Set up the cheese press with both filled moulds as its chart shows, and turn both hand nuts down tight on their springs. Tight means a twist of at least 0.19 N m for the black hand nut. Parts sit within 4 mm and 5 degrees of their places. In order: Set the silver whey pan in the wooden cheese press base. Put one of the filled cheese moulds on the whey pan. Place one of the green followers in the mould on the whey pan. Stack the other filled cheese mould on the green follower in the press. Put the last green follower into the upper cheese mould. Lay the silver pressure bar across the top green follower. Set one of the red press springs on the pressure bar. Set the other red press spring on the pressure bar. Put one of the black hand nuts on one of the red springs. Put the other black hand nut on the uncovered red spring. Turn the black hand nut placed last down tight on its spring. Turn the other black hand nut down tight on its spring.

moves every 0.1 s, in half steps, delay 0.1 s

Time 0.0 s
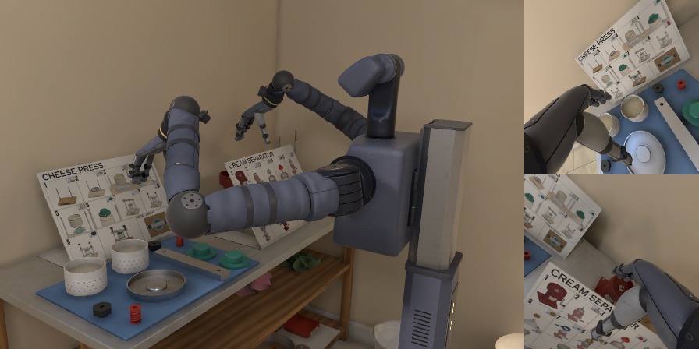C514 R491573652500600500414500551096t515488623i521606624m504606625r487607622l472604602e574559679 L431586554500600500586500449096t515512623i521394624m504394625r487393622l472396602e463580474

hold
R500496500 L500496500
R500490500e500490500 L500490500e500490500
R500480500e500478500 L500480500e500478500
R502470499e500468500 L502470499e501468497
R502460499e500462500 L502462499e500462500
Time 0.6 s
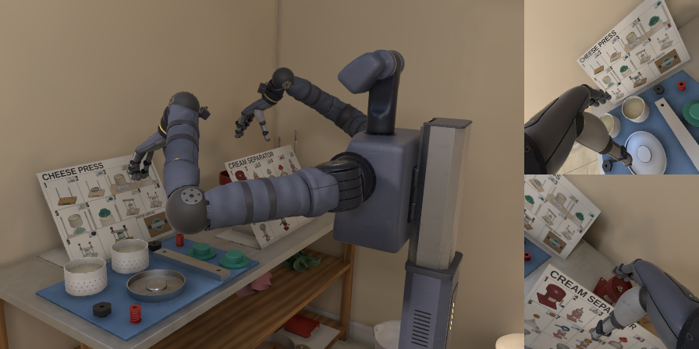C514 R490570652500600500414500551096t515488623i521606624m504606625r487607622l472604602e574556679 L431582554500600500586500449096t515512623i521394624m504394625r487393622l472396602e463578474

R500452500e499458498 L502452499e500458504
R500454500e497460499 L500452500e498460505
R500458500e500460500 L500456500e499460503
R500460500e500460500 L500460500e500460500
R500458500e500460500 L500460500e500460500
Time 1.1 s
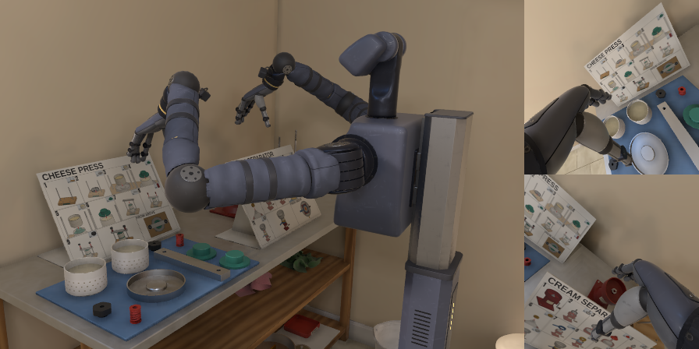C514 R490558652500600500414500551096t515488623i521606624m504606625r487607622l472604602e574545679 L431570554500600500586500449096t515512623i521394624m504394625r487393622l472396602e463567474

R502458499e500460500 L500458500e500460500
R502460499e500460500 L500460500e500460500
R500460500e500460500 L500460500e500460500
R500462500e500460500 L500462500e500460500
R500462500e500460500 L500462500e501460497
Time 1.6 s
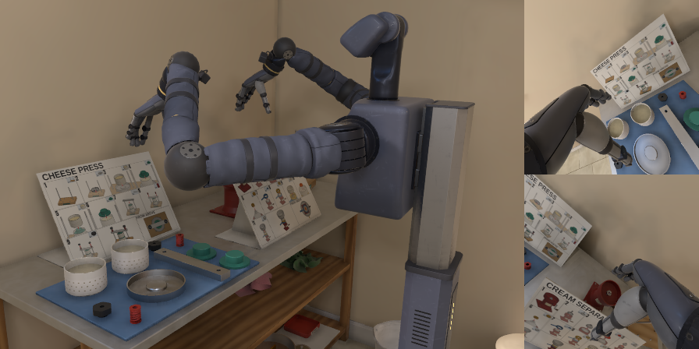C514 R491547652500600500414500551096t515488623i521606624m504606625r487607622l472604602e574534679 L431559554500600500586500449096t515512623i521394624m504394625r487393622l472396602e463556474

R500460500e500460500 L500460500e500460500
R500460500e500460500 L502460499e500460500
R500460500e500460500 L502460499e500460500
R500460500e500460500 L500458500e500460500
R502458499e500460500 L500458500e500460500
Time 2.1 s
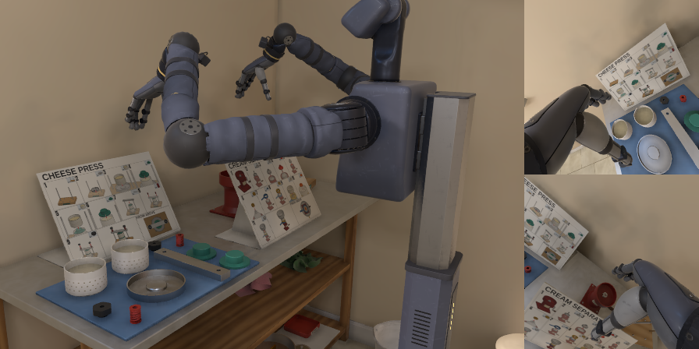C514 R491536652500600500414500551096t515488623i521606624m504606625r487607622l472604602e574523679 L431548554500600500586500449096t515512623i521394624m504394625r487393622l472396602e463545474

R502460499e500460500 L500460500e500460500
R500462500e500460500 L500462500e501460497
R500462500e500460500 L500462500e501460497
R500460500e500460500 L500460500e500460500
R500460500e500460500 L500460500e500462500
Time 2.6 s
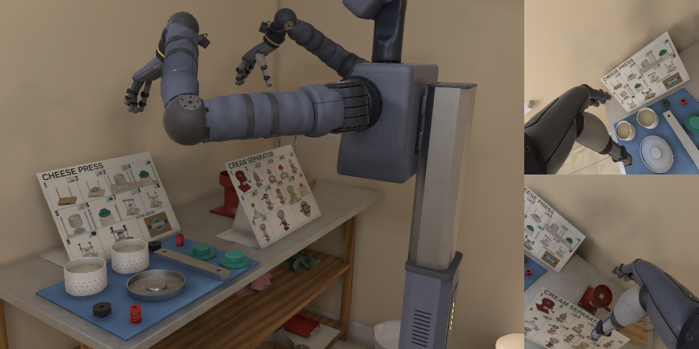C514 R491524652500600500414500551096t515488623i521606624m504606625r487607622l472604602e574510679 L431536554500600500586500449096t515512623i521394624m504394625r487393622l472396602e463531474

R500462500e500460500 L500462500e500462500
R500468500e503464501 L502468499e501462497
R500476500e503472501 L502476499e505470496
R502486499e501484502 L500486500e501482497
hold
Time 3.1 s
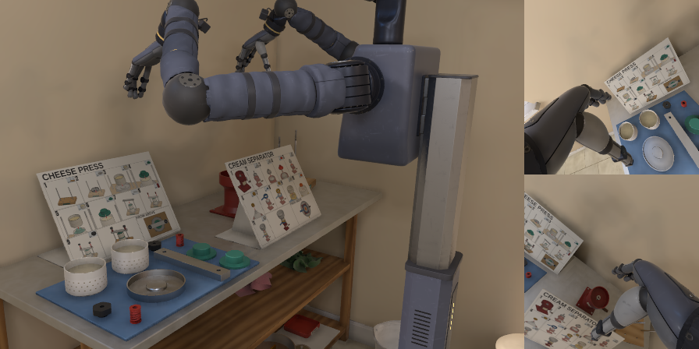C514 R491516652500600500414500551096t515488623i521606624m504606625r487607622l472604602e574502679 L431529554500600500586500449096t515512623i521394624m504394625r487393622l472396602e463523474

hold
hold
hold
R500498500
Le501490497
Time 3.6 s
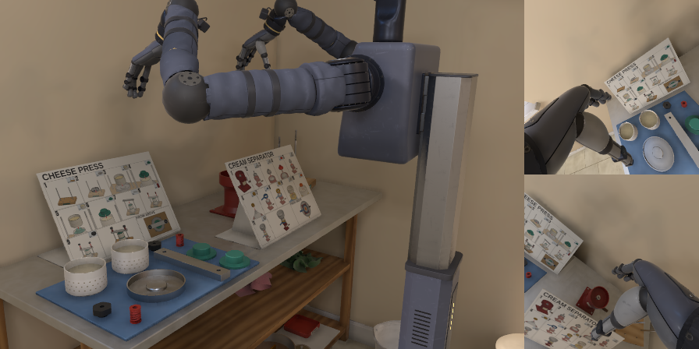C514 R491516652500600500414500551096t515488623i521606624m504606625r487607622l472604602e574502679 L431529554500600500586500449096t515512623i521394624m504394625r487393622l472396602e463523474

Le505474485
Re500502500 Le510458476
Le512454476
Le512454478
Le513456479
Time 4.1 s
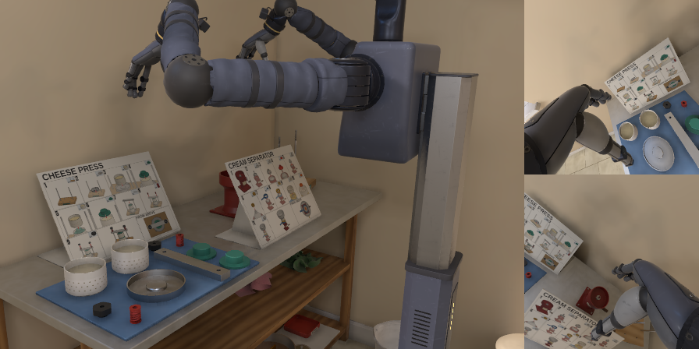C514 R491516652500600500414500551096t515488623i521606624m504606625r487607622l472604602e574502679 L431529554500600500586500449096t515512623i521394624m504394625r487393622l472396602e465515470

Le513460484
Le512462486
Le512460488
Le514458488
Le515460489
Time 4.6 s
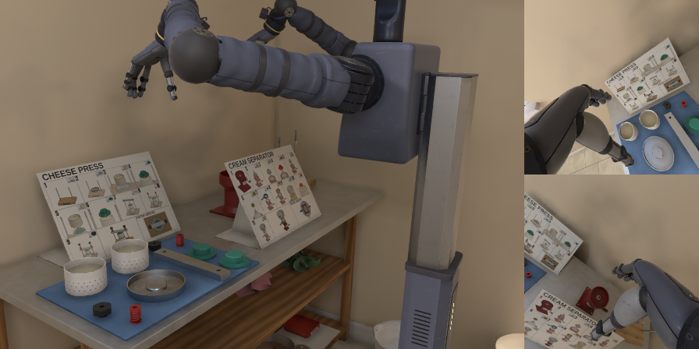C514 R491516652500600500414500551096t515488623i521606624m504606625r487607622l472604602e574502679 L431529554500600500586500449096t515512623i521394624m504394625r487393622l472396602e469502465

Le516460491
Le515462494
Le516460496
Le518456497
Le519456499
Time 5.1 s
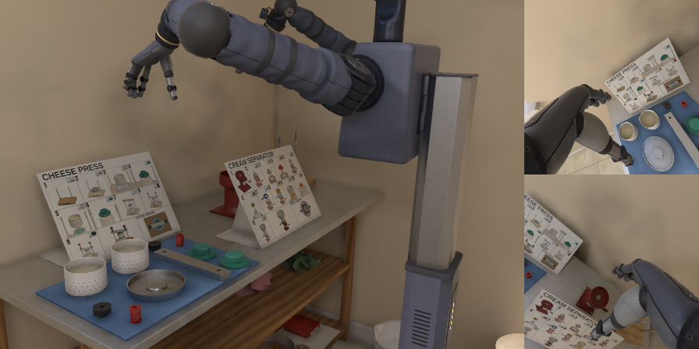C514 R491516652500600500414500551096t515488623i521606624m504606625r487607622l472604602e574502679 L431529554500600500586500449096t515512623i521394624m504394625r487393622l472396602e472493463

Le520456500
Le523452503
Le524450505
Le525450509
Le520462507
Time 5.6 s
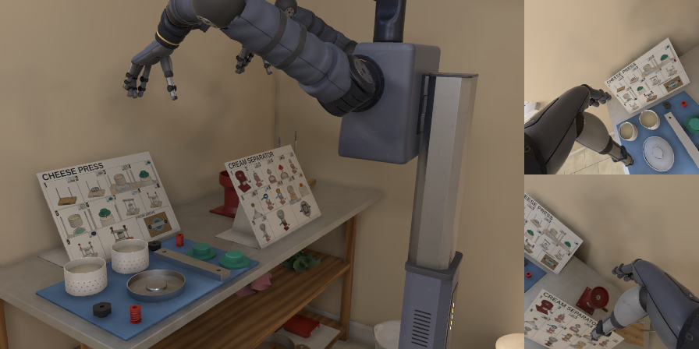C514 R491516652500600500414500551096t515488623i521606624m504606625r487607622l472604602e574502679 L431529554500600500586500449096t515512623i521394624m504394625r487393622l472396602e478481464

hold
hold
hold
R506518493 L505520496501496502500t500494501i500506501m500507500r500507500l500505503e495514493
R512538488 L510544494502492504500t500489501i500512501m500512500r500512500l500509505e488532486
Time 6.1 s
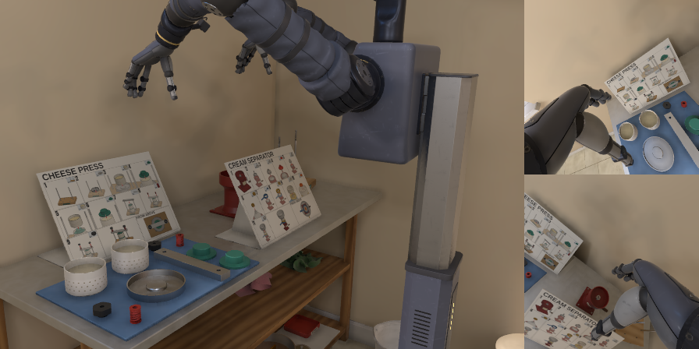C514 R491517652500600500414500551096t515488623i521606624m504606625r487607622l472604602e574502679 L431529554500600500586500449096t515512623i521395624m504394625r487393622l472396602e480476465

R515552483 L515570489502488504500t500488501i500513501m500512500r500512500l500509504e478554483
R516558480 L518588486500484506500t500487500i500512500m500512500r500512500l501510504e473568483
R518562480 L520600485501482508500t500488500i500511500m500512500r500512500l501508503e472576486
R518562480 L520602485503482507500t500488500i500511500m500512500r500512500l500513502e475578491
R518562482 L520604485503480507500t500488500i500511500m500512500r500512500l500514501e477574497
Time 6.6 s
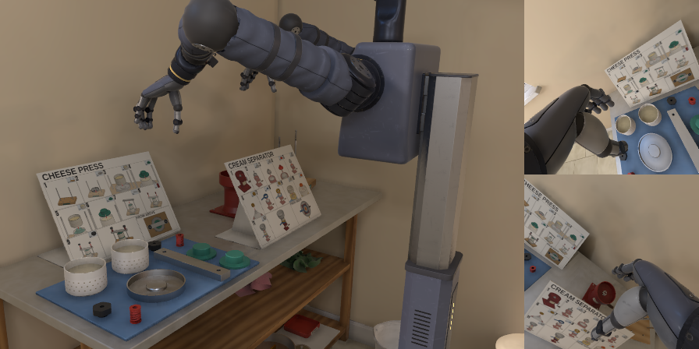C514 R495532647500600500414500551096t515488623i521606624m504606625r487607622l472604602e578508681 L435551551494600501592506461063t515493624i521415626m504414625r488414622l473410609e475490461

R518562482 L522604484501480508500t500489500i500512500m500512500r500512500e479562507
R518562482 L522604484501482508500t500490500i500512500m500512500r500512500l500509499e482558508
R518562482 L522604484502482510500t500491500i500506500m500505500r500505500l500503500
R518562480 L522606484502480510500t500498500i500504500m500505500r500504500l500504500
R518560480 L520604485501480508500t500497500m500502500r500502500l500503500e477560529
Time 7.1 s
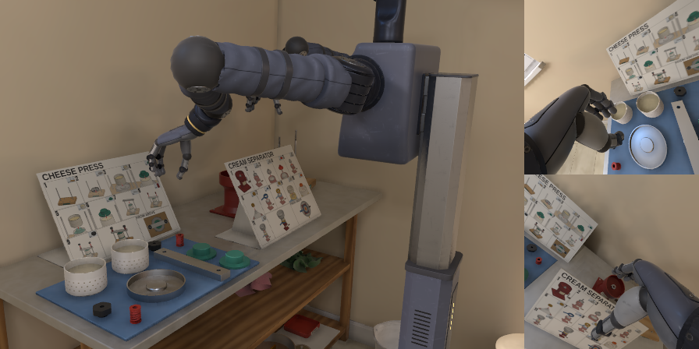C514 R500549642500600500414500551096t515488623i521606624m504606625r487607622l472604602e581515682 L441580546486599501597514479032t515477625i521430626m504429625r488429622l472426609e469508463

R515552483e503514501 L520606485501482508500t500498499i500504499e479566533
R512540488e507514501 L522606484503482507500t501489498i500506499m500503499e482560540
R508522492 L522604484503480507500t500499500i500499500m500501500e486570540
L522604484501480508500e494584537
L520606485501482508500i500497500m500499500e498582542
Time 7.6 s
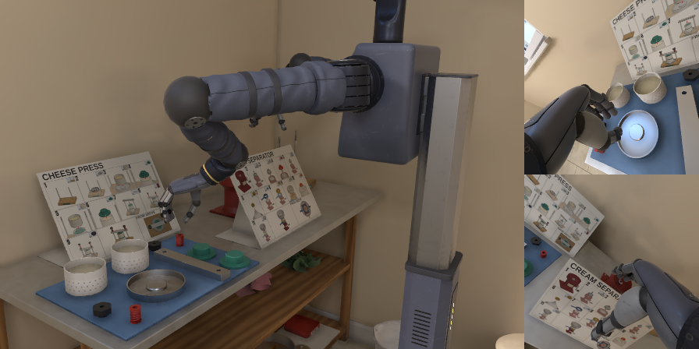C514 R503559639500600500414500552096t515488623i521606624m504606625r487607622l472604602e582520683 L446608542479598500598521497024t516472624i521434625m504433625r488431622l472429609e464525472

L517606489501482508500i500499500m500499500e499574544
L513602490502488506500e503566544
L508596494501494502500
L504572498e514550518
L504548498e516540502
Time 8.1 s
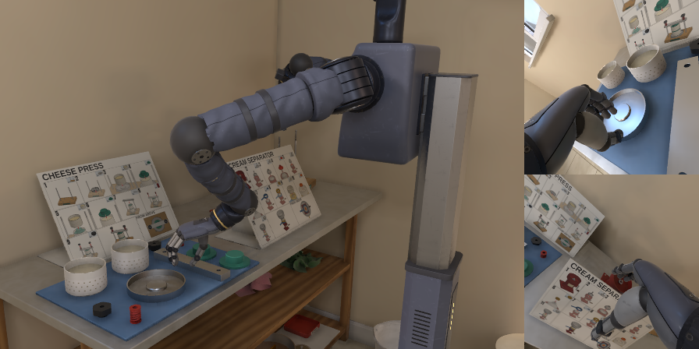C514 R503559639500600500414500551096t515488623i521606624m504606625r487607622l472604602e582520683 L450637540475597498596526508028t515475624i521432625m504432625r488431622l472429609e465547484

L501524497e510522498
hold
hold
hold
L500500500
L500502500
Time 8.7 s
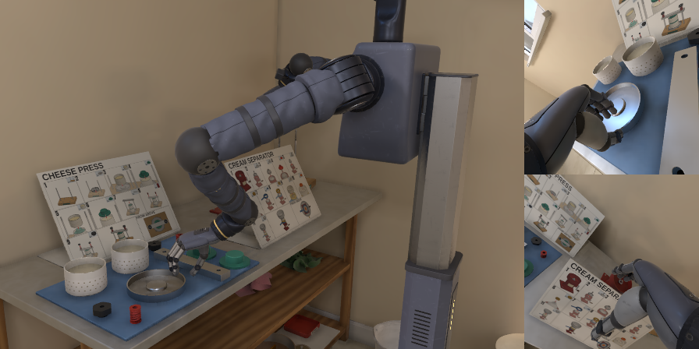C514 R503559639500600500414500551096t515488623i521606624m504606625r487607622l472604602e582520683 L450641540475597498596525508028t515475624i521432625m504432625r488431622l472429609e466550483

L500512500
L500522500
L500526500
L500526500
L500524500
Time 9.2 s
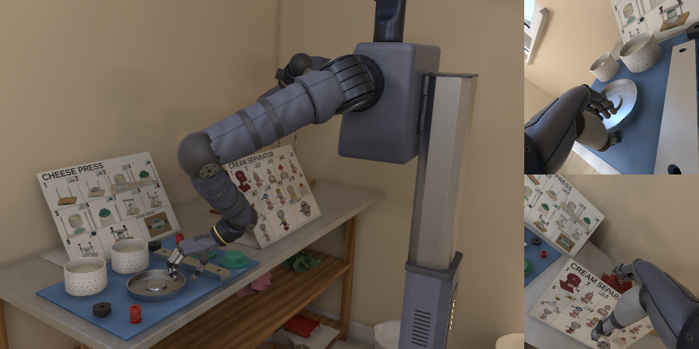C514 R503559639500600500414500551096t515488623i521606624m504606625r487607622l472604602e582520683 L450645540475597498596525508028t515475624i521432625m504432625r488431622l472429609e467552485

L500522500
L500512500
L500506500498500501500
Lt500497500i500505500m500505500r500505500l500505500
hold
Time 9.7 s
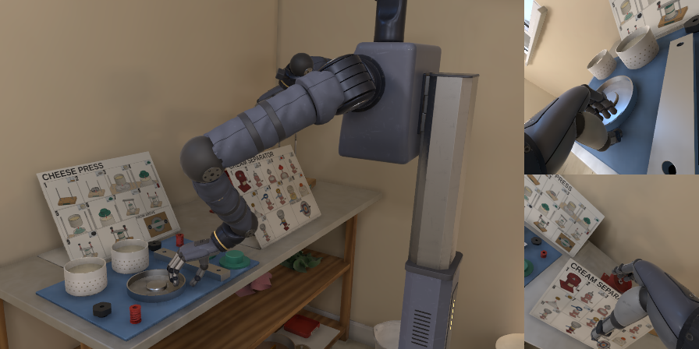C514 R503559639500600500414500551096t515488623i521606624m504606625r487607622l472604602e582520683 L450648540474597497596526508026t514473624i521432625m504432625r488431622l472429609e468555486

Li500505500m500505500r500505500l500505500
Lt500498501i500505500m500505500r500505500l500505500
Lt500498501i500505500m500505500r500505500l500505500
Lt500498501i500505500m500505500r500505500l500505500
Lt500496500i500505500m500505500r500505500l500505500
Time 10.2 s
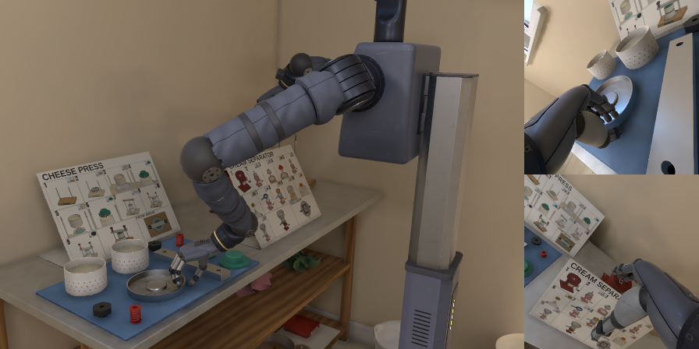C514 R503559639500600500414500551096t515488623i521606624m504606625r487607622l472604602e582520683 L450648540474597497596526508013t515468624i521440625m504440625r488440622l472438609e468555486

Lt500495500i500505500m500505500r500505500l500505500
Lt500495500i500505500m500505500r500505500l500505500
Lt500496500i500506500m500505500r500501500l500505500
Lm500504500
Lt502487495i499508496m500503498r500503499l501505500
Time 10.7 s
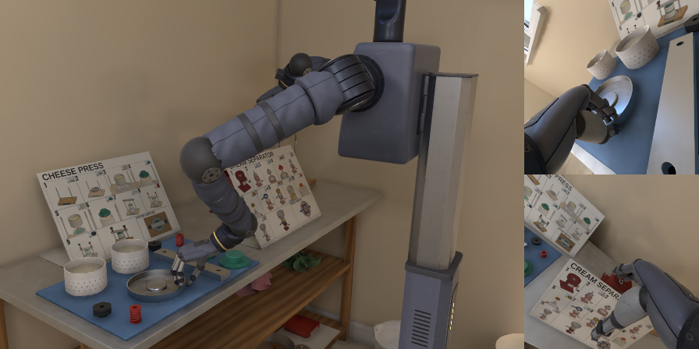C514 R503559639500600500414500551096t515488623i521606624m504606625r487607622l472604602e582520683 L449649540474597497596526508001t515463625i521446626m504447626r487444622l472446609e468555486

Lt503473487i499515492m500506495r501505498
Lt505463479i498520489m501509494r501506497
Lr501506497
Li497521489m501510495
hold
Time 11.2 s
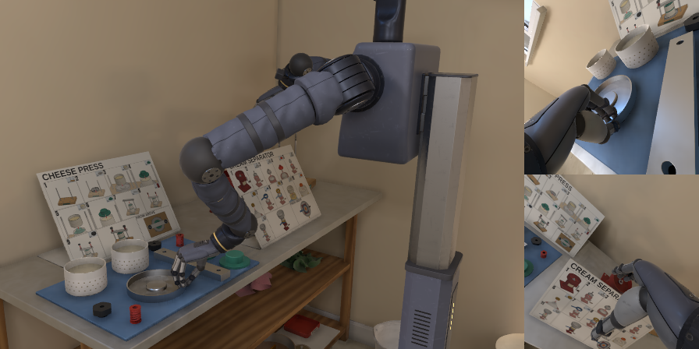C514 R503559639500600500414500551096t515488623i521606624m504606625r487607622l472604602e582520683 L449649540474597497596526508000t516459623i522447625m505448624r488445622l473450609e468555486

Lt503466481
hold
hold
L502480499
L500456500e490472487
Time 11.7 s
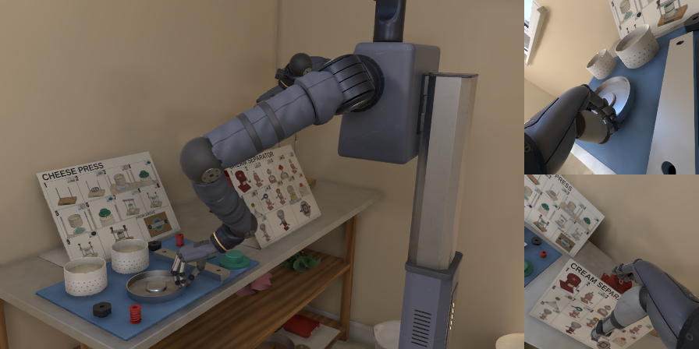C514 R503559639500600500414500551096t515488623i521606624m504606625r487607622l472604602e582520683 L450649540474597497596526508000t516459623i520447625m505448624r488446621l473450609e468555486

L494430500t503467481i499523488r500504498e484456478
L486412504e487450473
L473402507501494502500e487448475
L462404512499488503500t501468482e486450486
L450410514497486503500e487456495
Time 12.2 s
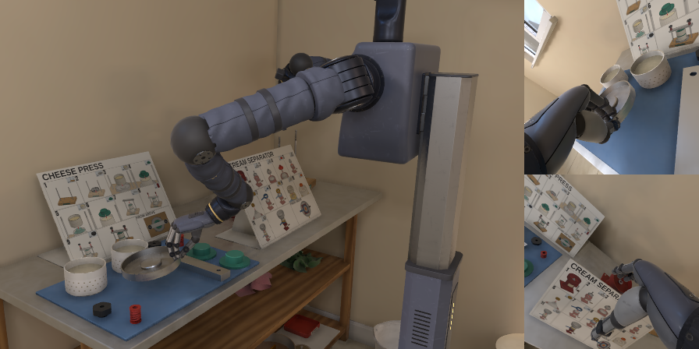C514 R503559639500600500414500551096t515488623i521606624m504606625r487607622l472604602e582520683 L445627541474597497596526511000t517458623i522446626m505448625r487446621l473450609e465544481

L442412516499486503500e489458500
L437414515499486503500e489458505
L437414515498486505500e489460509
L440414516498486505500e490466513
L440414516498484505500e490468517
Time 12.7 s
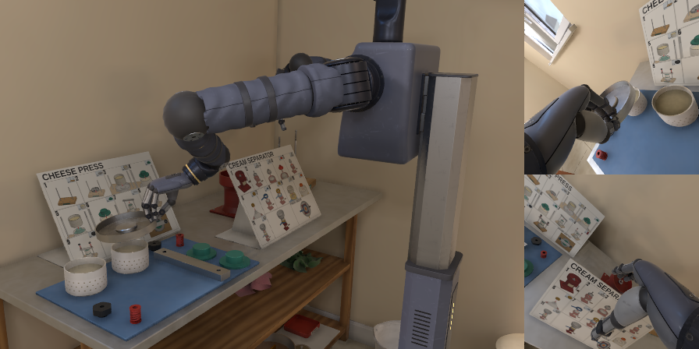C514 R503559639500600500414500551096t515488623i521606624m504606625r487607622l472604602e582520683 L427601545472596491592529525000t517458623i522446626m505448625r487446621l473450609e461531481

L438416517497484503500e490468522
L438416517499486503500t500469482r501505498e490464524
L442418516500486504500e491466525
L447424513498488505500e492470527
L459440511497490503500
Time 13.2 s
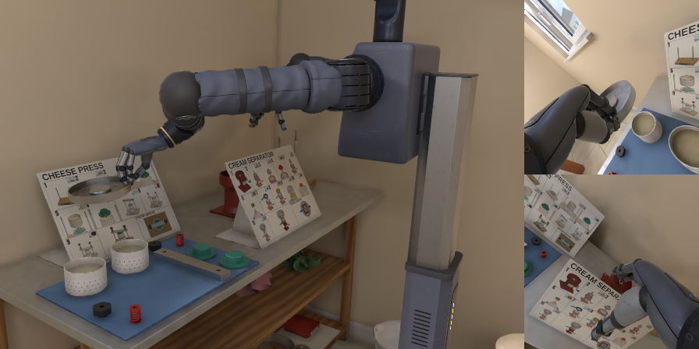C514 R503559639500600500414500551096t515488623i521606624m504606625r487607622l472604602e582520683 L412581548472595487588531536000t517458623i522446626m505448625r487446621l473450609e459523486

L472458510499494503500
L486478504
Lt499469483r501506498
hold
hold
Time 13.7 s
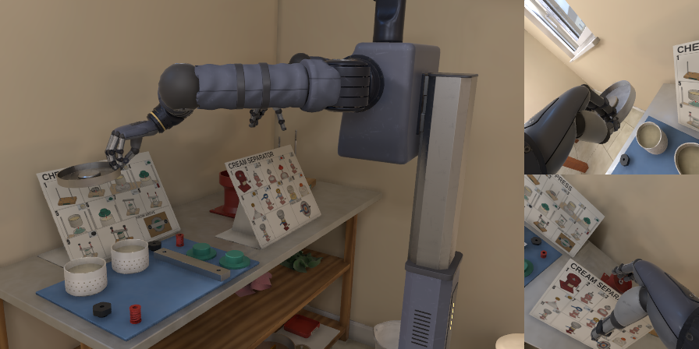C514 R503559639500600500414500551096t515488623i521606624m504606625r487607622l472604602e582520683 L407574550471595485586532539000t517458623i522446626m505448625r488446622l473450609e458520489

B500500498
B500500490
B500500479
R503500503 L502498504 B500500468
B500500458
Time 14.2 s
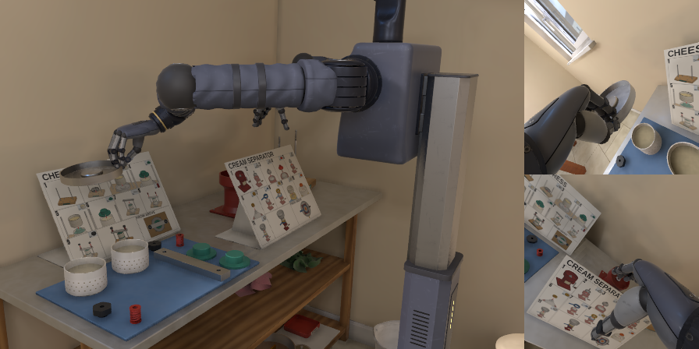C514 R507559642500600500416500555096t515488623i521606624m504606625r487607622l472604602e586520682 L407574557471595487588532535000t517458623i522446626m505448625r488446622l473450609e457520492

L502496506 B500500448
Lt498469483i497525487r501507497 B500500441
R503500501 L503498503 B500500434
B500500429
B500500425
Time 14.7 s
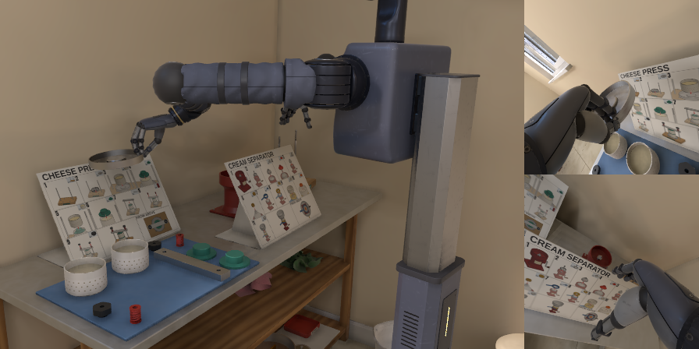C514 R530559656500600500430500572096t515488623i521606624m504606625r487607622l472604602e614520679 L414574595469595493593532515000t517458623i521446626m505448625r488446622l473450609e449520519

B500500422
R504500498 B500500420
B500500421
B500500424
Lt497469483 B500500427
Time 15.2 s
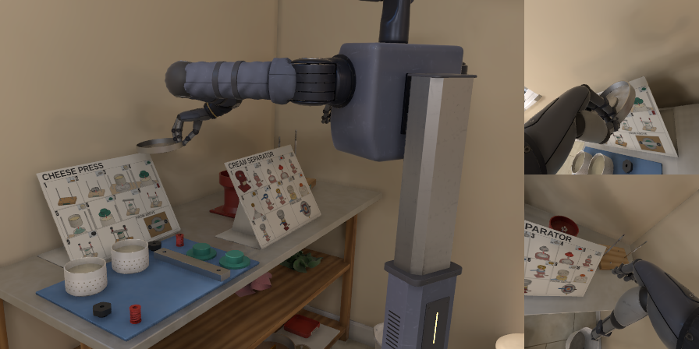C514 R565560667500600500454500589096t515488623i521606624m504606625r487607622l472604602e653520664 L437574643468595503594532487000t517458623i521446626m505448625r488446622l473450609e448520560

B500500432
B500500438
B500500446
B500500455
R497498499 L497498497 B500500465
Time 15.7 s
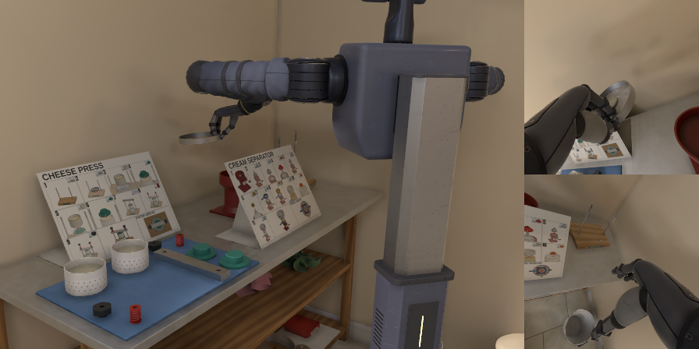C514 R595560668500600500476500597096t515488623i521606624m504606625r487607622l472604602e680520643 L464574674469595510588532466000t516458623i521446626m505448625r488446622l473450609e456520593

B500500475
B500500485
R496500500 L497498497 B502500493
Lt496470484 B509500492
B521500484
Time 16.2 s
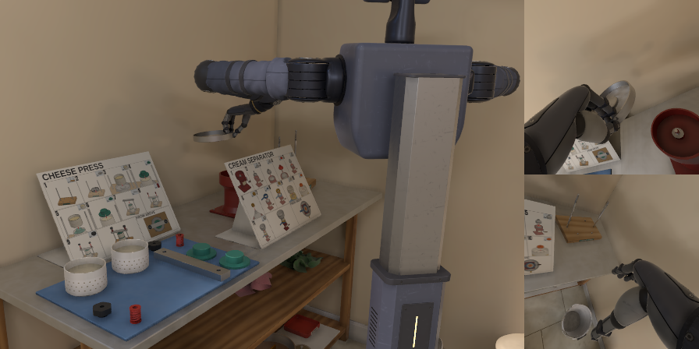C514 R603559667500600500484500599096t515488623i521606624m504606625r487607622l472604602e688520636 L473574683470595513585532459000t516459623i521446626m505448625r488446622l473450609e460520605

B534499473
L505504513 B544499463
R505506513 B552498456
L505502507 B558497451
B562497449
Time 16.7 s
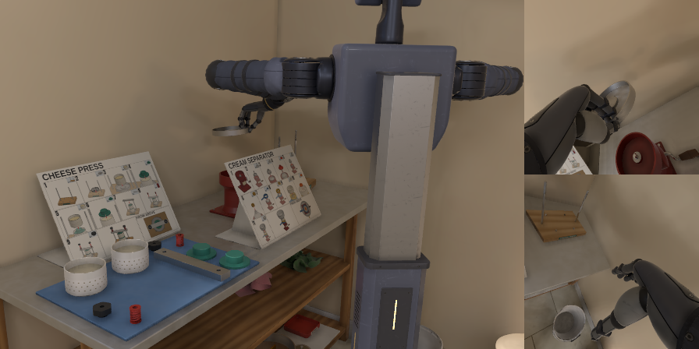C514 R619560689500600500498500600096t515488623i521606624m504606625r487607622l472604602e698520644 L492574723472595517579532447000t516459623i521446626m505448625r488446622l473450609e468520647

R503498497 B562497450
B560497451
B555498455
B548498462
B538499468
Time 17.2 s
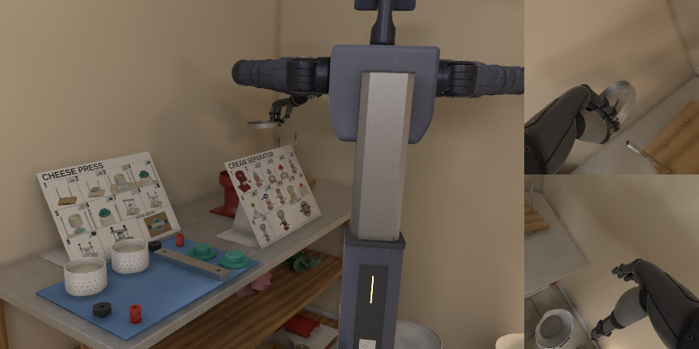C514 R641560712500600500516500599096t515488623i521606624m504606625r487607622l472604602e711520653 L523575768476595521568532434000t516459623i521446626m505448625r488446622l473450609e485520697

B527499477
R496496491 B514499489
R494496492 L494494490
hold
hold
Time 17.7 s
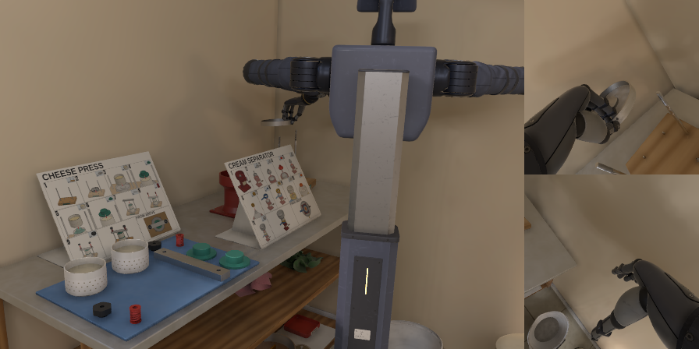C514 R647560716500600500520500598096t515488623i521606624m504606625r487607622l472604602e715520655 L531574777476595522565532431000t516459623i521446626m505448625r488446622l473450609e491520708

L500498500
hold
hold
Lt495470484r501508496
hold
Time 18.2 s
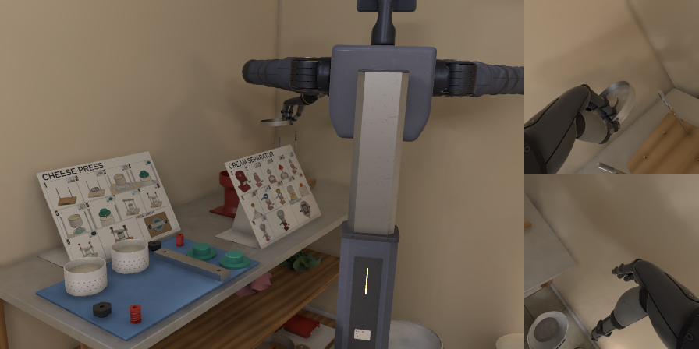C514 R647560716500600500520500598096t515488623i521606624m504606625r487607622l472604602e714520655 L531574777476595522565532431000t516459623i521446626m505448625r488446622l473450609e491520708

hold
hold
L508516499501496502500 B500500500
L514536498501492502500
L522558495503486503500
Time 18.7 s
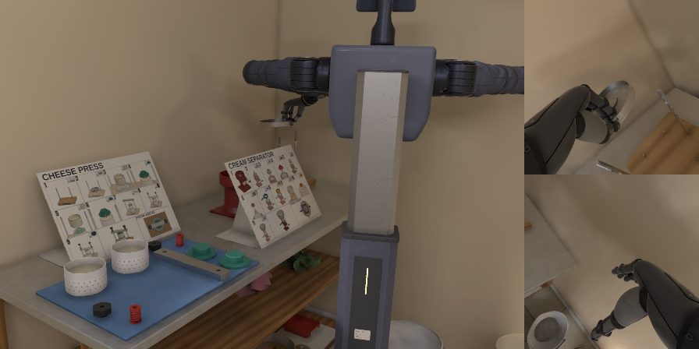C514 R647559715500600500520500598096t515488623i521606624m504606625r487607622l472604602e714520655 L532577776476595522566533433000t516459623i521446626m505448625r488447622l473450609e491521708

L528574495505482502500
L534586492504480505500e566548522
L536590494504480505500e573552519
L536592494504478505500e576560512
L534592492503478503500e578562505
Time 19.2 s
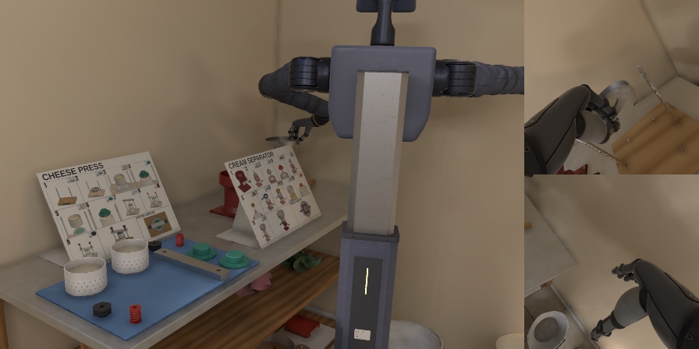C514 R647559716500600500520500598096t515488623i521606624m504606625r487607622l472604602e714520655 L540599775470593520576536446000t516459623i521446625m505448625r488447622l473450609e506533714

L527592493503480503500e577562498
L522594495503484503500e575562493
L516590498503490503500e563558485
L512582497e551550481
L506564498i497525487m500509496e537534485
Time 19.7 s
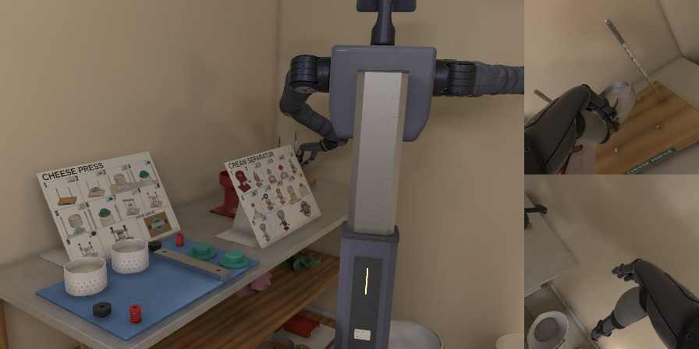C514 R647560716500600500520500598096t515488623i521606624m504606625r487607622l472604602e714520655 L546624774465592517583539459000t516459623i521446625m505448625r488447622l473450609e527550713

L501542497e521524489
L499518498e508512494
hold
L500498500
hold
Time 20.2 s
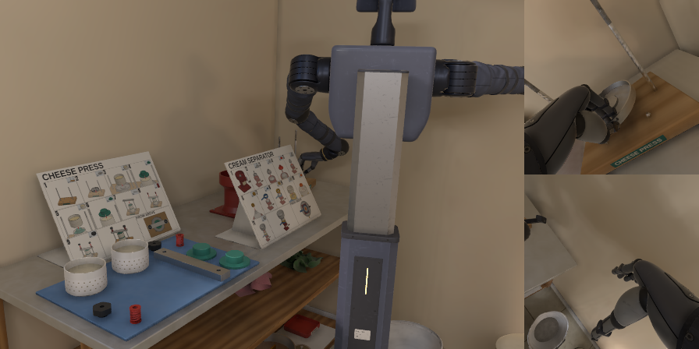C514 R647559716500600500520500598096t515488623i521606624m504606625r487607622l472604602e714520655 L546632774465592517582539459000t516459623i521447626m504449625r488447622l473450609e532556710

L500502500
L503512507496500502500
L505524513494500502500
L505528511
L502528504
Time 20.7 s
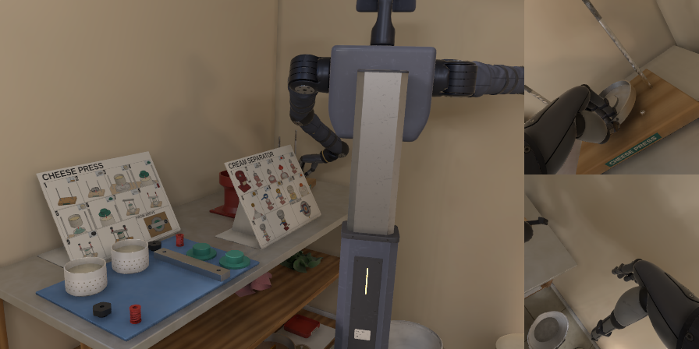C514 R647559715500600500520500598096t515488623i521606624m504606625r487607622l472604602e714520655 L547636776464592515582538458000t516459623i521447626m504449625r488447622l473450609e537558709

L500528500
L500526500t497477489i498519490m501507496r501506497
Lt498492497i499507497m500502499r500502499
L499498498t500501500i500499500m500499500r500499500l500499500
hold
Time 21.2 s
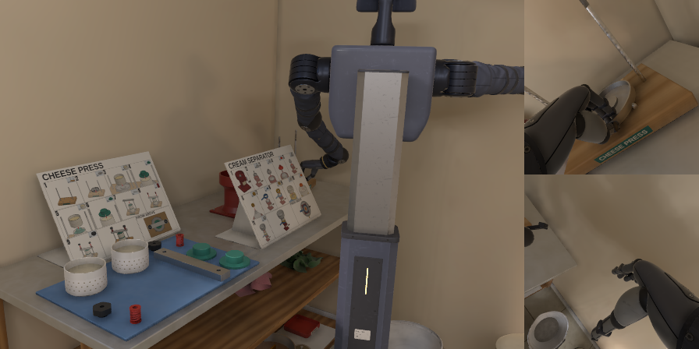C514 R647559715500600500520500598096t515488623i521606624m504606625r487607622l472604602e714520655 L547642776464592515582539458000t516460623i521446626m504448625r487446622l473450609e544562706

L500498500t500502500i501498500m500498500r500498500l500497500
Lt500503500i500498500m500497500r500497500l500496500
Lt499508500i500492500m500490500r500492500l499488500
Lt499510500i500492499r500492500l500487500
Lt499510501i500495500
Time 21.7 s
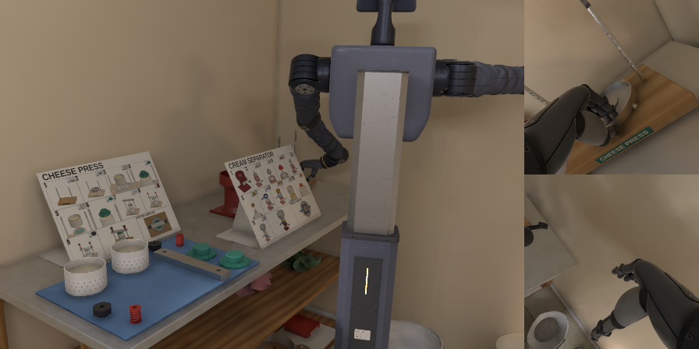C514 R647559715500600500520500598096t515488623i521606624m504606625r487607622l472604602e714520655 L547642776464592515582539458013t516466623i521438626m504439625r487438622l472439609e543562706

Lt499509501
Lt499509502
L502500499
L502486499t499509502
L499468498
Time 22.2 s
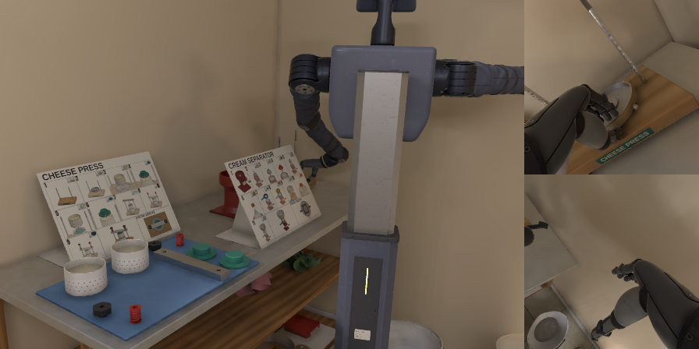C514 R647559715500600500520500598096t515488623i521606624m504606625r487607622l472604602e714520655 L547641776464592515582539458020t515472624i521437626m504437626r487436622l473434609e543562706

L497444499t500500501
L497432499t501494500e454458526
L498454501e475468517
L500484500t501495499
hold
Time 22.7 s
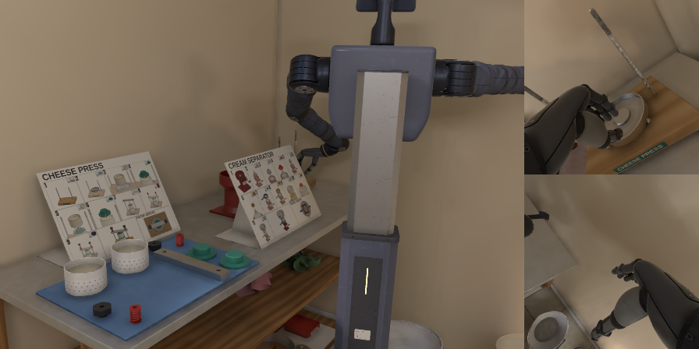C514 R647559715500600500520500598096t515488623i521606624m504606625r487607622l472604602e714520655 L547629776464592515582539458020t515472625i521437626m504437626r487436622l473434609e533554711

hold
hold
Lt499508501i500489500m500495500r500499500
Lt498529502i500467498m500483501r500488501l499495500
Lt498549494i500452491m499454494r499468499l497480499
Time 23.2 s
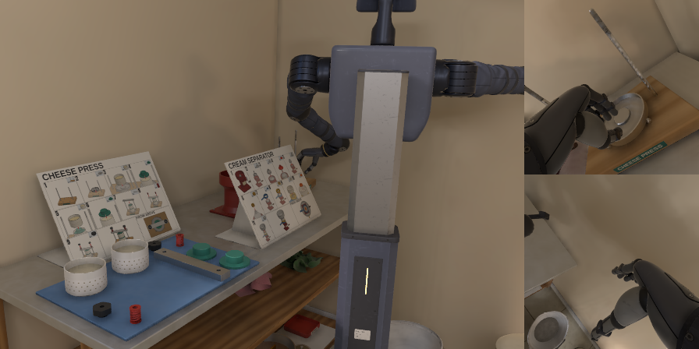C514 R647559715500600500520500598096t515488623i521606624m504606625r487607622l472604602e714520655 L547629776464592515582539458027t515474625i521431626m504434626r487435622l473434609e533554711

Lt501551486i499450484m500443485r500449491l493457489
Lt499539481r500447482l497450477
Lt500520486i500481488l499467480
Lt501508493m500490494l502486488
Lt502503497l501493492
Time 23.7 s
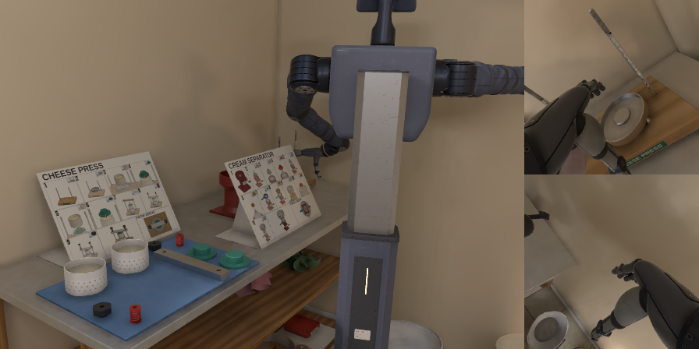C514 R647559715500600500520500598096t515488623i521606624m504606625r487607622l472604602e714520655 L547629776464592515582539458096t514535608i521371608m504373611r487370606l468380589e533554711

L500496500i500499499
L500482500m500499499
L496460500t500497503i500504504m500505504r500505504l502504505
L485436495498500496500t500489509i500512510m500513510r500512510l503510511
L474420494496500491500t500488509i500512510m500513510r500512510l503510511
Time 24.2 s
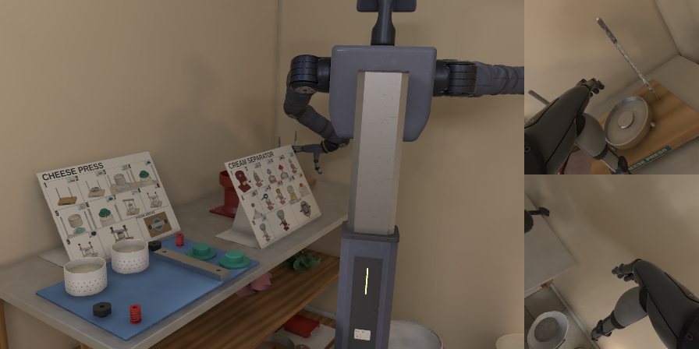C514 R647560716500600500520500598096t515488623i521606624m504606625r487607622l472604602e714520655 L546623776464592515582539458096t515535609i521372609m504372611r487372607l470377586e531551712

L456414488492498486500t500490507m500506504r500505504l501505505e408440508
L442414485490498482500t500494504i500506504m500505503r500505503l500504503e397438497
L437416483492500480500t500497502i500504502m500502501e395442487
L437416483492500480500t500506496i500502501m500503502e399448477
L437416483490498480500t500502498m500501501e407452469
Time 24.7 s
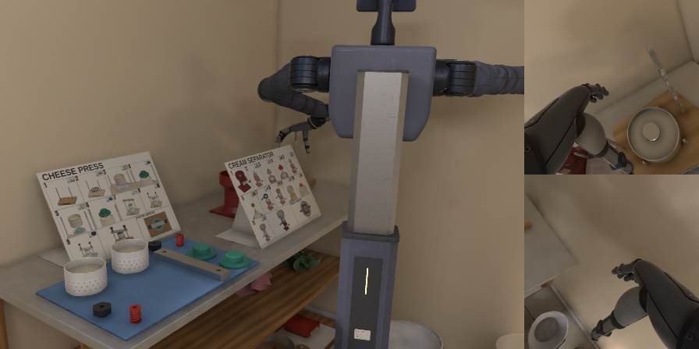C514 R647559715500600500520500598096t515488623i521606624m504606625r487607622l472604602e715520655 L532598771481598509587521456096t515523617i521386619m504384619r487384616l472388596e500534711

L437418485490498480500t500498500e416454465
L439422484492498482500t500487505i500506502m500503500e426458464
L444428484493498483500t499500500i500499500m500500501e437462463
L456446488492500486500t500499501i500499500m500500501
L471464493494500492500t500492503i500504501m500503501
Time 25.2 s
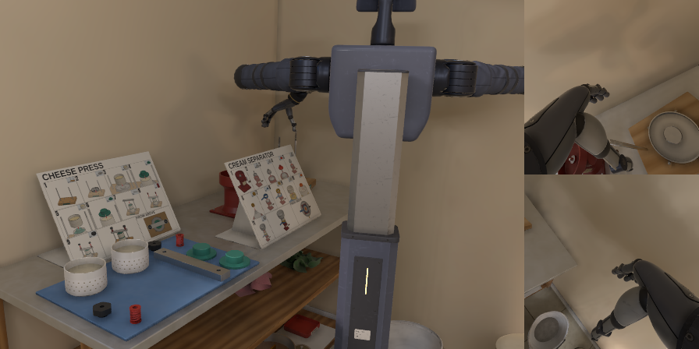C514 R647559715500600500520500598096t515488623i521606624m504606625r487607622l472604602e714520655 L518579767496600502590505457096t515519618i521387620m504385620r487384616l472388596e484524703

L487480499498500496500t501501500i500499500m500500499
L498494501499500498500t500503498i500498499
hold
hold
Lt500501500
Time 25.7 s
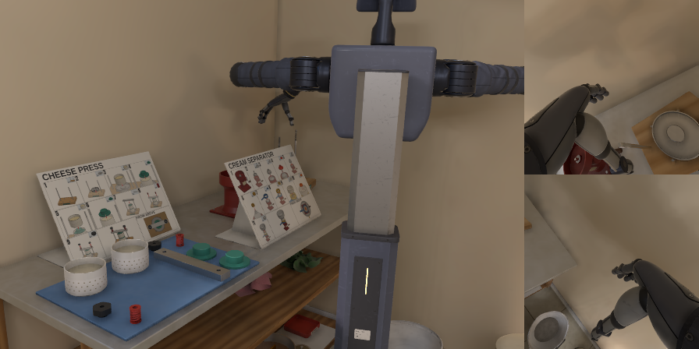C514 R647560716500600500520500598096t515488623i521606624m504606625r487607622l472604602e714520655 L516575767499600500590501456096t515521618i521385619m504385620r487384616l472388596e480522700

Lt501501500 B500500504
Lt500501500 B500500512
B500500521
L496500500 B500500529
B500500537
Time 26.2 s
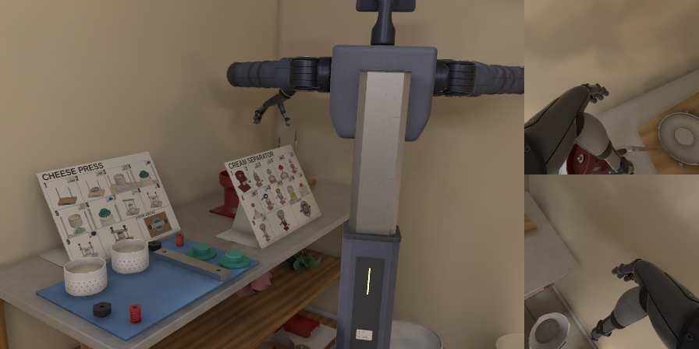C514 R642560718500600500516500599096t515488623i521606624m504606625r487607622l472604602e713520659 L509575763499600500592501460096t515522618i521385619m504385620r487384616l472388596e477522697

R496500500 B500500544
L497500499 B500500551
B500500557
L499500498 B500500563
R498498501 L498500496 B500500568
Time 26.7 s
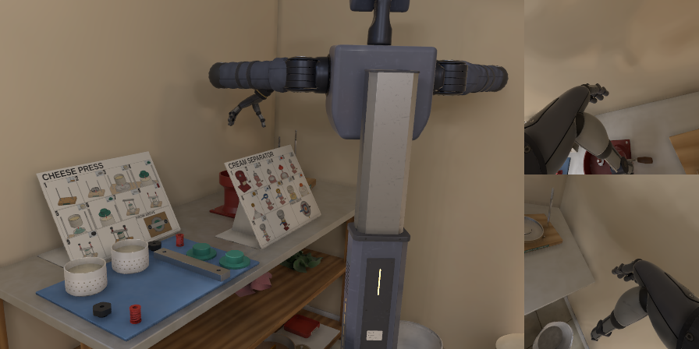C514 R617560728500600500495500600096t515488623i521606624m504606625r487607622l472604602e698520687 L478575744499600500598501481096t515522618i521385619m504385620r487384616l472388596e460522670

B500500573
B500500576
R499500498 B500500579
B500500581
B500500582
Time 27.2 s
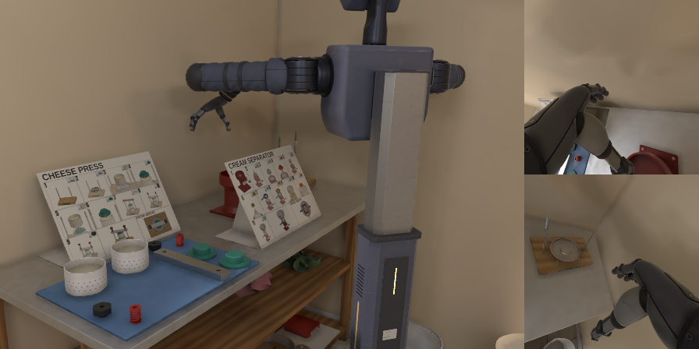C514 R581560732500600500466500594096t515488623i521606624m504606625r487607622l472604602e670520716 L443576707499600500600501510096t515522618i521385619m504385620r487384616l472388596e447522631

L499500498 B500500583
B500500582
L499500498500498500500 B500500581
B500500578
L503498501 B500500575
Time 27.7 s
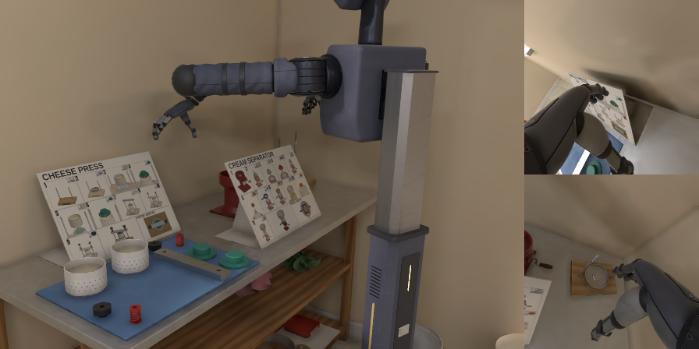C514 R543560725500600500439500579096t515488623i521606624m504606625r487607622l472604602e633520737 L419576659499600500592501540096t515522618i521385619m504385620r487384616l472388596e446522588

B501500571
B501500566
B500500561
B500500555
B500500548
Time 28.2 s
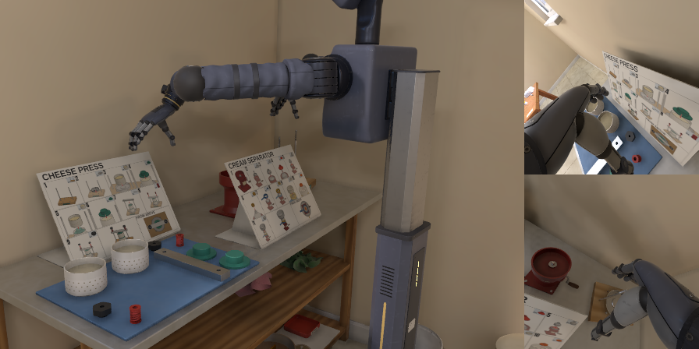C514 R518560714500600500423500564096t515488623i521606624m504606625r487607622l472604602e606520745 L412576621500600500580501560096t515522618i521385619m504385620r487384616l472388596e453522561

L501500502 B500500540
R503500503 B500500533
L502500504 B500500525
B500500517
R503500501 L502498504500502500500 B500500508
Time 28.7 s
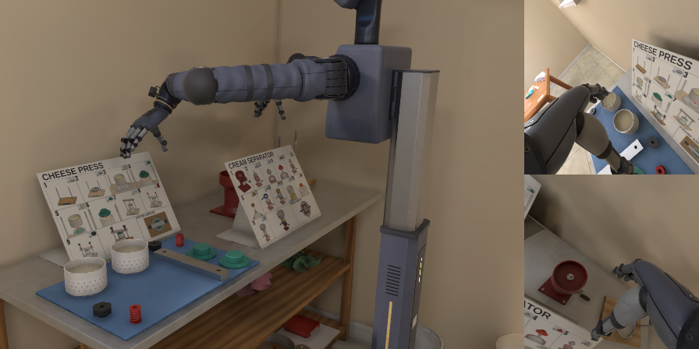C514 R505560704500600500415500553096t515488623i521606624m504606625r487607622l472604602e585520747 L412576598500600500571501570096t515522618i521385619m504385620r487384616l472388596e462522542

hold
hold
hold
hold
hold
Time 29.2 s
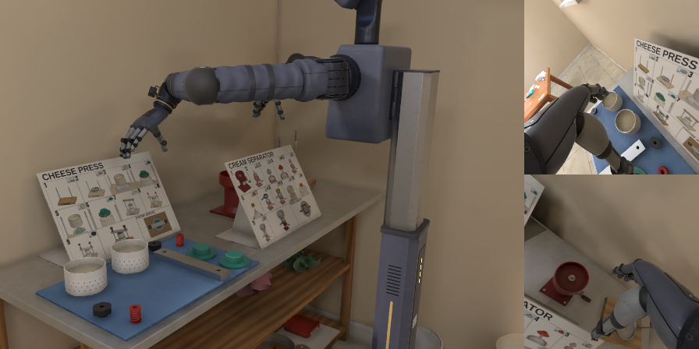C514 R505560704500600500415500552096t515488623i521606624m504606625r487607622l472604602e584520747 L412575598499600500572501570096t515522618i521385619m504385620r487384616l472388596e462522541

L497516488
L494532476
L490554461
L487568449
L486578441
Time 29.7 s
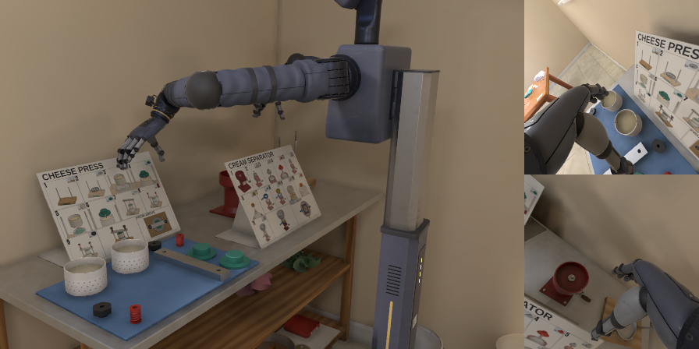C514 R505560704500600500415500552096t515488623i521606624m504606625r487607622l472604602e585520747 L410586590500600500572501570096t515522618i521385619m504385620r487384616l472388596e464526536

L484582440500498500500
L484582442e515516474
L484582442e513516479
L486584445e510518487
L489588453
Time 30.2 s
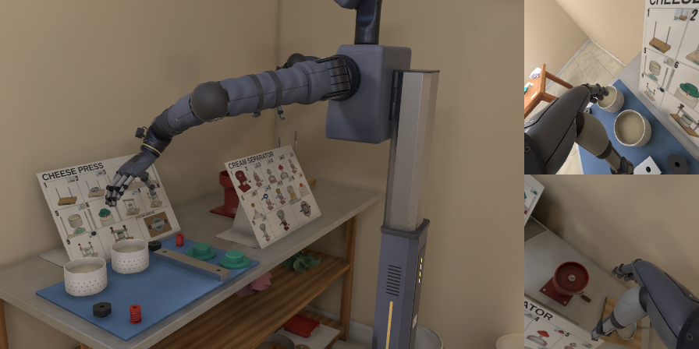C514 R505560704500600500415500552096t515488623i521606624m504606625r487607622l472604602e585520747 L406609574500600500571500570096t515522618i521385619m504385620r487384616l472388596e468532531

L492588464
L495586478
L498568490
L500546496
L500522500
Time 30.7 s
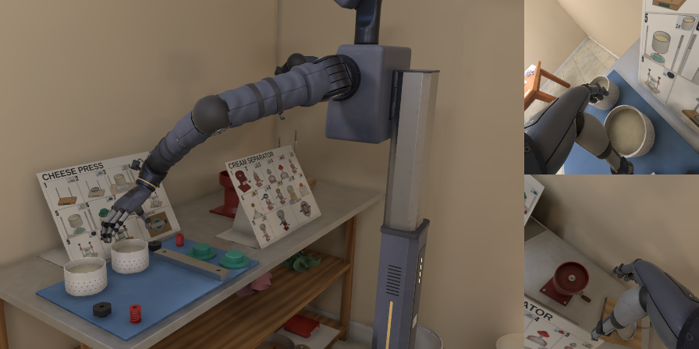C514 R505560704500600500415500552096t515488623i521606624m504606625r487607622l472604602e585520747 L405629568500600500571500570096t515522618i521385619m504385620r487384616l472388596e468540534

L500506500
hold
hold
L503512501
L503524501502498499500
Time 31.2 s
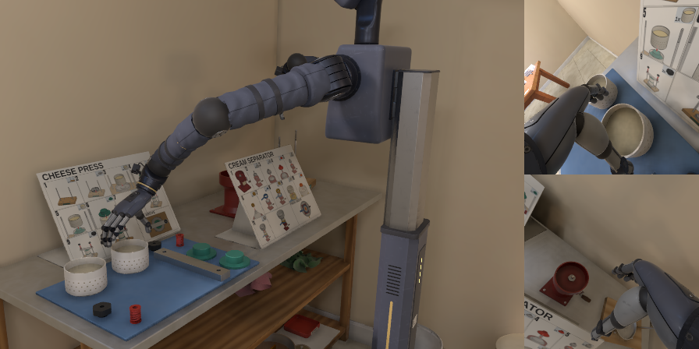C514 R505560704500600500415500552096t515488623i521606624m504606625r487607622l472604602e585520747 L404630568500600500571500570096t515522618i521385619m504385620r487384616l472388596e468540534

L503528501
L501528502500500500500t500496502i500504502m500503502r500504503l500505504
L502526499t500488506i500511506m500511505r500512505l500511508
L502522499t500489506m500511505r500512504l501511508
L500514500t500490504i500511504m500510503r500512502l501509506
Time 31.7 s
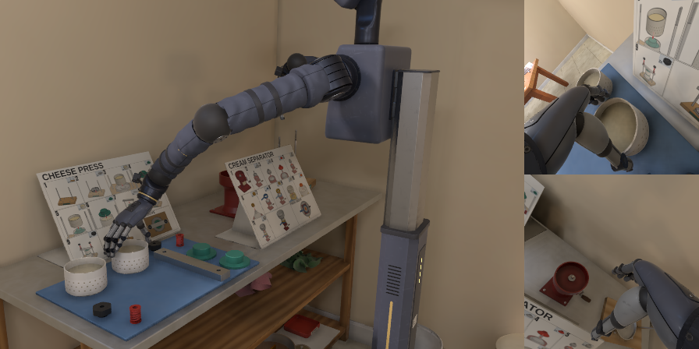C514 R505560704500600500415500552096t515488623i521606624m504606625r487607622l472604602e585520747 L405638569500600500571500571096t515515621i521391623m504392623r487392620l471394601e468544537

Lt500502499i500510502m500509501r500511501l501507504
Li500497499m500513500r500513501l500509504
Lt500487504i500505502m500502501r500503500l500502501
Lt500466507i500514503m500503501r501501500
Lt501449506i499525503m500506501
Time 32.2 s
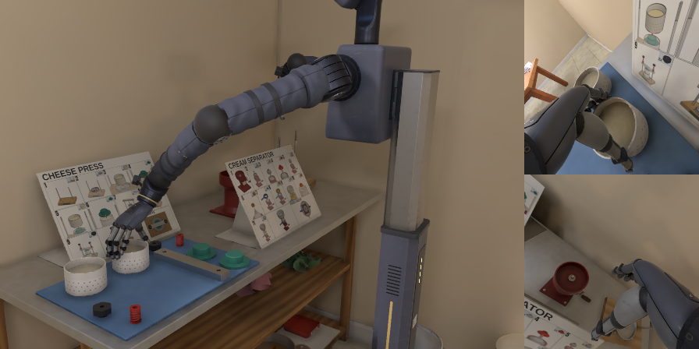C514 R505559704500600500415500552096t515488623i521606624m504606625r487607622l472604602e585520747 L405639569500600500571500571096t515517621i521398625m504400625r487404621l473406607e468545538

Lt501449503i499525502m500511500r501506501
Lt501453502i499525503m500514500
Li499526503
Lr501508501
hold
hold
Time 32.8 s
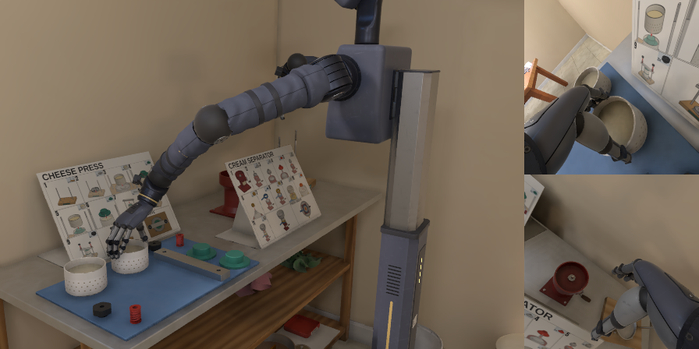C514 R505560704500600500415500552096t515488623i521606624m504606625r487607622l472604602e585520747 L405639569500600500571500571096t515509624i522398625m504398625r487402621l472403606e468545538

L499484498
L499462498e496474486
L497432503
L501408513
L504398526500502500500t499457501m501515500
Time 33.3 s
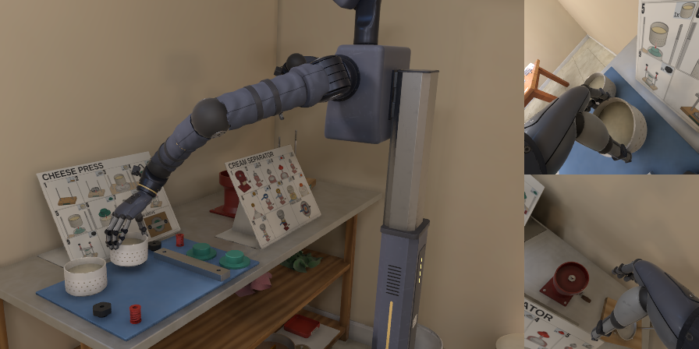C514 R504560704500600500415500552096t515488623i521606624m504606625r487607622l472604602e585520747 L405629569500600500571500571094t516508624i522400625m503398625r486402622l472403606e468540535

L505402537500504500500
L503408549500506500500
L502412558500506500500e486468514
L502414562499506498500
L505416563499506498500
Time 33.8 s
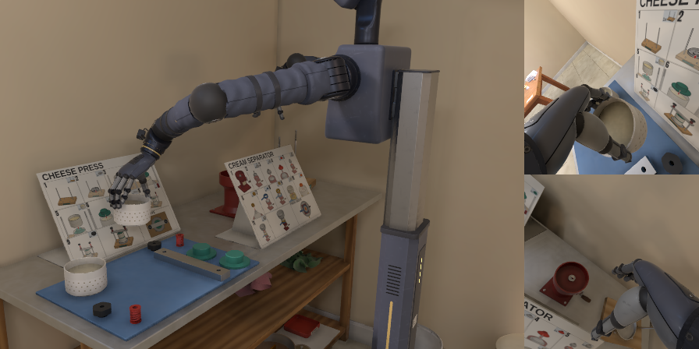C514 R505560704500600500415500552096t515488623i521606624m504606625r487607622l472604602e585520747 L406602583500600500574500567094t515508624i522400625m504398625r486402622l472403606e466530534

L506416562500508500500
L506414560500508500500
L504414561500506500500
L504416561500506500500t498457501i497525502m502515500r502509501e484472539
L505420559500506500500e485470541
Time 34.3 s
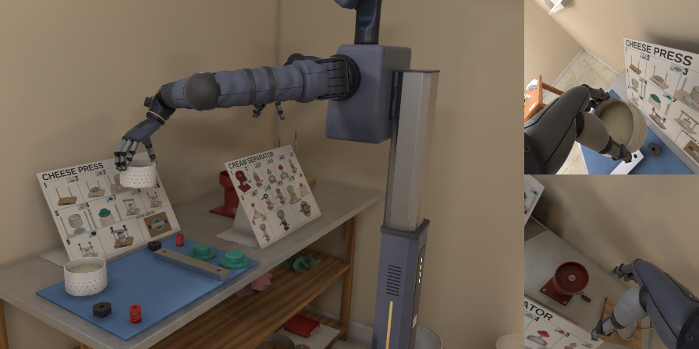C514 R505560704500600500415500552096t515488623i521606624m504606625r487607622l472604602e585520747 L407581598500600500578500563094t515508624i522400625m504398625r486402622l472403606e463525541

Re499498498 L505426554500506500500e486470538
L504442542
L503458527500502500500
L501478513
hold
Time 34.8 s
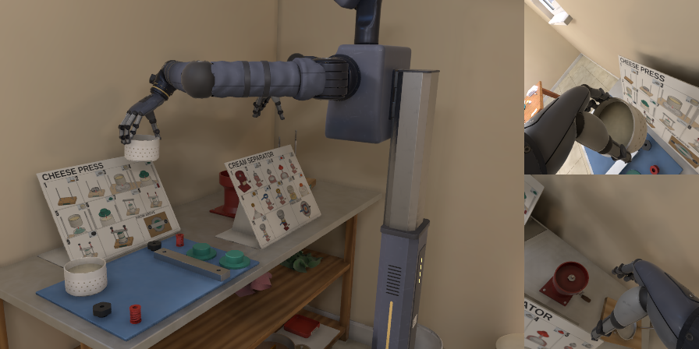C514 R505560704500600500415500552096t515488623i521606624m504606625r487607622l472604602e585519747 L407566610500600500580500560094t515508624i522400625m504398625r487402622l472403606e459519550

hold
hold
Lt498458501r503509501
hold
L503496501
hold
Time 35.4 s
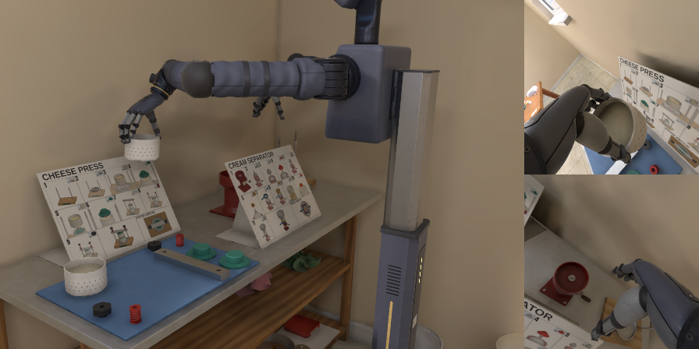C514 R505560704500600500415500552096t515488623i521606624m504606625r487607622l472604602e585519747 L407566610500600500580500560094t514509624i522400625m504398625r487401622l472403606e459519550

L502496499
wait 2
Lt500458502i497524502m501515501 B500500499
B500500493
B500500484
B500500475
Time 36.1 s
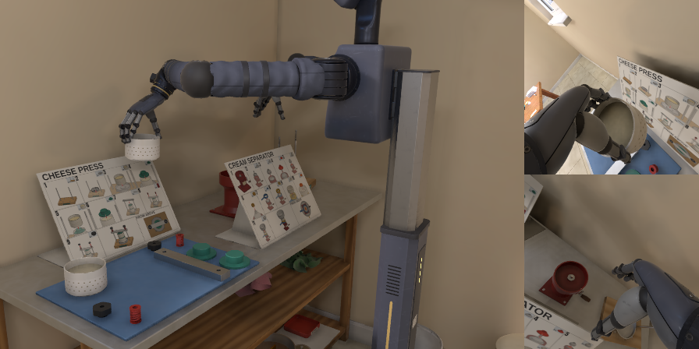C514 R506560705500600500415500553096t515488623i521606624m504606625r487607622l472604602e586519747 L407566612500600500581500559094t514509624i522401625m504398626r487402622l472403606e459519551

R503500503 L504496505 B500500467
B500500459
R505500502 B500500452
L503496501500502500500t501458502i496524502 B500500446
L503496501 B500500440
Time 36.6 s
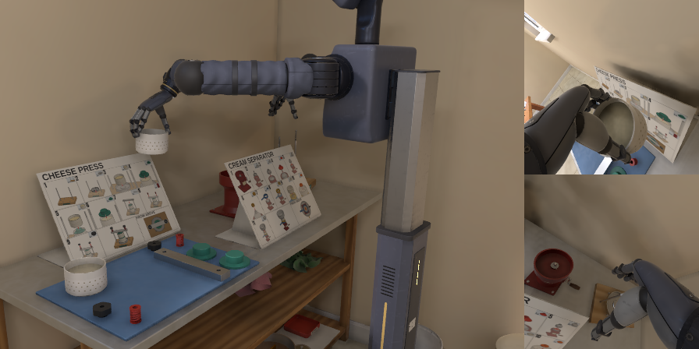C514 R521560715500600500424500565096t515488623i521606624m504606625r487607622l472604602e604519745 L410566638500600500589500546095t514509624i522401625m504398626r487402622l472403606e452519568

B500500435
B500500430
L503496501 B500500425
L503496501 B500500422
R504498500 B500500420
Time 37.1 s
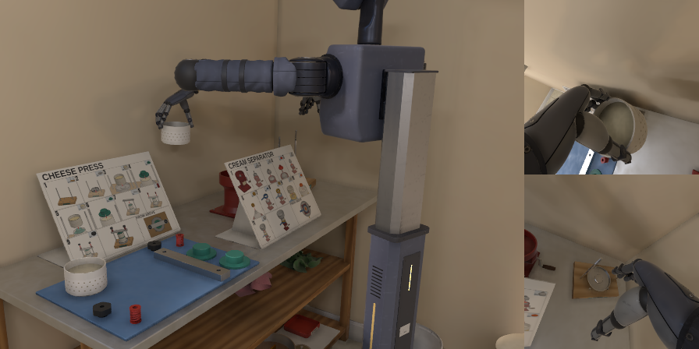C514 R555560729500600500446500584096t515488623i521606624m504606625r487607622l472604602e646519732 L426566688500600500598500518094t515509624i521401625m504399626r487402622l472403606e447519611

B500500418
L502496499 B500500417
B500500418
B500500419
B500500421
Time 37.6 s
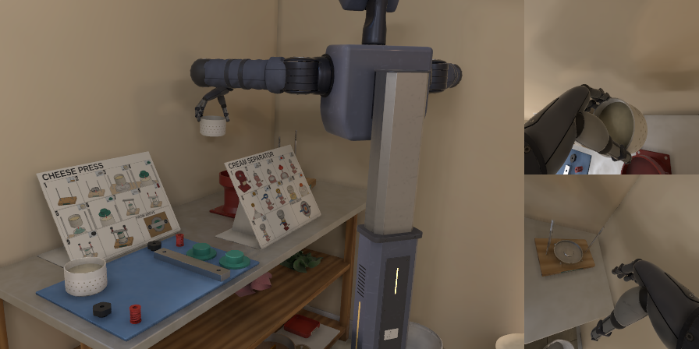C514 R594560732500600500475500597096t515488623i521606624m504606625r487607622l472604602e681519707 L458566733500600500599500487094t515509624i521401625m504399626r487402622l472403606e454519653

B500500423
B500500427
R499500498 B500500431
B500500437
L498498496 B500500442
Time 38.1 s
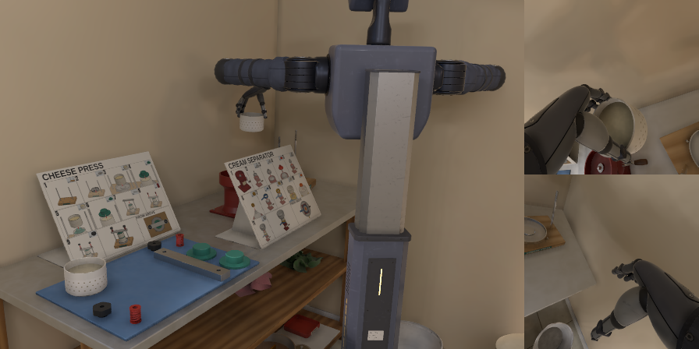C514 R624560726500600500500500600096t515488623i521606624m504606625r487607622l472604602e701519683 L493566760500600500593500463094t515509624i521401625m504399626r487402622l472403606e467519681

B500500449
B500500456
B500500463
R497498499 L497496499 B500500471
B500500479
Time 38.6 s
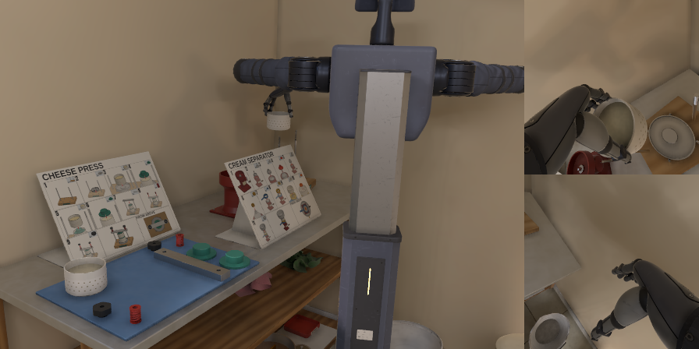C514 R644560717500600500517500599096t515488623i521606624m504606625r487607622l472604602e713519660 L520566773500600500585500447094t515509624i521401625m504399626r487402622l472403606e483519701

L497498497t500459502 B500500487
R497500499 L495498498
R497500499
hold
hold
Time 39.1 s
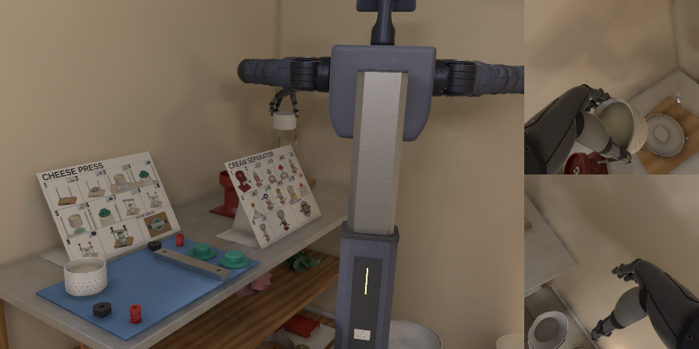C514 R647560715500600500520500598096t515488623i521606624m504606625r487607622l472604602e715519655 L525566775500600500583500444094t515509624i521401625m504399626r487402622l472403606e486519705

hold
L502498499
L503512503500494500500
L506530510497486499500
L510552518496478500500
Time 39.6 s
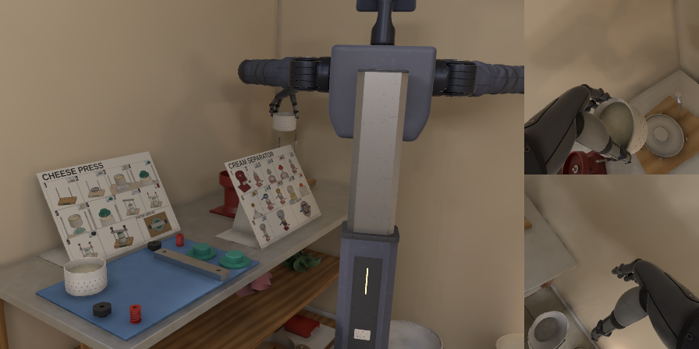C514 R647560715500600500520500598096t515488623i521606624m504606625r487607622l472604602e714519655 L525568775500600500585499447094t515509624i521401625m504399626r487402622l472403606e487519706

L509566522497470497500
L511578521497466497500
L510582520495468498500
L509588516497480499500e550540516
L507594512500492500500e541538511
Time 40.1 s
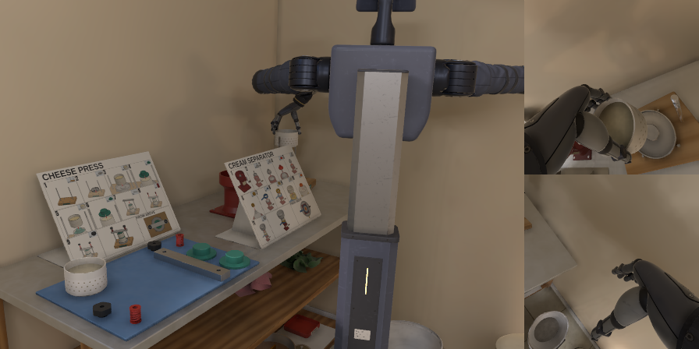C514 R647560716500600500520500598096t515488623i521606624m504606625r487607622l472604602e714519655 L528589781503600495596495472094t515509624i521401625m504399626r487402622l472403606e500529712

L504598509t499460502m502514500e537544506
L502600506e532546500
L501596502e532546498
L502588499e533542497
L502566499
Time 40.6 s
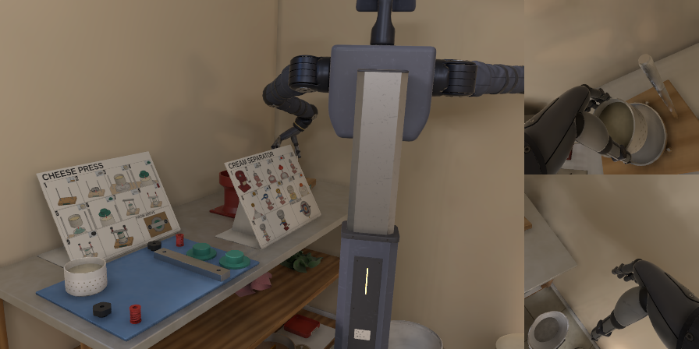C514 R647560716500600500520500598096t515488623i521606624m504606625r487607622l472604602e714519655 L529617783504600495596495474094t515509624i521401625m504399626r487402622l472403606e510541713

L500542500
L499518498
hold
hold
L500496500
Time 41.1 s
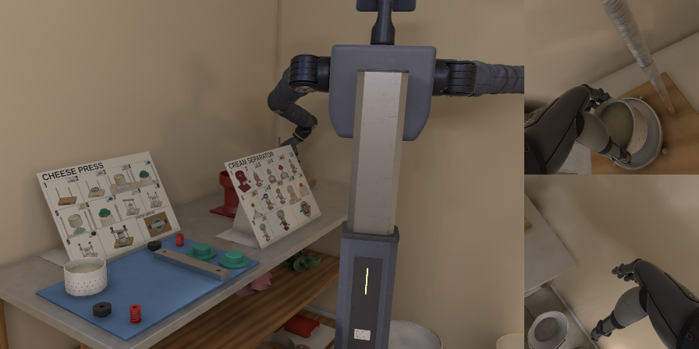C514 R647560716500600500520500598096t515488623i521606624m504606625r487607622l472604602e714519655 L529625783503600496596496474094t515509624i521401626m504399626r487402622l472403606e515546712

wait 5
L500496500
hold
hold
hold
L502504499498498501500
L502512499t498461502r503509501
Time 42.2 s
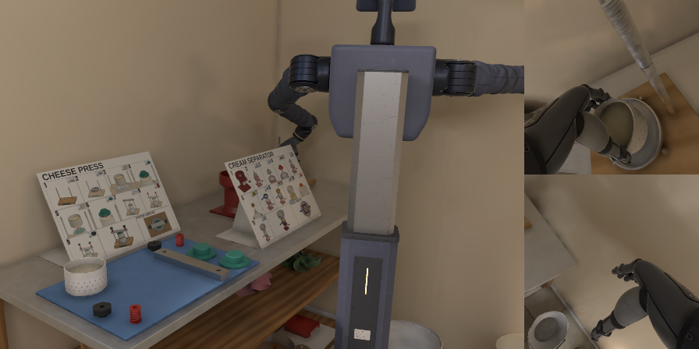C514 R647560715500600500520500598096t515488623i521606624m504606625r487607622l472604602e714519655 L529626783503600495597496474094t515509624i521401626m504399626r487402622l472403606e516547712

L503516497
L501516497t499471503i498518502m501511500r502507501
Lt500490502i499506501m500503500r501502500
Lt501500500i500499500m500499500r500499500l500499500
L500500500t501501500i500497500m500497500r500497500l500498499
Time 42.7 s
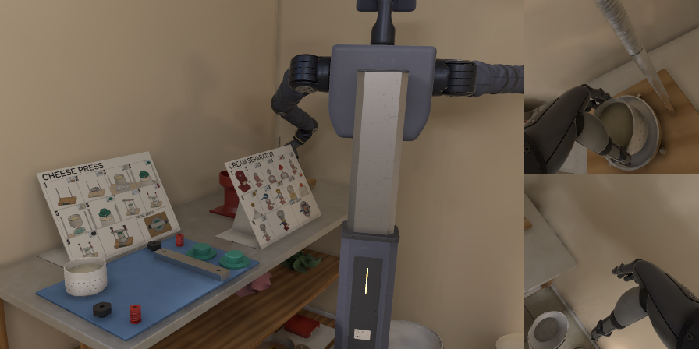C514 R647560715500600500520500598096t515488623i521606624m504606625r487607622l472604602e714519655 L529629783503600495597496475096t515511623i522400625m504398626r487402622l472403606e519549712

Lt500502499i499496499m500496500r500496500l500497498
Lt500502499i500497499m500495499r500495500l500496498
Lt500508495i500490495m500490496r500487496l500490494
Lt500509494i500490494m500492496
Lt500505497i499488493l500493495
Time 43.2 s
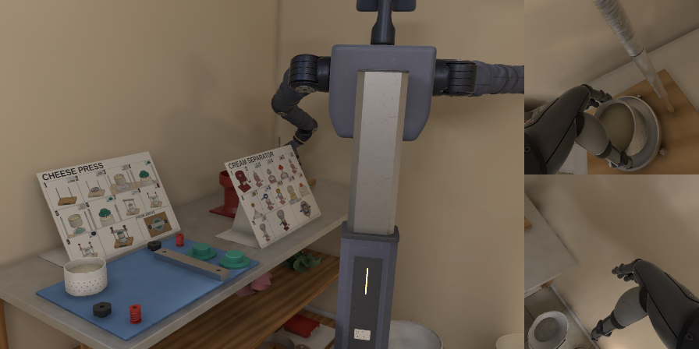C514 R647560715500600500520500598096t515488623i521606624m504606625r487607622l472604602e714519655 L529629783503600495597496475096t515519619i521391623m504388622r487389619l472394601e519549712

Li500494496l500495497
Lt500498501i500498499
Li500501501
Li500502501
hold
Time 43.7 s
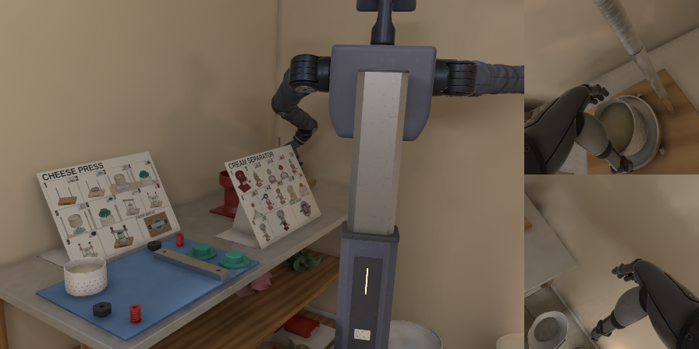C514 R647560715500600500520500598096t515488623i521606624m504606625r487607622l472604602e714519655 L529629783503600495597496475096t515519619i521387620m504387621r487387618l472389597e519549712

hold
L501480497
L503458497500502500500t500498502i500503502m500504502r501504502l500503502
L507442491500512500500t500490505i500511505m500512504r501512503l500509506
L513436479500522500500i500511505m500512503r500512503l500509506
L519434473502530499500t500490504i500511504m500511502r500509502l500509506e435460495
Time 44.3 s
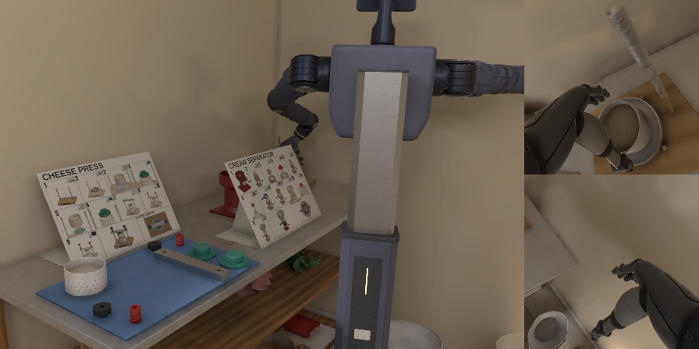C514 R647560715500600500520500598096t515488623i521606624m504606625r487607622l472604602e714519655 L530622782503600495596496471096t515516621i521391622m504391623r488392620l472392600e513545712

L525436466502534499500t500493501i500508501m500512500r500512501l500507504e440458492
L527438465499536498500t500493501i500512500m500511500r500511500l500508504
L527438465499536498500m500505500r500504500l500507503
L527438465500536500500t500495500i500504500m500503500r500503500l500504502
L527438467500536500500t500496500i500501500l500503501
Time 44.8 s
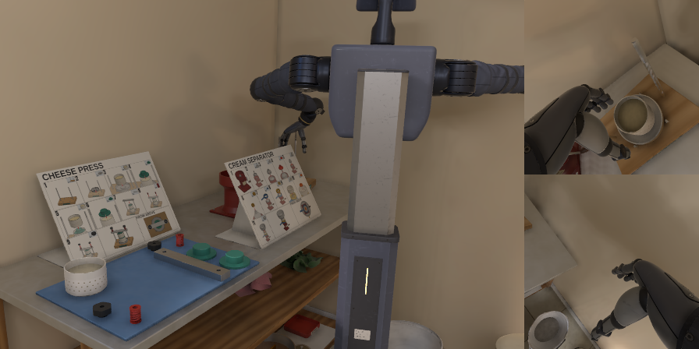C514 R647560715500600500520500598096t515488623i521606624m504606625r487607622l472604602e714519655 L537604774502600496582496443079t515503625i521409625m504409625r488408622l472406607e497535709

L526440468500534500500t500496500i500501500
L522444469500532500500t500496500
L518458475500526500500i500502500m500502500e476474490
L514470486499516498500t500489500i500507500m500504500
L506486493499508498500t500498500i500501500m500501500
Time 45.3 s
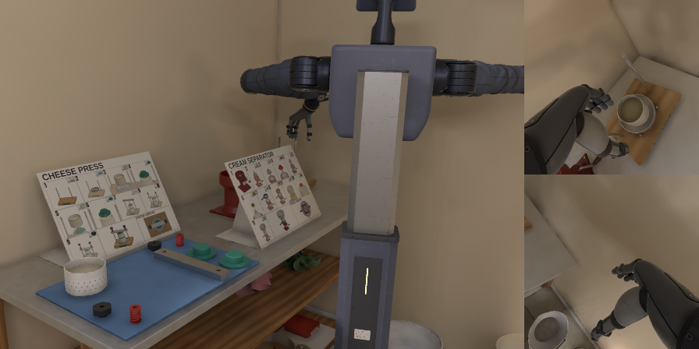C514 R647560715500600500520500598096t515488623i521606624m504606625r487607622l472604602e714519655 L543589765500600497561497421071t515497625i521411625m504410625r488410622l473411609e489528706

Lt500501500i500498500m500499500
hold
L500500500
L500498500i500499500
L500488500
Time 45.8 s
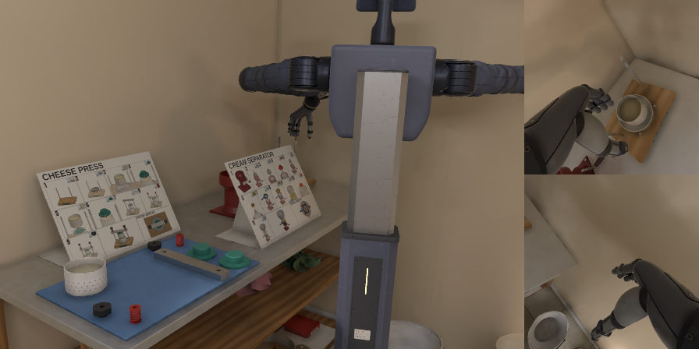C514 R647560715500600500520500598096t515488623i521606624m504606625r487607622l472604602e714519655 L544587764501600497558497418069t515495625i521411625m504411625r488410622l473411609e488527706

L500476500
L500464506500502500500
L503458512500504500500
L504466514500506500500
L504480514500506500500
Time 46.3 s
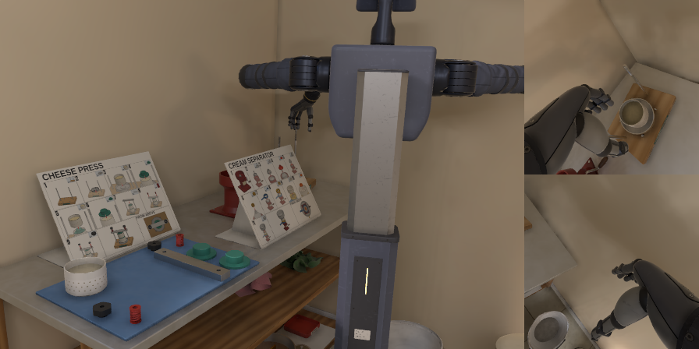C514 R647560715500600500520500598096t515488623i521606624m504606625r487607622l472604602e714519655 L544579766501600497556497417069t515495625i521411625m504411625r488410622l473411609e488524706

L502490510500504500500
hold
hold
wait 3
L500502500
hold
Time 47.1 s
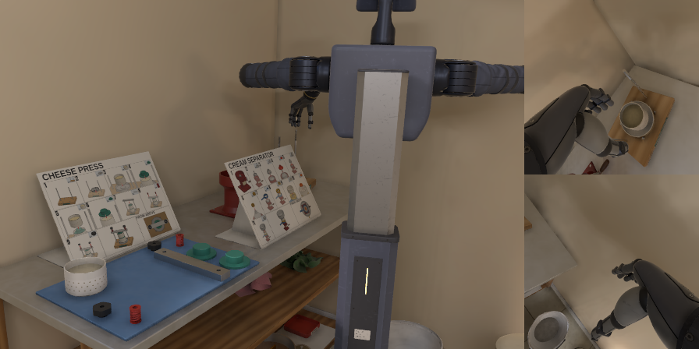C514 R647560715500600500520500598096t515488623i521606624m504606625r487607622l472604602e714519655 L544577768501600497554497416069t515495625i521411625m504411625r488410622l473411609e488523706

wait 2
B500500501
B500500506
B500500514
B500500523
L496500500 B500500530
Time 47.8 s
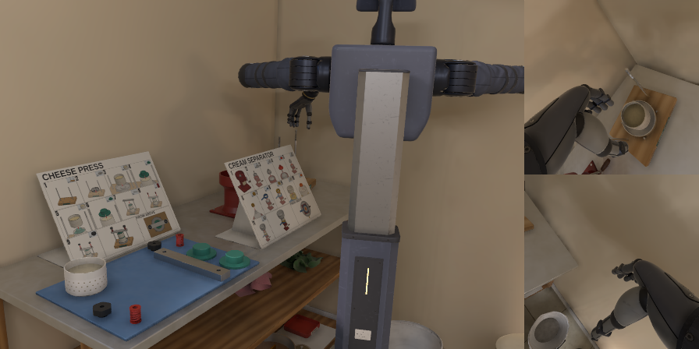C514 R644560717500600500517500599096t515488623i521606624m504606625r487607622l472604602e713519660 L540577767501600497556497417069t515495625i521411625m504411625r488410622l473411609e485523702

B500500537
R496500500 L496500500 B500500544
L497500499 B500500550
B500500556
B500500561
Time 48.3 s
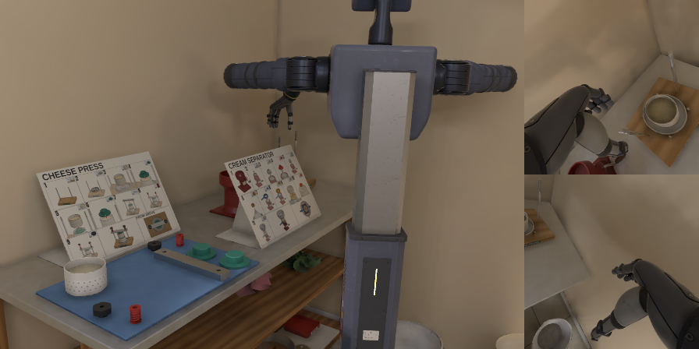C514 R628560724500600500503500600096t515488623i521606624m504606625r487607622l472604602e705519676 L518577759501600497567497426069t515495625i521411625m504411625r488410622l473411609e473523689

B500500566
R498498501 B500500570
L498500496 B500500574
B500500578
R499500498 B500500580
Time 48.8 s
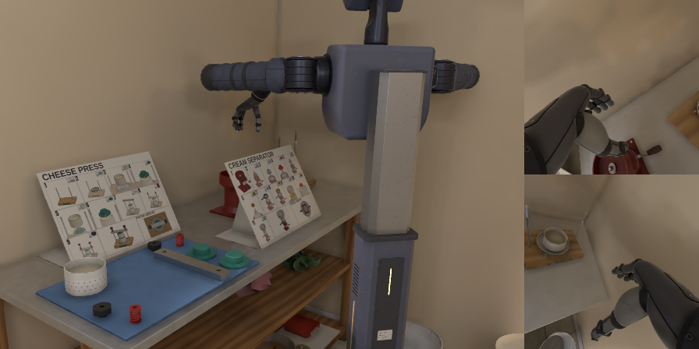C514 R597560732500600500478500598096t515488623i521606624m504606625r487607622l472604602e683519705 L482577737502600497584497446069t515495625i521411625m504411625r488410622l473411609e456523658

B500500582
B500500583
L500498500 B500500584
B500500583
B500500582
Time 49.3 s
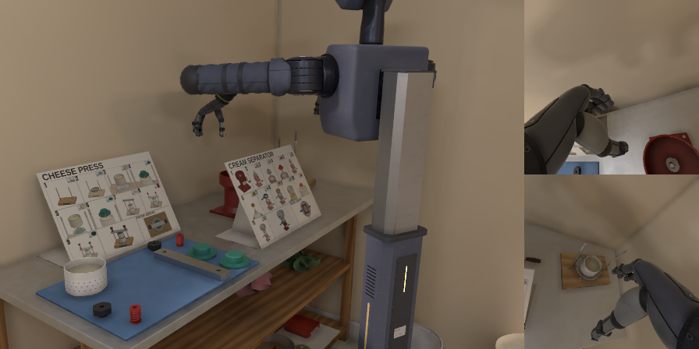C514 R558560730500600500449500586096t515488623i521606624m504606625r487607622l472604602e649519731 L447577699503600498597497474069t515495625i521411625m504411625r488410622l473411609e447523616

B500500581
B500500578
B500500575
B500500571
B500500567
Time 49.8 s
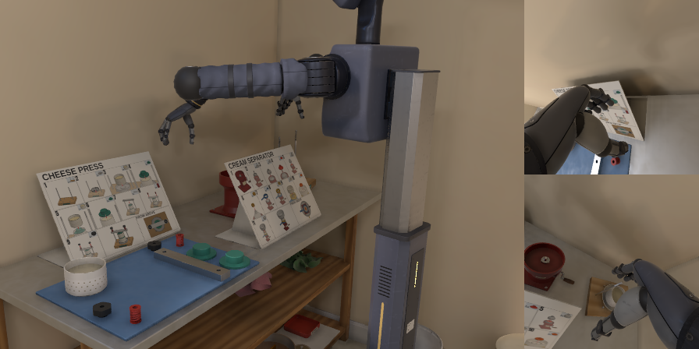C514 R520560715500600500424500565096t515488623i521606624m504606625r487607622l472604602e602519746 L425577650504600499600497507069t515495625i521411625m504411625r488410622l473411609e453523568

B500500562
B500500557
B500500551
R503500501 L501500502 B500500545
B500500538
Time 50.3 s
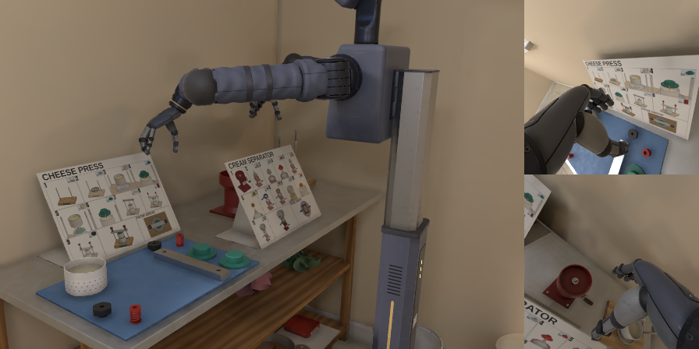C514 R500560700500600500412500548096t515488623i521606624m504606625r487607622l472604602e578519747 L420577617504600500596497527069t515495625i521411625m504411625r488410622l473411609e462523545

B500500530
B500500523
L502500504 B500500516
R502500504 B500500509
hold
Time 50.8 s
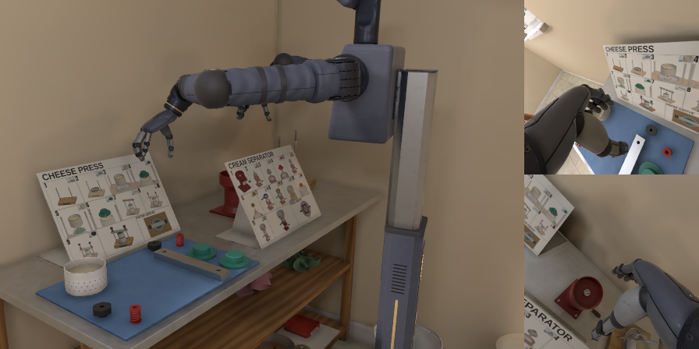C514 R491560690500600500408500539096t515488623i521606624m504606625r487607622l472604602e563519745 L420577600504600500593497537069t515495625i521411625m504411625r488410622l473411609e470523533

L501498502
hold
hold
hold
L510516498500506500500
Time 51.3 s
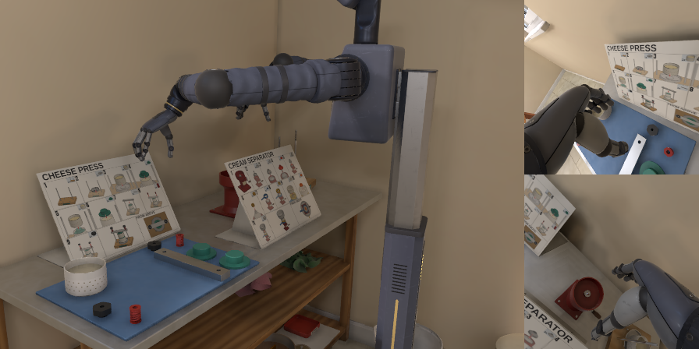C514 R491560690500600500408500538096t515488623i521606624m504606625r487607622l472604602e563519745 L420577599504600500593497537069t515495625i521411625m504411625r488410622l473411609e470523532

L522534495500514500500
L533554491501522502500
L541568489501528502500
L549578488501532502500
L551582487501536502500e524520460
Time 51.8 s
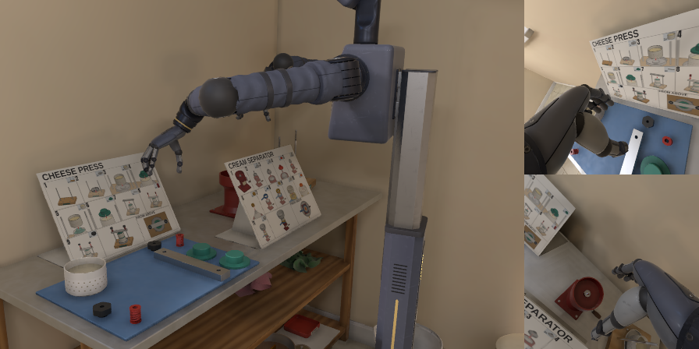C514 R491560690500600500408500538096t515488623i521606624m504606625r487607622l472604602e563519745 L428590598503600500598498520069t515495625i521411625m504411625r488410622l473411609e473528526

L552584489501536502500
L550582490502534499500
L552584489502534499500
L551584487501534502500
L551584487501536502500
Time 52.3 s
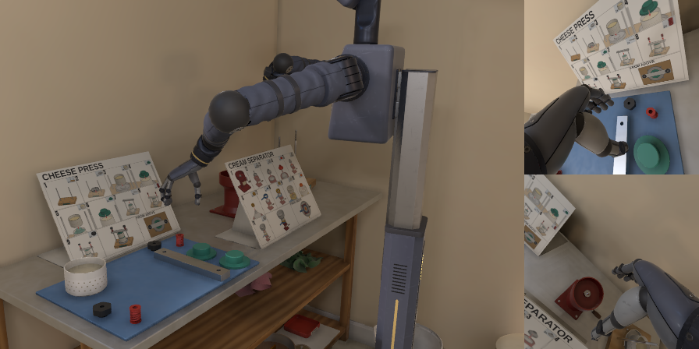C514 R491560690500600500408500538096t515488623i521606624m504606625r487607622l472604602e563519745 L442613595502600500599498486070t515495625i521411625m504411625r488410622l473411609e480535517

L549582488501534502500e518524486
L546580490501532502500e513520490
L539574490503528501500
L524560494502516499500
L510544498
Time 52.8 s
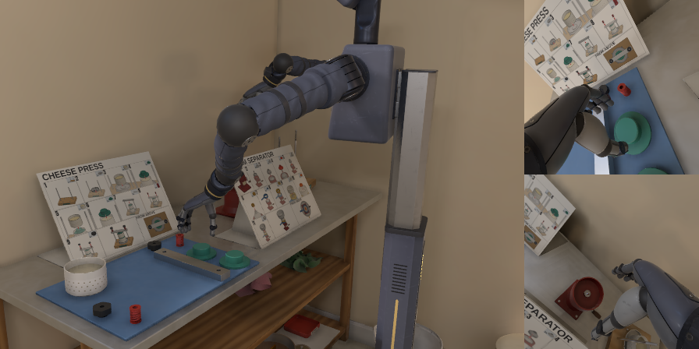C514 R491560690500600500408500538096t515488623i521606624m504606625r487607622l472604602e563519745 L454636592500600500591500458070t515495625i521411625m504411625r488410622l473411609e485543514

L503522501
L500506500500500500500
hold
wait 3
L499500498
L499498498
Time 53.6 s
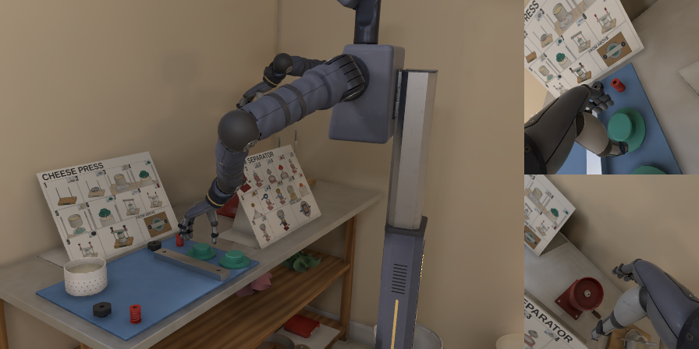C514 R491560690500600500408500538096t515488623i521606624m504606625r487607622l472604602e563519745 L454639592500600500590500457070t515495625i521411625m504411625r488410622l473411609e485545515

L499498498
hold
hold
L500516500
L500532500499500503500t500497500i500504500m500504500r500504500l500502500
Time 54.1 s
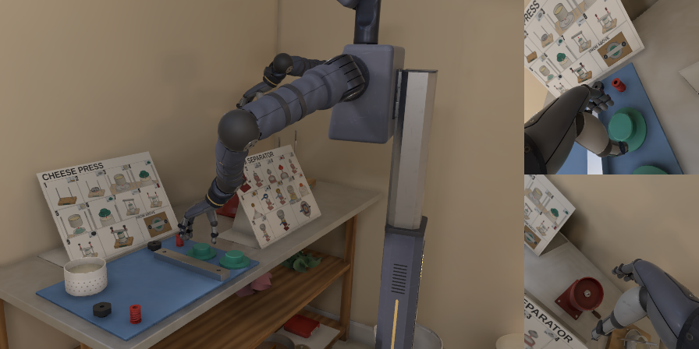C514 R491560690500600500408500538096t515488623i521606624m504606625r487607622l472604602e563519745 L454639592500600500591500457070t515495625i521411625m504411625r488410622l473411609e485544515

L502536499t500489500i500512500m500512500r500511500l500510500
L503530501500500500500i500512500m500512500r500511500
L500518500t500490500i500512500m500512500r500512500
L500506500t500490500i500512500m500512500r500512500l499507499
Lt500501500i500501500m500502501r500506500l500505500
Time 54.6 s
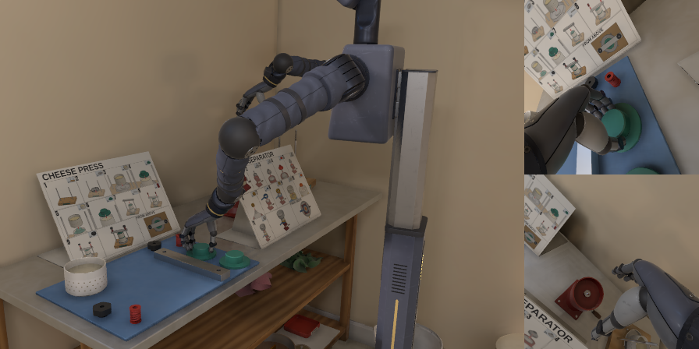C514 R491560690500600500408500538096t515488623i521606624m504606625r487607622l472604602e563519745 L454646592500600500590500457046t515486625i521425626m504425626r488426622l473423609e485549517

Lt500494499i500501499m500499499
Lt501486498i500504499m500500499
Lt501481497i500507499m500502499
Lt501484498i500508499m500504499
Lt501482497i499512498m500508498r500503500l500503500
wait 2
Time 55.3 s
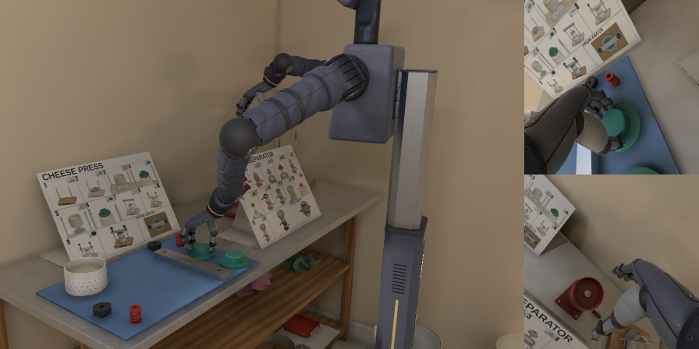C514 R491560690500600500408500538096t515488623i521606624m504606625r487607622l472604602e563519745 L454646592500600500590500457045t516484624i521424625m504424625r488429622l473427610e485549517

L500480500i500512498
L498456501e494470490
L492428501
L489408500500498500500
L478398500500486500500
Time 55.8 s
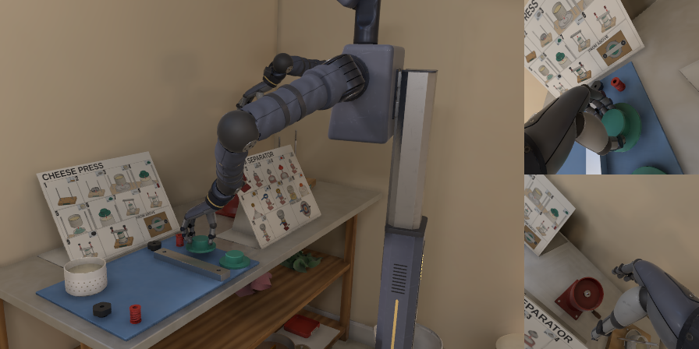C514 R490560690500600500408500538096t515488623i521606624m504606625r487607622l472604602e563519745 L453635592499600500591500458045t516484625i521424625m503424625r488431622l473429610e485541513

L467398499500472500500
L456400499500466500500e489462500
L452402498499464498500e484462509
L448402500499464498500e483466511
L449402502500466500500e484472513
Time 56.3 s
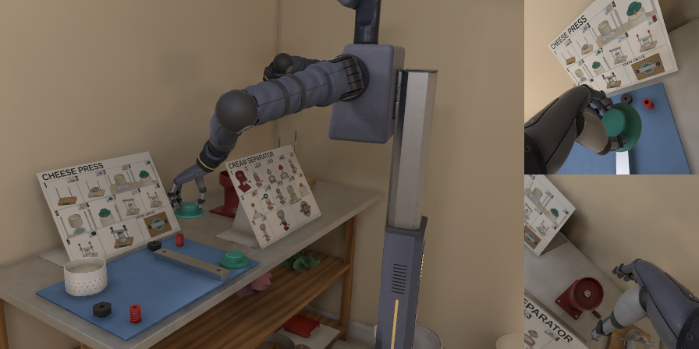C514 R491560690500600500408500538096t515488623i521606624m504606625r487607622l472604602e563519745 L444610591500600500598500481045t516484625i521424625m504424625r488431622l473429610e483533512

L450404499500466500500e482470518
L452404498498464501500e479468522
L452406498498466501500e477472529
L454414500500470500500e479470528
L463432500500476500500e483474522
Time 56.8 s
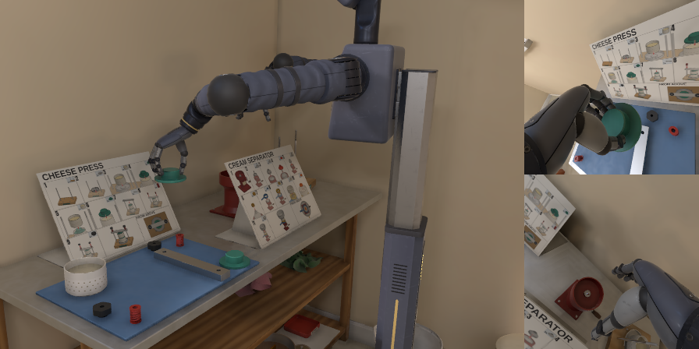C514 R491560690500600500408500538096t515488623i521606624m504606625r487607622l472604602e563519745 L429582591500600500599500516045t516484625i521424625m504424625r488431622l473429610e477523518

L476452499500482500500
L489476500
hold
L499500498498500501500
hold
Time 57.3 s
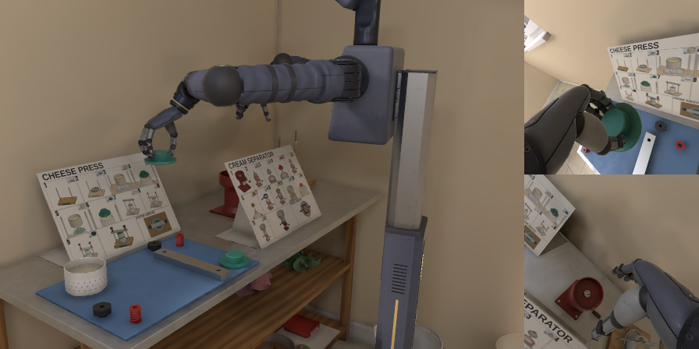C514 R491560690500600500408500538096t515488623i521606624m504606625r487607622l472604602e563520745 L425573591500600500596500526045t516484625i521424625m504424625r488431622l473429610e476521520

hold
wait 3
L503500501
hold
hold
hold
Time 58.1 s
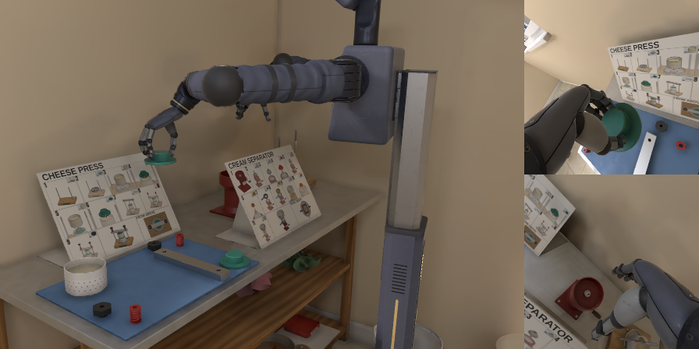C514 R491560690500600500408500538096t515488623i521606624m504606625r487607622l472604602e563520745 L425574591500600499596500527045t516484625i521424625m504424625r488431622l473429610e475521521

Lt500482497m501507498 B500500499
B500500494
B500500486
B500500477
L502498504 B500500470
R503500503 B500500463
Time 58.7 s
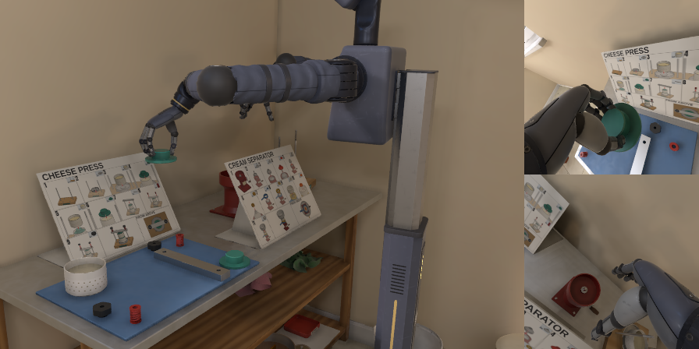C514 R495560694500600500410500543096t515488623i521606624m504606625r487607622l472604602e568520746 L424574598500600499598500522045t515484625i521424625m504424625r488431622l473429610e472521525

B500500456
L501498502 B500500450
R501500502 B500500444
B500500439
R503500501 B500500434
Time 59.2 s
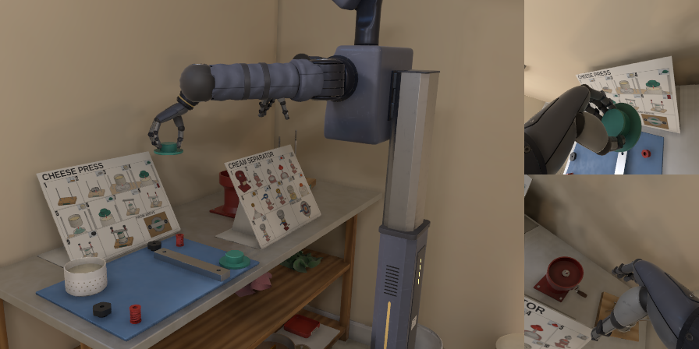C514 R512560710500600500419500559096t515488623i521606624m504606625r487607622l472604602e592520747 L425574628500600499600500503045t515484625i521424625m504424625r488431622l473429610e459521546

L501498502 B500500429
B500500425
L503498501 B500500422
B500500420
B500500419
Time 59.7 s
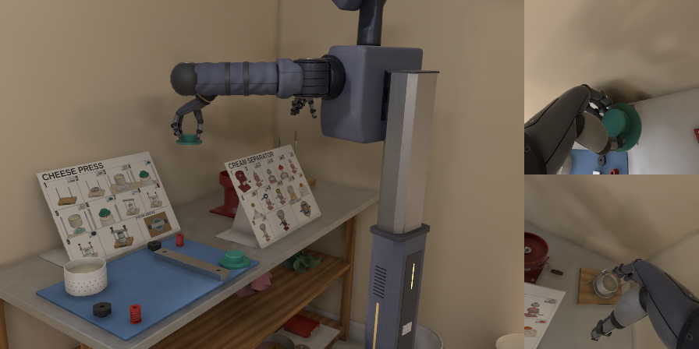C514 R543560726500600500438500579096t515488623i521606624m504606625r487607622l472604602e629520739 L437574672500600499597500476045t515484625i521424625m504424625r488431622l473429610e447521582

B500500417
R502500499 Lt502482497 B500500416
B500500417
B500500418
B500500420
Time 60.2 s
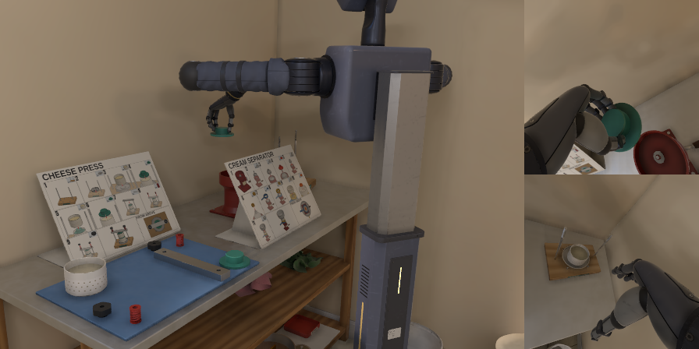C514 R582560733500600500466500594096t515488623i521606624m504606625r487607622l472604602e668520719 L464574715499600499585500447045t516484625i521424625m504424625r488431622l473429610e446521626

B500500422
B500500425
B500500429
B500500433
B500500438
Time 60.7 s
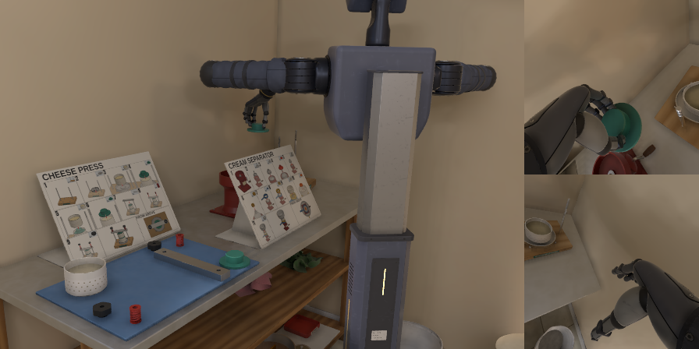C514 R617560728500600500494500600096t515488623i521606624m504606625r487607622l472604602e696520690 L499573744499600500566500425045t516484625i521424625m504424625r488431622l473429610e457521665

B500500444
L497500499 B500500450
R497498499 B500500456
B500500463
B500500470
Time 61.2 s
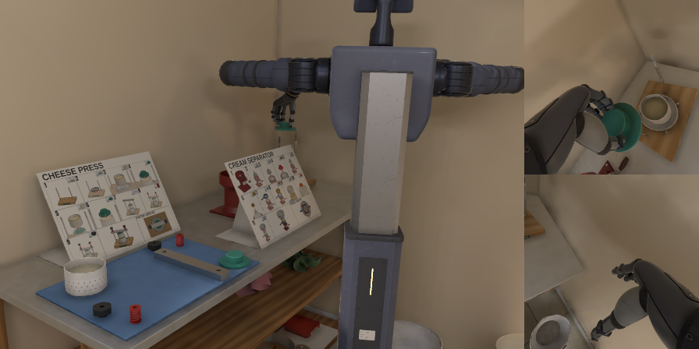C514 R640560719500600500513500599096t515488623i521606624m504606625r487607622l472604602e710520665 L527574758499600500550500414045t516484625i521424625m504424625r488431622l473429610e471521690

R498500501 L497498499 B500500477
B500500485
R496500502 L497498497 B500500493
L497500499
hold
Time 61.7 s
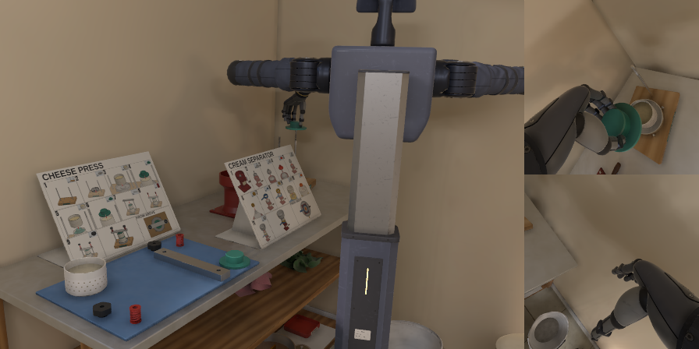C514 R646560716500600500519500598096t515488623i521606624m504606625r487607622l472604602e714520656 L536573761499600500545500411045t516484625i521424625m504424625r488431622l473429610e477521698

hold
hold
L501500502
L498506510500494500500
L493516520500486500500
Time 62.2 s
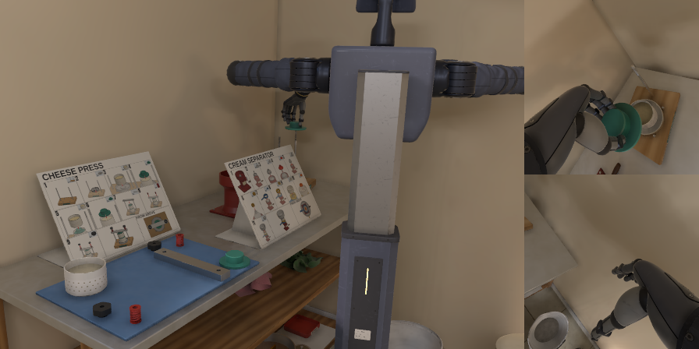C514 R646560716500600500519500598096t515488623i521606624m504606625r487607622l472604602e714520656 L536574762499600500545500411045t516484625i521424625m504424625r488431622l473429610e477521698

L488528533500476500500
L485538543500470500500
L488544544502466499500
L489548541503464501500
L488556540501468502500
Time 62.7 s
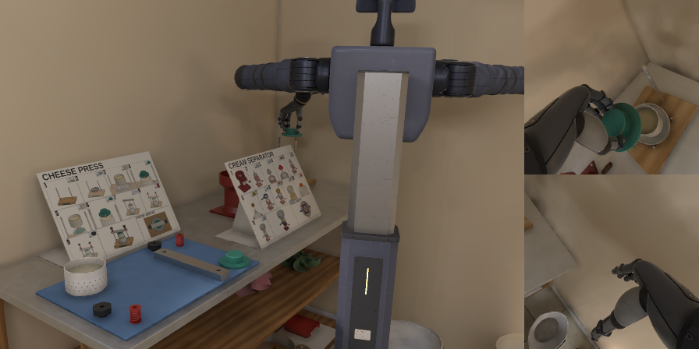C514 R646560716500600500519500598096t515488623i521606624m504606625r487607622l472604602e714520656 L532585773500600500569500428045t516484625i521424625m504424625r488431622l473429610e486526705

L487566536500472500500e542526522
L488580533502484499500e535530516
L491592530e530540509
L493596520e528544506
L496590510e528544504
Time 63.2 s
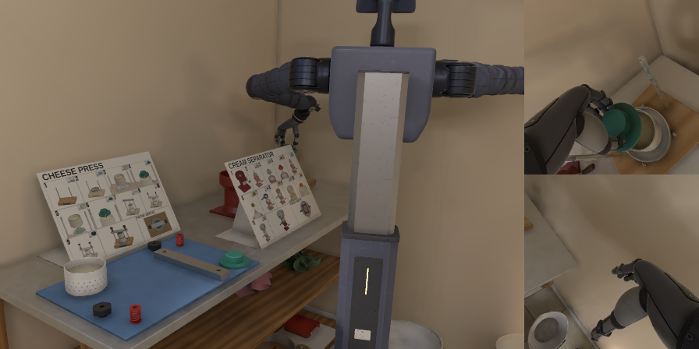C514 R646560716500600500519500598096t515488623i521606624m504606625r487607622l472604602e714520656 L529605781500600500578500438045t516484625i521424625m504424625r488431622l473429610e494534708

L499570503e520534500
L500548500e513520501
L500522500e507510501
L502506499500500500500
hold
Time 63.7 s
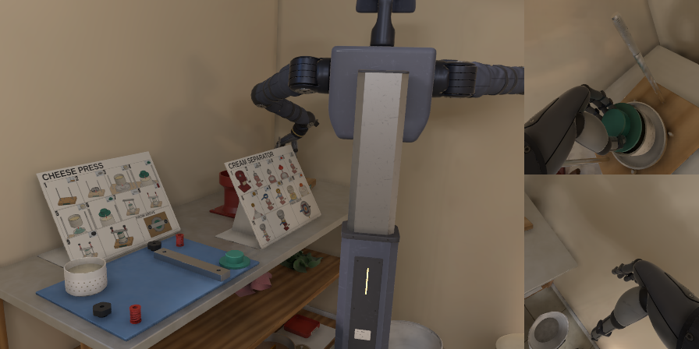C514 R646560716500600500519500598096t515488623i521606624m504606625r487607622l472604602e714520656 L529619782500600500578500437045t516484625i521424625m504424625r488431622l473429610e499541709

L499498498
L499500498
L499508498
L498516496
L498520496
L499520498
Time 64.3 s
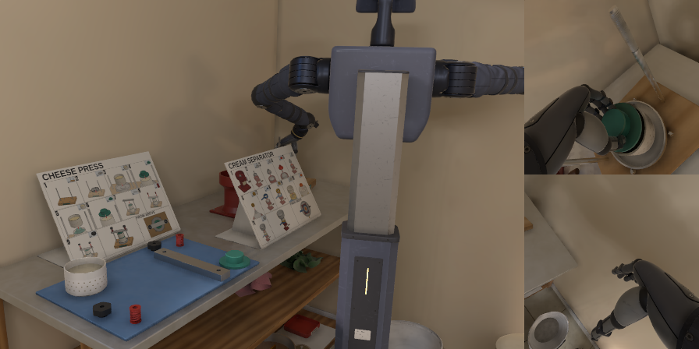C514 R646560716500600500519500598096t515488623i521606624m504606625r487607622l472604602e714520656 L529622781499600500578500437045t516484625i521424625m504424625r488431622l473429610e500543708

L500518500
L500518500t501487498i499509499m500506499
Lt500495500i500503500m500502500
Lt500501500i500499500m500499500r500499500l500499500
L500500500t500502500i500498500m500498500r500497500l500497500
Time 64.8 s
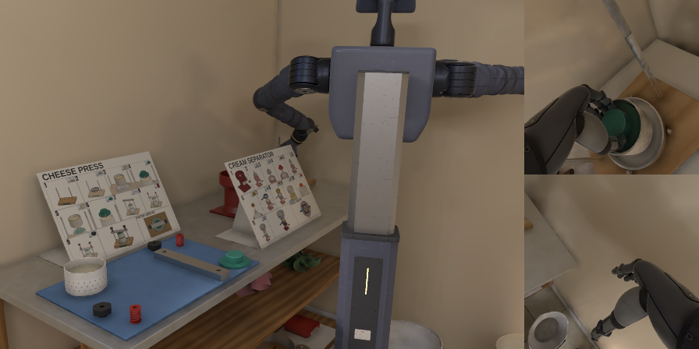C514 R646560716500600500519500598096t515488623i521606624m504606625r487607622l472604602e714520656 L529626781499600500578500437046t516485625i521424626m504424625r488431622l473429610e501545708

Lt500503500i500497500m500496500r500496500l500496500
Lt500504500i500496500m500496500r500495500l500495500
Lt500506500i500492500m500493500r500487500l500487500
Li500494500r500487500
Lt499502500
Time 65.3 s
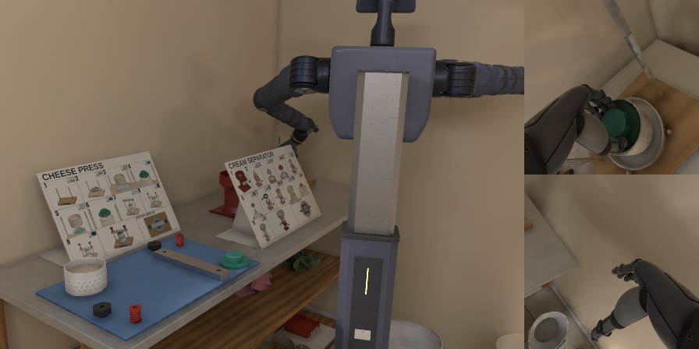C514 R646560716500600500519500598096t515488623i521606624m504606625r487607622l472604602e714520656 L529626781499600500578500437059t516491625i521417626m504417625r488421622l472418610e501545708

Ll500496499
Lr500497500
Lr500497499
hold
Lr499497500
hold
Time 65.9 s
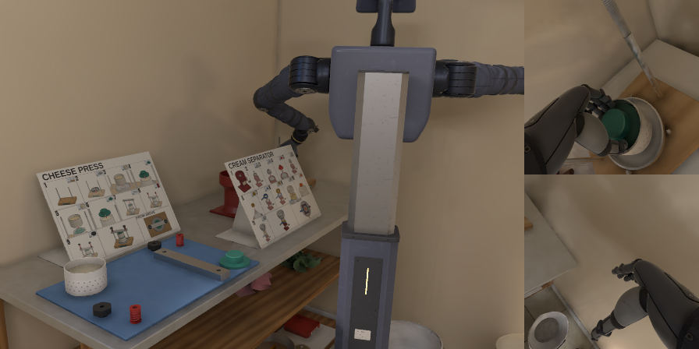C514 R646560716500600500519500598096t515488623i521606624m504606625r487607622l472604602e714520656 L529626781499600500578500437062t515492625i521415626m504415625r488414621l472412609e501545708

Lr500501500
Lr500501500
hold
L503500501
hold
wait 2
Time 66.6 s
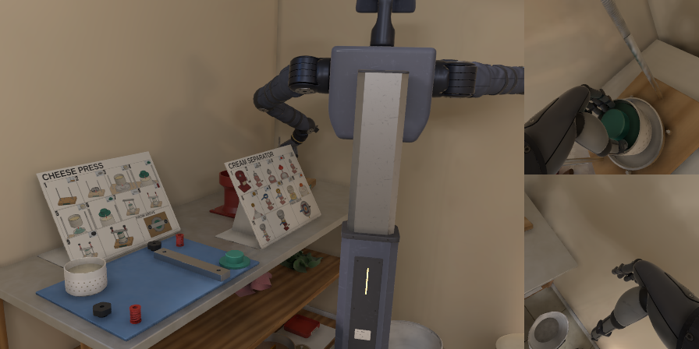C514 R646560716500600500519500598096t515488623i521606624m504606625r487607622l472604602e714520656 L529626781499600500578500437062t515492625i521415626m504415625r487414621l472412609e502545708

L499478498
L497454497t500505500i500495500m500494500r501495500l500496499
L491428495t500513500i500486500m500486500r500488500l500489496
L486408488t500520498i500484500m500479500r500483500l500484493e458452494
L478400479t500522494i500476493m500480496r500479495l500480489e449448487
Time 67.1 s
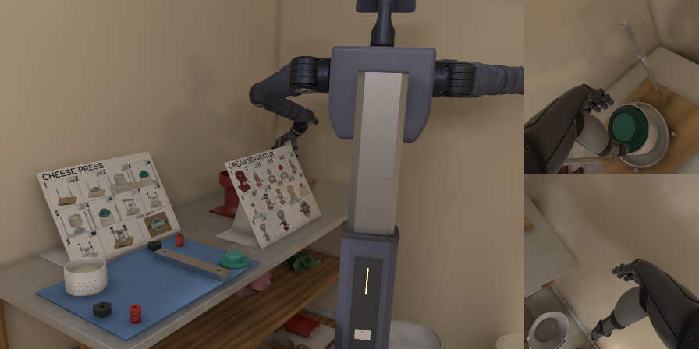C514 R646560716500600500519500598096t515488623i521606624m504606625r487607622l472604602e714520656 L528611780499600500578501437088t515505625i521402626m504401626r487402622l472401605e495538708

L468402470t500518493m500483494r500483495e441448477
L459404465r500488496l500493495
L456408462t500504498l500498498
L456412462t501500499
L459418463t500499500
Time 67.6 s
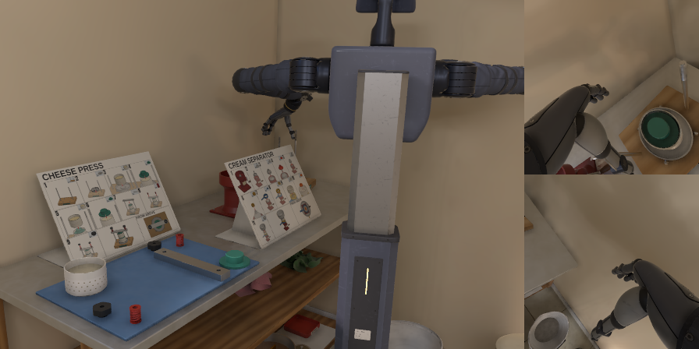C514 R646560716500600500519500598096t515488623i521606624m504606625r487607622l472604602e714520656 L518588772499600501578501437096t515522618i521385619m504385620r487384617l472388597e482528701

L468436470
L479456481
L490478491
L497494499
hold
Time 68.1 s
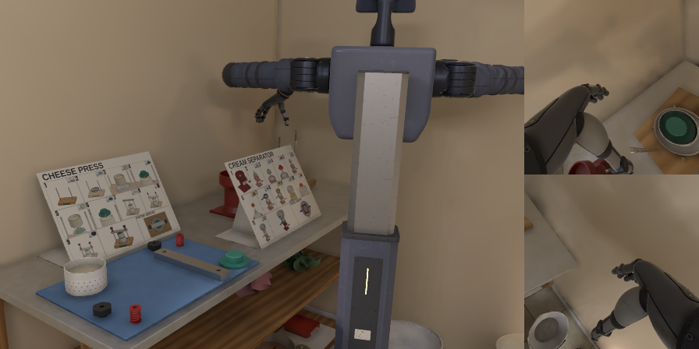C514 R646560716500600500519500598096t515488623i521606624m504606625r487607622l472604602e714520656 L512575766499600500578501437096t515521618i521385619m504384620r487384617l472388596e473522694

hold
hold
B500500504
B500500511
B500500520
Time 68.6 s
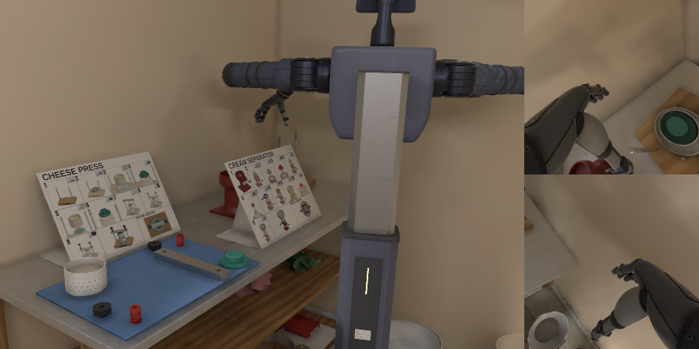C514 R645560716500600500519500598096t515488623i521606624m504606625r487607622l472604602e714520657 L511575766499600500578501438096t515521618i521385619m504384620r487384617l472388596e473522694

L496500500 B500500529
B500500537
R496500500 B500500544
B500500551
L499500498 B500500557
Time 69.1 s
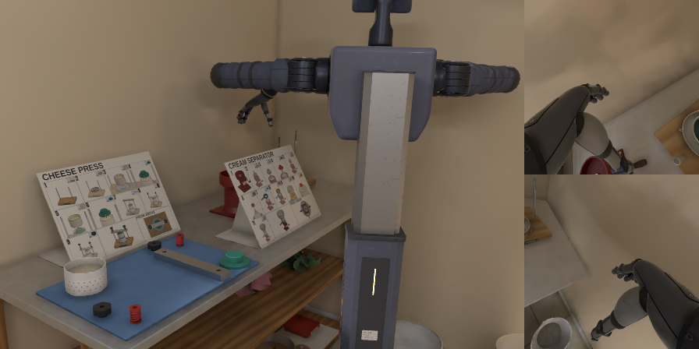C514 R630560724500600500505500600096t515488623i521606624m504606625r487607622l472604602e707520671 L491575755499600500586501449096t515521618i521385619m504384620r487384617l472388596e464522680

B500500563
R498498501 B500500568
L497500497 B500500572
B500500576
R499500498 B500500579
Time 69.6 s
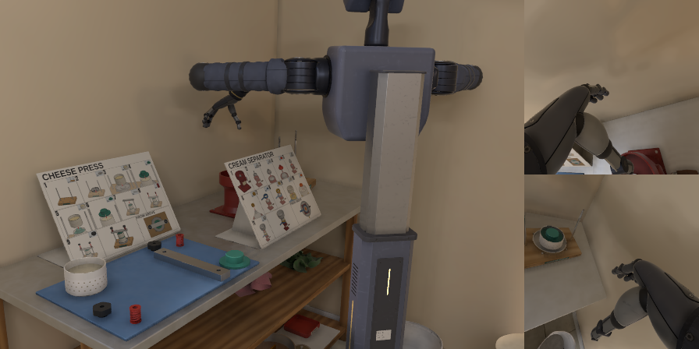C514 R599560732500600500480500598096t515488623i521606624m504606625r487607622l472604602e688520700 L457575726499600500596500472096t515521618i521385619m504384620r487384617l472388596e450522649

B500500581
B500500582
B500500582
L500500500500498500500 B500500582
Le500494500 B500500581
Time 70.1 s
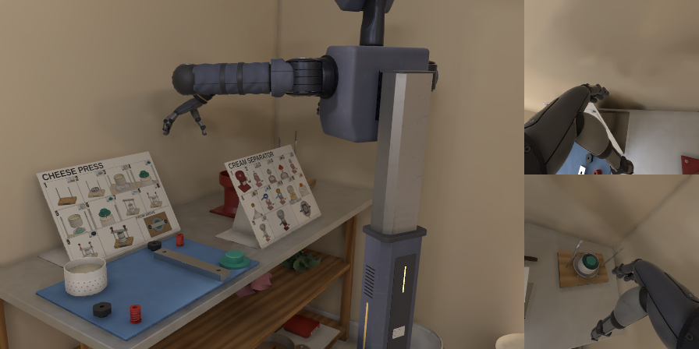C514 R557560730500600500449500586096t515488623i521606624m504606625r487607622l472604602e648520731 L424575677500600500600500506096t515521618i521385619m504384620r487384617l472388596e444522597

L502498499 B500500579
B500500575
B500500571
B500500566
B500500561
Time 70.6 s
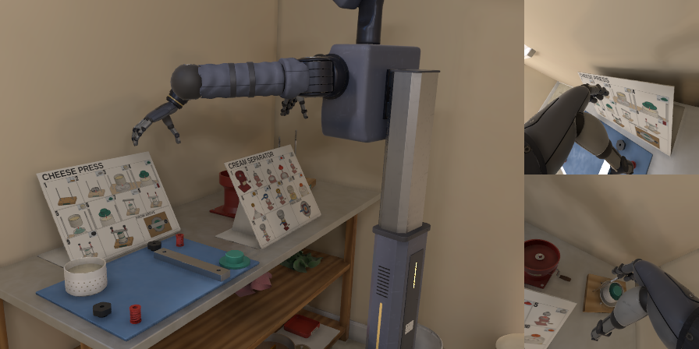C514 R527560719500600500429500570096t515488623i521606624m504606625r487607622l472604602e618519742 L412575634500600500595500532096t515521618i521385619m504384620r487384617l472388596e450522566

B500500555
L501500502 B500500548
R503500501 B500500541
B500500534
L502498504 B500500526
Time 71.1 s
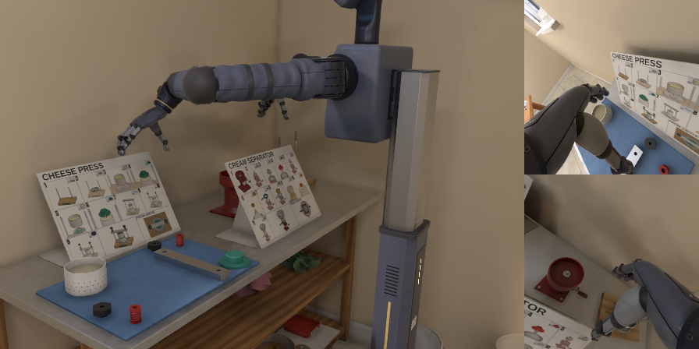C514 R508560706500600500417500555096t515488623i521606624m504606625r487607622l472604602e591519747 L410575602500600500587500549096t515521618i521385619m504384620r487384617l472388596e462522540

L502498504500502500500 B500500517
R503500503 L502498504 B500500509
hold
L501500502
hold
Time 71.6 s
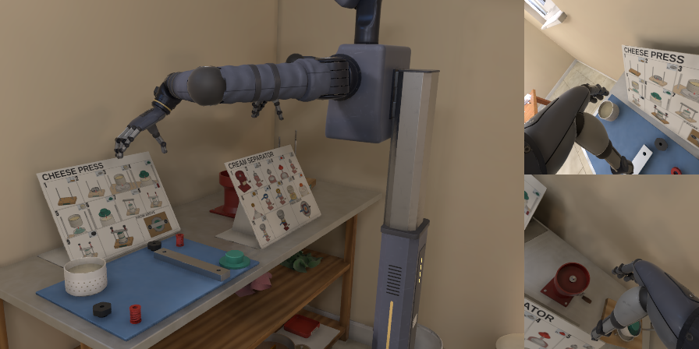C514 R504560703500600500414500551096t515488623i521606624m504606625r487607622l472604602e583519747 L411575594500600500585500552096t515521618i521385619m504384620r487384617l472388596e466522533

hold
hold
L494510485
L486522467
L476536447500498500500
L468548433
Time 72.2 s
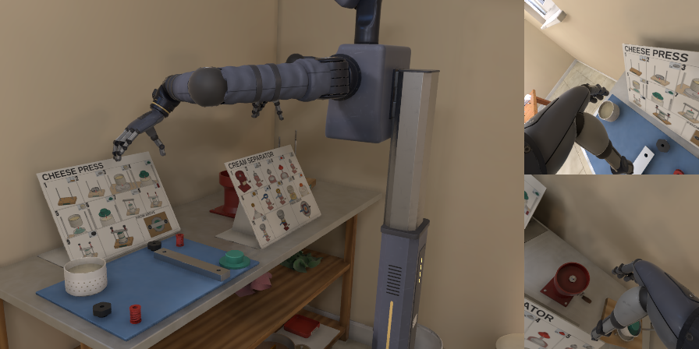C514 R504560703500600500414500552096t515488623i521606624m504606625r487607622l472604602e583519747 L409578590500600500585500552096t515521618i521385619m504384620r487384617l472388596e468523530

L465554421500498500500
L464556420500496500500
L463556420
L463556420501498502500e515506479
L464556420501498502500e514506481
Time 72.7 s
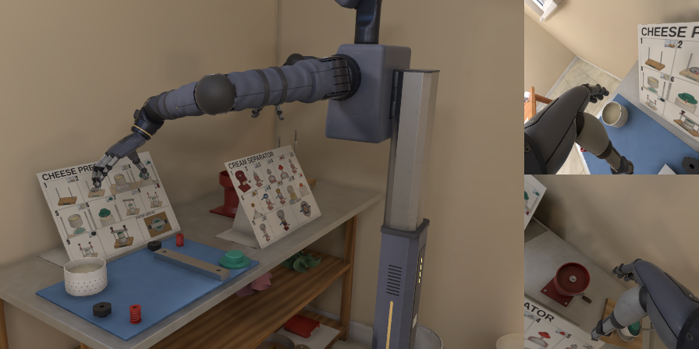C514 R504560703500600500414500552096t515488623i521606624m504606625r487607622l472604602e583519747 L400592571501600499584500554096t515521618i521385619m504384620r487384617l472388596e472526523

L465556421e507510491
L463556420500496500500
L463556420
L467562425501498502500
L470566432501498502500
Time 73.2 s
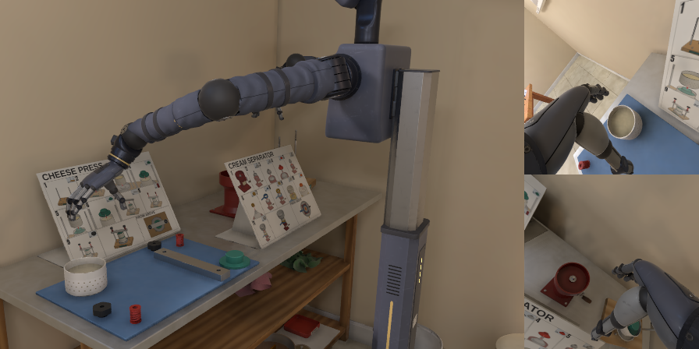C514 R504560703500600500414500552096t515488623i521606624m504606625r487607622l472604602e583519747 L390608549501600500583499556096t515521618i521385619m504384620r487384617l472388596e474529521

L477576449
L484580466
L491568484
L497548497
L501524502
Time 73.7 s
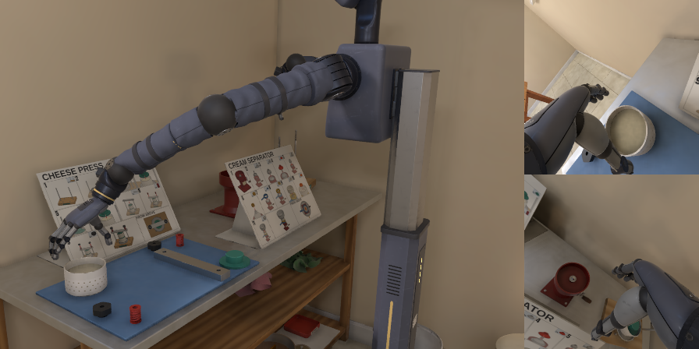C514 R504560703500600500414500552096t515488623i521606624m504606625r487607622l472604602e583519747 L384627536501600500583499556096t515521618i521385619m504384620r487384617l472388596e472538528

hold
hold
hold
hold
hold
L500500500
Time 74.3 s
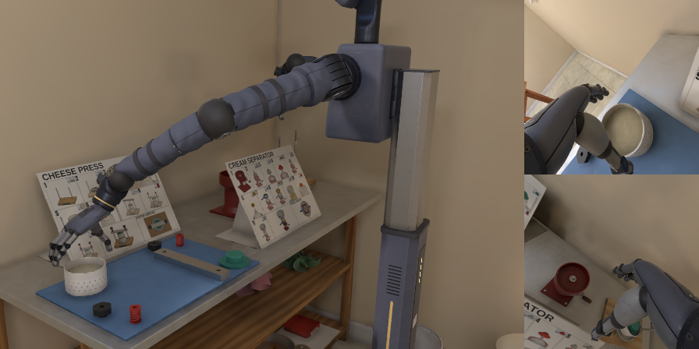C514 R504560703500600500414500552096t515488623i521606624m504606625r487607622l472604602e583519747 L384630536500600500582500557096t515521618i521385619m504384620r487384617l472388596e471540529

L499500498500498500500
Le495494504
hold
hold
hold
L503512501
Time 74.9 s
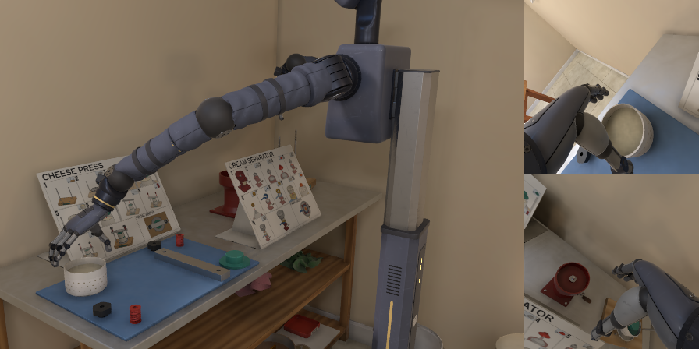C514 R504560703500600500414500552096t515488623i521606624m504606625r487607622l472604602e583520747 L384630536500600500582500557096t515521618i521385619m504384620r487384617l472388596e471540530

L503524503498502501500
L503528503
L501528502t500497502i500506503m500504503r500506503l500505504
L500526500t500489505i500513506m500512505r500514505l500511508
L500522500t500488506i500513506m500512505
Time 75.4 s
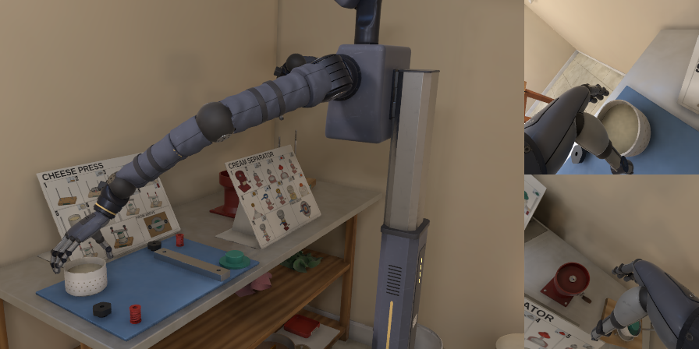C514 R504560703500600500414500552096t515488623i521606624m504606625r487607622l472604602e583520747 L385636536500600499582500557096t515521619i521386620m504385620r487385617l472389597e470543533

L500512500t500489504i500511503m500512502r500511502l500509506
Lt500503498i500509501m500510501r500511500l500508504
Li500502500m500513500r500512500l500508504
L500504500t500479506i499507502m500504501r500503500l500502501
Lt501459508i499513503m500504501
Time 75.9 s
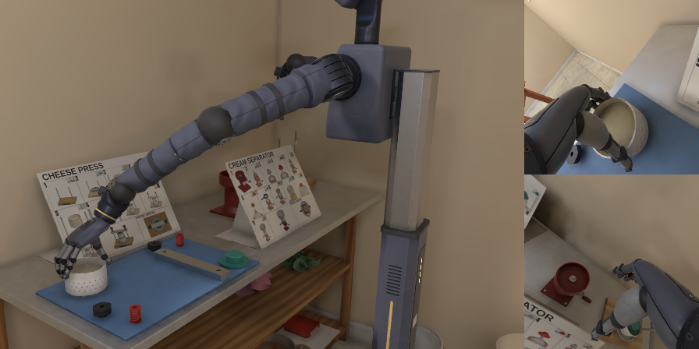C514 R504560703500600500414500552096t515488623i521606624m504606625r487607622l472604602e583520747 L385639536500600500582500557096t515518620i522401625m504401625r487405621l472404607e470545534

Lt501444506i499523503m500507501r500497500
Lt501450503i499525502m501512500r501506501
Lt500455502i499528503m501515500r501508501
hold
Lt500455502
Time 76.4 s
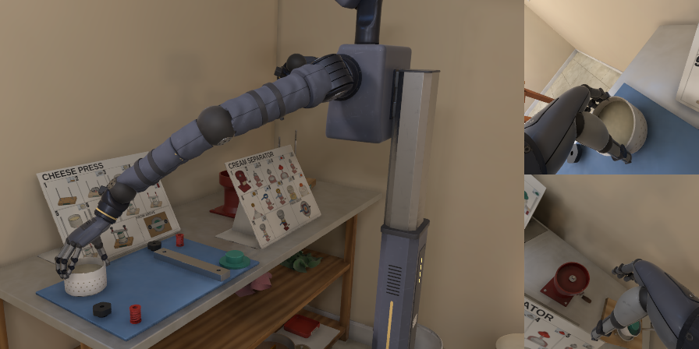C514 R504560703500600500414500552096t515488623i521606624m504606625r487607622l472604602e583520747 L385639537500600500582500557096t515510624i522399625m504398625r487402621l472404607e470545534

hold
hold
L499486498
L500464500
L500434504
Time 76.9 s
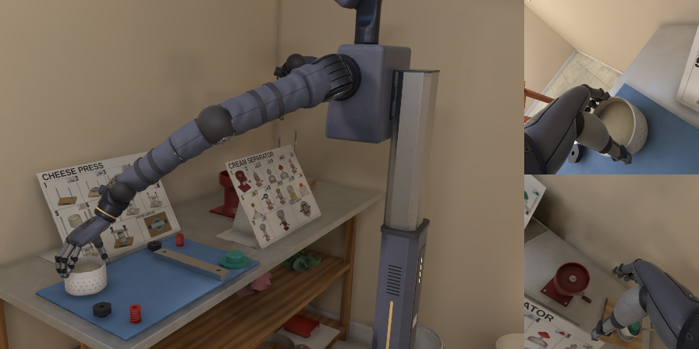C514 R504560703500600500414500552096t515488623i521606624m504606625r487607622l472604602e583520747 L385637537500600500582500557096t515510624i522399625m504398625r487402621l472404607e470544534

L504410516
L511404532
L518410549e507454471
L522422564e502462484
L524432572
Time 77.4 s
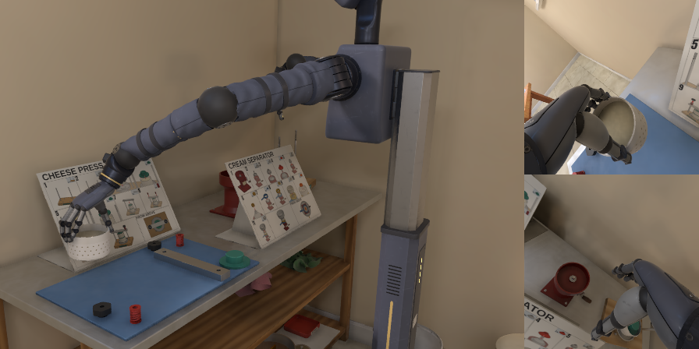C514 R504560703500600500414500552096t515488623i521606624m504606625r487607622l472604602e583520747 L388613546499600499582501557096t515510624i522399625m504398625r487402621l472404607e473531523

L525436576t499456502i498528502
L526434578
L527434580
L526436578
L526436578
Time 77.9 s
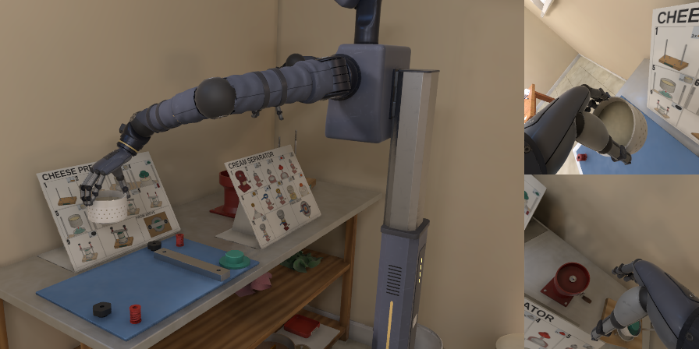C514 R504560703500600500414500552096t515488623i521606624m504606625r487607622l472604602e583519747 L394598565499600499582501557096t514510624i522400625m504398625r487402621l472404607e471528524

L526436578e481478527
L526436578
L526434578
L528434577
L527436575
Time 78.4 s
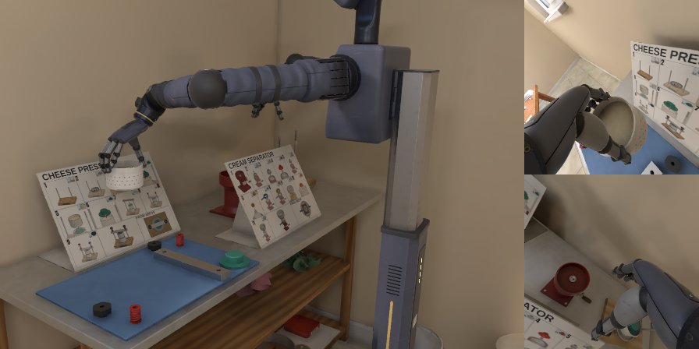C514 R504560703500600500414500552096t515488623i521606624m504606625r487607622l472604602e583520747 L402579588500600499582501557096t514510624i522400625m504398625r487402621l472404607e465523534

L524440572
L523444566
L517454551t500457502r502508501
L512470534
L507484517
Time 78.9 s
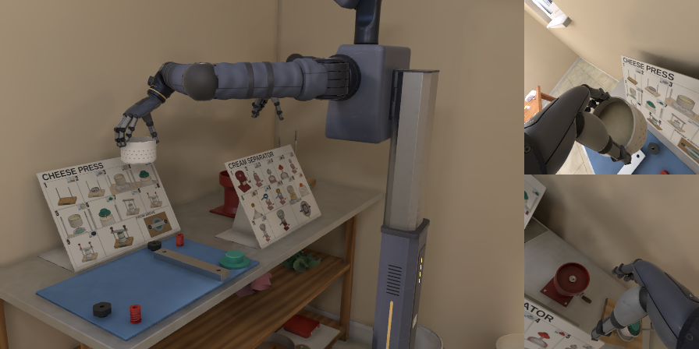C514 R504560703500600500414500552096t515488623i521606624m504606625r487607622l472604602e583520747 L406567603500600499582501557096t514510624i522400625m504398625r487402622l472404607e462520543

hold
hold
hold
hold
B500500496
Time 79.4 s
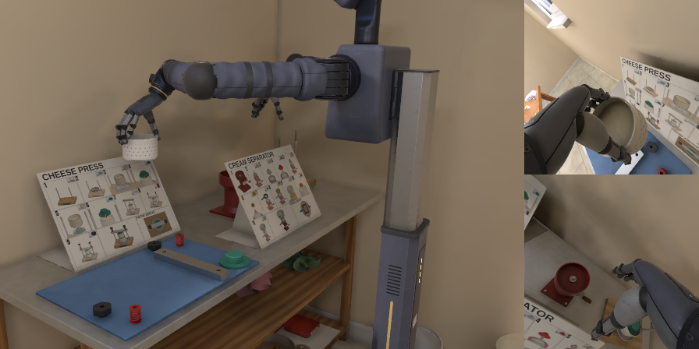C514 R504560703500600500414500552096t515488623i521606624m504606625r487607622l472604602e583520747 L407566605500600499582500557096t514510624i522400625m504399625r487402622l472404607e461519545

B500500489
B500500480
L503496503 B500500472
R503500503 B500500464
L502496506 B500500456
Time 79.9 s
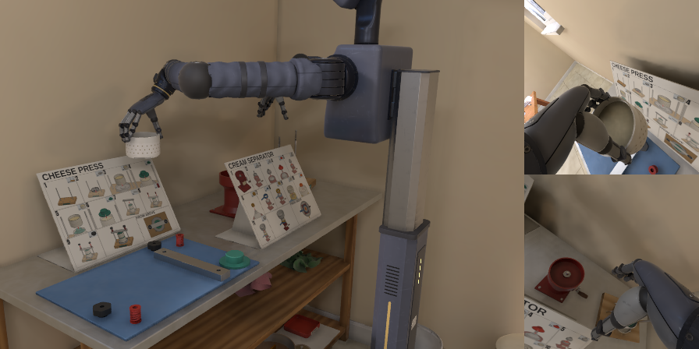C514 R512560709500600500419500558096t515488623i521606624m504606625r487607622l472604602e595520746 L407566619500600500587500550096t514510624i522400625m504399625r487402622l472404607e456519555

B500500449
R504500500 B500500444
B500500438
L503496501 B500500433
R503498501 Lt501458502i498527502 B500500428
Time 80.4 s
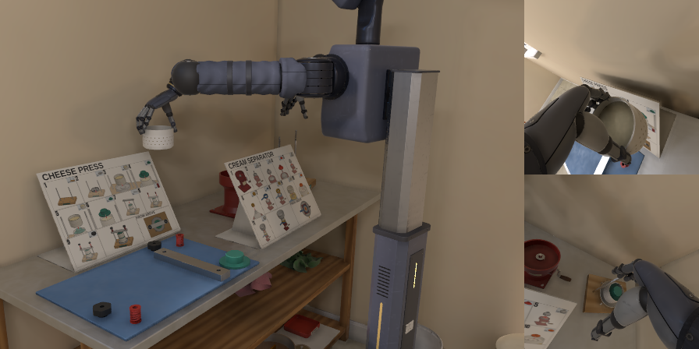C514 R533560721500600500432500573096t515488623i521606624m504606625r487607622l472604602e618520743 L413566654500600499595500532096t514510624i522400625m504399625r487402622l472404607e449519578

B500500425
B500500421
B500500419
R504500498 B500500418
B500500418
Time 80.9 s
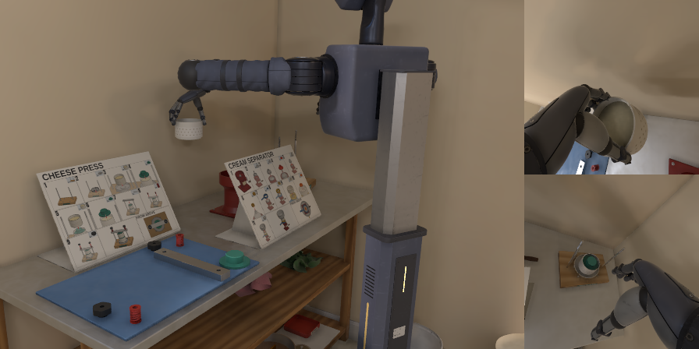C514 R568560732500600500456500590096t515488623i521606624m504606625r487607622l472604602e655520727 L433566702500600499600500503095t514510624i522400625m504399625r487402622l472404607e446519618

B500500418
L502496499 B500500419
B500500420
B500500423
L501496497 B500500427
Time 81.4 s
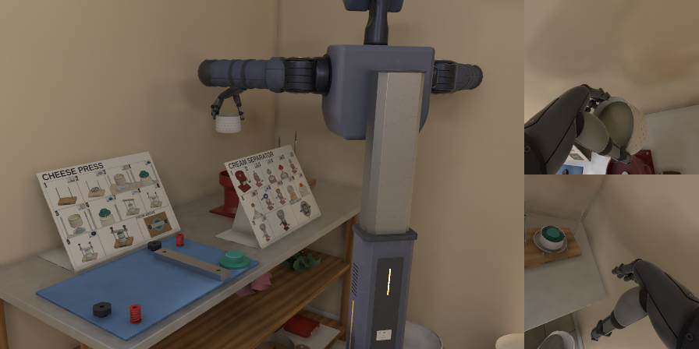C514 R610560730500600500488500599096t515488623i521606624m504606625r487607622l472604602e694520693 L473566747499600500595500470095t514510624i522400625m504399625r487403622l472404607e459519667

R499498498 B500500432
B500500437
B500500443
B500500449
L498498496 B500500456
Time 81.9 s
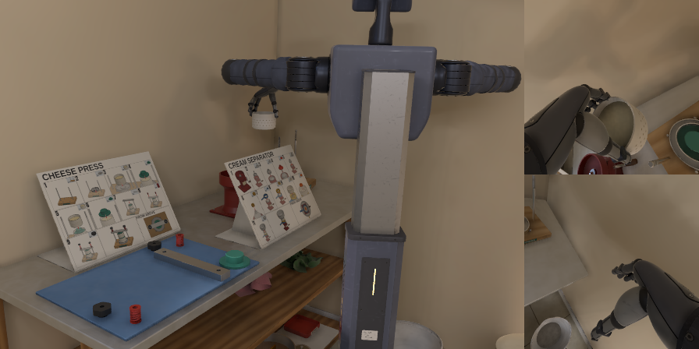C514 R637560721500600500511500599096t515488623i521606624m504606625r487607622l472604602e710520666 L508566768499600500586500448095t514510624i522400625m504399625r487403622l472404607e476519694

L497498497 B500500463
R497500499 Le497490499 B500500471
L497496499 B500500478
B500500487
R497500499 L497496497 B500500495
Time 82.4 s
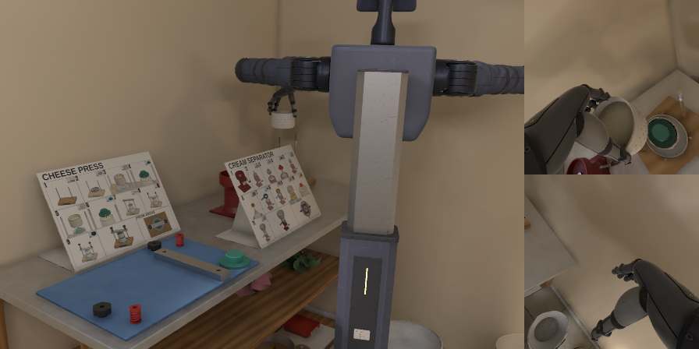C514 R648560715500600500521500598096t515488623i521606624m504606625r487607622l472604602e715520653 L524566775499600500580500440095t514510624i522400625m504399625r487403622l472404607e485518705

hold
R497498499 Lt501459503i497528502
hold
hold
hold
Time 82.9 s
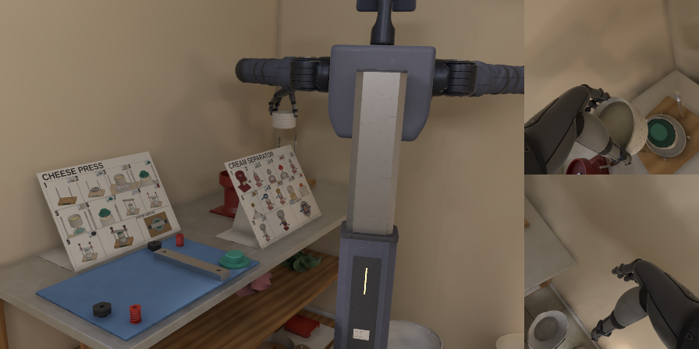C514 R648560715500600500521500598096t515488623i521606624m504606625r487607622l472604602e715520653 L524566775499600500580500440096t514511623i521400625m504399625r487403622l472404607e485518705

L504516505
L508538510500498500500
L513564516498496501500
L518582523498494501500
L518596523500494500500
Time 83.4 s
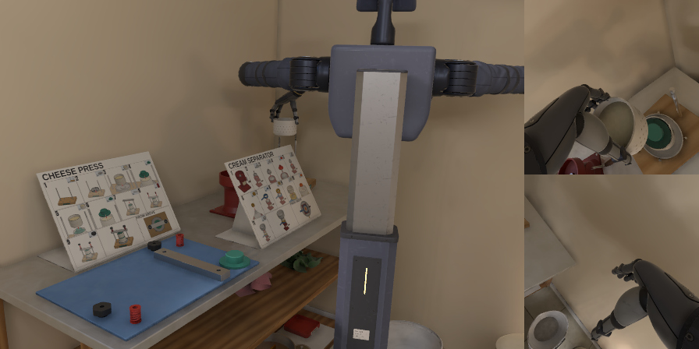C514 R648560715500600500521500598096t515488623i521606624m504606625r487607622l472604602e715520653 L526577778499600499581500442096t515511623i521400625m504399625r487403622l472404607e488522706

L517598521500494500500e540538518
L512596514e536536513
L508588508e530538509
L503570501
L500546500
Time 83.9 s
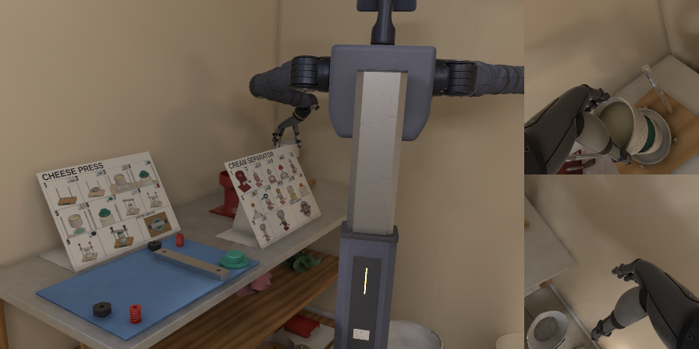C514 R648560715500600500521500598096t515488623i521606624m504606625r487607622l472604602e715520653 L529604782499600498583500444096t515511623i521400625m504399625r487403622l472404607e498534711

L500520500
L502504499
Lt500459503
hold
hold
L499496498
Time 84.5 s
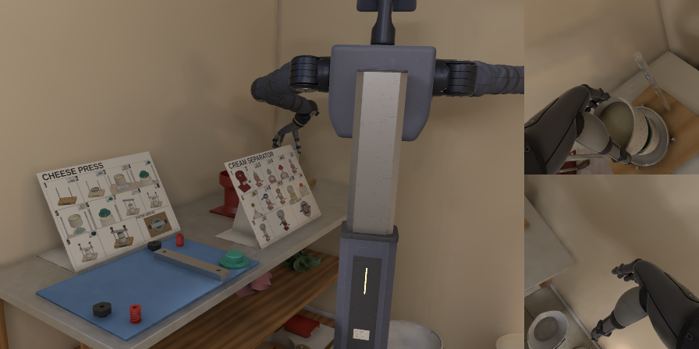C514 R648560715500600500521500598096t515488623i521606624m504606625r487607622l472604602e715520653 L529608782499600499583500444096t515511623i521400625m504399625r487403622l472404607e499536711

L499500498
L499510498
L501516497499500503500
L501516497
L500512500t499480503i499514502m501506500r501503500
L499506498t500499500i500501500m500500501r500500501l500499500
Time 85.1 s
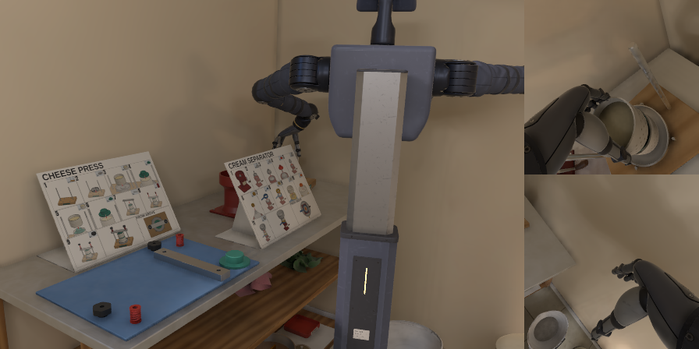C514 R648560715500600500521500598096t515488623i521606624m504606625r487607622l472604602e715520653 L529612782498600498583501444096t515511623i521400625m504399625r487403622l472404607e500538711

Lt500501499i500499500m500498500r500498500l500499499
Lt500502499i500498500m500497500r500497500l500498499
Lt500504498m500496499r500496500l500496498
L500500500t500508496i500490496m500490496r500488497l500491495
Li500487494m500491496r500487496l500489494
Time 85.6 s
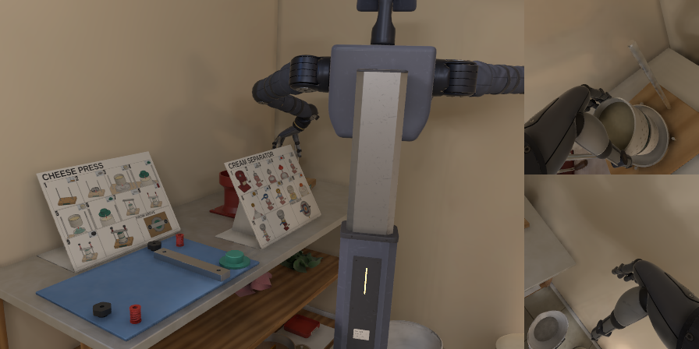C514 R648560715500600500521500598096t515488623i521606624m504606625r487607622l472604602e715520653 L529612782498600498583501444096t515517621i521396624m504393624r487397622l472400604e500538711

Lt500503498i500490495
Lt501499500i500497498l500494496
hold
hold
hold
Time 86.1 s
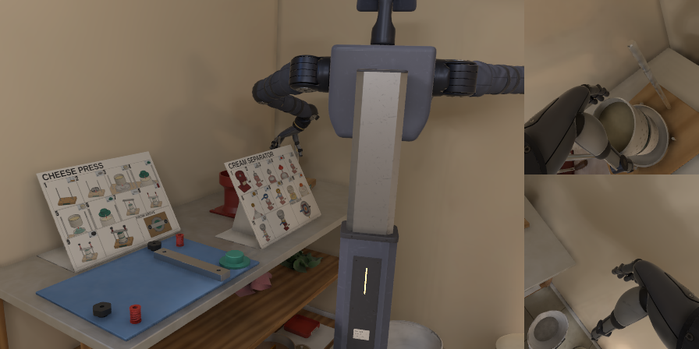C514 R648560715500600500521500598096t515488623i521606624m504606625r487607622l472604602e715520653 L529612782498600498583501444096t516519619i521387620m504387621r487387618l472390598e500538711

Lt499501500
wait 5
L502500499
hold
hold
hold
L500482500
L503462497500502500500t500495502i500504502m500504502r500504502l500503502
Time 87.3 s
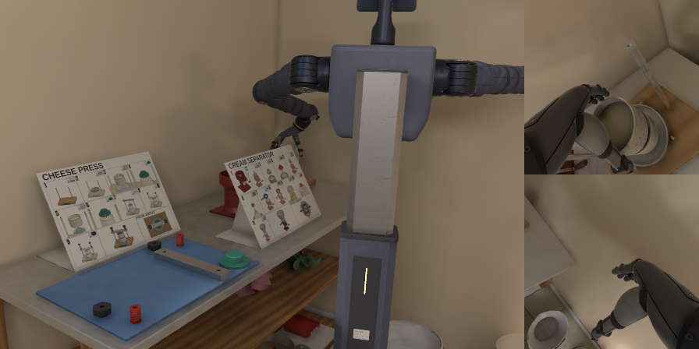C514 R648560715500600500521500598096t515488623i521606624m504606625r487607622l472604602e715520653 L530612782498600498583501444096t515519619i521387620m504387621r487387618l472389598e500538711

L511446485502508499500t500488506i500511506m500512504r500512503l500509506
L519436468502518499500l500509506e464464491
L530432453499526498500t500490503i500511503m500510502r500509502l500510506
L537434443497530499500t500491501i500509501m500512500r500512501l500507504
L540436440499532498500i500512500m500512500r500511500l500509504
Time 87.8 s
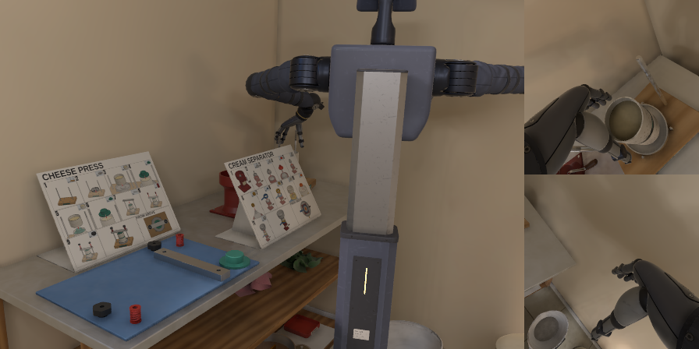C514 R648560715500600500521500598096t515488623i521606624m504606625r487607622l472604602e715519653 L534597776499600499576501435094t515508624i521398625m504399625r487399621l472399604e493531709

L540436440500534500500t500498500i500505500m500505500r500505500l500504502
L537440443500532500500t500496500i500505500m500503500r500503500l500503501
L536444450499530498500t500496500l500502501e484472492
L527458461497522499500
L519472473497514499500t500497500
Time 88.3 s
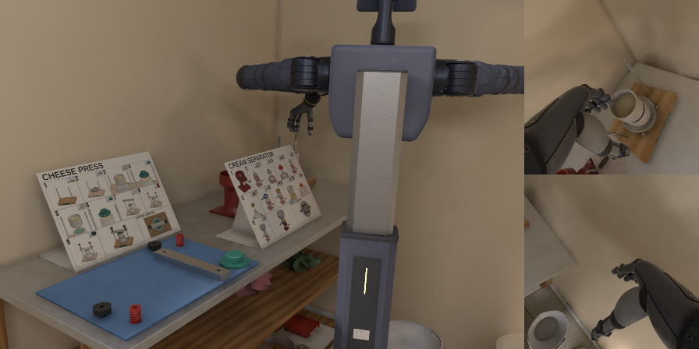C514 R648560714500600500521500598096t515488623i521606624m504606625r487607622l472604602e715520653 L544581761499600500553501415075t515499625i521410625m504410625r487409622l472407608e485524705

L508486488498508501500t500494500i500504500m500502500
L503496497t500498500i500501500m500501500
L500500500t500493500i500504500m500502500
Lt500501500i500498500m500499500
hold
B500500503
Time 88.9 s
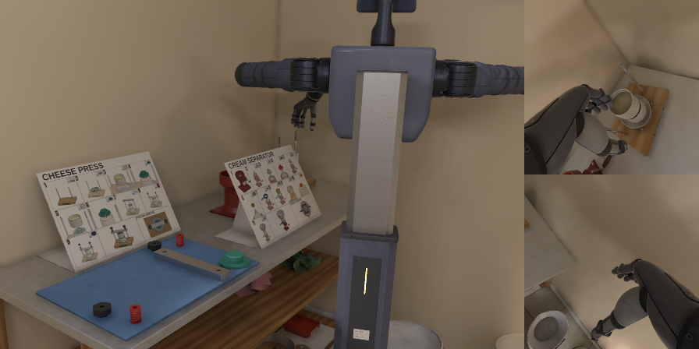C514 R648560715500600500521500598096t515488623i521606624m504606625r487607622l472604602e715520653 L547577757499600499547500412065t515492625i521413626m504412625r487410622l472408608e484522704

B500500508
B500500515
B500500522
B500500529
L497500499 B500500534
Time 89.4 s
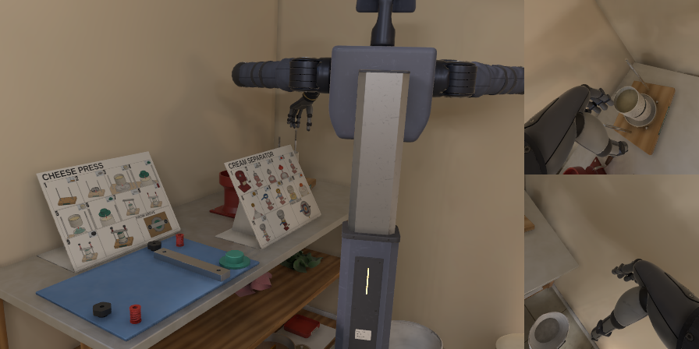C514 R644560717500600500517500598096t515488623i521606624m504606625r487607622l472604602e713520659 L541577755498600499551500414069t515495625i521411626m504411625r487410622l472408608e480522700

R498500501 L497500499 B500500539
B500500545
R497500499 B500500551
L497500499 B500500555
B500500560
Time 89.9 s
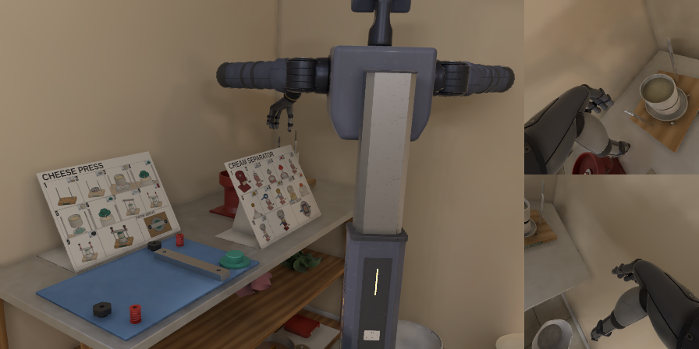C514 R623560726500600500500500600096t515488623i521606624m504606625r487607622l472604602e700520684 L515577745499600499565500424069t515495625i521411626m504411625r487410622l472408608e464522677

B500500564
B500500568
B500500572
B500500575
L499498498502498499500 B500500578
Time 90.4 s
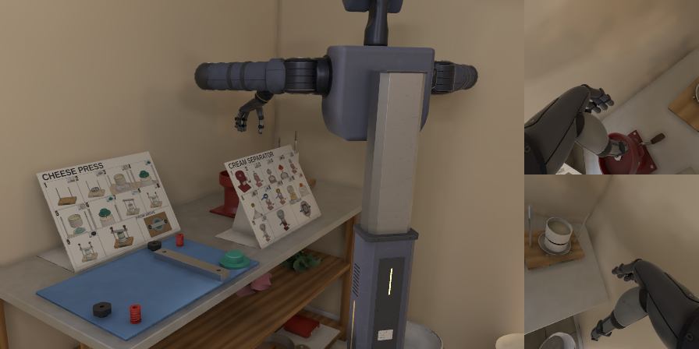C514 R596560732500600500477500597096t515488623i521606624m504606625r487607622l472604602e682520706 L486577726499600499581500441069t515495625i521411626m504411625r487410622l472408608e452522651

R497498499 B500500580
L499500498500500500500 B500500582
B500500584
B500500585
B500500585
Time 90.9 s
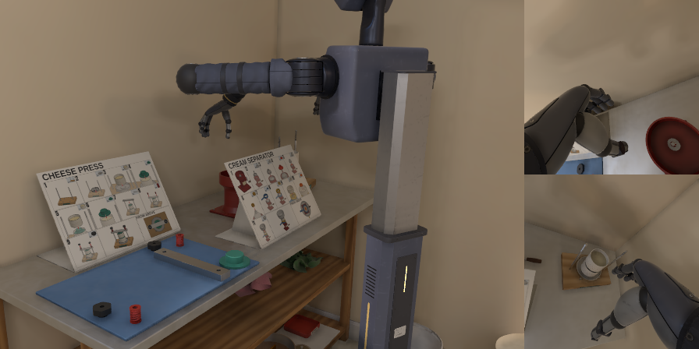C514 R557560729500600500449500586096t515488623i521606624m504606625r487607622l472604602e648520731 L455577691500600499595500469069t515495625i521411626m504411625r487410622l472408608e445522609

B500500585
B500500585
B500500584
B500500582
B500500580
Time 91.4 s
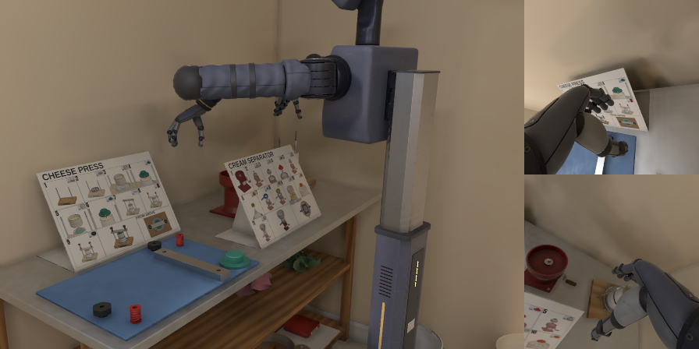C514 R517560713500600500422500563096t515488623i521606624m504606625r487607622l472604602e597520746 L434577640500600499600500503069t515495625i521411626m504411625r487410622l472408608e455522557

B500500578
B500500576
B500500572
B500500568
R501500502 B500500564
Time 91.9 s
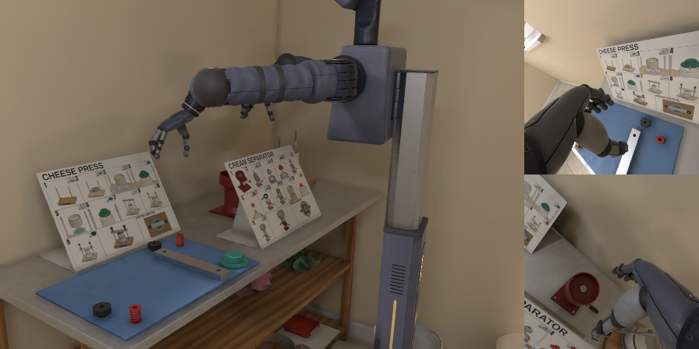C514 R492560692500600500408500540096t515488623i521606624m504606625r487607622l472604602e565520745 L431577600500600499596500529069t515495625i521411626m504411625r487410622l472408608e471522529

B500500560
B500500555
R503500501 B500500550
L501500502 B500500545
B500500539
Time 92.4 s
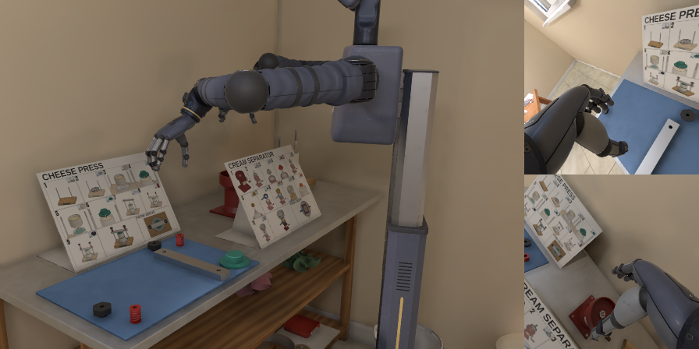C514 R476560670500600500402500519096t515488623i521606624m504606625r487607622l472604602e536520738 L436577567501600499587500550069t515495625i521411626m504411625r487410622l472408608e491522506

B500500533
R501500502 L499498503 B500500527
B500500522
B500500516
R501500502 L501500502 B500500509
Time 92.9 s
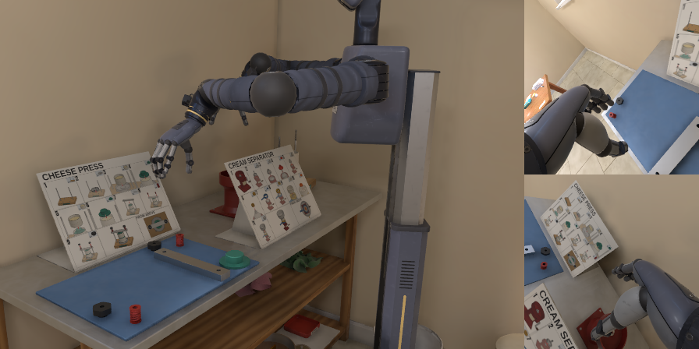C514 R469560656500600500400500507096t515488623i521606624m504606625r487607622l472604602e519520731 L443577549501600499580500560069t515495625i521411626m504411625r487410622l472408608e505522495

hold
hold
L511514511500504500500
L524532520500508500500
L540552533500512500500
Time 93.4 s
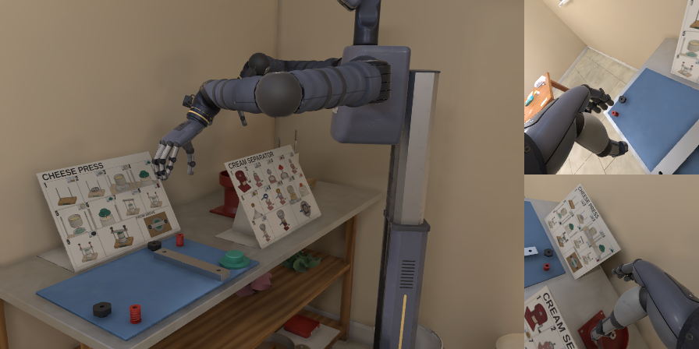C514 R469560655500600500400500506096t515488623i521606624m504606625r487607622l472604602e519520730 L444578549501600499580500560070t515495625i521411626m504411625r487410622l472408608e505523494

L552566541500516500500
L559574547500518500500
L559576549500518500500e493534514
L560578551502518499500e491536519
L558578550502518499500e490542524
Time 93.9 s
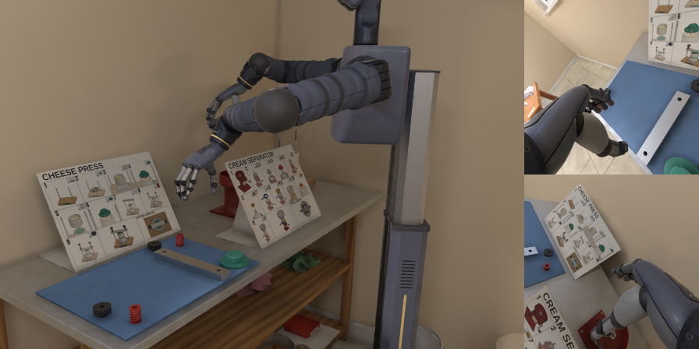C514 R469560655500600500400500506096t515488623i521606624m504606625r487607622l472604602e519520730 L459598561500600499589500546070t515495625i521411626m504411625r487410622l472408608e504533498

L559578549500518500500e491550525
L559576549501518502500e491550530
L559580547503518501500e494552533
L552584541502518499500e497550534
L539590531500512500500
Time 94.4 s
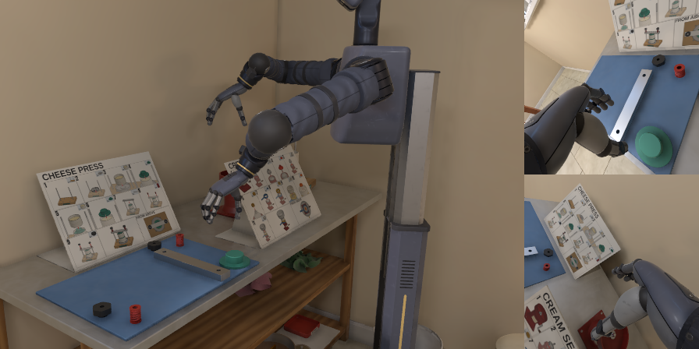C514 R469560655500600500400500506096t515488623i521606624m504606625r487607622l472604602e519520730 L473617574500600500595500532070t515495625i521411626m504411625r487410622l472408608e502545505

R499500498 L526590522500506500500
L514574512
L503550503
L502524499e500508506
L502508499
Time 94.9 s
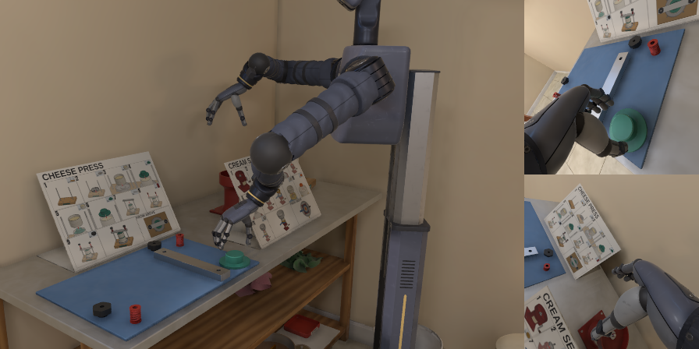C514 R469560655500600500400500506096t515488623i521606624m504606625r487607622l472604602e519520730 L479638579500600500597500526070t515495625i521411626m504411625r487410622l472408608e503557511

hold
hold
L499514498500502500500
L497530499t500497500i500504500m500504500r500504500l501504501
L499534498t500489500i500512500m500512500r500512500l501512501
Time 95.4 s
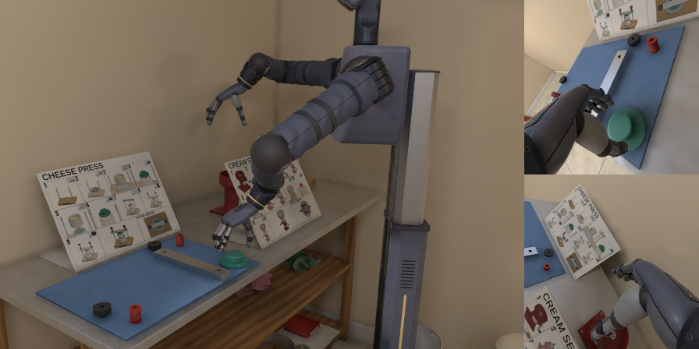C514 R469560655500600500400500506096t515488623i521606624m504606625r487607622l472604602e519520730 L479640579500600500597500526070t515495625i521411626m504411625r487410622l472408608e503557512

L499528498m500512500r500512500l500512500
L500518500t500490500i500511500m500512500r500512500l500510499
Lt500503500i500512500m500512500r500512500l500510500
Lt500502500i500503500m500502500r500506500l500505500
Lt501493499m500499499r500501500l500501500
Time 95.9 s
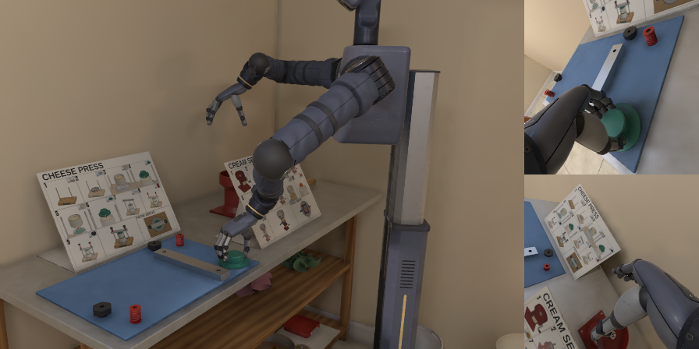C514 R469560655500600500400500506096t515488623i521606624m504606625r487607622l472604602e519520730 L479646579500600500597500525047t515487625i521425626m504425626r487427622l473425609e504560513

Lt501482498i499501499m500497499
Lt501479497i499504499m500502499l500499500
Lt501484498i500508499m501505499
Lt501484497i500512498m501510498r500503500l500503500
Li500513498
Lt500484497
L500496500i499511498m500508498
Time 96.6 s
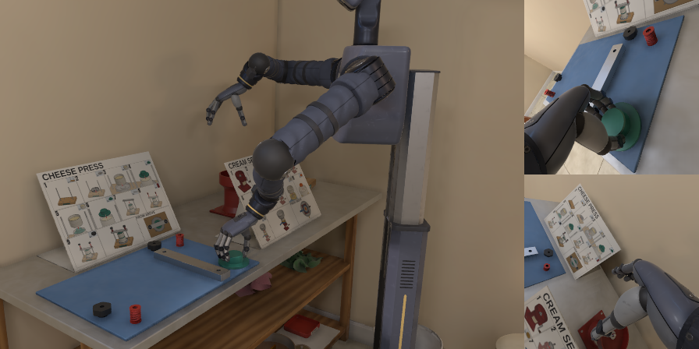C514 R469560655500600500400500506096t515488623i521606624m504606625r487607622l472604602e519520730 L479646579500600500597500525045t516484624i522424626m504424625r487430622l473428609e504560513

L500480500e494486496
L498458501e490476491
L493434499e489466483
L484414498e489458479
L465408499500494500500e483452485
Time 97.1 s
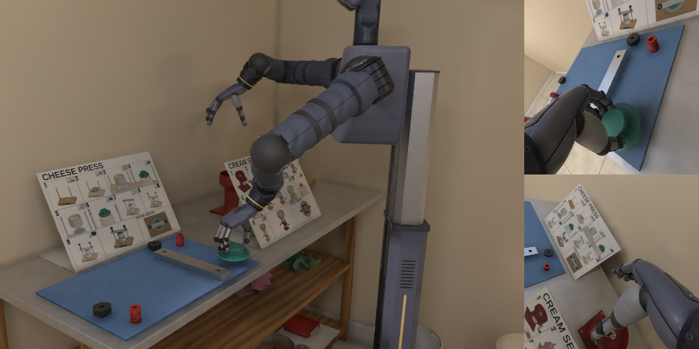C514 R469560655500600500400500506096t515488623i521606624m504606625r487607622l472604602e519520730 L479638578500600500597500525045t515484624i521424625m504425625r487431622l473429609e503556511

L448412500500488500500e481454495
L435420499500486500500e480456500
L426428498499486498500e480458504
L421430498499484498500e480462508
L421428498500484500500e479462513
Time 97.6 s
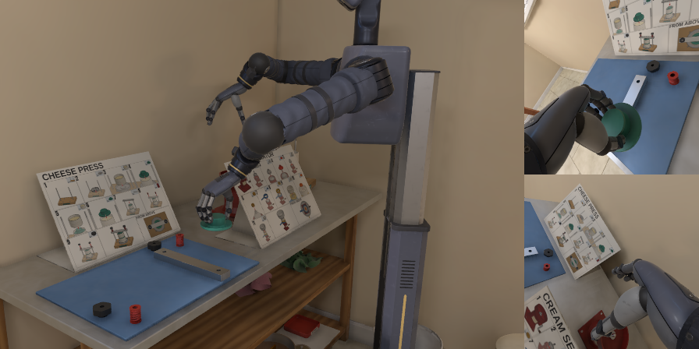C514 R469560655500600500400500506096t515488623i521606624m504606625r487607622l472604602e519520730 L464615578500600500594500535045t515484624i521424625m504425625r487431622l473429609e498544510

L421428498501486502500e480464515
L421430498499486503500e479464517
L423430497498486501500e479464522
L421428498500486500500e478462526
L421428498500484500500
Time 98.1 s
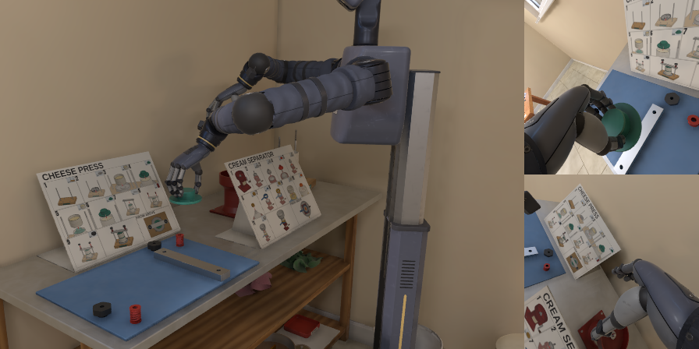C514 R469560655500600500400500506096t515488623i521606624m504606625r487607622l472604602e519520730 L440594577500600500587500549045t515484624i521424625m504425625r487431622l473429609e491531515

L423430497500484500500
L428434498501486502500
L432438498499488503500
L447450498498490501500
L465466499500494500500
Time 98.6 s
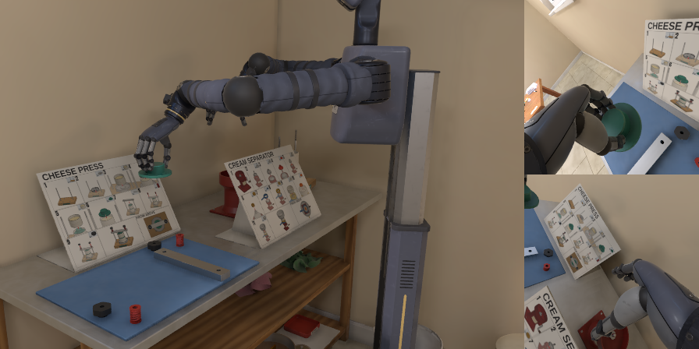C514 R469560655500600500400500506096t515488623i521606624m504606625r487607622l472604602e519520730 L420576576500600500580500560045t515484624i521424625m504425625r487431622l473429609e486524525

L482482499501496502500
hold
hold
hold
hold
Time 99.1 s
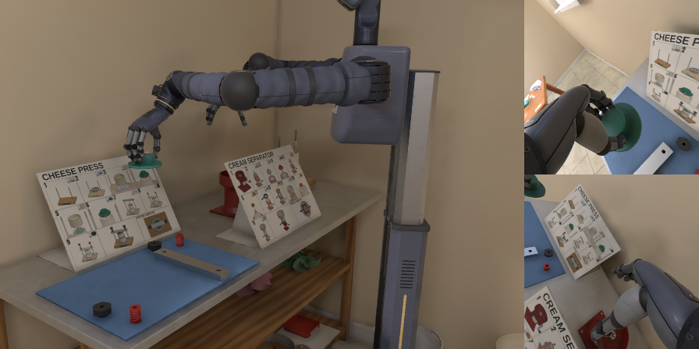C514 R469560654500600500400500506096t515488623i521606624m504606625r487607622l472604602e519520730 L417573576500600500579500562045t515484624i521424625m504425625r487431622l473429609e485523526

hold
R501500502 L501500502 B500500499
B500500494
B500500487
B500500478
R502500504 L500498504 B500500471
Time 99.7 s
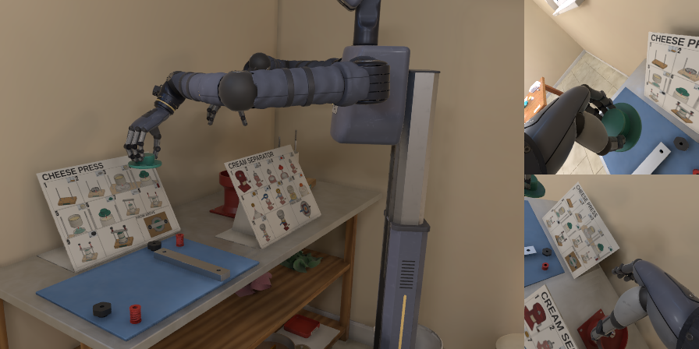C514 R470560657500600500400500508096t515488623i521606624m504606625r487607622l472604602e523520733 L416573580500600500580500560045t515484624i521424625m504425625r487431622l473429609e482523530

B500500464
L502498504 B500500458
R503500501 L502498504500502500500 B500500452
B500500446
B500500441
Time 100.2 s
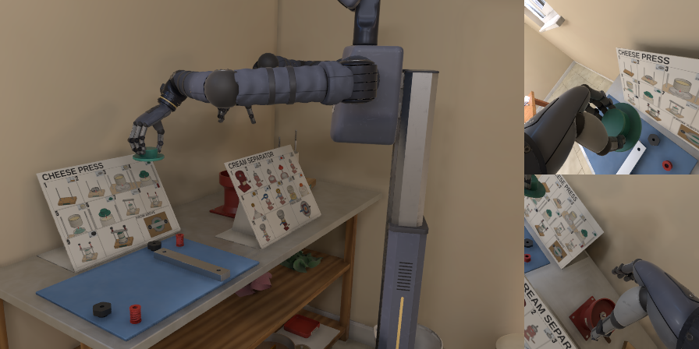C514 R478560673500600500402500522096t515488623i521606624m504606625r487607622l472604602e539520739 L414573604500600500588500548045t515484624i521424625m504425625r487431622l473429609e473523544

B500500436
B500500431
B500500427
R503498501 B500500424
B500500422
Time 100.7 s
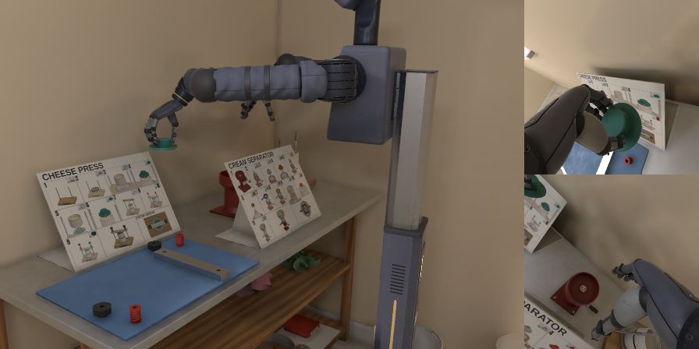C514 R497560697500600500411500545096t515488623i521606624m504606625r487607622l472604602e573520746 L418573646500600500597500525045t515484624i521424625m504425625r487431622l473429609e461523573

L503498501 B500500419
R502500499 B500500417
Lt499482497m501507499 B500500416
B500500416
B500500417
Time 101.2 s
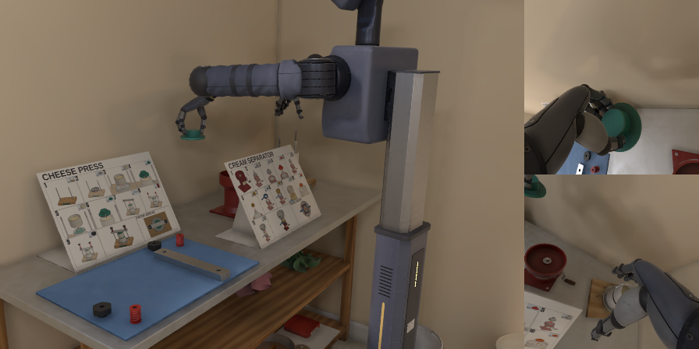C514 R532560721500600500431500572096t515488623i521606624m504606625r487607622l472604602e625520741 L441573700500600500600500491045t514484624i521424625m504424625r487431622l473429609e457523621

B500500418
B500500419
B500500421
Lt502483497m500508498 B500500424
B500500428
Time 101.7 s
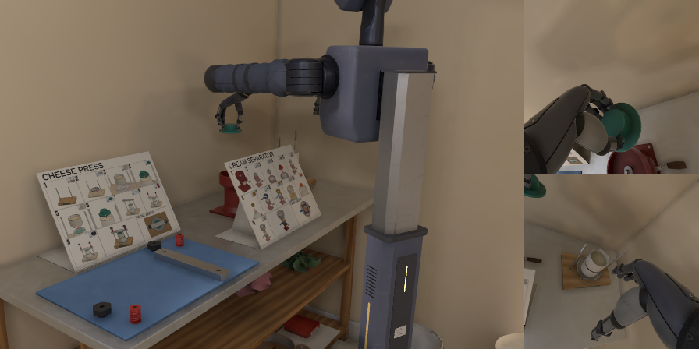C514 R565560731500600500454500589096t515488623i521606624m504606625r487607622l472604602e656520727 L471573736500600500593500464045t514484624i521424625m504424626r487431622l473429609e463523651

B500500432
B500500437
L497500497 B500500442
B500500448
R497500499 B500500454
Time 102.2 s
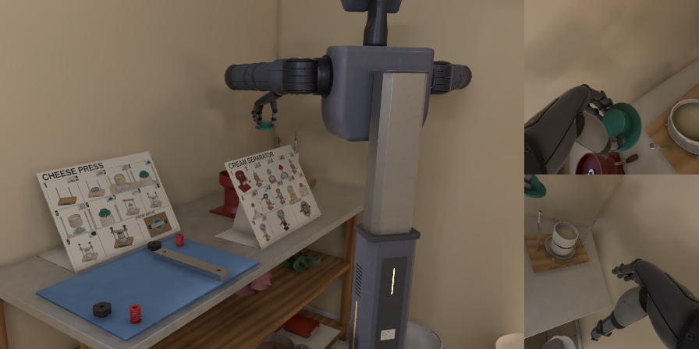C514 R597560732500600500477500597096t515488623i521606624m504606625r487607622l472604602e683520705 L507573760500600500581500442045t515484624i521425625m504424625r487431622l473429609e478523680

B500500460
B500500466
R497498499 L497498499 B500500473
B500500480
B500500488
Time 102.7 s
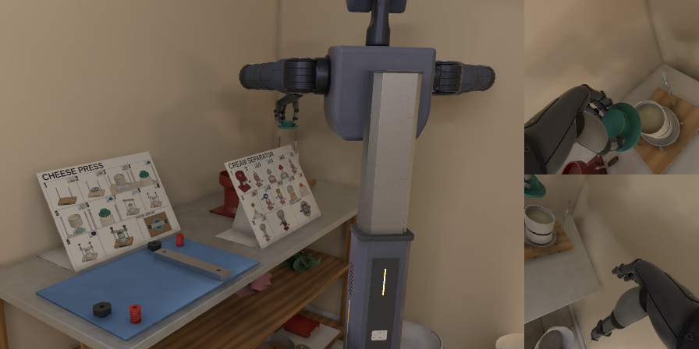C514 R615560729500600500492500600096t515488623i521606624m504606625r487607622l472604602e697520689 L530573770500600500571500430045t515484624i521425625m504424625r487431622l473429609e490523696

L497500497 B500500495
R496500502
L497500499
hold
L500498500
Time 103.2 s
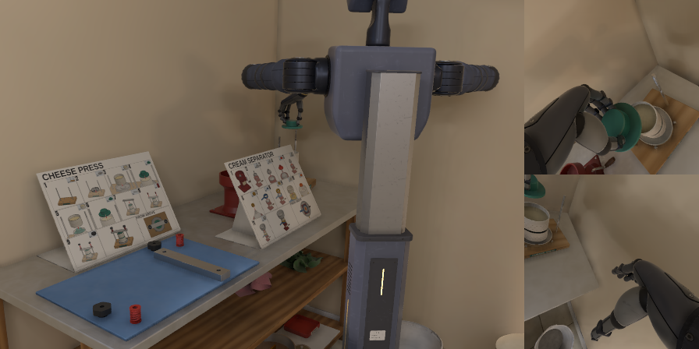C514 R616560728500600500494500600096t515488623i521606624m504606625r487607622l472604602e697520688 L532573770500600500570500429045t515484624i521425625m504424625r487431622l473429609e491524696

hold
R501500497 L500498500
hold
hold
hold
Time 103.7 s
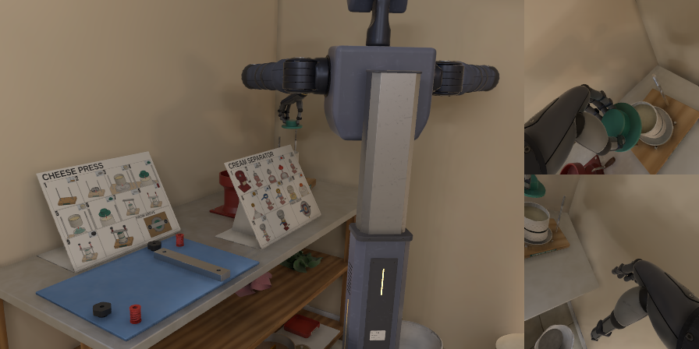C514 R616560728500600500494500600096t515488623i521606624m504606625r487607622l472604602e697520688 L532573770500600500570500429045t515484624i521425625m504424625r487431622l473429609e491524696

L496514512500494500500
L494532526500486500500
L490556539500478500500
L489574546500474500500
L491586541501480502500
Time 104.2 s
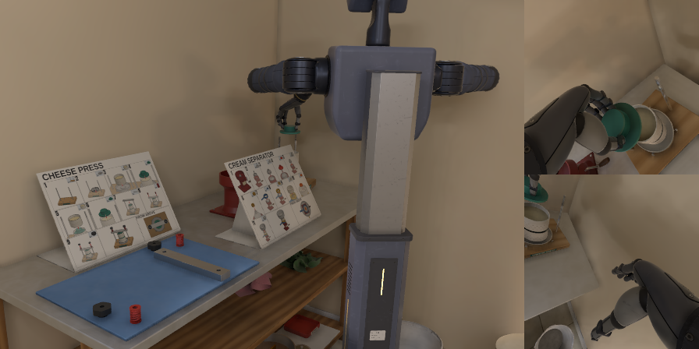C514 R616560728500600500494500600096t515488623i521606624m504606625r487607622l472604602e697520688 L530582777500600500579500438045t515484624i521425625m504425625r487431622l473429609e496527698

L494588526501488502500
L495572513e532530504
L497548503
L500524500
hold
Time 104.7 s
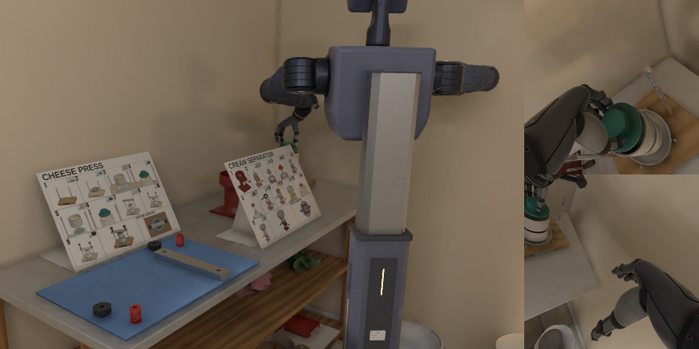C514 R616560728500600500494500600096t515488623i521606624m504606625r487607622l472604602e697520688 L529601782500600500583500444045t515484624i521425625m504425625r487431622l473429609e508537700

hold
hold
L501506497
L501514497499500503500
L501520497
L500520500
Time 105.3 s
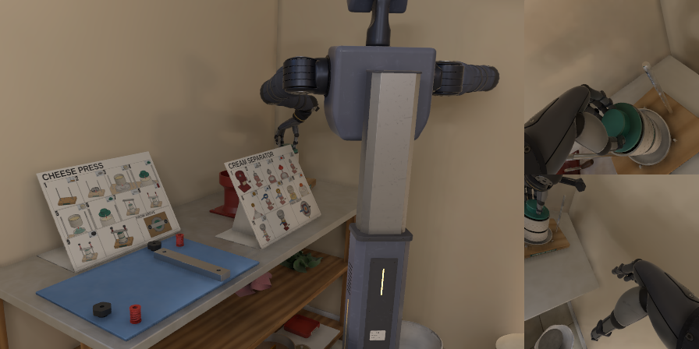C514 R616560728500600500494500600096t515488623i521606624m504606625r487607622l472604602e697520688 L529603782499600499583501444045t515484624i521425625m504425625r487431622l473429609e509538700

L499522498
L499520498t502487499i500508499m500506499
L500512500t500496500i500503500m500502500
L500502500t500501500i500499500m500499500r500499500l500499500
Lt499502500i500498500m500497500r500497500l500497500
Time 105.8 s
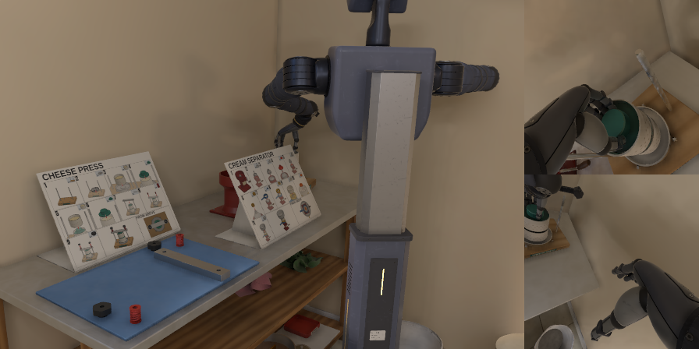C514 R616560728500600500494500600096t515488623i521606624m504606625r487607622l472604602e697520688 L529608782498600499583501444046t515485625i521424626m503425626r487431622l473429609e510540700

Lt500503500i500497500m500496500r500496500l500496500
Lt500504500i500496500m500496500r500495500l500495500
Lt500506500i500492500m500493500r500487500l500486500
Lt500504500i500494500r500487500
hold
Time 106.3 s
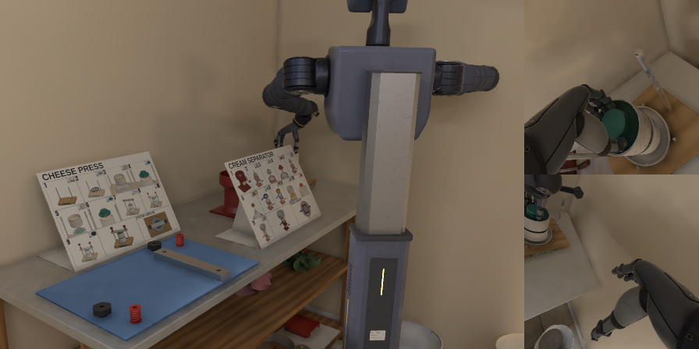C514 R616560728500600500494500600096t515488623i521606624m504606625r487607622l472604602e697520688 L529608782498600499583501444056t515490625i521419626m503419626r487423622l472421610e510540700

hold
Lm501499500
hold
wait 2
L500480500
L497456497t500497500i500502500m500502500r500502500l500502500
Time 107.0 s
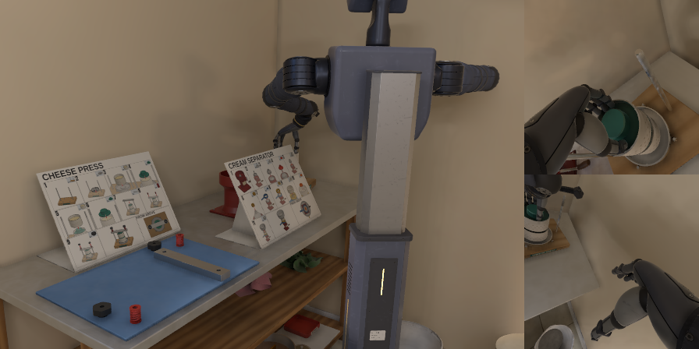C514 R616560728500600500494500600096t515488623i521606624m504606625r487607622l472604602e697520688 L529608782498600499583501444063t515492625i521415626m504414626r487414622l472412609e510540700

L485430491t500496500
L472418479t500498500e440454492
L451420466t500495500i500502500m500502500
L434432456t500501500i499500500m500501500
L426442453t500501500i500499500
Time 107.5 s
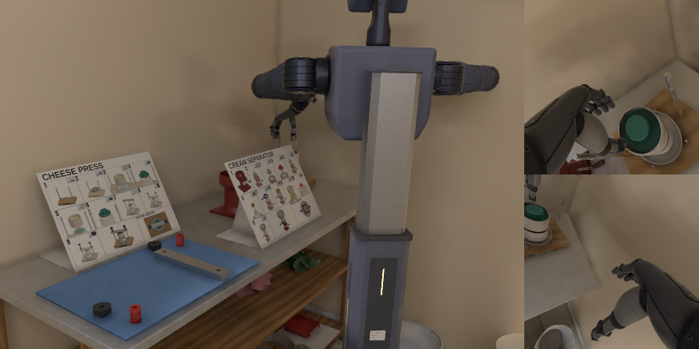C514 R616560728500600500494500600096t515488623i521606624m504606625r487607622l472604602e697520688 L522589776498600500583501444056t515488625i521418626m504417626r487416622l472414609e492530696

L428452452i500499500
L444464460
L463476474
L482490488498500501500
hold
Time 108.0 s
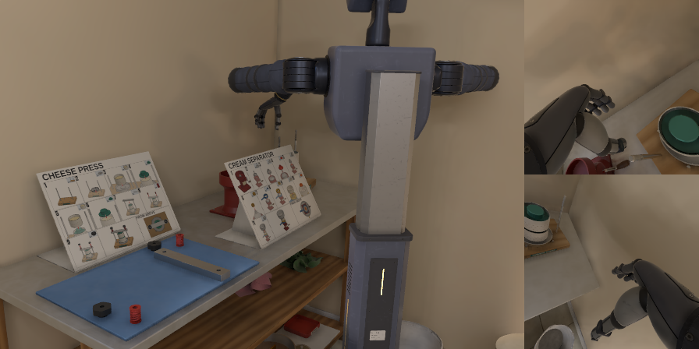C514 R616560728500600500494500600096t515488623i521606624m504606625r487607622l472604602e698520688 L507578766498600500583501444058t515490625i521417626m504417626r487416622l472414609e479526689

L500500500
hold
hold
hold
hold
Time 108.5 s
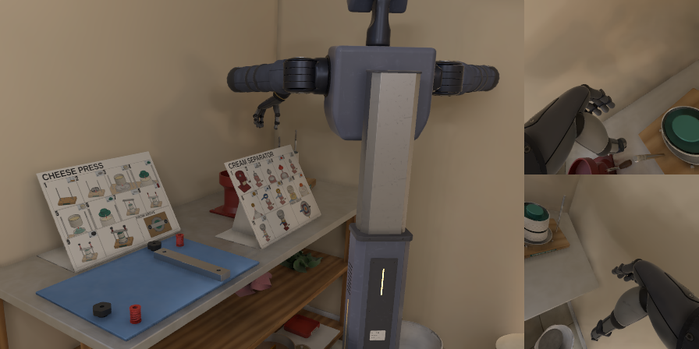C514 R616560728500600500494500600096t515488623i521606624m504606625r487607622l472604602e697520688 L506578766498600499583501444058t515490625i521417626m504417626r487416622l472414609e478526688

hold
L500500500
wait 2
B500500502
B500500510
B500500521
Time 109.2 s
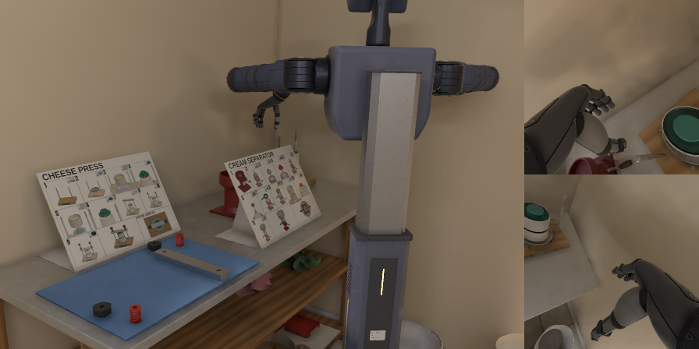C514 R616560728500600500493500600096t515488623i521606624m504606625r487607622l472604602e697520688 L506578766498600499583501445058t515490625i521417626m504417626r487416622l472414609e478526688

L497500499 B500500533
R496500500 L495500498 B500500543
B500500552
R496498500 L495500498 B500500560
R497498499 B500500567
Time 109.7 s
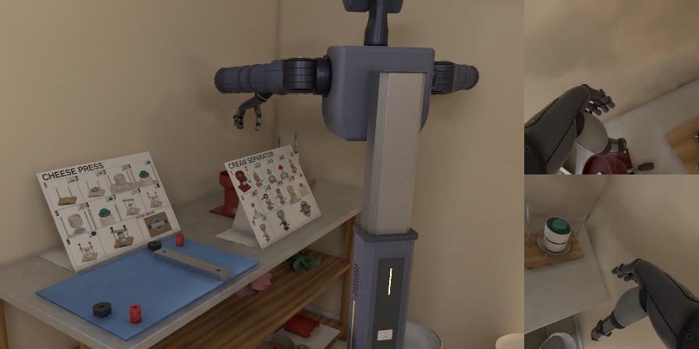C514 R594560732500600500476500597096t515488623i521606624m504606625r487607622l472604602e681520707 L479578749498600499592501460058t515490625i521417626m504417626r487416622l472414609e465526668

B500500572
L499500498 B500500576
B500500578
R499500498 B500500579
B500500578
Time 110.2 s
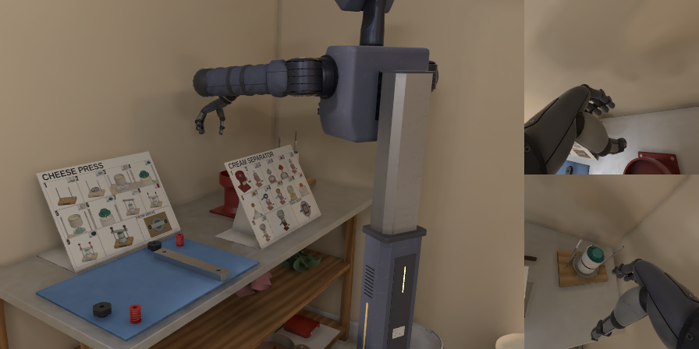C514 R558560730500600500449500586096t515488623i521606624m504606625r487607622l472604602e649520731 L443578713499600498599501488058t515490625i521417626m504417626r487416622l472414609e453526631

B500500575
B500500571
B500500565
B500500558
B500500550
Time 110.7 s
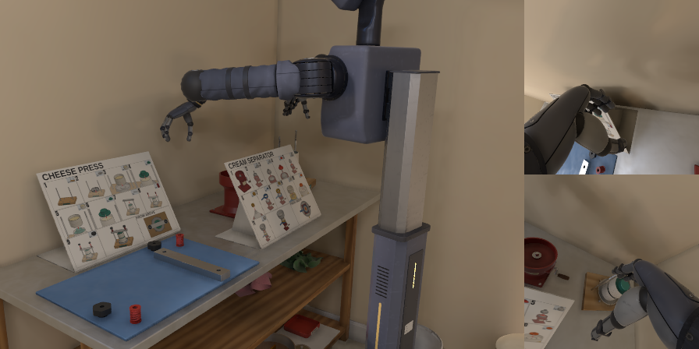C514 R530560720500600500430500572096t515488623i521606624m504606625r487607622l472604602e621520742 L422578677499600498599501512058t515490625i521417626m504417626r487416622l472414609e451526602

L503498501 B500500541
R503500501 L503498503 B500500530
R503500503 B500500519
L502500504
R503500503 L502500504
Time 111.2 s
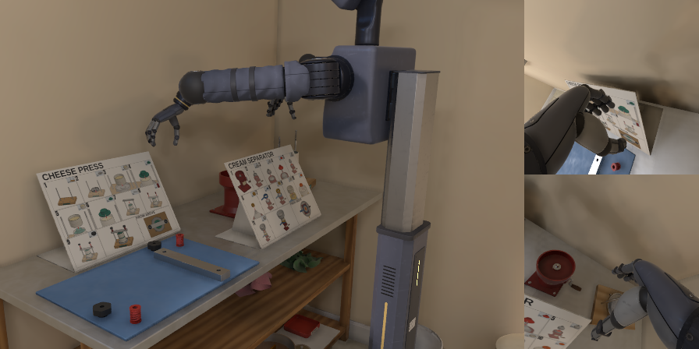C514 R517560713500600500422500563096t515488623i521606624m504606625r487607622l472604602e601520746 L415578657499600498597501524058t515490625i521417626m504417626r487416622l472414609e453526583

hold
hold
hold
hold
L506510482500496500500
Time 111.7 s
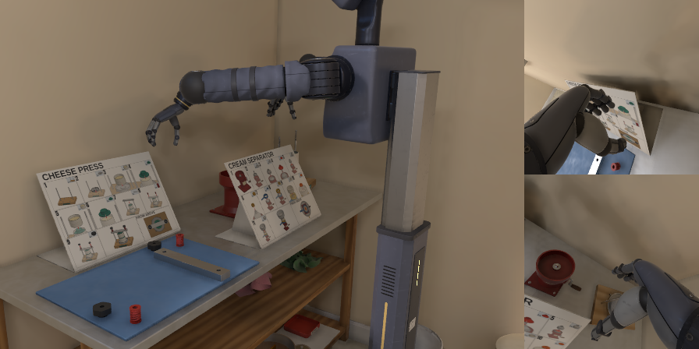C514 R517560713500600500422500563096t515488623i521606624m504606625r487607622l472604602e602520746 L415578657499600498597501524058t515490625i521417626m504417626r487416622l472414609e453526584

L515524463500492500500
L522538443500488500500
L526548426502484499500
L530556416502482499500
L531556413500480500500e506518437
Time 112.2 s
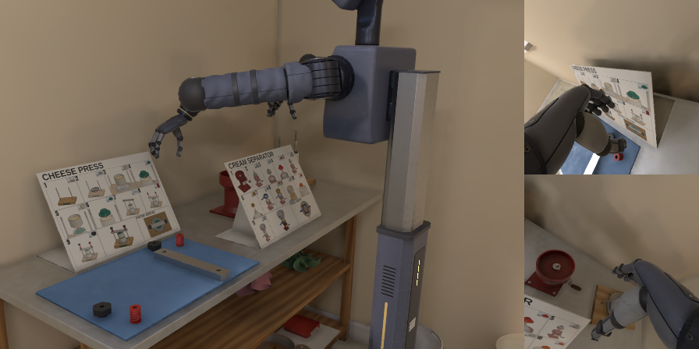C514 R517560713500600500422500563096t515488623i521606624m504606625r487607622l472604602e602520746 L421589641499600499594501535058t515490625i521417626m504417626r487416622l472414609e454532571

L533558413500480500500e509514438
L534558414499480498500
L534558414499480498500
L531556413500480500500
L530556412500482500500
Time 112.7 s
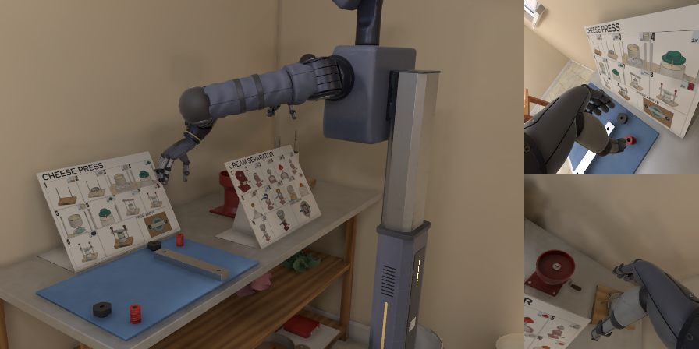C514 R517560713500600500422500563096t515488623i521606624m504606625r487607622l472604602e602520746 L430603620499600499586501551058t515490625i521417626m504417626r487416622l472414609e456536557

L531558413500482500500
L532558415500480500500
L532556415500480500500e520500450
L533556413501480497500
L531558413501480497500
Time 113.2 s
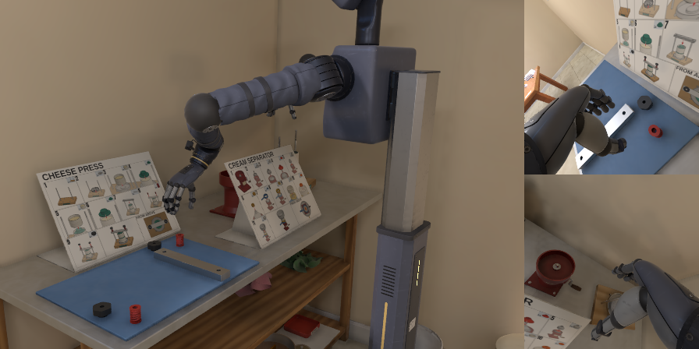C514 R517560713500600500422500563096t515488623i521606624m504606625r487607622l472604602e602520746 L439620594500600500574500567058t515490625i521417626m504417626r487416622l472414609e464538539

L531558413500480500500
L531556413500482500500
L531556418500482500500
L528556428500482500500
L518550456
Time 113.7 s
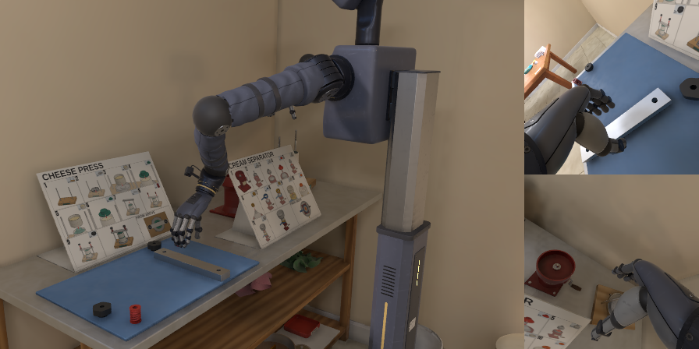C514 R517560713500600500422500563096t515488623i521606624m504606625r487607622l472604602e602520746 L447635573500600500562500578058t515490625i521417626m504417626r487416622l472414609e469539531

L508542482
L500524496
hold
hold
hold
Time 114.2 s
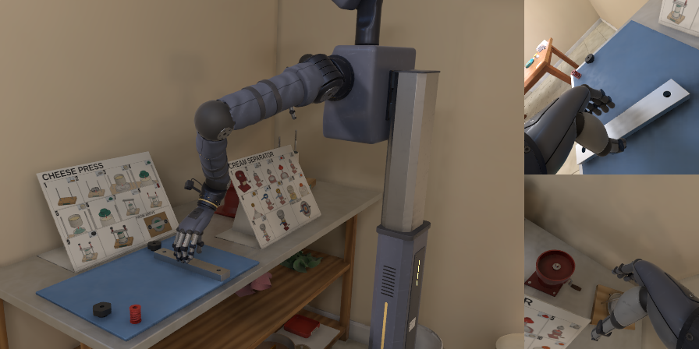C514 R517560713500600500422500563096t515488623i521606624m504606625r487607622l472604602e602520746 L448642569500600500560500580058t515490625i521417626m504417626r487416622l472414609e470541530

L503514501500498500500e494506511
L503530501t500496500i500504500m500505500r500504500l500504500e492514518
L501534502t500488500i500512500m500512500r500512500l500512500
L502530499m500513500r500512500l500512500
L502516499t500489500i500513500m500513500r500512500l500512500
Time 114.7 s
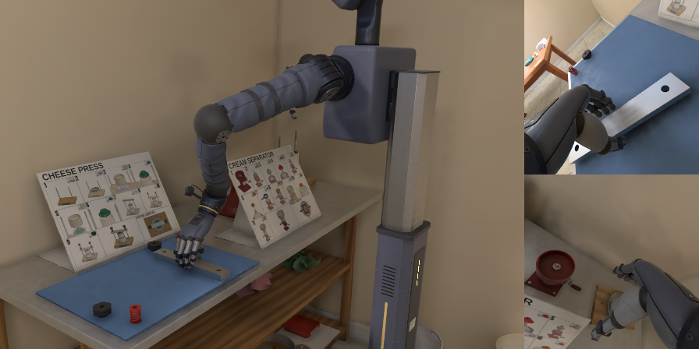C514 R517560713500600500422500563096t515488623i521606624m504606625r487607622l472604602e602520746 L449648569500600500560500580043t515483625i521424626m504425626r487423622l472423609e469544533

Lt500493500i500514500m500510500r500513500l500512500
Lt500495499i500503499m500502499r500506500l500505500
Lt501483496i499505498m500502498r501503499
L501502502t502472492i499508496m500503497r501500499
Lt502472492i499511497m500505498r501504499
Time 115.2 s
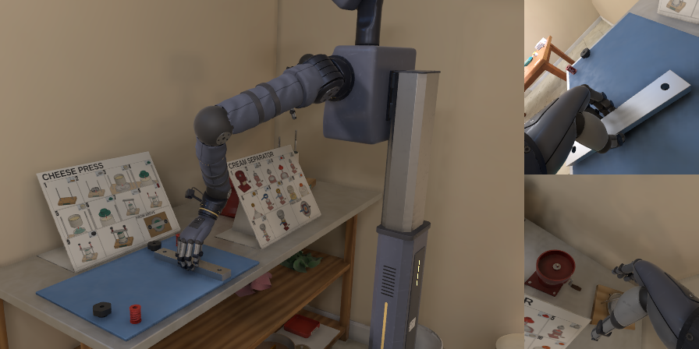C514 R517560713500600500422500563096t515488623i521606624m504606625r487607622l472604602e602520746 L449649569500600500560500580036t515480625i521430626m504430626r487431622l472433609e469545534

Lt502472492i500515496m500509497r500505499l500502500
Li500516496m500510497r500505498
hold
hold
L500480500
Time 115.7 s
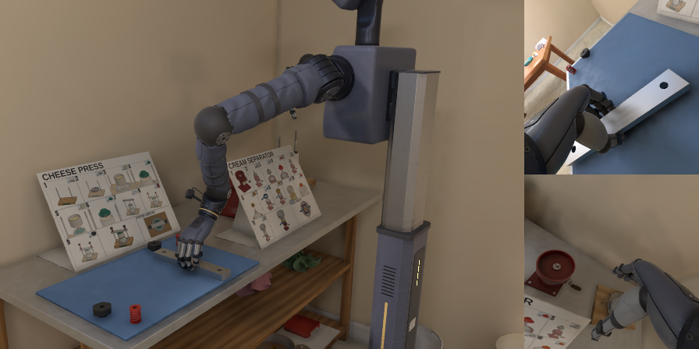C514 R517560713500600500422500563096t515488623i521606624m504606625r487607622l472604602e602520746 L449649569500600500560500580034t515479625i521430625m504430626r487431622l472435609e469545534

L500456504
L490436528500506500500t500473492r501503499
L484424554500512500500
L477422575500516500500
L474426584500516500500
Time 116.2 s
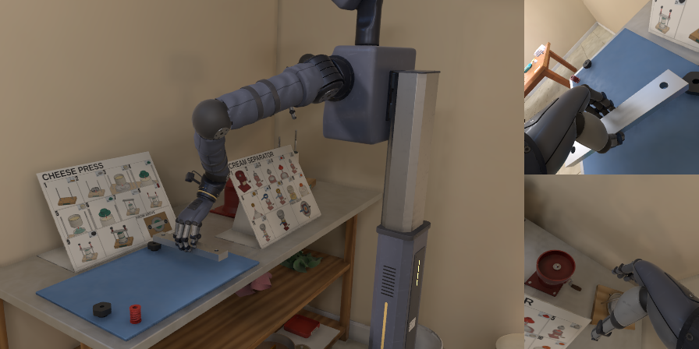C514 R517560713500600500422500563096t515488623i521606624m504606625r487607622l472604602e602520746 L446633579500600500566500576034t516479625i521430626m504430626r488431621l472435609e468540533

L475430586500518500500e477492538
L475430586501518502500e476490540
L474430584501518502500e476490542
L476430584500518500500
L474430584500518500500
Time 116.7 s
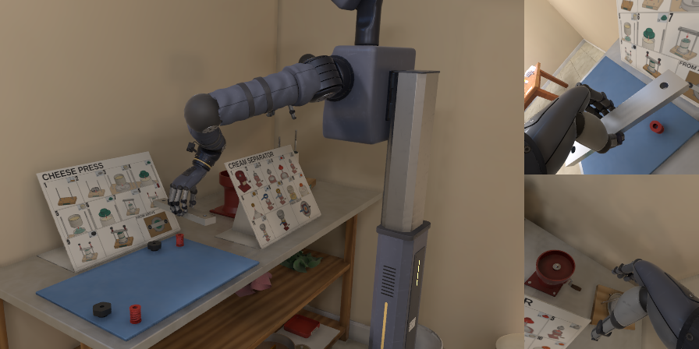C514 R517560713500600500422500563096t515488623i521606624m504606625r487607622l472604602e602520746 L438615602500600500577500563034t516479625i521430626m504430626r488431621l472435609e461538544

L474430584500518500500
L475430586500518500500
L474430584501518502500
L476430584501520502500e483480557
L476428584502518499500e483474559
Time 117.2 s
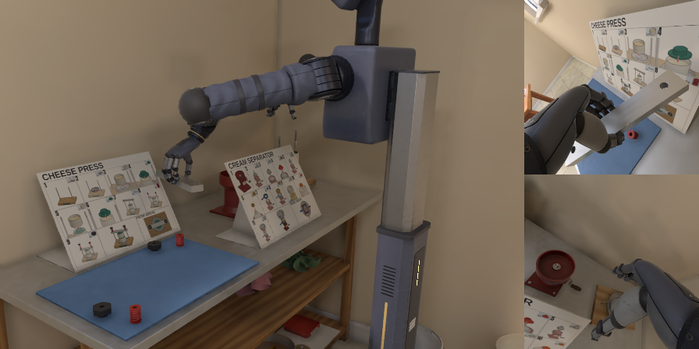C514 R517560713500600500422500563096t515488623i521606624m504606625r487607622l472604602e602520746 L431597625500600499587500549034t516479625i521430626m504430626r488431621l472435609e456535559

L476428584502518499500e486474560
L476430584501518502500e489472561
L477432581501518502500
L477436575501516502500
L483448559500512500500t499473492r500502500
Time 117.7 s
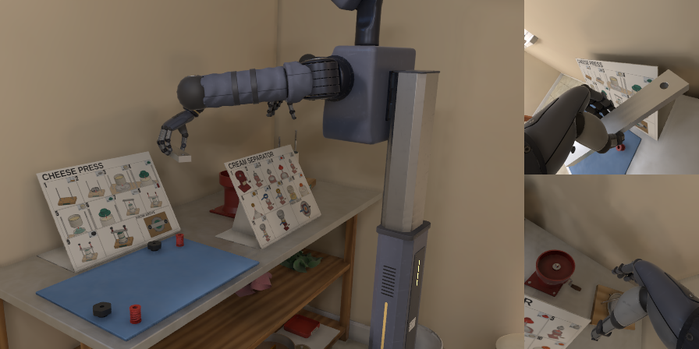C514 R517560713500600500422500563096t515488623i521606624m504606625r487607622l472604602e602520746 L424579648500600500594500534034t516479625i521430626m504430626r488431621l472435609e453528575

L490464539500510500500
L495480519
hold
Lr500504499
hold
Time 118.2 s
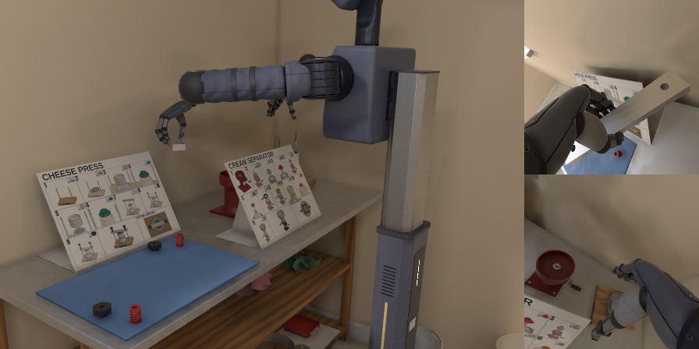C514 R517560713500600500422500563096t515488623i521606624m504606625r487607622l472604602e602520746 L422575653500600499595500530034t515479624i521430626m504430626r487430622l472435609e453526580

hold
B500500494
B500500484
B500500471
R505500502 L503494503 B500500460
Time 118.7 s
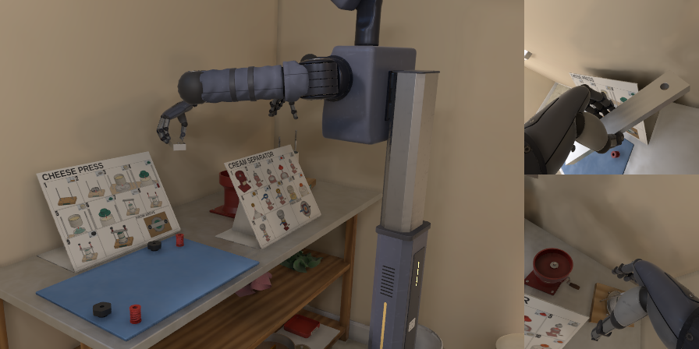C514 R522560716500600500425500566096t515488623i521606624m504606625r487607622l472604602e608520745 L424575660500600500597500526034t515479624i521430626m504430626r487430622l472435609e452526586

L506494504 B500500449
L506494504 B500500441
R504498500 B500500434
L503494501 B500500429
R504498498 B500500425
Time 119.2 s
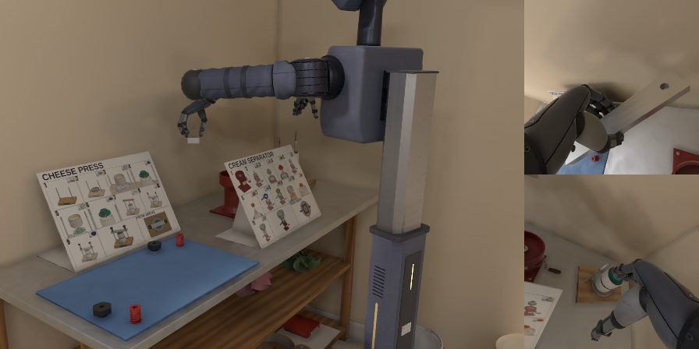C514 R548560727500600500442500581096t515488623i521606624m504606625r487607622l472604602e639520736 L441575696500600499600500503034t515479624i521430626m504430626r487430622l472435609e450526617

B500500423
B500500423
B500500424
B500500428
B500500434
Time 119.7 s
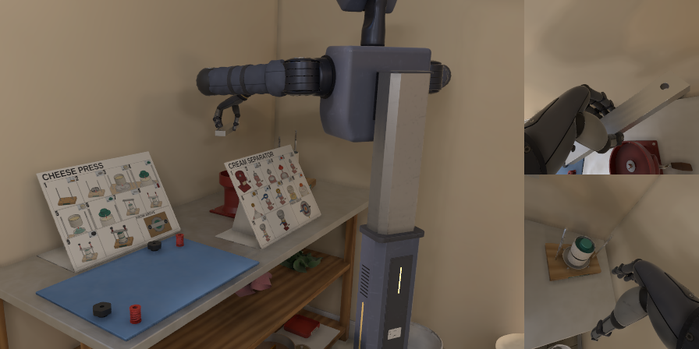C514 R581560733500600500465500594096t515488623i521606624m504606625r487607622l472604602e667520719 L468575730500600499597500477034t515479624i521430626m504430626r487430622l472435609e456526648

B500500441
L498496496502500499500 B500500450
B500500460
R497500499 L497496497 B500500470
L497496497 B500500481
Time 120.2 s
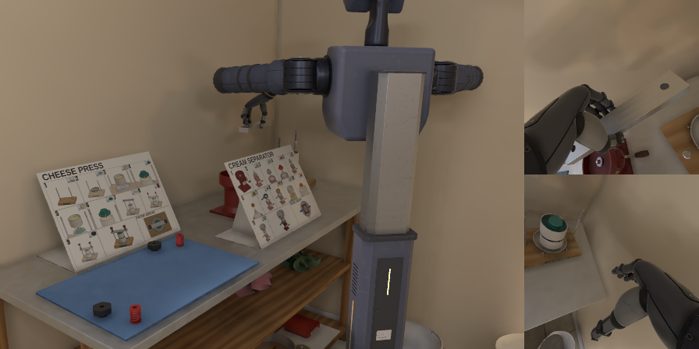C514 R606560731500600500485500599096t515488623i521606624m504606625r487607622l472604602e690520697 L495575751500600500591500458034t515479624i521430626m504430626r487430622l472435609e468526676

L497496497
R497498497 L497496497
hold
hold
hold
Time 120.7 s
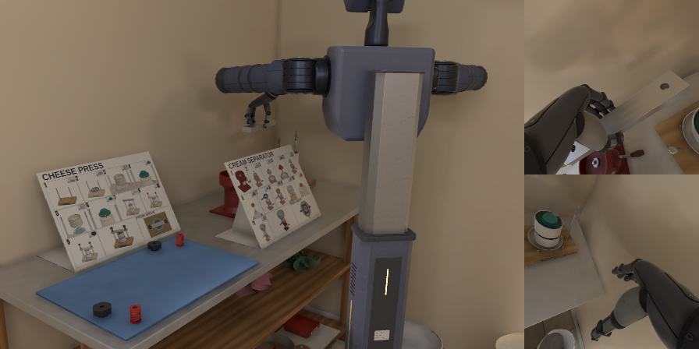C514 R607560730500600500486500599096t515488623i521606624m504606625r487607622l472604602e691520696 L496575752500600500590500457034t515479624i521430626m504430626r487430622l472435609e469526677

hold
L515496509
L527496523
L544498538
L559498549
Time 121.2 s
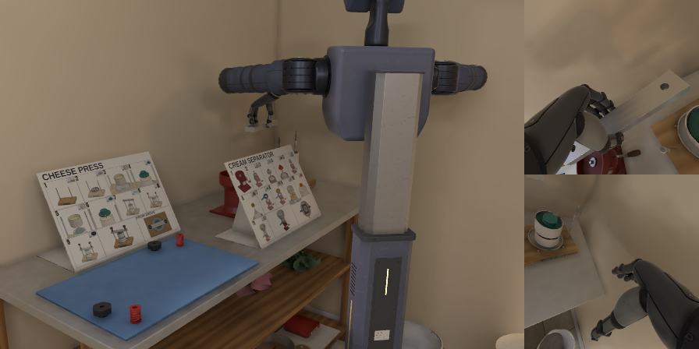C514 R607560730500600500486500599096t515488623i521606624m504606625r487607622l472604602e691520696 L502575756500600500590500457034t514479624i521430626m504430626r487430622l472435609e474526682

L570498558
L571496561
L571496561e588492546
L570498560e595494541
L566502555e597494535
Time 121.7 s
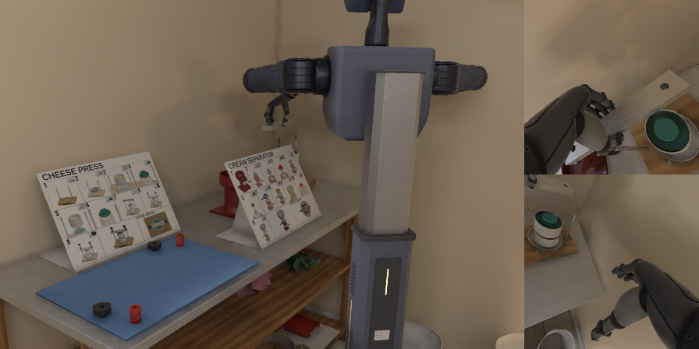C514 R607560730500600500486500599096t515488623i521606624m504606625r487607622l472604602e691520696 L519576771500600499590499457034t514479624i521430626m504430626r487430622l472435609e492526693

L557508548
L535516531
L514522512
L498514501
L497502497
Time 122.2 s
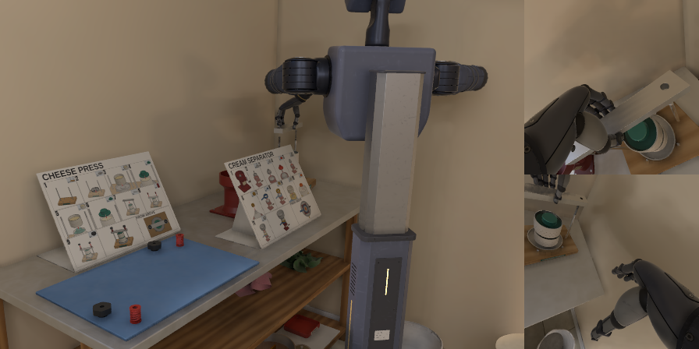C514 R607560731500600500486500599096t515488623i521606624m504606625r487607622l472604602e691520696 L529581781500600500590500457034t514479624i521430626m504430626r487430622l472435609e512528699

Lt502473492m501509497r500504499
hold
hold
hold
hold
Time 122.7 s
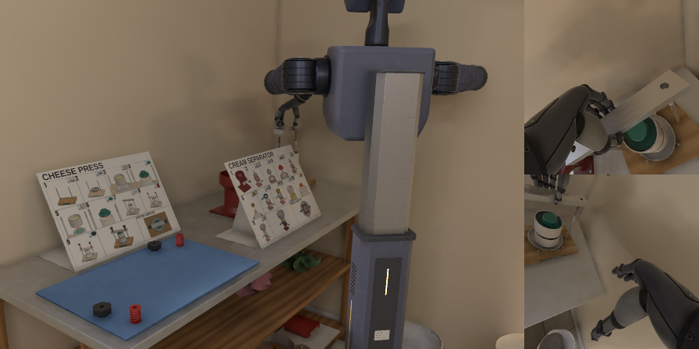C514 R607560730500600500486500599096t515488623i521606624m504606625r487607622l472604602e691520696 L529581780500600500590500457034t515479625i521430626m505430626r487430622l472435609e511528698

L501494497
hold
hold
hold
L500500500500502500500
L498506501
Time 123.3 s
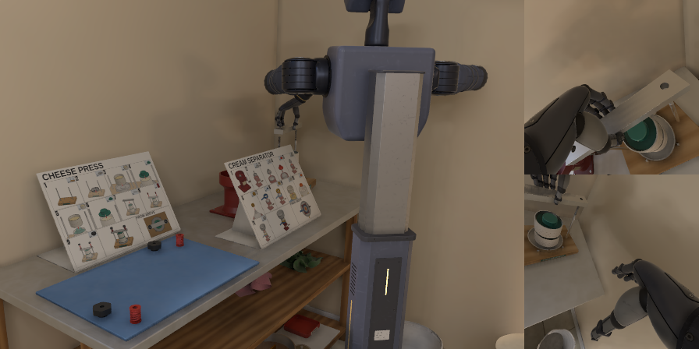C514 R607560730500600500486500599096t515488623i521606624m504606625r487607622l472604602e691520696 L529581781500600500590500456034t515479625i521430626m505430626r487430622l472435609e511528699

L497510499501502497500
L499510498
L499510498
L500510500
hold
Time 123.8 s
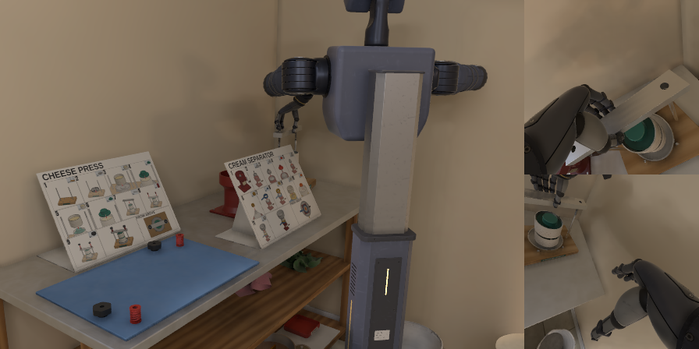C514 R607560730500600500486500599096t515488623i521606624m504606625r487607622l472604602e691520696 L529585781501600500589499455034t515479625i521430626m505430626r487430622l472435609e511530698

hold
hold
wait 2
L499510498
L499528498501500502500
L501540497
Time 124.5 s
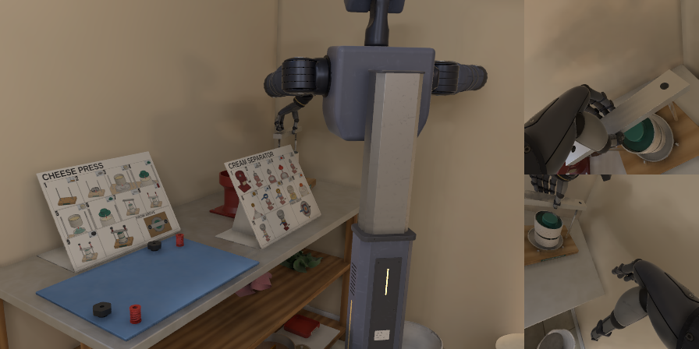C514 R607560730500600500486500599096t515488623i521606624m504606625r487607622l472604602e691520696 L529587781501600500589499455034t515479625i521430626m505430626r487430622l472435609e511531698

L501542497
L499544498
L499540498
L499532498
L499526498t500479495i500511497m500507498r500503499
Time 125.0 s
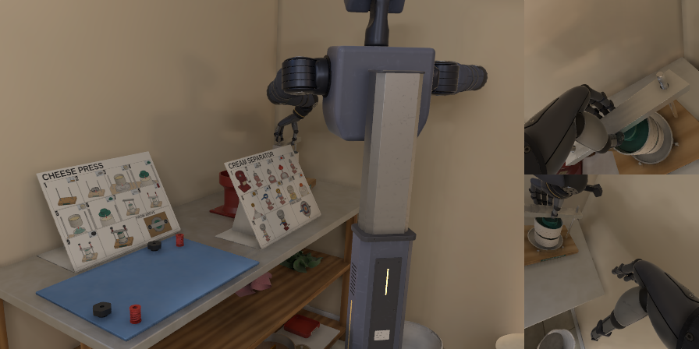C514 R607560730500600500486500599096t515488623i521606624m504606625r487607622l472604602e691520696 L529600781501600500589500455034t515479625i521430626m505430626r487430622l472435609e515539697

Lt500493499i500504500m500502500r500501500
L501500497t500501500i500499500m500499500r500499500l500499500
Lt500502500i500498500m500498500r500498500l500497500
Lt500503500i500497500m500497500r500496500l500496500
L499500498t500504500i500496500m500496500r500495500l500495500
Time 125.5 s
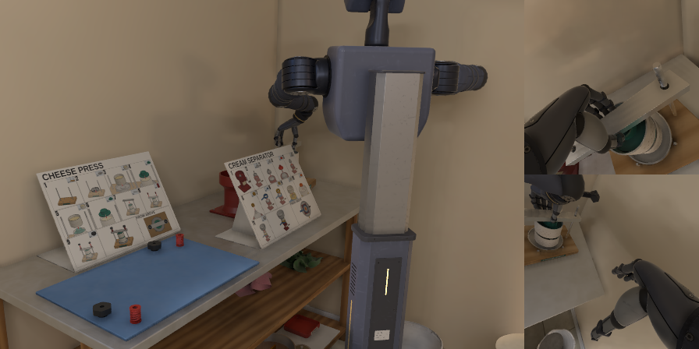C514 R607560730500600500486500599096t515488623i521606624m504606625r487607622l472604602e691520696 L529603781500600501589500455038t515481625i521428626m504428626r487429622l472434609e516539697

Lt500508499i500491499m500491499r500490500l500484500
Lt500506499i500493499
Lt500503500
Li500499500
L500496500r501500500
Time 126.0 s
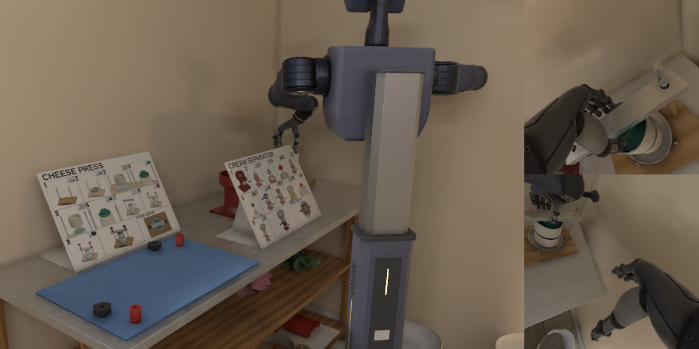C514 R607560730500600500486500599096t515488623i521606624m504606625r487607622l472604602e691520696 L528603780500600501589500455055t515489624i521419625m504419625r487418622l472417609e515540697

L500474500e493482505
L500450500e485470506
L500432500e483464507
L499430498
L499454498
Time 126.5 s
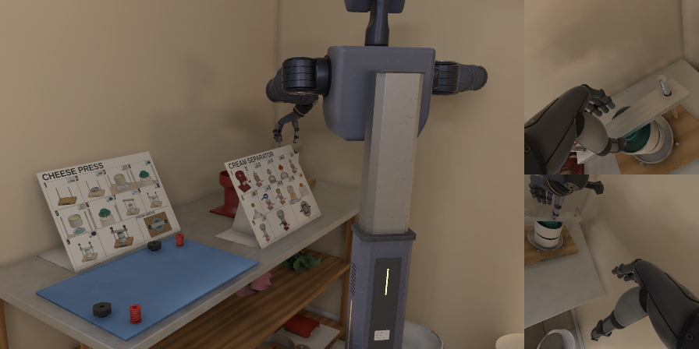C514 R607560730500600500486500599096t515488623i521606624m504606625r487607622l472604602e691520696 L529594781500600501589500455055t515488625i521419625m504418625r488418622l472416609e513534698

L500484500
hold
hold
hold
hold
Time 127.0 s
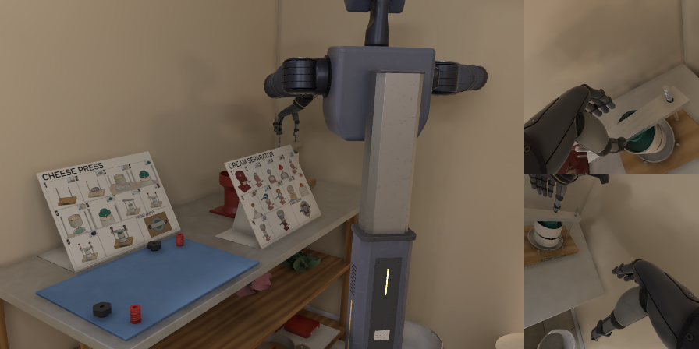C514 R607560730500600500486500599096t515488623i521606624m504606625r487607622l472604602e691520696 L528588781500600501589500455055t515488625i521419625m504418625r488418622l472416609e511531698

hold
L500502500
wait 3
Li500499501
Lt500505501i500493502m500496501r500506498l500501500
Lt500514500i501486501m500488501r500524488l503517498
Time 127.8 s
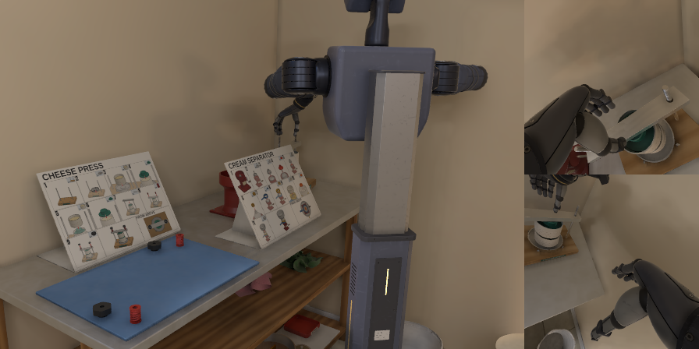C514 R607560730500600500486500599096t515488623i521606624m504606625r487607622l472604602e691520696 L528588781500600501589500455055t515488625i521418625m504418625r488418622l472416609e511532698

Lt500520499i502480499m501481501r502540465l506539484
Lt500518498i502486498m502480499r502533451l506542462
Lt500511498i501490498l504525458
Ll501507471
Ll500499486
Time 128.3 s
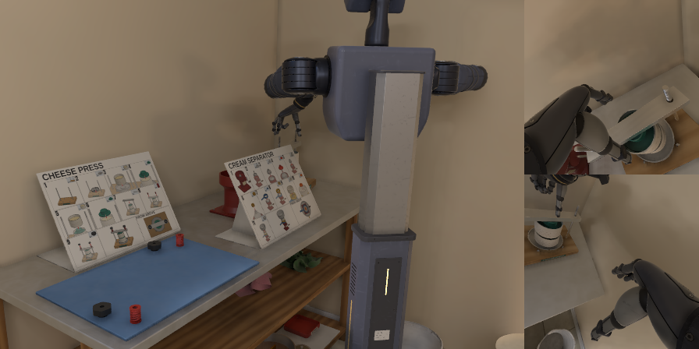C514 R607560730500600500486500599096t515488623i521606624m504606625r487607622l472604602e691520696 L528588781500600501589500455096t515511623i523398626m506395625r490461571l479462569e511532698

Lr500500498
Lr500500498l500499497
L499498498
L499484498r500500498
L497470497t500491501i500504500m500505500r500499498
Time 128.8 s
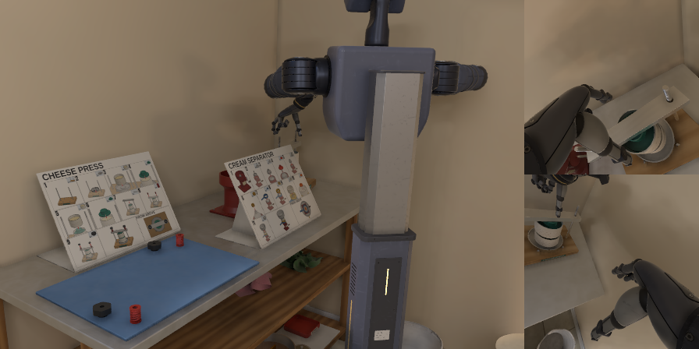C514 R607560730500600500486500599096t515488623i521606624m504606625r487607622l472604602e691520696 L528588780500600501589500455096t515512623i523396625m506394625r490461568l478461560e511532698

L484458487500506500500t500484501i500512500m500512500
L467456473500512500500t500485501m500512500
L454462463500518500500t500488500i501507499m500512500
L450474458498520501500t500486500i501509499m500512500
L460484467498516501500t500487500i500512500m500512500e432484472
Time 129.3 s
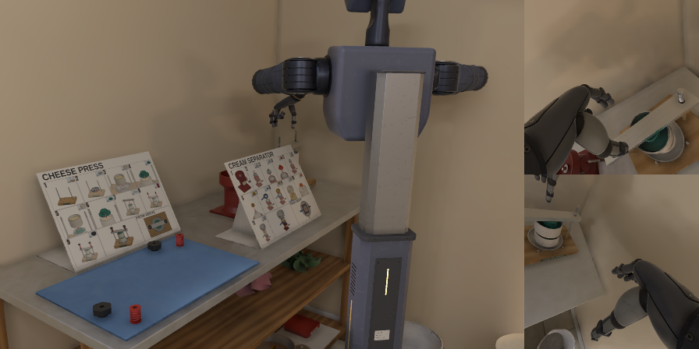C514 R607560730500600500486500599096t515488623i521606624m504606625r487607622l472604602e691520696 L521577774500600501584501446070t515494624i524409625m506409625r490460566l478461560e493527693

L476490478500512500500t500494500i500512500m500512500e455488480
L491494489t500497500i500505500m500505500
L498498496t500498500i500505500m500505500
L500500500497500499500i500504500m500504500
Lt500496500l501500499
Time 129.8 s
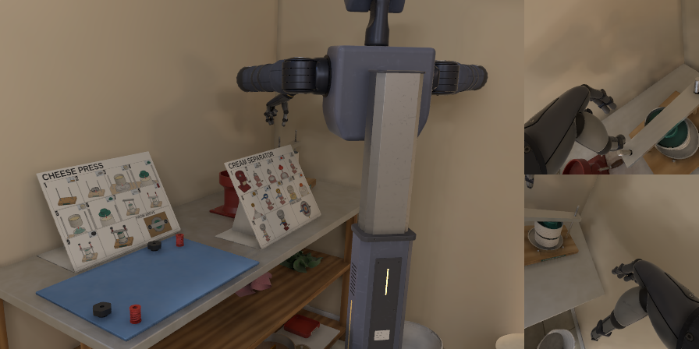C514 R607560730500600500486500599096t515488623i521606624m504606625r487607622l472604602e691520696 L516575770500600501580501440047t515484624i524422625m506421625r490460566l478461560e487526690

L500500500500500500500t500499500
Lt500492499i500504499m500504499r500500499
Lt500501500i500499500m500499500r500499500 B500500505
Li500499500m500499500 B500500515
Lr500500501 B500500528
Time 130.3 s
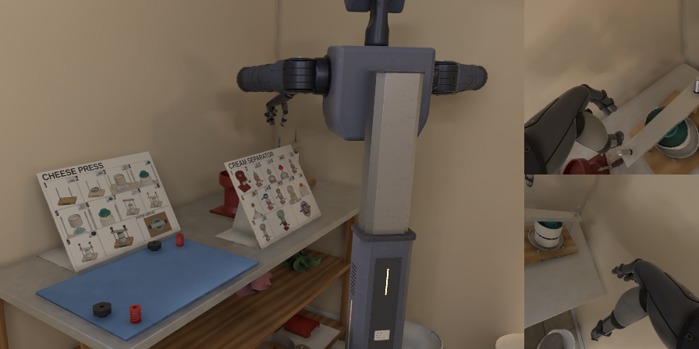C514 R606560730500600500485500599096t515488623i521606624m504606625r487607622l472604602e689520698 L515575769500600500581500441038t515479624i524426625m506426625r490460566l479461559e485526688

R496500500 L493500499 B500500539
R493500499 B500500548
L495500498 B500500556
R497498499 B500500563
L499500498 B500500569
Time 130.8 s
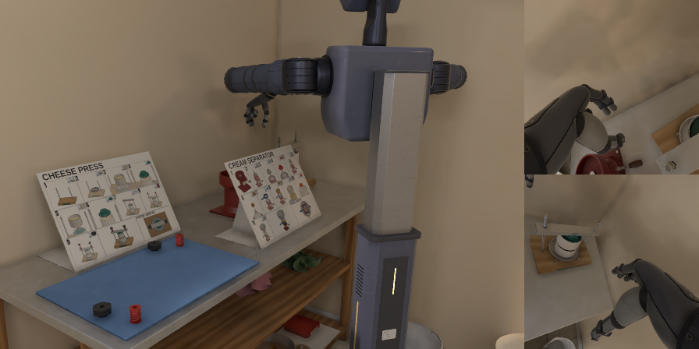C514 R584560732500600500468500595096t515488623i521606624m504606625r487607622l472604602e670520717 L488576755500600500590500456042t515482624i524425625m506425625r490460566l479461559e472526668

B500500574
B500500578
R497500499 B500500579
B500500579
L501498497 B500500577
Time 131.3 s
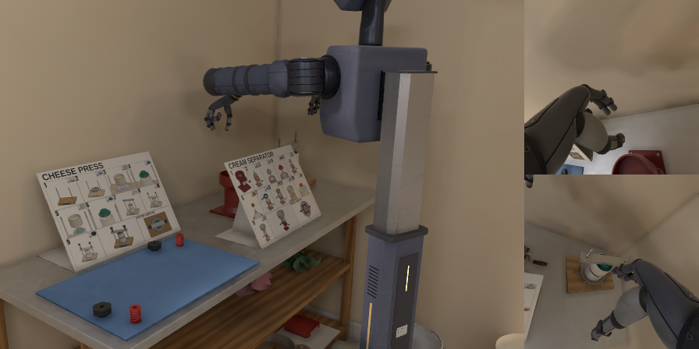C514 R548560727500600500443500582096t515488623i521606624m504606625r487607622l472604602e635520737 L450576721500600500599500483042t515482624i524425625m506425625r490460566l479461559e459526633

B500500573
B500500568
B500500562
B500500554
R503500501 L501500502 B500500545
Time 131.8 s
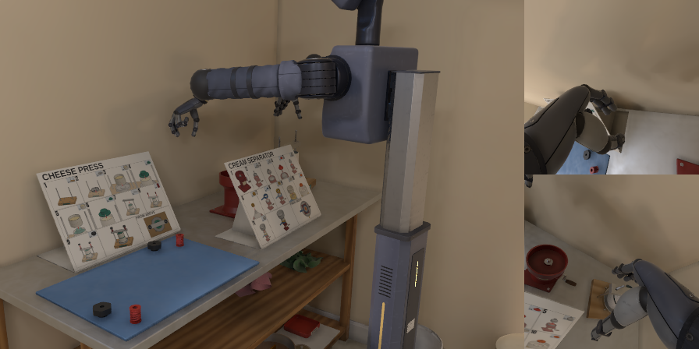C514 R519560714500600500423500564096t515488623i521606624m504606625r487607622l472604602e602520746 L425576683500600500600500509042t515482624i524425625m506425625r490460566l479461559e457526601

B500500535
L503498503 B500500525
L504498505 B500500514
R503500503
L502500504
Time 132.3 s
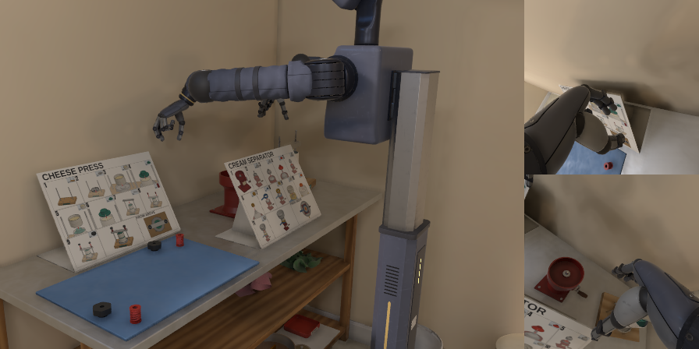C514 R509560707500600500417500556096t515488623i521606624m504606625r487607622l472604602e591520747 L419575667500600500598500519042t515482624i524425625m506425625r490460566l479461559e458526591

hold
hold
hold
L504512483
L510526466500502500500
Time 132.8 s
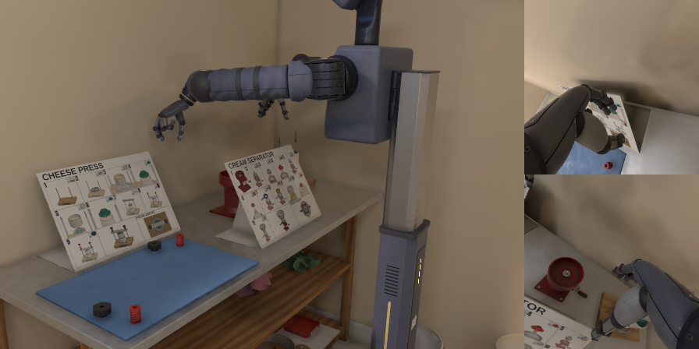C514 R509560707500600500417500556096t515488623i521606624m504606625r487607622l472604602e591520747 L419575667500600500598500519042t515482624i524425625m506425625r490460566l479461559e458526592

L513544447500504500500
L517556432
L520564422500504500500
L522566422
L521566420499504498500e504520420
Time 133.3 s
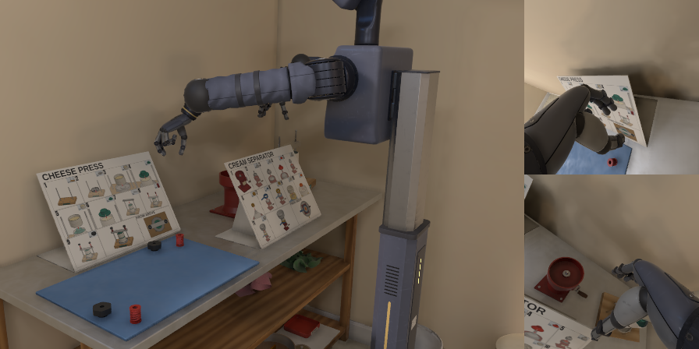C514 R509560707500600500417500556096t515488623i521606624m504606625r487607622l472604602e591520747 L423588652499600500599501516042t515482624i524425625m506425625r490460566l479461559e456532576

L522566422499504498500e507516423
L522566422500504500500e512520426
L521568420500504500500e516518424
L520568418499504498500e518514430
L521566420499504498500e521514435
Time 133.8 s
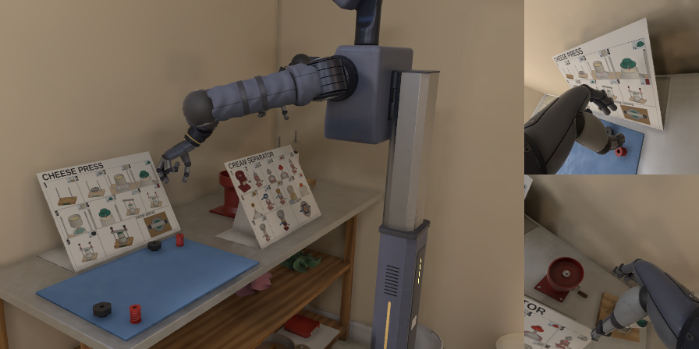C514 R509560707500600500417500556096t515488623i521606624m504606625r487607622l472604602e591520747 L429608628500600500599500512042t515482624i524425625m506425625r490460566l479461559e460538551

L520570424500504500500e521514441
L517576432500504500500e521516452
L513582449500504500500e517522473
L510584466e512528493
L504570483e507528506
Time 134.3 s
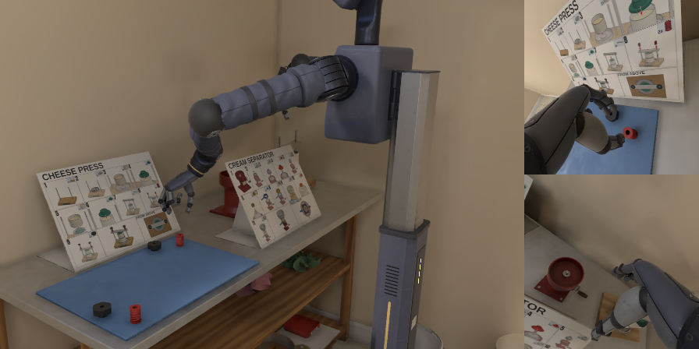C514 R509560707500600500417500556096t515488623i521606624m504606625r487607622l472604602e591520747 L434629611500600500600500509042t515482624i524425625m506425625r490460566l479461559e465544541

L502548495
L500524500
hold
hold
hold
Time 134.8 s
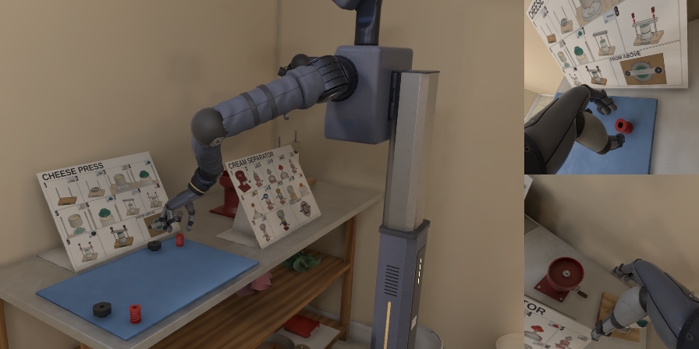C514 R509560707500600500417500556096t515488623i521606624m504606625r487607622l472604602e591520747 L434638610500600500600500509042t515482624i524425625m506425625r490460566l479461559e466547543

L501510502
L503522501
L503528501
L500526500t500495500i500504500m500504500
L500524500t500487500i500511500m500511500
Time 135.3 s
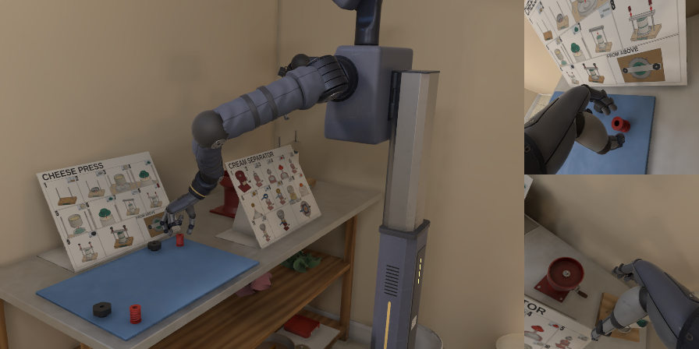C514 R509560707500600500417500556096t515488623i521606624m504606625r487607622l472604602e591520747 L435642610500600500600500509042t515482624i524425625m506425625r490460566l479461559e466549544

L500522500i500511500m500511500
Lt500488500i500512500m500512500
L500504500t500499500i500501500m500501500
Lt500494498i499501499m500502499r500500498l500500499
Lt501488495i499502498m500504497r500500497l500500497
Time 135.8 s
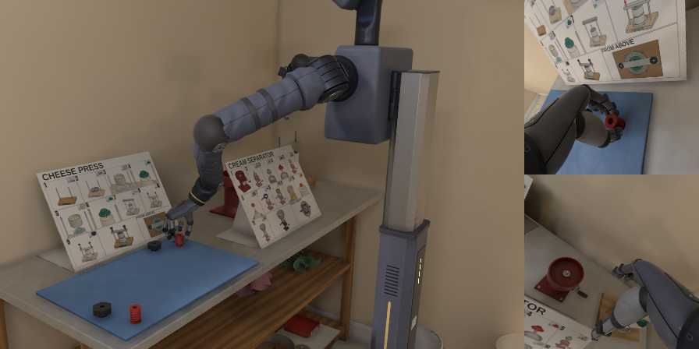C514 R509560707500600500417500556096t515488623i521606624m504606625r487607622l472604602e591520747 L435646610500600500600500509019t515471625i524437626m506436626r490460566l479461559e467552546

Lt501487495i499505498m500505497r500500497
Lt501490497m500506498r500500497l501500497
Lt500493498i500505499r500500497
Lt500493499r500500497l501499498
Li499504499r500500497l500500498
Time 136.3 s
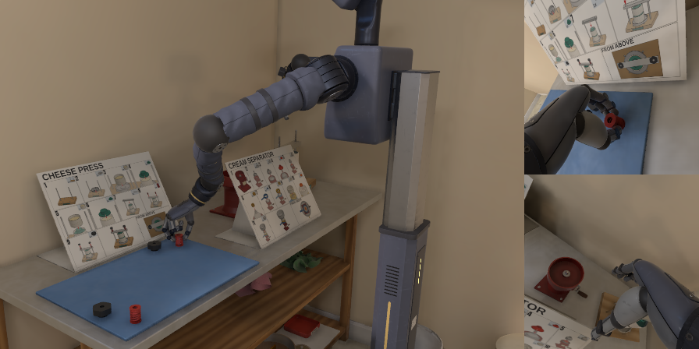C514 R509560707500600500417500556096t515488623i521606624m504606625r487607622l472604602e591520747 L435646610500600500600500509018t515469623i524437625m506435625r490460562l479461556e467552546

Lm500505498l500500498
L500490500i499502500r500499497l500500498
L499470498
L498446501e492468486
L496422506i500503499r500499499l500499499
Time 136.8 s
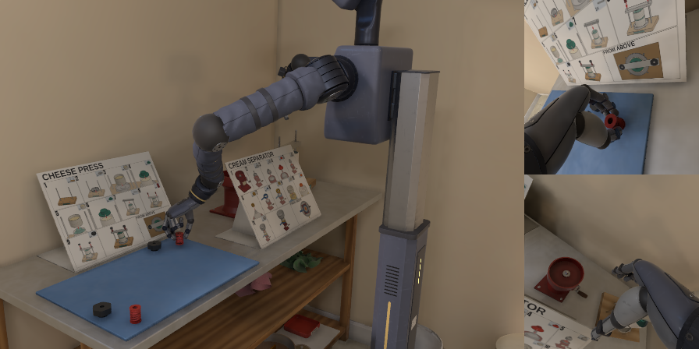C514 R509560707500600500417500556096t515488623i521606624m504606625r487607622l472604602e591520747 L434643610500600500600500509018t515470624i523437625m507436625r490460558l479460553e467550545

L487408516t500491497i500504499
L479406528
L470410538499498498500t501489497m499506498r499499499l500499499
L464414548t501492498i499503499m499505498e480468530
L461416553500498500500e479468537
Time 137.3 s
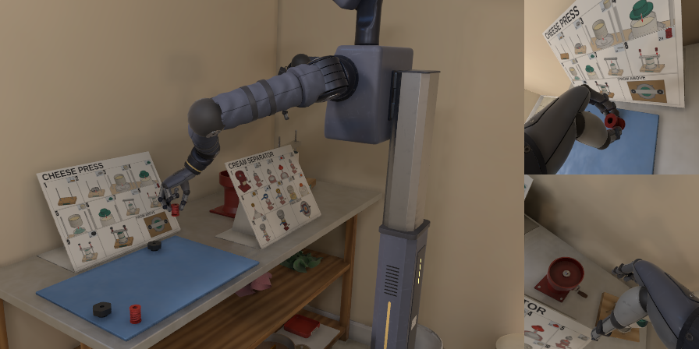C514 R509560707500600500417500556096t515488623i521606624m504606625r487607622l472604602e591520747 L429618617500600500600500510018t515469624i524437625m506436625r490458557l478459551e462539545

L459418552r500499499e480470541
L461418551498498501500
L459418552
L461418553500498500500
L459418552500496500500
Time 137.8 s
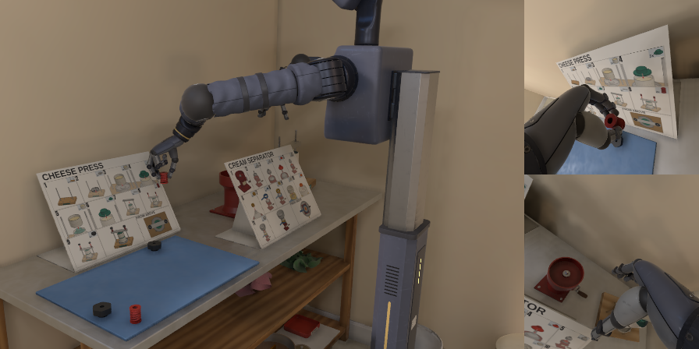C514 R509560707500600500417500556096t515488623i521606624m504606625r487607622l472604602e591520747 L418595631500600500599500511018t515469624i523437625m506436625r490457556l478458551e458531556

L461420551
L464424548501498502500
L469434541e493468546
L477452529
L485470517
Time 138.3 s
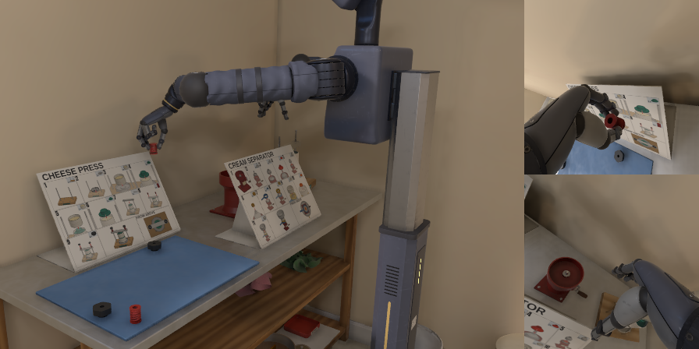C514 R509560707500600500417500556096t515488623i521606624m504606625r487607622l472604602e591520747 L409577643500600500599500513018t515469624i523437625m506436625r490457556l478458551e456525567

hold
hold
hold
hold
hold
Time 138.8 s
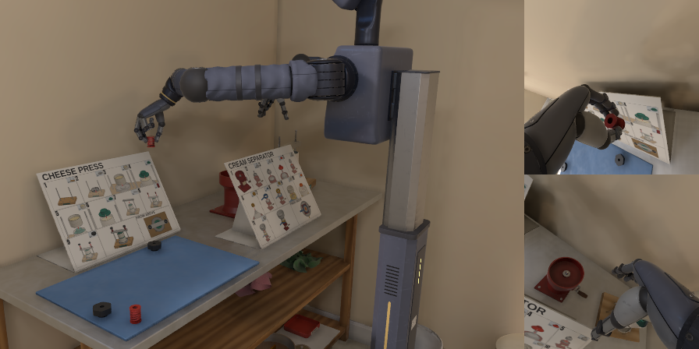C514 R509560707500600500417500556096t515488623i521606624m504606625r487607622l472604602e591520747 L407573645500600500599500513018t515469624i523437625m506436625r490457556l478458551e455523570

Lt499492498 B500500496
B500500488
B500500478
L502498504 B500500469
R503500503 L502498506 B500500460
R503500503 L504498505 B500500453
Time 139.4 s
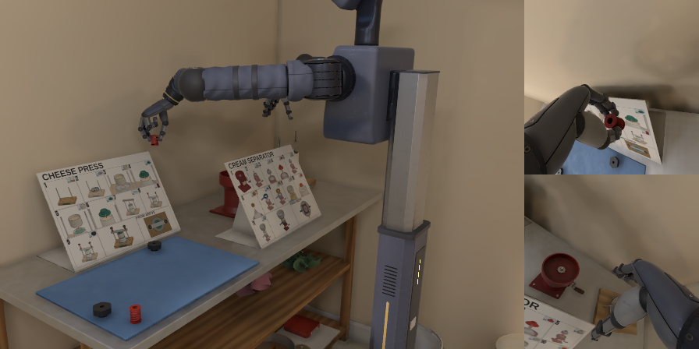C514 R517560712500600500422500562096t515488623i521606624m504606625r487607622l472604602e604520745 L410573658500600500600500506018t514470624i523437625m506436625r490457556l478458551e452524582

B500500446
B500500440
R502500499 L501498502 B500500434
B500500429
R503500501 B500500425
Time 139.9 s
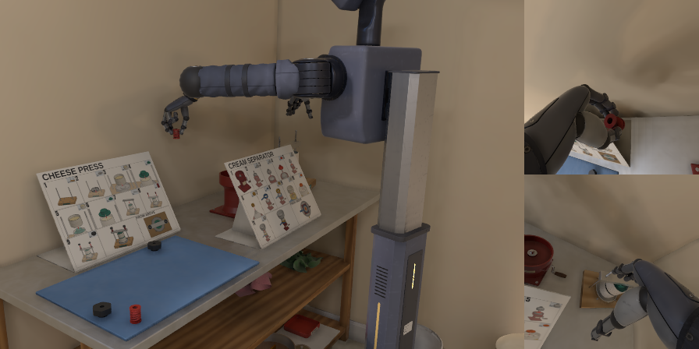C514 R539560724500600500435500576096t515488623i521606624m504606625r487607622l472604602e628520740 L423573691500600500599500486018t514470624i523437625m506436625r490457556l478458551e450524606

B500500421
B500500419
L502500499 B500500418
B500500419
B500500419
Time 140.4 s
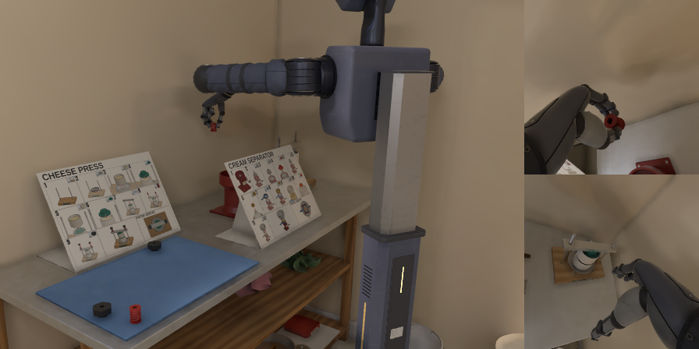C514 R579560733500600500464500593096t515488623i521606624m504606625r487607622l472604602e672520716 L459573739500600500589500455018t514470624i523437625m506436625r490457556l478458551e458524654

B500500421
Lt501492498 B500500424
R501498497 B500500428
L499498498 B500500433
B500500439
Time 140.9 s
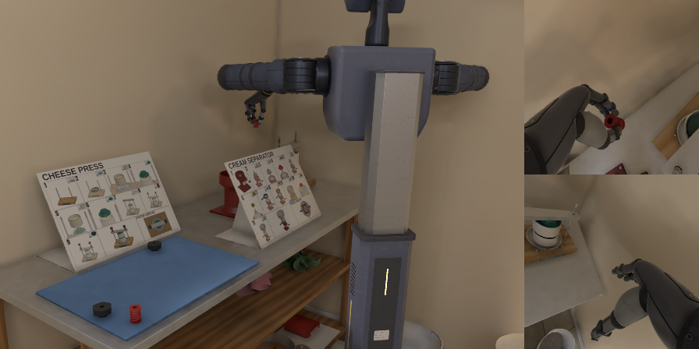C514 R612560729500600500489500599096t515488623i521606624m504606625r487607622l472604602e694520692 L498573767499600500574500433018t514470624i523437625m506436625r490457556l478458551e472524682

B500500445
L497500497 B500500452
R498500501 B500500460
B500500468
R496500500 B500500476
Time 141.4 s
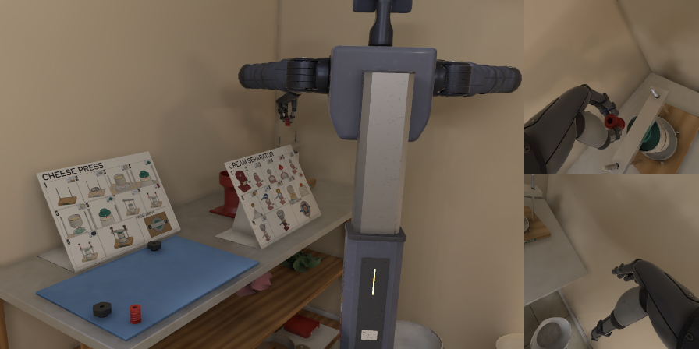C514 R637560721500600500510500599096t515488623i521606624m504606625r487607622l472604602e710520666 L533573782499600500559501419018t515470624i523437625m506436625r490457556l478458551e491524705

L496500500 B500500485
L494500500499498498500
hold
L497498499500500500500
R498500501
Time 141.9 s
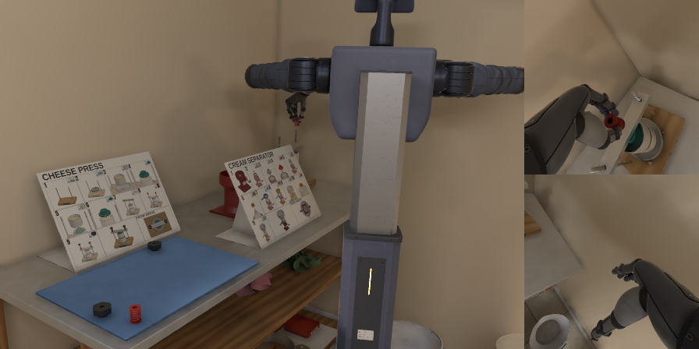C514 R640560719500600500514500599096t515488623i521606624m504606625r487607622l472604602e711520663 L539573784500600500556500417018t515470624i523437625m506436625r490457556l478458551e493524707

hold
hold
L502500514
L501502534500498500500
L502504558500496500500
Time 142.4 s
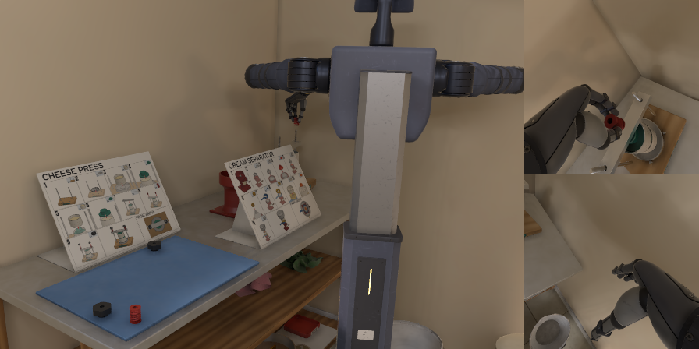C514 R640560719500600500514500599096t515488623i521606624m504606625r487607622l472604602e711520663 L539573784500600500556500417018t515470624i523437625m506436625r490457556l478458551e494524707

L505506574500496500500
L507510579
L506514571502496499500t502490497i500504499m500506498
L503522544t502488497m500507498
L501528517i499505499
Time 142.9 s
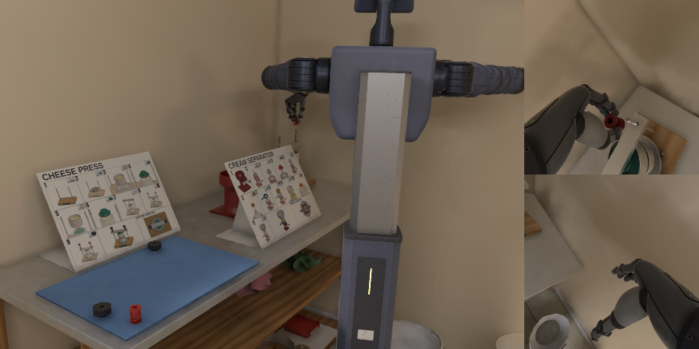C514 R640560719500600500514500599096t515488623i521606624m504606625r487607622l472604602e711520663 L540575803500600499559499419018t515469624i523437625m506436625r490457556l478458551e511525714

L497518503t500490498i499504499m500506498
Lt500493498i499503499m500505498
L499500498
hold
Lt500492498
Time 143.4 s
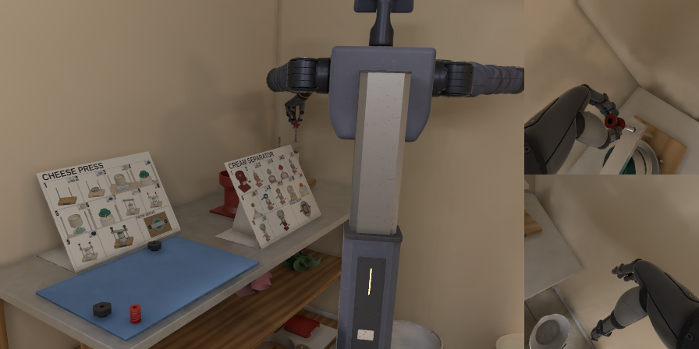C514 R640560719500600500514500599096t515488623i521606624m504606625r487607622l472604602e711520663 L539579805500600500559500419018t515470624i523437625m506436625r490457556l478458551e514527714

L504504498503500501500
L506508498503500503500
L504508498
L502508499
L500512500
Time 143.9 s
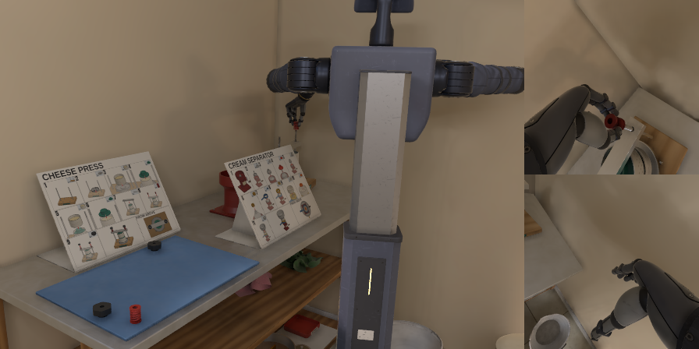C514 R640560719500600500514500599096t515488623i521606624m504606625r487607622l472604602e711520663 L540581805499600502559502419018t515470624i523437625m506436625r490457556l478458551e514528714

L500514500
hold
hold
hold
hold
L500514500e502502499
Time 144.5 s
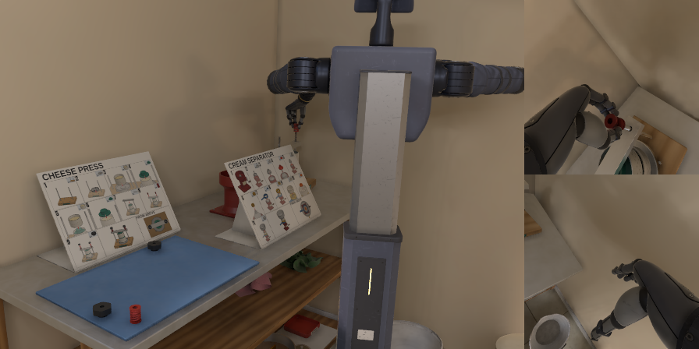C514 R640560719500600500514500599096t515488623i521606624m504606625r487607622l472604602e711520663 L540583805499600502559502419018t515470624i523437625m506436625r490457556l478458551e514529714

L500532500e504506498
L500544500
L498544501
L498538501
L500526500t500494498i500502499m500504498
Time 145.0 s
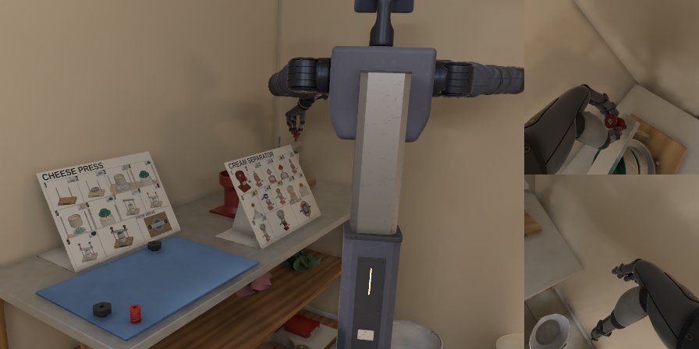C514 R640560719500600500514500599096t515488623i521606624m504606625r487607622l472604602e711520663 L540592805499600501559502419018t515470624i523437625m506436625r490457556l478458551e516532714

L501514497t500498500i500501500m500501500
Lt500501500i500499500m500499500
Lt500502500i500498500m500498500
Lt500503500i500496500m500497500
Lt500504500i500495500m500496500
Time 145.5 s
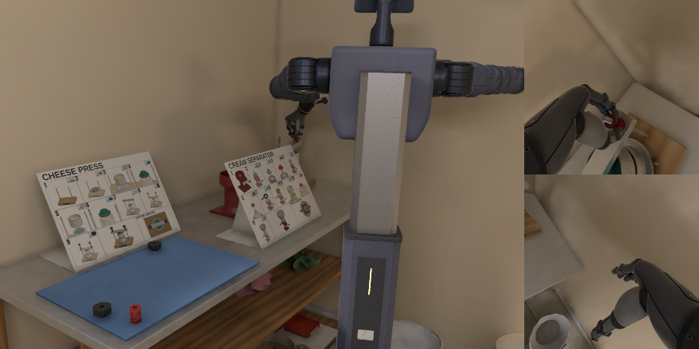C514 R640560719500600500514500599096t515488623i521606624m504606625r487607622l472604602e711520663 L540595805499600502559502419021t515472624i523436625m506435625r490457556l478458551e517534714

L500500500t500506500i500493500m500494500r500500503l500501504
Lr500501504l500501503
Lr500502507l501502506
Lr500501504l500500503
Lr500499504l500500503
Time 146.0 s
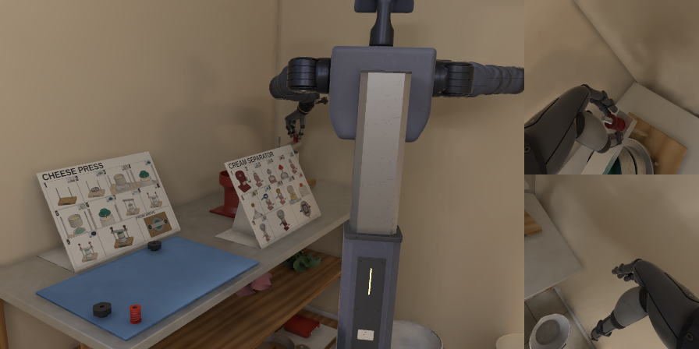C514 R640560719500600500514500599096t515488623i521606624m504606625r487607622l472604602e711520663 L540595805499600502559502419035t515478624i524429625m506428625r490459560l478460555e517534714

Lr500500502l500500502
Lr500500502
hold
Lr500501501l501500501
L500496500r500501501
L500482500
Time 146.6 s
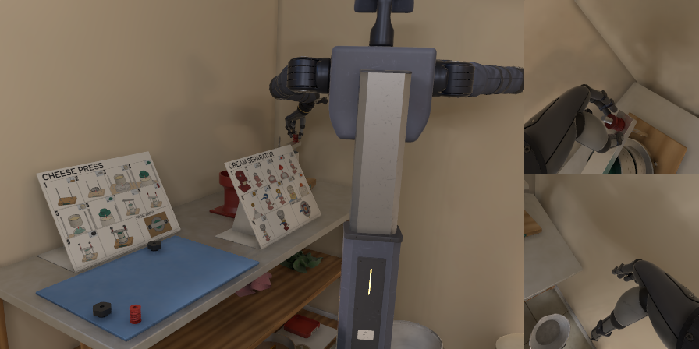C514 R640560719500600500514500599096t515488623i521606624m504606625r487607622l472604602e711520663 L540595805499600502559502419035t515478624i524428625m506428625r490460565l479460559e517534714

L499464498r500500501l500501501
L496442495
L492430486499502498500t500504500i500496500m500497500
L476436464499508498500
L460456441498514501500t500503500e398476469
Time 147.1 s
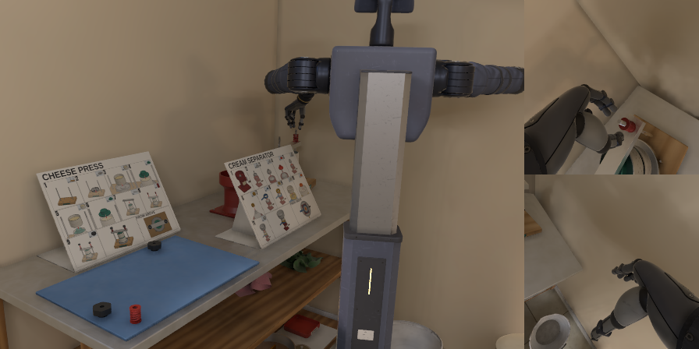C514 R640560719500600500514500599096t515488623i521606624m504606625r487607622l472604602e711520663 L538581801500600502557502418040t515481624i524425625m506426625r490460566l479461560e507528712

L450476426498518501500e389484457
L447490420497518499500e395488451
L451496423497516499500
L456496432497514499500
L468498448497512499500
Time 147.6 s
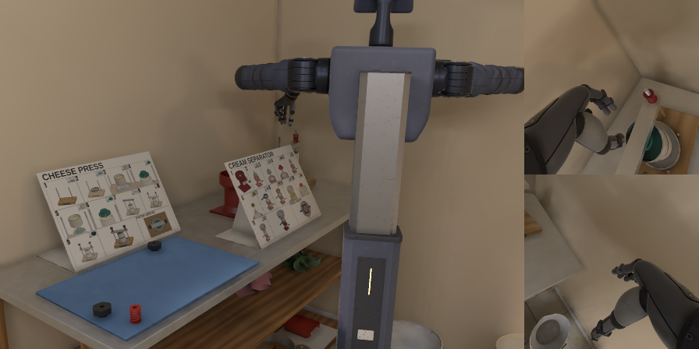C514 R640560719500600500514500599096t515488623i521606624m504606625r487607622l472604602e711520663 L525577781500600501544501410042t515482624i524424625m506425625r490460566l478461560e481525699

L479500465497510499500
L490502482
hold
L500500500
hold
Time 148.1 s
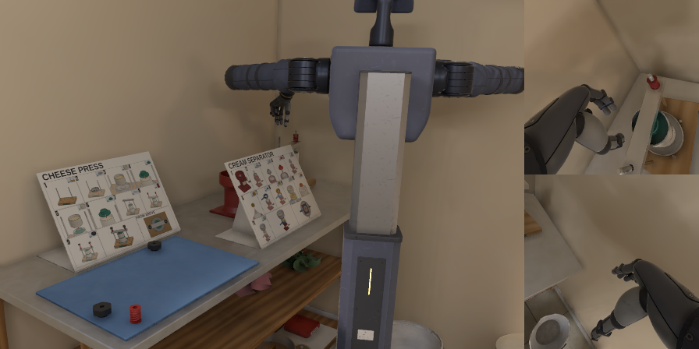C514 R640560719500600500514500599096t515488623i521606624m504606625r487607622l472604602e711520663 L522577777500600500540500408042t515482624i524424625m506425625r490460566l478461560e476525695

hold
B500500503
B500500509
B500500516
B500500523
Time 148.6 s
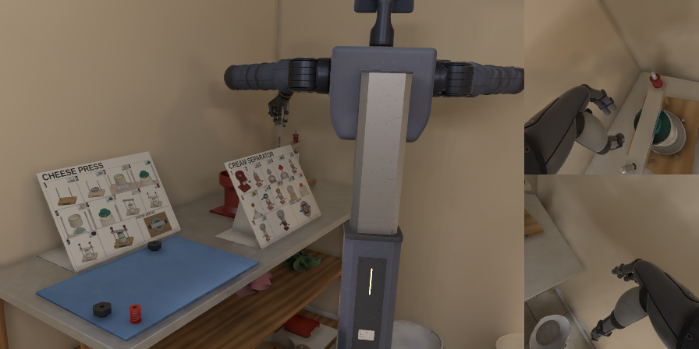C514 R638560720500600500512500599096t515488623i521606624m504606625r487607622l472604602e711520664 L520576776500600500542500409042t515482624i524424625m506425625r490460566l478461560e475525694

L496500500 B500500529
B500500535
R497500499 B500500541
L499500498 B500500547
R498500501 B500500552
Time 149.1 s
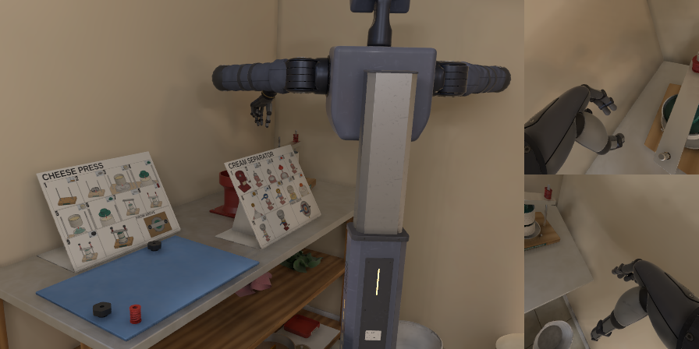C514 R621560727500600500498500600096t515488623i521606624m504606625r487607622l472604602e700520683 L495576764500600500555500416042t515482624i524424625m506425625r490460566l478461560e463525676

B500500556
L497500499 B500500561
B500500566
R499498498 B500500570
L499500498 B500500573
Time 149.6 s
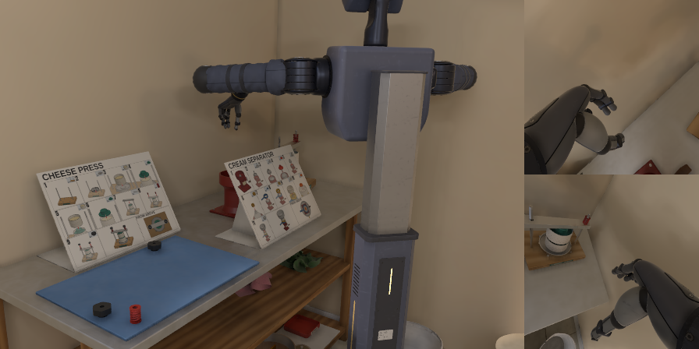C514 R592560732500600500474500597096t515488623i521606624m504606625r487607622l472604602e679520709 L461576739500600500573500432042t515482624i524424625m506425625r490460566l478461560e450525645

B500500576
R499500498 B500500579
L501500497 B500500582
B500500583
B500500584
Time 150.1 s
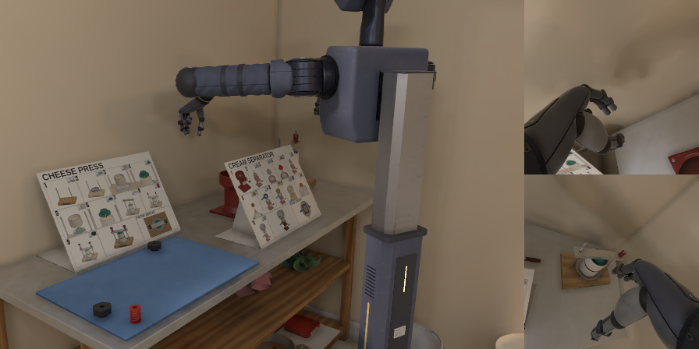C514 R558560730500600500449500586096t515488623i521606624m504606625r487607622l472604602e652520729 L430577701500600500589500454042t515482624i524424625m506425625r490460566l478461560e445525612

B500500585
B500500585
B500500584
B500500584
B500500583
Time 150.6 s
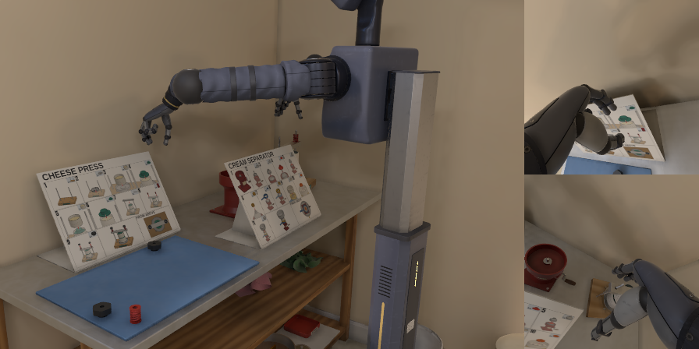C514 R521560715500600500425500566096t515488623i521606624m504606625r487607622l472604602e611520744 L409577647500600500599500484042t515482624i524424625m506425625r490460566l478461560e451525568

B500500580
B500500577
B500500575
B500500572
B500500567
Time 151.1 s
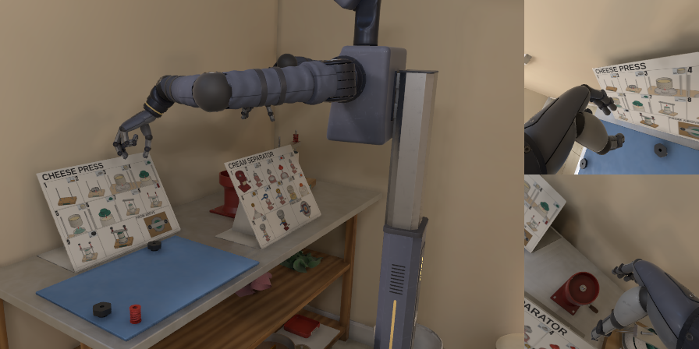C514 R490560690500600500408500538096t515488623i521606624m504606625r487607622l472604602e562520745 L406577589500600500599500516042t515482624i524424625m506425625r490460566l478461560e474525524

B500500563
L501498502 B500500559
B500500554
B500500548
R501500502 B500500542
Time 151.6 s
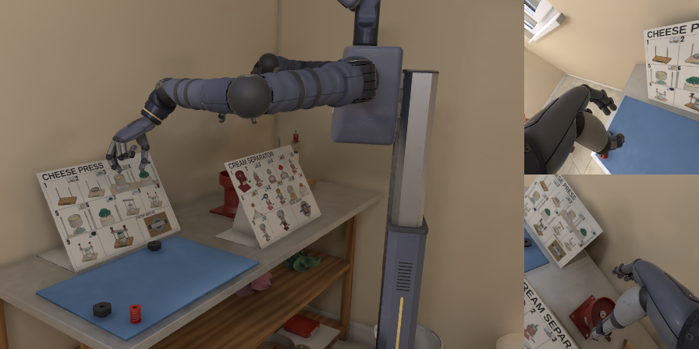C514 R476560669500600500402500519096t515488623i521606624m504606625r487607622l472604602e538520739 L413577554500600500593500536042t515482624i524424625m506425625r490460566l478461560e491525506

L501500502 B500500537
L499500503 B500500531
R501500502 B500500525
B500500518
B500500512
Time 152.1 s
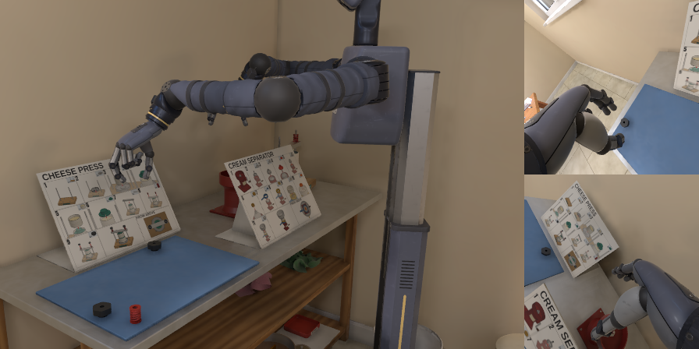C514 R469560655500600500400500506096t515488623i521606624m504606625r487607622l472604602e519520731 L421577533500600500588500547042t515482624i524424625m506425625r490460566l478461560e506525493

R502500504 L500500504
hold
L501498502
hold
hold
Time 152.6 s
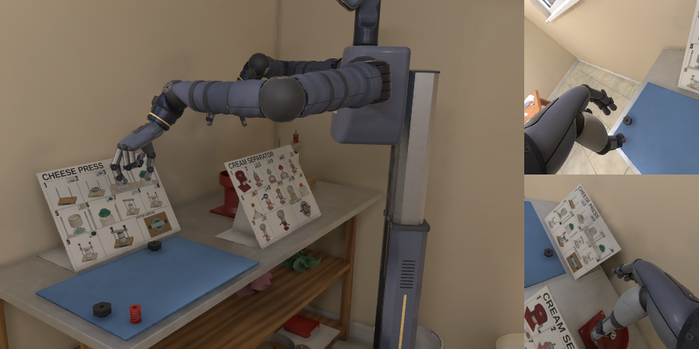C514 R469560655500600500400500506096t515488623i521606624m504606625r487607622l472604602e518520730 L422576532500600500588500548042t515482624i524424625m506425625r490460566l478461560e507525493

hold
L502514488
L503532477500502500500
L506552463
L508564451500502500500
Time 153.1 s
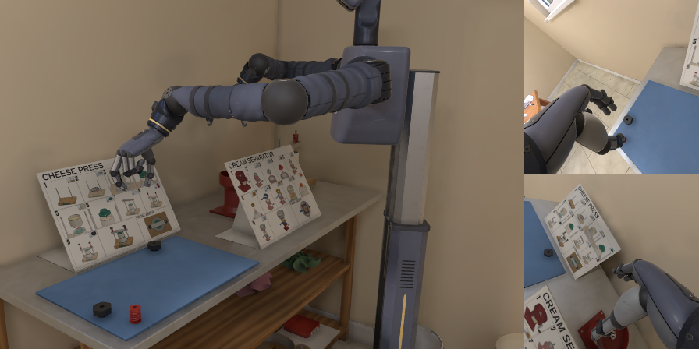C514 R469560655500600500400500506096t515488623i521606624m504606625r487607622l472604602e519520730 L422583528500600500588500547042t515482624i524424625m506425625r490460566l479461560e510527491

L508574442500502500500
L508578440500504500500
L510580442500504500500
L510580442501504502500e522514486
L508580440
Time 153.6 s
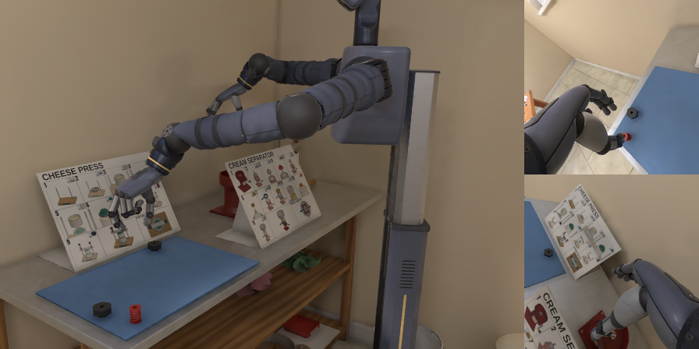C514 R469560655500600500400500506096t515488623i521606624m504606625r487607622l472604602e519520730 L425604512500600500590500544042t515482624i524424625m506425625r490460566l478461560e516533487

L508580442500502500500
L508584447500504500500
L507586454
L506586467
L503582481
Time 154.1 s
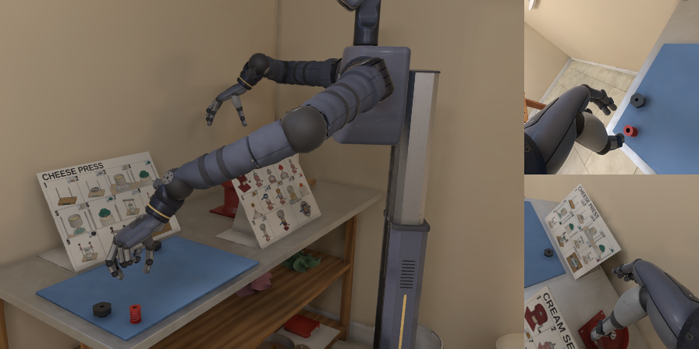C514 R469560655500600500400500506096t515488623i521606624m504606625r487607622l472604602e519520730 L427627499500600501591500542042t515482624i524424625m506425625r490460566l478461560e517541488

L501564491
L501542497
L502520499
L500506500
L500500500
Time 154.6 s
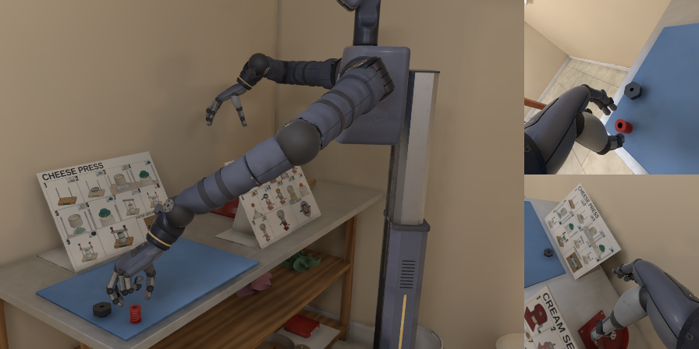C514 R469560655500600500400500506096t515488623i521606624m504606625r487607622l472604602e519520730 L427638497500600500591500542042t515482624i524424625m506425625r490460566l479461560e516546491

hold
hold
hold
L500512500498502501500e493500505
L502524499
L501526502
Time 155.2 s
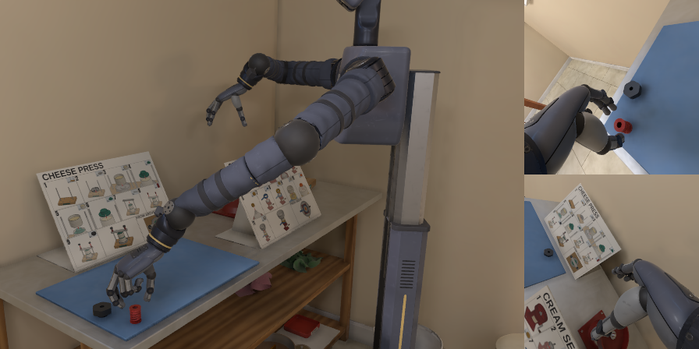C514 R469560655500600500400500506096t515488623i521606624m504606625r487607622l472604602e519520730 L427640497500600500591500541042t515482624i524424625m506425625r490460566l479461560e515547493

L500526500499500498500t500495500i500503500m500504500
L500524500t500487500i500511500m500512500
L500522500
L500512500t500489500i500511500m500512500
Lt500492500i500510500m500505500
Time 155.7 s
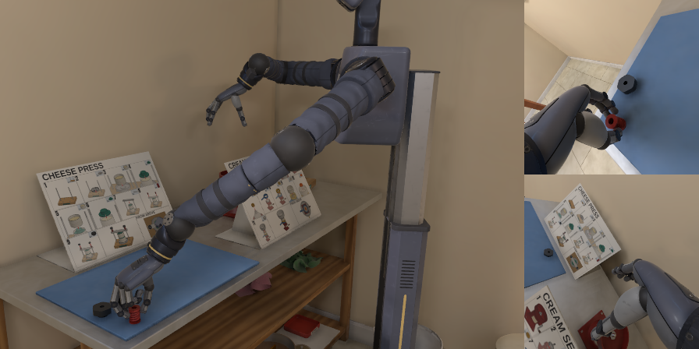C514 R469560655500600500400500506096t515488623i521606624m504606625r487607622l472604602e519520730 L427646497501600499591500541020t515471625i524436625m506436626r490460566l479461560e513551495

Lt501497499i500499500m500502499r500500499l500500499
Lt501491497i499499499m500504497r500500497l501499498
Lt501489496i499500499m500505497l501500497
Lt500492497m500505498r500500497l501499497
Lt500491498i500504499m500508498r500500497
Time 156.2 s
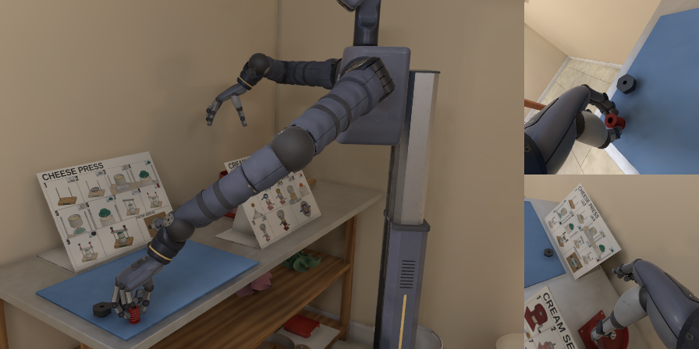C514 R469560655500600500400500506096t515488623i521606624m504606625r487607622l472604602e519520730 L427646497500600499591500541018t516469624i523436625m506435625r490460564l479461557e513551496

Lt500492498r500500497l501500498
Lr500500497l500500498
hold
L500496500t500490497r500499497l500500498
L500480500
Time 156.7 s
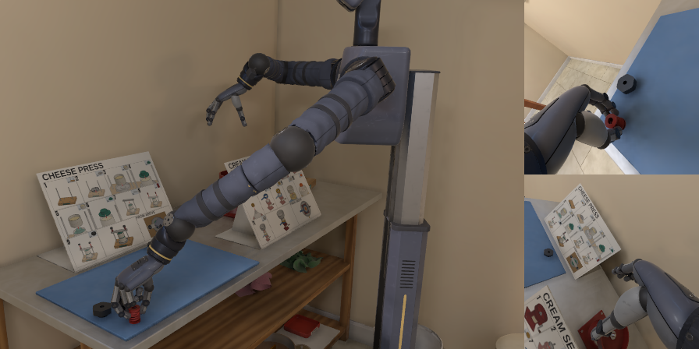C514 R469560655500600500400500506096t515488623i521606624m504606625r487607622l472604602e519520730 L427646497500600499591500541018t515470624i524437625m507436626r490460560l479460554e513551496

L500460500r500499498l500499498
L502434504
L503412512r499499498
L506404526e519450468
L510406539t500489497m499508496r500499499l500499499e515452474
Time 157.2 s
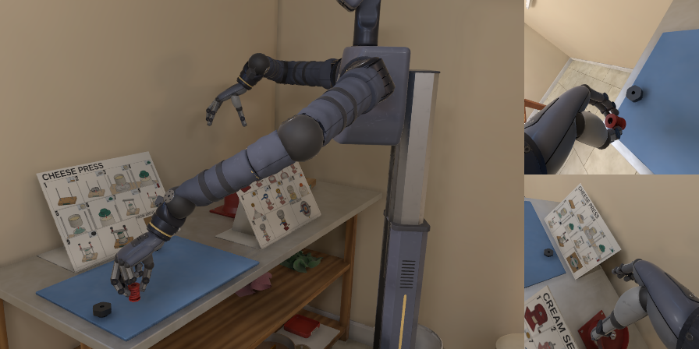C514 R469560655500600500400500506096t515488623i521606624m504606625r487607622l472604602e519520730 L428627500500600499591500541018t515469624i524437625m507436626r490458556l478459552e518541488

L513412551502502499500t500487496i499504499m499509496r500499499
L512416560
L514418564500502500500
L514418566
L514418564499502498500t499487496
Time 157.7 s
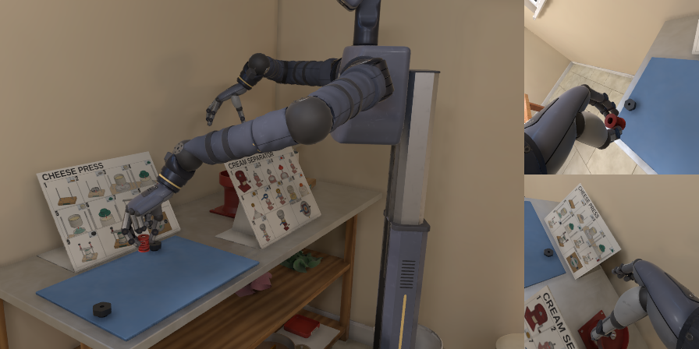C514 R469560655500600500400500506096t515488623i521606624m504606625r487607622l472604602e519520730 L431604516499600499592501540017t515469624i523437625m506436625r490457556l478458551e520533484

L514418566501504497500e488474503
L514418566e486470504
L514418564
L513422562500502500500
L513428557
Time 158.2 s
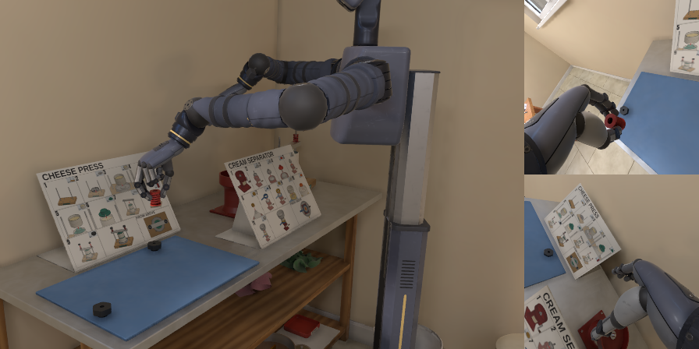C514 R469560655500600500400500506096t515488623i521606624m504606625r487607622l472604602e519520730 L435582533500600499592501538017t515469624i523437625m506436625r490457556l478458551e516526486

L510444546
L506462530
L502482516
hold
L499500498500502500500
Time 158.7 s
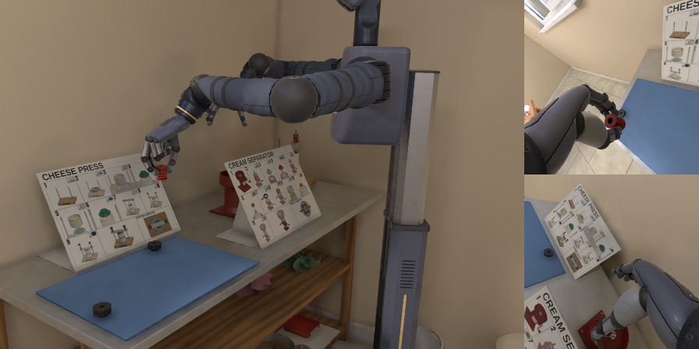C514 R469560655500600500400500506096t515488623i521606624m504606625r487607622l472604602e519520730 L436573540500600499593500538017t515469624i523437625m506436625r490457556l478458551e513524488

hold
L502500499
hold
B500500497
B500500491
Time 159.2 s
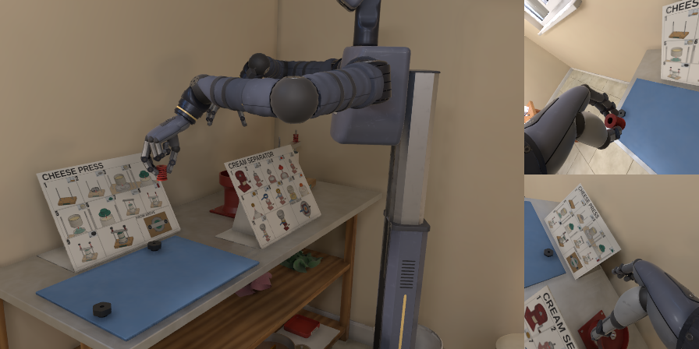C514 R469560655500600500400500506096t515488623i521606624m504606625r487607622l472604602e519520731 L436573540500600499593500537017t515469624i523437625m506436625r490457556l478458551e513524488

B500500483
B500500476
R502500504 L500498504 B500500470
B500500464
B500500457
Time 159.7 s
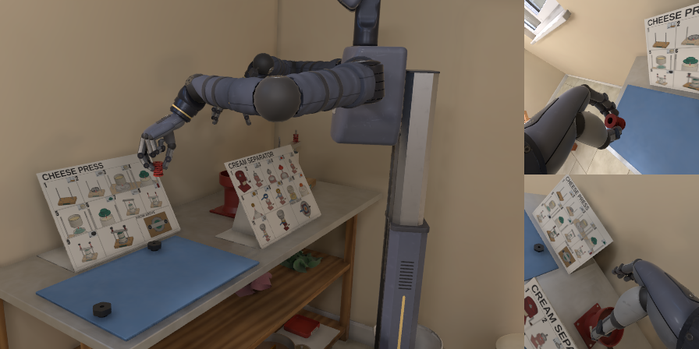C514 R473560664500600500401500514096t515488623i521606624m504606625r487607622l472604602e527520735 L431573553500600500596500529017t515469624i523437625m506436625r490457556l478458551e505524493

B500500452
R501500502 B500500446
L501500502 B500500441
B500500436
B500500433
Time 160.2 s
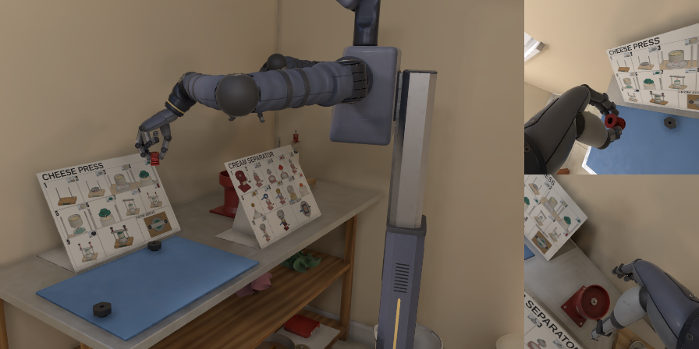C514 R488560688500600500407500536096t515488623i521606624m504606625r487607622l472604602e559520745 L422573589500600500600500507017t515469624i523437625m506436625r490457556l478458551e479524515

L501498502 B500500429
Lt498487496m500510496 B500500425
B500500422
R503500501 B500500420
B500500418
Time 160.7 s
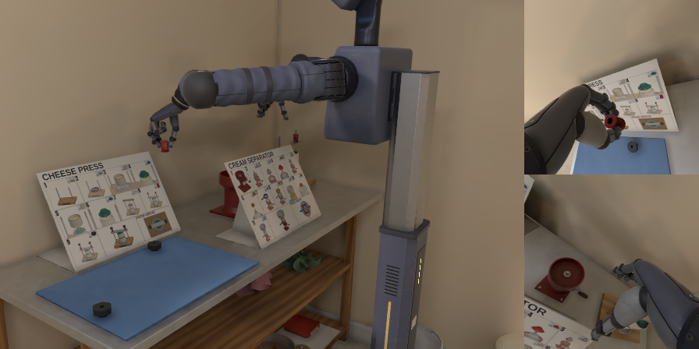C514 R515560712500600500421500561096t515488623i521606624m504606625r487607622l472604602e599520746 L423573635500600500598500479017t514469624i523438625m506436625r490457556l478458551e457524549

B500500416
B500500415
B500500415
B500500416
B500500417
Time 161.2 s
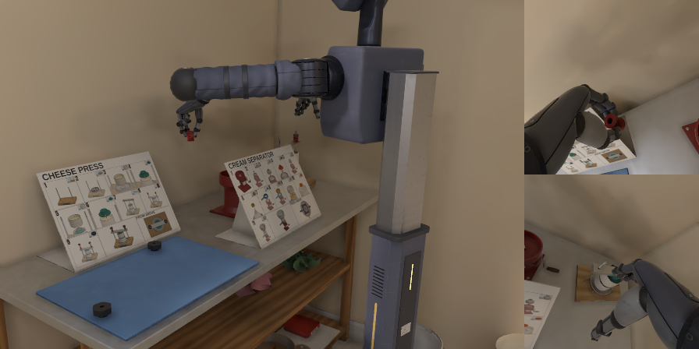C514 R551560728500600500444500583096t515488623i521606624m504606625r487607622l472604602e642521734 L440573685499600500586500449017t514469624i523438625m506436625r490457556l478458551e445524592

B500500419
Lt500487497 B500500421
B500500423
B500500426
B500500430
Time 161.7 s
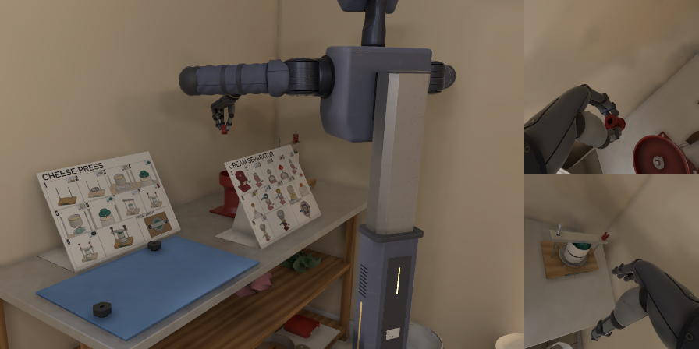C514 R588560733500600500471500596096t515488623i521606624m504606625r487607622l472604602e676521712 L469573724499600500567500426017t514469624i523438625m506436625r490457556l478458551e447524634

R499498498 B500500434
B500500438
B500500443
Lt501486496 B500500449
B500500455
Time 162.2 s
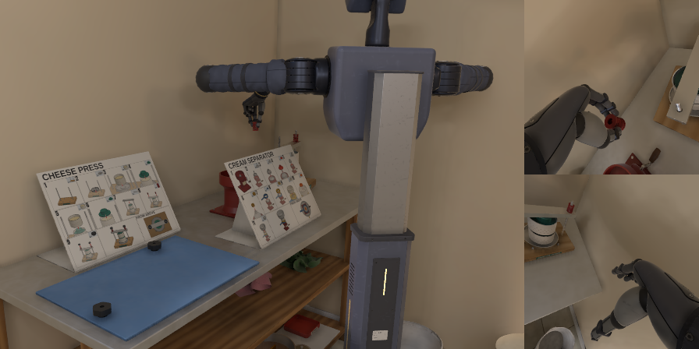C514 R616560728500600500493500600096t515488623i521606624m504606625r487607622l472604602e697520688 L498573747499600500548500413017t514469624i523438625m506436625r490457556l478458551e456524664

L497500499 B500500460
R497500499 B500500466
B500500473
R498500501 B500500480
L497500499 B500500486
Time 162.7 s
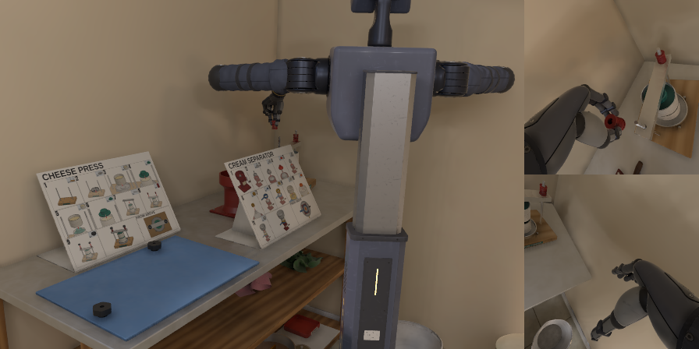C514 R630560724500600500505500600096t515488623i521606624m504606625r487607622l472604602e706520674 L515573756499600500538500407017t514469624i523438625m506436625r490457556l478458551e463524679

L497500497
R497500499
hold
hold
hold
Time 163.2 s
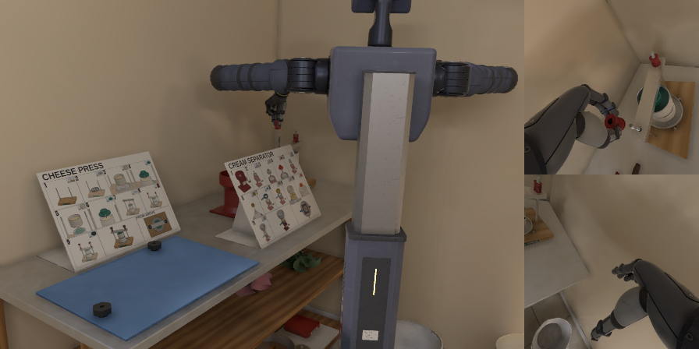C514 R631560723500600500506500600096t515488623i521606624m504606625r487607622l472604602e706521673 L516573756499600500537500407017t514469624i523438625m506436625r490457556l478458551e464524680

hold
L508510503
L513522505500502500500
L510528504
L504528500
L502518499
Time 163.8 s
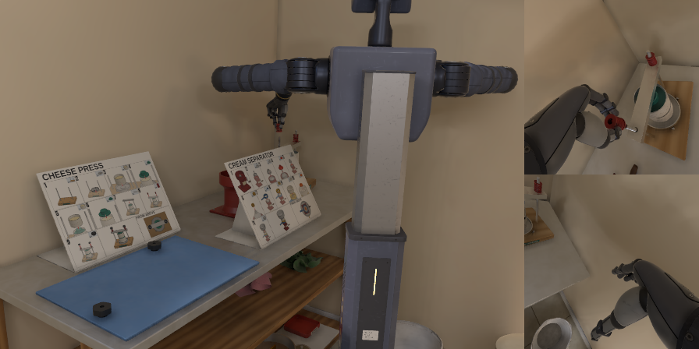C514 R631560723500600500506500600096t515488623i521606624m504606625r487607622l472604602e706520673 L518578757499600500536500407017t514469624i523438625m506436625r490457556l478458551e465527681

hold
hold
hold
L500502500499500503500
L502506499t502486496i500502500
L502508499
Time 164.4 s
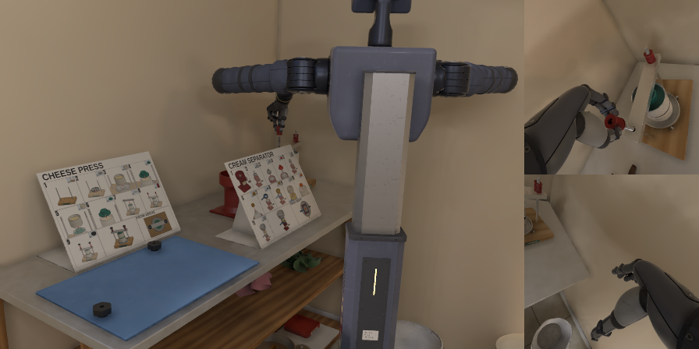C514 R631560723500600500506500600096t515488623i521606624m504606625r487607622l472604602e706520673 L518580757499600500536500407017t514469624i523438625m506436625r490457556l478458551e465527682

L500508500
L500512500
L499514498
hold
L500502500
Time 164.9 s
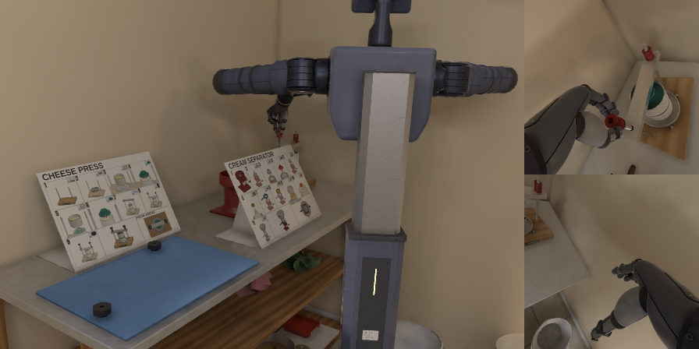C514 R631560723500600500506500600096t515488623i521606624m504606625r487607622l472604602e706520673 L519583757498600500536500407017t516469624i524437625m506436625r490457556l478458551e466528682

hold
hold
L500514500
L499530498t499487496i499504499
L499542498
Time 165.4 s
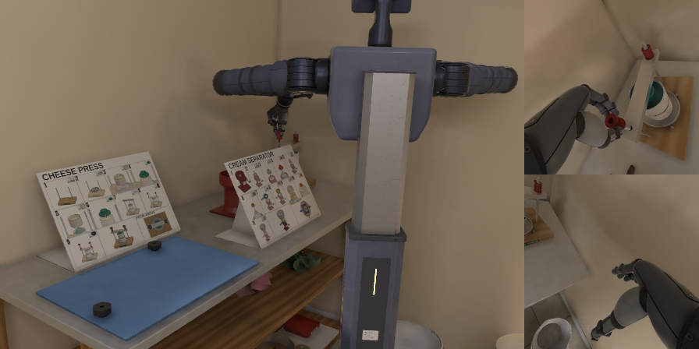C514 R631560723500600500506500600096t515488623i521606624m504606625r487607622l472604602e706521673 L519586757498600500536500407017t515469624i524437625m506436625r490457556l478458551e466530682

L500544500501500497500
L500538500
L499528498502500499500t500490497i500502499m500508497
L501514497t500497499i500501500m500503499
Lt500501500i500499500m500499500
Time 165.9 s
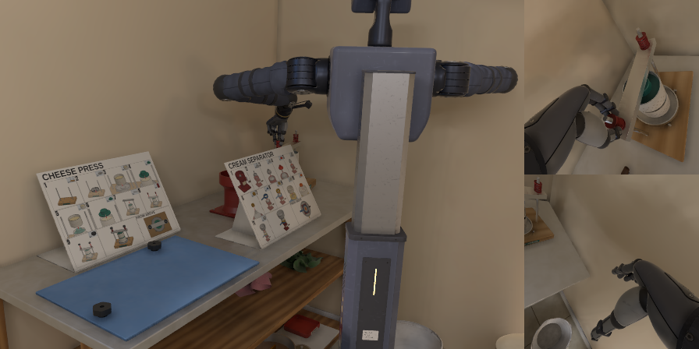C514 R631560723500600500506500600096t515488623i521606624m504606625r487607622l472604602e706520673 L518595757499600500536501407018t515470624i524437625m506436626r490457556l478458551e466533681

Lt500502500i500498500m500498500
Lt500503500i500496500m500497500
L500500500t500504500i500495500m500496500
Lt500507500i500493500m500493500r500500503l501502502
Lm500495500r500501503l501502505
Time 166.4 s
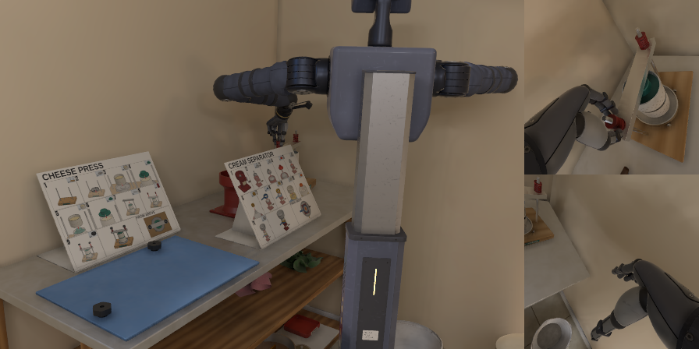C514 R631560723500600500506500600096t515488623i521606624m504606625r487607622l472604602e706520673 L519595757499600500536501407029t515475625i524431625m506431626r490457556l478459551e466533681

Lr500502507l500501504
Lr500501503l500501503
Lr500500502l500500502
Lr500500502
Ll501500502
Lr500500502
Lr500500502l500500502
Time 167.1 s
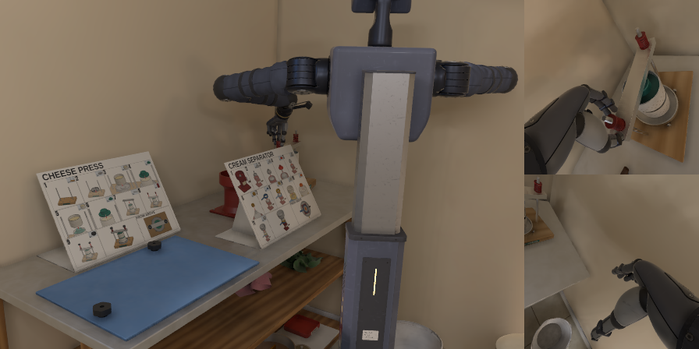C514 R631560723500600500506500600096t515488623i521606624m504606625r487607622l472604602e706520673 L519595757499600500536501407036t515479625i524428625m506428626r490459563l479461558e466533681

L500496500r500500502l500500502
L500482500e499484503
L500464500r500501501
L494444500
L489434500t500504500i500496500m500496500
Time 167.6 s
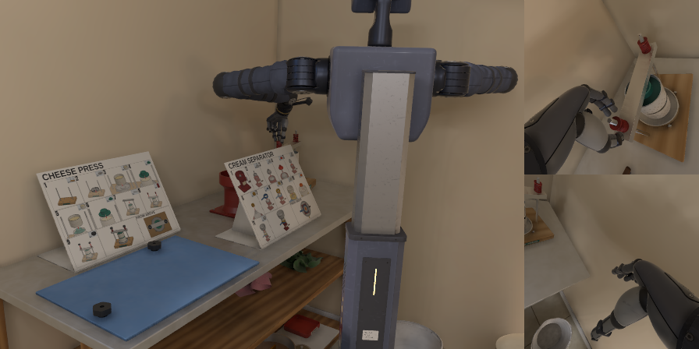C514 R631560723500600500506500600096t515488623i521606624m504606625r487607622l472604602e706520673 L518588757499600501536501407036t515479625i524428625m506428626r490460566l479461560e465530681

L481446501t500510500i500489500m500490500
L479466502i500490500
L486486502
L494496500
L500500500
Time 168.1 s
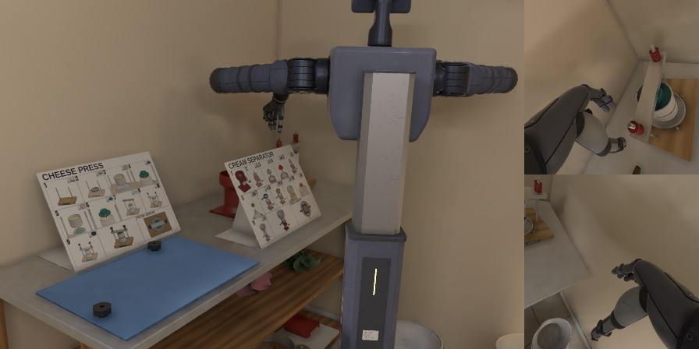C514 R631560723500600500506500600096t515488623i521606624m504606625r487607622l472604602e706520673 L514580757499600500536501407056t515489625i524418625m506418626r490460566l479461560e463527679

hold
hold
hold
B500500502
B500500508
B500500518
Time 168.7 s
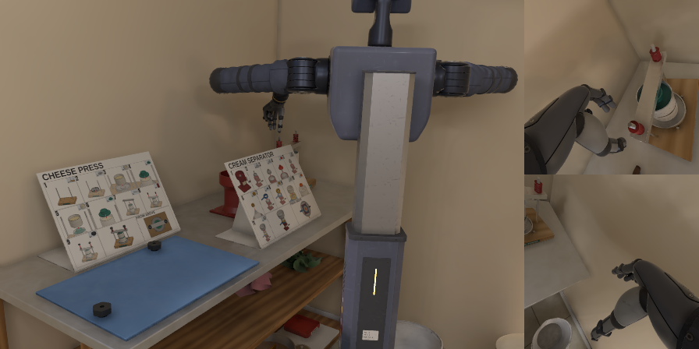C514 R630560723500600500506500600096t515488623i521606624m504606625r487607622l472604602e706520673 L514580757499600500536501407056t515489625i524418625m506418626r490460566l479461560e463527679

B500500529
R496500500 L496500500 B500500538
B500500546
B500500554
L499500498 B500500561
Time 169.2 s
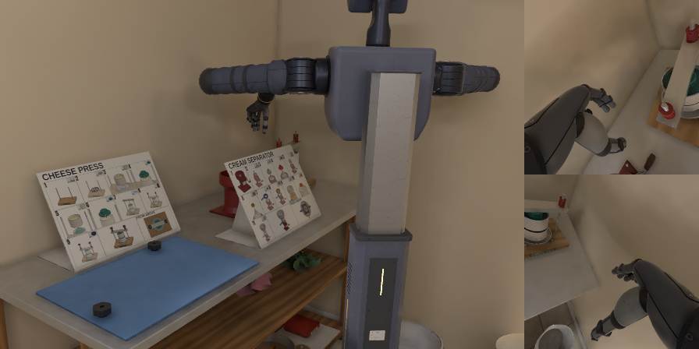C514 R614560729500600500492500600096t515488623i521606624m504606625r487607622l472604602e698521687 L495580746499600500548501412056t515489625i524418625m506418626r490460566l479461560e456527664

L498500496 B500500567
R497498499 B500500572
B500500576
B500500578
R500500500 B500500580
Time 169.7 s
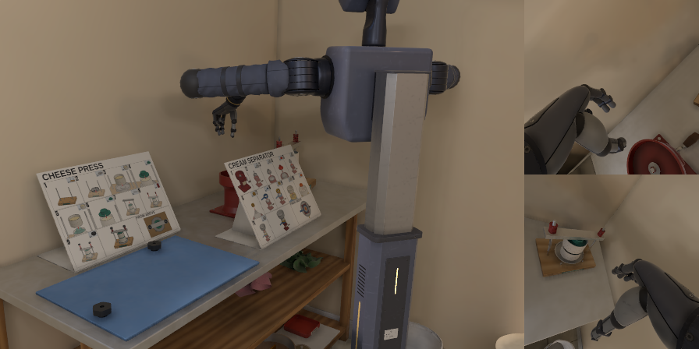C514 R581560732500600500466500594096t515488623i521606624m504606625r487607622l472604602e673520714 L461580717499600500570501428056t515489625i524418625m506418626r490460566l479461560e446527629

B500500581
B500500580
B500500577
B500500574
B500500571
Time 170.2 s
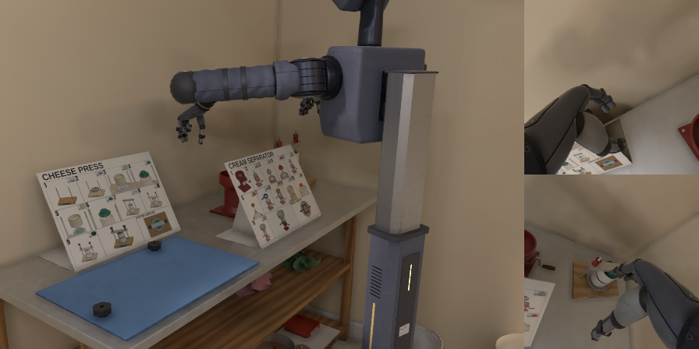C514 R544560726500600500440500580096t515488623i521606624m504606625r487607622l472604602e638521736 L434580676499600500588501452056t515489625i524418625m506418626r490460566l479461560e446527587

B500500565
B500500558
B500500551
R503500501 L501498502 B500500544
B500500535
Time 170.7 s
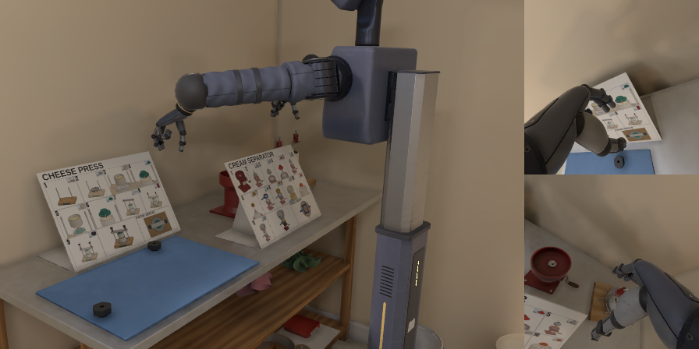C514 R519560714500600500423500564096t515488623i521606624m504606625r487607622l472604602e606521745 L423580640499600500596501473056t515489625i524418625m506418626r490460566l479461560e455527555

R503500501 L502500504 B500500525
B500500515
R503500503 L502500504 B500500506
hold
hold
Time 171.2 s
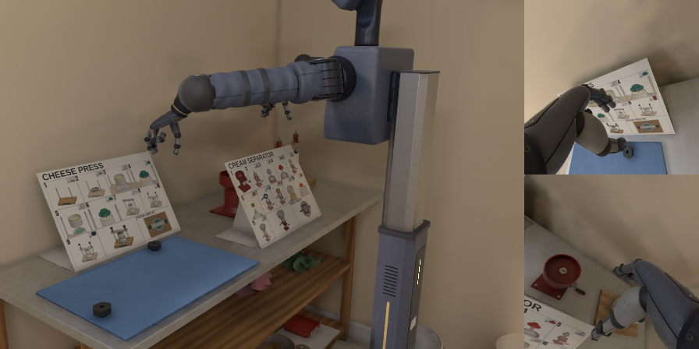C514 R512560710500600500419500559096t515488623i521606624m504606625r487607622l472604602e595521746 L421580630499600500598501480056t515489625i524418625m506418626r490460566l479461560e460527545

hold
hold
L498514490500498500500
L498532479500496500500
L495552467500492500500
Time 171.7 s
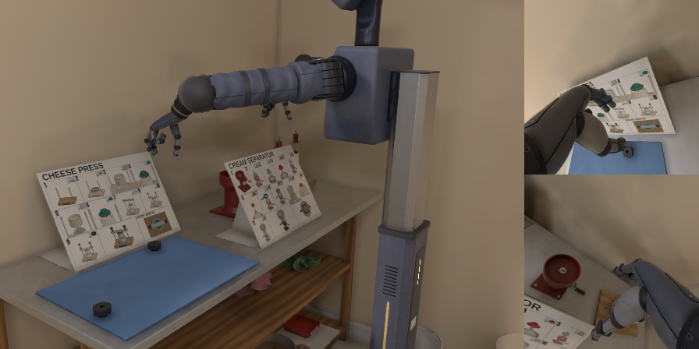C514 R512560710500600500419500559096t515488623i521606624m504606625r487607622l472604602e595521746 L421582629499600500598501481056t515489625i524418625m506418626r490460566l479461560e460527545

L493566457500490500500
L492576449500490500500
L491580447500490500500
L491580447500488500500
L491580447500488500500e512516482
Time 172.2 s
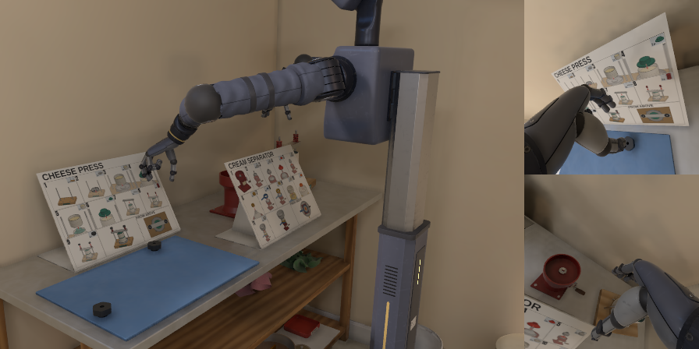C514 R512560710500600500419500559096t515488623i521606624m504606625r487607622l472604602e595521746 L419601617500600499599500490056t515489625i524418625m506418626r490460566l479461560e463533538

L491582447500488500500e511514485
L492582449502488499500e509516490
L494584455502488499500
L495586461500490500500
L496584474
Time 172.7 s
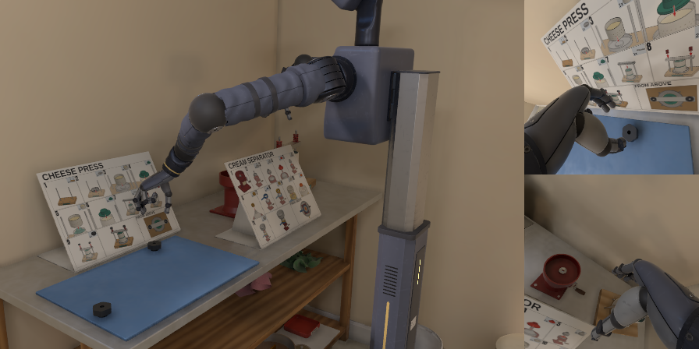C514 R513560710500600500419500559096t515488623i521606624m504606625r487607622l472604602e595521746 L417624603500600500600500501056t515489625i524418625m506418626r490460566l479461560e466538535

L498578484
L499562492
L500542496
L502520499
hold
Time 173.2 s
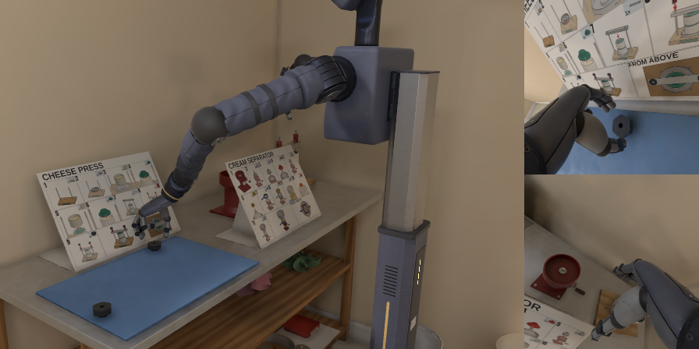C514 R512560710500600500419500559096t515488623i521606624m504606625r487607622l472604602e595521746 L416641600501600500600499502056t515489625i524418625m506418626r490460566l479461560e467546539

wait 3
L498500501
hold
hold
L500498500
hold
hold
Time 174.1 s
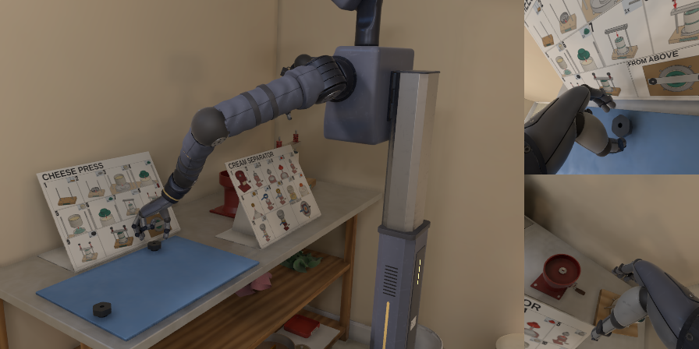C514 R512560710500600500419500559096t515488623i521606624m504606625r487607622l472604602e595521746 L416641600500600500600500502056t515489625i524418625m506418626r490460566l479461560e467546539

L502512499500498500500
L502522499
L502526499
L502526499t500494500i500504501m500505500e498508512
L499524498501500502500t500486500i500512501m500513500
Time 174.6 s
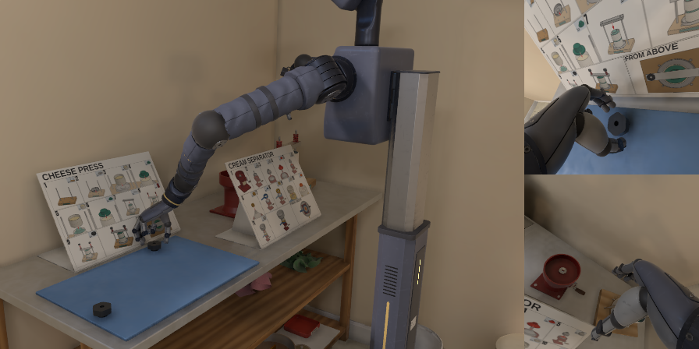C514 R512560710500600500419500559096t515488623i521606624m504606625r487607622l472604602e595521746 L417646600500600500600500503054t515488625i524418625m506419626r490460566l479461560e467549541

L498520501i500512500
Lt500492500i500514499m500513499
L502504499t501498499i500503499m500503499
Lt502490498i499504499m500504498r500499498l500500498
Lt502481496i499506498m500505497r500500497l501500497
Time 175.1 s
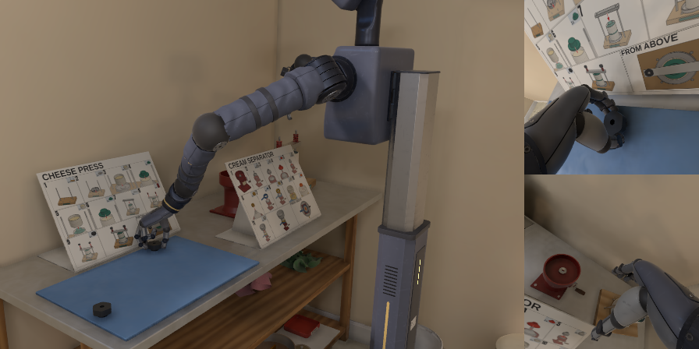C514 R513560710500600500419500559096t515488623i521606624m504606625r487607622l472604602e595521746 L416649600500600500600500503038t515482625i524429626m506429626r490460566l479461560e467550542

Lt502480495i499508498m500507497r500500497
Li499509498m500508497r500500497l501499497
Lt501482496r500500497
Lm499509498r500500497l500500498
Lr500500497l500500498
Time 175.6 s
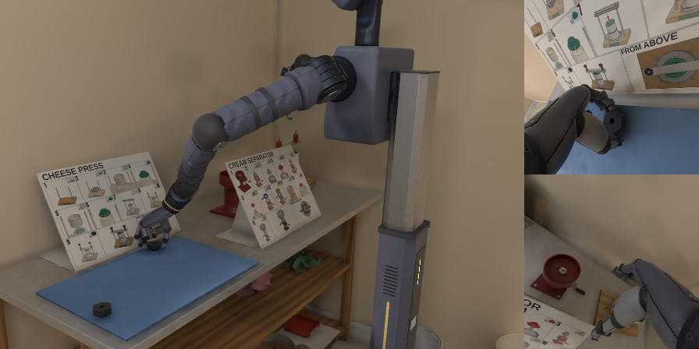C514 R513560710500600500419500559096t515488623i521606624m504606625r487607622l472604602e595521746 L416649600500600500600500503037t515480624i524428625m507428625r490460561l479460555e467550542

hold
Lr500499497l500499498
L500502500
hold
Lr499499499l500499498
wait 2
L500482500r500498499
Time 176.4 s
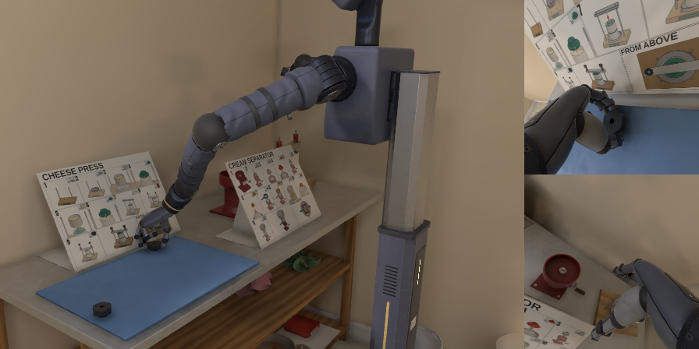C514 R513560710500600500419500559096t515488623i521606624m504606625r487607622l472604602e595521746 L416649600499600500600500503036t515480624i524428625m506428625r490458556l478458551e467550542

L500458500
L496426506
L496406510
L491398521500494500500e492456486
L490398532499490498500e486462504
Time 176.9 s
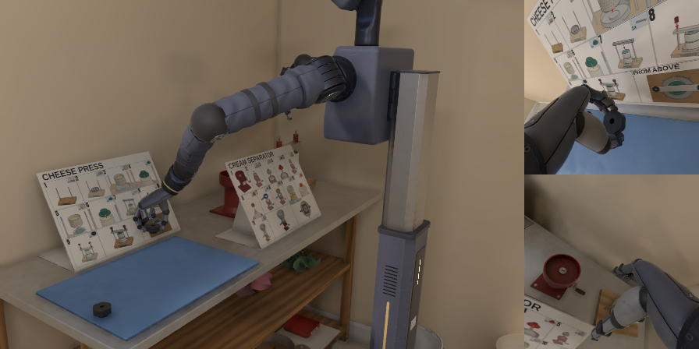C514 R513560710500600500419500559096t515488623i521606624m504606625r487607622l472604602e595521746 L415629602499600500600501505036t515480624i524428625m506428626r490457556l478458551e466541537

L485400543499488498500e484472518
L481404547500486500500e481476527
L480404550500486500500
L481402549500486500500
L481404549500486500500
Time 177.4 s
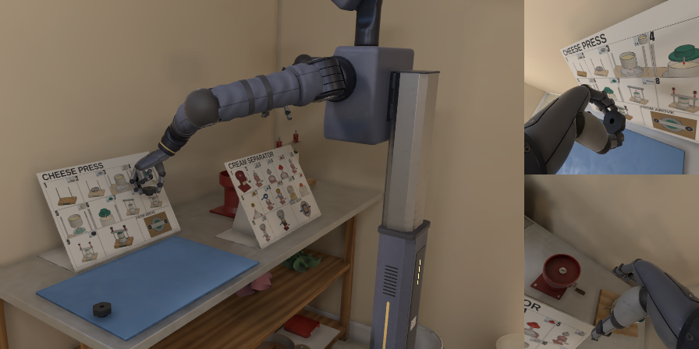C514 R512560710500600500419500559096t515488623i521606624m504606625r487607622l472604602e595521746 L410602614499600500598500518036t515480624i524428625m506428626r490457556l478458551e461534544

L481406549500486500500
L481408547499488498500
L482414544498488501500e482468551
L487432536498490501500
L492454523500494500500
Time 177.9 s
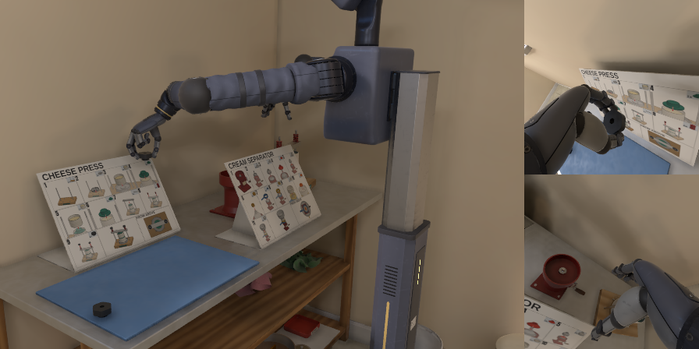C514 R512560710500600500419500559096t515488623i521606624m504606625r487607622l472604602e595521746 L406580625499600500596501528036t515480624i524428625m506428626r490457556l478458551e457529554

L496478510
L499492503
hold
hold
hold
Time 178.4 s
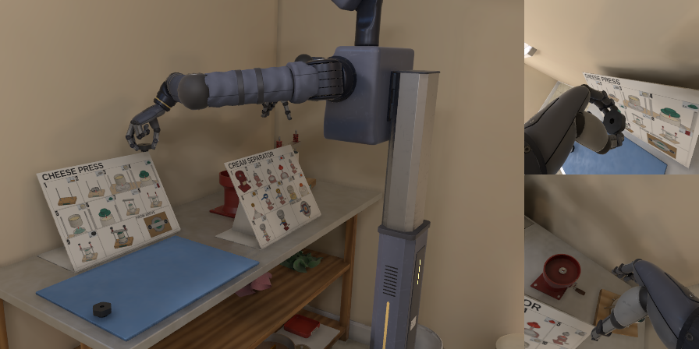C514 R512560710500600500419500559096t515488623i521606624m504606625r487607622l472604602e595521746 L405576628500600500596500530036t515480624i524428625m506428626r490457556l478458551e456527558

B500500496
B500500488
B500500479
B500500470
R503500503 L502498504 B500500462
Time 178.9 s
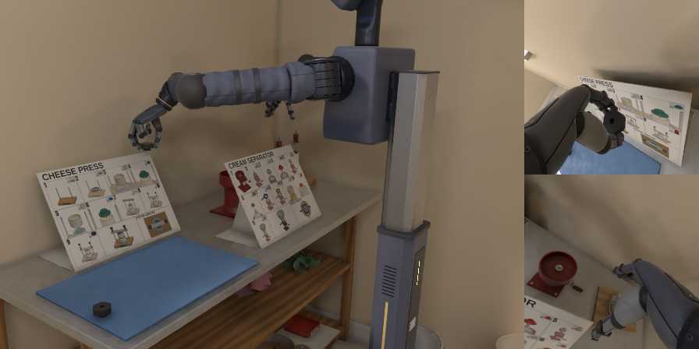C514 R517560712500600500422500562096t515488623i521606624m504606625r487607622l472604602e600521746 L406576635500600500597500525036t515480624i524428625m506428626r490457556l478458551e454527562

B500500454
L502498504 B500500447
R503500501 B500500441
B500500435
L503500501t500482496i498510498m501509497 B500500430
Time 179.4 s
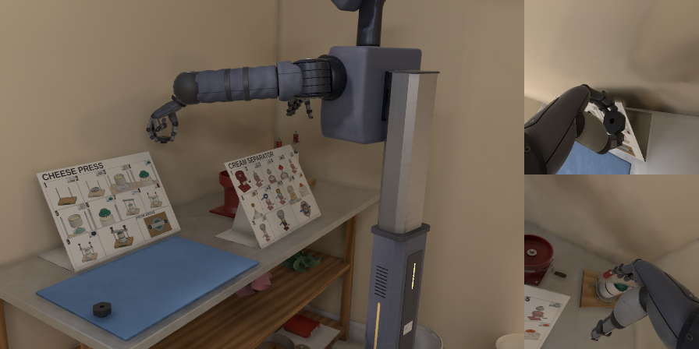C514 R539560724500600500435500576096t515488623i521606624m504606625r487607622l472604602e625521741 L415576670500600500600500506036t515480624i524428625m506428626r490457556l478458551e448527587

B500500426
B500500422
B500500420
L502498499 B500500419
B500500418
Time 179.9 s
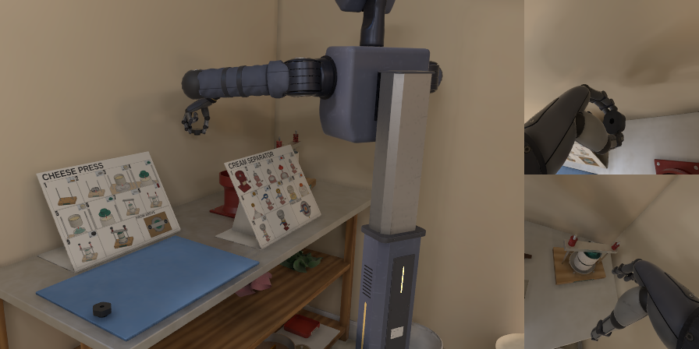C514 R578560732500600500463500593096t515488623i521606624m504606625r487607622l472604602e668521719 L443576720500600500597500474036t514480624i524428625m507428625r490457556l478458551e449527634

B500500418
B500500420
B500500422
B500500425
B500500429
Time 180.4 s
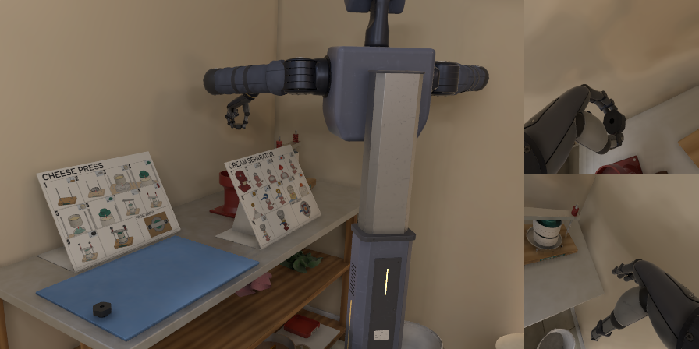C514 R612560729500600500489500599096t515488623i521606624m504606625r487607622l472604602e692521695 L479576754500600500586500449036t514480624i524428625m507428625r490457556l478458551e459527666

B500500435
B500500441
L497500499 B500500447
B500500454
L497500499 B500500462
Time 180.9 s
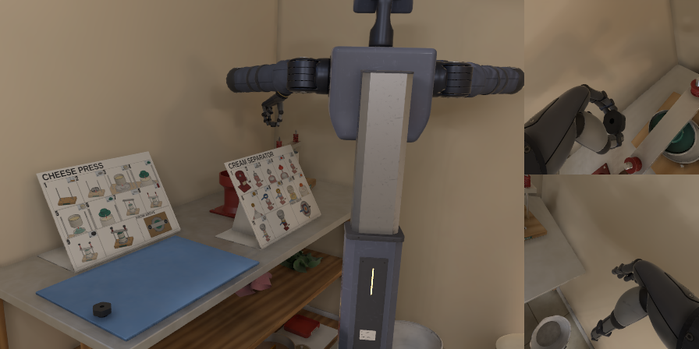C514 R639560720500600500512500599096t515488623i521606624m504606625r487607622l472604602e710521667 L515576774500600500572500431036t514480624i524428625m507428625r490457556l478458551e477527695

B500500470
L497500499 B500500478
R496500500 L496500500t502482496m499509497 B500500486
L495500498
hold
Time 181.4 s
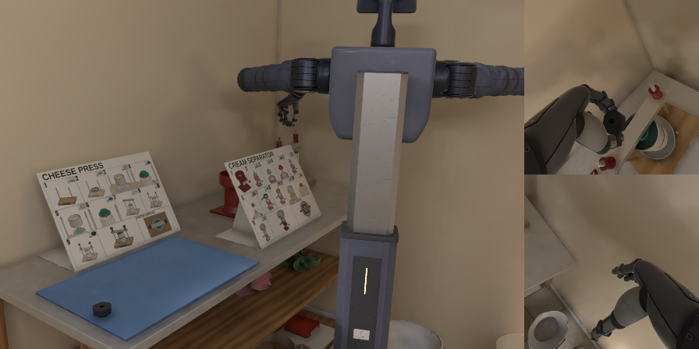C514 R648560715500600500521500598096t515488623i521606624m504606625r487607622l472604602e715521654 L530576780500600500566500425036t514480624i523428625m506428625r490457556l478458551e486527705

R498498501
hold
hold
L503500503
L508500518500494500500
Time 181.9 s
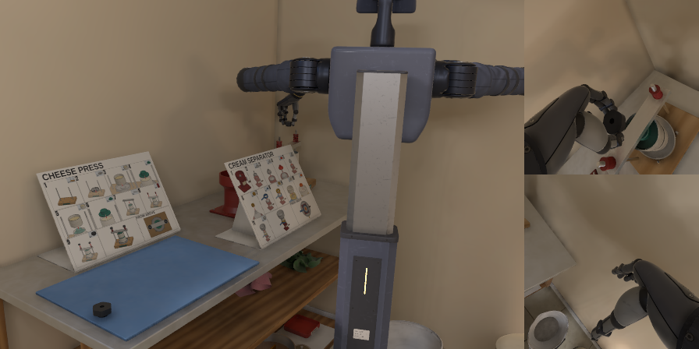C514 R648560715500600500521500598096t515488623i521606624m504606625r487607622l472604602e715521654 L529576780500600500566500425036t515480624i523428625m506428625r490457556l478458551e486527705

L515500537500490500500
L526500563500484500500
L535502583500478500500
L537504584503476501500
L535506579503476501500
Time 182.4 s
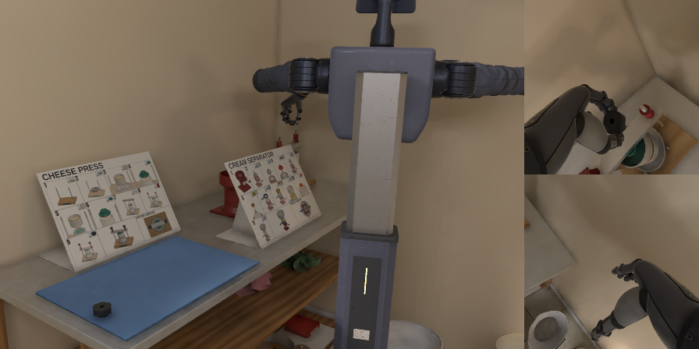C514 R648560715500600500521500598096t515488623i521606624m504606625r487607622l472604602e715521654 L536577797500600500577500437036t515480624i523428625m506428625r490457556l478458551e507528715

L523514555503484501500
L512526528503492501500
L502526510
hold
hold
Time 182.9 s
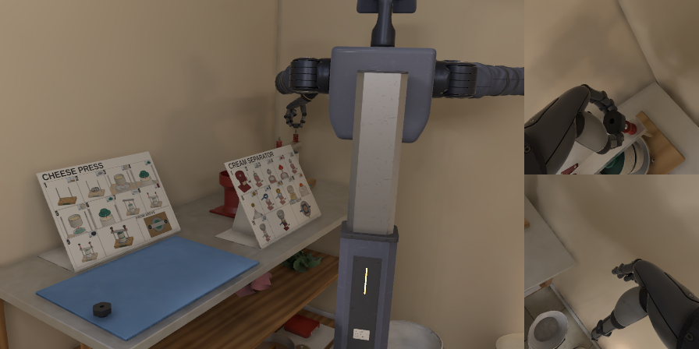C514 R648560715500600500521500598096t515488623i521606624m504606625r487607622l472604602e715521654 L539582805500600500582500443036t515480624i523428625m506428625r490457556l478458551e522529719

hold
hold
hold
hold
L502498499
hold
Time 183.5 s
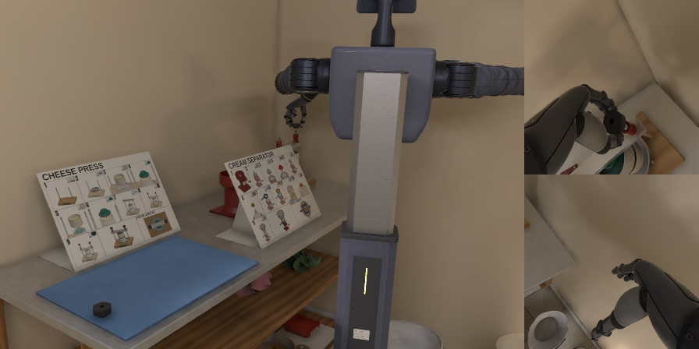C514 R648560715500600500521500598096t515488623i521606624m504606625r487607622l472604602e715521654 L539582805499600501582501443036t515480624i523428625m506428625r490457556l478458551e522529719

hold
L502500499t500483496
L502504499
L502508499
L499508498
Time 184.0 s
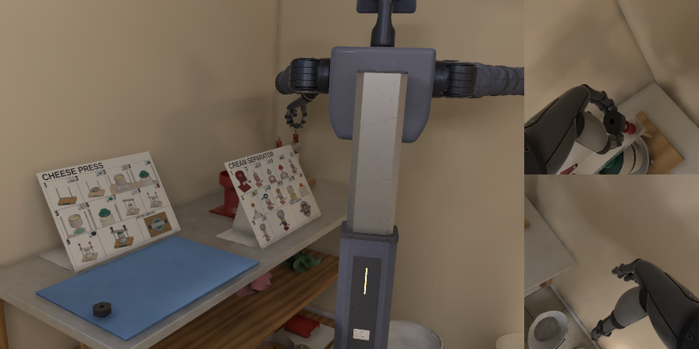C514 R648560715500600500521500598096t515488623i521606624m504606625r487607622l472604602e715521654 L540582805499600501582501443037t514480624i523428625m506428625r490457556l478458551e522530719

L499508498t501482496i500509498
L500512500
L500514500
hold
hold
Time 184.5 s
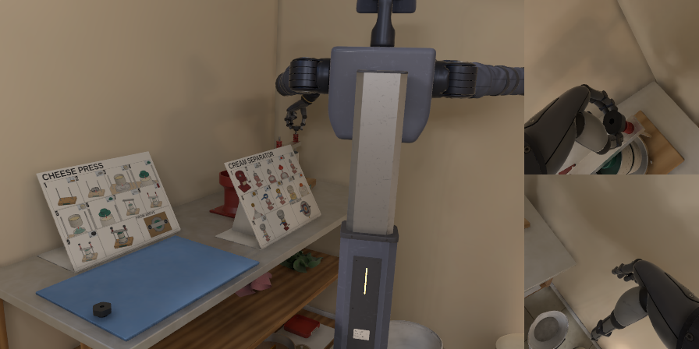C514 R648560715500600500521500598096t515488623i521606624m504606625r487607622l472604602e715521654 L540586805499600501582501443036t514480624i524429625m506428625r490457556l478458551e523531718

hold
L500508500503500501500
L500516500t502486498i499507499m500507498e497502497
Lt501495500i500502500m500502500
L500502500t500501500i500499500m500499500
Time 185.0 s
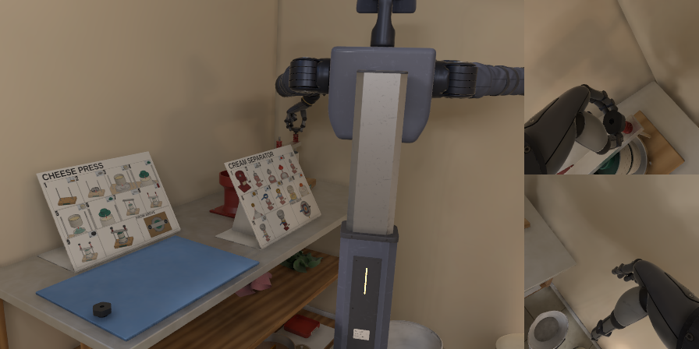C514 R648560715500600500521500598096t515488623i521606624m504606625r487607622l472604602e715521654 L540587805499600502582502443037t514480624i524428625m506428625r490457556l478458551e522532718

Lt500502500i500498500m500498500
Lt500503500i500497500m500497500
Lt500504500i500496500m500496500
Lt501505500i500494500m500494500r500502504l500501504
Lt501503500i499495500r500501503l500501503
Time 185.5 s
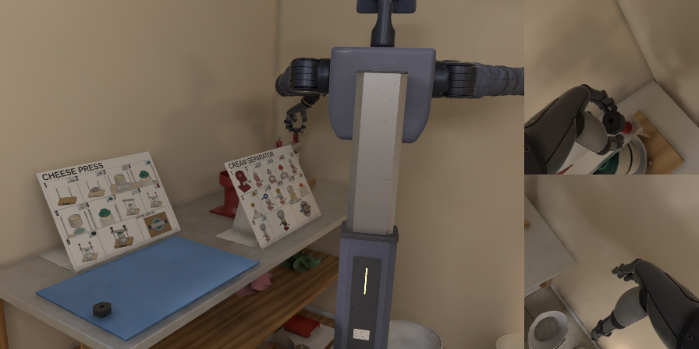C514 R648560715500600500521500598096t515488623i521606624m504606625r487607622l472604602e715521654 L540588805499600502582502443044t514483624i525425626m506424626r490457556l478458551e522532718

Lr500502507l501502506
Lr500501504l500500503
Lr500500504l500500503
Lr500500502l500500502
Lr500500502
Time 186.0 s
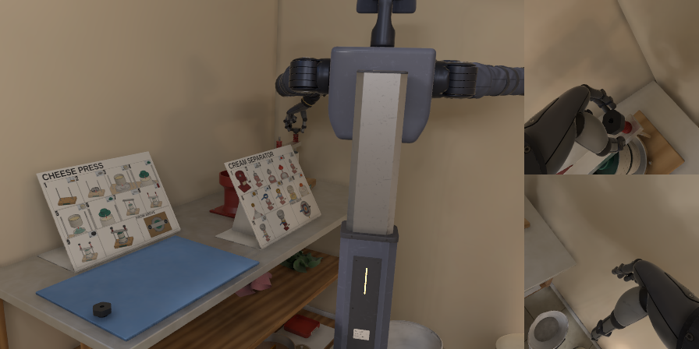C514 R648560715500600500521500598096t515488623i521606624m504606625r487607622l472604602e715521654 L540588805499600502582502443052t514487624i524420626m506420626r490459563l478460557e522532718

hold
Lr500500502l501500501
L500496500r500501501
L500480500r500501501
L496460495t501502500i500498500m500498500l500501501
L477446477502504499500
L457448455500506500500
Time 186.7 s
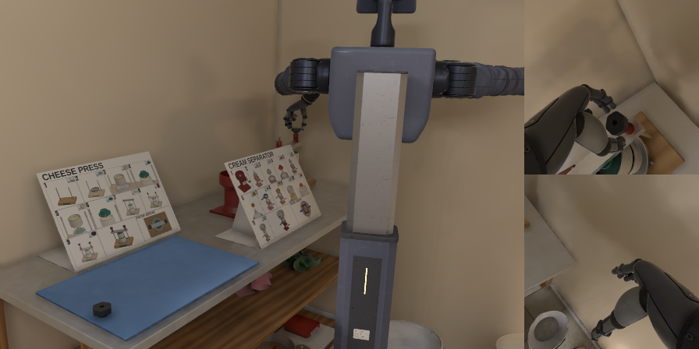C514 R648560715500600500521500598096t515488623i521606624m504606625r487607622l472604602e715521654 L539582804499600502582502443054t515487624i524419626m506419626r490460566l479461559e516529718

L434466436499506498500t500501500
L423488424499508498500e377494454
L421500418497510499500e381496443
L423500419497510499500e391496435
L427500422498508501500e402494430
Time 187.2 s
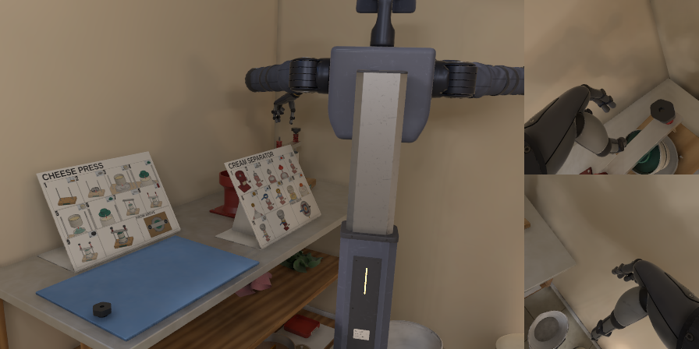C514 R647560715500600500521500598096t515488623i521606624m504606625r487607622l472604602e715521654 L521576786500600503577502437056t515489624i524418626m506418626r490460566l479461560e485527704

L432500426498508501500e418490434
L445500441497508499500
L462500460
L481500480
hold
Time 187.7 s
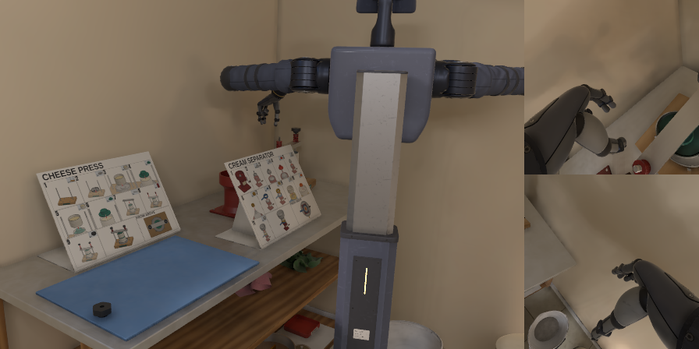C514 R647560715500600500521500598096t515488623i521606624m504606625r487607622l472604602e715521654 L506575770500600502574502432056t515489624i524418626m506418626r490460566l479461560e470525691

hold
hold
hold
B500500503
B500500510
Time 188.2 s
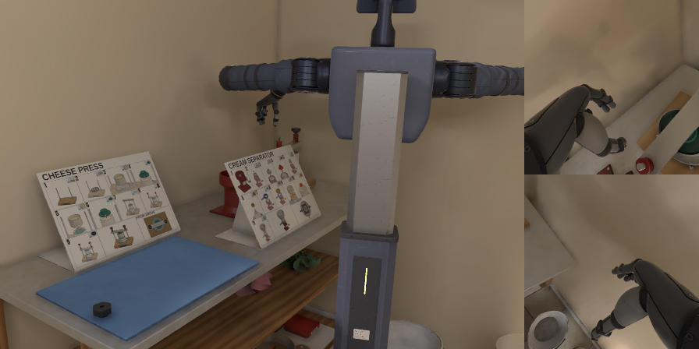C514 R648560715500600500521500598096t515488623i521606624m504606625r487607622l472604602e715521654 L506575770500600502574501432056t515489624i524418626m506418626r490460566l479461560e470525691

B500500518
B500500525
L496502500 B500500532
B500500539
R497500499 B500500545
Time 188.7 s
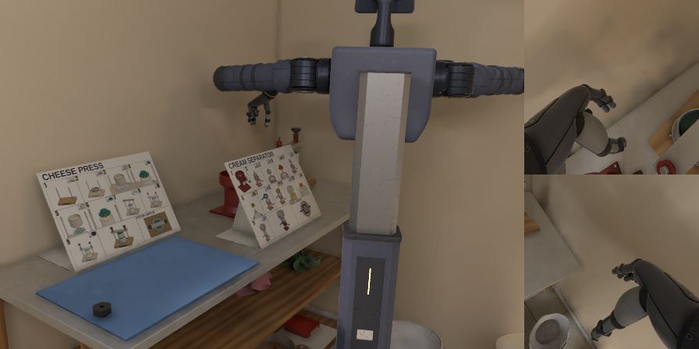C514 R638560720500600500512500599096t515488623i521606624m504606625r487607622l472604602e709521667 L492576763500600502579501439056t515489624i524418626m506418626r490460566l479461560e462525679

L499500498 B500500550
R498500501 B500500556
B500500562
L497500499 B500500566
B500500570
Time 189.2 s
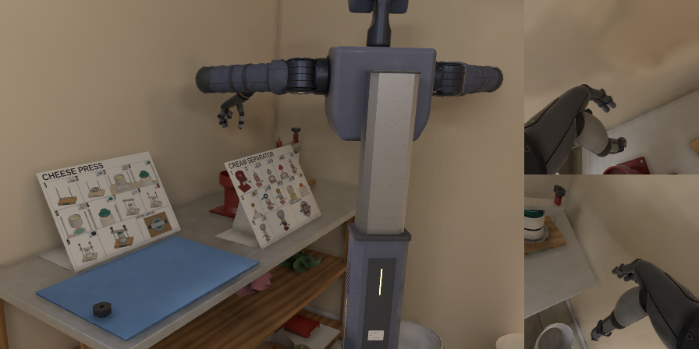C514 R616560728500600500494500600096t515488623i521606624m504606625r487607622l472604602e697521688 L465576743499600502589501455056t515489624i524418626m506418626r490460566l479461560e452525657

B500500574
R499498498 B500500578
L501498497 B500500580
B500500581
B500500583
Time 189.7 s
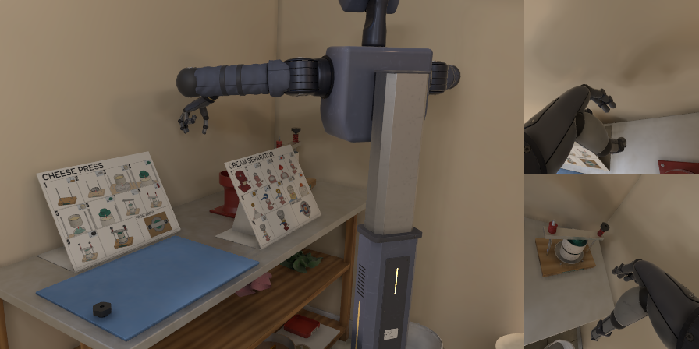C514 R577560732500600500463500593096t515488623i521606624m504606625r487607622l472604602e663521722 L429576699499600501599501485056t515489624i524418626m506418626r490460566l479461560e443525609

B500500584
R500500500 B500500584
B500500583
B500500582
B500500580
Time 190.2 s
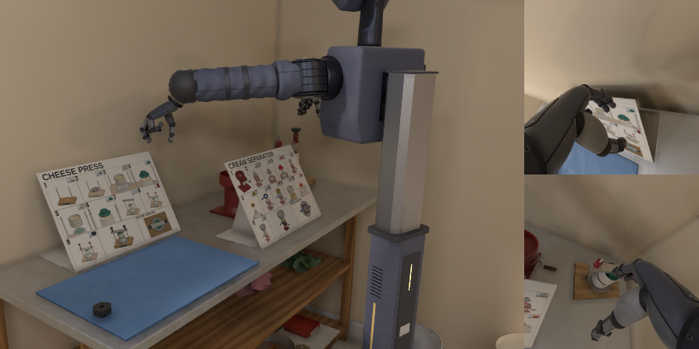C514 R542560725500600500438500579096t515488623i521606624m504606625r487607622l472604602e632521738 L410576651499600501599501513056t515489624i524418626m506418626r490460566l479461560e448525574

B500500578
B500500575
R502500499 B500500571
B500500566
B500500562
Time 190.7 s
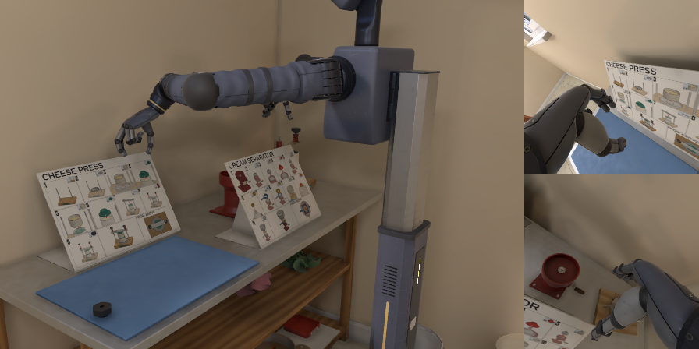C514 R511560708500600500418500558096t515488623i521606624m504606625r487607622l472604602e593521746 L405576599498600501591501541056t515489624i524418626m506418626r490460566l479461560e463525536

L501500502 B500500557
B500500551
B500500545
B500500539
R503500503 L501498502 B500500532
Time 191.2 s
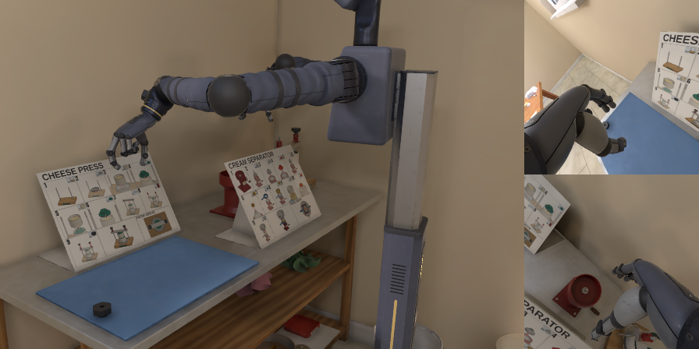C514 R490560689500600500408500538096t515488623i521606624m504606625r487607622l472604602e560521745 L411576560498600500580501560056t515489624i524418626m506418626r490460566l479461560e484525510

B500500525
L500498504 B500500518
R501500502 L500500504 B500500511
hold
hold
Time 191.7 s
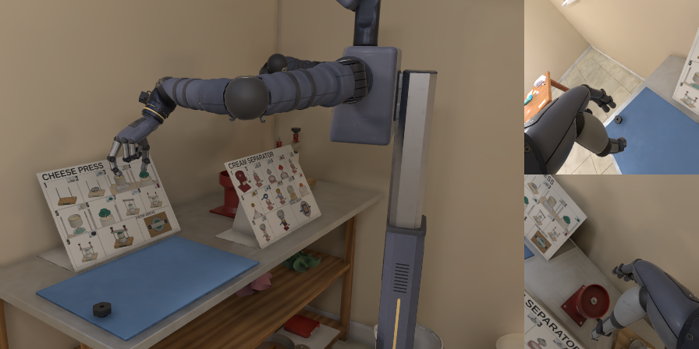C514 R485560683500600500405500531096t515488623i521606624m504606625r487607622l472604602e552521743 L415576548498600500575501566056t515489624i524418626m506418626r490460566l479461560e490525504

L499502498 B500500500
L498516486500504500500
L496532469500508500500
L491554452500512500500
L487570438500516500500
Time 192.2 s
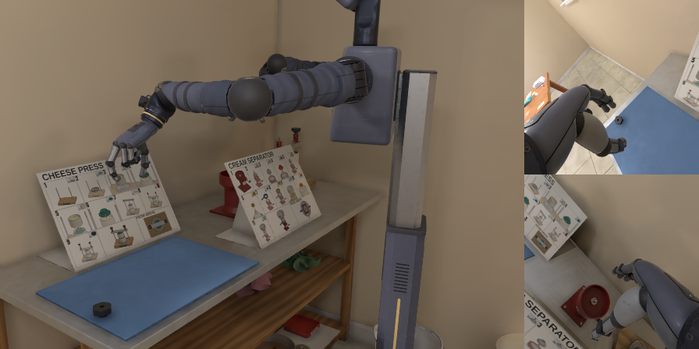C514 R485560683500600500405500531096t515488623i521606624m504606625r487607622l472604602e552521743 L414579545498600500577501564056t515489624i524418626m506418626r490460566l479461560e491526502

L488580429500520500500
L487582427500520500500
L487582427500520500500
L485582428500520500500
L485582428500520500500
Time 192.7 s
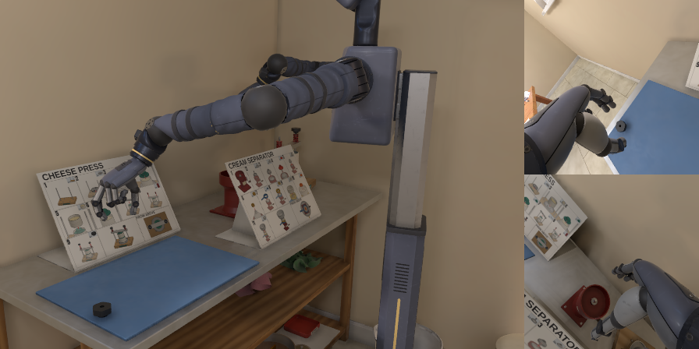C514 R485560683500600500405500531096t515488623i521606624m504606625r487607622l472604602e552521743 L411600527499600500587500549056t515489624i524418626m506418626r490460566l479461560e499530496

L485582428500520500500
L487586432500520500500e495518509
L489590437500518500500e484524518
L489590453501514502500
L493590468501508502500
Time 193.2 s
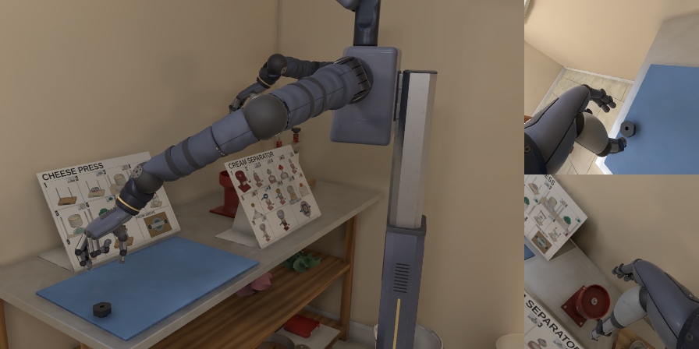C514 R485560683500600500405500531096t515488623i521606624m504606625r487607622l472604602e552521743 L407626506501600500595499532056t515489624i524418626m506418626r490460566l479461560e497537499

L496576484
L498554496
L500526500
hold
hold
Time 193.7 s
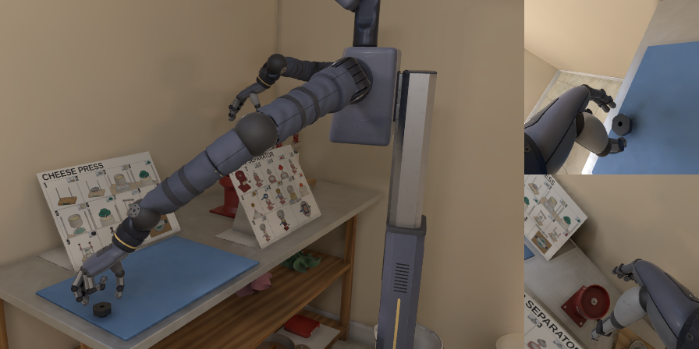C514 R485560683500600500405500531096t515488623i521606624m504606625r487607622l472604602e552521743 L407641503500600500596500529056t515489624i524418626m506418626r490460566l479461560e494545505

hold
L498512501498500501500e494504516
L497524503
L497528503
L498526501t500495500i500504500m500505500
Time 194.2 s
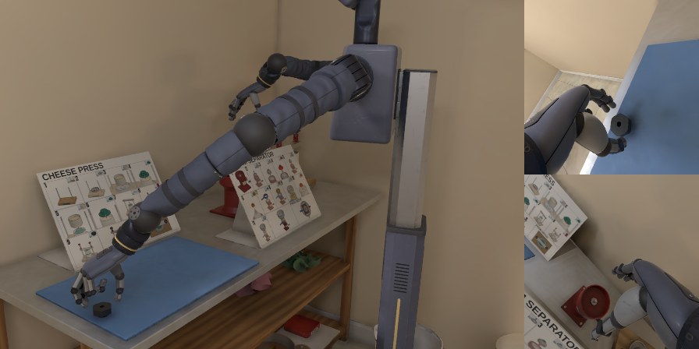C514 R485560683500600500405500531096t515488623i521606624m504606625r487607622l472604602e552520743 L406644504500600500596500529056t515489624i524418626m506418626r490460566l479461560e493547508

L499522498t500488500i500512500m500512500
L502520499t500488500i500512500m500512500
L500512500t500489500i500513500m500513500
Lt500501500i500502500m500502499
Lt500493499i499503499m500503498r500500499l500500499
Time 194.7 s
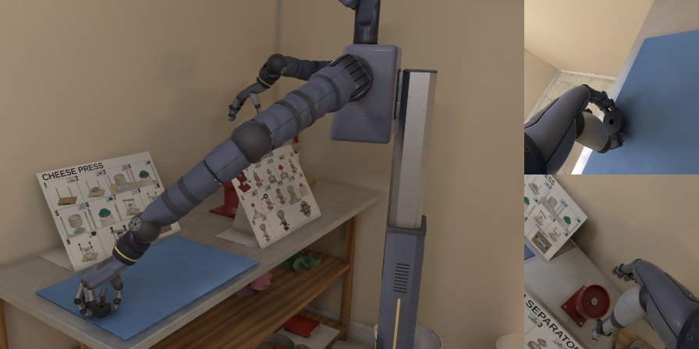C514 R485560683500600500405500531096t515488623i521606624m504606625r487607622l472604602e552520743 L406649503499600500596501529037t515481625i524430626m506429627r490460566l479461560e492550511

Lt501485497i499504498m500505497r500500497l501500497
Lt502481496i499507498m500508497
Lr500500497l501499497
Lt501481496i499509498m500509497r500500497l501499497
Lt501482496
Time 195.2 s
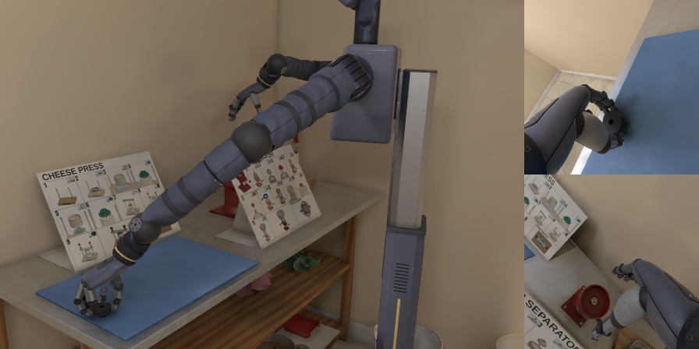C514 R485560683500600500405500531096t515488623i521606624m504606625r487607622l472604602e552520743 L406649504500600500596500529036t515480624i524430625m506428625r490460562l479460556e492550511

Lr500500497l500500498
hold
Lm499509498r500499497l500500498
hold
L499502498
Lr500499498l500499499
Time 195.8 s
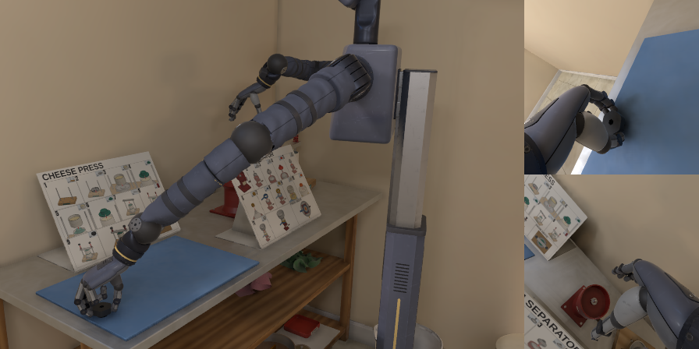C514 R485560683500600500405500531096t515488623i521606624m504606625r487607622l472604602e552520743 L406649504500600500596500529036t515480624i524430625m506428625r490459558l479460552e492550511

hold
hold
L502482499r499499499l500499499
L503460501
L502430506500500500500
L506412519
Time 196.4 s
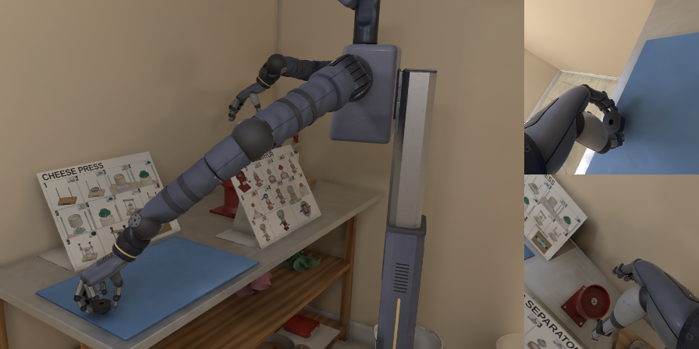C514 R485560683500600500405500531096t515488623i521606624m504606625r487607622l472604602e552520743 L406645503500600499596500529036t515480624i524430625m506428626r490458556l478459551e493547508

L513408536500492500500
L519412555502484499500
L521420567502482499500
L523426575499482498500e502472490
L524430579499480498500e495476498
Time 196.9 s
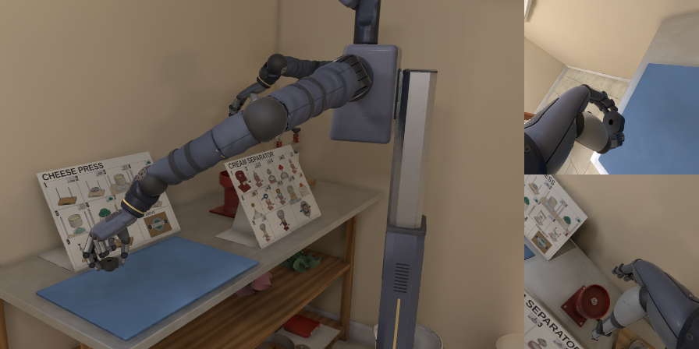C514 R485560683500600500405500531096t515488623i521606624m504606625r487607622l472604602e552520743 L410622514499600500592501538036t515480624i524430625m506428626r490458556l478458551e499535497

L524432579502480499500e489484505
L526432578501480497500e488488507
L526430578499482498500e480490515
L525432581499482498500
L524430579501480497500
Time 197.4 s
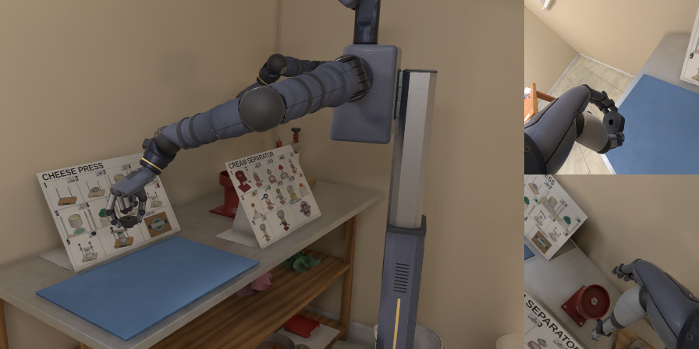C514 R485560683500600500405500531096t515488623i521606624m504606625r487607622l472604602e552520743 L417601537499600499583501556036t515480624i524430625m506428626r490458556l478458551e495530499

L524430579501480497500
L524432579499482498500
L523434577499482498500
L523438571501482497500e460486545
L519452557501488497500
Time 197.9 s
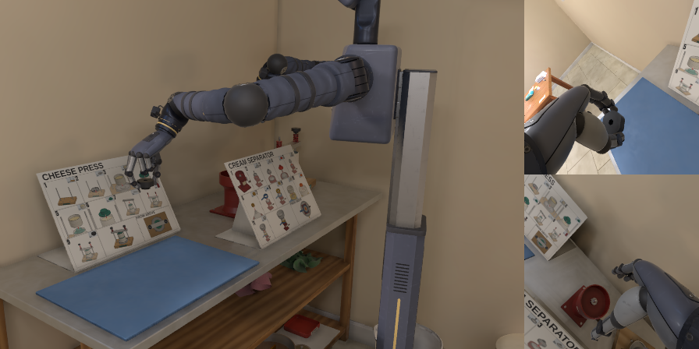C514 R485560683500600500405500531096t515488623i521606624m504606625r487607622l472604602e552520743 L423582557499600499572501570036t515480624i524430625m506428626r490458556l478458551e486528509

L512468538499492498500
L506484519
hold
L500500500
hold
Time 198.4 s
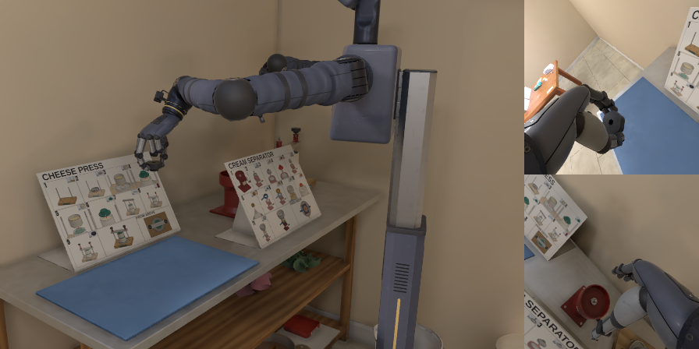C514 R485560683500600500405500531096t515488623i521606624m504606625r487607622l472604602e552520743 L426576564500600499568500574036t515480624i524430625m506428626r490458556l478458551e483527513

hold
hold
L501500502
hold
Lt500482496r500499500
hold
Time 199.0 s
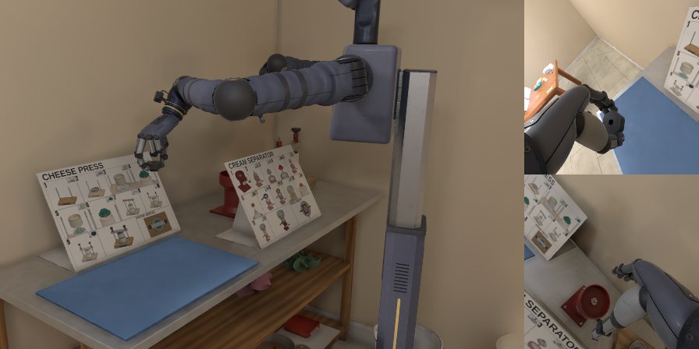C514 R485560683500600500405500531096t515488623i521606624m504606625r487607622l472604602e552520743 L426576565500600499568500573036t515480624i524430625m506428626r490458556l478458551e483527513

L501498502
hold
B500500498
B500500493
B500500486
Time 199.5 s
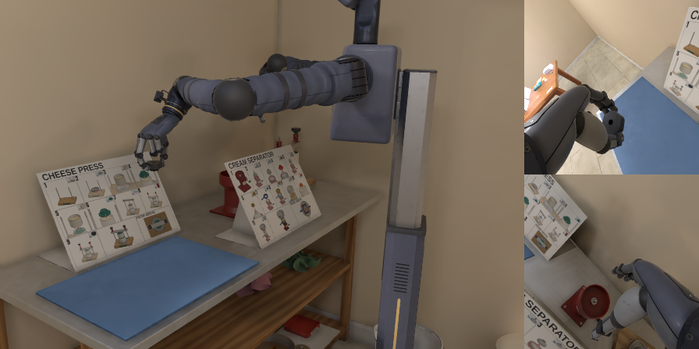C514 R485560683500600500405500532096t515488623i521606624m504606625r487607622l472604602e553520743 L425576565501600499568500573036t514480624i524430625m506428626r490457556l478458551e482527513

B500500478
B500500471
R502500504 B500500464
L502500504 B500500457
R503500501 B500500451
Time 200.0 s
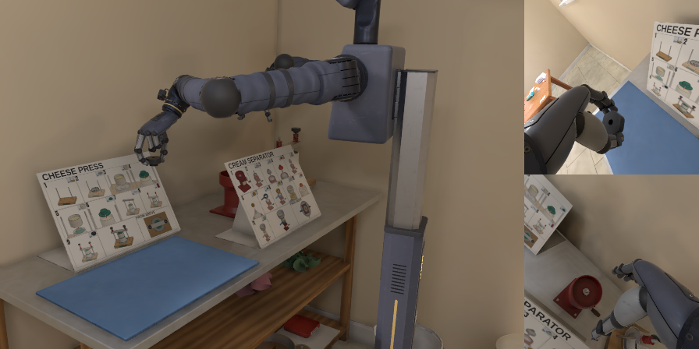C514 R495560695500600500410500543096t515488623i521606624m504606625r487607622l472604602e570520746 L421576585500600499577500564036t514480624i524430625m506428626r490457556l478458551e471527527

B500500445
L501498502 B500500440
B500500435
R503500501 B500500430
B500500426
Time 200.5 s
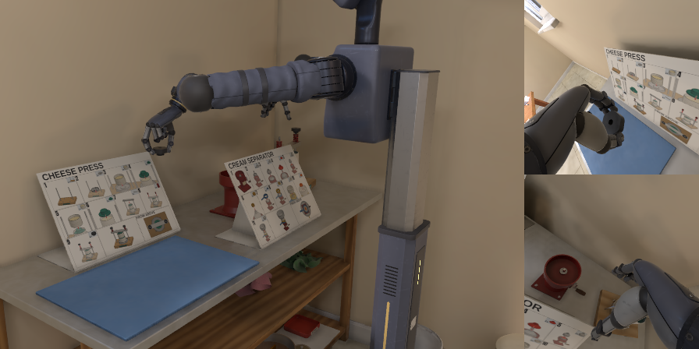C514 R515560711500600500420500561096t515488623i521606624m504606625r487607622l472604602e595520746 L420576619500600499588500547036t514480624i524430625m506428626r490457556l478458551e458527549

B500500423
B500500421
L500500500 B500500419
B500500417
B500500416
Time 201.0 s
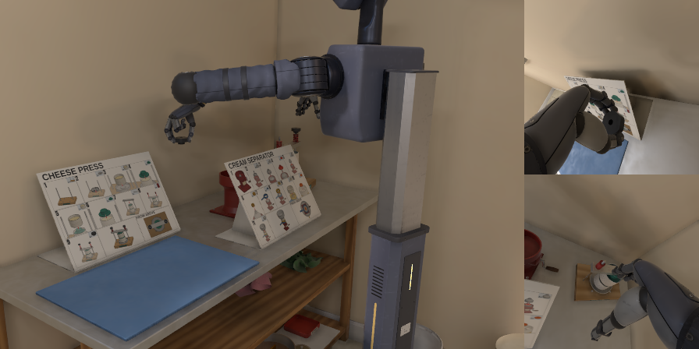C514 R548560727500600500442500581096t515488623i521606624m504606625r487607622l472604602e635520737 L430576667500600499598500519036t514480624i524430625m506428626r490457556l478458551e447527588

B500500416
L502498499 B500500417
B500500418
B500500420
Lt502482496m501510497 B500500423
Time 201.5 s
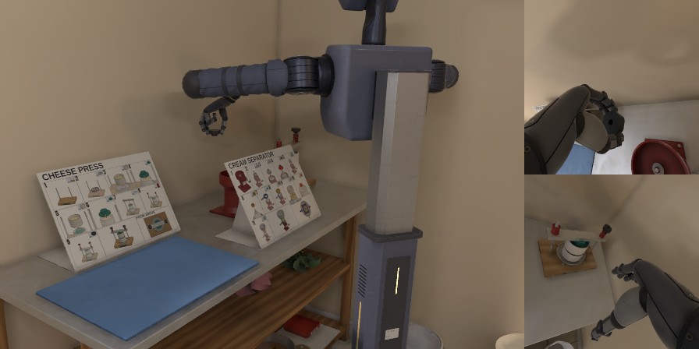C514 R591560732500600500473500596096t515488623i521606624m504606625r487607622l472604602e679520710 L460576716500600499599500485036t514480624i524430625m506428626r490457556l478458551e449527640

B500500427
B500500430
B500500435
B500500440
B500500445
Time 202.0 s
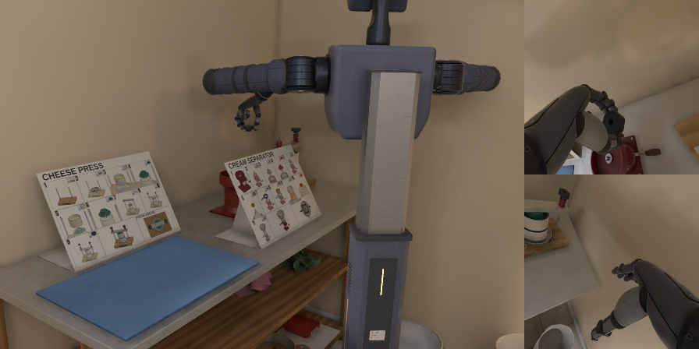C514 R620560727500600500496500600096t515488623i521606624m504606625r487607622l472604602e698520687 L489576742499600499592500462036t515480624i524430625m507428626r490457556l478458551e459527668

L497500499 B500500451
B500500458
B500500465
R498498501 L497500499 B500500471
B500500478
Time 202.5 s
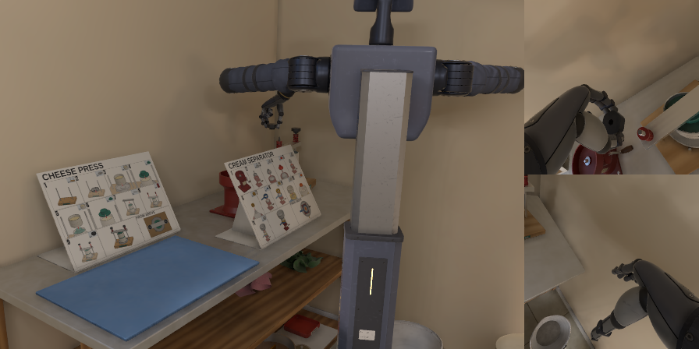C514 R639560720500600500513500599096t515488623i521606624m504606625r487607622l472604602e710520666 L512576756499600499585500447036t515480624i524430625m507428626r490457556l478458551e471527689

R498500501 B500500486
R496500502 L497500497 B500500493
hold
Lt503482496m499510497
hold
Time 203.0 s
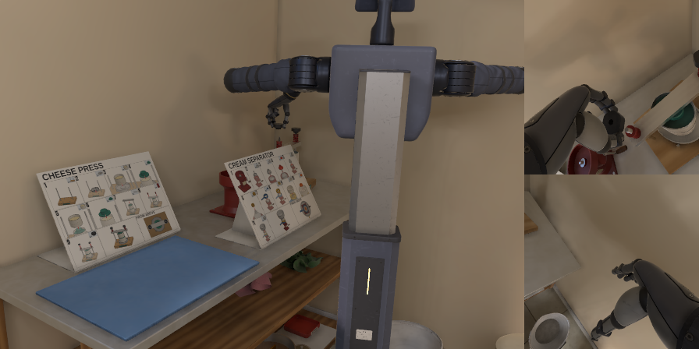C514 R643560718500600500517500599096t515488623i521606624m504606625r487607622l472604602e713520660 L517576758499600499583500444036t515480624i524430625m507428626r490457556l478458551e475527694

hold
L505508496500496500500
L507518495502492499500
L505526496
L503530497
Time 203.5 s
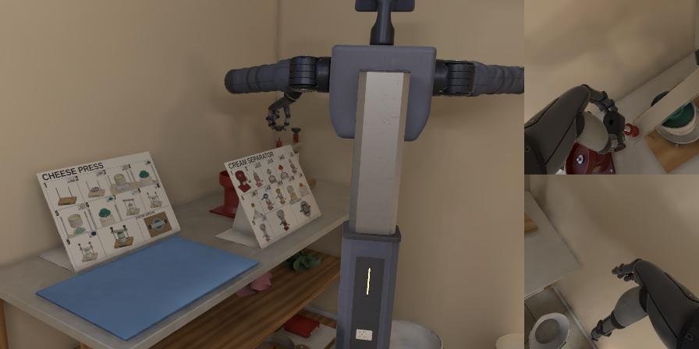C514 R643560718500600500517500599096t515488623i521606624m504606625r487607622l472604602e712520660 L518579758500600500585500447036t516480624i524430625m506428626r490457556l478458551e475528695

L502520499
hold
hold
Lt500481495m500509497
hold
L499502498501500502500
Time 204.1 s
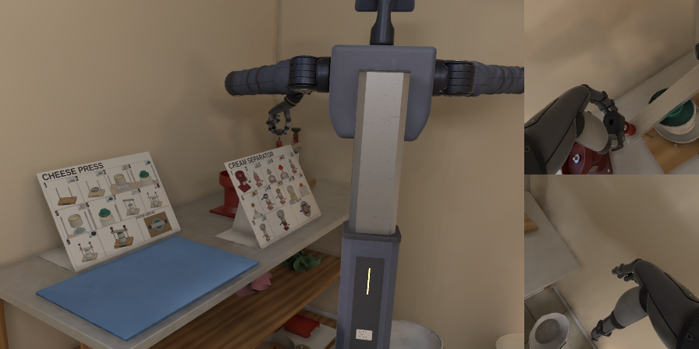C514 R643560718500600500516500599096t515488623i521606624m504606625r487607622l472604602e712520660 L518582757500600500585500447036t516480624i524430625m506428626r490457556l478458551e476530695

L501504497500500504500
L501508497500500504500
L502508499
L502512499t501482496
L500514500
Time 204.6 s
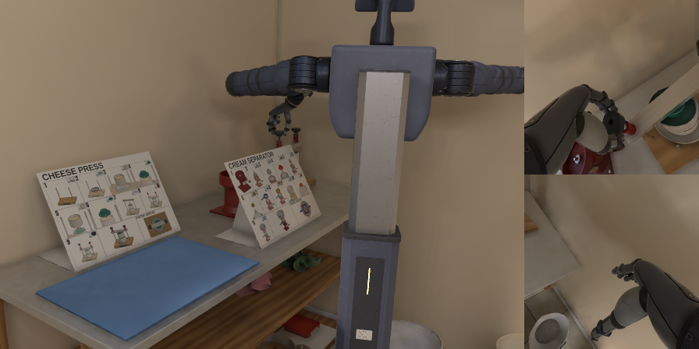C514 R643560718500600500516500599096t515488623i521606624m504606625r487607622l472604602e712520660 L518584757497600500585503447036t515480624i524430625m507428626r490457556l478458551e476531695

hold
hold
hold
hold
hold
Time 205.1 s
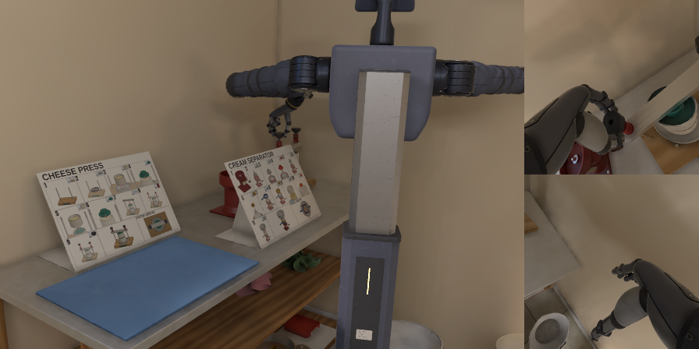C514 R643560718500600500516500599096t515488623i521606624m504606625r487607622l472604602e712520660 L518585757497600500585502447036t516480624i524430625m507428626r490457556l478458551e476531695

L497500499
hold
hold
L497504499
L498508501499500503500
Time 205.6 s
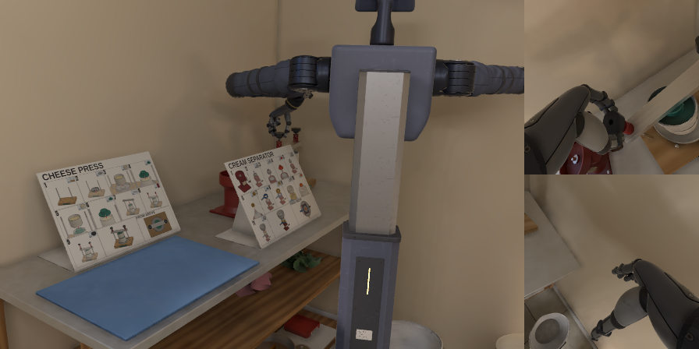C514 R643560718500600500517500599096t515488623i521606624m504606625r487607622l472604602e712520660 L518585757497600500585502447036t516480624i524430625m507428626r490457556l478458551e476531695

L498510501
L497510499
L497506499500498496500
L495500498501498493500
hold
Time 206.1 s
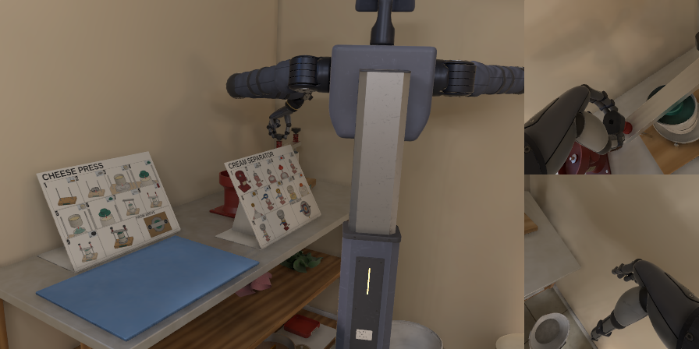C514 R643560718500600500516500599096t515488623i521606624m504606625r487607622l472604602e712520660 L518587757498600500585501447036t516480624i524430625m507429625r490457556l478458551e477532695

L495500498499500498500
hold
hold
L495500498500542500500
L495502498500586500500e443476446
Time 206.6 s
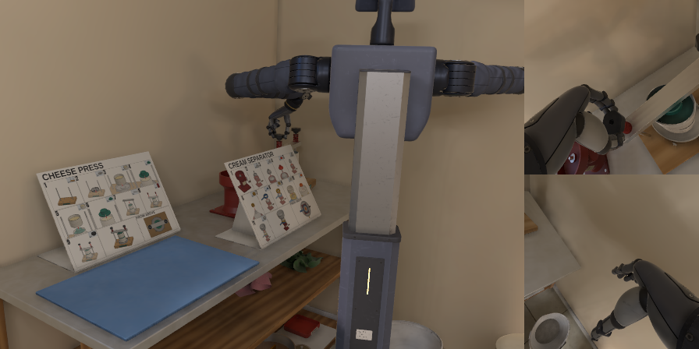C514 R643560718500600500516500599096t515488623i521606624m504606625r487607622l472604602e712520660 L518587757500600500578500437036t516480624i524430625m507429625r490457556l478458551e473532692

L495502498500604500500t499481496i499507499
L495502498499606498500
L495502498499606498500
L495502498500604500500e462478444
L495502498500592500500
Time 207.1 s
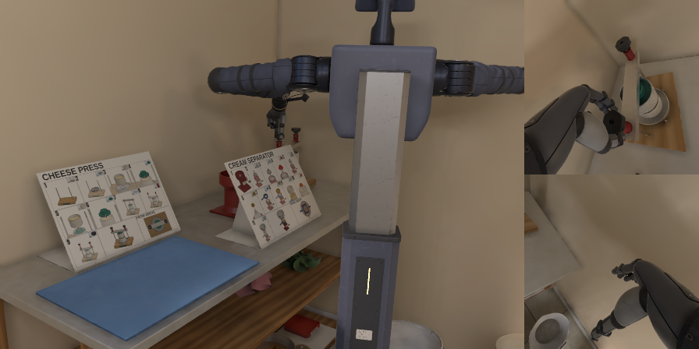C514 R643560718500600500516500599096t515488623i521606624m504606625r487607622l472604602e712520660 L518587757500600499502499400036t518480624i524429626m507429625r490457556l478458551e462527678

L495502498499578498500t497482496i499509498
L493502499499570498500
L494502500502570499500
L494502500502570499500
L494502500500570500500
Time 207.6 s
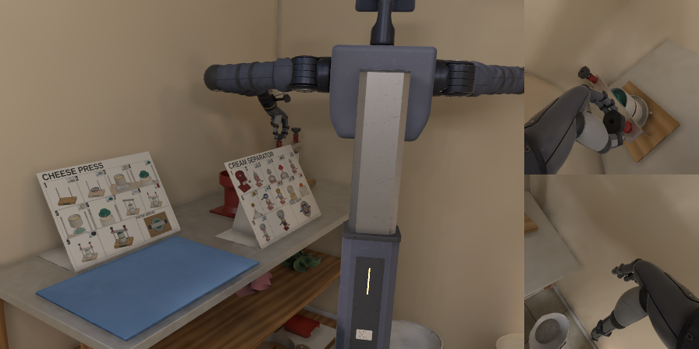C514 R643560718500600500517500599096t515488623i521606624m504606625r487607622l472604602e712520660 L518587757500600500436500423036t517479624i524429626m507428625r490457556l478458551e459524674

L494502502500576500500
L494502502500582500500
L494502502500588500500
L494502502498598501500e554512568
L494502502498604501500
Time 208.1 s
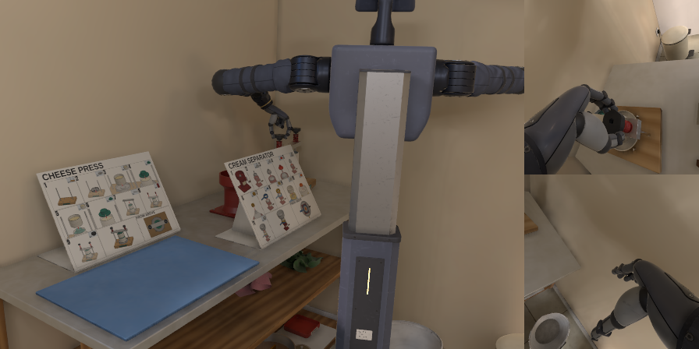C514 R643560718500600500516500599096t515488623i521606624m504606625r487607622l472604602e712520660 L518587757500600500401500488036t516479624i524428626m507427625r490457556l478458551e465529683

L495502504500606500500
L497502503500582500500t499492498i499505499m500506499
L497500503500540500500t501500500i500501500m500501500
L499500503t500501500i500498500m500499500
L499502503501502502500t500502500i500497500m500497500
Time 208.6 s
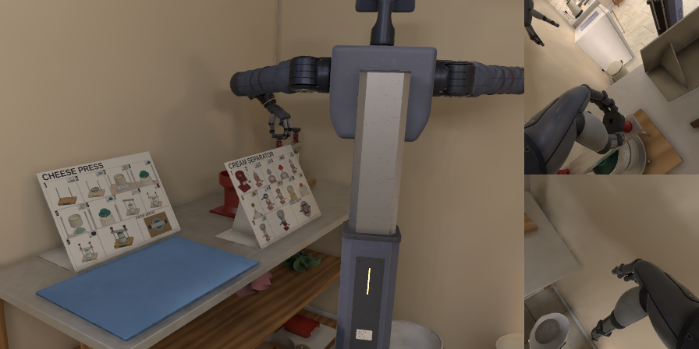C514 R643560718500600500516500599096t515488623i521606624m504606625r487607622l472604602e712520660 L518587757501600500415501552038t516480624i524427626m507426626r490457556l478458551e480531698

R500500500 Lt499504500i500497500m500496500
Lt499507500i500493500m500494500r500501502l500501501
Lt499505500r500503503l501503503
Lr500502506l501502505
L499498498i499499499m500500499r500501504
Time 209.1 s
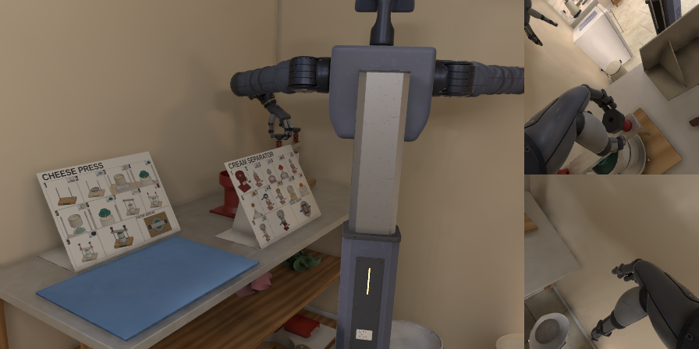C514 R643560718500600500516500599096t515488623i521606624m504606625r487607622l472604602e713520660 L518588757500600500415500553052t515486624i524420626m507419626r490459558l478461553e480531699

Lr500500503l500500502
L497500499500476500500r500500502l500500502
R498500501 L500500500500434500500r500500502e449496456
L497500499500406500500r500500502
L497498497500396500500r500500502l501500502
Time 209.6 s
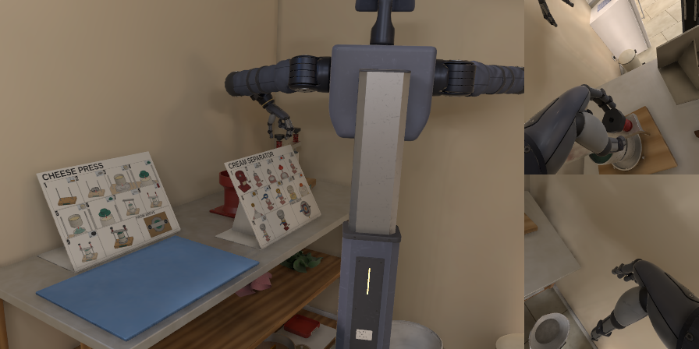C514 R643560718500600500516500599096t515488623i521606624m504606625r487607622l472604602e712520660 L518588757499600500403499524052t515486624i523419625m507420625r490460563l478461557e475530694

L498500496502398499500r500500502e438482428
L502498499502406499500r500500502l500500502
L503498501502412499500l500500501
L503500501502420499500
L500500500502428499500
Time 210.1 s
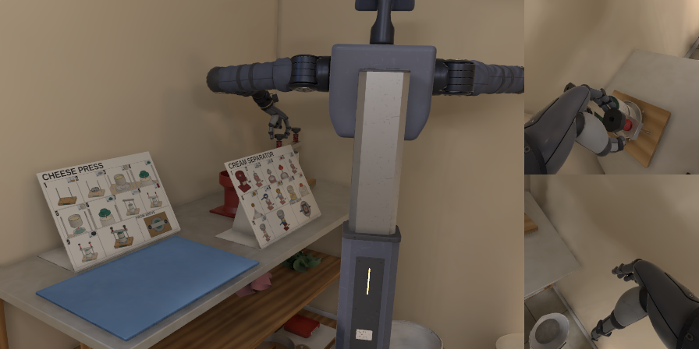C514 R642560718500600500516500599096t515488623i521606624m504606625r487607622l472604602e712520660 L518588757499600499420499439052t515486624i523419625m507420625r490460566l479461559e461526677

L499500498502430499500
L499498498501430497500
L503498501499430498500
R502500499 L501500502500428500500
L501500502501418502500
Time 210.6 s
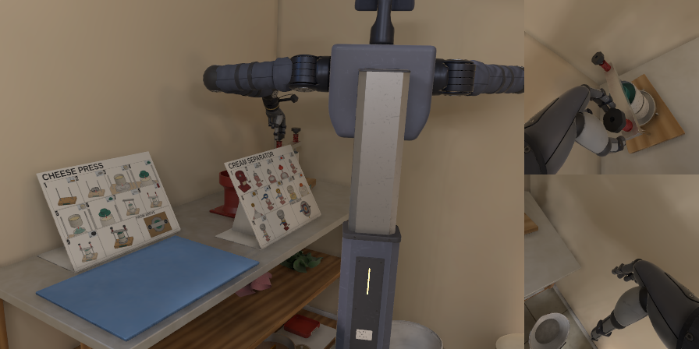C514 R642560718500600500516500599096t515488623i521606624m504606625r487607622l472604602e712520660 L518588757500600499481499402052t515486624i523419625m507420625r490460566l479461559e459525674

L501500502501408502500
L501500502500402500500e539514557
L501500502500398500500
L501498502501396502500
L502500499499400503500
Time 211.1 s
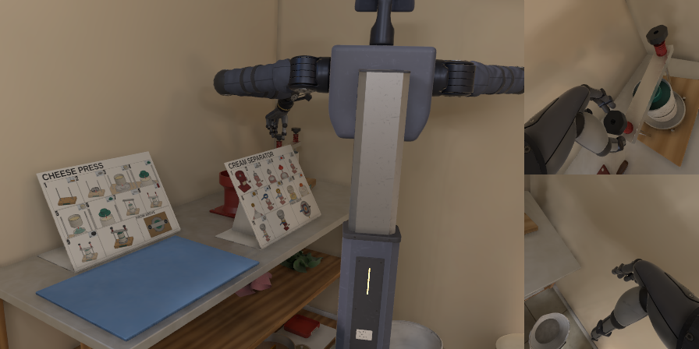C514 R642560718500600500517500599096t515488623i521606624m504606625r487607622l472604602e712520660 L518588757501600501558500419052t515486624i523419625m507420625r490460566l479461559e466529685

L501500497499434503500
L501500497498474501500
hold
Lt500497500i500503500m499503500
L499502498498500501500t500495500i500505500m499504500
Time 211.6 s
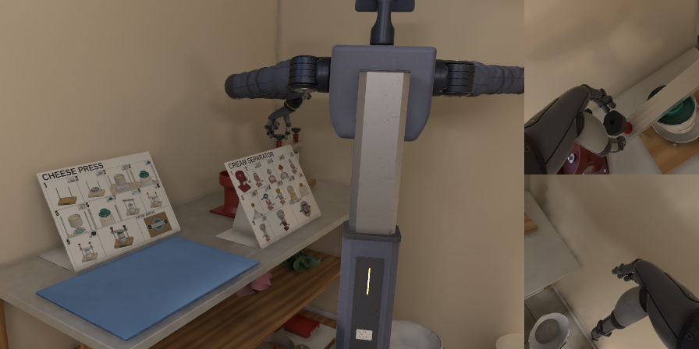C514 R643560718500600500516500599096t515488623i521606624m504606625r487607622l472604602e712520660 L518587757500600501585500447052t515486624i523419625m507420625r490460566l479461559e475533694

L500502500m500504500
Lt500496500i500504500m500504500
Lt500501500i500504500m500504500
Lm500504500
Li500503500m500504500
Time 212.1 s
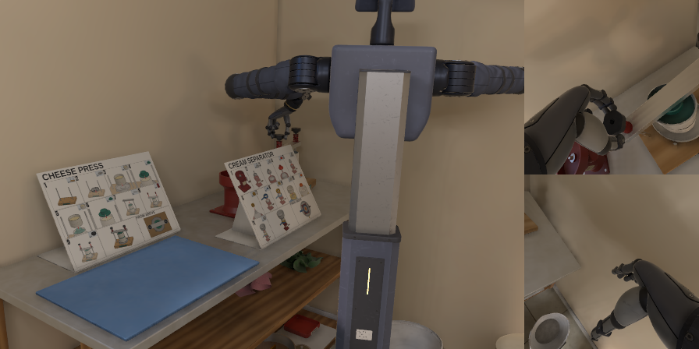C514 R643560718500600500516500599096t515488623i521606624m504606625r487607622l472604602e712520660 L518588757500600500585500447042t515484624i523427625m506427625r490460566l479461559e476533694

Li500503500m500504500
Li500503500m500504500
Li500503500m500504500
Lt500497500i500499500m500501500
Lt501490499i500502500m500503499r500500499l500500499
Lt501484498i499505499m500506498r500500497l501500497
Lt501482497i499507499m500508497
L500500500500504500500t501482497i499509498m500510497r500500497l501499497
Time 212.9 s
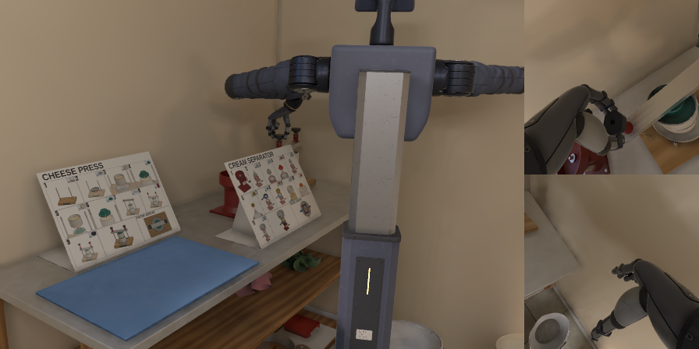C514 R643560718500600500516500599096t515488623i521606624m504606625r487607622l472604602e712520660 L518588757500600500585500447038t515483624i524429625m506430625r490460565l479461558e476533694

L500500500500540500500r500500497l501500497e474482478
L500500500500580500500l500500498
L500500500500600500500t501485498i500507499m500508498r500500497l500500498
L502500499499604498500t501487498i500506499m500507498l500500498
L502500499499604498500t500485498i499507499m499508498r500499497l500499498
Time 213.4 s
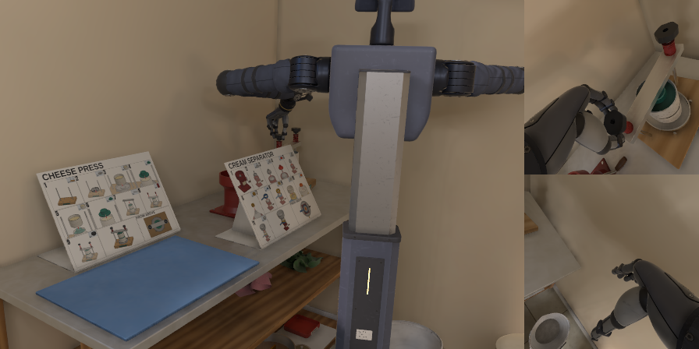C514 R642560718500600500516500599096t515488623i521606624m504606625r487607622l472604602e712520660 L518588757499600500550500413037t515482624i524430625m507431625r490460560l479461554e467529685

L501502497499604498500t500484497i499509498m499509497l500499498e462476446
L500502496500592500500t500483497m500510497r500499498
L498502496499578498500i499510498r500499498l500499499
L498502496499570498500
L498502496499568498500
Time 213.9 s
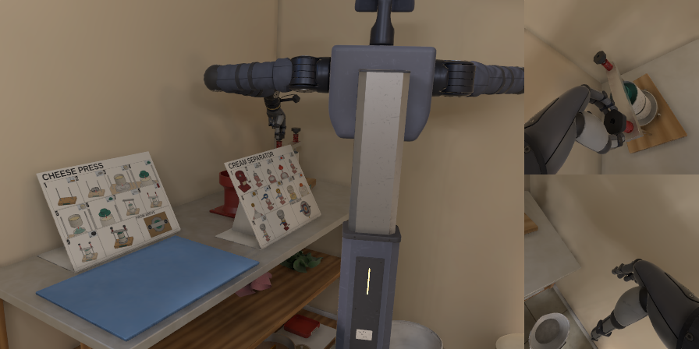C514 R643560718500600500517500599096t515488623i521606624m504606625r487607622l472604602e713520660 L518588757499600500464499407036t516481624i524429625m506430626r490459557l479459552e459524674

L498502496499568498500t499484497r499499499l500499499
L498502496500570500500
L497500497498576501500
L496500495497582499500
L496502495497588499500
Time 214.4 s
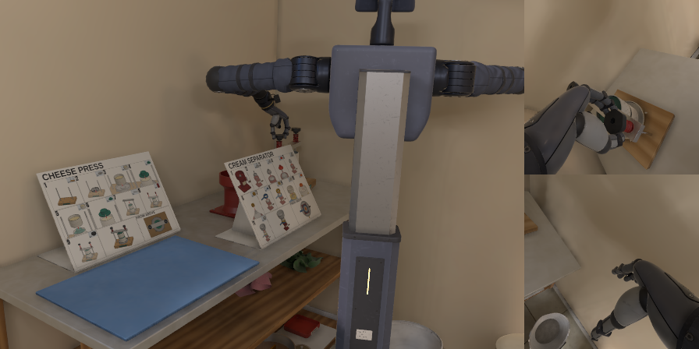C514 R643560718500600500517500599096t515488623i521606624m504606625r487607622l472604602e713520660 L518588758499600501411500455036t516480624i524428626m507430626r490458556l478458550e463527680

L496502495498596501500
L494502496498602501500e566514574
L494502496496606502500
L495500498496586502500t500492499i499506499m500507498
L493500499496544502500t501499500i500501500m500501500
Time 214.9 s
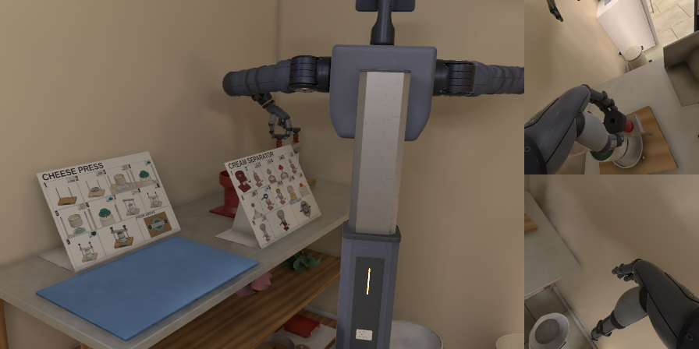C514 R643560718500600500517500599096t515488623i521606624m504606625r487607622l472604602e712520660 L519588757501600501410500543036t514480624i524428626m507429626r490458556l478458550e479531697

Lt501501500i500499500m500499500
Lt500503500i500498500m500498500
Lt500504500i500497500m500497500
L499502498t500507500i500494500m500493499r500501502l500501501
Lt500504500i500494500m500493499r500501504l500501503
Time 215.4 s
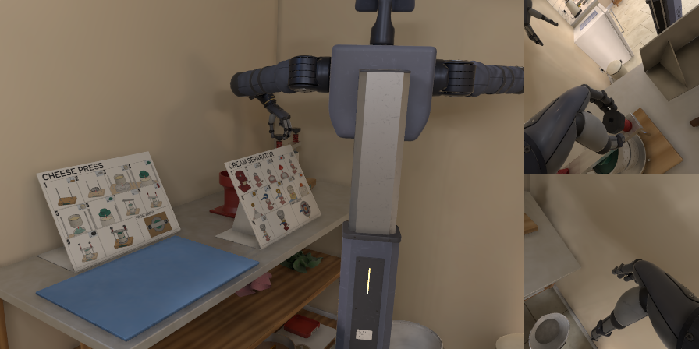C514 R642560718500600500516500599096t515488623i521606624m504606625r487607622l472604602e712520660 L518588757500600500415500552043t515483625i524424626m506424627r490458556l478458550e480531699

L502500499m500495499r500502507l501502506
Li500499500m500499500r500501506l501501504
Lm500501500r500500504
Lr500500502l500500502
Lr500500502
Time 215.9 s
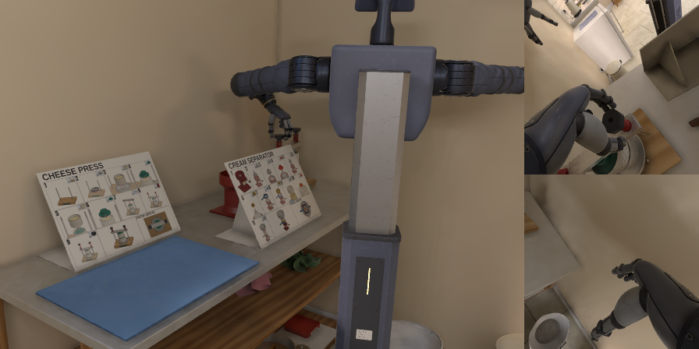C514 R642560718500600500516500599096t515488623i521606624m504606625r487607622l472604602e712520660 L518588757500600500415500552053t515487624i524419626m506419626r490460563l478460556e480531699

Lr500500502
Lr500500502l500500502
hold
L500500500500482500500l501500501e484492487
L497500499500440500500l501501501
L497500497502408499500
L497498497502396499500
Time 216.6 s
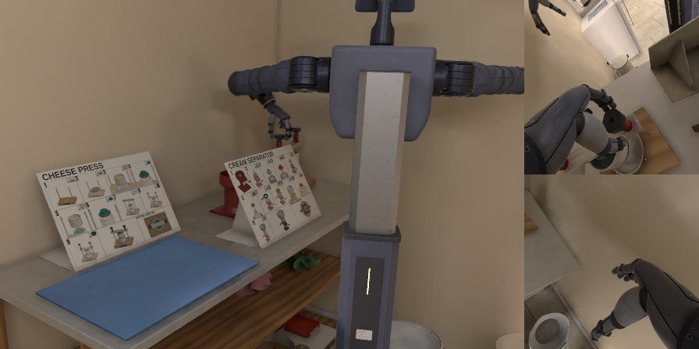C514 R643561718500600500517500599096t515488623i521606624m504606625r487607622l472604602e712520660 L518588757499600499403499526053t515487624i524419626m506419626r490460566l479461559e472530691

L497498499502398499500
L500498500502404499500e449474435
L502498499501412497500
L503498501501420497500
L502500499500426500500
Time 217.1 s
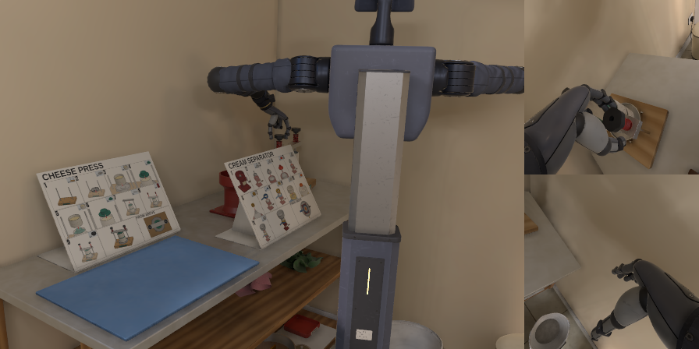C514 R643560718500600500516500599096t515488623i521606624m504606625r487607622l472604602e712520660 L517588757500600499419499441053t515487624i524419626m506419626r490460566l479461560e460525676

L502500499500430500500
L499500498502430499500
L502500499502430499500
L501500502500428500500
L501498502500420500500
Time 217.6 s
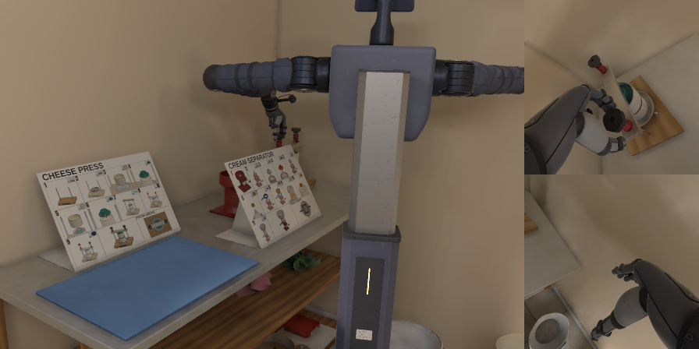C514 R642560718500600500516500599096t515488623i521606624m504606625r487607622l472604602e712520660 L518588757500600500473500404053t515487624i524419626m506419626r490460566l479461560e459525674

L501498502501410502500
L501500502501402502500
L501500502500398500500
L501500502500396500500
L500500500499398503500e566516570
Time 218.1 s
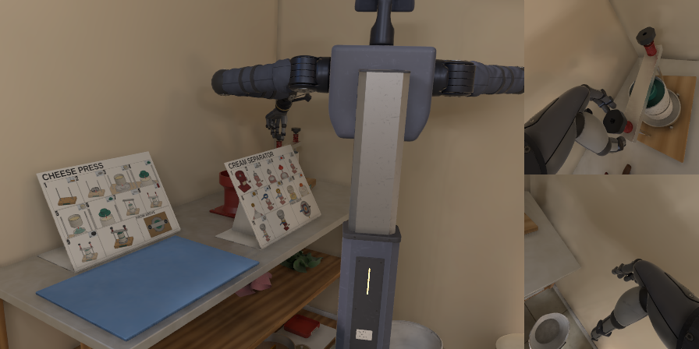C514 R643560718500600500516500599096t515488623i521606624m504606625r487607622l472604602e712520660 L518588757501600501557500418053t515487624i524419626m506419626r490460566l479461560e469531688

L500500500499430503500
L502500499499470503500
hold
L498500496t500498500i500503500m500503500
Lt500495500i500505500m500505500
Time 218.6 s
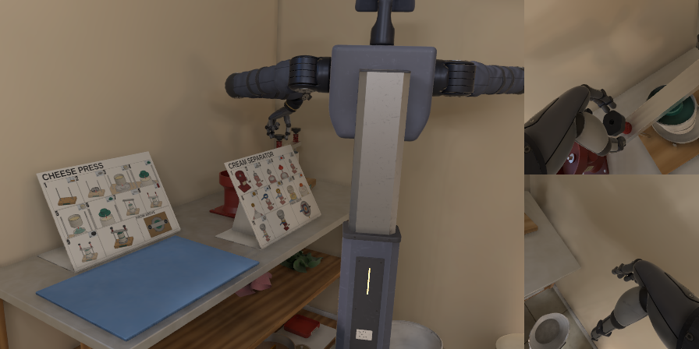C514 R643560718500600500516500599096t515488623i521606624m504606625r487607622l472604602e712520660 L518588757500600501585501448053t515487624i524419626m506419626r490460566l479461560e476532694

Li500506500m500505500
Lt500495500i500506500m500506500
Lt500501500i500507500m500506500
Li500507500m500506500
Li500508500m500506500
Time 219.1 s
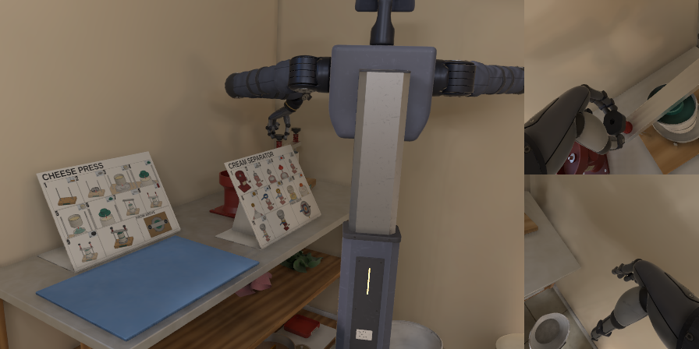C514 R643560718500600500516500599096t515488623i521606624m504606625r487607622l472604602e712520660 L518588757499600500585501448041t514483625i524428626m506427626r490460566l479461560e476532694

Li500502499m500503500
Lt501493499i499505498m500502498r500500499l500500499
Lt501485498i499507498m500504498r500500497l500500498
L502498499500504500500t502480497i498510498m500507497l501500497
L500498500499536498500t501487498i499509498m500506498r500500497
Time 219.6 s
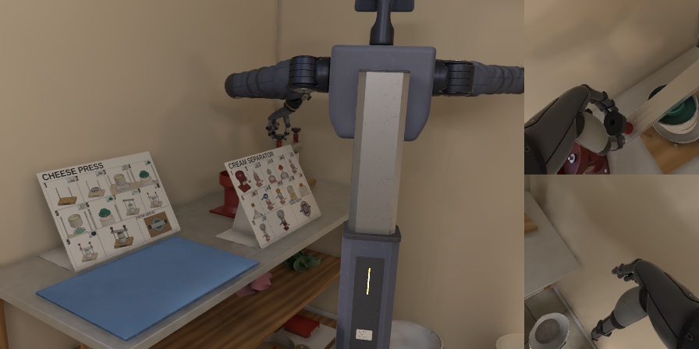C514 R642560718500600500516500599096t515488623i521606624m504606625r487607622l472604602e712520660 L518588757500600500585501448038t515483624i524431626m506431625r490460565l479461559e476532694

L500500500499576498500t501489498r500500497l501499497
L499500498500598500500r500500497
L501500497500604500500t501486498r500500497l500500498
L501500497500606500500t500485497i498510497m499506498r500500497l500500498
L500500496499604498500t500483497i498511497m499507498l500500498e462474446
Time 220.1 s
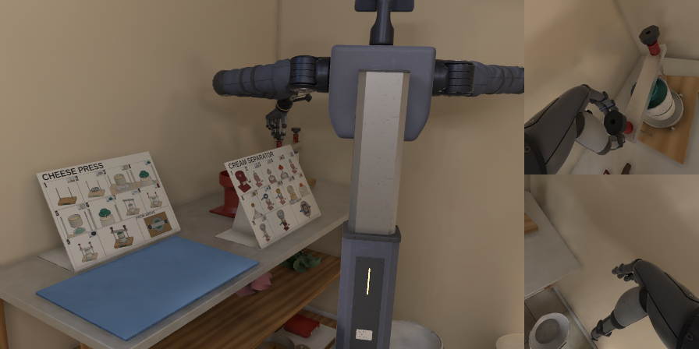C514 R642560718500600500516500599096t515488623i521606624m504606625r487607622l472604602e713520660 L518588757499600500524500403037t516482624i524430626m507431625r490460560l479460554e462528679

L500500496499592498500t500484497r500499497l500499498
L498500496499578498500i499513497l500499498
L498500494499572498500
L496500495500570500500
L497500497500568500500t500485497m500508497r500499499l500499499
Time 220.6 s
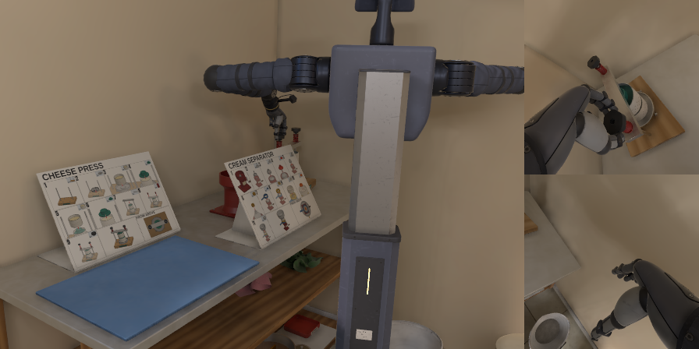C514 R643560718500600500517500599096t515488623i521606624m504606625r487607622l472604602e713520660 L518588757499600500448500415036t515481624i524429626m506430625r490459557l478459551e459525674

L496500495499568498500e510498518
L496500495497574499500
L495500498498580501500t499486497r499498499
L495500498498586501500
L494500496498596501500
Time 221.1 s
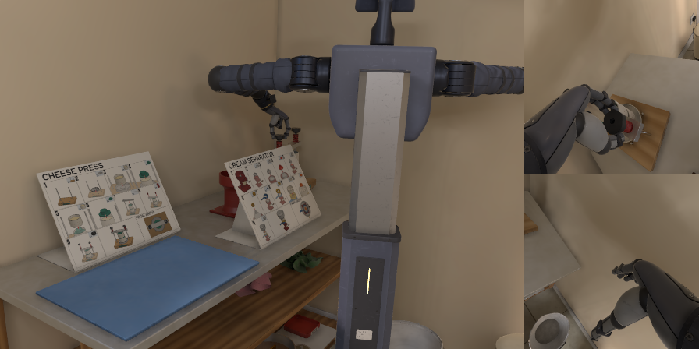C514 R643560718500600500517500599096t515488623i521606624m504606625r487607622l472604602e712520660 L518588757500600501405500468036t515481624i525429626m506430625r490457556l478458551e465527683

L492500497498602501500
L493500499498604501500
L493500499496590502500t500492499i499508499m500506499
L493498499496550502500t500499500i500501500m500501500
Lt500501500i500499500m500499500
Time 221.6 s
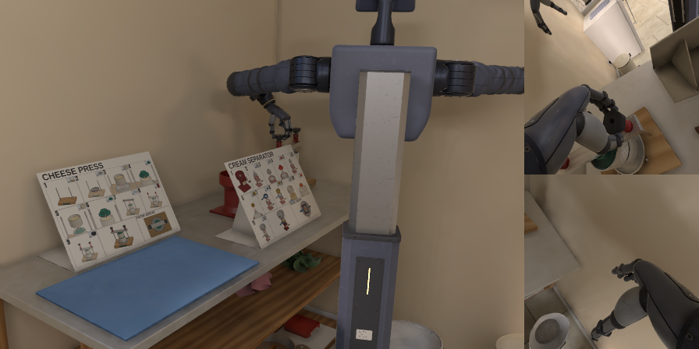C514 R643560718500600500517500599096t515488623i521606624m504606625r487607622l472604602e712520660 L519588757501600501412500547036t514481624i525429626m506429625r489457556l478458551e478531697

Lt500502500i500498500m500498500
L495500498t500504500i500497500m500497500
Lt500507500i500493499m500494499r500501501l500501501
Lt501504500i499492499m500493499r500501502
R502500499 Li499495499r500502506l500501504
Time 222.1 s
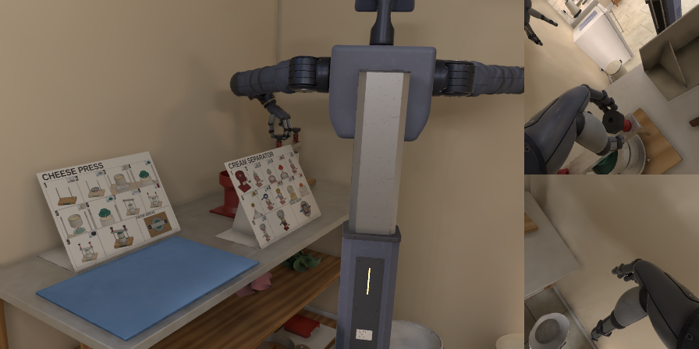C514 R642560718500600500516500599096t515488623i521606624m504606625r487607622l472604602e712520660 L518588757500600500415500552046t514485624i525423626m506423626r490457556l478459551e480531699

L502500499i499499500m500498500r500501504l501502505
Lm500501500r501503504l501501506
L500500500500484500500i500501500r500501505
L500500500500444500500l501500503
L497500499500410500500r500499503e430492436
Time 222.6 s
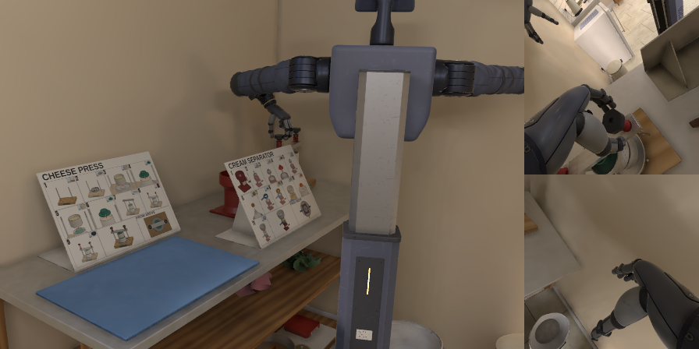C514 R643560718500600500516500599096t515488623i521606624m504606625r487607622l472604602e713520660 L518588757500600500410500544052t515487624i524419625m506420625r490460564l478461558e476531695

L497498497502398499500
R497498499 L497498497502398499500r500500501l500500501
L499498498502404499500
L502500499502410499500
L503500501502418499500
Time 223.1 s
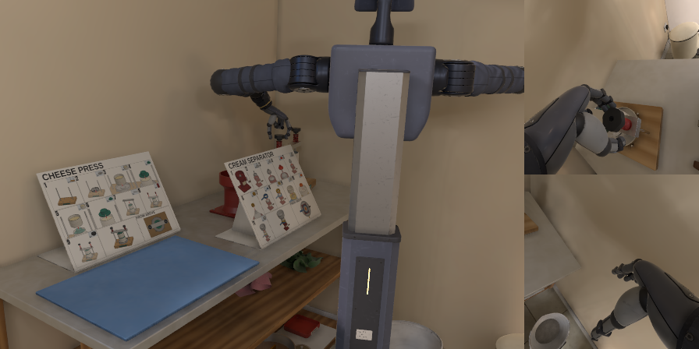C514 R642560718500600500516500599096t515488623i521606624m504606625r487607622l472604602e712520660 L517588757499600499407499463052t515487624i524419625m506420625r490460566l479461560e463528680

L502498499502426499500e483482475
L501498497501430497500
L500498500501430497500
L500500500500430500500
L501500502500430500500
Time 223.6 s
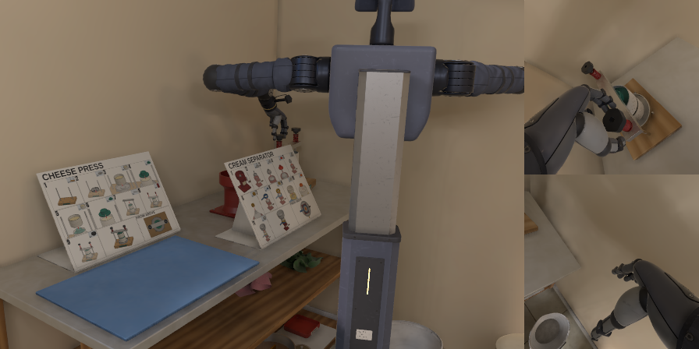C514 R642560718500600500516500599096t515488623i521606624m504606625r487607622l472604602e712520660 L518588757500600500459500409052t515487624i524419625m506420625r490460566l479461560e459525673

L501500502500420500500
L501500502500410500500
L501500502501402502500
L501498502501398502500
L500500500501396502500e560520570
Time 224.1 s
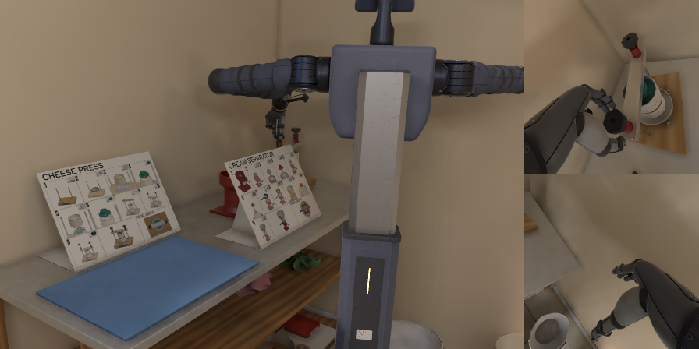C514 R642560718500600500516500599096t515488623i521606624m504606625r487607622l472604602e712520660 L518588757501600500538500408052t515487624i524419625m506420625r490460566l479461560e466529684

L500500500498396501500
L502500499498426501500
L501502497498468501500
hold
L499500498498500501500t500498500i500502500m500501500
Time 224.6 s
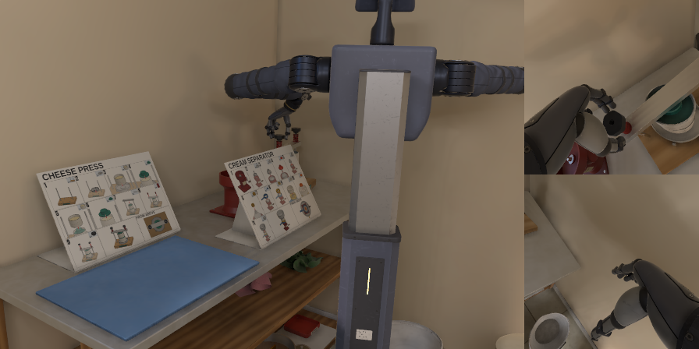C514 R643560718500600500516500599096t515488623i521606624m504606625r487607622l472604602e712520660 L518588757500600501585500448052t515487624i524419625m506420625r490460566l479461560e475533694

Lt500495500i500505500m500505500
hold
L500500500t500496500i500505500m500504500
Lt501501500i500505500m500504500
Li500505500m500504500
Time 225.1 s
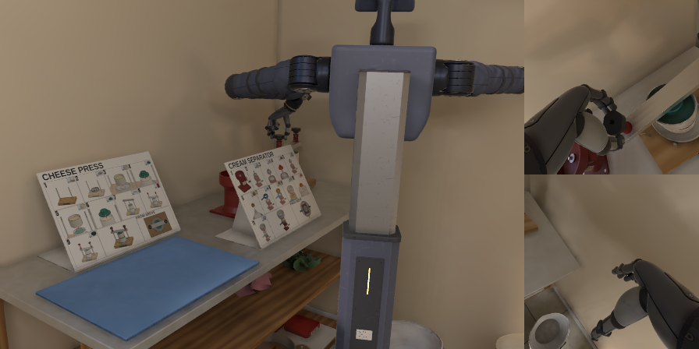C514 R643560718500600500516500599096t515488623i521606624m504606625r487607622l472604602e712520660 L518588757500600500585500447044t514483624i524425625m506425625r490460566l479461560e476533694

Li500505500m500504500
L500500500i500505500m500504500
Li499500500m500504500
Li500499500m501504500
Lt500498500i500502500m501500500
Lt500491499i500506499m500503499r500500499l500500499
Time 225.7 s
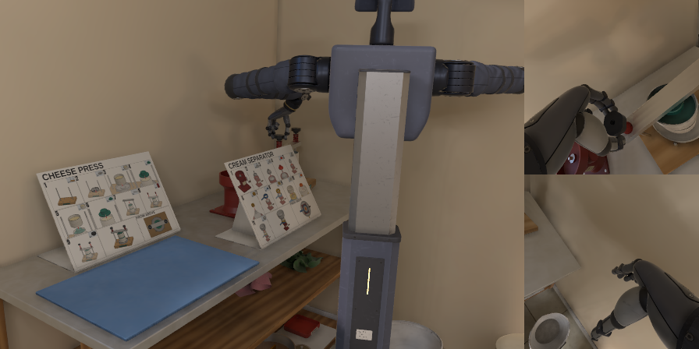C514 R643560718500600500516500599096t515488623i521606624m504606625r487607622l472604602e712520660 L518588757500600500585500447040t515485624i524429625m506431625r490460566l479461560e476533694

Lt501487499i499507499m500504499r500500497l501500497
L502500499500530500500t501489499
L500500500500574500500t501489498i499507498m500505498r500500497l501499497
R499500498 L500500500500598500500m500506498r500500497l501500497e440476438
L502500499500604500500t501489498l500500498
L502500499499606498500t500487498i499509498m500506498r500500497l500500498
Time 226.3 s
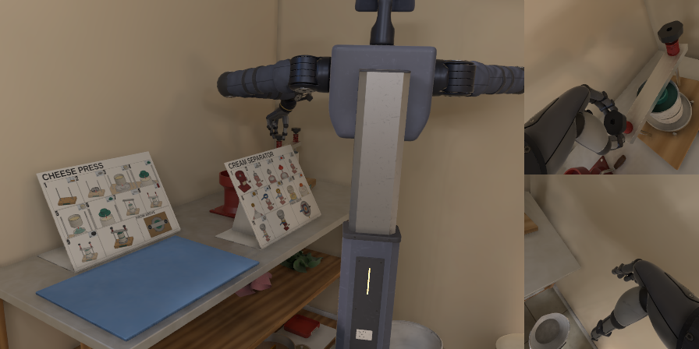C514 R643560718500600500516500599096t515488623i521606624m504606625r487607622l472604602e712520660 L518588757500600500554500416037t516482624i524430625m506431625r490460562l479460556e468530686

L501500497499604498500t500486498i499510498m500507498r500499497l500500498e458476442
L500500496499594498500t500484498l500499498
L498500496499580498500i499511498m500508498r500499498l500499498
L498502496499572498500t499486497m499508497r500499498l500499498
L498502496500570500500
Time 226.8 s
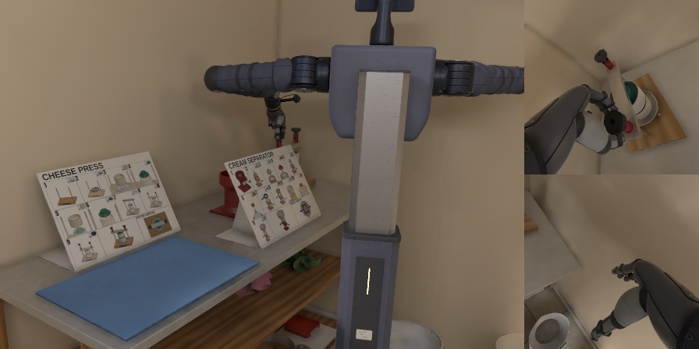C514 R643560718500600500517500599096t515488623i521606624m504606625r487607622l472604602e712520660 L518588757499600499467499406036t516481624i524429626m507430625r490459558l478459553e459525674

L497502497500568500500e503494507
L497502497499568498500i498512497m500509497r499499499l500499499
L497500497499574498500
L497500497498580501500
L495502498498586501500
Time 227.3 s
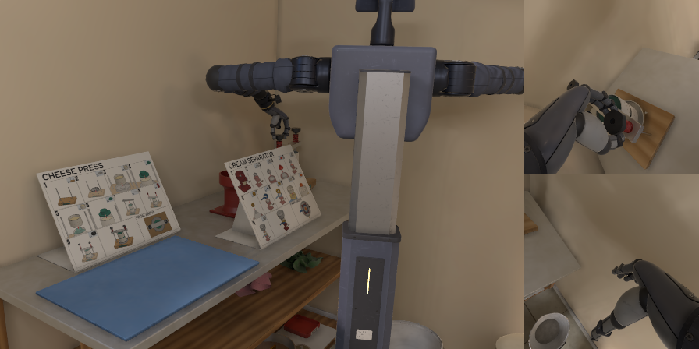C514 R643560718500600500517500599096t515488623i521606624m504606625r487607622l472604602e712520660 L518588757500600501412500452036t515481624i524429626m506430625r490458556l478458551e462526680

L494502496497594499500
L494500496498602501500
L493502499498606501500
L493500499498592501500t500491498i499508498m500506498r500499500
L493500499498552501500t500498500i500502500m500502500r500499500
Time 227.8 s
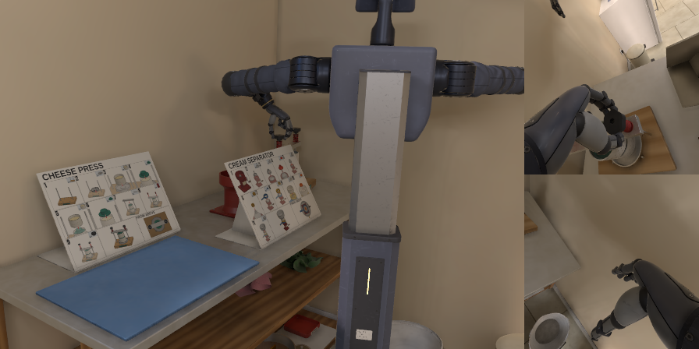C514 R643560718500600500517500599096t515488623i521606624m504606625r487607622l472604602e712520660 L519588757501600501408500540036t515481624i524429626m506430625r490458556l478458551e478531697

Lt500501500i500499500m500499500r500501500
Lt500502500i500498500m500498500r500501500
Lt500504500i500497500m500497500
L497500499t500506500i500494500m500494500r500500501l500500501
L500500500498502501500t500504500i500493499m500493499r500501502l500502504
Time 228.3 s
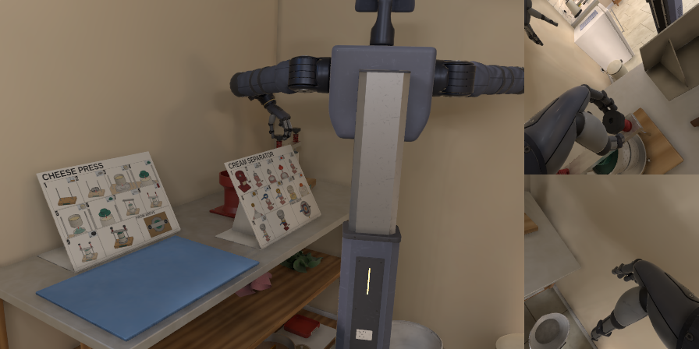C514 R642560718500600500516500599096t515488623i521606624m504606625r487607622l472604602e712520660 L518588757501600501415500552044t515484624i524424626m506425626r490459556l478458551e480531698

R502500499 L500498500498502501500m501494499r500501505l500501503
Li500498500m501498500l501501504
Li500501500l501500502
L502500499r500500505l501502504
Li500501500
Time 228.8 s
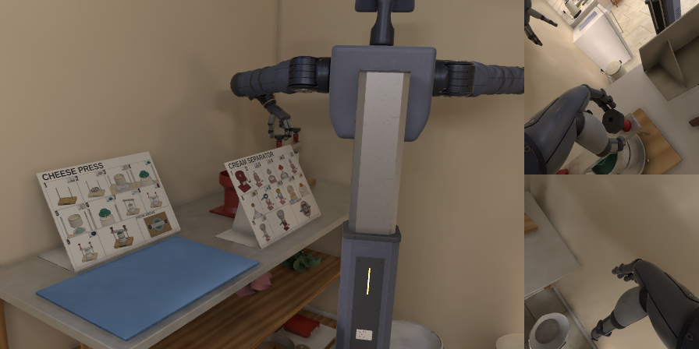C514 R643560718500600500516500599096t515488623i521606624m504606625r487607622l472604602e713520660 L518588757500600500415500553053t515487624i524419625m507419625r490460561l478460555e480531699

Lr500500504l501501503
hold
hold
L499500498501456502500l500500501e464496470
R498500501 L497500499501410502500
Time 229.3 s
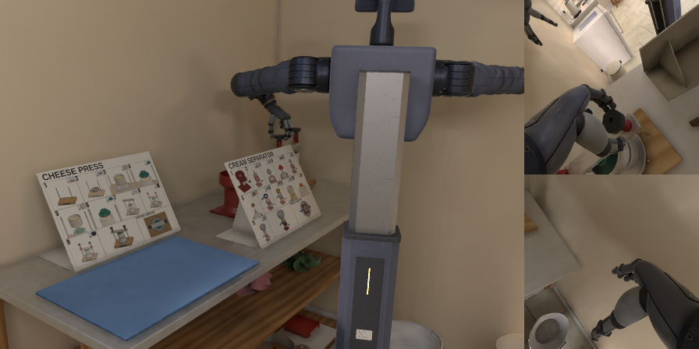C514 R643560718500600500516500599096t515488623i521606624m504606625r487607622l472604602e713520660 L518588757499600500409499542052t515487624i524420625m507419625r490460566l479461559e478531696

L495498498502392499500e419488421
L497500497501394497500
L499498498501402497500
L502498499502410499500
L503498501502416499500
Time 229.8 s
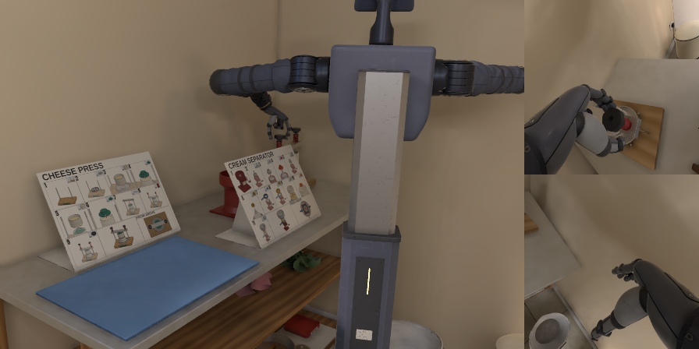C514 R642560718500600500516500599096t515488623i521606624m504606625r487607622l472604602e712520660 L517588757499600499413499452052t515487624i524420625m507419625r490460566l479461560e462527678

L502500499502424499500
L499500498502430499500e489484483
L499500498500430500500
L500498500500430500500
L503500501500430500500
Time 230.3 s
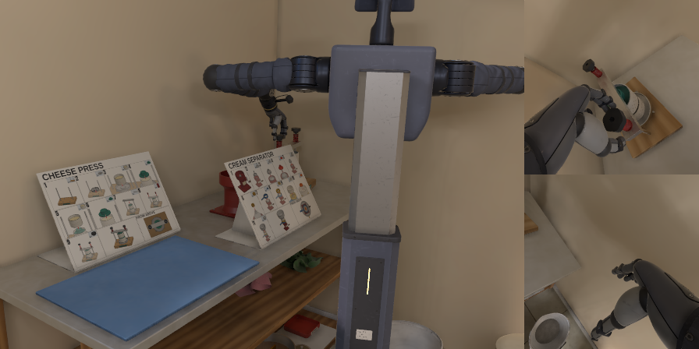C514 R642560718500600500516500599096t515488623i521606624m504606625r487607622l472604602e712520660 L517588757499600499456499410052t515487624i524420625m507419625r490460566l479461560e459524673

L503500501502424499500
L501500502502412499500
L499498503500404500500
L501500502500398500500
L501500502501394502500
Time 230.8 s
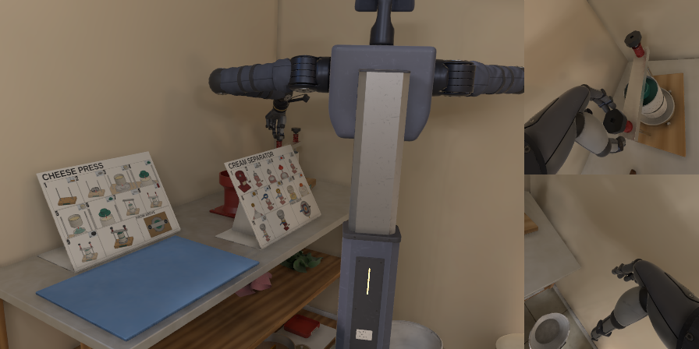C514 R642560718500600500516500599096t515488623i521606624m504606625r487607622l472604602e712520660 L518588757501600500534500406052t515487624i524420625m507419625r490460566l479461560e463527680

L500500500499392503500e570522575
L502500499498406501500
L501500497498446501500
R499498498
hold
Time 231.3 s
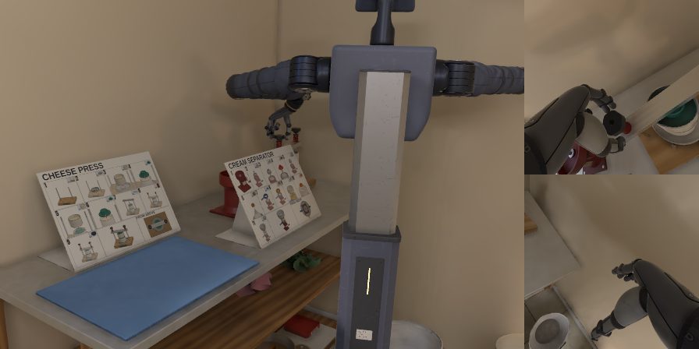C514 R643560718500600500516500599096t515488623i521606624m504606625r487607622l472604602e712520660 L518588757500600501588500453052t515487624i524420625m507419625r490460566l479461560e477533695

L499500498498500501500t500495501i500505500m500505500
hold
Lt500495500i500505500m500505500
Lt501500500i500505500m500505500
Lt501501500i500505500m500505500
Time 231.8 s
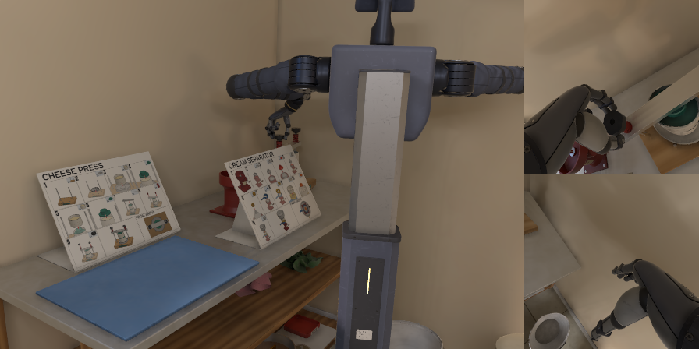C514 R643560718500600500516500599096t515488623i521606624m504606625r487607622l472604602e712520660 L518588757500600500588500453043t514483625i524425625m507425625r490460566l479461560e477533695

Li500505500m500505500
Li500505500m500505500
Li500499500m500506500
Lt500493499i499502499m500502499l500500499
Lt501486498i499505499m499504498r500500497l500500498
Lt501484497i499507498m499505497l501500497
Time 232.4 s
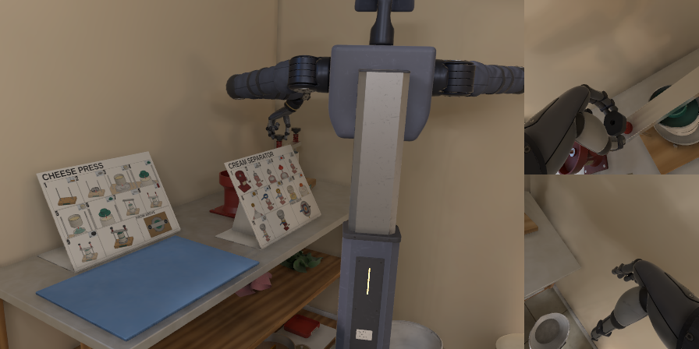C514 R642560718500600500516500599096t515488623i521606624m504606625r487607622l472604602e712520660 L518588757500600500588500453040t515484625i524429625m507430626r490460566l479461560e477533695

Lt501488498i499506499r500500497
L500500500500512500500t501487498i499507499m500507498r500500497l501499497
L498500501500552500500
L498500501500590500500r500500497l500500498
L499500498500604500500r500500497l500500498e435476432
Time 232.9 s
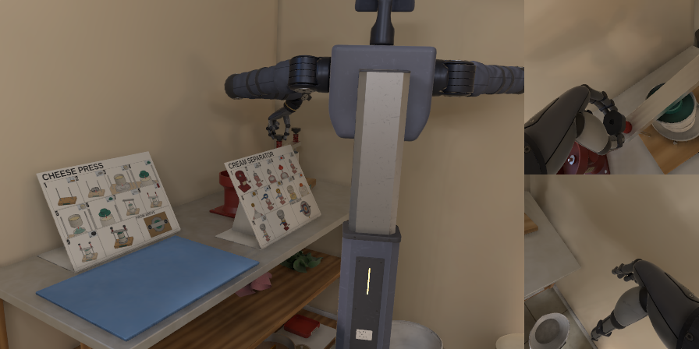C514 R643560718500600500516500599096t515488623i521606624m504606625r487607622l472604602e712520660 L518588757500600500573500432037t515482624i523430625m506431625r490460561l479460555e470531689

L500500500500606500500t500485497i500508498m500507498l500499498
L499500498499604498500t499483497i499510498m500508497r500499497l500499498
L499500498499600498500t499482496m500509497l500499498
L498500496499588498500t499483497e477476466
L498500496499578498500r500499499l500499499
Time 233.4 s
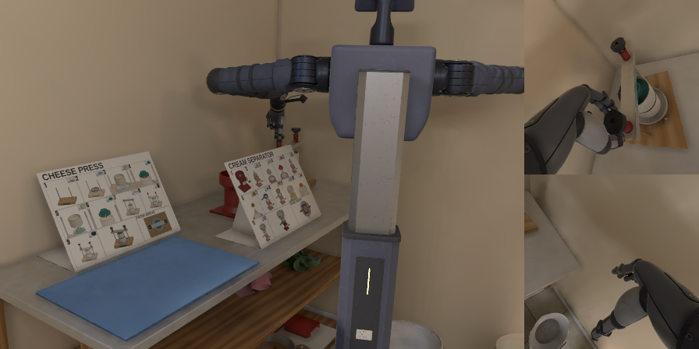C514 R643560718500600500517500599096t515488623i521606624m504606625r487607622l472604602e712520660 L518588757499600499486499401036t516481624i524429626m506430625r490459557l478459552e459525675

L498500496499572498500i499511497l500499499
L497502497499570498500
L497502497499568498500r499499499
L497500497500568500500
L497500497500576500500
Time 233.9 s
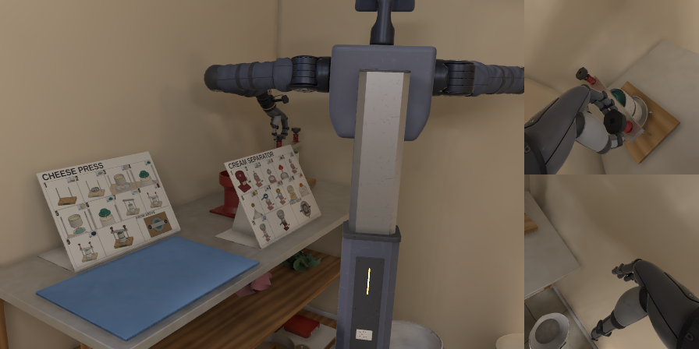C514 R643560718500600500517500599096t515488623i521606624m504606625r487607622l472604602e712520660 L518588757499600500428500431036t516480624i524429625m506430625r490458556l478458551e460525676

L497500497497582499500
L495500498497590499500
L495500498498600501500
L495500498498606501500
L495500498498608501500e578506578
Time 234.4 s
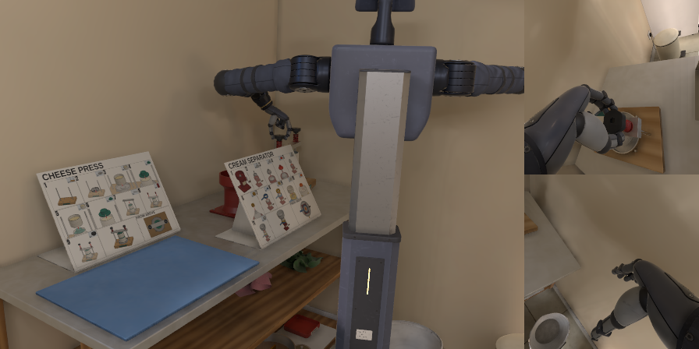C514 R643560718500600500517500599096t515488623i521606624m504606625r487607622l472604602e712520660 L518588757500600501400499507036t516480624i524428625m506429626r489458556l478458551e472531691

L495500498498584501500t499493499i499506499m500506499
L493500499498540501500t501500500i500499500m500501500
Lt501501500i500498500m500499500
Lt500503500i500497500m500497500
R497500499 L497500499t500504500i500497500m500497500
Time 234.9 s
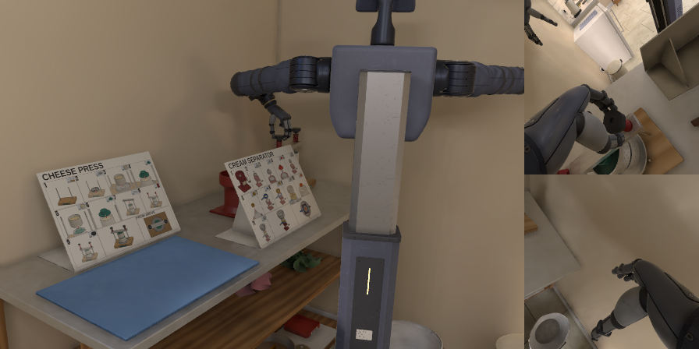C514 R643560718500600500516500599096t515488623i521606624m504606625r487607622l472604602e712520660 L518588757501600501415500552039t515481624i524426626m506427626r489458556l478458551e480531698

L499500498498500501500t500507500i500494500m500493499r500501502l500501501
L500500500t500504500m500493499r501503503l501503503
R502500499 Li500497500m500495499r500501506l501502505
Lm500499500r500501504
Lm500501500r500500503l500500502
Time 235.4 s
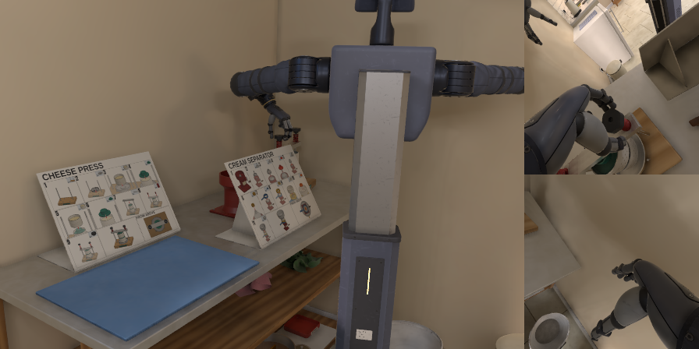C514 R643560718500600500516500599096t515488623i521606624m504606625r487607622l472604602e713520660 L518589757500600500415500552053t515487624i524419626m506418625r490460561l479461555e480531699

L502500499500478500500r500500502l500499503
L500500500500436500500m500501500r500500502
L497500499500406500500r500500502e428492432
L497498497500396500500r500500502l500500501
L496498495502398499500r500500502
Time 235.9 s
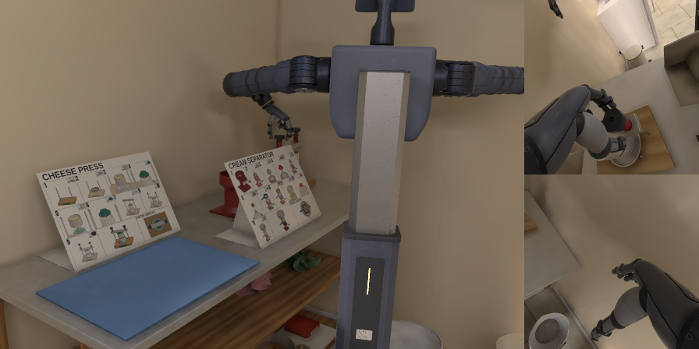C514 R643560718500600500516500599096t515488623i521606624m504606625r487607622l472604602e713520660 L518589758499600500401499514053t515487624i524419626m506419625r490460564l478460558e472530691

R500500500 L499498498502404499500r500500502
L503498501502412499500l501501501
L503500501502422499500
L500500500502428499500
L499498498501430497500e489484485
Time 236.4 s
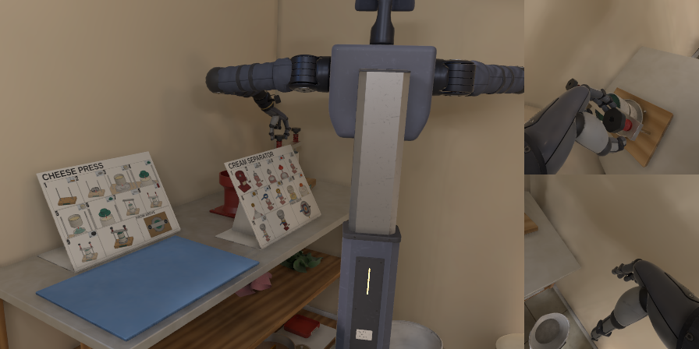C514 R643560718500600500517500599096t515488623i521606624m504606625r487607622l472604602e712520660 L518589757499600500424499434052t515487624i524419626m506419625r490460566l479461559e460526675

L501498497499430498500
L502498499500430500500
L501500502500428500500
L501500502500418500500
L501500502501408502500
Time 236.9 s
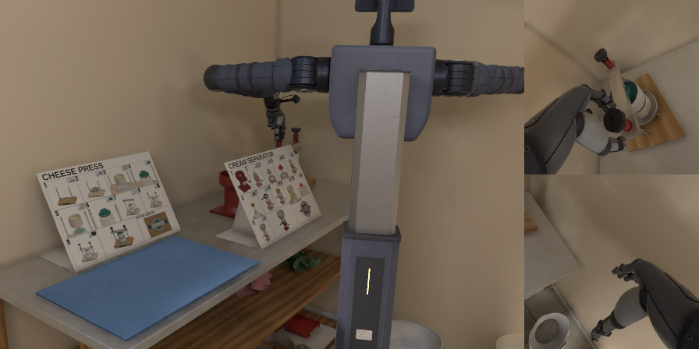C514 R643560718500600500516500599096t515488623i521606624m504606625r487607622l472604602e712520660 L518588757500600499488499401052t515487624i524419626m506419625r490460566l479461559e460526676

L501500502501402502500
L501500502500398500500
L501500502500394500500
L500500500499398503500
L501502497499434503500
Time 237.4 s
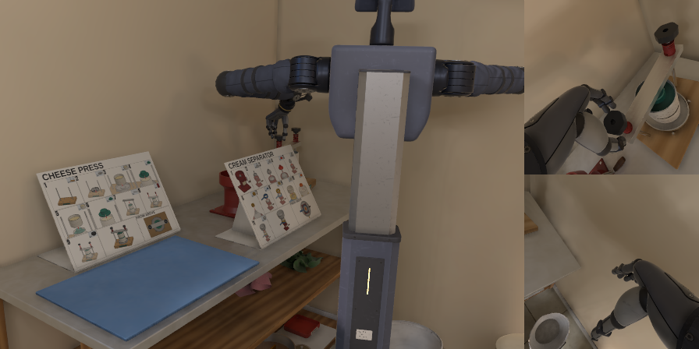C514 R642560718500600500516500599096t515488623i521606624m504606625r487607622l472604602e712520660 L518588757501600501573500432052t515487624i524419626m506419625r490460566l479461559e473532692

L501502497
L499500498498496501500
Lt500497500i500503500m500503500
Lt500495500i500505500m500505500
Li500505500m500505500
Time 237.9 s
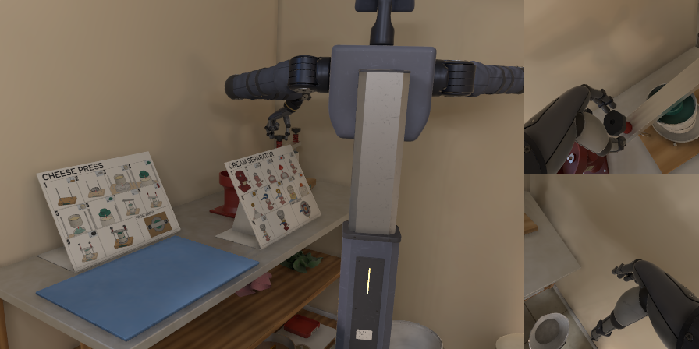C514 R642560718500600500516500599096t515488623i521606624m504606625r487607622l472604602e712520660 L518588757500600500585500447051t515486624i524420626m506420625r490460566l479461559e476533694

Lt500496500i500506500m500505500
Lt500501500i500506500m500505500
Li500506500m500505500
Li500506500m500505500
Li500501500m500505500
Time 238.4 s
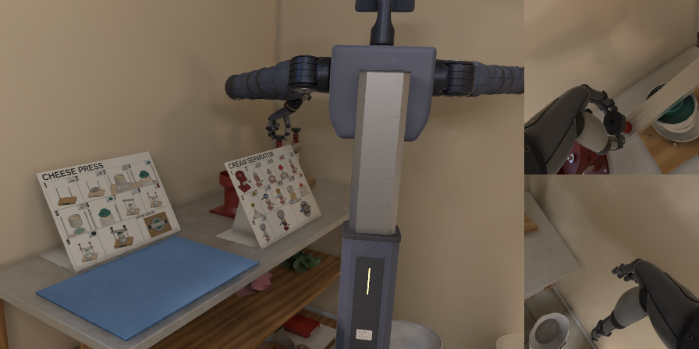C514 R643560718500600500516500599096t515488623i521606624m504606625r487607622l472604602e712520660 L518588757500600500585500447041t515484625i524428626m506428625r490460566l479461559e476533694

Lt500498500i499502500m500501500
Lt500491499i499505499m500502499r500500499l500500499
Lt501485498i499508498m500505498r500500497l500500497
Lt501487498m500506498l501500497
L500500500500504500500t501489498i499508498m500506498r500500497
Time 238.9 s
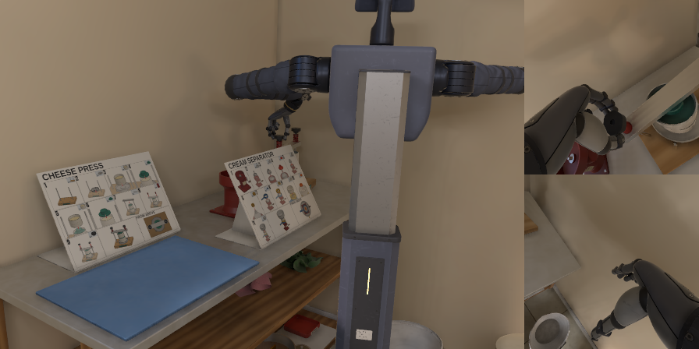C514 R643560718500600500516500599096t515488623i521606624m504606625r487607622l472604602e712520660 L518588757500600500585500447037t515482624i524430626m506430625r490460564l479461558e476533694

L500500500500538500500r500500497l501499498
L500500500500580500500l500500498e447476451
L499500498500600500500r500500497l500500498
R499500498 L501500497500604500500t501487498i499508498m500506498r500500497l500500498
L501500497499606498500t500485498i499509498m500507498l500499498
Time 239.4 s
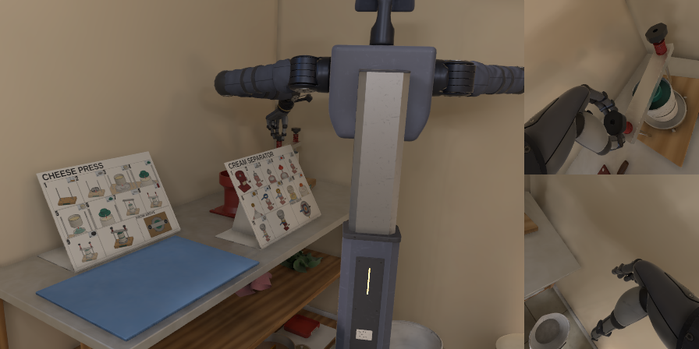C514 R642560718500600500516500599096t515488623i521606624m504606625r487607622l472604602e712520660 L518589757500600500542500409037t516482624i524430626m506431625r490460560l479461554e467530685

L500500496499604498500t499484497i499511497r500499497l500499498e462474446
L498500496500592500500m500508497l500499498
L498500496500578500500
L498500496499570498500r500499499l500499499
L497500497499568498500
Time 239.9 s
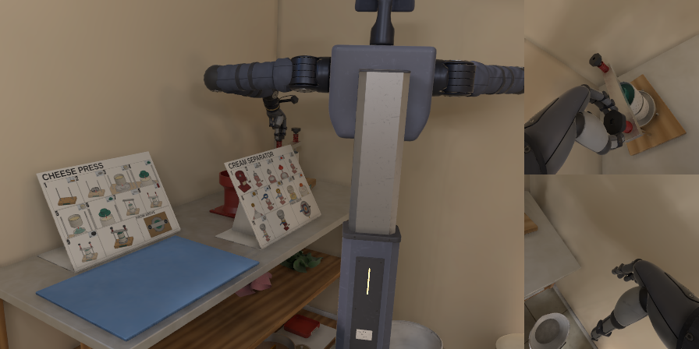C514 R643560718500600500517500599096t515488623i521606624m504606625r487607622l472604602e713520660 L518589757499600500458499409036t515481624i524430625m507430625r490459557l478459551e459525674

L496500495499568498500
L496500495500570500500r499498499
L495500498498576501500
L495500498497580499500
L495500498497588499500
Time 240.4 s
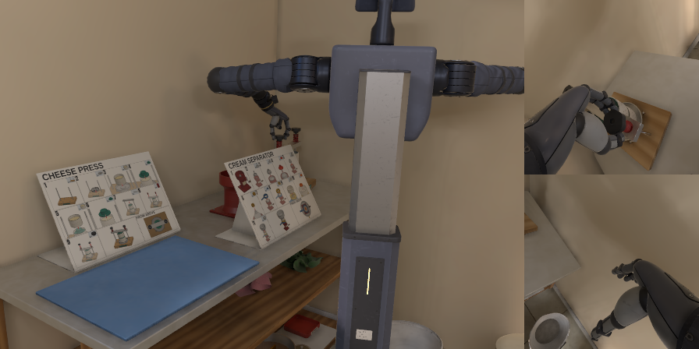C514 R643560718500600500517500599096t515488623i521606624m504606625r487607622l472604602e712520660 L518589757500600500408500462036t515481624i524429626m507430625r490457556l478458551e463528680

L495500498498596501500
L495500498498602501500e565512573
L493500499498606501500
L493500499498586501500t500492499i499507499m500506499
L493500499498544501500t500499500i500501500m500501500
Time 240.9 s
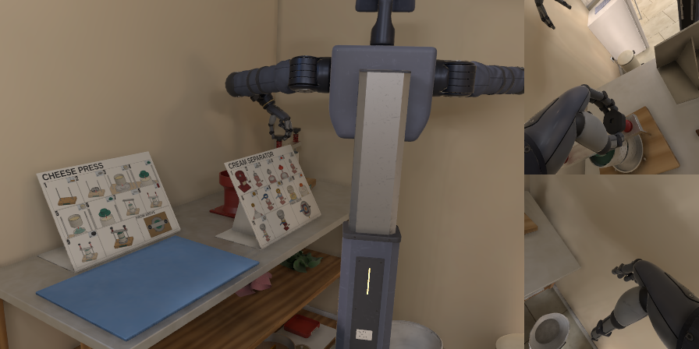C514 R643560718500600500517500599096t515488623i521606624m504606625r487607622l472604602e712520660 L519589757501600501412500548036t515481624i524429626m507429625r490457556l478458551e479531697

Lt500501500i500499500m500499500
Lt500503500i500498500m500498500
L496500500t500504500i500497500m500497500
Lt500507500i500493499m500493499r500501502l500501501
R502500499 Lt500504500i499493499m500493499r500502504l500501504
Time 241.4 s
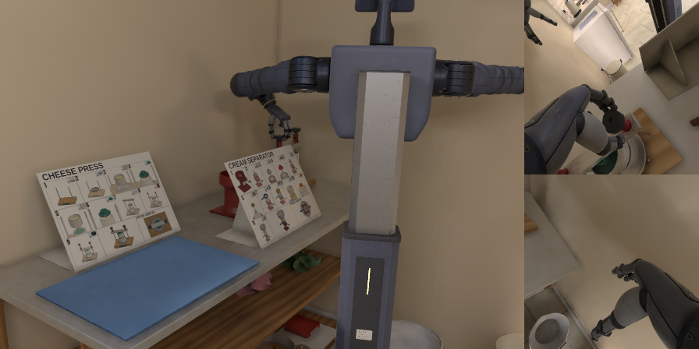C514 R642560718500600500516500599096t515488623i521606624m504606625r487607622l472604602e712520660 L518589757500600500415500552047t515485624i525423626m506423626r490457556l478459551e480531698

Lt500502500r500501503l500501503
Li499499500m500499500r500501506l501501505
hold
Lr500501505l500500503
Li500501500r500500502l500500502
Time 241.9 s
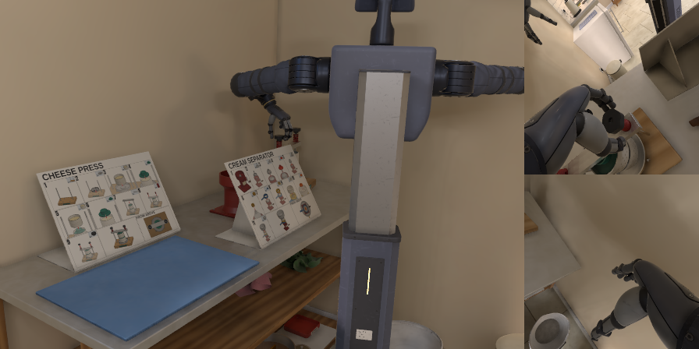C514 R643560718500600500516500599096t515488623i521606624m504606625r487607622l472604602e713520660 L518589757500600500415500552053t515487624i523419625m506419625r490459563l478460557e480531699

Lr500500502
hold
Ll501500501
hold
R498500501 L501500497l501501501
L501500497500480500500
L502500499500438500500e450492458
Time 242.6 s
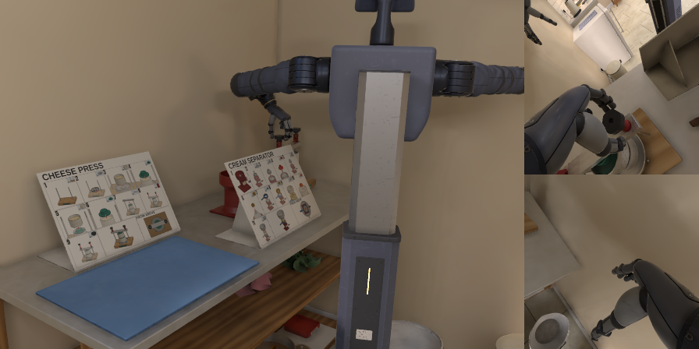C514 R643560718500600500516500599096t515488623i521606624m504606625r487607622l472604602e712520660 L518589757500600500414500551053t515487624i523420625m506419625r490460566l479461560e480531699

L499500498500406500500
L497498497500394500500
L497498497502396499500
L502498499502406499500
L502500499501412497500
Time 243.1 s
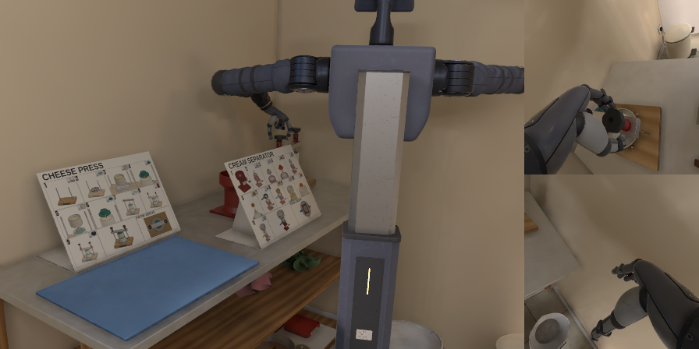C514 R642560718500600500516500599096t515488623i521606624m504606625r487607622l472604602e712520660 L518589757499600499405499468053t515487624i523420625m506419625r490460566l479461560e465529683

L503500501502420499500e473476461
L502500499502428499500
L501498497502432499500
L499500498500430500500
L500500500500428500500
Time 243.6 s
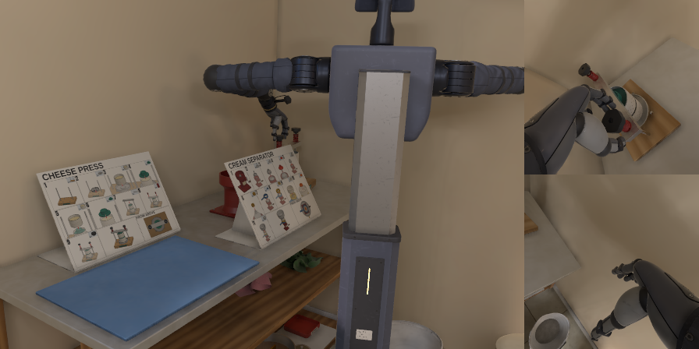C514 R642560718500600500517500599096t515488623i521606624m504606625r487607622l472604602e712520660 L518589756499600499455499411053t515487624i523420625m506419625r490460566l479461560e459524673

L501500502500428500500
L501500502500420500500
L501500502502410499500
L501498502503402501500
L501500502501396502500
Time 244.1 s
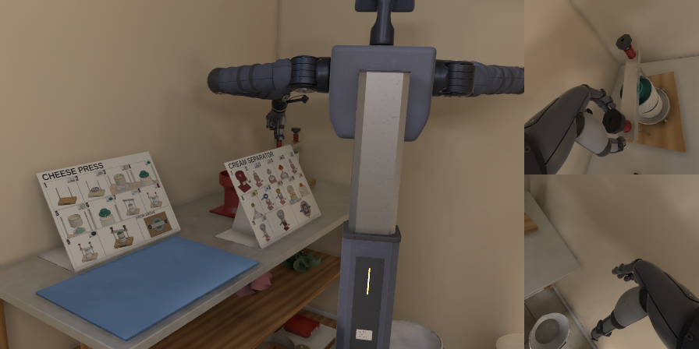C514 R642560718500600500516500599096t515488623i521606624m504606625r487607622l472604602e712520660 L518589757501600500522500403053t515487624i524420625m506419625r490460566l479461560e462527678

L501500502498392501500
L500502500498392501500e570524570
L502500499498420501500
L502500499498464501500
hold
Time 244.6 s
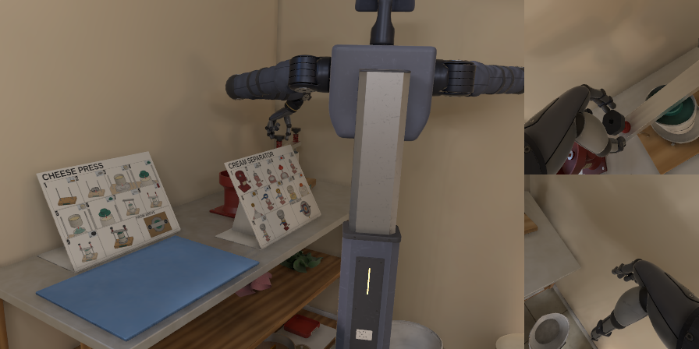C514 R643560718500600500516500599096t515488623i521606624m504606625r487607622l472604602e712520660 L518589757501600501588500452053t515487624i524420625m506419625r490460566l479461560e476533694

Lt500499500i500501500
L499498498498500501500t500495500i500505500m500505500
hold
Lt500495500i500505500m500505500
L500500500t500496500i500504500m500505500
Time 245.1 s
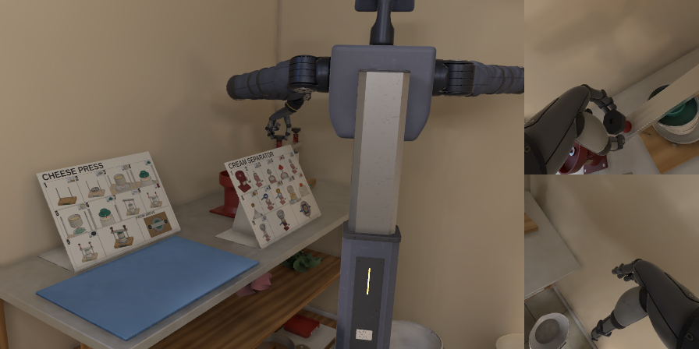C514 R642560718500600500516500599096t515488623i521606624m504606625r487607622l472604602e712520660 L518589757500600500588500453044t515483624i523424625m506424625r490460566l479461560e477534695

Lt500496500i500504500m500505500
Lt500496500i500504500m500505500
Lt500497500i500501500m500501500
Lt501490499i500503500m500503499r500500498l500499498
Lt501484497i499506499m500506498r500500497l500500497
Lt501483496i499507498m499507497l501500497
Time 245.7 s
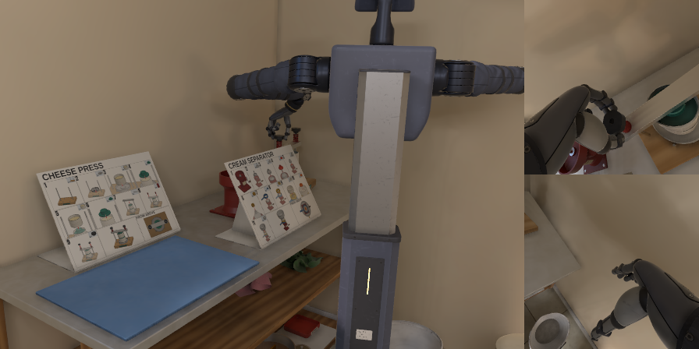C514 R643560718500600500516500599096t515488623i521606624m504606625r487607622l472604602e712520660 L518589757500600500588500453038t515480624i524427626m507427625r490460565l479461559e477533695

L498502501500528500500t501482496i499510498m499510497r500500497l501500497
L498502501500570500500r500500497
L497500499500598500500l500500498
L499500498500606500500m500508498r500500497l500500498e437472433
R500500500 L500502500500606500500
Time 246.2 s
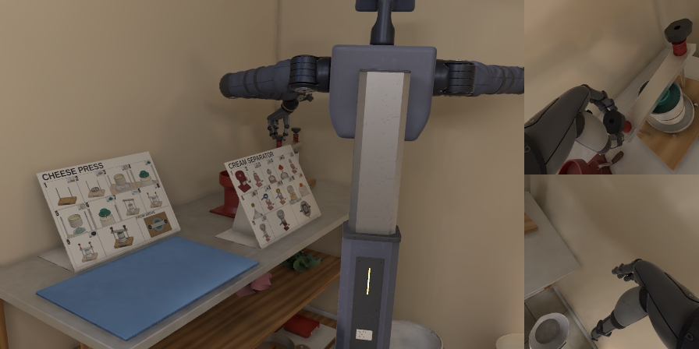C514 R643560718500600500516500599096t515488623i521606624m504606625r487607622l472604602e712520660 L518589757500600499560500420037t516480624i524428625m506429625r490460561l479461555e469531688

L500502500499604498500r500499497l500499498
R500500500 L499500498501596497500e467474453
L499502498501584497500
L499502498499574498500t499482496r500499498l500499499
L499502498499570498500
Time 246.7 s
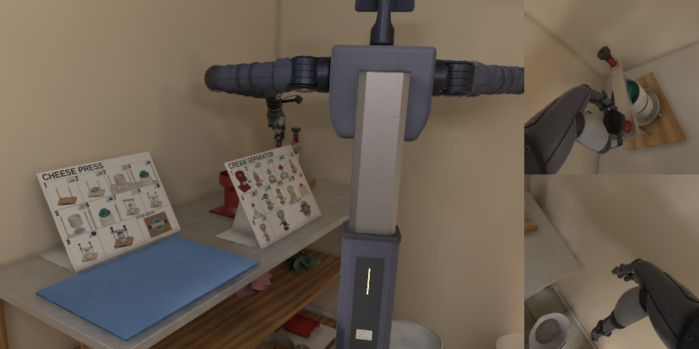C514 R642560718500600500517500599096t515488623i521606624m504606625r487607622l472604602e712520660 L518589757499600500467499406036t516479624i524428625m506428625r490459558l479460552e459524674

L499502498500570500500
L499502498500570500500r500498499l500499499
L499502498499572498500
L500502500499578498500
L500502500497586499500
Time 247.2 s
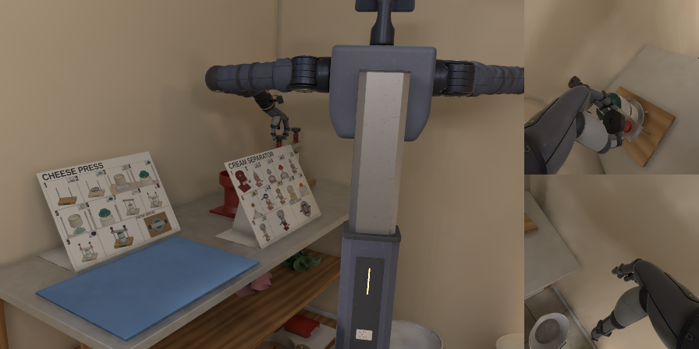C514 R643560718500600500517500599096t515488623i521606624m504606625r487607622l472604602e712520660 L518589757499600500420500440036t515479624i524428625m506428625r490457556l478458551e460526676

L500502500498594501500
L500502500500602500500
L499502498500606500500
L499500498498602501500t500486497i499508498m501507498e579506575
L500500500498568501500t500495499i500503499m500503499
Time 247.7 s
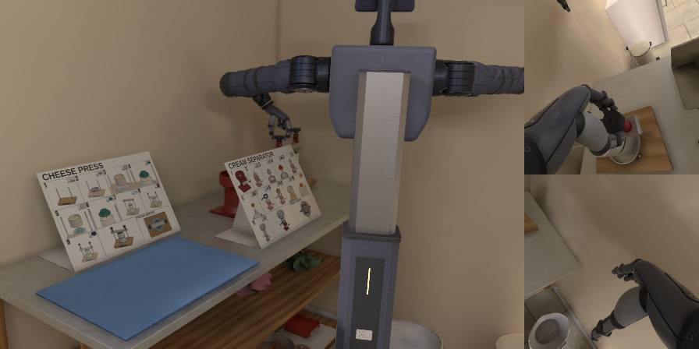C514 R642560718500600500517500599096t515488623i521606624m504606625r487607622l472604602e712520660 L518589757500600501403500525036t514479624i524428625m506428625r490457556l478458551e473531692

Lt501500500i500499500m500499500
Lt500502500i500498500m499498500
R498498496 Lt500503500i500497500m500497500
L500500500t500503500i500496500m500496500
L503500501t500505500i500494500m500493500r500501502l500501501
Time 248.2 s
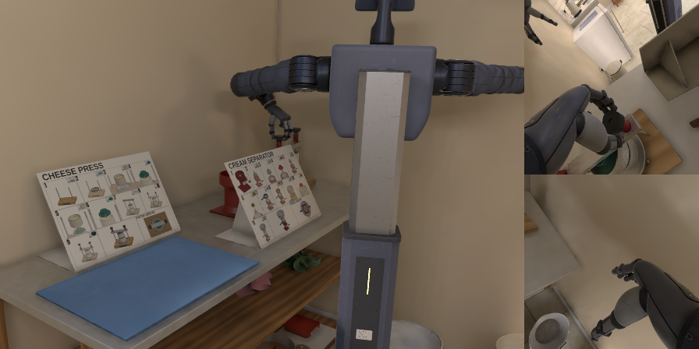C514 R642560718500600500516500599096t515488623i521606624m504606625r487607622l472604602e713520660 L518589757500600500415500552043t514483624i524425625m506425625r490457556l478458551e480531699

R503500501 Lm500495500r500502506l501502505
Lt501502500r500502504l500502504
Lm501500500r500501507l501501506
Lr500501505
R498500501 Lr500501505l501501504
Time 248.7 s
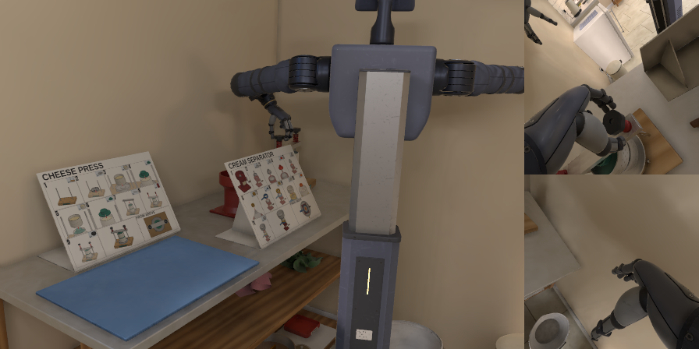C514 R643560718500600500516500599096t515488623i521606624m504606625r487607622l472604602e713520660 L518589757500600500415500552052t515486624i524420625m506420625r490459563l478460557e481531699

Ll500500502
R500500500 Ll500500501
hold
L499500498500496500500
L497500499500460500500
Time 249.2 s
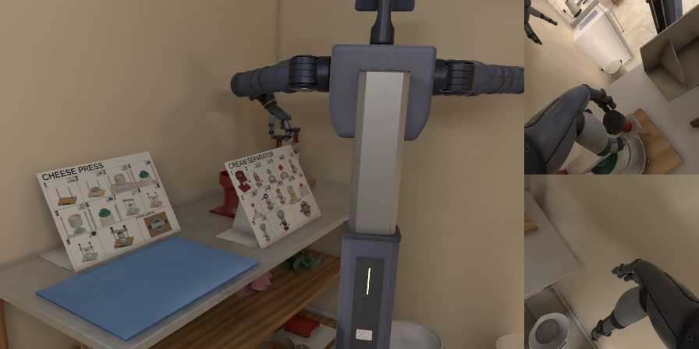C514 R643560718500600500516500599096t515488623i521606624m504606625r487607622l472604602e712520660 L518589757500600500415500552052t515486624i524420625m507420625r490460566l479461559e481531699

L497500499500418500500
L497500497500398500500e424488428
L498498496502394499500
L499498498502400499500
L502498499502410499500
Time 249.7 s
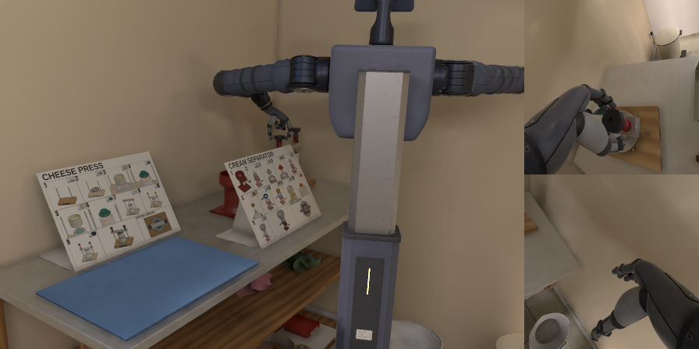C514 R642560718500600500516500599096t515488623i521606624m504606625r487607622l472604602e712520660 L518589757499600500403499476052t515486624i524420625m507420625r490460566l479461559e466529685

L503500501502416499500
L502500499502424499500
L499500498501430497500
L499500498499432498500
L502500499500430500500
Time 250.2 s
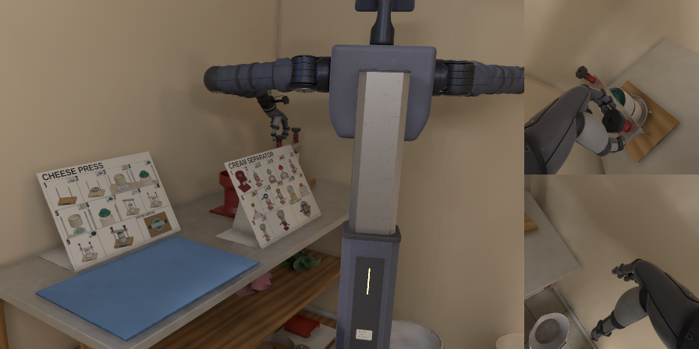C514 R642560718500600500516500599096t515488623i521606624m504606625r487607622l472604602e712520660 L518589757500600499449499414052t515486624i524420625m507420625r490460566l479461559e459525673

L503498501500428500500
L501498502500424500500
L501500502500414500500
L501500502501406502500e534514551
L501500502501398502500
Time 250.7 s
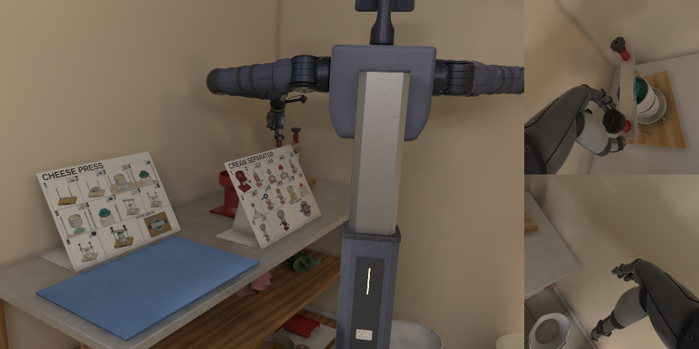C514 R642560718500600500516500599096t515488623i521606624m504606625r487607622l472604602e712520660 L518589757501600499514499401052t515486624i524420625m507420625r490460566l479461559e461528677

L501498502501394502500
L500502500498392501500
L500502500498402501500e565520562
L501500497499442503500
hold
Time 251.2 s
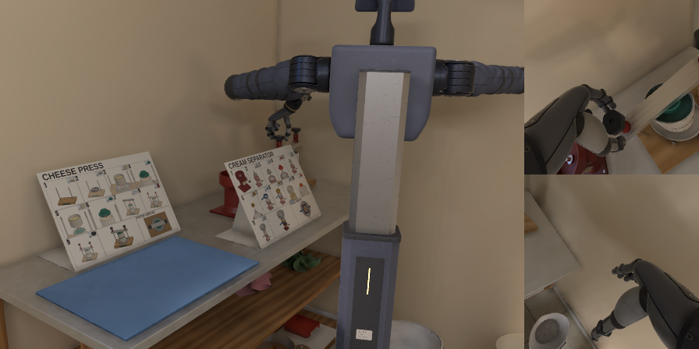C514 R643560718500600500517500599096t515488623i521606624m504606625r487607622l472604602e712520660 L518589757501600501587500450052t515486624i524420625m507420625r490460566l479461559e475533693

L499500498
Lt500495500i500505500m500505500
hold
Lt500495500i500505500m500505500
Lt500496500i500505500m500505500
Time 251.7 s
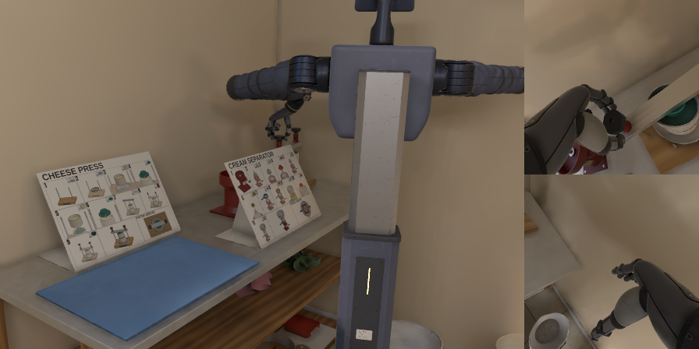C514 R642560718500600500516500599096t515488623i521606624m504606625r487607622l472604602e712520660 L518589757500600500588500453044t515483624i524424625m507424625r490460566l479461559e477534695

Lt500496500i500505500m500505500
Lt500501500i500505500m500505500
Lt500494499i500502500m500503499
Lt501483496i499507498m499507497r500500497l500500498
Lt502472493i498511497m499511496
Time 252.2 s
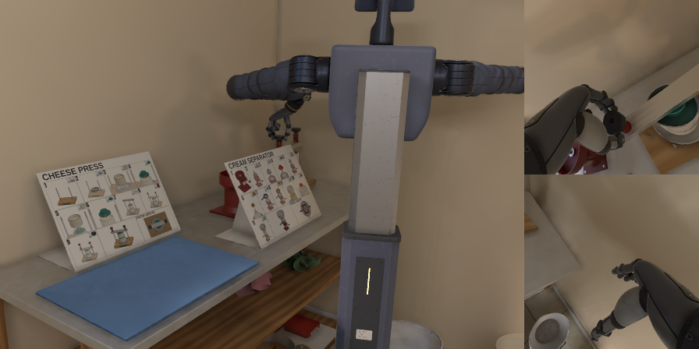C514 R642560718500600500516500599096t515488623i521606624m504606625r487607622l472604602e712520660 L518589757500600500588500453039t515482624i524428625m507428625r490460566l479461559e477534695

Lt502471492i498512497m499512496r500500497l501500497
L499498498500508500500i498514497m500514496r500500497
L497500499500544500500l501499498
L498500501500580500500t502472492r500500497l500500498
L497500499500596500500r500500497l500500498
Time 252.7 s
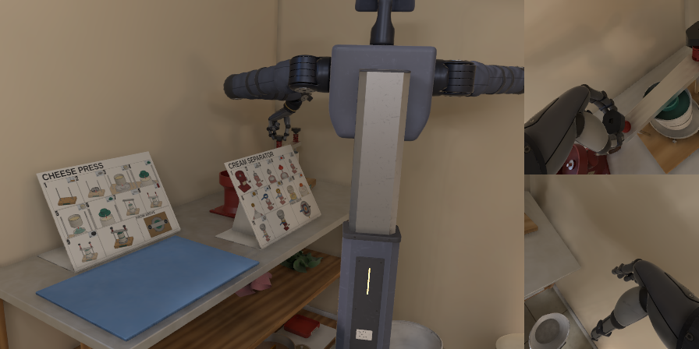C514 R643560718500600500516500599096t515488623i521606624m504606625r487607622l472604602e712520660 L518589757500600500576500434036t515479624i523428625m506428625r491460561l479460556e475533693

L499500498499600498500e443472437
L499500498499600498500r499499497l500499498
L500500500500596500500
L499500498502588499500
L499500498501582497500r500499499l500499498e483478475
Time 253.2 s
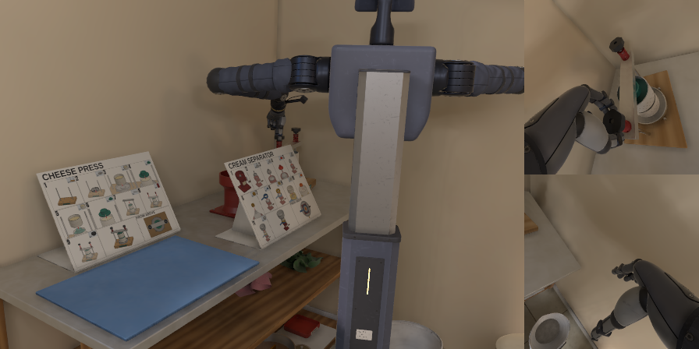C514 R642560718500600500516500599096t515488623i521606624m504606625r487607622l472604602e712520660 L518589757499600499495499400036t516479624i523428625m506428625r490459557l479459553e461527677

L499502498499576498500
L499500498499570498500
L499500498500568500500t501472492r500499499
L500500500500570500500
L500500500499572498500
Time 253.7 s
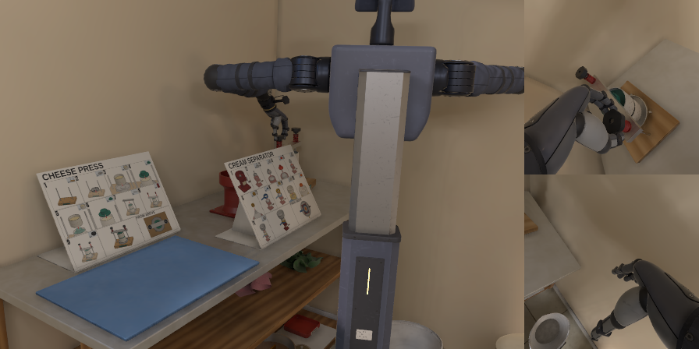C514 R643560718500600500517500599096t515488623i521606624m504606625r487607622l472604602e712520660 L518589757499600500433499426036t516479624i523428625m506428625r490458556l478459551e459524674

L499500498499574498500
L499500498500584500500e531514543
L500502500500594500500
L500500500500598500500
L500500500500596500500e564512571
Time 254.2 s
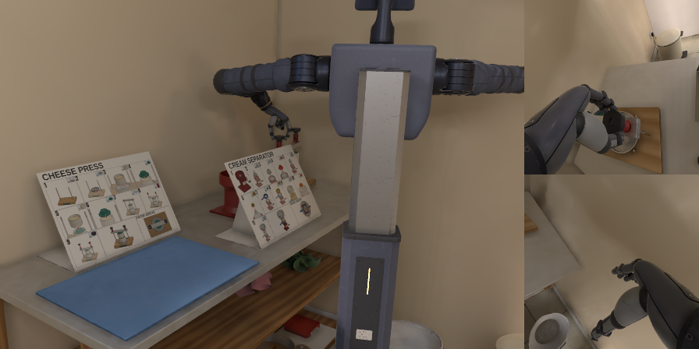C514 R642560718500600500516500599096t515488623i521606624m504606625r487607622l472604602e712520660 L518589757500600500400500504036t515479624i523428625m506428625r490458556l478458551e469529688

L500500500498578501500
L499500498499558503500
L498500496501546502500t499472492r500499500
L498500496501544502500
L498500496500544500500
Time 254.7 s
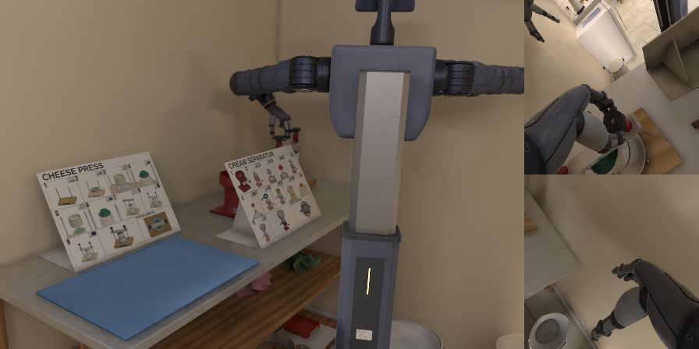C514 R643560718500600500517500599096t515488623i521606624m504606625r487607622l472604602e712520660 L518589757500600500417500556036t518479624i523428625m506429625r490457556l478458551e481530700

L498500496498542501500e535492527
L497500497499528503500t496472491i500515496
hold
hold
Lt495472492m500511496
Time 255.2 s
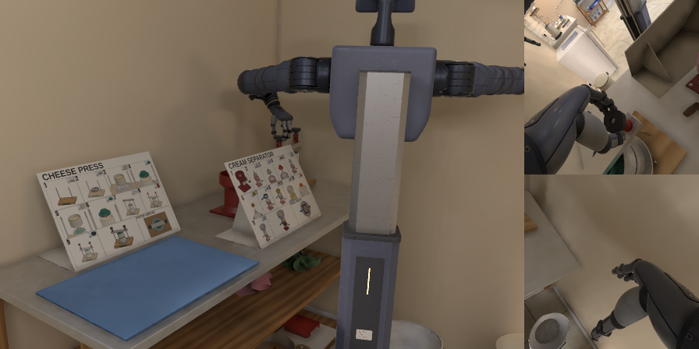C514 R643560718500600500517500599096t515488623i521606624m504606625r487607622l472604602e712520660 L519589757500600500430500572035t518479624i523428625m506430625r490457556l478458551e486529703

hold
hold
L496500495500510500500
L497500497500518500500t495472492m501511496
L497500497501514502500
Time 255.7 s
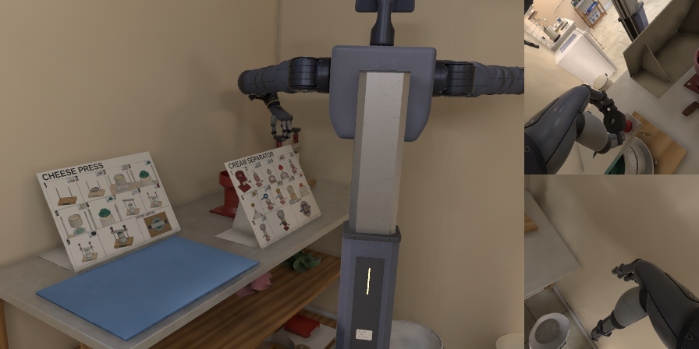C514 R643560718500600500516500599096t515488623i521606624m504606625r487607622l472604602e712520660 L519589757501600500433501574035t517479624i523428625m505430625r490457556l478458551e487529704

hold
hold
Lt494472491
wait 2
L494500496500512500500
L494500496500520500500
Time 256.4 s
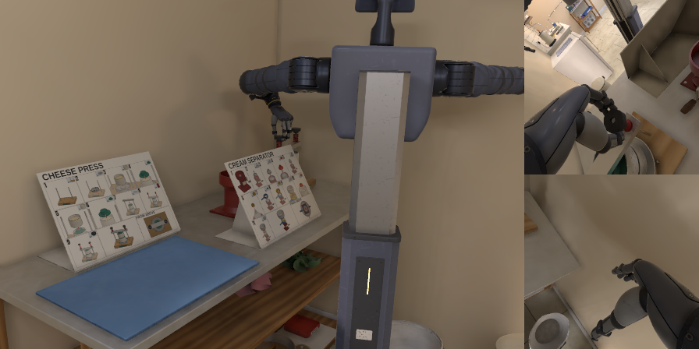C514 R643560718500600500516500599096t515488623i521606624m504606625r487607622l472604602e712520660 L519589757500600500436500577035t516479624i523427625m505431625r490457556l478458551e488529704

hold
L494500496501506502500
Lt493473491
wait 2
L499500498500500500500
hold
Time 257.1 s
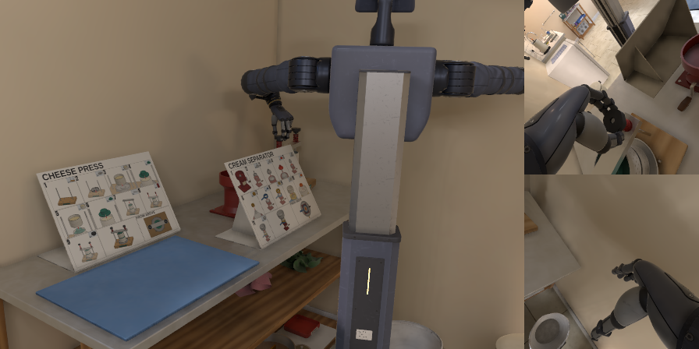C514 R643560718500600500516500599096t515488623i521606624m504606625r487607622l472604602e712520660 L519589757500600500442500582035t516479624i524428625m505430625r490457556l478458551e490529705

hold
hold
L499500498500500500500
hold
hold
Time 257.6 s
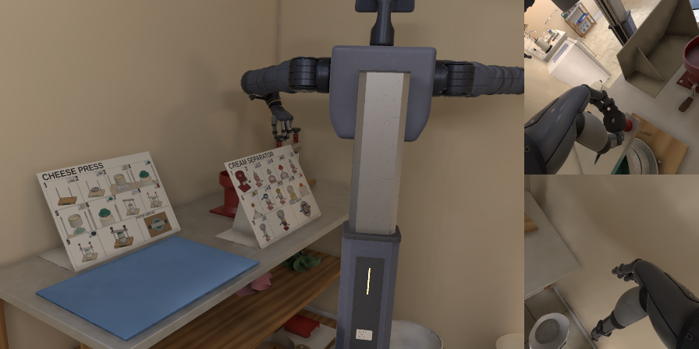C514 R643560718500600500516500599096t515488623i521606624m504606625r487607622l472604602e712520660 L519589757501600500441501580035t515479624i525428625m505430625r490457556l478458551e490529705

hold
L500500500500500500500
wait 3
Lt496479494i498512497m501509497
Lt497492498i499505499m501504499
Lt500501500i500499500m500499500
Lt500502500i500498500m500498500
Lt500503500i500497500m500497500
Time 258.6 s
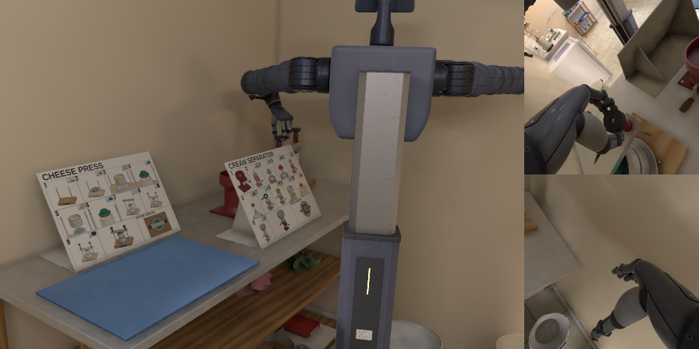C514 R643560718500600500516500599096t515488623i521606624m504606625r487607622l472604602e712520660 L519589757501600500440501580038t515481624i525426625m505429625r490457556l478458551e490530705

Lt499503500i500496500m500496500
Lt499509500i500491500m500489500r500502504l500501501
Lt500507500i499494500m501491500r500501504l500502505
Lr500503504l500501504
Lt500501500m501499500r500501505l500500504
Lr500501505l501501504
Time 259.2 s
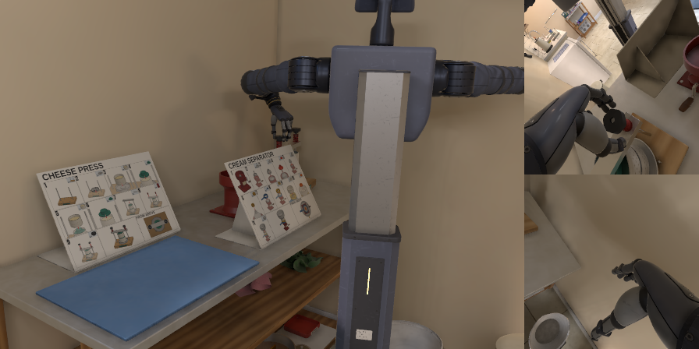C514 R643560718500600500516500599096t515488623i521606624m504606625r487607622l472604602e712520660 L519589757501600500441501580056t515489624i524418625m506418625r490460561l478460555e490530705

Ll501501504
hold
Lr500500501
Ll500500501
L499498498
L499486498501500502500
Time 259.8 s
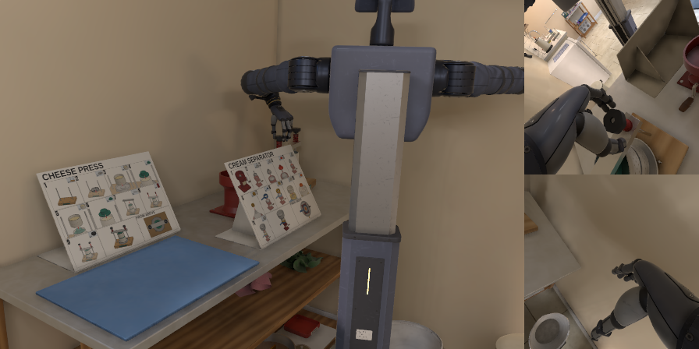C514 R643560718500600500516500599096t515488623i521606624m504606625r487607622l472604602e712520660 L519589757501600500441501580057t515489624i524418625m506418625r490460565l479461559e490530705

L497468497501494502500
L497450497501482502500
L499440498500472500500
L502446499499474498500
L500460500500476500500
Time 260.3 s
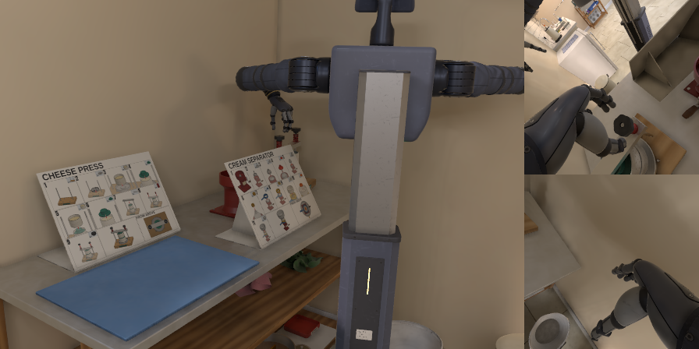C514 R642560718500600500516500599096t515488623i521606624m504606625r487607622l472604602e712520660 L518578757500600500429500571056t515489624i524418625m506418625r490460566l479461560e485526703

L500478500500448500500e457488470
L500494500500412500500e430496442
L497500499500394500500
L497500497502390499500
L498500496501392497500
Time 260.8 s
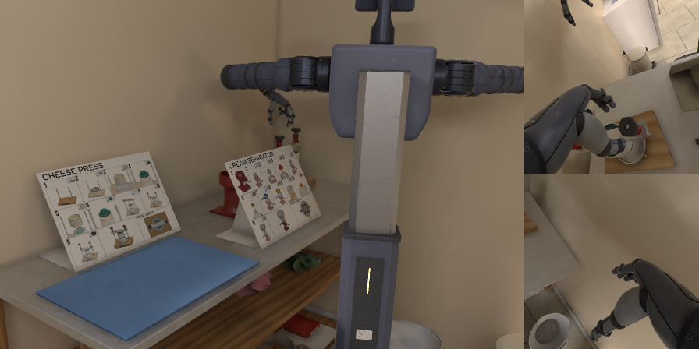C514 R642560718500600500516500599096t515488623i521606624m504606625r487607622l472604602e712520660 L518574757499600500400499500056t515489624i524418625m506418625r490460566l479461560e468524687

L502500499501396497500e447484431
L503502501502406499500
L503500501502416499500
L500500500502420499500
L499500498502422499500
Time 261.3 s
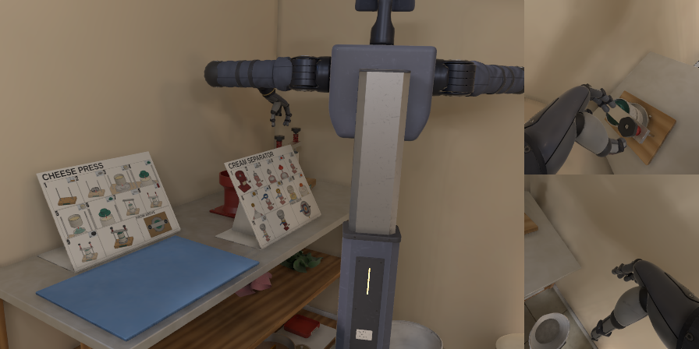C514 R643560718500600500517500599096t515488623i521606624m504606625r487607622l472604602e712520660 L518574757499600500435499424056t515489624i524418625m506418625r490460566l479461560e458521674

L501500497500422500500
L502500499500422500500
L501500502500418500500
L501500502500410500500
L501500502500402500500
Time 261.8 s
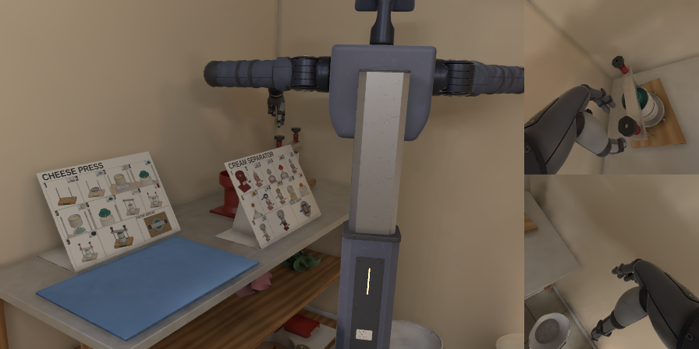C514 R643560718500600500516500599096t515488623i521606624m504606625r487607622l472604602e712520660 L518574757500600499497499400056t515489624i524418625m506418625r490460566l479461560e459521675

L501500502501394502500e546502570
L501500502501390502500
L501498502499390503500
L502500499498418501500
L501500497498462501500
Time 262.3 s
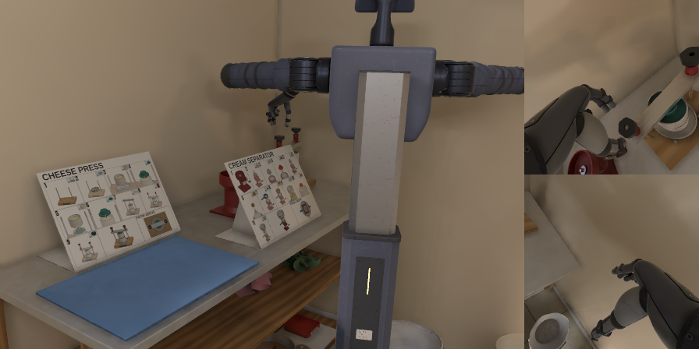C514 R643560718500600500517500599096t515488623i521606624m504606625r487607622l472604602e712520660 L519574757501600501581500441056t515489624i524418625m506418625r490460566l479461560e472523692

hold
hold
L499502498498500501500
hold
B500500499
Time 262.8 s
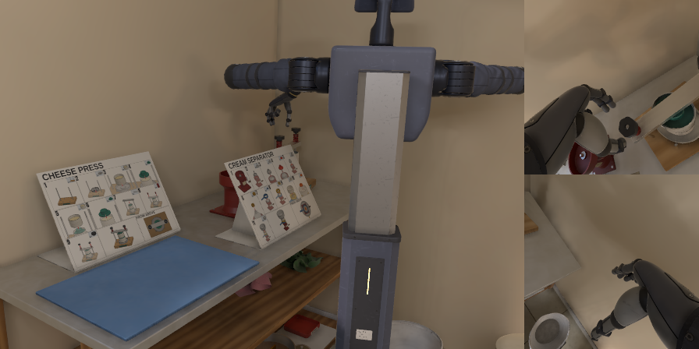C514 R642560718500600500516500599096t515488623i521606624m504606625r487607622l472604602e712520660 L518574757500600500586500449056t515489624i524418625m506418625r490460566l479461560e475524695

B500500490
B500500475
R501500497 L502498499 B500500459
R506500498 L506498500 B500500446
B500500437
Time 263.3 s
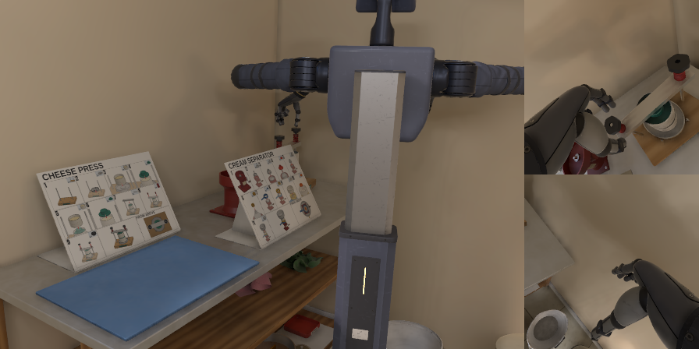C514 R654560711500600500527500596096t515488623i521606624m504606625r487607622l472604602e717520645 L535574763500600500580500440056t515489624i524418625m506418625r490460566l479461560e486524707

R506500498 L504498500 B500500432
B500500432
B500500436
L497500499 B500500444
B500500456
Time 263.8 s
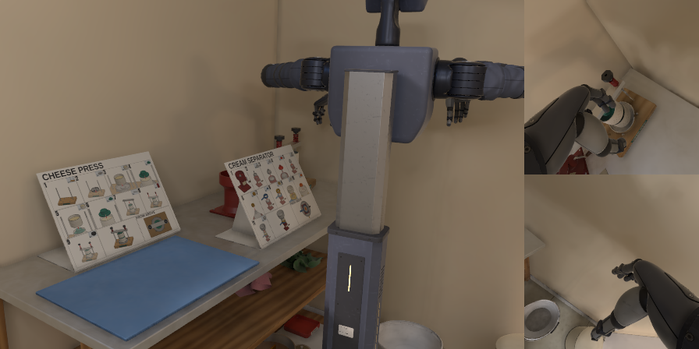C514 R677560690500600500550500587096t515488623i521606624m504606625r487607622l472604602e723520611 L575574770500600500563500422056t515489624i524418625m506418625r490460566l479461560e513524728

R498500501 B500500471
R497500503 L496500500 B500500487
R495500504 L492500501
hold
hold
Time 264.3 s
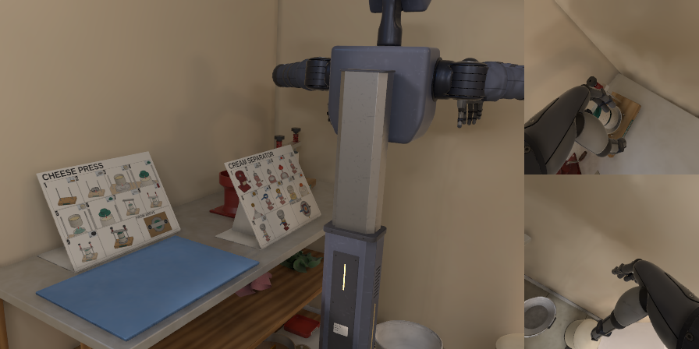C514 R681560685500600500554500584096t515488623i521606624m504606625r487607622l472604602e722520604 L583574771500600500559500419056t515489624i524418625m506418625r490460566l479461560e519524732

hold
L504500498
hold
hold
hold
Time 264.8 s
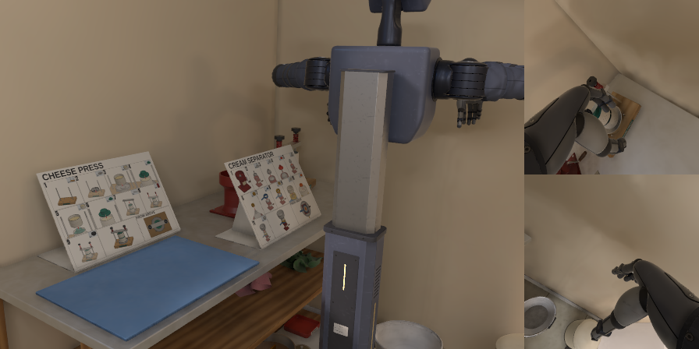C514 R681560685500600500554500584096t515488623i521606624m504606625r487607622l472604602e722520605 L583574771500600500559500419056t515489624i524418625m506418625r490460566l479461560e519524731

L485500511500496500500
L471500523500494500500
L453500537500490500500
L438500550500486500500
L429500558500484500500
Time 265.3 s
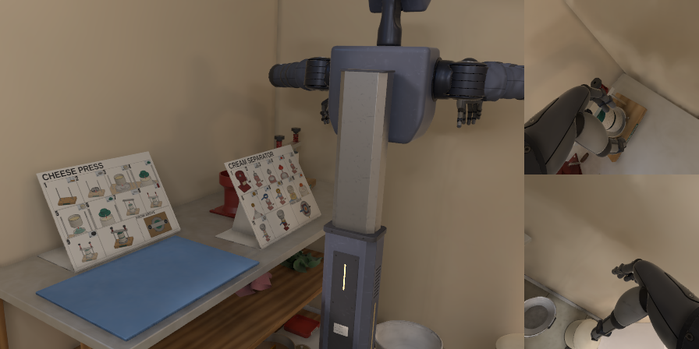C514 R681560685500600500554500584096t515488623i521606624m504606625r487607622l472604602e722520605 L573574778500600500565500424056t515489624i524418625m506418625r490460566l479461560e514524730

L423500560500484500500
L423500560502482499500e479492491
L425500559502482499500e484490494
L425498559503484501500
L425502559501484502500
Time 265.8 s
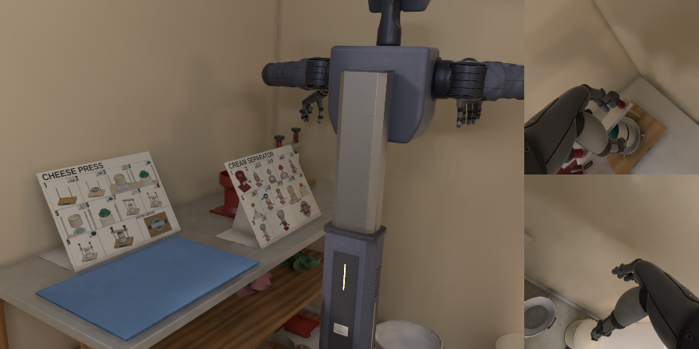C514 R681560685500600500554500584096t515488623i521606624m504606625r487607622l472604602e722520605 L553574795500600500576500435056t515489624i524418625m506418625r490460566l479461560e509522727

L430506555500484500500
L438510550502484499500
L463520531
L486528512
L498518501501500502500
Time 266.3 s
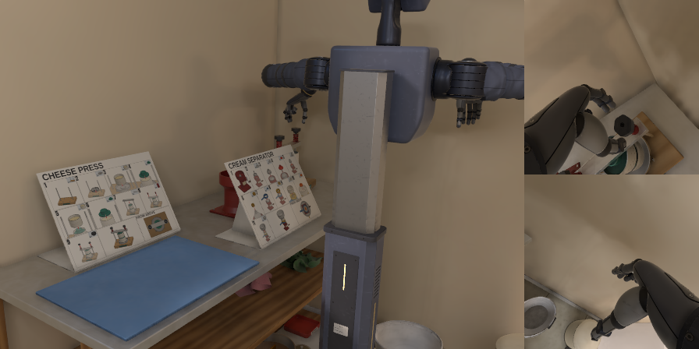C514 R681560686500600500554500584096t515488623i521606624m504606625r487607622l472604602e722520605 L539579805501600500582500443056t515489624i524418625m506418625r490460566l479461560e509524727

L501506497
hold
hold
L500516500
L500530500500498500500
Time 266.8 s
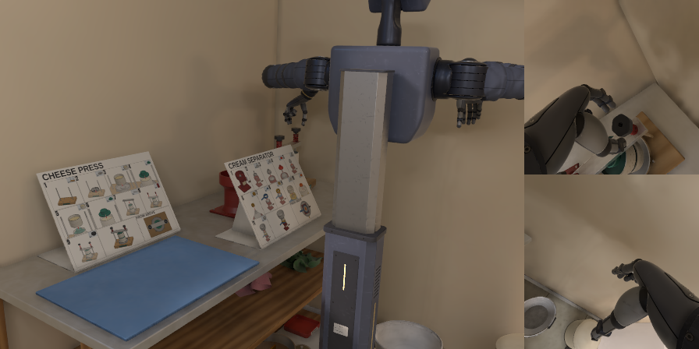C514 R681560685500600500554500584096t515488623i521606624m504606625r487607622l472604602e722520605 L539581805500600500582500443056t515489624i524418625m506418625r490460566l479461560e510525727

L500536500
L503532501500498500500
L502520499
hold
hold
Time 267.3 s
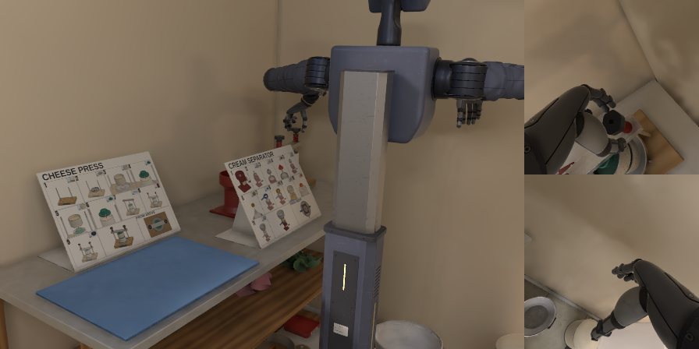C514 R681560686500600500554500584096t515488623i521606624m504606625r487607622l472604602e722520605 L540588805500600500583500444056t515489624i524418625m506418625r490460566l479461560e511527728

L500498500t500495500i500504500m500504500
Li500505500m500505500
Lt500495500i500505500m500505500
Lt500496500i500505500m500505500
Lt500496500i500505500m500505500
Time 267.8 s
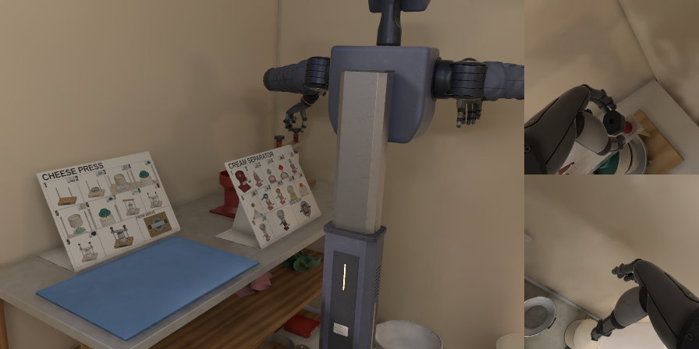C514 R681560685500600500554500584096t515488623i521606624m504606625r487607622l472604602e722520605 L540587805500600500583500444046t515484624i524423625m506423625r490460566l479461560e511527728

Lt500496500i500505500m500505500
Lt500496500i500505500m500505500
Lt500501500i500505500m501500500
Lt500496499i500501499m500502499
Lt501489498i499504499m500505498r500499498l500500498
Lt501484497i499505499m500507498r500500497l501500497
Lt501488498m500506498
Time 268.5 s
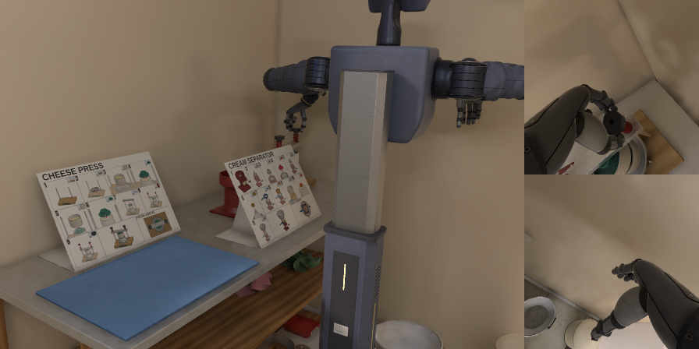C514 R681560685500600500554500584096t515488623i521606624m504606625r487607622l472604602e722520605 L540587805500600500583500444038t515481624i524428625m506427625r490460565l479461559e511527728

Li499506499m500507498r500500497l501499497
Lr500500497
Ll500500498
Lt500488498r500500497l500500498
hold
L500500500500508500500r500499497l500499498
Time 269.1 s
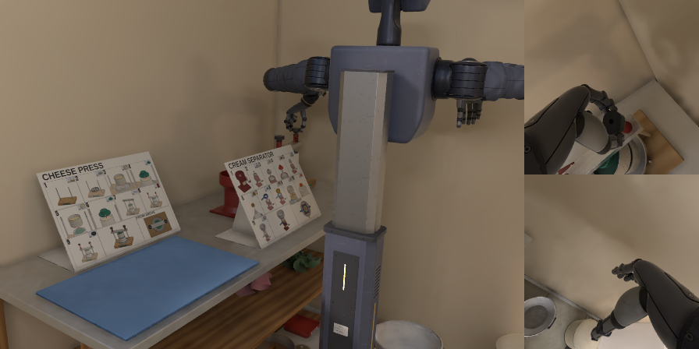C514 R681560685500600500554500584096t515488623i521606624m504606625r487607622l472604602e722520605 L540587805500600500583500444037t515480624i523428625m506428625r491460560l479460554e511527728

L500500500500546500500e459488480
L500500500499588498500
L499500498499608498500i500505499r499499499l500499499
L497500499500608500500t501486498i500506499
L500500500500596500500t501485497i500507499m500508498r499499499l500499499
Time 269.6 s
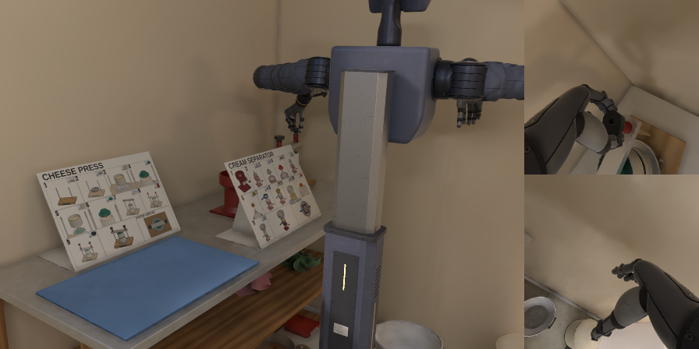C514 R681560685500600500554500584096t515488623i521606624m504606625r487607622l472604602e722520605 L540587805500600499542499409037t515480624i523428625m506428625r490459557l479459552e499525721

L500500500499584498500t500483497i499508499r500499499
L500500500499578498500r500498499
L498500501501572497500
L498502501502568499500i499508498
L498500501500568500500e509498507
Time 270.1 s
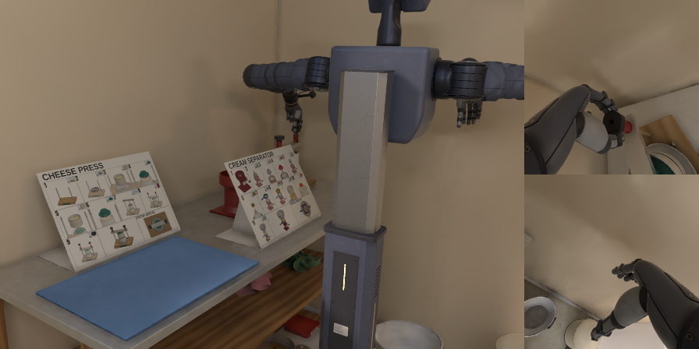C514 R681560685500600500554500584096t515488623i521606624m504606625r487607622l472604602e722520605 L540587805500600499464499407037t516480624i524429625m506428625r490457556l478458551e491524715

L498500501500570500500
L499500503500574500500
L499500503500572500500t499485497i499506499m499507498e546532533
L498500501499550498500t499494499i500503499m500503499
Lt499500500i500499500m500499500
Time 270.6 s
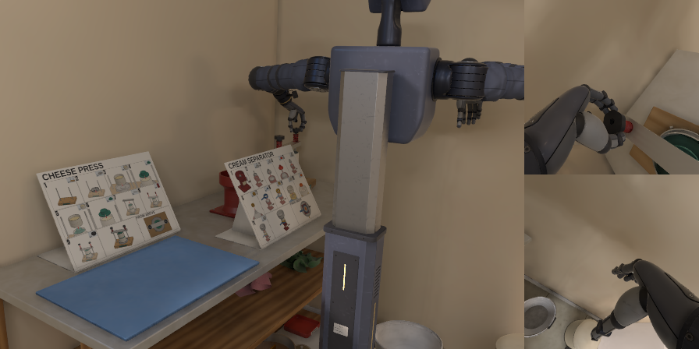C514 R681560685500600500554500584096t515488623i521606624m504606625r487607622l472604602e722521605 L540587805500600500415500448037t517481624i524429625m506429625r490457556l478458551e498528720

Lt499502500i500498500m500498500
L500500500t499503500i500497500m500497500
Lt499504500i500496500m500496500
Lt499505500i500494500m500493500r500502504l500502502
Lt499503500r500501503l501502503
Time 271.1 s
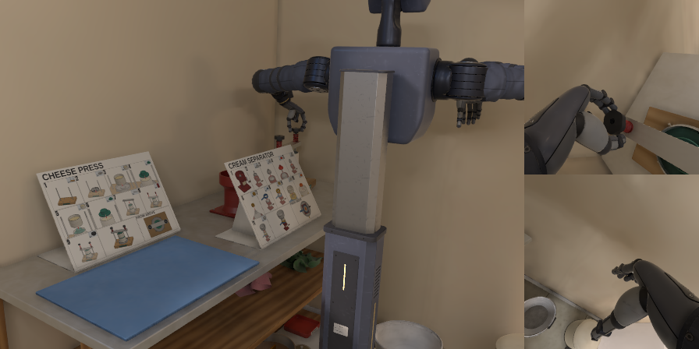C514 R681560685500600500554500584096t515488623i521606624m504606625r487607622l472604602e722521605 L540587805500600500410500456044t516484625i524425625m506425625r490457556l478458551e500529721

Lm500497500r500502507l501502506
Lr500500504
Lr500500504
L500500500500476500500r500500502l500500502
L500500500501446502500r500500502l500500502
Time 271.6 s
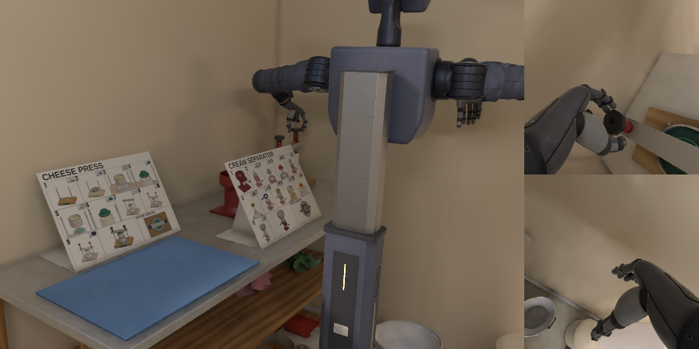C514 R681560685500600500554500584096t515488623i521606624m504606625r487607622l472604602e722521605 L540587805500600500410500456052t515487625i524420625m506420625r490458563l479461557e500529721

L499500498501430502500
L499498498500428500500r500501501
L501498497499428498500r500501501
L504500498501430497500
L503500501502428499500
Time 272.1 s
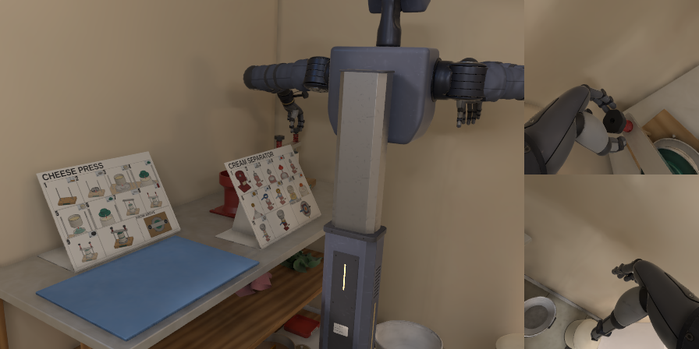C514 R681560685500600500554500584096t515488623i521606624m504606625r487607622l472604602e722521605 L539587805500600499451499413052t515487625i524420625m506420625r490459565l479461559e491525715

L501500502500426500500
L500500500500424500500
L500500500500412500500r500500501
L501500502500398500500
L501500502499390503500
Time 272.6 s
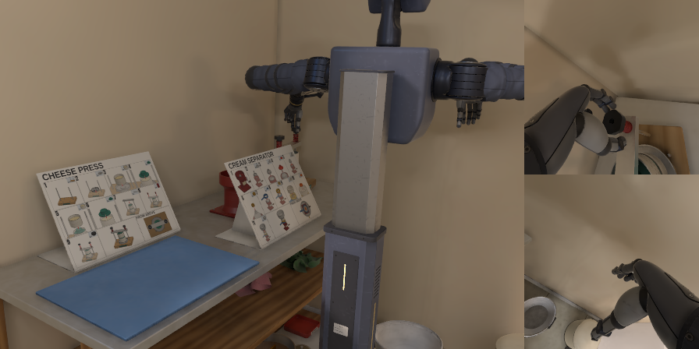C514 R681560685500600500554500584096t515488623i521606624m504606625r487607622l472604602e722521605 L540588805501600500530500405052t515487625i524420625m506420625r490459566l479461559e498527720

L501500502499388503500
L502500499499420503500
L501500497498466501500
hold
Lt500498500i500502500m500502500
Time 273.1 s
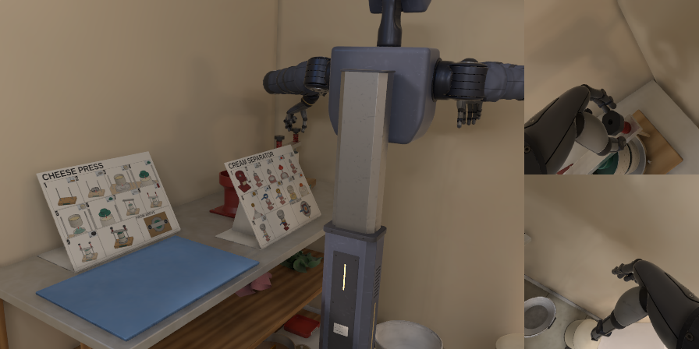C514 R682561686500600500554500584096t515488623i521606624m504606625r487607622l472604602e722521605 L540588805500600500583500444052t515487625i524420625m506420625r490459566l479461559e510530727

Lt500495500i500505500m500505500
Lm500505500
Lt499495500i500505500m500505500
Lt499496500i500505500m500505500
Lt500496500i500505500m500505500
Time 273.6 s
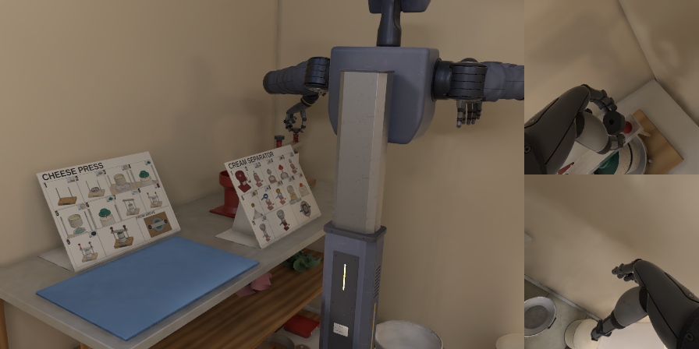C514 R681560686500600500554500584096t515488623i521606624m504606625r487607622l472604602e722521605 L540588805500600500583500444041t515482625i524426625m506426625r490459566l479461559e511530727

Lt500501500i500502500m500500499
Lt500494499i499502500m500502499r500500499
Lt501487497i499505499m500505498r500500497l500500498
Lt501481496i499508498m500508498l501500497
Lr500500497
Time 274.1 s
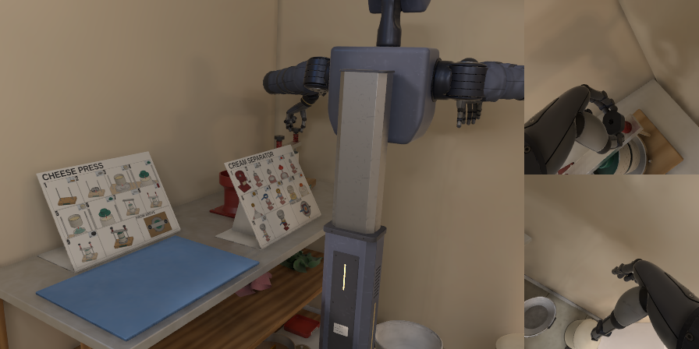C514 R681560685500600500554500584096t515488623i521606624m504606625r487607622l472604602e722521605 L540588805500600500583500444037t515480624i524428625m506427625r490459564l479461558e511530727

L500498500500532500500t501482496i499509498m500509498r500500497l501499497
L500500500500578500500r500500497
L497500499500604500500r500500497l500500498
L497500499499610498500r500500497l500500498
L498500501501602497500
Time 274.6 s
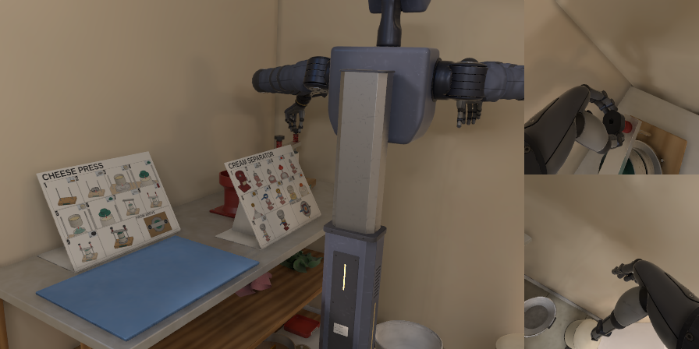C514 R681560685500600500554500584096t515488623i521606624m504606625r487607622l472604602e722521605 L540588805500600499538499408037t516480624i524428625m507428625r490460560l479460554e500529721

L500500500501590497500r500499497l500499498
L500500500500582500500
L500500500500576500500e491490493
L498500501499572498500t500482496r499499499l500499499
L498500501499570498500
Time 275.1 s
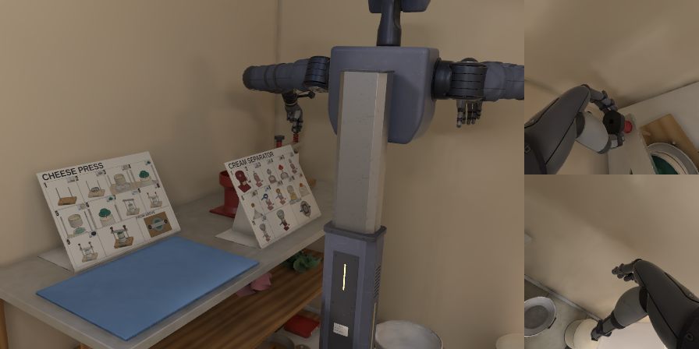C514 R681560685500600500554500584096t515488623i521606624m504606625r487607622l472604602e722521605 L540588805499600499460499408037t516480624i524428625m507428625r490459557l479459552e491526715

L498500501500570500500
L498500501500572500500t499482496r500499499
L499500503500574500500t499484496i499508498m500507498
L501500502501554497500t499493499i499504499m500503499
Lt500501500i500499500m500499500r500501500
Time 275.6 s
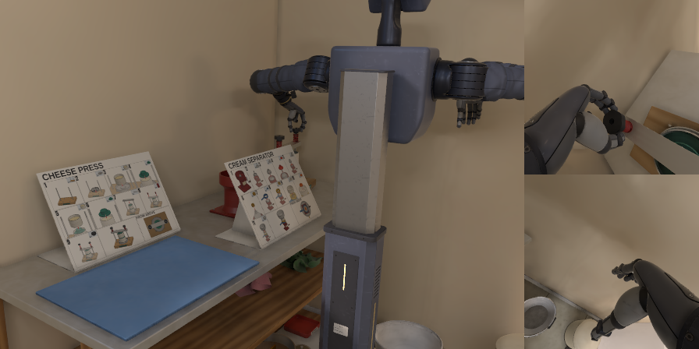C514 R681560685500600500554500584096t515488623i521606624m504606625r487607622l472604602e722520605 L540588805500600500412500452037t516481624i524429625m507429625r490457556l478458551e498529720

Lt500501500i500498500m500498500
L498500501498500501500t500502500i500497500m500496500
Lt500503500i500496500m500496500
Lt499505500i500494500m500494500r500500503l500501501
L501500497t499504500m500495500r500501503l501503503
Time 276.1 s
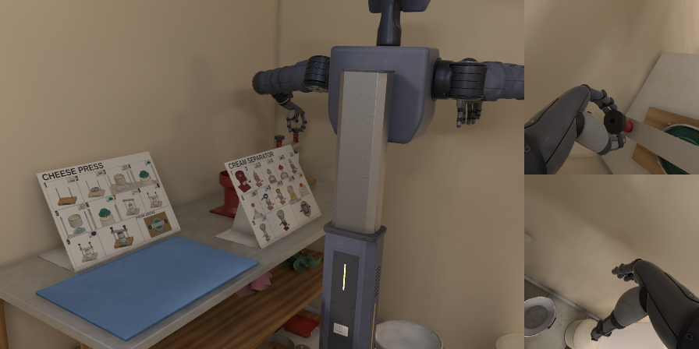C514 R681560685500600500554500584096t515488623i521606624m504606625r487607622l472604602e722520605 L539588805500600500410500456047t516485624i524423625m507423625r490459557l478459551e500530721

Lt499502500r500501507l501502505
Ll500501503
Ll500500502
L500498500500478500500r500500502l500500502
L500500500501448502500r500500502e460476476
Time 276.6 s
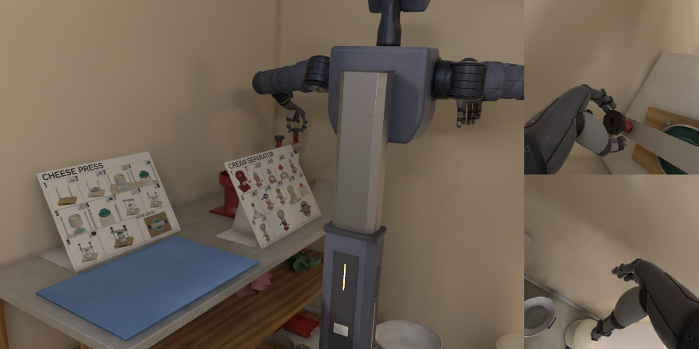C514 R681560685500600500554500584096t515488623i521606624m504606625r487607622l472604602e722520605 L540588805500600500411500454052t516487624i524420625m507420625r490460563l478461556e500530721

L499500498501430502500r500500502
L498498496500428500500l500500502
L501498497501430497500r500500501
L503500501501430497500
L503500501500428500500l501500501
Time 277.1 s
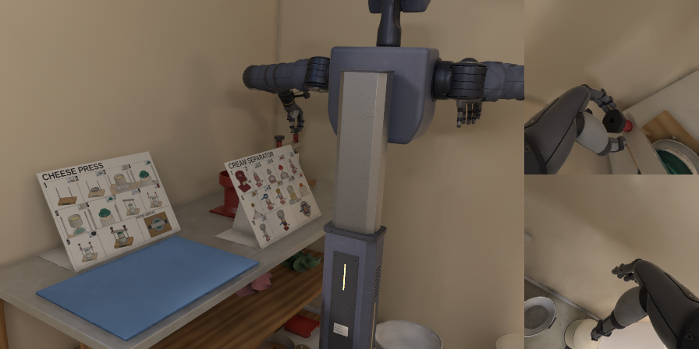C514 R681560685500600500554500584096t515488623i521606624m504606625r487607622l472604602e722521605 L539588805500600500461500408052t516487624i524420625m507420625r490460566l478461559e491525715

L501500502500426500500
L501500502500424500500
L500500500500414500500e535522527
L500500500500400500500
L500502500500390500500
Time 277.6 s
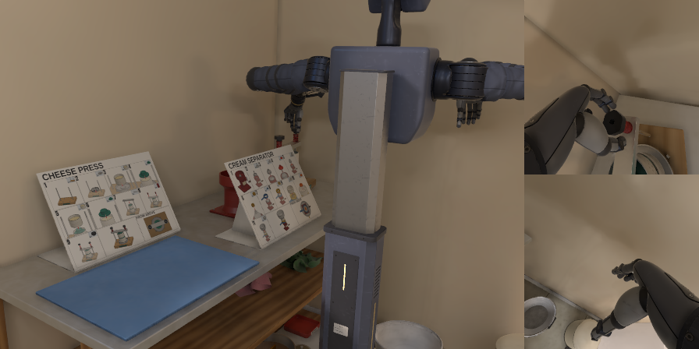C514 R681560685500600500554500584096t515488623i521606624m504606625r487607622l472604602e722520605 L540588805501600500528500404052t516487624i524420625m507420625r490460566l479461560e494527718

L501500502499388503500
L502500499499416503500
L503500497498460501500
L498500496498490501500
Lt499499500i500501500m500501500
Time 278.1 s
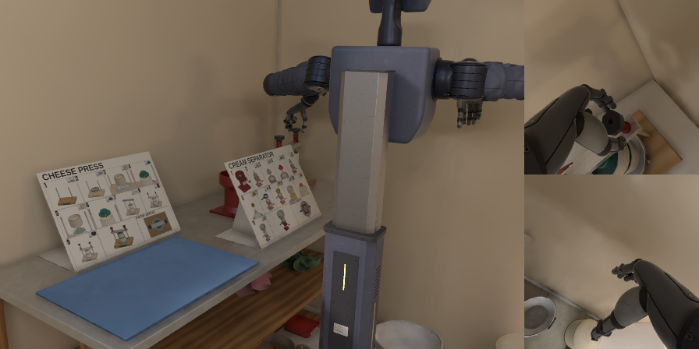C514 R682560686500600500554500584096t515488623i521606624m504606625r487607622l472604602e722520605 L540588805500600500583500444052t516487624i524420625m507420625r490460566l479461560e511532727

Lt499495500i500505500m500505500
hold
Lt500495500i500505500m500505500
Lt500496500i500505500m500505500
Lt500496500i500505500m500505500
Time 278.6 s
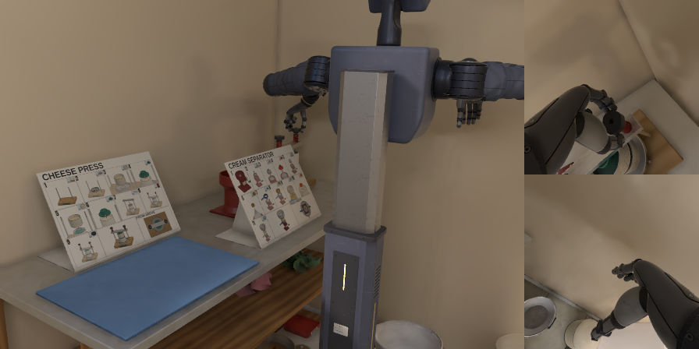C514 R681560686500600500554500584096t515488623i521606624m504606625r487607622l472604602e722520605 L540588805500600500583500444041t515482624i524426625m507425625r490460566l479461560e511532727

Lt500499500i499500500m499500500
Lt501494499i499502499m499502499r500500499l500500499
Lt501487497i499505499m500505498r500500497l500500497
Lt501482497i499508499m500508498
Lt501484497i499508499r500500497l501500497
L498500501500528500500t501484497i499510498m500509498r500500497l501499498
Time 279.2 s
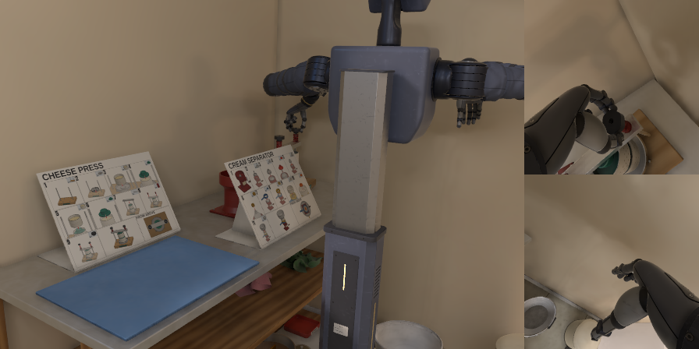C514 R681560685500600500554500584096t515488623i521606624m504606625r487607622l472604602e722520605 L540588805500600500583500444037t515479624i524427625m506427625r490460563l479461557e511532727

L498500501500574500500l501499498e438480470
L498500501500602500500t501483496r500500497l500500498
L500500500499610498500l500500498
L500500500499604498500m500507498r500499497l500500498
L500500500500592500500
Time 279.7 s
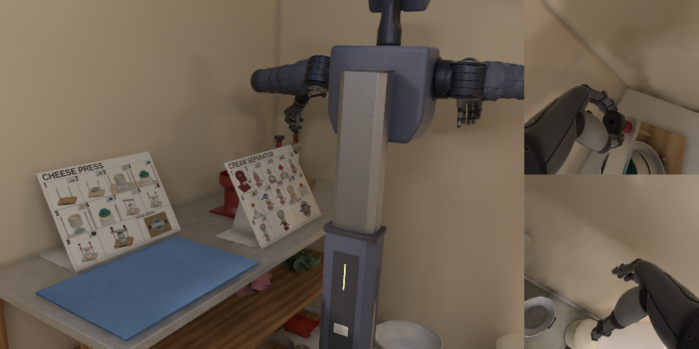C514 R681560685500600500554500584096t515488623i521606624m504606625r487607622l472604602e722520605 L540588805500600499531499405037t515480624i524428625m506428625r490460560l479460554e497528719

L500500500502584499500r500499498l500499498
L500500500501578497500
L498500501499572498500t500482496r499499498
L498500501500570500500
L498500501500570500500
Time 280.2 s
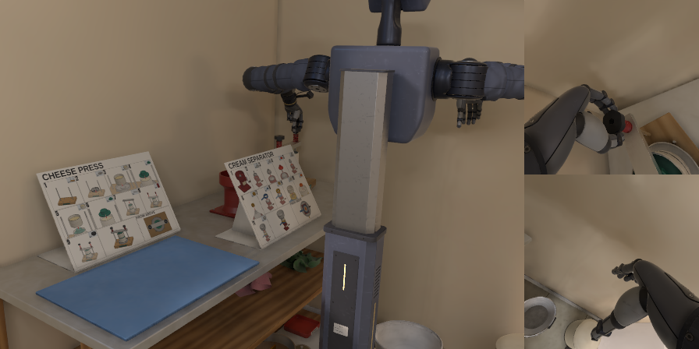C514 R681560685500600500554500584096t515488623i521606624m504606625r487607622l472604602e722520604 L540588805499600499450499414037t516480624i524428625m506428625r490458557l479459551e492527715

L499500503499574498500t499483496r500498499l500499500
L499500503499576498500t499484497i499508499r500499500
L501500502501554497500t499493499i500503500m500503500e539510527
L501500502500524500500t500501500i500499500m500499500r500501500l500501500
Lt500501500i500498500m500498500
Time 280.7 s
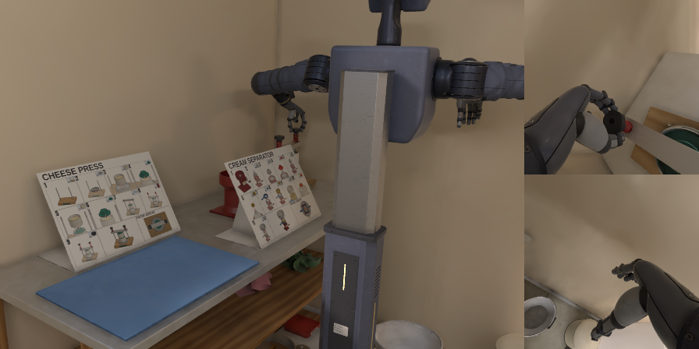C514 R681560685500600500554500584096t515488623i521606624m504606625r487607622l472604602e722520605 L540588805500600500411500454037t516480624i524428625m506428625r490457556l478458551e499531721

Lt499502500i500497500m500497500
Lt499503500i500496500m500496500
Lt499506500i500494500m500494500r500501502l501500501
Lt499504500m500495500r500501506l501501505
Li499497500r500501506
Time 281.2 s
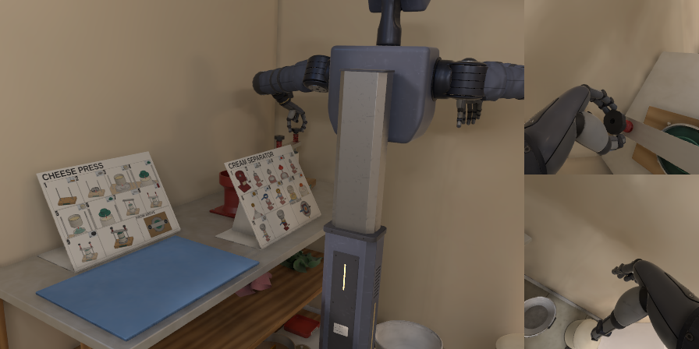C514 R681560685500600500554500584096t515488623i521606624m504606625r487607622l472604602e722520605 L540588805500600500410500456047t516484625i524422625m506423625r490459557l478459551e500531721

hold
Lr500500502l500500502
Lr500500502l500500502
Lr500500502
Lr500500502l500500502
Lr500500502
hold
L499500498500476500500
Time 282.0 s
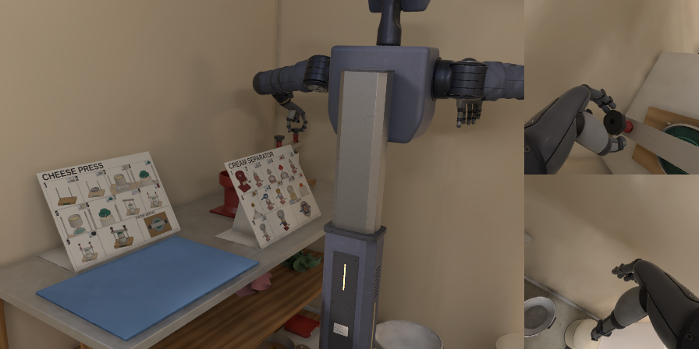C514 R681560685500600500554500584096t515488623i521606624m504606625r487607622l472604602e722520605 L540588805500600500410500456052t515487625i523420625m506420625r490460565l478460559e501531721

L499500498500444500500l501501501
L497498499502428499500
L499498498502428499500
L502498499501430497500
L503498501499430498500
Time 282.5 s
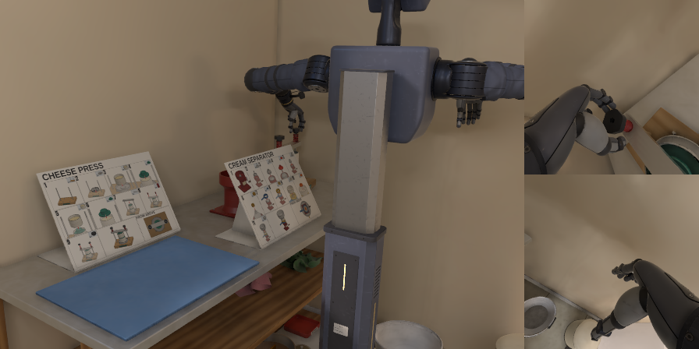C514 R681560685500600500554500584096t515488623i521606624m504606625r487607622l472604602e722520605 L539588805499600500440499420052t515487625i523420625m506420625r490460566l479461560e492527715

L503500501500430500500
L500500500500430500500
L500500500500422500500
L500500500500410500500e536506530
L503498501500404500500
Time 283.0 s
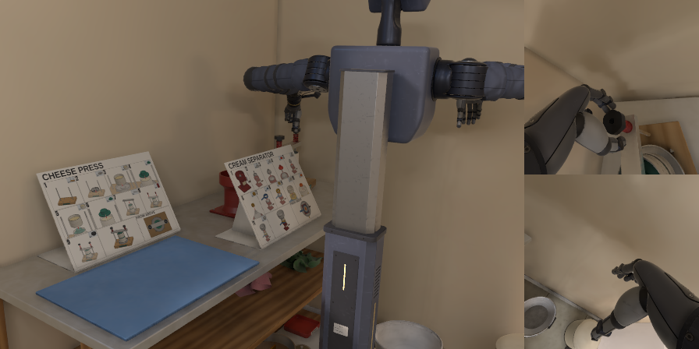C514 R681560685500600500554500584096t515488623i521606624m504606625r487607622l472604602e722520605 L539588805500600499503499400052t515487625i523420625m506420625r490460566l479461560e493527716

L501498502501404502500
L501500502499404503500
L500500500498406501500
L501502497498436501500
L501500497498474501500
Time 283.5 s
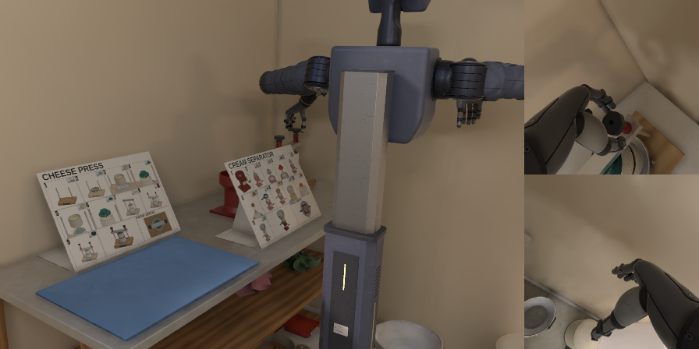C514 R681560685500600500554500584096t515488623i521606624m504606625r487607622l472604602e722520605 L540588805501600500583500444052t515487625i523420625m506420625r490460566l479461560e511532727

hold
L497500499t500497500i500502500m500502500
Lt500495500i500505500m500505500
Lt500495500
Lt500495500i500505500m500505500
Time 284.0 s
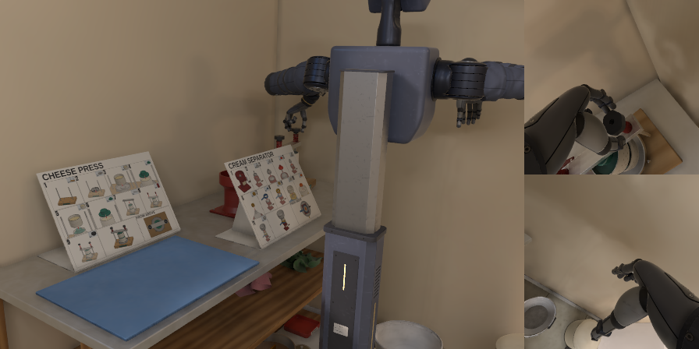C514 R681560685500600500554500584096t515488623i521606624m504606625r487607622l472604602e722520605 L539588805500600500586500449046t515484625i523423625m506423625r490460566l479461560e512532728

Lt500496500i500505500m500505500
Lt500496500i500505500m500505500
Lt500501500i500502500m500500499
Lt500494499i500502499m500502499l500500499
Lt501487497i500505499m500505498r500500497l500500498
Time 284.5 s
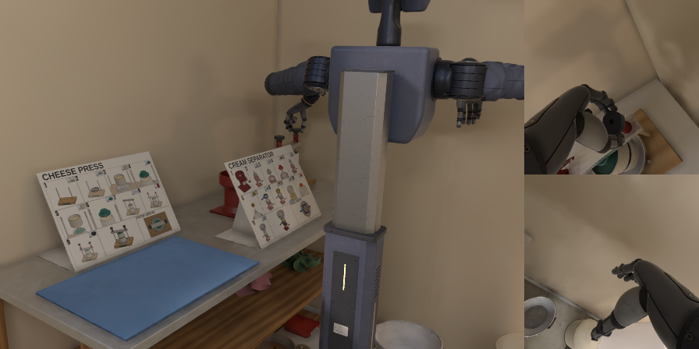C514 R681560685500600500554500584096t515488623i521606624m504606625r487607622l472604602e722520605 L540588805500600500586500449040t515482625i524427626m506427625r490460566l479461560e512532728

Lt501481496i499508498m500508498l501500497
L499498498500502500500m500508498r500500497
L498498501500534500500i499509499m500509498r500500497l501499497
L498500501500572500500r500500497
L499500498502592499500i499509498r500500497l500500498e426478462
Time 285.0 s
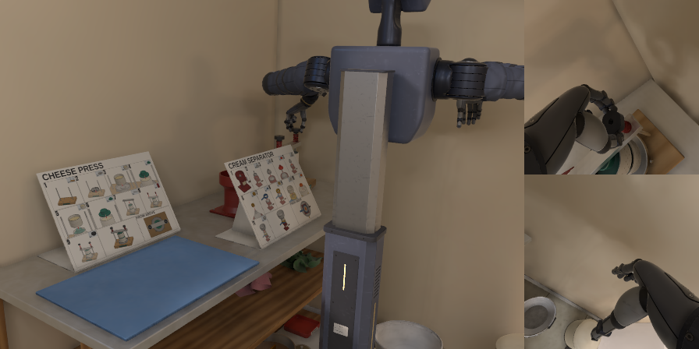C514 R682560686500600500554500584096t515488623i521606624m504606625r487607622l472604602e722520605 L540588805500600499575500434037t515480624i524428625m506428625r490460562l479461556e510531727

L497500499502598499500t501482496i499508498r500500497l500500498
L500500500499598498500
L500500500499596498500r500499497l500499498
L500500500502588499500
L498500501502578499500
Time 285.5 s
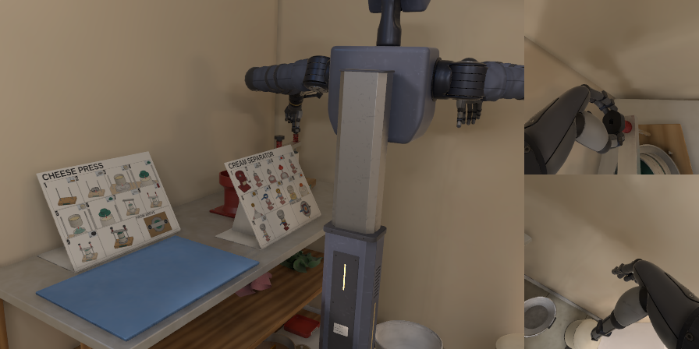C514 R681560685500600500554500584096t515488623i521606624m504606625r487607622l472604602e722520605 L540588805500600500489500401037t516480624i524428625m506428625r490459557l479460552e492526715

L498500501499572498500r499499499l500499499
L498500501499570498500
L498500501502568499500
L498500501502568499500r500498499l500499499
L499500503499574498500
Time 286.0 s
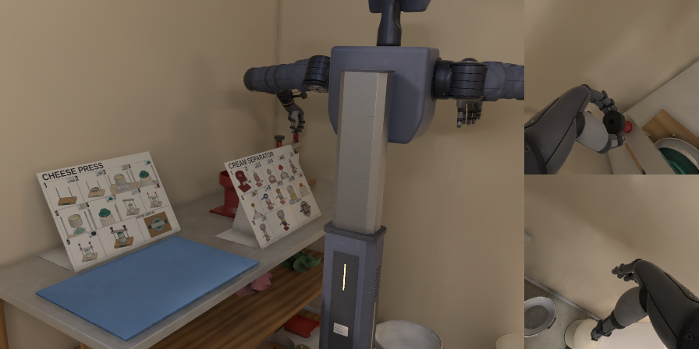C514 R681560685500600500554500584096t515488623i521606624m504606625r487607622l472604602e722520605 L540588805500600500430500428037t516480624i524428625m506428625r490458556l478459551e493528716

L499500503497580499500t499483496
L501500502499562498500t499492499i499504499m500504499r500501500
L501500502502528499500t499500500i499500500m500499500l500501501
L500498500500506500500t499501500i500498500m500498500
Lt499502500i500497500m500496500
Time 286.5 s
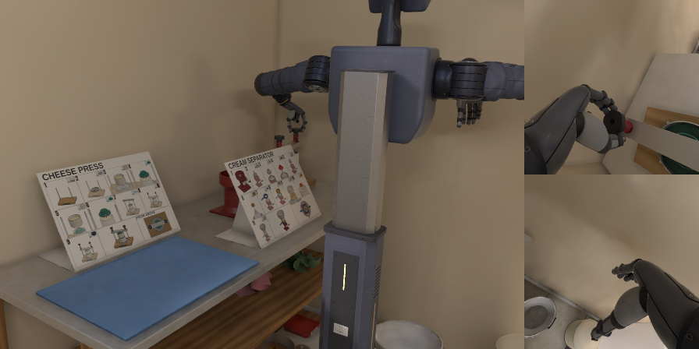C514 R681560685500600500554500584096t515488623i521606624m504606625r487607622l472604602e722520605 L540588805500600501407500463039t517481625i524427625m506427625r490458556l478459551e502532722

L500500500t500503500i500496500m500496500
Lt499506500i500494500m500494500r500501502l501500501
Lt499504500r500502506
Ll501502505
Ll500501503
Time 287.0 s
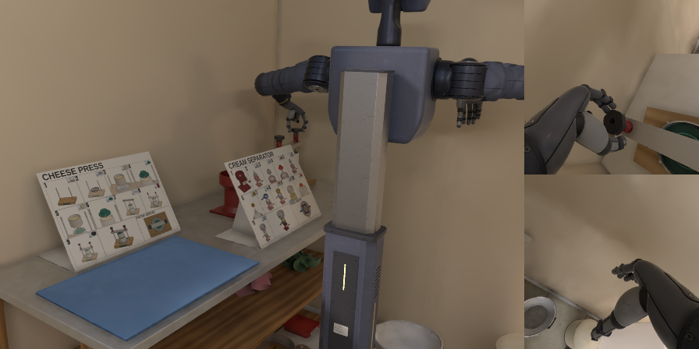C514 R681560685500600500554500584096t515488623i521606624m504606625r487607622l472604602e722520605 L540588805500600500407500463052t516486625i524420625m506420625r490460561l478460553e503532723

Lt499500500r500500502
L500500500500480500500r500500502l500500502e478486488
L500500500500446500500r500500502
L497498499500426500500r500500502
L498498496500426500500r500500502l501500502
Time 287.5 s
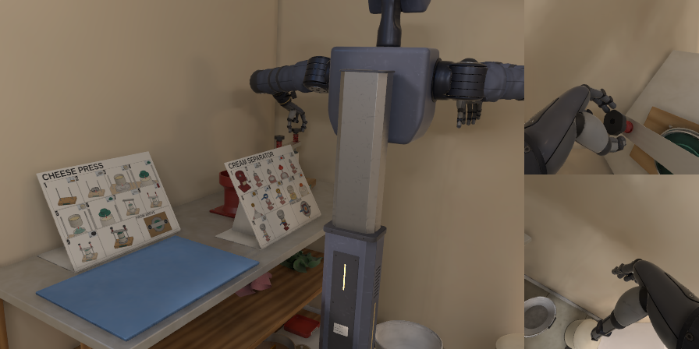C514 R681560686500600500554500584096t515488623i521606624m504606625r487607622l472604602e722521605 L540588806500600499420500440052t515487625i524420625m506420625r490460564l478460557e498529720

L501498497502430499500r500500502
L503500501502432499500
L503500501500430500500l500500501
L501500502500428500500
L500500500500424500500
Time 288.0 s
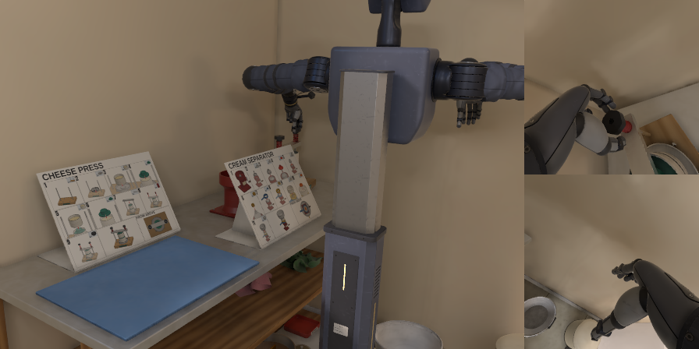C514 R681560685500600500554500584096t515488623i521606624m504606625r487607622l472604602e722521605 L540588805500600500480500402052t515487625i524420625m506420625r490460566l479461559e491526715

L500500500500416500500
L501498502500406500500
L501498502500402500500e556508540
L501500502500400500500
L501500502499400503500
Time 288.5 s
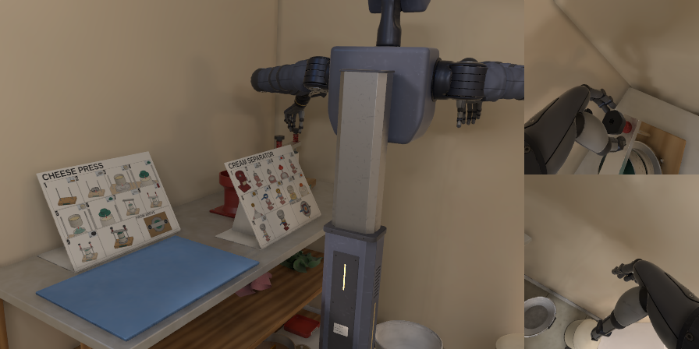C514 R681560685500600500554500584096t515488623i521606624m504606625r487607622l472604602e722520605 L540588805501600501561500421052t515487625i524420625m506420625r490460566l479461559e503528723

L501500497499420503500
L501500497498458501500
hold
hold
Lt500495500i500505500m500505500
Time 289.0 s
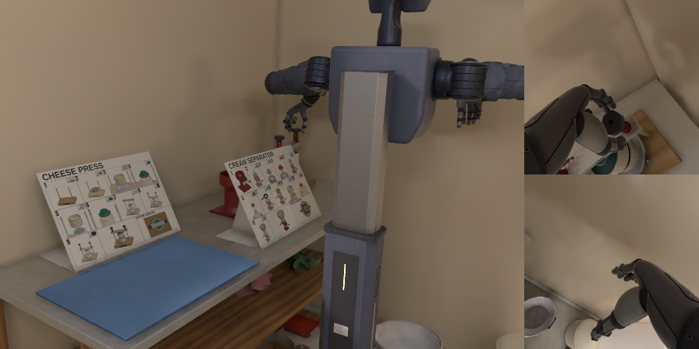C514 R681560685500600500554500584096t515488623i521606624m504606625r487607622l472604602e722520605 L540588805500600500586500449052t515487625i524420625m506420625r490460566l479461559e512531728

hold
Lt500495500i500505500m500505500
Lt500496500i500505500m500505500
Lt500496500i500505500m500505500
Lt500501500i500505500m500501500
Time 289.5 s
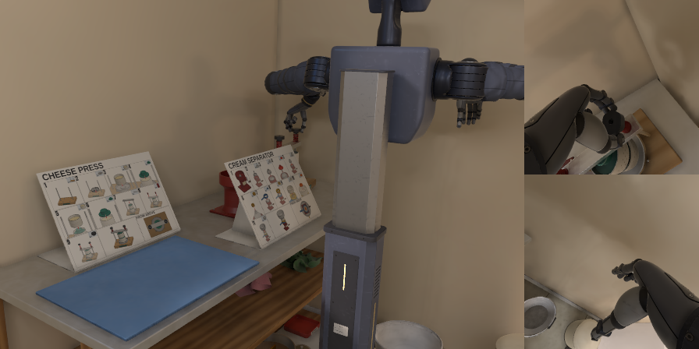C514 R681560685500600500554500584096t515488623i521606624m504606625r487607622l472604602e722520605 L540588805500600500586500449040t515481625i524427625m506426626r490460566l479461559e512531728

Lt500497499i500501499m500501499
Lt501490498i499503499m500504499r500500498l500500499
Lt501482497i499506499m500507498r500500497l501500497
Lt501482496i499508499m500508498
L500500500500520500500t501482496i499509498m499509497r500500497
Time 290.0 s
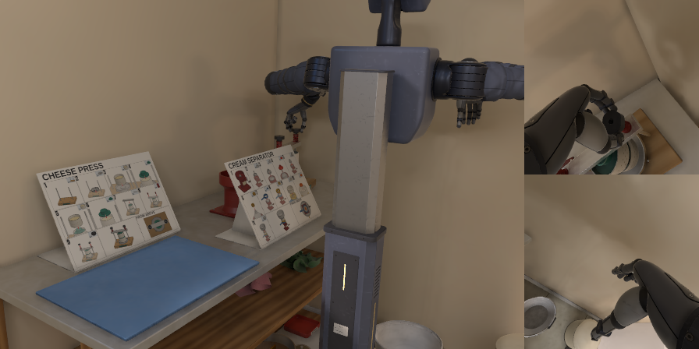C514 R681560685500600500554500584096t515488623i521606624m504606625r487607622l472604602e722520605 L540588805500600500586500449037t515479624i524427625m507427625r490460564l479460557e512531728

L498500501500564500500t502483496r500500497l500500498
L498500501500598500500l500500498
L497500499500610500500t502482496m500508498r500500497l500500498
L499500498499608498500l500499498
L500500500499596498500t499482496r500499497l500499498e454480467
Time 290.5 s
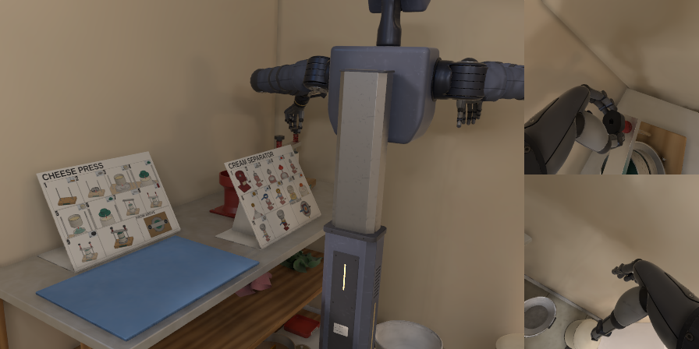C514 R681560685500600500554500584096t515488623i521606624m504606625r487607622l472604602e722520605 L540588805500600499530499405037t516480624i524428625m505428625r490460560l479460554e498528720

L500500500502586499500
L500500500502580499500r500499498l500499498
L498500501499574498500
L498500501499570498500
L498500501500570500500m501508498r500499499
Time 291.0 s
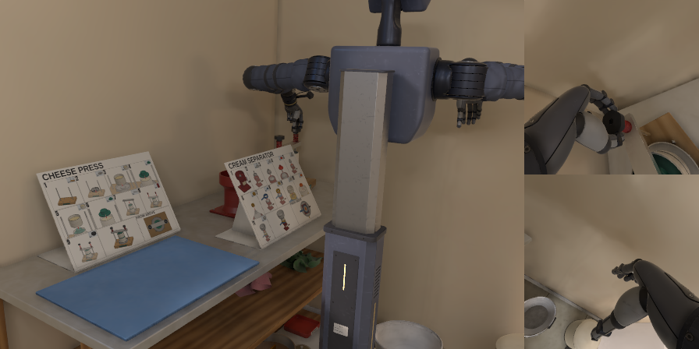C514 R681560685500600500554500584096t515488623i521606624m504606625r487607622l472604602e722520605 L540588805500600499455499411037t516480624i524428625m506428625r490459557l478459551e491526715

L499500503500570500500
L499500503499572498500
L499500503501558497500t499490498i500505499m500504499
L501500502501530497500t500499500i500501500m499500500
Lt499501500i500498500m499498500
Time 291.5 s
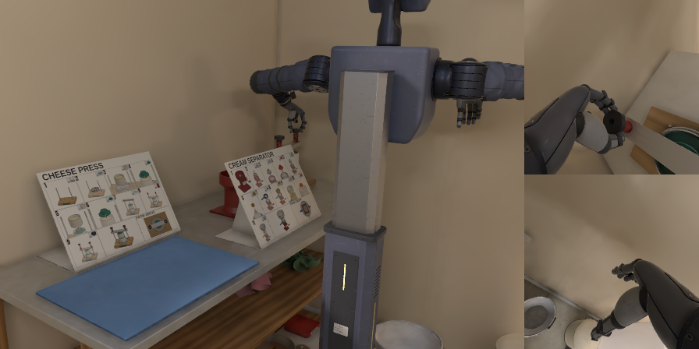C514 R681560685500600500554500584096t515488623i521606624m504606625r487607622l472604602e722520605 L540588805500600500413500450037t517480624i524428625m507428625r490458556l478459551e498530720

L500500500498502501500t499502500i499497500m500497500
Lt499503500i500496500m500496500
Lt499505500i500495500m500494500r500501502l500501501
L500500500m500495500r500501504l500501503
Li500497500
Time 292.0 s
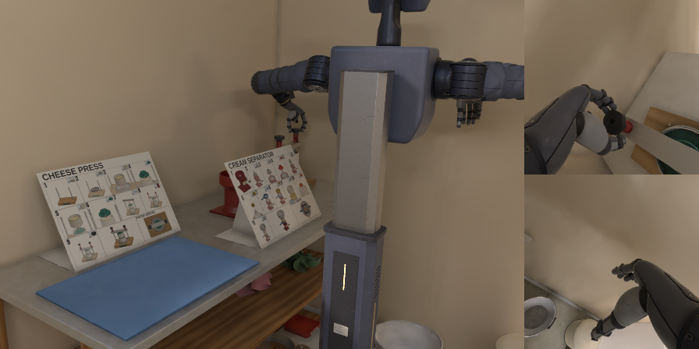C514 R681560685500600500554500584096t515488623i521606624m504606625r487607622l472604602e722520605 L540588805500600500412500452050t516486624i524422625m506421625r491459558l478459552e499530720

Lr500501506l501501505
Lm500499500l500500503
Lr500500504l500500503
Ll500500502
Lr500500502
hold
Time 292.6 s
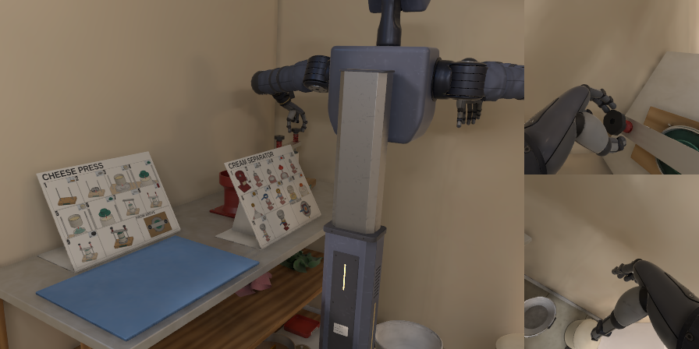C514 R681560685500600500554500584096t515488623i521606624m504606625r487607622l472604602e722520605 L540588805500600500413500452052t515487624i524420625m506420625r491460565l478460558e499530720

Li500499500l500500501
L500500500500484500500l501501501
L500500500500454500500
L499500498500432500500
L498498496500428500500
L501498497500430500500e478476483
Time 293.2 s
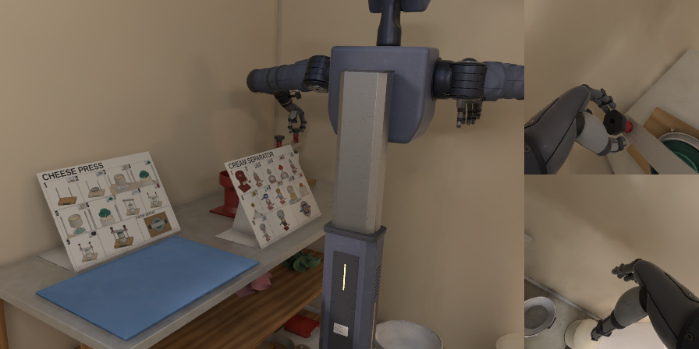C514 R681560686500600500554500584096t515488623i521606624m504606625r487607622l472604602e722520605 L539588805499600499431499428052t515487624i524420625m506420625r491460566l479461559e494528717

L502500499500430500500
L503498501500428500500
L503500501500426500500
L501500502502420499500
L501498502502412499500
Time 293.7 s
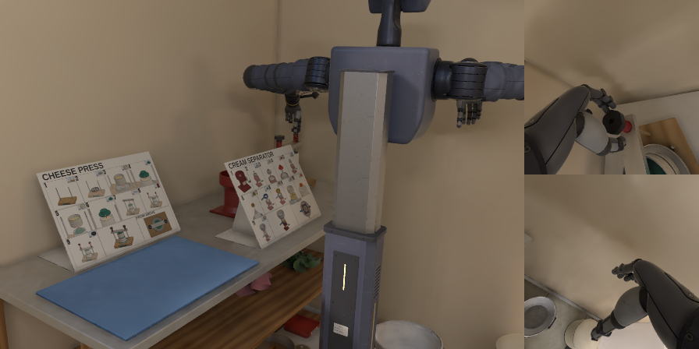C514 R681560685500600500554500584096t515488623i521606624m504606625r487607622l472604602e722521605 L540588805500600499497499400052t515487624i524420625m506420625r491460566l479461559e493526716

L500500500500406500500
L500500500499406503500
L501500502499406503500
L500500500498408501500
L501500497498438501500e557506528
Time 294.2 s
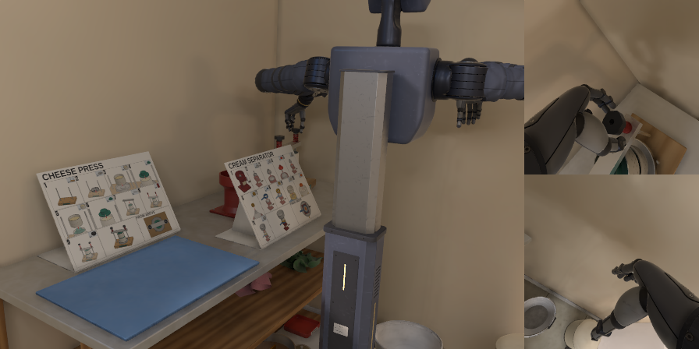C514 R681560685500600500554500584096t515488623i521606624m504606625r487607622l472604602e722521605 L540588806500600501574500433052t515487624i524420625m506420625r491460566l479461559e509530726

L501500497498476501500
hold
L497500497500498500500t500497500i500503500m500502500
Lt500495500i500505500m500505500
Lt500495500
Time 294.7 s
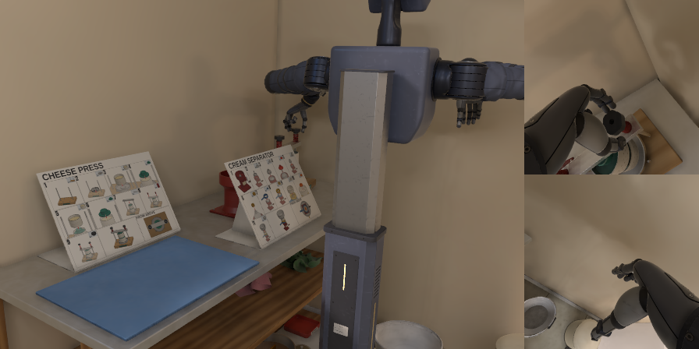C514 R681560685500600500554500584096t515488623i521606624m504606625r487607622l472604602e722520605 L539588805500600500586500449050t515486624i524421625m506421625r491460566l479461559e512530728

Lt500495500i500505500m500505500
Lt500496500i500504500m500505500
Lt500496500i500504500m500505500
L500500500t500501500i500501500m501500500
Lt500494499i499502500m500502499
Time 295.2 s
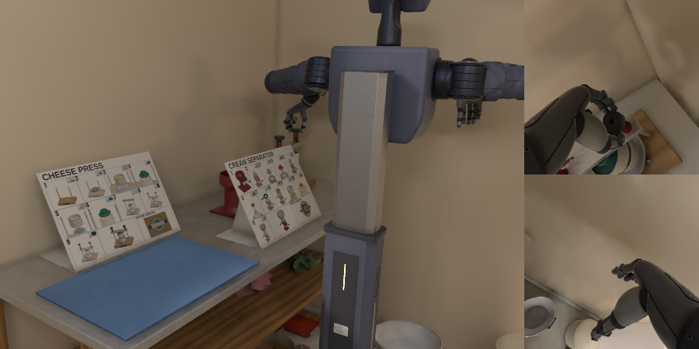C514 R681560685500600500554500584096t515488623i521606624m504606625r487607622l472604602e722520605 L540588805500600500586500449039t515481625i524427625m506427625r491460566l479461559e512530728

Lt501487497i499504499m500505498r499500497l500500498
Lt501482496i499507499m500508498l500500497
L500500500500504500500r500500497
L498500501500534500500t501483497i499509499m500509498r500500497l501499497
L498500501500574500500r500500497
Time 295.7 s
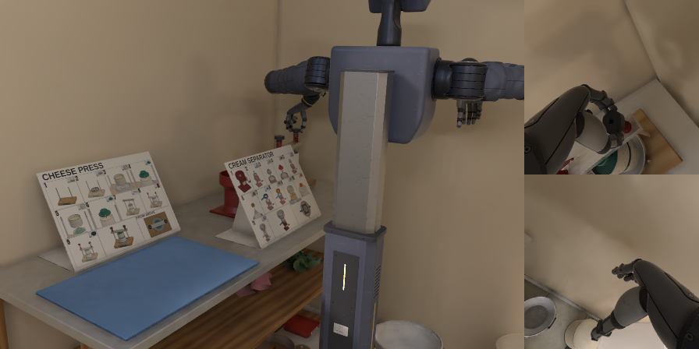C514 R681560685500600500554500584096t515488623i521606624m504606625r487607622l472604602e722520605 L540588805500600500580500440037t515479624i524428625m506428625r490460562l479461556e509530727

L500500500500596500500r500500497l501499498
L500502500499602498500r500500497l500500498
L500502500499600498500
L500502500500596500500r500499498l500500498
L500502500500586500500
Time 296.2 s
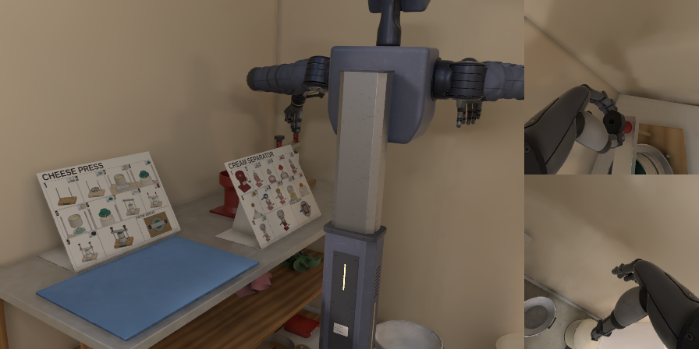C514 R681560685500600500554500584096t515488623i521606624m504606625r487607622l472604602e722520605 L540588805499600499502499400037t516480624i524428626m506428625r490460559l479460553e493526716

L500502500499576498500
L498502501501570497500r500499499l500499499e495494498
L498502501501568497500
L498502501500568500500
L500502500500568500500r499499499l500499499
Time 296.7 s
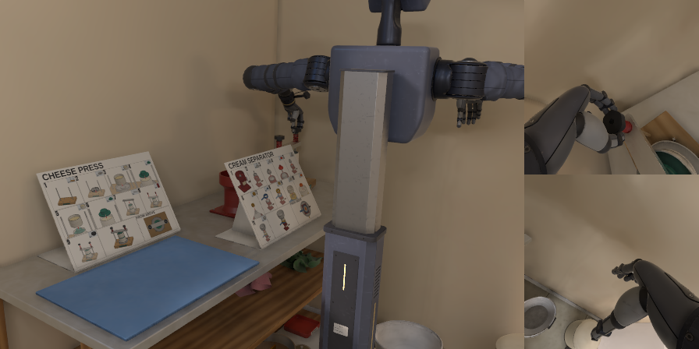C514 R681560685500600500554500584096t515488623i521606624m504606625r487607622l472604602e722520604 L540588805500600500439500420037t516480624i524428626m506428625r490459557l479459551e492526716

L499502503500572500500
L499500503500582500500
L501502502500574500500t499489498i500505499m500504499
L501502502500542500500t499498500i500501500m500501500
Lt499501500i500499500m500499500
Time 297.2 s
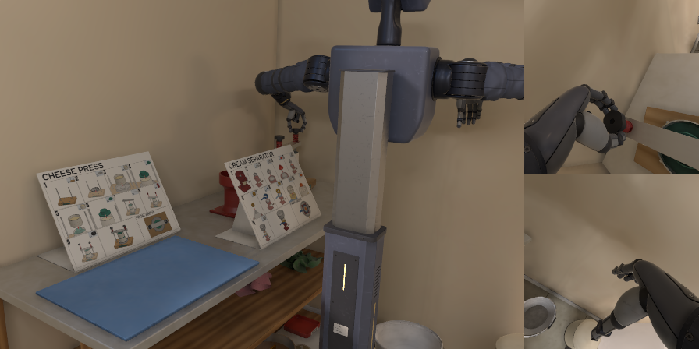C514 R681560685500600500554500584096t515488623i521606624m504606625r487607622l472604602e722520605 L540588805500600501406500467037t518480625i524428626m506428625r490458556l478458551e503531723

Lt499502500i499497500m500497500
Lt499503500i499496500m500496500
Lt499506500i500494500m500494500r500500502l500501501
Lt498505500i500495500m500494500l501502503
Lr500501506l501502506
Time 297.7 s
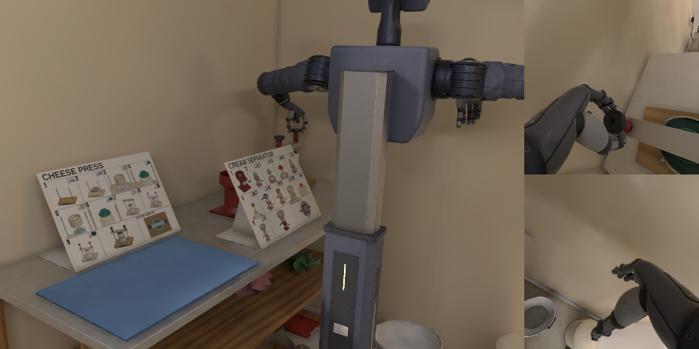C514 R681560685500600500554500584096t515488623i521606624m504606625r487607622l472604602e722520605 L539588805500600500405500469048t517485625i523422626m506423625r490458557l478459551e505531724

Lr500501504l501502504
Lt499500500l500500502
L499500498500486500500r500500502l500500502
L500500500500452500500
L497500499500426500500r500500502l501501502
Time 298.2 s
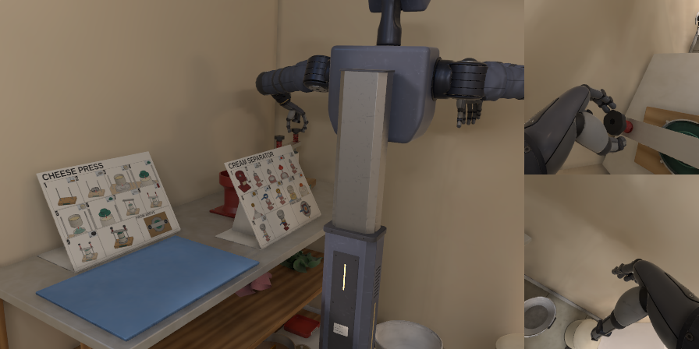C514 R681560686500600500554500584096t515488623i521606624m504606625r487607622l472604602e722520605 L540588806499600500411499454053t515487625i523420626m506420625r490459563l478461557e500530721

L498498496499422498500r500500502l500500502
L501498497501428497500r500500502
L503498501502432499500
L503500501500432500500
L502500499500430500500
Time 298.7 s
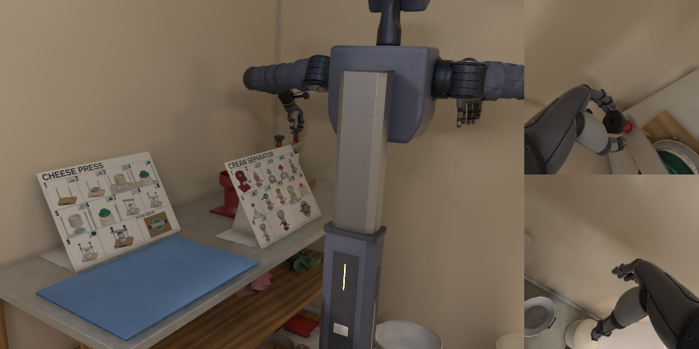C514 R681560685500600500554500584096t515488623i521606624m504606625r487607622l472604602e722520605 L539588805500600500453500412053t515487625i523420626m506420625r490459565l478461559e492526715

L500500500500428500500
L500498500500418500500
L500498500500410500500
L501500502500404500500
L501500502500400500500
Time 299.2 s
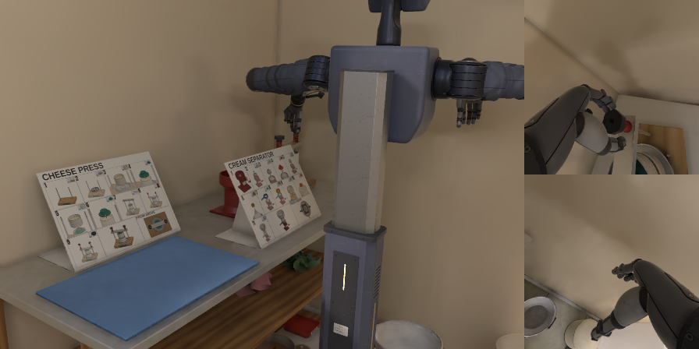C514 R681560685500600500554500584096t515488623i521606624m504606625r487607622l472604602e722520605 L539588805501600500527500404053t515487625i523420626m506420625r490459565l478461559e494527717

L501500502501398502500
L500500500499402503500
L501500497498436501500
L501500497498474501500
hold
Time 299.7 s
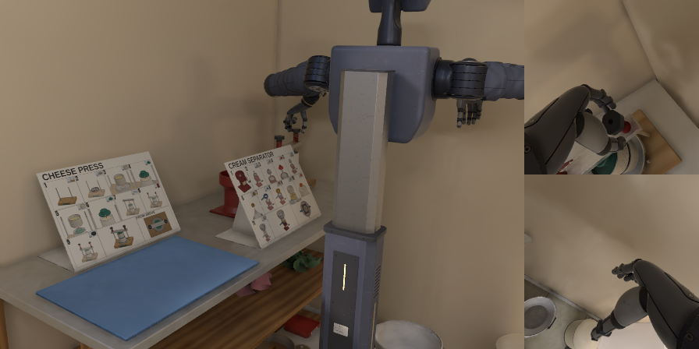C514 R682560686500600500554500584096t515488623i521606624m504606625r487607622l472604602e722520605 L540588805500600501586500449052t515487625i523420626m506420625r490459565l478461559e512533727

Lt500497500i500504500m500503500
Lt500495500i500505500m500505500
Li500505500m500505500
Lt500495500i500506500m500505500
Lt500495500i500506500m500505500
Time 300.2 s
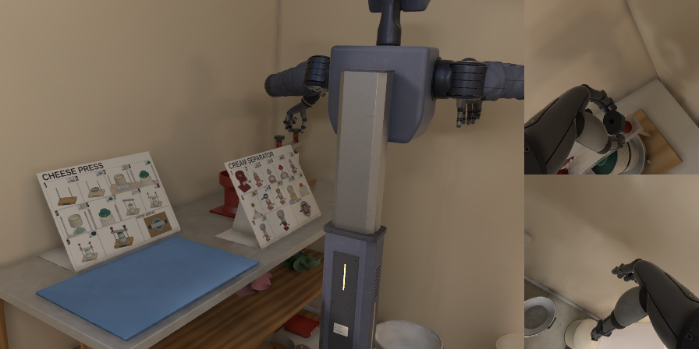C514 R681560685500600500554500584096t515488623i521606624m504606625r487607622l472604602e722520605 L540588805500600500586500449042t515482625i523426626m506425625r490459565l478461559e512533728

Lt500495500i500506500m500505500
Lt500497499i500503499m500501499
Lt501490498i500505499m500503499r500500499l501500499
Lt501483496i499508498m500506498r500500497l501500497
Lt501482496i499509498m500508498
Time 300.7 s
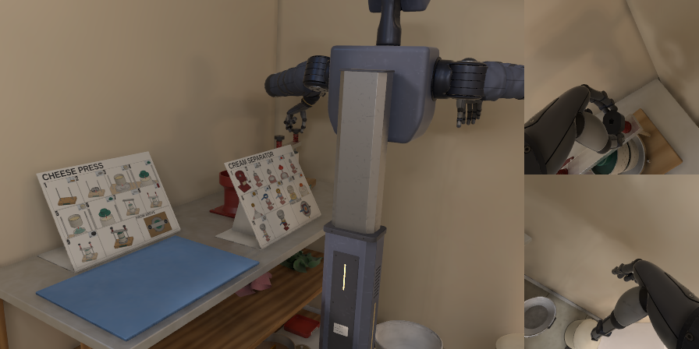C514 R681560685500600500554500584096t515488623i521606624m504606625r487607622l472604602e722520605 L540588805500600500586500449038t515480624i524428626m506427625r490459564l479461558e512533728

L500500500500506500500t501482496i499511498m500509498r500500497
L498500501500536500500r500500497l501499498
L498500501500572500500l501499498
L498500501499590498500r500500497l500499498
L500500500499596498500
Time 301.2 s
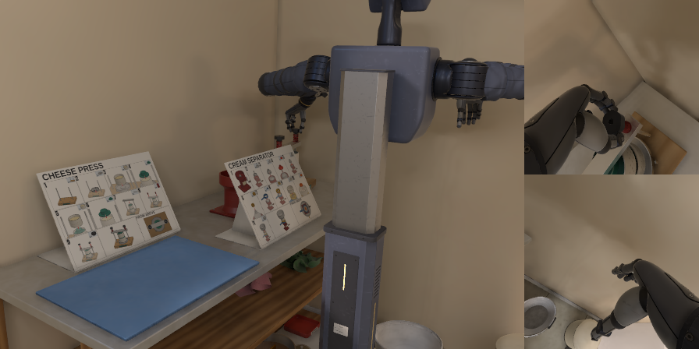C514 R681560685500600500554500584096t515488623i521606624m504606625r487607622l472604602e722520605 L540588805500600500555500417037t515480624i524429626m506428625r490459560l479460554e502531722

L500500500500596500500r500499497l500500498
L500500500500594500500
L500500500501586497500r500499498l500499498
L498500501501578497500
L498500501499574498500
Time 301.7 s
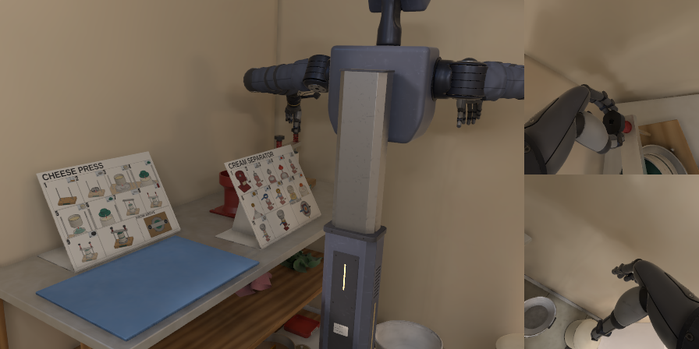C514 R681560685500600500554500584096t515488623i521606624m504606625r487607622l472604602e722520604 L540588805500600500482500402037t515480624i524429626m507428625r490458557l478459552e492528715

L498500501499572498500r500499499l500499499
L500500500500570500500
L498500501500572500500e526512520
L498500501499576498500
L500500500499570498500t500488498i499506499m500505499
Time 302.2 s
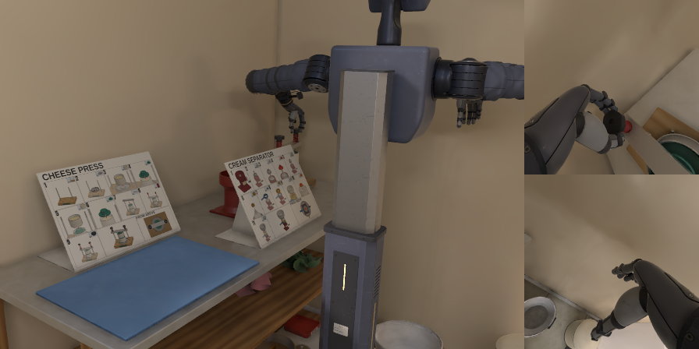C514 R681560685500600500554500584096t515488623i521606624m504606625r487607622l472604602e722520604 L540588805500600500424500435037t516480624i524429626m507428625r490457556l478458551e494529717

L500500500499542498500t500497500i500502500m500501500
Lt499501500i500499500m500499500
Lt499502500i500498500m500497500
Lt499503500i500497500m500496500
Lt500505500i500493500m500494500r500500501l500501501
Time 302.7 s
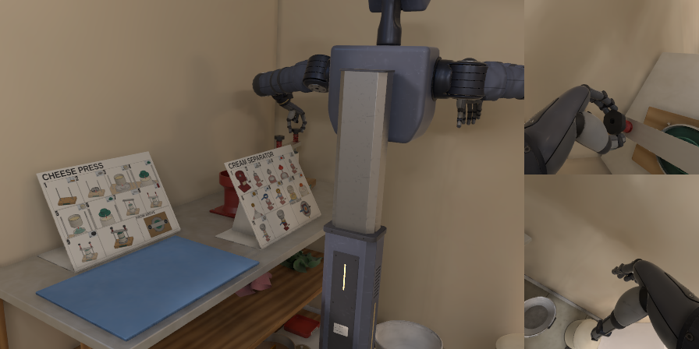C514 R681560685500600500554500584096t515488623i521606624m504606625r487607622l472604602e722520605 L539588805501600500410501456042t516483625i524426626m507426625r490457556l478458551e500532721

Lt499504500i500493500m500494500r500500503l501502503
Lr500501503l501503504
Lr500502507l501501505
Ll500501503
Lr500500504
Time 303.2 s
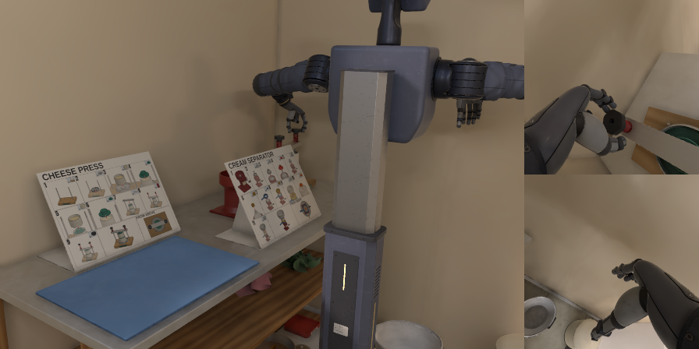C514 R681560685500600500554500584096t515488623i521606624m504606625r487607622l472604602e722520605 L540588805501600500410500456052t515487625i524419626m507420626r490459562l479461556e501532721

Lr500500502l500500502
Lr500500502
Li499501500
Ll500500502
L500500500500490500500
L500500500501460502500
L497500499501434502500
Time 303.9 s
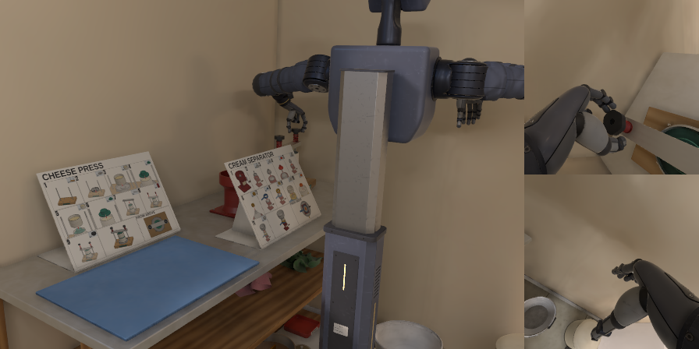C514 R681560686500600500554500584096t515488623i521606624m504606625r487607622l472604602e722520605 L540588805500600500413500450052t515487625i523420626m507420626r490460566l478461560e497531719

L499498498500426500500l501500500
L501498497501428497500
L502498499501428497500
L503500501500428500500
L501500502500430500500
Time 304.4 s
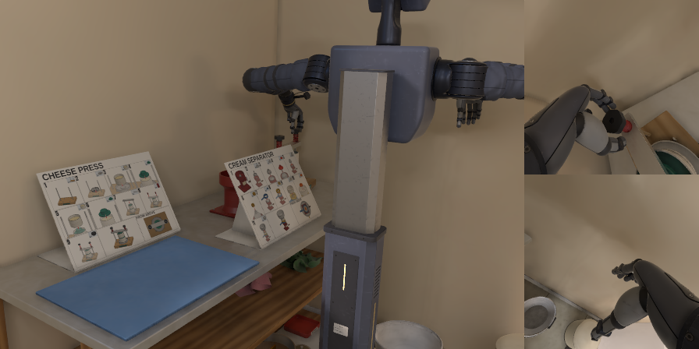C514 R681560685500600500554500584096t515488623i521606624m504606625r487607622l472604602e722520605 L539588805500600500464500407052t515487625i523420626m507420626r490460566l479461560e491527714

L501500502500426500500
L500500500500414500500
L500500500500406500500
L501500502500404500500
L501500502498404501500
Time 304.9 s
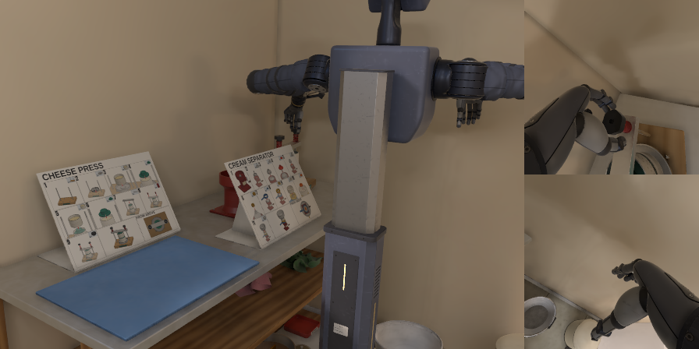C514 R681560685500600500554500584096t515488623i521606624m504606625r487607622l472604602e722520605 L539588805501600500539500408052t515487625i523420626m507420626r490460566l479461560e499531720

L502500499498404501500e579516545
L501500497499422503500
L501498497499460503500
L499500498498488501500
hold
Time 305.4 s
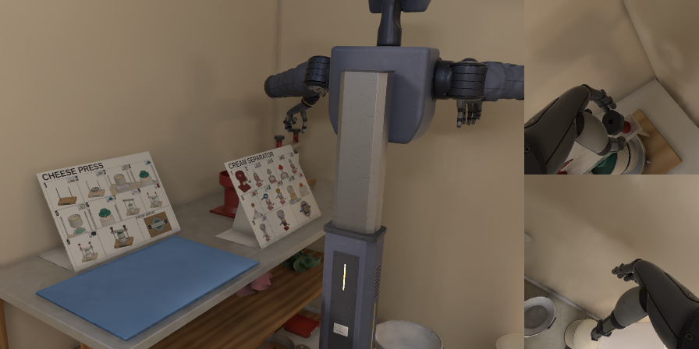C514 R682560686500600500554500584096t515488623i521606624m504606625r487607622l472604602e722520605 L540588805500600500585500448052t515487625i523420626m507420626r490460566l479461560e512534727

Lt500495500i500506500m500505500
hold
Lt500495500i500506500m500505500
Lt500495500i500507500m500506500
Li500507500m500505500
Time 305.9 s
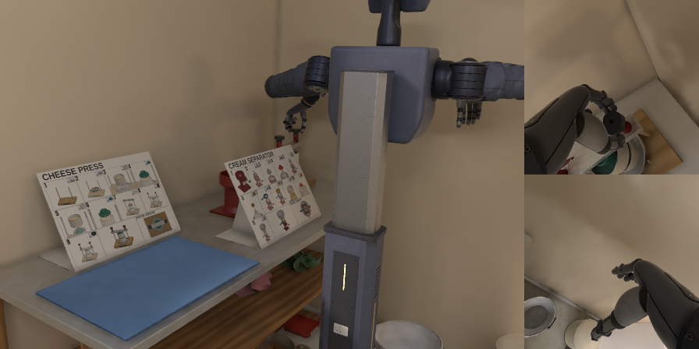C514 R681560685500600500554500584096t515488623i521606624m504606625r487607622l472604602e722520605 L540588805500600500586500449043t515483625i523426626m507425626r490460566l479461560e512534727

Lt500500499i500502500m500506500
Lt500494499i500505499m500502499l500500499
Lt500486498i499508498m499504498r500500497l500500497
Lt501480496i499510497m499507497
Lr500500497l501500497
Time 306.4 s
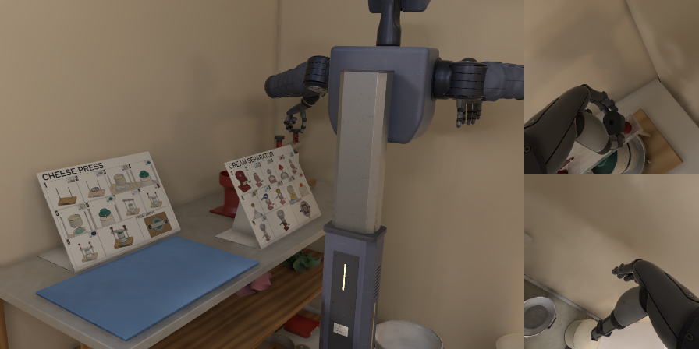C514 R681560686500600500554500584096t515488623i521606624m504606625r487607622l472604602e722520605 L539588805500600500586500449038t515482624i524429626m506428625r490460565l479461559e512534727

L500500500500518500500t501481496i499512497m500509497r500500497l501499498
L500500500500556500500l501499498
L499498498500586500500r500500497l500500498
L499500498500596500500
L499500498499598498500r499500497l500500498
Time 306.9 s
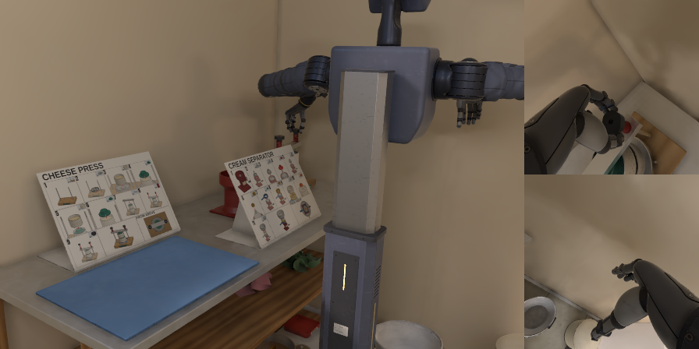C514 R681560685500600500554500584096t515488623i521606624m504606625r487607622l472604602e722520605 L540588805500600500562500421037t515480624i524429626m506428625r491460561l479460555e503533723

L499500498499598498500
L500500500502594499500
L498500501502582499500m500508498r500499498l500499498
L498500501499574498500
L498500501499572498500
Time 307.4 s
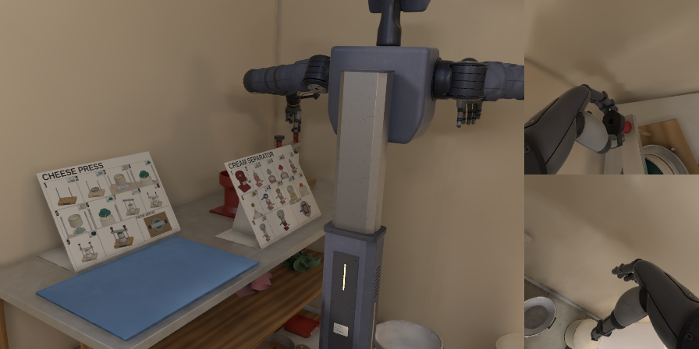C514 R681560685500600500554500584096t515488623i521606624m504606625r487607622l472604602e722520605 L540588805500600500473499404037t515480624i524429626m506428625r490459557l479459552e491528714

L498500501502570499500r500498499l500499499e507500506
L498500501502570499500
L498500501500574500500
L498500501497580499500
L498500501499564498500t500491499i499506499m500504499
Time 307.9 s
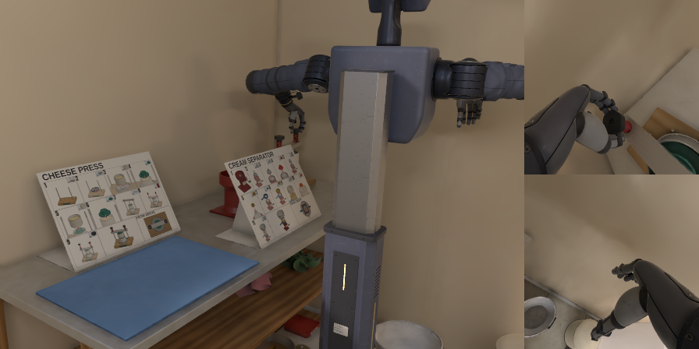C514 R681560685500600500554500584096t515488623i521606624m504606625r487607622l472604602e722520604 L540588805499600500418500442037t516480624i524429626m507428625r490457556l478458551e498532720

L500500500499532498500t499500500i500501500m500501500
Lt499501500i500499500m500498500
Lt499502500i500497500m500497500
Lt500503500i500496500m500496500
L500500500t500506500i500491500m500493500r500501502l500501501
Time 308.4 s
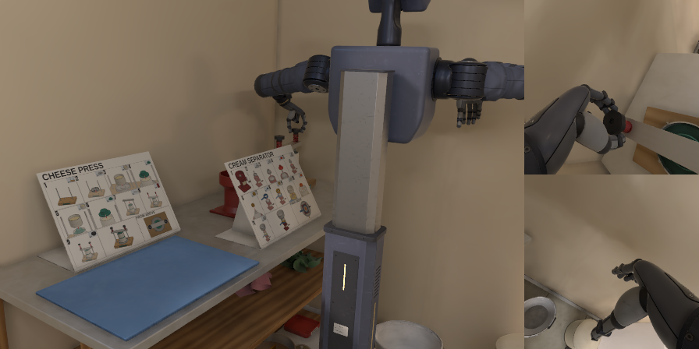C514 R681560685500600500554500584096t515488623i521606624m504606625r487607622l472604602e722520605 L540588805500600500408500461041t516483625i525427626m507427625r490457556l478458551e502533722

Lt500504500i499493500r500503503l501502505
Lt499502500r500502506l500501504
Li499500500r500501504l501502504
Ll500501504
L500500500500482500500r500500502l501501504
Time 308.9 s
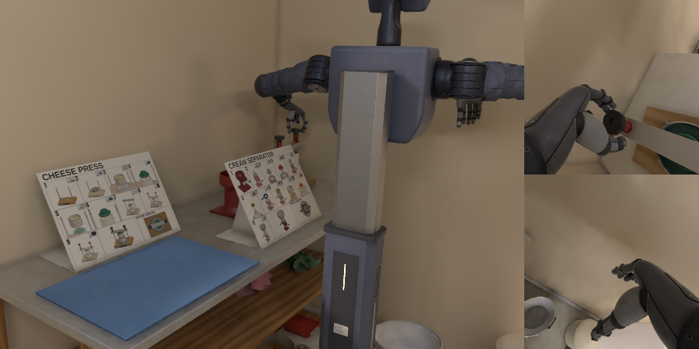C514 R681560685500600500554500584096t515488623i521606624m504606625r487607622l472604602e722520605 L540589805500600500408500461053t515487625i524419626m507420625r490460561l478460555e502533722

L500500500500448500500r500500502
L497498499500426500500r500500502
L499498498502426499500r500500502l500500501
L501498497502430499500r500500502
L502500499500430500500r500500502
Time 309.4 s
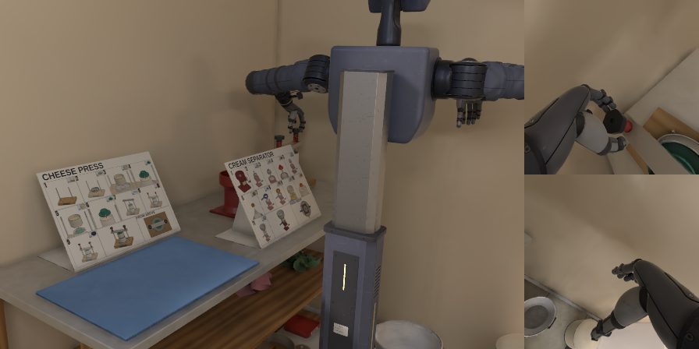C514 R681560685500600500554500584096t515488623i521606624m504606625r487607622l472604602e722520605 L539588805500600500435500424053t515487625i523420626m507420625r490460564l479461559e493530716

L503500501500428500500
L501500502500428500500
L500500500500420500500
L500498500500410500500
L501498502500404500500
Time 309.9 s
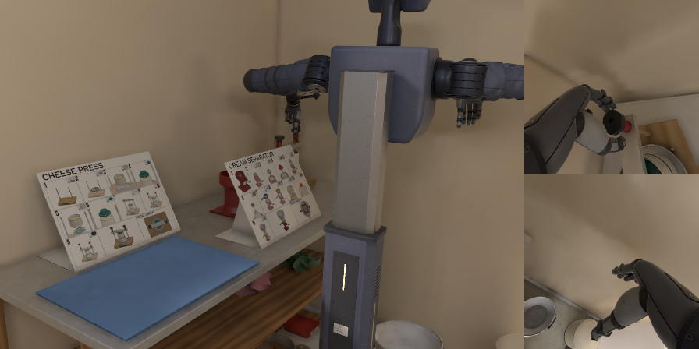C514 R681560685500600500554500584096t515488623i521606624m504606625r487607622l472604602e722520605 L540589805500600499497499400053t515487625i523420626m507420625r490460566l479461560e492529715

L501500502500402500500
L501500502501402502500
L500500500499402503500
L501500497498426501500
L503500497498466501500
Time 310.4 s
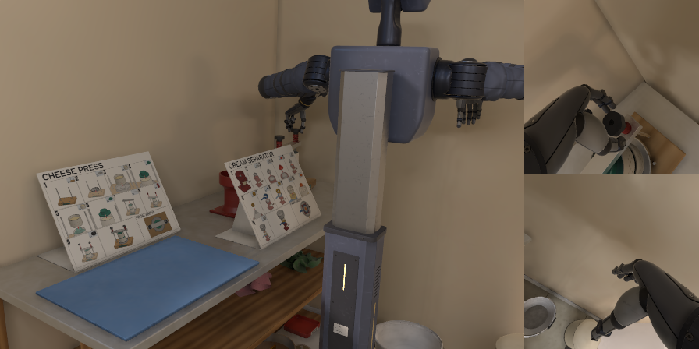C514 R681560685500600500554500584096t515488623i521606624m504606625r487607622l472604602e722520605 L539588806500600501577500436053t515487625i523420626m507420625r490460566l479461560e508535725

L499500498
Lt500499500i500501500m500501500
Lt500495500i500506500m500505500
hold
Lt500495500i500506500m500505500
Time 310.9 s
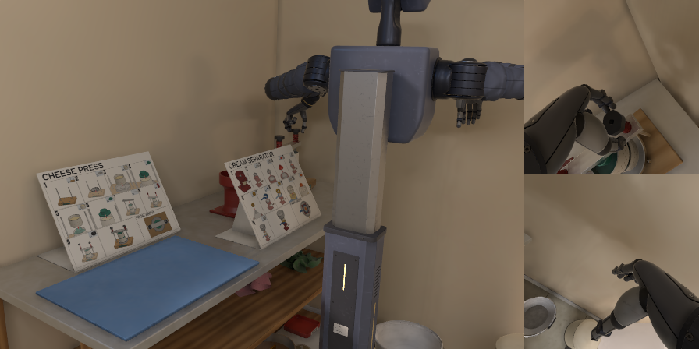C514 R681560685500600500554500584096t515488623i521606624m504606625r487607622l472604602e722520605 L539588805500600500586500448050t515486625i523421626m507421625r490460566l479461560e513536727

Lt500495500i500507500m500505500
Li500507500m500505500
Lt500499500i500503500m500501500
Lt500493499i500505499m500503499r500500499l500500499
Lt501485497i499507498m499505498r500500497l501500497
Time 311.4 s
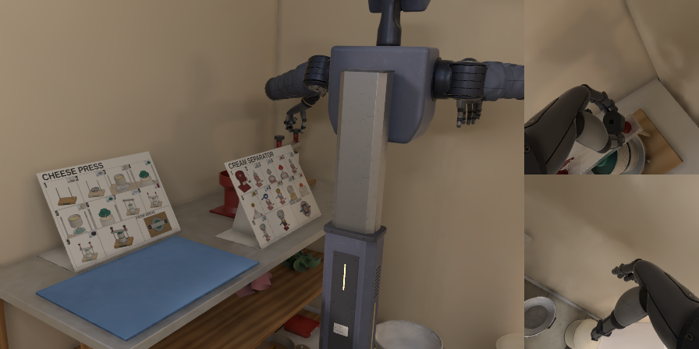C514 R681560685500600500554500584096t515488623i521606624m504606625r487607622l472604602e722520605 L539588805500600500586500448039t515482625i524429626m507427625r490460566l479461559e513536727

Lt501481495i499510497m499508497
Lt501482496r500500497l501499497
L499500498500524500500t501482496i499512497m500509498r500500497l501500497
L499500498500562500500l500500498e442482474
L499498498500588500500r500500497l500500498
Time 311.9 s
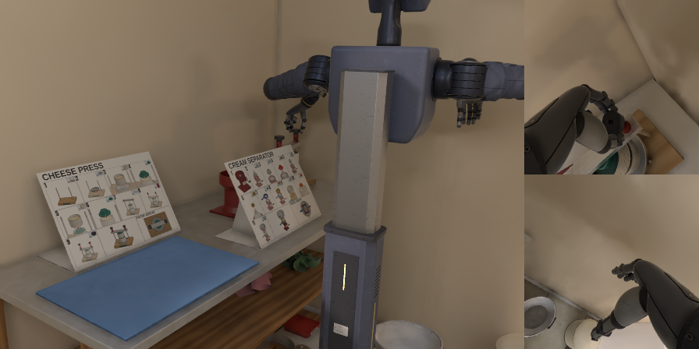C514 R681560686500600500554500584096t515488623i521606624m504606625r487607622l472604602e722520605 L540589805500600500578500437036t515480624i524429626m506428625r491460561l479461555e511536726

L499500498499594498500
L500500500499596498500t500482496r500499497l500499498
L500500500499596498500
L499500498501590497500
L497500499501580497500r499499499l500499499
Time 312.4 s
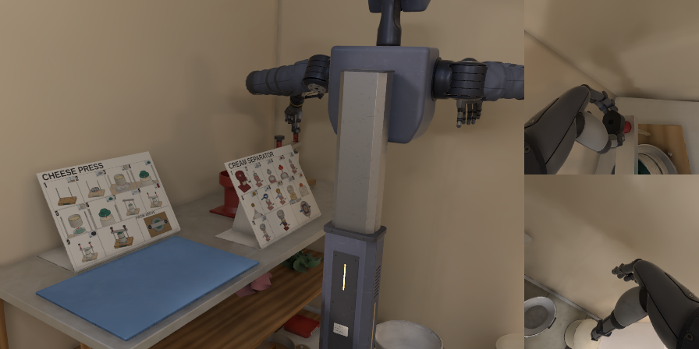C514 R681560685500600500554500584096t515488623i521606624m504606625r487607622l472604602e722520605 L540589805500600499501499400036t516480624i524429626m506428625r491459558l479460553e494530717

L498500501502574499500
L498500501500572500500
L498500501500572500500r500499499l500499499
L498500501499572498500
L496500502499576498500
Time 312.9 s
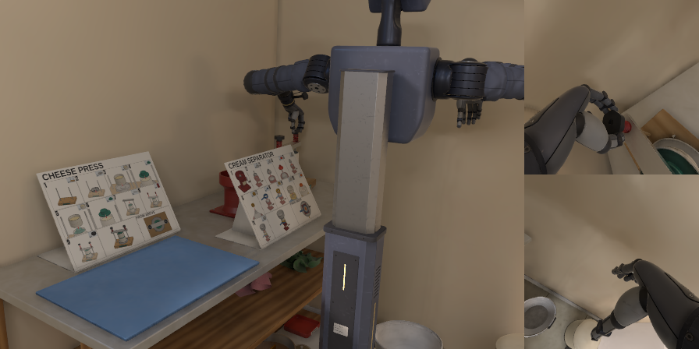C514 R681560685500600500554500584096t515488623i521606624m504606625r487607622l472604602e722520604 L540589805499600500437499422036t516480624i524429626m506428625r490458556l478458551e492530715

L499500503499576498500t499485497i499509498m500506498e551514535
L499500503501550497500t499494499i499503499m500502499
Lt500501500i500499500m500499500
L498498501500504500500t499502500i500498500m500498500
Lt499503500i500497500m500497500
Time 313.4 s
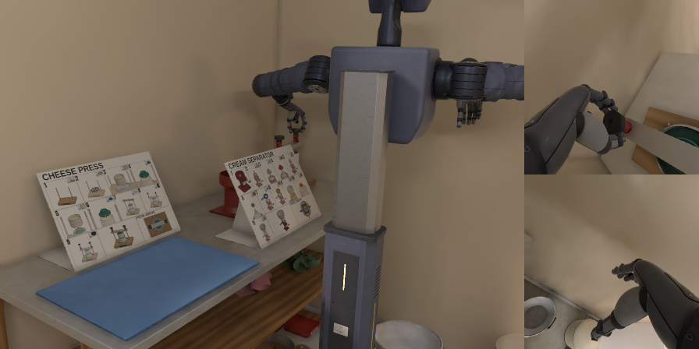C514 R681560685500600500554500584096t515488623i521606624m504606625r487607622l472604602e722521605 L540589805501600500410501456039t517482624i524428626m506427625r490458556l478458551e500533721

Lt499504500i500496500m500496500
Lt499505500i499492500m500494500r500502503l501502502
L502500499t499503500i500494500m500495500r500502506l500501502
Lr500500505l501502505
Lr500500503l500501504
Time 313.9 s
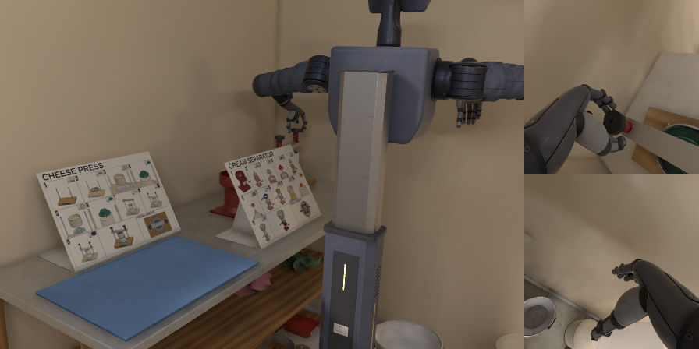C514 R681560685500600500554500584096t515488623i521606624m504606625r487607622l472604602e722521605 L540588805500600500410500456052t515487624i524420626m506420625r490460561l478460554e500533721

Lr500500502
Li499500500r500500502l500500502
Lr500500502
Lr500500502l500500502
Lr500500502
L500500500500496500500r500500502
L500500500500470500500l501500501
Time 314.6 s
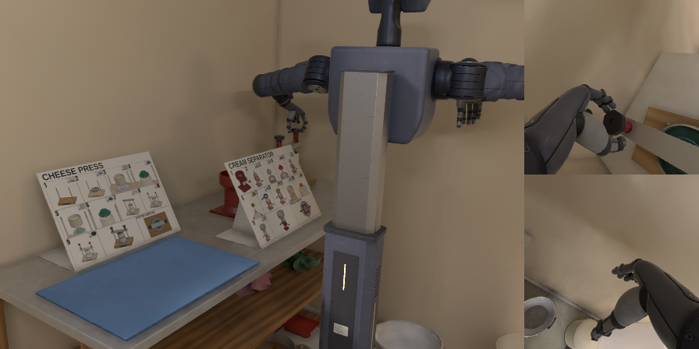C514 R681560685500600500554500584096t515488623i521606624m504606625r487607622l472604602e722521605 L540589805500600500411500455053t515487624i523419626m506420625r490459565l478461559e500533721

L498500501498438501500
L497498499500426500500
L501498497502428499500
L501500497500428500500
L503500501500428500500
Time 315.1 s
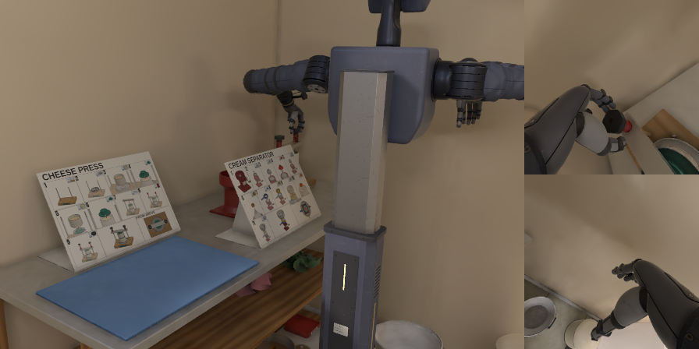C514 R681560685500600500554500584096t515488623i521606624m504606625r487607622l472604602e722521605 L539589805500600500448500415053t515487624i523419626m506420625r490459566l479461559e492529715

L501498502500428500500
L500500500500424500500
L500500500500414500500
L501498502500408500500
L503498501500404500500
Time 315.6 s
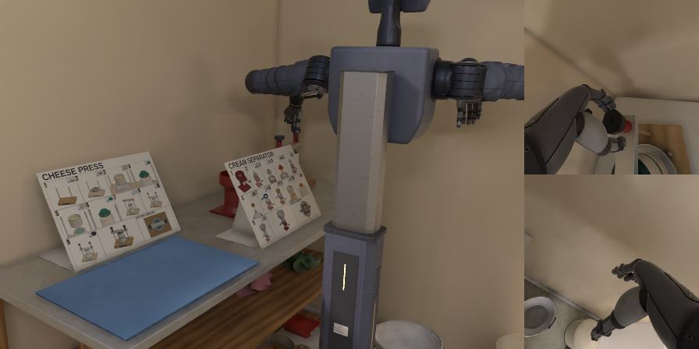C514 R681560685500600500554500584096t515488623i521606624m504606625r487607622l472604602e722521605 L539589805501600499519499402053t515487624i523419626m506420625r490459566l479461559e493529716

L501500502501404502500
L501502502499404503500
L500500500498416501500
L501500497498452501500
L500500496498484501500
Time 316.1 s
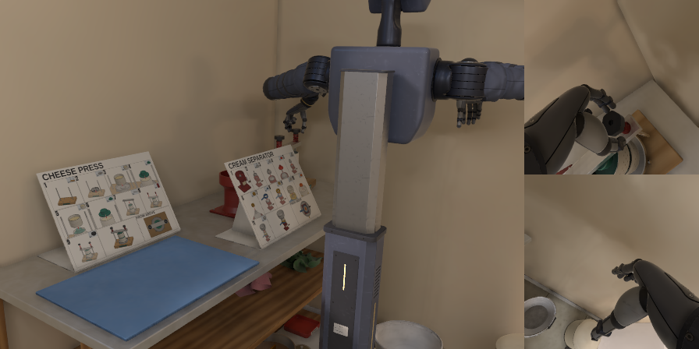C514 R681560686500600500554500584096t515488623i521606624m504606625r487607622l472604602e722521605 L540588806501600500584500446053t515487624i523419626m506420625r490459566l479461559e510536726

hold
Lt500495500i500505500m500505500
hold
Lt500495500i500505500m500505500
Lt500496500i500505500m500505500
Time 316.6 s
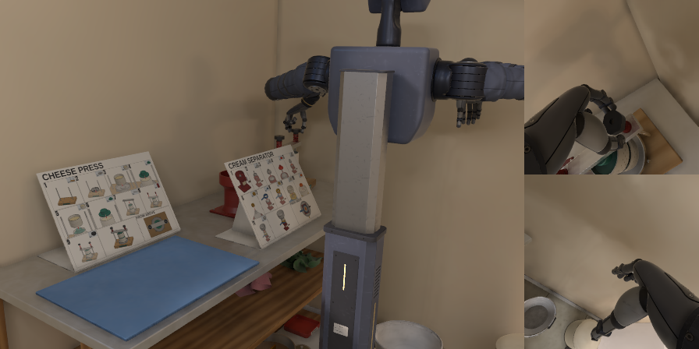C514 R681560685500600500554500584096t515488623i521606624m504606625r487607622l472604602e722521605 L540589805500600500586500449043t515483625i523424626m506425625r490459566l479461559e513536727

L500500500t500496500i500506500m500505500
Lt500496500i500506500m499500500
Lt500499500i500501500m500501500
Lt500492499i500503499m500504499r500500499l500500499
Lt501487497i500506498m500507498r500500497l500500497
Lm500506498
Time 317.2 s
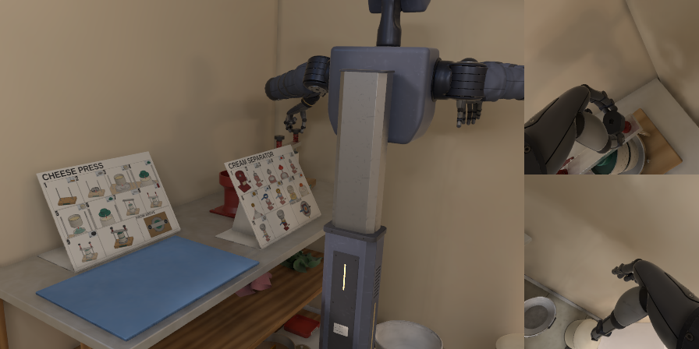C514 R681560685500600500554500584096t515488623i521606624m504606625r487607622l472604602e722521605 L540589805500600500586500449038t515481625i524428626m506427625r490459566l479461559e513536727

L500500500500512500500t500487497i499507498m500507498r500500497
L500500500500546500500i499507499r500500497l501499498
L500500500500578500500t500486498l501499498
L499500498500592500500i499507499r500500497l500499498
L497500499501596497500t501484497i499508499m500508498r500500497l500500498
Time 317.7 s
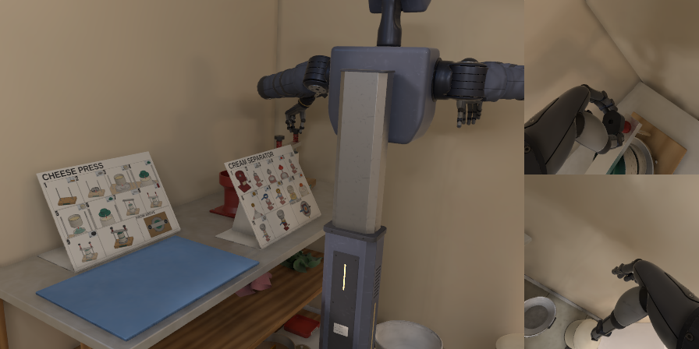C514 R681560685500600500554500584096t515488623i521606624m504606625r487607622l472604602e722521605 L540589805499600499551500414037t515480624i524429625m506428625r490459561l479459555e501534721

L498500501499596498500t501482496i499509498m500509498l500500498
L500500500500592500500r500499497l500499498
L500500500502584499500l500499498
L498500501501578497500
L498500501499574498500r499499499
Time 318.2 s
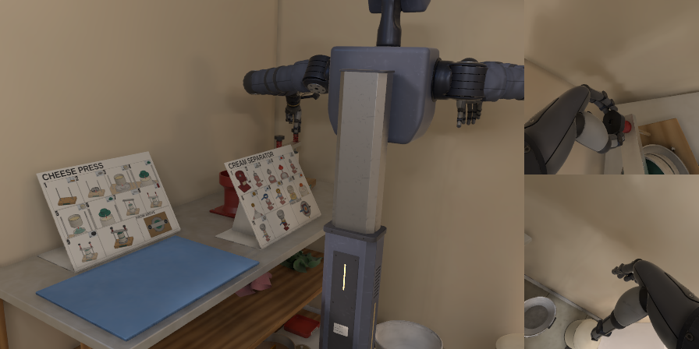C514 R681560685500600500554500584096t515488623i521606624m504606625r487607622l472604602e722521605 L540589805500600500471499404036t516480624i524429625m506428625r491459557l478459551e491530714

L498500501499572498500
L498500501502570499500
L498500501502574499500
L499500503499578498500t499483496r500499499
L501500502499558498500t499492499i499504499m500504499r500499500e545512531
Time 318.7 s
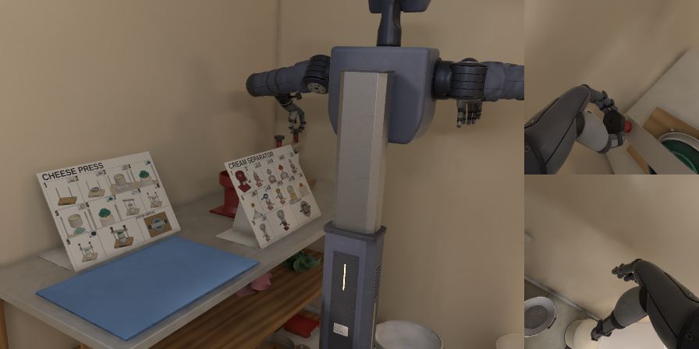C514 R681560685500600500554500584096t515488623i521606624m504606625r487607622l472604602e722521605 L540589805500600500421500438036t517480624i524429625m507428625r490458556l478459551e494532716

L501500502499526498500t499500500i499500500m500499500r500501500
Lt500501500i500498500m500498500r500501500
Lt499502500i500497500m500497500
Lt499503500i500496500m500496500
Lt499506500i500493500m500493500r500501502l500501501
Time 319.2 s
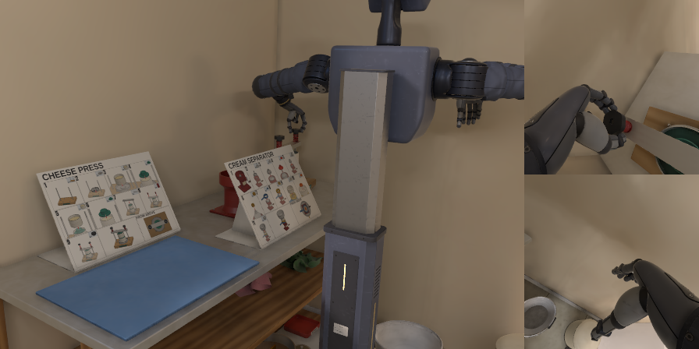C514 R681560685500600500554500584096t515488623i521606624m504606625r487607622l472604602e722520605 L540589805501600500411500454043t517483625i524425625m507425625r490459556l478459551e500534720

Lt499504500r500501506l500501503
Lt499502500l501503504
Lt499500500i500499500l501501505
Lr500500502l500500503
L500500500500480500500r500500502l500500503
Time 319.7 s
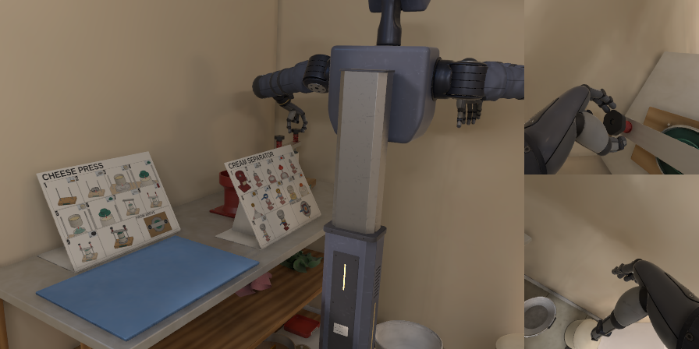C514 R681560685500600500554500584096t515488623i521606624m504606625r487607622l472604602e722520605 L540589805501600500411500454052t516487625i524420625m507419626r490460562l479461557e500534720

L498500501501448502500r500500502
L499500498501430502500r500500502
L500498496500428500500r500500502l500500502
L501500497499428498500
L503500501501428497500
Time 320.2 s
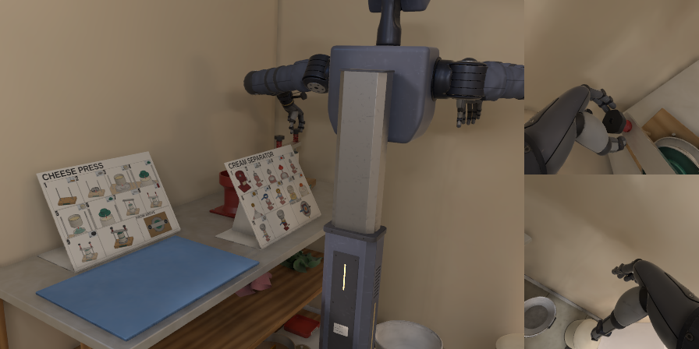C514 R681560685500600500554500584096t515488623i521606624m504606625r487607622l472604602e722520605 L539589805500600499452499412052t516487625i524420625m507419626r490460566l478461560e491529714

L503500501500428500500
L500500500500426500500
L500498500500420500500
L500498500500410500500
L501498502500406500500
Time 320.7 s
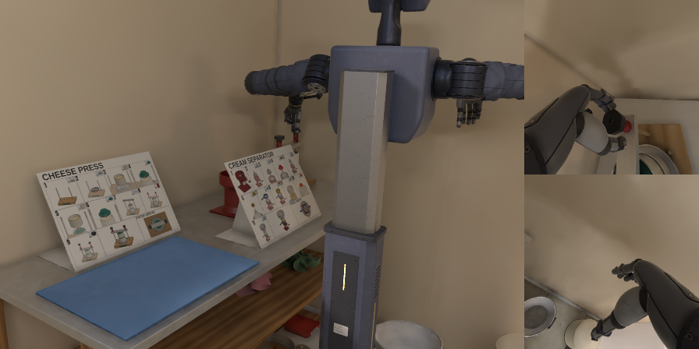C514 R681560685500600500554500584096t515488623i521606624m504606625r487607622l472604602e722520605 L539589805500600500514499401052t516487625i524420625m507419626r490460566l478461560e493530716

L501500502501406502500
L501502502499404503500
L502502499498408501500
L501500497498440501500e556510526
hold
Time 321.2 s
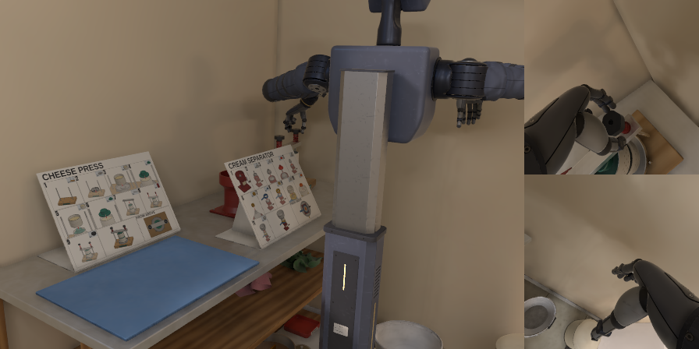C514 R681560686500600500554500584096t515488623i521606624m504606625r487607622l472604602e722520605 L540589805500600500585500447052t516487625i524420625m507419626r490460566l478461560e512537726

L499500498498496501500
Lt499497500i500503500m500504500
Lt499495500i500505500m500505500
L502500499t500495500i500505500m500505500
Lt500495500i500505500m500505500
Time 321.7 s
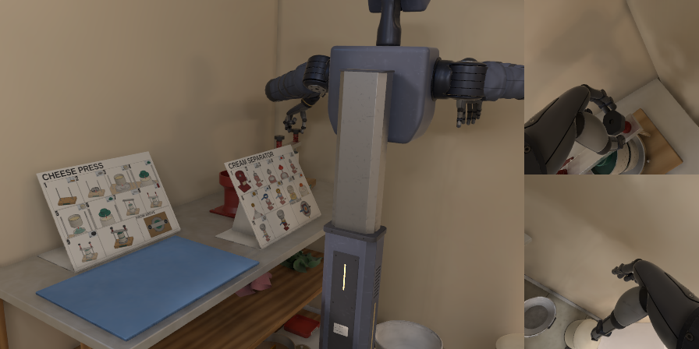C514 R681560685500600500554500584096t515488623i521606624m504606625r487607622l472604602e722520605 L540589805500600500586500449044t515483625i524424625m507424625r490460566l478461560e513537727

Lt500496500i500505500m500505500
Lt500495500i500505500m500506500
Lt500499500i500501500m500501500
Lt500493498i500503499m500503498r500500499l501500499
Lt501486497i499505499m499506498r500500497l501500497
Lt501481496i499508498m499509497
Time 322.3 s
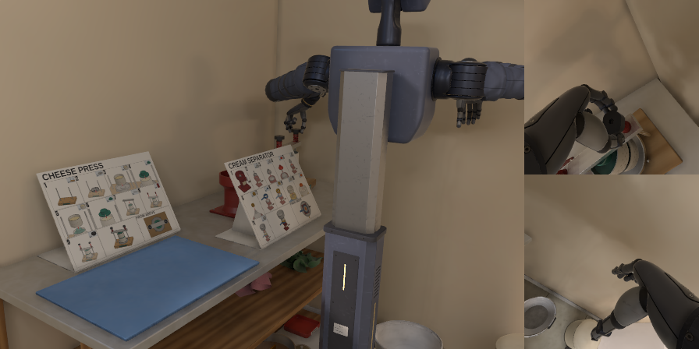C514 R681560685500600500554500584096t515488623i521606624m504606625r487607622l472604602e722520605 L540589805500600500586500449038t515480624i524428625m507427625r490460565l479461559e513537727

L500498500500504500500t501485497i499507499m500507498r500500497l501500497
L498500501500536500500t500488498i499506499r500500497l501500497
L498500501500572500500
L497500499500590500500t501486497i500506499m500507498r500500497l500500498
L497500499499596498500t501484497i500507499m500508498l500500498e427472459
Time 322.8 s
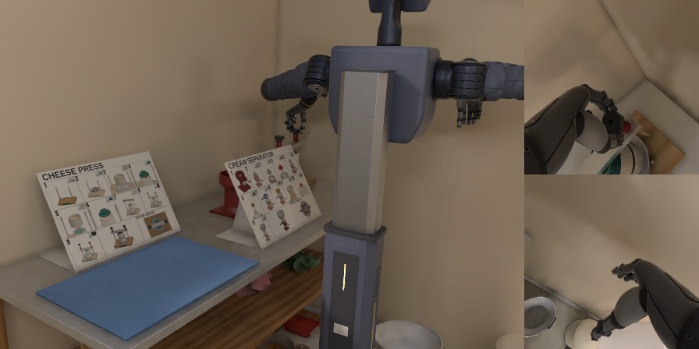C514 R681560685500600500554500584096t515488623i521606624m504606625r487607622l472604602e722520605 L540589805500600499569500428037t515480624i523428625m506427625r490460561l479461555e506536724

L498500501499596498500t501482496i499508499m500509498r500499497l500500498
L498500501501594497500t500482496i499508498l500499498
L500500500502588499500
L498500501502580499500r500499498
L498500501499574498500
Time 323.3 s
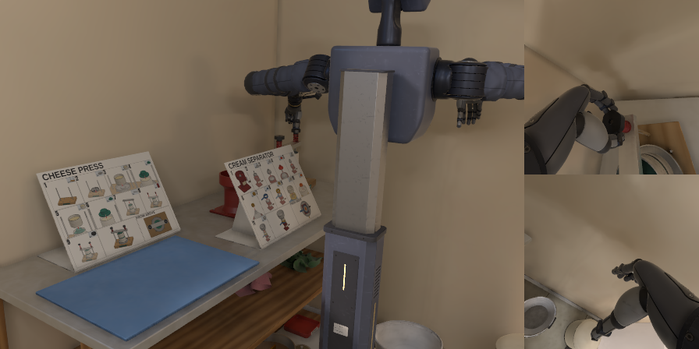C514 R681560685500600500554500584096t515488623i521606624m504606625r487607622l472604602e722520605 L540589805499600499489499401036t516480624i524429625m507428625r490459558l479460552e492530715

L498500501499572498500r499499499l500499499
L499500503502572499500
L499500503502572499500
L499500503499576498500
L499500503499570498500t499488498i499505499m500505498r500499500e551516535
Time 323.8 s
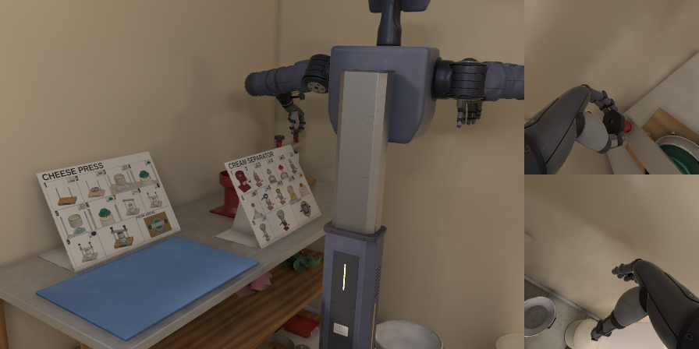C514 R681560685500600500554500584096t515488623i521606624m504606625r487607622l472604602e722520605 L540589805499600500424500435037t516480624i524428625m507428625r490458556l478459551e497534718

L501500502499542498500t499497500i500501500m500501500r500499500
Lt500501500i500499500m500499500r500501500
L500500500500502500500t499502500i500498500m500497500r500501500
Lt499503500i500496500m500496500
Lt499505500i500495500m500494500r500500501l500500501
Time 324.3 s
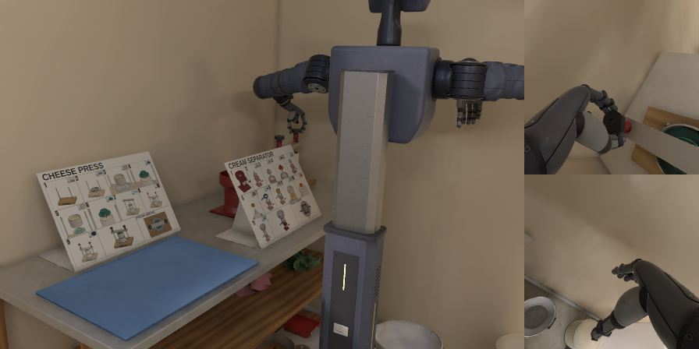C514 R681560685500600500554500584096t515488623i521606624m504606625r487607622l472604602e722520605 L540589805500600500410500456041t517482625i524427625m507427625r490458556l478459551e501534721

Lt499505500i500494500m500494500r500500503l500500503
Lt499503500r500501504l500501503
L500498500r500501507l501502505
Lt499500500l501501504
Lm499500500r500500504l500500503
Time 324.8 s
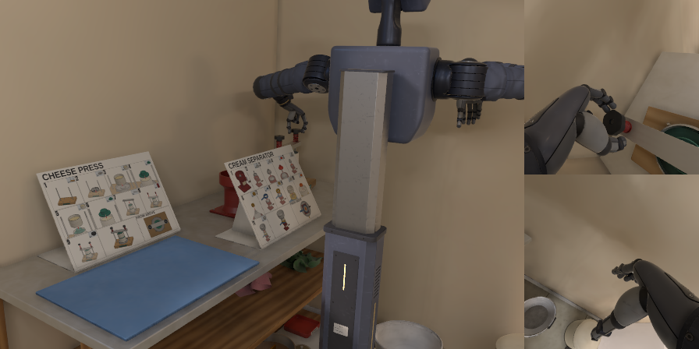C514 R681560685500600500554500584096t515488623i521606624m504606625r487607622l472604602e722520605 L540589805500600500410500456053t515487625i524420625m507419625r490460562l478461556e501534721

Lr500500502l500500502
Lr500500502
Ll501500501
Ll501500501
L500500500500490500500
L498500501500458500500
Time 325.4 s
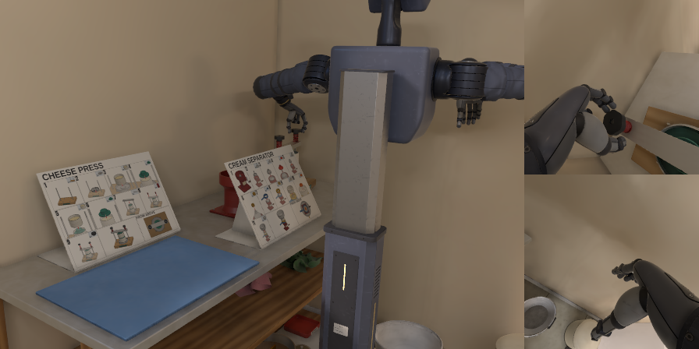C514 R681560685500600500554500584096t515488623i521606624m504606625r487607622l472604602e722520605 L540589805500600500411500454053t515487625i524420625m506419625r490460566l479461559e500534721

L497500499500432500500
L498498496500426500500
L501498497500428500500
L503500501502428499500
L503500501502428499500
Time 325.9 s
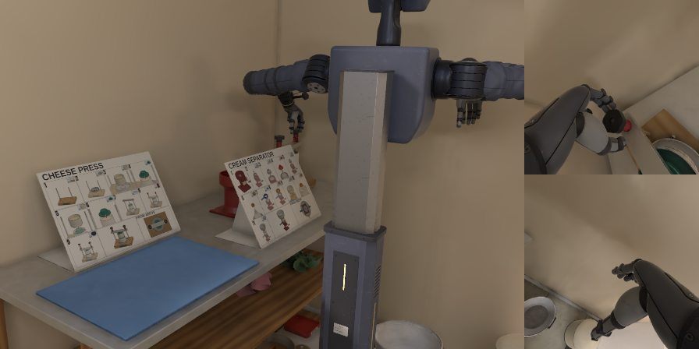C514 R681560685500600500554500584096t515488623i521606624m504606625r487607622l472604602e722520605 L539589805500600500458500409053t515487625i524420625m506419625r490460566l479461559e491530714

L502500499500428500500
L500500500500422500500
L500500500500412500500
L501498502500406500500
L501498502500406500500
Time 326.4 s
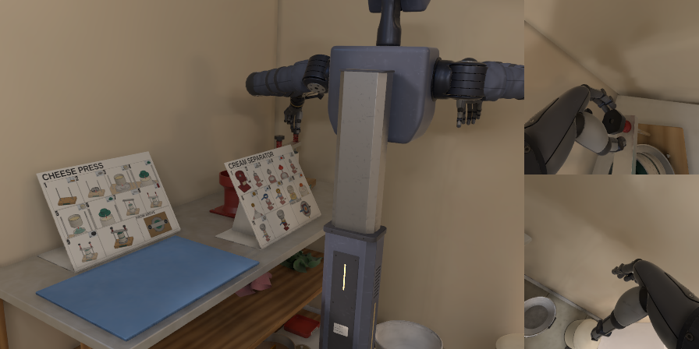C514 R681560685500600500554500584096t515488623i521606624m504606625r487607622l472604602e722520605 L539589805501600500524500403053t515487625i524420625m506419625r490460566l479461559e494531716

L501500502498406501500
L500502500498404501500
L501500497499428503500
L501500497499468503500
hold
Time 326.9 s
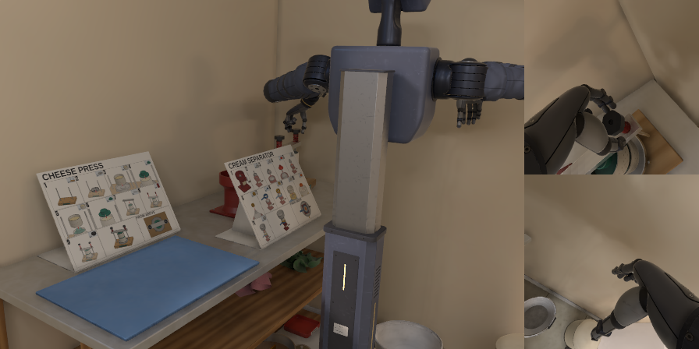C514 R682560686500600500554500584096t515488623i521606624m504606625r487607622l472604602e722520605 L540589806500600501584500446053t515487625i524420625m506419625r490460566l479461559e512538726

Lt500499500i500501501m500501500
Lt500495500i500505501m500505500
Li500505500
Lt500495500i500506500m500505500
Lt500495500i500507500m500505500
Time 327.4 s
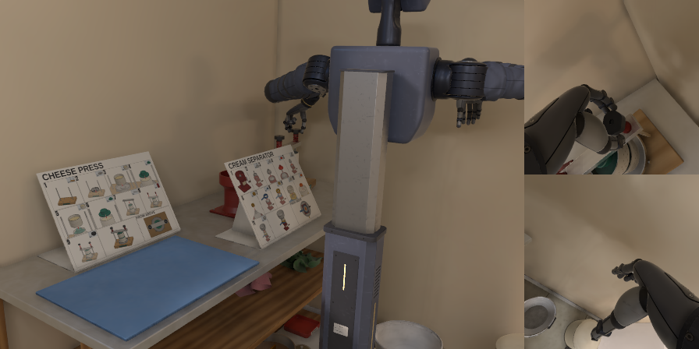C514 R681560685500600500554500584096t515488623i521606624m504606625r487607622l472604602e722520605 L540589805500600500584500446043t515483625i524425626m506424625r490460566l479461559e512538726

Lm500505500
Lt500500499m500505500
Lt500493499i499505499m500503499
Lt501481496i498510497m500507497r500500497l500500498
Lt502471493i498514496m500511496
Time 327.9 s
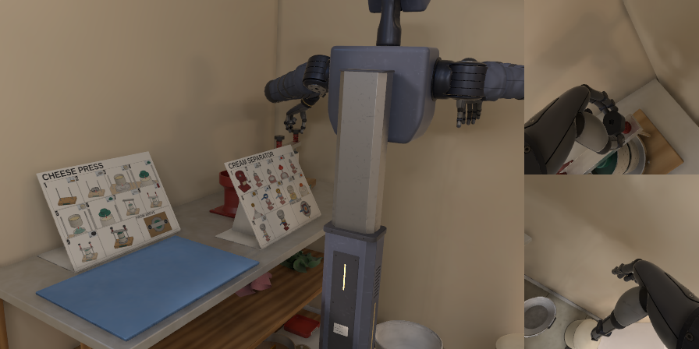C514 R681560685500600500554500584096t515488623i521606624m504606625r487607622l472604602e722520605 L539589805500600500584500446038t515482625i524429626m506428625r490460566l479461559e512538726

Lt502470492i498515496m500512496r500500497l501500497
L500500500500526500500t502470492i498516496m500513496r500500497
L500500500499568498500r500500497l501499498
L499500498499594498500t503471491r500500497l500500498
L499500498500602500500r500500497l500500498
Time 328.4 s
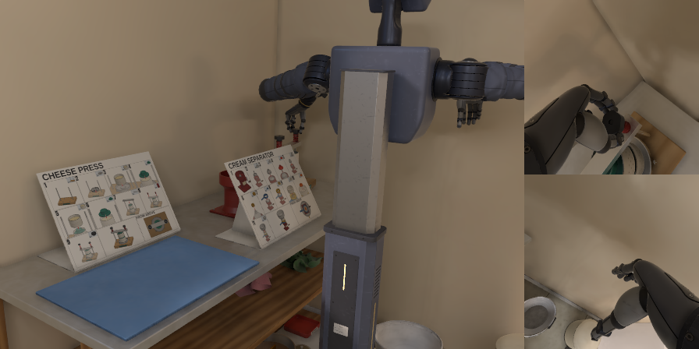C514 R681560685500600500554500584096t515488623i521606624m504606625r487607622l472604602e722520605 L540589805500600500563499422036t515480625i524430626m506429625r490460561l479460555e506537723

L499500498500602500500
L499500498500598500500r500499497l500499498
L498500501501590497500
L498500501501580497500
L498500501502574499500r500499498l500499499
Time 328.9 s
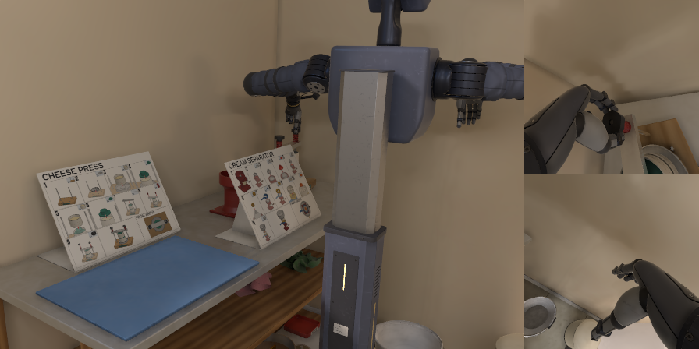C514 R681560685500600500554500584096t515488623i521606624m504606625r487607622l472604602e722520605 L540589805500600500472500404036t516480624i524430626m506429625r490459557l479460552e491531714

L498500501500572500500e508500508
L499500503500570500500
L499500503499570498500t501471492r499498499l500499499
L498500501499564498500
L498500501500554500500
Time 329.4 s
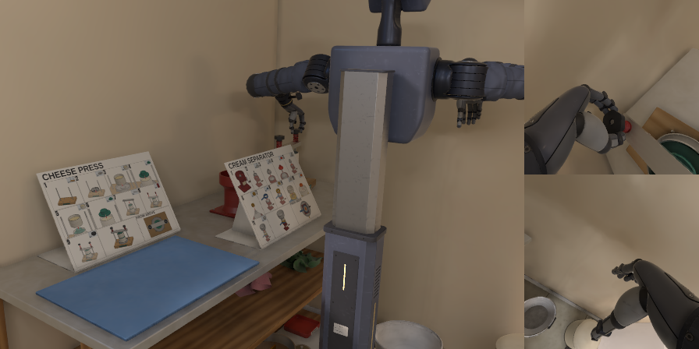C514 R681560685500600500554500584096t515488623i521606624m504606625r487607622l472604602e722520605 L540589805500600500420500440036t518480624i524429626m506429625r490457556l478458551e496534718

L500500500500546500500t497471491i498517495
L500500500500544500500
L500500500498544501500
L499500498498544501500t494471491m500511496
L501500497500534500500
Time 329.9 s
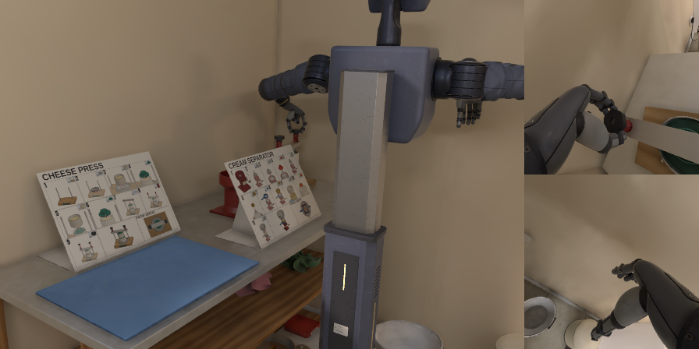C514 R681560686500600500554500584096t515488623i521606624m504606625r487607622l472604602e722520605 L539589806500600500404500473035t520479624i523428626m506430625r490457556l478458551e506536724

hold
L500500496501506502500t493471491i499519495m501510496
hold
Lt492472491
hold
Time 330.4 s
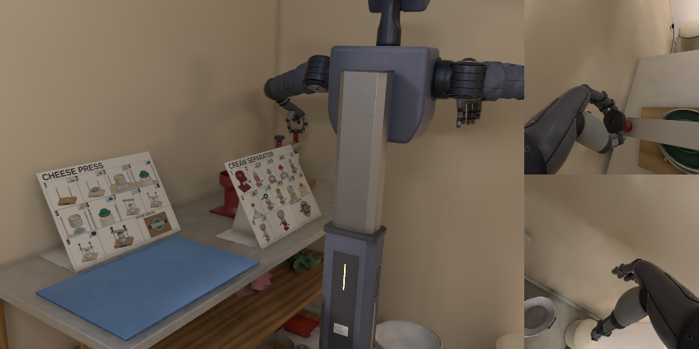C514 R681560686500600500554500584096t515488623i521606624m504606625r487607622l472604602e722520605 L540589805500600500401500483035t518479624i525428626m505430625r490457556l478458551e513536727

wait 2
Lt495480495i498513497m501507498
Lt498494499i499504499m500502499
Lt500501500i500499500m500499500
Lt500502500i500498500m500498500
Lt500503500i500497500m500497500
Lt500504500i500495500m500496500
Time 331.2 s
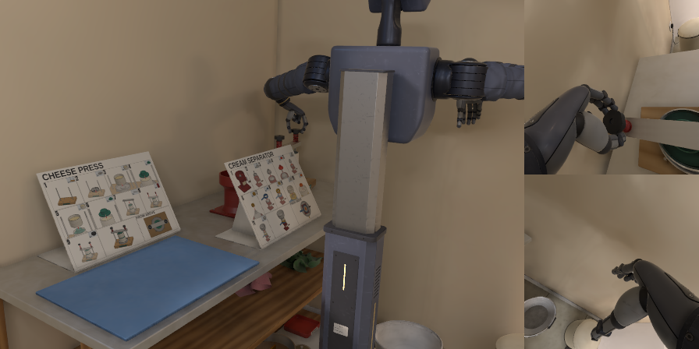C514 R681560685500600500554500584096t515488623i521606624m504606625r487607622l472604602e722520605 L540589805500600500401500484041t517482624i525426626m505427625r490457556l478458551e513536727

Lt499508500i500491500m501489500r500501502l500500503
Lt498506500i499493500m501491501r500502506l500501504
Lm501495500r500502504l501503506
Lr500502506l501501503
L500494500r500501505
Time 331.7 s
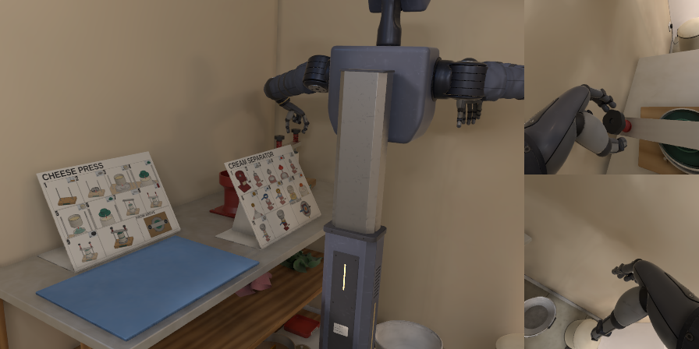C514 R681560685500600500554500584096t515488623i521606624m504606625r487607622l472604602e722520605 L540589805500600500401500484056t516489624i524418626m506418625r490459561l478460556e513536727

L500480500r500501505l500500502
L500462500r500500502
L501438497r500500501
L503424492499498498500l501500501
L512428476500490500500e447476477
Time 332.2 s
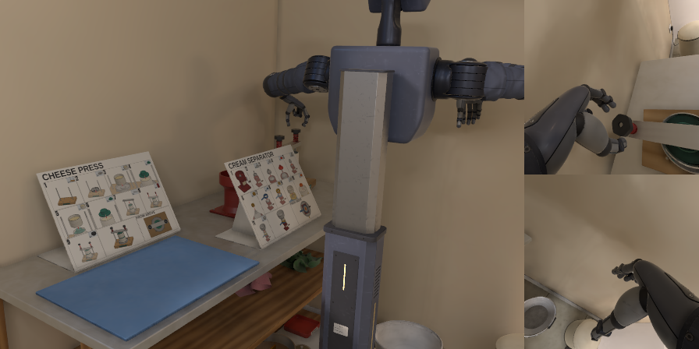C514 R681560685500600500554500584096t515488623i521606624m504606625r487607622l472604602e722520605 L540577805500600500401500484057t515489624i524418626m506418625r490460566l478460558e509532726

L521442457500482500500e422480459
L530460436500476500500l500501501e412480445
L534474425499472498500
L540480418499470498500
L543480415499468498500
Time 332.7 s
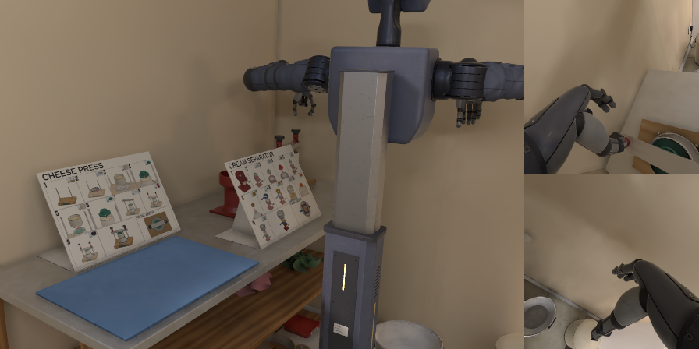C514 R681560685500600500554500584096t515488623i521606624m504606625r487607622l472604602e722521605 L547567790499600500407500464057t515489624i524418626m506418625r490460566l478461559e492527715

L543482417499468498500
L539482423499470498500
L529486440497478499500
L520490459497484499500
L511494480
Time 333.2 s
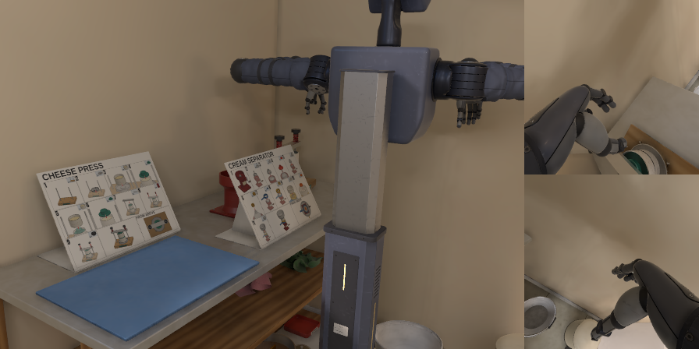C514 R681560685500600500554500584096t515488623i521606624m504606625r487607622l472604602e722521605 L557562771500600500419500442057t515489624i524418626m506418625r490460566l478461559e480519703

L506498493
L502500499500500500500
hold
hold
hold
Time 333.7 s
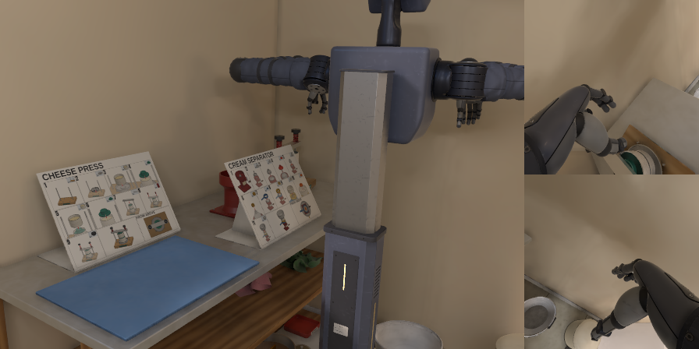C514 R681560685500600500554500584096t515488623i521606624m504606625r487607622l472604602e722521605 L558562769500600500420500440057t515489624i524418626m506418625r490460566l478461559e479518702

hold
hold
hold
hold
hold
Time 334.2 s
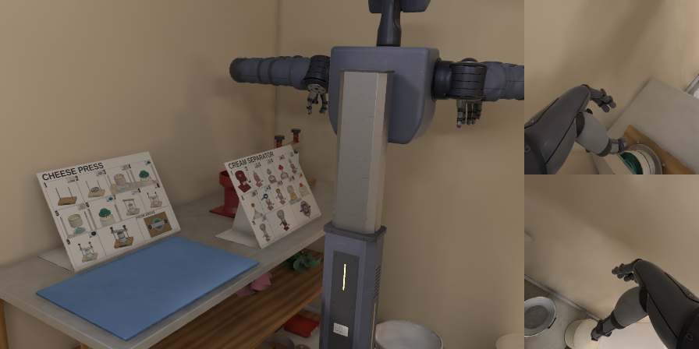C514 R681560685500600500554500584096t515488623i521606624m504606625r487607622l472604602e722521605 L558562769500600500420500440057t515489624i524418626m506418625r490460566l478461559e479518702

done
